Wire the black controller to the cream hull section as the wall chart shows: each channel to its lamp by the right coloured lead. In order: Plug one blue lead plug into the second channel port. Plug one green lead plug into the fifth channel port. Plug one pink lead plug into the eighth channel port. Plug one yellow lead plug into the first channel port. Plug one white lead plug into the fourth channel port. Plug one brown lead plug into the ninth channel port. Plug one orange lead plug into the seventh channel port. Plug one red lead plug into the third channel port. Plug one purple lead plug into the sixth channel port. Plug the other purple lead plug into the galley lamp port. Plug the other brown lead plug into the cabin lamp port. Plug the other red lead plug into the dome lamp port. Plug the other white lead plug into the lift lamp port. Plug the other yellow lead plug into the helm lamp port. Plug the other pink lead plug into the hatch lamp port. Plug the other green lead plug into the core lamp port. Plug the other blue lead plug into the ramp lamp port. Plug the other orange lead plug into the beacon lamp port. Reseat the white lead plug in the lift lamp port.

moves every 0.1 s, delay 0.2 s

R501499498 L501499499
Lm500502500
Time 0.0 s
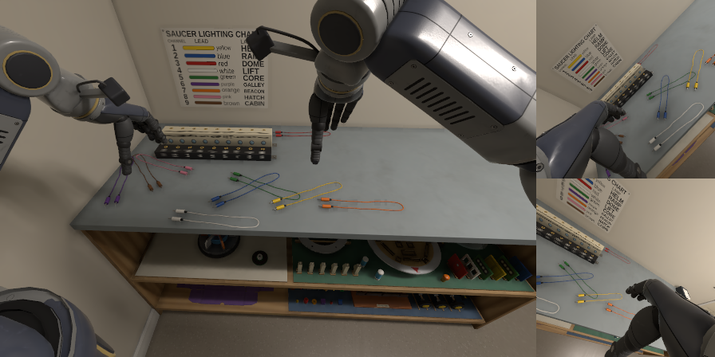C542 R523556342500600500525500597096t515488623i521606624m504606625r487607622l472604602e584538291 L434570351500600500475500403096t515512623i521394624m504394625r487393622l472396602e383568284

Li498500500m500519499r500511501l500502501
R501500499 Li496500500m500544485r500542494l502524507
Li495500500m501554462r502563467l506554496
Lm502540457r503550448l507560468
Li498500500m502516470r502522458l505537455
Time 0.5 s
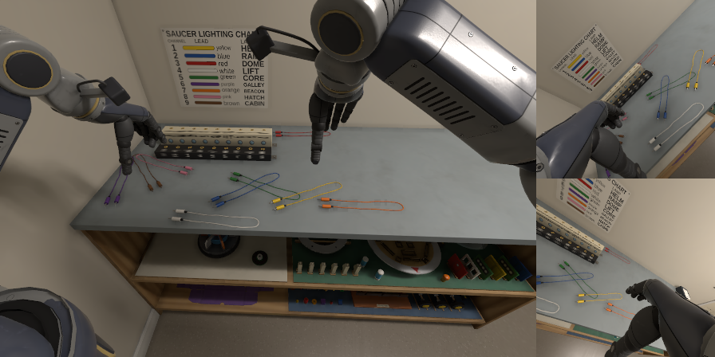C542 R523556342500600500525500597096t515488623i521606624m504606625r487607622l472604602e584538291 L434570351500600500475500403085t515512623i518395624m504429617r487424619l473412608e383567284

Lm501504488l501510466
Lm500501494l500500486
Lm500500496r500500498l500498495
Rm500498500 Lm500500497r500499496l500499497
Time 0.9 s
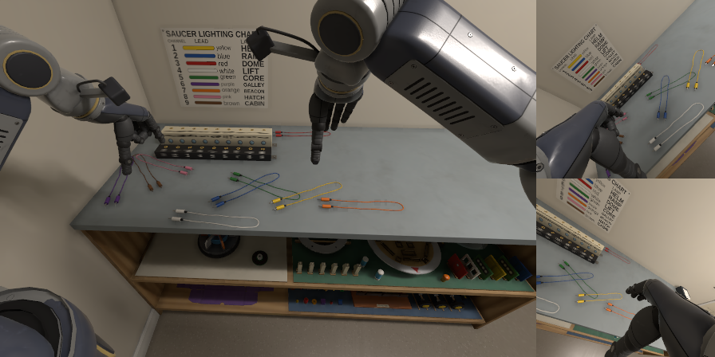C542 R523556342500600500525500597096t515488623i521606624m504606625r487607622l472604602e584538291 L434570351500600500475500403072t515512623i515395624m506456578r490461571l478462564e383567284

Ri498500500m500481499r500489501l500498501 Lr500499496l501500498
Ri496500500m500456485r500458494l502476507
Ri495500500m502445462r502437467l506446496
Rm502460457r503451448l507440468
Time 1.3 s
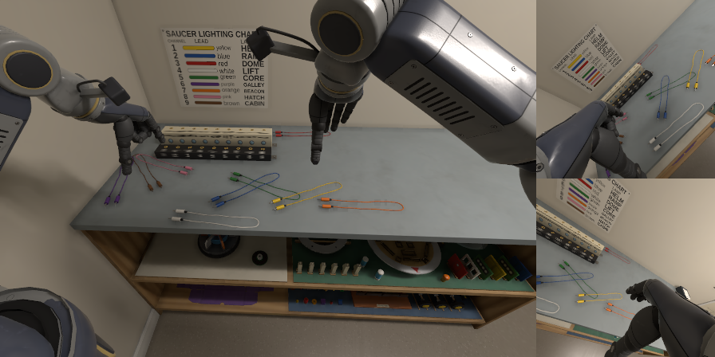C542 R523556342500600500525500597096t515488623i520606624m504593625r487599622l472602604e584538291 L434570351500600500475500403072t515512623i515394624m506456575r490460567l479461560e383567284

Ri498500500m502484470l505463455
Rl501490466
Rm500499494l500500486
Rm500500495r500500495l500501494
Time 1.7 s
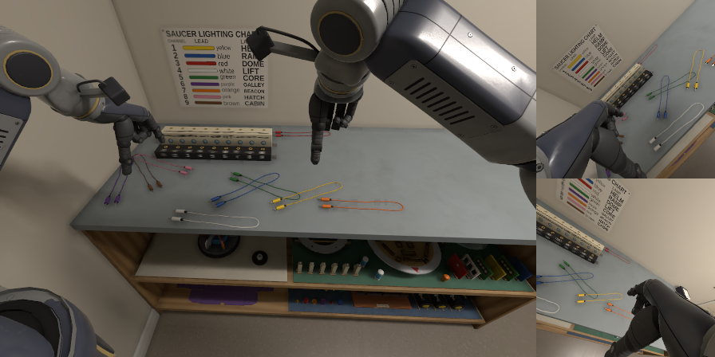C542 R523556342500600500525500597071t515488623i516605624m506544580r490540572l479538570e584538291 L434570351500600500475500403072t515512623i515394624m506456575r490460566l479461560e383567284

Rm500500497 L500501499
L499508501501501502500
L497519504502503506500
L495531507504506509500e502523497
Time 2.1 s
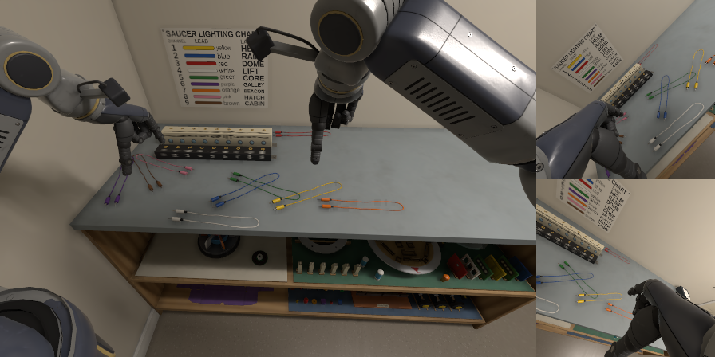C542 R523556342500600500525500597072t515488623i515606624m506544575r490540567l479539560e584538291 L433571351500600500475500403072t515512623i515394624m506456575r490460566l479461560e383568284

L496541509505508512500e504533496
L499547508506511515500e507538495
L505548505507514516500e509540493
L510546503508516517500e511541491
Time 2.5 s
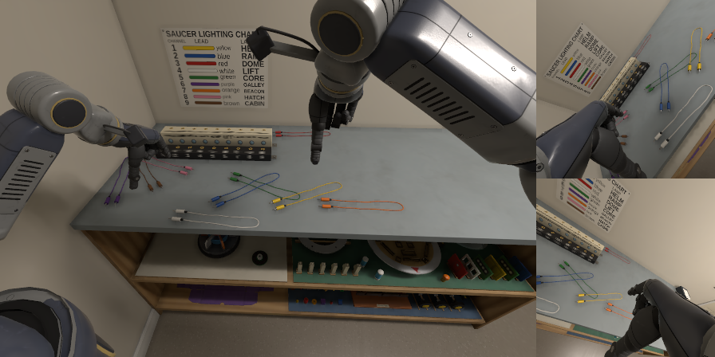C542 R523556342500600500525500597072t515488623i515606624m506544575r490540566l479539560e584538291 L431587356485599507465501406072t515512623i515394624m506456575r490460566l479461560e384578282

L515540501509517516500e514539490
L520532498509516514500e515536490
L521524496508514512500e515530492
L519516496507512510500e513524493
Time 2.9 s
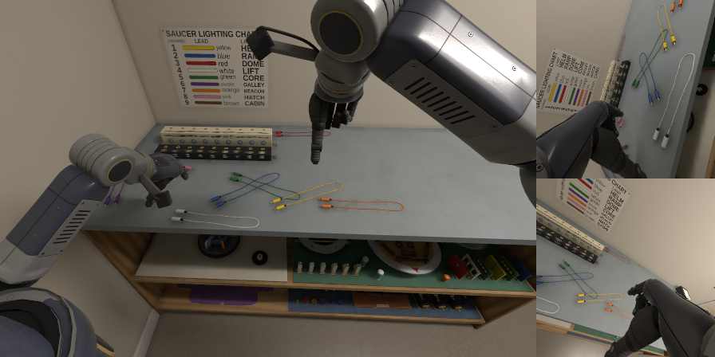C542 R523556342500600500525500597072t515488623i515606624m506544575r490540566l479539560e584538291 L435606358465590525443501418072t515512623i515394624m506456575r490460566l479461560e389595278

L515509497506509507500e510516495
L508504498503505503500e505509497
hold
hold
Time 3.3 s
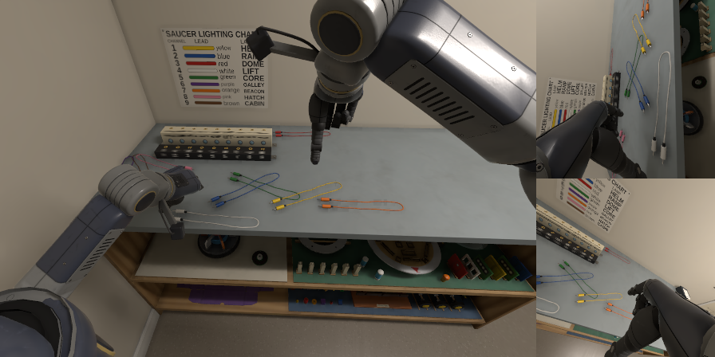C542 R523556342500600500525500597072t515488623i515606624m506544575r490540566l479539560e584538291 L442612357459582539431500428072t515512623i515394624m506456575r490460566l479461560e394606275

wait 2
L501499498
L502498498
L501498498
hold
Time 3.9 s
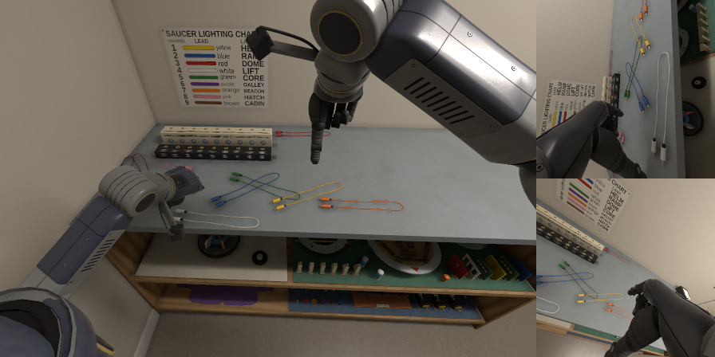C542 R523556342500600500525500597072t515488623i515606624m506544575r490540566l479539560e584537291 L442612357459582540430500428072t515512623i515394624m506456575r490460566l479461560e394607275

hold
hold
Le509511501
L501499499e522524502
Le530529503
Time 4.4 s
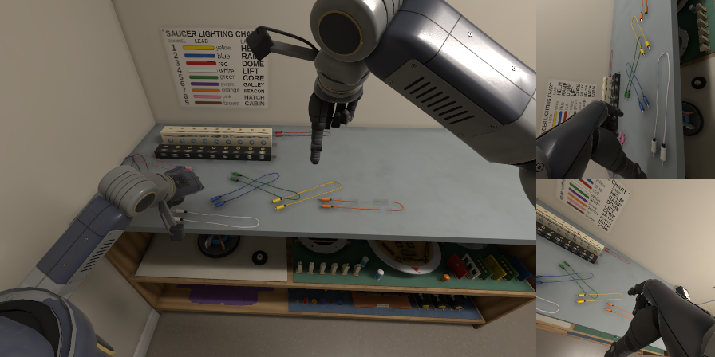C542 R523556342500600500525500597072t515488623i515606624m506544575r490540566l479539560e584538291 L442612357459582540430500428072t515512623i515394624m506456575r490460566l479461560e394606275

Le532528504
Le532525504
Le531521504
L501499499501500501500e531518504
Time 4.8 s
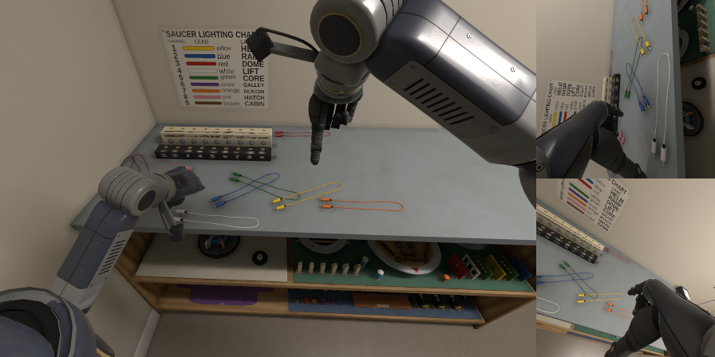C542 R523557342500600500525500597072t515488623i515606624m506544575r490540566l479539560e584538291 L442612357459582540430500428072t515512623i515394624m506456575r490460566l479461560e406618275

Le530515505
Le529512505
Le527510504
Le526508504
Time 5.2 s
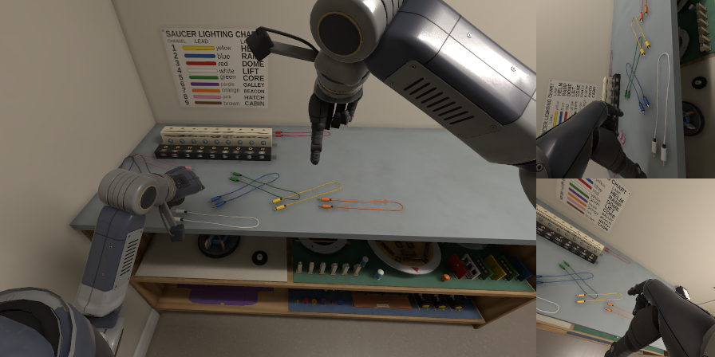C542 R523556342500600500525500597072t515488623i515606624m506544575r490540566l479539560e584538291 L442612357459582540430500429072t515512623i515394624m506456575r490460566l479461560e420626277

Le521506504
hold
hold
L500499498
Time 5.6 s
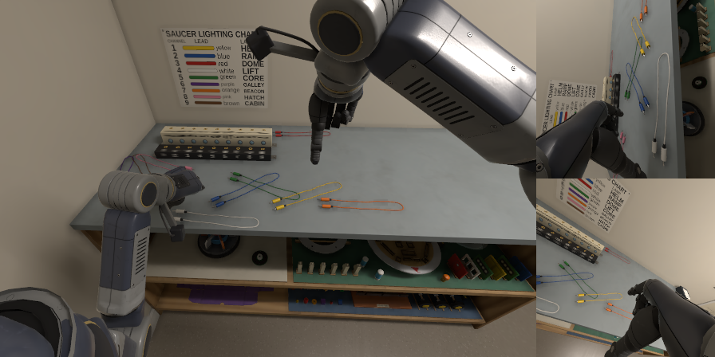C542 R523556342500600500525500597072t515488623i515606624m506544575r490540566l479539560e584538291 L442612357459582540430500428072t515512623i515394624m506456575r490460566l479461560e431630278

hold
hold
R504514495501498502500t500508502i500492502 L505491504503500497500t500492502i500508502
R507531492501495503500t500512501i500489501 L510483509507500493500t500488502i500511502
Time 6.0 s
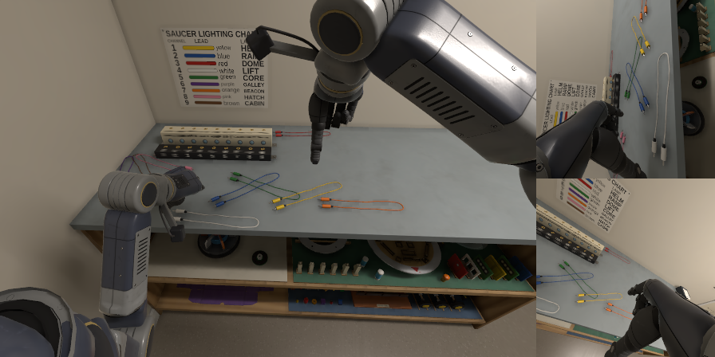C542 R523556342500600500525500597072t515488623i515606624m506544575r490540566l479539560e584537291 L442612357459582540430500428072t515512623i515394624m506456575r490460566l479461560e431630278

R511543491501490506500t500512501i500488501e532537492 L514477513512500488500t500488501i500512501
R512548489501486509500t500509498i500489493e541548484 L516474515516500485500t500490498i500511494
R513550487501485511500t500509493i500488487e540556478 L517473514517500484500t500491493i500510490
R512551487500484511500t500512485i501488483e535560472 L516473514516500485500t500490487i501512483
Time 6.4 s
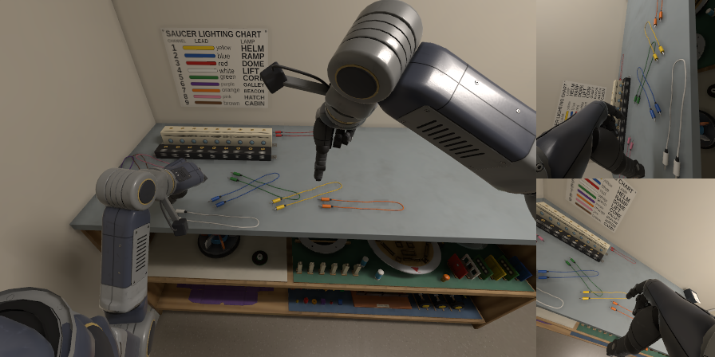C542 R526568339495600501516500599055t515499625i515594625m506544575r490540566l479539560e593548289 L446606361468581549431515429055t515501625i515406626m506456575r490460566l479461560e432630280

R511551488499484511500t501511485i501489489e528559467 L514477512513500488500t501490484i501511487
R511551489499484511500t501511489i501489495e523558461 L510483510509500492500t501489488i501510493
R512551489499484511500t501512495i501490499e516556457 L506490505505500496500t501488494i501510499
R511551488498485510500t501507498i501495500e508552458 Lt501490498i501505500
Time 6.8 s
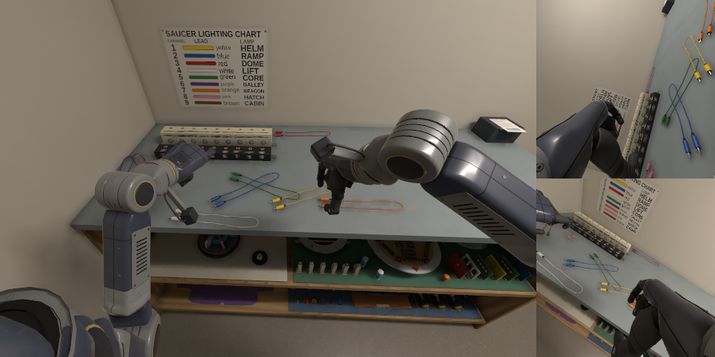C542 R530591334479598498492501600032t516514611i516577608m506544575r490540566l479539560e608573277 L454594369485574566438545436033t516487612i516423609m506456575r490460566l479461560e434631279

R510548488497486509500t501508499i501495500e503544461 L500499499t501491500i501505500
R510545489497487508500t500501499i501495498m500500499r500501499l500500499e497536467 Lt499502500i500502499m500500499l500500499
R508538492498491506500t499497500i500498500m500500499r500501500l501500500e496527474 Lt499497498i501509496m500500497r500500498l500500498
R506528494499495503500t500501500m501500500 Lt500500499i500502500m500500499r500499500l500499500
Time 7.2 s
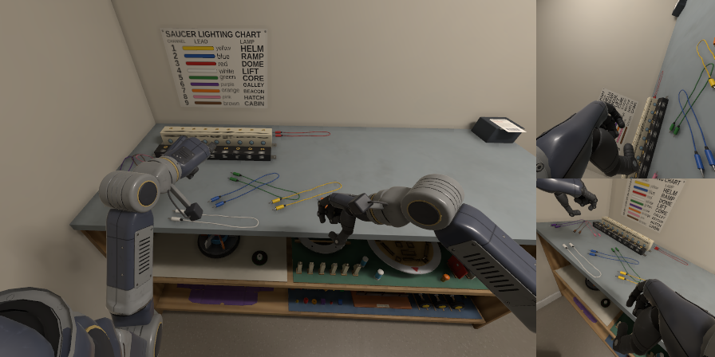C542 R534614329465593488469500595016t517525606i518568608m506544575r490540566l479539560e612596259 L455591370487571569440550438016t517474607i517431608m506456575r490460566l479461560e434631279

R503515496m500500501 Lt501498500m500500501l500500501
Rt501504500 Lt501497500i500502501m500500501r500499500l500500501
Rt500506498i501493497m500500499r500500499l500500499 Lt501490497i502510496m500500498r500500497l500500498
R501499499t500501500i499500500m500500499r500499500l499500500 Lt500499500i500499500m500500501r500501500l501500500
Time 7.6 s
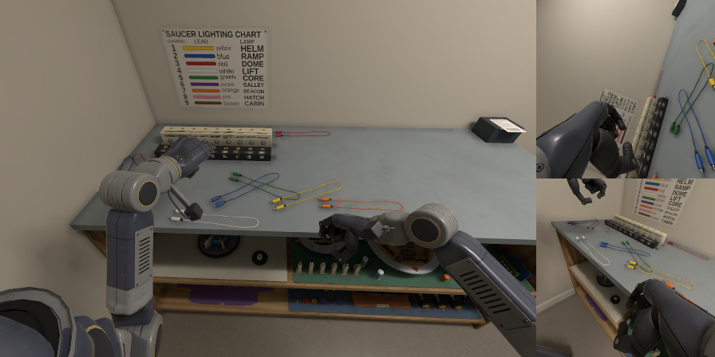C542 R537626326461590483460500592013t517526606i518566608m507544574r490541566l479539560e611604251 L455592370487571569439550438012t517473606i518435607m506457573r490460566l479461559e434631279

Ri500501501m500500501 Ll500500501
Rm500500501 Lm500500502l500500501
Rl501500500 Lt500502501
R500499498
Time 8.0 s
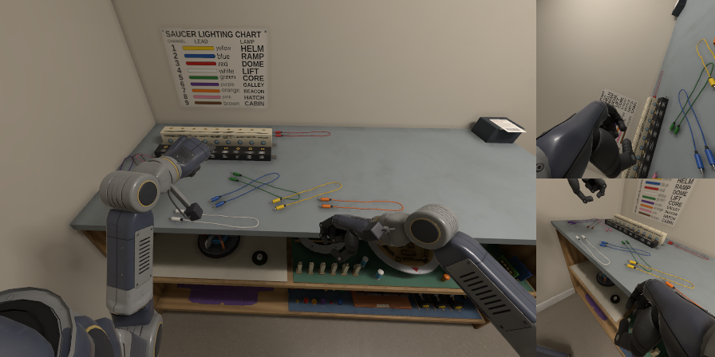C542 R537626326461591483461500592010t517529606i518564607m506544574r490540566l478539560e611604250 L455592370487571569439550438008t517470605i518437607m506457574r490460566l479461559e435631279

hold
hold
hold
B502502501
B506509504
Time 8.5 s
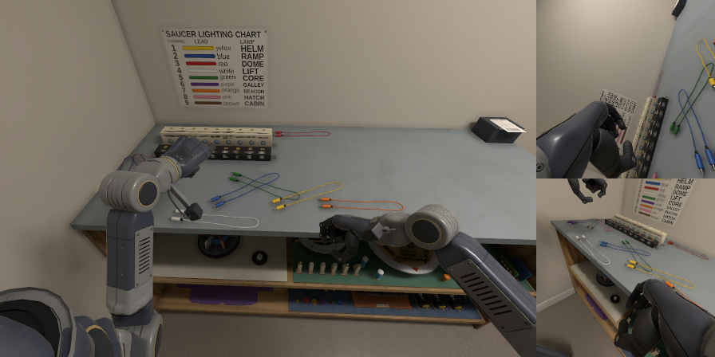C542 R537626326461591483461500592011t517528606i518565608m506543575r490540566l479539560e611604250 L455592370487571569439550438011t517471606i518435607m506457574r490460566l478461560e435631279

B513518509
B520528513
L495502503500500499500 B525536517
B529543520
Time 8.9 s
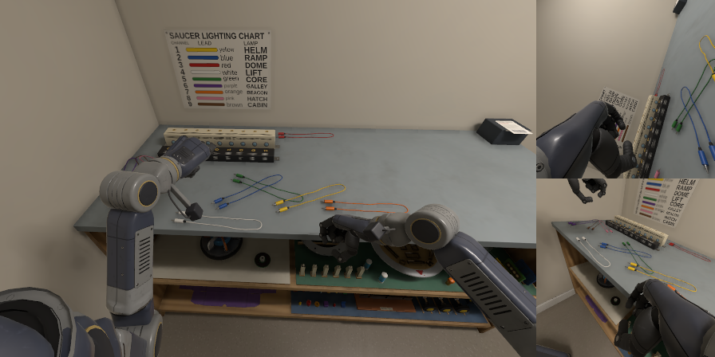C541 R537626327461591483461500592011t517528606i518565608m506543575r490540566l479539560e609604252 L455591371487571569439550438011t517471606i518435607m506457574r490460566l478461560e433631281

B533548522
B535551523
B536552524
B536552525
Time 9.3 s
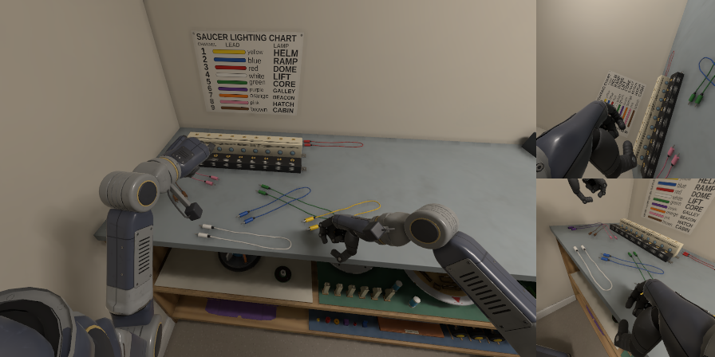C542 R537626326461591483461500592011t517528606i518565608m506543575r490540566l479539560e610604251 L455591371487571569440550438011t517471606i518435607m506457574r490460566l478461560e434631279

L500499498 B534550524
B531546521
B528540519
B523533516
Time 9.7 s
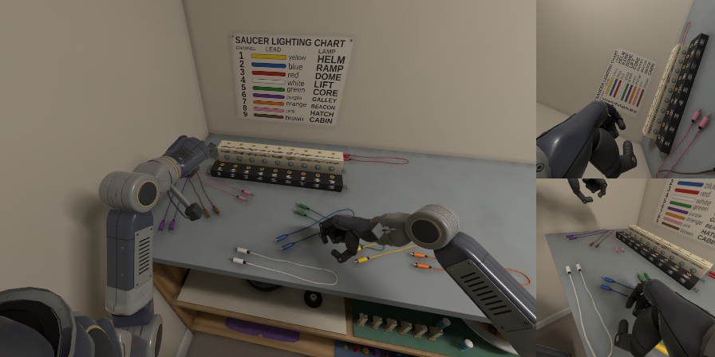C542 R537626326461591483461501592011t517528606i518565608m506543575r490540566l479539560e611604250 L455592370488571569440550438011t517471606i518435607m506457574r490460566l478461560e435631278

B517525511
R502499498 B511515507
B505506503
hold
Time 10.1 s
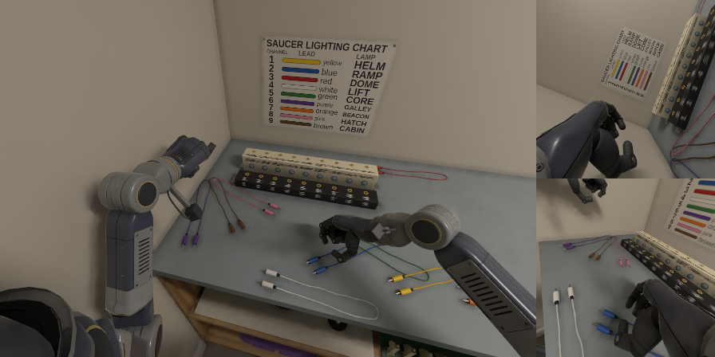C542 R537626325462591483461501592011t517528606i518565608m506543575r490540566l479539560e612604249 L456592370488571569440550438011t517471606i518435607m506457574r490460566l478461560e435631278

hold
hold
L498501501
hold
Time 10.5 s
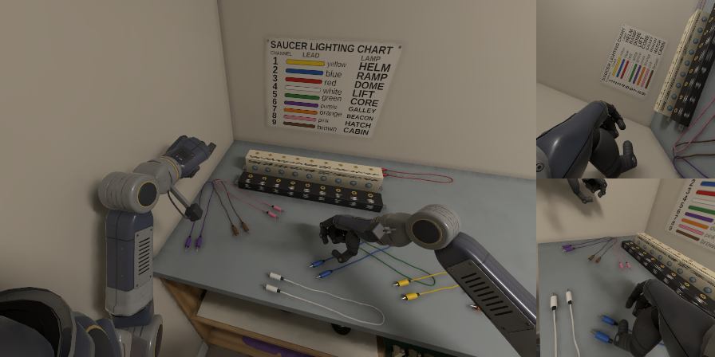C542 R537626326461591483461500592011t517528606i518565608m506543575r490540566l479539560e610604250 L455591370488571569440550438011t517471606i518435607m506457574r490460566l478461560e434631279

hold
hold
hold
hold
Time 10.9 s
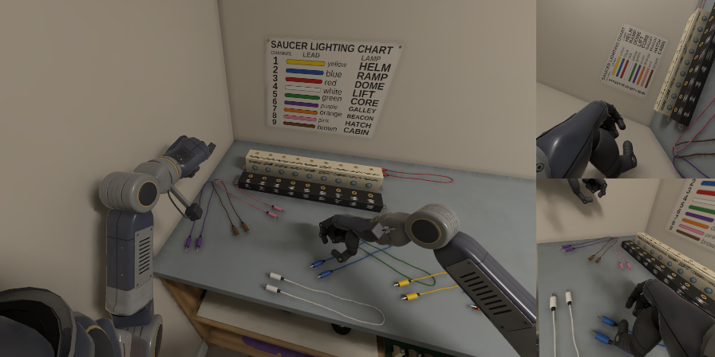C542 R537626326461591483461500592011t517528606i518565608m506543575r490540566l479539560e611604250 L455592370488571569440550438011t517471606i518435607m506457574r490460566l478461560e435631279

hold
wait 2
R501514497500501500500
R503527496
R502528497
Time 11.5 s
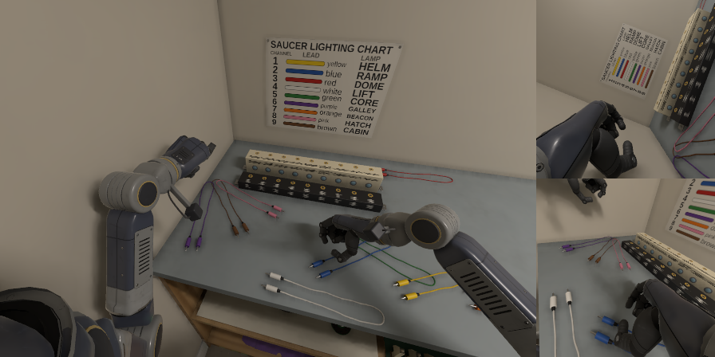C542 R537626326461591483461500592011t517528606i518565608m506543575r490540566l479539560e611604250 L455592370488571569440550438011t517471606i518435607m506457574r490460566l478461560e435631279

R501522498
R494512496
R489504494
R486500493e499501502
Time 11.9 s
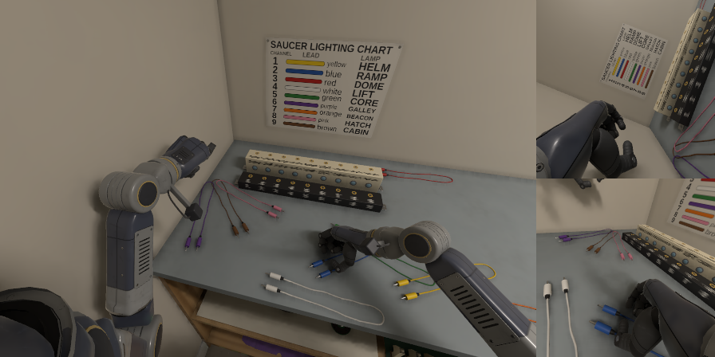C542 R538637325461590483461500592011t517528606i518565608m506543575r490540566l479539560e608610245 L455592370488571569440550438011t517471606i518435607m506457574r490460566l478461560e435631279

R486499494501501500500e499500503
R491502496
R497504498500500500500
hold
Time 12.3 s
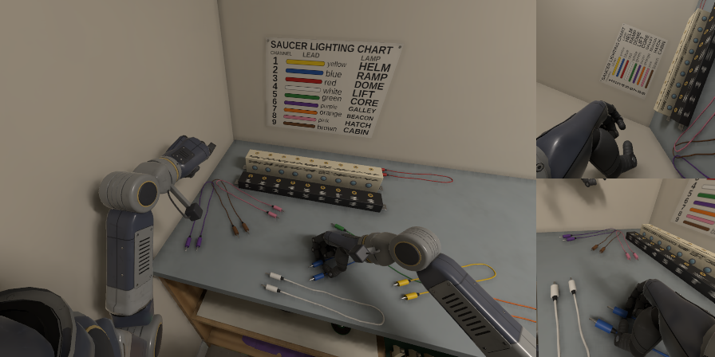C542 R532639323461591484462500592011t517528606i518565608m506543575r490540566l479539560e607611245 L455592370488571569440550438011t517471606i518435607m506457574r490460566l478461560e435631279

Rt500500501i499501500
hold
hold
hold
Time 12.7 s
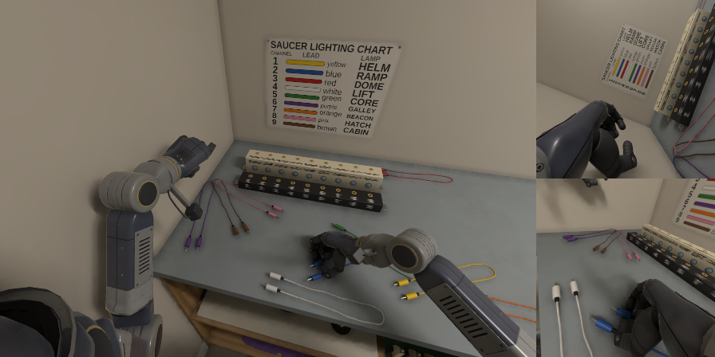C542 R532639323461591484462500592011t518529606i518565608m506543575r490540566l479539560e607612246 L455591371488571569440550438011t517471606i518435607m506457574r490460566l478461560e435631279

R500503499
Rt500503501i500497501
Rt500504501i501496501
Ri501495500
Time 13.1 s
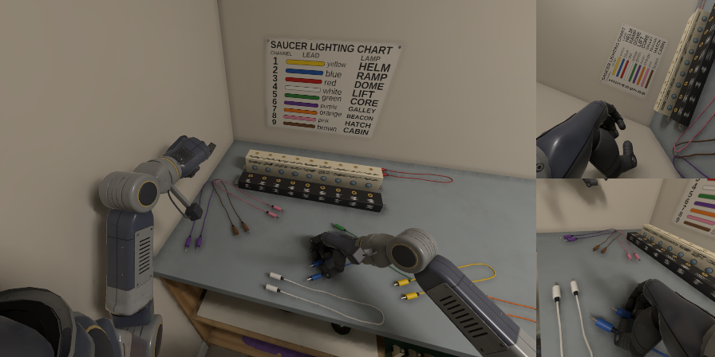C542 R532639323461591484462500592011t518529606i517565607m506543575r490540566l479539560e607612246 L455592371488571569440550438011t517471606i518435607m506457574r490460566l478461560e435631279

Rt499503500i500495500
Ri500495500
Rt499502500i500495500
Rt499502500i500496500
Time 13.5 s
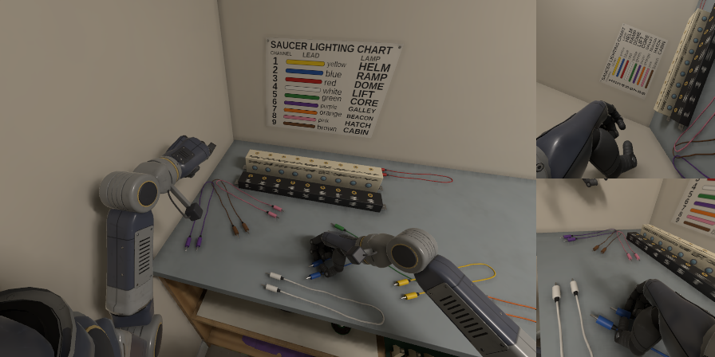C542 R532639323461591484462500592005t518532606i518560608m506543575r490540566l479539560e607612246 L455591371488571569440550438011t517471606i518435607m506457574r490460566l478461560e435631279

Rt499500500i500499500
Rt500505498i501495498m500500498r500501498l500500498
Rt500509496i501492496m500500497r500500497l500500497
Ri502491496m500500497r500500497
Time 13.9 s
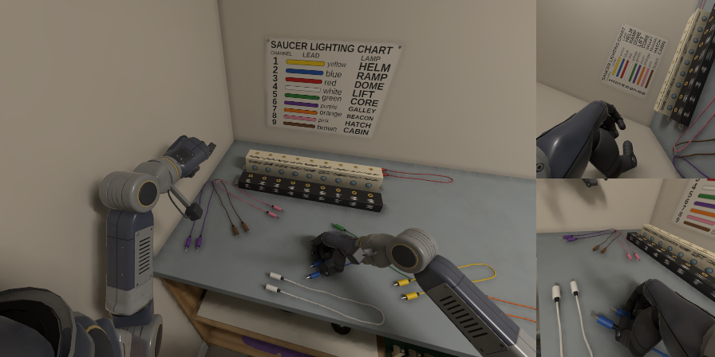C542 R532639323461591484462500593002t518533606i518557608m506543574r490540566l479539560e607612246 L455592371488571569440550438011t517471606i518435607m506457574r490460566l478461560e435631279

Rt500509496m500500497r500500497l501500497
Rm500500497r500500497
Rm500500497r500500497l501501498
Rt500509496m500500497r500500497l500500498
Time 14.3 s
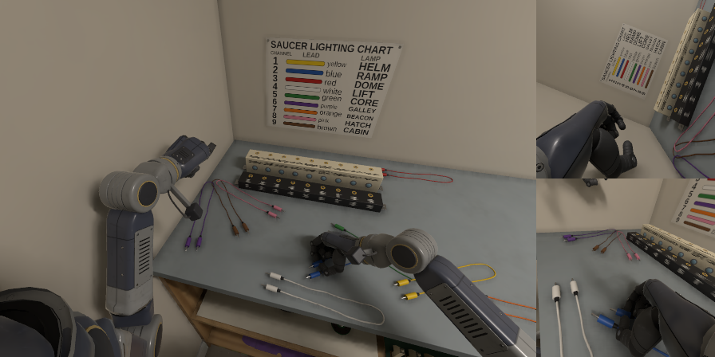C542 R532639323461591484462500593000t518535605i520556607m507544571r490540563l479539556e607612245 L455591371488571569440550438011t517471606i518435607m506457574r490460566l478461560e435631279

hold
R499497502t501512494i501488493m500500497r500501497l500500498
R496487508t501513494m500500497l500501498
R491477518501499498500t501512494m500500497r499501498
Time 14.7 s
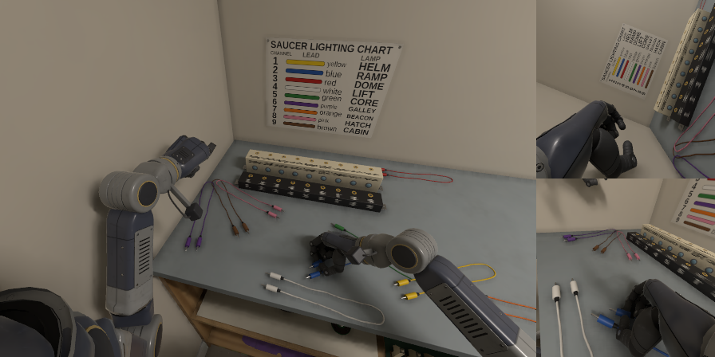C542 R532639323461591484462500593000t518535605i520556607m507544567r491540559l479539554e607612245 L455591371488571569440550438011t517471606i518435607m506457574r490460566l478461560e435631279

R484474530502499495500t501508496i500492496m500501498r499501499l500501499
R480475538505497489500t501507497i500493497l500501499
R479479539510494481500t501508496i500492496m500501499r500502499e486458560
R479482538513493475500t501509495i501491495l500501499
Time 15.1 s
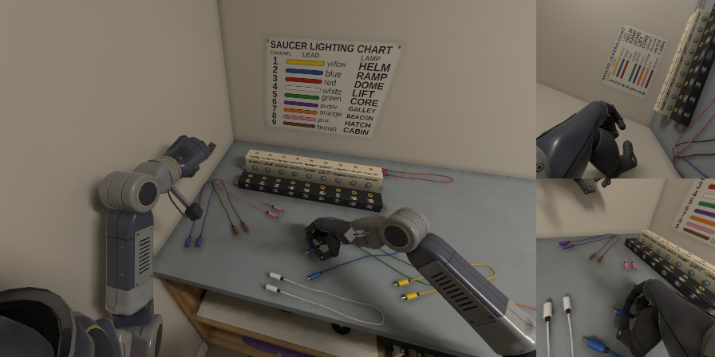C542 R528631331465592484461501592000t518535606i520556608m507544564r490541557l479540552e606606258 L455591370487571569440550438011t517471606i518435607m506457574r490460566l478461560e434631279

R479483539516492472500t501511495i501490494l500501500
R478484541517492471500t501512494i502489493
R477486542518492471500t502513493i503488493
R477487542519491472500t501513493
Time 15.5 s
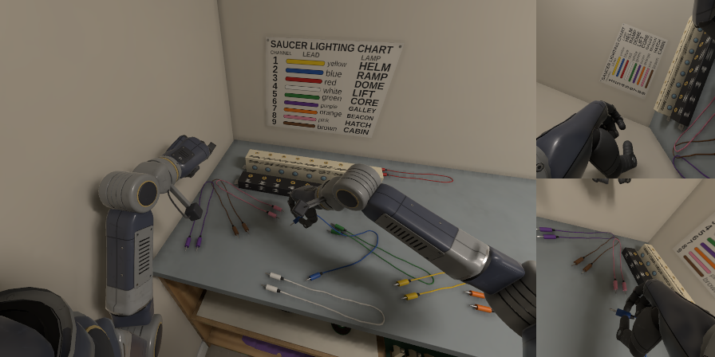C542 R520623350500600500451500587000t518535606i519555608m507545563r490543556l478542551e597587283 L455591370487571569440550438011t517471606i518435607m506457574r490460566l478461560e435631279

R479489541520491473500e456473523
R479490541522491473500
R479491542523491474500
R480492541522492476500
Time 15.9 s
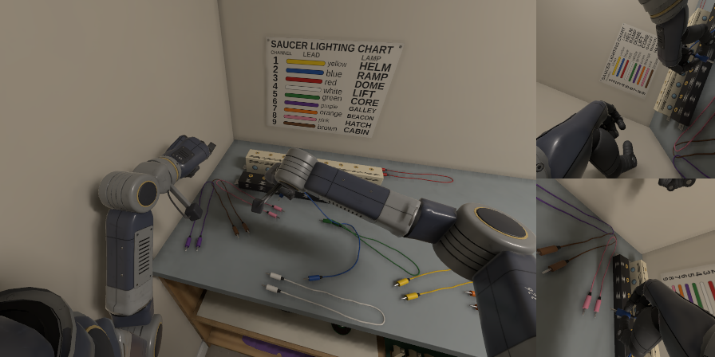C542 R512617370539588528441501580000t518535606i519555608m507545563r490543556l478542551e577573298 L455591370487571569440550438011t517471606i518435607m506457574r490460566l478461560e435631279

R483494537520493479500
R486497530516494484500
R489500524510495489500
R493502519506497494500
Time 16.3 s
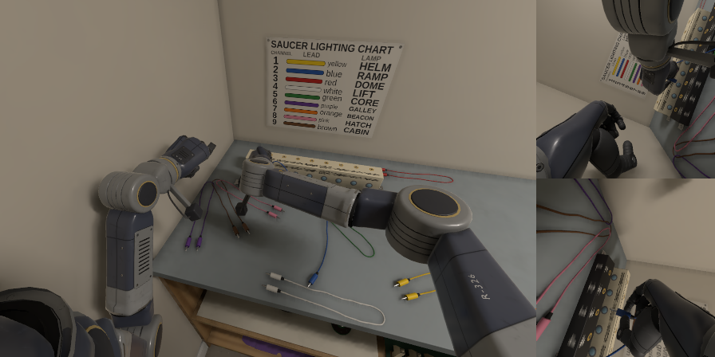C542 R503612389561555557432500573000t518535606i519555608m507545563r490543556l478542551e557569302 L455592370488571569440550438011t517471606i518435607m506457574r490460566l478461560e435631279

R497502511504498497500
R500502505
Rt500510495i502490494
Rt500506498i501494497
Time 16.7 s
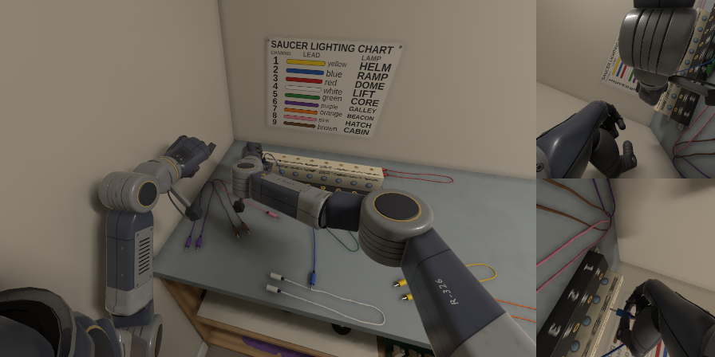C542 R499611398563542565428500570000t518535606i519555608m507545563r490543556l478542551e547571302 L455592370488571569440550438011t517471606i518435607m506457574r490460566l478461560e435631279

hold
Rt500506497
hold
hold
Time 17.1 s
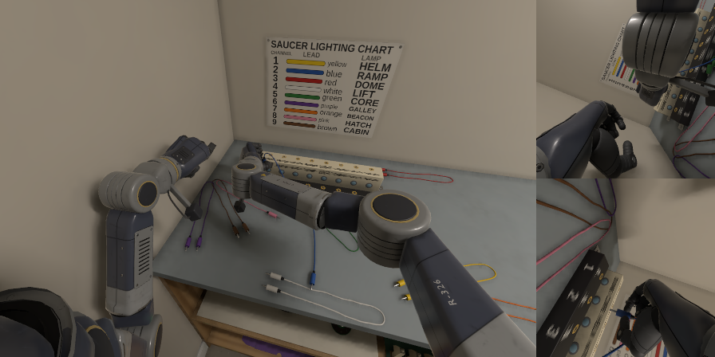C542 R499611399563542565428500569001t517534607i519556608m507545563r490543556l478542551e546571302 L455592370488571569440550438011t517471606i518435607m506457574r490460566l478461560e435631279

R501507498502500502500
R500514497504500503500e499507499
R501516498503500502500e497507499
R501515499
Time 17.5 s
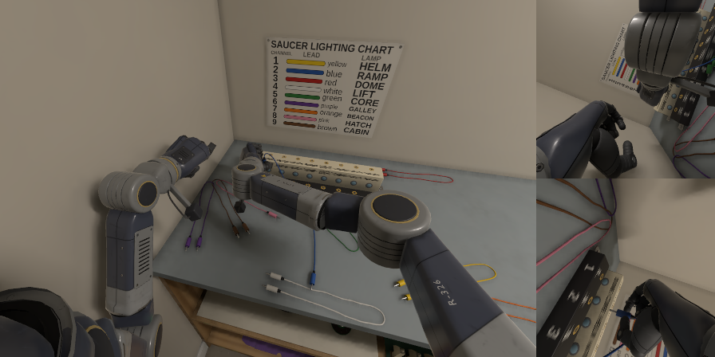C542 R499613399563542566428498569001t517534606i519556608m507545563r490543556l478542551e547572302 L455592370488571569440550438011t517471606i518435607m506457574r490460566l478461560e435631279

R501513498
R500509498
R501506499
R501505499
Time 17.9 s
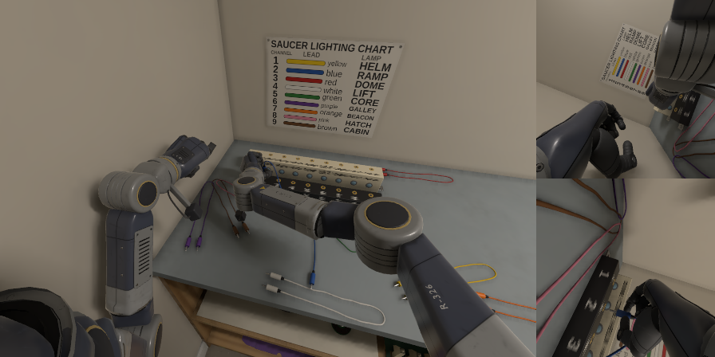C542 R498620399562541567428495569001t517534606i519556608m507545563r490543556l478542551e546575301 L455591370488571569440550438011t517471606i518435607m506457574r490460566l478461560e435631279

R501504499
R501503498
R502505498t501508497i501492496
R502507499t502509496i502491495
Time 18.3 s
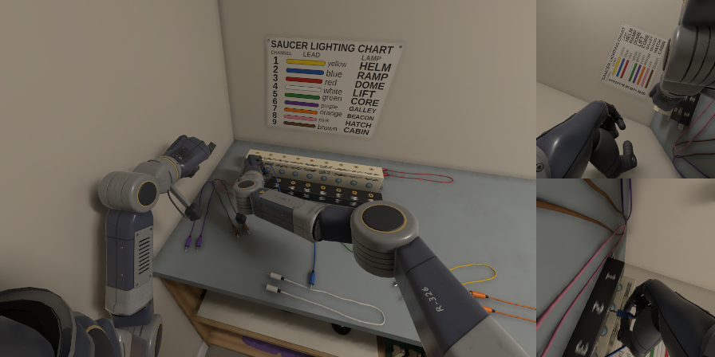C542 R498622399562541567428495569001t516535606i519556608m507545563r490543556l478542551e545577301 L455591370488571569440550438011t517471606i518435607m506457574r490460566l478461560e435631279

R502506499t502510495i502490494
Rt503511495i503488493
Rt503512494i503487492
Rt503513493i503487491
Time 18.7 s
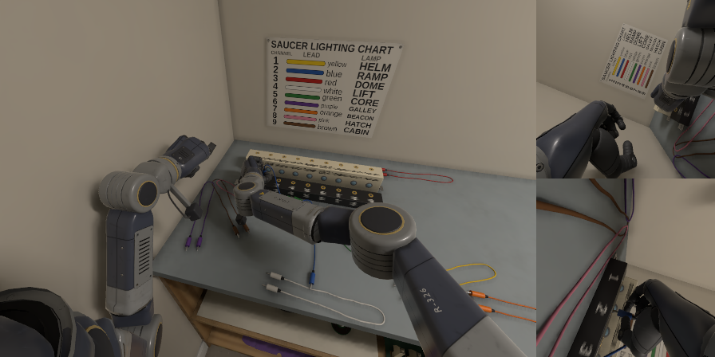C542 R499623399562541567428495569000t515535606i519556608m507545563r490543556l478542551e544578301 L455591370488571569440550438011t517471606i518435607m506457574r490460566l478461560e435631279

hold
hold
R502507498t503515492i503485490
R502512497t504521488i505480485
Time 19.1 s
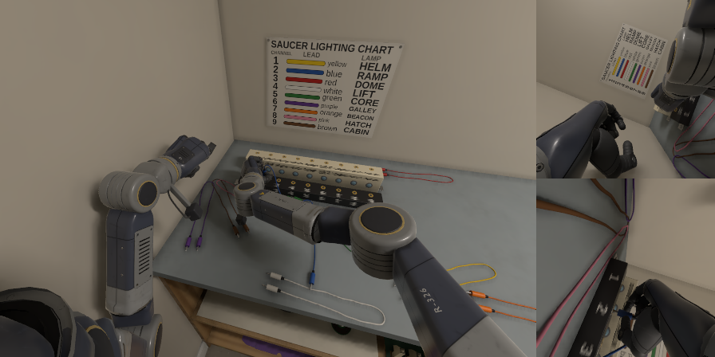C542 R499623399562541567428495569000t516535606i519556608m507545563r490543556l478542551e545578301 L455591370488571569440550438011t517471606i518435607m506457574r490460566l478461560e435631279

R502514497500500500500t504521487i505479484
R503516497t505522487i505478483
Rt506521487
R502510497
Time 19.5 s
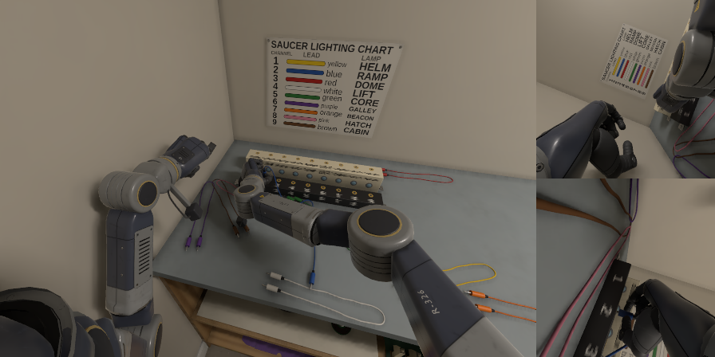C542 R499625399562540568428494569000t514536605i518556608m507545563r490543556l478542551e544579301 L455591370488571569440550438011t517471606i518435607m506457574r490460566l478461560e435631279

hold
hold
R501505498t503511494i502488493
R501500499t500499500i500499500
R501500499t500499500i498501500
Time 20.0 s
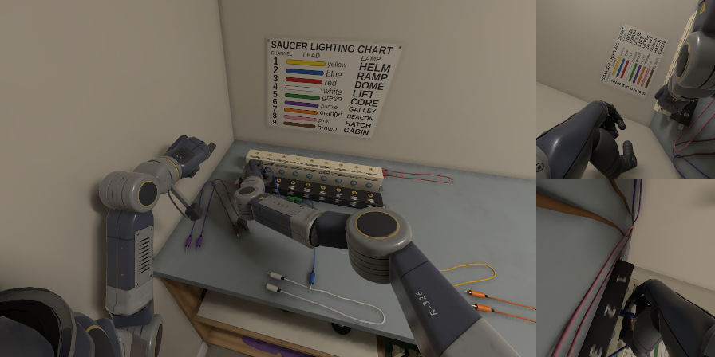C542 R499626399562540568428494569000t514537605i518556609m507545563r490543556l478542551e544580300 L456591371488571569440550438011t517471606i518435607m506457574r490460566l478461560e435631280

R501499496t500497500i495502499
R500494487t500496501i498503499
R501490476t500493501i498508499m500499503r500499502l500499501e515491504
R515488467499502501500t502496501i499507498m500499507r500497503l501498505
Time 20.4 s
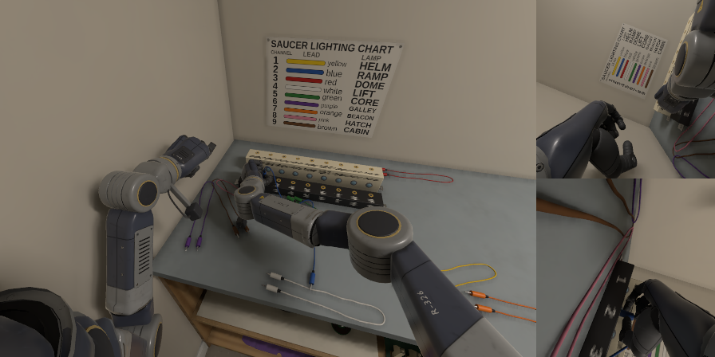C542 R499626398562541567428495569002t514535605i519559609m507545563r490543556l478542551e544579300 L455591370488571569440550438011t517471606i518435607m506457574r490460566l478461560e435631279

R529488463498504503500t503498500i499505499m500498507r500498506l500499503
R533490467494510507500i500500499m500500506r500499504l501499505
R532492474489516511500t502500500m500500505r500500503l501499504e523495499
R532494477487520515500r500500502e520495498
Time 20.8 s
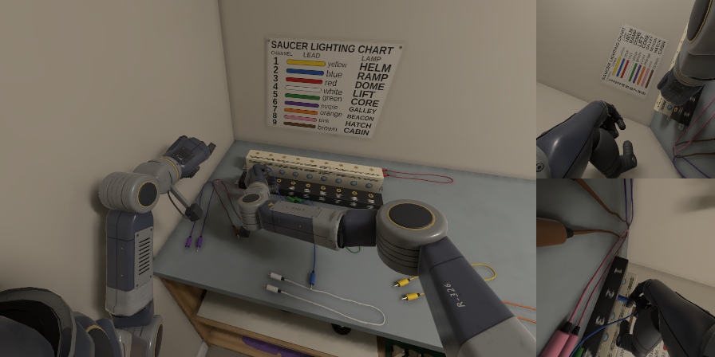C542 R504623386562543565430494571011t515529606i517567608m507543569r490540560l478540554e558576301 L455592370488571569440550438011t517471606i518435607m506457574r490460566l478461560e435631279

R534494477487523518500r500500502l500500502
R536494477489524519500r500500502
R537495478490524520500r500500502l500500501
R537495479492524521500r500500502e528507490
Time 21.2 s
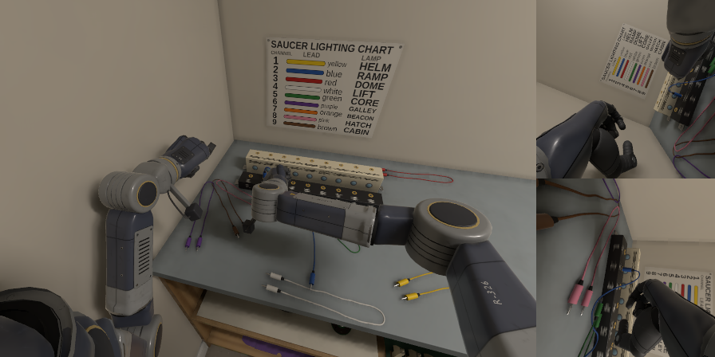C542 R519621374565566538454495588011t517529606i517566607m507543574r490540563l479539558e569575300 L455592370488571569440550438011t517471606i518435607m506457574r490460566l478461560e435631279

R537496479494524522500e531508487
R538497479496524522500e533512483
R538497479498524522500e533516479
R538497479501523523500e534519474
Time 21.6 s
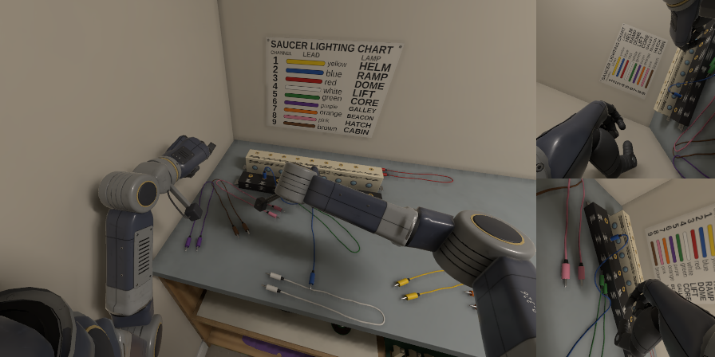C542 R534619363548588508489497599011t517529606i517566607m507543574r490540566l479539559e582578295 L455591370488571569440550438011t517471606i518435607m506457574r490460566l478461560e435631279

R538498479503523522500e532522470
R538499480505524521500e529524467
R537500481506523521500
R536500482507521519500
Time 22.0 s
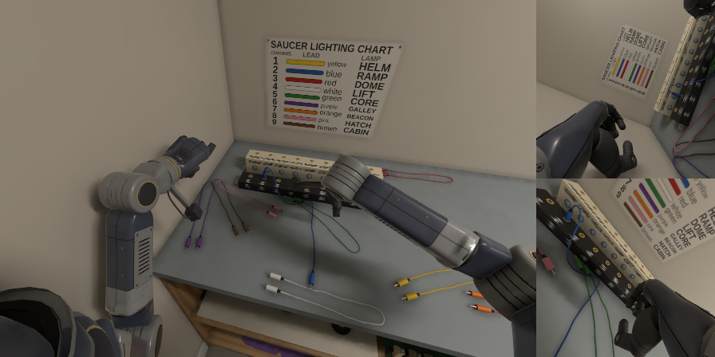C542 R549619354515599498525498597011t517529606i517566607m507543574r490540566l479539559e597587283 L455592370488571569440550438011t517471606i518435607m506457574r490460566l478461560e435631279

R533501483507519515500
R527504485505513510500
R520507489503506505500e508511476
R511505494
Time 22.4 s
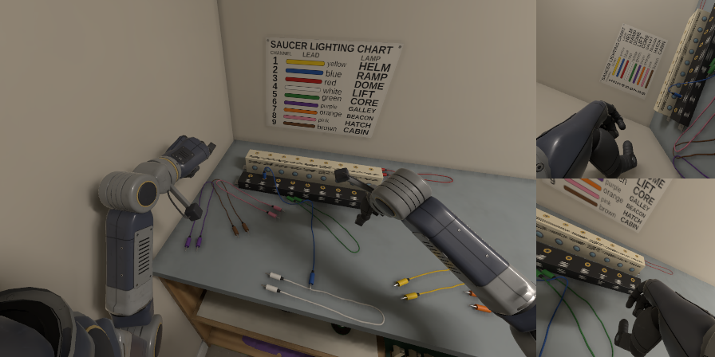C542 R564619346487599509556500583011t517529606i517566607m507543574r490540566l479539559e606599267 L455591370488571569440550438011t517471606i518435607m506457574r490460566l478461560e434631279

hold
R500500499
hold
R500499499500501500500
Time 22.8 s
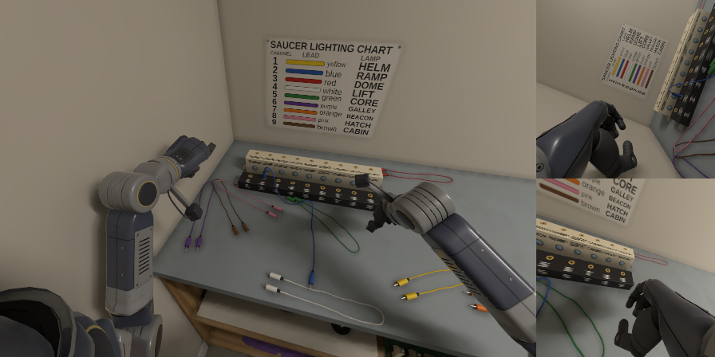C542 R569621344483598512560500580011t517529606i517566607m507543574r490540566l479539559e608602260 L455592370488571569440550438011t517471606i518435607m506457574r490460566l478461560e435631279

hold
hold
Ri500500501
Rt513506502i499509505m499501506r500500501
Rt535522500i500534510m498510531r499500517l500499506
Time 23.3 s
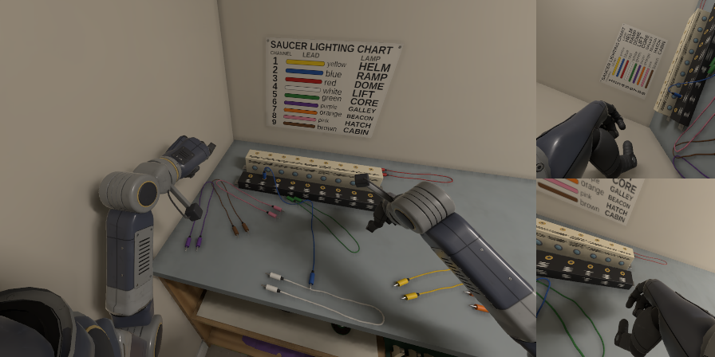C542 R569621344483598512561500579011t517529606i517566607m507543574r490540566l479539559e608602260 L455592370488571569440550438011t517471606i518435607m506457574r490460566l478461560e435631279

Rt545540489i502558501m497552551r496527548l497507529
Rt534553475i508561486m498596529r493579545l488541544
Rt507553467i509541480m500592497r494597514l478575523
Rt489538475i507517487r496574483l484570497
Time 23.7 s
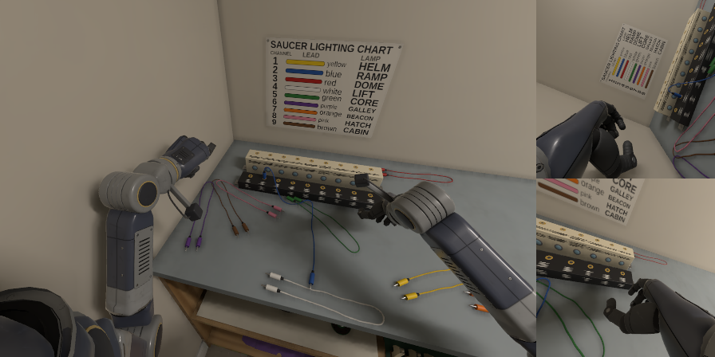C542 R569621344483598512561500580022t560557603i518614616m504573622r488551604l480542580e608602260 L455592370488571569440550438011t517471606i518435607m506457574r490460566l478461560e435631279

Rt490518487i503504496r500523488l494536486
Rt495503500i498490510m500500499r500503497l500513490
Rt498486510i491461526m499463517r501475514l501498502
Rt490471514i490430527m500415505r503433510l506466514
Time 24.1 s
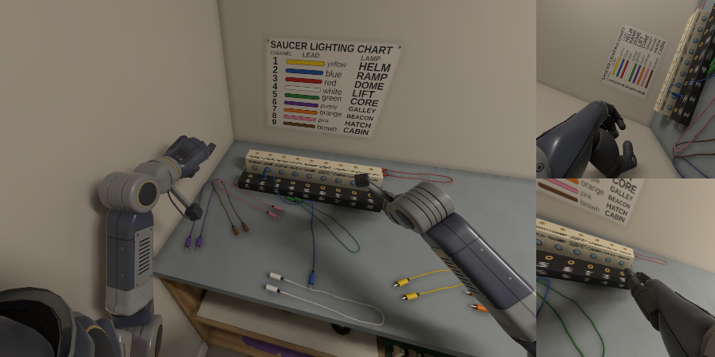C542 R569621344483598512561500580027t559603574i526641599m504648607r483638605l459616592e608602260 L455592370488571569440550438011t517471606i518435607m506457574r490460566l478461560e435631279

Rt479459508i495423513m502408470r506410476l515429498
Rt469458496i500450501m503440453r506433452l516431468
Rt477471494i501478497m502481467r503473455l505460460
Rt487484497i500494499r501496479
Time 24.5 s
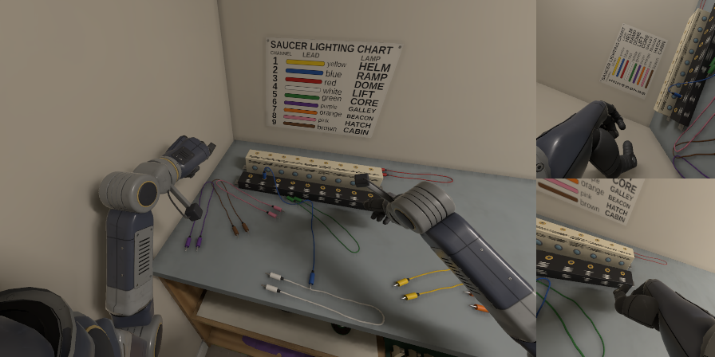C542 R569621344483598512561500580000t541569588i516563628m505552599r488551600l473560598e608602260 L455592370488571569440550438011t517471606i518435607m506457574r490460566l478461560e435631279

Rt495496498m500499494r500500492
R498500500t498498499l501500495
R487504502t498498499i500498500m500500497r500500499l501501496
R475509505t498497499
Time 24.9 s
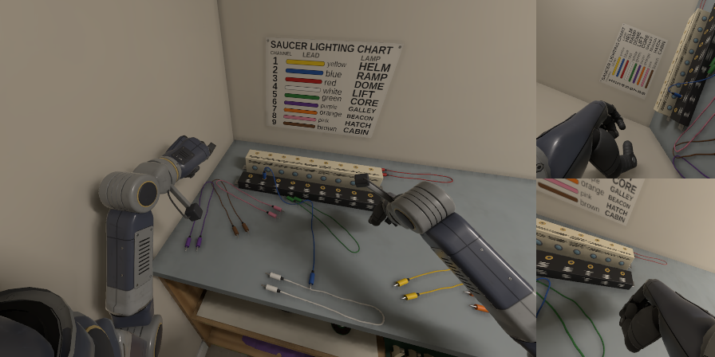C542 R569621344483598512561500580000t523547582i516552626m506544576r490540567l477538563e608602260 L455592370488571569440550438011t517471606i518435607m506457574r490460566l478461560e435631279

R466514508i501496499
R463517509e482503520
R471517506e486503514
R483515503
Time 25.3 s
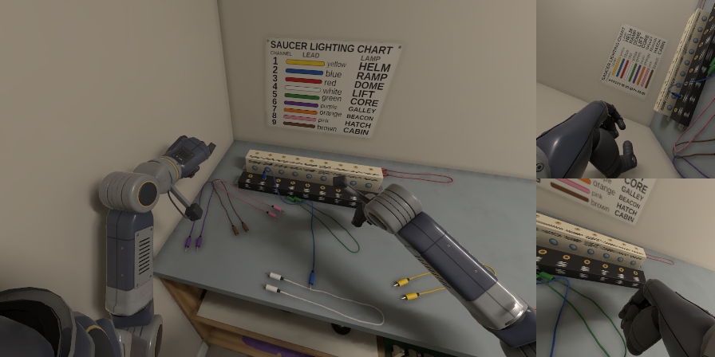C542 R558626347483598512561500580000t521544581i517548625m506544574r490540566l478539560e603603265 L455592370487571569440550438011t517471606i518435607m506457574r490460566l478461560e435631279

R493511501
R499506499
R500505499
R500505499
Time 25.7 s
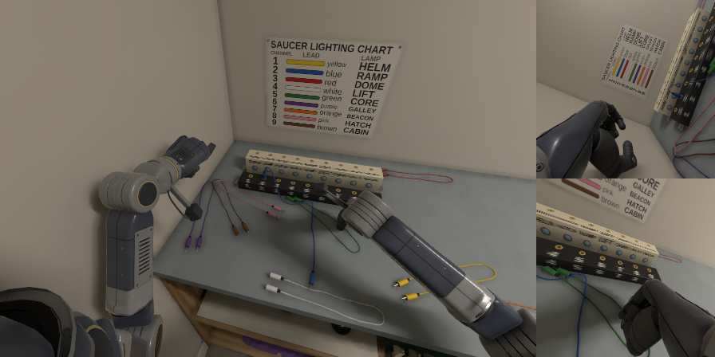C542 R551632349484598512561500579000t521544581i518548625m506544574r490540566l478539560e598605269 L455592370488571569440550438011t517471606i518435607m506457574r490460566l478461560e435631279

R500505499
R501504498
R508501496
R514500493
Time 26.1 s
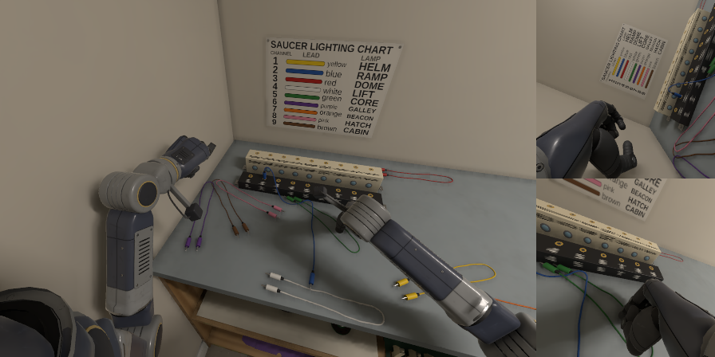C542 R551635348483598512561500580000t521544581i518548625m506544574r490540566l478539560e598606268 L455592370488571569440550438011t517471606i518435607m506457574r490460566l478461560e435631279

R517500490i499501500e511501485
R518500489
R518500489
R517500488
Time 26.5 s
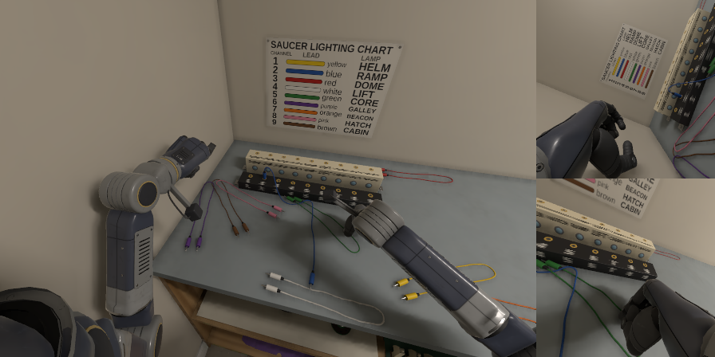C542 R557635345483598512561500579000t521544581i517546624m506544574r490540566l478539560e601607264 L455592370488571569440550438011t517471606i518435607m506457574r490460566l478461560e435631279

R516499487i500502501
R516500486
R515500485e509501481
R515500485i499502501
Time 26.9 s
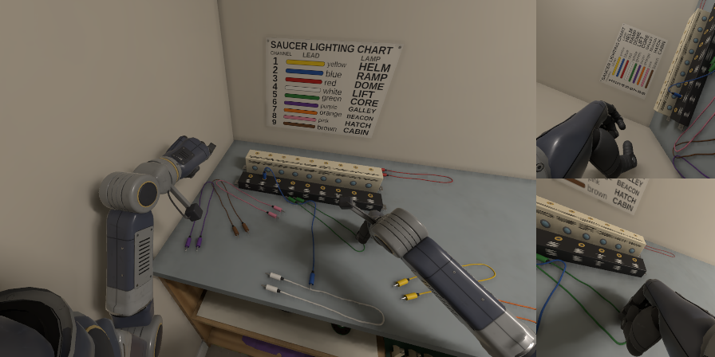C542 R565635340483598513561500580000t521544581i518546624m506544574r490540566l478539560e605609256 L455592370488571569440550438011t517471606i518435607m506457574r490460566l478461560e435631279

R514500485
R513500484i499502501
R512500482
R511501482
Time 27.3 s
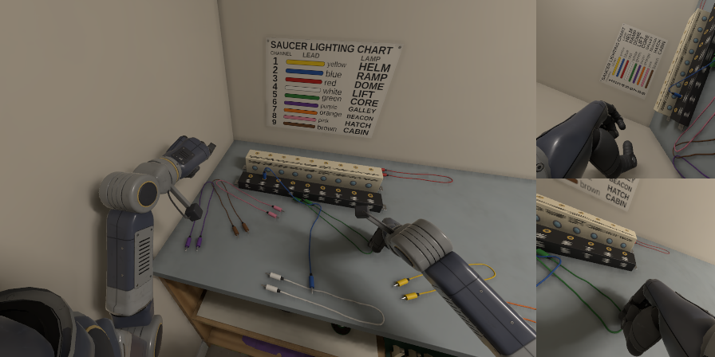C542 R571635334483598513561500580000t521544581i517547624m506544574r490540566l478539560e608610247 L455592370488571569440550438011t517471606i518435607m506457574r490460566l478461560e435631279

R509500483
R507500486
R503500492i499503501e503499492
R501500497
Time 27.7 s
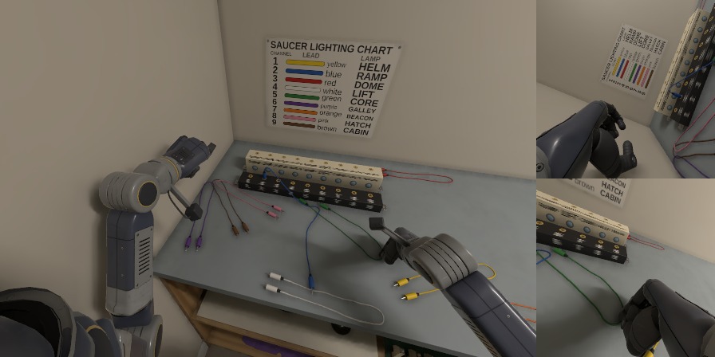C542 R575635327483598513561500579000t521544581i517547624m506544574r490540566l478539560e608612238 L455592370488571569440550438011t517471606i518435607m506457574r490460566l478461560e435631279

hold
hold
hold
R497500491
R493500482
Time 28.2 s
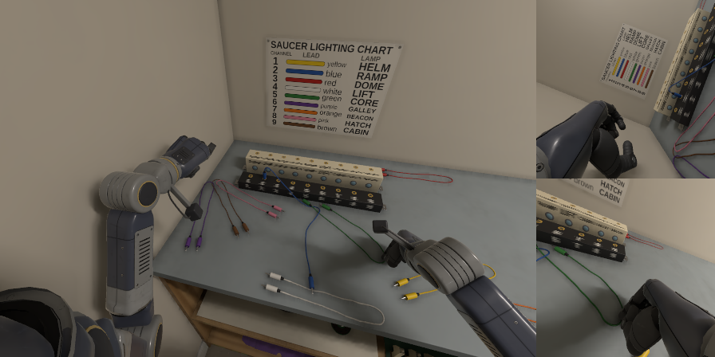C542 R576635325483598512561500580000t521544581i517548624m506544574r490540566l478539560e609612235 L455592371488571569440550438011t517471606i518435607m506457574r490460566l478461560e435631279

R491501478
R491501478
R492501478i500499500e499502484
R492501478e499501484
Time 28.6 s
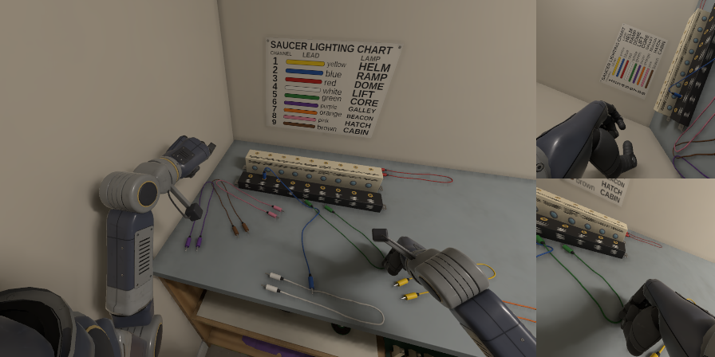C542 R574635319483598513561500580000t521544581i517550625m506544574r490540566l478539560e608613231 L455592370488571569440550438011t517471606i518435607m506457574r490460566l478461560e435631279

R492501477i500498499e498502484
R492501477
R493501479i500498499
R493501482i500499500
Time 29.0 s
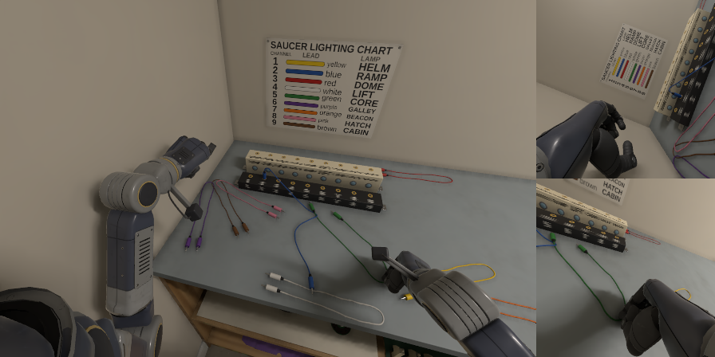C542 R570635310483598513561500580000t521544581i517549625m506544574r490540566l478539560e607614224 L455592371488571569440550438011t517471606i518435607m506457574r490460566l478461560e435631279

R496500489i500499500
hold
Ri499500500
R500500499i500501500
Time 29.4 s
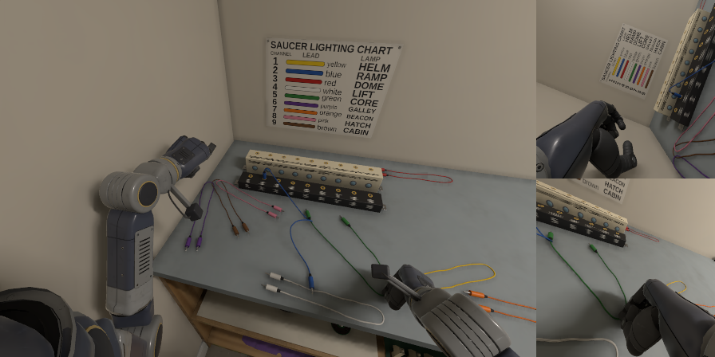C542 R568635303483598513561500579000t521544581i517548624m506544574r490540566l478539560e606615218 L455592371488571569440550438011t517471606i518435607m506457574r490460566l478461560e435631279

hold
R499500499
hold
hold
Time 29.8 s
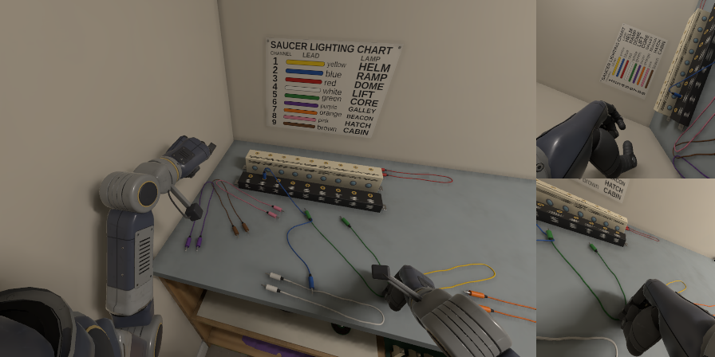C542 R568635303483598512561500579000t521544581i518546624m506544574r490540566l478539560e606615218 L455592371488571569440550438011t517471606i518435607m506457574r490460566l478461560e435631279

hold
Ri499503501
hold
R499500499i499504501
Ri499504501
hold
Ri499505501
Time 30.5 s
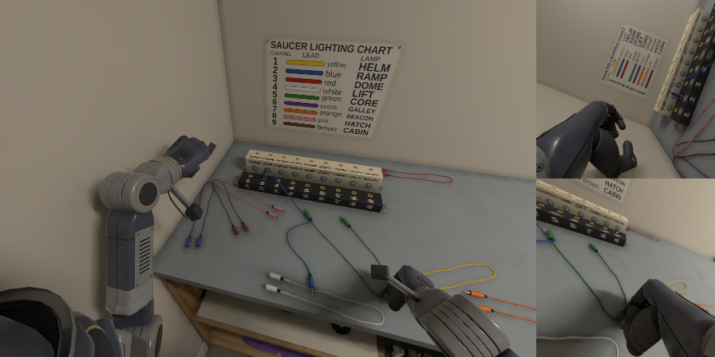C542 R567635303483598512561500580000t521543581i517546624m506544574r490540566l478539560e606615218 L455592371488571569440550438011t517471606i518435607m506457574r490460566l478461560e435631279

hold
R500500496
R501500490i499505502
R502501485i499506502
R502501483
R502502483i499502501
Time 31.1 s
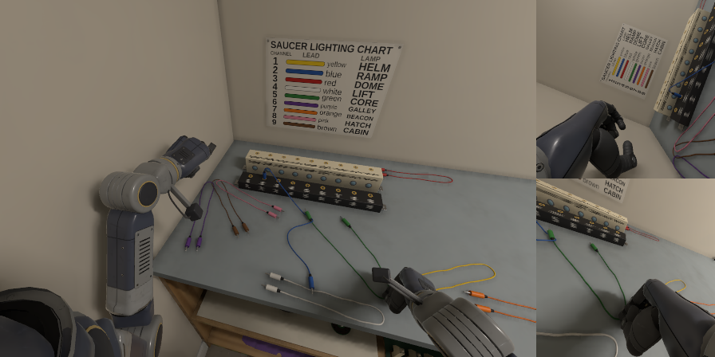C542 R567635301483598512561500580000t521544581i517548624m506544574r490540566l478539560e606614216 L455592371488571569440550438011t517471606i518435607m506457574r490460566l478461560e435631279

R503502483
R503502483i500501500e505487480
R503502484i499502501e508482481
R502502488e507486486
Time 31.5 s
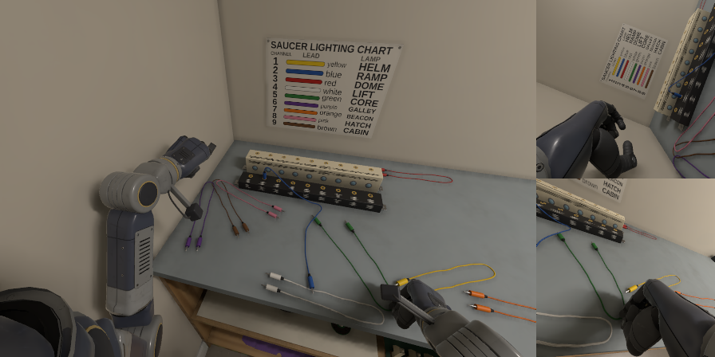C542 R568635294483598513561500580000t521544581i517551626m506544574r490540566l478539560e606611207 L455592371488571569440550438011t517471606i518435607m506457574r490460566l478461560e435631279

R501502493i500501500
Ri500497499
R500502499i500497499
hold
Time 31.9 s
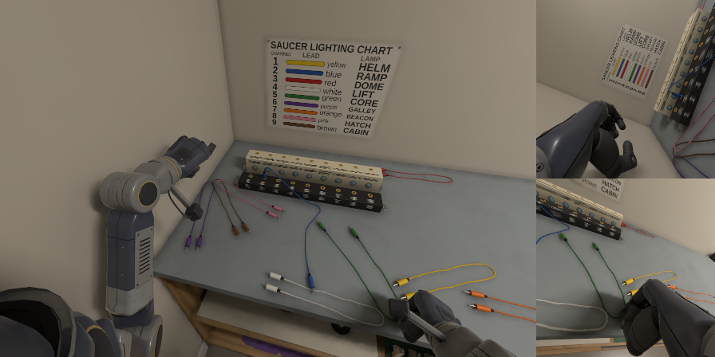C542 R569635290483598513561500580000t521544581i517552626m506544574r490540566l478539560e609605202 L455592371488571569440550438011t517471606i518435607m506457574r490460566l478461560e435631279

hold
Ri500501500
R500498500
R499488503e512493517
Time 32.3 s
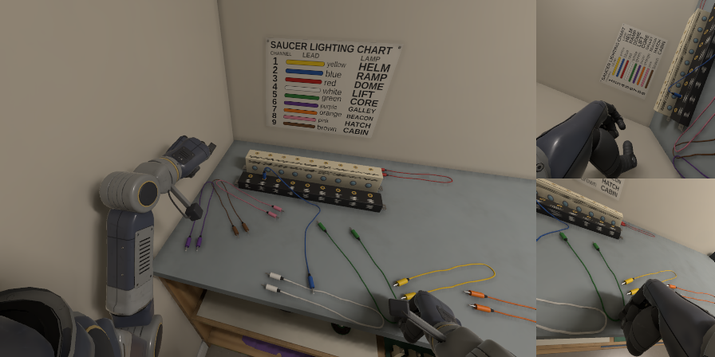C542 R569635290483598513561500579000t521544581i517547624m506544574r490540566l478539560e609605202 L455592371488571569440550438011t517471606i518435607m506457574r490460566l478461560e435631279

R497477509e517494534
R494470519i500502501e512504553
R492469525e506508565
R491475523e504502558
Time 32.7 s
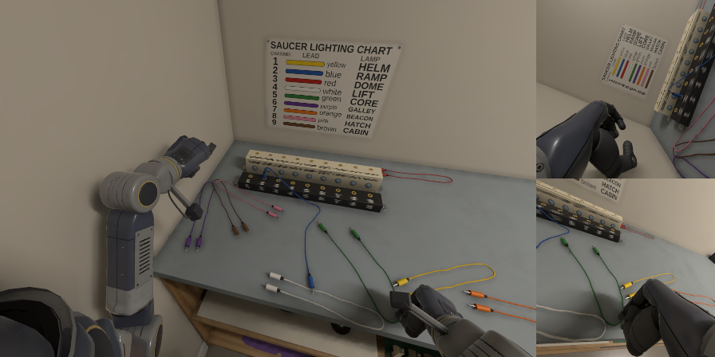C542 R569630292483598512561500580000t521543581i518546624m506544574r490540566l478539560e612604209 L455592371487571569440550438011t517471606i518435607m506457574r490460566l478461560e435631279

R493482518
R496490509
hold
hold
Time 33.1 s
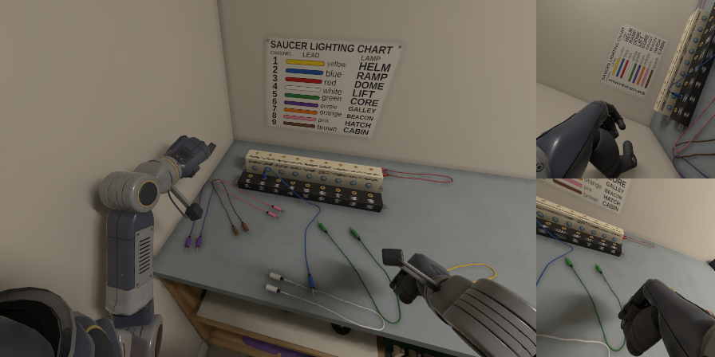C542 R566619301483598512561501580000t521544581i518547624m506544574r490540566l478539560e615605233 L455592370487571569440550438011t517471606i518435607m506457574r490460566l478461560e435631279

hold
Ri499501500
Rt500501509i498511503
Rt498490531i497530505
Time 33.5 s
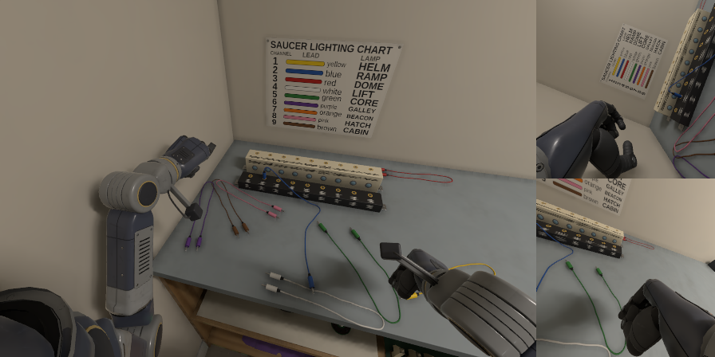C542 R565618302483598512561500580000t521544581i518547624m506544574r490540566l478539560e615604235 L455592371487571569440550438011t517471606i518435607m506457574r490460566l478461560e435631279

Rt495465542i496547501
Rt495447530i500546496
Rt497459512i501531495l501500500
Rt499477500
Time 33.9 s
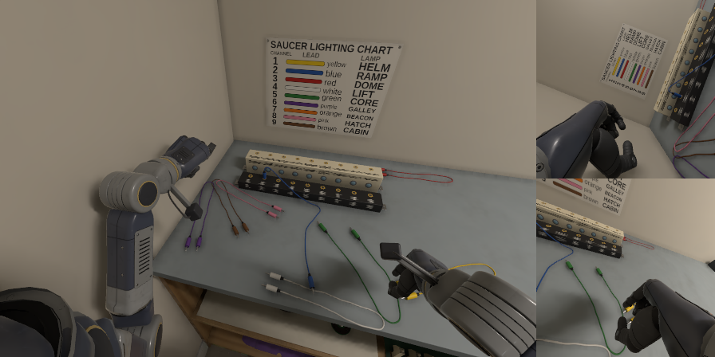C542 R565618302483598512561500580025t517523620i514582629m506544575r490540566l478539560e615604235 L455592371488571569440550438011t517471606i518435607m506457574r490460566l478461560e435631279

Rt500490498
Rt500495499
hold
R497500505501501500500t500511501i500494501
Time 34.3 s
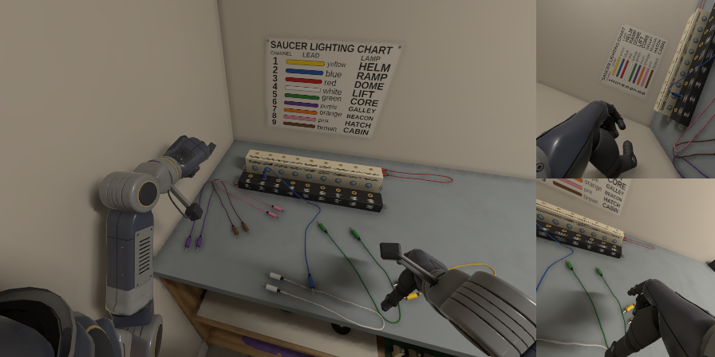C542 R565618302483598512561500580071t515489623i515605624m506544575r490540566l479539560e615604235 L455592371488571569440550438011t517471606i518435607m506457574r490460566l478461560e435631279

R489501518502504502500t500516501i500489502
R482502531503509503500t500514498i500488501
R476503541504514504500t500510493i500487494
R473504546506517505500t500512486i499489490e473502555
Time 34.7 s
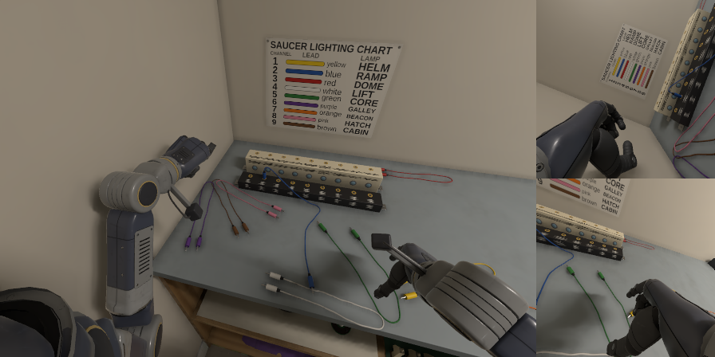C542 R562619308482597515564500577055t515501624i515597625m506544575r490540566l479539560e613605240 L455591371487571569440550438011t517471606i518435607m506457574r490460566l478461560e434631279

R472505547507518506500t500510485i500488483e470500549
R473506545507517505500t501511490i501490488e468501542
R476508541507516504500t501511495i501490493e469501534
R480510535506513503500t501509498i501491498e473501525
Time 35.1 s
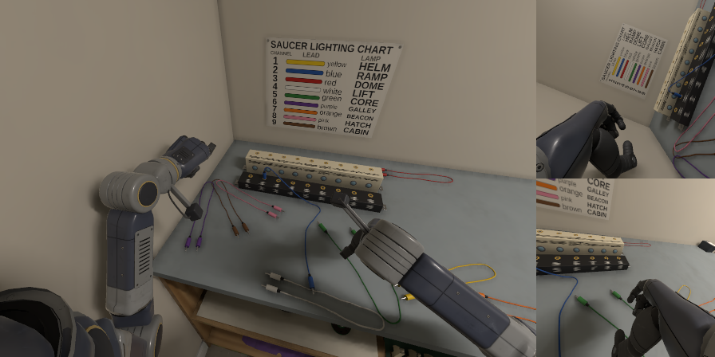C542 R551621329480594527582500558031t516515609i515579611m506544575r490540566l479539560e602606263 L455592370487571569440550438011t517471606i518435607m506457574r490460566l478461560e435631279

R486512525505509502500t501508499i501495500e481502515
R492511515503505501500i501495500
R497505506t500498500i500499500
Rt500502498i501491497m500500498r500500498l500500498
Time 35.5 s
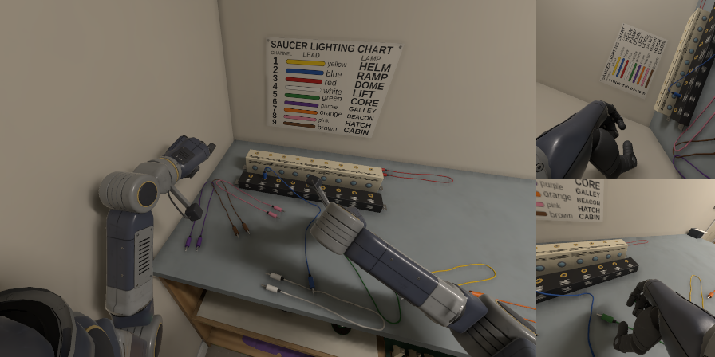C542 R543626343482591537590500543015t517526606i517569608m506544575r490540566l479539560e590607275 L455592370488571569440550438011t517471606i518435607m506457574r490460566l478461560e435631279

Rt500501500i500498500m500500499r501500500l501500500
Rt500501500i500498500r500500501l501500500
Rt501508498i501492498m500500499r500500499l500501499
Rt500500501i500501501m500500501r499500500l500500501
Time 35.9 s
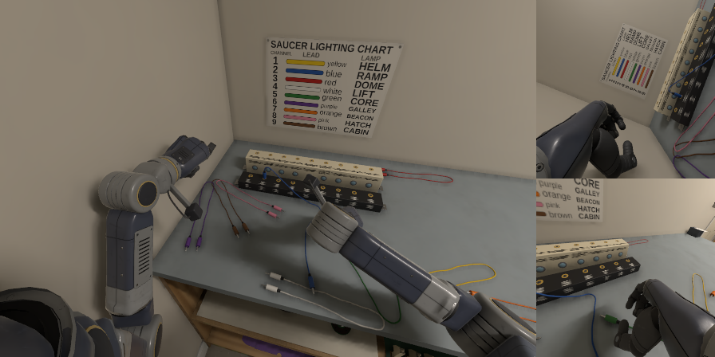C542 R542626345482591538591500542011t517528606i518564607m506544573r490540565l479539559e589607276 L455591370488571569440550438011t517471606i518435607m506457574r490460566l478461560e435631279

Rt500499501l500500501
Rr500500501
hold
hold
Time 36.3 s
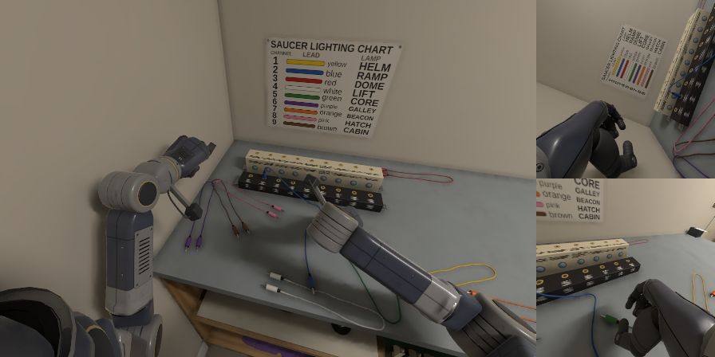C542 R543626345482591538591500542010t517529606i518565608m506544574r490540566l479539560e589607276 L455591370488571569440550438011t517471606i518435607m506457574r490460566l478461560e435631279

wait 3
R498510504500499500500
R495520509500497500500
R495524510500497500500
R496524508501497500500e499505495
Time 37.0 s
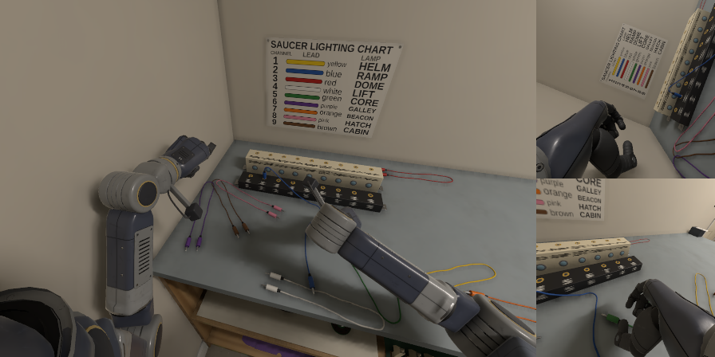C542 R542629346482591538590500543011t517529606i518565608m506544574r490540566l479539560e589608276 L455591370488571569440550438011t517471606i518435607m506457574r490460566l478461560e435631279

R498519504e500504496
R499512501e499503497
R500506500
hold
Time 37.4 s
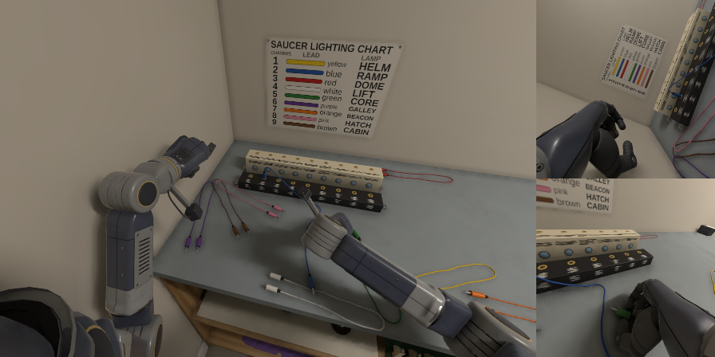C542 R540639349481591538589499546011t517529606i518565608m506544574r490540566l479539560e588610274 L455592370488571569440550438011t517471606i518435607m506457574r490460566l478461560e435631279

hold
hold
Rt500503501i500496500
Rt500504501i500495500
hold
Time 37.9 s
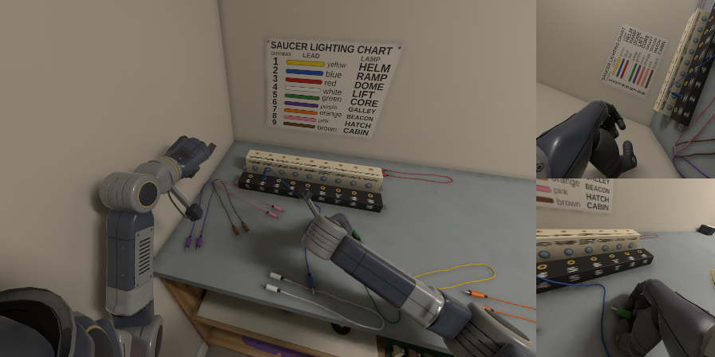C542 R540639350481590538589499547011t518529606i518565607m506544574r490540566l479539560e588611274 L455592371488571569440550438011t517471606i518435607m506457574r490460566l478461560e435631279

Rt499503501i500496501
Ri500496501
Rt499502501i500496501
Rt499503500i500495500
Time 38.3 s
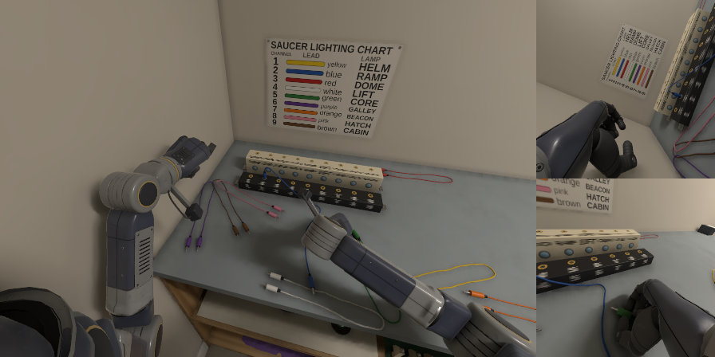C542 R540639350481590538589499547004t518533606i518560608m506544574r490540566l479539560e588611274 L455592371488571569440550438011t517471606i518435607m506457574r490460566l478461560e435631279

Rt499499500i500499500
Rt500502498i501497498m500500499r500500499l500500499
Rt500506497i501494497m500500497r500500497l500500497
Rt500508496i501493496l501500497
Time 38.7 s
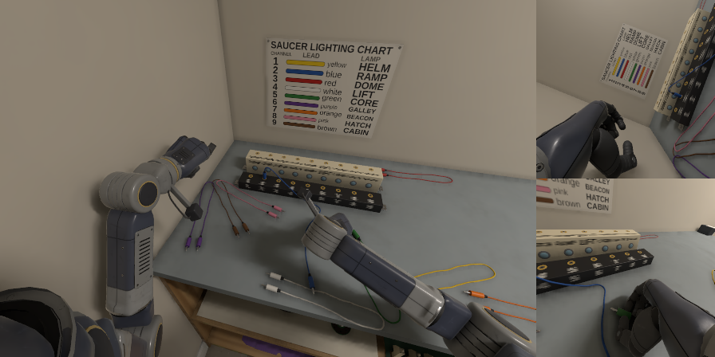C542 R540639350481590538589499546002t518534606i518557608m506544574r490540566l479539560e588611274 L455592371488571569440550438011t517471606i518435607m506457574r490460566l478461560e435631279

R499503498t500507497m500500497r500500497
Rt500508497i501492497m500500497r500500497l501501497
Rm500500497
Rm500500497r500500497l500500498
R499501499t501509496i502491496m500500497r500500497l500500498
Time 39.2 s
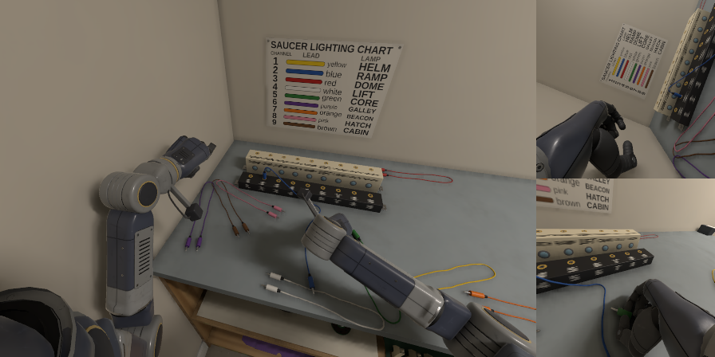C542 R540639350481590538589499546000t519535605i519556606m506544570r490540562l479539556e588611273 L455592370488571569440550438011t517471606i518435607m506457574r490460566l478461560e435631279

R499491502t500511495i502489495m500500497l500500498
R498479507499499500500i502489494m500500497r500501498l500501498
R497473514498497499500t500509496i501492496m500500497r500501498
R496474518496493498500t501506498i501495498m500501498l500501499e498478521
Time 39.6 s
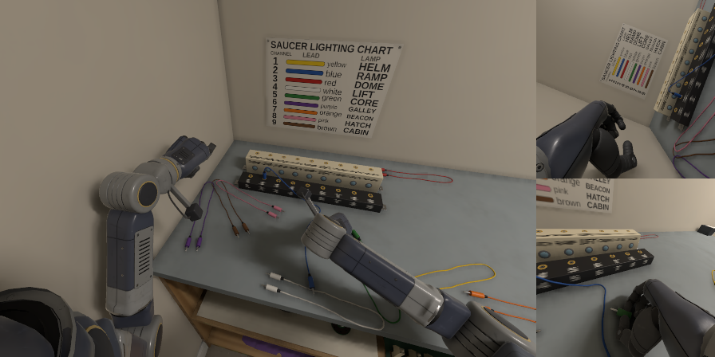C542 R540638350481591538589500546000t518535605i519556607m506544566r490540559l479540553e588610274 L455592370488571569440550438011t517471606i518435607m506457574r490460566l478461560e435631279

R497480516492485495500r500501499l500501499e503475518
R498487512489478492500i501494497m500501499e505476514
R499490511488475489500t501508496i501492496r499502499
R499491511489474487500t501506497i500494497
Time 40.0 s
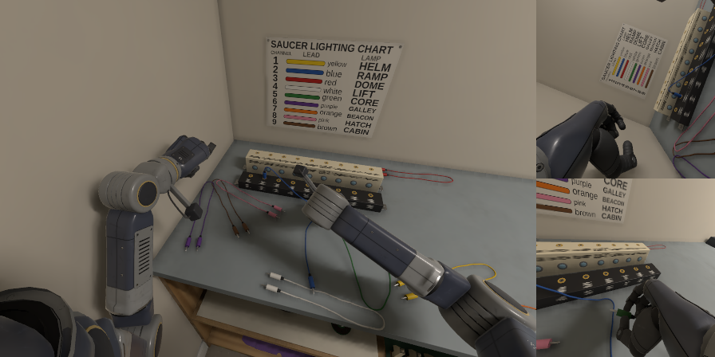C542 R539628357481594528582500557001t518535606i519556608m506545563r490541557l478541551e587601282 L455591370488571569440550438011t517471606i518435607m506457574r490460566l478461560e435631279

R498491511490473486500
R498491510491473485500
R498492510493473484500e497476511
R498492511494473484500t501507497
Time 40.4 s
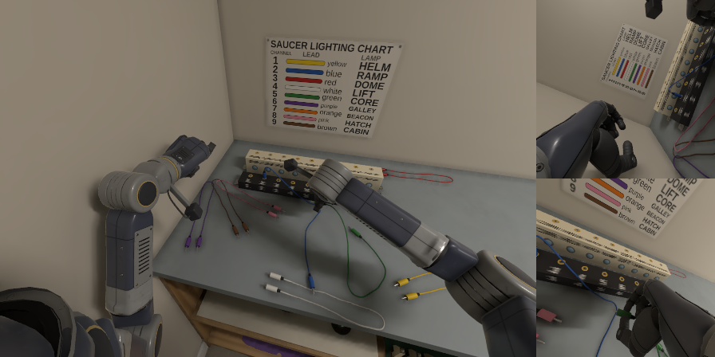C542 R538624361493600505553500585001t518535606i519556608m506545562r490543556l478542551e588591288 L455591370488571569440550438011t517471606i518435607m506457574r490460566l478461560e435631279

R498492511496473483500t501508496i502493496
R497493510498473483500t501509496i502491495
R497493510500473483500t501511495i502490494
R497493511502473483500t501512494i501489493e501486503
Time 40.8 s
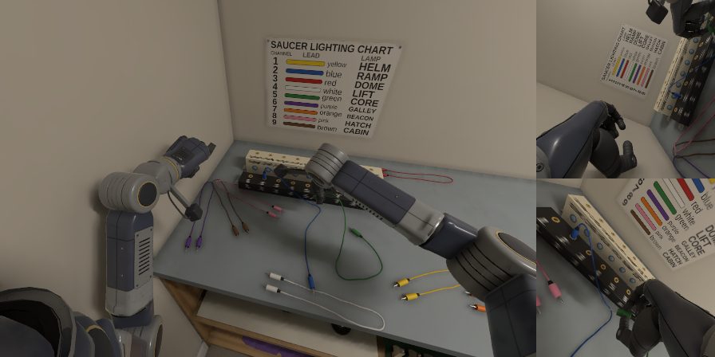C542 R538621366518598497514500599001t518535606i519556608m506545562r490543556l478542551e586581292 L455592370488571569440550438011t517471606i518435607m506457574r490460566l478461560e435631279

R497493511504473483500t502513493i502488492
R498494511506473483500
R498494510508473484500
R498494510509473485500i502489493
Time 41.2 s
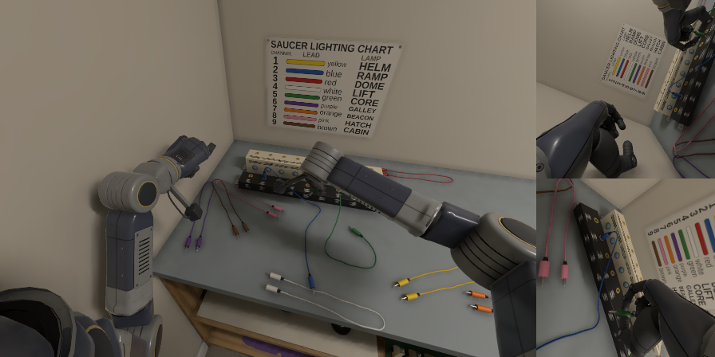C542 R538618372542590512473500596000t517535606i523555608m506545562r490543556l478542551e586575294 L455592370488571569440550438011t517471606i518435607m506457574r490460566l478461560e435631279

R498494510510473486500e514495493
R498495510512474487500e515495492
R498495511513474489500i498488492e517497490
R498496511514473490500e518500488
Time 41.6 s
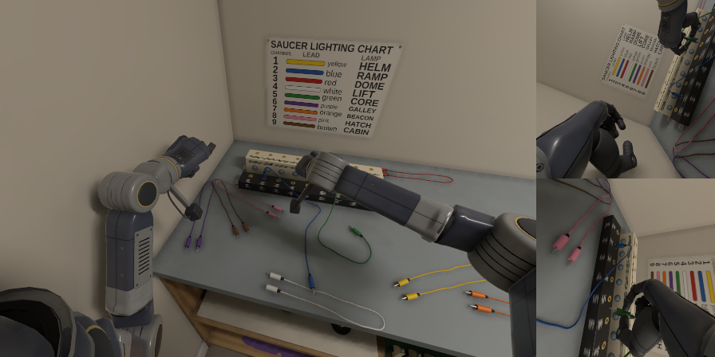C542 R537615379551575543436500577000t518535606i523555608m506545562r490543556l478542551e591573291 L455592370488571569440550438011t517471606i518435607m506457574r490460566l478461560e435631279

R498496510514475492500e516502488
R498497509513477494500e513501490
R499498510511482496500e508499494
R499500510509487498500e503498498
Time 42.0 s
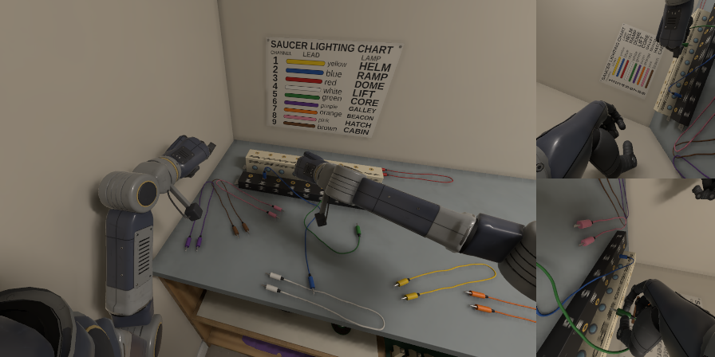C542 R535612385539555574411500546000t518535606i521555608m506545562r490543556l478542551e598573286 L455592370488571569440550438011t517471606i518435607m506457574r490460566l478461560e435631279

R498500507505492499500t503509495i500492495e500499500
R499500503503496499500t503506497i499495497r500501499e499499501
R499499501501498500500
hold
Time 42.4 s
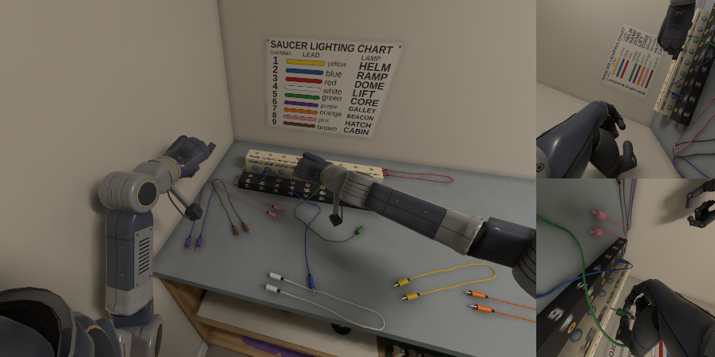C542 R534612390524543587404500526000t518535606i520556608m506545562r490543556l478542551e600572285 L455591370488571569440550438011t517471606i518435607m506457574r490460566l478461560e435631279

R500499499i501495498
hold
hold
R500508497508500493500
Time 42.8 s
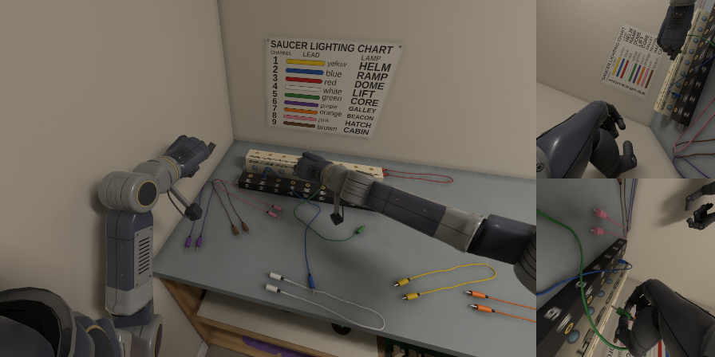C542 R534611391522542588403500524001t520535606i519556608m506545562r490543555l478542551e600571285 L455591370488571569440550438011t517471606i518435607m506457574r490460566l478461560e435631279

R499516496515500487500t500505498i501494497
R500517497511500491500t500506497i501494496
R501514498505500497500t500505498i501494497
R501511499
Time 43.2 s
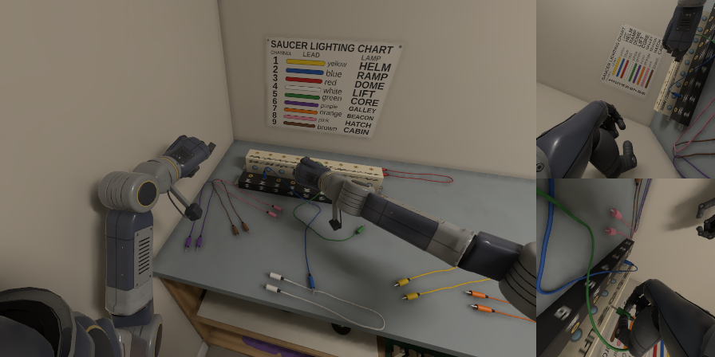C542 R533615390526530592403507525001t520535606i519556608m506545562r490543555l478542551e599584282 L455591370488571569440550438011t517471606i518435607m506457574r490460566l478461560e435631279

R500509499
hold
hold
hold
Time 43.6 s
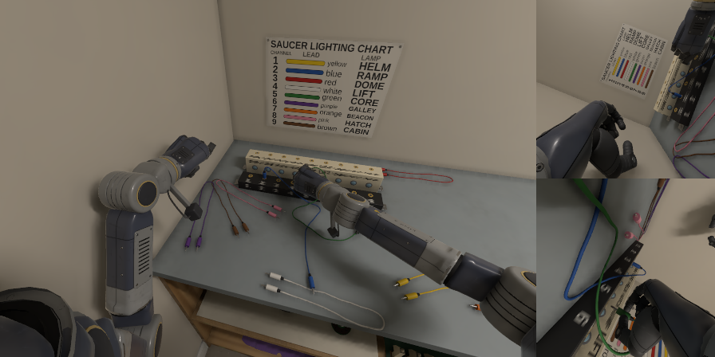C542 R534620390526525593404508525001t520535606i519556608m506545562r490543555l478542551e597593280 L455591370488571569440550438011t517471606i518435607m506457574r490460566l478461560e435631279

hold
hold
hold
hold
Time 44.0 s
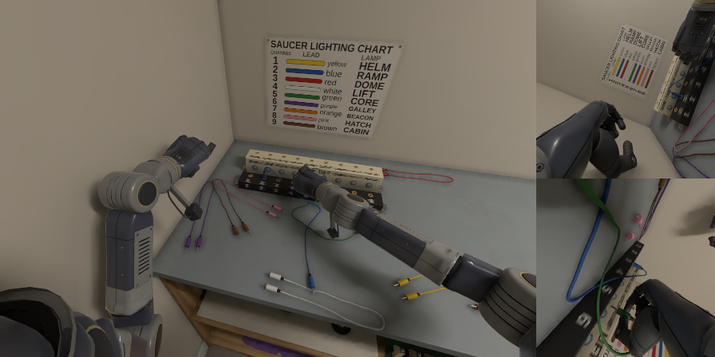C542 R534620390526525593404508525001t520535606i519556608m506545562r490543555l478542551e597593280 L455591370488571569440550438011t517471606i518435607m506457574r490460566l478461560e435631279

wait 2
R500501499500500501500
R500502499500500503500
R500503499
R500503499
R500503499
R500503499
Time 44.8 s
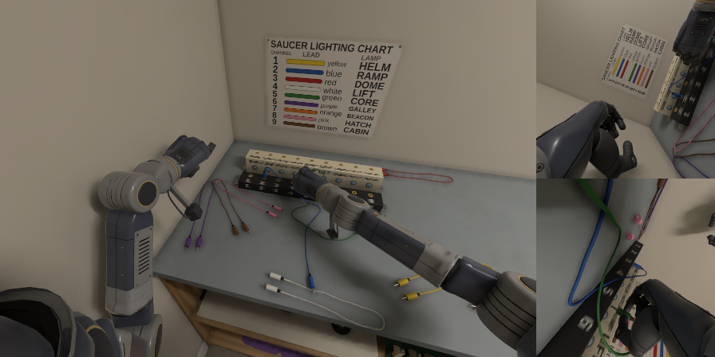C542 R534621390526526593403506525001t520535606i519556608m506545562r490543555l478542551e597595279 L455591370488571569440550438011t517471606i518435607m506457574r490460566l478461560e435631279

R500504499
R500504498t499506497i501494496
Rt500507496i502492495
R501503499t501509496i502491495
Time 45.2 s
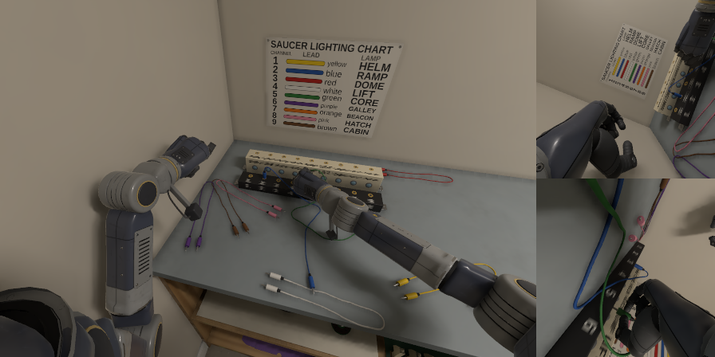C542 R534623390525526593403506525001t519535606i519556608m506545562r490543555l478542551e596596279 L455591370488571569440550438011t517471606i518435607m506457574r490460566l478461560e435631279

Rt501510496i502490494
Rt501511495i501489493
Rt502512494i502487492
Ri502487491
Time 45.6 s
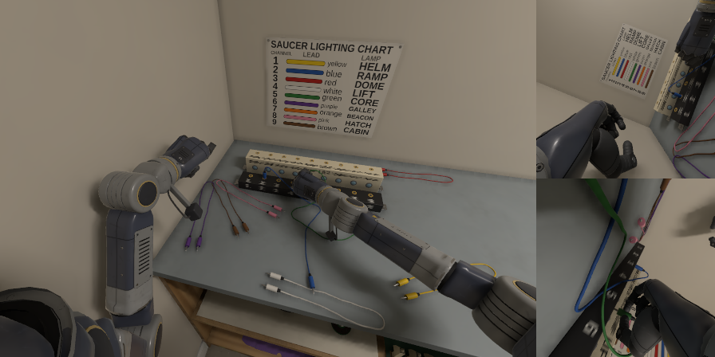C542 R533623390525526593403506525000t518535606i519556608m506545562r490543555l478542551e596597279 L455591370488571569440550438011t517471606i518435607m506457574r490460566l478461560e435631279

hold
hold
R501506499t502515492i503485490
R502511499t503520487i505481485r500500501
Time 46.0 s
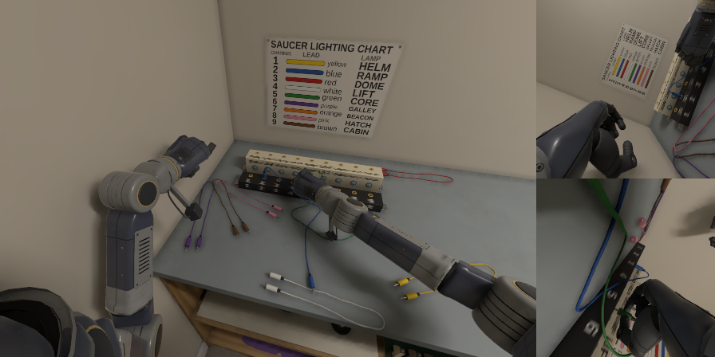C542 R533623390525526593403506525000t518536606i518556608m506545562r490543555l478542551e596597278 L455591370488571569440550438011t517471606i518435607m506457574r490460566l478461560e435631279

R502514499t503521487i505480485
R503516499t504522487i505479484
R503515499t504522486r500500499
hold
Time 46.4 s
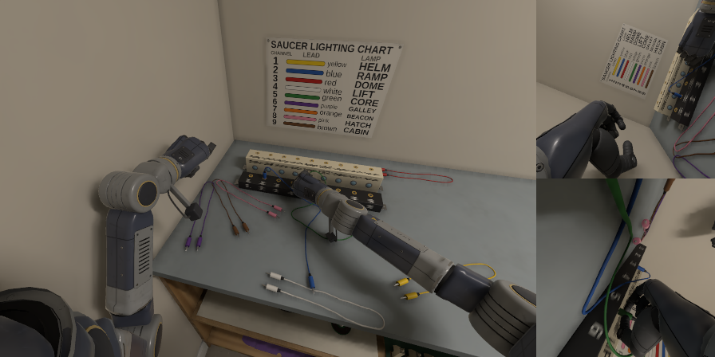C542 R534625390525525594403505525000t517536606i518556608m506545562r490543556l478542551e595599278 L455591370488571569440550438011t517471606i518435607m506457574r490460566l478461560e435631280

hold
R501504499t503511494i503488493 L512507502496501499500
R500500499t501500500i500499500r500500501 L524514503491502497500
R500499499t500498500i500501500 L530517504485502495500
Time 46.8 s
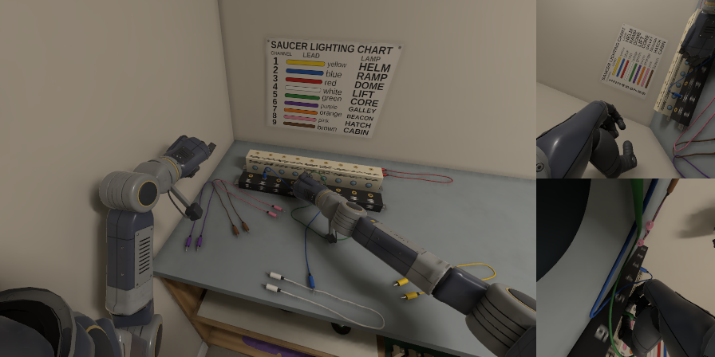C542 R534626391525525594403505524000t515537606i518557609m506545562r490543556l478542551e595600278 L455591371488571569440550438011t517471606i518435607m506457574r490460566l478461560e435631280

R501499497499501500500t500497500i500503500 L531518503480502493500
R502494485497504501500t500497501i500504500 L532520503477502491500
R503488470494507502500t500494500i499508499m500499503r500499502l500499501 L534521503476501489500
R509484462489512505500t501496501i499507499m500499506r500498504l501497503 L535522503475500487500
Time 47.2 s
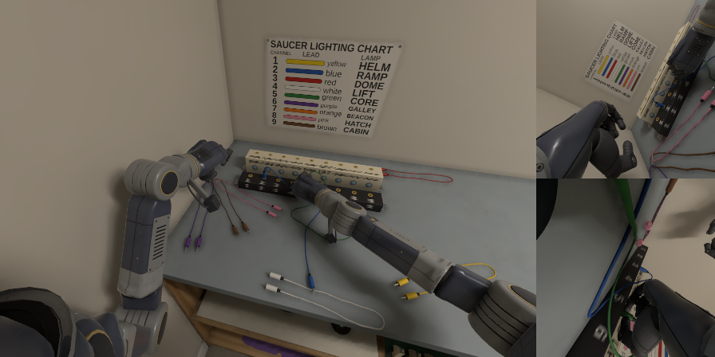C542 R534626390526527593403506525003t516534606i518558609m506545562r490543557l478542551e595599278 L468600371495585552441540430011t517471606i518435607m506457574r490460566l478461560e436628287

R516483460484518508500t501497500i499504499r500499504l501498505e514488494 L534523503475499486500
R523484459480521510500m500500506r500499503 L534524503476497486500
R527483459479522512500t501500500m500500506r500500502l500500502 L533525503477496485500
R531483460480523514500t501500500r500500502l500500502 L529524503480496485500
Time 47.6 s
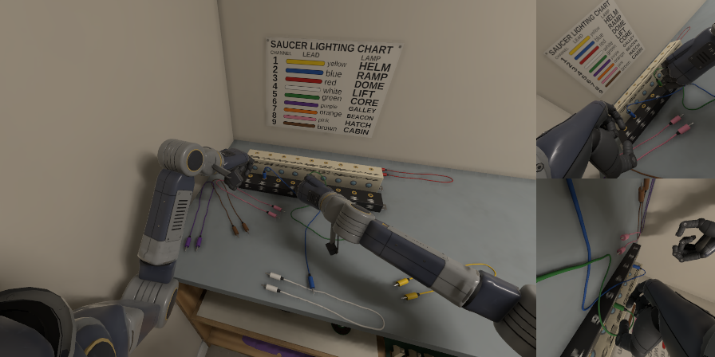C542 R538621374539543581409504542011t516529607i517566608m506544568r490541560l479539554e602595274 L483611372513598516447521418011t517471606i518435607m506457574r490460566l478461560e439623296

R533483461482523515500m500500503r500500502 L524522503483495487500
R535483462483523517500r500500502l500500502 L519520501488496491500
R537483463484523519500r500500502e514497482 L513517500494498495500
R538483464486523520500r500500502l501500502e515499478 L506511499498499498500
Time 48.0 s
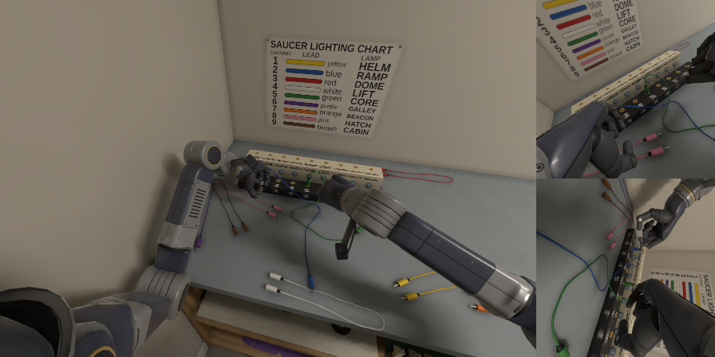C542 R551615356548572549427502568011t517529607i517566608m506544573r490541563l478539557e608592269 L497621372533593486455503411011t517471606i518435607m506457574r490460566l478461560e445622299

R538484465488523520500e514503474
R536485467490521520500r500499501e511506472
R533486471492518518500r500499501e509507473
R529488475495513512500e507506476 L500500500500500500500
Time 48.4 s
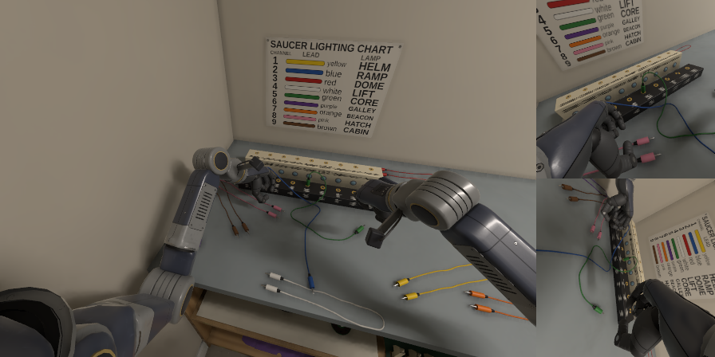C542 R567609339534592518454500589011t517528607i517566608m506544574r490541565l479539559e614593259 L501626372538591482457500410011t517471606i518435607m506457574r490460566l478461560e446623298

R524491479497507507500e506503478
R514494488499503503500 L499499499
hold
hold
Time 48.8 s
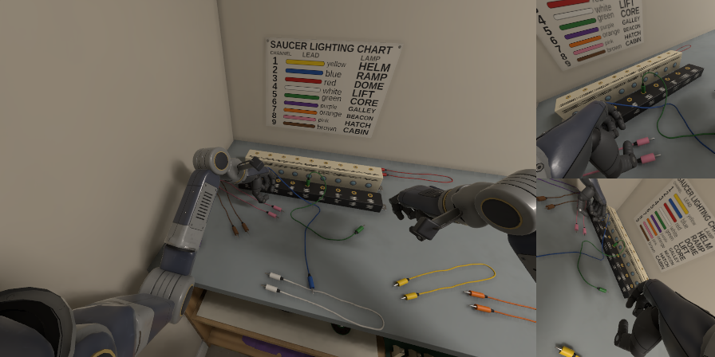C542 R579605327517598505472500596011t517528607i517566608m506544574r490540566l479539560e617595247 L501627373538591482457500410011t517471606i518435607m506457574r490460566l478461560e446623298

hold
hold
hold
hold
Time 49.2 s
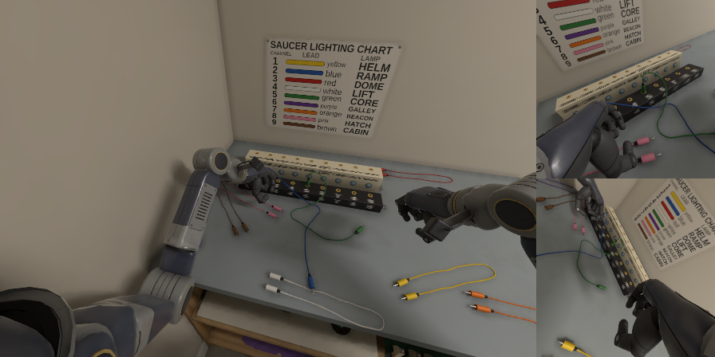C542 R580604326517598505473500596011t517528607i517566608m506544574r490540566l479539560e617595246 L501627372538591482457500410011t517471606i518435607m506457574r490460566l478461560e446623298

hold
hold
R499500499 L499499500
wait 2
L499500499
L499502499500501500500
L498514498500504500500
L498526497500507500500
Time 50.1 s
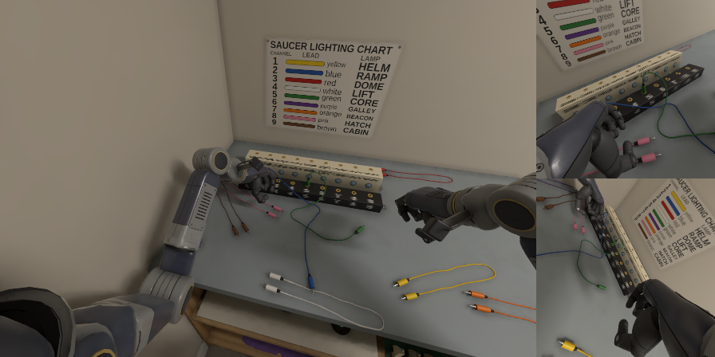C542 R580604326517598505473500596011t517528607i517566608m506544574r490540566l479539560e617596246 L501627373538591482457500410011t517471606i518435607m506457574r490460566l478461560e446623298

L499527497500506500500
L500521497
L505512496
L511504495
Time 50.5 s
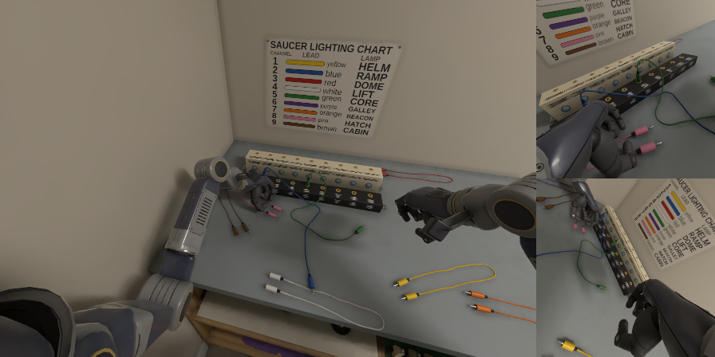C542 R580604326517598505473500596011t517528607i517566608m506544574r490540566l479539560e617596246 L500637372536591478450499414011t517471606i518435607m506457574r490460566l478461560e446624295

L514500494500501500500
L513500494
L508502496
L503504498
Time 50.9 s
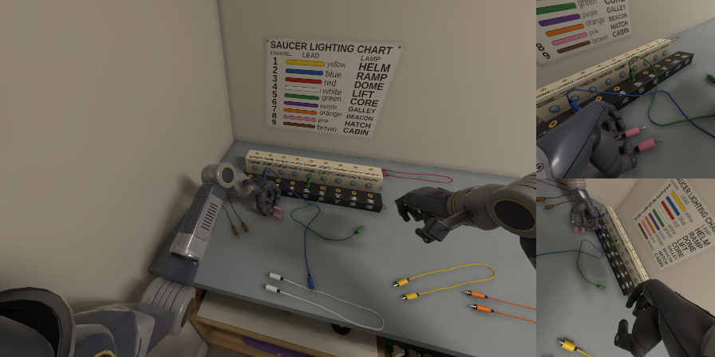C542 R580604326517598505473500596011t517528607i517566608m506544574r490540566l479539560e617596246 L505639370536591478449499414011t517471606i518435607m506457574r490460566l478461560e447626294

hold
hold
hold
Lt500496501i500504501
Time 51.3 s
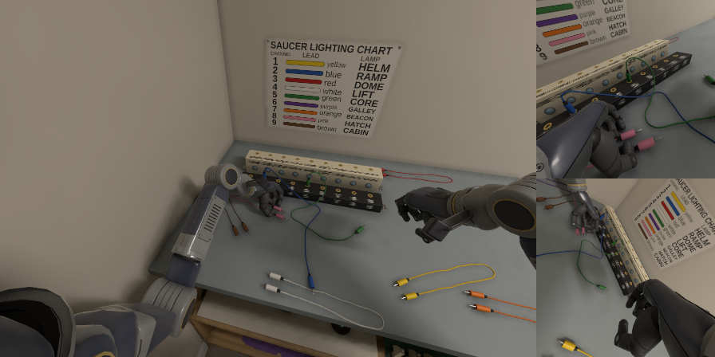C542 R580604326517598505473500596011t517528607i517566608m506544574r490540566l479539560e618596246 L507639370536591478449500414010t518471606i518435607m506457574r490460566l478461560e448626294

hold
Li500504501
Lt499497500i500505500
hold
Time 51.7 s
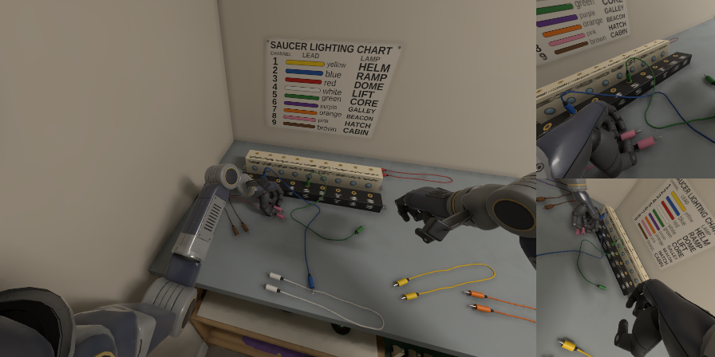C542 R580604326517598505473500596011t517528607i517566608m506544574r490540566l479539560e617596246 L507639370536591478449500414006t518469606i518438608m506457574r490460566l478461560e448626294

Lt499498500i500505500
Lt499498500i500504500
Lt499500500i500501500
Lt500496498i501505498m500500498r500499498l501500498
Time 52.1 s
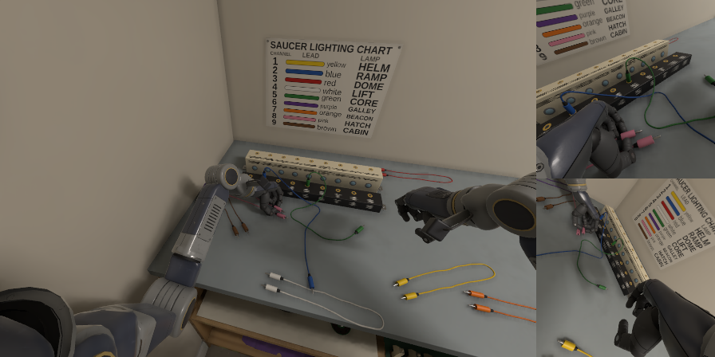C542 R580604326517598505473500596011t517528607i517566608m506544574r490540566l479539560e617596246 L507639370536591478449500414002t518467606i518442608m506457574r490460566l478461560e448626294

Lt500492496i501508496m500500497r500500497
Lt501491496i502509496m500500497r500500497l501500497
Lt500491496m500500497r500500497
Lm500500497r500500497l501500497
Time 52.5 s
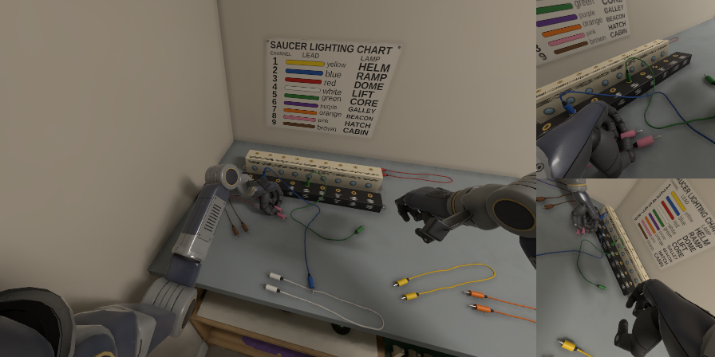C542 R580604326517598505473500596011t517528607i517566608m506544574r490540566l479539560e617596246 L507639370536591478449500414000t518466605i519444607m506457572r490460564l479461558e448626294

Lm500500497r500500497
Lt500491496m500500497r500500497l500500498
L499495499t500488494i501511494m500500497r500499497l500500498
L500482499t500487494i501512494m500500497l500499498
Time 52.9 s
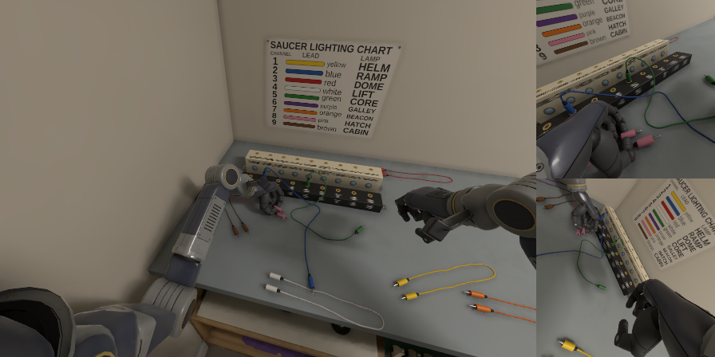C542 R580604326517598505473500596011t517528607i517566608m506544574r490540566l479539560e617596246 L507639370536591478449500414000t518465605i520444607m506457568r490460560l479461555e448626294

L503467500501501501500t501489494i501511494m500500497r500499498l500499498
L507457501503503503500t501493497i500507497
L512456501506508508500t501494497i500506497m500499498r499499498l500499499e502476530
L516462501510514514500
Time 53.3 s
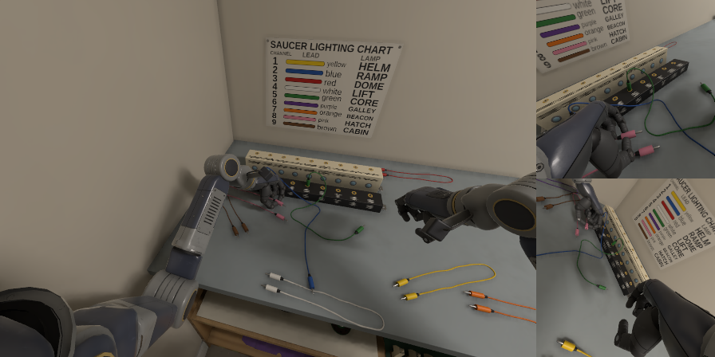C542 R580604326517598505473500596011t517528607i517566608m506544574r490540566l479539560e617596246 L508630369534591479448500415000t518465606i520444608m506457564r490459557l479460552e448624297

L520469502513518517500m500499499r500498499l500499499
L524472503516519517500
L528476503518520516500t500493497
L532480503520520515500t500492496i501508496
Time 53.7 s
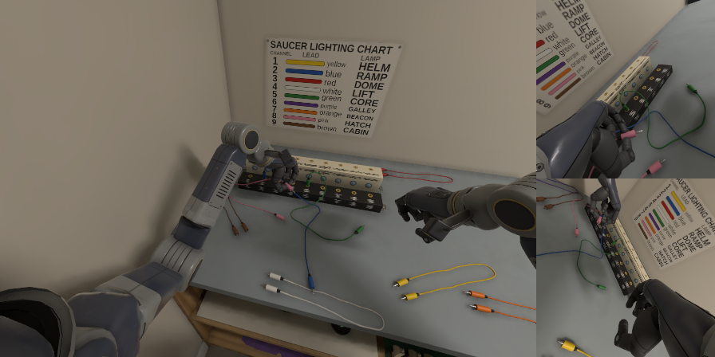C542 R580604326517598505473500596011t517528607i517566608m506544574r490540566l479539560e617595246 L515614371510599490430500428001t518466606i519444608m506455563r490458556l478459551e451612310

L534485503521520514500t501490495i502509495
L536489503522520512500t501489494i502510494
L537492503523520510500t502488493i502511493
L536495504524520508500t502486493i501512493
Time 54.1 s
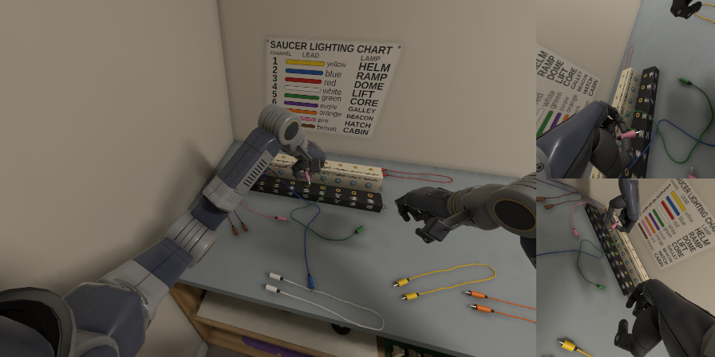C542 R580604326517598505473500596011t517528607i517566608m506544574r490540566l479539560e617595246 L529606374489597521411500454001t517466606i520444608m506455563r490457556l478458551e458601317

L536498504524520506500
L536500503524520505500
L536503503525520503500t501487493
L535505504526520500500
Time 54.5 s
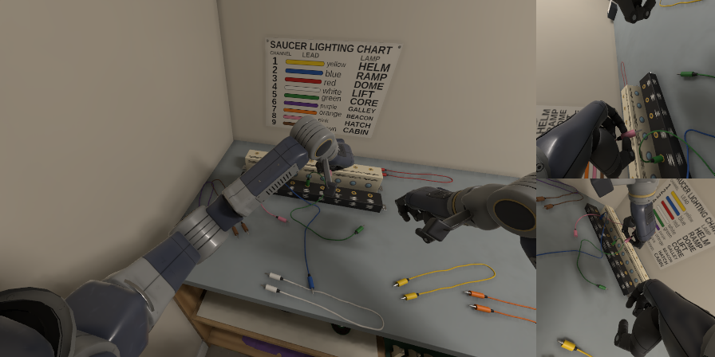C542 R580604326517598505473500596011t517528607i517566608m506544574r490540566l479539560e617595246 L546604377490581558401500483000t518465606i519444608m506455563r490457556l478458551e464598318

L532508503524520498500
L528510502520517497500e495508496
L522513502515513497500
L516515502510509497500
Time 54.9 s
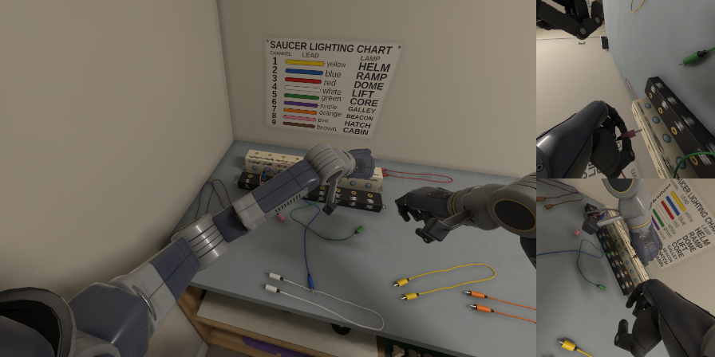C542 R580604326517598505473500596011t517528607i517566608m506544574r490540566l479539560e617595246 L562606380510554583401499513000t518465606i519444608m506455563r490457556l478458551e464602316

L510514501506505498500
L505509500503502499500t500489494i502511493
L501504499501501499500t500493497i502507496
Lt500494497i500506497
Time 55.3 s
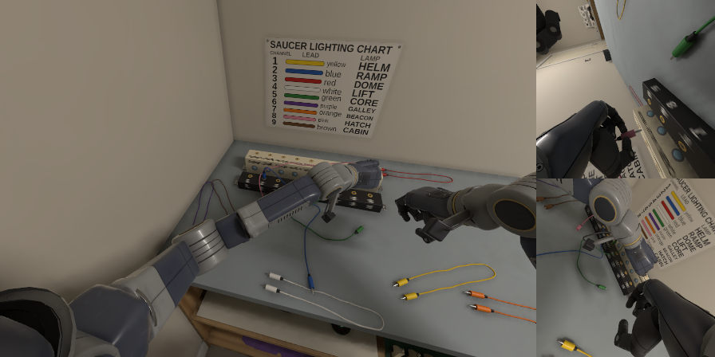C542 R580604326517598505473500596011t517528607i517566608m506544574r490540566l479539560e617595246 L570611381521542588403499524000t518465606i519444608m506455563r490457556l478458551e464604314

hold
hold
hold
hold
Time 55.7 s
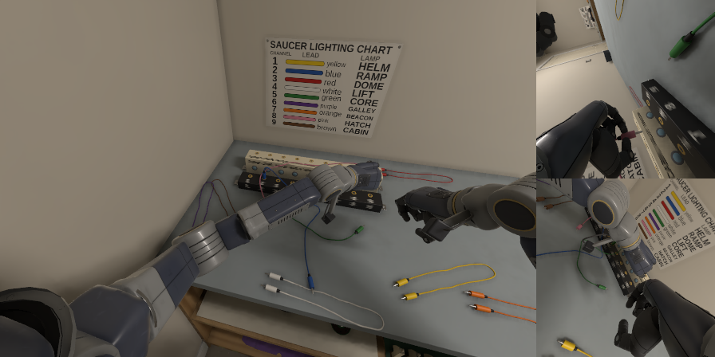C542 R580604326517598505473500596011t517528607i517566608m506544574r490540566l479539560e617595246 L570612381522541588403500524001t517466607i519444608m506455563r490457556l478458551e464605314

L499506498499500494500
L498512498497500488500
L498514499498500491500
L499514499
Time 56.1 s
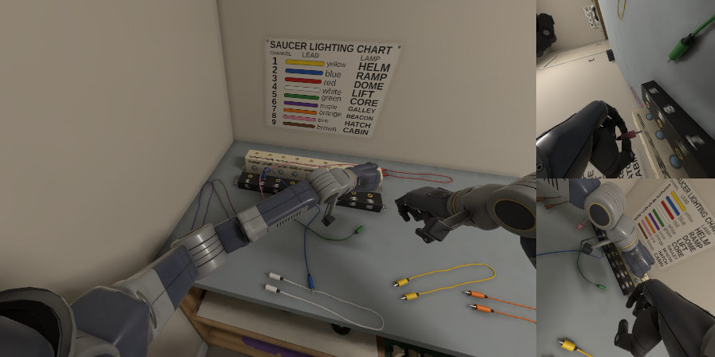C542 R580604326517598505473500596011t517528607i517566608m506544574r490540566l479539560e617595246 L570614381525541588403506524001t517466606i519444608m506455563r490457556l478458551e464606313

L500512498
L499508498
L499504499
hold
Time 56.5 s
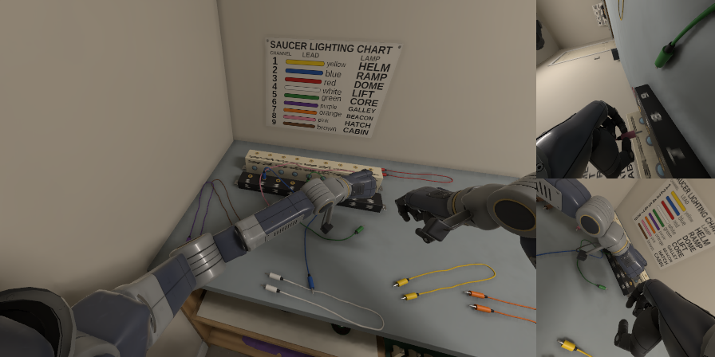C542 R580604326517598505473500596011t517528607i517566608m506544574r490540566l479539560e617596246 L570620381527541587404512524001t517466606i519444608m506455563r490457556l478458551e462610310

hold
hold
hold
L499500499500500501500
L498502499501500502500
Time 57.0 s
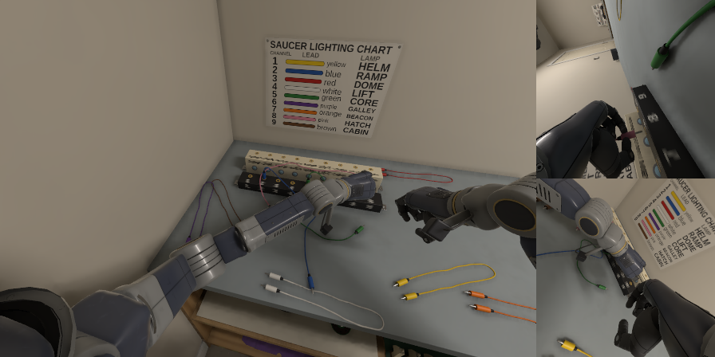C542 R580604326517598505473500596011t517528607i517566608m506544574r490540566l479539560e617596246 L570620381527541587404511524001t517466606i519444608m506455563r490457556l478458551e462611310

L499503499
L499503499
L499503499
L498503499
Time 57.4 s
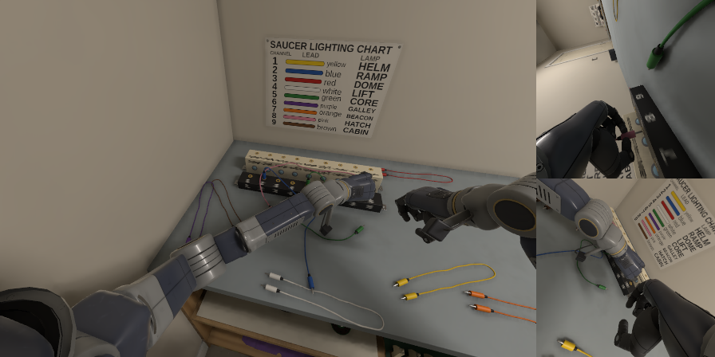C542 R580604326517598505473500596011t517528607i517566608m506544574r490540566l479539560e617596246 L570622381526541587404509524001t517466606i519444608m506455563r490457556l478458551e463611310

L498503499
L498504499
hold
Lt501492496i501508496
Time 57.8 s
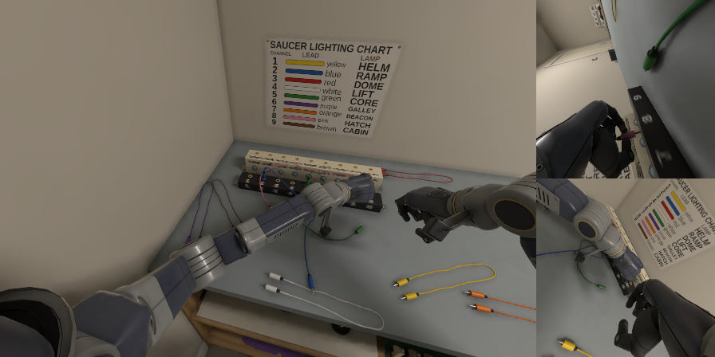C542 R580604326517598505473500596011t517528607i517566608m506544574r490540566l479539560e617596246 L570623381526541588404510525001t517465606i519444608m506455563r490457556l478458551e463611309

Lt502490495i502509495
Lt502489494i502510494
Lt502488494i502511493
Lt502487493i502512492
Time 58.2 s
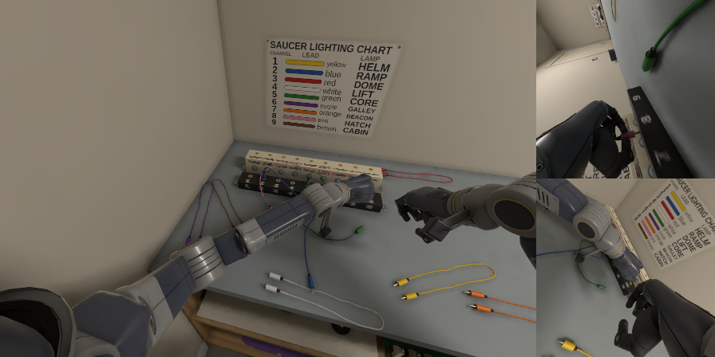C542 R580604326517598505473500596011t517528607i517566608m506544574r490540566l479539560e617596246 L570623381526541588404510525000t517465606i519444608m506455563r490457556l478458551e463611309

hold
L498502500
Lt503486493i502513492
L498505500t504480488i504519487
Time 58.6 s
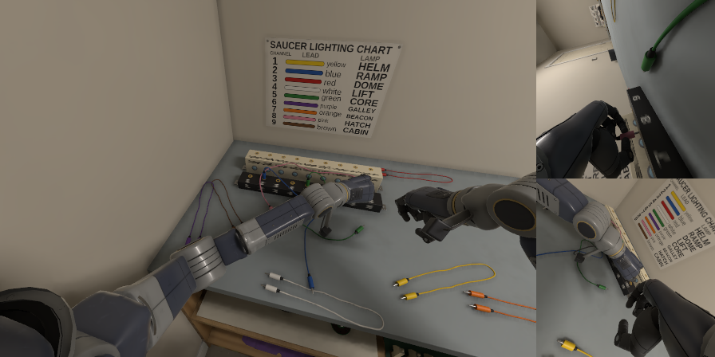C542 R580604326517598505473500596011t517528607i517566608m506544574r490540566l479539560e617596246 L570623381526541587404510525000t516465606i519444608m506455563r490457556l478458551e463611309

L498510500t505478486i505520485
L498514500t505478486i505521485
L498516500i505521484
L498516500
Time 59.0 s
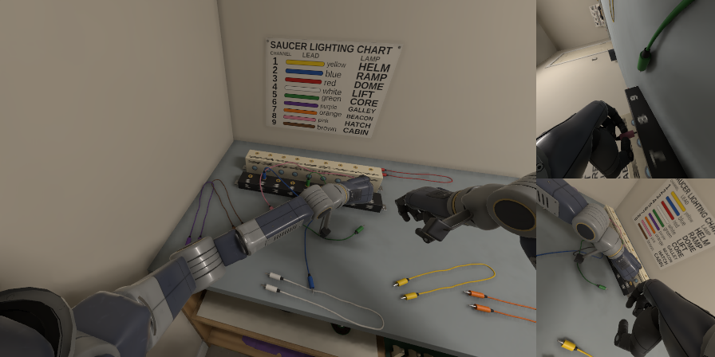C542 R580604326517598505473500596011t517528607i517566608m506544574r490540566l479539560e617596246 L570625381527540588404510525000t516464606i519444608m506455563r490457556l478458551e463612309

hold
hold
R503508494498499506500 L498505499t505480488i504520486
R508517487496499513500 L499500499t502491496i502510495
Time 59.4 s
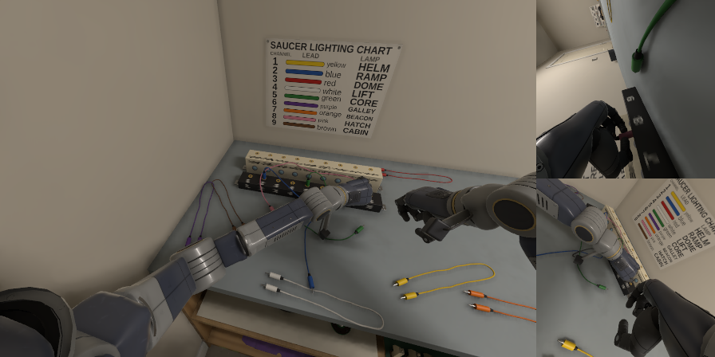C542 R580604326517598505473500596011t517528607i517566608m506544574r490540566l479539560e617596247 L570626382527540588404510525000t515464605i519444608m506455563r490457556l478458551e463612309

R512524482494498520500 Lt500501500i500501500
R512527479492496524500 L498499497t500502500i500498500
R511529480491496525500 L489495486498498500500t500503500i500497500
R509529483492497524500 L477489475496495499500t500504499i500496499
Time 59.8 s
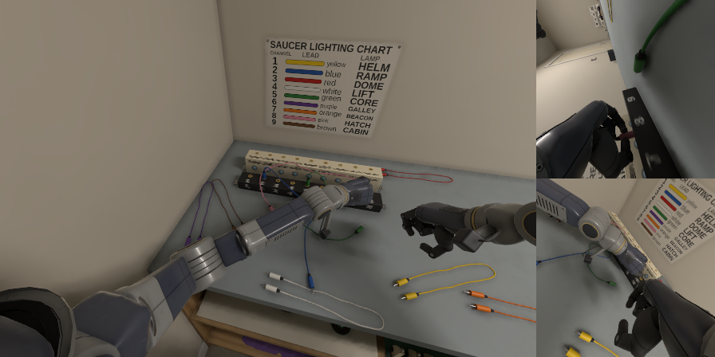C542 R583613320494600498470500595011t517528607i517566608m506544574r490540566l479539560e614604238 L570626381526541587404510525001t515465606i519444609m506455563r490457556l478458551e463612309

R506526488494498518500 L464484473492488498500t500506500i498492499m500501504r500502502l500501501
R503520493496498511500e493508495 L453482475488481496500t501503501m500501506r500502506l501502505
R501511496497499506500e499502498 L447482478486478494500t502502501i499496500m500500506r500500505l500501504
L444483482485477493500m500500506r500501503l500501503
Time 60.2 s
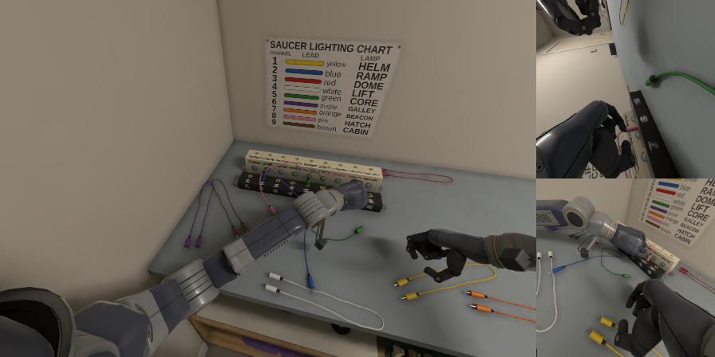C542 R586625313463592487466499594011t517528607i517566608m506544574r490540566l479539560e607614229 L558621371516549586402513511010t515471606i518436608m506456565r490459557l478459551e458620300

R499500500 L443484485486477491500m500500505r500500502l500500502
L442484486487477490500m500500504
L441484487488477489500r500500502l500500502
L441484487489478487500r500500502
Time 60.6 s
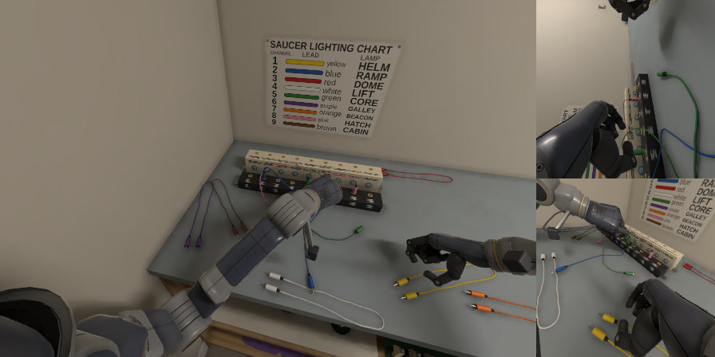C542 R586626313460590485465500594011t517528607i517566608m506544574r490540566l479539560e606614229 L533615363497566575406524474011t517472606i517434608m506456573r490459562l478460556e455629288

L441485488490479486500l500500502
L440485490491479486500r499500502
L441485490493479486500
L441486490495480485500l501500501
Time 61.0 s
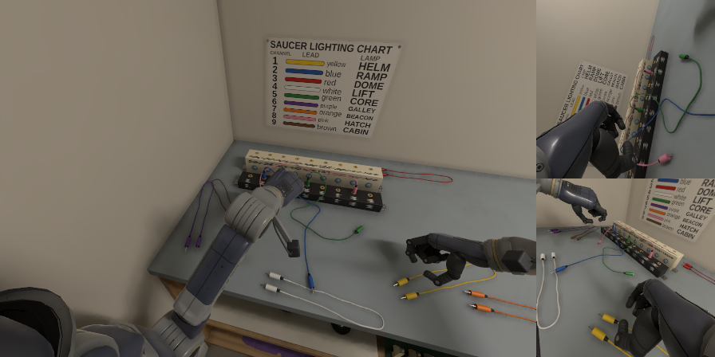C542 R586626313460590485465500594011t517528607i517566608m506544574r490540566l479539560e607614229 L507609358489579561426535442012t517472606i517434608m506456574r490459564l478460558e453633279

L440486491497481484500
L441486491499481485500
L444486492500483487500
L448487493501486489500
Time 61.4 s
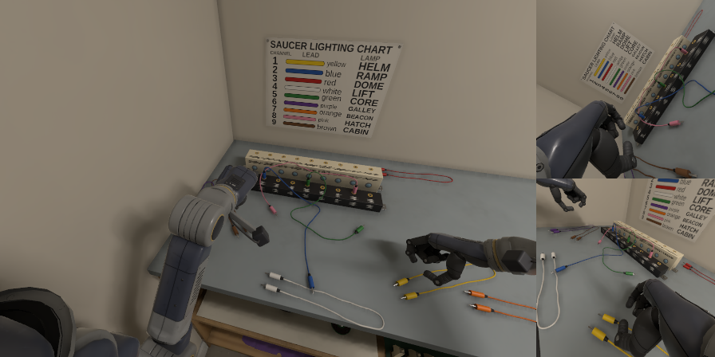C542 R586626313460590485465500594011t517528607i517566608m506544574r490540566l479539560e607614229 L481603354492585553456545422012t517472606i517434608m506456574r490459565l479460559e450635273

L456490494500491492500
L465492495500495496500
L480495497
hold
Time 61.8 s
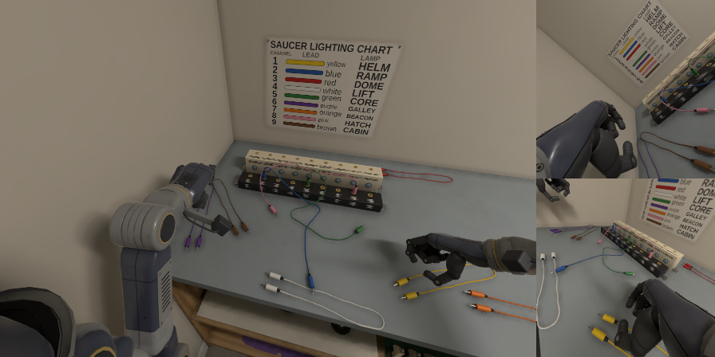C542 R586626313460590485465500594011t517528607i517566608m506544574r490540566l479539560e607614229 L460598351496585552478550416012t517472606i517434608m506456574r490459566l479460559e448636269

hold
hold
hold
hold
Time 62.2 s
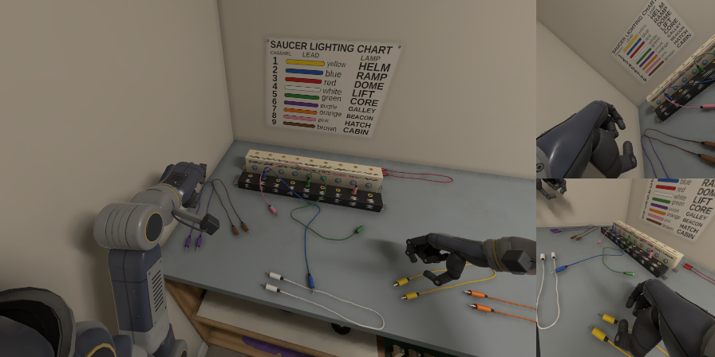C542 R586626313460590485465500594011t517528607i517566608m506544574r490540566l479539560e607614229 L457597350495585552479550416012t517472606i517434608m506456574r490459566l479460559e448636270

hold
R497513498
R495527497500501500500
R496528497
R497521498
R494511498
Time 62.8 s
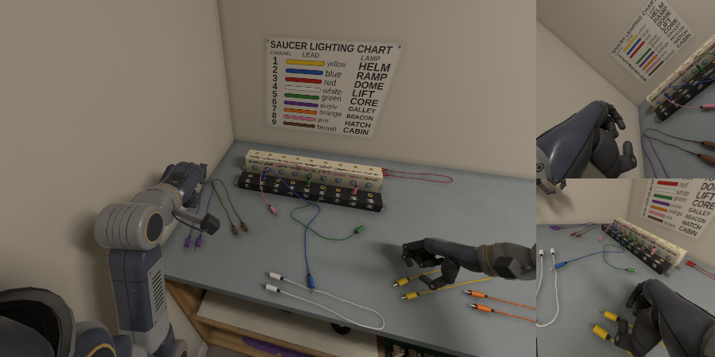C542 R585632313460590485466500594011t517528607i517566608m506544574r490540566l479539560e604618227 L457597351495585552479550416012t517472606i517434608m506456574r490459566l479460559e448636270

R491503496
R489500495
R490500495
R493502497
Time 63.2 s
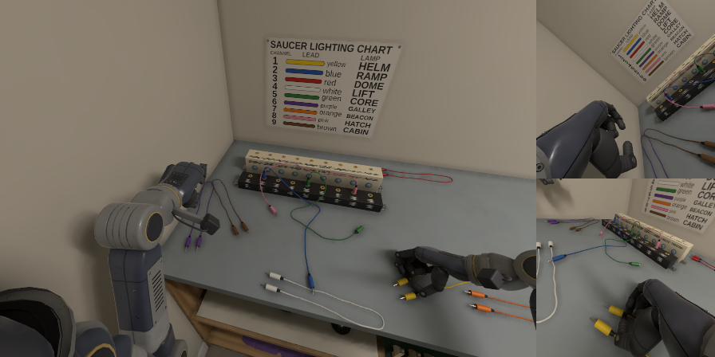C542 R583638312460590485466500594011t517528607i517566608m506544574r490540566l479539560e599621225 L457597351495585552479550416012t517472606i517434608m506456574r490459566l479460559e448636270

R497504499
hold
hold
Rt500504501i501496501
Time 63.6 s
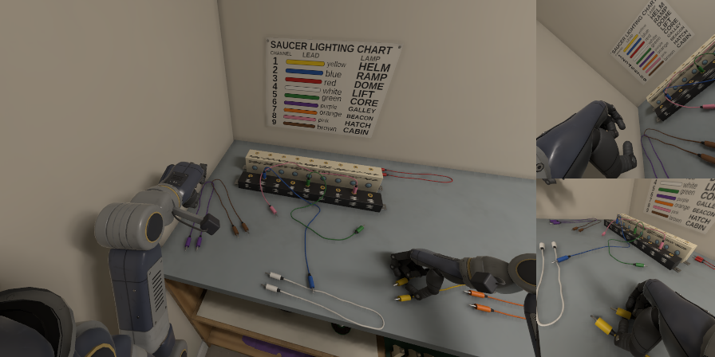C542 R580639311460590486466500594011t518529606i517566607m506544574r490540566l479539560e598622225 L457597351495585552479550416012t517472606i517434608m506456574r490459566l479460559e448636270

hold
Ri500495500
Rt499503500i500495500
Ri500495500
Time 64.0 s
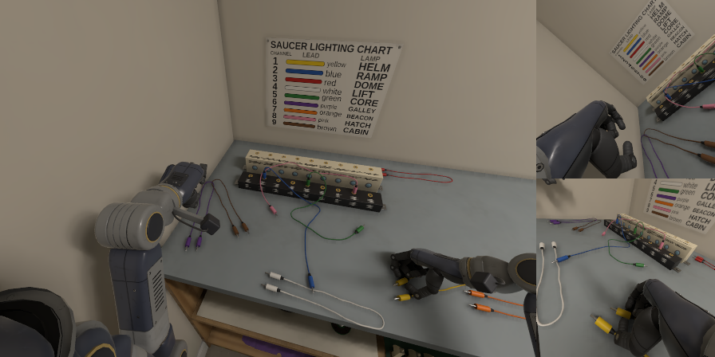C542 R580639311460591486466500594008t518531606i518563608m506544574r490540566l479539560e598622225 L457598351495585552479550416012t517472606i517434608m506456574r490459566l479460559e448636270

Ri500496500
Rt499502501i500496501
Rt499500500i500499500
Rt500505498i501495498m500500498r500500498l500500498
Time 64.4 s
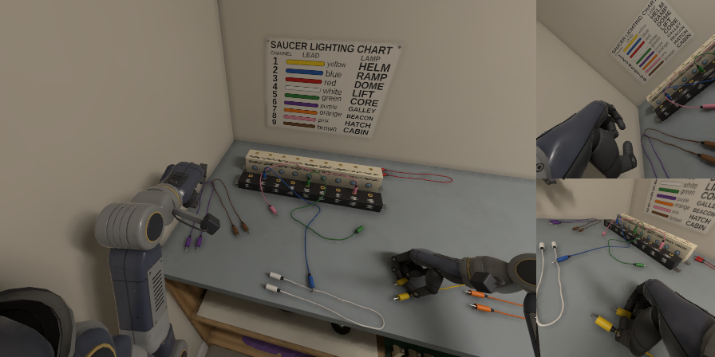C542 R580639311460591486466500594003t518533606i518558607m506544574r490540566l479539560e598622225 L457598351495585552479550416012t517472606i517434608m506456574r490459566l479460559e448636270

Rt500509496i501492496m500500497r500500497l500500497
Rm500500497r500500497
Ri501492496m500500497r500500497l501500497
Rt500509496m500500497r500500497
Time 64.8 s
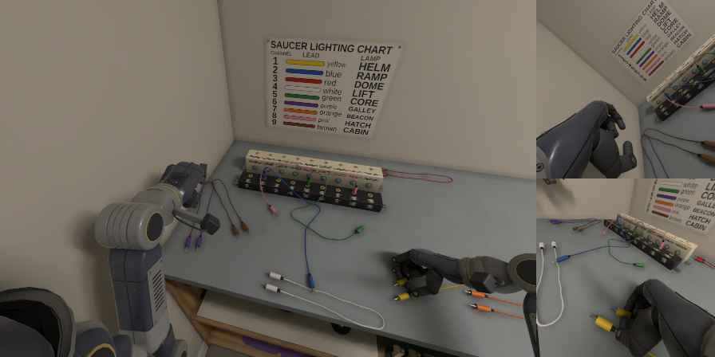C542 R580639311460590486466500594000t518534605i519556607m507544572r490540564l479539558e598622225 L457598351495585552479550416012t517472606i517434608m506456574r490459566l479460559e448636270

Rm500500497r500500497l501501498
Rm500500497r500500497l500500498
R500500499t501510495i502490495m500500497l500500498
R499489500t501512494i503489494m500500497r500501497l500500498e507494501
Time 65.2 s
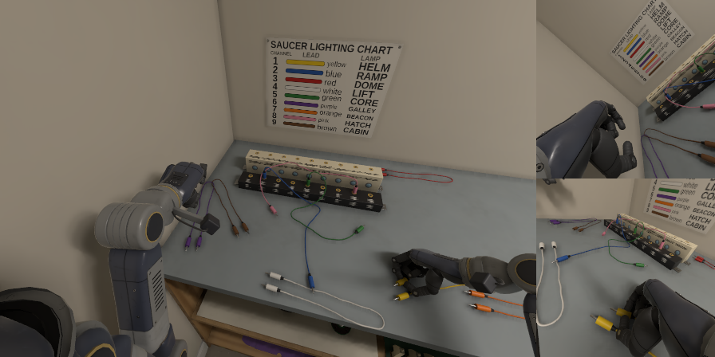C542 R580639311460591486466500594000t518535605i519556607m507544569r490540561l479539555e598622225 L457597351495585552479550416012t517472606i517434608m506456574r490459566l479460559e448636270

R497473502m500500497l500501498e514488506
R492458506501500498500t501509496i502491496e520482514
R487450510502499496500t500505498i501494498m500501498r499501499l500501499e525477523
R481449516503496492500l500501499e527470532
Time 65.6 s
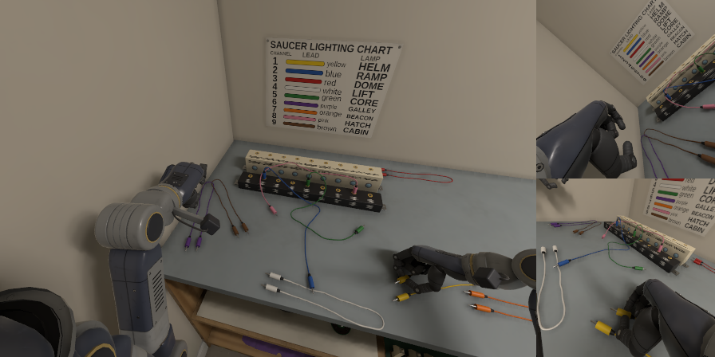C542 R580634311460590485466500594000t518535605i519556607m507544565r491541557l479540552e601620226 L457598351495585552479550416012t517472606i517434608m506456574r490459566l479460559e448636270

R475451521505493488500t500507497i501493496r499501499e525464541
R471455525507491485500t500506498i501494497r500501499l500501499e519461546
R467460527508490484500t500507497i501493496r500502499e511459550
R464466530510490484500t501509496i502492495e502459552
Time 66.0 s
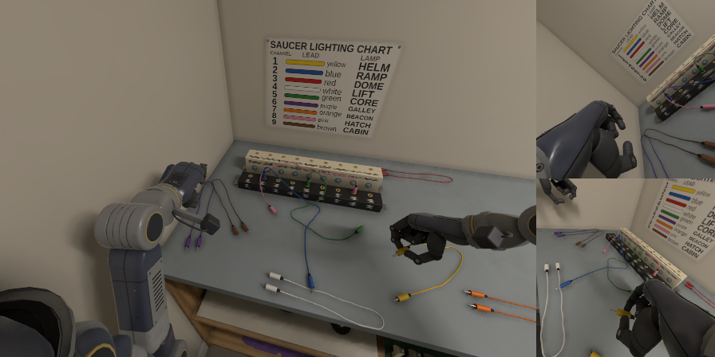C542 R572612318473595488460500592001t518535606i519556608m507545563r490542556l478541551e612607239 L457597351495585552479550416012t517472606i517434608m506456574r490459566l479460559e448636270

R461471533511491484500t501510495i502491495e495460551
R459477535511491484500t501511494i502489494
R458482535511490484500t502512493i502488493
R457486536512490485500t502513493
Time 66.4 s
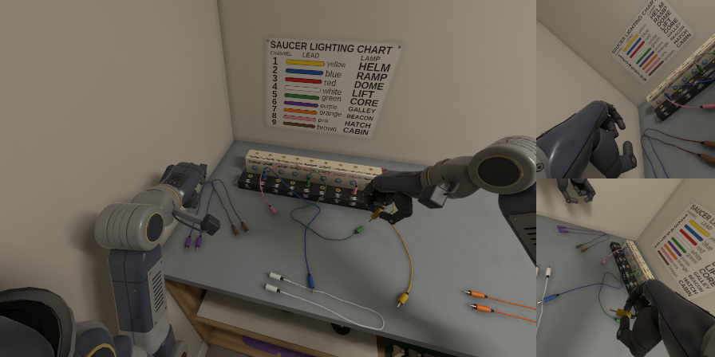C542 R558597333499600499447500585000t517535606i519556608m507545563r490543556l478542550e614588262 L457598350495585552479550416012t517472606i517434608m506456574r490459566l479460559e448636270

R457490537513490485500
R457494537514490486500e469479533
R457497537515490486500e468484528
R458500538515490486500e466487525
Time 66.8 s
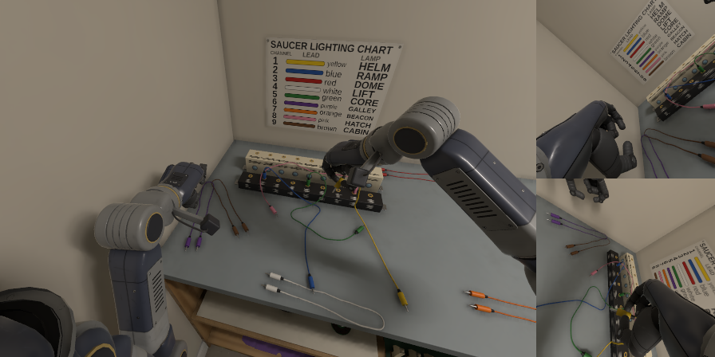C542 R540590350522596517435501576000t518535606i519556608m507545563r490543556l478542550e603575282 L457598350495585552479550416012t517472606i517434608m506456574r490459566l479460559e448636269

R458504537515490487500
R458507537516490488500
R459510537516490489500 L500499499
R460514537517490489500
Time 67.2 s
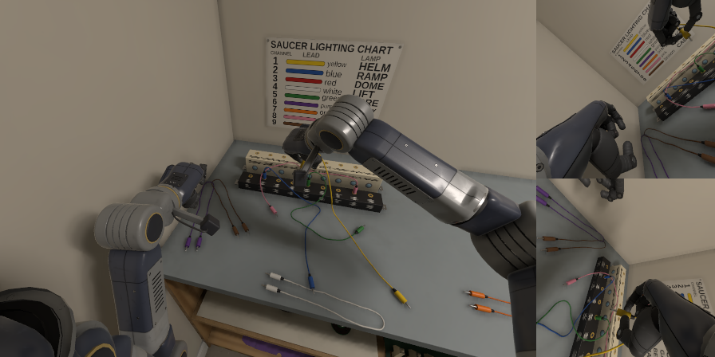C542 R522589368536584541424501565000t518535606i519556608m507545563r490543556l478542550e587568294 L457598350495585552479550416012t517472606i517434608m506456574r490459566l479460559e448636269

R460518536518490489500e464506510
R462524534518490490500
R465527532517490491500
R470530527513492493500
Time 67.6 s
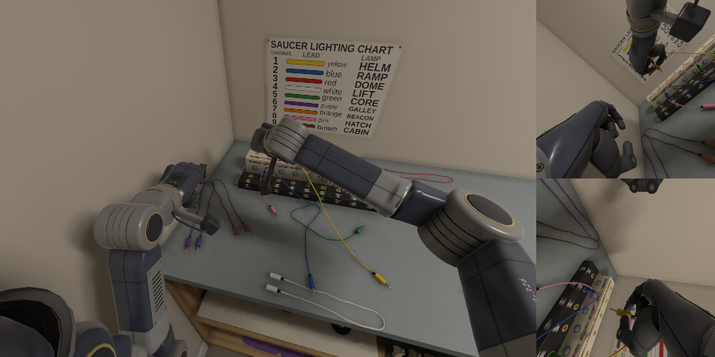C542 R503593386541563565415500553000t518535606i519556608m507545563r490543556l478542550e570569300 L457598350495585552479550416012t517472606i517434608m506456574r490459566l479460559e448636269

R477530521510494496500
R485528514506496498500
R492524509503498499500
R498516505
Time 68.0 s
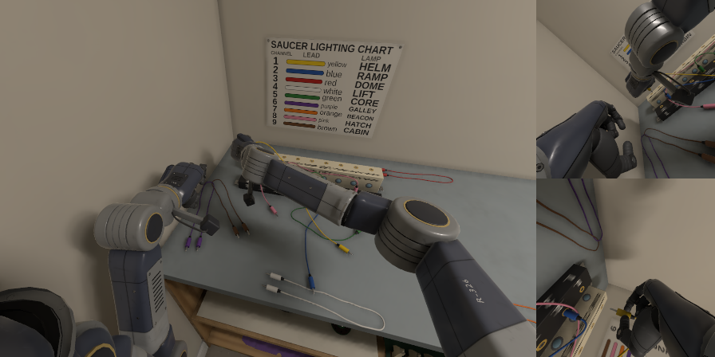C542 R488604399538544581410500543000t518535606i519556608m507545563r490543556l478542550e555576301 L457598350495585552479550416012t517472606i517434608m506456574r490459566l479460559e448636269

R500509502501499500500t501511494i502490494
Rt501507497i502493497
Rt501505497i501495497
hold
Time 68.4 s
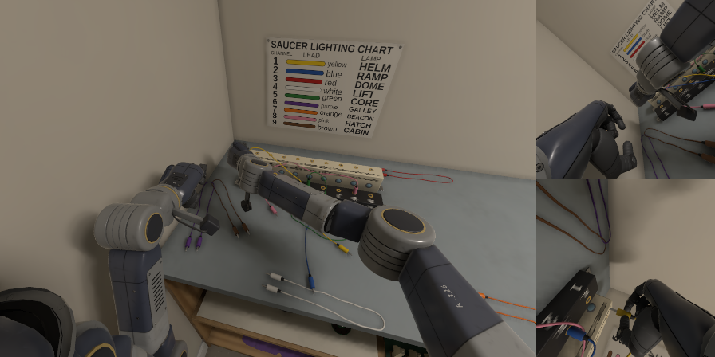C542 R486611403537542583409500541000t518535606i519556608m507545563r490543556l478542550e550579300 L457598350495585552479550416012t517472606i517434608m506456574r490459566l479460559e448636269

hold
R501500499
hold
hold
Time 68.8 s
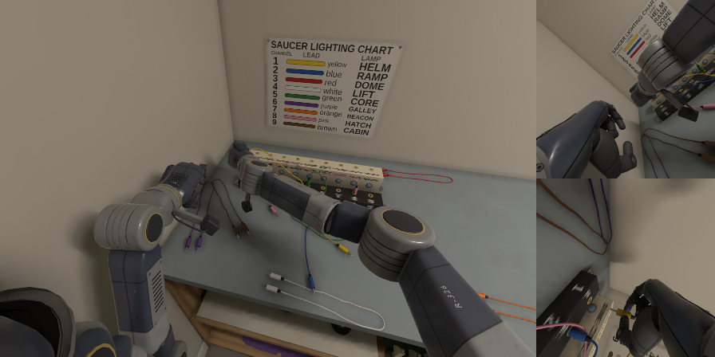C542 R486612403537541583409500541001t518535606i519556608m507545563r490543556l478542550e550580300 L457598350495585552479550416012t517472606i517434608m506456574r490459566l479460559e448636269

hold
hold
hold
R502498498
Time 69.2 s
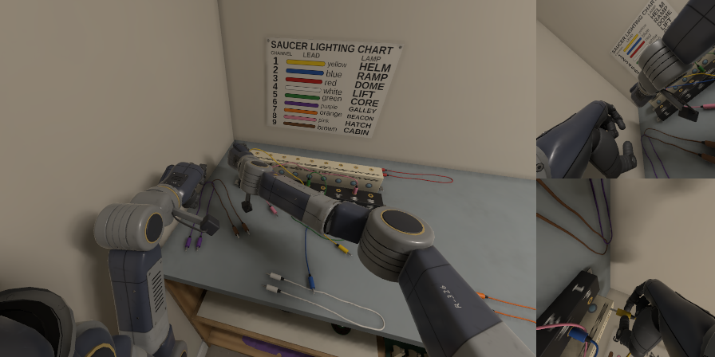C542 R486612403537542583409500541001t518535606i519556608m507545563r490543556l478542550e550580300 L457598350495585552479550416012t517472606i517434608m506456574r490459566l479460559e448636269

hold
hold
hold
R501506498
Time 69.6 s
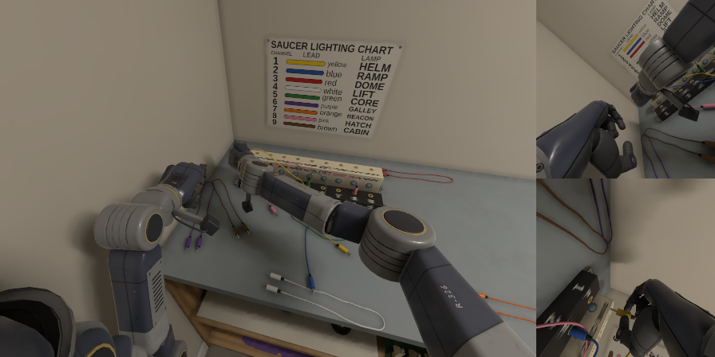C542 R486612403537542583409500541001t518535606i519556608m507545563r490543556l478542550e550580300 L457598350495585552479550416012t517472606i517434608m506456574r490459566l479460559e448636269

R502513498501500502500
R502516499
R502515499
R500511498
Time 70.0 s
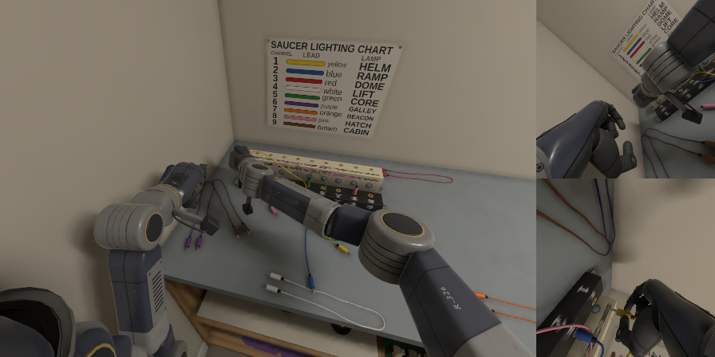C542 R486615402536542583409498541001t518535606i519556608m507545563r490543556l478542550e551582300 L457598350495585552479550416012t517472606i517434608m506456574r490459566l479460559e448636269

R500508498
hold
R501500499
hold
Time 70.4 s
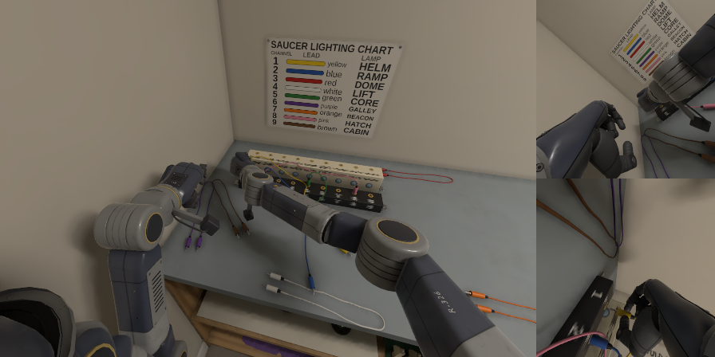C542 R486620402536542583409498541001t518535606i519556608m507545563r490543556l478542550e549585299 L457598350495585552479550416012t517472606i517434608m506456574r490459566l479460559e448636269

hold
hold
hold
hold
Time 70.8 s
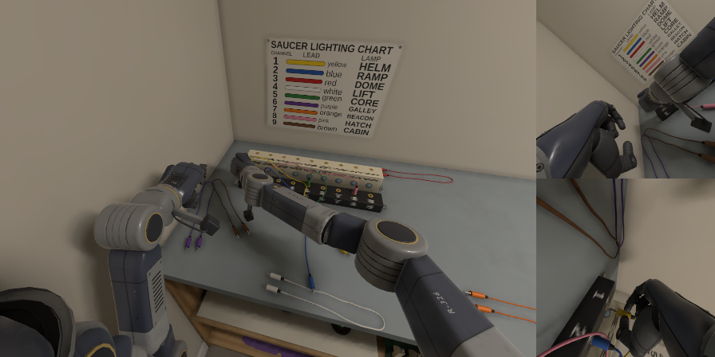C542 R486621403536542583409498541001t518535606i519556608m507545563r490543556l478542550e549585299 L457598350495585552479550416012t517472606i517434608m506456574r490459566l479460559e448636269

R500500499
R500502499501500500500
R500503499e498500500
R501503498e498500501
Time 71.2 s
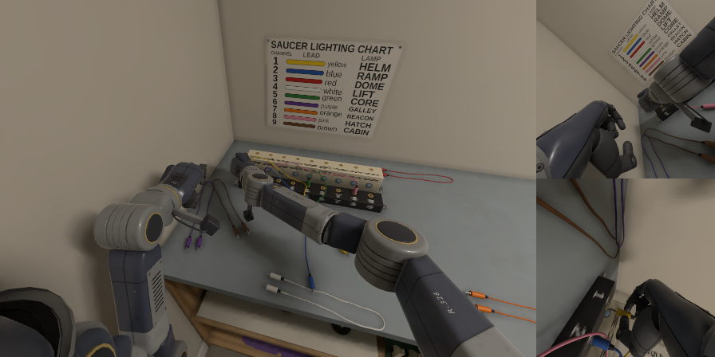C542 R486621403536542583409498541001t518535606i519556608m507545563r490543556l478542550e549585299 L457598350495585552479550416012t517472606i517434608m506456574r490459566l479460559e448636269

R501502498e499500500
R501503498
R501503499
R501504499
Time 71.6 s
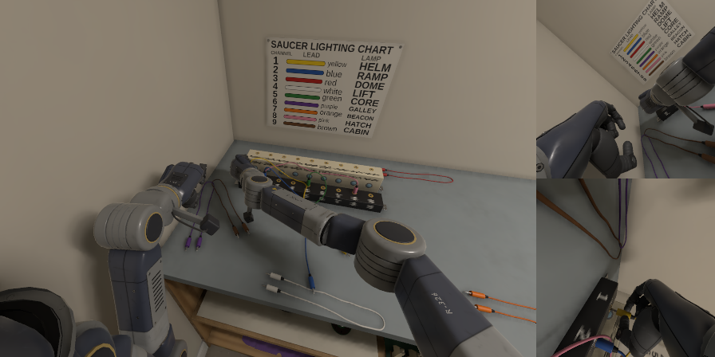C542 R486622403536541584409498541001t518535606i519556608m507545563r490543556l478542550e549585299 L457598350495585552479550416012t517472606i517434608m506456574r490459566l479460559e448636269

Rt500507497i501493496
R502502499t501508497i502492496
Rt501509496i502490495
Rt501511495i502489494
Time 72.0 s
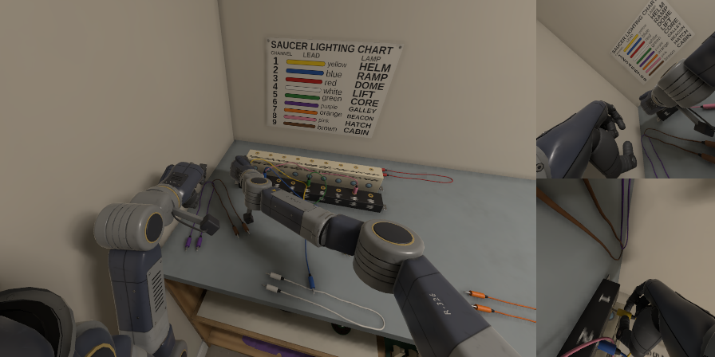C542 R486623403536541584409498541001t518535605i519556607m507545563r490543556l478542550e548586299 L457598350495585552479550416012t517472606i517434608m506456574r490459566l479460559e448636270

Rt501512494i502488493
hold
Rt502512494
hold
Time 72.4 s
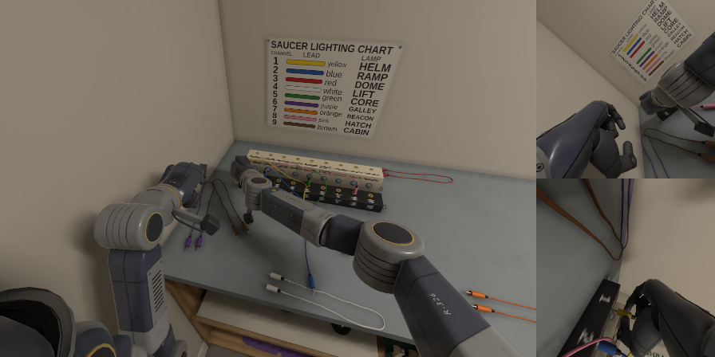C542 R486623403536541584409497541000t517535606i519556608m507545563r490543556l478542550e548586299 L457598350495585552479550416012t517472606i517434608m506456574r490459566l479460559e448636270

R502502499t502515492i503485491l500500501
R503506499t503520488i504481486
R504512499t504521487i505480485
R505515499i505479485
R505516498t504521487
R504515498
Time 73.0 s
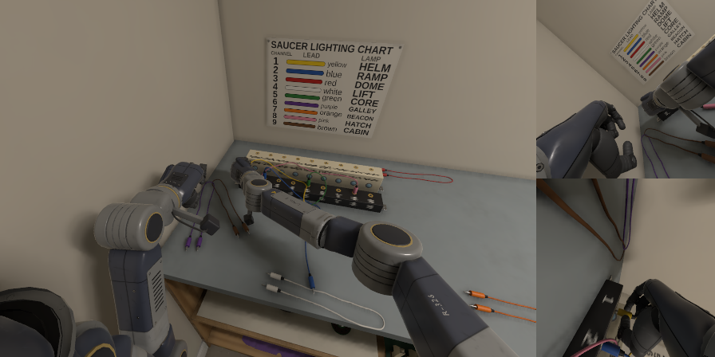C542 R486625403536540584409497540000t517536605i519556608m507545563r490543556l478542551e548587299 L457598350495585552479550416012t517472606i517434608m506456574r490459566l479460559e448636270

hold
hold
R502504499t504516491i504483489 L502499490499503494500
R501499499t501506497i501493497 L504497479497507488500
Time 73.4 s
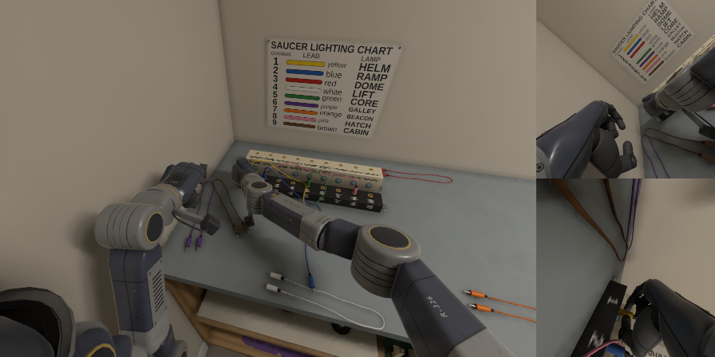C542 R486626403536540584409497540000t515537605i518557608m507545563r490543556l478542551e548588299 L458598351495585552479550416012t517472606i517434608m506456574r490459566l479460559e448636270

Rt500499500i500501500 L506496472496510483500
R501499497t500498500i500502500 L507495468495512480500
R500496487t500497502i500503500 L506495469496511483500
R499493474t500496501i500503499 L505496475497508487500
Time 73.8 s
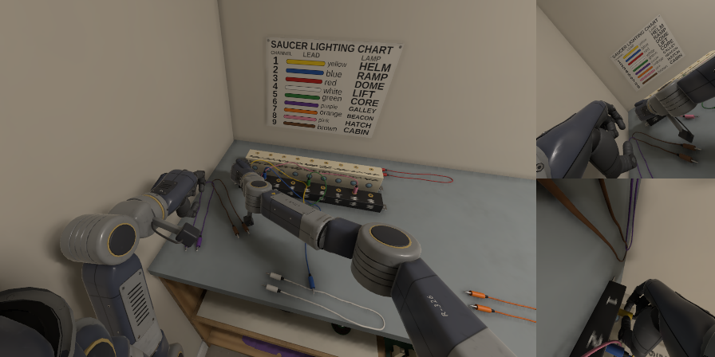C542 R486626402536541584409498541001t515535605i518558609m507545563r490543556l478542551e548587298 L460597341518586547479550416012t517472606i517434608m506456574r490459566l479460559e448636267

R502491461499502501500t501495501i499507499m500499505r500498504l501498502e526505498 L504498485498505492500
R505492454497504502500t501496500m500499506r500499503l500499503e527505497
R507493457492509504500t501497500i499503500m500500506r500498506l501498505
R509495463486514507500t501499500m500500506r500499504
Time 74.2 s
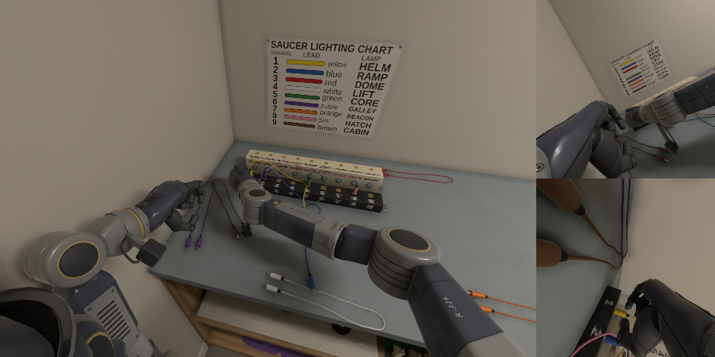C542 R486624389537543583409497542009t516530607i518564608m507544566r490542558l478541552e556589298 L462595332537583541479551416012t517472606i517434608m506456574r490459566l479460559e448637263

R510496466483518510500m500500505r500500504l500500502 L500499499
R510497466482521513500r500500502l500500502
R511497465482522515500m499500502r500500502
R512497465482522516500r500500502e498504498
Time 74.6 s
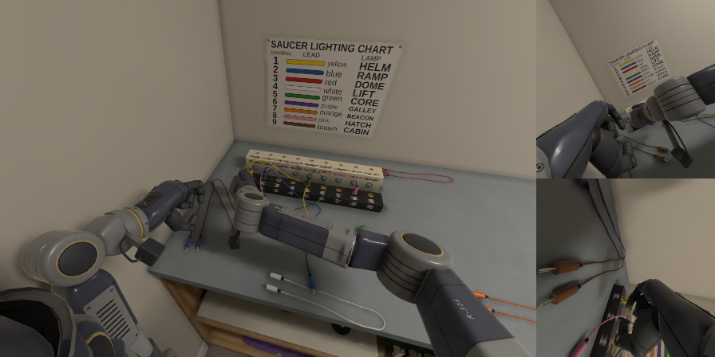C542 R490622373546563562421497562011t517529607i517566608m507544573r490541563l478540557e560591297 L462595332537583541479550416012t517472606i517434608m506456574r490459566l479460559e448637264

R513497465484522517500m500500501r500500502l501500502e502506497
R514498465486522519500r500499501
R514499466487522520500r500499501
R515499466489522521500
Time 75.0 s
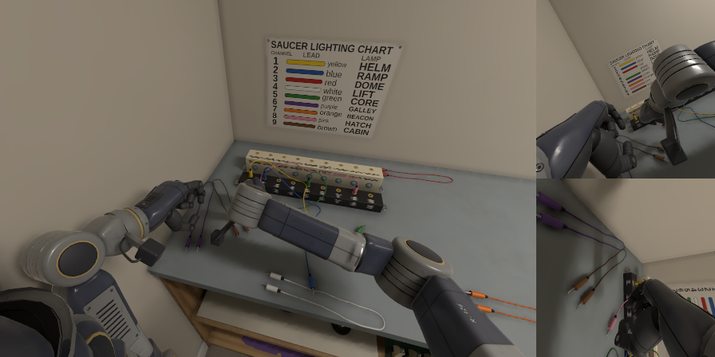C542 R495622356541586529446497584011t517529607i517566608m506544574r490541565l479539559e560594295 L462595332537583541479550416012t517472606i517434608m506456574r490459566l479460559e448637263

R515499466491522521500
R516499466493523522500
R516500466495523523500
R516501465496522523500e513530470
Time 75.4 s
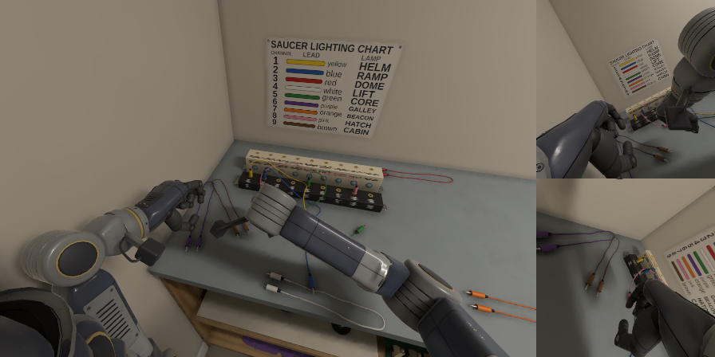C542 R500622341516599506477498597011t517529607i517566608m506544574r490540566l479539560e565603289 L462595332537583541479550416012t517472606i517434608m506456574r490459566l479460559e448637264

R516502465498522523500e512532464
R515503466501522522500
R515504467502520520500
R514505469503517518500
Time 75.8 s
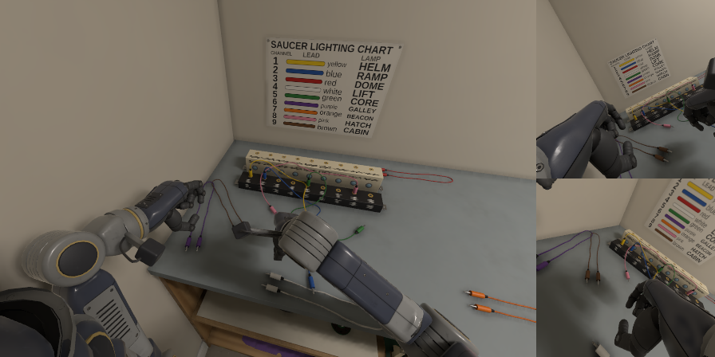C542 R506623326482598503511499599011t517529607i517566608m506544574r490540566l479539560e571617276 L462595332537583541479550416012t517472606i517434608m506456574r490459566l479460559e448637263

R512507474503512512500
R509508479501507507500
R505505488
hold
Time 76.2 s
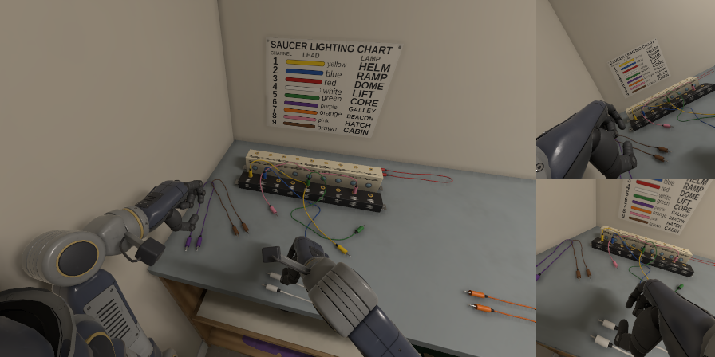C542 R511625314461591514533500594011t517529607i517566608m506544574r490540566l479539560e570631252 L462595332537583541479550416012t517472606i517434608m506456574r490459566l479460559e448637264

hold
hold
hold
R500500499501500500500
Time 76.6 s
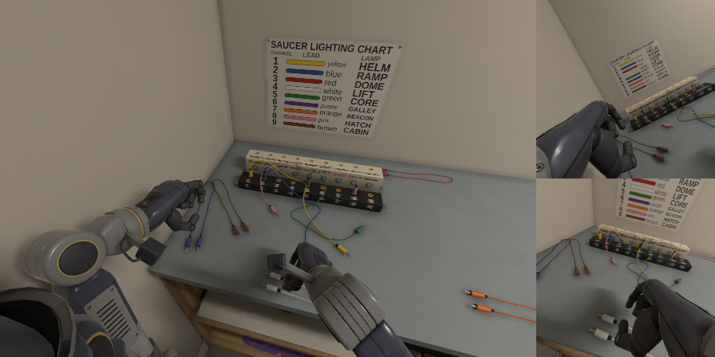C542 R511626312460591514534500594011t517529607i517566608m506544574r490540566l479539560e569634245 L462595332537583541479550416012t517472606i517434608m506456574r490459566l479460559e448637264

R500500499
hold
hold
hold
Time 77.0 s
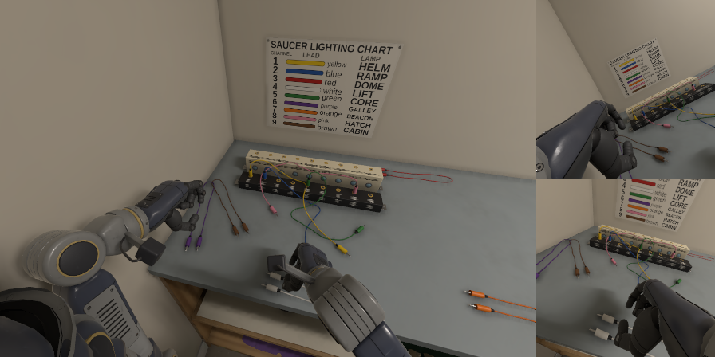C542 R511626312460591515534500594011t517529607i517566608m506544574r490540566l479539560e568634245 L462595332537583541479550416012t517472606i517434608m506456574r490459566l479460559e448637264

hold
R500500499
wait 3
R500514500500499500500
R500527499
R500528498500499500500
R498521499
R493511501e497500494
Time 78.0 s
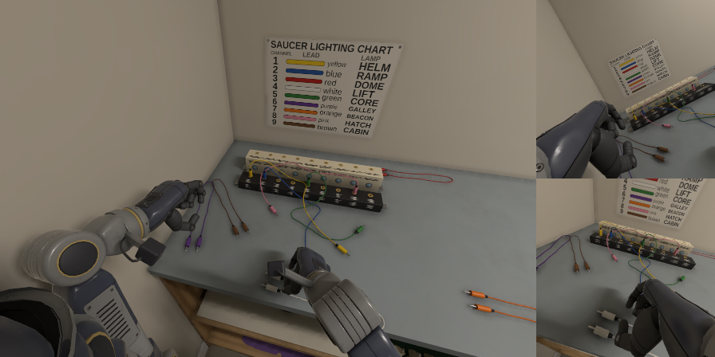C542 R511633312460591514533500594011t517529607i517566608m506544574r490540566l479539560e564636235 L462595332537584541479550416012t517472606i517434608m506456574r490459566l479460559e448637264

R489503503
R487502505
R486502504
R490503502
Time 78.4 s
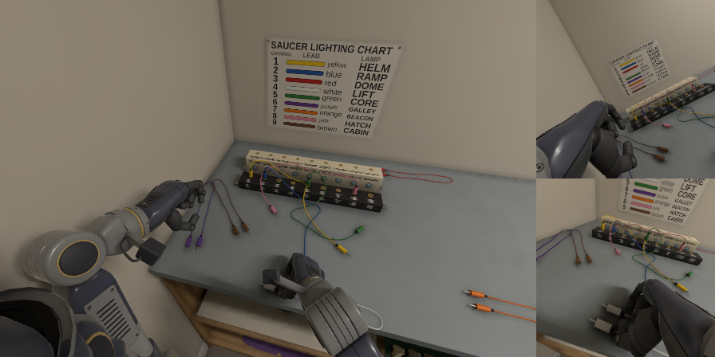C542 R509638313461591514533499594011t517529607i517566608m506544574r490540566l479539559e562637231 L462595333537583541479550416012t517472606i517434608m506456574r490459566l479460559e448637264

R496504500
R499504499
hold
Rt500499501
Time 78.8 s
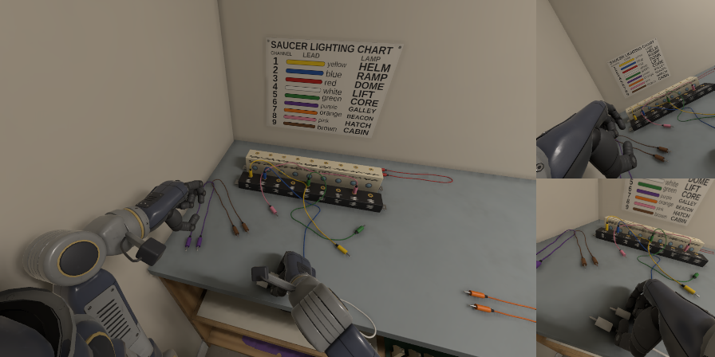C542 R505639314461591514533500594011t517529606i517566608m506544574r490540566l479539560e566636238 L462596332537583541479550416012t517472606i517434608m506456574r490459566l479460559e448637264

hold
hold
Rt500498501
hold
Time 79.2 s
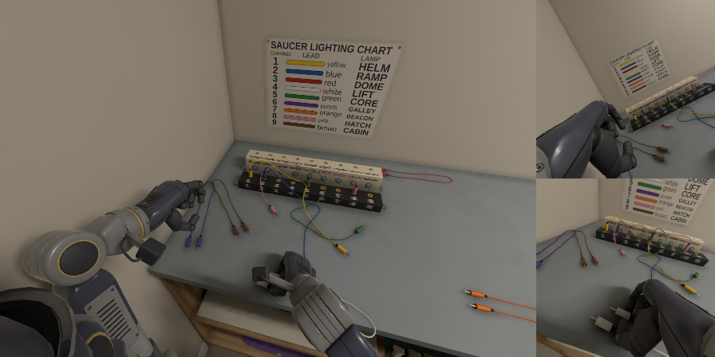C542 R505639315460591514533500594011t517529606i517565607m506544574r490540566l479539560e565636237 L462595333537583541479550416012t517472606i517434608m506456574r490459566l479460559e448637264

Rt500503501i500496500
Rt500504501
R499503499i501496501
Rt500503501i501496501
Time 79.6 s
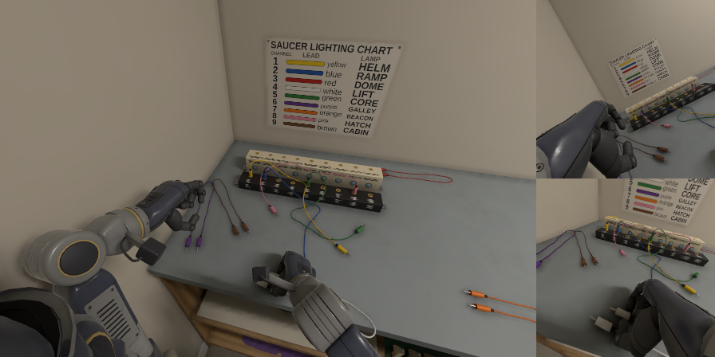C542 R505639315460591514533500594011t518529606i518565607m506544574r490540566l479539560e565636237 L462595333537583541479550416012t517472606i517434608m506456574r490459566l479460559e448637264

Ri500496501
Rt499502500i500495500
Rt499503500i500495500
Rt499501500i500500501
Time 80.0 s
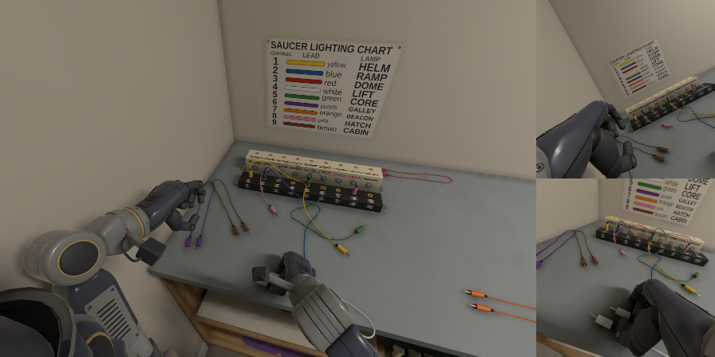C542 R505639315460591514533500594004t519533606i519559608m506544574r490540566l479539560e565636237 L462595333537583541479550416012t517472606i517434608m506456574r490459566l479460559e448637264

Rt500503499i501497499m500500499r500500499l500500499
Rt500507497i501493497m500500497r500500497l500500497
Rt500509496i501491496
Rt500509496m500500497r500500497l501500497
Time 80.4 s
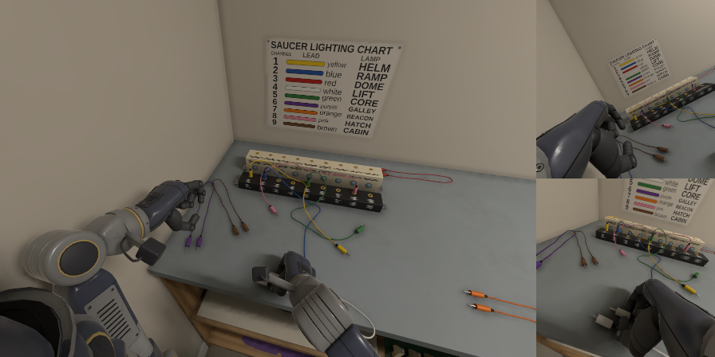C542 R505639315460591514533499594002t519534606i519557608m507544574r490540566l479539559e565636237 L462595333537583541479550416012t517472606i517434608m506456574r490459566l479460559e448637264

Rt500509496m500500497r500500497
Rm500500497l501501498
Rt500509496m500500497r500500497l500500498
hold
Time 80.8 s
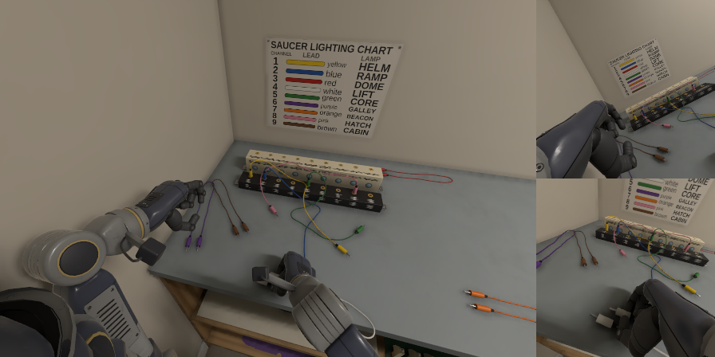C542 R505639315460591514533499594000t518535605i519556607m507544570r490540562l479539556e566636237 L462595333537583541479550416012t517472606i517434608m506456574r490459566l479460559e448637264

R500495499t500512494i502489494m500500497r500501497l500500498
R500483499t501513494i503488494m500500497l500501498
R500467500499499499500t501511495i501489494m500500497r500501498
R499454501499497497500t501507497i500493497m500500497l500501498
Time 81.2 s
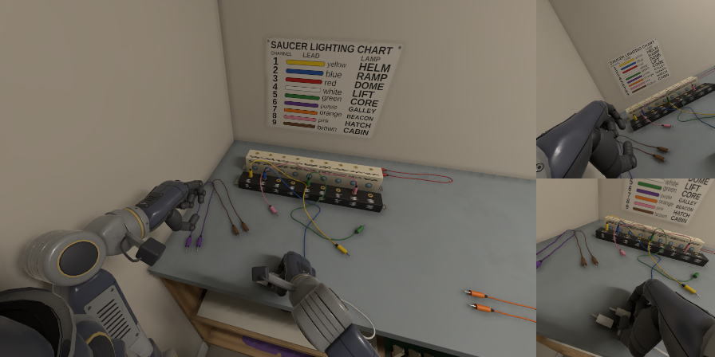C542 R505638315460591514533500594000t518535606i519556608m507544567r490540559l479540553e566636239 L462595332537583541479550416012t517472606i517434608m506456574r490459566l479460559e448637264

R498452506498493491500t501509496i501492495m500501498r499501499e503465576
R497457513496488484500t501510495i498491495l500501499e497454577
R499465523495485479500t501512494i501489494r500501499
R502474533496482476500t501510494i502490494r500501499
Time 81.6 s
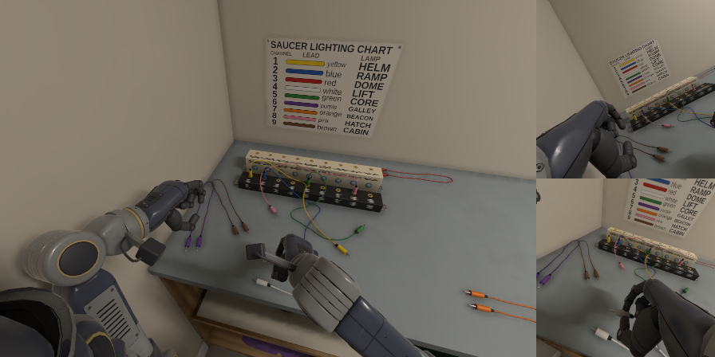C542 R505621316466593510528499596000t517535606i520555608m507544563r490541557l478541551e569626265 L462595332537583541479550416012t517472606i517434608m506456574r490459566l479460559e448637264

R506483540498481475500t501509496i502491495r500501499
R508490543500482475500t501507497i502493496r500501499
R509494544502482475500t501509496i502492495
R509497545505481475500t501510495i501490494e503468516
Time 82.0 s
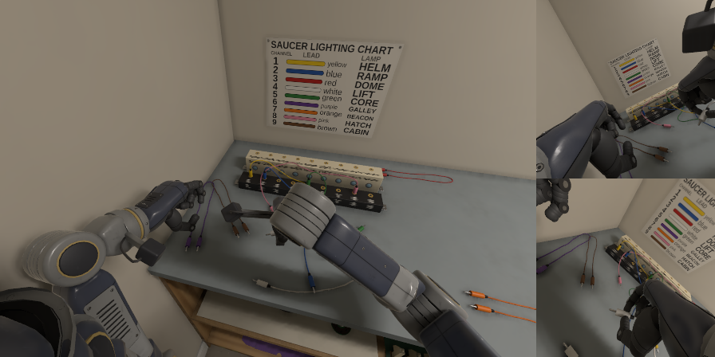C542 R507610329500600500502500600000t517535606i519555608m507545563r490542556l478542551e567605288 L462596332537583541479550416012t517472606i517434608m506456574r490459566l479460559e448637263

R510500545507481475500t501512493i501489493e504473512
R511501544508481475500t501513493i502488492e504479508
R510502543510481476500e504485505
R510502544512481477500e506488503
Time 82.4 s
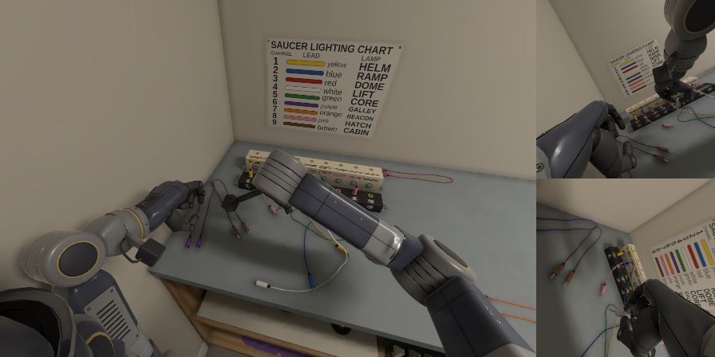C542 R512608350537592509474501597000t517535606i519555608m507545563r490543555l478542551e568591296 L462596332537583541479550416012t517472606i517434608m506456574r490459566l479460559e448637263

R511504544514481478500e509492501
R512504543515481479500e513496498
R511506540515482481500e512499497
R510507535514485485500e510501497
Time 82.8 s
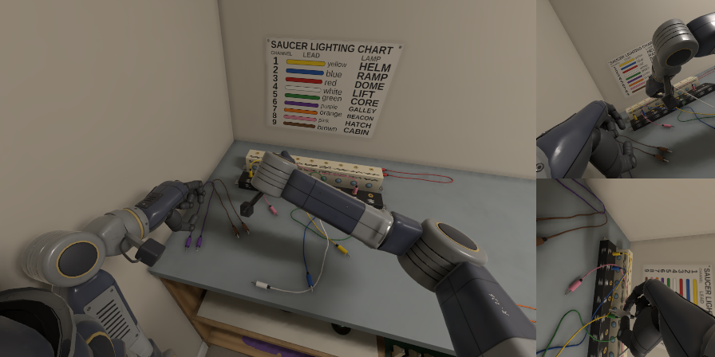C542 R518607371561570536448501586000t517535606i519555608m507545563r490543555l478542551e569584298 L462595332537583541479550416012t517472606i517434608m506456574r490459566l479460559e448637263

R507509528511489490500
R506510522507492494500
R504509514504495497500
R503507507
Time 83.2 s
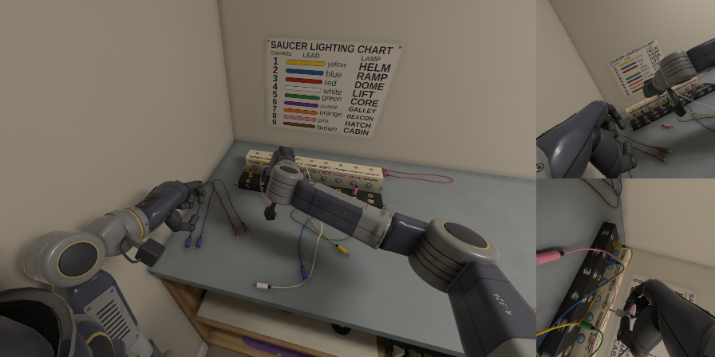C542 R522609388565546561432500573000t517535606i519555608m507545563r490543555l478542551e572584297 L462596332537583541479550416012t517472606i517434608m506456574r490459566l479460559e448637263

R501504503501499499500t501511494i502489493
Rt500507497i501492496
Rt500506497i502494496
hold
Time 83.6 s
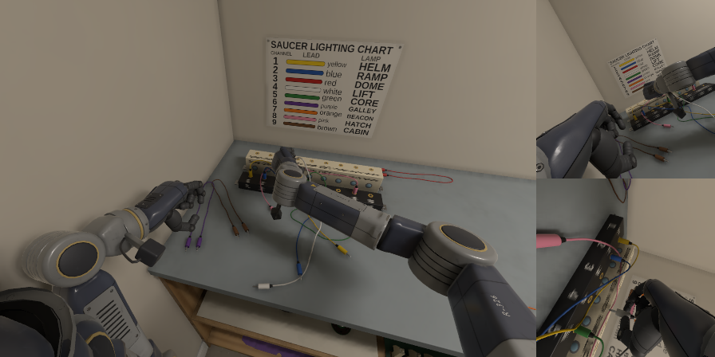C542 R523612393564541565429500570000t516535606i519555608m507545563r490543555l478542551e572585297 L462596332537583541479550416012t517472606i517434608m506456574r490459566l479460559e448637263

Ri501494496
R501499499
hold
hold
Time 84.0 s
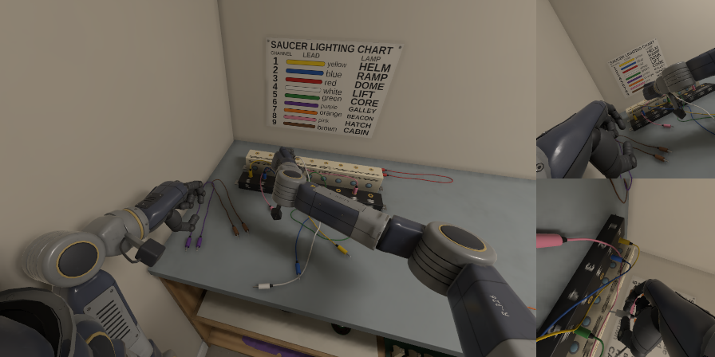C542 R523612393564541565428500570001t516534606i520555608m507545563r490543555l478542551e572585297 L462596332537583541479550416012t517472606i517434608m506456574r490459566l479460559e448637263

hold
R500504495506500507500
R499509492510500513500
R499513492507500510500i501493496
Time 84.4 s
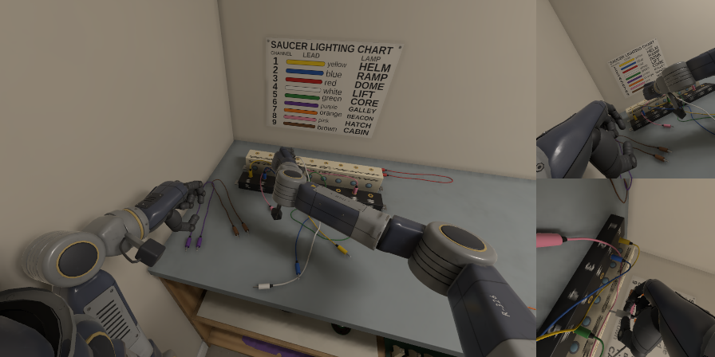C542 R523612393564541565428500570001t516534606i519555608m507545563r490543555l478542551e572585296 L462596332537583541479550416012t517472606i517434608m506456574r490459566l479460559e448637263

R500514495t500506497i501494497
R499514497
R500512499
R500508500
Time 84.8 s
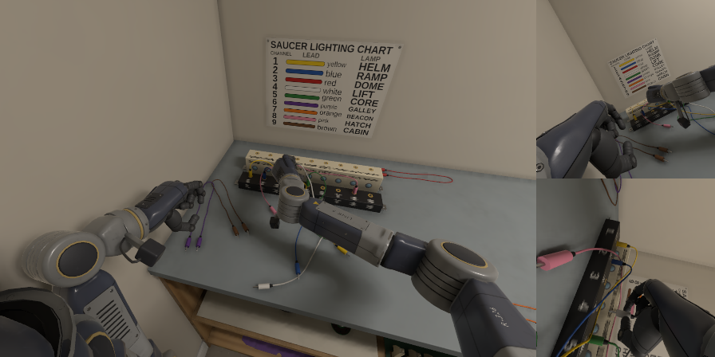C542 R522617391558543569429484569001t516534606i519555608m507545563r490543555l478542551e575592293 L462596332537583541479550416012t517472606i517434608m506456574r490459566l479460559e448637263

R501504500
R502501503
R503500506e498495503
R502499508
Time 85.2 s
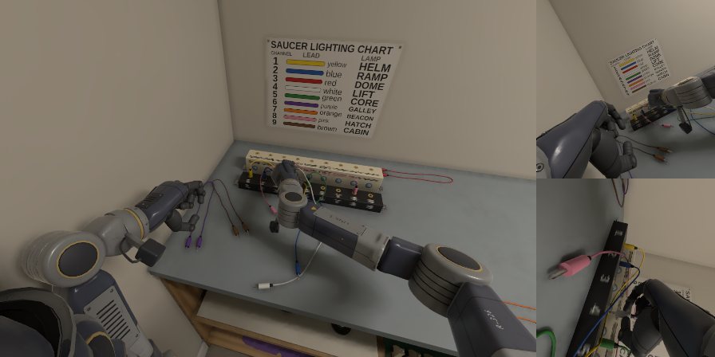C542 R522621391558543569429484569001t515535606i520556608m507545563r490543555l478542551e574594292 L462596332537583541479550416012t517472606i517434608m506456574r490459566l479460559e448637263

R503499509
R503499509
R502499507
R501499504
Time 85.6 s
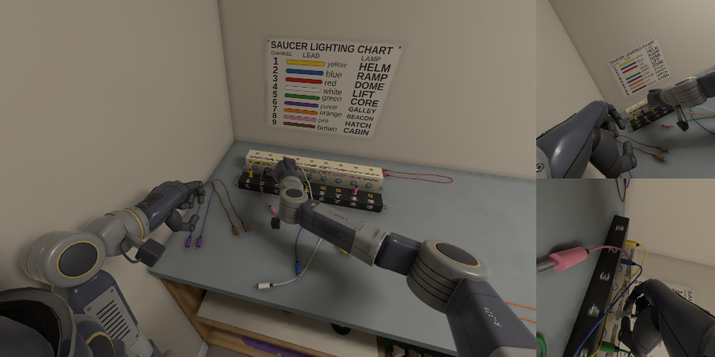C542 R523621395558543569429484569001t515535606i520556608m507545563r490543555l478542551e573593293 L462596332537583541479550416012t517472606i517434608m506456574r490459566l479460559e448637263

R501498500
R500498495
R499498491
R498499489
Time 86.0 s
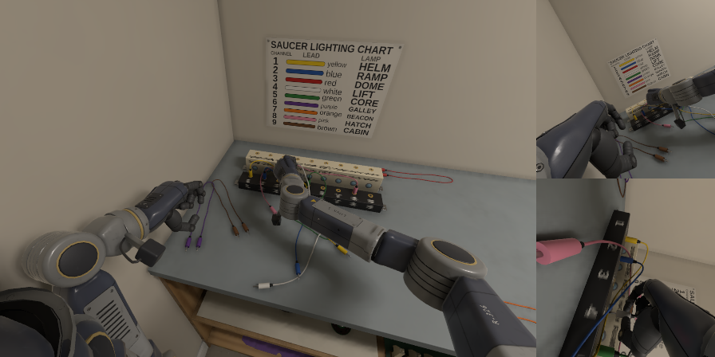C542 R524621397558543569429484569001t515535606i520556608m507545563r490543555l478542551e572592294 L462596332537583541479550416012t517472606i517434608m506456574r490459566l479460559e448637263

R498500489
R499501493
hold
hold
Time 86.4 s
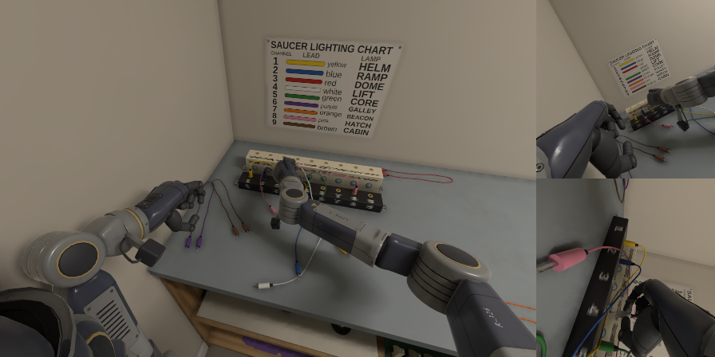C542 R523621393558543569429484569001t515535606i520556608m507545563r490543555l478542551e574593293 L462596332537583541479550416012t517472606i517434608m506456574r490459566l479460559e448637263

hold
hold
R500500499502500501500
R500502498504500502500
R501504498
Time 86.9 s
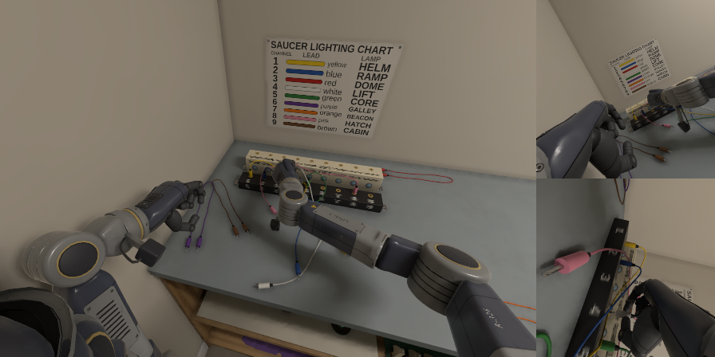C542 R523621393558542569429484569001t515535606i520556608m507545563r490543555l478542551e574594293 L462596332537583541479550416012t517472606i517434608m506456574r490459566l479460559e448637263

R501504499
R501505499i500493496
R500506499t502507496i501492495
Rt502509496i501490494
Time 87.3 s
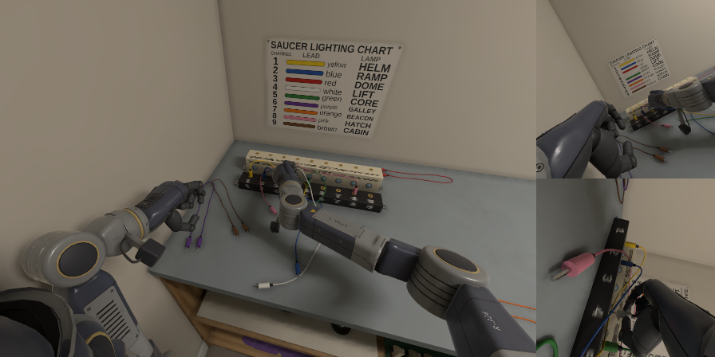C542 R523623393558541571430481568001t514535606i520556608m507545563r490543555l478542551e574595292 L462596332537583541479550416012t517472606i517434608m506456574r490459566l479460559e448637263

Rt502510495i502489493
Rt503511494i503488492
Rt503513493i503487491
Rt503512494i501487492
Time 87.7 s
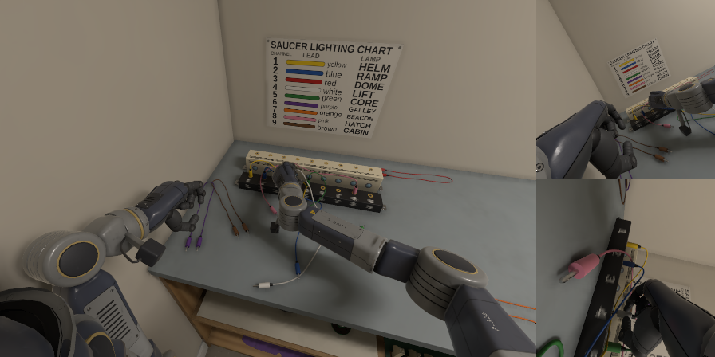C542 R523624393558541571430481568000t514535606i520556608m507545563r490543555l478542551e573596292 L462596332537583541479550416012t517472606i517434608m506456574r490459566l479460559e448637263

hold
hold
R501506499t505518490i504482487r500500501
R501512498t505521487i505479484
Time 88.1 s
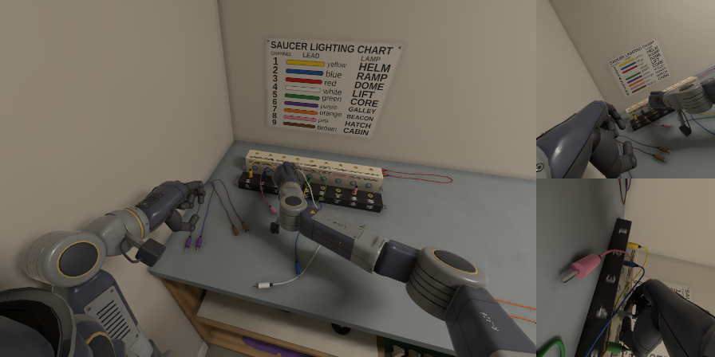C542 R523624393558541571430481568000t514535606i519556608m507545563r490543555l478542551e573596292 L462596332537583541479550416012t517472606i517434608m506456574r490459566l479460559e448637263

R501515498t505522487
R501516498t507522487i505479485r499500500
R501515498t508521487e499502500
hold
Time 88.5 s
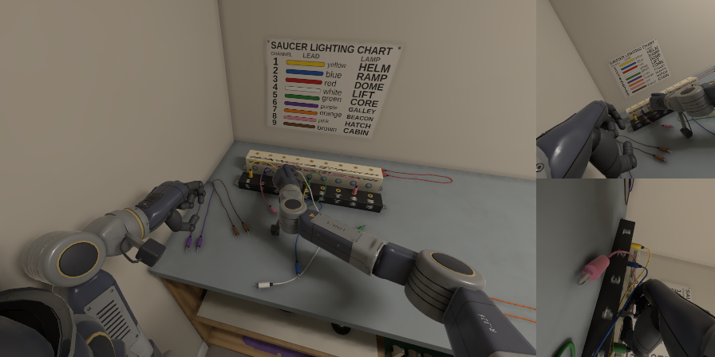C542 R523626394557540571430480568000t512537605i519556608m507545563r490543556l478542551e573597292 L462596332537583541479550416012t517472606i517434608m506456574r490459566l479460559e448637264

hold
hold
R501505499t508519489i504481486m500500501l500500501
R500500499t507508496i502491493m500499505r500500503l500500503
R500500499t506497501i500504498m500499509r501497505l501498506
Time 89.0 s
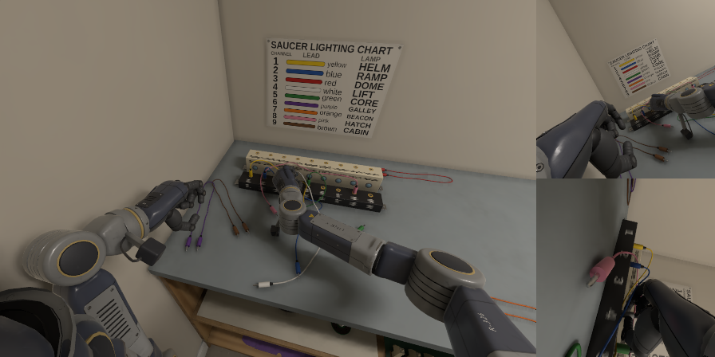C542 R523627394558540571430480568000t511537605i519556608m507545563r489543556l478542551e573597292 L462595333537583541479550416012t517472606i517434608m506456574r490459566l479460559e448637264

R500500497t505492501i499509500m499501507r501498505l501498507
R495495487498502503500t505491502i499510501m499500505
R491489477496505507500t502493501i499507501m500499504r500500502l500499503
R495487471494508513500t500498500i499502500m500499503r500500502
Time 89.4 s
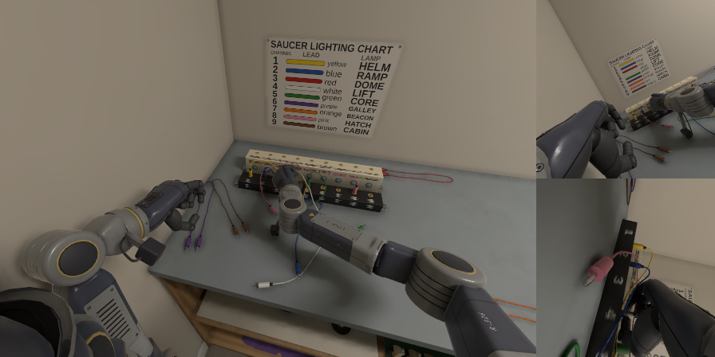C542 R523627393557542571430481568004t516533606i518560607m506544571r490540561l479540557e573596291 L462595332537584541479550416012t517472606i517434608m506456574r490459566l479460559e448637264

R503487469492510518500r500500502
R511487469491511521500t499501500i500499500r500500502e512506492
R516487469492512522500r500500502
R519487469493512523500
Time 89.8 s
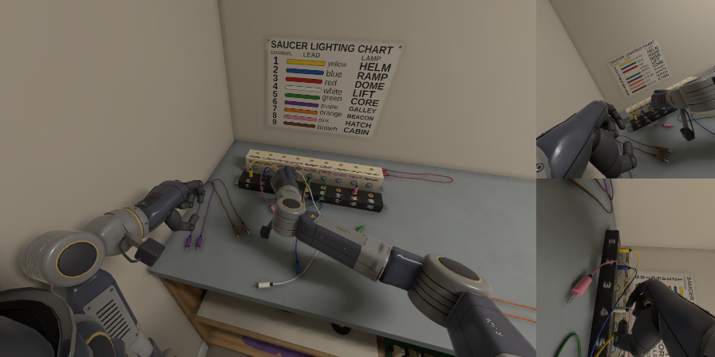C542 R521622381555558560442475577013t518527607i517566608m506543574r490540564l478539559e575599289 L462595332537583541479550416012t517472606i517434608m506456574r490459566l479460559e448637264

R522488470495511524500
R524489471497511524500
R524489472498510523500e516518474
R525490473500509523500e515520470
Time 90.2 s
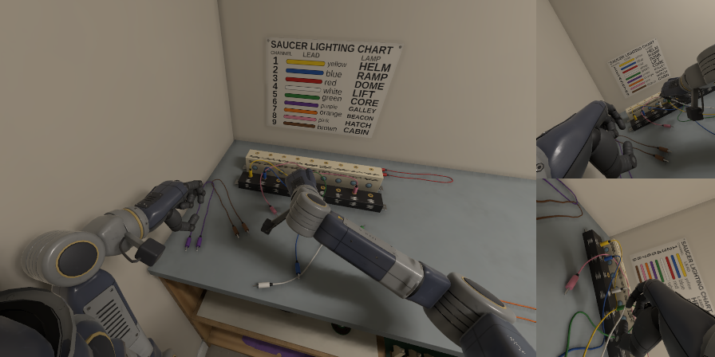C542 R528618367539580545466467588012t517528607i517566608m506543574r490540566l478539560e583605282 L462595332537583541479550416012t517472606i517434608m506456574r490459566l479460559e448637264

R526490474502509523500e512523464
R527490474504509523500e508525459
R527491474505508522500
R525492476506507520500
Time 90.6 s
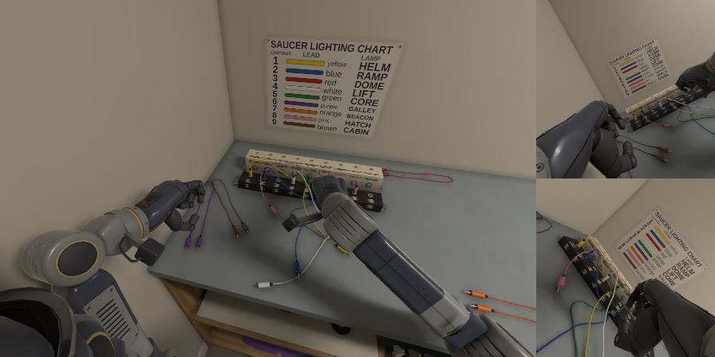C542 R538614355514590542492459591012t517528607i517566608m506543574r490540566l478539560e589615268 L462595332537583541479550416012t517472606i517434608m506456574r490459566l479460559e448637264

R524492478507506517500
R522492480506504512500
R520492482504503507500
R512496489
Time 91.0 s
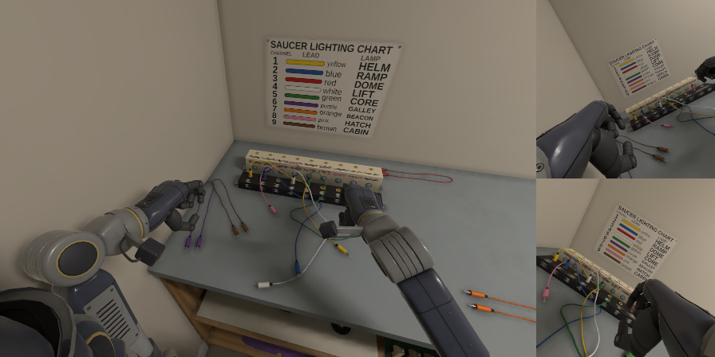C542 R548610345491586550516452586012t517528607i517566608m506543574r490540566l478539560e587626247 L462595332537583541479550416012t517472606i517434608m506456574r490459566l479460559e448637264

R503499496500500501500
hold
hold
hold
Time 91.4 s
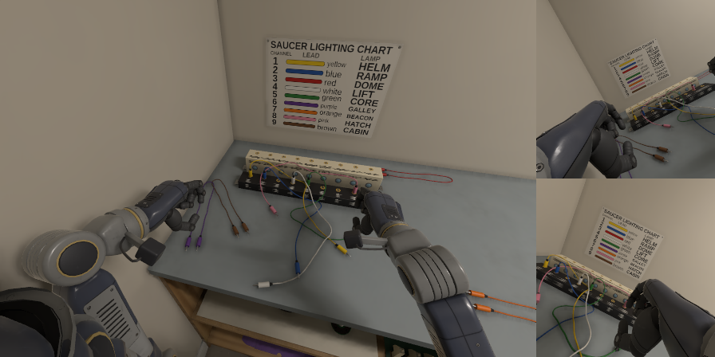C542 R553608340487583553521450584012t517528607i517566608m506543574r490540566l478539560e584630239 L462595332537583541479550416012t517472606i517434608m506456574r490459566l479460559e448637264

hold
B500497500
B500487500
B500474500
B500461500
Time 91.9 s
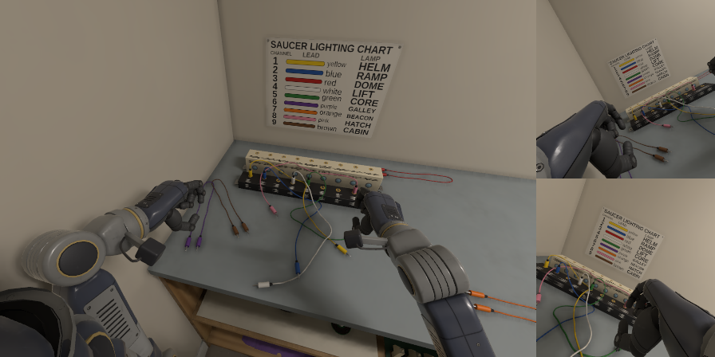C542 R553608340487584553521450584012t517528607i517566608m506543574r490540566l478539560e585630239 L462595332537583541479550416012t517472606i517434608m506456574r490459566l479460559e448637264

L506498498500500501500 B501451500
B501444500
B500441500
B500441499
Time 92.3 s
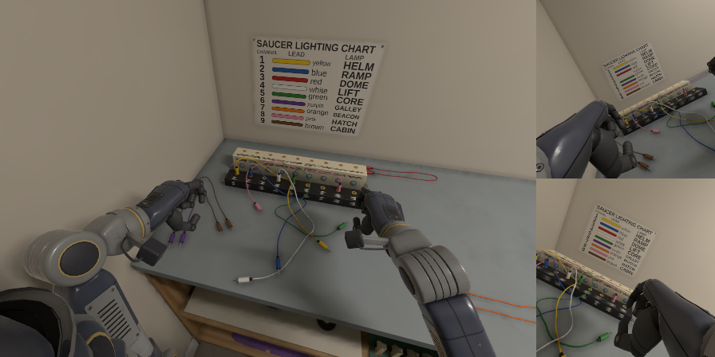C542 R554608340487584553521450584012t517528607i517566608m506543574r490540566l478539560e585630238 L463595332537584541479550416012t517472606i517434608m506456574r490459566l479460559e449637264

R499499499 B501444499
B501450500
B500459500
B500470500
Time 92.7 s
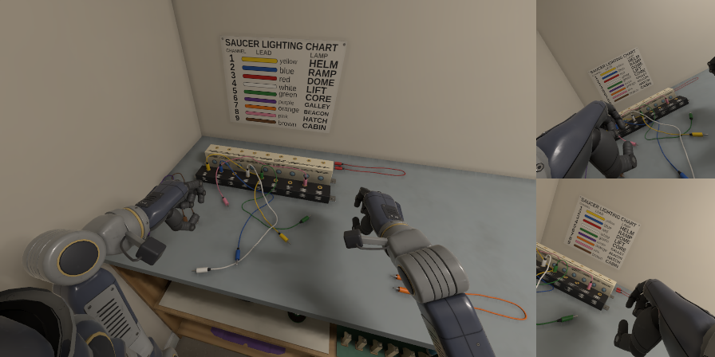C542 R553608340486583553521450584012t517528607i517566608m506543574r490540566l478539560e584630239 L462595333537584541479550416012t517472606i517434608m506456574r490459566l479460559e447637264

B500484500
hold
hold
hold
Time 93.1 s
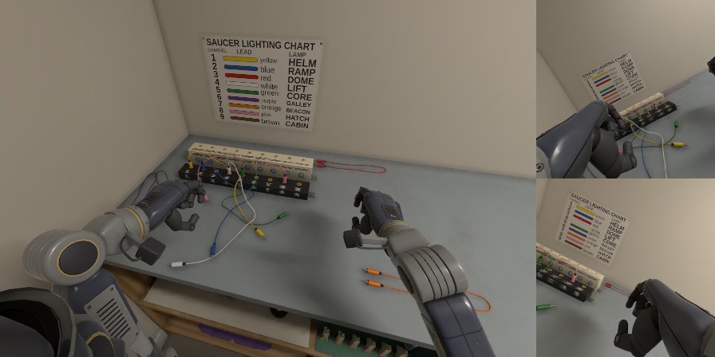C542 R552608341486583553522450584012t517528607i517566608m506543574r490540566l478539560e583630239 L462595333536584541478550416012t517472606i517434608m506456574r490459566l479460559e446637265

hold
hold
hold
hold
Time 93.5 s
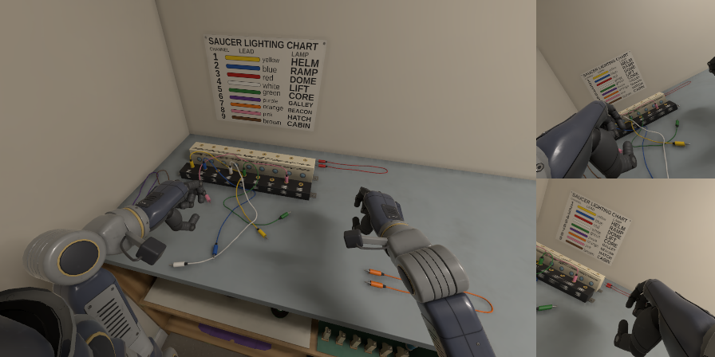C542 R553608340487584553521450584012t517528607i517566608m506543574r490540566l478539560e585630239 L463595332537584540479550416012t517472606i517434608m506456574r490459566l479460559e448637264

hold
L490507510498504500500
L480516521494509500500
L472523529489516501500
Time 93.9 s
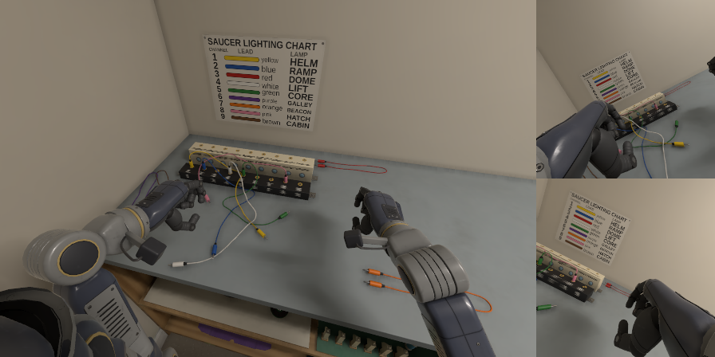C542 R553608340486584553521450584012t517528607i517566608m506543574r490540566l478539560e584630239 L462595332537584540479550416012t517472606i517434608m506456574r490459566l479460559e448637264

L468525533487522501500
L468523534486524502500e463478542
L470523533486524504500e453474533
L471523530487522505500e451470526
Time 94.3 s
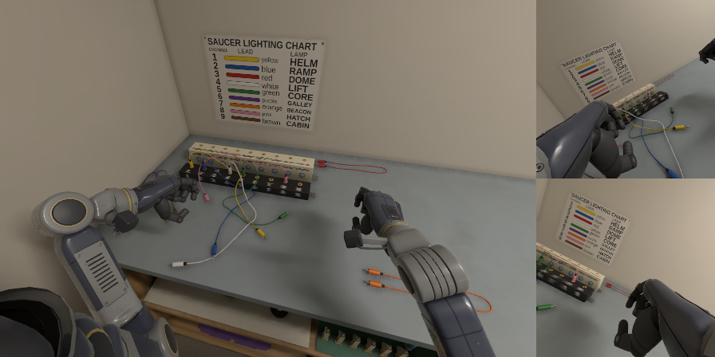C542 R553608340486584553521450584012t517528607i517566608m506543574r490540566l478539560e584630239 L452605344543588518458537417012t517472606i517434608m506456574r490459566l479460559e440632278

L473523529488520505500e455466524
L475522528489518506500e459460524
L477520526490516507500e467457525
L478518523492515507500e480456529
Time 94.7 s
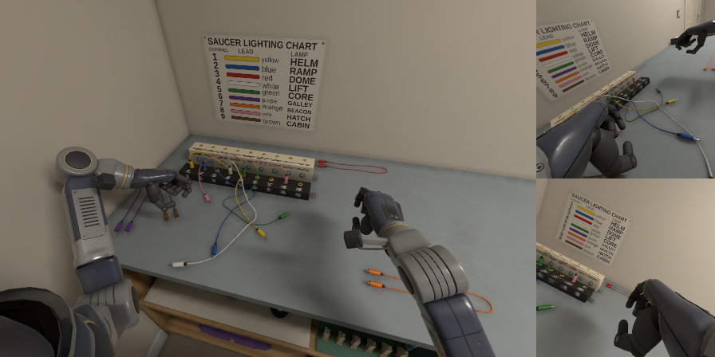C542 R553608340487584553521450584012t517528607i517566608m506543574r490540566l478539560e584630238 L439615357538591485429518432012t517472606i517434608m506456574r490459566l479460559e420619292

L480516521494512505500e492460529
L483514518496507503500
L489510511498503502500
L496503504500501502500
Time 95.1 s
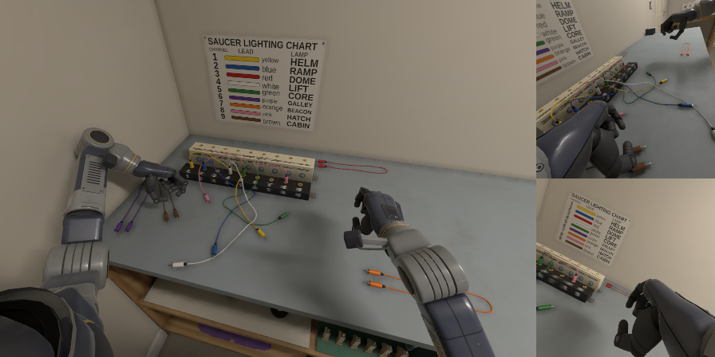C542 R553608340487584553521450584012t517528607i517566608m506543574r490540566l478539560e584630238 L428624367524591465414503449012t517472606i517434608m506456574r490459566l479460559e410600304

hold
hold
L501500498
hold
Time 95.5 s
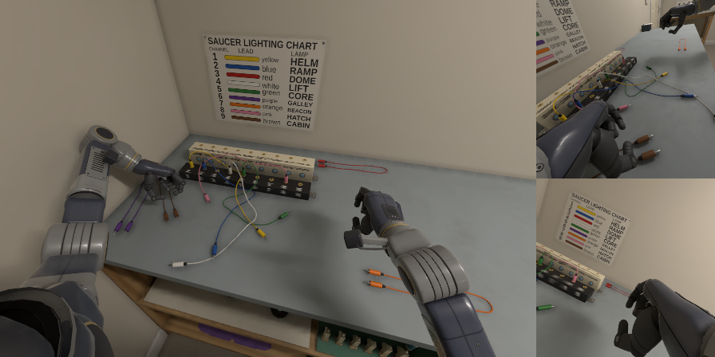C542 R553608340487584553521450584012t517528607i517566608m506543574r490540566l478539560e584630238 L425626370520591463413500452012t517472606i517434608m506456574r490459566l479460559e410594308

hold
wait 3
L502499499
hold
hold
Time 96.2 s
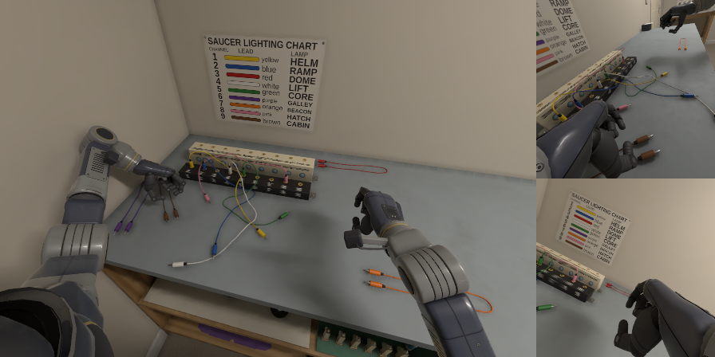C542 R553608340487584553521450584012t517528607i517566608m506543574r490540566l478539560e584630238 L425626370520591463413500451012t517472606i517434608m506456574r490459566l479460559e410595308

hold
L508504488
L516511477
L518518472
L517521474
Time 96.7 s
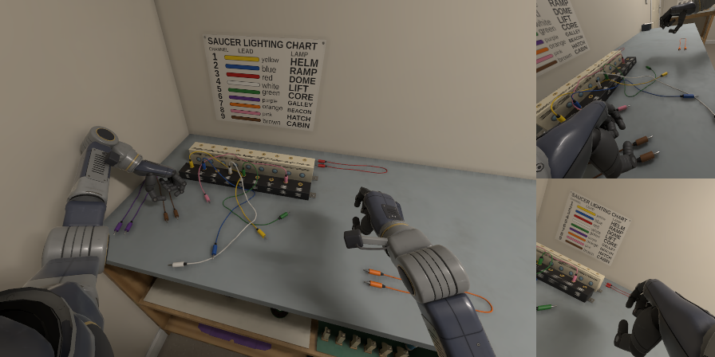C542 R553608340487584553521450584012t517528607i517566608m506543574r490540566l478539560e584630238 L427627369520591463413500451012t517472606i517434608m506456574r490459566l479460559e411598306

L512520481
L507516491
L500509500
L494503506
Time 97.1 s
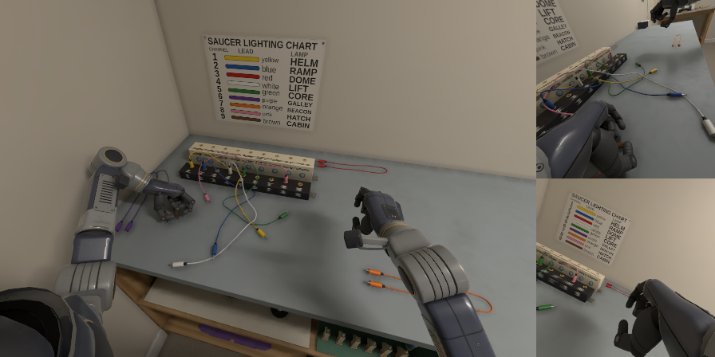C542 R553608340486584553521450584012t517528607i517566608m506543574r490540566l478539560e584630239 L433636358520591463413500451012t517472606i517434608m506456574r490459566l479460559e413611296

L492499509
L492499510
L492499510
L493499509
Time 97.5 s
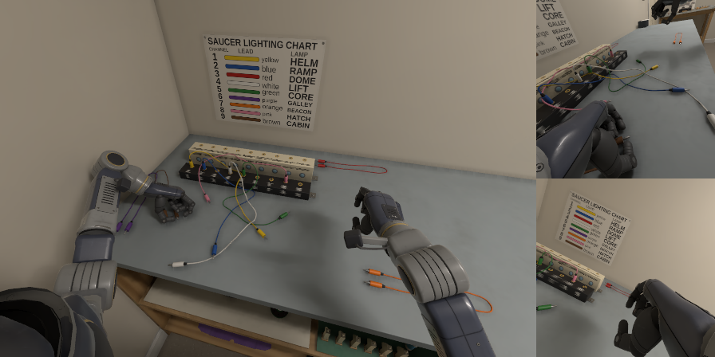C542 R553608340487584553521450584012t517528607i517566608m506543574r490540566l478539560e584630238 L432639360521590463413500451012t517472606i517434608m506456574r490459566l479460559e413610297

L496502505
L499504501
hold
hold
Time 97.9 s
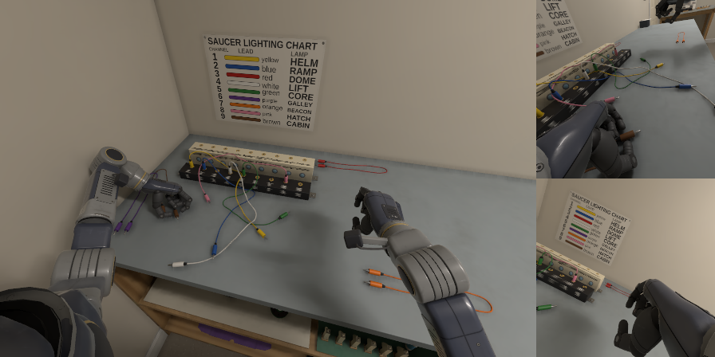C542 R553608340487584553521450584012t517528607i517566608m506543574r490540566l478539560e584630238 L429639364521590463413500451012t518472606i517434608m506456574r490459566l479460559e412605301

hold
hold
Lt498500500
Lt499495500i501505500
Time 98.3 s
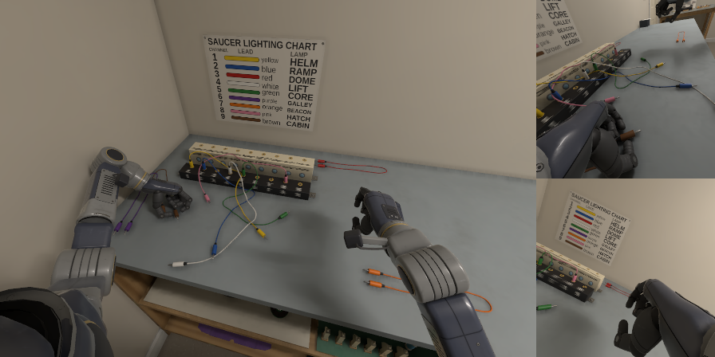C542 R553608340486584553521450584012t517528607i517566608m506543574r490540566l478539560e584630239 L429639365520591463413500451011t519472606i517434607m506456574r490459566l479460559e412605301

hold
hold
Li500504501
Lt498498500i500504501
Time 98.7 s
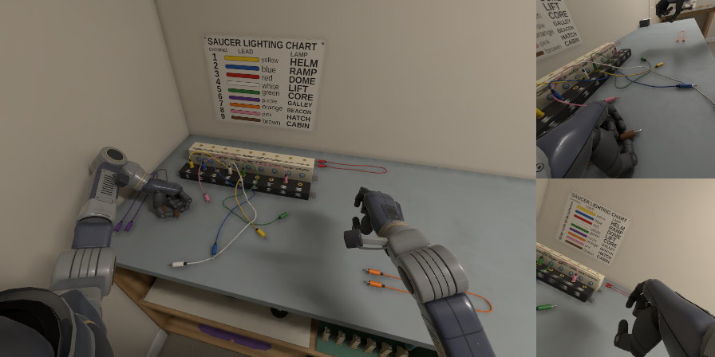C542 R553608340486584553521450584012t517528607i517566608m506543574r490540566l478539560e584630239 L428639365520591463413500451007t519469606i518438607m506456574r490459566l479460559e412605301

Lt498498500i500504501
L500503498t499497500i500505500
Lt499499499i500502499
Lt500496497i501504497m500500498r500500498l500500498
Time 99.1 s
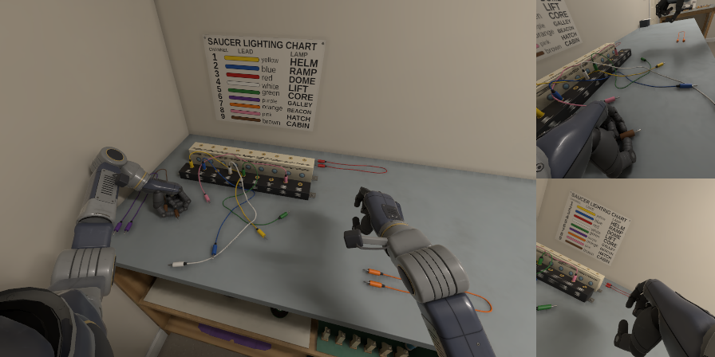C542 R553608340486584553521450584012t517528607i517566608m506543574r490540566l478539560e584630239 L429639365520591463413500451002t519466606i519442608m506456574r490459566l479460559e412605301

Lt500492496i501507496m500500497r500500497
Lm500500497l501500497
Lt500492497i501508497m500500497r500500497
Lm500500497r500500497l501499498
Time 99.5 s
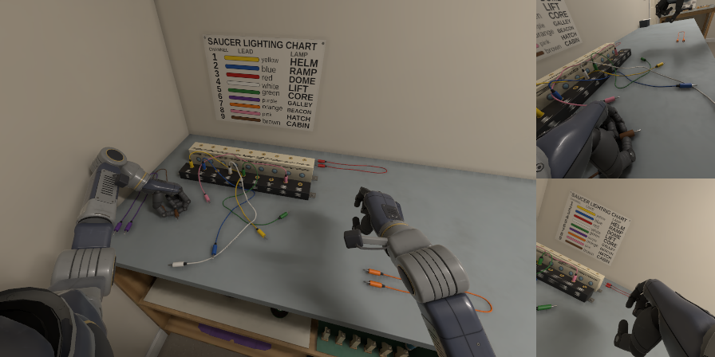C542 R553608340486584553521450584012t517528607i517566608m506543574r490540566l478539560e584630239 L429639365520591463413500451000t519465605i519444606m506456572r490459564l478460558e412605301

Lt500492497m500500497l500500498
Lm500500497r500499497l500500498
L501498498t501489495i502510495m500500497l500500498
L503486498t501488494i502511494m500500497r500499497l500499498
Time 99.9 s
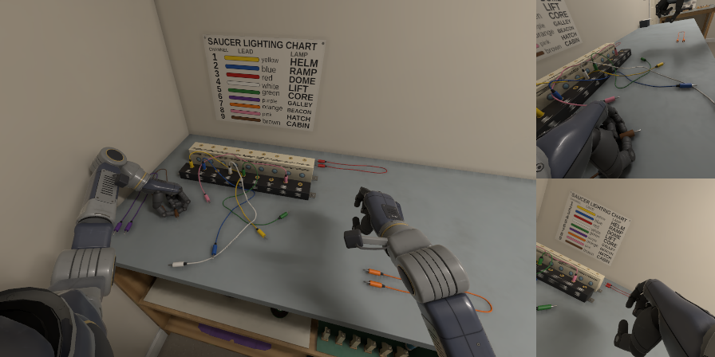C542 R553608340486584553521450584012t517528607i517566608m506543574r490540566l478539560e584630239 L429639365520591463413500451000t518465605i519444607m507456568r490459561l479460555e412605301

L509472497501500500500t501490495i502509495m500500497l500499498
L520461494503501501500t500494497i500506497r500499498l500499498e498499499
L532459492506503503500t500495498i499505498m500499498e493498496
L542465491512507506500r500499499l500499499e492499494
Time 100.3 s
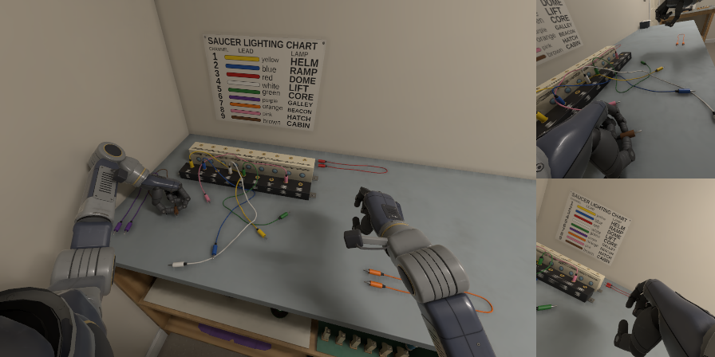C542 R553608340487584553521450584012t517528607i517566608m506543574r490540566l478539560e585630238 L430633364520591463413500451000t518465606i521444607m507456564r490458557l478459552e412605301

L549473491518510509500t501493497i501506497r500499499e500504496
L554479491522512509500t501491495i501508495e508509499
L557483492524512508500t501494497i501506497e512510501
L557487494525512507500t501495497i501505497
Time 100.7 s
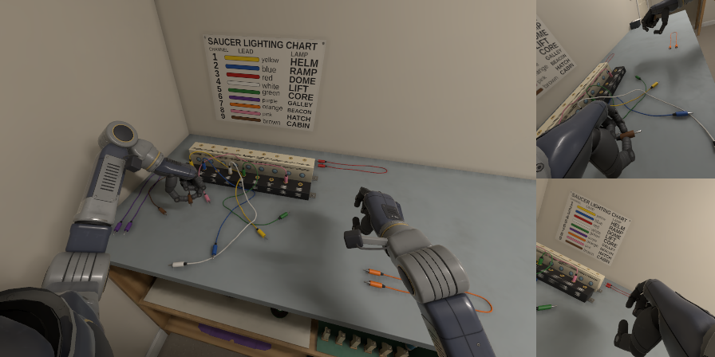C542 R553608340487584553521450584012t517528607i517566608m506543574r490540566l478539560e585630238 L447618362508598480408499460001t518465606i519444608m507455562r490457556l478458551e410606299

L557490496525513507500t501494497i501506497
L557491498526513505500t501492496i502507496
L557493501526513504500t501491495i502508495
L557495506526512503500t501490495i502509495
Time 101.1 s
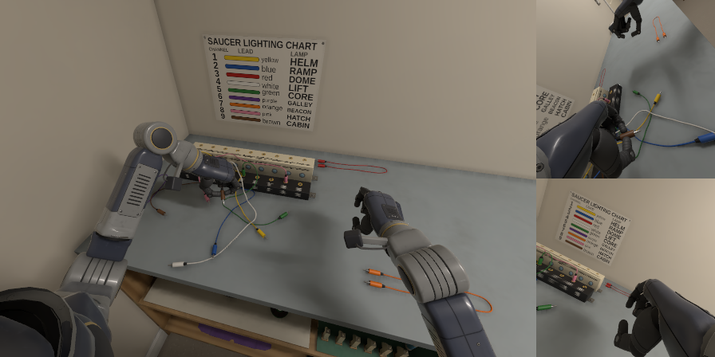C542 R553608340486584553521450584012t517528607i517566608m506543574r490540566l478539560e584630239 L472612361496598517402499478001t518465606i519444607m507455562r490457556l478458551e416610300

L556496511526512501500t501488494i501511494
L553497518527513499500i501511493
L550499524527513498500t501488493
L545500531527512498500t501487493i502512493
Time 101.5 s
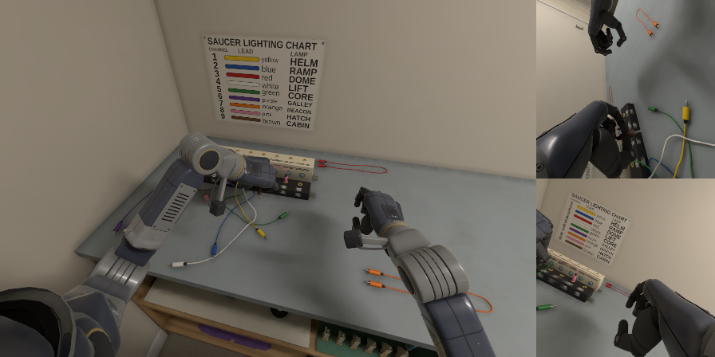C542 R553608340487584553521450584012t517528607i517566608m506543574r490540566l478539560e584630239 L497609365498584554400500498001t519465606i520444608m507455562r490457556l478458551e425612303

L540501535525512497500
L532504534520510496500
L523505531515507496500i499513492
L515507525510504498500
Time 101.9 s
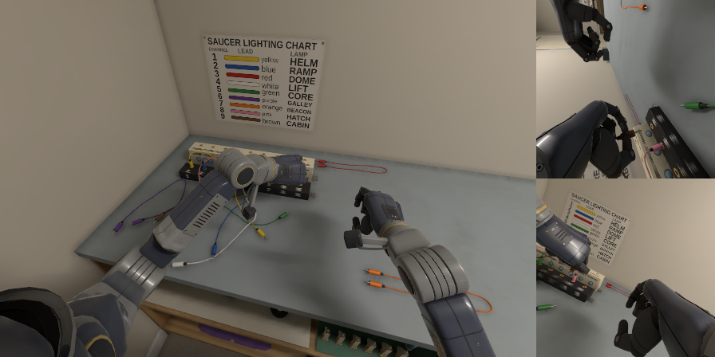C542 R553608340487584553521450584012t517528607i517566608m506543574r490540566l478539560e584630238 L519608379514556581401500517000t519465606i522444608m507455562r490457556l478458551e432614305

L509508518505502499500
L504506511502501499500
L502503505t503489494i500510494
Lt503493497i499507496
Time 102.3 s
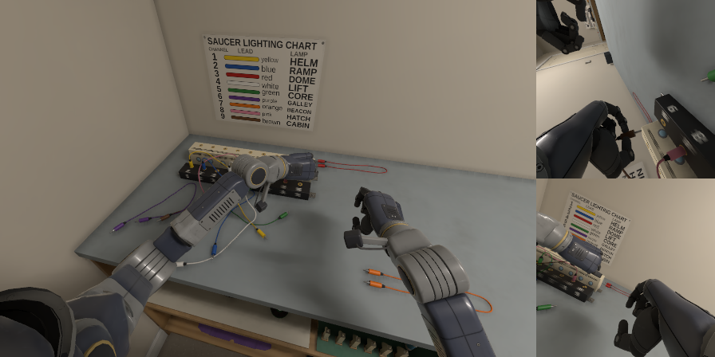C542 R553608340486584553521450584012t517528607i517566608m506543574r490540566l478539560e584630238 L528610390522543588403500524000t518465606i521444608m507455562r490457556l478458551e436613307

L499500500t502494497
L499500500501500500500t502493497
Li499506497
hold
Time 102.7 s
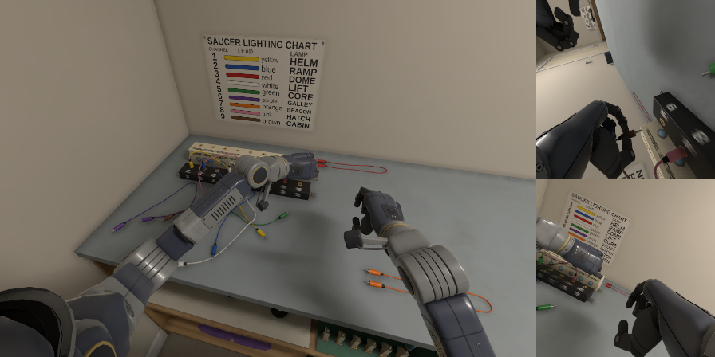C542 R553608340486584553521450584012t517528607i517566608m506543574r490540566l478539560e584630238 L528611392522542588403500525001t519465606i520444608m507455562r490457556l478458551e437612307

hold
hold
hold
L499499499
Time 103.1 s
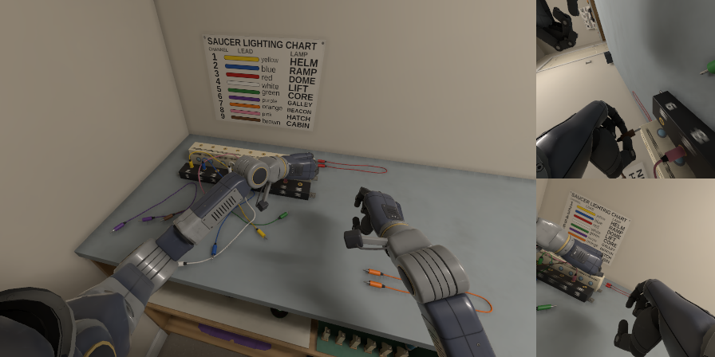C542 R553608340486584553521450584012t517528607i517566608m506543574r490540566l478539560e584630238 L528611392522541588403500525000t519465606i518444608m507455562r490457556l478458551e437613307

hold
hold
L499507498506500501500
L498514497510500502500
L499516497507500502500
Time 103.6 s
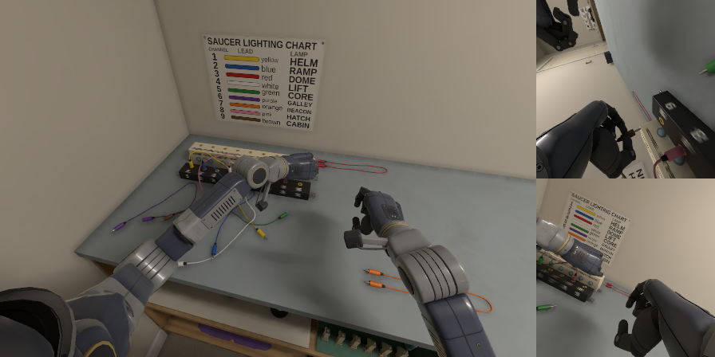C542 R553608340486584553521450584012t517528607i517566608m506543574r490540566l478539560e584630238 L528612392522540589403499525000t519465606i518444608m507455562r490457556l478458551e436613307

L500514498503500501500
L500512499
L499508499
L499504499
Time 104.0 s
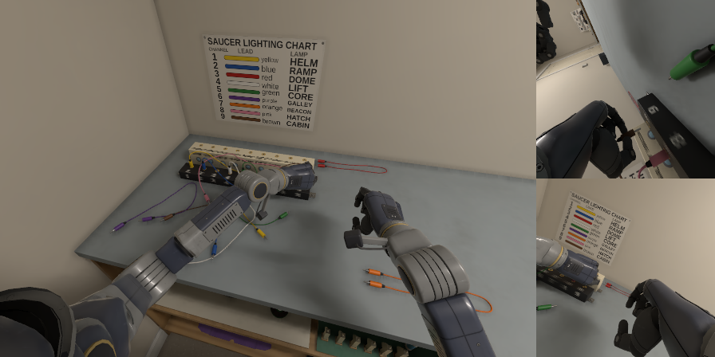C542 R553608340486584553521450584012t517528607i517566608m506543574r490540566l478539560e584630238 L528618391521533592403495524000t519465606i518444608m507455562r490457556l478458551e436617303

hold
hold
L500499499
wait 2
L500501499500500499500
L501502499501500499500
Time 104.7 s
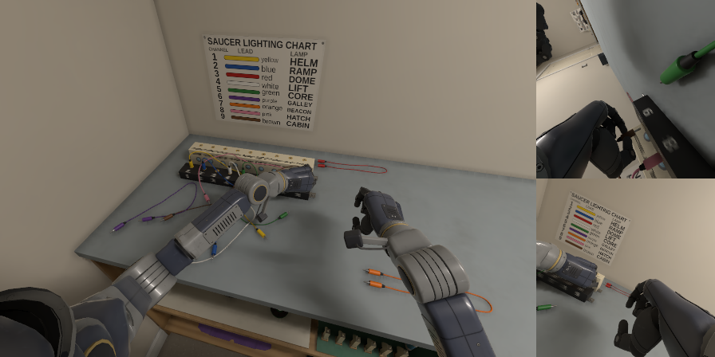C542 R553608340486584553521450584012t517528607i517566608m506543574r490540566l478539560e584630238 L528620391522533592403495524000t519465606i518444608m507455562r490457556l478458551e436618302

L500503499
L500503499
L499503499
L500503499
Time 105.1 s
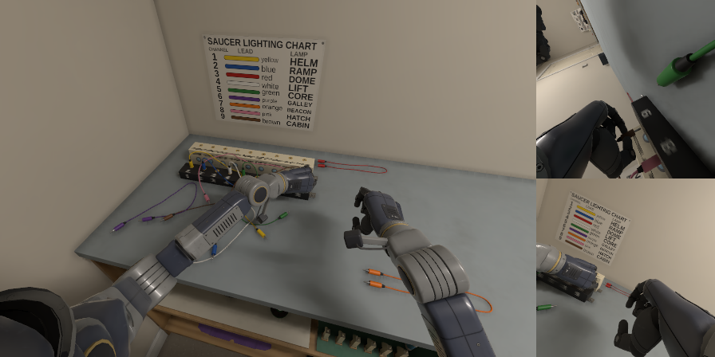C542 R553608340486584553521450584012t517528607i517566608m506543574r490540566l478539560e584630238 L528621391522532592403496524000t519465606i518444608m507455562r490457556l478458551e436618301

L500503499
L500504499
Li502507496
Lt501492496i502509495
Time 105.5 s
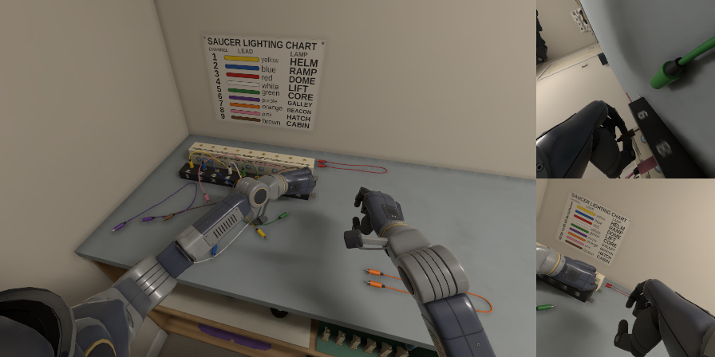C542 R553608340486584553521450584012t517528607i517566608m506543574r490540566l478539560e584630238 L528622391522532592403496524000t519465606i518444608m507455562r490457556l478458551e436618301

Lt501490495i502510493
Lt502489494i502511492
Lt502488494i503512492
Lt502487494i503513492
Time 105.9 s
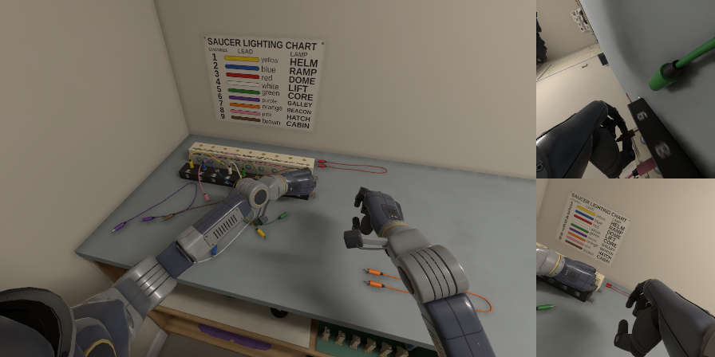C542 R553608340486584553521450584012t517528607i517566608m506543574r490540566l478539560e584630239 L528623392522532592403496524000t519465606i519444608m507455562r490457556l478458551e436618301

hold
Lt502487493
L499502500t502485492i503515490
L498507500t503479487i505520485
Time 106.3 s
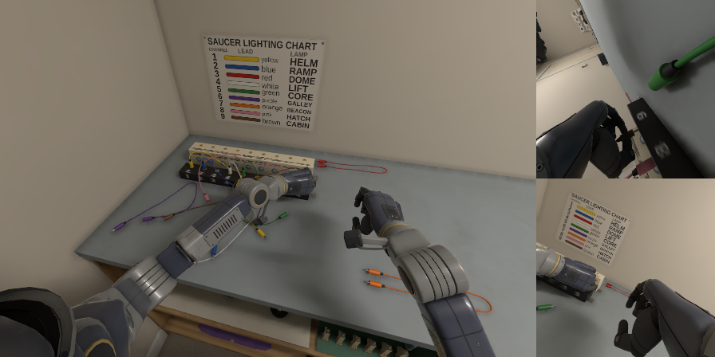C542 R553608340486584553521450584012t517528607i517566608m506543574r490540566l478539560e584630239 L528623392522532592403496524000t519465606i519444608m507455562r490457556l478458551e436618301

L498512500t503478486i505520484
L498515500i505521484
L498517499
L498516499
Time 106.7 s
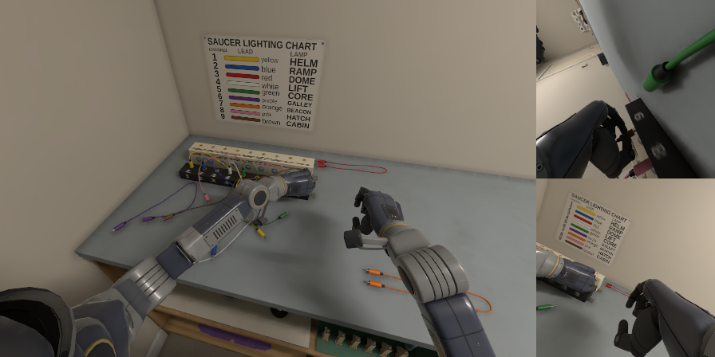C542 R553608340486583553521450584012t517528607i517566608m506543574r490540566l478539560e584630239 L528624392522531593403496524000t518464606i519444608m507455562r490457556l478458551e436619301

hold
hold
R510506489495499503500 L499505500t502488494i503512493
R520512477490499506500 L499500499t501500500i500501500
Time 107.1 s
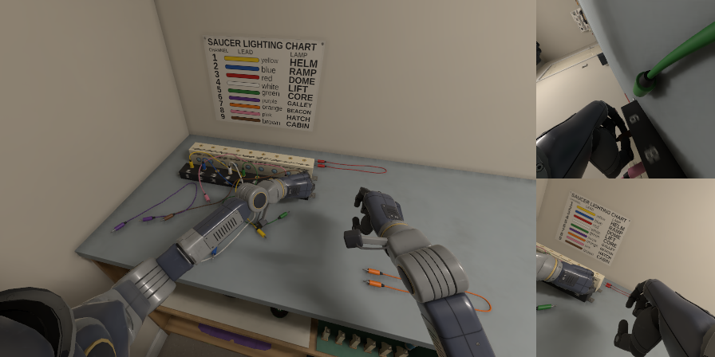C542 R553608341486583553521450584012t517528607i517566608m506543574r490540566l478539560e584630239 L528626392522530593403497524000t517463606i518444608m507455562r490457556l478458551e436619301

R527517469484499510500 L499499499t500502500i500499500
R531520464479498512500 L499499498499499500500t500503501i500497500
R531522463478498513500e512494484 L494495486497497501500t500504500i500497499
R527523466480499512500 L487489474493495502500t500507500i499492499m500501503r500501502l500501501
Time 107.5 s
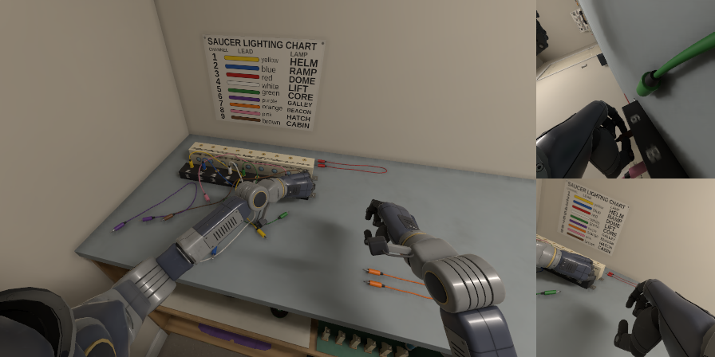C542 R561613331478589541524465590012t517528607i517566608m506543574r490540566l478539560e584631232 L528626391522532592403496524001t517465606i518442609m507455562r490457556l478458551e436619301

R519521475485500509500 L479485470485489502500t500504500i499493500m500502507r500503503l501502505
R511519485490500506500 L472484471479484502500t500502500i499496500m500502507r500502506l501501503
R505512493 L467484473475481501500m500500506r500501504l501501505
L465484475473480499500t501501500m500499505l500501504
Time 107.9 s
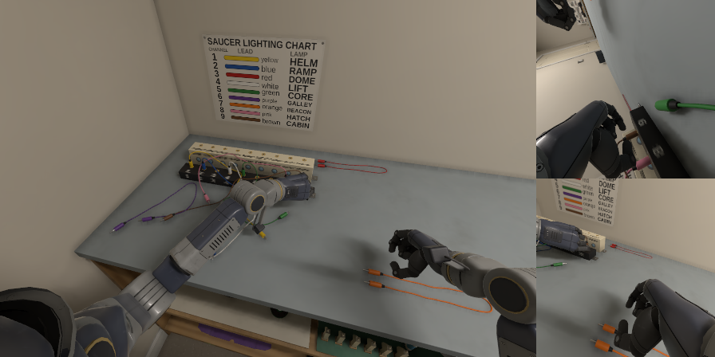C542 R571623316461591515527495596012t517528607i517566608m506543574r490540566l478539560e585630225 L522623382513544589401496516010t517471606i517435608m507456566r490459558l478459552e436624295

L464484475473480498500r500500502l500501504
L463484476473480496500r500500502
L461483478473480494500r500500502e493487515
L460483478473481492500m500500501r500500502l501500501
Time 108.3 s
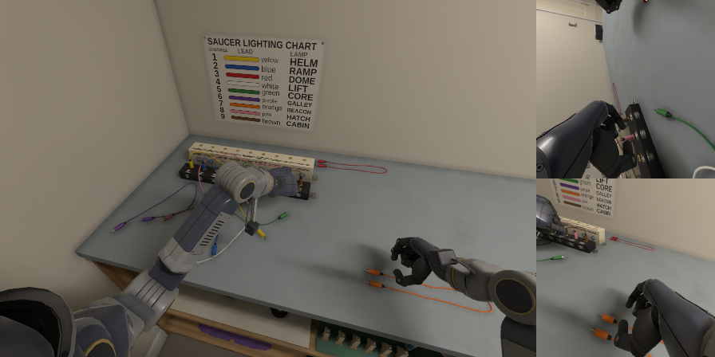C542 R573626315459590511526500596012t517528607i517566608m506543574r490540566l478539560e584631224 L506617370491575566401498488011t517471606i517434608m507456573r490460562l478461558e437622297

L460484479474481490500r500500502
L460484480475481489500r500500502
L459485480475482487500
L459485481477482485500e478493498
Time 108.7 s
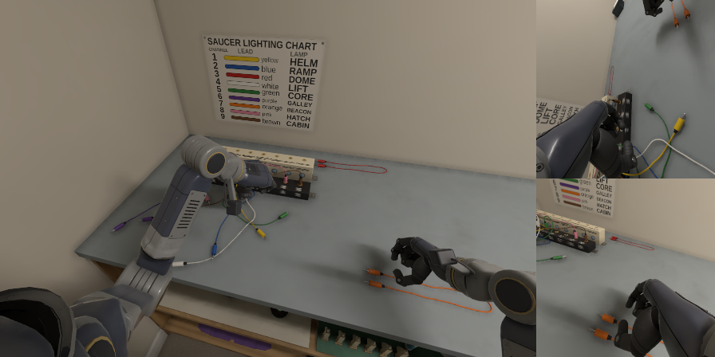C542 R573626315459591511526500596012t517528607i517566608m506543574r490540566l478539560e584631224 L489611360488595528408500460011t518472606i517434608m507456574r490460565l479461560e434618301

L461485483480483485500e469492494
L462486483482485486500e468493490
L466488485487489489500e470493488
L472490487493494494500e472493488
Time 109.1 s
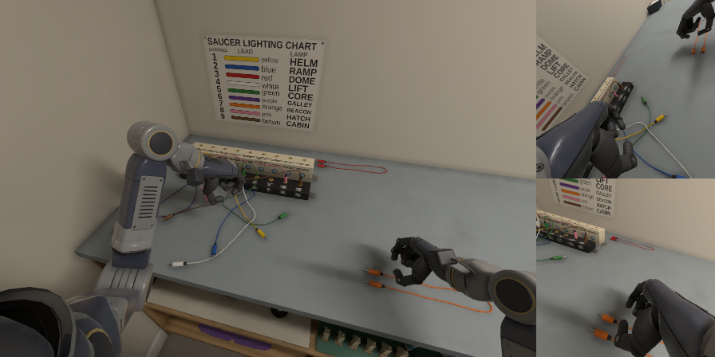C542 R573626315459591511526500596012t517528607i517566608m506543574r490540566l478539560e584631224 L472605350506600493422500437012t518472606i517434608m507456574r490460566l479461560e426616299

L484494492497497497500e483495493
hold
hold
hold
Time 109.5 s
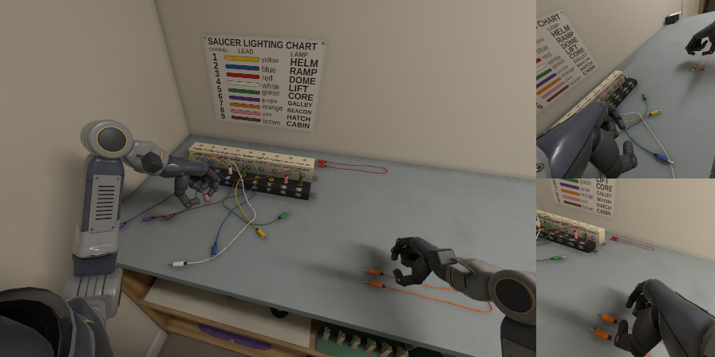C542 R573626315459591511526500596012t517528607i517566608m506543574r490540566l478539560e584631224 L460601345519597482430500428012t518472606i517434608m507456574r490460566l479461560e415614295

hold
hold
R500514500500498500500
R500527500500497500500
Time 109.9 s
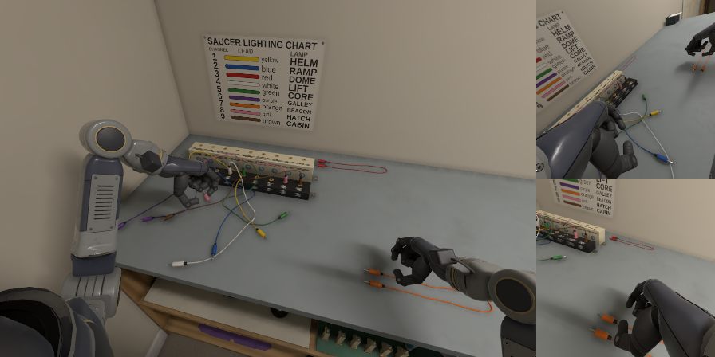C542 R573626315459591511526500596012t517528607i517566608m506543574r490540566l478539560e584631224 L460601345519597482430500428012t518472606i517434608m507456574r490460566l479461560e415613295

R500527500500498500500
R499521500
R494512501
R488503502e496501500
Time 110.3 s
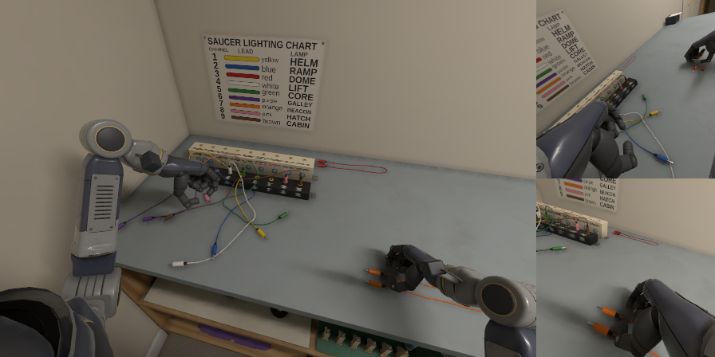C542 R573636315459591510523500597012t517528607i517566608m506543574r490540566l478539560e576634222 L460601345519597482430500428012t518472606i517434608m507456574r490460566l479461560e415614295

R486500502
R486500502
R491502501
R497504500
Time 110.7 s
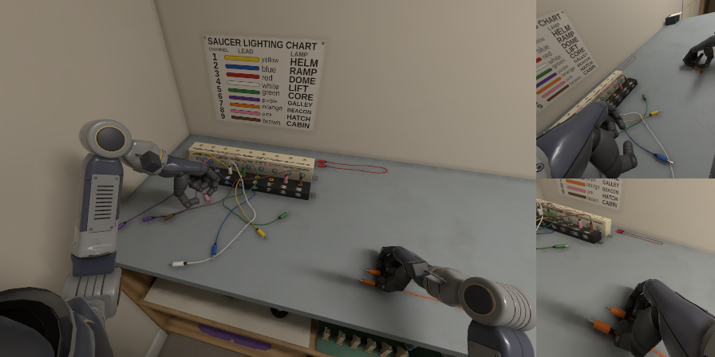C542 R568638316459591510523500597012t517528607i517566608m506543574r490540566l478539560e572635222 L460601345519597482430500428012t518472606i517434608m507456574r490460566l479461560e415614295

hold
hold
hold
Rt500504500i501495500
L500499499
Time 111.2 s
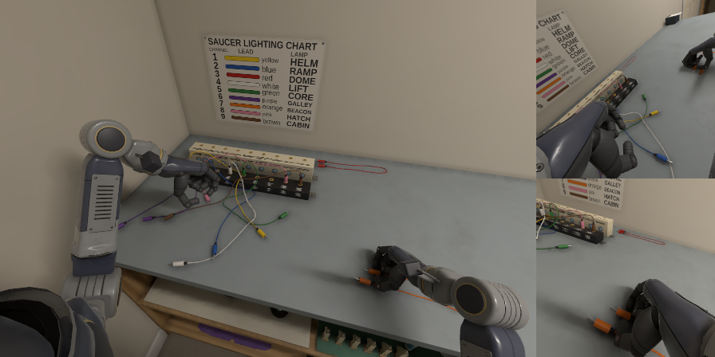C542 R566639317459591510523500597012t518528606i517566608m506543574r490540566l478539560e570635222 L461601345519597482430500428012t518472606i517434608m507456574r490460566l479461560e415614295

Ri500495500
Rt499503500i500495500
hold
Rt499502501i500496501
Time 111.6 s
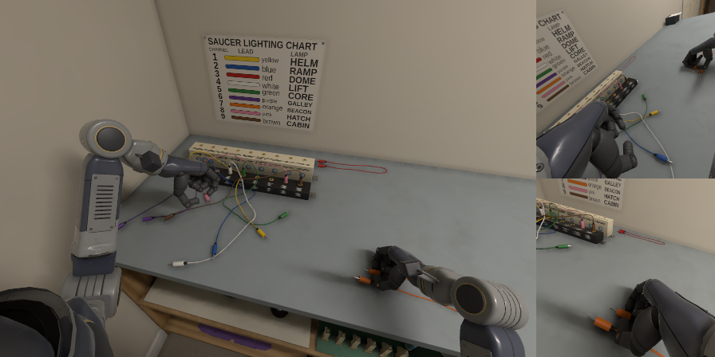C542 R566639317459591510523500597006t518531606i518561607m506543574r490540566l478539560e570635222 L460601345519597482430500428012t518472606i517434608m507456574r490460566l479461560e415614295

Rt500503501i501496501
Rt500499500i500500501
Rt500503498i501496498m500500499r500500499l501500499
Rt500507497i501493496m500500497r500500497l501500497
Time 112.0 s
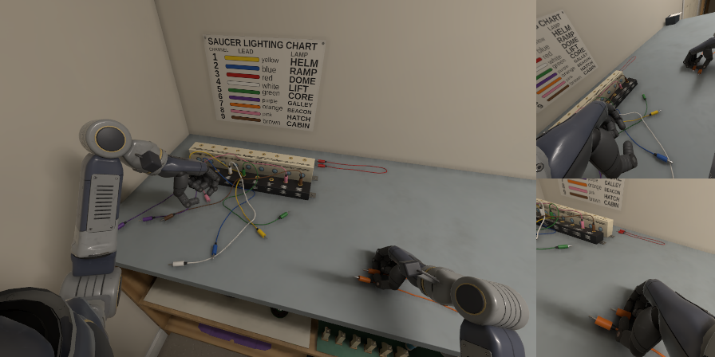C542 R566639317459591510523500597002t518533606i519557608m506543574r490540566l478539560e570635222 L460601345519597482430500428012t518472606i517434608m507456574r490460566l479461560e415614295

Rt500510496i501491495
Rm500500497r500500497l501500497
Rm500500497r500500497l501501497
Rm500500497
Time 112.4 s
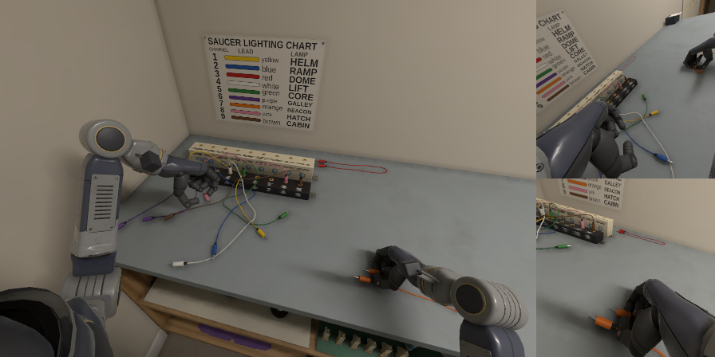C542 R566639317459591510523500597000t518534606i519556607m506544572r491540563l479539557e570635222 L460601345519597482430500428012t518472606i517434608m507456574r490460566l479461560e415613295

Ri502491496m500500497r499500497l500500498
Rm500500497l500500498
Rt501509496m500500497r500501497l500500498
R500494499t501512494i501488493m500500497r500501498l500501498
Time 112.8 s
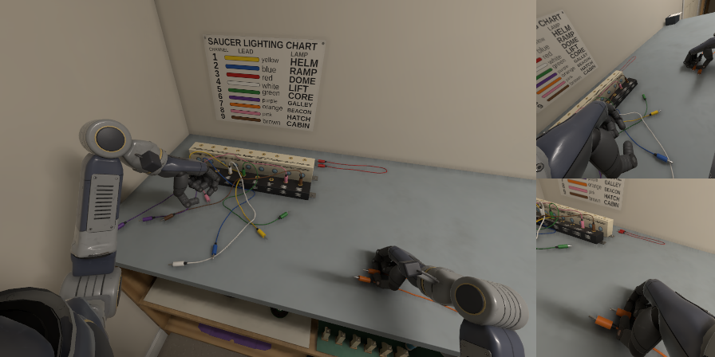C542 R566639317459591510523500597000t518535606i519556607m506544568r490540560l479540554e570635222 L460601345519597482430500428012t518472606i517434608m507456574r490460566l479461560e415614295

R500480500t501513494m500500497
R497464504500498499500t501512494i500489493m500501498r500501499l500501499
R492452509499496496500t501508496i498493496m500501498l500501499
R486449516498493491500t501506497i497495497m500501499r500501499
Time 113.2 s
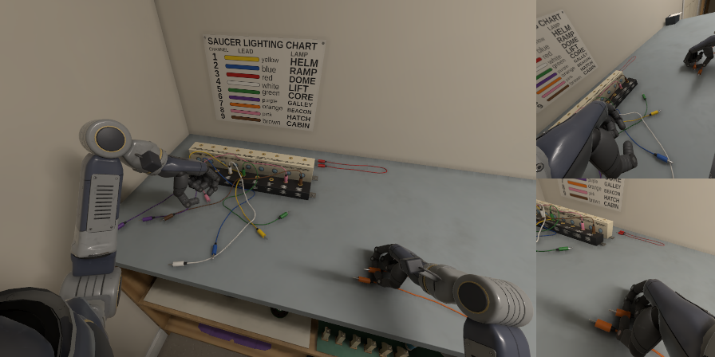C542 R566635317459591510524500597000t517535606i522555608m506544564r490541557l479540552e575634223 L460601345519597482430500428012t518472606i517434608m507456574r490460566l479461560e415613295

R481453523498488485500t502507496i498493496r499501499e556447566
R476458529499484479500r499501499l500501500
R471463534500481476500t501506497i501494497
R465469538502480475500t500508497i501492496r500501500
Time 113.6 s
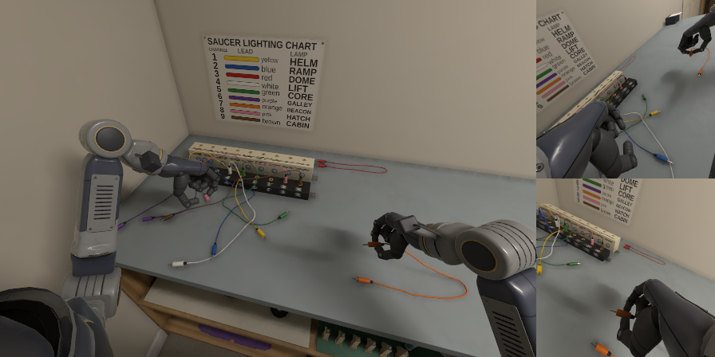C542 R561615324472596503512501599001t517535606i519556608m506545563r490542556l478541551e602617245 L460601345519597482430500428012t518472606i517434608m507456574r490460566l479461560e414614295

R463475541504480474500t500509496i501491495
R462482543506480474500t501510495i502490494e474452553
R462488544508480475500t501512494i502489493e470460542
R462494544510480476500t502513493i503487492e466469534
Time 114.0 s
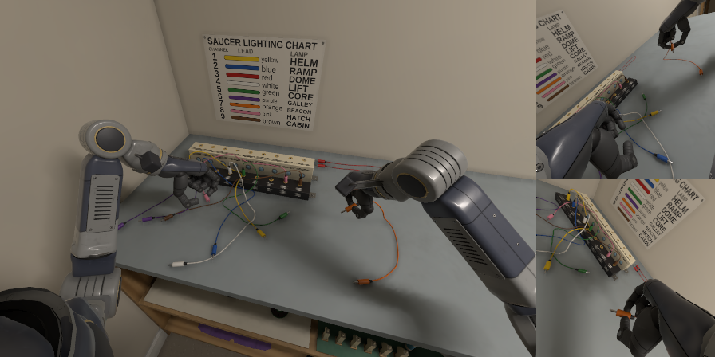C542 R548601341510600501482500598001t517535606i519555608m506545563r490543556l478542551e602591276 L460601345519597482430500428012t518472606i517434608m507456574r490460566l479461560e415614294

R462499545512480477500t501513493e466476527
R462502545514480477500i499488493
R463506544516479478500i502487492
R463510544517479479500
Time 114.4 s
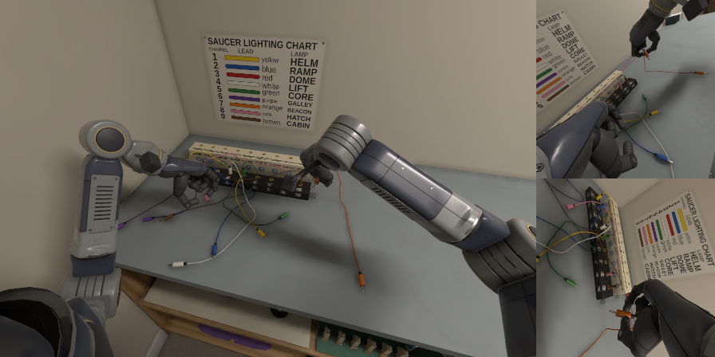C542 R532597362542588521454501589000t516535606i519555608m506545563r490543556l478542551e588575293 L460601345519597482430500428012t518472606i517434608m507456574r490460566l479461560e415614294

R465515543519480481500
R468520539518481484500e477508505
R473524532515484487500e480510503
R480524524512488491500
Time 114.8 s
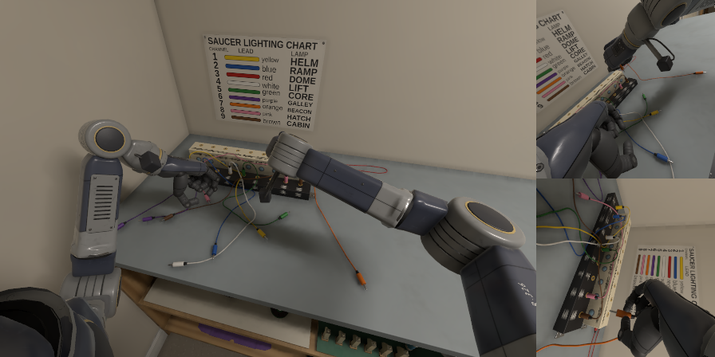C542 R516599383556562555430500571000t516535606i519555608m506545563r490543556l478542551e573573299 L460601345519597482430500428012t518472606i517434608m507456574r490460566l479461560e415613294

R488524516508492495500
R494520509504496498500
R497514504502498499500
R500507501t501510495i501490494
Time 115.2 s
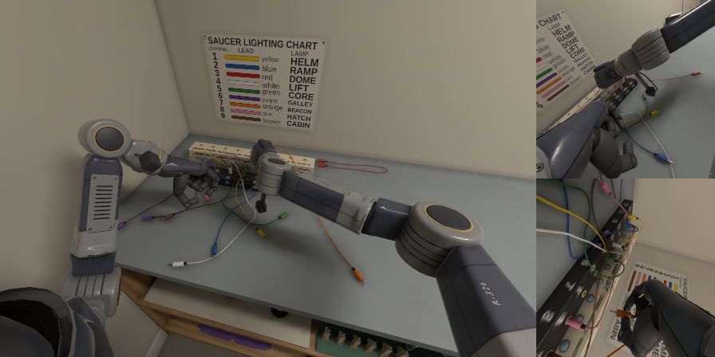C542 R505607396552543574418500558000t516535606i519555608m506545563r490543556l478542551e565577300 L461601345519597482430500428012t518472606i517434608m507456574r490460566l479461560e415613294

Rt501506497i501494496r500500499
R501501499
hold
Rt500506497
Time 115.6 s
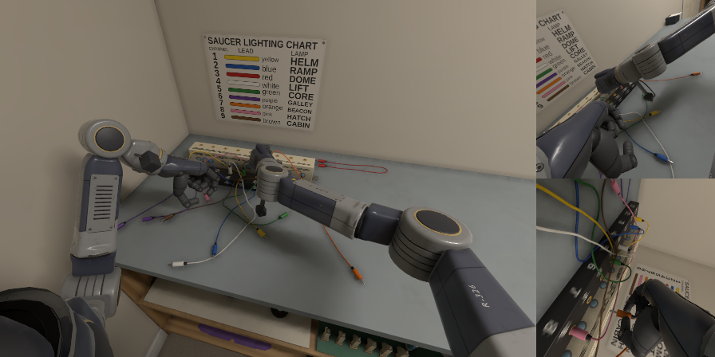C542 R504611398551541575417500556000t515535606i519555608m506545563r490543556l478542551e563579300 L461601345519597482430500428012t518472606i517434608m507456574r490460566l479461560e415613294

hold
hold
hold
hold
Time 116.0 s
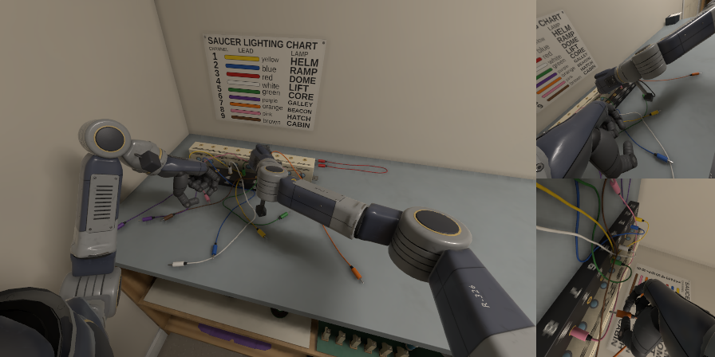C542 R504611398551541575417500556001t515535606i520555608m506545563r490543555l478542551e563579300 L460601345519597482430500428012t518472606i517434608m507456574r490460566l479461560e415613294

R501499498
hold
hold
R502507498506500508500
R502514498510500516500
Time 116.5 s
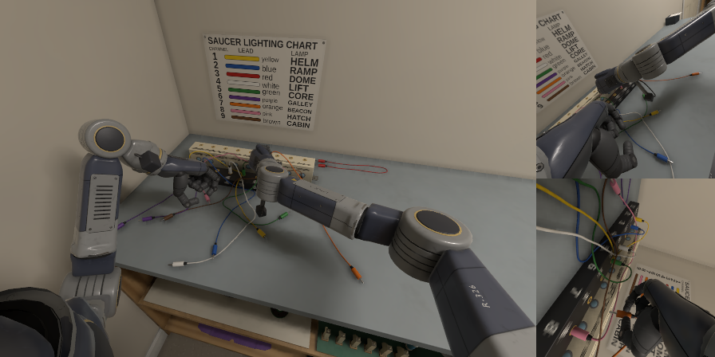C542 R504611398551541575417500556001t515535606i520555608m506545563r490543555l478542551e563579300 L460601345519597482430500428012t518472606i517434608m507456574r490460566l479461560e415613294

R502517498507500512500t501506497i500493496
R501515498t502508496i501492495
R501511499t501506497i501493496
R500508499t503506497i501494497
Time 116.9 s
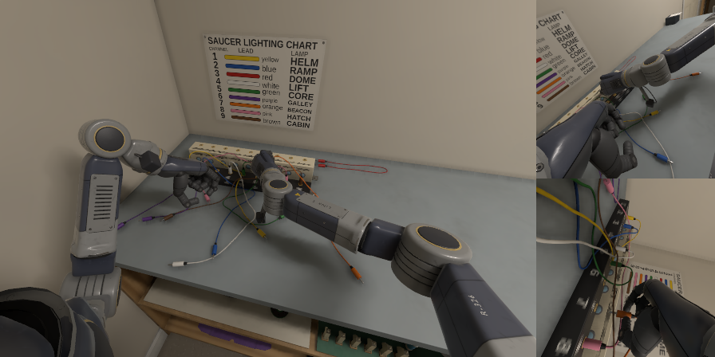C542 R504616397545542579419482556001t515535606i519555608m506545563r490543555l478542551e566588297 L460601345519597482430500428012t518472606i517434608m507456574r490460566l479461560e415613294

R500504499
hold
R501499498t502507497
hold
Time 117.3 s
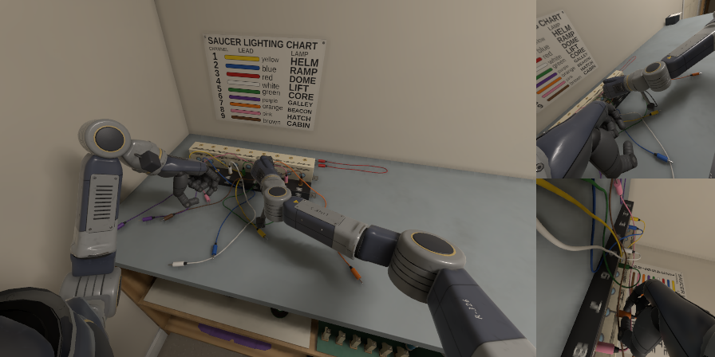C542 R504620397545541579419482555001t516534606i519555608m506545563r490543555l478542551e565590296 L460601345519597482430500428012t518472606i517434608m507456574r490460566l479461560e415613294

hold
hold
hold
hold
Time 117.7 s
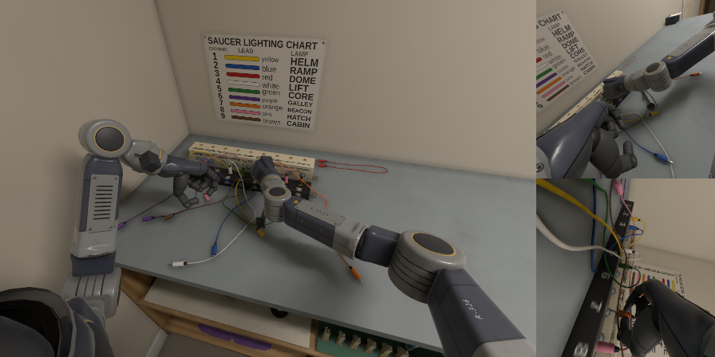C542 R504620397545541579419482555001t517534606i519555608m506545563r490543555l478542551e565590296 L460601345519597482430500428012t518472606i517434608m507456574r490460566l479461560e415613294

R500500499498500495500e496492503
R499502499496500491500
R499502499497500494500
R501503499
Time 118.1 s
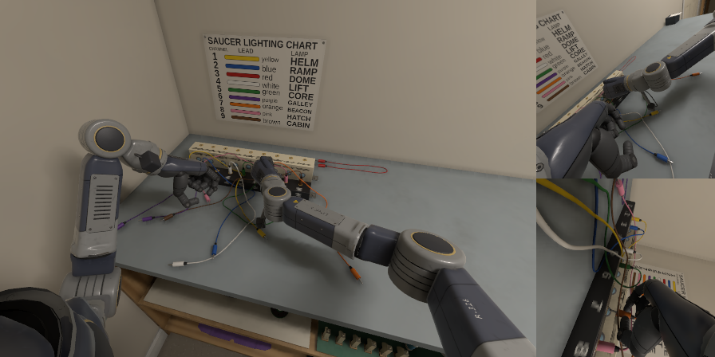C542 R504621397546541579418485556001t517534606i519555608m506545563r490543555l478542551e564589297 L460601345519597482430500428012t518472606i517434608m507456574r490460566l479461560e415613294

R502503499
R501503498
R501504498
R501504498i501493497
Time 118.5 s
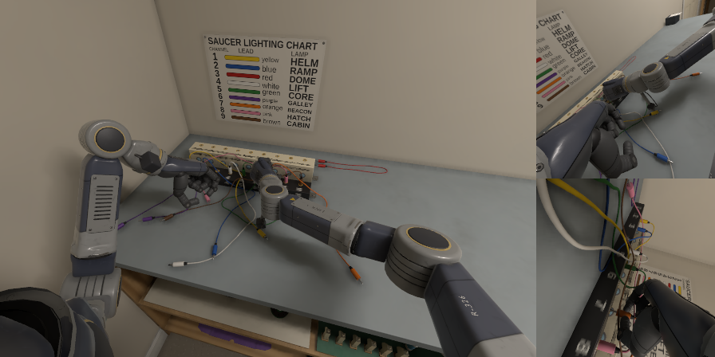C542 R504622397548540578418491556001t517534606i519556608m506545563r490543555l478542551e563588297 L461601345519597482430500428012t518472606i517434608m507456574r490460566l479461560e415614294

Rt502509496i501492496
R501503499t502510495i501490495
Rt502511495i502489494
Rt503513494i503488493
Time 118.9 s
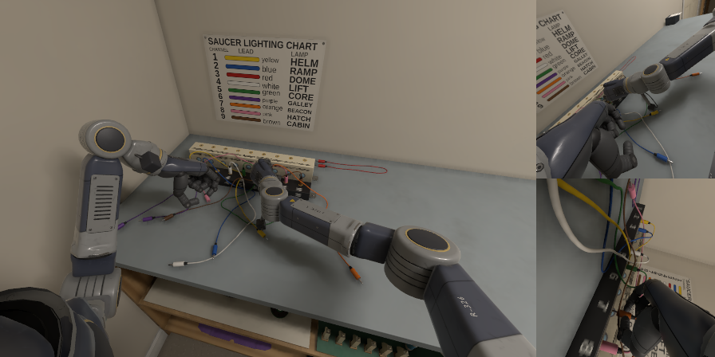C542 R504623397548540578418491556001t516535606i519556608m506545563r490543555l478542551e563588297 L461601345519597482430500428012t518472606i517434608m507456574r490460566l479461560e415614295

Rt503514493i503487492
hold
hold
R502507499t504519488i504482487r500500501
R502513498t504522486i505479485
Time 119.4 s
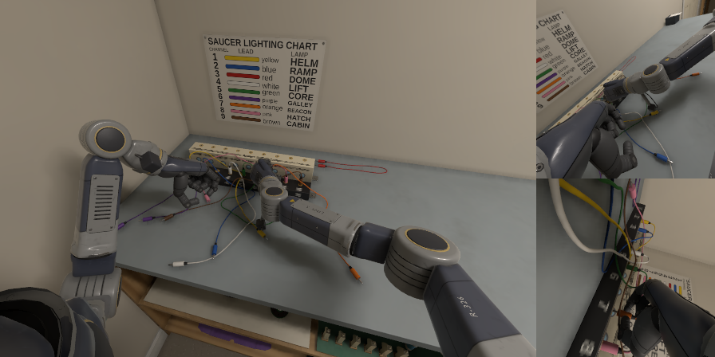C542 R504623397548540578418491556000t516535606i519556608m506545563r490543555l478542551e563588297 L461601345519597482430500428012t518472606i517434608m507456574r490460566l479461560e415614295

R501515498t504522486
R502516498i505479484
R502514498t506522486i505478484r500500499
hold
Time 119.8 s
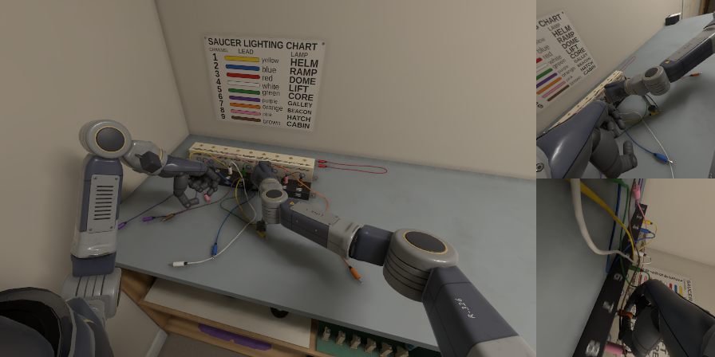C542 R504626398548540578418491556000t515536606i518556608m506545563r490543556l478542551e562590297 L460601345519597482430500428012t518472606i517434608m507456574r490460566l479461560e415614295

hold
hold
R501505499t507519488i505480485m500500501r500500501l500499501
R501500499t505509495i502491493m500499505r500499504l501498503
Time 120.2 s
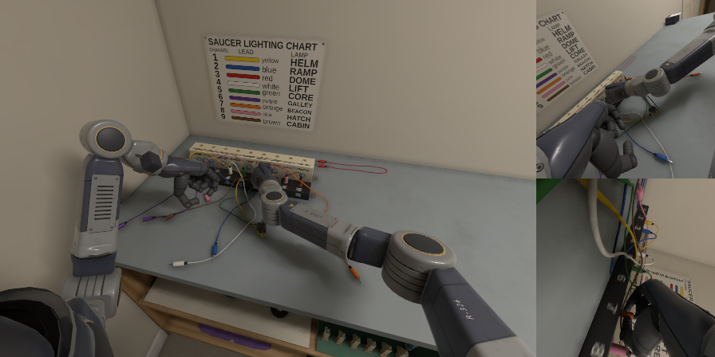C542 R504627398548540578418491556000t513537605i518556609m506545563r490543556l478542551e562591297 L461601345519597482430500428012t518472606i517434608m507456574r490460566l479461560e415614295

R501499499t504497500i500504498m500499509r500498508l501498506
R500498496t503492502i499509499m500499506r500499506l501498507
R494491483499501500500t503491503i499510500e504495501
R490482470497503502500t501494501m500500502r500500502e506493502
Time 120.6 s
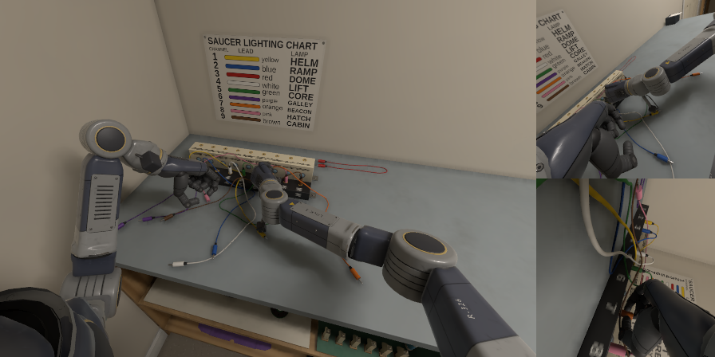C542 R504626397548541577418491556001t516535605i518558607m506544569r490541562l479540556e562590297 L461601345519597482430500428012t518472606i517434608m507456574r490460566l479461560e415613294

R504471466493508505500t501499499i500502500m500500504r500500502l500500501e514490501
R524463470489512508500t500501499
R541466480487515510500r500499501
R553472490486517512500r500499501
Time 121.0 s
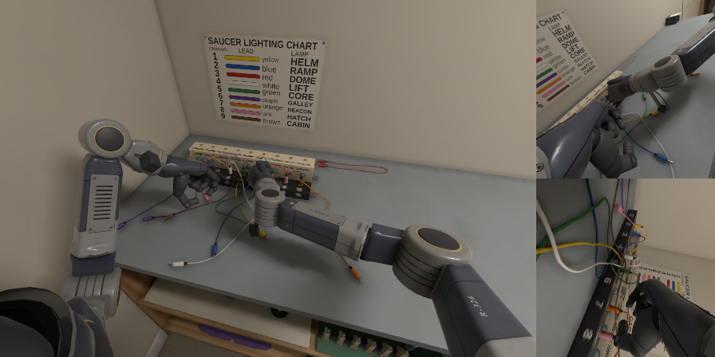C542 R505618385552549570423491563012t518528606i518566607m506543573r490541565l479539559e567588297 L461601345519597482430500428012t518472606i517434608m507456574r490460566l479461560e415614294

R559477496486517514500e528490494
R561481497487517515500e529491492
R562485497488518515500e527495490
R562489498489518516500e524498489
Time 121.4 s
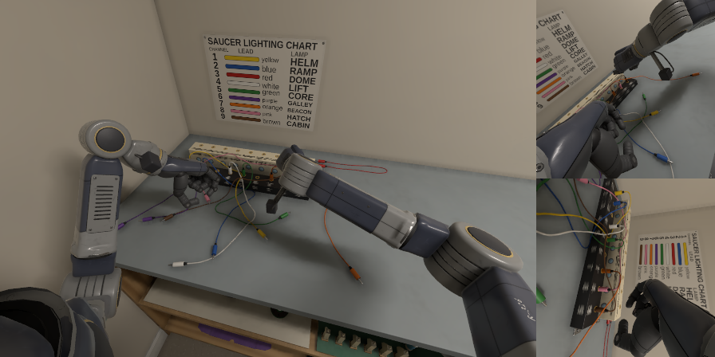C542 R527607380554572545442493581011t518528606i518566607m506543574r490540566l479539559e579583295 L460601345519597482430500428012t518472606i517434608m507456574r490460566l479461560e415614294

R562491499491517517500e524499487
R562493498492517517500e523501486
R562496497493518518500e521502486
R562498498495518518500e519503485
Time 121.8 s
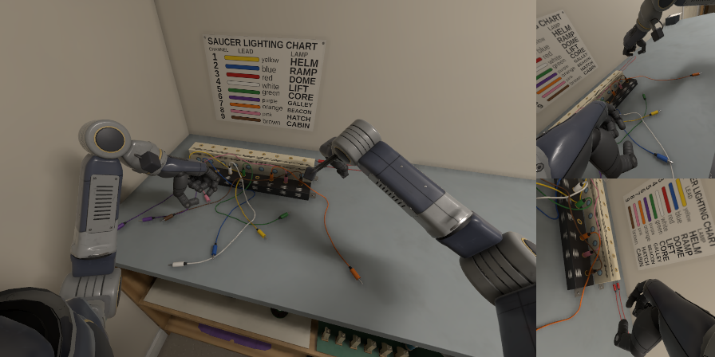C542 R554604378541589519467495594011t518529606i518566607m506543574r490540566l479539559e591582289 L460601345519597482430500428012t518472606i517434608m507456574r490460566l479461560e415614294

R562500498497517518500e517504485
R562503497498517519500e516505485
R562505497499518519500
R561508497500518519500
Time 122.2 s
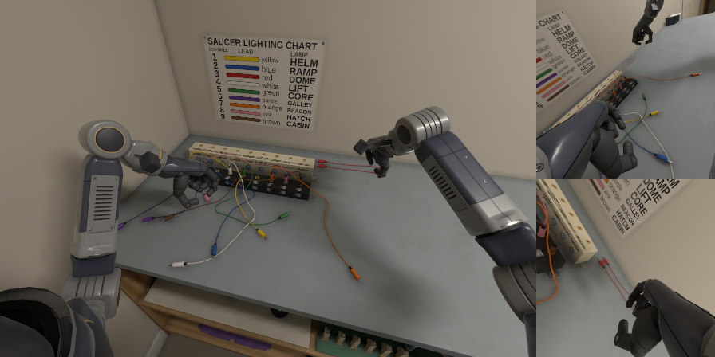C542 R581604377517598505495496600011t518529606i518566607m506543574r490540566l479539559e599584282 L460601345519597482430500428012t518472606i517434608m507456574r490460566l479461560e415614294

R560511497501517519500
R560514497503517518500
R558519497504518518500
R556523497505518518500e506504491
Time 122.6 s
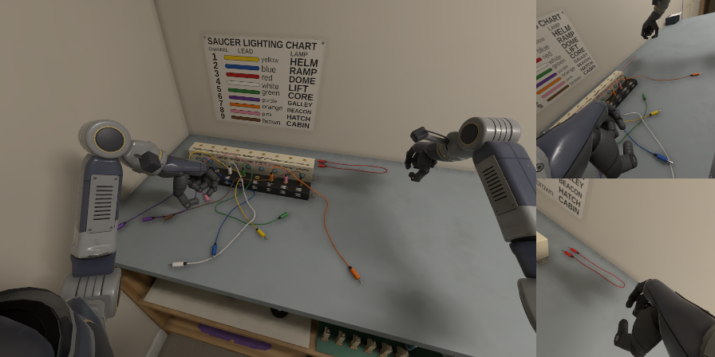C542 R607608376488599504522499597011t518529606i518566607m506543574r490540566l479539559e605586276 L460601345519597482430500428012t518472606i517434608m507456574r490460566l479461560e415614294

R551526497506515514500
R546528497505512510500
R535527498503508506500
R524521499502503503500
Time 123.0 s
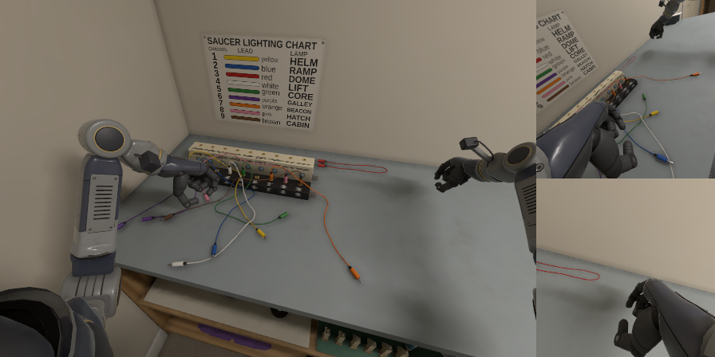C542 R630618375466593517546500589011t518529606i518566607m506543574r490540566l479539559e607588272 L460601345519597482430500428012t518472606i517434608m507456574r490460566l479461560e414613294

R511511499501501500500
R502503499
hold
hold
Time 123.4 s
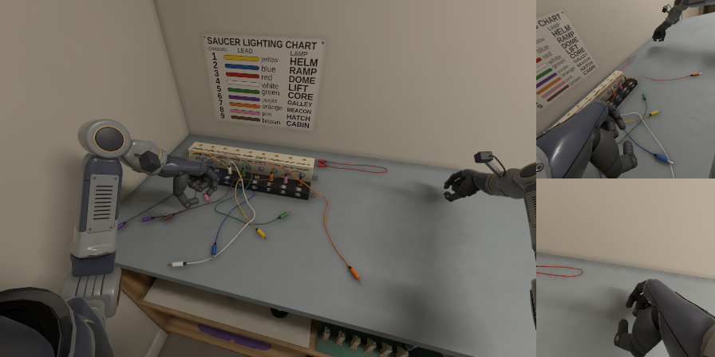C542 R639626375463591521550500586011t518529606i518566607m506543574r490540566l479539559e606587274 L460601345519597482430500428012t518472606i517434608m507456574r490460566l479461560e414613294

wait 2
R498499499
hold
R498499499
hold
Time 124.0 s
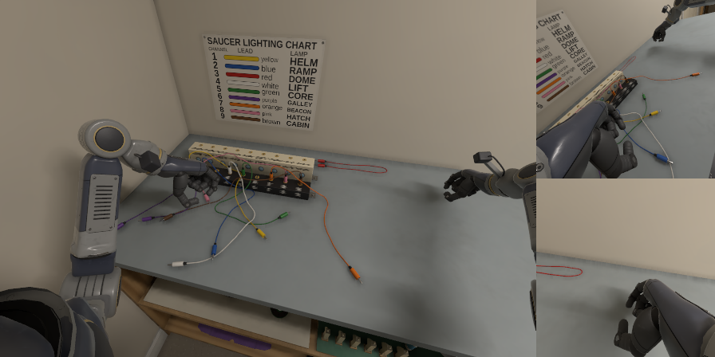C542 R639626375464591521550500586011t518529606i518566607m506543574r490540566l479539559e606587274 L460601345519597482430500428012t518472606i517434608m507456574r490460566l479461560e414613294

hold
hold
B500500504
B500500514
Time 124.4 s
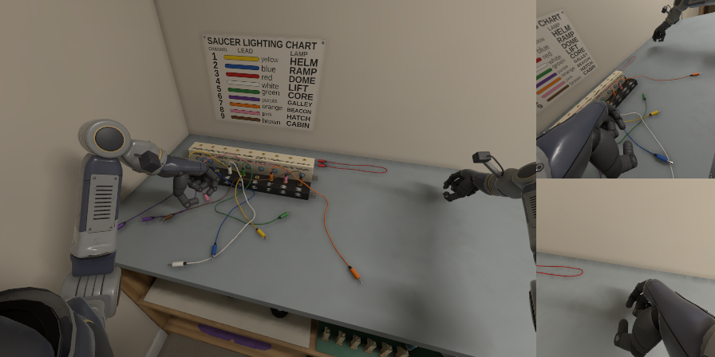C542 R638626375464591521550500586011t518529606i518566607m506543574r490540566l479539559e606587274 L460601345519597482430500428012t518472606i517434608m507456574r490460566l479461560e414613294

R499498499 B500500530
B500500544
B500499555
B500499563
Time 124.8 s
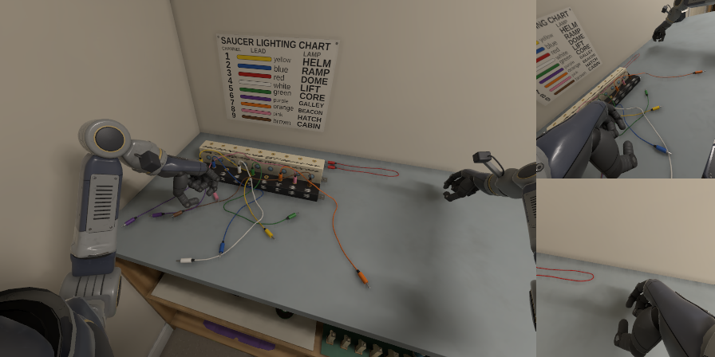C542 R638626375463591521550500586011t518529606i518566607m506543574r490540566l479539559e607587272 L460601345519597482430500428012t518472606i517434608m507456574r490460566l479461560e415613296

B500499568
B499500568
B499500565
B500499557
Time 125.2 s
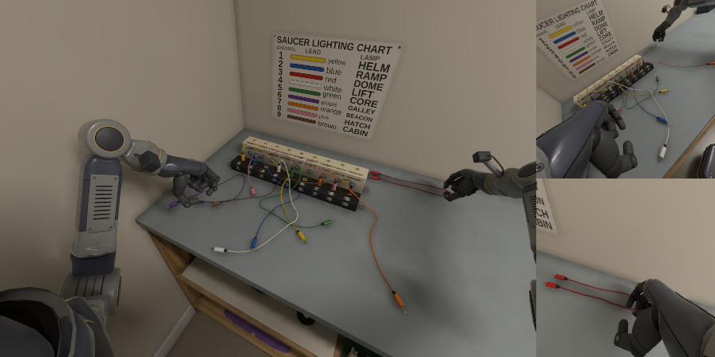C542 R638626375464591521550500586011t518529606i518566607m506543574r490540566l479539559e607587271 L460601345519597482430500428012t518472606i517434608m507456574r490460566l479461560e416613297

B500499546
B500500533
B500500518
hold
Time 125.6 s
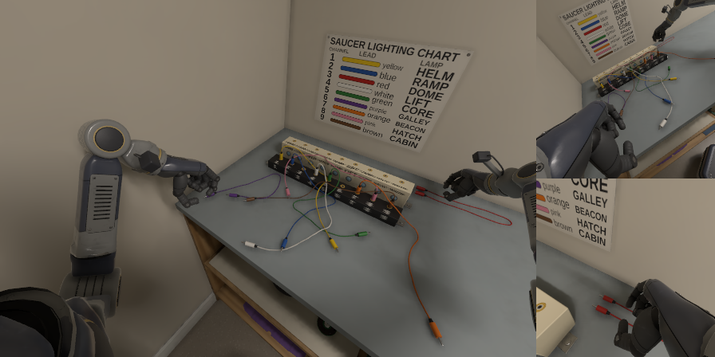C542 R639626375464591521550500586011t518529606i518566607m506543574r490540566l479539559e607587273 L460601345519597482430500428012t518472606i517434608m507456574r490460566l479461560e415613295

hold
hold
hold
hold
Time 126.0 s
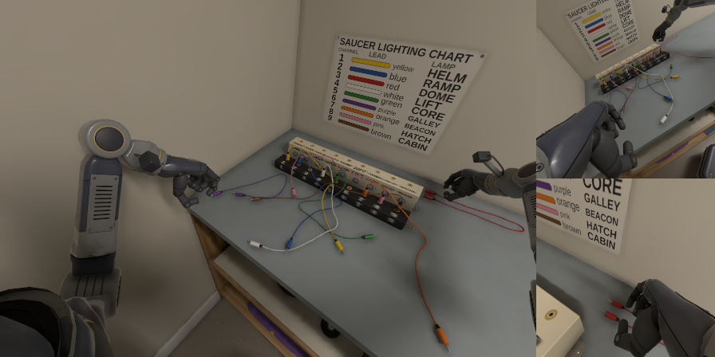C542 R639626375464591521550500586011t518529606i518566607m506543574r490540566l479539559e606587274 L460601345519597482430500428012t518472606i517434608m507456574r490460566l479461560e414613294

hold
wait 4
R501513500500504500500
R502526501500507500500
R501528500500505500500
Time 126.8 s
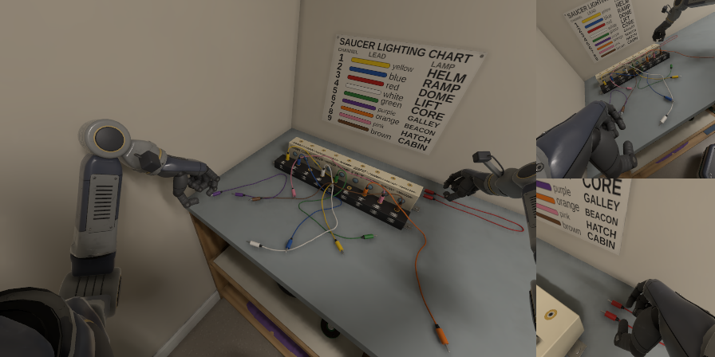C542 R639626376464591521551500586011t518529606i518566607m506543574r490540566l479539559e606587274 L460601345519597482430500428012t518472606i517434608m507456574r490460566l479461560e414613294

R500521500501503500500
R494511503
R489503506
R487499507
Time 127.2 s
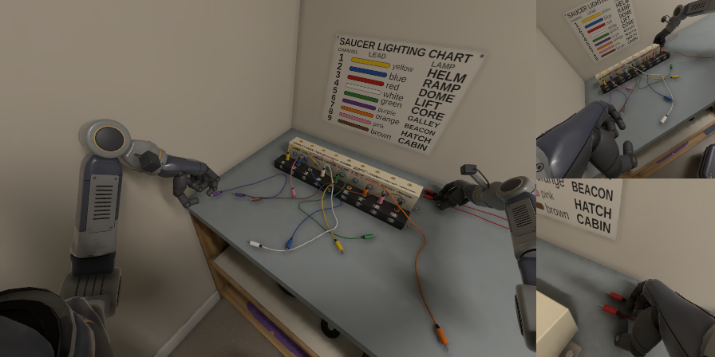C542 R639638376465591524557500582011t518529606i518566607m506543574r490540566l479539559e604591274 L460601345519597482430500428012t518472606i517434608m507456574r490460566l479461560e414613294

R488499506
R492502504
R496504501
R499503498
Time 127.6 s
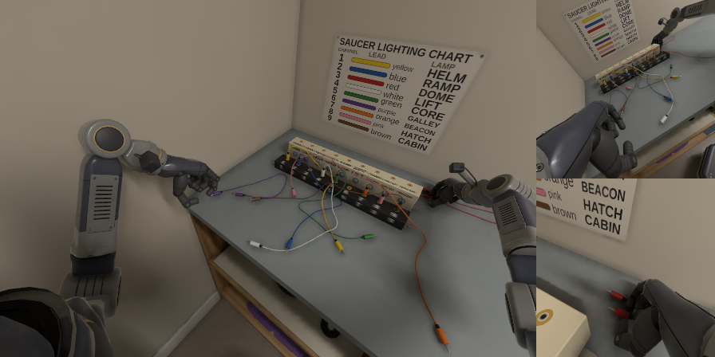C542 R634638380465591524557500582011t518529606i518566607m506543574r490540566l479539559e602592276 L460601345519597482430500428012t518472606i517434608m507456574r490460566l479461560e414613294

Ri500499501
hold
Rt499499501i499499501
hold
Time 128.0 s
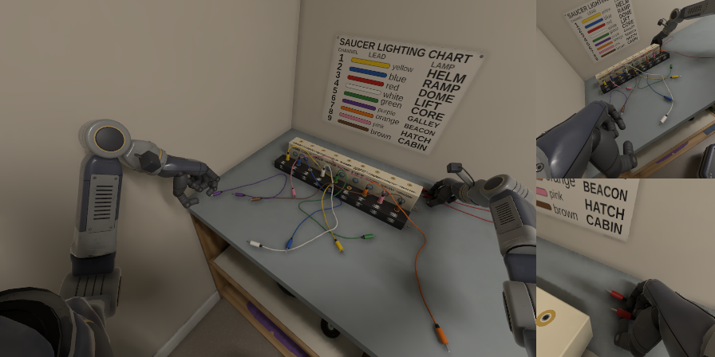C542 R634638380465591525557499582011t518529606i518566608m506543574r490540566l479539559e601592277 L460601345519597482430500428012t518472606i517434608m507456574r490460566l479461560e415613295

Rt500502501i500496500
Rt500504500i501495500
Ri501495500
Rt500503500i501495500
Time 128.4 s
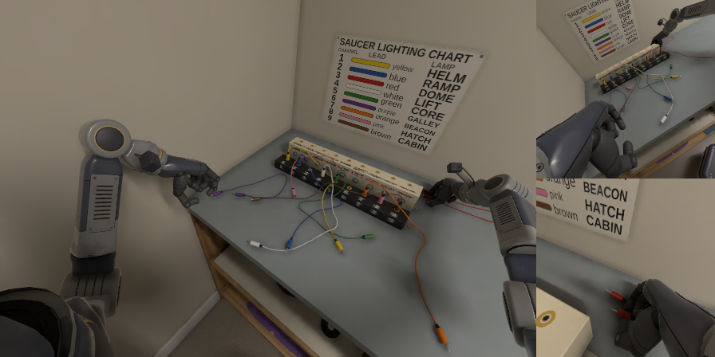C542 R634638381466591525557499582009t518529606i518564608m506543574r490540566l479539559e601592277 L460601345519597482430500428012t518472606i517434608m507456574r490460566l479461560e415613295

Rt499502500i500495500
Rt499502500i500495500
Rt499503500i500495500
Rt500502499i500497499
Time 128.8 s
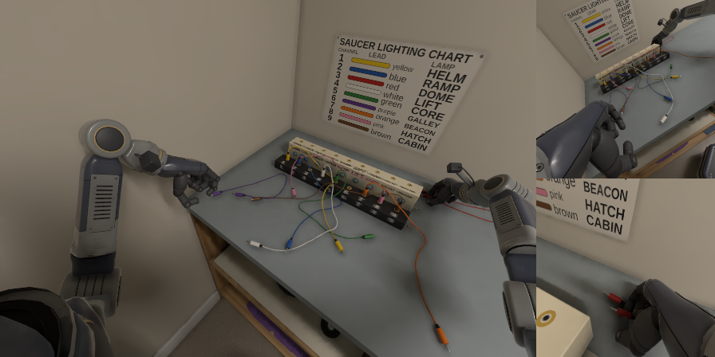C542 R634638381466591525557499582003t518533606i518558608m506543574r490540566l479539559e601592277 L460601345519597482430500428012t518472606i517434608m507456574r490460566l479461560e415613295

Rt500506497i501494496m500500497r500500497l500500498
Rt501510495i502490494l501500497
Rt501509496i502491495m500500497r500500497
Ri502491496m500500497r500500497l501501497
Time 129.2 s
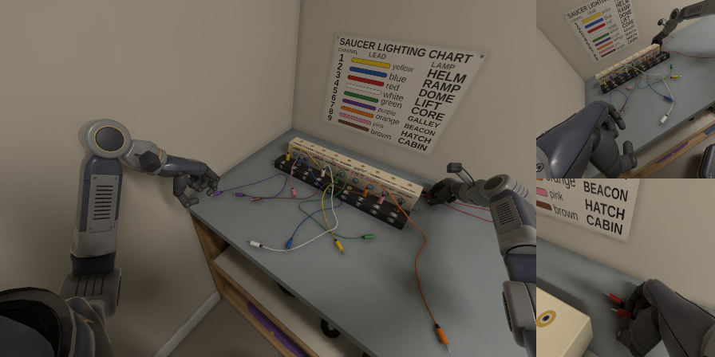C542 R634639381466591525557499582000t518534605i519556607m506544572r490540564l479539558e601592277 L460601345519597482430500428012t518472606i517434608m507456574r490460566l479461560e415613295

Rm500500497r500500497
Rm500500497r500500497l500500498
Rt500509496m500500497r500500497l500500498
R499501497t501510495i501489494m500500497l500500498
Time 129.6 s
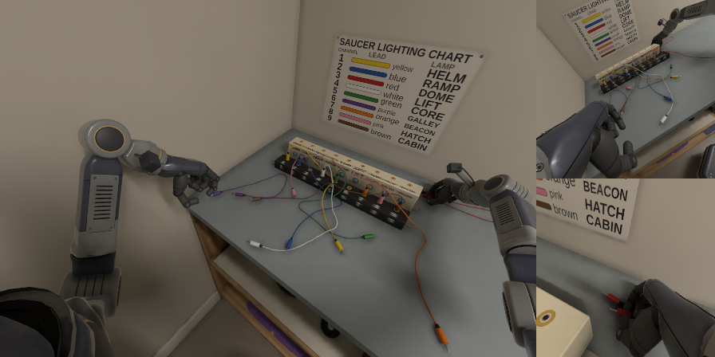C542 R634639380465591525557499582000t518535606i520556608m506544569r490540561l479540555e601592277 L460601345519597482430500428012t518472606i517434608m507456574r490460566l479461560e415613295

R500495490t501513494i501487493m500500497r500501498l500501498
R501487481m500500497
R502482466500499500500t501512494i501488493m500501498r499501499l500501499
R502482452500497500500t501514493i502487492r499501499l500501499e515523458
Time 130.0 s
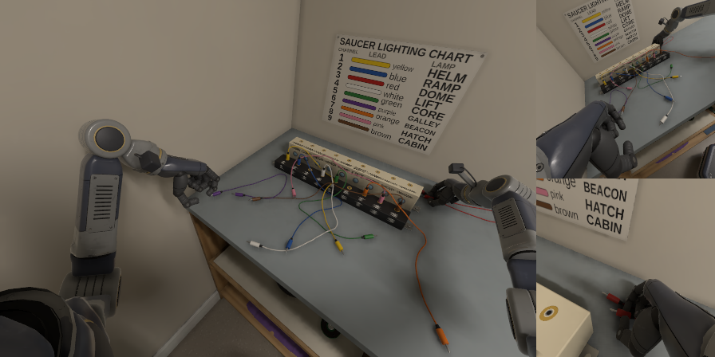C542 R634637378465591524557500582000t518535606i520555608m506544565r491540558l479540552e602594274 L460601345519597482430500428012t518472606i517434608m507456574r490460566l479461560e414613294

R502486445500492501500e513520458
R502489444500486501500e509515463
R502492444500482501500m500501499r500502499e507510468
R502493443499480501500
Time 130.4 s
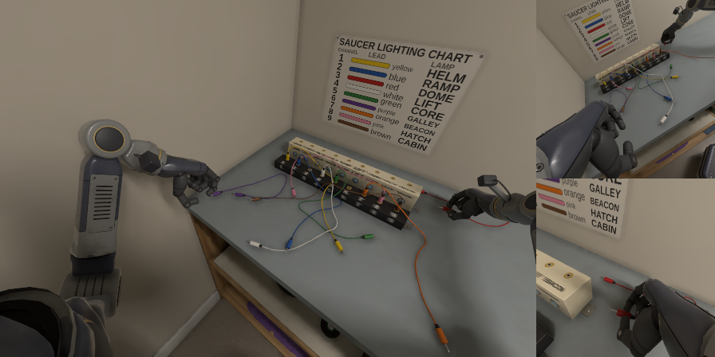C542 R635631357464591522550499586000t517535606i519555608m506545563r490541557l478542551e608604257 L460601345519597482430500428012t518472606i517434608m507456574r490460566l479461560e414613295

R502493443499479500500
R502493443500479500500
R502495442500479501500
R502495442500479501500
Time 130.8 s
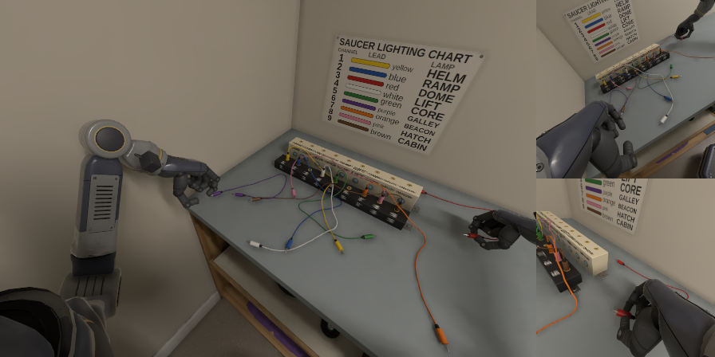C542 R635628332460591510523500597001t517535606i519555608m506546562r490543556l478542551e610608243 L460601345519597482430500428012t518472606i517434608m507456574r490460566l479461560e414614295

R502496443500478501500e507495479
R502496443499478501500e508493479
R502496443499479501500e506493480
R502497443500479500500e508489475
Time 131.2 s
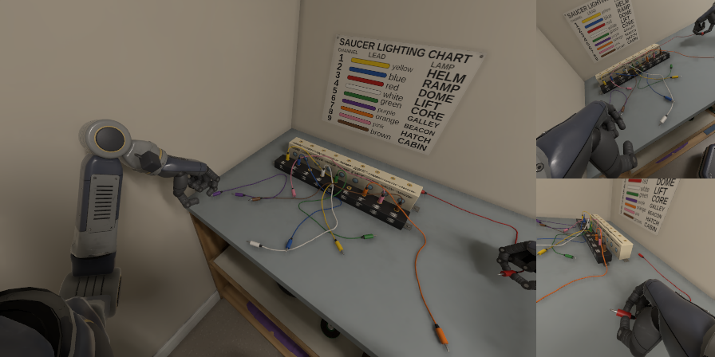C542 R636627307458591497492500600001t517535606i519555608m506546562r490543556l478542551e611609233 L460601345519597482430500428012t518472606i517434608m507456574r490460566l479461560e414613295

R502497442500479500500e511481466
R503497442500479501500e512475462
R502498442500479501500e511471462
R502499442500480500500e508469463
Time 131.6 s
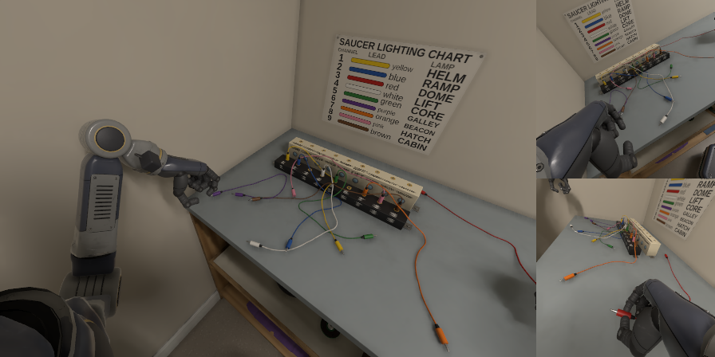C542 R636626281462591484462500592001t517535606i519555608m506546562r490543556l478542551e614604220 L460601345519597482430500428012t518472606i517434608m507456574r490460566l479461560e414614295

R502499442500480500500e507463464
R502499443500480501500e506457466
R502500447500483501500e502460471
R502501452500488500500e499466476
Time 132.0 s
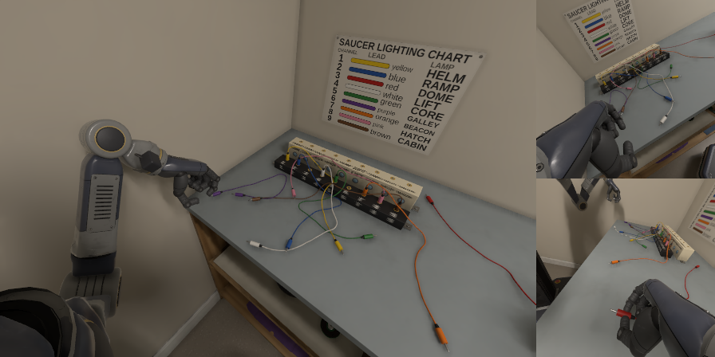C542 R637626256468591473435500576001t517535606i519555608m506546562r490543556l478542551e618591203 L460601345519597482430500428012t518472606i517434608m507456574r490460566l479461560e414613295

R501502462500493500500t502512494i502488493e496476481
R500504472500497500500t502511495i502489494e497483487
R500514485t501510495i501490494e500488495
R500524495t501506497i500494497e502495502
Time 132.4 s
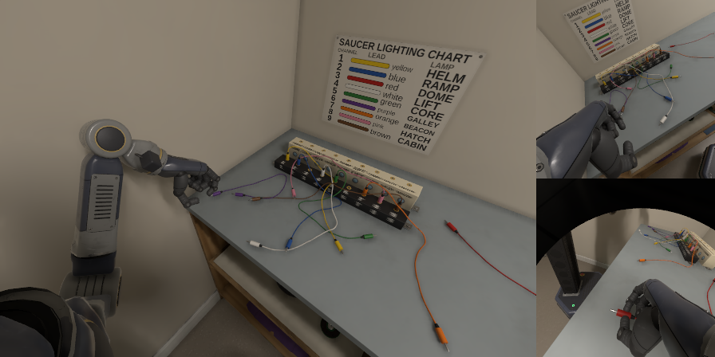C542 R638627237473591468424500565001t517535606i520555608m506546562r490543556l478542551e617576192 L460601345519597482430500428012t518472606i517434608m507456574r490460566l479461560e414614295

R499525499e505495506
R499519499t501507496i501493496e505495506
R500510499t501507497e503497504
Re501501502
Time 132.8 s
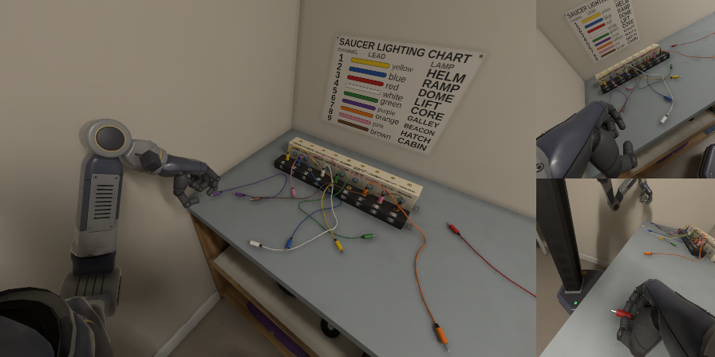C542 R638636234472590468424500565001t517534606i519555608m506546562r490543556l478542551e617572191 L460601345519597482430500428012t518472606i517434608m507456574r490460566l479461560e414613295

R499499500
hold
hold
hold
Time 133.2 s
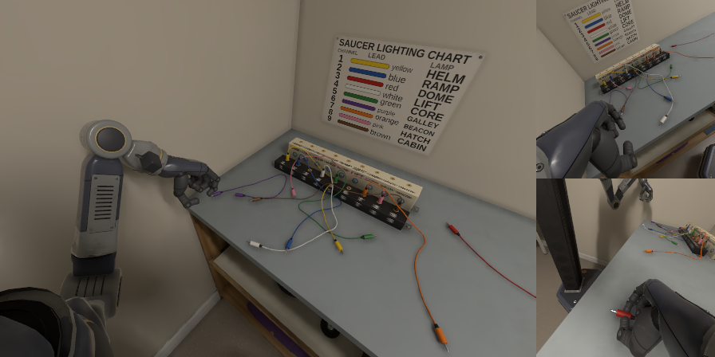C542 R638639234473591468424500565001t517534606i519555608m506546562r490543556l478542551e618572192 L460601345519597482430500428012t518472606i517434608m507456574r490460566l479461560e414614295

Rt501504498i501496498
Rt500501500i500499500
Rt500499500i500501500
Rt500497500i500502499
Rt500496500i500503499
Rt500493501i499509499m500499502r500499502l500499501
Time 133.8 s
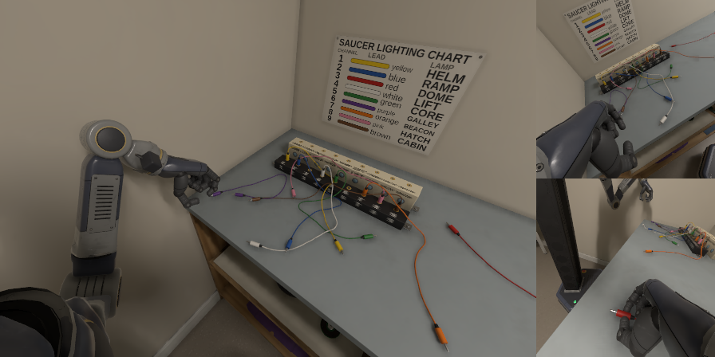C542 R638639234473591468424500565003t517534607i518556609m506546562r490543556l478542551e618573192 L460601345519597482430500428012t518472606i517434608m507456574r490460566l479461560e414614295

Rt500495500m500499506r500498504
Rt500499499i499505500r500497505l501498505
Rm500500506r500499506l501499504
Rm500500505
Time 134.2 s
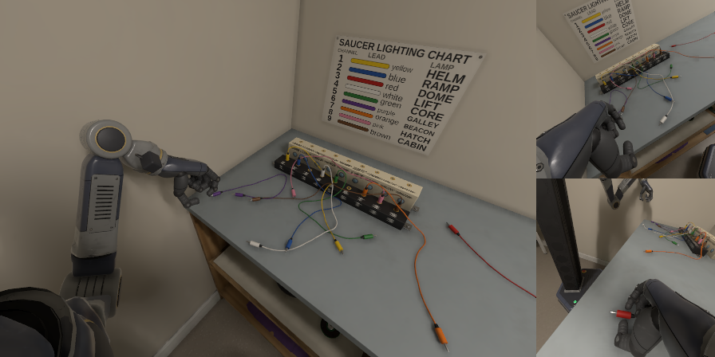C542 R638639234473591468424500565013t517527607i518564608m506544565r490542558l478541552e618572192 L460601345519597482430500428012t518472606i517434608m507456574r490460566l479461560e414614295

Rm500499505r500501503l500500502
Rr500500502
R500496500r500500502l500500502
R500489500m500500501l500500502e502486501
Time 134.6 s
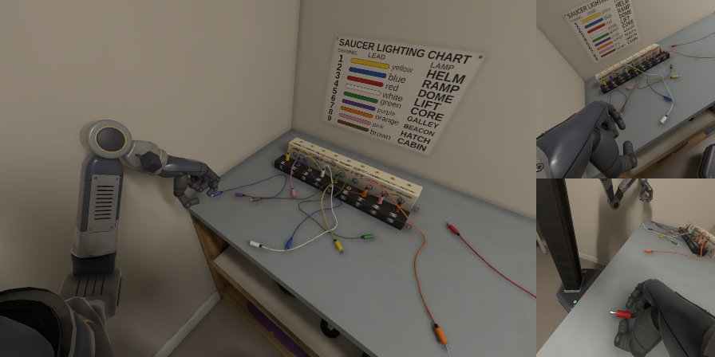C542 R638639234473591468424500565012t517528606i517566608m506544572r490541564l479540556e618573192 L460601345519597482430500428012t518472606i517434608m507456574r490460566l479461560e414614295

R502482502e506477505
R505476506e507474509
R506476509l501500501e506481511
R507481509e506490511
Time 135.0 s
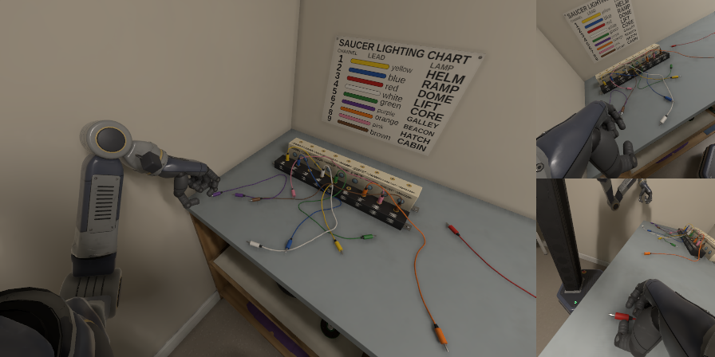C542 R639634235473591468424500565012t517528606i517566608m506543574r490541566l478539559e619567193 L460601345519597482430500428012t518472606i517434608m507456574r490460566l479461560e414613295

R506489507e504497509
R503495503e503499506
Re501500502
hold
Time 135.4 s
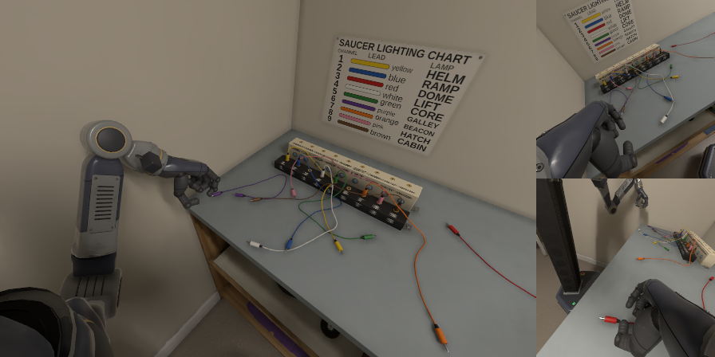C542 R642626239473591468424500565012t517528606i517566608m506543574r490541566l479539560e621561197 L460601345519597482430500428012t518472606i517434608m507456574r490460566l479461560e414614295

hold
hold
hold
Re499511498 Le500500499
Re499520497
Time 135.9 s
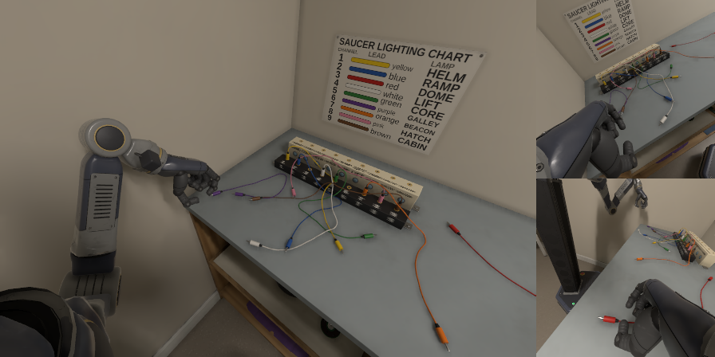C542 R642625239473591468424500565012t517528606i517566608m506543574r490541566l479539560e621561197 L460601345519597482430500428012t518472606i517434608m507456574r490460566l479461560e414613295

Re499520498
Re499517499
R500497508500504500500 L504498498503496497500e500504494
R502494519500510500500e502507506 L512496497507491494500e499509486
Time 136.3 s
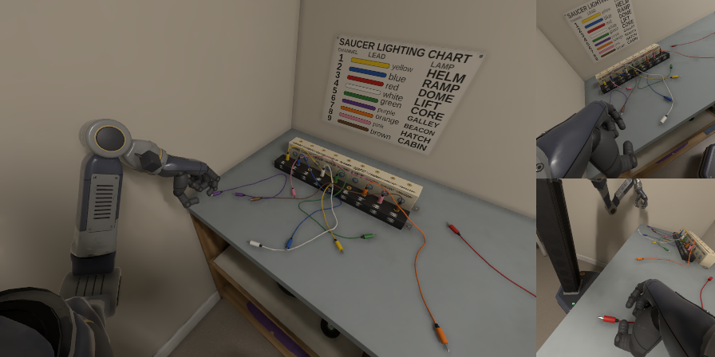C542 R642626239473591468424500565012t517528606i517566608m506543574r490541566l479539560e620567196 L460601345519597482430500428012t518472606i517434608m507456574r490460566l479461560e414613295

R503492527500518500500e501507504 L517496496512486492500e505518478
R504493529500526500500e498505497 L520495495516481489500
R503493530500530500500e495504491 L522494495518479489500
R502493531500532500500e493503486 L522494495519479490500e539533463
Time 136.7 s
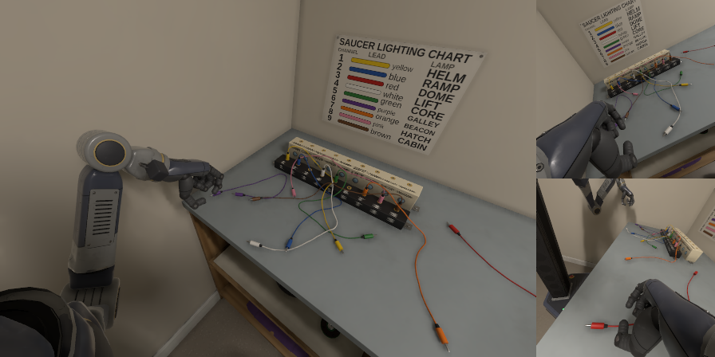C542 R643624247468591472435500576012t517528606i517566608m506543574r490541566l479539560e621571197 L466600345528596495441513421012t518472606i517434608m507456574r490460566l479461560e415618289

R501494532501533500500e491503483 L520494495518482492500e541528465
R500494532501532499500e490503482 L517495496514485495500
R498495528501528499500e490501483 L511497497508491497500
R497497521501522500500 L503499499503497499500
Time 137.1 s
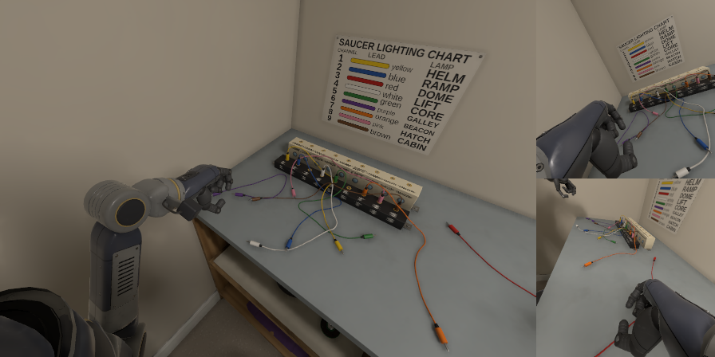C542 R645621262458590490477500597012t517528606i517566608m506543574r490541566l479539560e618572192 L476597344538587531471543415012t518472606i517434608m507456574r490460566l479461560e430632274

R496499518500518500500
R494500518500516499500e490536498
R493502512501514499500e481578511 L499500499
R495505504500514500500e477574515
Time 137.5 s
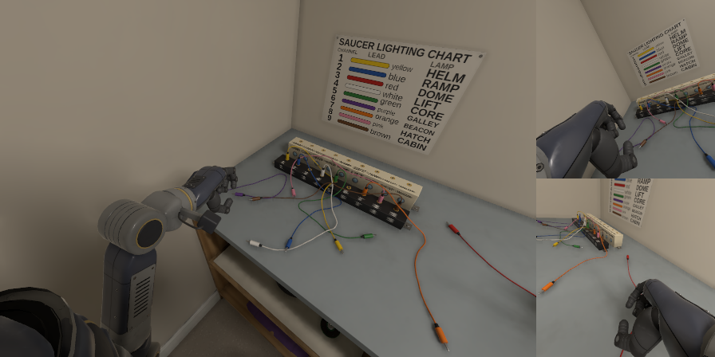C542 R644620273457590505513500599012t517528606i517566608m506543574r490541566l479539560e614573187 L479596344537584540479550416012t518472606i517434608m507456574r490460566l479461560e435634270

R494506501499514500500e479549512
R492505503500512499500e481537511
R491505501500512499500e478537514
R490508491500512500500e470544521
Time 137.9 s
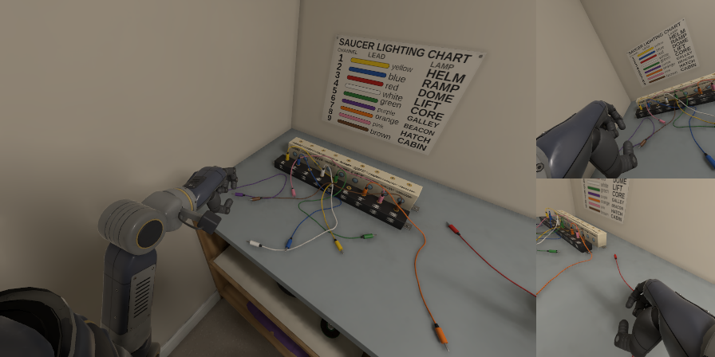C542 R642622277460590514534500594012t517528606i517566608m506543574r490541566l479539560e605601191 L479596344537584540479550416012t518472606i517434608m507456574r490460566l479461560e435634269

R491509484500510500500e468540522
R494506488499505500500e481521513
R498502496499501500500
hold
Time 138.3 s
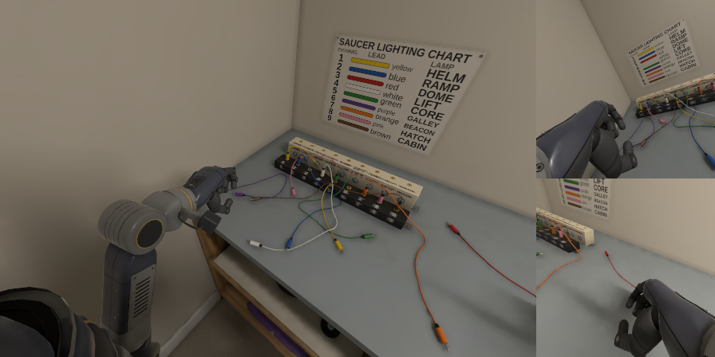C542 R639625274464591522550499586012t517528606i517566608m506543574r490541566l479539560e593619199 L479596344537584540479550416012t518472606i517434608m507456574r490460566l479461560e435634269

R499499500
hold
hold
L498499499
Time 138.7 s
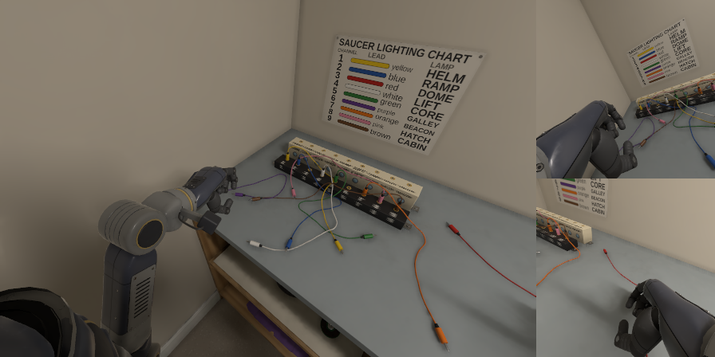C542 R638626274464591522551500586012t517528606i517566608m506543574r490541566l479539560e592620200 L479596344537584540479550416012t518472606i517434608m507456574r490460566l479461560e435634269

R498499500
hold
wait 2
B501504495
B504515484
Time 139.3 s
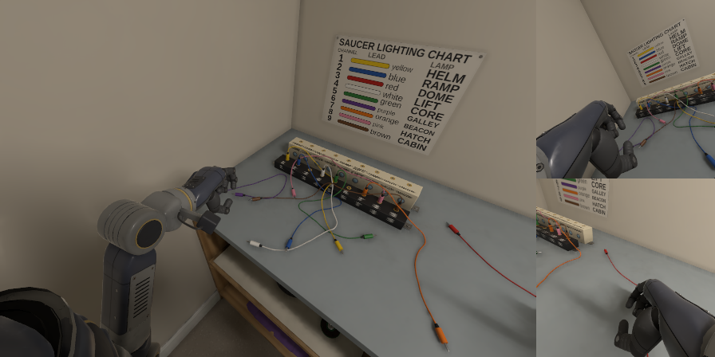C542 R638626274464591521551500586012t517528606i517566608m506543574r490541566l479539560e592620200 L479596344537584540479550416012t518472606i517434608m507456574r490460566l479461560e435634269

B507528469
B510540456
B514549447
B516555440
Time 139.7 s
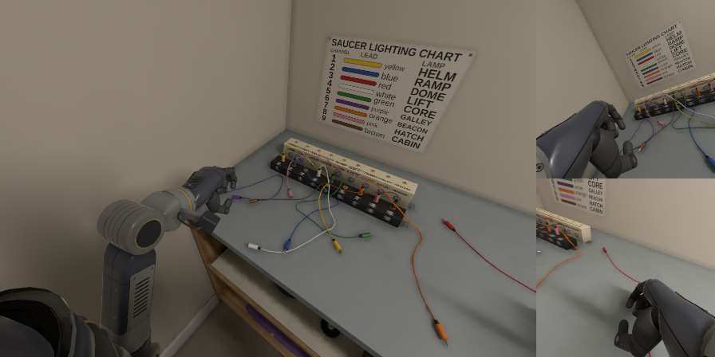C541 R637627274463590522551500586012t517528606i517566608m506543574r490541566l479539560e590620201 L478596345537584540478550416012t518472606i517434608m507456574r490460566l479461560e433634270

B517557435
L501500500 B517557435
R501500499 B516554439
B514548446
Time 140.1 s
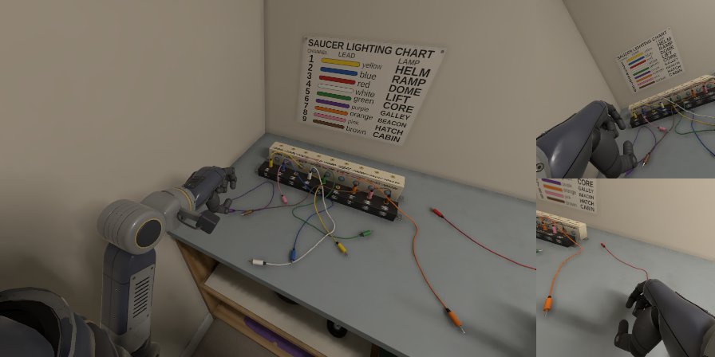C542 R638626274464591521551500586012t517528606i517566608m506543574r490541566l479539560e592620200 L479596344537584540479550416012t518472606i517434608m507456574r490460566l479461560e435634269

B511539455
B508529468
B504516482
hold
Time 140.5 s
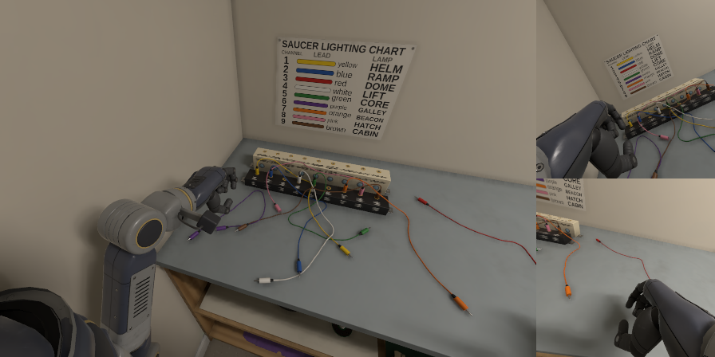C542 R638626274464591521551500586012t517528606i517566608m506543574r490541566l479539560e593620200 L479596344537584540479550416012t518472606i517434608m507456574r490460566l479461560e436634269

hold
hold
hold
hold
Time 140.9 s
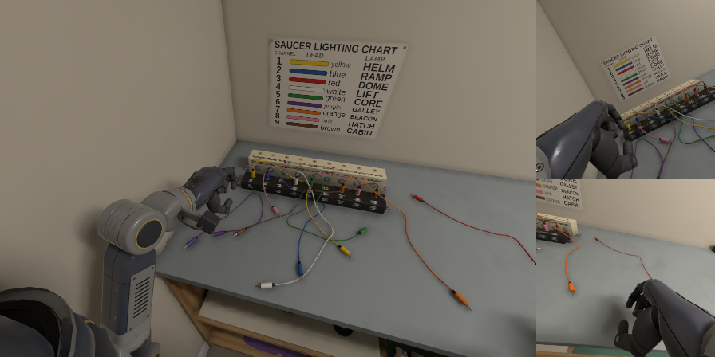C542 R638626274464591522551500586012t517528606i517566608m506543574r490541566l479539560e592620200 L479596344537584540478550416012t518472606i517434608m507456574r490460566l479461560e435634269

hold
hold
hold
R497499516500501500500e503504514
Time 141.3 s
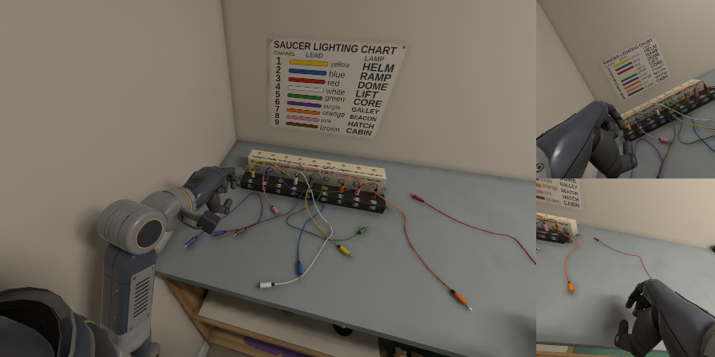C542 R638626274464591521551500586012t517528606i517566608m506543574r490541566l479539560e592620200 L479596344537584540479550416012t518472606i517434608m507456574r490460566l479461560e435634269

R495499535500502500500e504509529
R494500548500505500500e503511539
R493500553500508500500e504508536
R492499555500509499500
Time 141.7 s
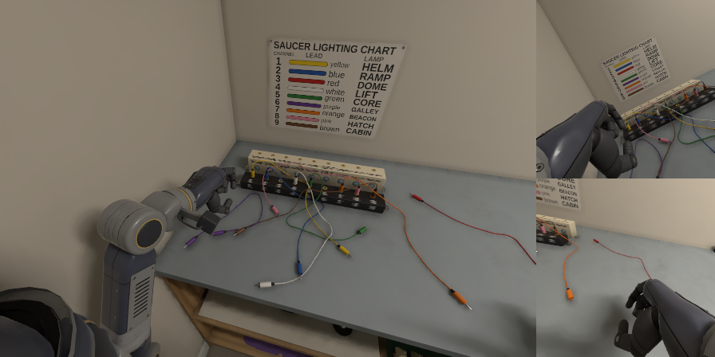C542 R637626282464591522552500585012t517528606i517566608m506543574r490541566l479539560e593622207 L479596344537584540479550416012t518472606i517434608m507456574r490460566l479461560e435634270

R493498555500509499500
R493499555501509499500
R492500556501510499500
R492499556501510500500e513489529
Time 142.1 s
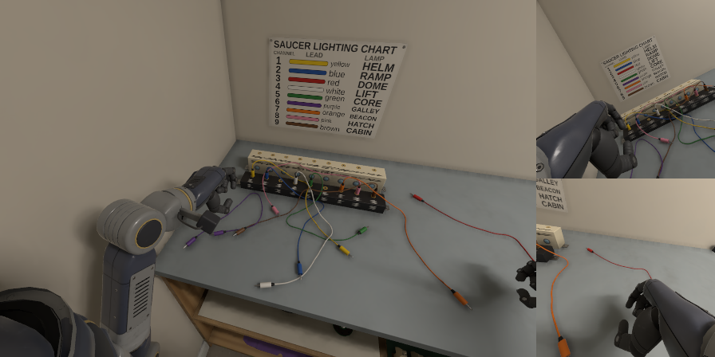C542 R635626306467591525562501578012t517528606i517566608m506543574r490541566l479539560e597623220 L479596344537584540479550416012t518472606i517434608m507456574r490460566l479461560e435634269

R493498556501509500500
R494499556500509499500
R493499556500510499500
R493499556501510499500
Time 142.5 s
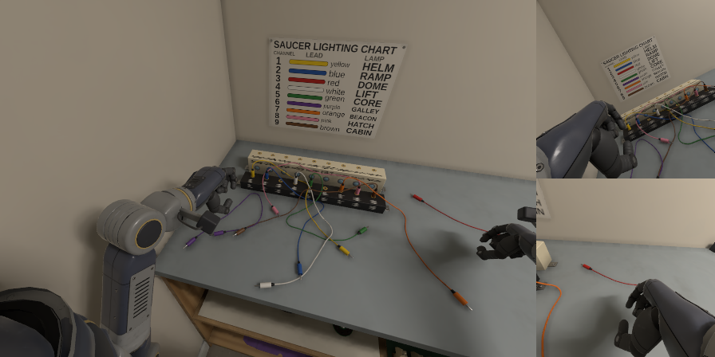C542 R632626331470590530573501569012t517528606i517566608m506543574r490541566l479539560e602618234 L479596344537584540479550416012t518472606i517434608m507456574r490460566l479461560e435634269

R493499555501509499500e503480541
R493498550501508499500e501478540
R494498544501507499500e498479537
R496498535
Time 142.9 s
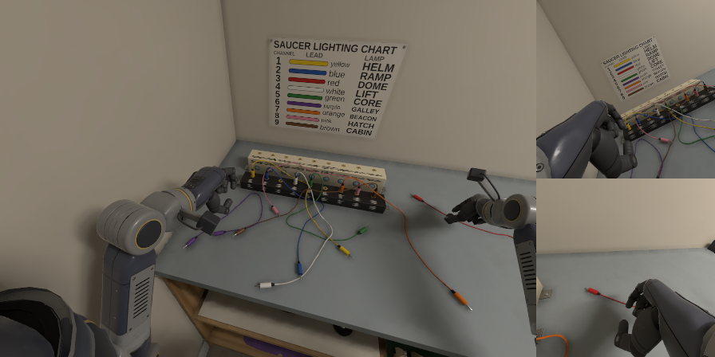C542 R629626356475591534581501558012t517528606i517566608m506543574r490541566l479539560e605610252 L479596344537584540479550416012t518472606i517434608m507456574r490460566l479461560e435634269

R498498525501502499500
R499498512
R500499502
hold
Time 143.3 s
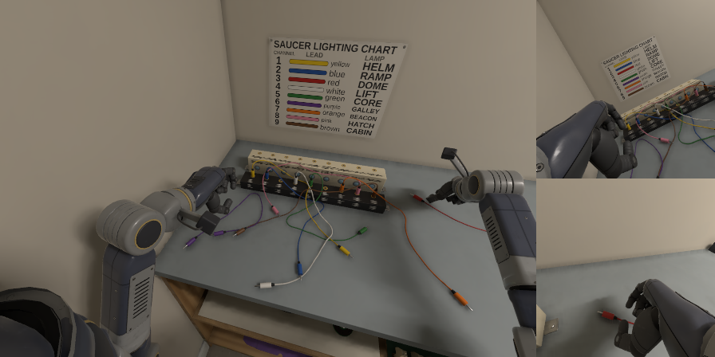C542 R628626373477591536585500553012t517528606i517566608m506543574r490541566l479539560e604603265 L479596344537584540479550416012t518472606i517434608m507456574r490460566l479461560e435634269

R500499499
R500499499500500500500
hold
hold
hold
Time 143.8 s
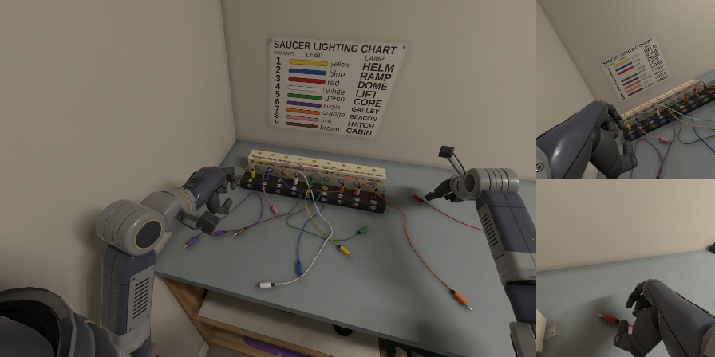C542 R628626373478591536585500553012t517528606i517566608m506543574r490541566l479539560e603602266 L479596344537584540479550416012t518472606i517434608m507456574r490460566l479461560e435634269

hold
R500499499
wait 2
R500499499
hold
R499501500
R496509505500498500500
R493518510500495500500
R492523510500494500500
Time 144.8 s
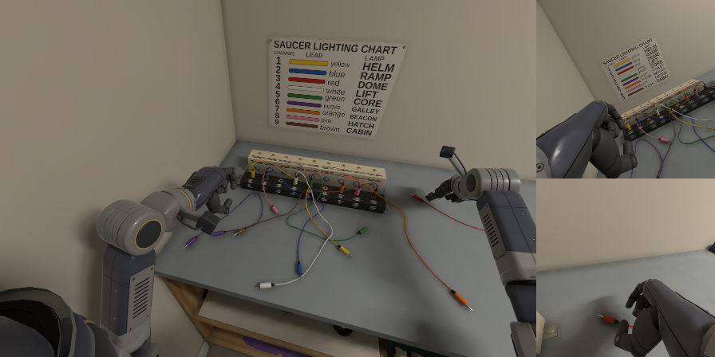C542 R628626374478591536585500553012t517528606i517566608m506543574r490541566l479539560e603602266 L479596344537584540479550416012t518472606i517434608m507456574r490460566l479461560e435634269

R493523508500495500500
R496518504
R498512502
R499506500
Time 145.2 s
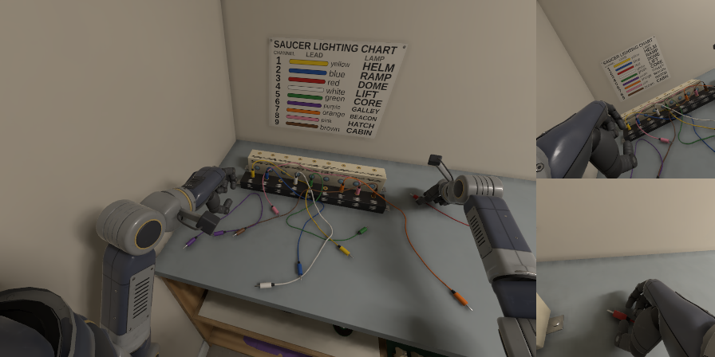C542 R625636378475591534581500559012t517528606i517566608m506543574r490541566l479539560e601603268 L479596344537584540479550416012t518472606i517434608m507456574r490460566l479461560e435634269

hold
hold
Rt500504501i500496500
hold
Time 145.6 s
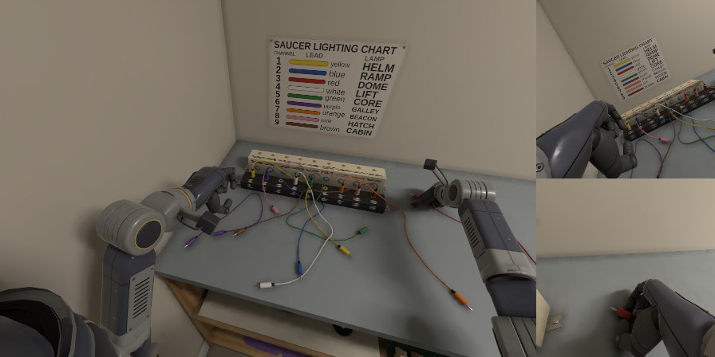C542 R625639379475591534580500560011t517528606i517565608m506543574r490541566l479539560e600604269 L479596344537584540479550416012t518472606i517434608m507456574r490460566l479461560e435634269

Ri500495500
Rt500503500i501495500
Ri501495500
Rt500502500i501495500
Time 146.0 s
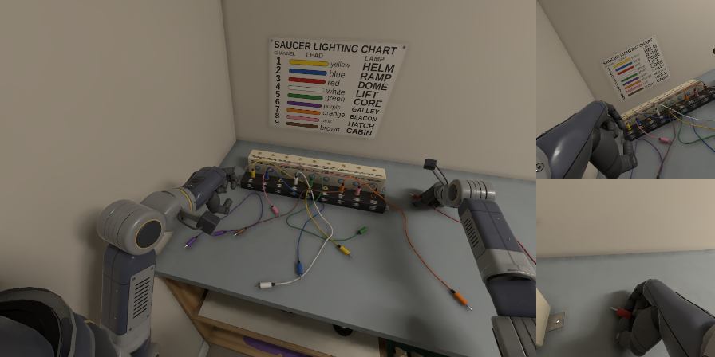C542 R625638379475591534580500560006t518532606i518561608m506543574r490541566l479539560e600604269 L479596344537584540479550416012t518472606i517434608m507456574r490460566l479461560e435634269

Rt499502500i500496500
Rt500500499i500499499
Rt500504498i500496498m500500498r500500498l500500498
Rt500508496i501493496m500500497r500500497
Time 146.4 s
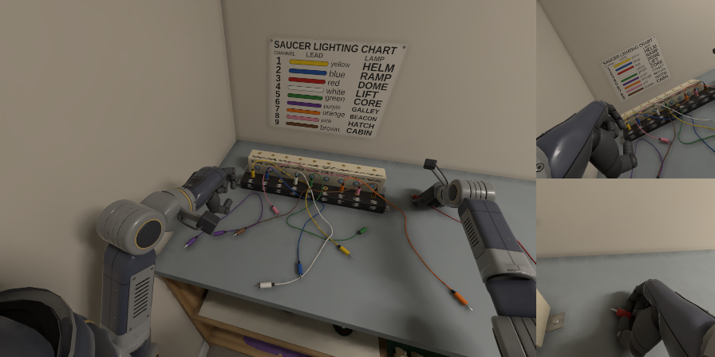C542 R625638379475591534580500560002t518533606i519557608m506543574r490541566l479539560e600604269 L479596344537584540479550416012t518472606i517434608m507456574r490460566l479461560e435634269

Rm500500497l501500497
Rt501508497i502492497m500500497r500500497
Rt501508497m500500497r500500497l501500498
Rm500500497l500500498
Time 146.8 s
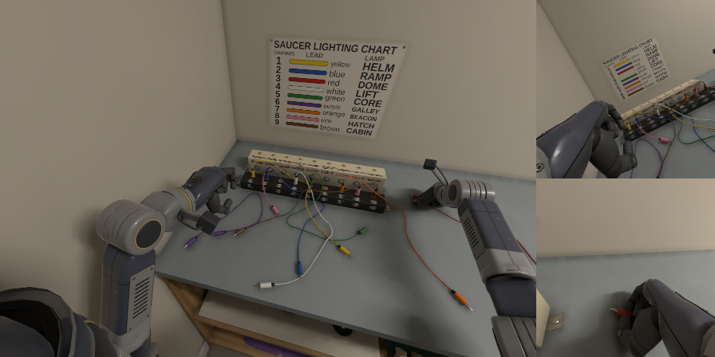C542 R625639379475591534580500560000t518535605i519556607m507543571r490541563l479539557e600604269 L479596344537584540479550416012t518472606i517434608m507456574r490460566l479461560e435634269

Ri500492495m500500497r500500497l500500498
R499500498t501510495i501490494m500500497l500500498
R497488496t501512494i501489493m500500497r500501497l500501498
R493474493500499500500t501510495i501490494m500500497l500501498
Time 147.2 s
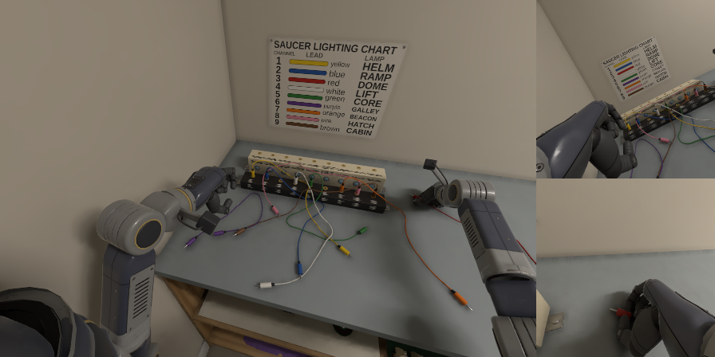C542 R625639379475591534580500560000t518535606i519556607m507544567r490540560l479540554e600604269 L479596344537584540479550416012t518472606i517434608m507456574r490460566l479461560e435634269

R483463486499497499500t502507497i496494497r500501498l500501498e509497493
R472460479497494497500t503506497i494496498m500501498e510497491
R466464476493487493500t504507496i496494497r499501499l500501499
R463471476489480490500t503509495i500492495m500501499
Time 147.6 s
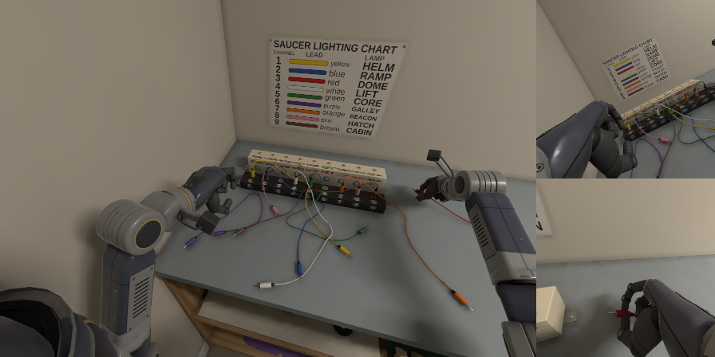C542 R619627374475591532578500562000t517535606i522555607m507544564r490541557l479541552e602603266 L478596344537584540479550416012t518472606i517434608m507456574r490460566l479461560e435634269

R460477477488475487500t501510495i501491495r499501499
R458480478489473485500t501511494i501490494r500501499
R455482480490472484500t501513493i501489493
R453483483491472483500e503483510
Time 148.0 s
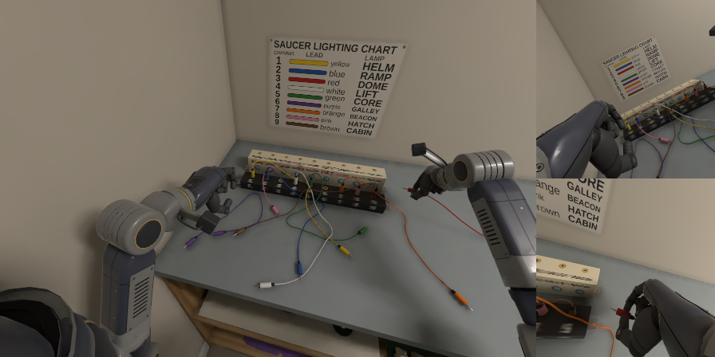C542 R603615364485598512556499583000t519535606i519556608m507545562r490542556l478542551e605601265 L479596344537584540479550416012t518472606i517434608m507456574r490460566l479461560e435634269

R452486487493473482500t502514493i501487492e501482513
R450488491496473481500e497484516
R449490495498472481500e494486518
R449491498499473481500t503512494i500489494e491486520
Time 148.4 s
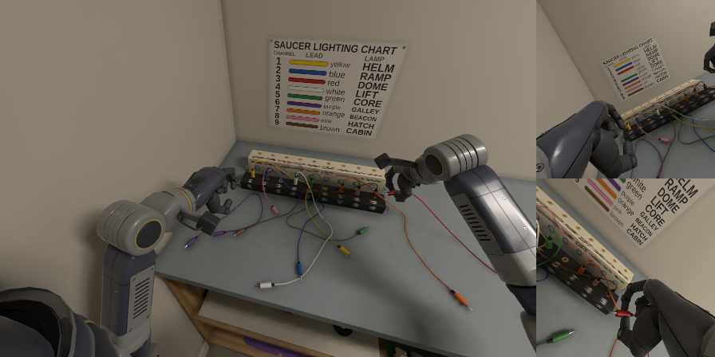C542 R584609357510599499517499598000t517535606i522555607m507545562r490543556l478542551e607595269 L479596344537584540479550416012t518472606i517434608m507456574r490460566l479461560e435634269

R449493502502473482500t502508496i500493496e488486520
R449494506504473482500t502506497i501494497
R451495510506473482500t501507497
R452497514508473483500
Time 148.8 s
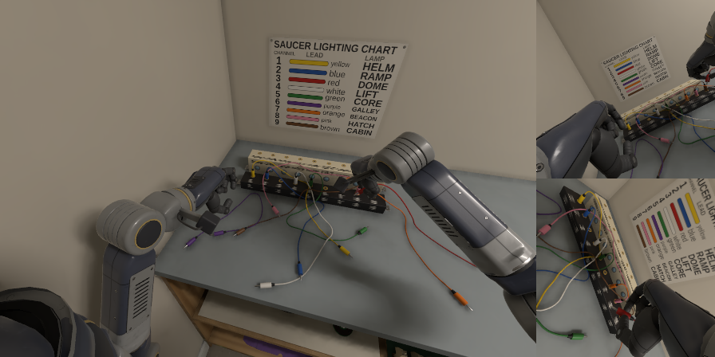C542 R562606358538592510475500597000t519535606i519556608m507545562r490543556l478542551e603588277 L479596344537584540479550416012t518472606i517434608m507456574r490460566l479461560e435634269

R453499518510473485500t501508496i501492495e486491515
R455501521511473486500t501510495i501490494
R458502524513473487500t501511494
R460503527515473488500t501512494i502488493
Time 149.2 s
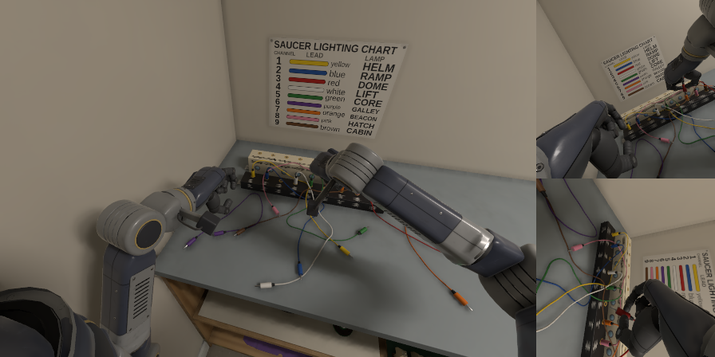C542 R541604366550577539438500578000t519535606i519556608m507545562r490543556l478542551e596584285 L479596344537584540479550416012t518472606i517434608m507456574r490460566l479461560e435634269

R463505531516473490500t502514493i503487492
R467507533516474492500e492502504
R472509532514478494500e491500505
R476509529512483497500t501513493i503487492e487501507
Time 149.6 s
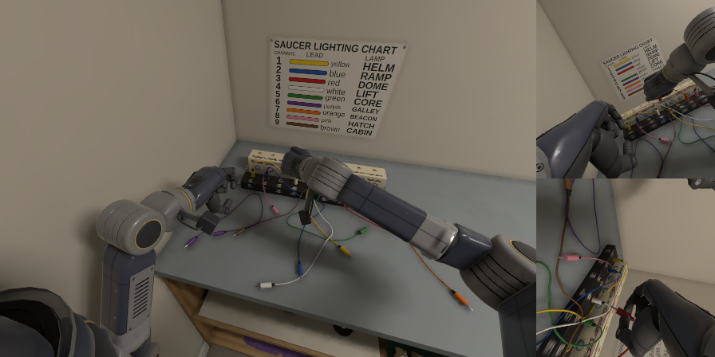C542 R523605381539556573412501547000t519535606i519556608m507545562r490543556l478542551e591584289 L479596344537584540479550416012t518472606i517434608m507456574r490460566l479461560e435634269

R483510524508490499500e486501507
R489511517504495500500e487502506
R494508510502497500500e491501504
R497505505t501511494i502489493e494501502
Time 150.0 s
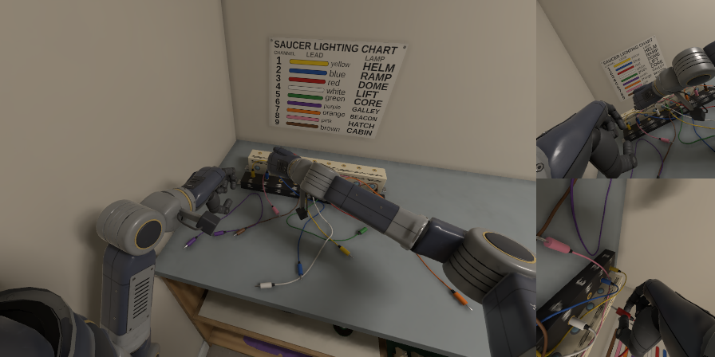C542 R513609394525542587404501527000t519535606i519556608m507545562r490543556l478542551e585583292 L479596344537584540479550416012t518472606i517434608m507456574r490460566l479461560e435634269

Rt500507497i501492496
Rt500506497i499493496
hold
Ri501494496
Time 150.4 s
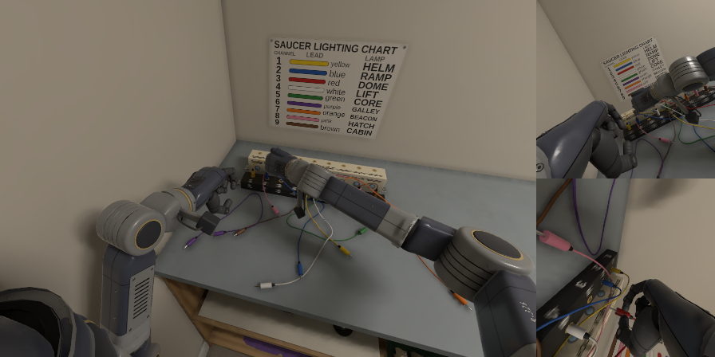C542 R512611396524541588403501526000t518535607i520556609m507545562r490543556l478542551e582584293 L479596344537584540479550416012t518472606i517434608m507456574r490460566l479461560e435634268

hold
hold
R500507499508500497500
R500515499514500494500
R499518499510500496500t501507497i502493496
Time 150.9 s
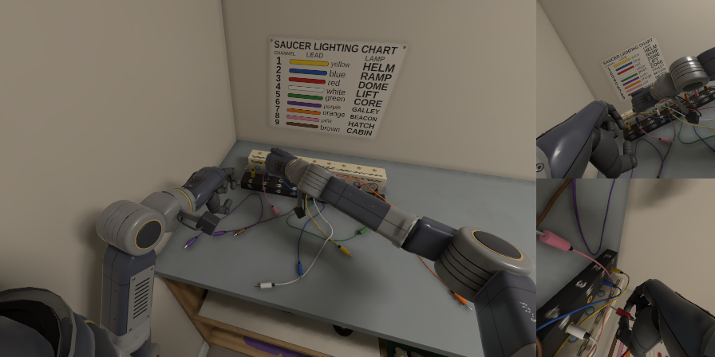C542 R512611396524540589403501526000t519535606i519556608m507545562r490543556l478542551e582584293 L479596344537584540479550416012t518472606i517434608m507456574r490460566l479461560e435634268

R500515499t501506497
R501512499t499506497
R501509498i500493496
hold
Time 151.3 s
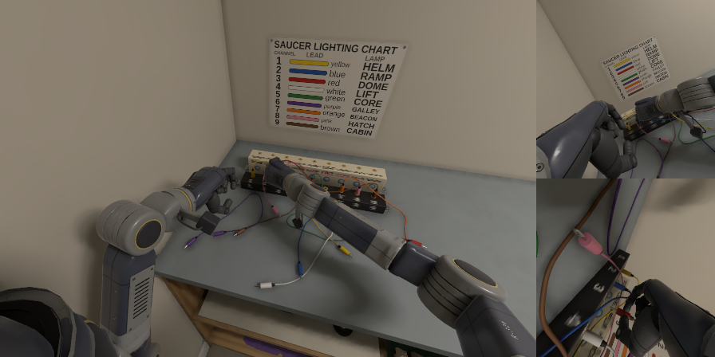C542 R512618396525528593403502526000t519535606i520556608m507545562r490543556l478542551e579598288 L479596344537584540479550416012t518472606i517434608m507456574r490460566l479461560e435634268

R500500499
hold
hold
hold
R500502498499500501500
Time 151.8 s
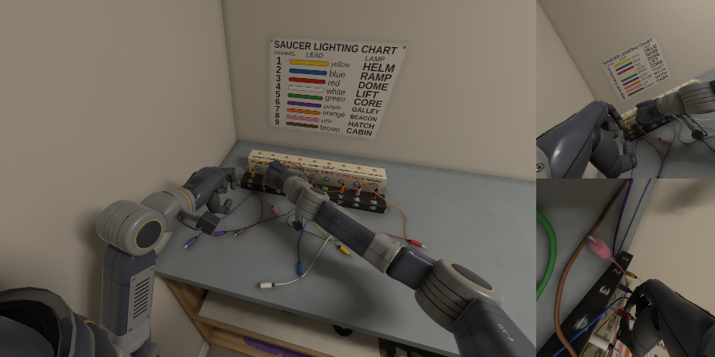C542 R512620396525528593403502526000t518535606i519556608m507545562r490543556l478542551e578600288 L479596344537584540479550416012t518472606i517434608m507456574r490460566l479461560e435634268

R499504497498500501500
R499504498
R500502499
R500503498
R501503498
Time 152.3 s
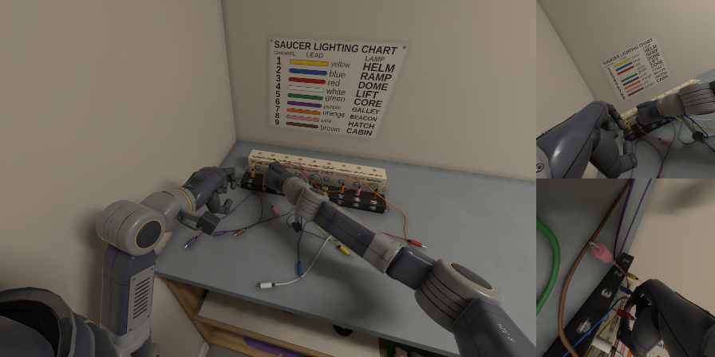C542 R511622396525530592403502526000t518535606i519556608m507545562r490543556l478542551e578600288 L479596344537584540479550416012t518472606i517434608m507456574r490460566l479461560e435634268

R501504499
R501505499t501508497i501492496
R501504499t502509496i502491495
R501503499499500500500t502510495i502489494
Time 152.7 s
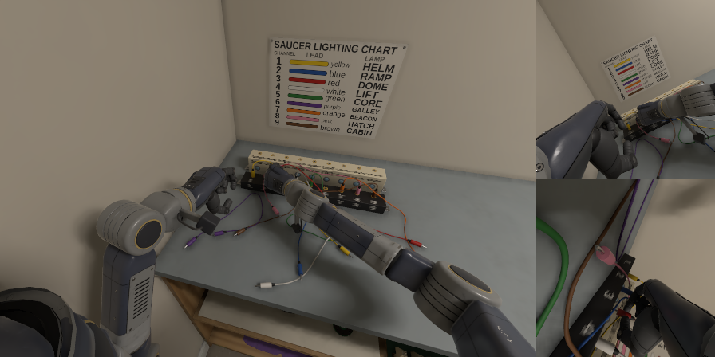C542 R511623396525530592403502526000t517535606i519556608m507545562r490543556l478542551e578601287 L479596344537584540479550416012t518472606i517434608m507456574r490460566l479461560e435634269

Rt502512494i502488493
Rt503513493i503487492
Rt503514493i502486491
hold
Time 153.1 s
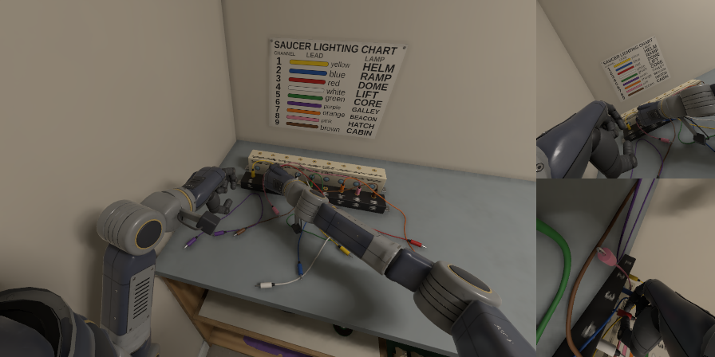C542 R511623396525530592403502525000t517535606i520556609m507545562r490543556l478542551e578601287 L479596344537584540479550416012t518472606i517434608m507456574r490460566l479461560e435634269

R501501499
hold
R501501499t503516491i503484489
R501505499t504522486i505479484
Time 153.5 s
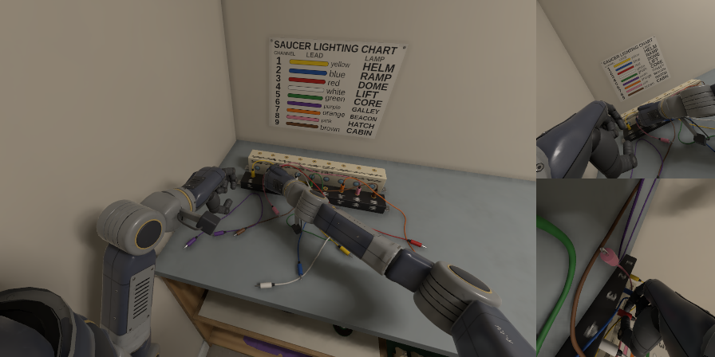C542 R511624396525531592403502525000t516535606i519556609m507545562r490543556l478542551e578601287 L479596344537584540479550416012t518472606i517434608m507456574r490460566l479461560e435634269

R502511499t504522485
R503515499t505522485i505478483
R503517499
R502516499
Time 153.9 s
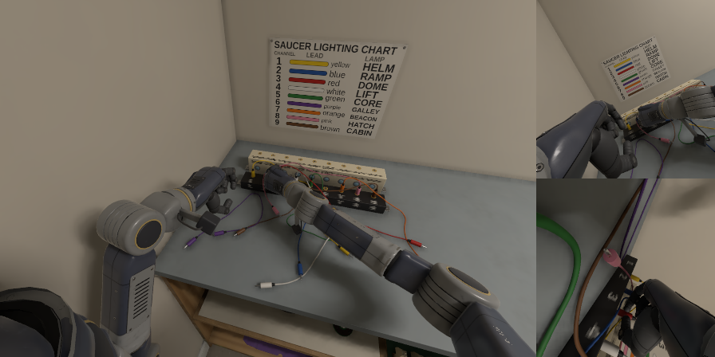C542 R511625396524530592403501525000t515536606i519556609m507545562r490543556l478542551e577602287 L479596344537584540479550416012t518472606i517434608m507456574r490460566l479461560e435634269

hold
hold
R501505499t506522486 L504506487500504501500
R500500499t506516491i504484488m500500503r500499502l500499501 L507512473501510503500
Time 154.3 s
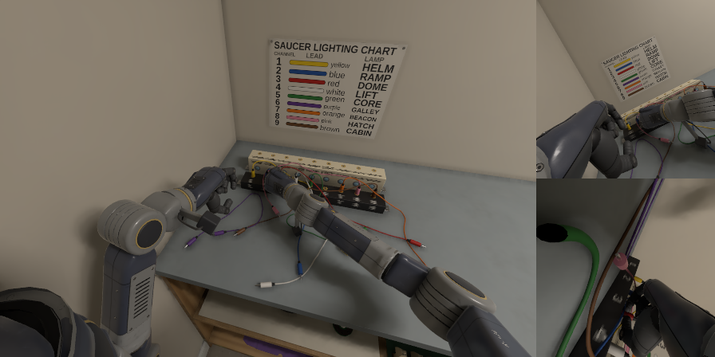C542 R511626397524530592403501525000t514536606i518556609m507545562r490543556l478542551e576604287 L479596344537584540479550416012t518472606i517434608m507456574r490460566l479461560e435634269

R500499499t504503499i501498496m500499506r500498506l500499503 L509513466502517504500
R499499497t503494501i499508498m500499510l501497506 L510513463502522505500
R496497487t502491502i499510499l501498507 L510514461504525506500
R490493476t502491502i499510500m500500505r500500502 L510515460505527506500
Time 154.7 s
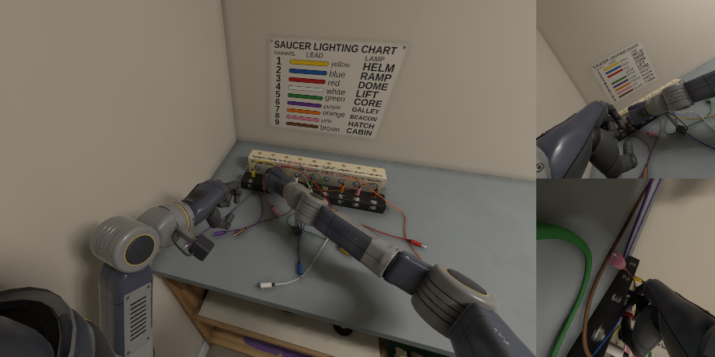C542 R511626396525531592403502525000t515536606i518556608m507544565r490541558l478541552e577602287 L481600334539585536465550421012t518472606i517434608m507456574r490460566l479461560e442637258

R484490468499501501500t500496500i499507501r500500502 L511515460505528506500
R480490465496503502500t500500499i500502501r500500502 L510516460505528505500
R481493472489508503500i500499501r500500502 L510517460506528504500
R485495480483512505500i500497500r500500502 L510516461506527503500
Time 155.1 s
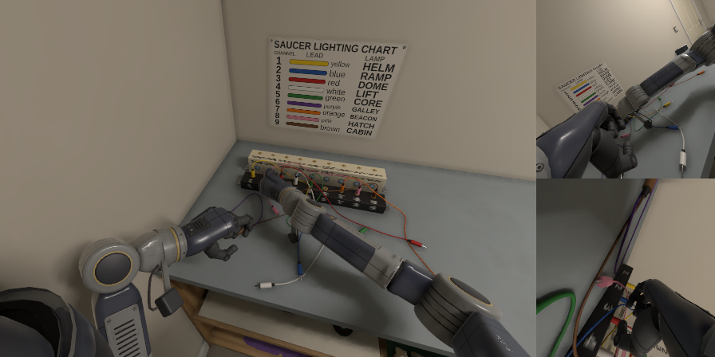C542 R507624387525532591403501526014t518527608i517568607m507544573r490541563l479539559e578606283 L486607317544586526433550445012t518472606i517434608m507456574r490460566l479461560e454637247

R488496486482512507500 L509514466505524503500
R489497488484511508500 L507512471505520502500
R491497488485511508500 L506511473504518501500e505497488
R491498487484511508500 L507511474504517501500e493498484
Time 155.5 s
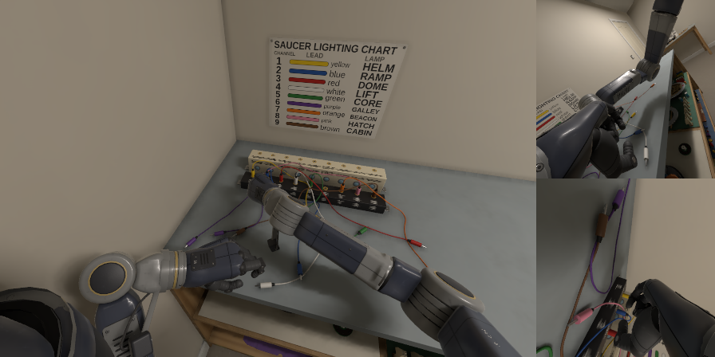C542 R500622377534552578408501540012t518528607i517566608m507544574r490541565l479539559e572604287 L490614300548586516416550480012t518472606i517434608m507456574r490460566l479461560e463635240

R490497488484512509500 L507510475504517500500e485498482
R489498488485512510500 L506509475504516500500e484497483
R488498487483513513500 L506510474503513500500e491494477
R486498485481516516500 L507511473502509500500e496490471
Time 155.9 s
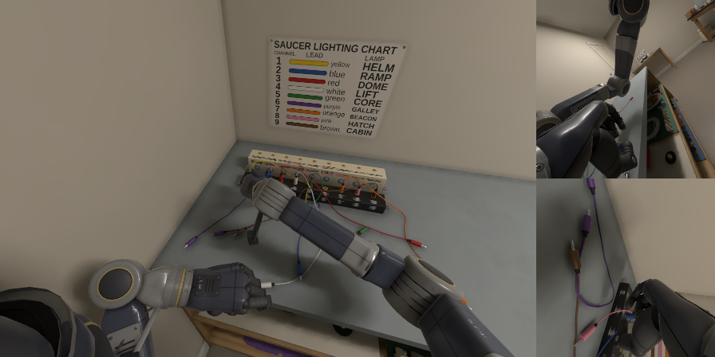C542 R496622371538574556416501555012t518528607i517566608m507544574r490541565l479539559e564601291 L493618289551586509414550507012t518472606i517434608m507456574r490460566l479461560e462634233

R485497484481517518500 L505507481501505500500e498492479
R485498483482516519500
R485500484483516520500
R485501484484517521500
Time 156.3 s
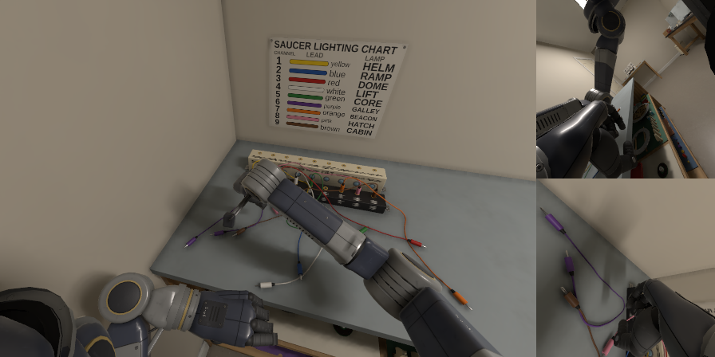C542 R490622364527593525431500572012t518528607i517566608m507544574r490541565l479539559e556599293 L496622279552585505416550521012t518472606i517434608m507456574r490460566l479461560e459630222

R485500484486517523500e498511493 L501500499
R484501483488517524500
R485502484490516523500
R486503485491514522500
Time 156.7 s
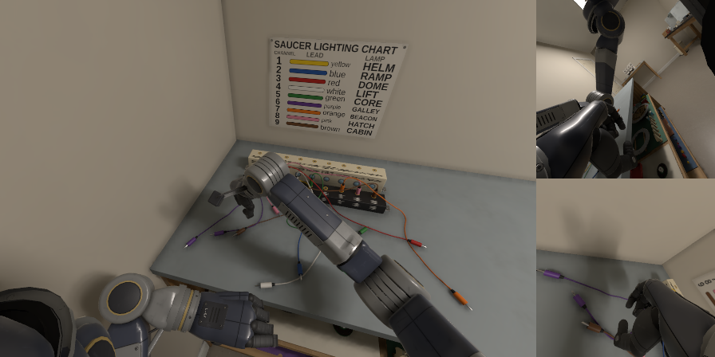C542 R481623356497600498452500588012t518528607i517566608m507544574r490541565l479539559e553603291 L496622278552585505416550521012t518472606i517434608m507456574r490460566l479461560e459630222

R487506487494511517500
R488509489497508511500
R493506493498504506500
R498501497
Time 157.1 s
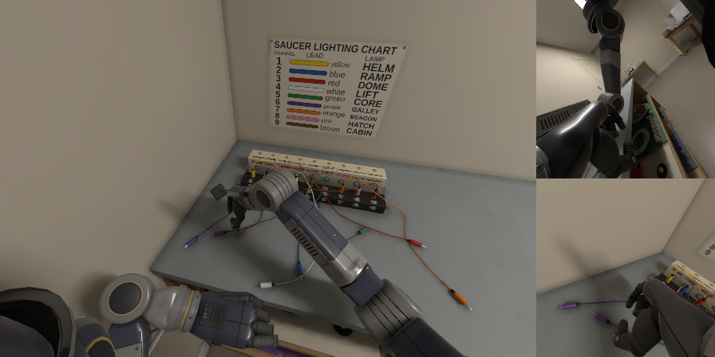C542 R473625349464593489472500596012t518528607i517566608m507544574r490541565l479539559e553613284 L496623278552585505416550521012t518472606i517434608m507456574r490460566l479461560e459630222

hold
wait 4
L501500499
L502500499
hold
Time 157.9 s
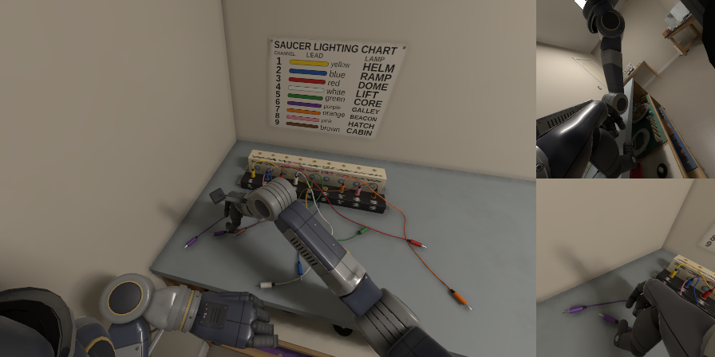C542 R471626348459591489475501597012t518528607i517566608m507544574r490541565l479539559e553615282 L496623278552585505416550521012t518472606i517434608m507456574r490460566l479461560e459630222

hold
R500500499
R499501499
R494509497
R489518496
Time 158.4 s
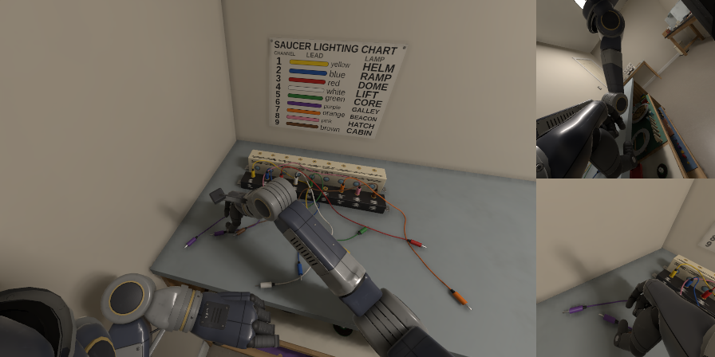C542 R471626348459591489475500597012t518528607i517566608m507544574r490541565l479539559e552615282 L496623278552585505416550521012t518472606i517434608m507456574r490460566l479461560e459630222

R488523495500501500500
R490523496
R493520497
R497513498
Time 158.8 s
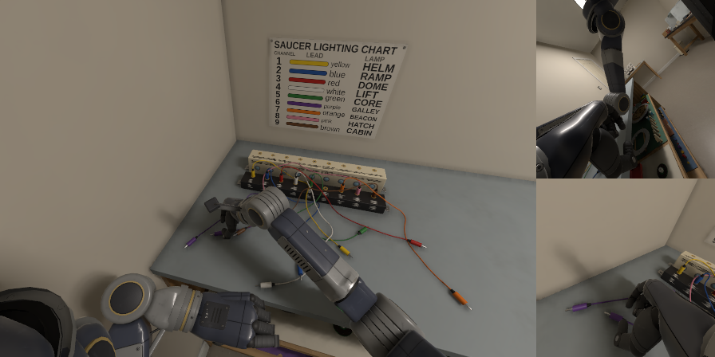C542 R467633347459591489476501597012t518528607i517566608m507544574r490541565l479539559e551617280 L496623278552585505416550521012t518472606i517434608m507456574r490460566l479461560e459630222

R499507499
hold
hold
Rt499502500i500497500
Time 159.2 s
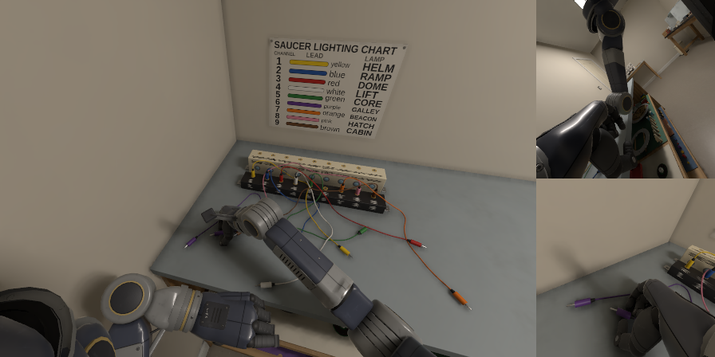C542 R465639347459590490476500597011t518528606i517565607m507544574r490541565l479539559e550618278 L496623279552585505416550521012t518472606i517434608m507456574r490460566l479461560e459630222

Rt499504500i500496500
R500503498i500496500
Rt499503501i500496501
Rt499503501i500496501
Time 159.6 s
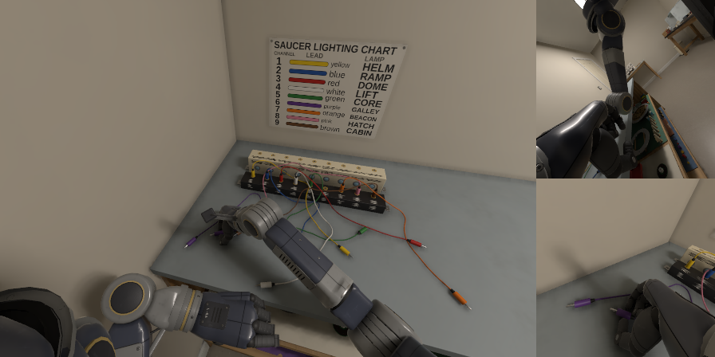C542 R465639347459590490476500597008t518530606i518562607m507544574r490541565l479539559e550618278 L496623279552585505416550521012t518472606i517434608m507456574r490460566l479461560e459630222

Ri501496500
Rt500503500i501495500
Rt500503500i501495500
Rt500500499i500499499
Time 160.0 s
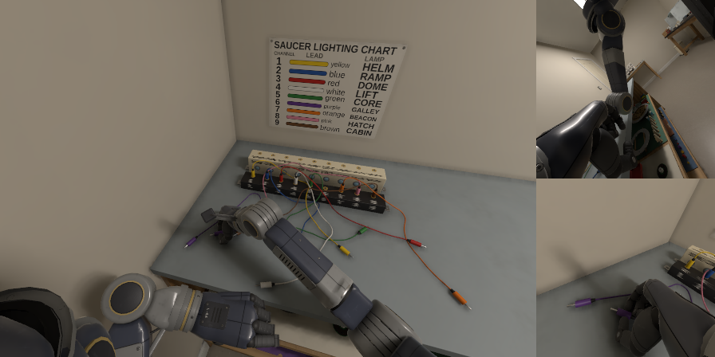C542 R465639346459590490476500597003t518533606i519558608m507544574r490541565l479539559e550618278 L496623279552585505416550521012t518472606i517434608m507456574r490460566l479461560e459630222

Rt500504497i500497497m500500498r500500498l500501498
Rt500508496i501494496m500500497r500500497l501500497
Ri501493497m500500497l501500497
Rt500508497i501492497m500500497r500500497l501501498
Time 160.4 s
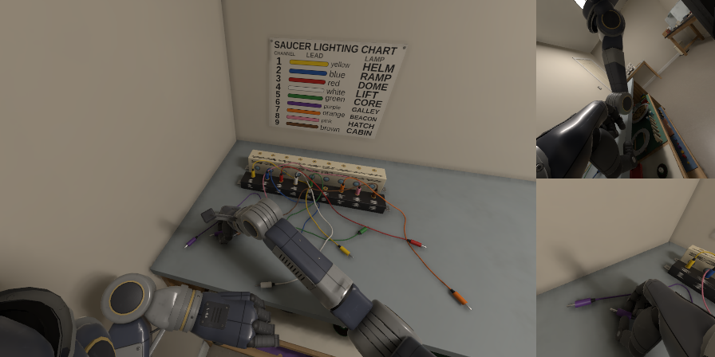C542 R465639346459590490476500597001t518534605i519556607m507544573r490541564l479539558e550618278 L497623279552585505416550521012t518472606i517434608m507456574r490460566l479461560e459630222

Rm500500497r500500497l501500498
Rm500500497l500500498
Rm500500497r500500497l500500498
hold
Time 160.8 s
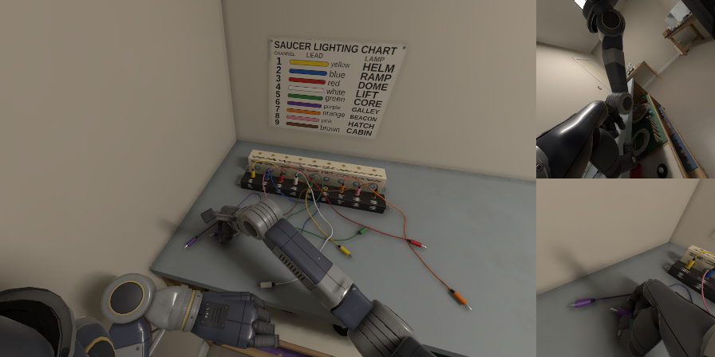C542 R465639347459590490476500597000t518535605i519556607m507544569r490541561l479539555e550618278 L496623279552585505416550521012t518472606i517434608m507456574r490460566l479461560e459630222

R501502498t501510496i502491496m500500497r500501497l500501498
R502498492500496500500t501512494i502489494m500500497
R504494485500490500500
R507491480500483500500t501511495m500501498r499501499l500501499
R512491477500476500500t501507497i498492496
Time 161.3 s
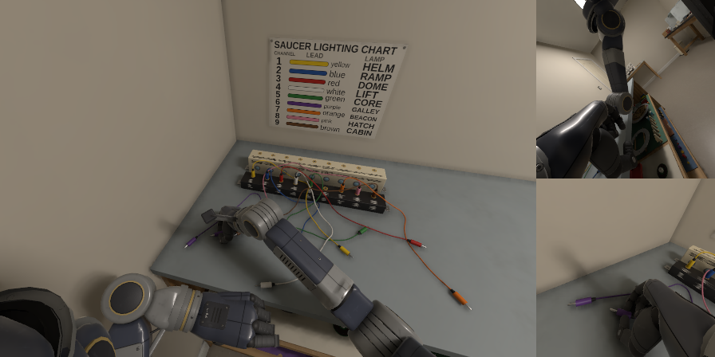C542 R465639345459591489474500596000t518535606i520556608m507544564r490541557l479540552e550619277 L497623279552585505416550521012t518472606i517434608m507456574r490460566l479461560e459630222

R517491476500472500500t502508496i497492496r500501499l500501499
R520489478500470500500t503510495i499491495r500501499
R520485482500471500500t503511494i501489494e513489512
R519482486499473500500t502513493i502488493
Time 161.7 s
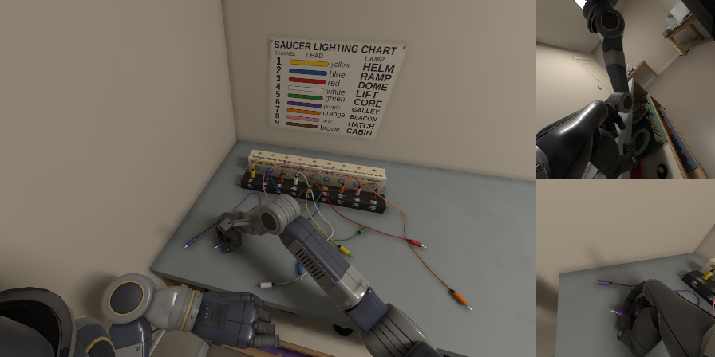C542 R470635335465591476443500582000t517535606i520556608m507545563r490542556l478541551e556619277 L496623279552585505416550521012t518472606i517434608m507456574r490460566l479461560e459630222

R516482490499479500500i499488492
R512485494499486500500
R508491497500493500500t502512494i502490494
R503496498t502508496i501493496
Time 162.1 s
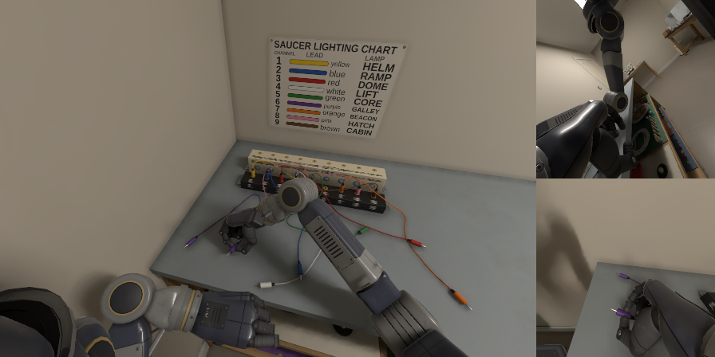C542 R479628328477591465416500555000t518535606i519555608m507545563r490543556l478542551e560615281 L496622278552585505416550521012t518472606i517434608m507456574r490460566l479461560e459630222

Rt501506497i500495497
Ri501495497
hold
hold
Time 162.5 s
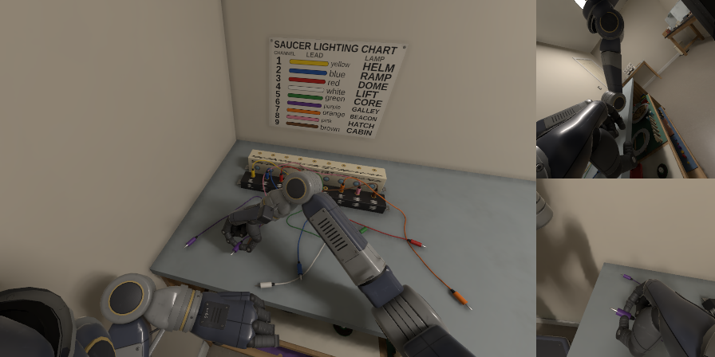C542 R481626328479591464413500550000t519535606i519556608m507545563r490543556l478542551e561613283 L496622278552585505416550521012t518472606i517434608m507456574r490460566l479461560e459630222

R501497500
R504487500
R509475502501500499500
R520468506507499496500
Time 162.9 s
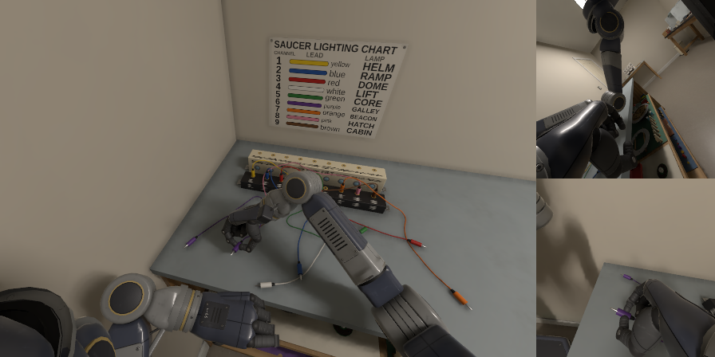C542 R481626328479591464413500550001t518535606i519556608m507545563r490543556l478542551e561613283 L496622278552585505416550521012t518472606i517434608m507456574r490460566l479461560e459630222

R531467510514497493500i501494496
R540471516521496489500
R544476521526495487500t501508496i502492496
R546482526528494486500t501509495i502491495e528486502
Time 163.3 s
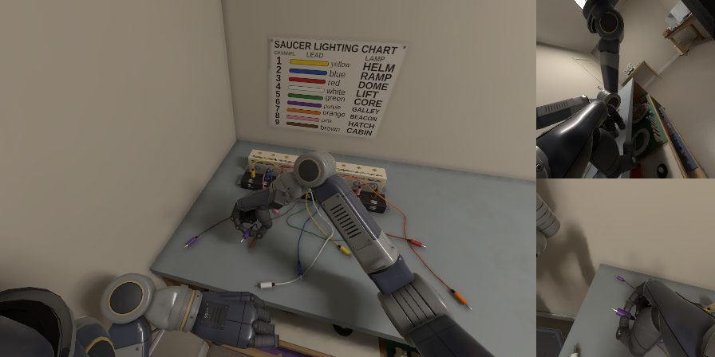C542 R490614331485595474412500548000t518535606i519556608m507545563r490543556l478542551e565607287 L496622278552585505416550521012t518472606i517434608m507456574r490460566l479461560e459630222

R547488530529495486500t501510495i502490494e529490497
R546493533529495487500t501509496i501491495
R544496535529494488500t500506498i500494497
R542500537530495488500
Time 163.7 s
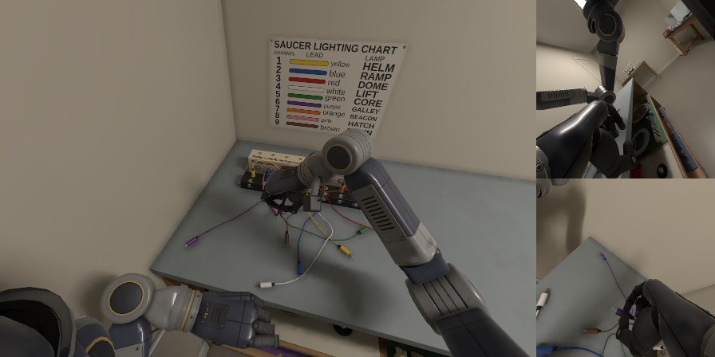C542 R511606344506599515409500541000t519535606i520556608m507545563r490543556l478542551e576602287 L496622278552585505416550521012t518472606i517434608m507456574r490460566l479461560e459630222

R540502540531495489500t501506497
R538505542531494489500t501508496i501492496
R535508542530495490500t501509495i502491495
R529509538526496492500t501511495i502490494
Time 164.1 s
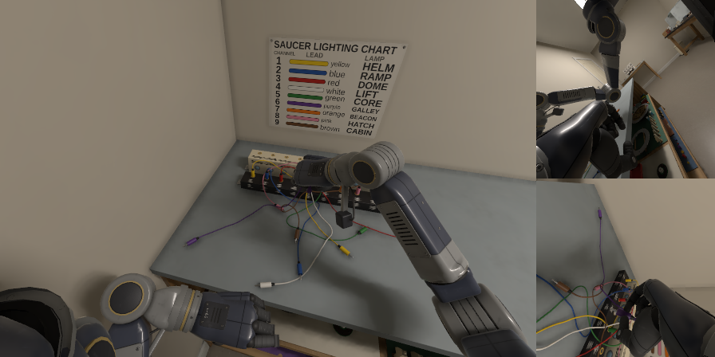C542 R530605363520579557406500533001t518535606i519556608m507545563r490543556l478542551e585606279 L496622278552585505416550521012t518472606i517434608m507456574r490460566l479461560e459630222

R523510532521496494500t501512494i502489493e505510485
R517511524514497497500t502513493i503488492e504505491
R512512516508499499500e502502496
R506509510t502511494i500489493e500501499
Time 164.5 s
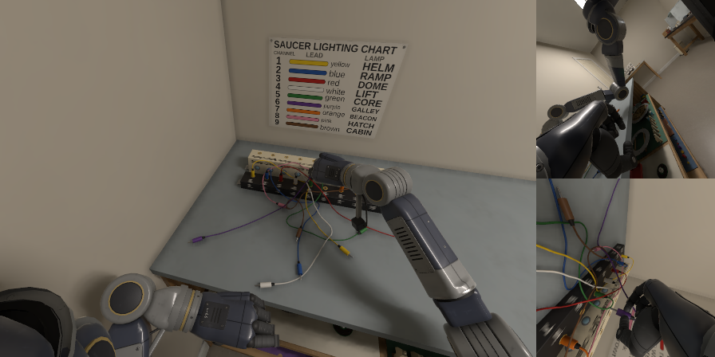C542 R544607381524548584404501527000t518535606i520556608m507545563r490543556l478542551e588612271 L496622278552585505416550521012t518472606i517434608m507456574r490460566l479461560e459630222

R503505505501500500500t500508496i502492496
R500501501501500500500t499506497i501494497
Rt500506497
hold
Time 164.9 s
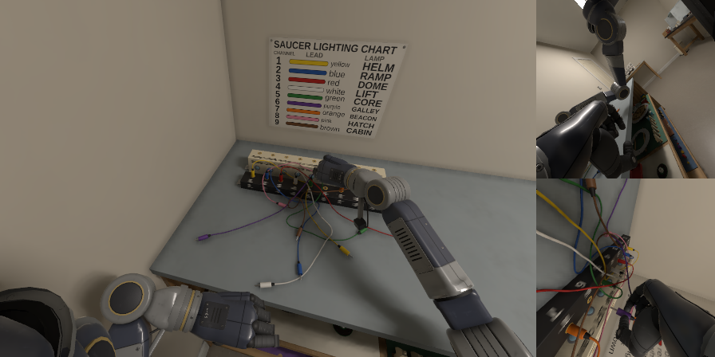C542 R548611387523542588403500526000t518535606i519555608m507545563r490543556l478542551e589613270 L496622278552585505416550521012t518472606i517434608m507456574r490460566l479461560e459630222

hold
R500500499
hold
hold
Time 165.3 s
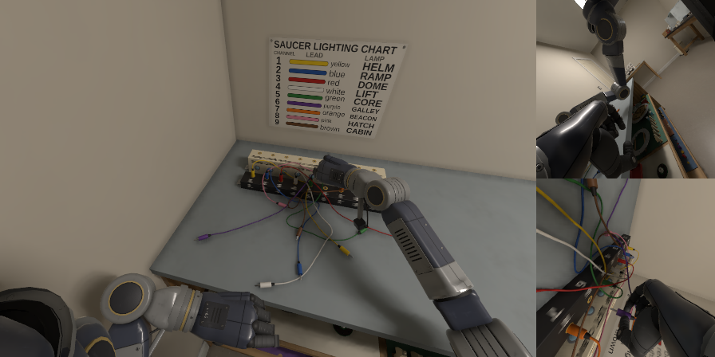C542 R548611387523541588403500526000t518535606i519556608m507545563r490543556l478542551e588613270 L496622278552585505416550521012t518472606i517434608m507456574r490460566l479461560e459630222

hold
hold
hold
R498506499501500499500
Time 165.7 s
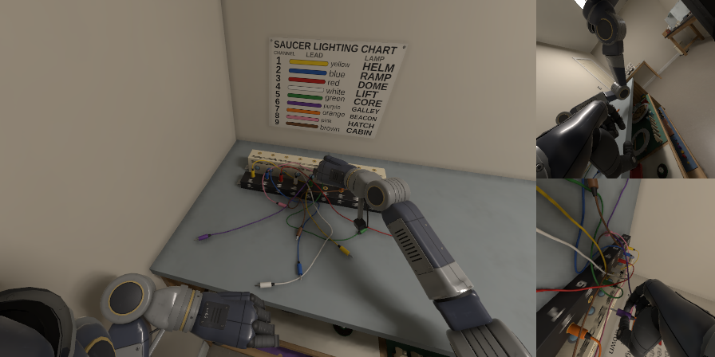C542 R548611387523541588403500526000t518535606i519556608m507545563r490543556l478542551e589613270 L496622278552585505416550521012t518472606i517434608m507456574r490460566l479461560e459630222

R498513498502500498500
R498516498
R499515499
R500512499
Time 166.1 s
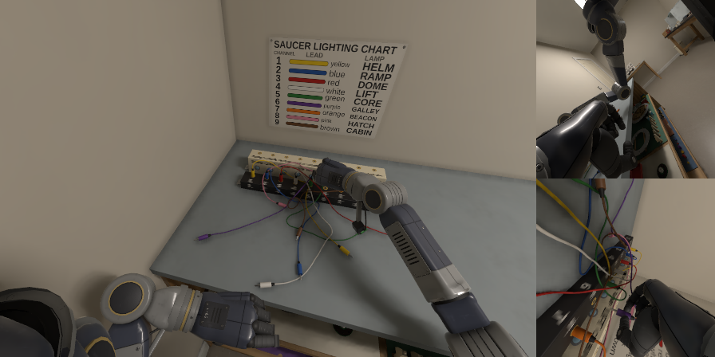C542 R547614387524540589403501526000t518535606i519556608m507545563r490543556l478542551e588615269 L496622278552585505416550521012t518472606i517434608m507456574r490460566l479461560e459630222

R500509499
hold
hold
hold
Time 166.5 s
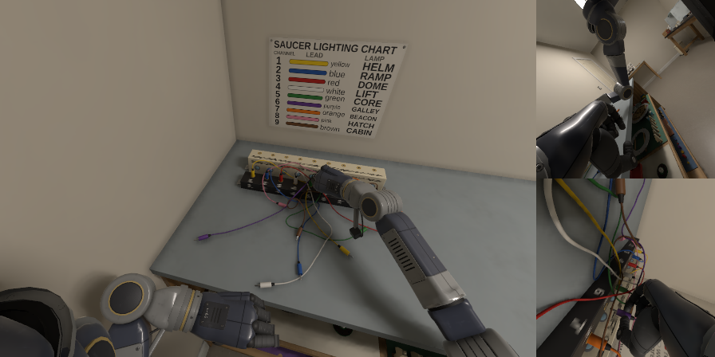C542 R547620387524540589403501526000t518535606i519556608m507545563r490543556l478542551e587617267 L496622278552585505416550521012t518472606i517434608m507456574r490460566l479461560e459630222

hold
hold
R500502499501500500500
R500504499
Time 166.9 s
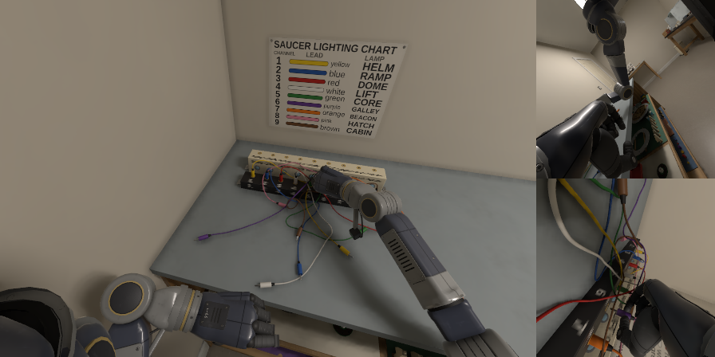C542 R547620387524540589403501526000t518535606i519556608m507545563r490543556l478542551e587617267 L496622278552585505416550521012t518472606i517434608m507456574r490460566l479461560e459630222

R500504499501500500500
R500503499
R500504499
R500504499
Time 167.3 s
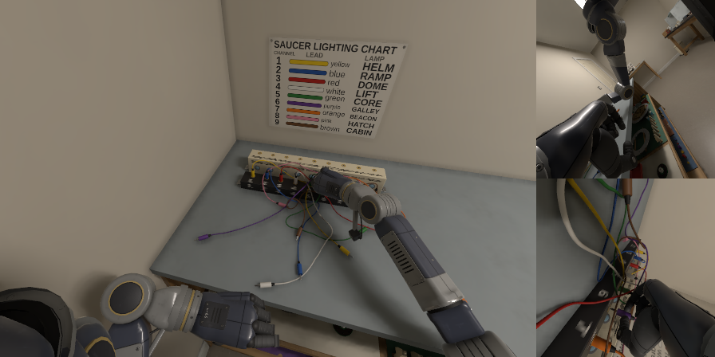C542 R547621387524538589403501526000t518535606i519556608m507545563r490543556l478542551e587618266 L496622278552585505416550521012t518472606i517434608m507456574r490460566l479461560e459630222

R500504499
R500505499t501508497i502492496
Rt501509496i502491495
Rt501511495i502489494
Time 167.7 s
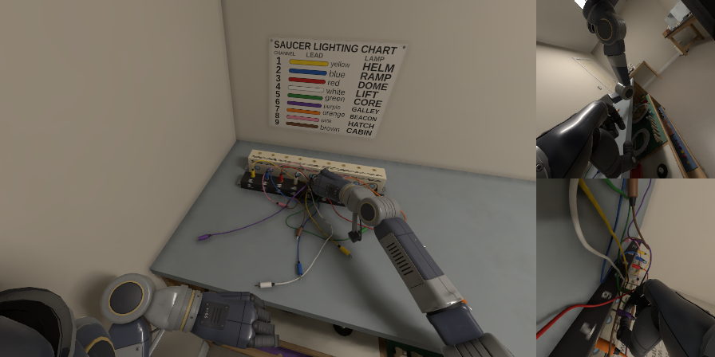C542 R548623387524538589403500526000t518535606i519556608m507545563r490543556l478542551e586618266 L496622279552585505416550521012t518472606i517434608m507456574r490460566l479461560e459630222

Rt502512494i502488493
Rt502513493i502487492
Rt503514493
hold
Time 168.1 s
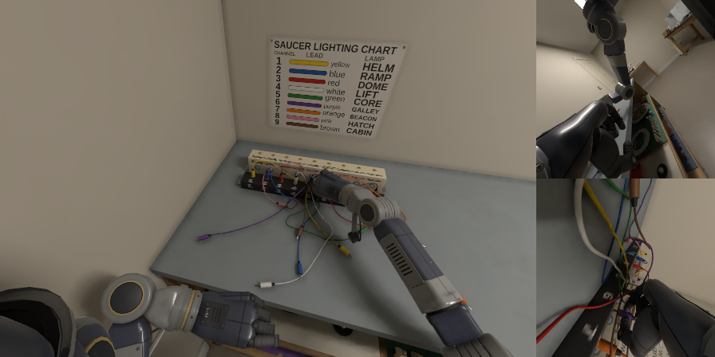C542 R548623387524538589403500526000t517535606i518556608m507545563r490543556l478542551e586618266 L496623279552585505416550521012t518472606i517434608m507456574r490460566l479461560e459630222

Ri502486491
hold
R501503499t502516491i502484489
R501507499t504521486i504479484
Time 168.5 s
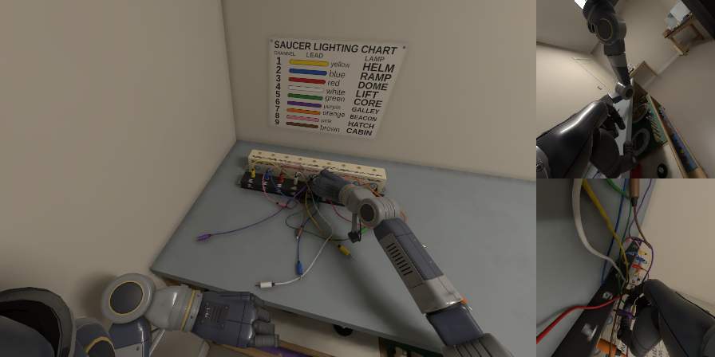C542 R548623387524538589403500526000t517536606i520556609m507545563r490543556l478542551e586618266 L496622279552585505416550521012t518472606i517434608m507456574r490460566l479461560e459630222

R502512499t504522486i504478484
R502514499t504522485
R502517499
R502516499
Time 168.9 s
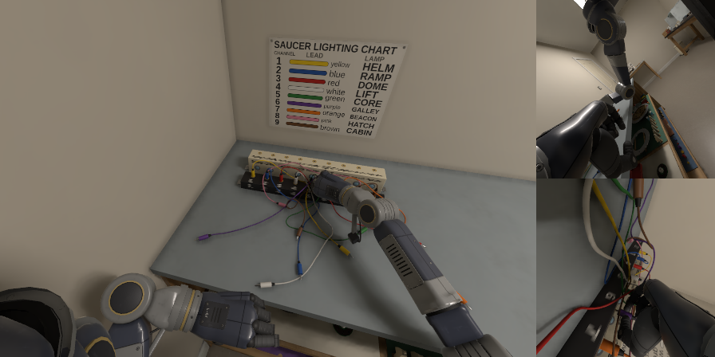C542 R548624387524537590403500526000t516536606i519556609m507545563r490543556l478542551e586618265 L496622279552585505416550521012t518472606i517434608m507456574r490460566l479461560e459630222

hold
R501511499
hold
hold
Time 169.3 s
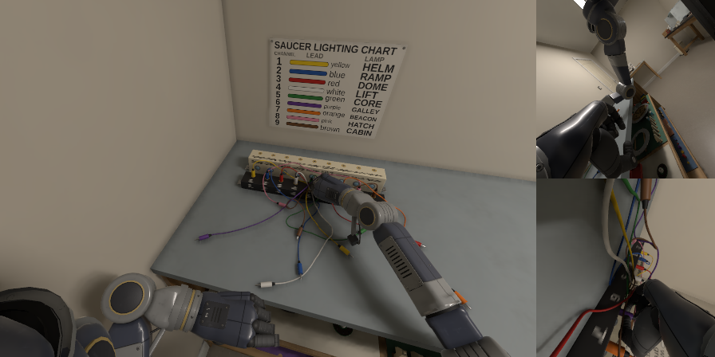C542 R548626387524537590403500526000t515537606i518556609m507545563r490543556l478542551e587619265 L497623279552585505416550521012t518472606i517434608m507456574r490460566l479461560e459630223

hold
R501505499t505522486i505477483
R500500499t504517490i504482487m500500502r500500501l500499501
R500499499t503506497i501495494m500499506r500497503l501499504
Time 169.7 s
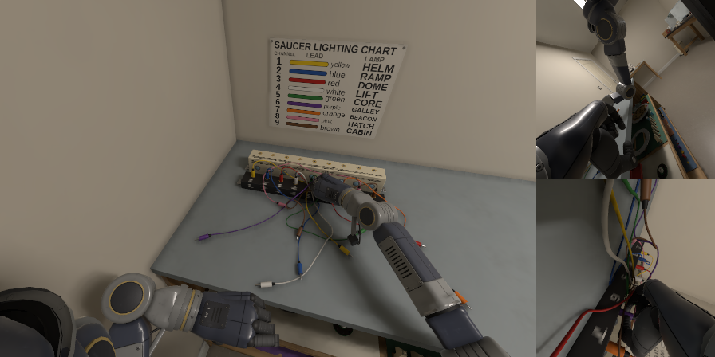C542 R548626387524537590403499526000t515537606i518556609m507545563r490543556l478542551e586619265 L497623279552585505416550521012t518472606i517434608m507456574r490460566l479461560e459630223

R499498497t502494501i499507498m499499510r500498506l501498507
R496496488t501491502i499509499m499499509r500498508l500499504
R492493478t501490503i499509501r500500506
R488489471498500500500t500496500i499504501r500500504l500500502
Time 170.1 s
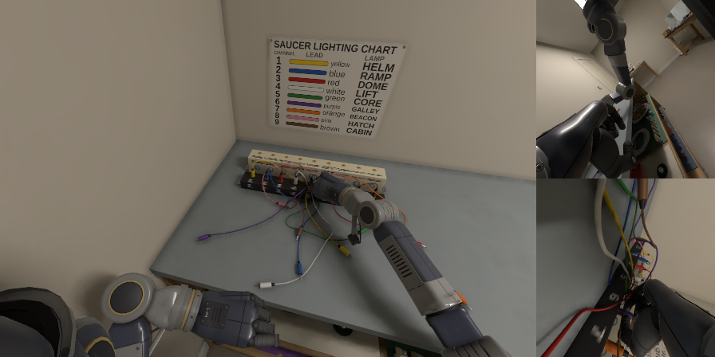C542 R548626386524539589403500526000t517536606i518558607m507544569r490540559l479540555e586619264 L496622279552585505416550521012t518472606i517434608m507456574r490460566l479461560e459630222

R485488469494500501500
R486490476487502503500
R489493483480503506500l501500501
R489493485475503508500
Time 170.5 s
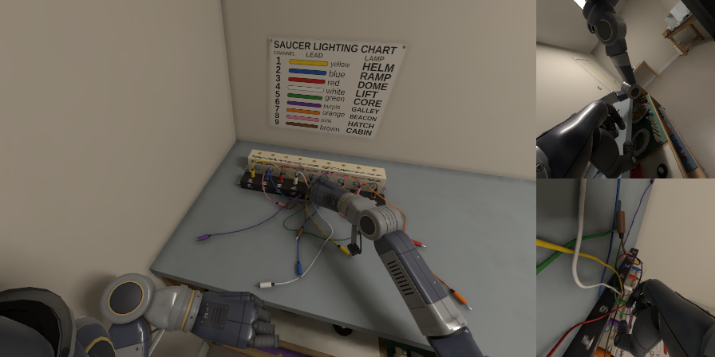C542 R543622375523542588403501525012t517528607i517566608m506543574r490540566l478540558e584624258 L496622279552585505416550521012t518472606i517434608m507456574r490460566l479461560e459630222

R488493485472503508500
R487493485471504509500
R486494484471504509500
R485495484471503510500
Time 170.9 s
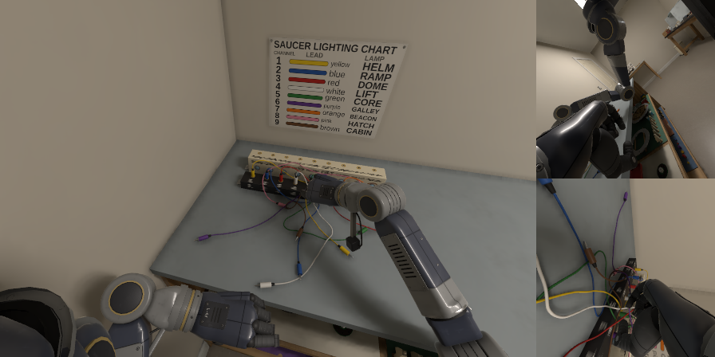C542 R538620367521573566405500530012t517528607i517566608m506543574r490540566l479540559e584617268 L496622279552585505416550521012t518472606i517434608m507456574r490460566l479461560e459630222

R485496485472503510500
R486497487473503510500
R487499488475503510500e492484516
R488504489481503508500
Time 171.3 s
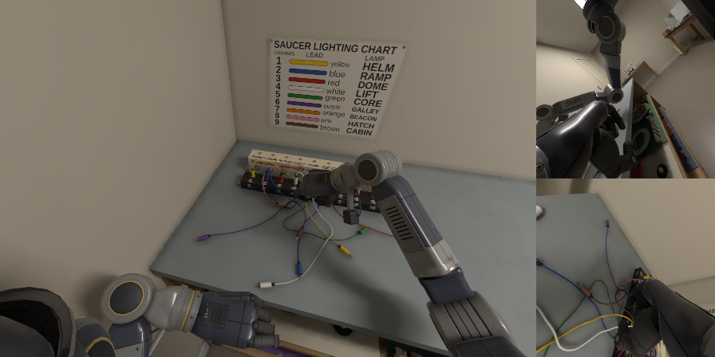C542 R531619359510596527406500535012t517528607i517566608m506543574r490540566l479540559e582607280 L496622278552585505416550521012t518472606i517434608m507456574r490460566l479461560e459630222

R491508492487502505500
R495506495493501503500
R498501498498500501500
hold
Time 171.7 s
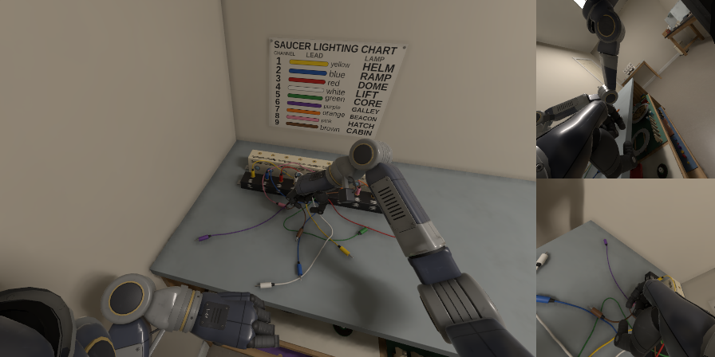C542 R526621353499600497408500539012t517528607i517566608m506543574r490540566l479540559e579604285 L496623278552585505416550521012t518472606i517434608m507456574r490460566l479461560e459630221

hold
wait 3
R501500499
hold
R500500499
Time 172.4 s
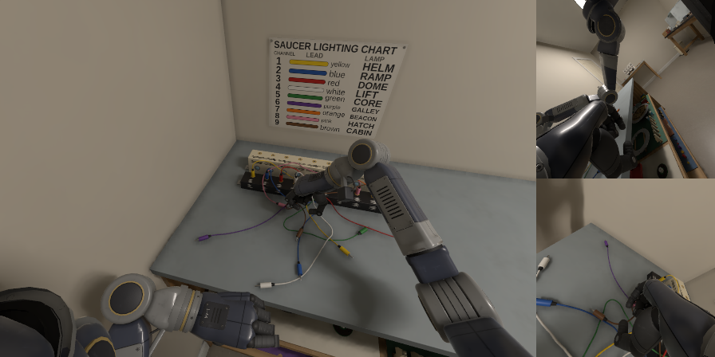C542 R525622353498600495408500539012t517528607i517566608m506543574r490540566l479540559e578604285 L496623278552585505416550521012t518472606i517434608m507456574r490460566l479461560e459630221

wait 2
R496510491498505501500
R494521483496510502500
R494527482495513503500
R496528486495512503500
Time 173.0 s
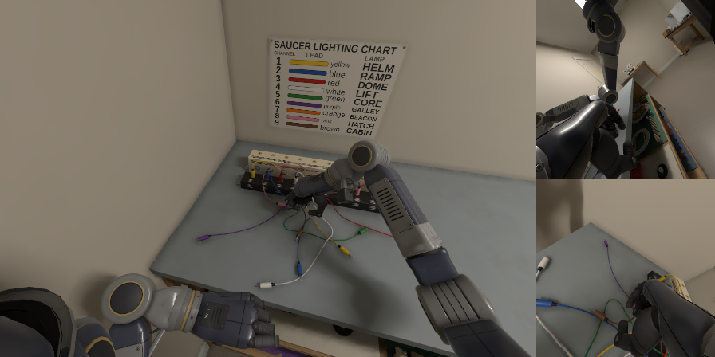C542 R525624352497600494409500542012t517528607i517566608m506543574r490540566l479540559e578606283 L496623278552585505416550521012t518472606i517434608m507456574r490460566l479461560e459630221

R499523494497507502500
R501516499
R501508500
R500502500
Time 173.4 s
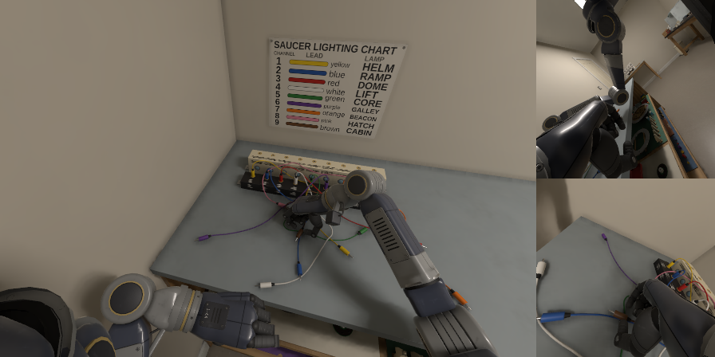C542 R523635346492599488417500555012t517528607i517566608m506543574r490540566l479540559e577615275 L496623278552585505416550521012t518472606i517434608m507456574r490460566l479461560e459630222

hold
hold
Rt500505500i501495500
hold
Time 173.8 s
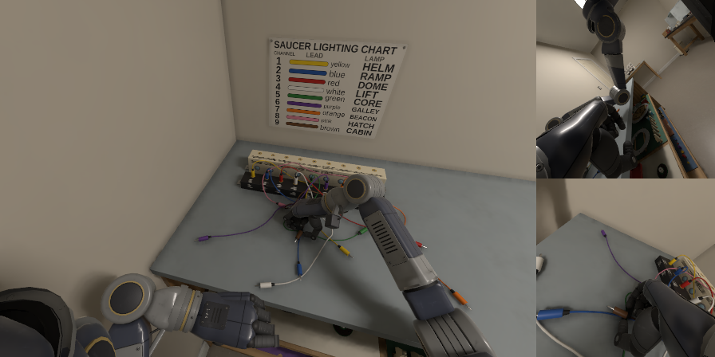C542 R523638346492599488417500556012t517528607i517566608m506543574r490540566l479540559e577616275 L496623278552585505416550521012t518472606i517434608m507456574r490460566l479461560e459630222

Ri501495500
Ri500495500
Rt500501500i500495500
Rt500502500i500495500
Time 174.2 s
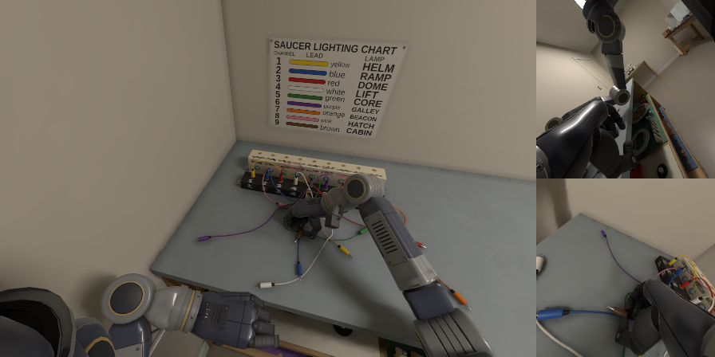C542 R523638346492599488417500555005t517532607i518562608m506543574r490540566l479540559e577616275 L496623278552585505416550521012t518472606i517434608m507456574r490460566l479461560e459630222

Rt500503500i501494500
Rt500500499i500498499
Rt501504497i501494496m500500499r500500499l500500499
Rt501509495i502491494m500500497r500500497l500500497
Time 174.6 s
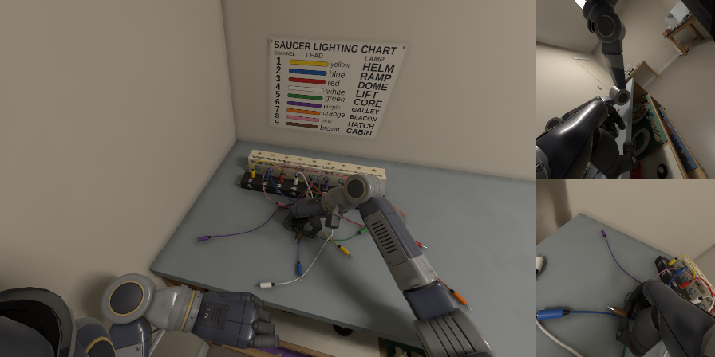C542 R523638346492599488417500555001t517534607i518557609m506543574r490540566l479540559e577616275 L496623278552585505416550521012t518472606i517434608m507456574r490460566l479461560e459630222

Rt501510495i502490494
Ri502491495m500500497r500500497l501500498
Rm500500497r500500497l501501498
Rm500500497l501501498
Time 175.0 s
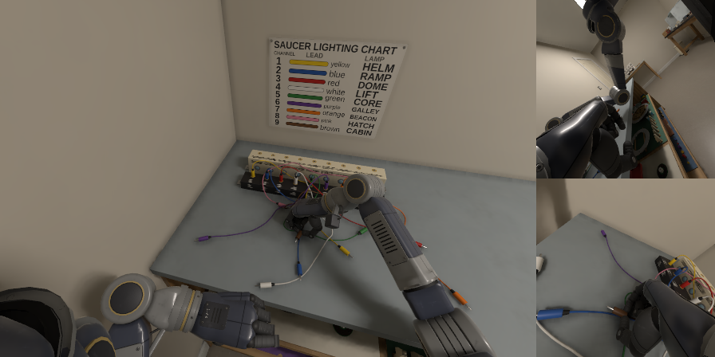C542 R523638346492599488417500555000t518535606i519555608m506543571r490540564l479540557e577616275 L496623278552585505416550521012t518472606i517434608m507456574r490460566l479461560e459630222

Rt501509496i501490495m500500497r500500497l500500498
R499494499t501512494i501488493m500500497l500500498
R498482500t501513493i500487492m500500497r500501497l500500498
R494471503500502500500m501500497l500501498
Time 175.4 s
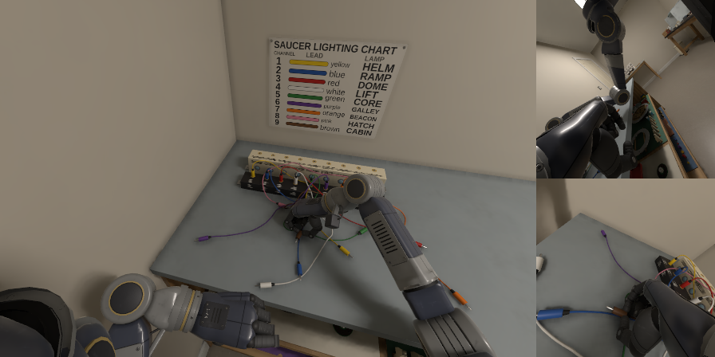C542 R523638346492599488417500555000t518535606i521555608m506543568r490540561l479540554e577616275 L496623278552585505416550521012t518472606i517434608m507456574r490460566l479461560e459630222

R485465508499504500500m500501498r500501498
R475467513497509502500e492479523
R467478517495517504500
R461489519495524505500m500501499r499501499l500501499
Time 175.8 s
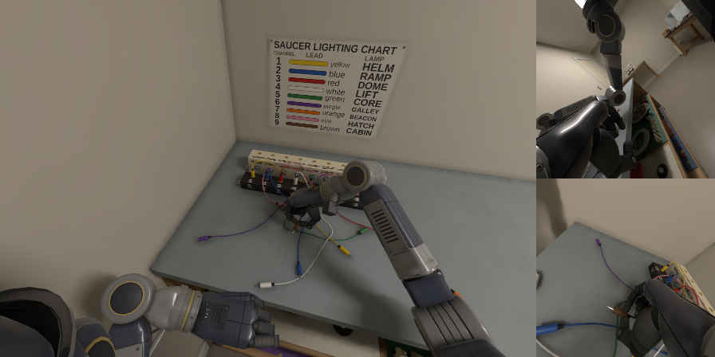C542 R520627349491599488419500558000t518535606i520555608m507544564r490541558l479541552e576611280 L496623278552585505416550521012t518472606i517434608m507456574r490460566l479461560e459630222

R455496520495528506500
R451501520496530507500
R449506519496531508500r500502499
R451508517497529509500
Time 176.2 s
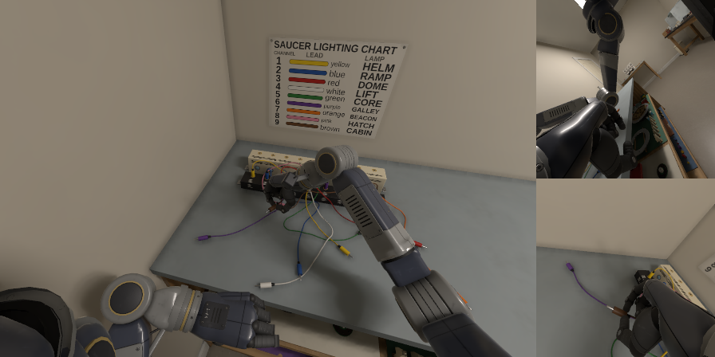C542 R502620357479597484442501581000t518535606i520555608m506545563r490542556l478542551e568606287 L496623278552585505416550521012t518472606i517434608m507456574r490460566l479461560e459630222

R457509514499526508500
R465511511500521506500
R474513507501513504500
R484517504501507502500
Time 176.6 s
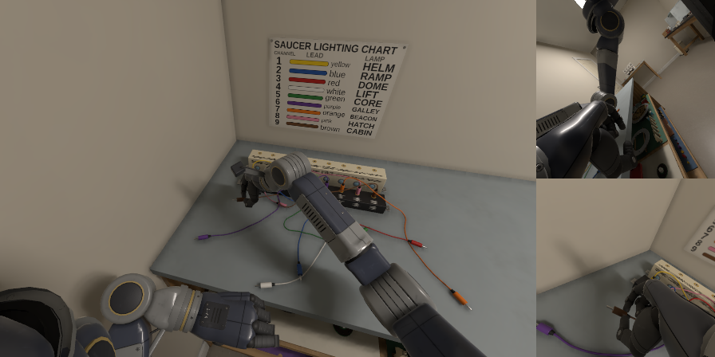C542 R481623365462592492481501598000t518535606i520555608m506545563r490543556l478542551e554606289 L496623278552585505416550521012t518472606i517434608m507456574r490460566l479461560e459630222

R494525501
R499527499e502508494
R501523499
R501515499
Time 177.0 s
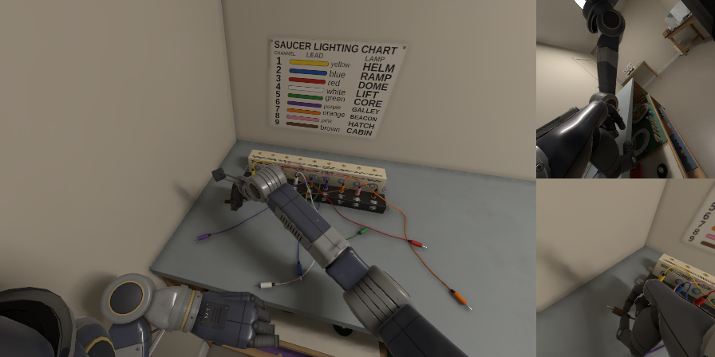C542 R473631368458591497494500600000t518535606i520555608m506545563r490543556l478542551e548607288 L497623278552585505416550521012t518472606i517434608m507456574r490460566l479461560e459630222

R500507499
hold
hold
hold
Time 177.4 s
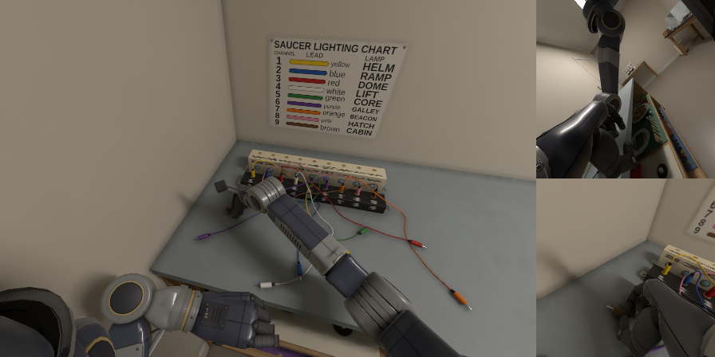C542 R473638368458591498494500600000t518535606i520555608m506545563r490543556l478542551e548609287 L496623278552585505416550521012t518472606i517434608m507456574r490460566l479461560e459630222

Rt501508496i500493495m500499503r500499502l501498502
Rt500499500i499503498m500499506r500498506l501498506
Rt500494501i498510499m500498508r500497509l501497506
Rt500492502i498510500m500499508l500499506
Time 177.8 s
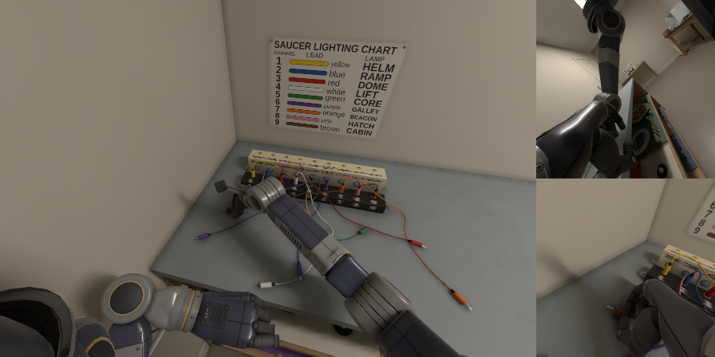C542 R473638368458591498494500600000t518535606i520555608m506545563r490543556l478542551e548609287 L496623278552585505416550521012t518472606i517434608m507456574r490460566l479461560e459630222

Rt500494501i498508501m500500506r500499504
Ri499502500m500500502r500500502l500500502
Rt499498500m500501501
Ri500499500
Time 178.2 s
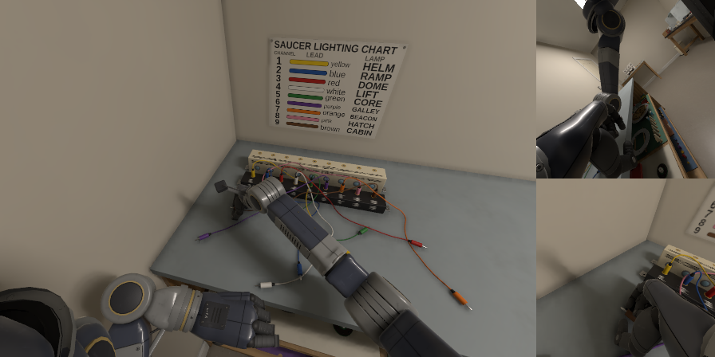C542 R473638368458591498494500600011t518529607i517566607m506543573r490540565l479539558e548609287 L496623278552585505416550521012t518472606i517434608m507456574r490460566l479461560e459630222

hold
R501497499
R502490499
R504482499t500501500
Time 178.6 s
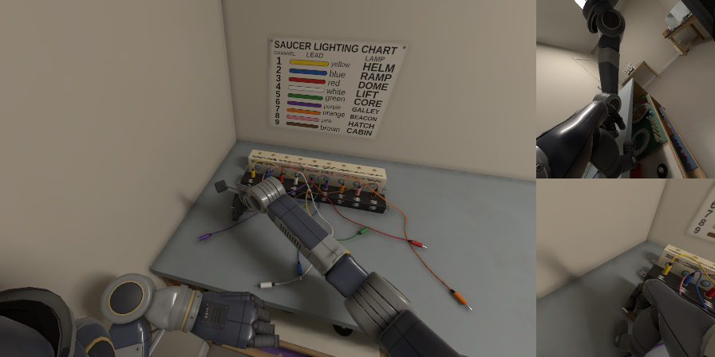C542 R473638368458591498494500600012t517527607i517566608m506544574r490540566l479539559e548609287 L496623278552585505416550521012t518472606i517434608m507456574r490460566l479461560e459630222

R508477499
R511476500
R513480500
R512486500
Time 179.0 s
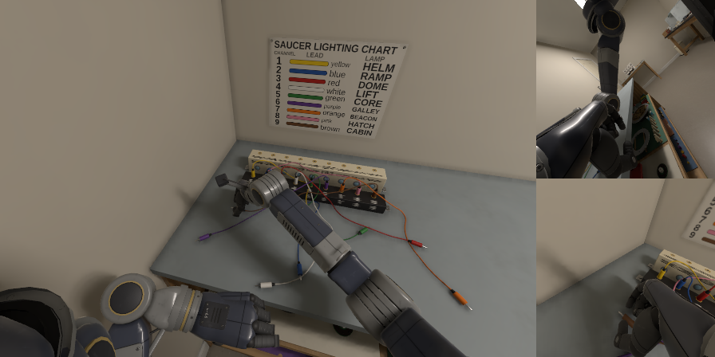C542 R475632368458591498494500600012t517527607i517566608m506544574r490540566l479539559e550608287 L496623278552585505416550521012t518472606i517434608m507456574r490460566l479461560e459630222

hold
R502498499
hold
hold
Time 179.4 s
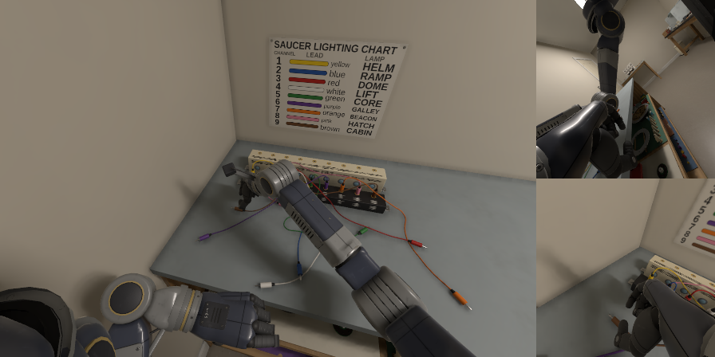C542 R479626369458591498494500600012t517528607i517566608m506544574r490540566l479539559e552607288 L496623278552585505416550521012t518472606i517434608m507456574r490460566l479461560e459630222

hold
R492497489500495500500
R483494479500490500500
R476493470500484500500
R473494465500480500500e498500500
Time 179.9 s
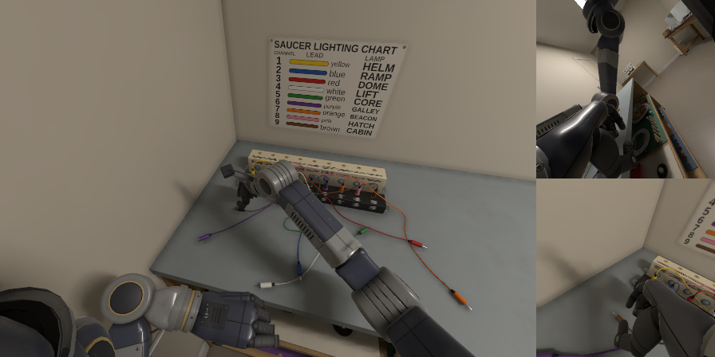C542 R476625365458591495489500599012t517528607i517566608m506544574r490540566l479539559e552607288 L496623278552585505416550521012t518472606i517434608m507456574r490460566l479461560e459630222

R473496466500479501500e498499501
R476499470500481501500
R482505478500487500500
R489509485499492500500
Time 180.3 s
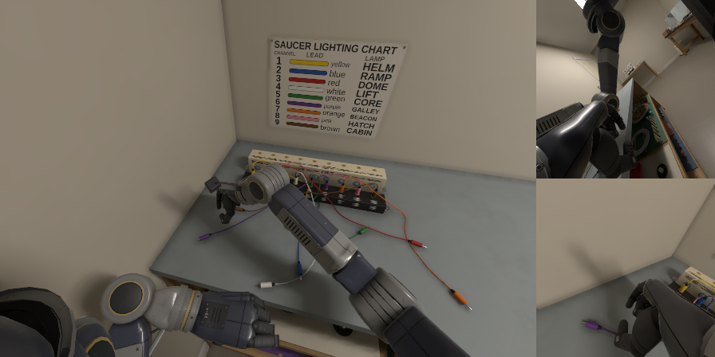C542 R465623351461591484461500592012t517528607i517566608m506544574r490540566l479539559e551607288 L496622278552585505416550521012t518472606i517434608m507456574r490460566l479461560e459630222

R495507492
R499502497500499500500
hold
hold
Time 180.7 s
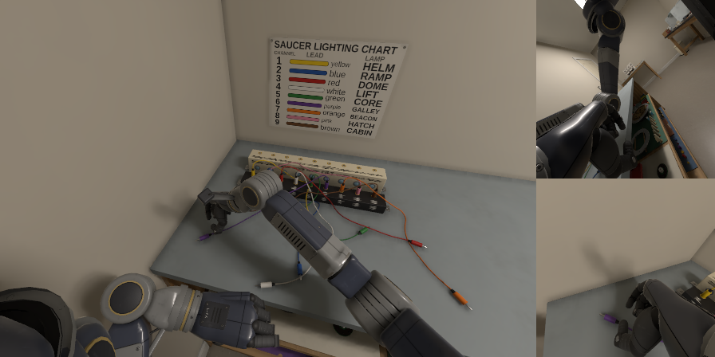C542 R461626346463591479452500588012t517528607i517566608m506544574r490540566l479539559e549608287 L497622278552585505416550521012t518472606i517434608m507456574r490460566l479461560e459630222

hold
R495509496
R490519493
R489524493
R492524495
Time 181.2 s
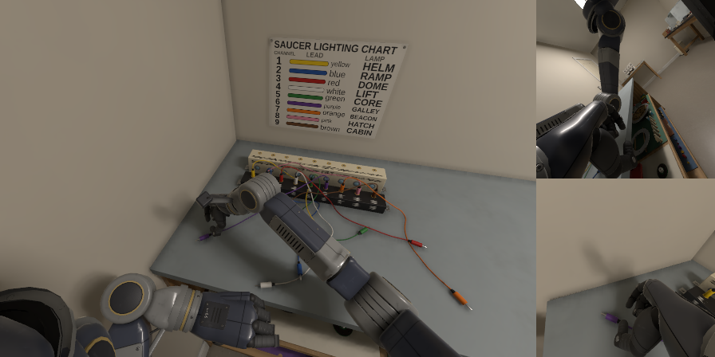C542 R459629345464591479451500587012t517528607i517566608m506544574r490540566l479539559e548609287 L496622278552585505416550521012t518472606i517434608m507456574r490460566l479461560e459630222

R495519496
R497513497
R499506499
hold
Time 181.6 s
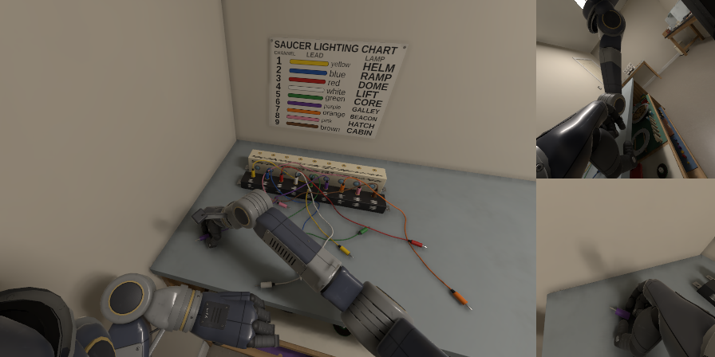C542 R456638343463591479451500587012t517528606i517566608m506544574r490540566l479539559e547612284 L497622278552585505416550521012t518472606i517434608m507456574r490460566l479461560e459630222

hold
Rt500504500i500496500
hold
Ri501496500
Rt499503501i500496501
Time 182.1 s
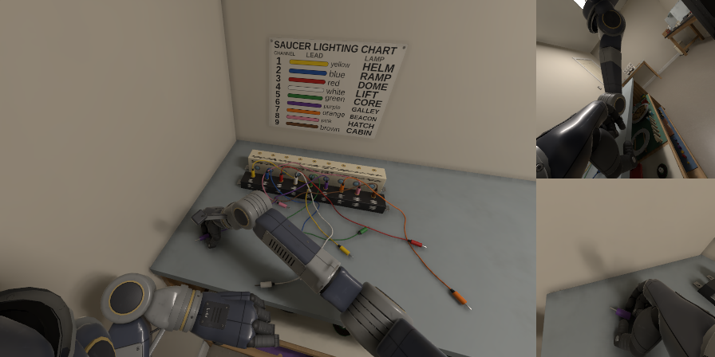C542 R455639344463591480451500587011t518528606i518565607m506544574r490540566l479539559e546612284 L496623279552585505416550521012t518472606i517434608m507456574r490460566l479461560e459630222

Ri500496501
Rt499502501i500496501
Rt499503500i500495500
Ri501495500
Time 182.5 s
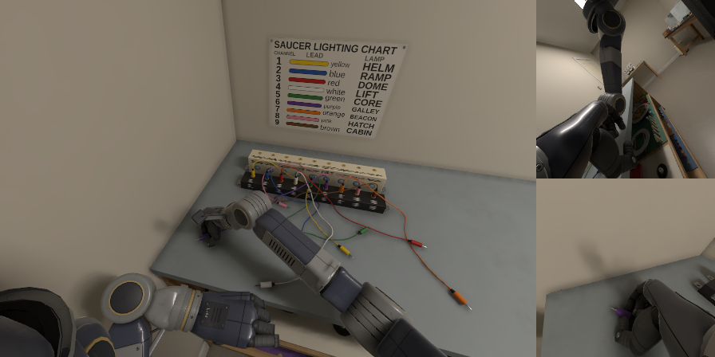C542 R455638344463591480452500587004t518533606i518560608m506544574r490540566l479539559e546613284 L496622279552585505416550521012t518472606i517434608m507456574r490460566l479461560e459630222

Rt499500499i500499499
Rt500504498i501496498m500500498r500500498l500500499
Rt500507496i501493496m500500497r500500497l501500497
Rt500508496m500500497r500500497
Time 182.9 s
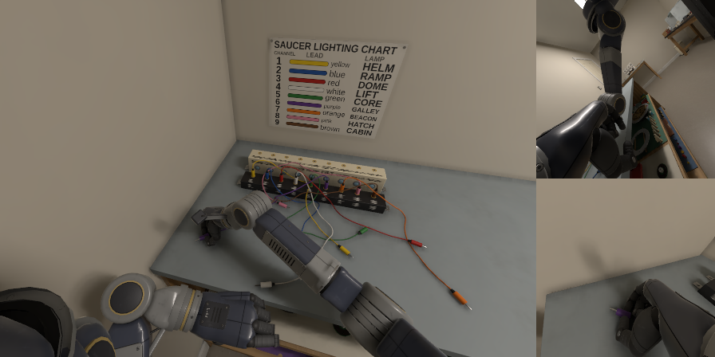C542 R455638344463591480452500587002t518534606i519557608m506544574r490540566l479539559e546612284 L496622279552585505416550521012t518472606i517434608m507456574r490460566l479461560e459630222

Rt501509496i502492496m500500497r500500497l501501497
Rt501508497m500500497r500500497
Ri501492497m500500497r500500497l500500498
Rm500500497r500500497l500500498
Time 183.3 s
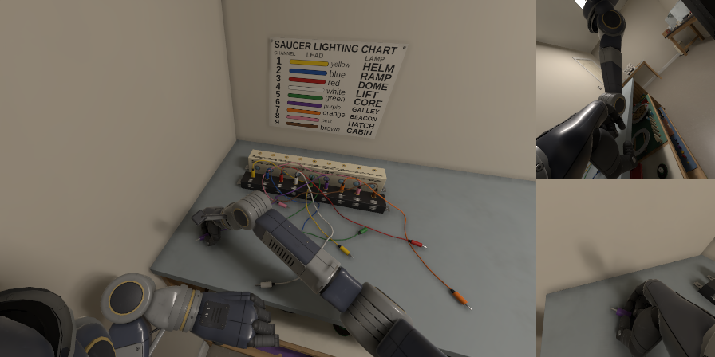C542 R455639344463591480452500587000t518535605i519556607m506544571r490540563l479539556e546613283 L496622279552585505416550521012t518472606i517434608m507456574r490460566l479461560e459630222

hold
R502501498t501510495i502491495m500500497r500501497l500501498
R504489499t501512494i502489494m500500497l500501498
R507474500m500500497
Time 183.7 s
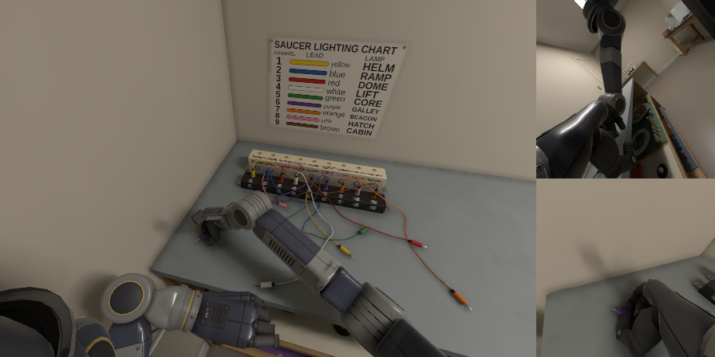C542 R455639344463591480452500587000t518535605i519556607m506544567r490540559l479540553e546613283 L497622279552585505416550521012t518472606i517434608m507456574r490460566l479461560e459630222

R517461504501500499500t501511495i500489494m500501498r500501499l500501499
R529457507502498497500t502510495i498491495e515484513
R539459509505495492500t502511494i498490494r499501499
R545465511508492487500t503513493i500489493r499501499
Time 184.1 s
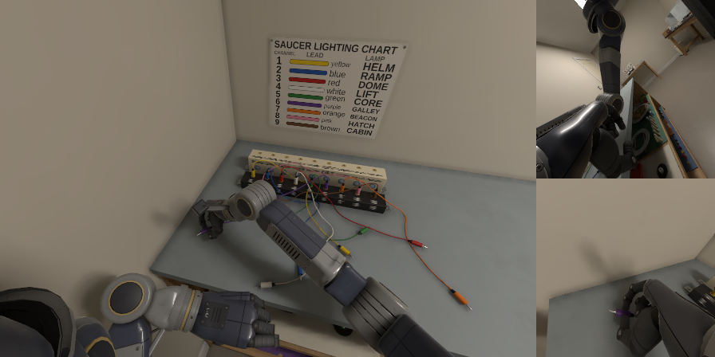C542 R459629344464591480452500588000t517535606i523555607m506544563r490541557l478541551e548610285 L497622278552585505416550521012t518472606i517434608m507456574r490460566l479461560e459630222

R548470513510490484500r500502499
R551474513512489483500i502489494
R552479513513489483500
R553482513514489483500
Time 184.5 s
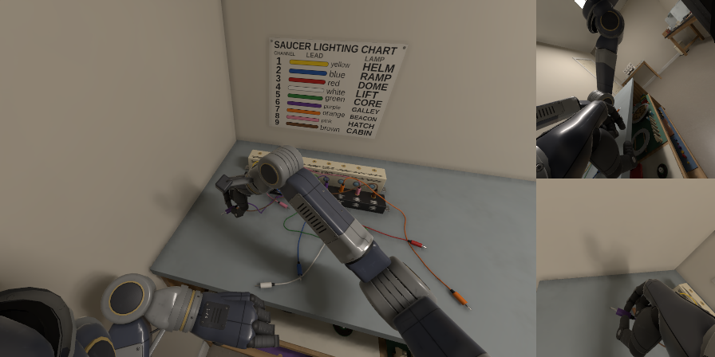C542 R479614350482598488443500582000t518535606i519556607m506545563r490542556l478542551e556602292 L496623278552585505416550521012t518472606i517434608m507456574r490460566l479461560e459630221

R554484514514489484500t502511494i498490493e531488501
R554486515515489485500t502509495i496492494e533491497
R553487516516489486500t502505497i495495496m500500499e532495493
R553489517516489486500t503505497i497495497
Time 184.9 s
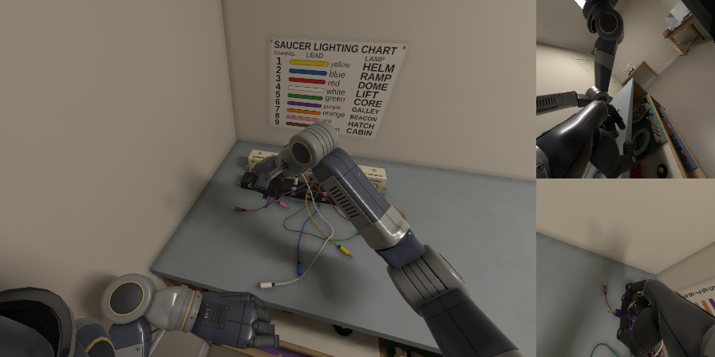C542 R503606357508599508430500571000t517535606i524555608m506545563r490543556l478542551e569596293 L496623278552585505416550521012t518472606i517434608m507456574r490460566l479461560e459630222

R553491518516489487500i501496498
R553493519517489488500
R552495522518489489500
R551496525519489489500
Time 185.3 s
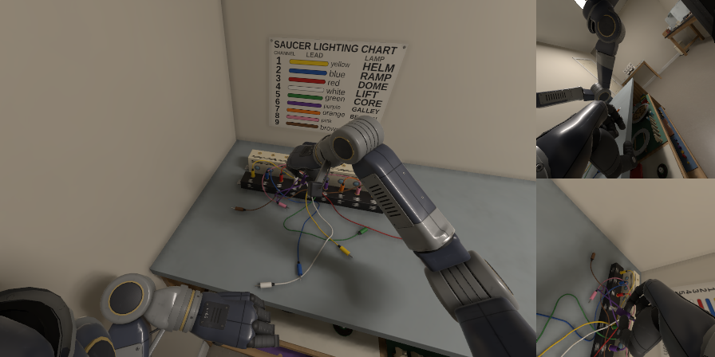C542 R528600366525590535418500558001t519535606i519556607m506545562r490543556l478542551e583595289 L496622278552585505416550521012t518472606i517434608m507456574r490460566l479461560e459630222

R549497527519489490500
R547500530519489491500t500506498i501495498m500500501e517507482
R546501533520489492500t500507497i501494497e513506485
R543503534520490493500t500509496i501492496e506506490
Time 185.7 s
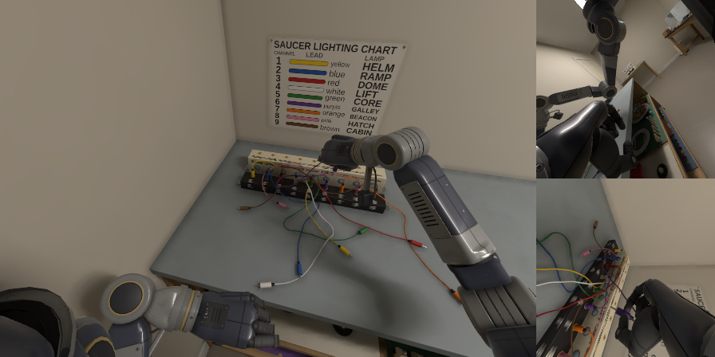C542 R551598378530572562410500543001t520535606i519556607m506545562r490543556l478542551e593599280 L496622278552585505416550521012t518472606i517434608m507456574r490460566l479461560e459630222

R537504533517492494500t501510495i502491495
R531506530512494496500t501511494i502490494
R521507523507496497500t501512494i502489493
R514508515504498498500t501510495i501490494
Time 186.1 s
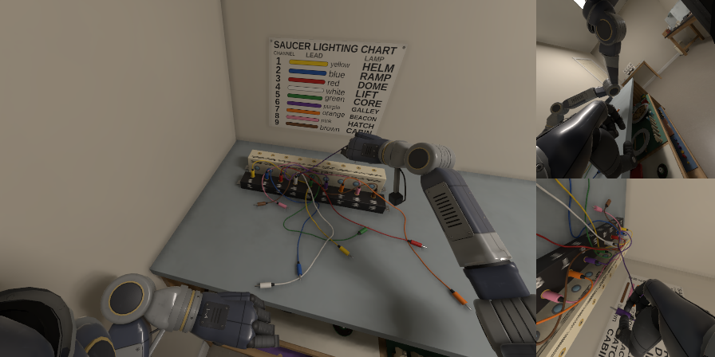C542 R570599394526549583404500530000t519535606i519556608m506545563r490543556l478542551e596601276 L496623278552585505416550521012t518472606i517434608m507456574r490460566l479461560e459630222

R507506508t501509496i502492495
R503503504501500500500t501504498i501495497m500500499
R501501502501500500500
Ri500495497
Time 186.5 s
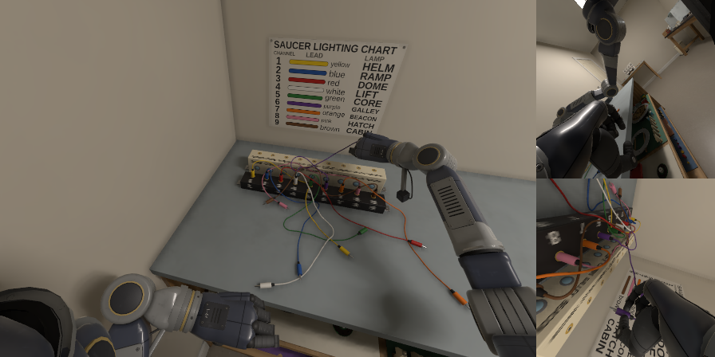C542 R577602402523542587403500526000t519535606i520556608m506545563r490543556l478542551e594599278 L496623278552585505416550521012t518472606i517434608m507456574r490460566l479461560e459630221

hold
hold
hold
hold
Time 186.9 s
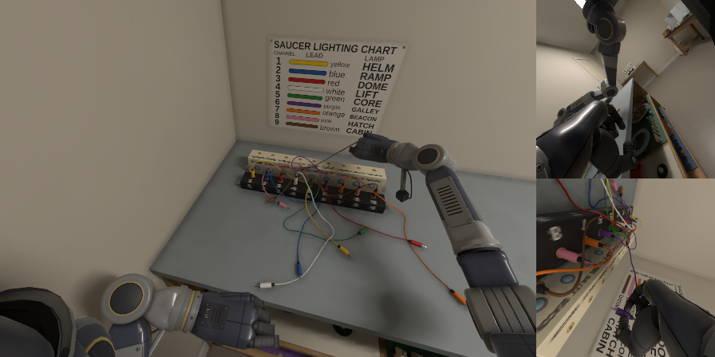C542 R578603402523542588403500526001t519535606i519556608m506545562r490543556l478542551e593599279 L496623278552585505416550521012t518472606i517434608m507456574r490460566l479461560e459630221

hold
R499498498
hold
R499499499
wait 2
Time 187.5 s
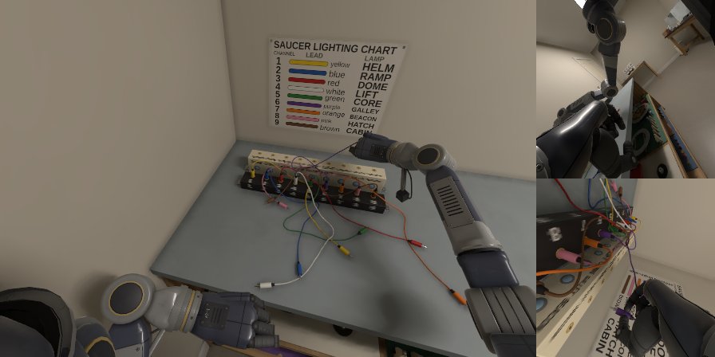C542 R578602402523542588403500526001t519535606i519556608m506545562r490543556l478542551e593599279 L496623278552585505416550521012t518472606i517434608m507456574r490460566l479461560e459630221

R498506499504500496500
R497513498507500493500
R498516498505500495500
R499514499
R499512499
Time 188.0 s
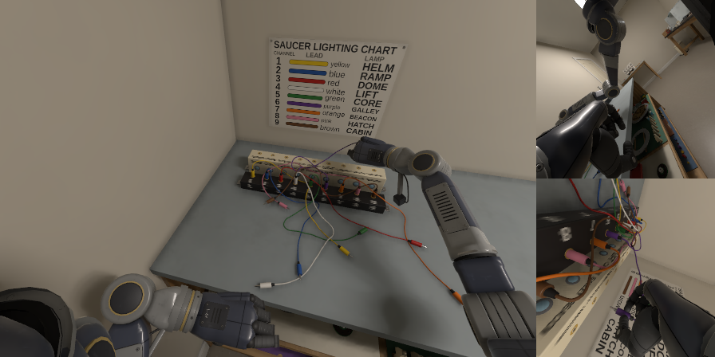C542 R577605402525536590403504526001t519535606i519556608m506545562r490543556l478542551e592603277 L496623278552585505416550521012t518472606i517434608m507456574r490460566l479461560e459630221

R500510499
R500507499
R499505499
R499504499
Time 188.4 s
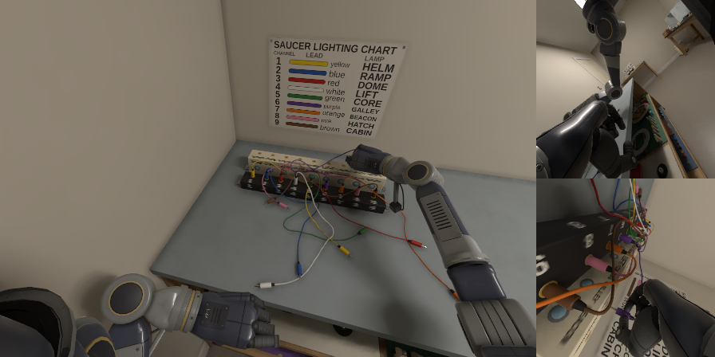C542 R577611402526534590404505526001t519535606i519556608m506545562r490543556l478542551e591606276 L496623278552585505416550521012t518472606i517434608m507456574r490460566l479461560e459630221

R500503499
R500504499
R499505499
Rt500506497i501494496m500500501
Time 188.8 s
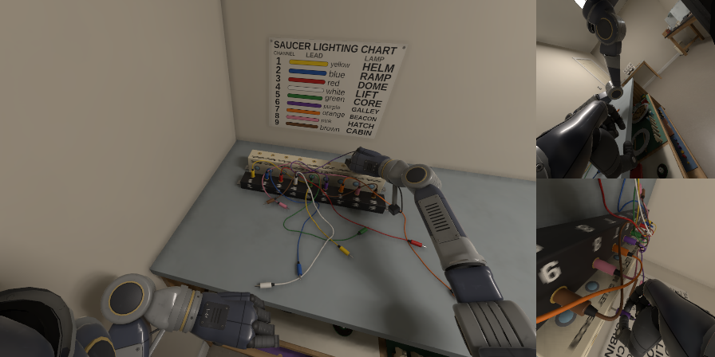C542 R577613402526534590404505526001t519535606i519556608m506545562r490543556l478542551e590606276 L496623278552585505416550521012t518472606i517434608m507456574r490460566l479461560e459630221

Rt500508497i501493496
Rt501509496i502491495
Rt501510495i502490494
Rt502511494i502489493
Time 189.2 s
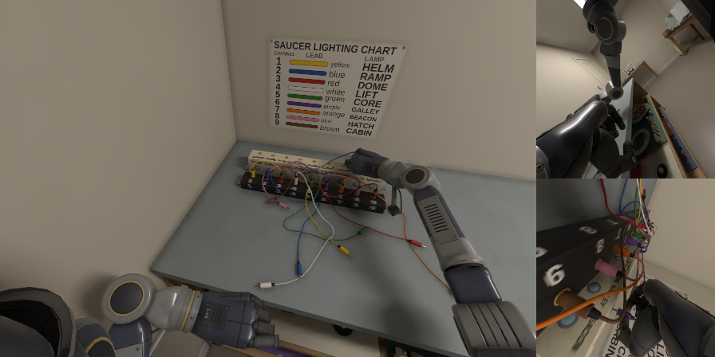C542 R577614402526534590404505526001t518535606i519556607m506545563r490543556l478542551e590607276 L496623279552585505416550521012t518472606i517434608m507456574r490460566l479461560e459630222

Rt502512494
Ri501488492
Ri498487491
hold
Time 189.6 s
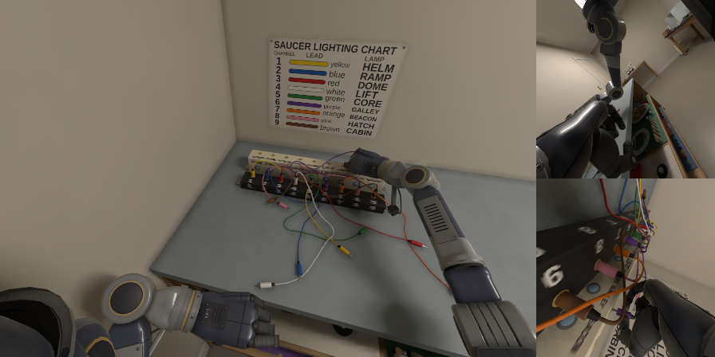C542 R577614402526534590403505526001t518535606i524557608m506545563r490543556l478542551e590607276 L496623279552585505416550521012t518472606i517434608m507456574r490460566l479461560e459630222

R502504499t505518490i502482487
R502511499t505520488i505481486
R502516498t505522487i505480485
R501517498i505479485
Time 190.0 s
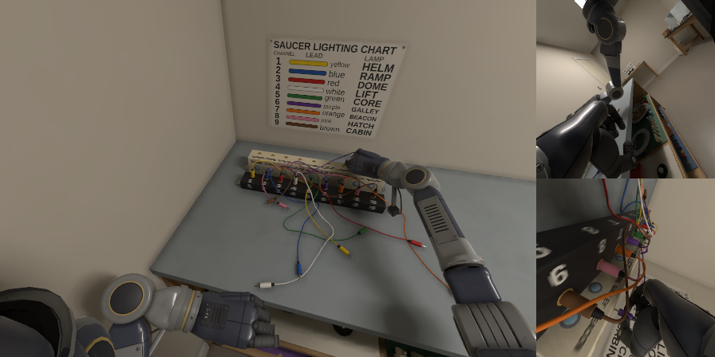C542 R577614402526534590404505526000t517535606i519556608m506545563r490543556l478542551e590607276 L496623279552585505416550521012t518472606i517434608m507456574r490460566l479461560e459630222

R501517499
hold
hold
R500505499t505515492i504484490
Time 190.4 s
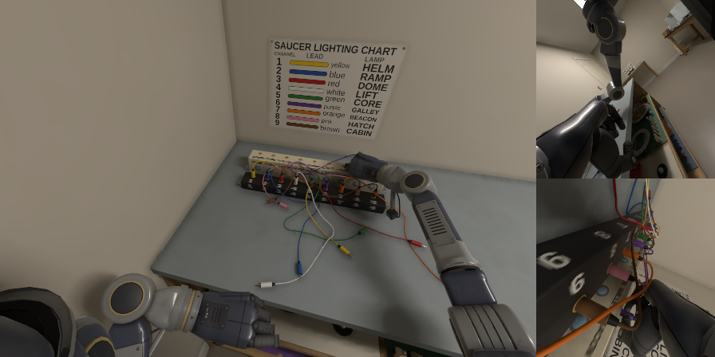C542 R578617403526533591404504526000t516536606i518556608m506545563r490543556l478542551e589608276 L497623279552585505416550521012t518472606i517434608m507456574r490460566l479461560e459630222

R499500499t501505498i501495498e505497500
R499499499t500499500i500501500
R499498497t500498500i500502500
R496492487t500497500i500503500
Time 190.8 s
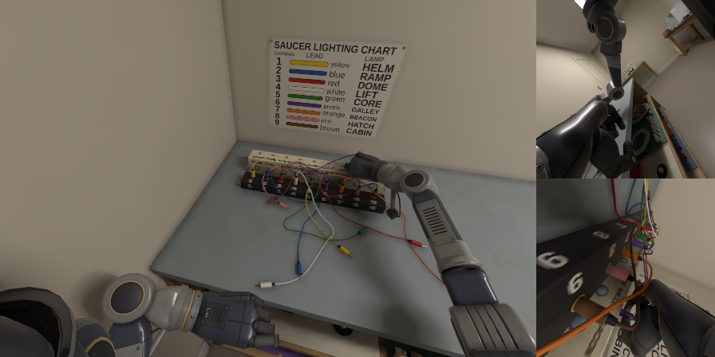C542 R578617402526534590404505526000t516536606i518556608m506545563r490543556l478542551e590608275 L496623279552585505416550521012t518472606i517434608m507456574r490460566l479461560e459630222

R492485475t500495500i499505500
R485477465499501500500t501495501i499507499m500499505r500499502l500500503
R477473462496503501500m500498507r500498506l500499503
R469475471490508503500m500498508r500498504l501498506e493505500
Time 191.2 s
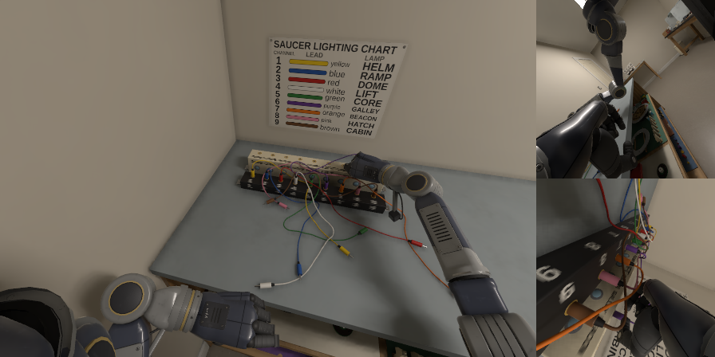C542 R576614396526534590404505526005t516532606i518560608m506545563r490543556l478542551e592610270 L496623278552585504416550521012t518472606i517434608m507456574r490460566l479461560e459630221

R464480482484514506500i500501500m500500506r500498506l500499503e482498519
R457486491481519509500m500501504r500499505l500500503
R451490496479522512500l500500502
R448493497479523514500
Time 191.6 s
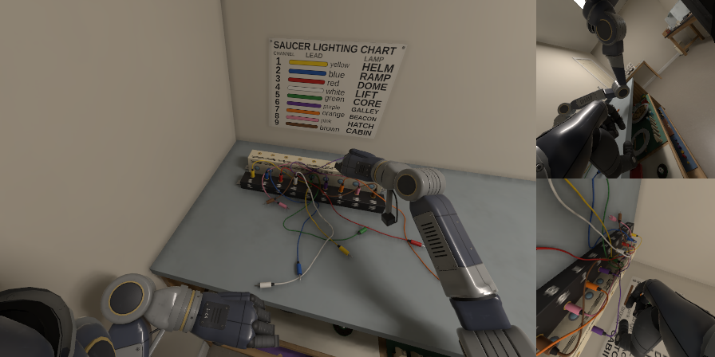C542 R563605384534548581407504536010t517529607i517565607m506543572r490541561l478540556e590612270 L496623279552585505416550521012t518472606i517434608m507456574r490460566l479461560e459630222

R448496496481523515500m500500501r500500501
R448500496482522517500l501500501
R449503496483522519500
R450508496485522520500l500499501
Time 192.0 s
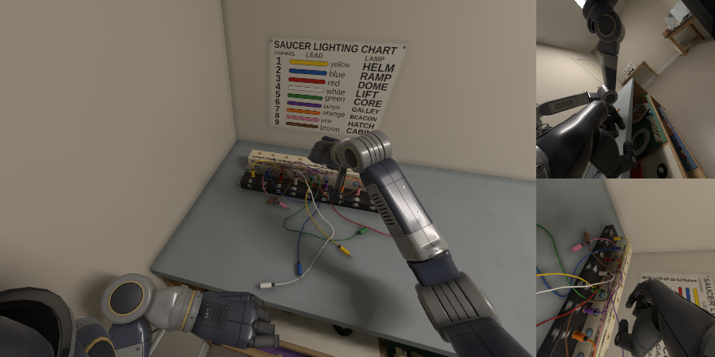C542 R542603381543576548424503564011t517529607i518566607m506544574r490540565l478540558e576602287 L496623278552585505416550521012t518472606i517434608m507456574r490460566l479461560e459630221

R453513496487521521500
R460520496490519520500
R469525497492516517500
R481526497495510511500
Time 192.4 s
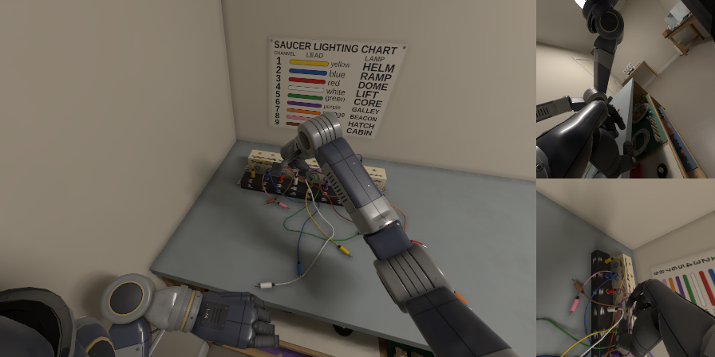C542 R520607379527595515448501586011t517529607i518566607m506544574r490540566l478539559e559596295 L496623278552585505416550521012t518472606i517434608m507456574r490460566l479461560e459630221

R491522498498505506500
R497513498500502503500
R499503499
hold
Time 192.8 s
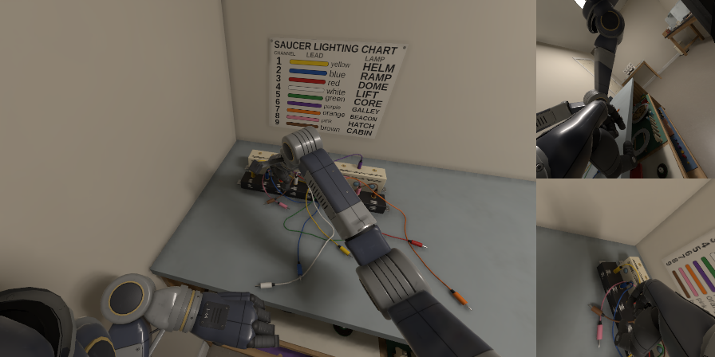C542 R509619377511599503464501593011t517529607i518566607m506544574r490540566l478539560e553600293 L496623278552585505416550521012t518472606i517434608m507456574r490460566l479461560e459630221

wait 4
R501500499
hold
R501499499
hold
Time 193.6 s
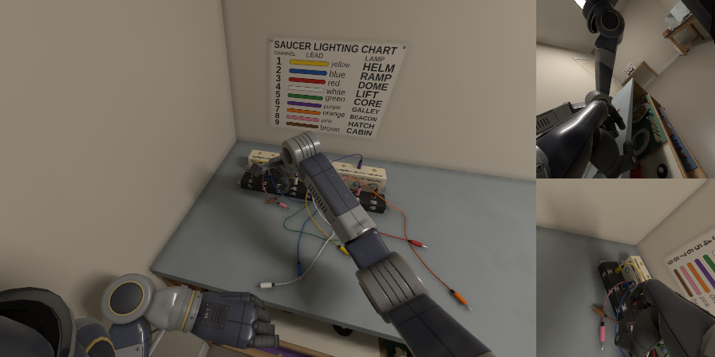C542 R509620378510599504464500593011t517529607i518566607m506544574r490540566l478539560e553601292 L496623278552585505416550521012t518472606i517434608m507456574r490460566l479461560e459630221

hold
R495507497502497496500
R489516496503493492500
R486522496505489489500
R487525496507487487500e501508495
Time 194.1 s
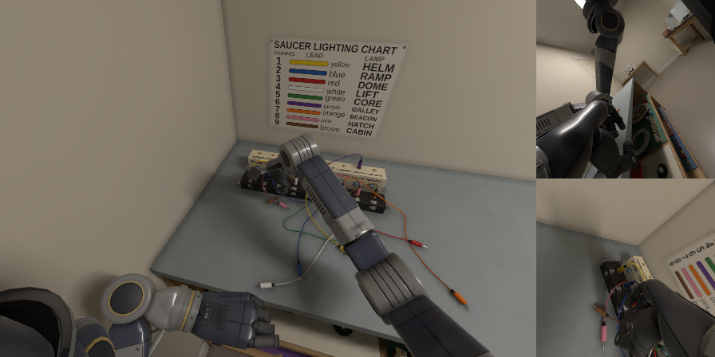C542 R508622377514599506461500592011t517529607i518566607m506544574r490540566l478539560e553601292 L496623278552585505416550521012t518472606i517434608m507456574r490460566l479461560e459630221

R490525496507489489500
R495521498505492493500
R499517500503496496500
R502512501501499499500
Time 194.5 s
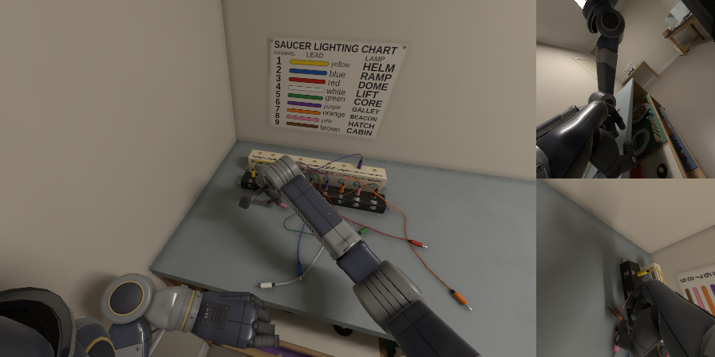C542 R503633377528594518446500584011t517529607i518566607m506544574r490540566l478539560e552605290 L496623278552585505416550521012t518472606i517434608m507456574r490460566l479461560e459630222

R502506500
hold
hold
Rt500504499i500496500
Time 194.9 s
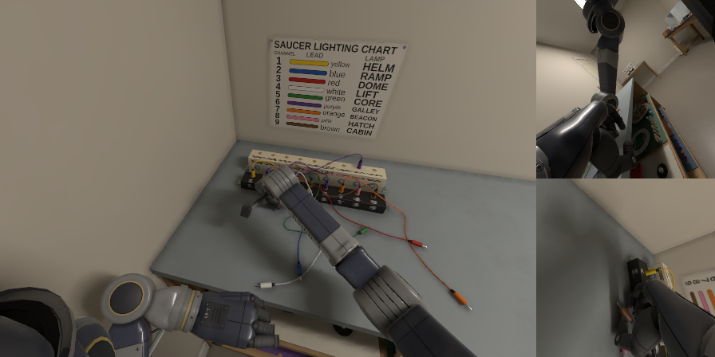C542 R504637377530593520444500583011t517529607i518566607m506544574r490540566l478539560e553607288 L496623278552585505416550521012t518472606i517434608m507456574r490460566l479461560e459630222

Rt500505499i500495500
R500500499
Ri501495500
Ri501495500
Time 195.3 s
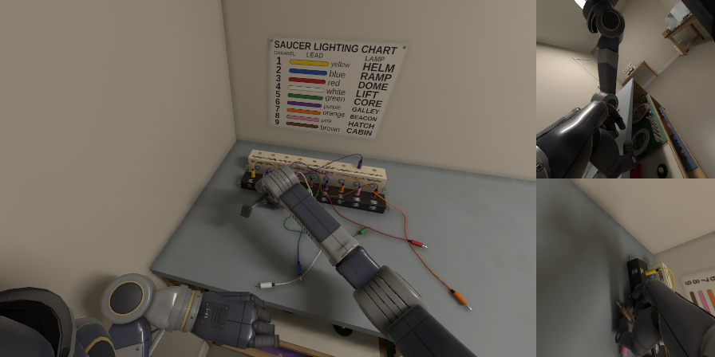C542 R504637377530593520444500583005t517532606i518562608m506544574r490540566l478539560e553607288 L496623278552585505416550521012t518472606i517434608m507456574r490460566l479461560e459630222

Rt501501500i501495500
Rt501500500i500498499
Rt501505498i501495497m500500498r500500498l501501498
Rt501509496i501492495m500500497r500500497
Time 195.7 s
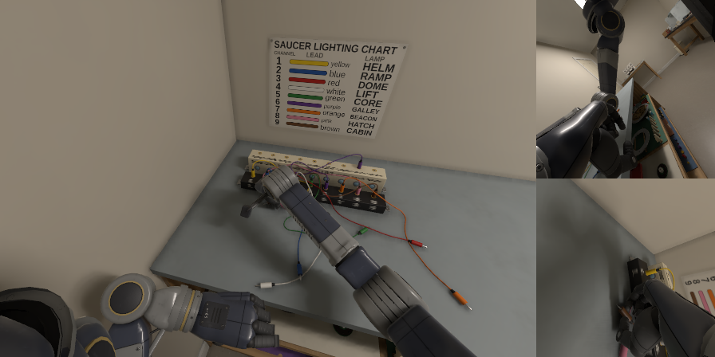C542 R504637377530593520444500583002t517533606i519557608m506544574r490540566l478539560e553607288 L496623278552585505416550521012t518472606i517434608m507456574r490460566l479461560e459630222

Rt501510496i502491496m500500497l501501497
Rt501509496m500500497r500500497
Rt501509496m500500497r500500497l500500498
Rm500500497r500500497l500500498
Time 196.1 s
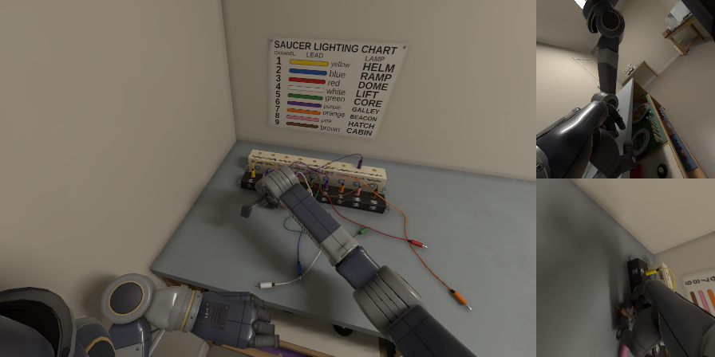C542 R504637377530593520444500583000t518535606i520556607m507544571r490540563l479540557e553607288 L496623278552585505416550521012t518472606i517434608m507456574r490460566l479461560e459630222

Rm500500497r500500497l500500498
hold
R500497499t502510494i500490494m500500497r500501497l500501498
R500488498t502512493i501489493m500500497l500501498
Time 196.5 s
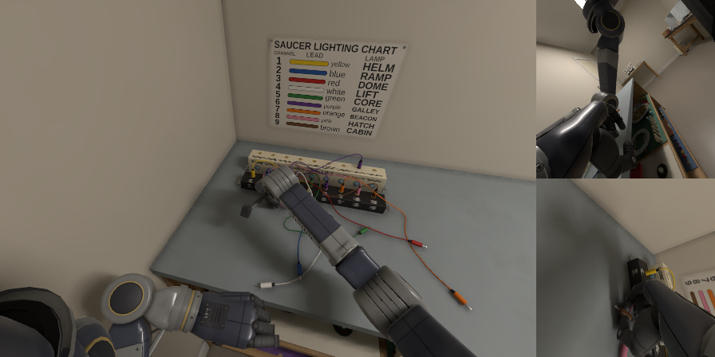C542 R504637377530593520444500583000t517535606i521556608m507544567r491540559l479540554e553607288 L496623278552585505416550521012t518472606i517434608m507456574r490460566l479461560e459630222

R499478495500499500500t502513493i502488493m500500497l500501498
R497475490498495503500m500501498r499501499
R494478486496491506500l500501499
R492483480493487508500
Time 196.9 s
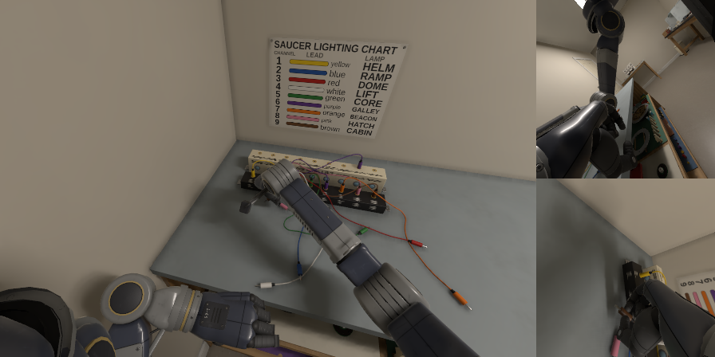C542 R503631376529594520443500582000t517535606i519556607m507544564r491541557l478541552e553606289 L496623278552585505416550521012t518472606i517434608m507456574r490460566l479461560e459630222

R490489475491484509500r500502499
R490499477492485508500
R493508483494489506500
R496519491496494503500
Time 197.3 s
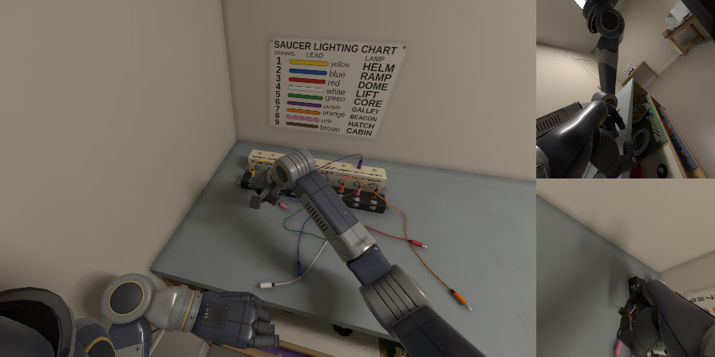C542 R498625367513598515427500568000t517535606i519556607m507545563r490543556l478542551e555606289 L496623278552585505416550521012t518472606i517434608m507456574r490460566l479461560e459630222

R499526497
R500525499
R500519499
R500510498
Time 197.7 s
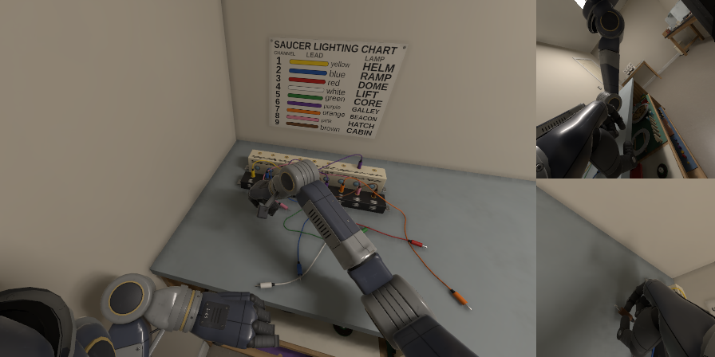C542 R497634364509599511422500562000t517535606i519556608m507545563r490543556l478542551e556610286 L496623278552585505416550521012t518472606i517434608m507456574r490460566l479461560e459630222

hold
hold
hold
Rt501508496i501492496
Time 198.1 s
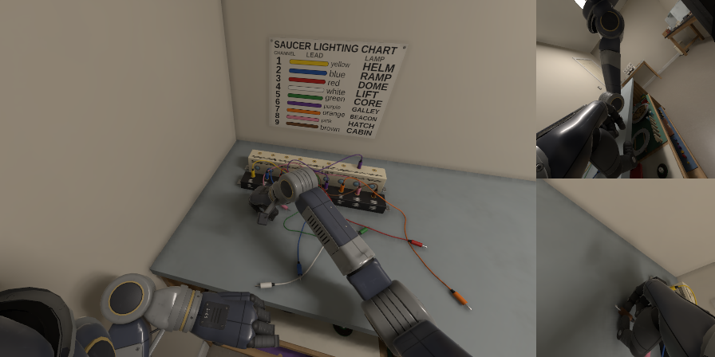C542 R497638364509599511422500562000t517535606i519556608m507545563r490543556l478542551e556612284 L496623278552585505416550521012t518472606i517434608m507456574r490460566l479461560e459630222

Rt500501499i500498499
Rt500499500i500501500
Rt501497501i500502500
Rt500496500i499503499
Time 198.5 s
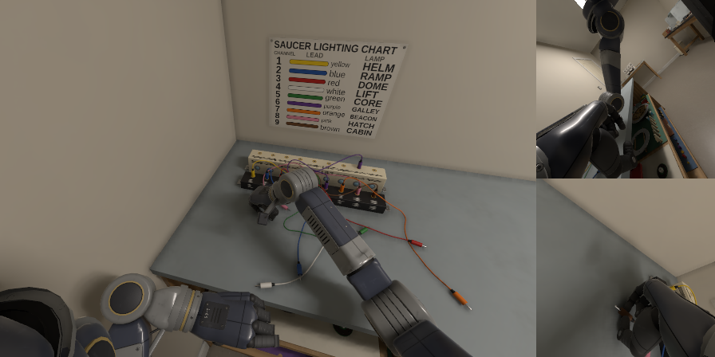C542 R497638364509599511422500562001t517535606i518557608m507545563r490543556l478542551e556612284 L496623278552585505416550521012t518472606i517434608m507456574r490460566l479461560e459630222

Rt500494500i499507499m500500502r500499501l500499501
Rt500494501i499507500m500499506r500499502l500500503
Rt500498500m500500506r500498506l500499504
Rm500500506r500499504l501498506
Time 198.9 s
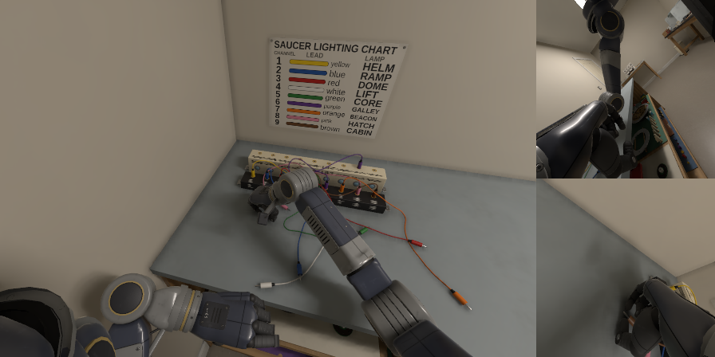C542 R497638364509599511422500562010t517529606i518562607m507545564r490543556l478542552e556612284 L496623278552585505416550521012t518472606i517434608m507456574r490460566l479461560e459630222

Rm500500505r500499507
R500496500m500499504r500499505l500500502
R501489500r500499503l500500502
R502483502r500500501
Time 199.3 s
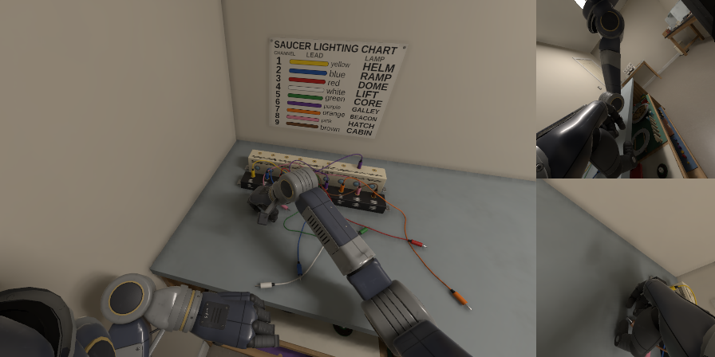C542 R497638364509599511422500562012t517528606i517565608m507544572r490541564l479540558e556612284 L496623278552585505416550521012t518472606i517434608m507456574r490460566l479461560e459630222

R505477506m500500501
R508476508l501499501
R509481509
R507488508
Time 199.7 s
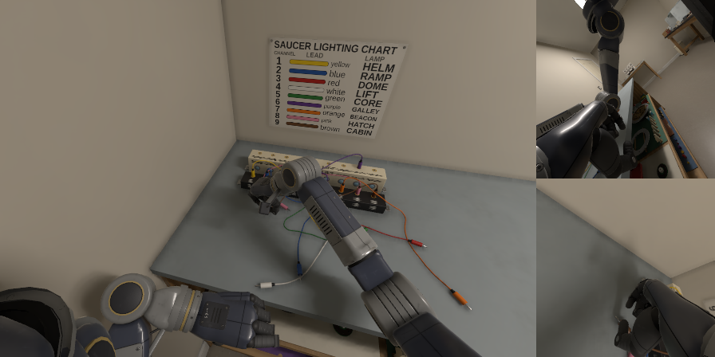C542 R498630366509599511422500562011t517528606i517566608m507543574r490540566l478540559e556609287 L496623278552585505416550521012t518472606i517434608m507456574r490460566l479461560e459630222

R503493504
hold
R500499499
hold
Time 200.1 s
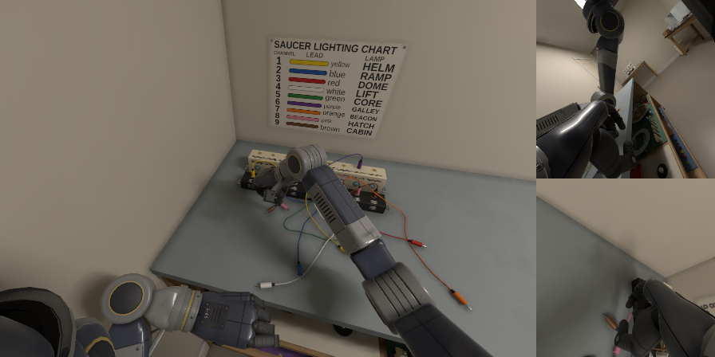C542 R501626369509599511422500562011t517528606i517566608m507543574r490540566l479539560e556605290 L496623278552585505416550521012t518472606i517434608m507456574r490460566l479461560e459630222

hold
R504500501496502504500
R508500504490505508500
R511500506486507512500
R511501506484508515500
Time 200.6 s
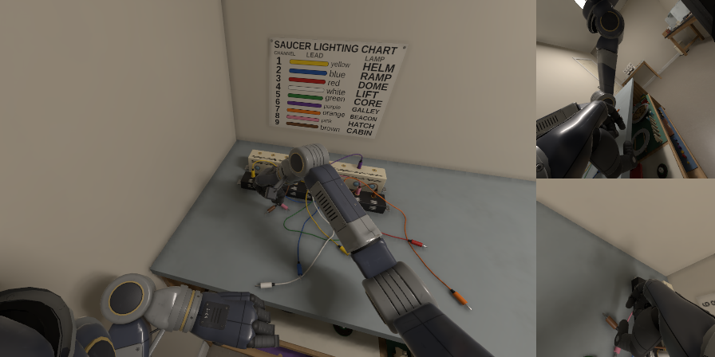C542 R502626369505600506423500564011t517528606i517566608m507543574r490540566l479539560e556605290 L496623278552585505416550521012t518472606i517434608m507456574r490460566l479461560e459630222

R512500507483508517500
R511500506484508517500
R510500505488507514500
R508500504491505510500
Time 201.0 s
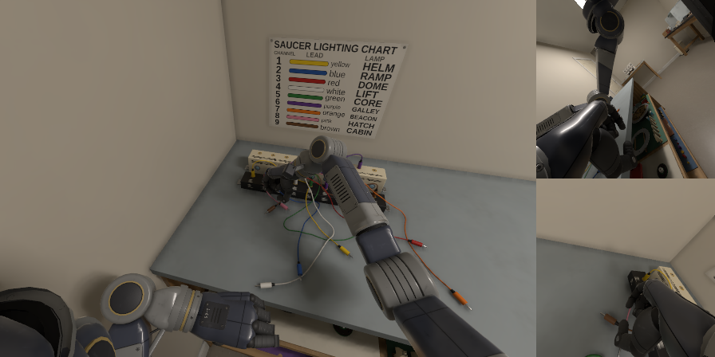C542 R506626372481596482432500573011t517528606i517566608m507543574r490540566l479539560e556600293 L496623278552585505416550521012t518472606i517434608m507456574r490460566l479461560e459630222

R505500502495503505500
hold
R500499499
hold
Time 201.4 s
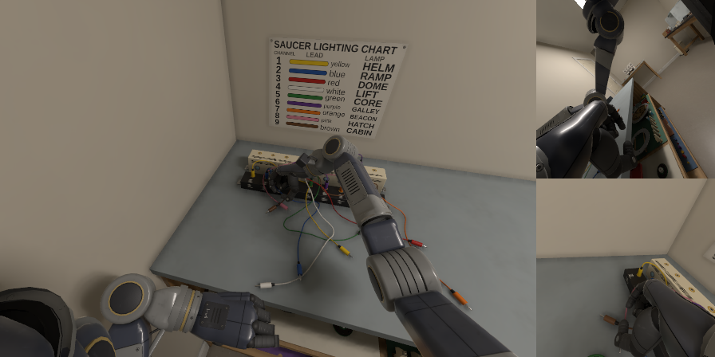C542 R508626373467590473437500577011t517528606i517566608m507543574r490540566l479539560e557597294 L496623278552585505416550521012t518472606i517434608m507456574r490460566l479461560e459630221

hold
R496509494502501498500
R492519490504502495500
R492524490505503495500
R493523492504503496500
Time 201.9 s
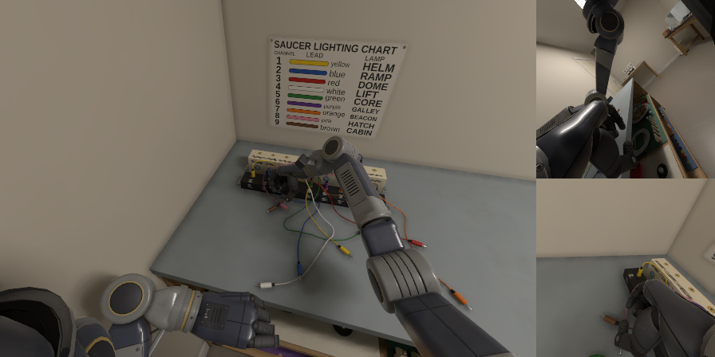C542 R507628372468591474437500578011t517528606i517566608m507543574r490540566l479539560e557599293 L496623278552585505416550521012t518472606i517434608m507456574r490460566l479461560e459630221

R495519495502502497500e502510493
R498513497
R500507499
R501503500l499500500
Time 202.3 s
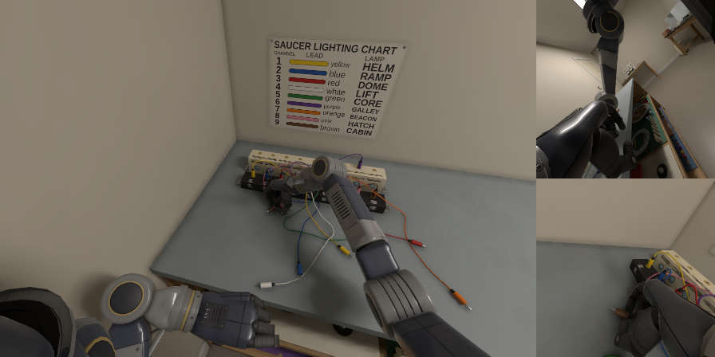C542 R504638369474595481440500580011t517528606i517566608m507543574r490540566l479539560e557607288 L496622279552585505416550521012t518472606i517434608m507456574r490460566l479461560e459630222

Rt500500501
hold
Rt500500501l500501500
hold
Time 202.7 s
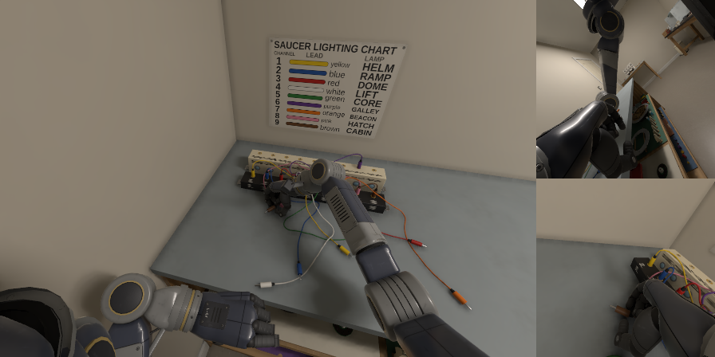C542 R504639370474595481441499580011t517528606i517565607m507543574r490540566l479539559e557608288 L496622279552585505416550521012t518472606i517434608m507456574r490460566l479461560e459630222

R500502499
R498500498
R498501498
R499503498t500499501
hold
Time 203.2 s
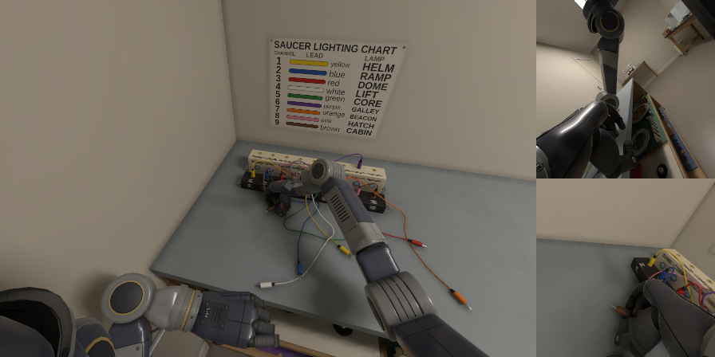C542 R504638369474595481441500580011t517529606i517566608m507543574r490540566l479539559e557608288 L496622279552585505416550521012t518472606i517434608m507456574r490460566l479461560e459630222

hold
hold
Rt500504501i500495500
hold
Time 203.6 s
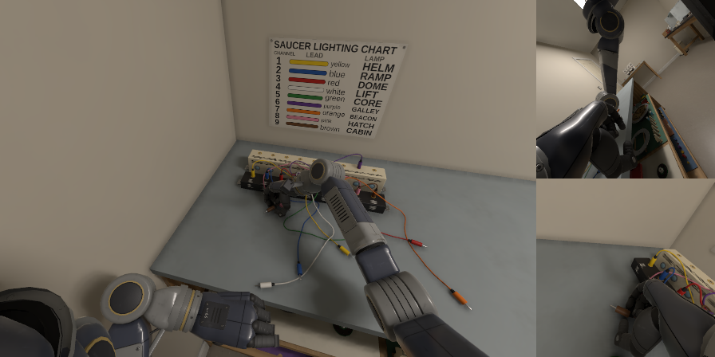C542 R503639369474595481440500580011t517529606i517566608m507543574r490540566l478540559e557608288 L496622279552585505416550521012t518472606i517434608m507456574r490460566l479461560e459630222

Rt500504500i500495500
Ri501495500
Rt500502500i501495500
Rt500502500i501495500
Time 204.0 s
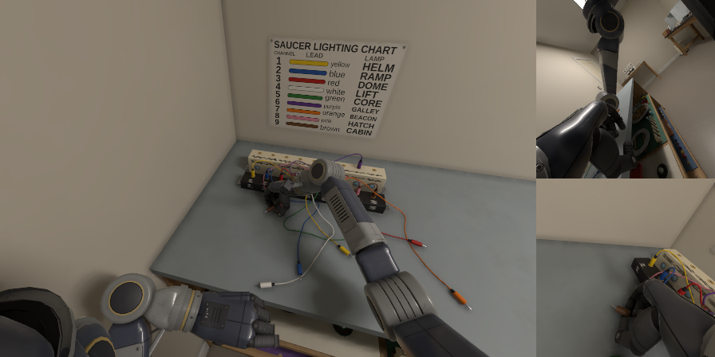C542 R503639369474595481440500580005t518532606i518561608m507543574r490540566l478540559e557608288 L496622279552585505416550521012t518472606i517434608m507456574r490460566l479461560e459630222

Rt500499500i500499500
Rt500504499i500496498m500500499r500500499l501500499
Rt500508497i501493496m500500497r500500497l501500497
Rt501509496i502491495
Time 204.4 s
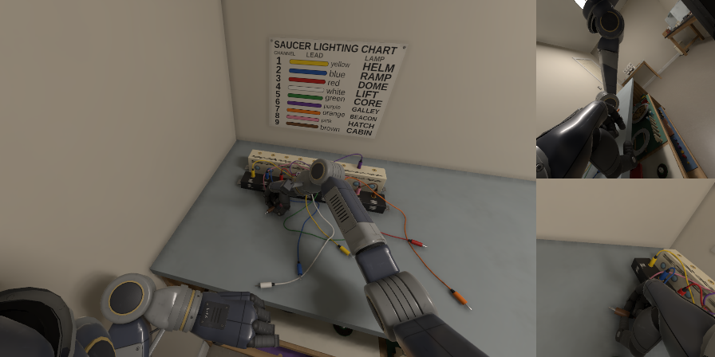C542 R503639369474595481440500580002t518533606i519557608m507543574r490540566l478540559e557608288 L496622279552585505416550521012t518472606i517434608m507456574r490460566l479461560e459630222

Rt501509496i502491496m500500497r500500497l500500497
Rm500500497r500500497
Rm500500497l500500498
Rm500500497r500500497l500501498
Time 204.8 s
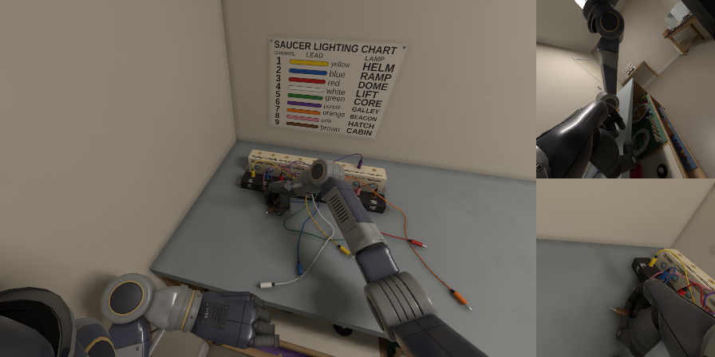C542 R503639369474595481440500580000t518535605i520556607m507543571r490540563l479540556e557608287 L496622279552585505416550521012t518472606i517434608m507456574r490460566l479461560e459630222

hold
Rm500500497r500501497l500501498
R500497499t501512495i501489494m500500497l500501498
R501484499t501512494i501488493m500500497l500501498
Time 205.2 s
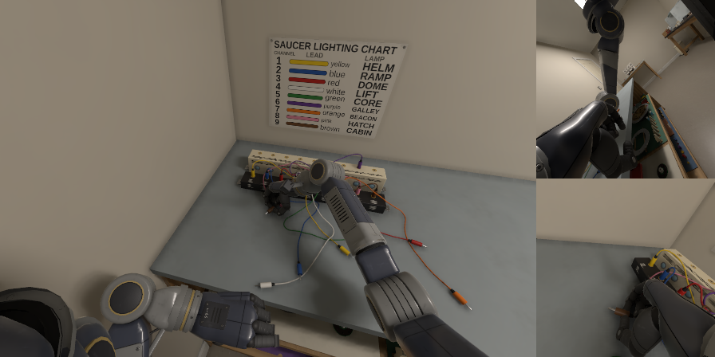C542 R503639369474595481440500580000t518535605i520556607m507543567r490540559l479541554e557608287 L496622279552585505416550521012t518472606i517434608m507456574r490460566l479461560e459630222

R502468501501499499500i501488493m500501498r499501499l500501498
R506455503503498497500t501508497i501492496m500501498r499501499
R510450504506496493500t501507498
R514452506511493487500t501507497m500501499r500501499
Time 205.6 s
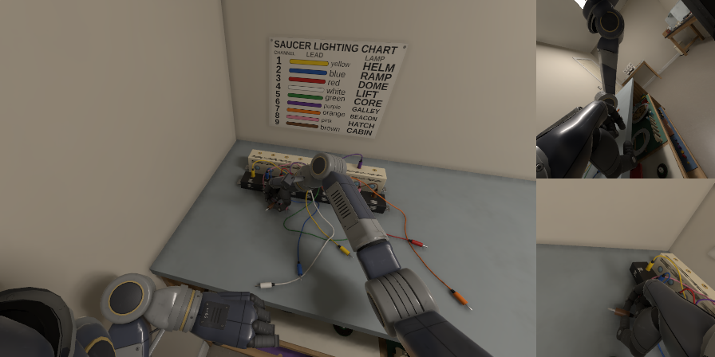C542 R504632369475595481440500580000t517535605i521556607m507544564r490541557l478542551e557606289 L496622278552585505416550521012t518472606i517434608m507456574r490460566l479461560e459630222

R518457509515490482500t501509496i500491495
R523459512519488480500t501508496i500492496r500501499
R528462515521488480500t501506497i500493497
R534469517522488481500
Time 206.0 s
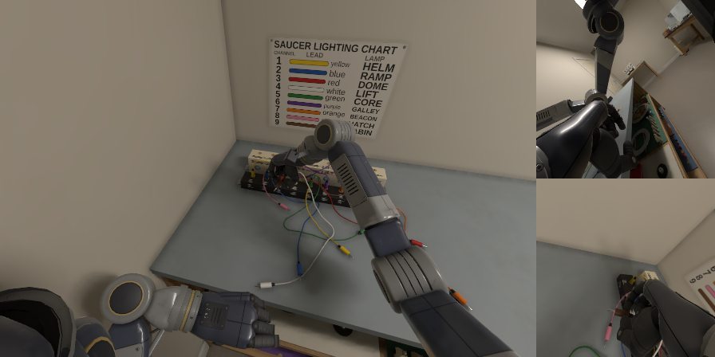C542 R511612373494600495432500573001t517535606i520556608m507545562r490542556l478542551e560596295 L496622278552585505416550521012t518472606i517434608m507456574r490460566l479461560e459630222

R539477520523487482500
R542484522524487483500
R543490522525488484500t501507497i501493496e528509489
R543495522526488485500t501506497
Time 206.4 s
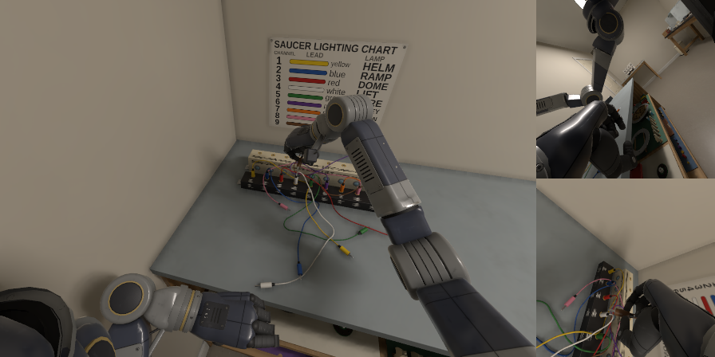C542 R526598382521593530419500559001t517534606i519556608m507545562r490543556l478542550e567590296 L496622278552585505416550521012t518472606i517434608m507456574r490460566l479461560e459630222

R543499522526487487500t501508496i501492495
R543503522527487488500t502509496i502491495
R542507521526488490500t502510495i502490494
R536511518522490492500t502512494i503488493
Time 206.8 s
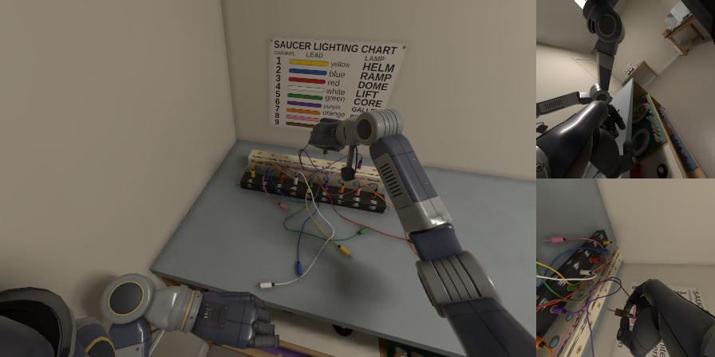C542 R546594394531568567409500542001t517535606i519556608m507545562r490543556l478542550e578596290 L496622278552585505416550521012t518472606i517434608m507456574r490460566l479461560e459630222

R529512515518493494500t502513493i503487492
R520514510512496497500t501510495i502490494
R512514505506497498500t501506498i501494497
R506509503503498499500
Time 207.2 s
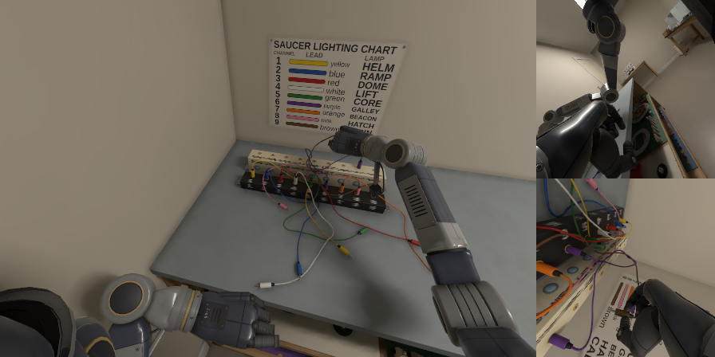C542 R562597403526538589404500528001t517535606i519555608m507545562r490543556l478542550e583604282 L496622278552585505416550521012t518472606i517434608m507456574r490460566l479461560e459630222

R503505501
Rt501507497
hold
hold
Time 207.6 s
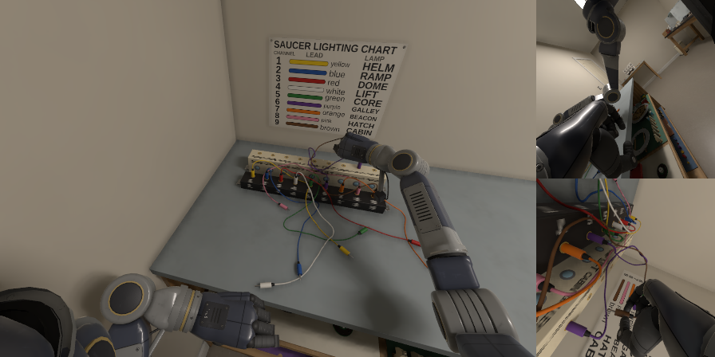C542 R566602405524532592403500526001t517534607i519556608m507545562r490543556l478542550e583606281 L496623278552585505416550521012t518472606i517434608m507456574r490460566l479461560e459630222

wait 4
R498499499
hold
hold
hold
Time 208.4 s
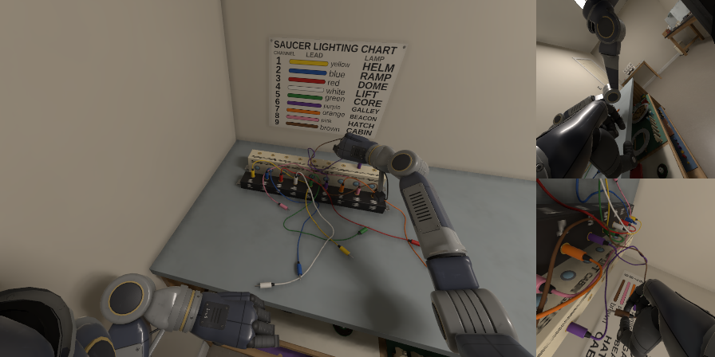C542 R566602405524532592403500526001t517534607i519556608m507545562r490543556l478542550e583606281 L496623278552585505416550521012t518472606i517434608m507456574r490460566l479461560e459630222

R498503495502500507500
R497508492503500514500
R499512493502500510500i502493496
R499513495501500503500
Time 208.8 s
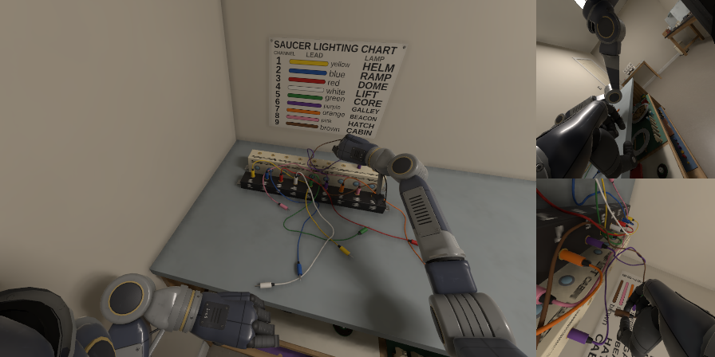C542 R565603404522532592404492525001t517534607i519556608m507545562r490543556l478542550e582608280 L496623278552585505416550521012t518472606i517434608m507456574r490460566l479461560e459630222

R499513497i501493496
R499512499
R499507500
R499503500
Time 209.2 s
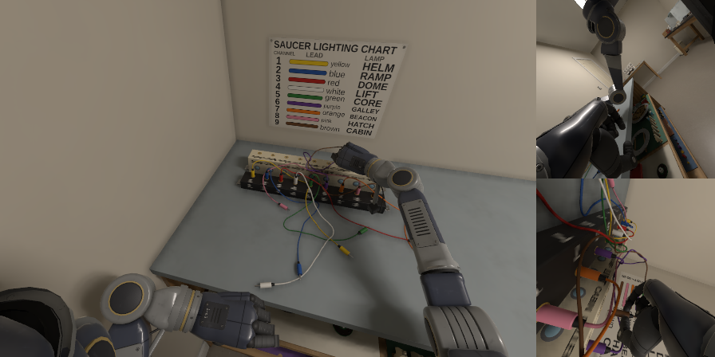C542 R565609403520532593404486525001t516534607i519556608m507545562r490543556l478542550e580613276 L496623278552585505416550521012t518472606i517434608m507456574r490460566l479461560e459630222

R501501502
R501500503
R501499503
R501499502
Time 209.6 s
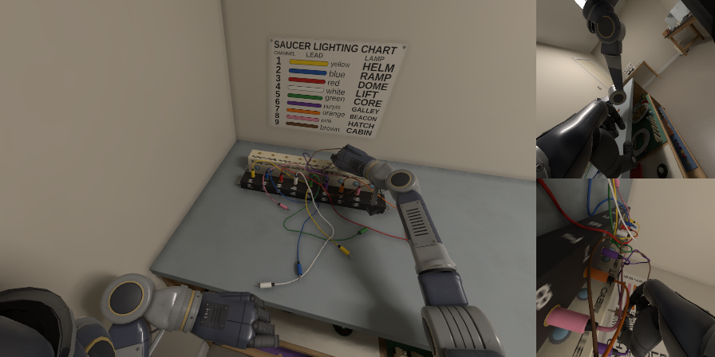C542 R565611404520532593404486525001t516534607i519555608m507545562r490543556l478542550e579613276 L496623278552585505416550521012t518472606i517434608m507456574r490460566l479461560e459630222

R500498501
hold
hold
hold
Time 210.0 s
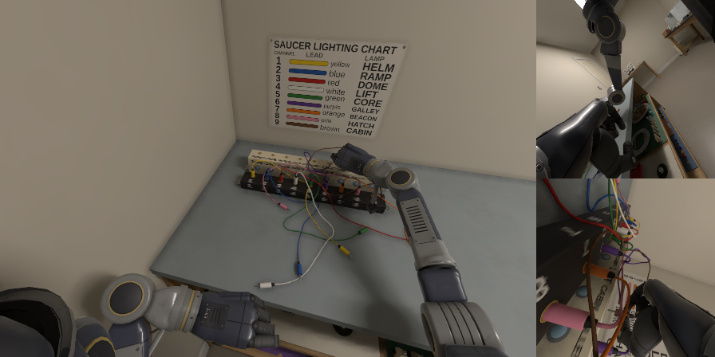C542 R565611405520532593404486525001t516534607i519555608m507545562r490543556l478542550e579612278 L496623278552585505416550521012t518472606i517434608m507456574r490460566l479461560e459630222

hold
R499502499500500501500
R499503499500500502500
R500504499
R500504499
R500504499
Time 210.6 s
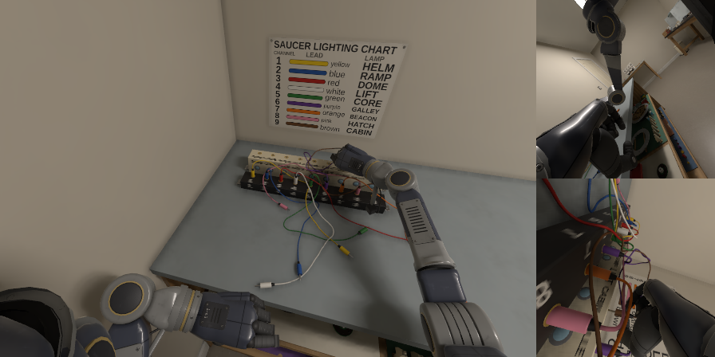C542 R565612405519533593405485525001t516534607i519555608m507545562r490543556l478542550e579612278 L496623278552585505416550521012t518472606i517434608m507456574r490460566l479461560e459630222

R500504499t502508496
Rt503509496i502491496
Rt503510495i502490494
Rt503512494i502489493
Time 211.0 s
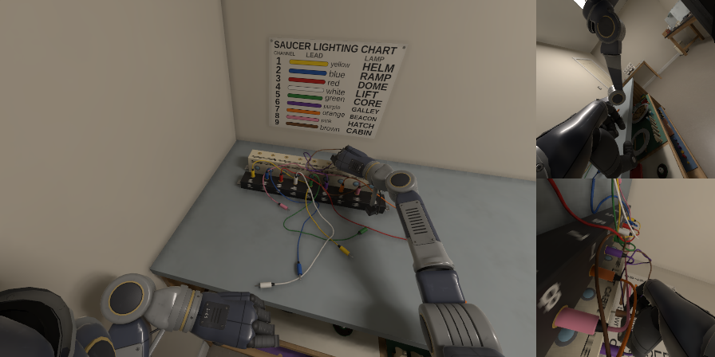C542 R565613405519533593405484525001t516534606i519556608m507545562r490543556l478542550e579613278 L496623279552585505416550521012t518472606i517434608m507456574r490460566l479461560e459630222

Rt503513494i502488493
Rt503514493i502487492
R500503499
hold
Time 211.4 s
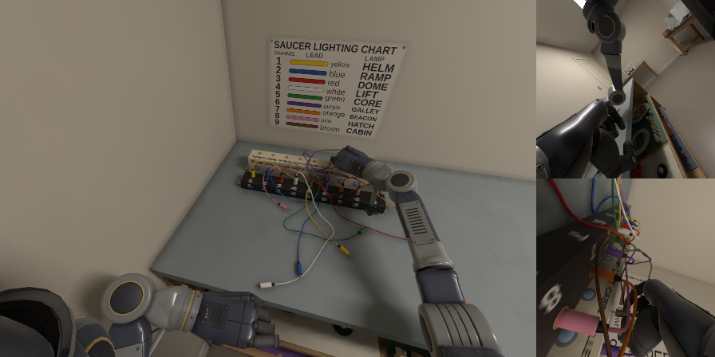C542 R565613405519533593405484525000t516535606i521555608m507545562r490543556l478542550e579613278 L496623279552585505416550521012t518472606i517434608m507456574r490460566l479461560e459630222

hold
R501507499t505516491i503485491m500500501
R501511499t505522486i504480486
R501515499500500500500
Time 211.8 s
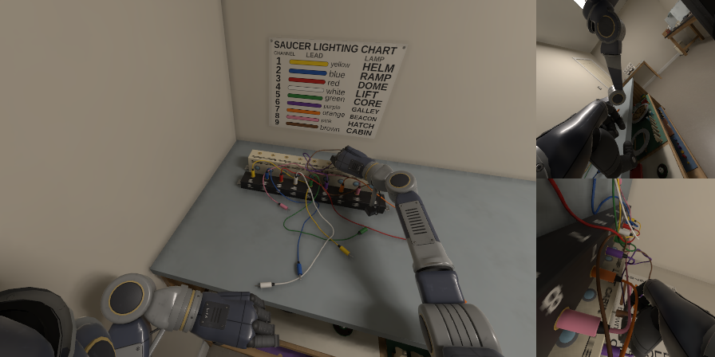C542 R565613405519533593405484525000t515535606i519555608m507545562r490543556l478542550e578613278 L496623279552585505416550521012t518472606i517434608m507456574r490460566l479461560e459630222

R501517499t506522486i505479485
R501516499
hold
hold
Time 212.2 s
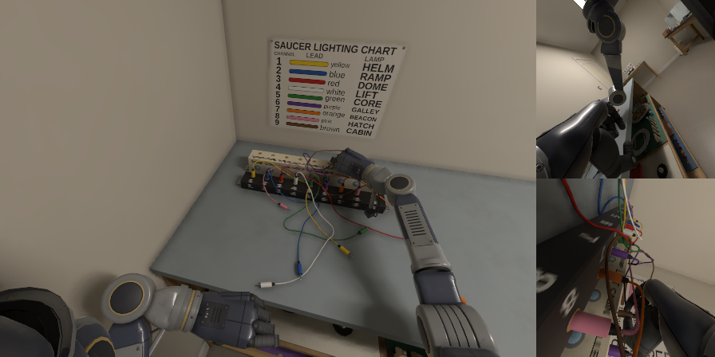C542 R566615406519531593405484525000t512537605i519555608m507545563r490543556l478542550e578613278 L497623279552585505416550521012t518472606i517434608m507456574r490460566l479461560e459630222

R501506499
R500501500498500500500
R501505500
R501511499
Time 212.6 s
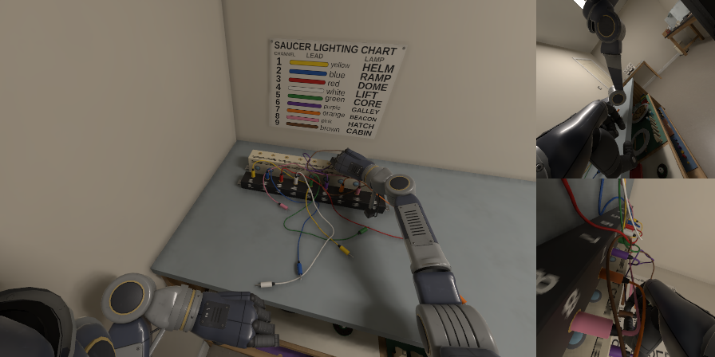C542 R566615406519532593405484525000t512537605i519555608m507545563r490543556l478542550e578613278 L497623279552585505416550521012t518472606i517434608m507456574r490460566l479461560e459630223

R501516498
R501519498
R501519499
hold
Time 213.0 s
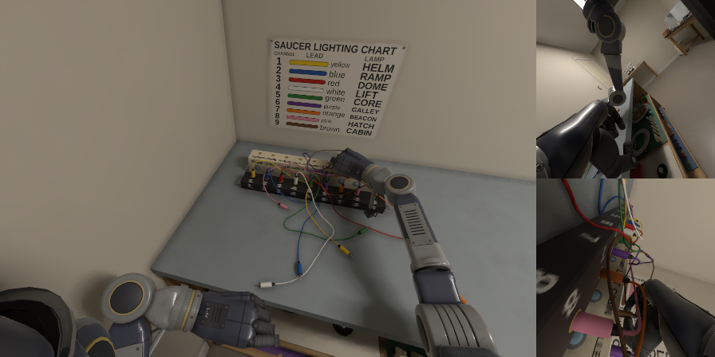C542 R566615406519532593405483525000t512537605i519555608m507545563r490543556l478542550e577613278 L497622279552585505416550521012t518472606i517434608m507456574r490460566l479461560e459630223

hold
R501515498
hold
R501509497
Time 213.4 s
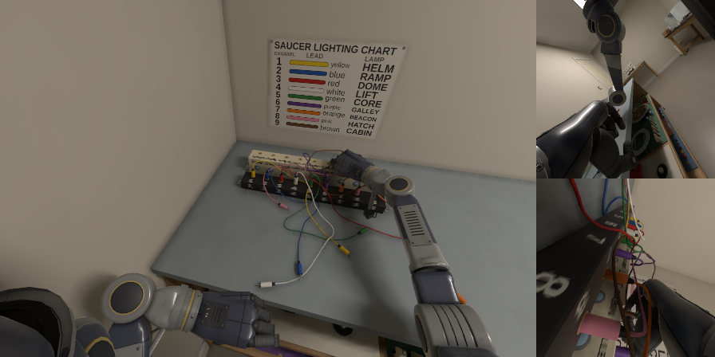C542 R566617406519532593405483525000t511537605i519556608m507545563r490543556l478542550e577614278 L497623279552585505416550521012t518472606i517434608m507456574r490460566l479461560e459630223

R501501496e506500497
R500499496
hold
R500505496
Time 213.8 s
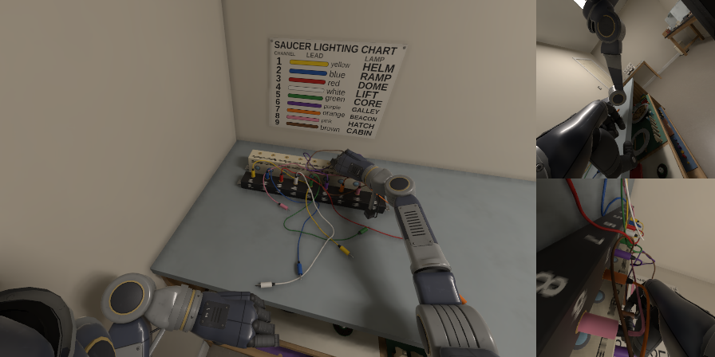C542 R566616405519533592405484526000t512537605i519555608m507545563r490543556l478542550e578613277 L497623279552585505416550521012t518472606i517434608m507456574r490460566l479461560e459630222

R501511497
R501516497
R501521497
R501521497
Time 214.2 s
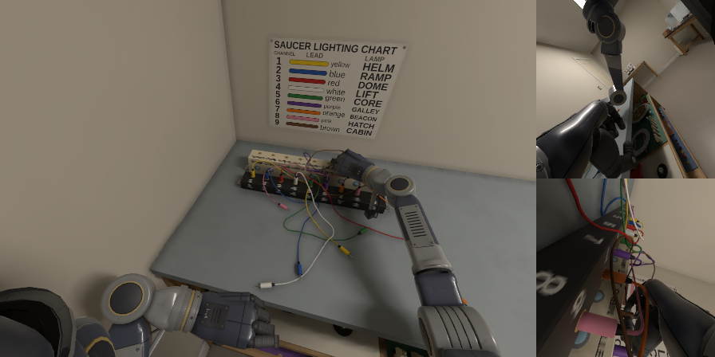C542 R566616405519532593405484525000t512537605i519556608m507545563r490543556l478542550e578614277 L496623278552585505416550521012t518472606i517434608m507456574r490460566l479461560e459630222

R501519497
Rt509522486i505477483m500500499
hold
hold
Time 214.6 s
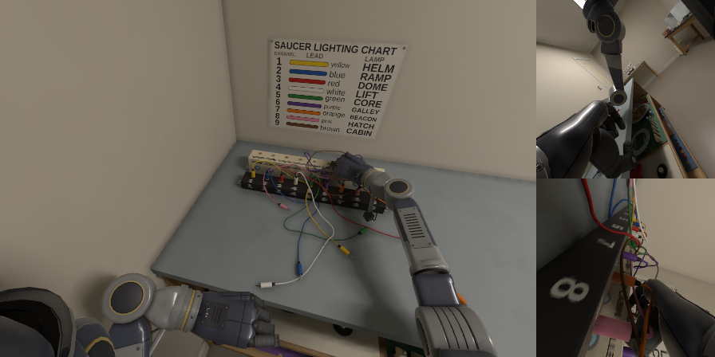C542 R566619405519532593405483525000t511537605i518556609m507545563r490543556l478542550e577614277 L497623279552585505416550521012t518472606i517434608m507456574r490460566l479461560e459630222

R500506498t509519488i505479485m500500501r500500501l500499501
R499500499t507509494i502490492m500499505r500498503l501498504
R500499499t506497500i500504498m500497508r500498506l501498506
R499498497498499500500t505492502i499510499m500499507r500498508
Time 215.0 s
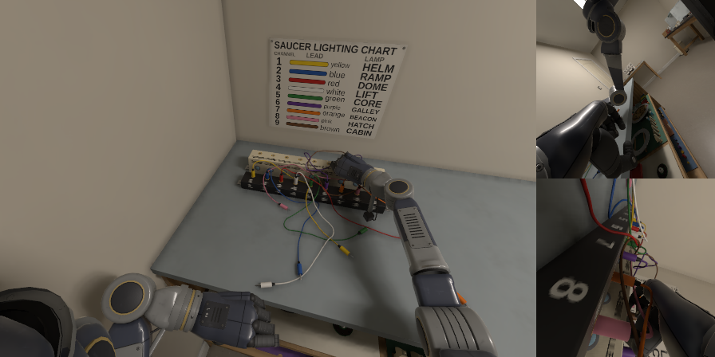C542 R566619405519532593405483526000t512537606i519556609m507545562r490543556l478542551e578614277 L497623279552585505416550521012t518472606i517434608m507456574r490460566l479461560e459630222

R497492488493496501500t504491503i499510500r500499506l500499503
R495486480486492501500t503492503m500500502r500500504l500500502
R493481475478488502500t501497499i499502500m499500504l500500502
R493477473471486502500t500501498i500499500
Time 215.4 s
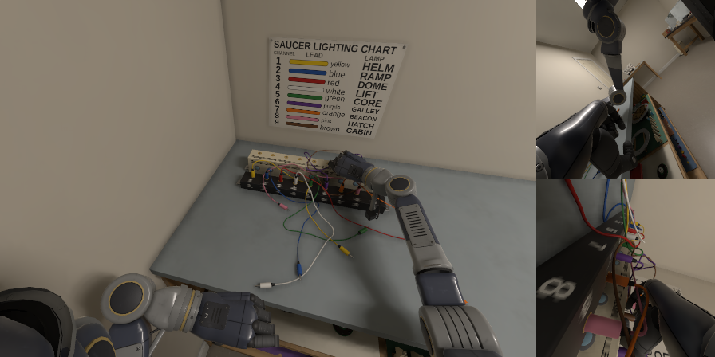C542 R565618403516538591404484524009t517530607i518564607m507543571r490540564l479540557e579613276 L496623278552585505416550521012t518472606i517434608m507456574r490460566l479461560e459630221

R494474474467485500500i500499500l500500501
R495471477468485499500
R495470484474488499500
R496472491482492499500l501499501
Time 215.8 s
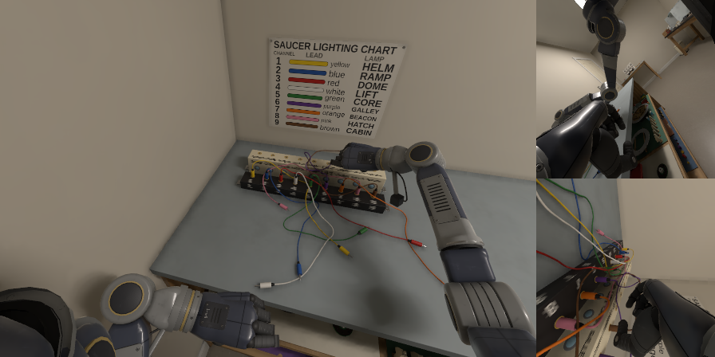C542 R561610391499571570401489509012t518528606i517566608m506543574r490540566l478540559e587599284 L496623278552585505416550521012t518472606i517434608m507456574r490460566l479461560e459630222

R497483495490496499500
R498493497
hold
hold
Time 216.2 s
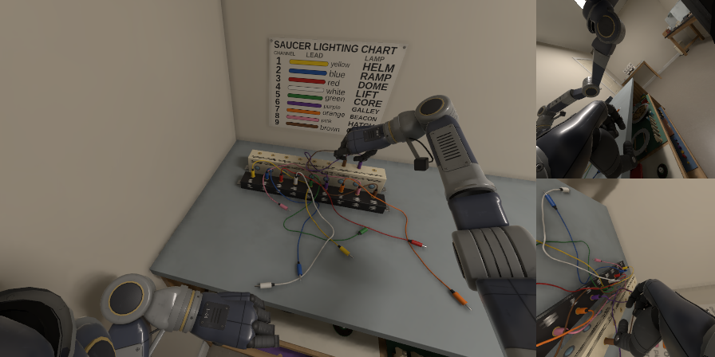C542 R560600386493588547400492499011t518528606i517566608m506543574r490540566l479539560e585579293 L496623278552585505416550521012t518472606i517434608m507456574r490460566l479461560e459630221

hold
B499497506
B496491516
B493485527
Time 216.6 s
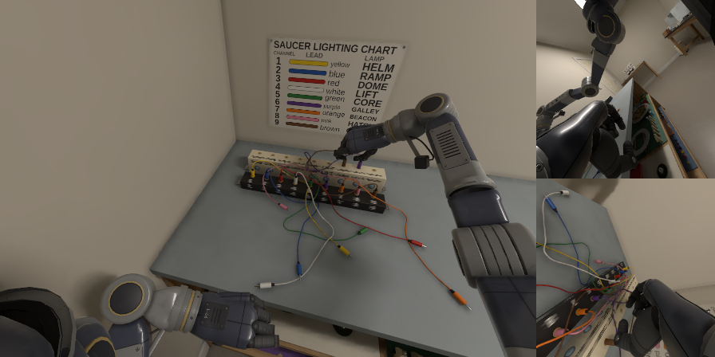C542 R560600386493588546400492499011t518528606i517566608m506543574r490540566l479539560e585578294 L496623278552585505416550521012t518472606i517434608m507456574r490460566l479461560e459630221

B491479537
B490473547
B488468555
B486465563
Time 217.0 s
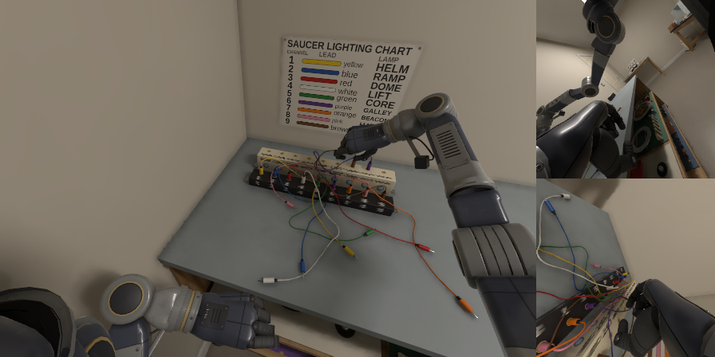C542 R560600385493588546400492499011t518528606i517566608m506543574r490540566l479539560e585578293 L496623278552585505416550521012t518472606i517434608m507456574r490460566l479461560e459630221

B485462569
B485459573
B485457575
B484456577
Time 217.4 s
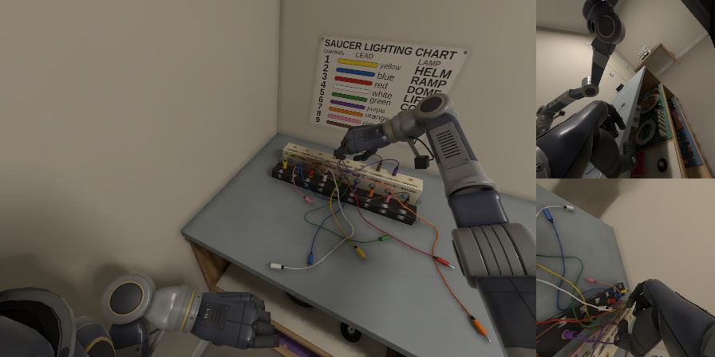C542 R560600386493588546400492499011t518528606i517566608m506543574r490540566l479539560e585578294 L496623278552585505416550521012t518472606i517434608m507456574r490460566l479461560e459630221

B484457576
B485458574
B485460570
B486463565
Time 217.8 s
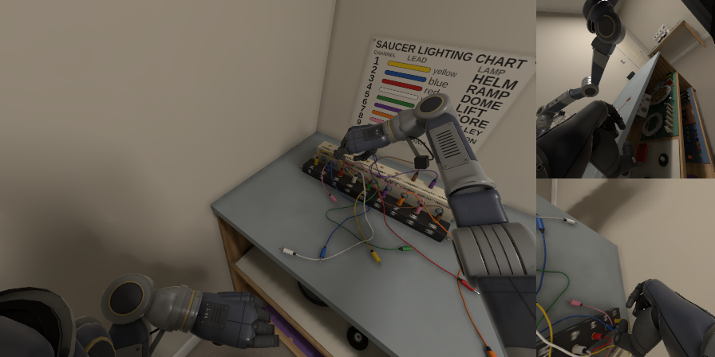C542 R560600386493588546400492499011t518528606i517566608m506543574r490540566l479539560e585578294 L496623278552585505416550521012t518472606i517434608m507456574r490460566l479461560e459630222

B488468558
B489472550
B491477541
B493483531
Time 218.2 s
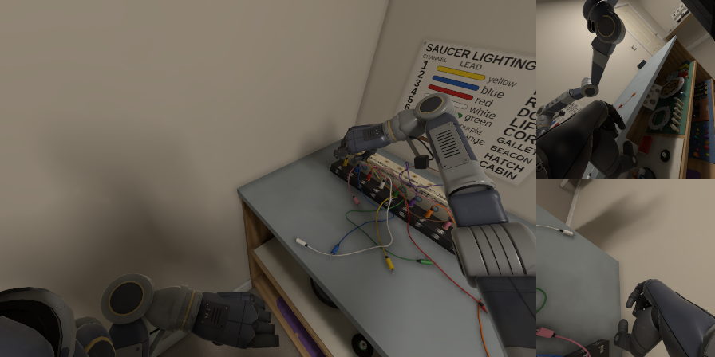C542 R560600386493588546400492499011t518528606i517566608m506543574r490540566l479539560e584578294 L496623279552585505416550521012t518472606i517434608m507456574r490460566l479461560e459630222

B495489520
B497495509
hold
hold
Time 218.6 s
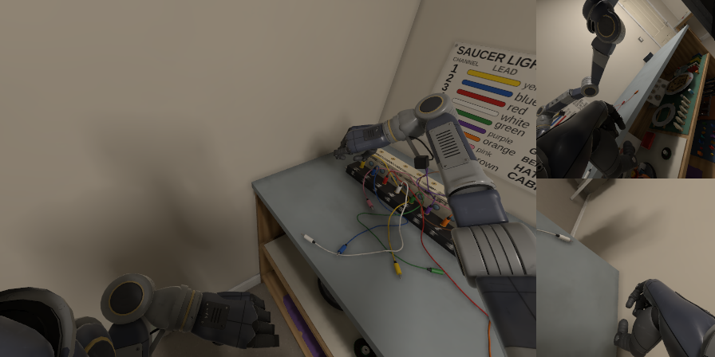C542 R560600386493588546400492499011t518528606i517566608m506543574r490540566l479539560e584578294 L496623279552585505416550521012t518472606i517434608m507456574r490460566l479461560e458630222

hold
hold
hold
R509503484499499500500
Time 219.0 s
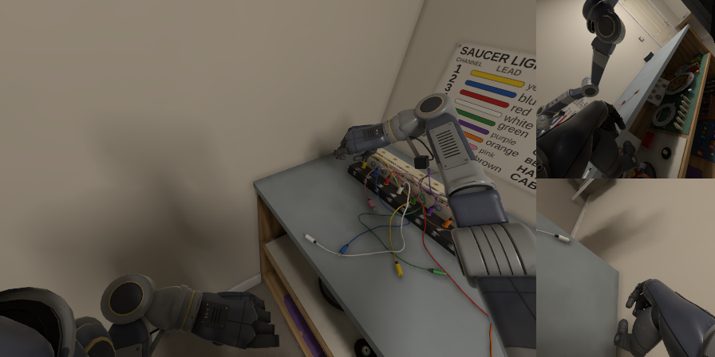C542 R560600386493588546400492499011t518528606i517566608m506543574r490540566l479539560e585578293 L496623278552585505416550521012t518472606i517434608m507456574r490460566l479461560e459630221

R519508470496498499500
R527512460492496499500
R530513455488494499500
R532514453486493498500
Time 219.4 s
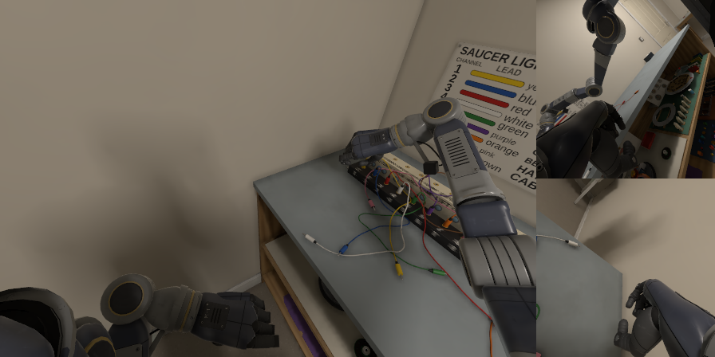C542 R564602379493590544400493498011t518528606i517566608m506543574r490540566l479539560e589583290 L496623278552585505416550521012t518472606i517434608m507456574r490460566l479461560e459630221

R532514452486493497500
R531513452486493497500
R531514452486493496500e521500482
R531514453486493496500e527492478
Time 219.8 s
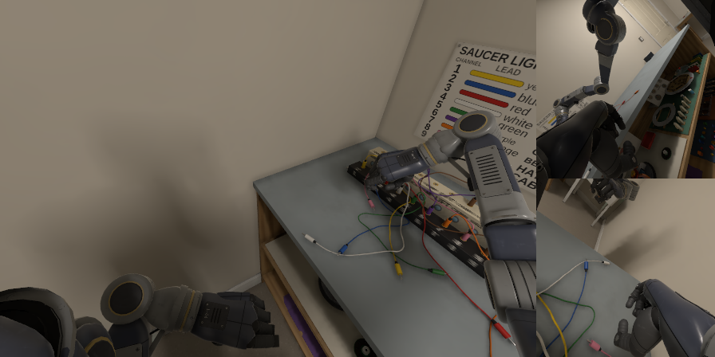C542 R577609359492596526401494490011t518528606i517566608m506543574r490540566l479539560e597588283 L496623278552585505416550521012t518472606i517434608m507456574r490460566l479461560e459630221

R532513452485493496500e528487476
R532513452486493496500e529481474
R531514453486493495500e528474473
R531514453486494495500e525470474
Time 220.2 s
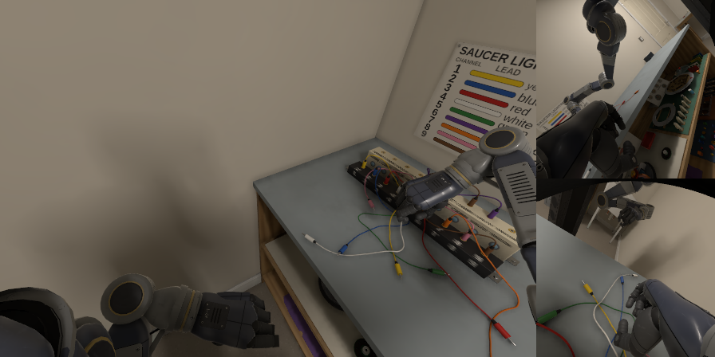C542 R591615337496600505402497480011t518528606i517566608m506543574r490540566l479539560e608586273 L496623278552585505416550521012t518472606i517434608m507456574r490460566l479461560e459630222

R531513453487494495500e520472477
R529512456489495495500e515477479
R526510461491496496500e511482481
R520508470494497498500e508485486
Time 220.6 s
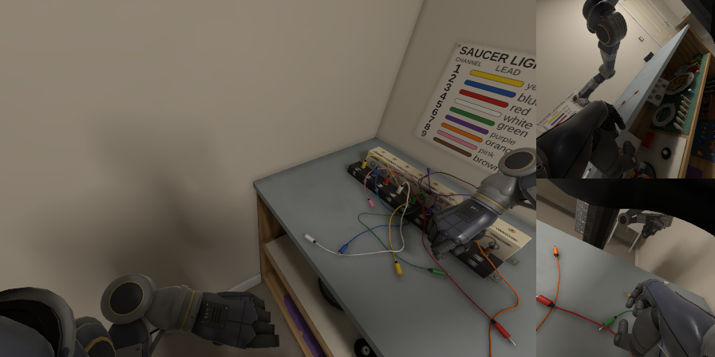C542 R605622316504599485404499471011t518528606i517566608m506543574r490540566l479539560e619575260 L496623278552585505416550521012t518472606i517434608m507456574r490460566l479461560e459630222

R513506478497499499500e506489488
R506502488e503494492
Re501497499 Le499501501
hold
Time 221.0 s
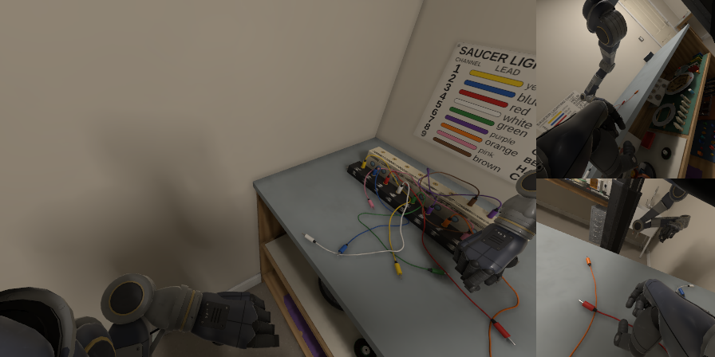C542 R615626301508597476406500467011t518528606i517566608m506543574r490540566l479539560e623569253 L496623279552585505416550521012t518472606i517434608m507456574r490460566l479461560e459630222

hold
hold
hold
hold
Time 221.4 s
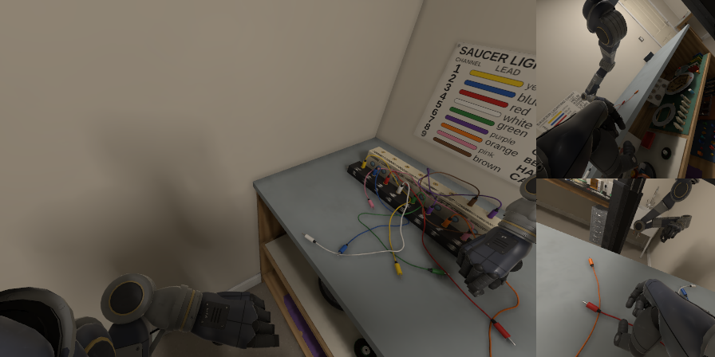C542 R615626301508597476406500467011t518528606i517566608m506543574r490540566l479539560e623568252 L496623279552585505416550521012t518472606i517434608m507456574r490460566l479461560e458630222

B501502494
B503506484
B506511472
B508516462
B510519453
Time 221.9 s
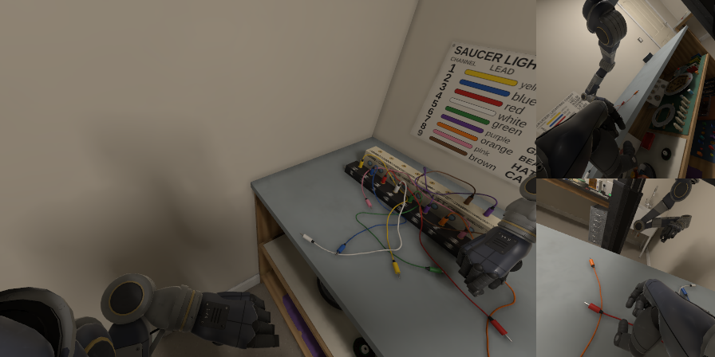C542 R615626301508597476406500467011t518528606i517566608m506543574r490540566l479539560e623568253 L496623279552585505416550521012t518472606i517434608m507456574r490460566l479461560e458630222

B512522444
B513525436
B515527430
R499499499 B516528427
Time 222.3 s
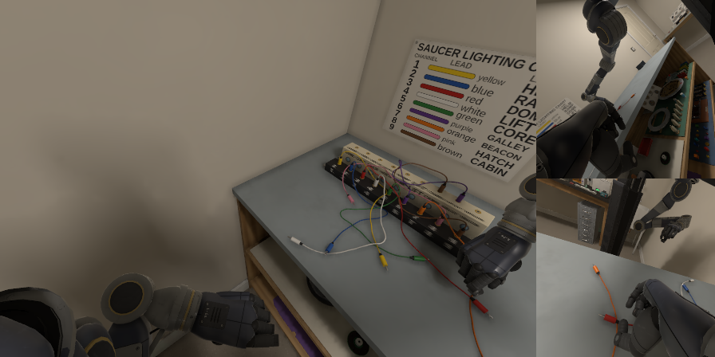C542 R615626301508597476406500467011t518528606i517566608m506543574r490540566l479539560e623568253 L496623279552585505416550521012t518472606i517434608m507456574r490460566l479461560e459630222

B516529425
B516529424
B517529424
B516528427
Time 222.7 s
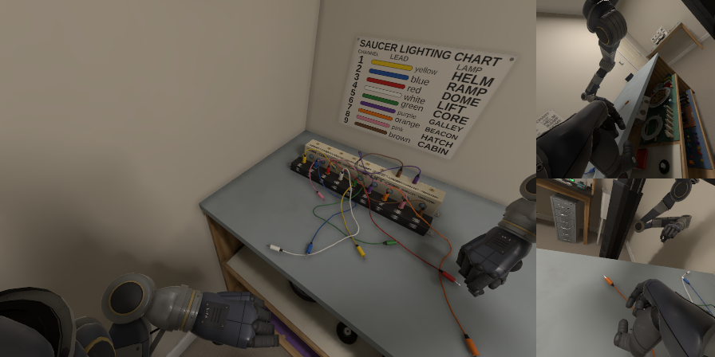C542 R615626301508597476406500467011t518528606i517566608m506543574r490540566l479539560e623568252 L496623279552585505416550521012t518472606i517434608m507456574r490460566l479461560e459630222

B514527432
B513524438
B512521445
B509518455
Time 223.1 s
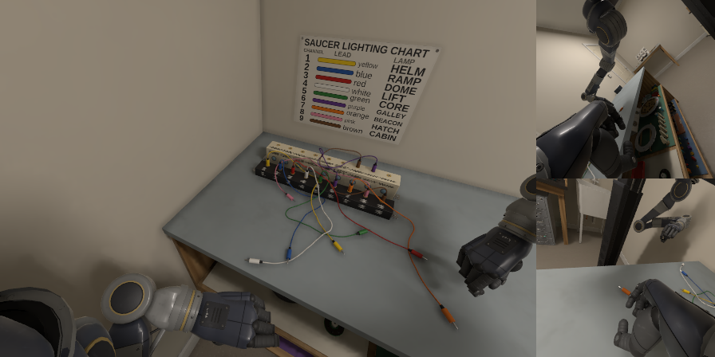C542 R616626301508597476406500467011t518528606i517566608m506543574r490540566l479539560e623568252 L496623278552585504416550521012t518472606i517434608m507456574r490460566l479461560e459630222

B507514465
B505509475
B503505486
hold
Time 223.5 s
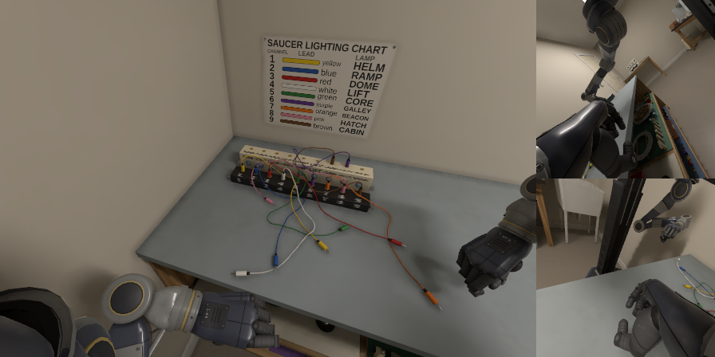C542 R616626300508597476406500467011t518528606i517566608m506543574r490540566l479539560e624568252 L496623278552585504416550521012t518472606i517434608m507456574r490460566l479461560e459630221

hold
hold
hold
hold
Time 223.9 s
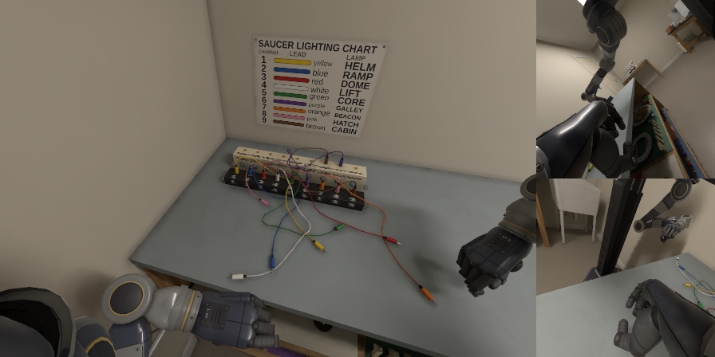C542 R615626301508597476406500467011t518528606i517566608m506543574r490540566l479539560e623568252 L496623278552585505416550521012t518472606i517434608m507456574r490460566l479461560e458630222

L515499511499498501500e485506510
L532499523498495503500e476512524
L541498530495489506500
L545498534493483509500
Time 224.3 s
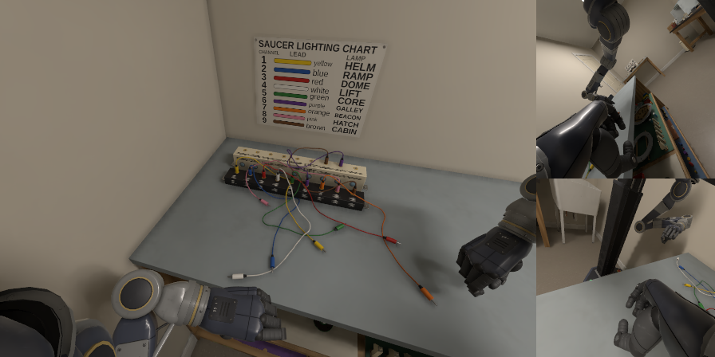C542 R615626301508597476406500467011t518528606i517566608m506543574r490540566l479539560e623568252 L501623282550586505415549519012t518472606i517434608m507456574r490460566l479461560e456631224

L548498535491481509500
L549497535490480508500
L549498535489480507500
L548498535489479506500
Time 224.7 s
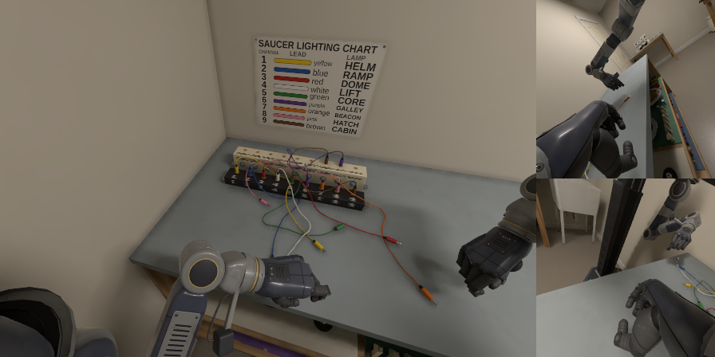C542 R615626301508597476406500467011t518528606i517566608m506543574r490540566l479539560e623568252 L521623297537593503407537492012t518472606i517434608m507456574r490460566l479461560e448637246

L548498536488478504500
L549498535487478503500
L549499535486478502500
L548500536486477501500
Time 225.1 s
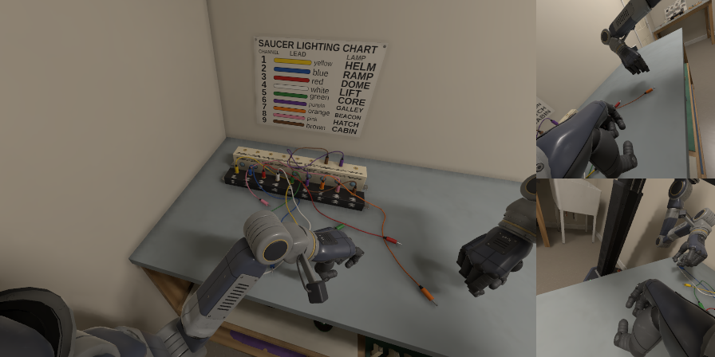C542 R615626300508597476406500467011t518528606i517566608m506543574r490540566l479539560e623568252 L543622312527596495412523457012t518472606i517434608m507456574r490460566l479461560e454634276

L548501536486477499500
L547501535487477498500
L544502533488479497500
L540504530490482497500
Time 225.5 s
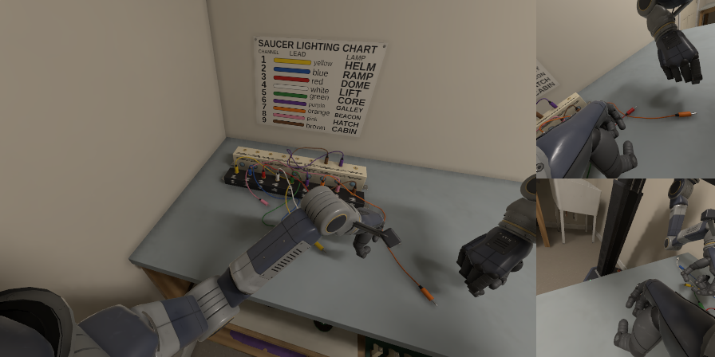C542 R615626300508597476406500467011t518528606i517566608m506543574r490540566l479539560e623568252 L565623327529594483432508427012t518472606i517434608m507456574r490460566l479461560e470624292

L531507523494488497500
L521508515498494498500
L510505508500497499500
hold
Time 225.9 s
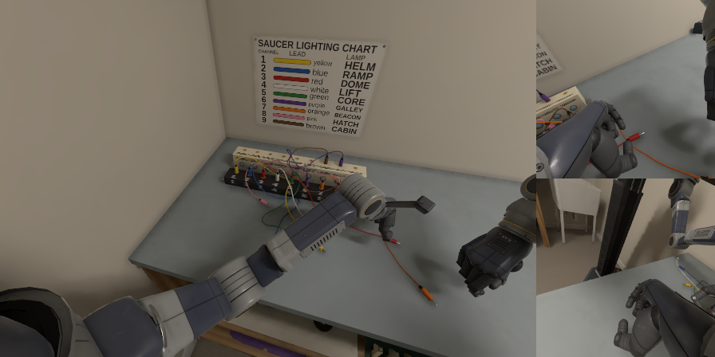C542 R615626300508597476406500467011t518528606i517566608m506543574r490540566l479539560e623567252 L581625339536591478449499414012t518472606i517434608m507456574r490460566l479461560e483613298

hold
hold
hold
hold
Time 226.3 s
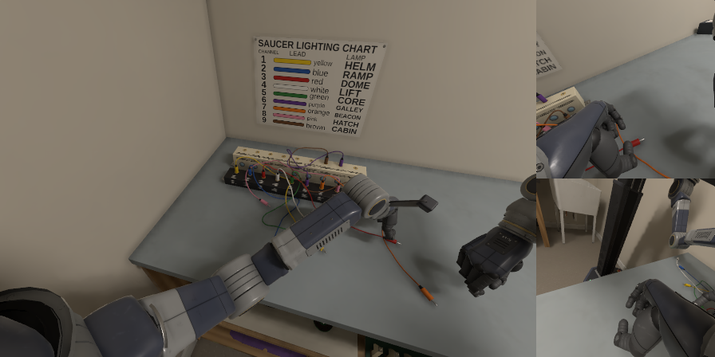C542 R615626300508597476406500467011t518528606i517566608m506543574r490540566l479539560e623567252 L583626340537591479450500413012t518472606i517434608m507456574r490460566l479461560e485612298

hold
L498499500
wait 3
L500510499500501500500
L501521499500503500500
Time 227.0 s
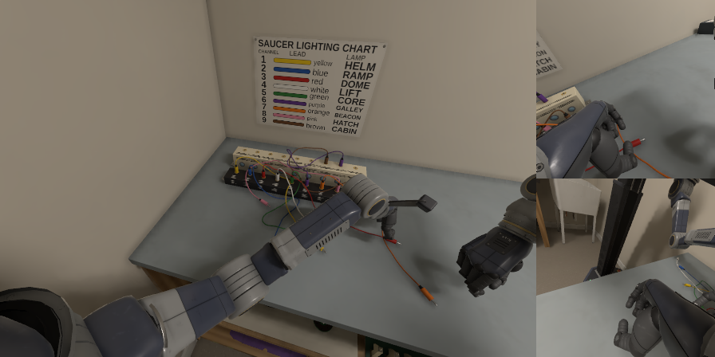C542 R615626300508597476406500467011t518528606i517566608m506543574r490540566l479539560e623567252 L583626340537591479450500413012t518472606i517434608m507456574r490460566l479461560e485612298

L502525498500503500500
L502522498500502499500
L502518498
L501512498500501500500
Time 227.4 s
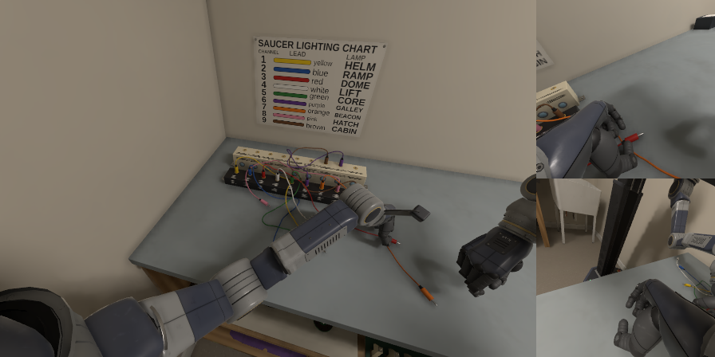C542 R615626300508597476406500467011t518528606i517566608m506543574r490540566l479539560e623567252 L584635340536591477447499415012t518472606i517434608m507456574r490460566l479461560e484614297

hold
L499503499
hold
L499503499
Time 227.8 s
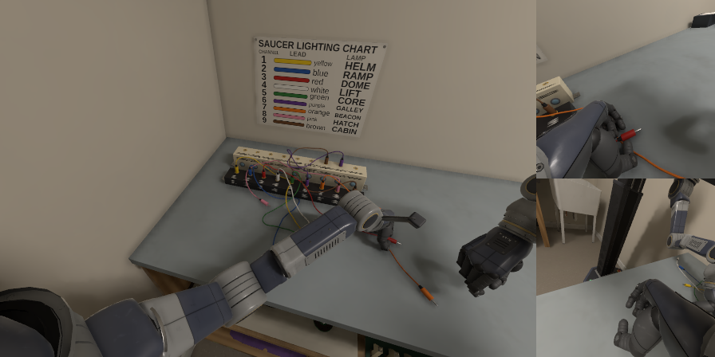C542 R615626300508597476406500467011t518528606i517566608m506543574r490540566l479539560e623568252 L585639340536590477446500416011t518471605i517434608m507456574r490460566l479461560e484615296

Lt499501502
hold
L499504499
L499505499
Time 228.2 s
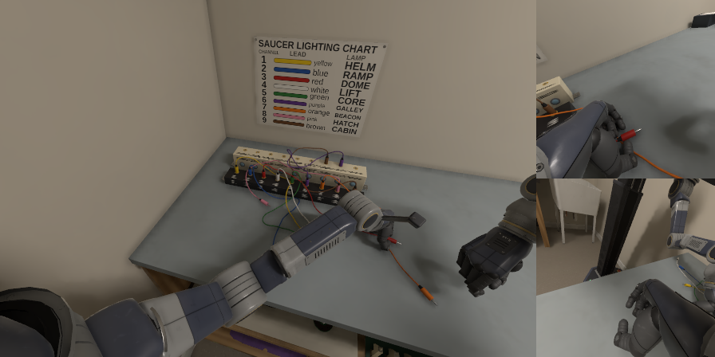C542 R615626300508597476406500467011t518528606i517566608m506543574r490540566l479539560e623568252 L585639340536590477446500416011t518471606i517434608m507456574r490460566l479461560e484615296

hold
Lt498501502
hold
hold
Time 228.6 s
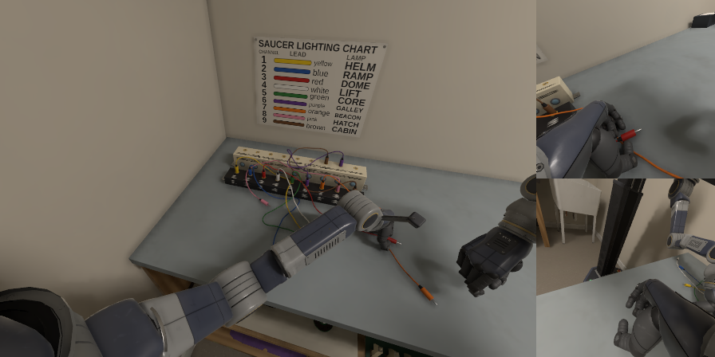C542 R615626301508597476406500467011t518528606i517566608m506543574r490540566l479539560e623568252 L585639340536590477446500416011t518471606i517434608m507456574r490460566l479461560e484615296

Lt499496501i500505500
Lt500495501i501505500
Lt500500501i501505500
Lt500502500i501505500
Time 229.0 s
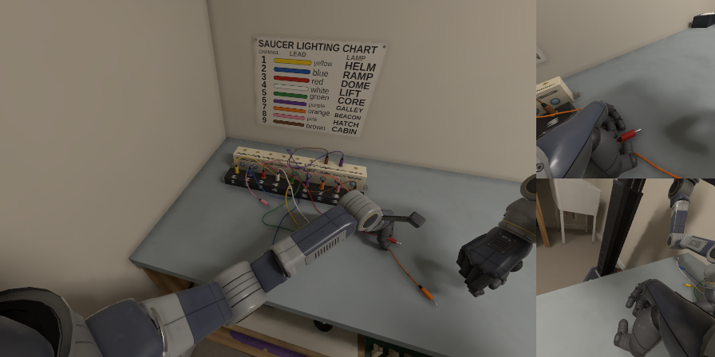C542 R615626301508597476406500467011t518528606i517566608m506543574r490540566l479539560e623568252 L585639340536590477446500416009t518471606i518437608m507456574r490460566l479461560e484615296

Lt499502500i500505500
Li500505500
Li500505500
Li500505500
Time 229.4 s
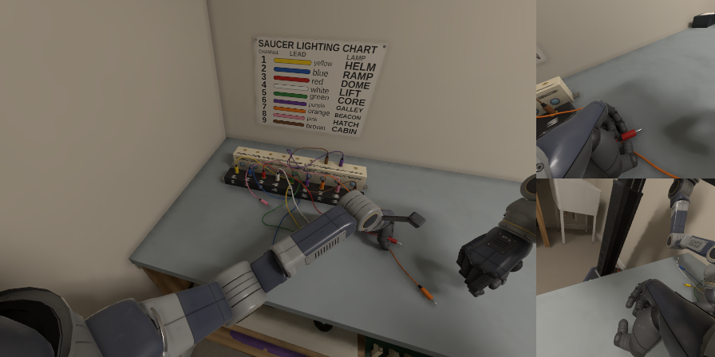C542 R615626300508597476406500467011t518528606i517566608m506543574r490540566l479539560e623568252 L585639340536590477446500416007t518471605i519443608m507456574r490460566l479461560e484615296

Li500505500
Lt499500501i500501500
Lt500495500i501504498m500500498r500500499l500500499
Lt500491498i501507495m500500497r500500497l500500497
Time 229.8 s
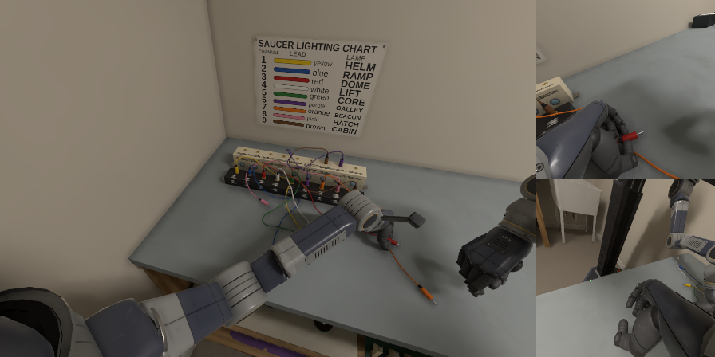C542 R615626300508597476406500467011t518528606i517566608m506543574r490540566l479539560e623568252 L585639340536590477446500416004t518471605i519448608m507456574r490460566l479461560e484615296

Lt500490497i502509494m500500497
Lt500491496i502510494m500500497r500500497l501500497
Lm500500497r500500497l501499498
Li502512494m500500497r500500497l501499498
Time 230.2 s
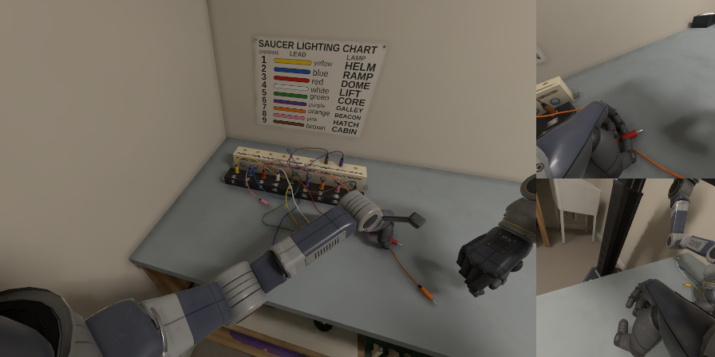C542 R615626301508597476406500467011t518528606i517566608m506543574r490540566l479539560e623568252 L585639340536590477446500416001t519467606i519446608m507456571r490460563l479461557e484615296

Lt499492496i502512493m500500497r500500497l500500498
L499503499t499490495i502514492m500500497r500500497l500500498
L498490500t500488493i503516490m500500497l500500498
L495474502m500500497r500499498l500499498
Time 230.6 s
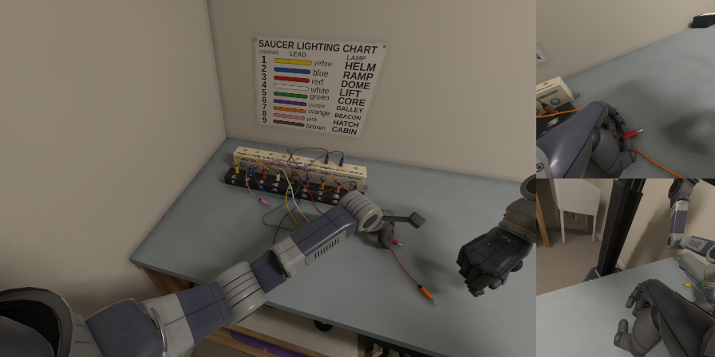C542 R615626301508597476406500467011t518528606i517566608m506543574r490540566l479539560e623568252 L585639340536590477446500416000t519467606i519446609m507456567r490460560l479460554e484615296

L489456508502501501500t500489494i503514491m500500497
L481448513503503503500t499493496i502511494m500499498r499499498l500499498
L474449519506507508500t500492495i503512492r499499499
L469454524509511513500t500490494i502513491l500499499
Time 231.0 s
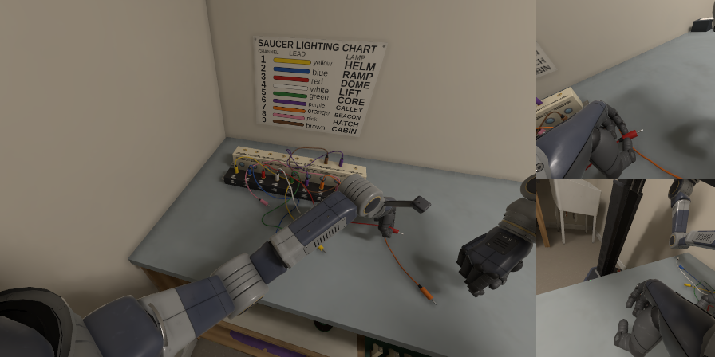C542 R615626300508597476406500467011t518528606i517566608m506543574r490540566l479539560e623567252 L581625342534592478446500416000t518467607i519447609m507456563r491459557l479459552e484612298

L464460529512514515500t501489493i503514490r500498499
L460467532514515516500t501487493i503515490
L457473533514515515500t501491495i503512493
L455478534515515514500t500494496i502509494e480479521
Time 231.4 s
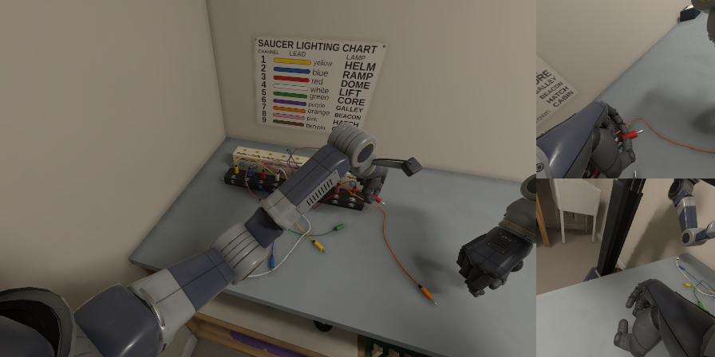C542 R615626300508597476406500467011t518528606i517566608m506543574r490540566l479539560e623567251 L566607355513599489432501427001t518467607i519447609m507455563r490458556l478458551e484600309

L454483535517515513500
L454487536517515512500
L453491536518515511500
L453493536519515510500
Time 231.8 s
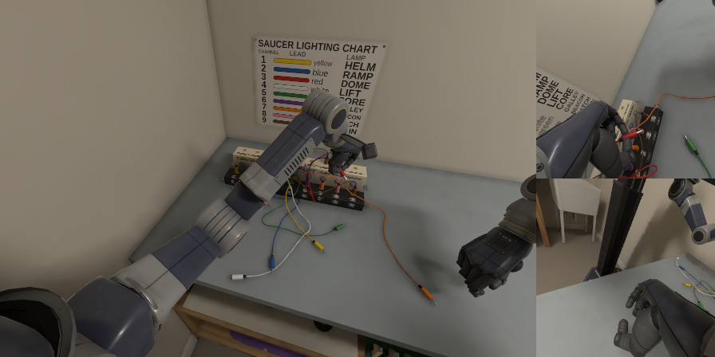C542 R615626300508597476406500467011t518528606i517566608m506543574r490540566l479539560e623567251 L546598372492599513417501445001t518467607i519446609m507455563r490457556l478458551e475592318

L452495536519515509500
L452497537519514508500
L452499537520514507500
L452501536521515506500
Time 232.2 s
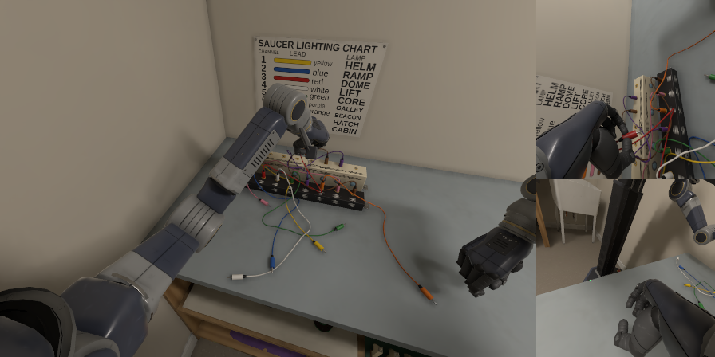C542 R615626300508597476406500467011t518528606i517566608m506543574r490540566l479539560e623568251 L525595389484589543406500465001t518467607i519446609m507455563r490457556l478458551e462593321

L452501536521515504500t501493496i502511494
L452503536521515503500t501494496i502510494
L452505537521515502500
L453507536521515501500t500492495i502511493
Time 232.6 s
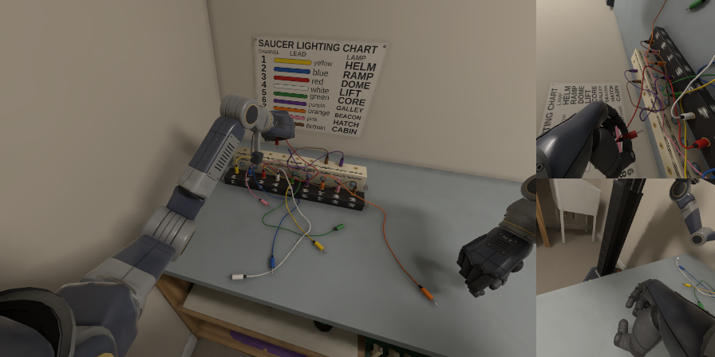C542 R615626300508597476406500467011t518528606i517566608m506543574r490540566l479539560e623568251 L505595407491569571401500487001t518467607i519446609m507455563r490457556l478458551e447599319

L457508532518512500500t501491494i503513492
L463510527513508500500t500492495i502511493
L473512520508505500500t500494496i501510494
L482512513504503500500
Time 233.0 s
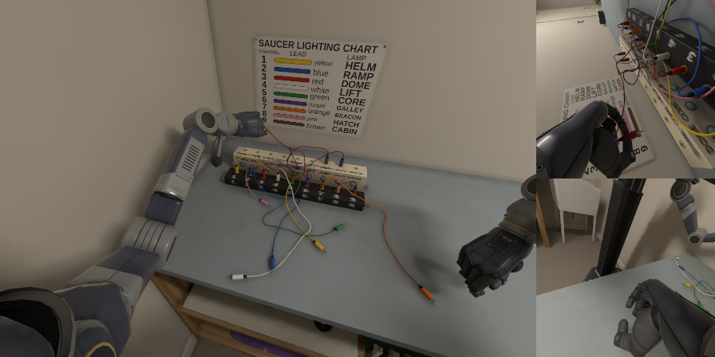C542 R615626300508597476406500467011t518528606i517566608m506543574r490540566l479539560e624568251 L486597424506547588400501507001t518467607i519446609m507455563r490457556l478458551e438602315

L489509507
L494505503501500500500
L498502500501500500500
hold
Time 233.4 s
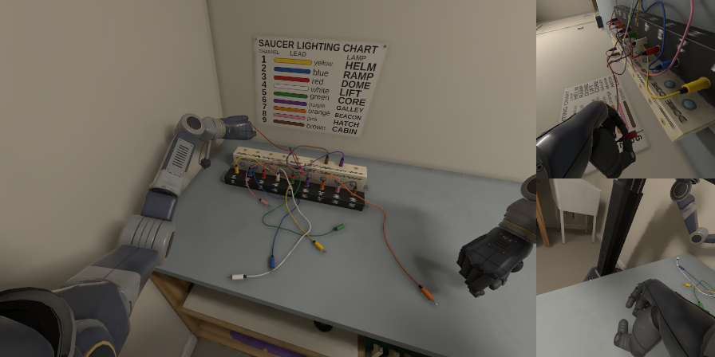C542 R615626300508597476406500467011t518528606i517566608m506543574r490540566l479539560e624568251 L479602429510542590401500511001t518467607i519446609m507455563r490457556l478458551e437601316

L500499499
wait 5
L500499498
hold
hold
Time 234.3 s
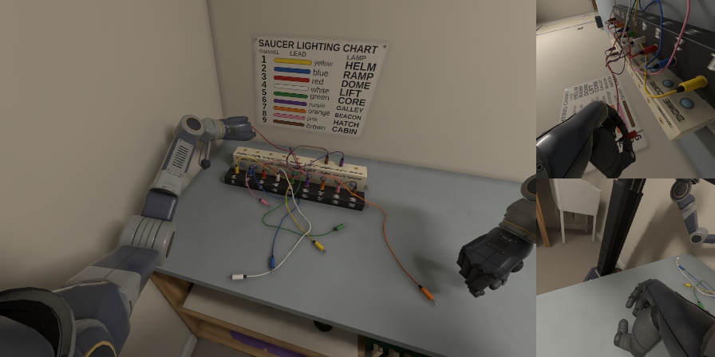C542 R615626300508597476406500467011t518528606i517566608m506543574r490540566l479539560e624568251 L479602430510542590401500511001t518467607i519446609m507455563r490457556l478458551e437601316

L499499499
hold
L500502498501500500500
L501508497502500500500
L501512497502500500500
L500515498
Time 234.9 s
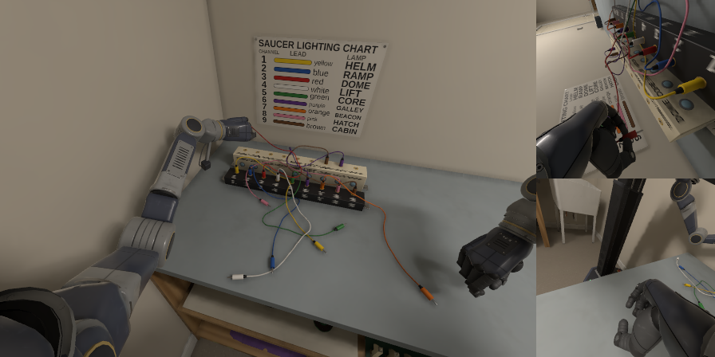C542 R615626300508597476406500467011t518528606i517566608m506543574r490540566l479539560e624568251 L479603429510541591401500511001t518467607i519446609m507455563r490457556l478458551e437602316

L499514499
L499512499
L500508499
L500505499
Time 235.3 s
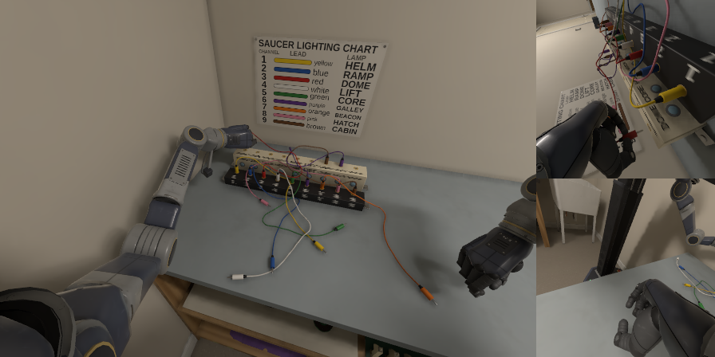C542 R615626300508597476406500467011t518528606i517566608m506543574r490540566l479539560e624568251 L479610429510540591401500511001t518467607i519446609m507455563r490457556l478458551e438605314

L499504499
L499504499
L499504499
L499504498
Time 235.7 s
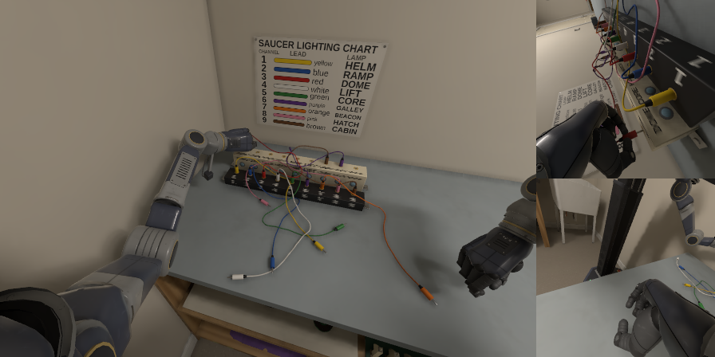C542 R615626300508597476406500467011t518528606i517566608m506543574r490540566l479539560e624568251 L479612429510540591401500511001t518467607i519446609m507455563r490457556l478458551e438606313

L499504498e498499500
L499504499t500493496i502511494e497498501
Lt501492495i503512493e500499501
Lt501490494i502513491
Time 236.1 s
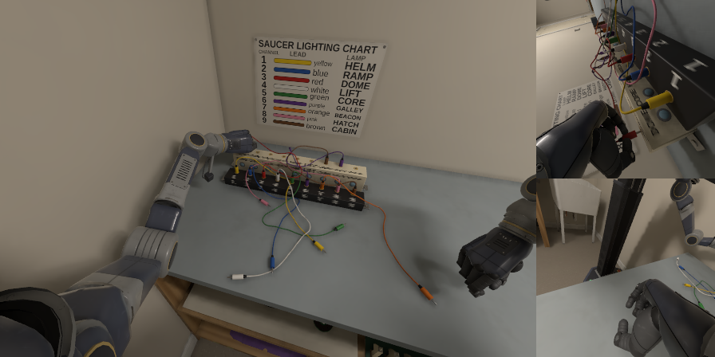C542 R615626300508597476406500467011t518528606i517566608m506543574r490540566l479539560e623568252 L479614429510539591401500511001t518467607i519446609m507455563r490457556l478458551e438606313

Lt502489493i503514490
Lt502488493i504516490
Lt502487492i504516489
Li504516489
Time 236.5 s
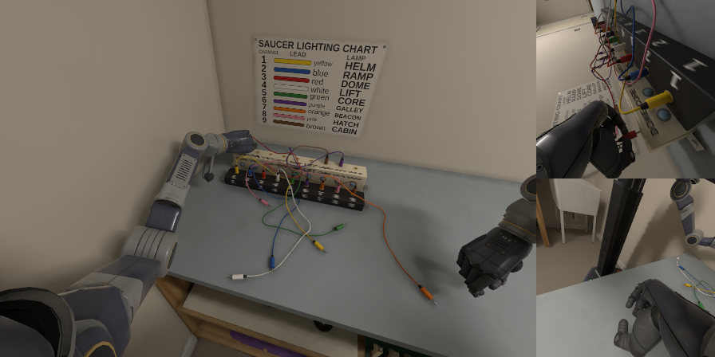C542 R615626300508597476406500467011t518528606i517566608m506543574r490540566l479539560e623568252 L480614429510539591401500511001t518466607i519446609m507455563r490457556l478458551e438606313

hold
L498505500t503481488i505521484
L498509500t503478486i506523481
L498513499
L498516499
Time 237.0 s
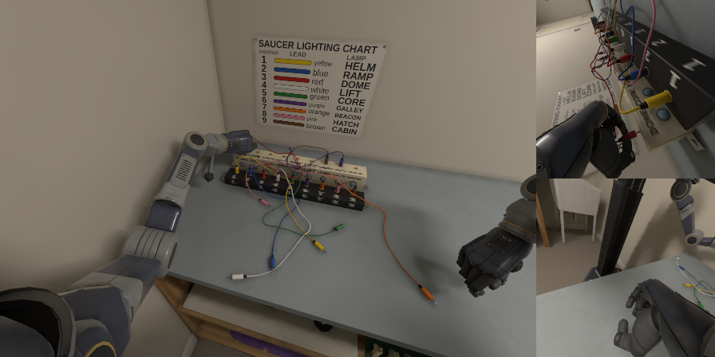C542 R615626300508597476406500467011t518528606i517566608m506543574r490540566l479539560e623568252 L479614429510539591401500511001t518466607i519446609m507455563r490457556l478458551e438606313

L498517499
hold
L497511500
hold
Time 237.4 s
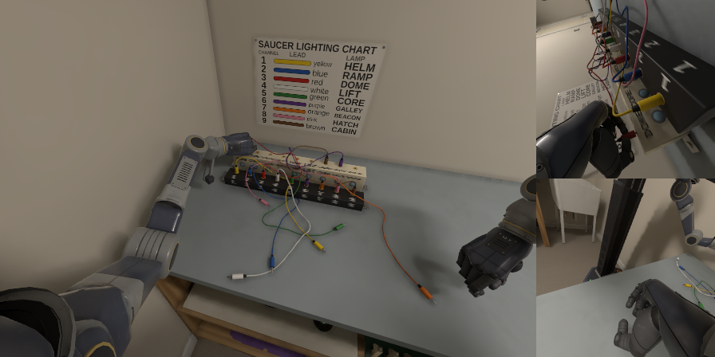C542 R615626301508597476406500467011t518528606i517566608m506543574r490540566l479539560e623568252 L479616430510539592401500511000t516466607i519446609m507455563r490457556l478458551e438607313

hold
L498505499t502488494i503514492
L499500499t499500500i500501500
L499499499t500502500i500499500
L499498497t500503500i500497500
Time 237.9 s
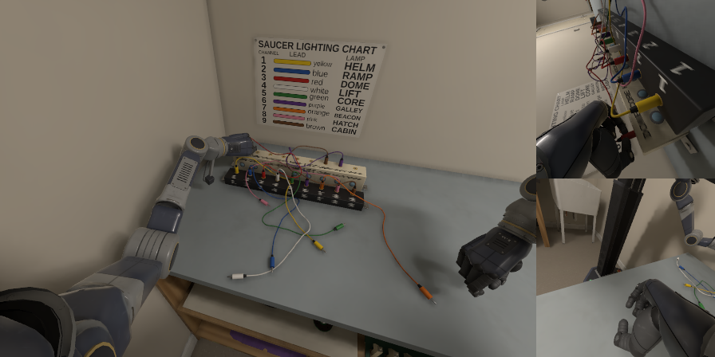C542 R615626301508597476406500467011t518528606i517566608m506543574r490540566l479539560e623568252 L479616430510539592401500511000t516466607i519446610m507455563r490457556l478458551e438607313

L498492487t500504501i500497500
L498484475t500507500i499490499m500501503r500501502l500501501
L500474464500501500500t501505499i499490498m500501507r500503503l501503503
L505468458497503501500t501501499i499494499m500502507r500502506l500501504
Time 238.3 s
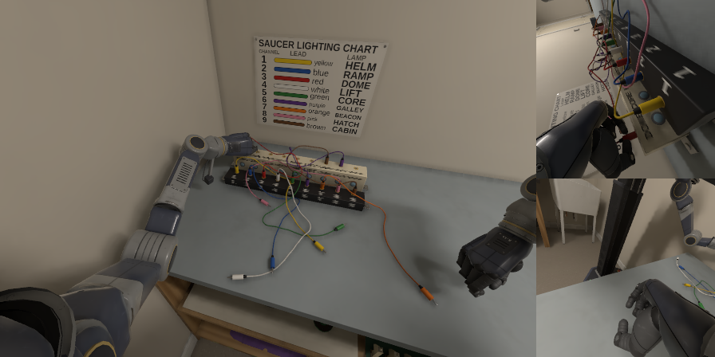C542 R615626300508597476406500467011t518528606i517566608m506543574r490540566l479539560e623568251 L479615426510540591401500511005t516469607i518443610m507455563r490457556l478458551e437609311

L511471459491508502500i500498499m499500506r500501504l500501503
L516478461485513503500t500498500m499500505l500501506
L516486458480518504500r500500502e491478516
L513493453477521506500r500500502e491475517
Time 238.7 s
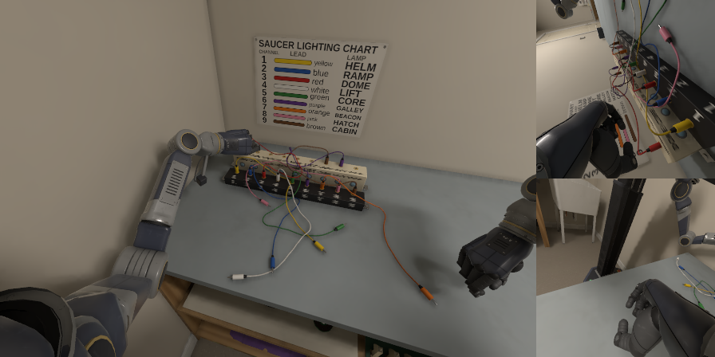C542 R615626300508597476406500467011t518528606i517566608m506543574r490540566l479539560e624568252 L482603410514545588401499516012t517473607i517434608m507457571r490460561l478460554e433613306

L509497450477522509500r500500502l501500501
L508499449477522511500i500501500r500500502
L507501449478522513500r500500502
L506502449480522515500r500500502e502477514
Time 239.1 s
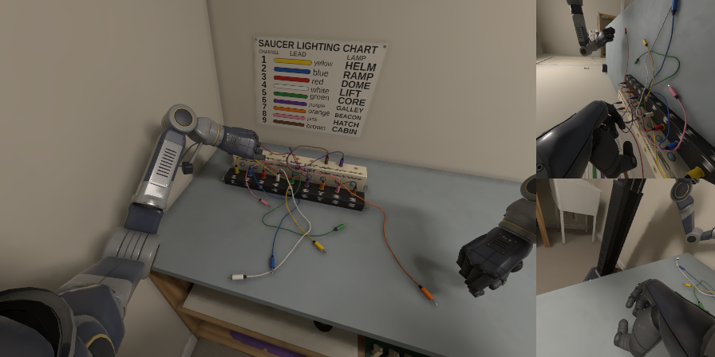C542 R615626300508597476406500467011t518528606i517566608m506543574r490540566l479539560e624568251 L488601389530572563410499544012t517472607i518434608m506457574r490460563l478461559e429604312

L505505449481522516500e496474513
L503507449481522517500e494472512
L501509450483521519500e497473511
L501511450485521520500e499471511
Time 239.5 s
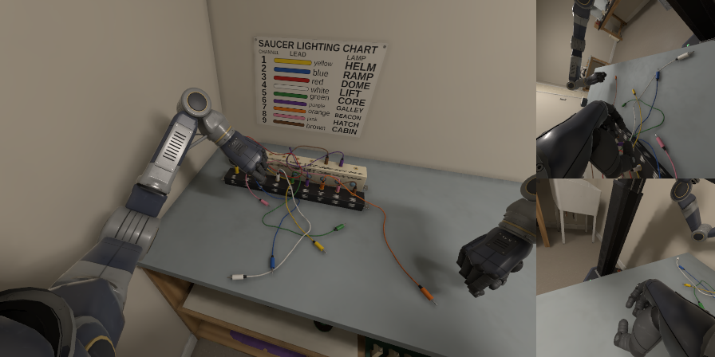C542 R615626300508597476406500467011t518528606i517566608m506543574r490540566l479539560e623568251 L491603365527592528430498571011t517472607i518434608m506457574r490460566l479461559e429595317

L502513450487522521500e499465511
L500516451488522522500e505463512
L499519452490521523500e514466512
L498521453492520523500e521471511
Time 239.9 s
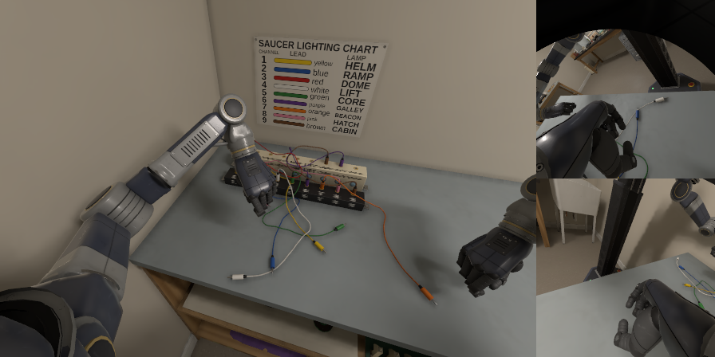C542 R615626300508597476406500467011t518528606i517566608m506543574r490540566l479539560e624568251 L491609342501600502457498590011t517472607i518434608m506457574r490460566l479461559e427582322

L497522458495518520500e523477509
L497523464497514515500e523484507
L498522474498508509500e516491504
L498519484499504504500e510494502
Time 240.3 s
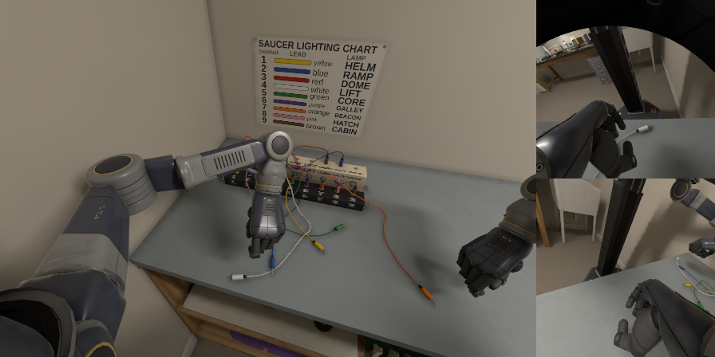C542 R615626300508597476406500467011t518528606i517566608m506543574r490540566l479539560e623568251 L488618322467594496487499599011t517472607i518434608m506457574r490460566l479461559e434569326

L498511493e505497501
L499504498500500500500e504498501
hold
hold
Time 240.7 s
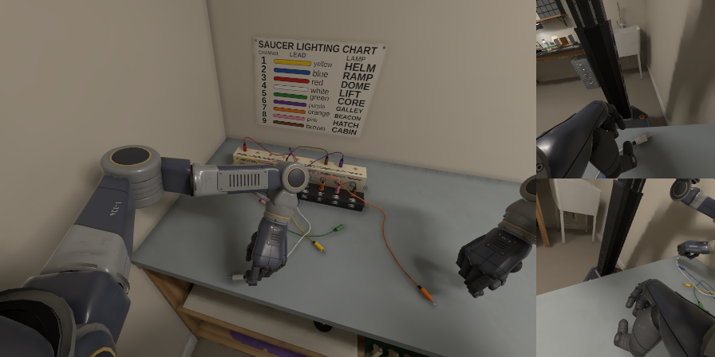C542 R615627300508597476406500467011t518528606i517566608m506543574r490540566l479539560e623568252 L487627314458591498495500600011t517472607i518434608m506457574r490460566l479461559e439567327

L499499499
hold
hold
hold
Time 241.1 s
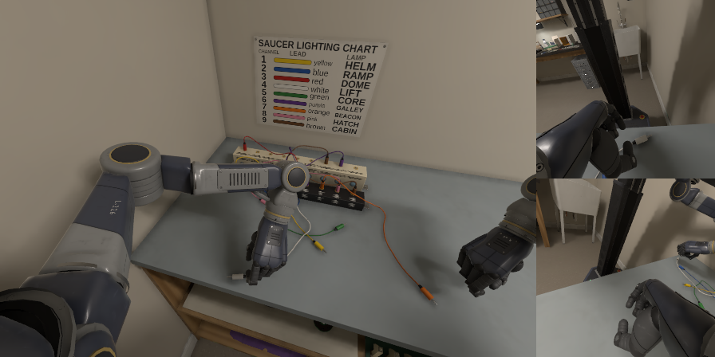C542 R615626300508597476406500467011t518528606i517566608m506543574r490540566l479539560e623567251 L488626314458591498495500600011t517472607i518434608m506457574r490460566l479461559e439566327

hold
hold
L499500500
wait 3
L492510498e498498500
L486520498e494498499
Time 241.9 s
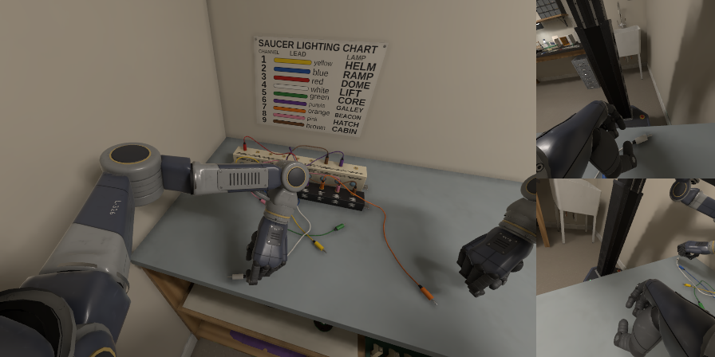C542 R615626300508597476406500467011t518528606i517566608m506543574r490540566l479539560e623568251 L488626315458591498495500600011t517472607i518434608m506457574r490460566l479461559e439566327

L485524498e495503499
L488525498
L492520498
L496513500
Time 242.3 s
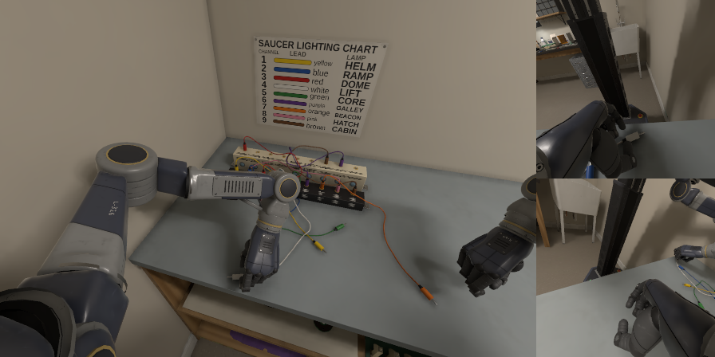C542 R615626300508597476406500467011t518528606i517566608m506543574r490540566l479539560e624567251 L483635314458591498495500600011t517472607i518434608m506457574r490460566l479461559e437565327

L498506499
L498504499500500500500
hold
Li499499501
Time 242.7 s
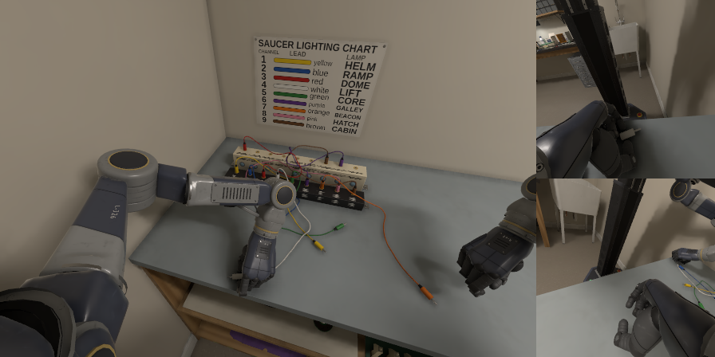C542 R615626300508597476406500467011t518528606i517566608m506543574r490540566l479539560e623567252 L481639314458591498495500600011t518472606i518435607m506457574r490460566l479461559e436568327

Lt500497501i500503501
Lt500496501i500504501
hold
Lt499497501i500504501
Li500504501
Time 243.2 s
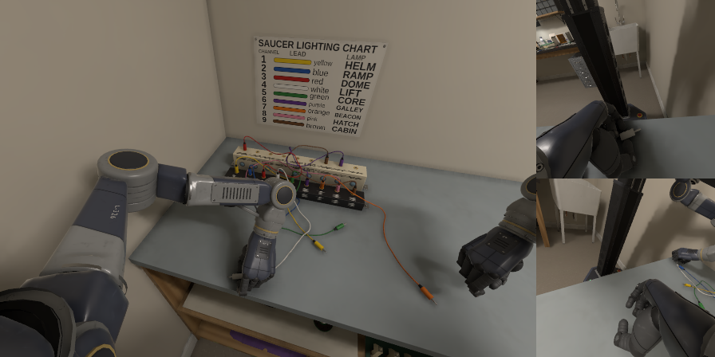C542 R615626300508597476406500467011t518528606i517566608m506543574r490540566l479539560e623567252 L481639314458591498495500600008t518470606i518437607m506457574r490460566l479461559e436569327

Lt499498501i500504501
Lt499498500i500504500
Lt499497500i500504500
Lt499501500i500500501
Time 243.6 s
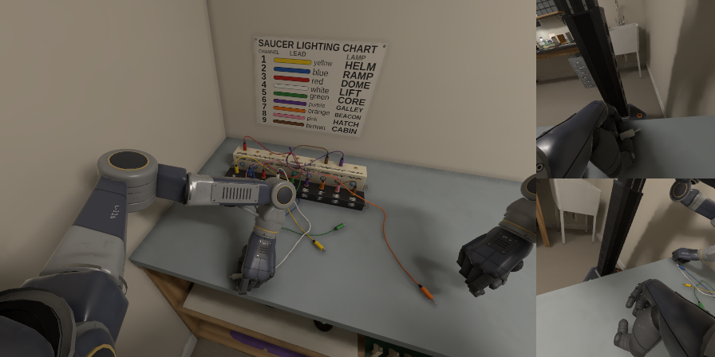C542 R615626300508597476406500467011t518528606i517566608m506543574r490540566l479539560e623567252 L481639314458591497495500600003t519467606i518441607m506457574r490460566l479461559e436569327

Lt499498499i500503499m500500499r500500499l500500499
Lt500494497i501506497m500500497r500500497l500500498
Lt500492497i501507497l501500497
Lm500500497r500500497
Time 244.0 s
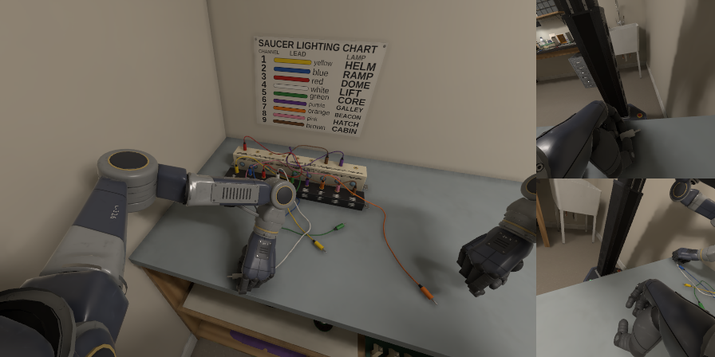C542 R615626300508597476406500467011t518528606i517566608m506543574r490540566l479539560e623567252 L481639314458591497495500600002t519466605i519442607m506457574r490460566l479461559e436569327

Lt500493498i501507498m500500497r500500497l501499497
Lt500492497m500500497r500500497
hold
Li501508497m500500497r500499497l500500498
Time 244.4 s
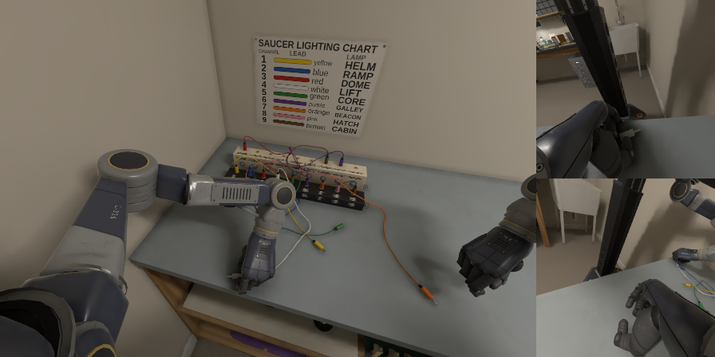C542 R615626300508597476406500467011t518528606i517566608m506543574r490540566l479539560e623567252 L481639314458591497495500600000t519465605i519443606m506457569r490460562l479461556e436569327

L499501501t500490496i502509496m500500497l500500498
L500490503t500489495i502511495m500500497l500500498
L501475507t501488494m500499498r499499498l500499498e501485501
Re499499501 L505462514500499498500t501492496i501509496m500499498e504471502
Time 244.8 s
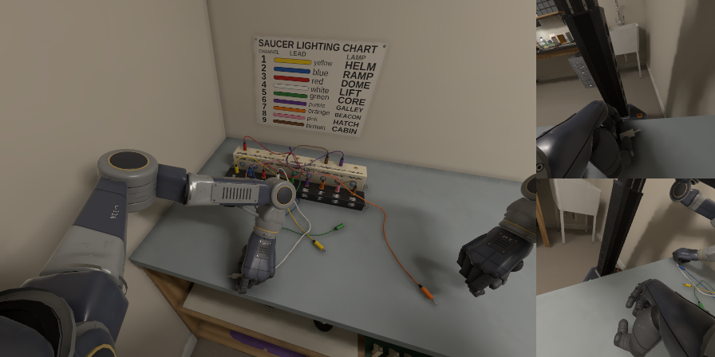C542 R615626300508597476406500467011t518528606i517566608m506543574r490540566l479539560e623567252 L481638314458591498495500600000t518464605i519443607m506457565r491459558l479460553e436569327

L509456523501496495500t500495498i501505498e506464501
L512457531502491489500m500499499r500499499l500499499e496474498
L514460536502487483500t500493497i501507496e488485496
L515465540504484479500t501492496i501508495r500499499l500499500e484491495
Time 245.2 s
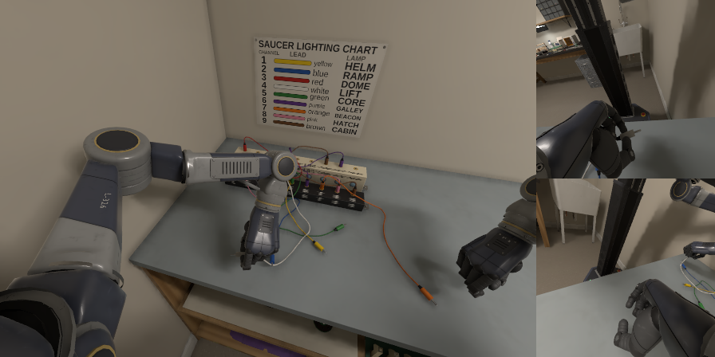C542 R615626300508597476406500467011t518528606i517566608m506543574r490540566l479539560e623568252 L485622322463593497490500600000t518465606i519444608m506456563r490458556l478459551e436558327

L516469543506482478500t502490495i502509494e486497496
L518472545508482478500t502489494i502510494e488500496
L520475546510482478500t501488494i502511494e491506498
L522479546511482479500i502512493e493508498
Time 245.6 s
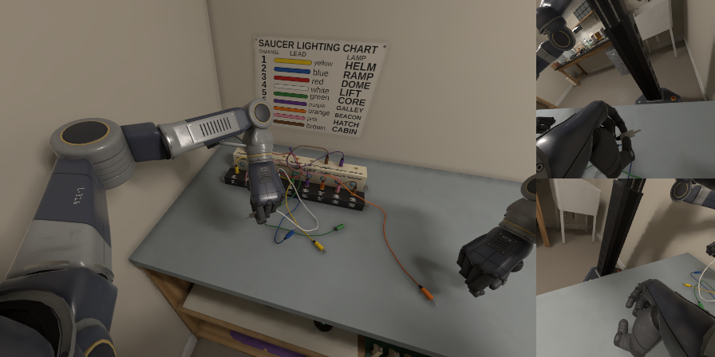C542 R615626300508597476406500467011t518528606i517566608m506543574r490540566l479539560e624568251 L494607341495600498465500594000t518465606i519444607m506455563r490457556l478458551e430553325

L522483547512481480500t501488494e495508499
L523485548514481481500e496507499
L525488548516482482500e499508500
L527492548518482483500t503487493e501512501
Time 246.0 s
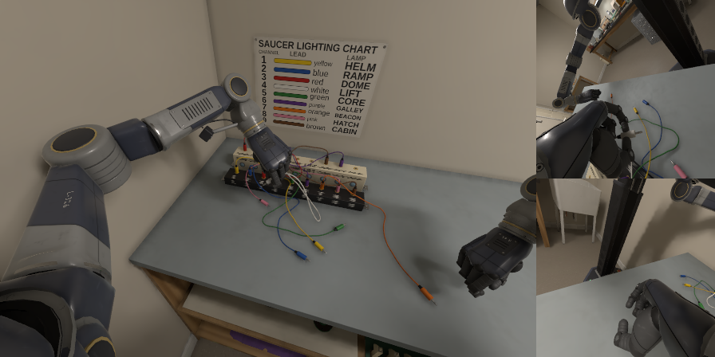C542 R615627300508597476406500467011t518528606i517566608m506543574r490540566l479539560e623568251 L505598363524595518440500580000t517465606i523445608m506455563r490457556l478458551e427556324

L528494548519481483500e502514502
L528496547520481484500e504515503
Re499499504 L529499546520482486500t504487492i497511493e509517503
L531502545521482488500e517519505
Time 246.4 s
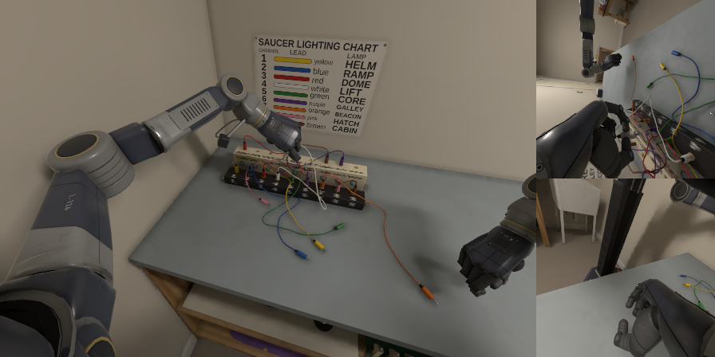C542 R615625300508597476406500467011t518528606i517566608m506543574r490540566l479539560e623568251 L518593386537578550420500560000t517465606i524445607m506455563r490457556l478458551e427558324

L532506542522482490500e521518505
L531510533519485492500
L528515522514489495500
L520519510509494497500
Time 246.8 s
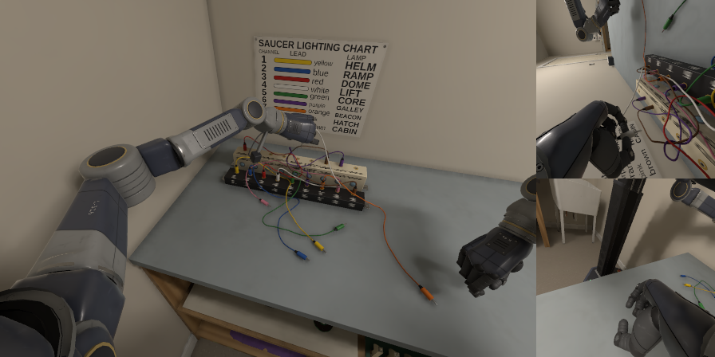C542 R615626300508597476406500467011t518528606i517566608m506543574r490540566l479539560e623568251 L531594407531553579407500537000t518465606i521444608m506455563r490457556l478458551e433566326

L512519501505497498500
L506514498503498499500t504489494i500510494
L502508497t504493496i499506496
Lt502494497i497505497
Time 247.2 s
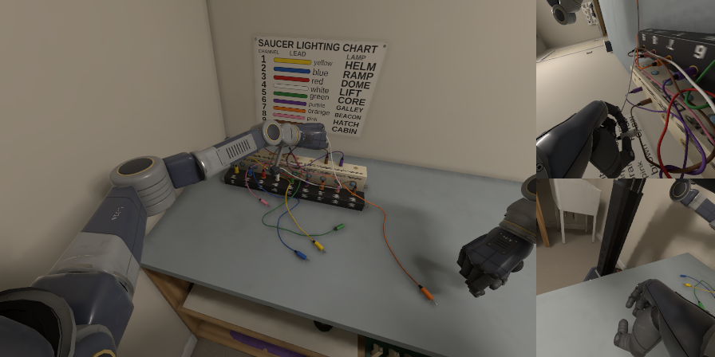C542 R615626300508597476406500467011t518528606i517566608m506543574r490540566l479539560e623568251 L539601413526542587404500528000t518465606i522444608m506455563r490457556l478458551e441573327

L500501498
hold
Li500505497
L499499498
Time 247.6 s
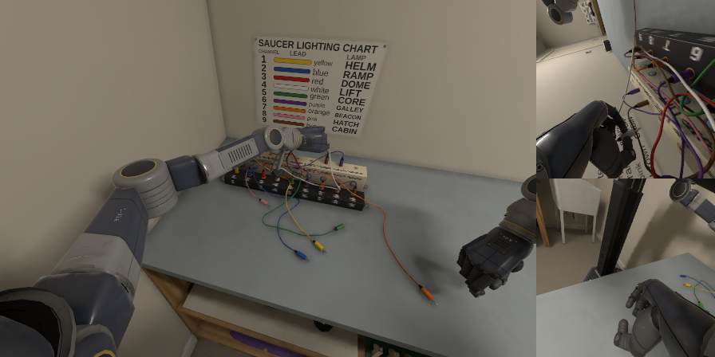C542 R615626300508597476406500467011t518528606i517566608m506543574r490540566l479539560e623568251 L539603412525542587404500528001t520465606i519444608m506455563r490457556l478458551e442574327

hold
hold
hold
Lt498494497i501506497
hold
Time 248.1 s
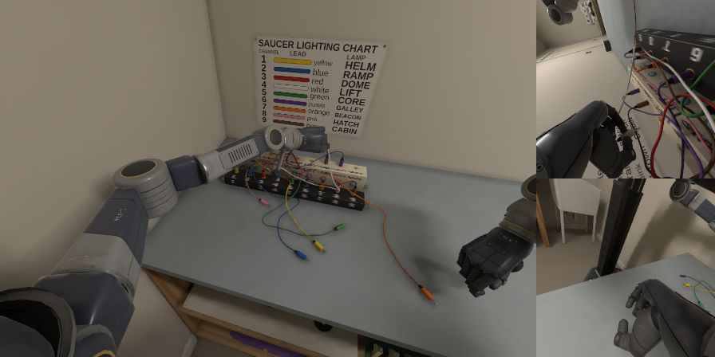C542 R615626300508597476406500467011t518528606i517566608m506543574r490540566l479539560e623568251 L539603412526542587404500528001t520465606i519444608m506455563r490457556l478458551e442574327

L499498498
hold
hold
hold
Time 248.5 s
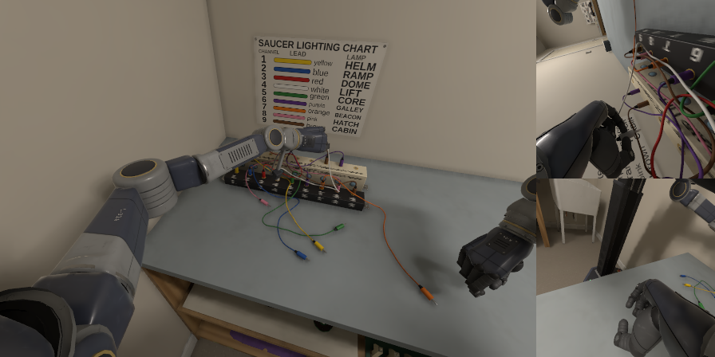C542 R615626300508597476406500467011t518528606i517566608m506543574r490540566l479539560e623568251 L539602412526542587404500528000t518465606i519444608m506455563r490457556l478458551e442574327

L499507498
L499514497501500500500
L499516497e503513498
L499514498e503513497
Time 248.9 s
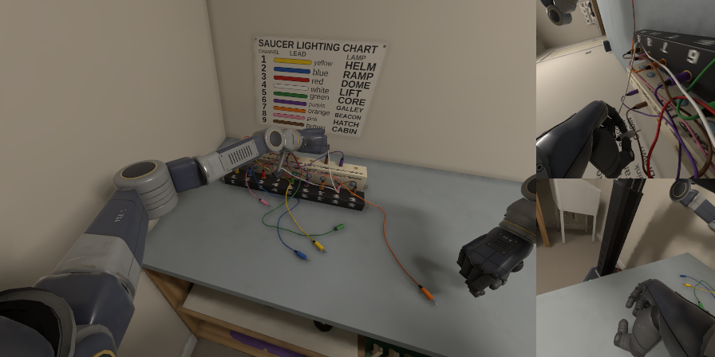C542 R615626300508597476406500467011t518528606i517566608m506543574r490540566l479539560e623568251 L539605412525542587404500528000t517465606i519444608m506455563r490457556l478458551e442575327

L499512498500500499500e504512498
L499510499
L499507499
L499504498
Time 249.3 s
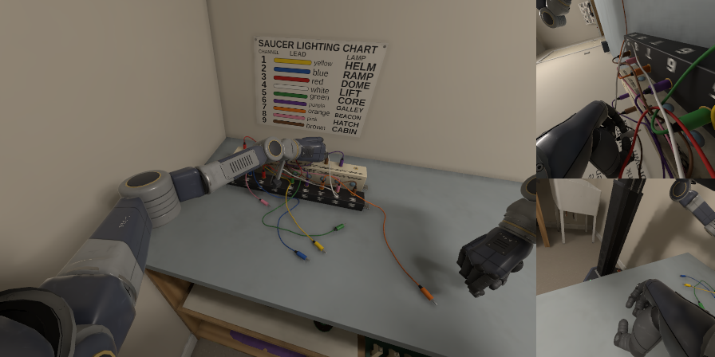C542 R615626300508597476406500467011t518528606i517566608m506543574r490540566l479539560e623568251 L539611412526541588404501528000t517465606i519444608m506455563r490457556l478458551e442580326

L499503499
L499503499
L499504498
L498504499
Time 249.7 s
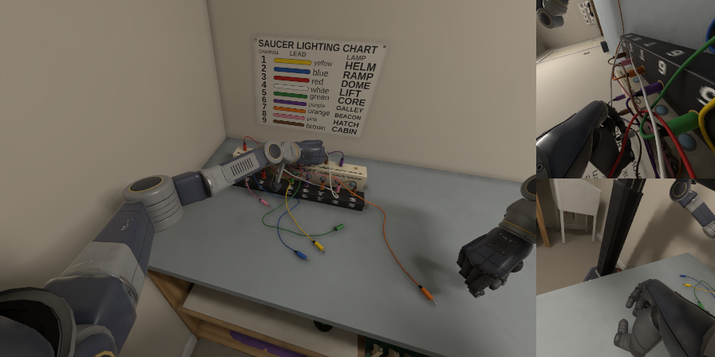C542 R615626300508597476406500467011t518528606i517566608m506543574r490540566l479539560e623568251 L539614412526541588404501528000t517465606i519444608m506455563r490457556l478458551e443583325

L498503499t501493497i501507496
L498503499t502492497i502508496
Lt502491496i502509495
Lt502489495i502511494
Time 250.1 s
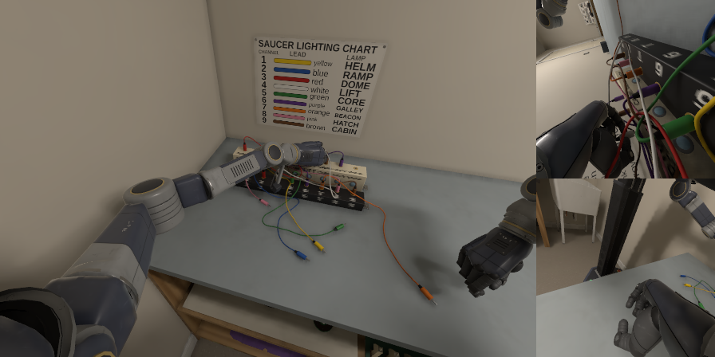C542 R615626300508597476406500467011t518528606i517566608m506543574r490540566l479539560e623568251 L539614412526541588404501528000t517465606i519444608m506455563r490457556l478458551e443584325

Lt502488494i502512493
Lt502487493i502513492
Li503513492
hold
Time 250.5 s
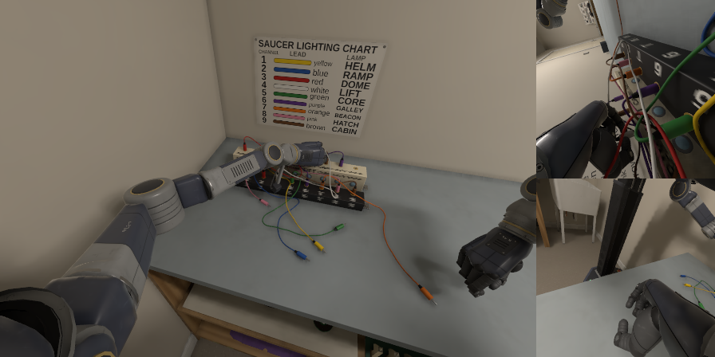C542 R615626300508597476406500467011t518528606i517566608m506543574r490540566l479539560e623568252 L539615412526541588404501528000t517464606i518444608m506455563r490457556l478458551e443584325

hold
L498504499t504480488i504519487
L497510499t504479486i505521485
L497514499
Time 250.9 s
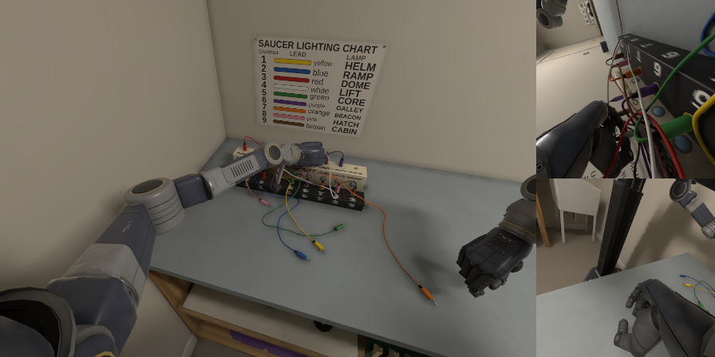C542 R615626300508597476406500467011t518528606i517566608m506543574r490540566l479539560e623568251 L539615412526541588404501528000t516464606i518443608m506455563r490457556l478458551e443584325

L497516499t504479486
L497516499
hold
hold
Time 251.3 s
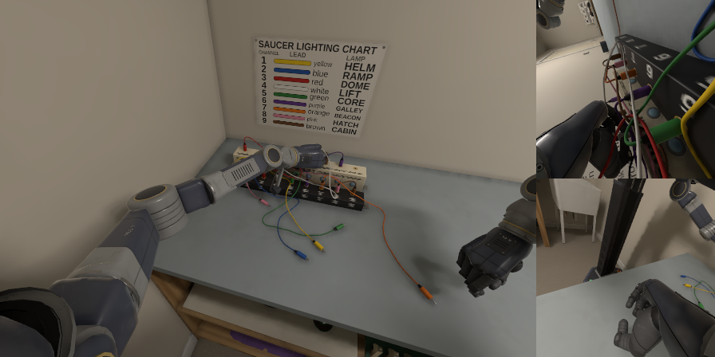C542 R615626301508597476406500467011t518528606i517566608m506543574r490540566l479539560e623568252 L539618413526540588404501528000t514463605i518443608m506455563r490457556l478458551e444587325

hold
hold
Le503511496
Le506517494
Le507520492
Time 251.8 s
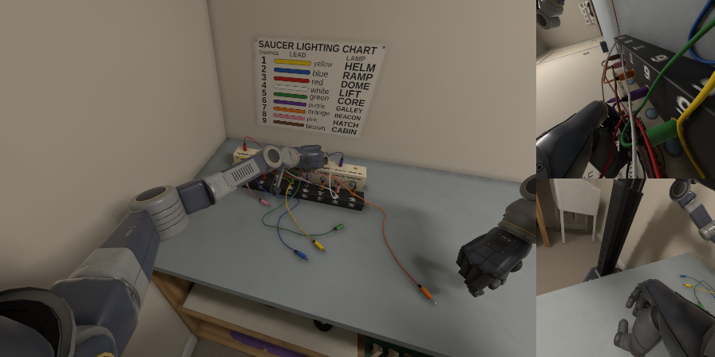C542 R615626301508597476406500467011t518528606i517566608m506543574r490540566l479539560e623568253 L539618413526540588404501528000t514463605i518443608m506455563r490457556l478458551e445588324

Le509520492
Le510519492
Le511519491
L498510500e512517491
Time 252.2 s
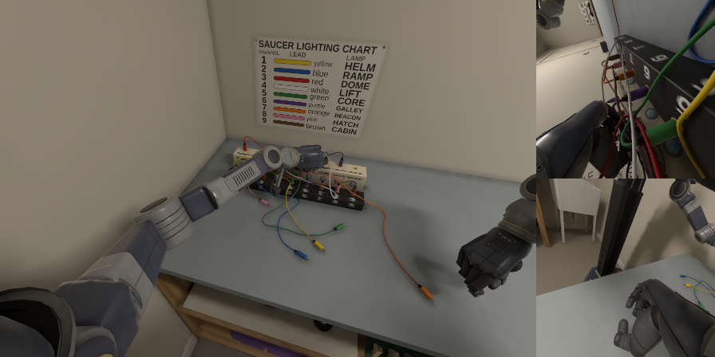C542 R615626301508597476406500467011t518528606i517566608m506543574r490540566l479539560e623568252 L539618413526540588404502528000t514463605i518443608m506455563r490457556l478458551e447594322

Le513516491
L498509499t506480487e512514492
L498504499t505487493i503514490m500501503r500501502l500501501e506507496
L499499499t504499500i501501497m500501506r500501503l501502505
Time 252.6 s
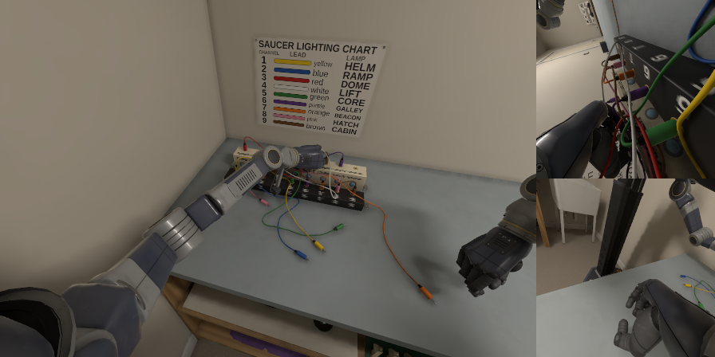C542 R615626301508597476406500467011t518528606i517566608m506543574r490540566l479539560e623568252 L539618413526540588404501528000t514463605i518443608m506455563r490457556l478458551e451601319

Lt503508502i499492499m500501510r500501506l501501505
L498498496499499501500t502510503i498491500m500501508r500501505l500501504
L495491485497498501500t502510503i498491501m500500505
L492483474493496502500t501504499i500497500r500500502l500500502
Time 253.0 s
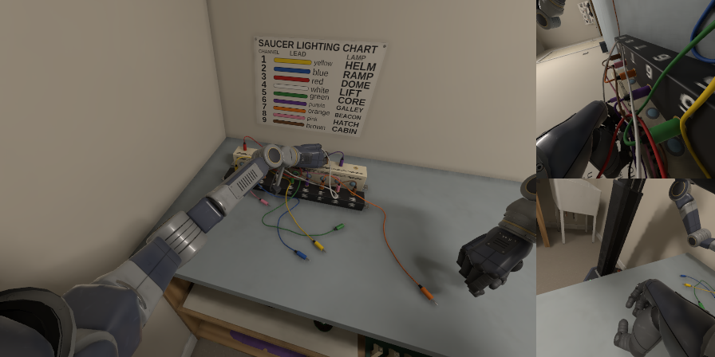C542 R615626300508597476406500467011t518528606i517566608m506543574r490540566l479539560e623568252 L539617412526541587404501528001t516465606i519441607m506456569r490458559l478460555e452602317

L490479466486492503500t500500498r500500502
L489476463481488503500i500502500r500500502l501500502
L488475460478486503500i500501500r500500502
L488477457476485502500t500499500
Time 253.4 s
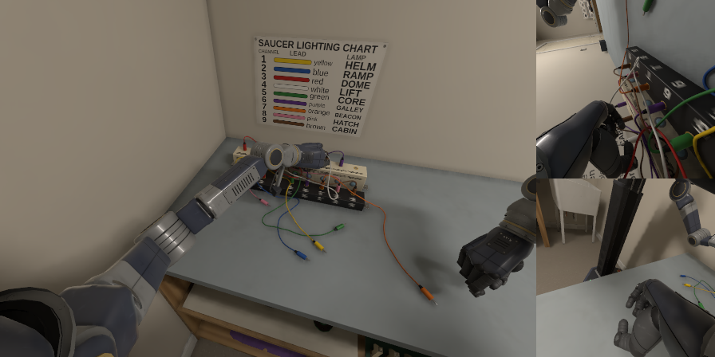C542 R615626300508597476406500467011t518528606i517566608m506543574r490540566l479539560e623568251 L536612402518552583402500521013t518473607i518433608m506456574r490459563l478460558e445601317

L487484453476485501500r500501501l500501501
L487494451476486500500r500501501
L488507456477487499500
L490518464479488498500e504515492
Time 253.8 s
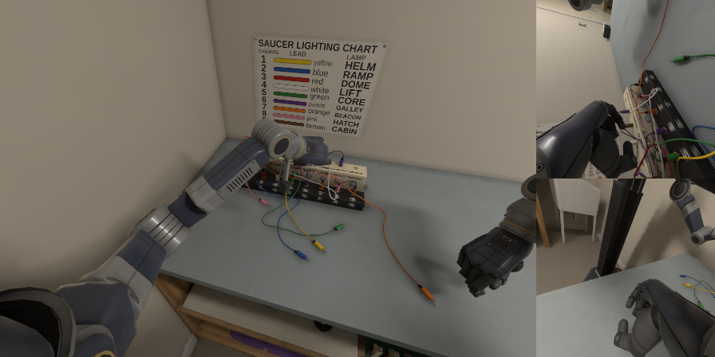C542 R615626300508597476406500467011t518528606i517566608m506543574r490540566l479539560e623568251 L530604382500578563400501499012t517472606i518434608m506456574r490459565l479460559e444598319

L493523474485491498500
L496522482491495499500
L497514491
hold
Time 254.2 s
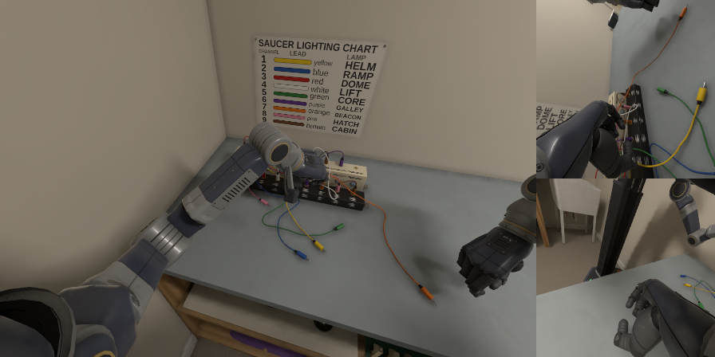C542 R615626300508597476406500467011t518528606i517566608m506543574r490540566l479539560e623568251 L526611366494592538402501482011t518472606i518434608m506456574r490460566l478461560e444603316

hold
L499499499
B500499499
B500491497
B499477493
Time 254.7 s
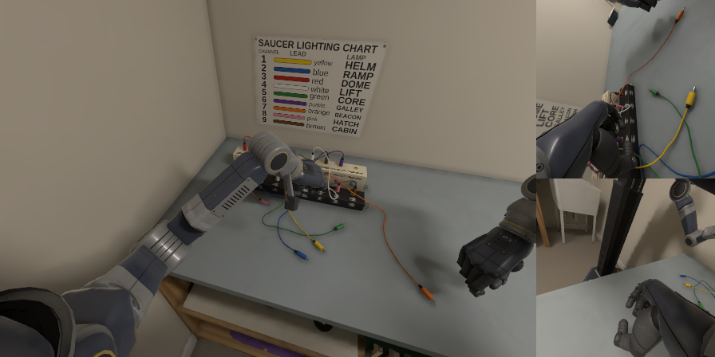C542 R615626300508597476406500467011t518528606i517566608m506543574r490540566l479539560e623568251 L525614363493594535402500480011t518472606i518434608m506456574r490460566l478461560e444606314

B498467489
L506499497500500501500 B498466488
B499475491
hold
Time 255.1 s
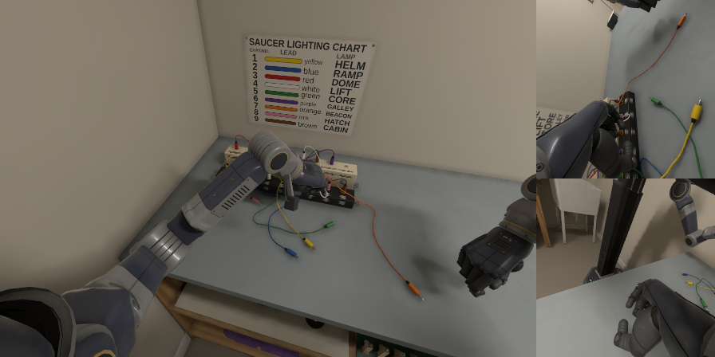C542 R616625300509597476406500467011t518528606i517566608m506543574r490540566l479539560e625568251 L526614363494594534402501480011t518472606i518434608m506456574r490460566l478461560e445606314

hold
hold
hold
hold
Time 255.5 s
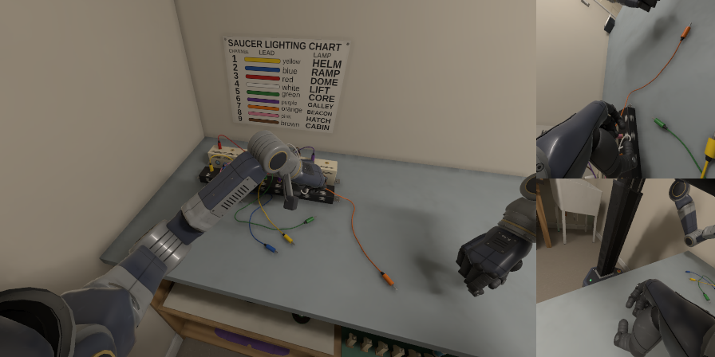C542 R614626301508597476405500467011t518528606i517566608m506543574r490540566l479539560e622568252 L524614364493594534402500480011t518472606i518434608m506456574r490460566l478461560e442606315

hold
hold
hold
hold
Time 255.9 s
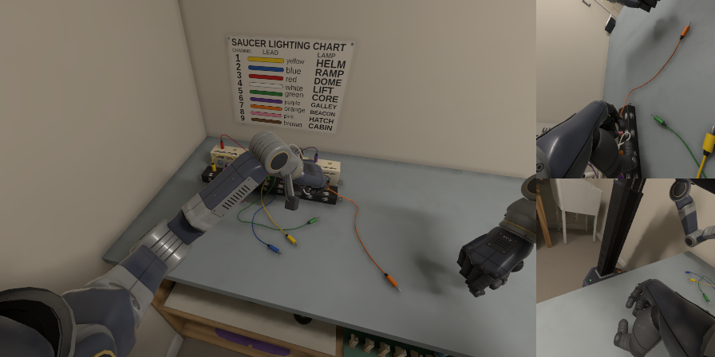C542 R615626300508597476406500467011t518528606i517566608m506543574r490540566l479539560e623568251 L525614363493594534402500480011t518472606i518434608m506456574r490460566l478461560e443605315

hold
L494503494494496499500
L489507488488492497500
L485510486482489494500
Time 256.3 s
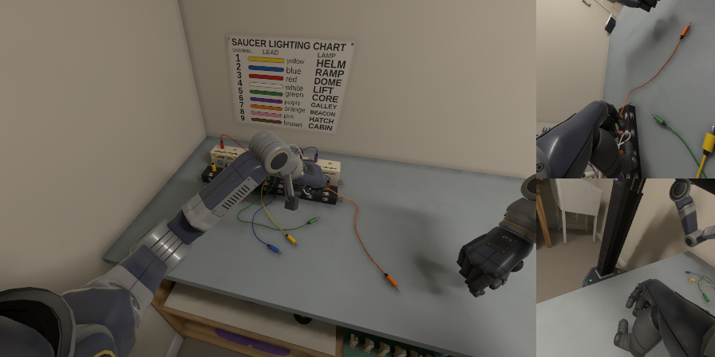C542 R615626300508597476406500467011t518528606i517566608m506543574r490540566l479539560e624568251 L525614363493594534402500480011t518472606i518434608m506456574r490460566l478461560e444605314

L483511485477486492500
L483511484476484490500
L483512484476484489500
L484512484477485488500
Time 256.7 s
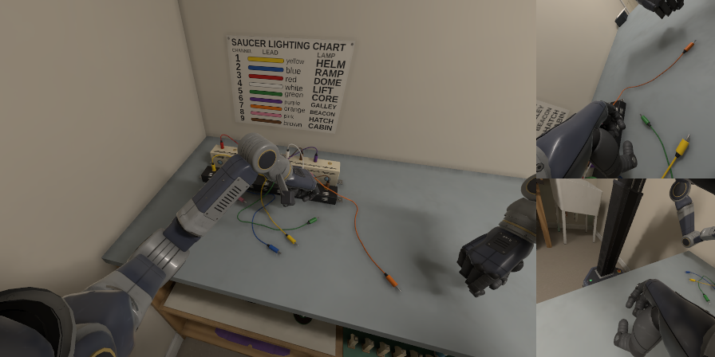C542 R615626300508597476406500467011t518528606i517566608m506543574r490540566l479539560e623568251 L520619357497600508407500464011t518472606i518434608m506456574r490460566l478461560e442610311

L484511485479486487500
L486509486484488489500
L488507488490492493500
L493504493495496496500
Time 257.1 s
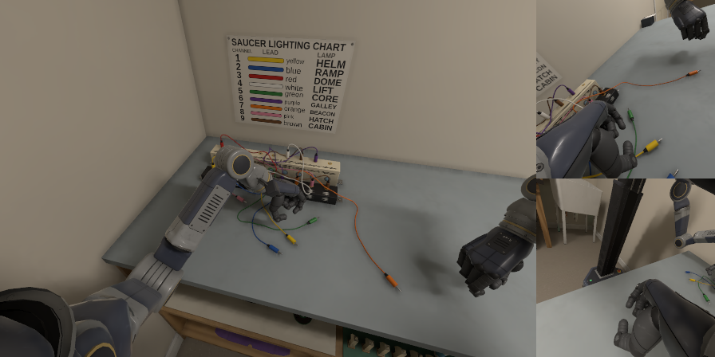C542 R615626300508597476406500467011t518528606i517566608m506543574r490540566l479539560e623568251 L514624349518595475418500443011t518472606i518434608m506456574r490460566l478461560e439619301

hold
hold
hold
hold
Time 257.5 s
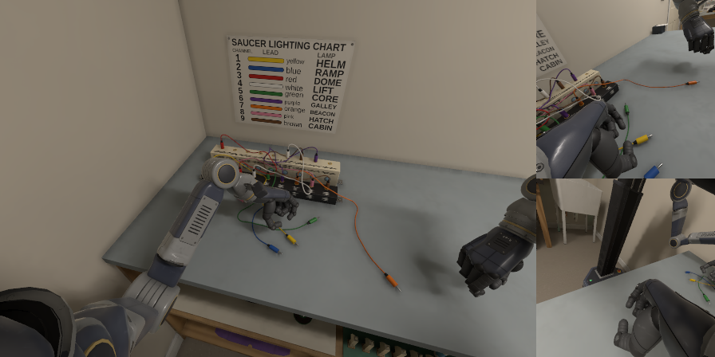C542 R615626300508597476406500467011t518528606i517566608m506543574r490540566l479539560e623568252 L511626346527590467423500436011t518472606i518434608m506456574r490460566l478461560e438624295

hold
hold
L499500499
L499501500
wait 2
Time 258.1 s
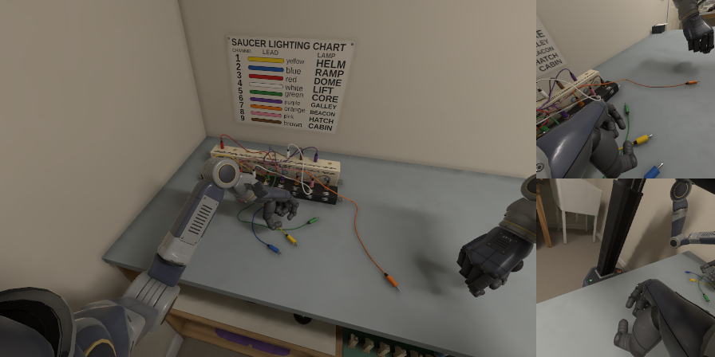C542 R615626300508597476406500467011t518528606i517566608m506543574r490540566l479539560e623568251 L511626346527591467423500437011t518472606i518434608m506456574r490460566l478461560e438623295

L499499499
hold
L502505496
L506514491
L508521489500499500500
L508525490
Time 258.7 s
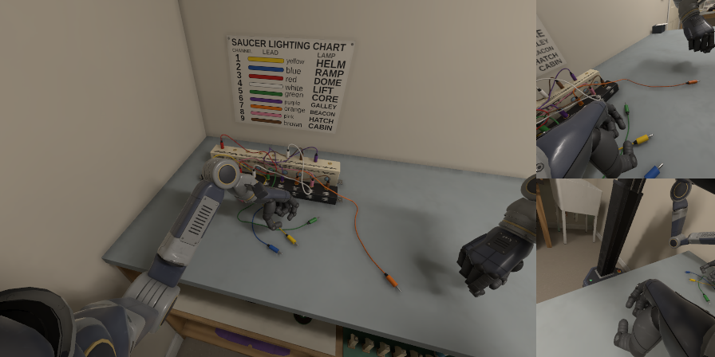C542 R615626300508597476406500467011t518528606i517566608m506543574r490540566l479539560e623568251 L511627345527591467423500437011t518472606i518434608m506456574r490460566l478461560e438624294

L506522492500499500500
L502516495
L500510497
hold
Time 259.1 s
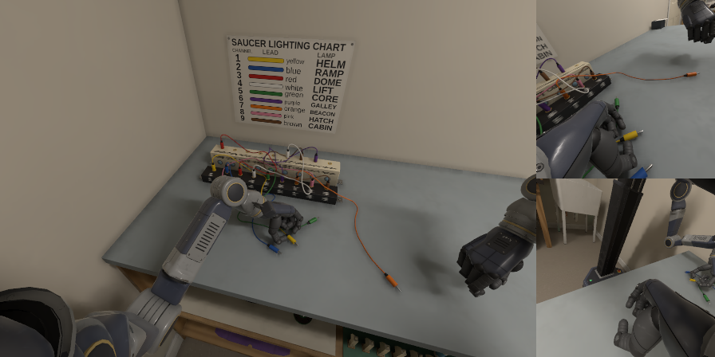C542 R615626300508597476406500467011t518528606i517566608m506543574r490540566l479539560e623568252 L515637341527591467424500436011t518472606i518434608m506456574r490460566l478461560e440628287

hold
hold
Lt500496501i500504501
hold
Li500504501
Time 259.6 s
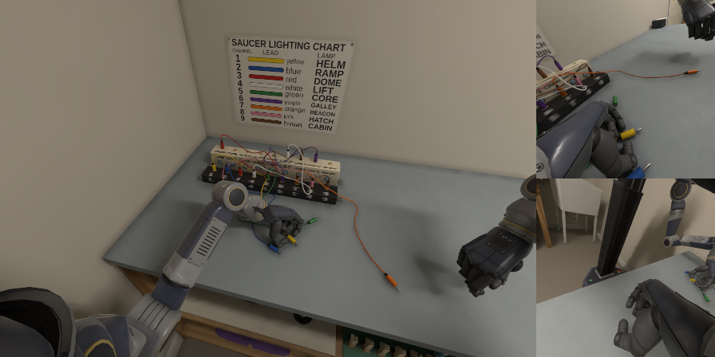C542 R615626300508597476406500467011t518528606i517566608m506543574r490540566l479539560e623568252 L515639341527591468424500435011t518471605i518434607m506456574r490460566l478461560e440629286

Li500504500
Lt499498500i500505500
hold
Lt499497501i501504501
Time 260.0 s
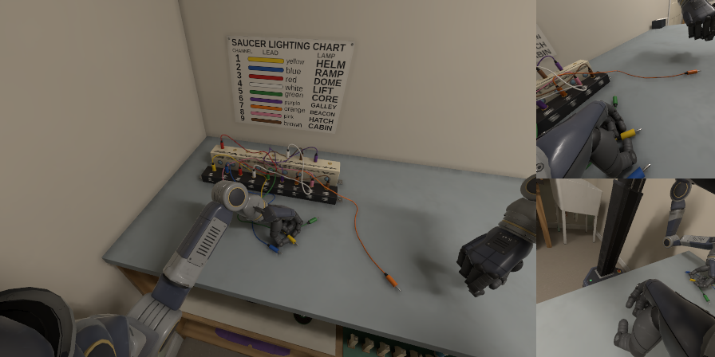C542 R615626300508597476406500467011t518528606i517566608m506543574r490540566l479539560e623568252 L515639341527591468424500435005t519467606i518439607m506456574r490460566l478461560e440629286

Li500504501
Lt499500500i500501500
Lt499497498i500503498m500500498r500499498l501499498
Lt500493496i501506496m500500497r500500497
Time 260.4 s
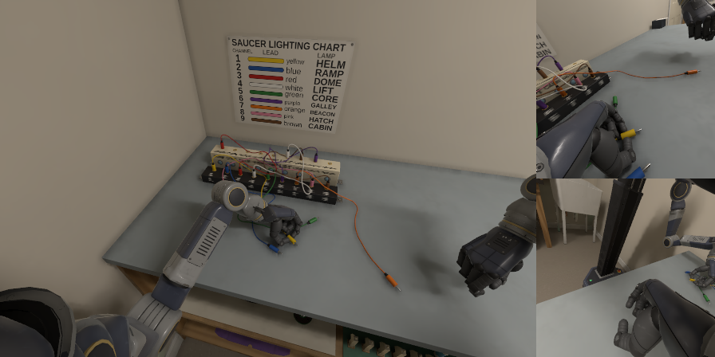C542 R615626301508597476406500467011t518528606i517566608m506543574r490540566l479539560e623568252 L515639341528591468424500435001t519466606i519443608m506456574r490460566l478461560e440629286

Lm500500497r500500497l501500497
Lt500492497i501507497m500500497r500500497l500500498
Lm500500497r500500497l500500498
Lm500500497r500500497l500500498
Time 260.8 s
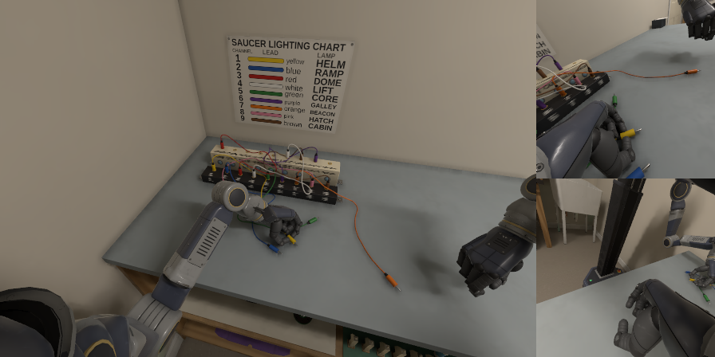C542 R615626300508597476406500467011t518528606i517566608m506543574r490540566l479539560e623568252 L515639341527591468424500435000t518465605i519443606m506456571r490460563l479461557e440629286

hold
Lt500492497i501508497m500500497r500499497l501499498
L499495500t501489495i502510495m500500497l501499498e496497506
L498480501t501488495i502511495m500500497r500499498l500499498
L497462505502501501500t501489495i502510495m500499497r499499498l500500498
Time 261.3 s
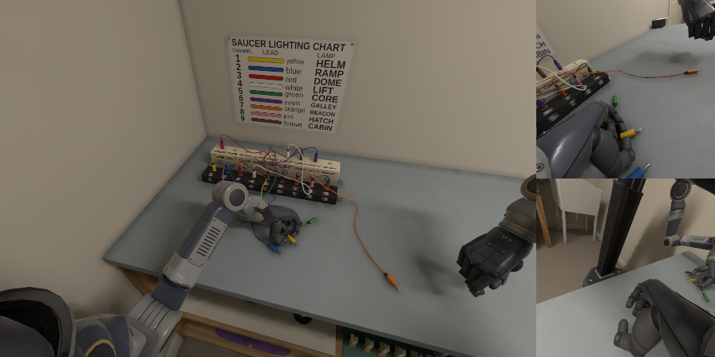C542 R615626300508597476406500467011t518528606i517566608m506543574r490540566l479539560e623568252 L515639341527591468424500435000t518465605i519443606m506456567r490460559l479460554e440629286

L495450510504503503500t500494497i501507497l500499498
L492446517509507507500t500492496i501508496r500499499l500499499
L490449523516512511500t500494497i501507497r500499499
L487455530521515514500t500495498i501506497r500499499
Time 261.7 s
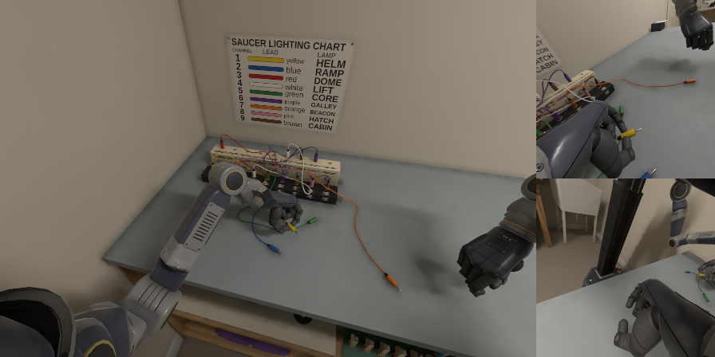C542 R615626300508597476406500467011t518528606i517566608m506543574r490540566l479539560e623568252 L514625344524592470422500437000t518464606i519443607m506455563r490458557l479459552e439623296

L484460537524517514500
L481466544526518513500e491460525
L478474549527518511500t501492496i502507496
L477482551528517509500t501491495i502509495
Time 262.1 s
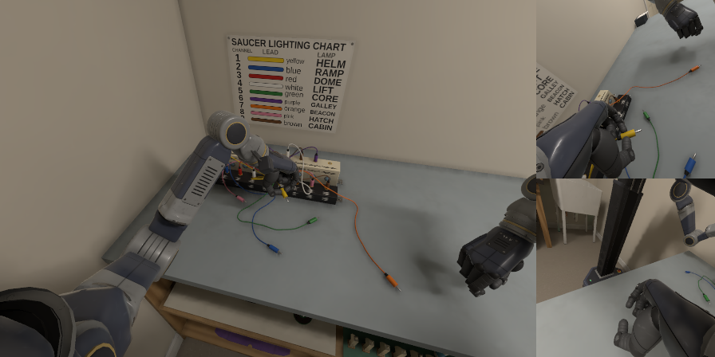C542 R615626300508597476406500467011t518528606i517566608m506543574r490540566l479539560e623568251 L508604358502600497411500455000t518465606i519443608m506455563r490457556l478458551e438604314

L477489552529517507500t501490495
L476494553530518505500t501489494i501511493
L475497553530518503500t502487493i502512493
L476501553530517501500
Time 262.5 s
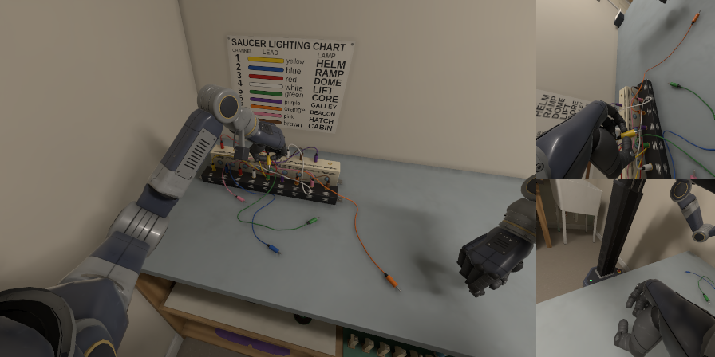C542 R615626300508597476406500467011t518528606i517566608m506543574r490540566l479539560e623568251 L499596383492592539402500481000t518465606i519444608m506455563r490457556l478458551e433595319

L476505552529517499500
L478508548527516497500
L480511542523513496500
L484514533517509497500
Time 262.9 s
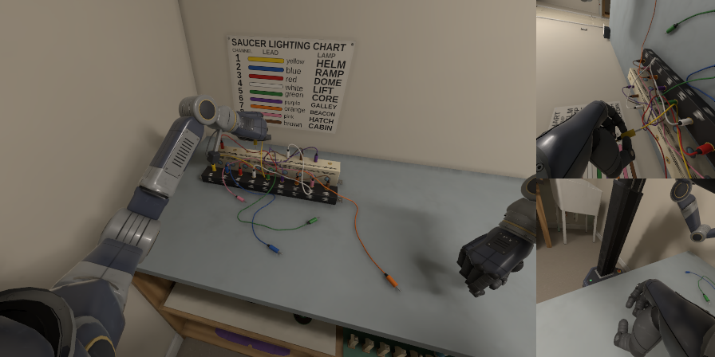C542 R615626300508597476406500467011t518528606i517566608m506543574r490540566l479539560e624568251 L489595408506566575400500508000t519464606i519444608m506455563r490457556l478458551e430597316

L489515523511506498500
L494513514506503499500t501489494r500499500
L496508507503501500500t500493497i501508496
L498504502502501500500t500495498i501506497
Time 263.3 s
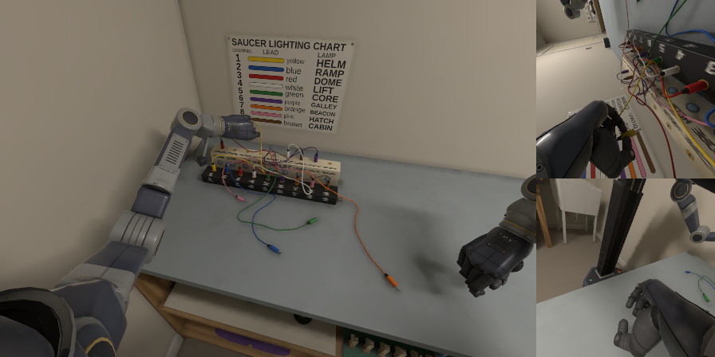C542 R615626300508597476406500467011t518528606i517566608m506543574r490540566l479539560e624568251 L483600424521544587403500523000t519464606i519444608m506455563r490457556l478458551e433598317

L499501500
hold
Lt501494497
hold
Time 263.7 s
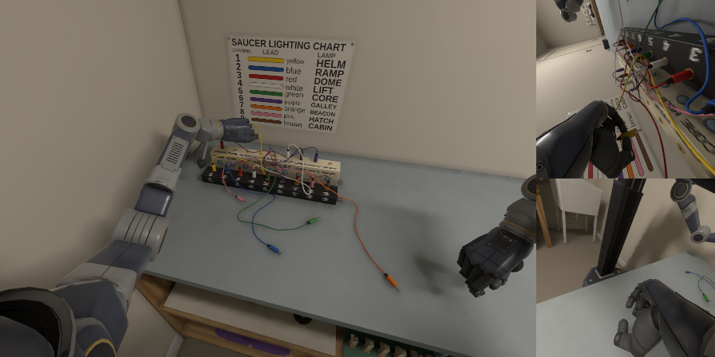C542 R615626300508597476406500467011t518528606i517566608m506543574r490540566l479539560e624568251 L482602427523541588403500525000t518465606i519444608m506455563r490457556l478458551e434598317

hold
L500505499499500499500
L501510499499500497500
L502513499
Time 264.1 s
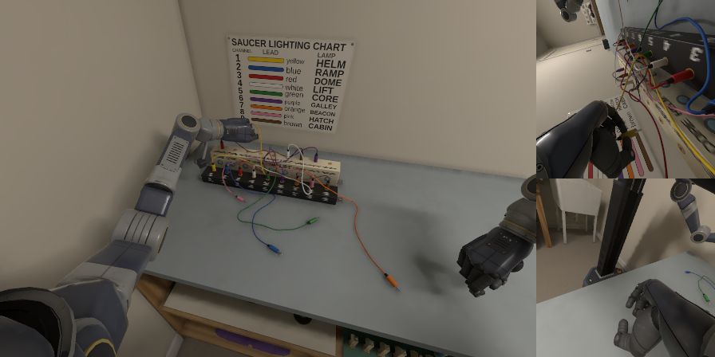C542 R615626300508597476406500467011t518528606i517566608m506543574r490540566l479539560e624568251 L482602427523541588403500525000t519465606i519444608m506455563r490457556l478458551e434598317

L501514500
L500513500
L500511499
L500507498
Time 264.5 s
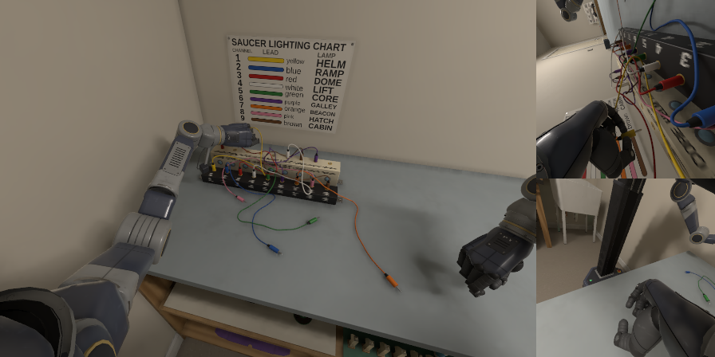C542 R615626300508597476406500467011t518528606i517566608m506543574r490540566l479539560e624568251 L483608427524542588403503525000t519465606i519444608m506455563r490457556l478458551e435600316

L499504498
L498501498
L497499498
L498499497
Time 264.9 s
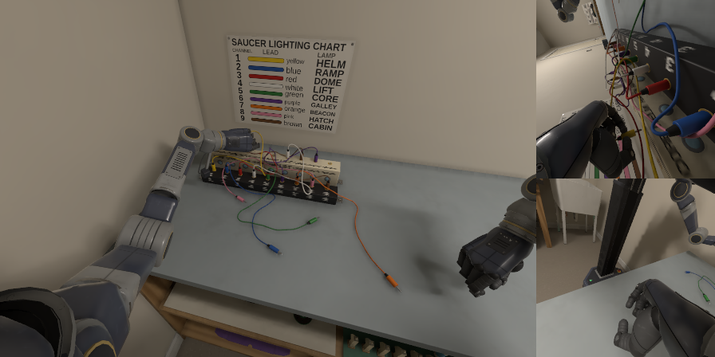C542 R615626300508597476406500467011t518528606i517566608m506543574r490540566l479539560e624568251 L483612427524542588403503525000t519465606i519444608m506455563r490457556l478458551e436601316

hold
L499499498
hold
L499499499
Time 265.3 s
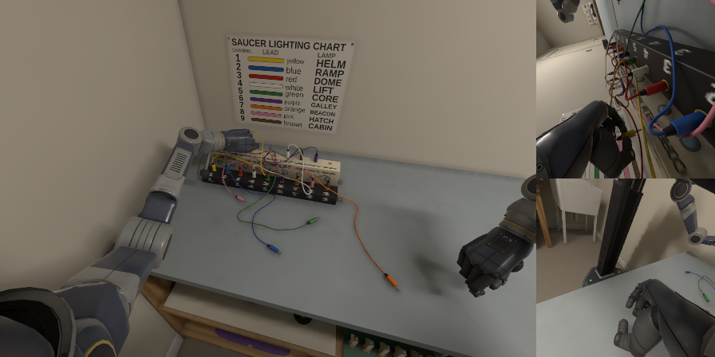C542 R615626300508597476406500467011t518528606i517566608m506543574r490540566l479539560e624568251 L482612426524541588403503525000t519465606i519444608m506455563r490457556l478458551e436602315

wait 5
L500499498
hold
hold
L499499499
hold
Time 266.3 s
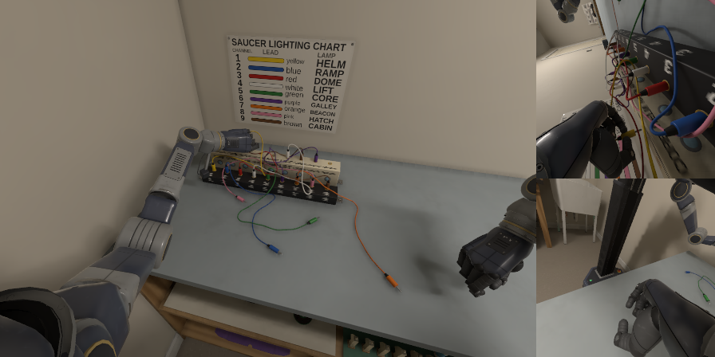C542 R615626300508597476406500467011t518528606i517566608m506543574r490540566l479539560e624568251 L482612426524542588403503525000t519465606i519444608m506455563r490457556l478458551e436602315

L500500499
L500502499500500501500e498498501
L499503499501500501500e498498501
L498502499
L499503499
L499504499
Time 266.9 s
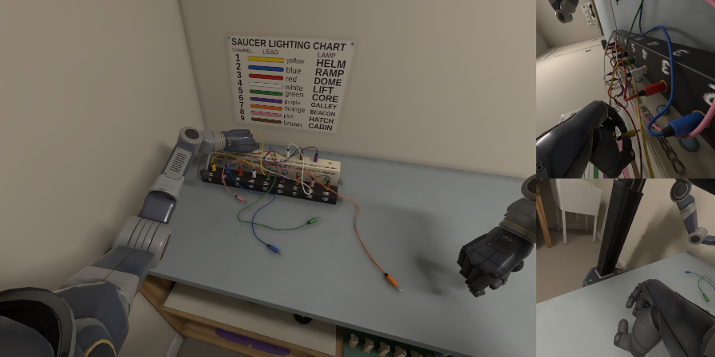C542 R615626300508597476406500467011t518528606i517566608m506543574r490540566l479539560e624568251 L482613426523541588403502525000t519465606i519444608m506455563r490457556l478458551e435602315

L499504499
Lt501493497i502507496
Lt501492496i502509495
Lt502490495i502510494
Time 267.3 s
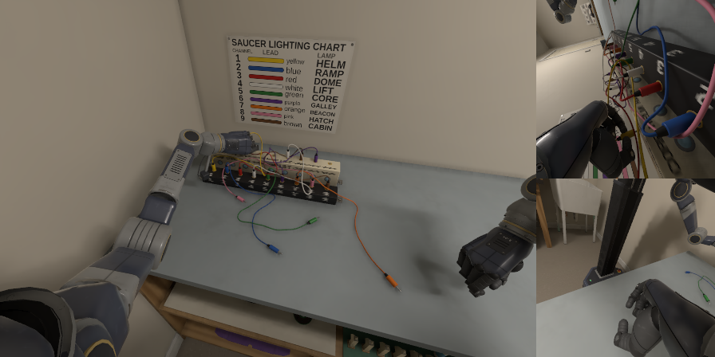C542 R615626300508597476406500467011t518528606i517566608m506543574r490540566l479539560e624568251 L482614427523541588403502525000t518465606i519444608m506455563r490457556l478458551e435602315

Lt502489495i502511493
Lt502488494i502512492
Lt501487494i500514491
Lt502487494
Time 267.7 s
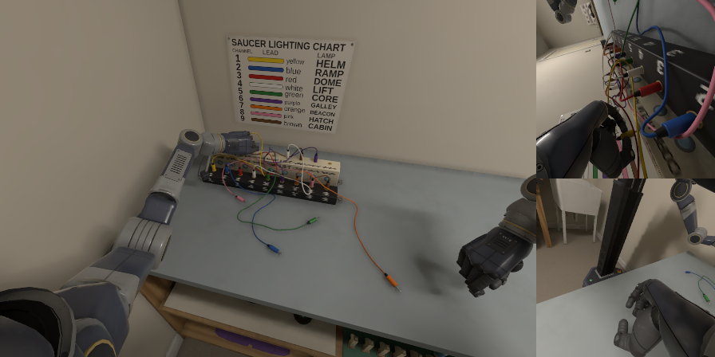C542 R615626300508597476406500467011t518528606i517566608m506543574r490540566l479539560e623568252 L482614427523541588403502525000t519464606i521443608m506455563r490457556l478458551e435602315

Li502513492
L499502498t504484491i503516489
L499506498t505479487i505520485
L498510498
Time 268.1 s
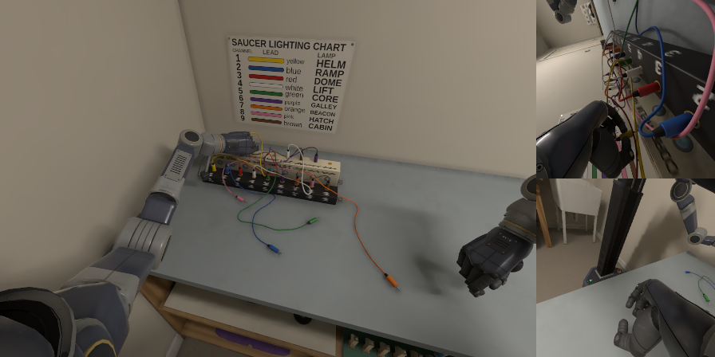C542 R615626300508597476406500467011t518528606i517566608m506543574r490540566l479539560e624568251 L482614427523541588403502525000t517464606i519444608m506455563r490457556l478458551e435602315

L498514498t505478486i505521484
L498515499
L498514499
Lt504479486i505521485
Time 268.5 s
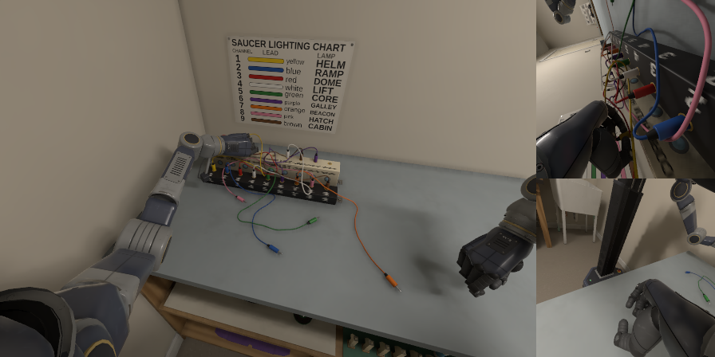C542 R615626300508597476406500467011t518528606i517566608m506543574r490540566l479539560e623568252 L482616427523540589403502525000t517464606i518443608m506455563r490457556l478458551e435603315

hold
hold
L499504499
L500499499t503486492i503514490m500501503r500501502l500501501
Lt502499498i500501497m500502507r500502506l501501503
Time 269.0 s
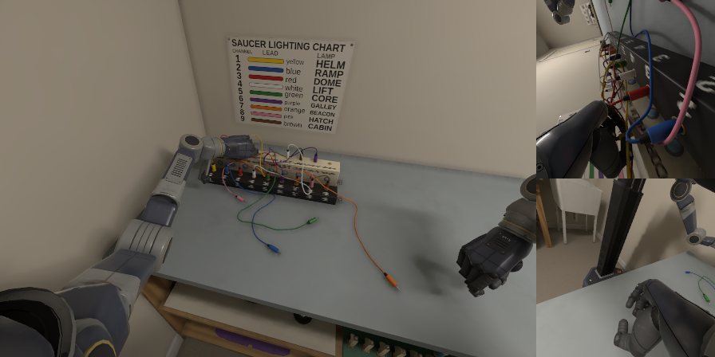C542 R615626301508597476406500467011t518528606i517566608m506543574r490540566l479539560e623568252 L482617427524540588403502525000t516463605i518443608m506455563r490457556l478458551e436603315

L499497497t501507500i499492499m500500508r500501506l501502507
L496492485t501509501i499491500m500500506r500501504l500501504
L493484473500499500500t501509502i499491501m500499504r500500502
L491479465499497500500t500503501i499497500r500500502l500500502
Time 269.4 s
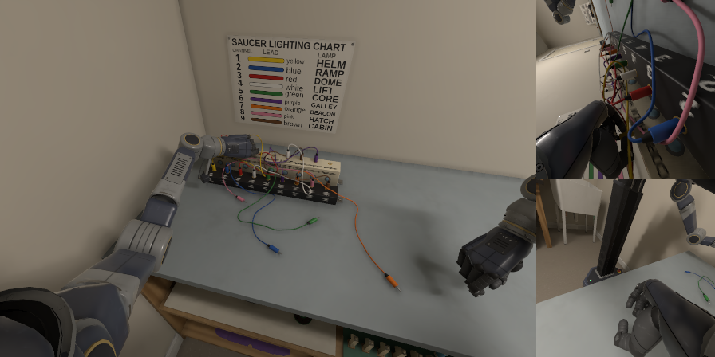C542 R615626300508597476406500467011t518528606i517566608m506543574r490540566l479539560e624568251 L482617426523541588403502525001t517465605i518441607m506457569r490459561l479460555e435603314

L492477464496494501500m500500502
L495483472491486501500i500501500r500500502
L497488482487478501500l500500501
L499490487485473500500r500501501
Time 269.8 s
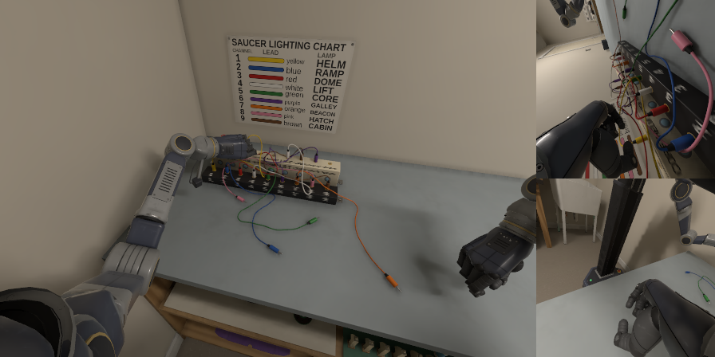C542 R615626300508597476406500467011t518528606i517566608m506543574r490540566l479539560e624568251 L478609412518544588402501520012t517472607i517433607m506456573r490459564l478461558e428612305

L499490487484471498500r500501501
L499490487484470496500
L498491486484470495500
L498493485485470493500e512488515
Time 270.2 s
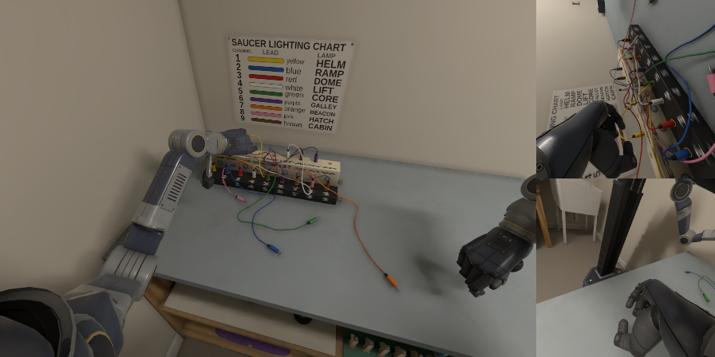C542 R615626300508597476406500467011t518528606i517566608m506543574r490540566l479539560e623568251 L476605405486562577402501481012t517472606i517434608m506456574r490459565l478461559e428612305

L499495485486470491500
L499497485487470490500
L499499484488470488500
L499501484489471487500
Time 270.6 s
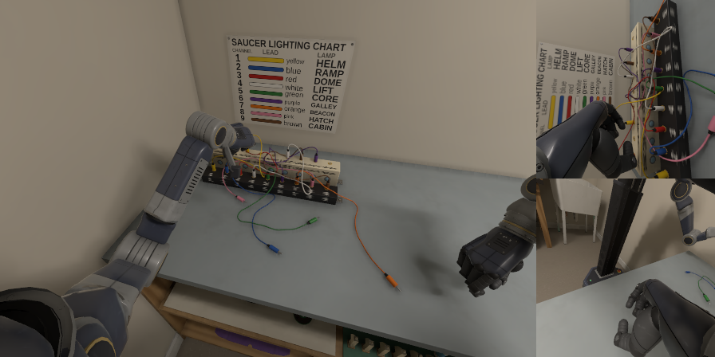C542 R615626300508597476406500467011t518528606i517566608m506543574r490540566l479539560e623568251 L475603398465580549420502440012t517472606i517434608m506456574r490460566l478461559e434608311

L499503484491471486500
L498505485493470485500
L498507485494470485500
L499509486496471484500
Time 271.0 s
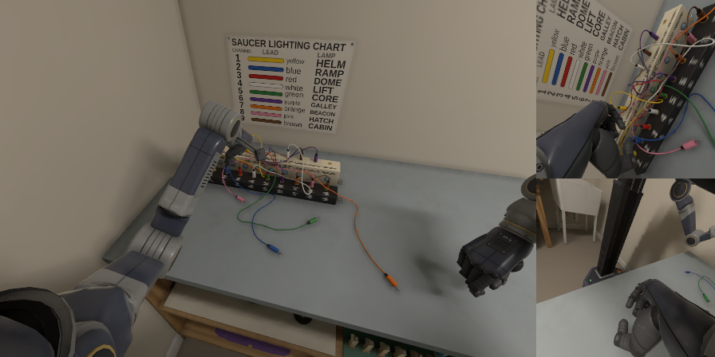C542 R615626300508597476406500467011t518528606i517566608m506543574r490540566l479539560e623568251 L474604390467592518455501411012t517472606i517434608m506456574r490460566l478461559e441606314

L499511488498471484500
L499513490500471484500
L499513491502471484500
L498514491504471484500e506515487
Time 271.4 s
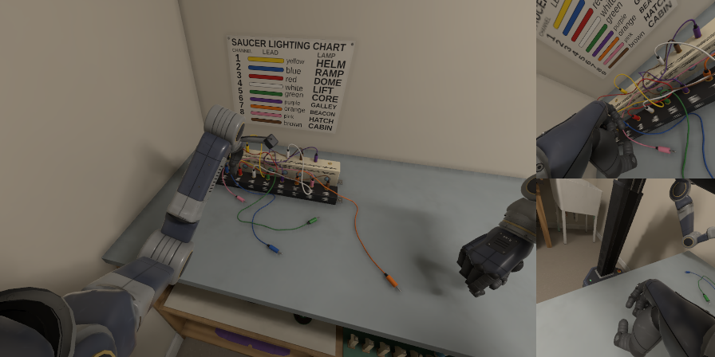C542 R615626300508597476406500467011t518528606i517566608m506543574r490540566l479539560e623568251 L475608384487599501500501400012t517472606i517434608m506456574r490460566l478461559e446610311

L499515492506470484500e506516485
L499515494507470485500
L499515494509471486500
L500516495510472488500
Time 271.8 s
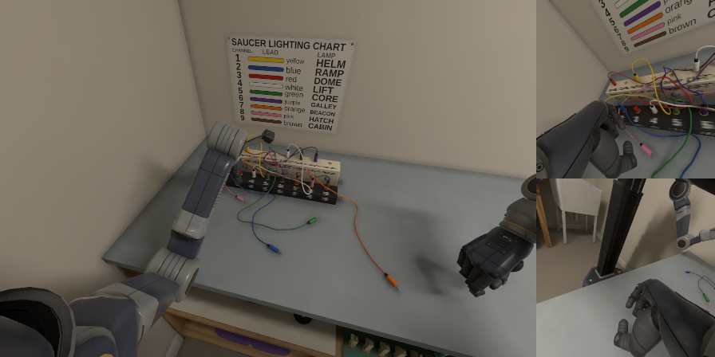C542 R615626300508597476406500467011t518528606i517566608m506543574r490540566l479539560e623568251 L476614380511599506544501410012t517472606i517434608m506456574r490460566l478461559e449617305

L500516496510474490500
L500516497509479493500
L500516497506486495500
L499511498503493498500
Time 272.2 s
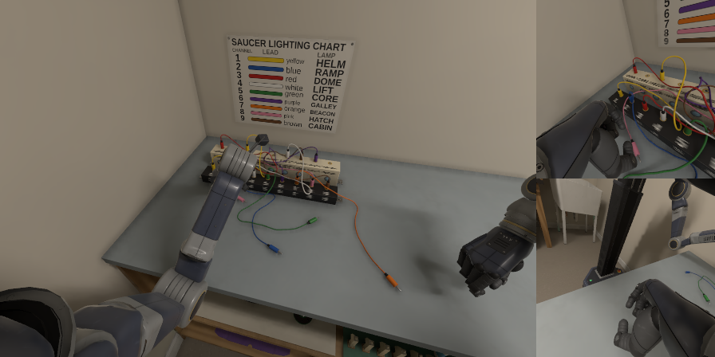C542 R615626300508597476406500467011t518528606i517566608m506543574r490540566l479539560e623568251 L476621379522594528577500437012t517472606i517434608m506456574r490460566l478461559e453624296

hold
hold
hold
hold
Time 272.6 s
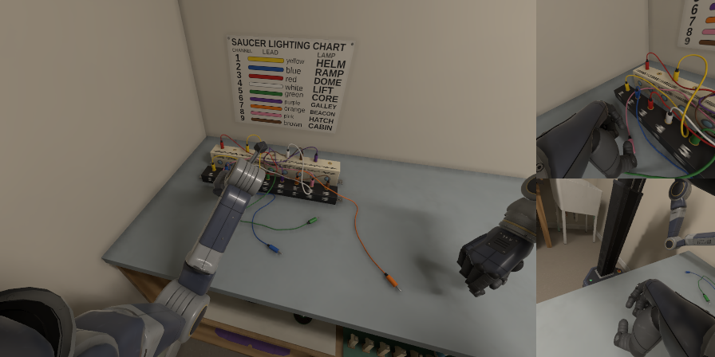C542 R615626300508597476406500467011t518528606i517566608m506543574r490540566l479539560e623568251 L476626379522591536585500448012t517472606i517434608m506456574r490460566l478461559e454626292

hold
hold
L499500500
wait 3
L503507505500503499500
L507516510500506499500
L507521509500507500500
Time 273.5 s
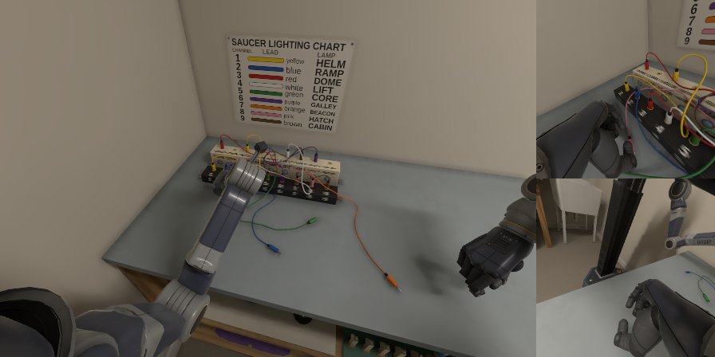C542 R615626300508597476406500467011t518528606i517566608m506543574r490540566l479539560e623568251 L476626379522591536585500448012t517472606i517434608m506456574r490460566l478461559e454626292

L505522506501506500500
L502519502
L499512499500501500500
L494506492
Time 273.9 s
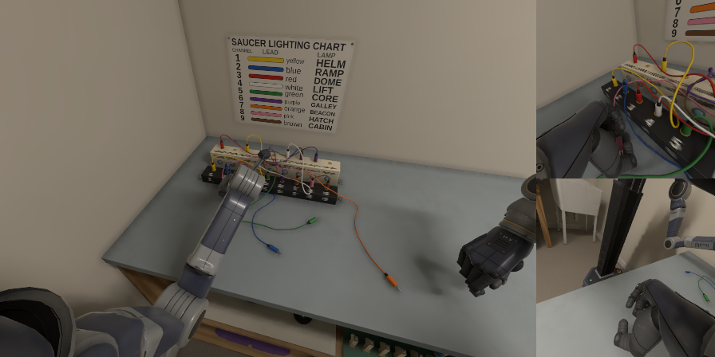C542 R615626300508597476406500467011t518528606i517566608m506543574r490540566l479539560e623568251 L479635383525591534580500440012t517472606i517434608m506456574r490460566l478461559e453628290

L489501486
L487500483
L487497485
L492487491
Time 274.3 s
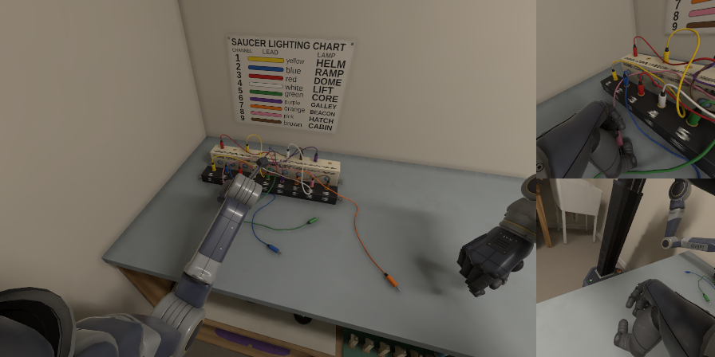C542 R615626300508597476406500467011t518528606i517566608m506543574r490540566l479539560e623568251 L477638380525591533579500439012t517472606i517434608m506456574r490460566l478461559e452630286

L497476496
L500471499e499491517
L500474500
L499485500
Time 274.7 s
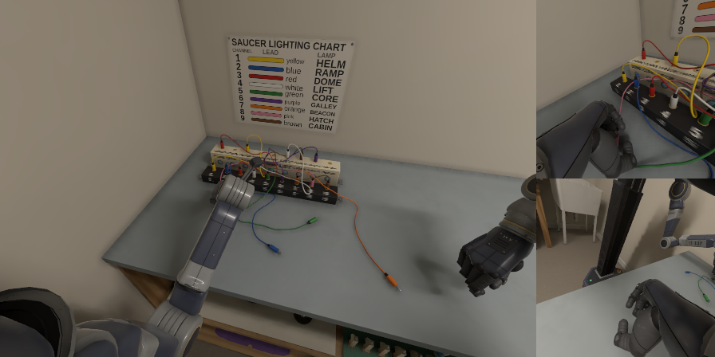C542 R615626300508597476406500467011t518528606i517566608m506543574r490540566l479539560e624568252 L474633376525591534579500439012t517472606i517434608m506456574r490460566l478461559e452631285

L499495499
hold
hold
hold
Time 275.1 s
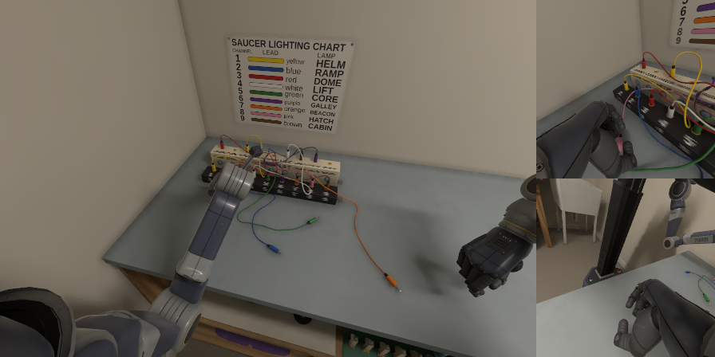C542 R615626300508597476406500467011t518528606i517566608m506543574r490540566l479539560e623568252 L474626376525591533579500439012t517472606i517434608m506456574r490460566l478461559e451628289

hold
L496500501500509500500
L494500502500519500500
L493500502500526499500
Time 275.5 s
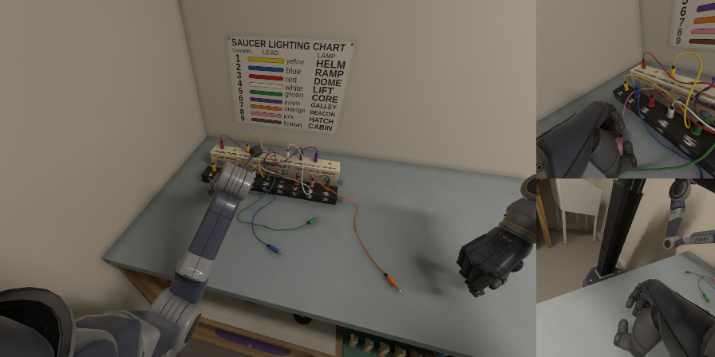C542 R615626300508597476406500467011t518528606i517566608m506543574r490540566l479539560e623568252 L474626376525591533579500439012t517472606i517434608m506456574r490460566l478461559e451628289

L493500502500531499500
L493499503501534499500
L493499503501534500500
L493499503500534500500
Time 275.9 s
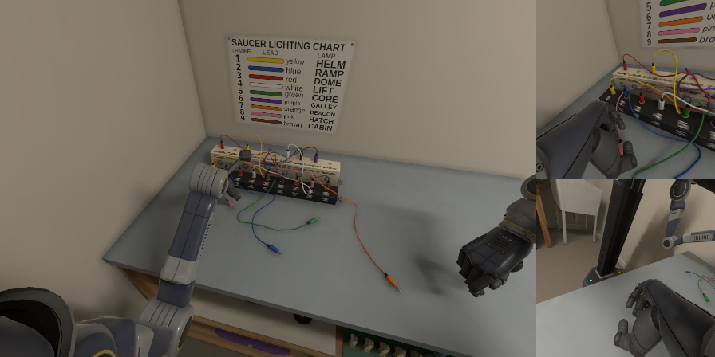C542 R615626300508597476406500467011t518528606i517566608m506543574r490540566l479539560e623568252 L472626377536591521551499414012t517472606i517434608m506456574r490460566l478461559e446630286

L494499503500534499500
L494499503501534499500
L494500502501534500500
L495500502500534500500
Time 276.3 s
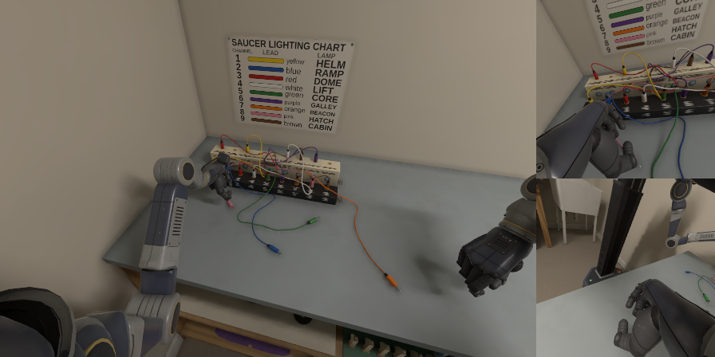C542 R615626300508597476406500467011t518528606i517566608m506543574r490540566l479539560e623568252 L470626378542591500502499400012t517472606i517434608m506456574r490460566l478461559e440627290

L495499503500534500500
L495499503500533500500
L495499502500532500500
L495499502501527500500
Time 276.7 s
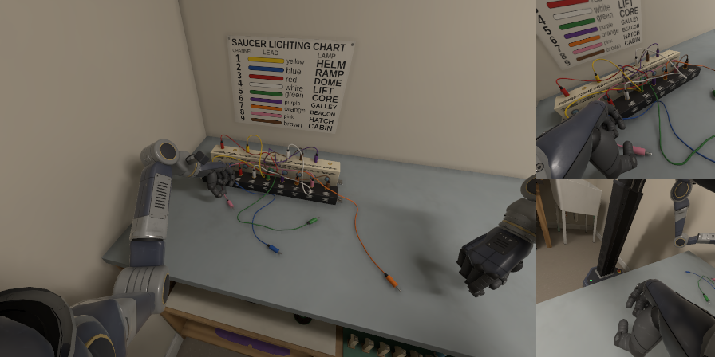C542 R615626300508597476406500467011t518528606i517566608m506543574r490540566l479539560e624568251 L468626379537591479451500413012t517472606i517434608m506456574r490460566l478461559e434618301

L495499501501520500500
L497500500500511500500
hold
hold
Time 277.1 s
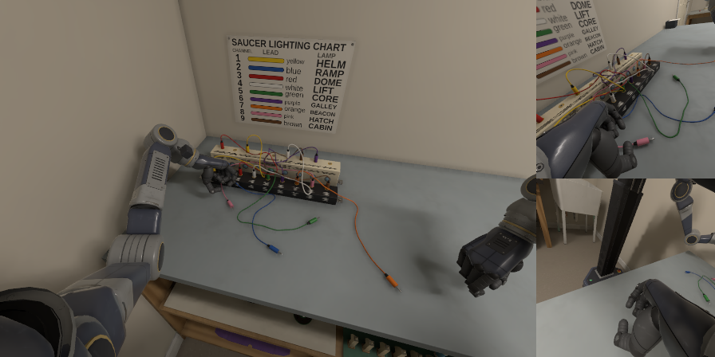C542 R615626300508597476406500467011t518528606i517566608m506543574r490540566l479539560e624568251 L465626379525591466420500440012t517472606i517434608m506456574r490460566l478461559e432606311

L500499499
hold
hold
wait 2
L504509493500502500500
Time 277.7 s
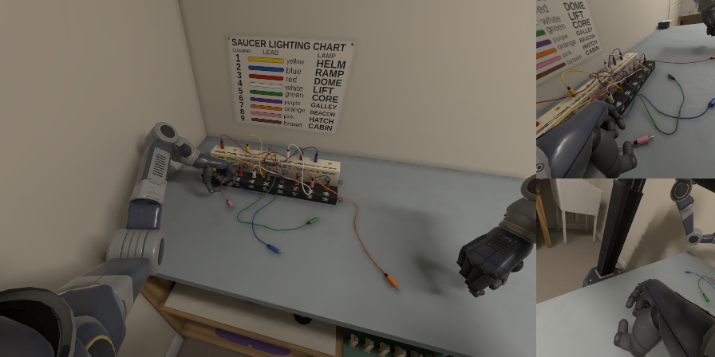C542 R615626300508597476406500467011t518528606i517566608m506543574r490540566l479539560e624568251 L465626380524591465419500442012t517472606i517434608m506456574r490460566l478461559e432605312

L507519488500504500500
L508524488500505500500
L506524490500504500500e500509493
L504520493
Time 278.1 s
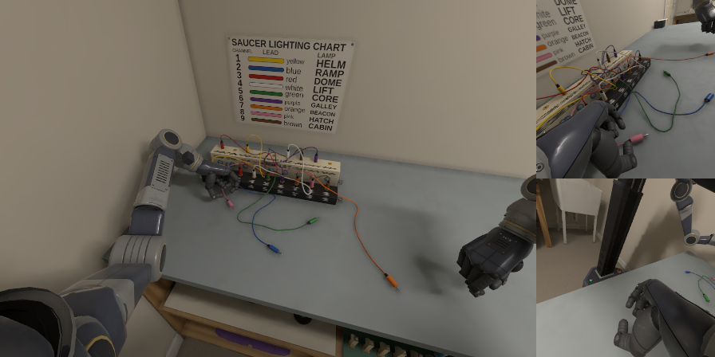C542 R615626300508597476406500467011t518528606i517566608m506543574r490540566l479539560e624568251 L467632376523591465416500445012t517472606i517434608m506456574r490460566l478461559e433608310

L501513496
L500506498
hold
hold
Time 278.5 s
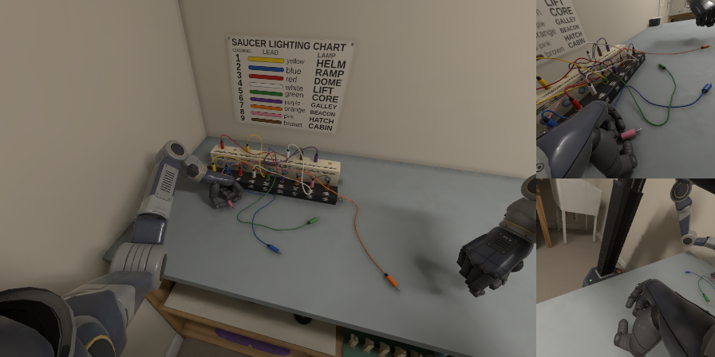C542 R615626300508597476406500467011t518528606i517566608m506543574r490540566l479539560e624568251 L469639374522591464415500447012t518472606i517434607m506456574r490460566l478461559e433611307

hold
L501502497i500501501
L501501496
L501502497
L500503498t500500501
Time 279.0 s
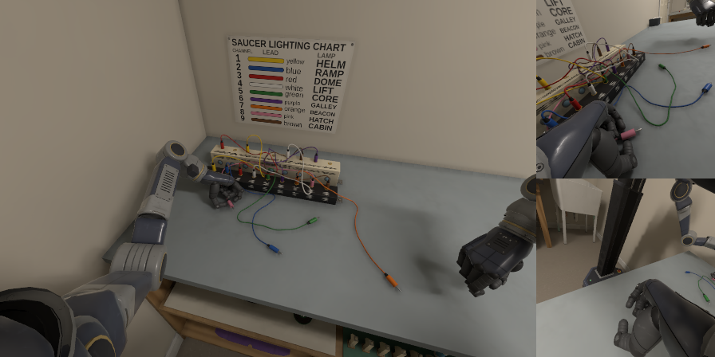C542 R615626300508597476406500467011t518528606i517566608m506543574r490540566l479539560e624568252 L469639374522591464415500447011t517472606i517434607m506456574r490460566l478461559e433612307

hold
hold
L500504498t500496500i500504500
Lt500495500i501505500
hold
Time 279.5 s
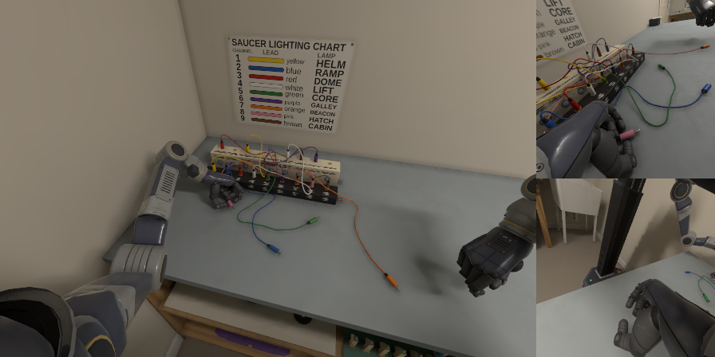C542 R615626300508597476406500467011t518528606i517566608m506543574r490540566l479539560e624568252 L469639374522591464415500447011t518471606i518435608m506456574r490460566l478461559e433612307

Li500504500
Li500504501
Lt499498501i500504501
Lt499497501i500502501
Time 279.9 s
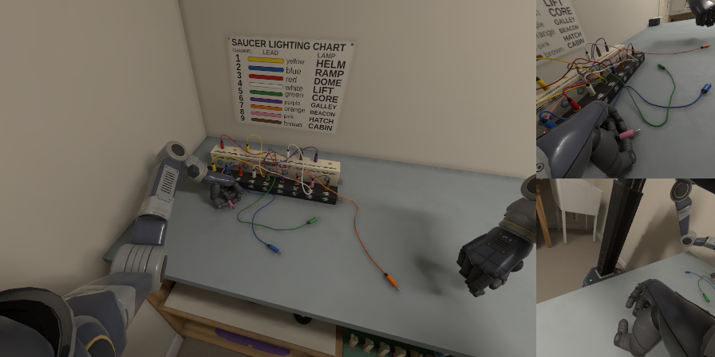C542 R615626300508597476406500467011t518528606i517566608m506543574r490540566l479539560e624568252 L469639374522591464415500447003t518467606i518441607m506456574r490460566l478461559e433612307

Lt500498499i501502499
Lt500495497i501505497m500500497r500500497l501500498
Lt500492495i501508495
Lt500493496i501507496m500500497r500500497l501500497
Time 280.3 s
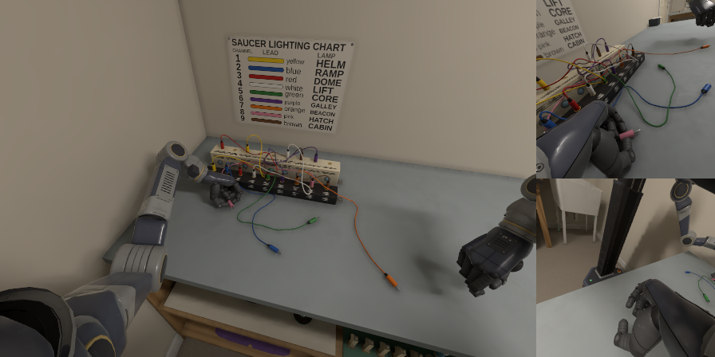C542 R615626300508597476406500467011t518528606i517566608m506543574r490540566l479539560e624568252 L469639374522591464415500447001t518466606i519443607m506456574r490460566l478461559e433612307

Lt500492497i501508497m500500497r500500497
Lm500500497l500500498
Lm500500497r500500497l500500498
hold
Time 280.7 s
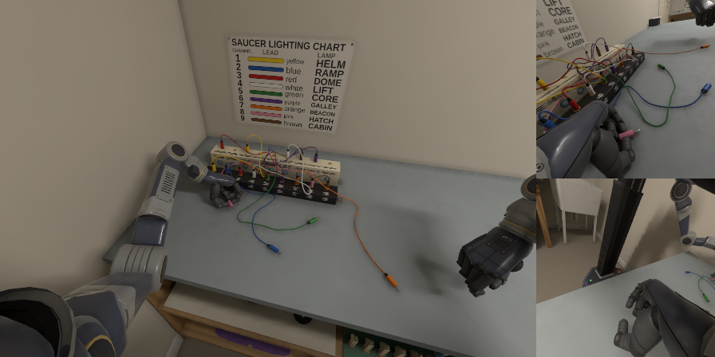C542 R615626300508597476406500467011t518528606i517566608m506543574r490540566l479539560e623568252 L469639374522591464415500447000t518465605i519444606m507456569r490460561l479460556e433612307

L499500499t501490496i502509496m500500497r500499497l500499498
L497487500t501488494i502510494m500500497l500499498
L495471503500501500500i502511494m500500497r499499498l500499498
L491456510503502501500t501491496i502509496m500499498r499499498l500499498
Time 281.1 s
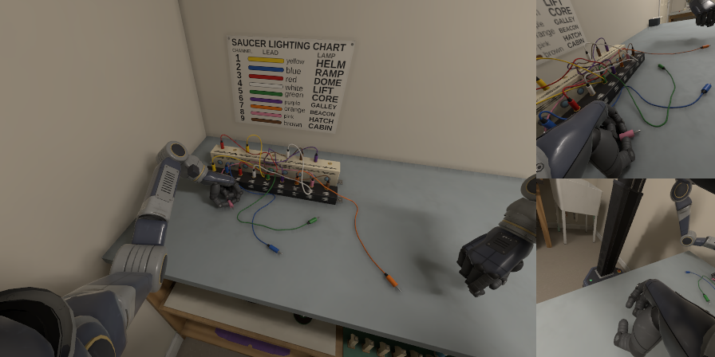C542 R615626300508597476406500467011t518528606i517566608m506543574r490540566l479539560e624568251 L469638374522591464415499447000t518465606i519444607m507456566r491459558l479460553e433612307

L488449516507504504500t500495498i501506498m500499498
L485448521514508508500r500499499l500499499
L484450524521512510500t501494497r500498499
L483452528525514511500
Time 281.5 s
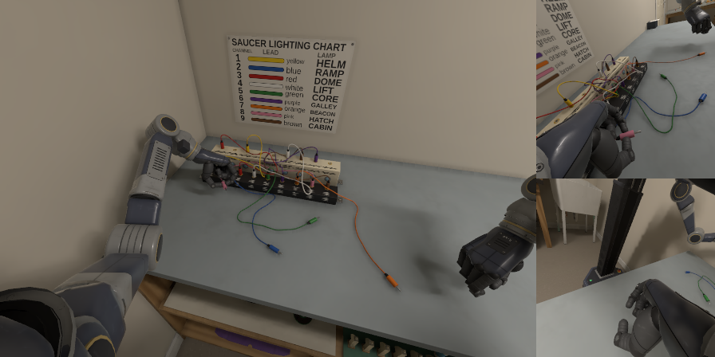C542 R615626300508597476406500467011t518528606i517566608m506543574r490540566l479539560e624568251 L465619380516594470412500452001t518465606i519444608m507455563r490458556l478459551e431603313

L482454532527514511500
L484457536528514509500t501493497i501506496
L489461540529515507500t501492496i502508495
L502470545530515506500t501493497i501506496
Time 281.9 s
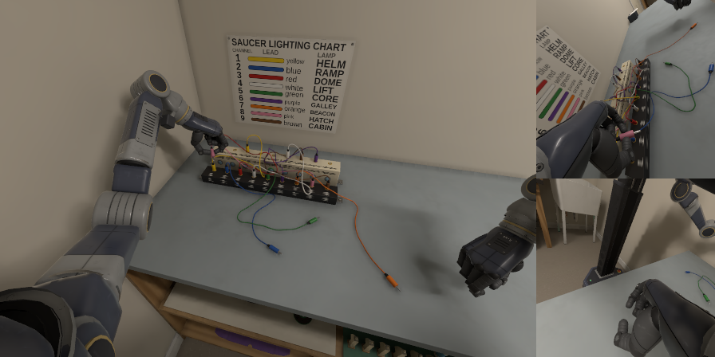C542 R615626300508597476406500467011t518528606i517566608m506543574r490540566l479539560e624568251 L457598395498600507404500471001t518465606i519444608m507455563r490457556l478458551e429587321

L517481546530515505500t501492496i501507496
L536492538530514503500t501490495i501509495
L550500526530514500500t501489495i502510495
L556508514530515498500t501488494i502511494e516538493
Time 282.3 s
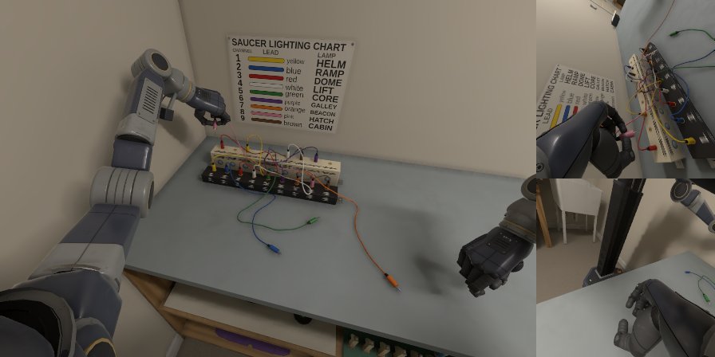C542 R615626300508597476406500467011t518528606i517566608m506543574r490540566l479539560e624568251 L460587417497586550400500494000t518465606i519444608m507455563r490457556l478458551e432575325

L555516506529515497500t502487493i503512493e515544488
L545524501525512496500
L532529499519509496500
L520527498513506497500t501489494i502510494
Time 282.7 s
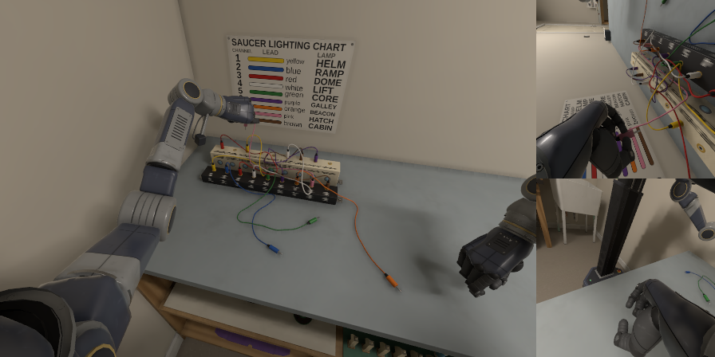C542 R615626300508597476406500467011t518528606i517566608m506543574r490540566l479539560e624568251 L485590424513557581401500516000t518465606i519444608m507455563r490457556l478458551e439589322

L511523497507504499500t501493496i502507496
L505515497503502499500t501494497i501505497
L502508498
L501503499
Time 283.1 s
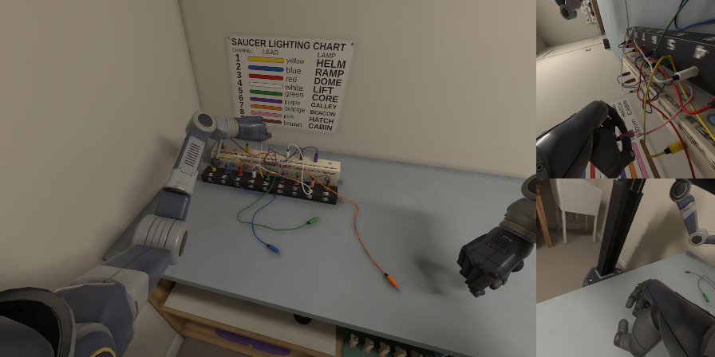C542 R615626300508597476406500467011t518528606i517566608m506543574r490540566l479539560e624568251 L493601424522542588403500524000t518465606i519444608m507455563r490457556l478458551e444602317

L500501499i501506497
hold
hold
hold
hold
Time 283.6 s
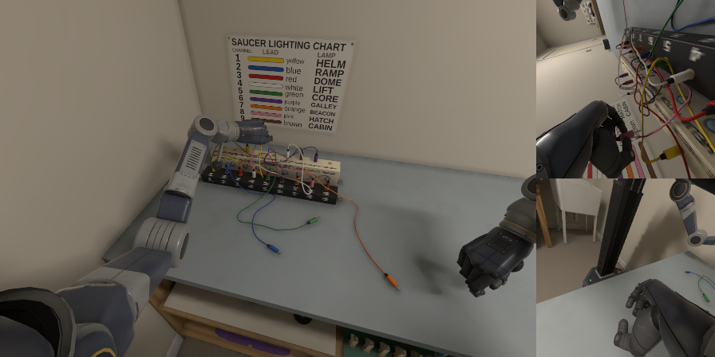C542 R615626300508597476406500467011t518528606i517566608m506543574r490540566l479539560e624568251 L494602424522542588403500524001t518465606i519444608m507455563r490457556l478458551e444603316

L500507498501500498500
L500514497501500497500
L500516497500500497500
L499515498
L499513499
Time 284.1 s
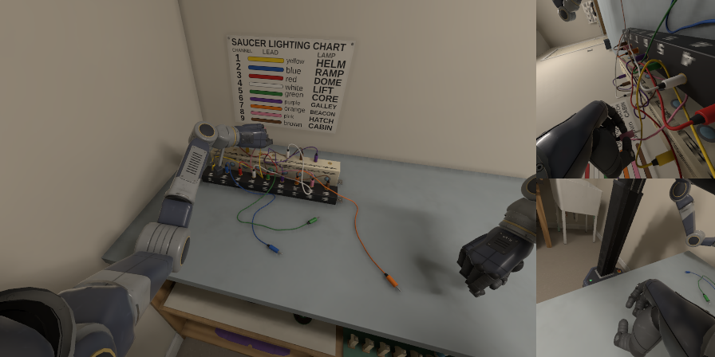C542 R615626300508597476406500467011t518528606i517566608m506543574r490540566l479539560e623568251 L494606423523541588403503524001t518465606i519444608m507455563r490457556l478458551e445605315

L500511499
L500507499
L499504499
L499503499
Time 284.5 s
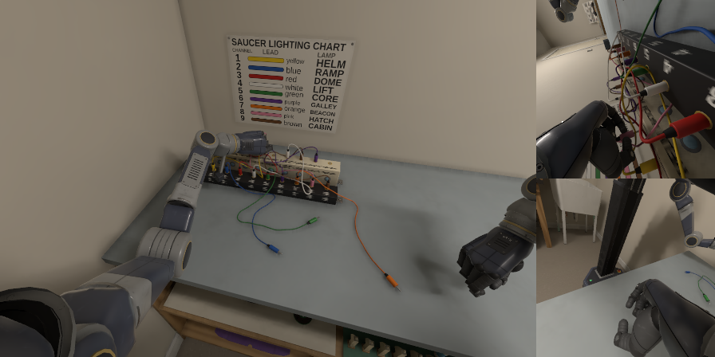C542 R615626300508597476406500467011t518528606i517566608m506543574r490540566l479539560e624568251 L494612423524541588403504524001t518465606i519444608m507455563r490457556l478458551e445607313

L499504499
L499504499
L499505499
Lt500492497i501508496
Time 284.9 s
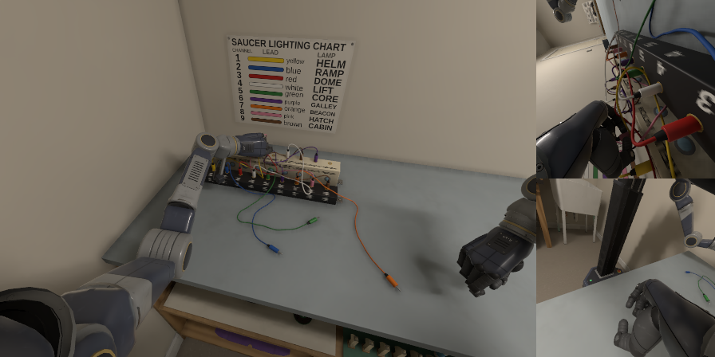C542 R615626300508597476406500467011t518528606i517566608m506543574r490540566l479539560e624568251 L494614423524540588403504524001t518465606i519444608m507455563r490457556l478458551e446608313

Lt501491496i502509495
Lt501490495i502510494
Lt502489494i502511494
Lt502487493i503512493
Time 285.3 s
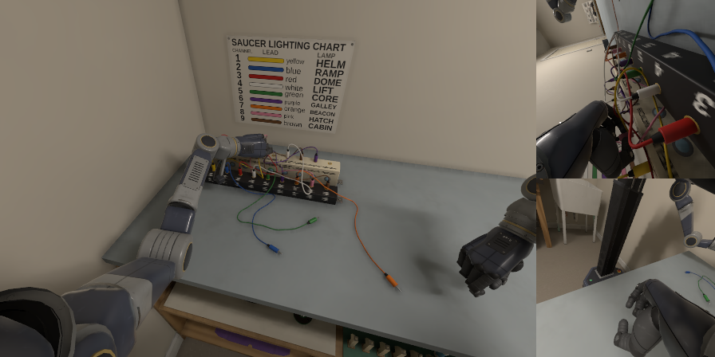C542 R615626300508597476406500467011t518528606i517566608m506543574r490540566l479539560e623568252 L494614423524540588403504524000t517465606i519444608m507455563r490457556l478458551e446608313

hold
hold
L498507499t503481489i504518488r500500501
L497512500t504478487i505520486
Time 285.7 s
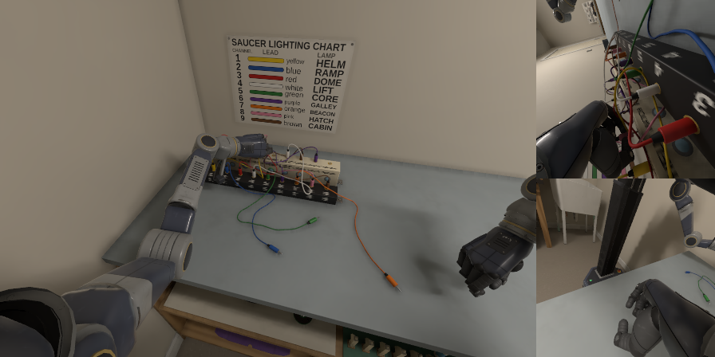C542 R615626300508597476406500467011t518528606i517566608m506543574r490540566l479539560e623568252 L494614423524540588403504524000t517465606i519444608m507455563r490457556l478458551e446608313

L497515500t504478486
L498516499i505521485
L498516499r500500499
hold
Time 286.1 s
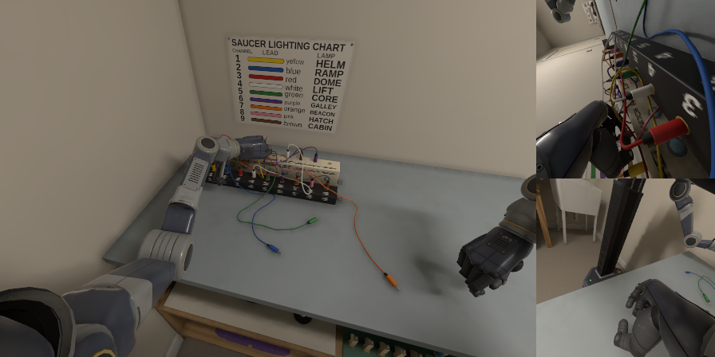C542 R615626301508597476406500467011t518528606i517566608m506543574r490540566l479539560e623568252 L494616424524539589403504524000t516463606i518444608m507455563r490457556l478458551e446608313

hold
L498505499t505479487
L499500499t504485492i503515490m500500503r500501502l500501501
L499499499t503497499i501502497m500501506r500501503l501502505
L498498497t501507501i499492500m500501510r500502508l501502507
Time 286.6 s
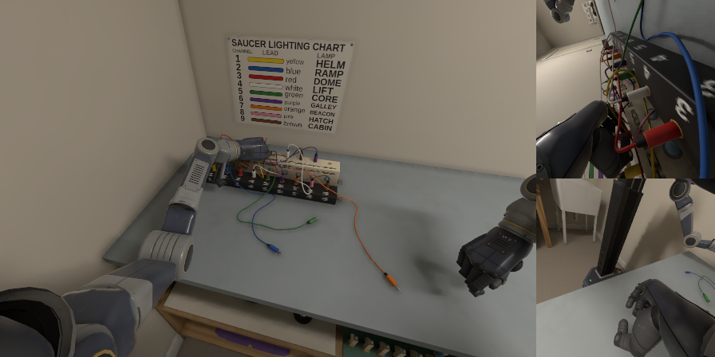C542 R615626301508597476406500467011t518528606i517566608m506543574r490540566l479539560e623568252 L494617424524540588403504524000t516463606i518444608m507455563r490457556l478458551e446609313

L496493486t500509502i498491500m500501508r500501505l501502506
L494485473t500509502i498491500m499500505l500501504
L495478463499498501500t500504500i499497500r500500502
L497476458497495501500t500500499m500500501
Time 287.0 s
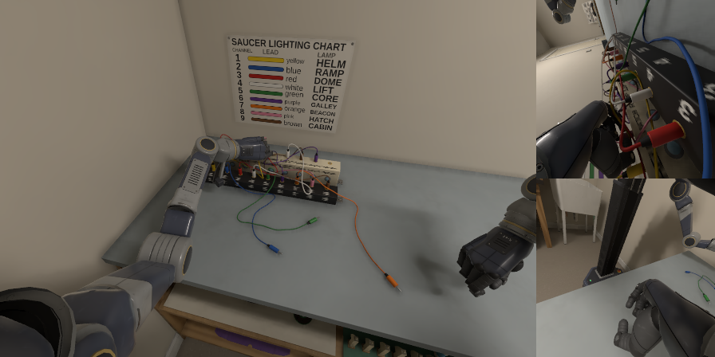C542 R615626300508597476406500467011t518528606i517566608m506543574r490540566l479539560e623568251 L493616421524541588403504524007t517469607i518437608m507457572r490459563l479461557e445610310

L502479463492488501500i500501500r500500502
L506484471486481502500
L511488476483476501500r500501501
L514490478482474499500r500501501
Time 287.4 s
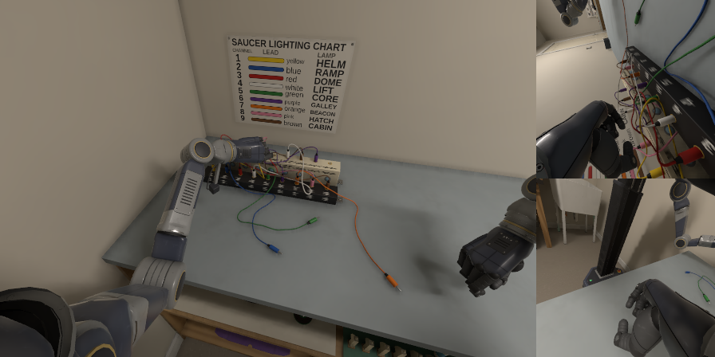C542 R616626300508597476406500467011t518528606i517566608m506543574r490540566l479539560e624568251 L492607405515546587401503515012t517472607i517434608m506457574r490459564l478461559e443619302

L515491478482473497500
L516493478482472495500
L516496478483472493500
L516497478483472492500
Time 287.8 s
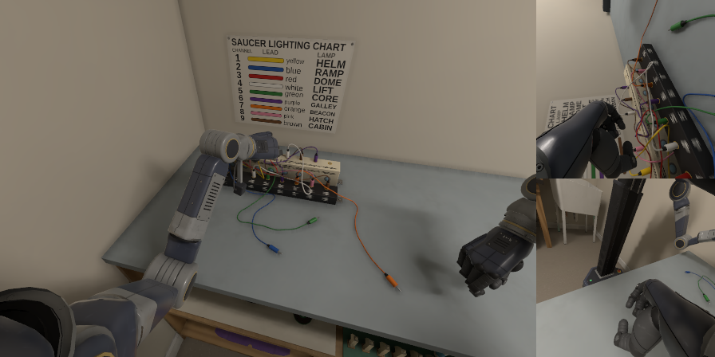C542 R615626300508597476406500467011t518528606i517566608m506543574r490540566l479539560e623568251 L496604394484568571403503476011t517472606i517434608m506457574r490460566l478461559e449618304

L516498478484472490500
L516499478485472488500
L516501477487472486500
L516502477489473485500
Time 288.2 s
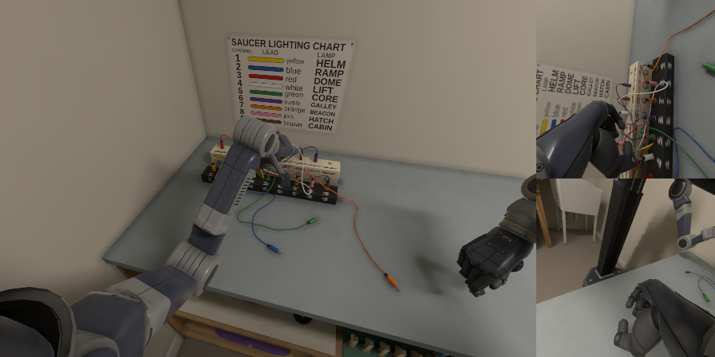C542 R615626300508597476406500467011t518528606i517566608m506543574r490540566l479539560e623568251 L503603383470586541422502437011t517472606i517434608m506457574r490460566l478461559e461613308

L515503478490473485500
L515504478491473484500
L515506478493473482500
L515509478495472482500
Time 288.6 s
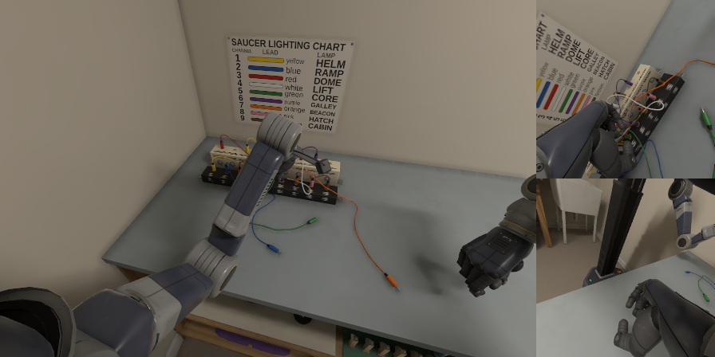C542 R615626300508597476406500467011t518528606i517566608m506543574r490540566l479539560e623568251 L511605372479597513455502411011t517472606i517434608m506457574r490460566l478461559e470611307

L514512479497472482500
L513514479500473482500
L512517481502473482500
L511519483503473482500
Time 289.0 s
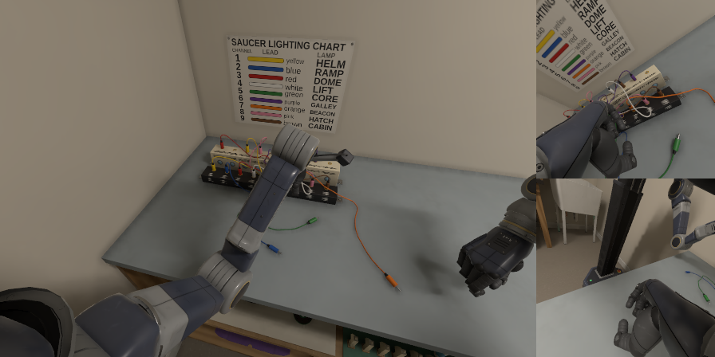C542 R615626300508597476406500467011t518528606i517566608m506543574r490540566l479539560e623568251 L519609362504600501497501400011t517472606i517434608m506457574r490460566l478461559e477615300

L510521485504474483500
L508523488505477485500
L505524491505484490500
L502522494503490494500
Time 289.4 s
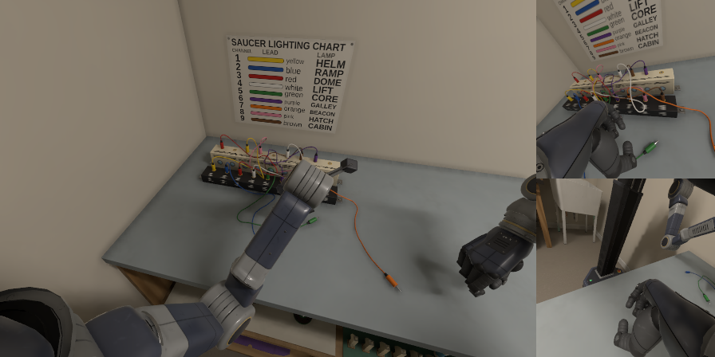C542 R615626300508597476406500467011t518528606i517566608m506543574r490540566l479539560e623568252 L525617355529595512537501407011t517472606i517434608m506457574r490460566l478461559e477624288

L500514497501495497500
hold
hold
hold
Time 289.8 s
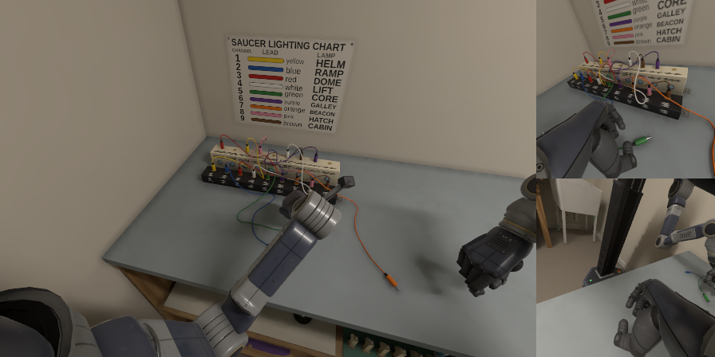C542 R615626300508597476406500467011t518528606i517566608m506543574r490540566l479539560e623568252 L527626353536591522553500415011t517472606i517434608m506457574r490460566l478461559e474628280

hold
L504509503500501500500
L509520506500502500500
L509525506
L507523504500501500500
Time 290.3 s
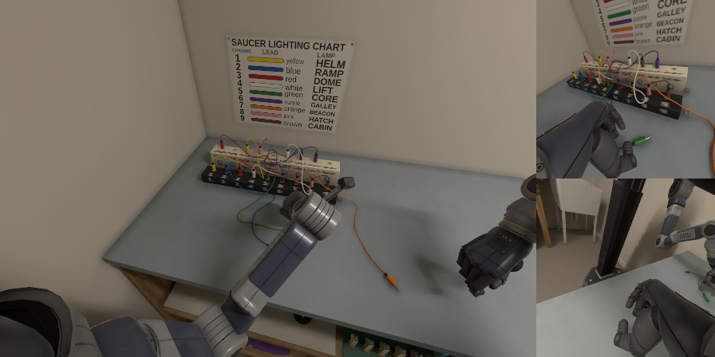C542 R615626300508597476406500467011t518528606i517566608m506543574r490540566l479539560e623568252 L528628354536591522553500415011t517472606i517434608m506457574r490460566l478461559e474628280

L504518502
L501512500
L499506500
hold
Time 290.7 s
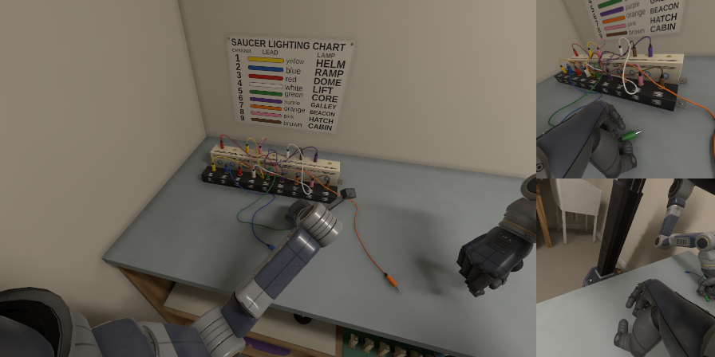C542 R615626300508597476406500467011t518528606i517566608m506543574r490540566l479539560e623568252 L532638356536591521551500414011t517472606i517434608m506457574r490460566l478461559e473629279

L499503500500500500500
hold
Lt500497501i500504501
Lt500496501
Li500505500
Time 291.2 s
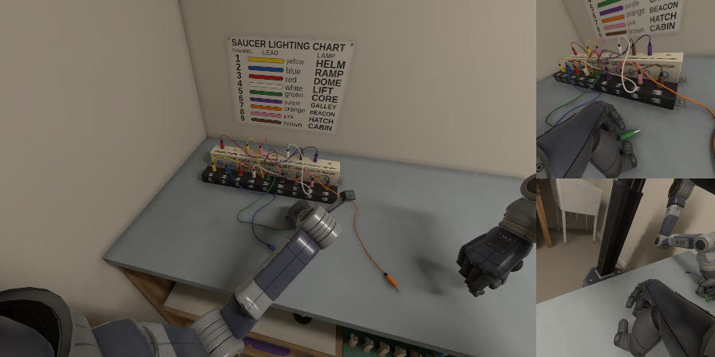C542 R615626301508597476406500467011t518528606i517566608m506543574r490540566l479539560e623568252 L532639357536591522551500414011t517471606i517434607m506457574r490460566l478461559e473630279

Lt500497500i501505500
Li501505500
Lt500498500i501505500
Lt499498501i500504501
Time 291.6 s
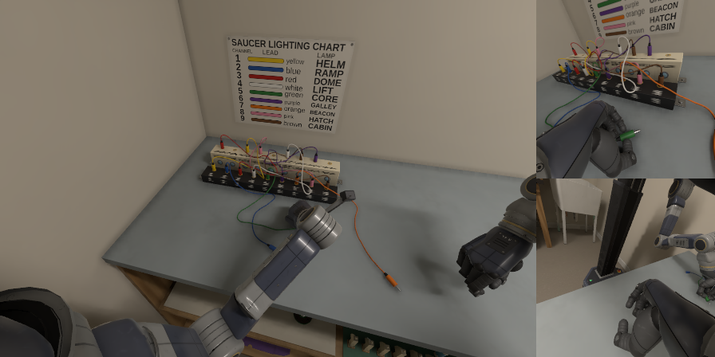C542 R615626301508597476406500467011t518528606i517566608m506543574r490540566l479539560e623568252 L532639357536591522551500414005t518468606i518440608m506457574r490460566l478461559e473630279

Lt499500500i500501500
Lt500497498i501503498m500500498r500500498l501500499
Lt500493496i501506496m500500497r500500497l501500497
Lt500492496i501507496m500500497r500500497
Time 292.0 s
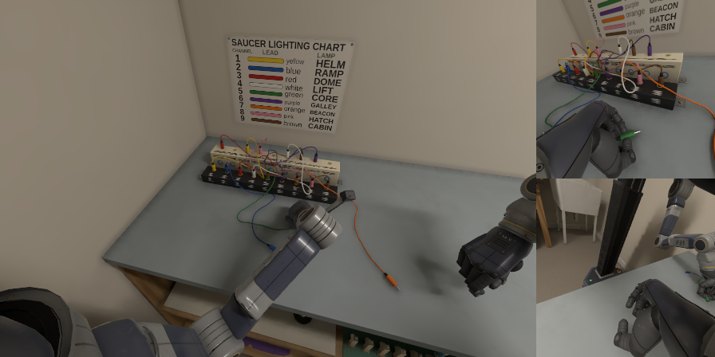C542 R615626301508597476406500467011t518528606i517566608m506543574r490540566l479539560e623568252 L532639357536591522551500414002t518467606i519443608m506457574r490460566l478461559e473630279

L498502499t500492497i501508497m500500497r500500497l501500497
Li501508497m500500497r500500497
Lm500500497r500500497l501499498
Lm500500497r500500497l500500498
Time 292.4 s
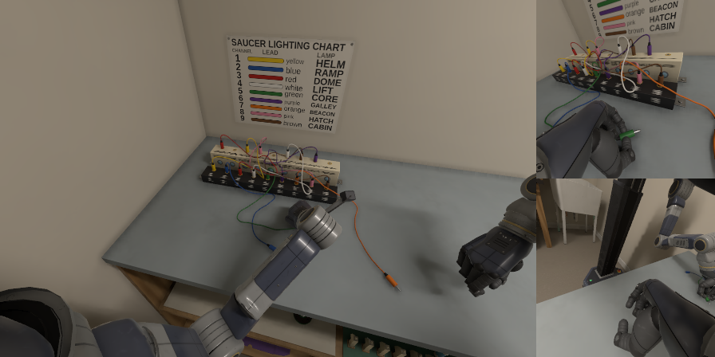C542 R615626300508597476406500467011t518528606i517566608m506543574r490540566l479539560e623568252 L532639357536591522551500414000t518465605i519444607m507457571r490460562l479461556e472630278

L498500499t501490495i502509495m500500497l500500498
L496489501t501488494i502511494m500500497r500499498l500499498
L492474504500501500500m500500497e503494512
L484463511499504502500t500491496i500509496r499499498l500499499
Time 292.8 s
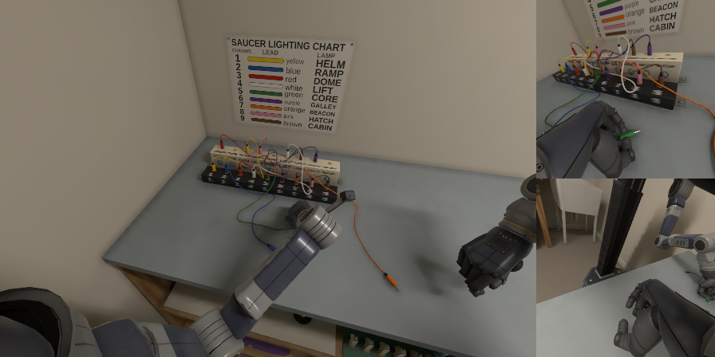C542 R615626300508597476406500467011t518528606i517566608m506543574r490540566l479539560e623568252 L532639356536591522551500414000t518465605i519444607m507457567r491460559l479461553e472630278

L476461517497508504500t501494498i498505498m500499498r499499498l500499499
L474466518496515509500i498505498
L474473519495521514500t502494497m500499499r500498499l500499499
L475478519495525516500
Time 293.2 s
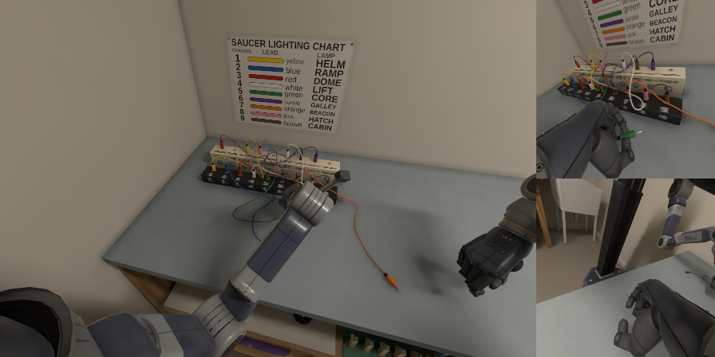C542 R615626300508597476406500467011t518528606i517566608m506543574r490540566l479539560e623568252 L526625361534592517545500411000t517465606i520444608m507456564r490459557l479459552e474626286

L474480519496527517500
L474481520499528518500t501492496i501507496
L474482520501528519500t501491495i502508495
L474483520503527518500t501490495i502509495
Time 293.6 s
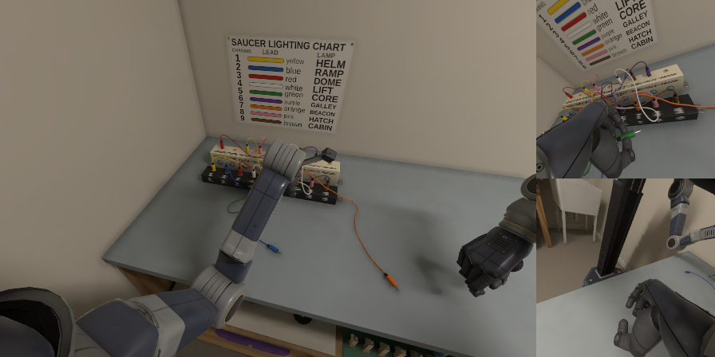C542 R615626300508597476406500467011t518528606i517566608m506543574r490540566l479539560e623568251 L514615369515599501510500401001t518465606i519444608m507455563r490457556l478458551e473618298

L474484521504527518500t501489494i502510494
L473485521506527517500t501487494i501512493
L473486521508527516500t501487493
L474487522510527516500i500512492
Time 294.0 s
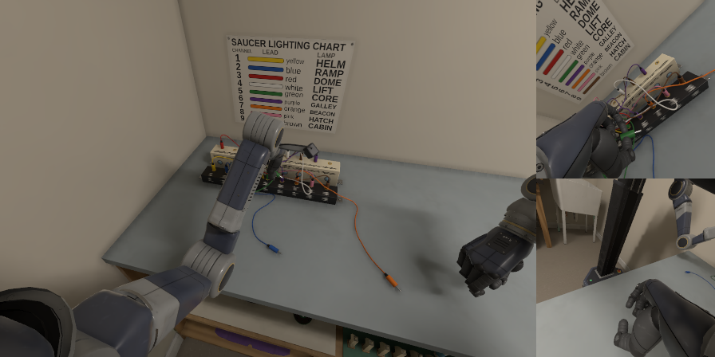C542 R615626300508597476406500467011t518528606i517566608m506543574r490540566l479539560e623568251 L502608379487599504468500405000t518465606i520444608m507455563r490457556l478458551e467611308

L474488523512528515500
L474489523513528513500
L475490524514527511500
L475492525515527510500
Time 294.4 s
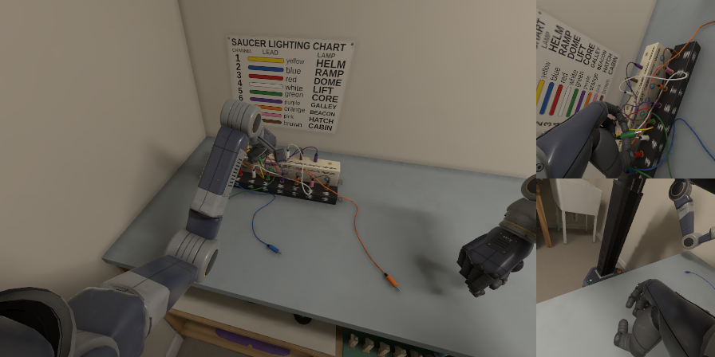C542 R615626300508597476406500467011t518528606i517566608m506543574r490540566l479539560e623568251 L490602390470591528432500426000t518465606i521445608m507455563r490457556l478458551e458608312

L475494526516527509500
L477496527518527507500
L479498529518528505500
L480500530518528503500t503487493
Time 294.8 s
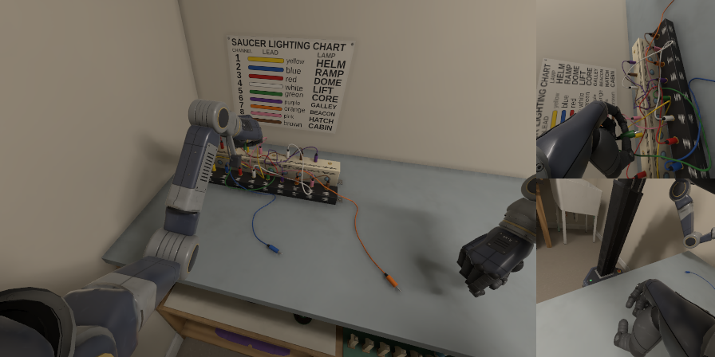C542 R615626300508597476406500467011t518528606i517566608m506543574r490540566l479539560e623568251 L480598403474577559408500460000t517465606i521445608m507455563r490457556l478458551e448608313

L482502531519527501500
L485504530517524500500
L488507528514520499500
L492509522510513499500t503488494i500510494
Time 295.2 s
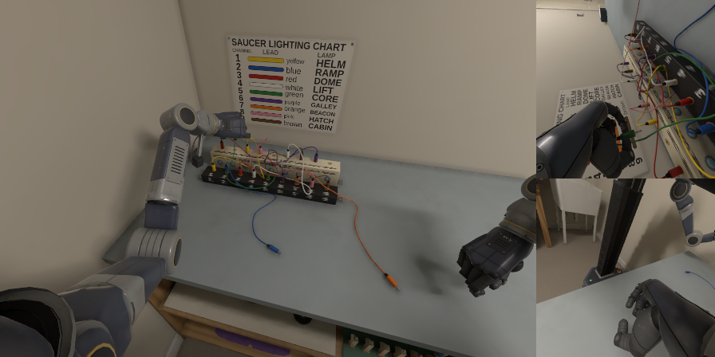C542 R615626300508597476406500467011t518528606i517566608m506543574r490540566l479539560e624568251 L473597418501556583400500501000t518465606i521445608m507455563r490457556l478458551e440606314

L495511515506508499500t503493496i499507496
L498509509503504499500t503494497i498506497
L499505504502502500500
Lt501494497i500505497
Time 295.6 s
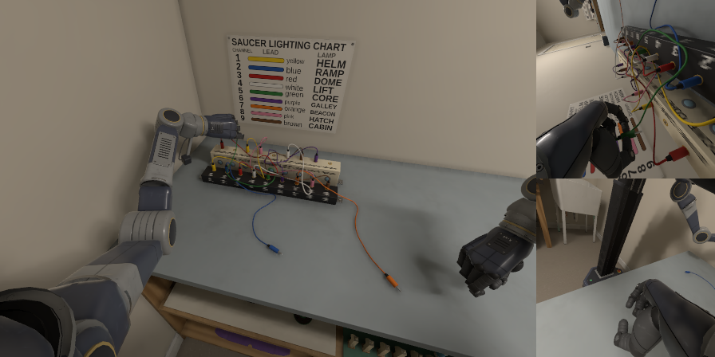C542 R615626300508597476406500467011t518528606i517566608m506543574r490540566l479539560e624568251 L470601428521543588403500523000t518465606i522445608m507455563r490457556l478458551e438597319

L499500499
hold
hold
hold
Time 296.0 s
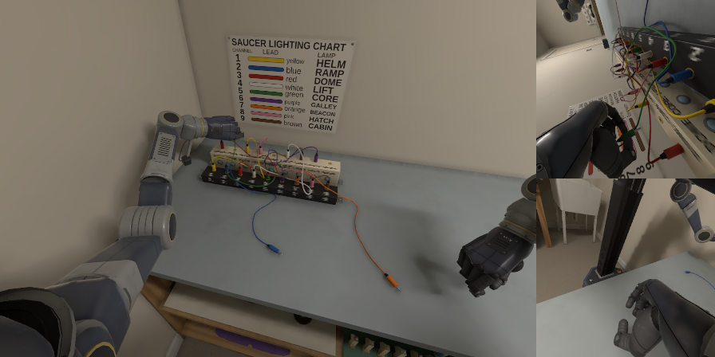C542 R615626300508597476406500467011t518528606i517566608m506543574r490540566l479539560e624568251 L470602430523541588403500525001t520465606i519444608m507455563r490457556l478458551e439595320

hold
hold
L500499498
hold
L500499498
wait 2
L501506497508500501500
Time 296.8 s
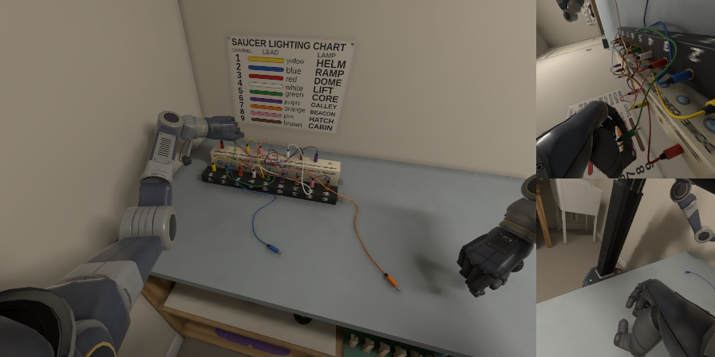C542 R615626300508597476406500467011t518528606i517566608m506543574r490540566l479539560e624568251 L470602430522541588403500525001t520465606i519444608m507455563r490457556l478458551e439596319

L501513496514500502500
L501517497510500501500t500494497
L500515499504500500500
L500512499
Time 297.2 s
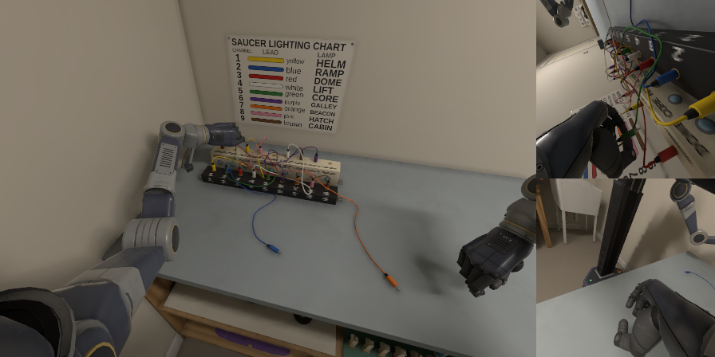C542 R615626300508597476406500467011t518528606i517566608m506543574r490540566l479539560e624568251 L470606429522531593403495524001t520465606i519444608m507455563r490457556l478458551e440601316

L499508499
L499504498
hold
hold
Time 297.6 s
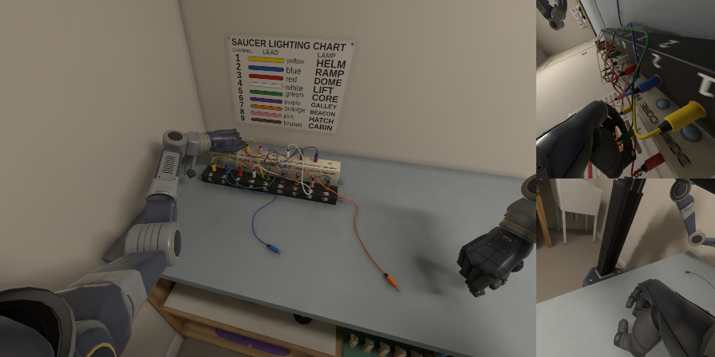C542 R615626300508597476406500467011t518528606i517566608m506543574r490540566l479539560e624568251 L470611429522529593403495524001t520465606i519444608m507455563r490457556l478458551e440604315

hold
Lt499495498
L500499499
hold
hold
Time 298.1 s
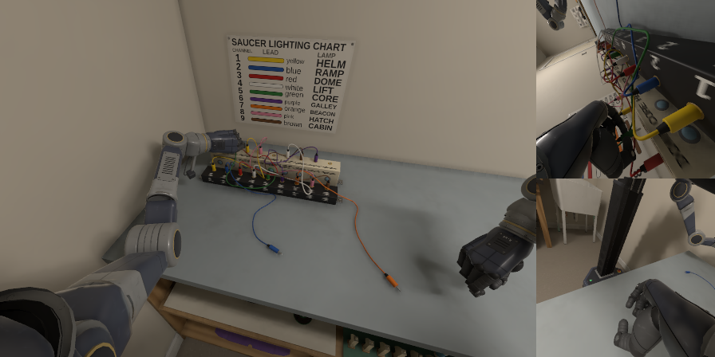C542 R615626300508597476406500467011t518528606i517566608m506543574r490540566l479539560e624568251 L470611429522529593403495524001t519465606i519444608m507455563r490457556l478458551e440604315

L499500500498500501500
L499502500497500501500
L499503499t500494498i501507497
L499504499
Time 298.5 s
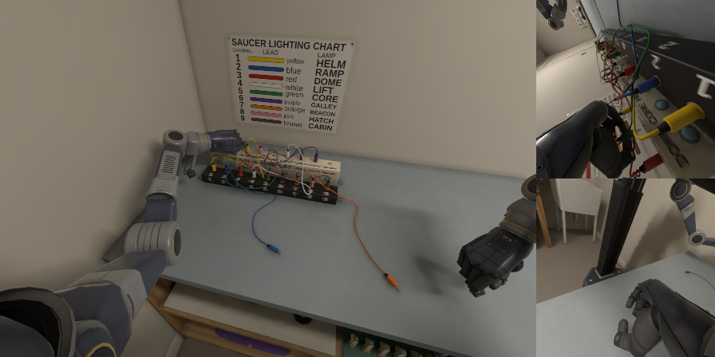C542 R615626300508597476406500467011t518528606i517566608m506543574r490540566l479539560e624568251 L470611429522531593403494525001t519465606i519444608m507455563r490457556l478458551e440603315

L499503499
L500503499
L500504499
L499505499t500492497i501507496
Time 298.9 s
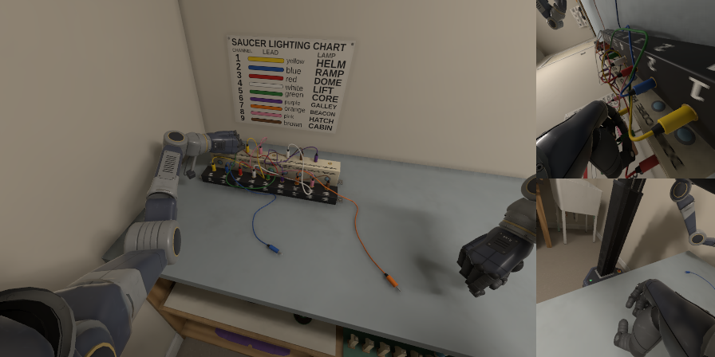C542 R615626300508597476406500467011t518528606i517566608m506543574r490540566l479539560e624568251 L470613430522532592403495525001t518465606i519445608m507455563r490457556l478458551e440603316

L499505499t501491496i502509495
Lt502490495i502510494
Lt502489494i502511493
Lt502487493i502512492
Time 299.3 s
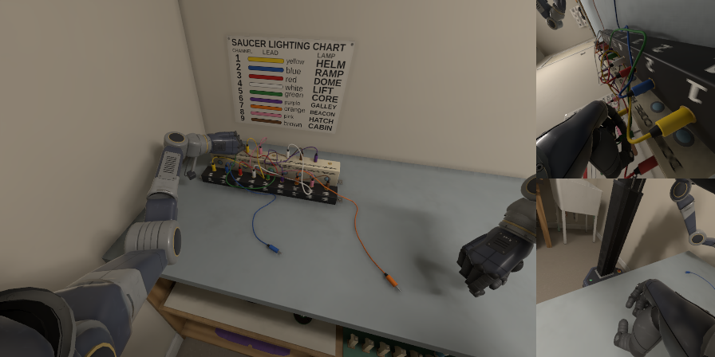C542 R615626300508597476406500467011t518528606i517566608m506543574r490540566l479539560e623568252 L470613430522531592403495525000t516465606i519444608m507455563r490457556l478458551e440603316

Lt503486493i502514491
Lt503486493
hold
hold
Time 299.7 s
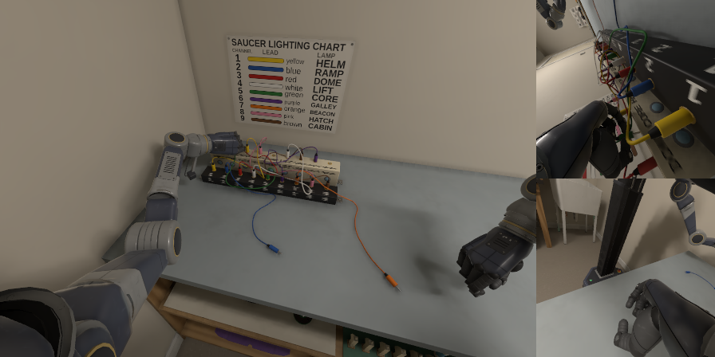C542 R615626300508597476406500467011t518528606i517566608m506543574r490540566l479539560e623568252 L470614430522532592403495524000t515465606i520445608m507455563r490457556l478458551e440603316

L500497498
L500492498
L499492499t503488494i502512493
L499495499500500500500t502492496i501508495
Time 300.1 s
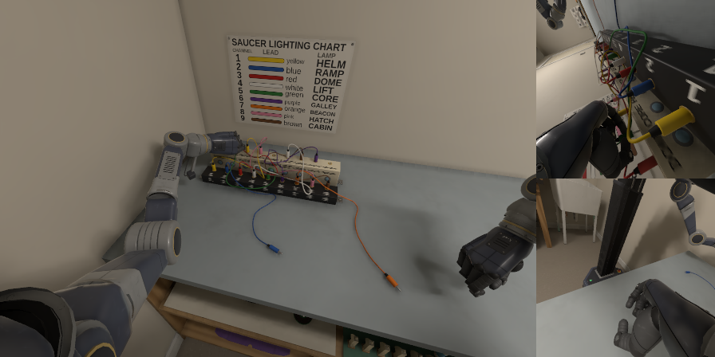C542 R615626300508597476406500467011t518528606i517566608m506543574r490540566l479539560e624568251 L470613429522532592403495525000t516465606i519445608m507455563r490457556l478458551e440603316

Lt502494497i501507496
Li500507496
hold
Lt501493497
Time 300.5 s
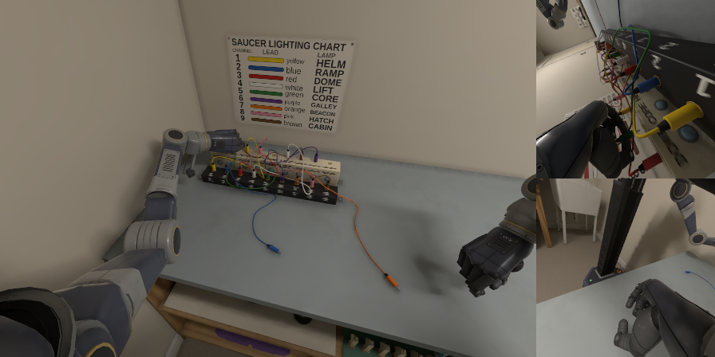C542 R615626300508597476406500467011t518528606i517566608m506543574r490540566l479539560e624568251 L470611429522532592403494525000t517465606i519444609m507455563r490457556l478458551e440602316

hold
hold
L500501498501500497500
L500503497504500492500
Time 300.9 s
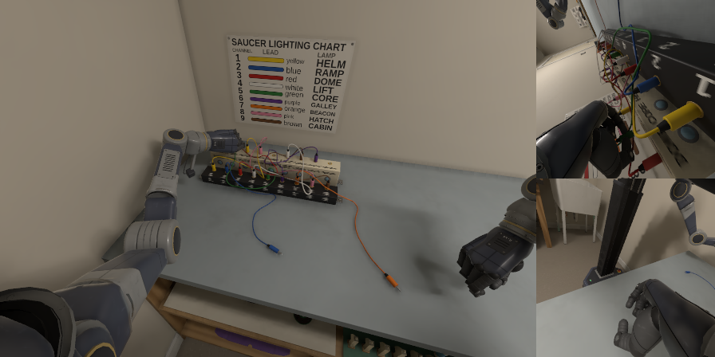C542 R615626300508597476406500467011t518528606i517566608m506543574r490540566l479539560e624568251 L470611429522532592403494525000t517465606i519444608m507455563r490457556l478458551e440602316

L499503497504500492500
L499502498502500496500
L500502499
L500502499
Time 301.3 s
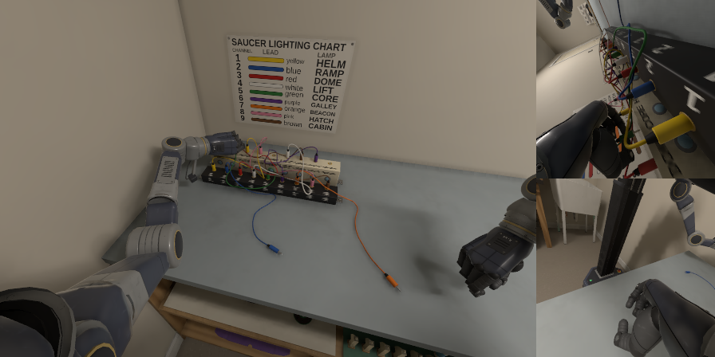C542 R615626300508597476406500467011t518528606i517566608m506543574r490540566l479539560e624568251 L470612429524527593403502525000t517465606i519444609m507455563r490457556l478458551e441605314

L499502499
L499503499
L499504499t502492497i502508496
L499505499t502491496i502509495
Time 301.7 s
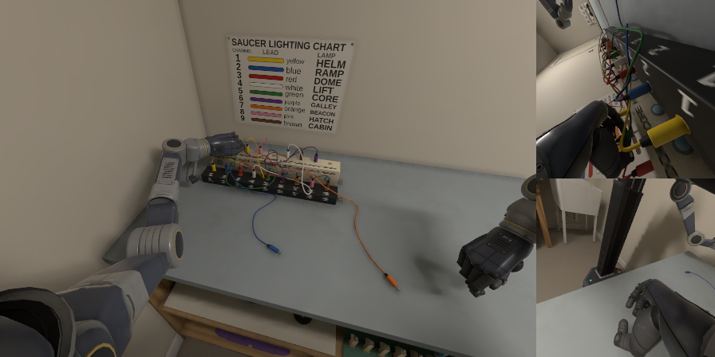C542 R615626300508597476406500467011t518528606i517566608m506543574r490540566l479539560e624568251 L470613429524526593403502525000t517465606i519444609m507455563r490457556l478458551e441605314

L499500499500500500500t502490495i502510494
Lt502489494i501512493
hold
hold
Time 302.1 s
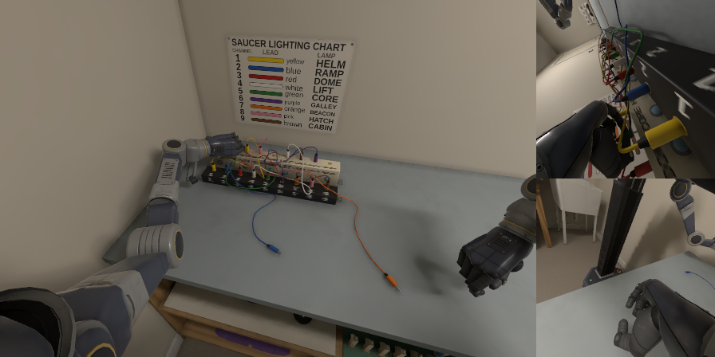C542 R615626300508597476406500467011t518528606i517566608m506543574r490540566l479539560e623568251 L470613429524526593403502525000t517465606i520444609m507455563r490457556l478458551e441605314

Lt502488494
hold
hold
L497496499t502487494i495512492
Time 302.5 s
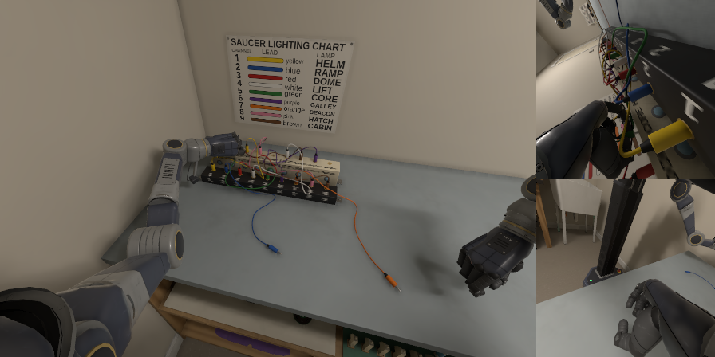C542 R615626300508597476406500467011t518528606i517566608m506543574r490540566l479539560e623568251 L471613429525526593403503525000t517465606i526445610m507455563r490457556l478458551e441605314

L497493499t502486493i495513491
L498494499t503487493
Lt503491496i502510494
Lt503493496i502508495
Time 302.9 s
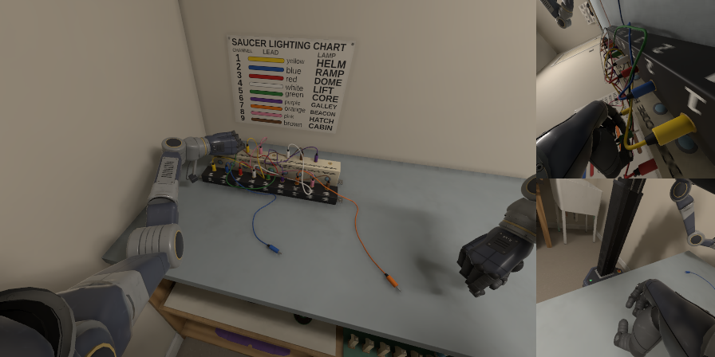C542 R615626300508597476406500467011t518528606i517566608m506543574r490540566l479539560e624568251 L470612429524526593403503525000t516464607i519444609m507455563r490457556l478458551e441605314

hold
hold
hold
L500499499501500498500
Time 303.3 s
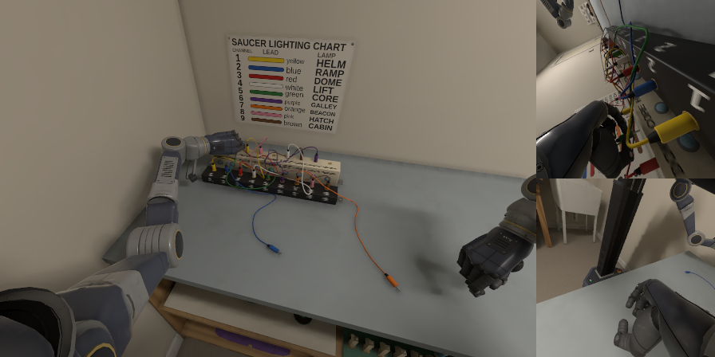C542 R615626300508597476406500467011t518528606i517566608m506543574r490540566l479539560e624568251 L470612429524526593403502525000t517465607i520444609m507455563r490457556l478458551e441605314

L500501499503500495500
L500502499503500494500
L499502499
L499501499
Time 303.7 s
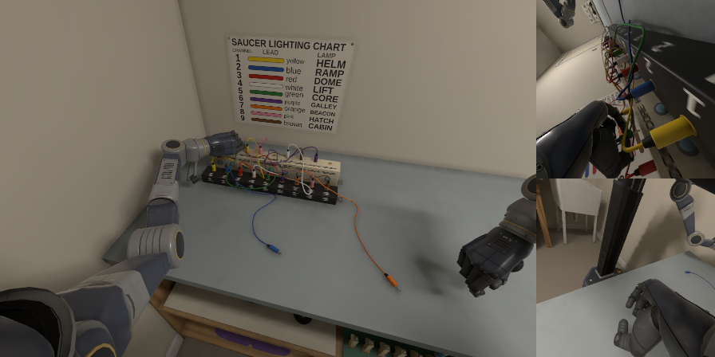C542 R615626300508597476406500467011t518528606i517566608m506543574r490540566l479539560e624568251 L470612429526523594403506525000t517465606i520445609m507455563r490457556l478458551e442605314

L500502499
L500503499
L499503499
L499503499
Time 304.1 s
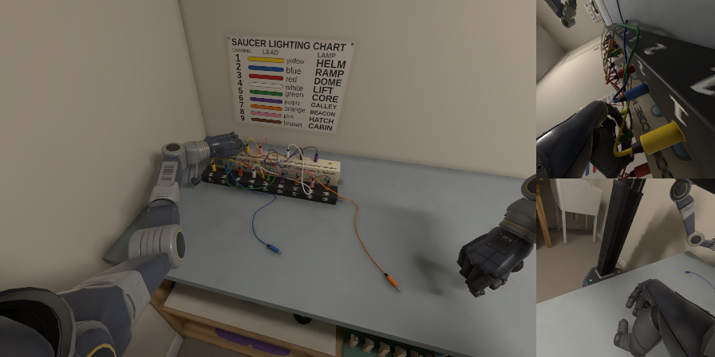C542 R615626300508597476406500467011t518528606i517566608m506543574r490540566l479539560e624568251 L470613429526521594403508525000t516465606i520445609m507455563r490457556l478458551e442606314

L499504499t502491496i501510494
L499505499t502489495i501511493
L499500499500500500500t503488494i501512492
Lt503487493i500513491
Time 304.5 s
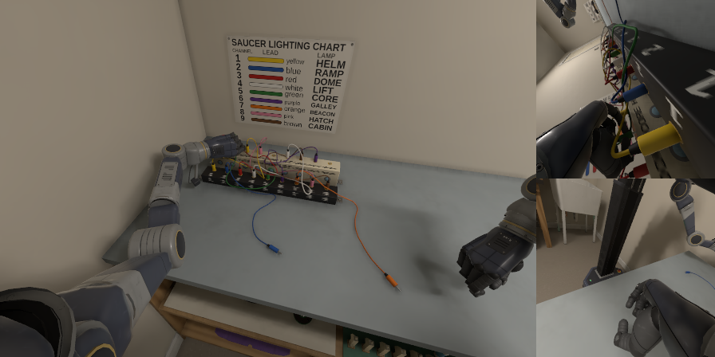C542 R615626300508597476406500467011t518528606i517566608m506543574r490540566l479539560e623568252 L470613430526521594403508525000t516465606i521444609m507455563r490457556l478458551e442605314

hold
hold
hold
hold
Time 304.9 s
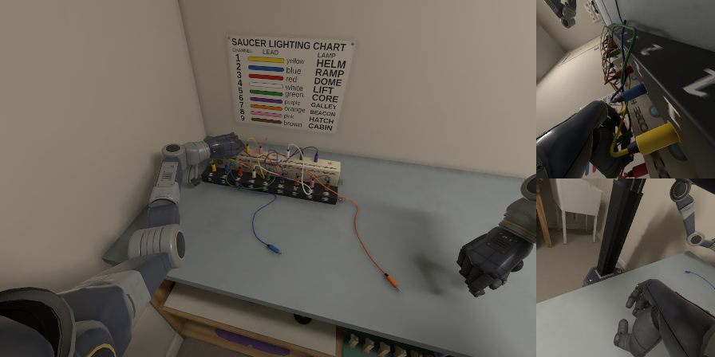C542 R615626300508597476406500467011t518528606i517566608m506543574r490540566l479539560e624568251 L470613429526521594403508525000t516465606i518444609m507455563r490457556l478458551e442605314

L500495498t503488494i503512492
L500492498t502493497i502508495
L500493499
hold
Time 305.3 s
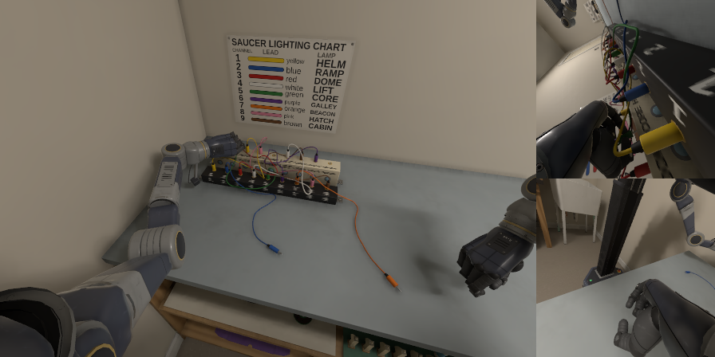C542 R615626300508597476406500467011t518528606i517566608m506543574r490540566l479539560e624568251 L470612429526521594403508525000t516465606i518444609m507455563r490457556l478458551e442606314

hold
hold
hold
hold
hold
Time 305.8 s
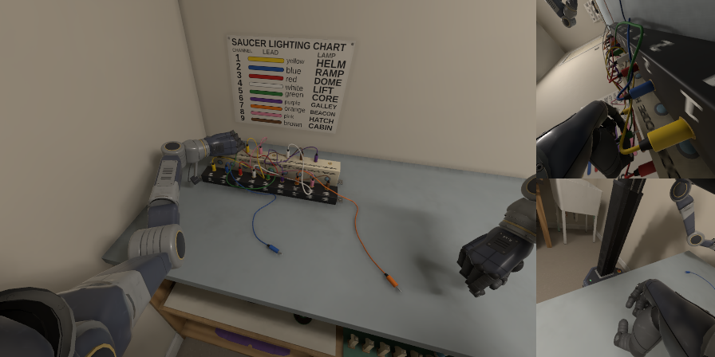C542 R615626300508597476406500467011t518528606i517566608m506543574r490540566l479539560e624568251 L470611429526521594403508525000t516465606i519445609m507455563r490457556l478458551e442605314

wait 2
L498500498498500503500
L498501497495500508500
L498501498495500507500
L499502498
L499503498
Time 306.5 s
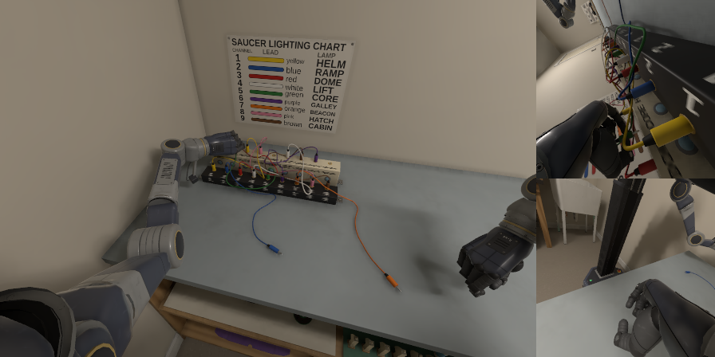C542 R615626300508597476406500467011t518528606i517566608m506543574r490540566l479539560e624568251 L470612429525526593403503525000t516465606i519444609m507455563r490457556l478458551e441605314

L499503499
L499502499
L500502499
L500503499
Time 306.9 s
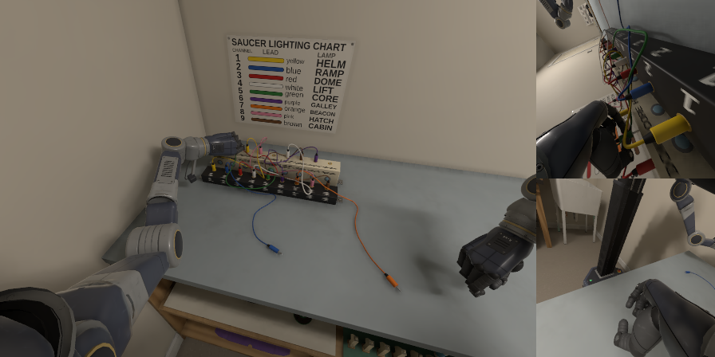C542 R615626300508597476406500467011t518528606i517566608m506543574r490540566l479539560e624568251 L470613429524529593403501525000t516465606i519444609m507455563r490457556l478458551e441605314

L499503499
L499503498
L499503499t502490496i501510494
L499503499t502489495i501511493
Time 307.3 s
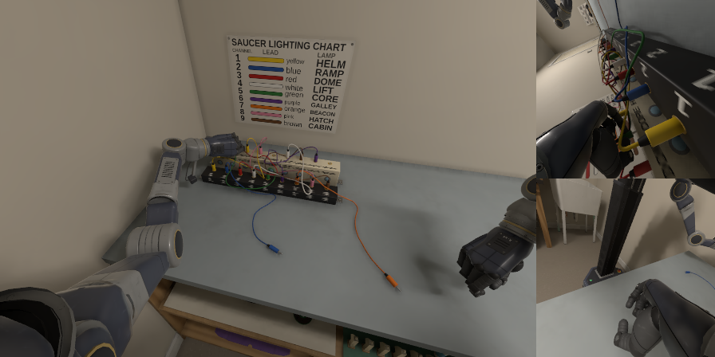C542 R615626300508597476406500467011t518528606i517566608m506543574r490540566l479539560e624568251 L470614429524528593403502525000t516465606i519444609m507455563r490457556l478458551e441605315

Lt503488494i502512493
Lt503486493i503514491
Lt504485492i503515490
Lt503485492
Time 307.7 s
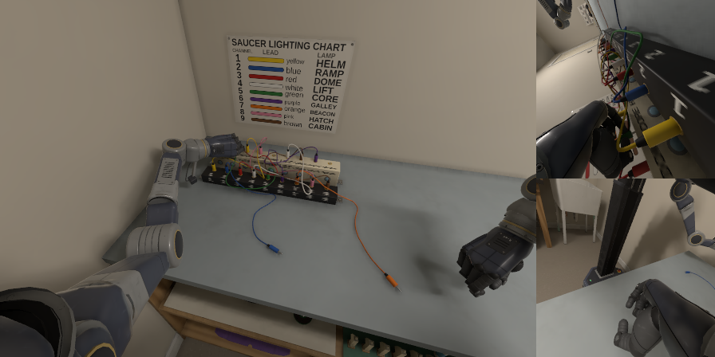C542 R615626300508597476406500467011t518528606i517566608m506543574r490540566l479539560e624568252 L470615429524528593403502525000t516465606i519444609m507455563r490457556l478458551e441605315

Lt505480487i504520485
L499500499t505477485i505522483
L499503499i505523482
L498509499
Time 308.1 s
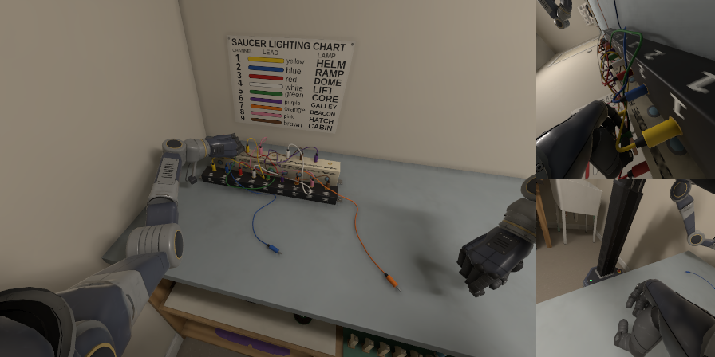C542 R615626300508597476406500467011t518528606i517566608m506543574r490540566l479539560e624568251 L470615429524528593403502525000t516464606i518444609m507455563r490457556l478458551e441605315

L498514499i505523482
L497515499
L497516499
hold
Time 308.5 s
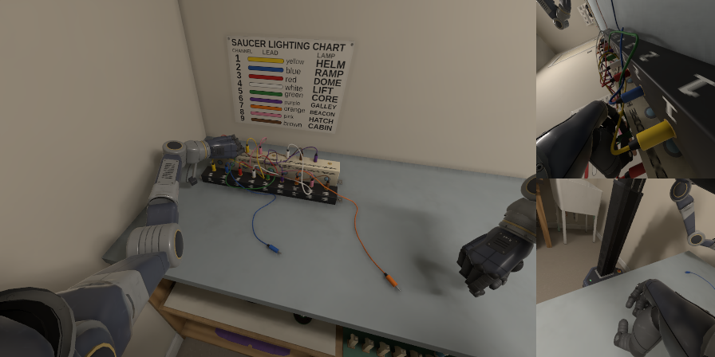C542 R615626300508597476406500467011t518528606i517566608m506543574r490540566l479539560e623568252 L469616429524528593403502525000t515464606i519444609m507455563r490457556l478458551e441605315

hold
hold
L499505499
L500500499t506484490i504516487m500500503r500501502l500501501
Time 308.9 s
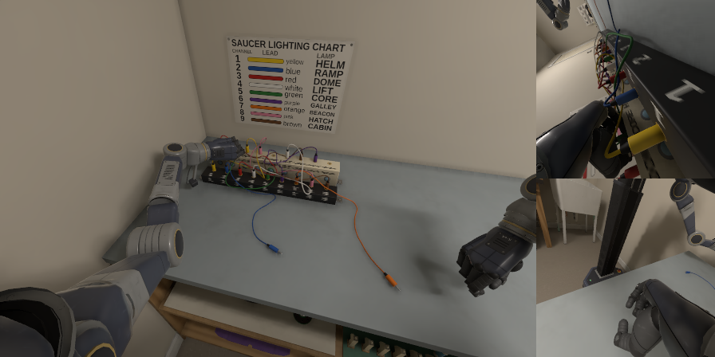C542 R615626301508597476406500467011t518528606i517566608m506543574r490540566l479539560e623568252 L469618430524527593403502525000t514463606i518444609m507455563r490457556l478458551e441605315

L500499499t504496498i501502495m500501506r500501503l501502506
L499498496t503506501i499492498m500501510r500502508l501502505
L496493485t502509502i499490499r500501505l500501503
L494485472t501510502i499491500m500500505l500500502
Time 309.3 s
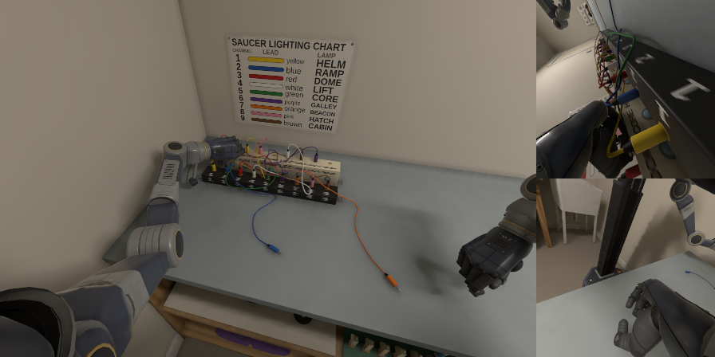C542 R615626300508597476406500467011t518528606i517566608m506543574r490540566l479539560e623568252 L470617429524529593403502525000t516464606i518443608m507456566r490458558l478460553e441605314

L495478461499499501500t500504500i499497501r500500502l500500502
L497476455496497501500t500500499
L501478456489493502500i500501500r500500502l500500502
L508481459482488503500r500500502
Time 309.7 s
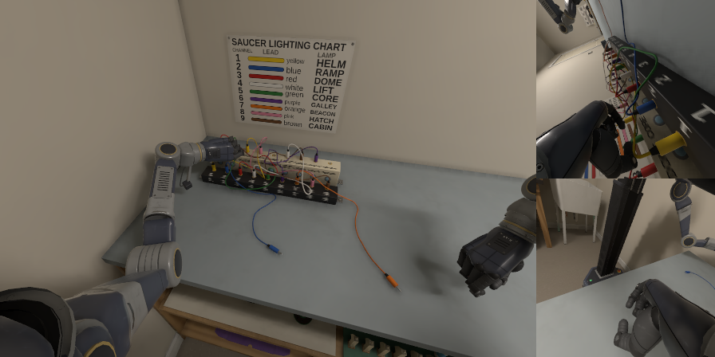C542 R615626300508597476406500467011t518528606i517566608m506543574r490540566l479539560e624568251 L468612418523530593403501524013t518473608i517433607m507457574r490459563l478461557e440614306

L514485460476484502500
L518489460473482501500l501500501
L519493459472481499500
L518495459471481497500
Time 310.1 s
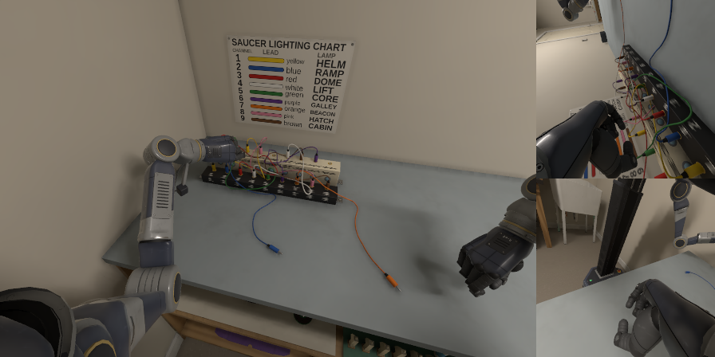C542 R615626300508597476406500467011t518528606i517566608m506543574r490540566l479539560e624568251 L470605399506553585400501507011t518472607i517434608m507457574r490459566l478461559e441621300

L519497459471481495500
L519499459472481493500
L519502458473481491500
L519504459473481489500
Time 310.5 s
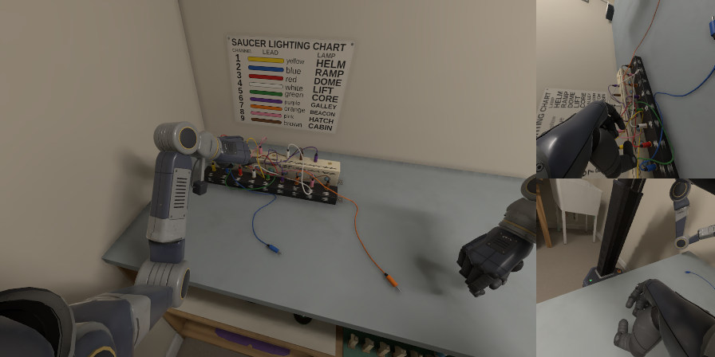C542 R615626300508597476406500467011t518528606i517566608m506543574r490540566l479539560e623568251 L478604380488583554403501477011t518472607i517434608m507457574r490459566l479461560e445618303

L519507459474481487500
L518510459475481486500
L517515461476481484500
L516520463478481482500
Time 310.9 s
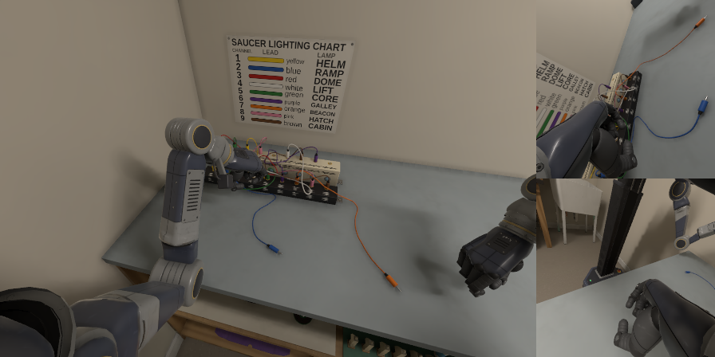C542 R615626300508597476406500467011t518528606i517566608m506543574r490540566l479539560e623568251 L487606360493599514414501450011t518472607i517434608m507457574r490459566l479461560e452619303

L513526467481482482500
L510529473484485483500
L507529482489490488500
L503526490494494494500
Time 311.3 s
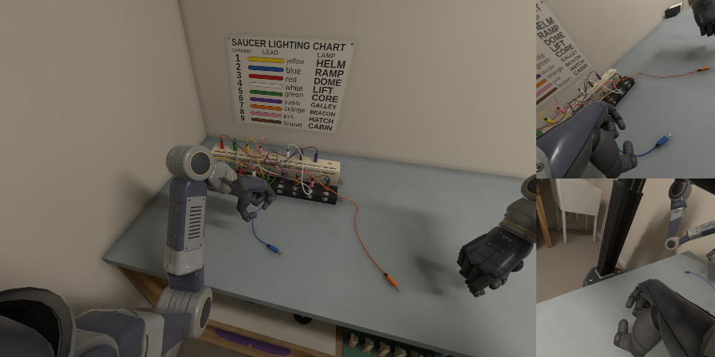C542 R615626300508597476406500467011t518528606i517566608m506543574r490540566l479539560e623568251 L495615343520596482432501427011t518472607i517434608m507457574r490459566l479461560e456628290

L501517495498497497500
hold
hold
hold
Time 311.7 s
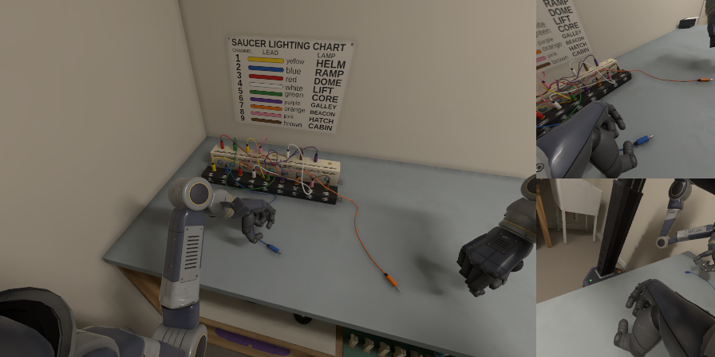C542 R615626300508597476406500467011t518528606i517566608m506543574r490540566l479539560e623568252 L498626337534591475441500420011t518472607i517434608m507457574r490459566l479461560e455634276

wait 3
L499500500
hold
L499500500
hold
hold
L504509495
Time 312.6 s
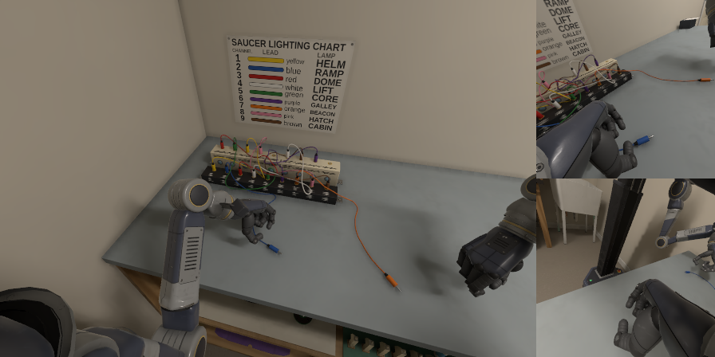C542 R615626300508597476406500467011t518528606i517566608m506543574r490540566l479539560e623568252 L498626338534591475441500420011t518472607i517434608m507457574r490459566l479461560e455634276

L509519491
L510524490
L508524492
L505520495
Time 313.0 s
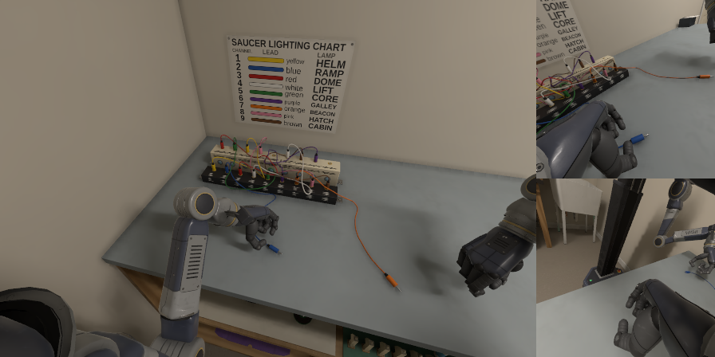C542 R615626300508597476406500467011t518528606i517566608m506543574r490540566l479539560e623568252 L500632335534591475441500420011t518472607i517434608m507457574r490459566l479461560e455635272

L502513497
L500506499
hold
hold
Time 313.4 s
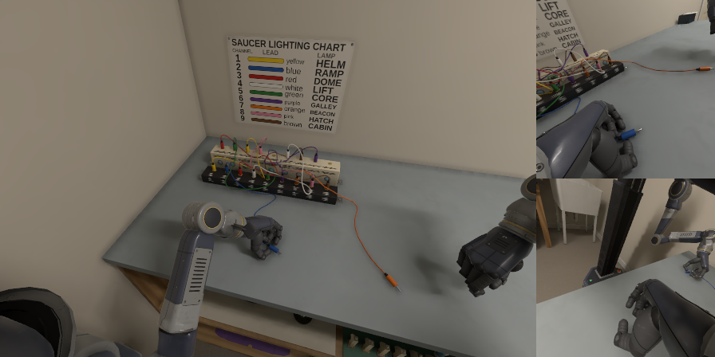C542 R615626300508597476406500467011t518528606i517566608m506543574r490540566l479539560e623568252 L503639334534591475441500420011t518471606i517434607m507457574r490459566l479461560e454637265

Lt499496501i500504501
hold
Li500505500
Lt499497500i500505500
Li500505500
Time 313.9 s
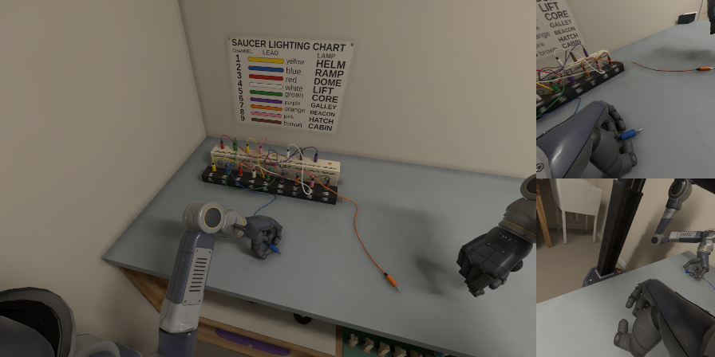C542 R615626301508597476406500467011t518528606i517566608m506543574r490540566l479539560e623568252 L503639334534591475441501420007t518469606i518437608m507457574r490459566l479461560e454637265

Li500504500
Lt499498501i500504501
Lt499500500i500501500
Lt500496498i501504498m500500498r500500498l500500498
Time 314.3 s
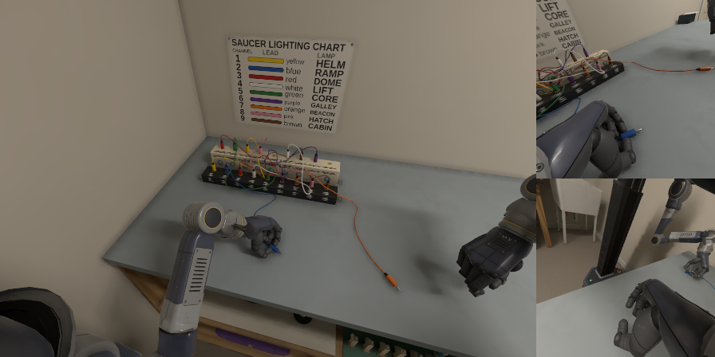C542 R615626301508597476406500467011t518528606i517566608m506543574r490540566l479539560e623568252 L503639334534591476441501420002t518467606i518442607m507457574r490459566l479461560e454637265

Lt500493496i501507496m500500497r500500497
L499503498t500492496i501507496m500500497l500500497
Lt500492497i501508497m500500497r500500497
Lm500500497r500500497l501499498
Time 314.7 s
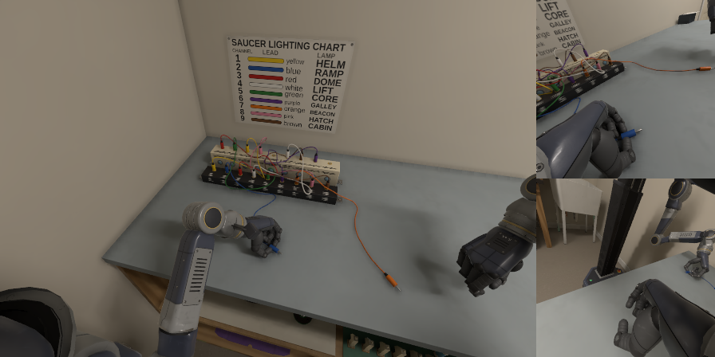C542 R615626301508597476406500467011t518528606i517566608m506543574r490540566l479539560e623568252 L503639334534591475441501420000t518466605i519444607m507456572r490459564l479461558e454637265

Lm500500497r500500497l501499498
Lm500500497r500500497l500499498
L499500499t501490496i502509496m500500497l500500498
L499489500t501489494i502511494m500500497r500499497l500500498
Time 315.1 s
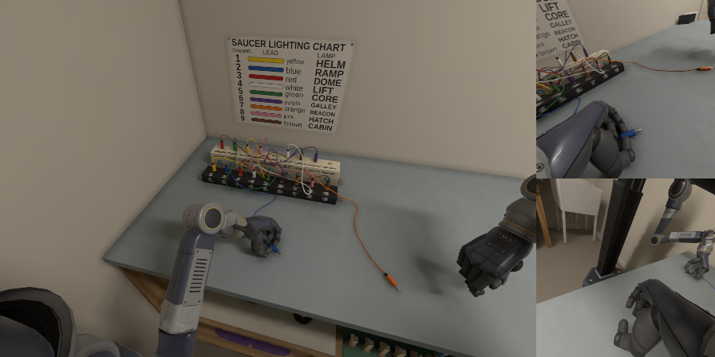C542 R615626300508597476406500467011t518528606i517566608m506543574r490540566l479539560e623568252 L503639334534591476441501420000t518465605i519444607m507456568r490459561l479460555e454637265

L499473501t501488494m500500497l500499498
L499457506501502502500t501491496i500509495m500499498r499499498l500499498
L499448511503505505500t501492496i498508496m500499498r499499498
L500448515508510510500t502491495i499509495
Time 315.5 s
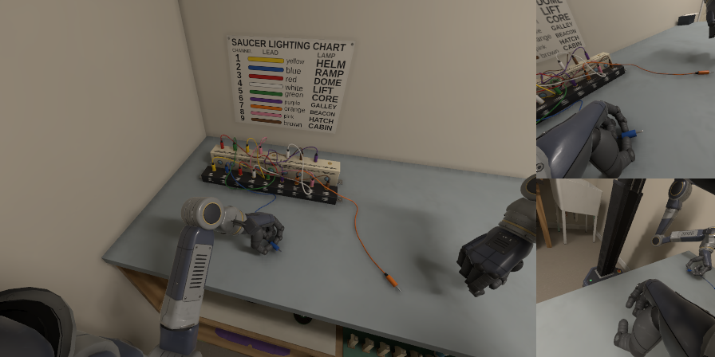C542 R615626300508597476406500467011t518528606i517566608m506543574r490540566l479539560e623568252 L503633334534591475441500420000t518465606i522444608m507456564r490459558l479459552e455636269

L501451519513515514500t502489495i502510495r500499499
L501453525517518516500t502490495i502509495r500499499
L500455531520519517500t501494497i501506497
L500460537521519515500t501493497
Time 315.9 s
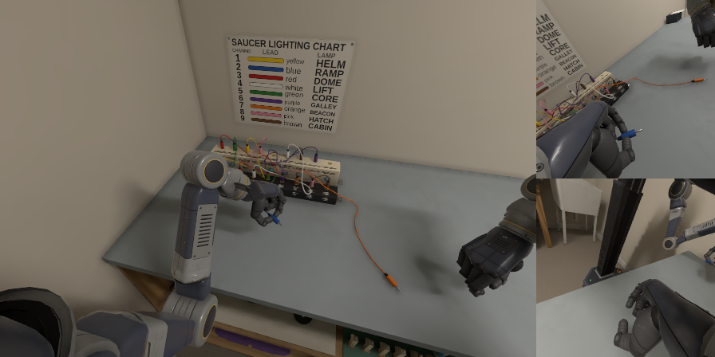C542 R615626300508597476406500467011t518528606i517566608m506543574r490540566l479539560e623568252 L503611341517597483429500429000t518465606i519444608m507455563r490458556l478459551e460626293

L501467542522519513500t501492496i500508496
L501475547524519512500t501490495i501509495
L501482550525519510500t501489494i502510494
L501489552525519508500t501488494i502511494
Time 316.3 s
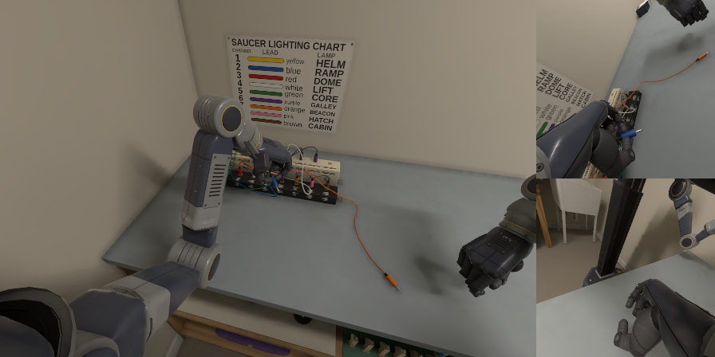C542 R615626300508597476406500467011t518528606i517566608m506543574r490540566l479539560e623568251 L503594359493599513412500453000t518465606i519444608m507455562r490457556l478459551e460609312

L501495553526520506500t502487493i503512493
L500501554527520503500
L500506553527520501500
L501512551527520500500
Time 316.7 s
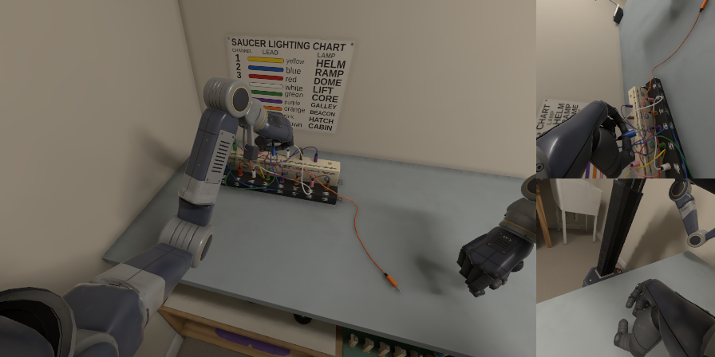C542 R615626300508597476406500467011t518528606i517566608m506543574r490540566l479539560e623568251 L504588383489585551402499481000t518465606i519444608m507455562r490457556l478459551e456602317

L500517549526519498500
L499521542522516496500
L499523533518512496500
L499523523512507497500
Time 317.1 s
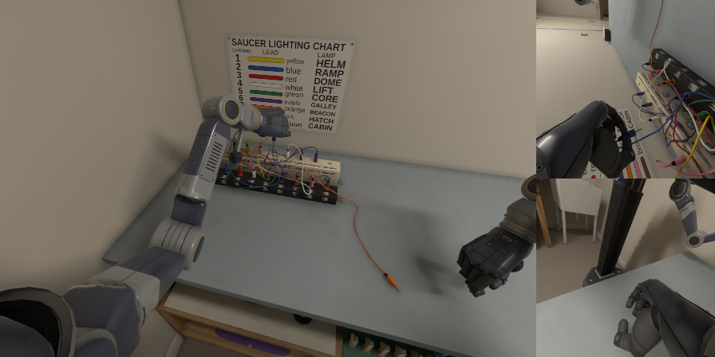C542 R615626300508597476406500467011t518528606i517566608m506543574r490540566l479539560e623568251 L505591408509559580401499512000t519465606i519444608m507455562r490457556l478459551e452604316

L499521514506503498500
L499514506503502498500t501489494i502510494
L499507502t501493496i502507496
L499503500t500494497i501505497
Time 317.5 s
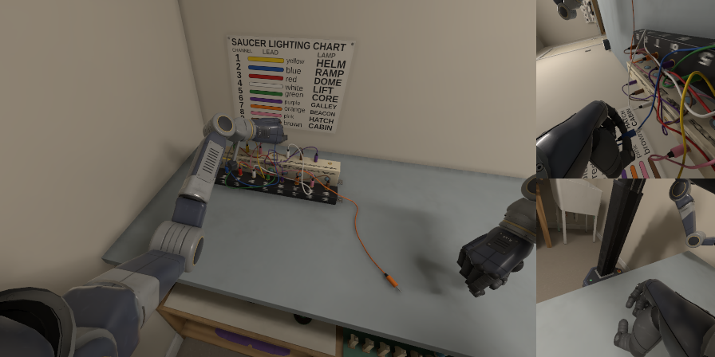C542 R615626300508597476406500467011t518528606i517566608m506543574r490540566l479539560e624568251 L506600420521543588403499524000t519465606i519444608m507455562r490457556l478459551e452605315

hold
hold
Li501506497
hold
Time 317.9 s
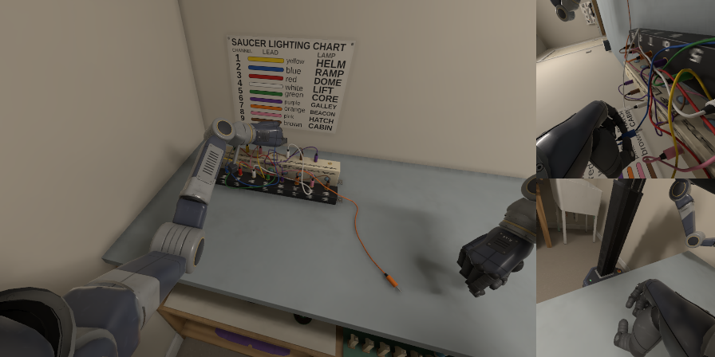C542 R615626300508597476406500467011t518528606i517566608m506543574r490540566l479539560e623568251 L506602421523542588403500525000t518465606i519444608m507455562r490457556l478459551e452605315

hold
L500504501501500500500
L500509504502500500500
L499512504
L499513502
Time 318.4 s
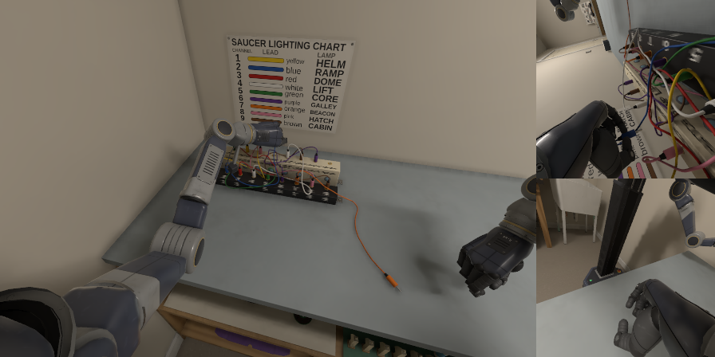C542 R615626300508597476406500467011t518528606i517566608m506543574r490540566l479539560e623568251 L506603421523541588403500525000t518465606i519444608m507455562r490457556l478459551e452606315

L499514500
L499512499
L500508498
L500503497
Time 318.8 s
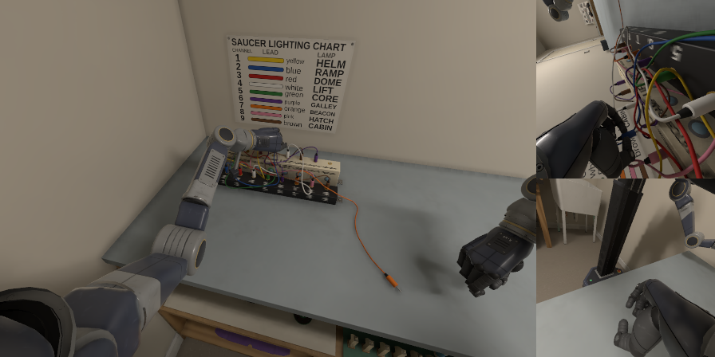C542 R615626300508597476406500467011t518528606i517566608m506543574r490540566l479539560e623568251 L506609422522540589403500525000t518465606i519444608m507455562r490457556l478459551e453607314

L499500494
L499499491
L500499488
L500499487
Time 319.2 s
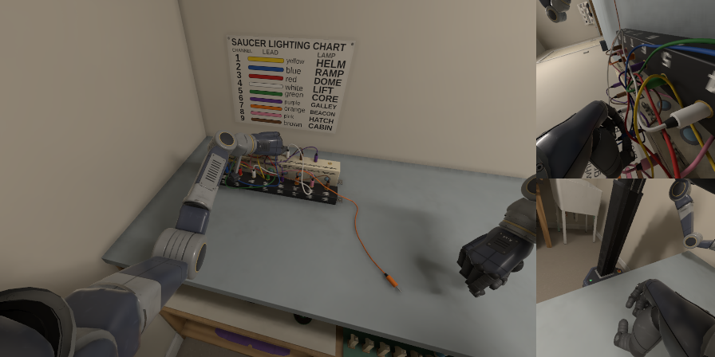C542 R615626300508597476406500467011t518528606i517566608m506543574r490540566l479539560e623568251 L506612421523540589403500525000t518465606i519444608m507455562r490457556l478459551e453608312

L500500488
L500500489
L499499493
L499498499
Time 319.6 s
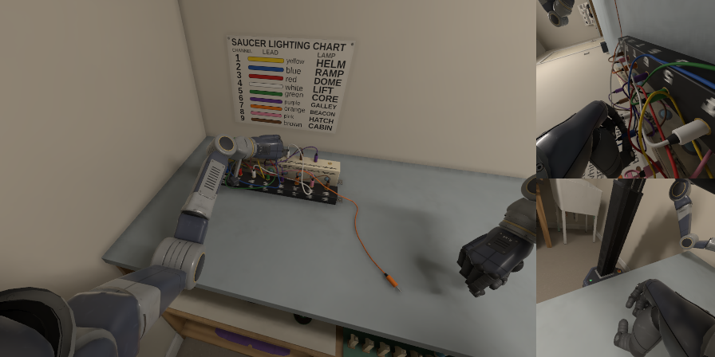C542 R615626300508597476406500467011t518528606i517566608m506543574r490540566l479539560e623568251 L507611417523540589403500525000t518465606i519444608m507455562r490457556l478459551e452612309

L499499504
L499499508
L498499510
L498500509
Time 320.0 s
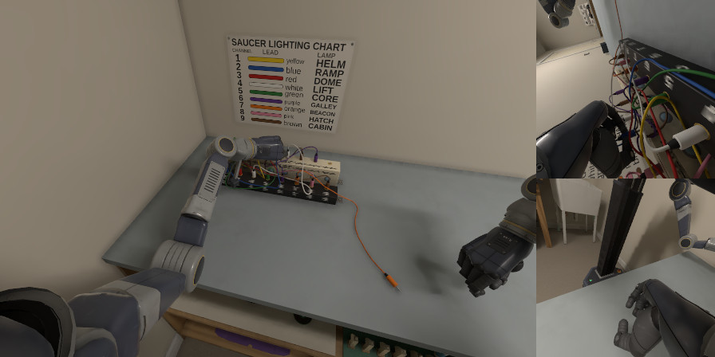C542 R615626300508597476406500467011t518528606i517566608m506543574r490540566l479539560e623568251 L507612416522540589403500525000t518465606i519444608m507455562r490457556l478459551e452613309

L499499505
hold
L499499499
hold
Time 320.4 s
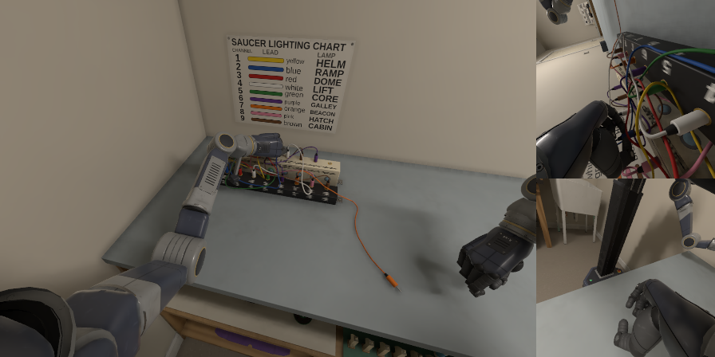C542 R615626300508597476406500467011t518528606i517566608m506543574r490540566l479539560e623568251 L506612420523540589403500525000t518465606i519444608m507455562r490457556l478459551e453610311

Lt501494498
hold
hold
L499501499
L499503499501500500500
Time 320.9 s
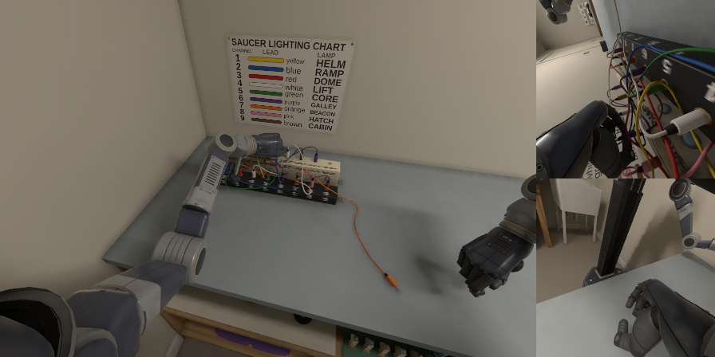C542 R615626300508597476406500467011t518528606i517566608m506543574r490540566l479539560e623568251 L506612420522540589403500525000t518465606i519444608m507455562r490457556l478459551e453610312

L499503499
L499503499
L499504499
L499505499
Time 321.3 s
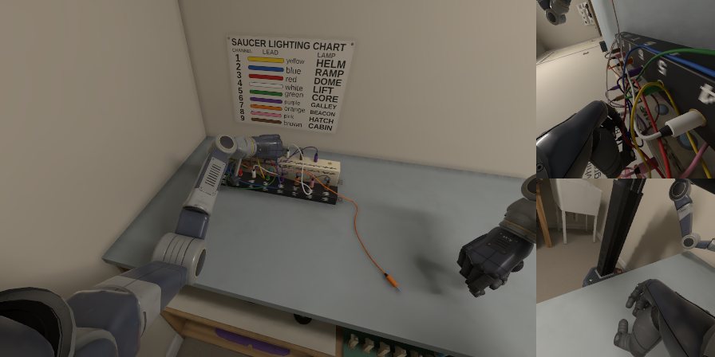C542 R615626300508597476406500467011t518528606i517566608m506543574r490540566l479539560e623568251 L506613420523539589403499525000t518465606i519444608m507455562r490457556l478459551e453610311

Lt502493497i502508496
Lt502492496i502509495
Lt502490495i502510494
Lt502489495i501511493
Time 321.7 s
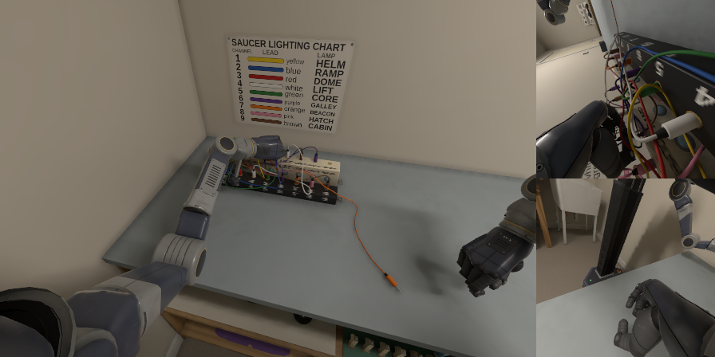C542 R615626300508597476406500467011t518528606i517566608m506543574r490540566l479539560e623568252 L506614420523539589403500525000t518465606i519444608m507455562r490457556l478459551e453610311

Lt502488494i501513492
Lt501487493i500514492
Lt501486493i498514491
hold
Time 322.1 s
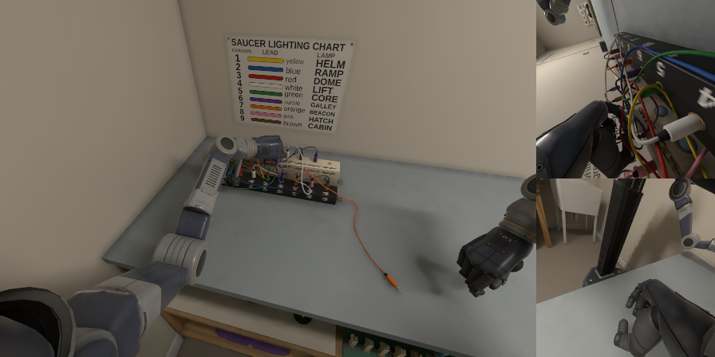C542 R615626300508597476406500467011t518528606i517566608m506543574r490540566l479539560e623568252 L507614420523539589403500525000t518465606i523444609m507455562r490457556l478459551e453610311

hold
hold
L497507500
L496513500t504481488i503519486m500500501
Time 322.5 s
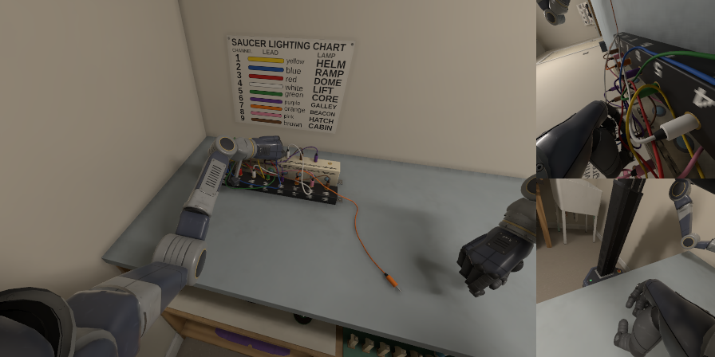C542 R615626300508597476406500467011t518528606i517566608m506543574r490540566l479539560e623568251 L506614420523539589403500525000t516464606i520444609m507455562r490457556l478459551e453610311

L496517500t504478486i504522484
L496518500
L497517500i505522483
Lm500500499
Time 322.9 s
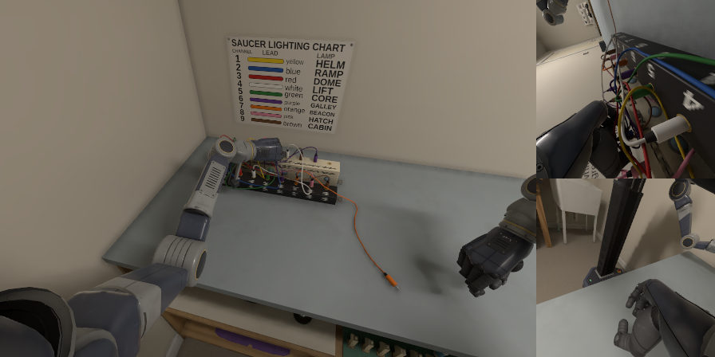C542 R615626301508597476406500467011t518528606i517566608m506543574r490540566l479539560e623568252 L506616421523538590403500525000t514464606i518444609m507455563r490457556l478459551e453611311

hold
hold
L498506500
L498500500
L497503500
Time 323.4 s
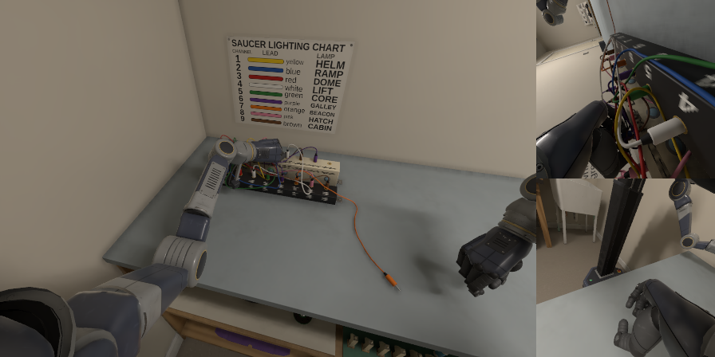C542 R615626301508597476406500467011t518528606i517566608m506543574r490540566l479539560e623568253 L506616421523538590403500525000t513463605i518444609m507455562r490457556l478459551e453611311

L497508500
L497513500
L497517500
L497518500
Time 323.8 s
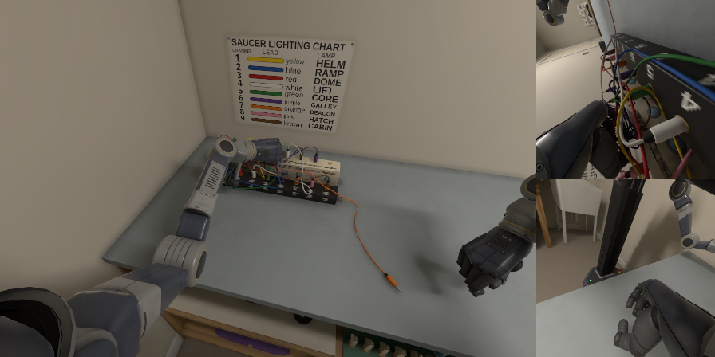C542 R615626300508597476406500467011t518528606i517566608m506543574r490540566l479539560e623568252 L506616421523539589403500525000t514463606i518444609m507455562r490457556l478459551e453611311

hold
hold
hold
L496507499
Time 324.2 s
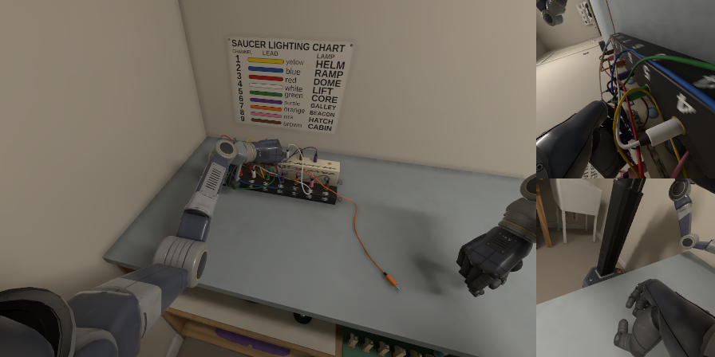C541 R615626301508597476406500467011t518528606i517566608m506543574r490540566l479539560e623568253 L506617421523538590403500525000t512463605i518444609m507455562r490457556l478459551e453611311

L496496498
L496495498
hold
L496502498
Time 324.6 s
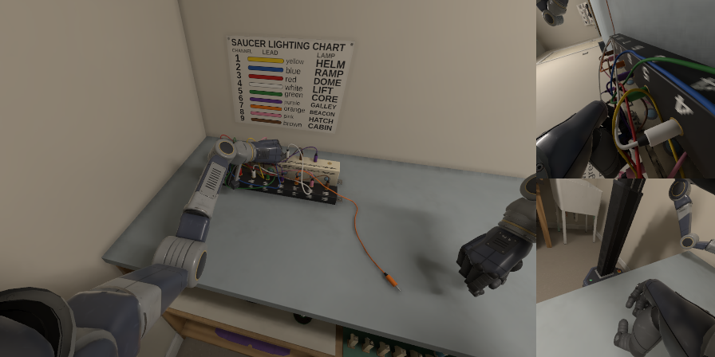C542 R615626300508597476406500467011t518528606i517566608m506543574r490540566l479539560e623568252 L506617420523540589403500525000t514463606i518444609m507455562r490457556l478459551e453611310

L496508499t506478485i505523482
L496513499
L496517499
L496518499
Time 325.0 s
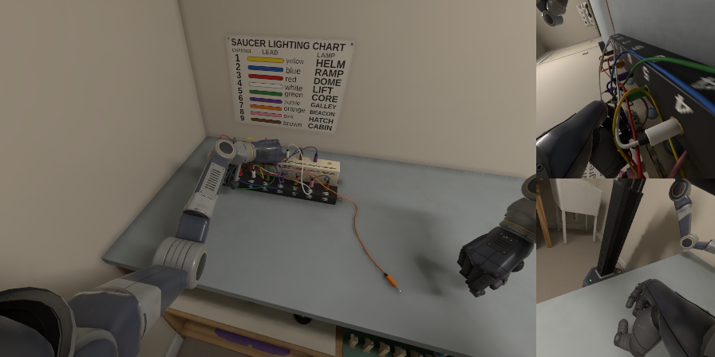C542 R615626300508597476406500467011t518528606i517566608m506543574r490540566l479539560e623568251 L506617420523538589403500525000t514463606i518444609m507455562r490457556l478459551e453612310

hold
hold
R483498507499499499500e498492508 L498508499t507479486i505523483
R466495513497498499500e494483517 L499501499t507485491i504516488m500500503r500501502l500500501e498498502
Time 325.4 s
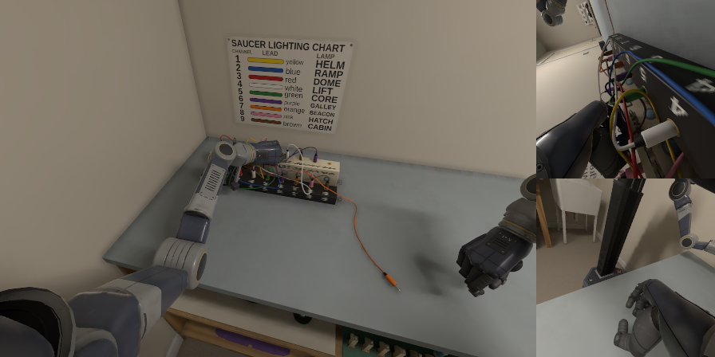C542 R615626301508597476406500467011t518528606i517566608m506543574r490540566l479539560e623568253 L506618421523537590403500524000t513463605i518443609m507455562r490457556l478459551e453612311

R454493517495497498500e490484525 L499500500t505497499i501503495m499501506r500502506l500501503
R449494517495497498500e486491530 L498499497499500500500t504507501i499492498m500503509r500503506l500501505e500498501
R447496517494497498500e482499534 L495493486497498498500t503509502i499491499m500502506r500501507l500501504e497508492
R447496518494496498500e478502536 L493484474494495496500t502510503i499491501m500500502
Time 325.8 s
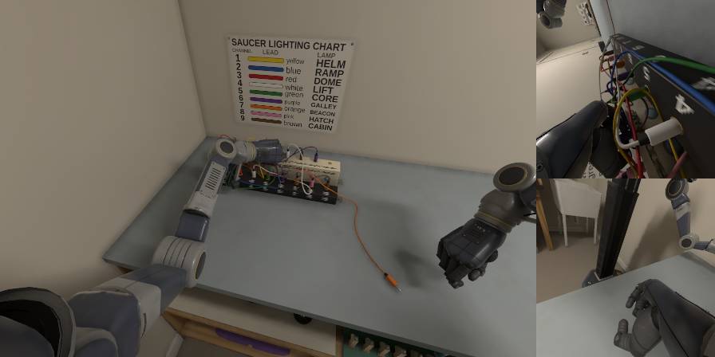C542 R603624305511595472406500465011t518528606i517566608m506543574r490540566l479539560e621562258 L506617420523539589403500525000t515463605i518443608m507456565r490459558l478459552e453611310

R450498517495496498500e475504536 L491477465490491493500t500504500i499496501m500498503r500499503l500500502
R456501514496497498500e476506530 L490473460485489490500t500500499i500500501r500500502
R467506510497498498500e479507524 L490470458483488487500i500501500l500500502
R478510507e485507515 L491470457483488485500
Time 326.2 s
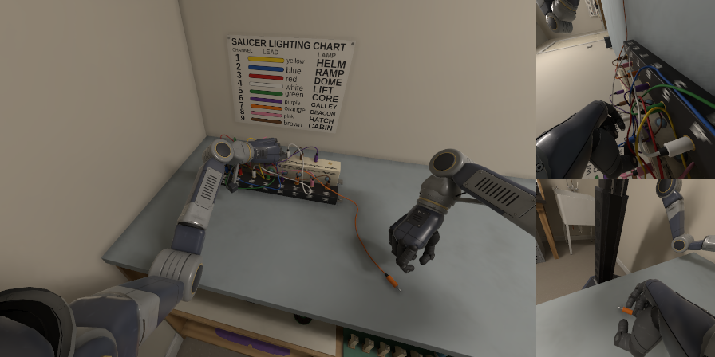C542 R581623313516592464409500459011t518528606i517566608m506543574r490540566l479539560e612563273 L503612410518547587402508517013t518473608i517433608m507457571r490460565l478460557e451617304

R489507503 L492476454484489484500
R497502500 L492484450486490484500l501501501
L492494450487491484500
L493503454489493485500
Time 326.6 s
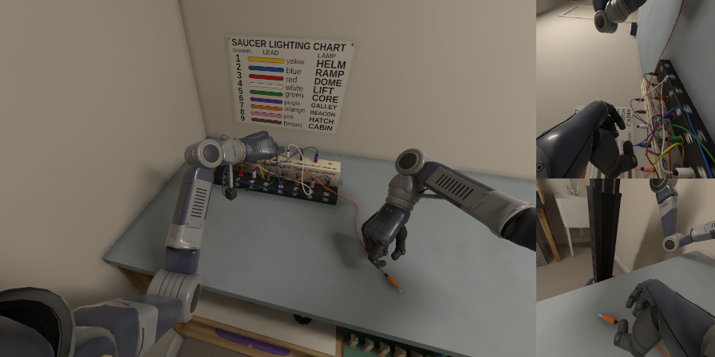C542 R570626317518591462409500458011t518528606i517566608m506543574r490540566l479539560e606565280 L499601390516563576405531495012t518472606i517434608m507456574r490460566l478460559e451624296

L494511463493495489500
L496514473496497493500
L498510486
L499504495499500499500
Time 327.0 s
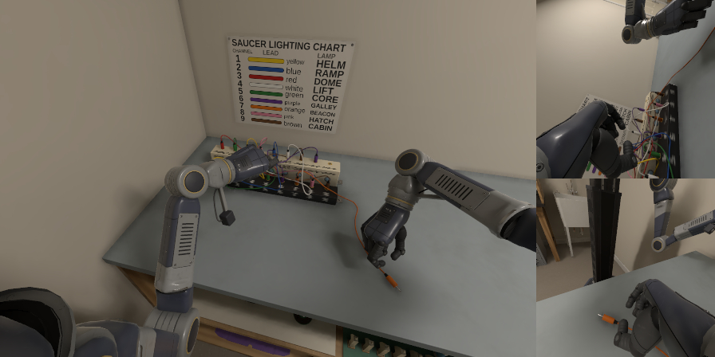C542 R570626317518591462409500458011t518528606i517566608m506543574r490540566l479539560e606565281 L496602371522570568415548478011t518471606i517434608m507456574r490460566l479461559e451632281

hold
hold
hold
hold
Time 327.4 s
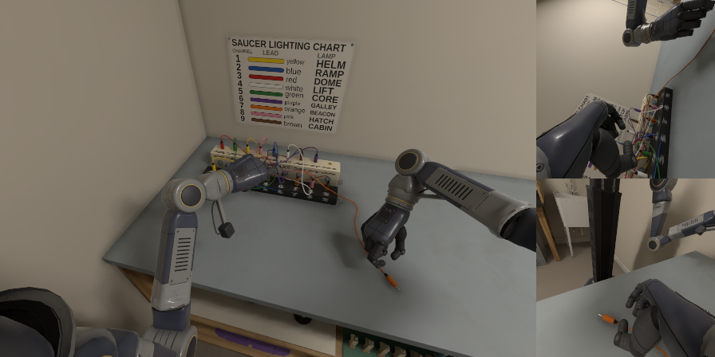C542 R570626317518591462409500458011t518528606i517566608m506543574r490540566l479539560e606565280 L495605367524571566417550476011t518472606i517434608m507456574r490460566l479461559e451634276

hold
hold
L500499499
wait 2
L500500499
hold
R501505496
R504514490
R506521487500501500500
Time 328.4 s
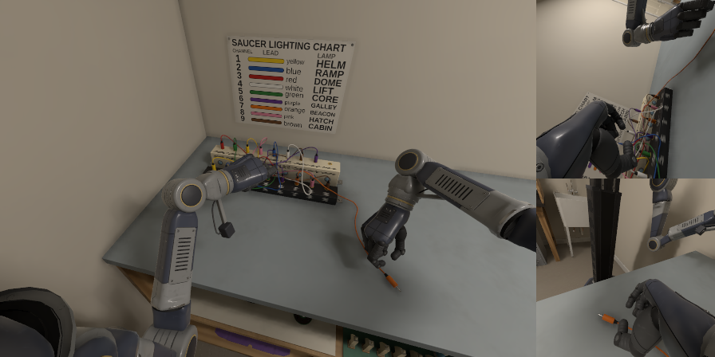C542 R571627317518591462409500458011t518528606i517566608m506543574r490540566l479539560e606565280 L496605367524571566417550476011t518472606i517434608m507456574r490460566l479461559e451634276

R506524488
R504522490e503510495
R502516494e500506500
R500509497
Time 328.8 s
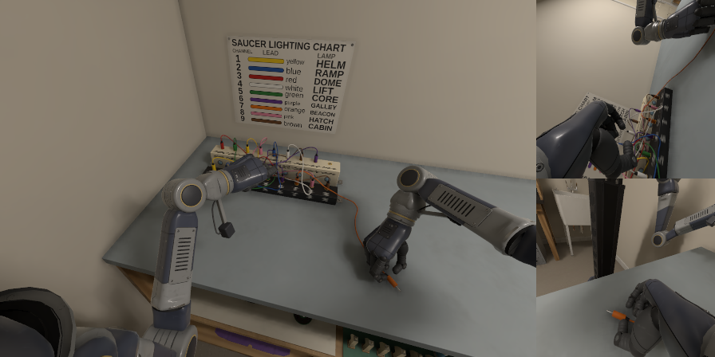C542 R573636312518591462409500458011t518528606i517566608m506543574r490540566l479539560e608570277 L496605367524571566417550476011t518472606i517434608m507456574r490460566l479461559e451634276

hold
R500503499t499500501
hold
Ri500500501
Rt499505501i500496501
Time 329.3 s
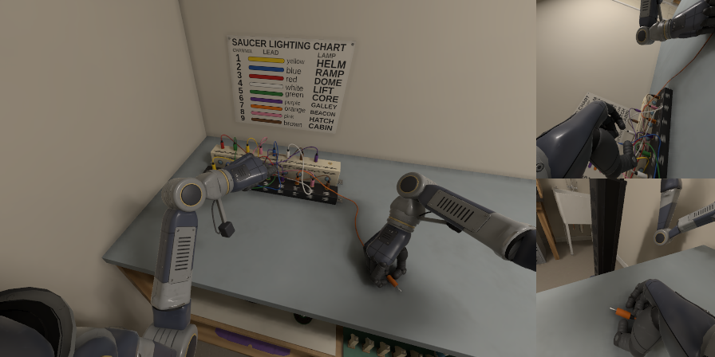C542 R573639311518591462409500458011t518529606i518565607m506543574r490540566l479539560e609571277 L496604367524571566417550476011t518472606i517434608m507456574r490460566l479461559e451634277

hold
Ri500496500
Rt499502500i500495500
hold
Rt499502500i500496500
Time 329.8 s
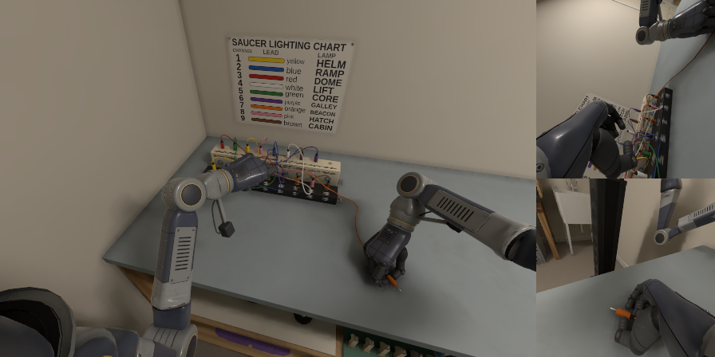C542 R573639311518591462409500458005t518533606i518562607m506543574r490540566l479539560e609571277 L496604367524571566417550476011t518472606i517434608m507456574r490460566l479461559e451634277

Ri500496501
Rt499503501
Rt499500500i500499500
Rt500503498i501497498m500500498r500500498l500501498
Rt500507496i501494496m501500497r500500497l500500497
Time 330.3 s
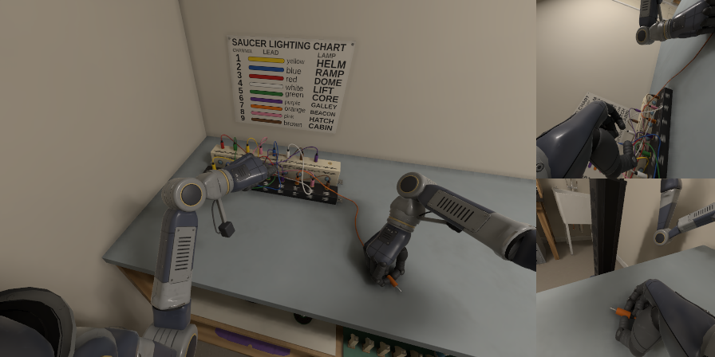C542 R573639311518591462409500458001t518534606i518558608m506543574r490540566l479539560e609571277 L496604367524571566417550476011t518472606i517434608m507456574r490460566l479461559e451634277

Ri501493497m501500497r500500497l501500497
Rt500508497i501493497m500500497r500500497l501500497
Rm500500497r500500497
Rm500500497r500500497l500500498
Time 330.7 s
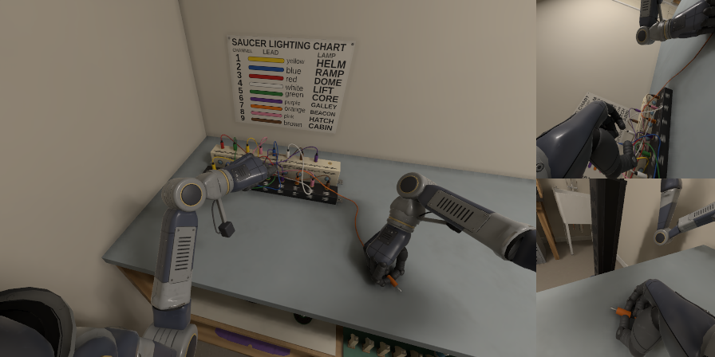C542 R573639311518591462409500458000t518535605i519557606m507543572r490540563l479539557e609571277 L496604367524571566417550476011t518472606i517434608m507456574r490460566l479461559e451634277

Rm500500497r500500497l500500498
hold
R500494500t501511495i502490496m500500497r500501498l500501498
R500481501m500500497r500501498
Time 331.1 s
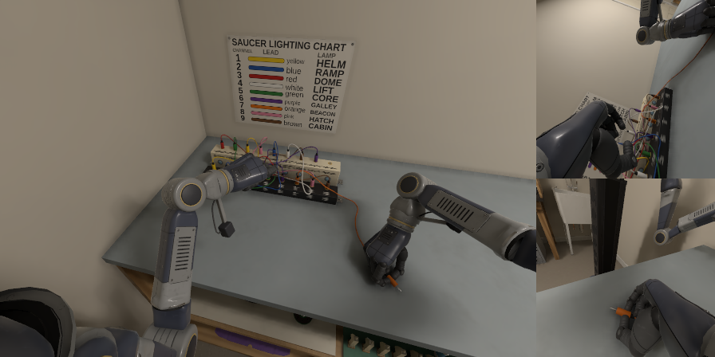C542 R573639311518591462409500458000t518535605i519557606m507543568r490540560l479539554e609571277 L496604367524571566417550476011t518472606i517434608m507456574r490460566l479461559e451634277

R498466504501501501500t501510495e501483502
R497453509503502502500t500506498i500493497m500501498r499501498l500501499e501477502
R496449516508504503500t500505498i500495497e502476499
R495451523515507506500i500494497m500501499r500501499l500501499e506477493
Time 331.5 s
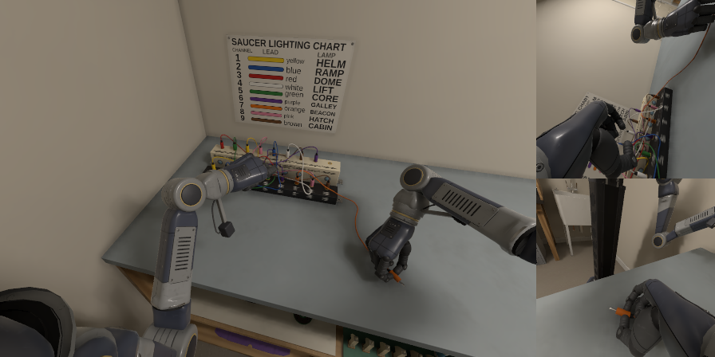C542 R573631312517591462409500459000t518536605i520557607m507543564r490541557l479540552e609567276 L496604367524571566417550476011t518472606i517434608m507456574r490460566l479461559e451634277

R493456530520509508500t501507496m500501499r500502499e508482488
R492460536523511508500t501509496i502492496e507488489
R490467542525511507500t501510495i502491495e504491493
R489474547526511506500t501511494i502490494e502496496
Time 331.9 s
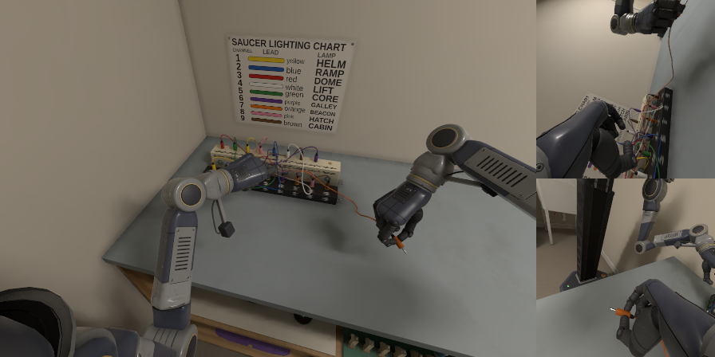C542 R571610323507598481405500468000t518535606i519557608m507545563r490542556l478541551e612557273 L496604367524571566417550476011t518472606i517434608m507456574r490460566l479461559e451634277

R488480551526511506500t502512494i502488493e500502500
R488486552527511504500e499506503
R488491553527511503500t501513493e498509504
R487495553527511502500e497511505
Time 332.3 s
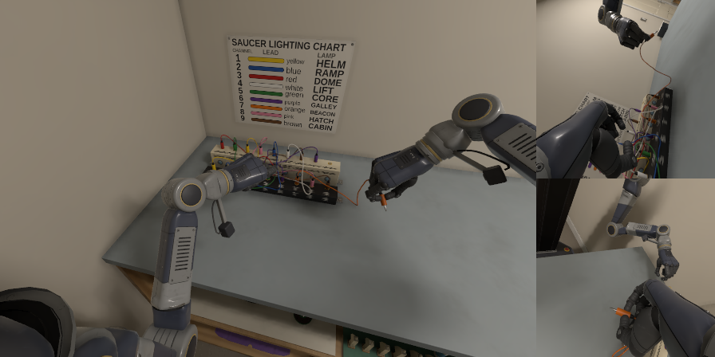C542 R566598346497598519401500485000t518536606i519557607m507545562r490543556l478542551e613555271 L496604367524571566417550476011t518472606i517434608m507456574r490460566l479461559e451634277

R487498554528511501500e495512508
R487501554528511499500
R487504553527512498500
R487506553527512497500
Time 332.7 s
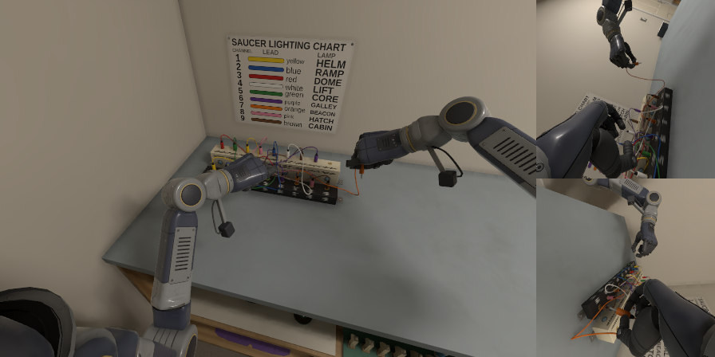C542 R561594372501582557400500502000t518536606i519557608m507545562r490543556l478542551e612558273 L496604367524571566417550476011t518472606i517434608m507456574r490460566l479461559e451634277

R487510549525510496500e481519519
R488513542520508496500e478517520
R491514532514505497500e479519516
R494516521508503498500
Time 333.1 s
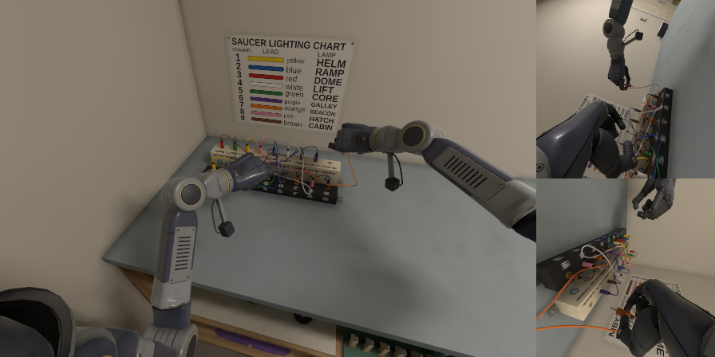C542 R557595396516555582402500519000t518536606i519557608m507545562r490543556l478542551e606566280 L496604367524571566417550476011t518472606i517434608m507456574r490460566l479461559e451634277

R496514512505502499500
R497510506t501511495i502489494
R498505502501500499500t501507497i502493496
Rt501505498i501494497
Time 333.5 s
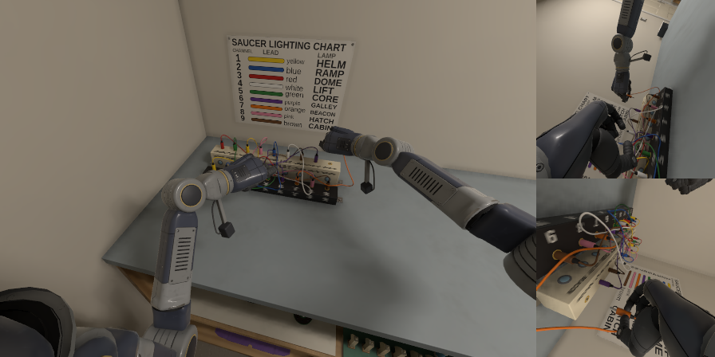C542 R555601407522542588403499525000t518536606i519557608m507545562r490543556l478542551e598573286 L496604367524571566417550476011t518472606i517434608m507456574r490460566l479461559e451634276

hold
hold
hold
hold
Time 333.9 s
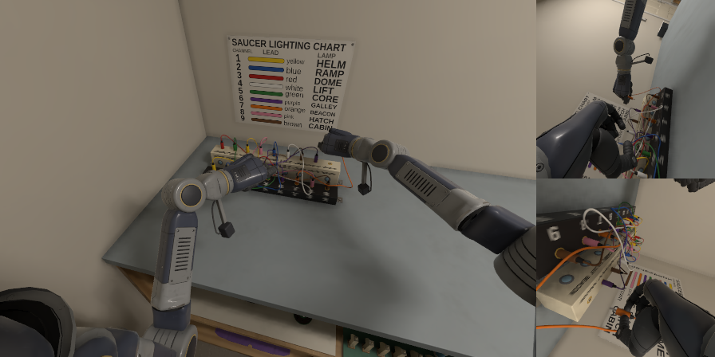C542 R554602408522541588403500525000t519536606i518557608m507545562r490543556l478542551e597575287 L496604367524571566417550476011t518472606i517434608m507456574r490460566l479461559e451634276

hold
R500506498501500499500
R500512497501500498500
R500514498
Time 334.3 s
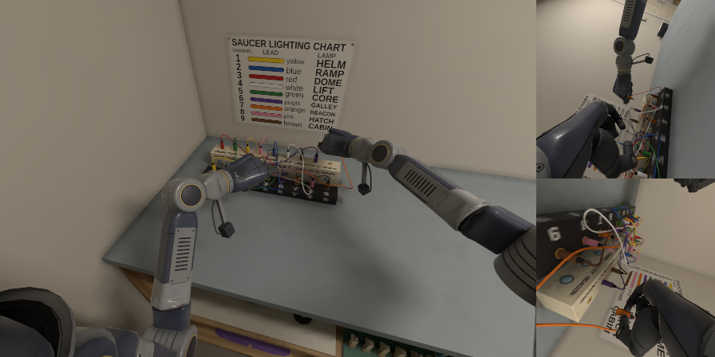C542 R554602408522541588403500525000t519535606i518557608m507545562r490543556l478542551e597575287 L496604367524571566417550476011t518472606i517434608m507456574r490460566l479461559e451634276

R500514498
R499513498
R499510498
R499507499
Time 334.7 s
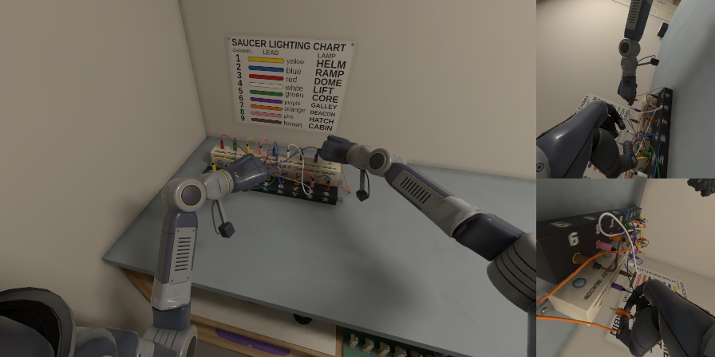C542 R554609408523540589403501525000t519535606i518557608m507545562r490543556l478542551e597579286 L496604367524571566417550476011t518472606i517434608m507456574r490460566l479461559e451634276

R500504499
R500503498
R500503498
R500504499
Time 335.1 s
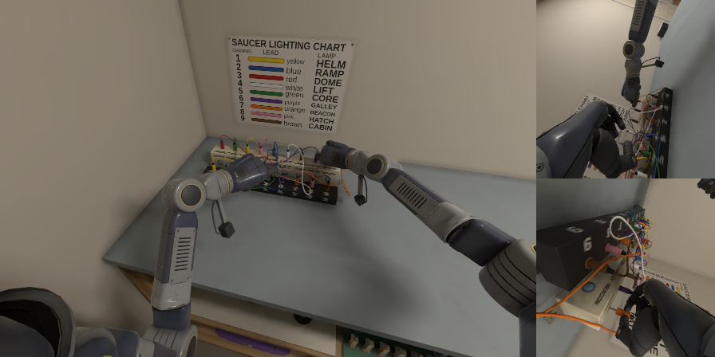C542 R554613408523540589403501525000t519535606i518557608m507545562r490543556l478542551e596582286 L496604367524571566417550476011t518472606i517434608m507456574r490460566l479461559e451634276

R499505499
Rt501507497i502493496
Rt501508496i502491495
Rt502510495i502490494
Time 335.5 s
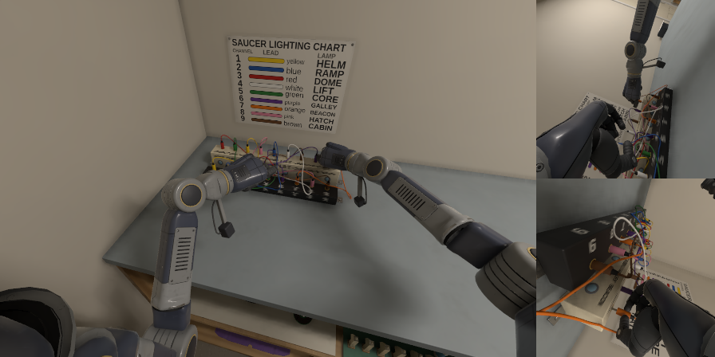C542 R554614408523540589403501525000t518536606i518557608m507545562r490543556l478542551e595584286 L496604367524571566417550476011t518472606i517434608m507456574r490460566l479461559e451634277

Rt502511494i502489493
R501502498t502512494i502488492
Rt502513494i500486491
Ri498486490
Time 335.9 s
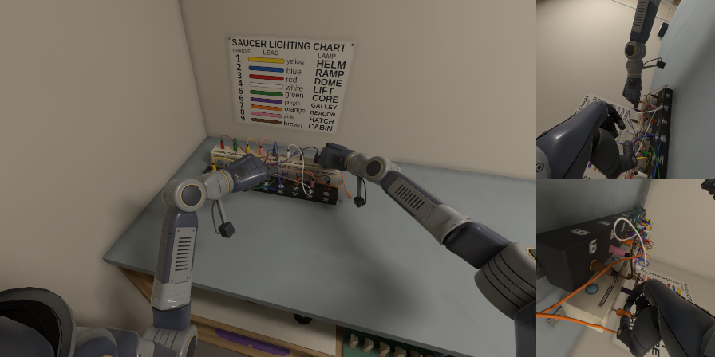C542 R554614408523540589403501525000t518536606i522557608m507545562r490543556l478542551e595584286 L496604367524571566417550476011t518472606i517434608m507456574r490460566l479461559e451634277

Rt504512494i502487492
hold
R499503499t505519489i504482487m500500501
R500508498t505521487i505480485e498505500
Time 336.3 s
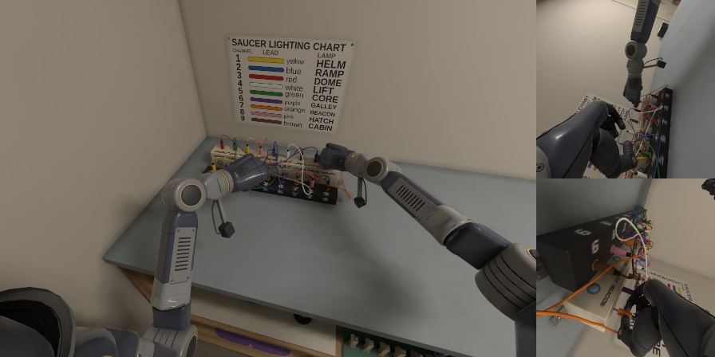C542 R555614408523540589403501525000t517536606i518557608m507545562r490543556l478542551e595584285 L496604367524571566417550476011t518472606i517434608m507456574r490460566l479461559e451634276

R500512498500500500500t505522487e497508499
R501514498i505479484
R501514498m500500499
R501513498
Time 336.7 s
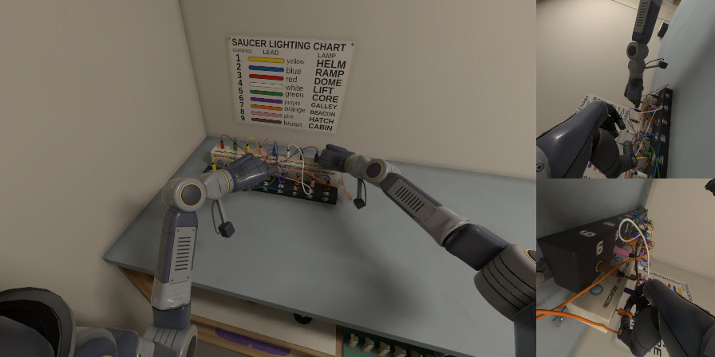C542 R555615408523539589403501525000t516537606i518557608m507545563r490543556l478542551e595585286 L496604367524571566417550476011t518472606i517434608m507456574r490460566l479461559e451634277

hold
hold
hold
Re496510498
Re493517497
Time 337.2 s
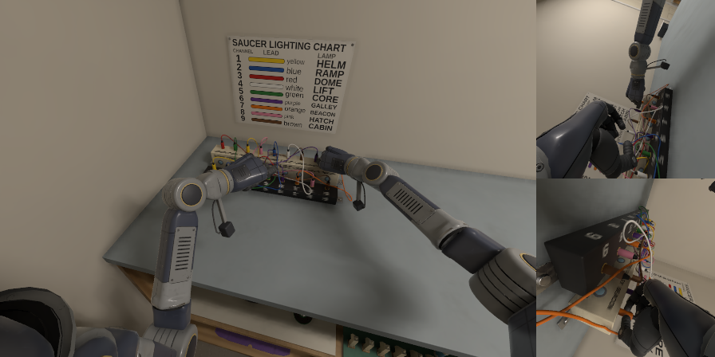C542 R555617409523539589403501525000t516537606i518557608m507545562r490543556l478542551e594587286 L496604368524571566417550476011t518472606i517434608m507456574r490460566l479461559e451634277

Re491519497
Re490519497
Re489519497
R500508499t506517490i504482488e488517497 L501499501
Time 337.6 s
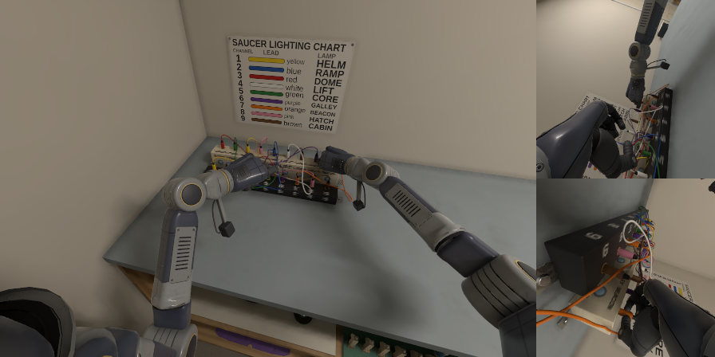C542 R555617409523539589403501525000t516537606i518557608m507545562r490543556l478542551e593592285 L496604368524571566417550476011t518472606i517434608m507456574r490460566l479461559e451634277

R500504499t502507497i501492496e492510499 L506498511502502504500
R499500499t500499500i500501500 L512497522505504509500
R499499499t500498500i500502500 L517497531509507514500
R500498498t500497501i500504500 L520496535513510518500
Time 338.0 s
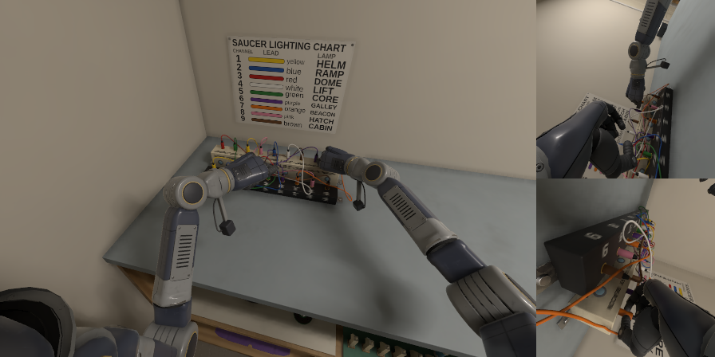C542 R555617409523539589403501525000t516537606i518557608m507545562r490543556l478542551e589597284 L497604370523571567415548478011t518472606i517434608m507456574r490460566l479461559e451633280

R497492488499502502500t500496502i499504500 L521496537516512519500
R493484475497505506500t500492502i499507500m500499505r500499502l501498502 L521497537518513519500
R491478464494508511500t501496501i499505500m500499506r500498506l501498505e513510483 L520499535519514517500
R491474459492511516500t502498499m500500506r500498504l501498505e504520482 L518501533519514514500
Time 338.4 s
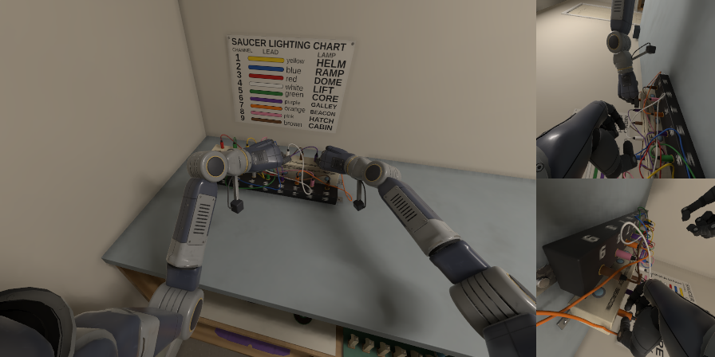C542 R554616406524541588403500526005t516533607i518561608m507545562r490543556l478542551e591597282 L505602385516563576404527498011t518472606i517434608m507456574r490460566l479461559e452625293

R493471458491513520500m500500506r500497504l500499503 L514506526515511510500
R494471456492513521500m500500505r500498503l500500502 L510510518510508506500
R494476453493512521500m500499504r500499503l500500502 L505508509506504503500
R495484450495511522500 L501502502
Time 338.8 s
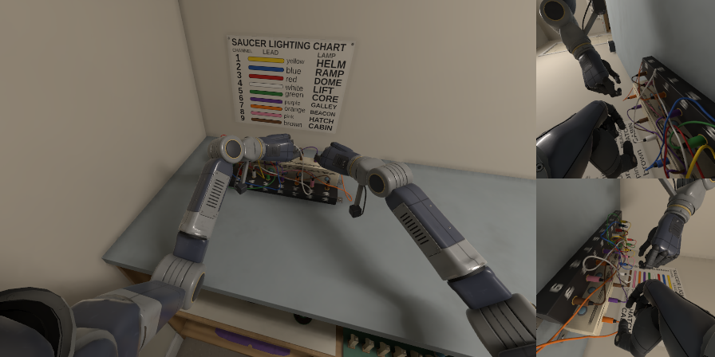C542 R550606389525556579410482541012t517528607i517566608m507544570r490540561l479539556e595604274 L513603400520545587402503521011t518472606i517434608m507456574r490460566l479461559e452618303

R496495450496509521500r500500502l500500502 L500500499
R496504452497508519500
R496511461498506514500r500501501
R496515471499503508500r500501501
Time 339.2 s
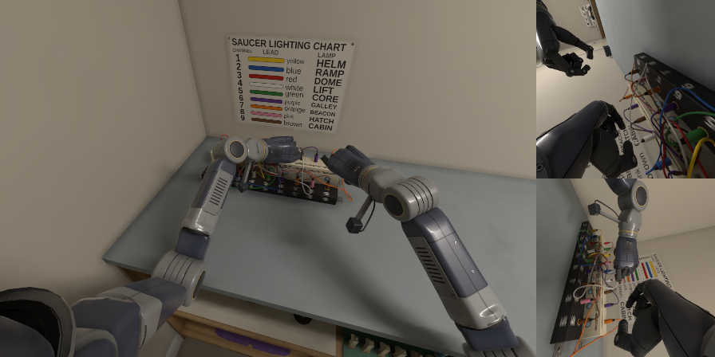C542 R548599367517568571428459556011t518528606i517566608m507543574r490539564l478539558e592616262 L515605403522541588403500524011t518472606i517434608m507456574r490460566l479461559e453617304

R497511484500501504500
hold
hold
R500501499
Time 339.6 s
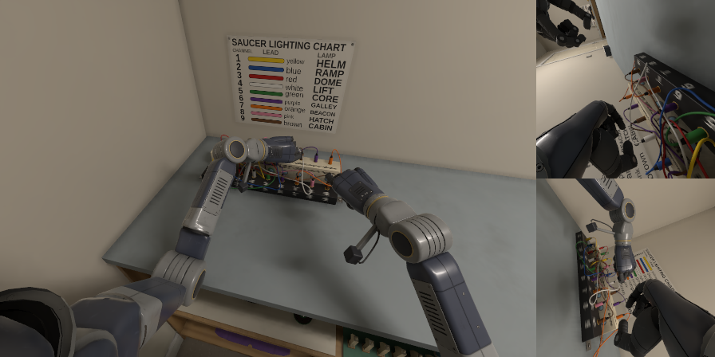C542 R546604355511570570438450560011t518528606i517566608m507543574r490540566l478539559e584627249 L515605403522541588403500524011t518472606i517434608m507456574r490460566l479461559e453617304

hold
hold
hold
hold
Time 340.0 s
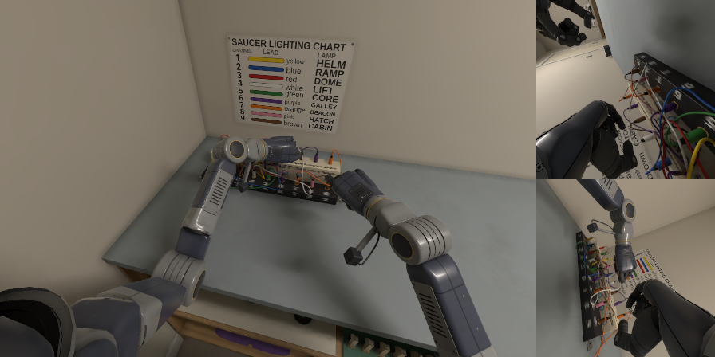C542 R546604354511571570438450560011t518528606i517566608m507543574r490540566l478539559e584627248 L515605403522541588403500524011t518472606i517434608m507456574r490460566l479461559e453617304

hold
hold
hold
R500500499
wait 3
L502509507
L504519516
L506522523
L507520526
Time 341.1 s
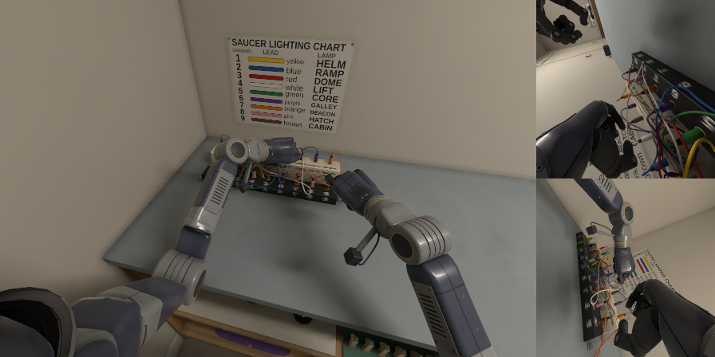C542 R546604354511571570438450560011t518528606i517566608m507543574r490540566l478539559e584627249 L515608406522542588403500524011t518472606i517434608m507456574r490460566l479461559e453617305

L506513522
L504506516
L502501507
hold
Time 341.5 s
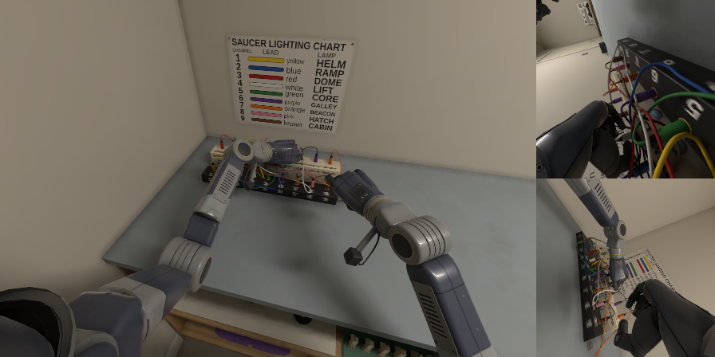C542 R546604354511571570438450560011t518528606i517566608m507543574r490540566l478539559e584627248 L518616416522542588403500524011t518471606i517434608m507456574r490460566l479461559e456612309

Lt499501500
hold
Lt499497501i500504500
L499499500i501505500
L499499500t500497500i501505500
Lt500498500i501505500
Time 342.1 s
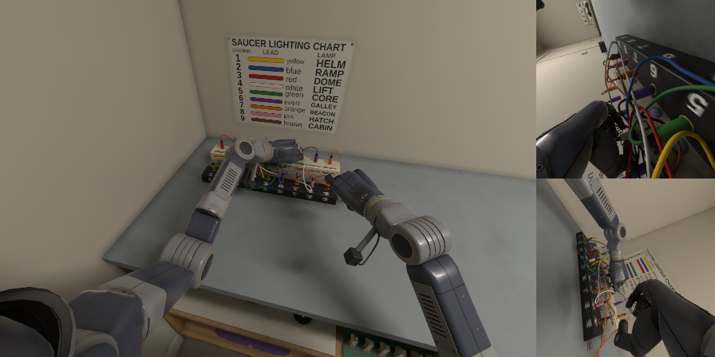C542 R546604354511571570438450560011t518528606i517566608m507543574r490540566l478539559e584627248 L518616417522541588403500524009t518470606i517435608m507456574r490460566l479461559e457611311

Lt500498500i500505500
Lt500498500i500505500
Lt500497500i500500499
Lt501493496i502508495m500500499r500500498l500500499
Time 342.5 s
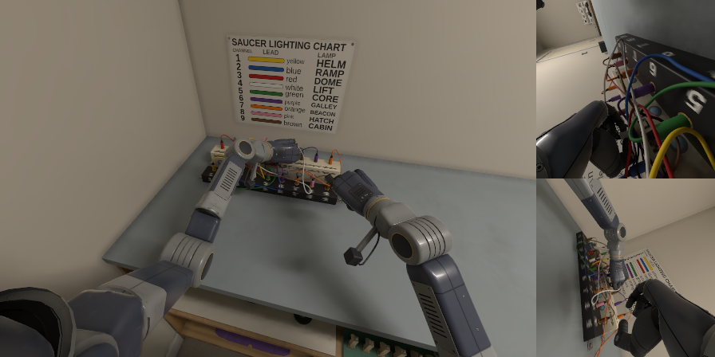C542 R546604354511571570438450560011t518528606i517566608m507543574r490540566l478539559e584627248 L518616417522541588403500524003t517466607i518441608m507456574r490460566l479461559e457610311

Lt502484490i503516489m500500497r500500497l500500497
Lt503479485i505522485r500500497l501500497
Lt503480487m500500497r500500497
Lm500500497r500500497l501499498
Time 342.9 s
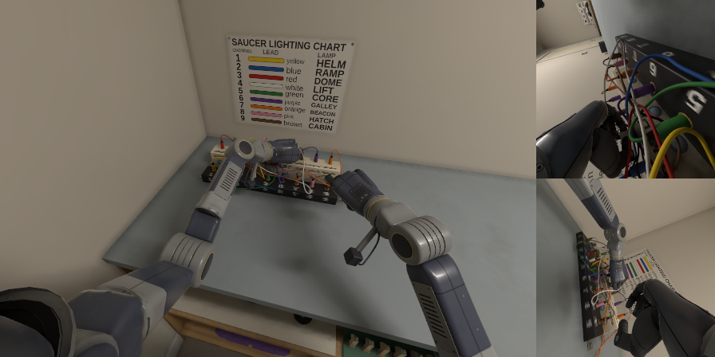C542 R546604354511571570438450560011t518528606i517566608m507543574r490540566l478539559e584627248 L518616417522541588403500524000t518464606i519443607m507456573r490460565l478461558e457610311

Lm500500497r500500497l500500498
Lt503480487m500500497r500500497l500500498
Lm500500497r500500497l500500498
hold
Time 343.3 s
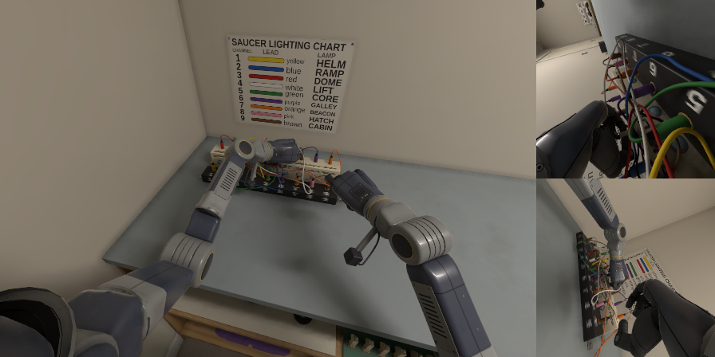C542 R546604354511571570438450560011t518528606i517566608m507543574r490540566l478539559e584627248 L518616417522541588403500524000t518463606i519444607m507456569r490460561l479460555e457610311

L500496499i505521486m500500497r500499498l500499498
L499492499
L499488499
L500484498t502479486m500499498r500499499l500499499
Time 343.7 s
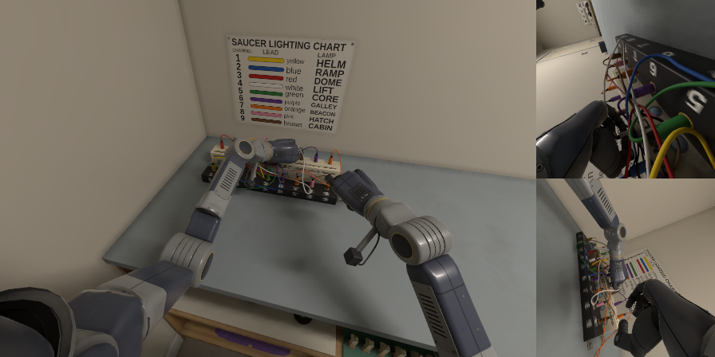C542 R546604354511571570438450560011t518528606i517566608m507543574r490540566l478539559e584627248 L518616417522542588403500524000t518463606i519444607m507456565r490460558l479460553e457610311

L500480498
L500484498
L500483499i505522485r499499499
L500484499
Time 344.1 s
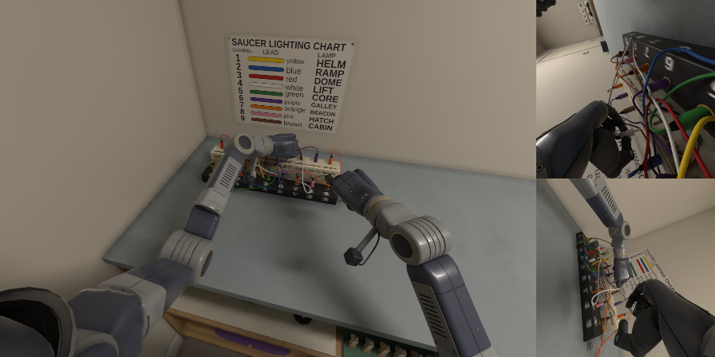C542 R546604354511571570438450560011t518528606i517566608m507543574r490540566l478539559e584627248 L518610417522541588403500524000t518463606i519444608m507455562r490459557l478459551e457609312

L500487499
L499491499
L499495498
hold
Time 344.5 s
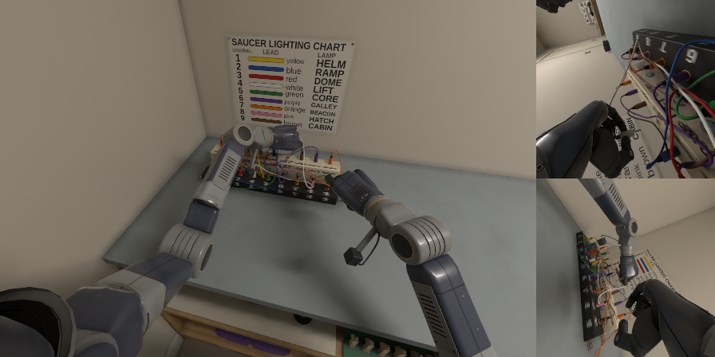C542 R546604354511571570438450560011t518528606i517566608m507543574r490540566l478539559e584627248 L518603417522541588403500524000t517463606i519444608m507455562r490458556l478458551e457606314

hold
L500500499
hold
hold
L498506498499500495500t503480487i505521485r500499499
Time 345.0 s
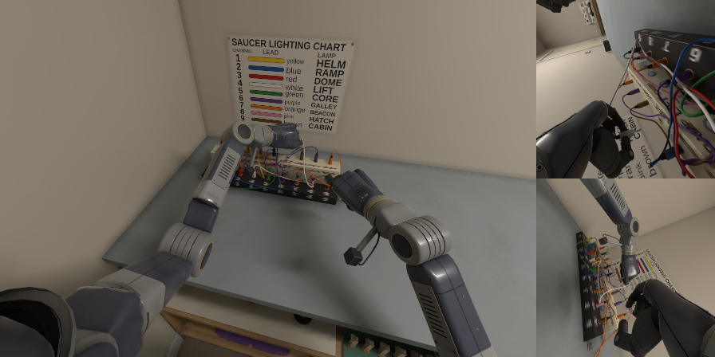C542 R546604354511571570438450560011t518528606i517566608m507543574r490540566l478539559e584627248 L518602417522541588403500524000t517463606i519444608m507455562r490458556l478458551e457606314

L497512497498500490500t503482489i504519487
L497515497498500493500t503484490i504518488
L499514497t503485491i504517489
L500512498t502486492i503516490
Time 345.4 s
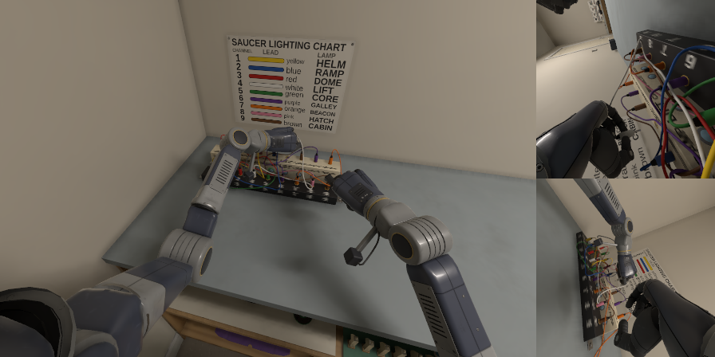C542 R546604354511571570438450560011t518528606i517566608m507543574r490540566l478539559e584627248 L518606417526541587403509524000t517463606i519444608m507455562r490457556l478458551e457609312

L500510499
L500506499i503515491
L501503501t502487493
L502501505
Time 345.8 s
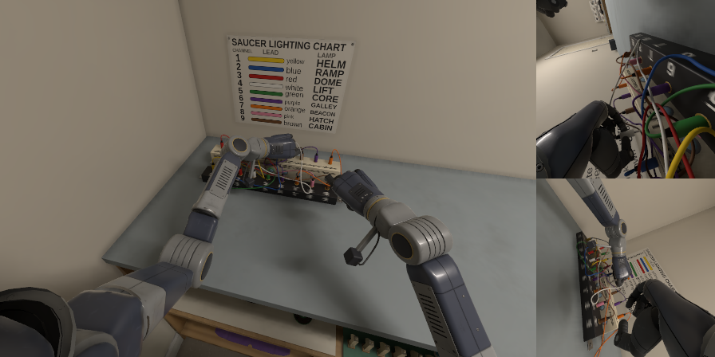C542 R546604354511571570438450560011t518528606i517566608m507543574r490540566l478539559e584627248 L518612417526542587403509524000t517464606i519444608m507455562r490457556l478458551e457611310

L503499508
L503498508
L502498508
L502499507
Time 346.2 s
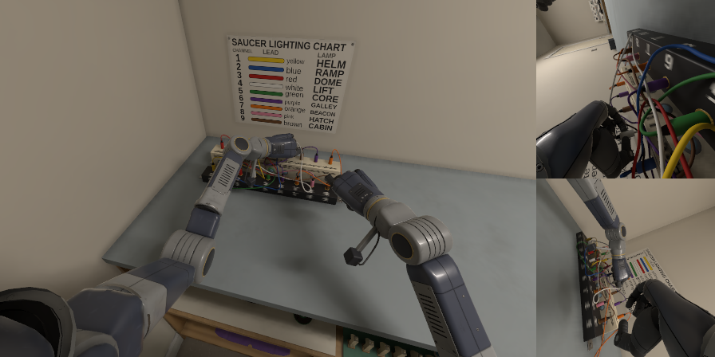C542 R546604354511571570438450560011t518528606i517566608m507543574r490540566l478539559e584627248 L519612419526542587403509524000t517464606i519444608m507455562r490457556l478458551e458609312

L502498505
L501499503
L499498500
L498498495
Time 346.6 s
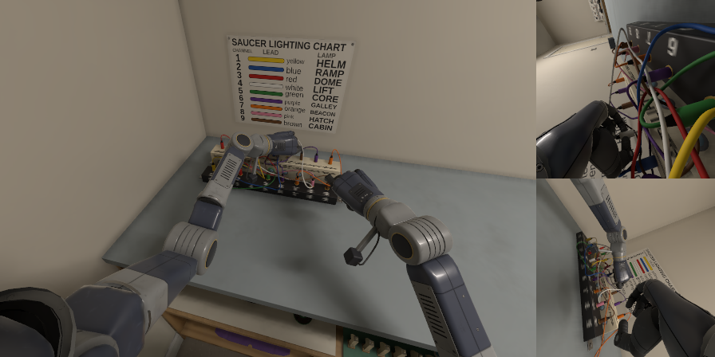C542 R546604354511571570438450560011t518528606i517566608m507543574r490540566l478539559e584627248 L520612423526542587403509524000t517464606i519444608m507455562r490457556l478458551e459605314

L497498490
L497494487
L497490487
L498486492
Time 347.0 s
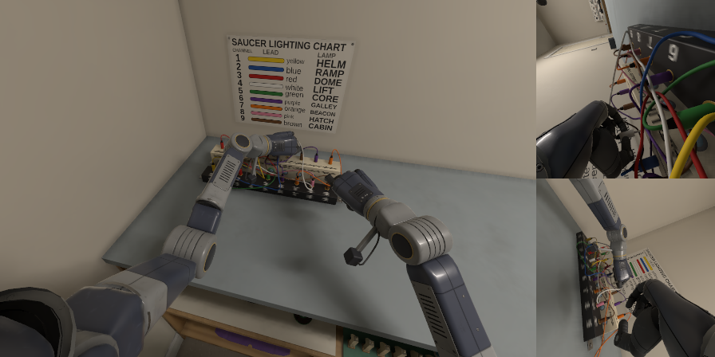C542 R546604354511571570438450560011t518528606i517566608m507543574r490540566l478539559e584627248 L519611420526542587403509524000t517464606i519444608m507455562r490457556l478458551e459607313

L499484497
L500482499
L500486499
L500491499
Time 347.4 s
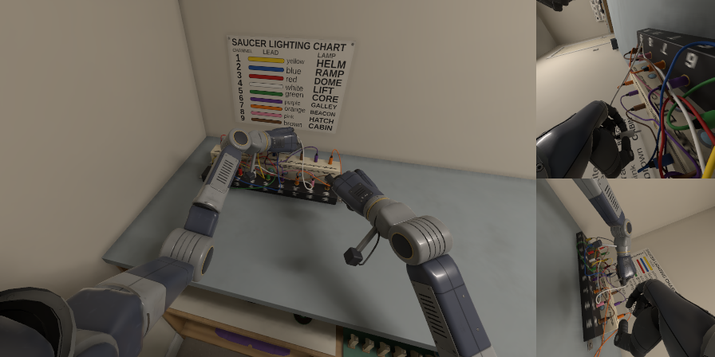C542 R546604354511571570438450560011t518528606i517566608m507543574r490540566l478539559e584627248 L518605418526541587403509524000t517464606i519444608m507455562r490457556l478458551e457608312

hold
hold
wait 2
L499507498500500499500
L498515497500500498500
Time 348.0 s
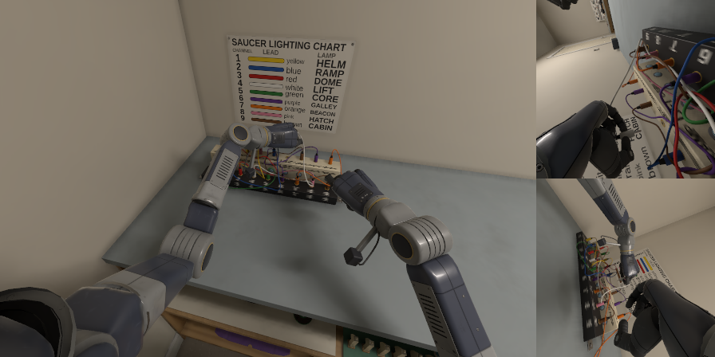C542 R546604354511571570438450560011t518528606i517566608m507543574r490540566l478539559e584627248 L518602418526542587403509524000t517464606i519444608m507455562r490457556l478458551e457607313

L499517497
L500515498
L500511499
L499508499
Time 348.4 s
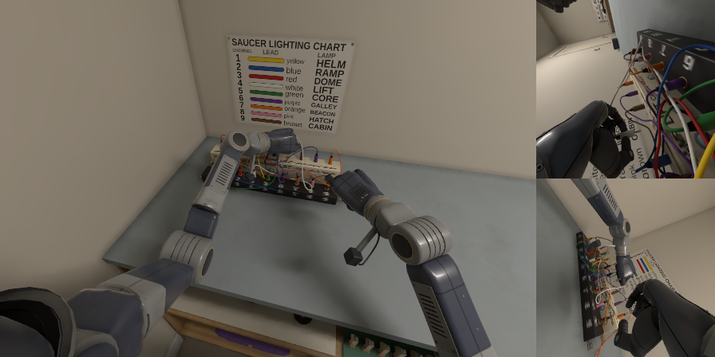C542 R546604354511571570438450560011t518528606i517566608m507543574r490540566l478539559e584627248 L518608417526541587404511524000t517464606i519444608m507455562r490457556l478458551e457609311

L500505500
L501502502
L503500507
L504499510
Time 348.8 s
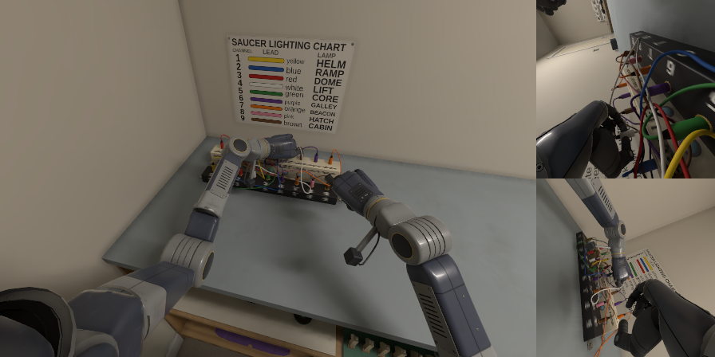C542 R546604354511571570438450560011t518528606i517566608m507543574r490540566l478539559e584627248 L518612417526541587404511524000t517464606i519444608m507455562r490457556l478458551e457610310

L504498511
L503499509
L502499507
L501498506
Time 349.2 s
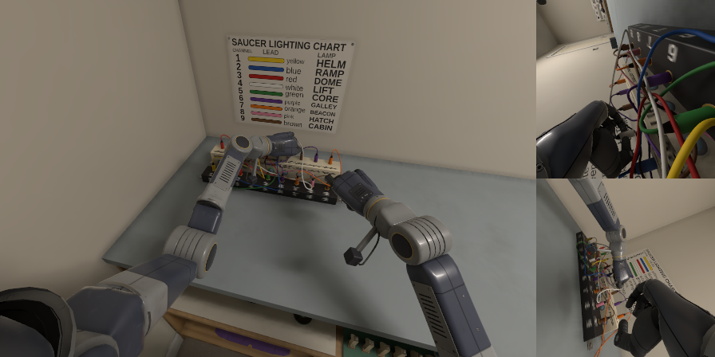C542 R546604354511571570438450560011t518528606i517566608m507543574r490540566l478539559e584627248 L520612422527541587404511524000t517464606i519444608m507455562r490457556l478458551e459606314

L501499503
L500499499
L498499492
L496499486
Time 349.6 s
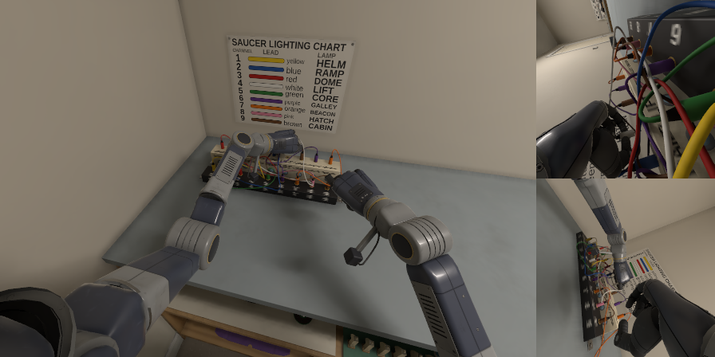C542 R546604354511571570438450560011t518528606i517566608m507543574r490540566l478539559e584627248 L521612425527541587404511524000t517464606i519444608m507455562r490457556l478458551e461603316

L494500483
L494500483
L497500489
hold
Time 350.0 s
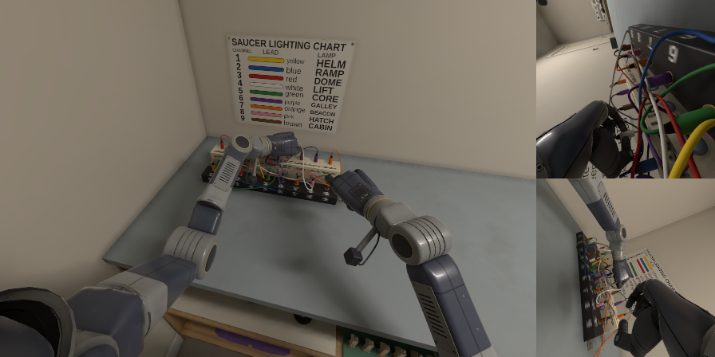C542 R546604354511571570438450560011t518528606i517566608m507543574r490540566l478539559e584627248 L519612420526541587404511524000t517464606i519444608m507455562r490457556l478458551e458608312

hold
hold
hold
hold
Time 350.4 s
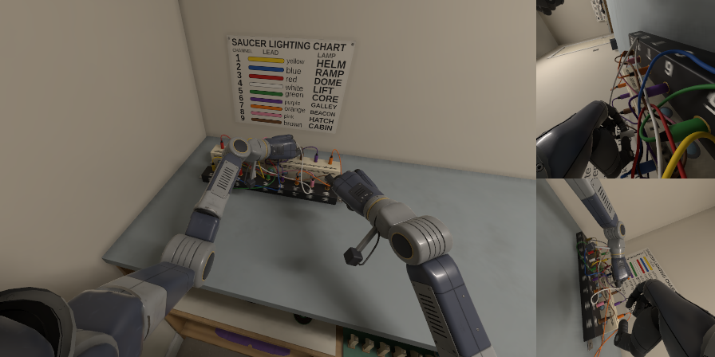C542 R546604354511571570438450560011t518528606i517566608m507543574r490540566l478539559e584627248 L518612417526541587404511524000t517464606i519444608m507455562r490457556l478458551e458611310

hold
L500500499499500499500
L499502500
L499503499499500499500
L499503499
L500504499
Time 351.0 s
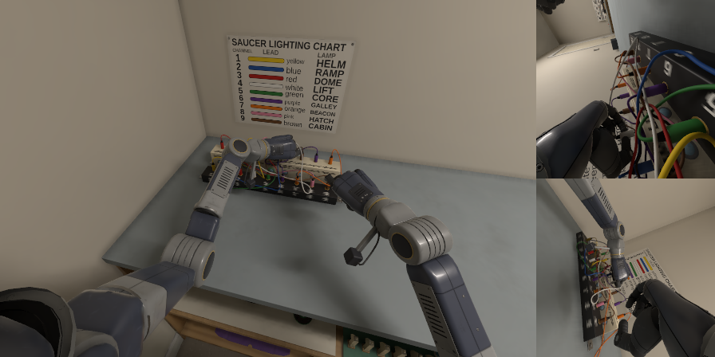C542 R546604354511571570438450560011t518528606i517566608m507543574r490540566l478539559e584627248 L518613418527542587404512524000t517464606i519444608m507455562r490457556l478458551e458610311

L500504499
hold
L499503499
hold
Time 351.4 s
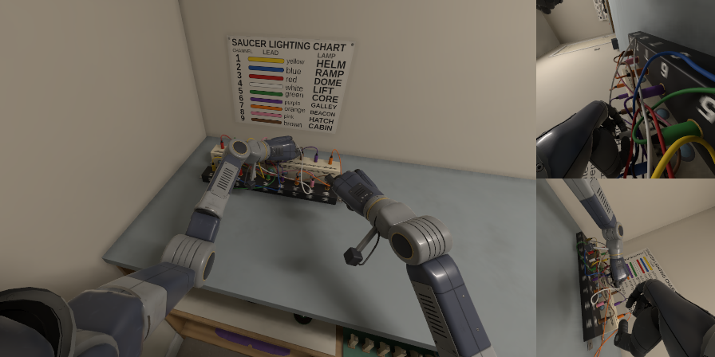C542 R546604354511571570438450560011t518528606i517566608m507543574r490540566l478539559e584628249 L518614418527542587404513524000t517464606i519444608m507455562r490457556l478458551e458611311

hold
hold
L499507499t504482489i504519487m500500501
L499512499t504479487i505522484
L498516499
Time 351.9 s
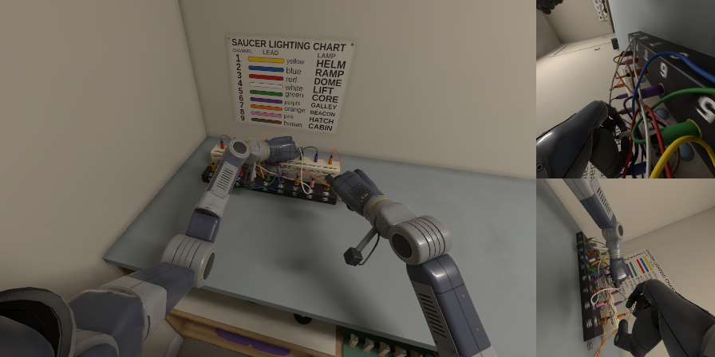C542 R546604355511571570438450560011t518528606i517566608m507543574r490540566l478539559e584627249 L518614418527542587404513524000t516464605i519444608m507455562r490457556l478458551e458611311

L498516499
L498516499
hold
hold
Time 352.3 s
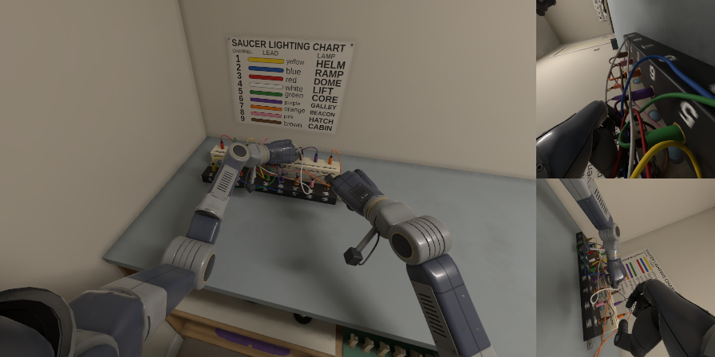C542 R546604355511571570438450560011t518528606i517566608m507543574r490540566l478539559e584628249 L518618418527542587404513524000t514463605i518443608m507455563r490457556l478458551e458611310

hold
L499504499t506482490i505520486r500500501
L500500499t504493497i502509493m500501504r500502503l501502502
L500500499t503505501i499495498m499501508r500502506l500501505
L499499498t503509502i499490499m499500508r500502508l500502505
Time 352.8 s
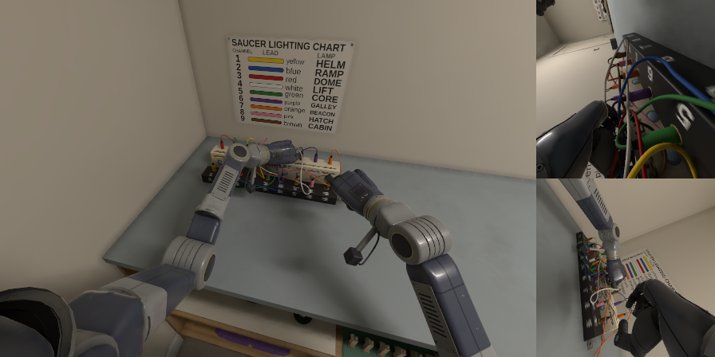C542 R546604355511571570438450560011t518528606i517566608m507543574r490540566l478539559e584627249 L518618418527542587404513524000t515463605i518443608m507455563r490458556l478458551e458611310

L496494488t503510503i499489500
L492487477t501510502i499493501m500500502r500500504l500500502
L486482466i499498500m500500502l501500502
L482478458499501501500t500501499i500501500m500501502
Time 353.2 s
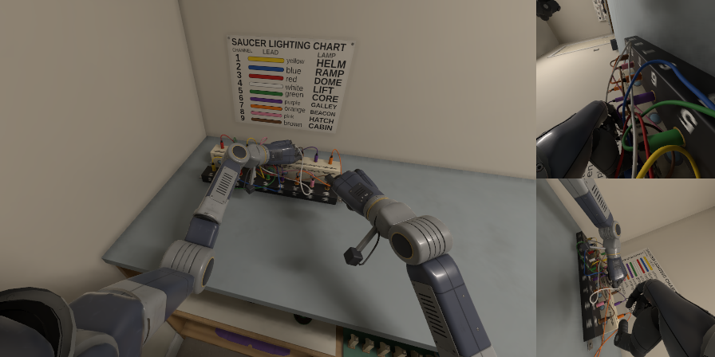C542 R546604354511571570438450560011t518528606i517566608m507543574r490540566l478539559e584627248 L517616414527542587404512524013t518472607i517433607m506456572r490460564l478461556e457613308

L478477454496501504500t499498499l501500502
L476477454492501506500
L473478455490501507500l500500501
L472479456490501508500t500499500e484499501
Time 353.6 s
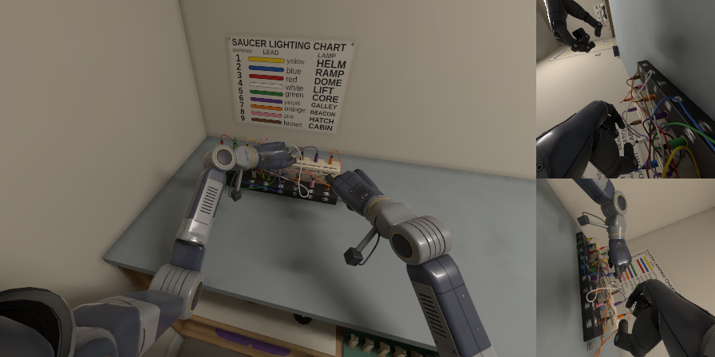C542 R546604354511571570438450560011t518528606i517566608m507543574r490540566l478539559e584627248 L509607396526546585403510524015t517474606i517433608m506457574r490460566l479461559e452622300

L472481459491501508500
L474484465492501507500
L480487472494500504500
L485490480496500503500
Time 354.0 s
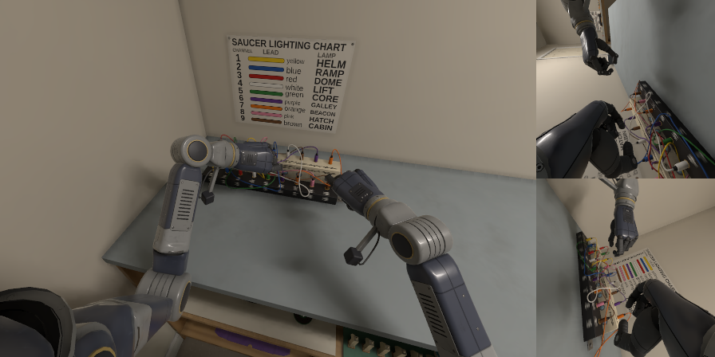C542 R546604354511571570438450560011t518528606i517566608m507543574r490540566l478539559e584627249 L496599377521560577403502524013t517473606i517433608m506457574r490460566l479461559e445622298

L492495489
hold
hold
L500499499
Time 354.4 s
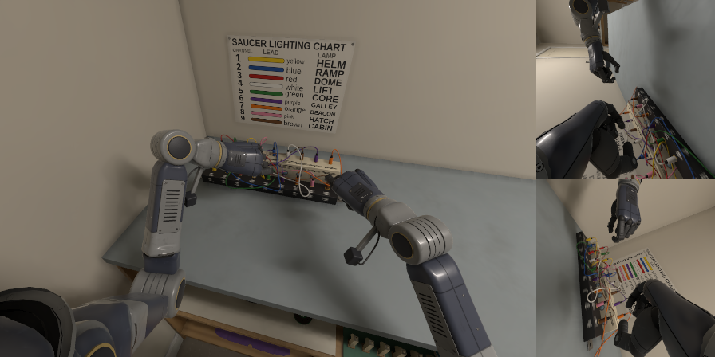C542 R546604355511571570438450560011t518528606i517566608m507543574r490540566l478539559e584627249 L491596370519564575403500524013t517473606i517433608m506457574r490460566l479461559e443621299

hold
hold
hold
hold
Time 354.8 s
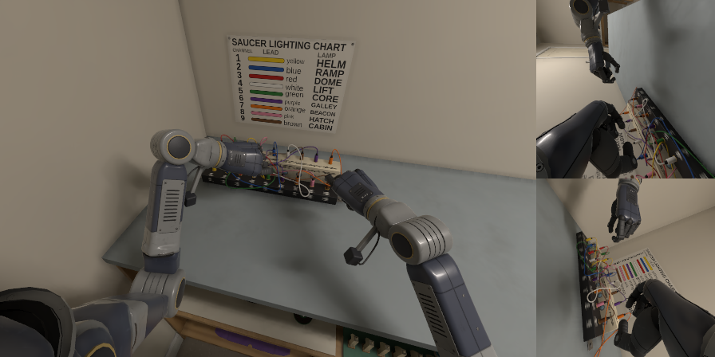C542 R546604355511571570438450560011t518528606i517566608m507543574r490540566l478539559e584627249 L491596370519564574403500525013t517473606i517433608m506457574r490460566l479461559e443621299

hold
hold
hold
hold
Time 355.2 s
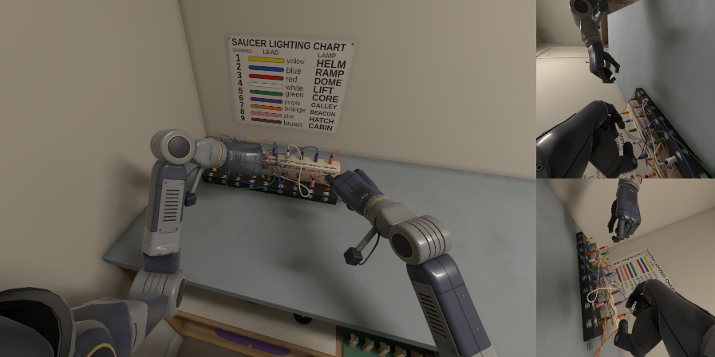C542 R546604354511571570438450560011t518528606i517566608m507543574r490540566l478539559e584627249 L491596370519564574403500525013t517473606i517433608m506457574r490460566l479461559e443621299

done
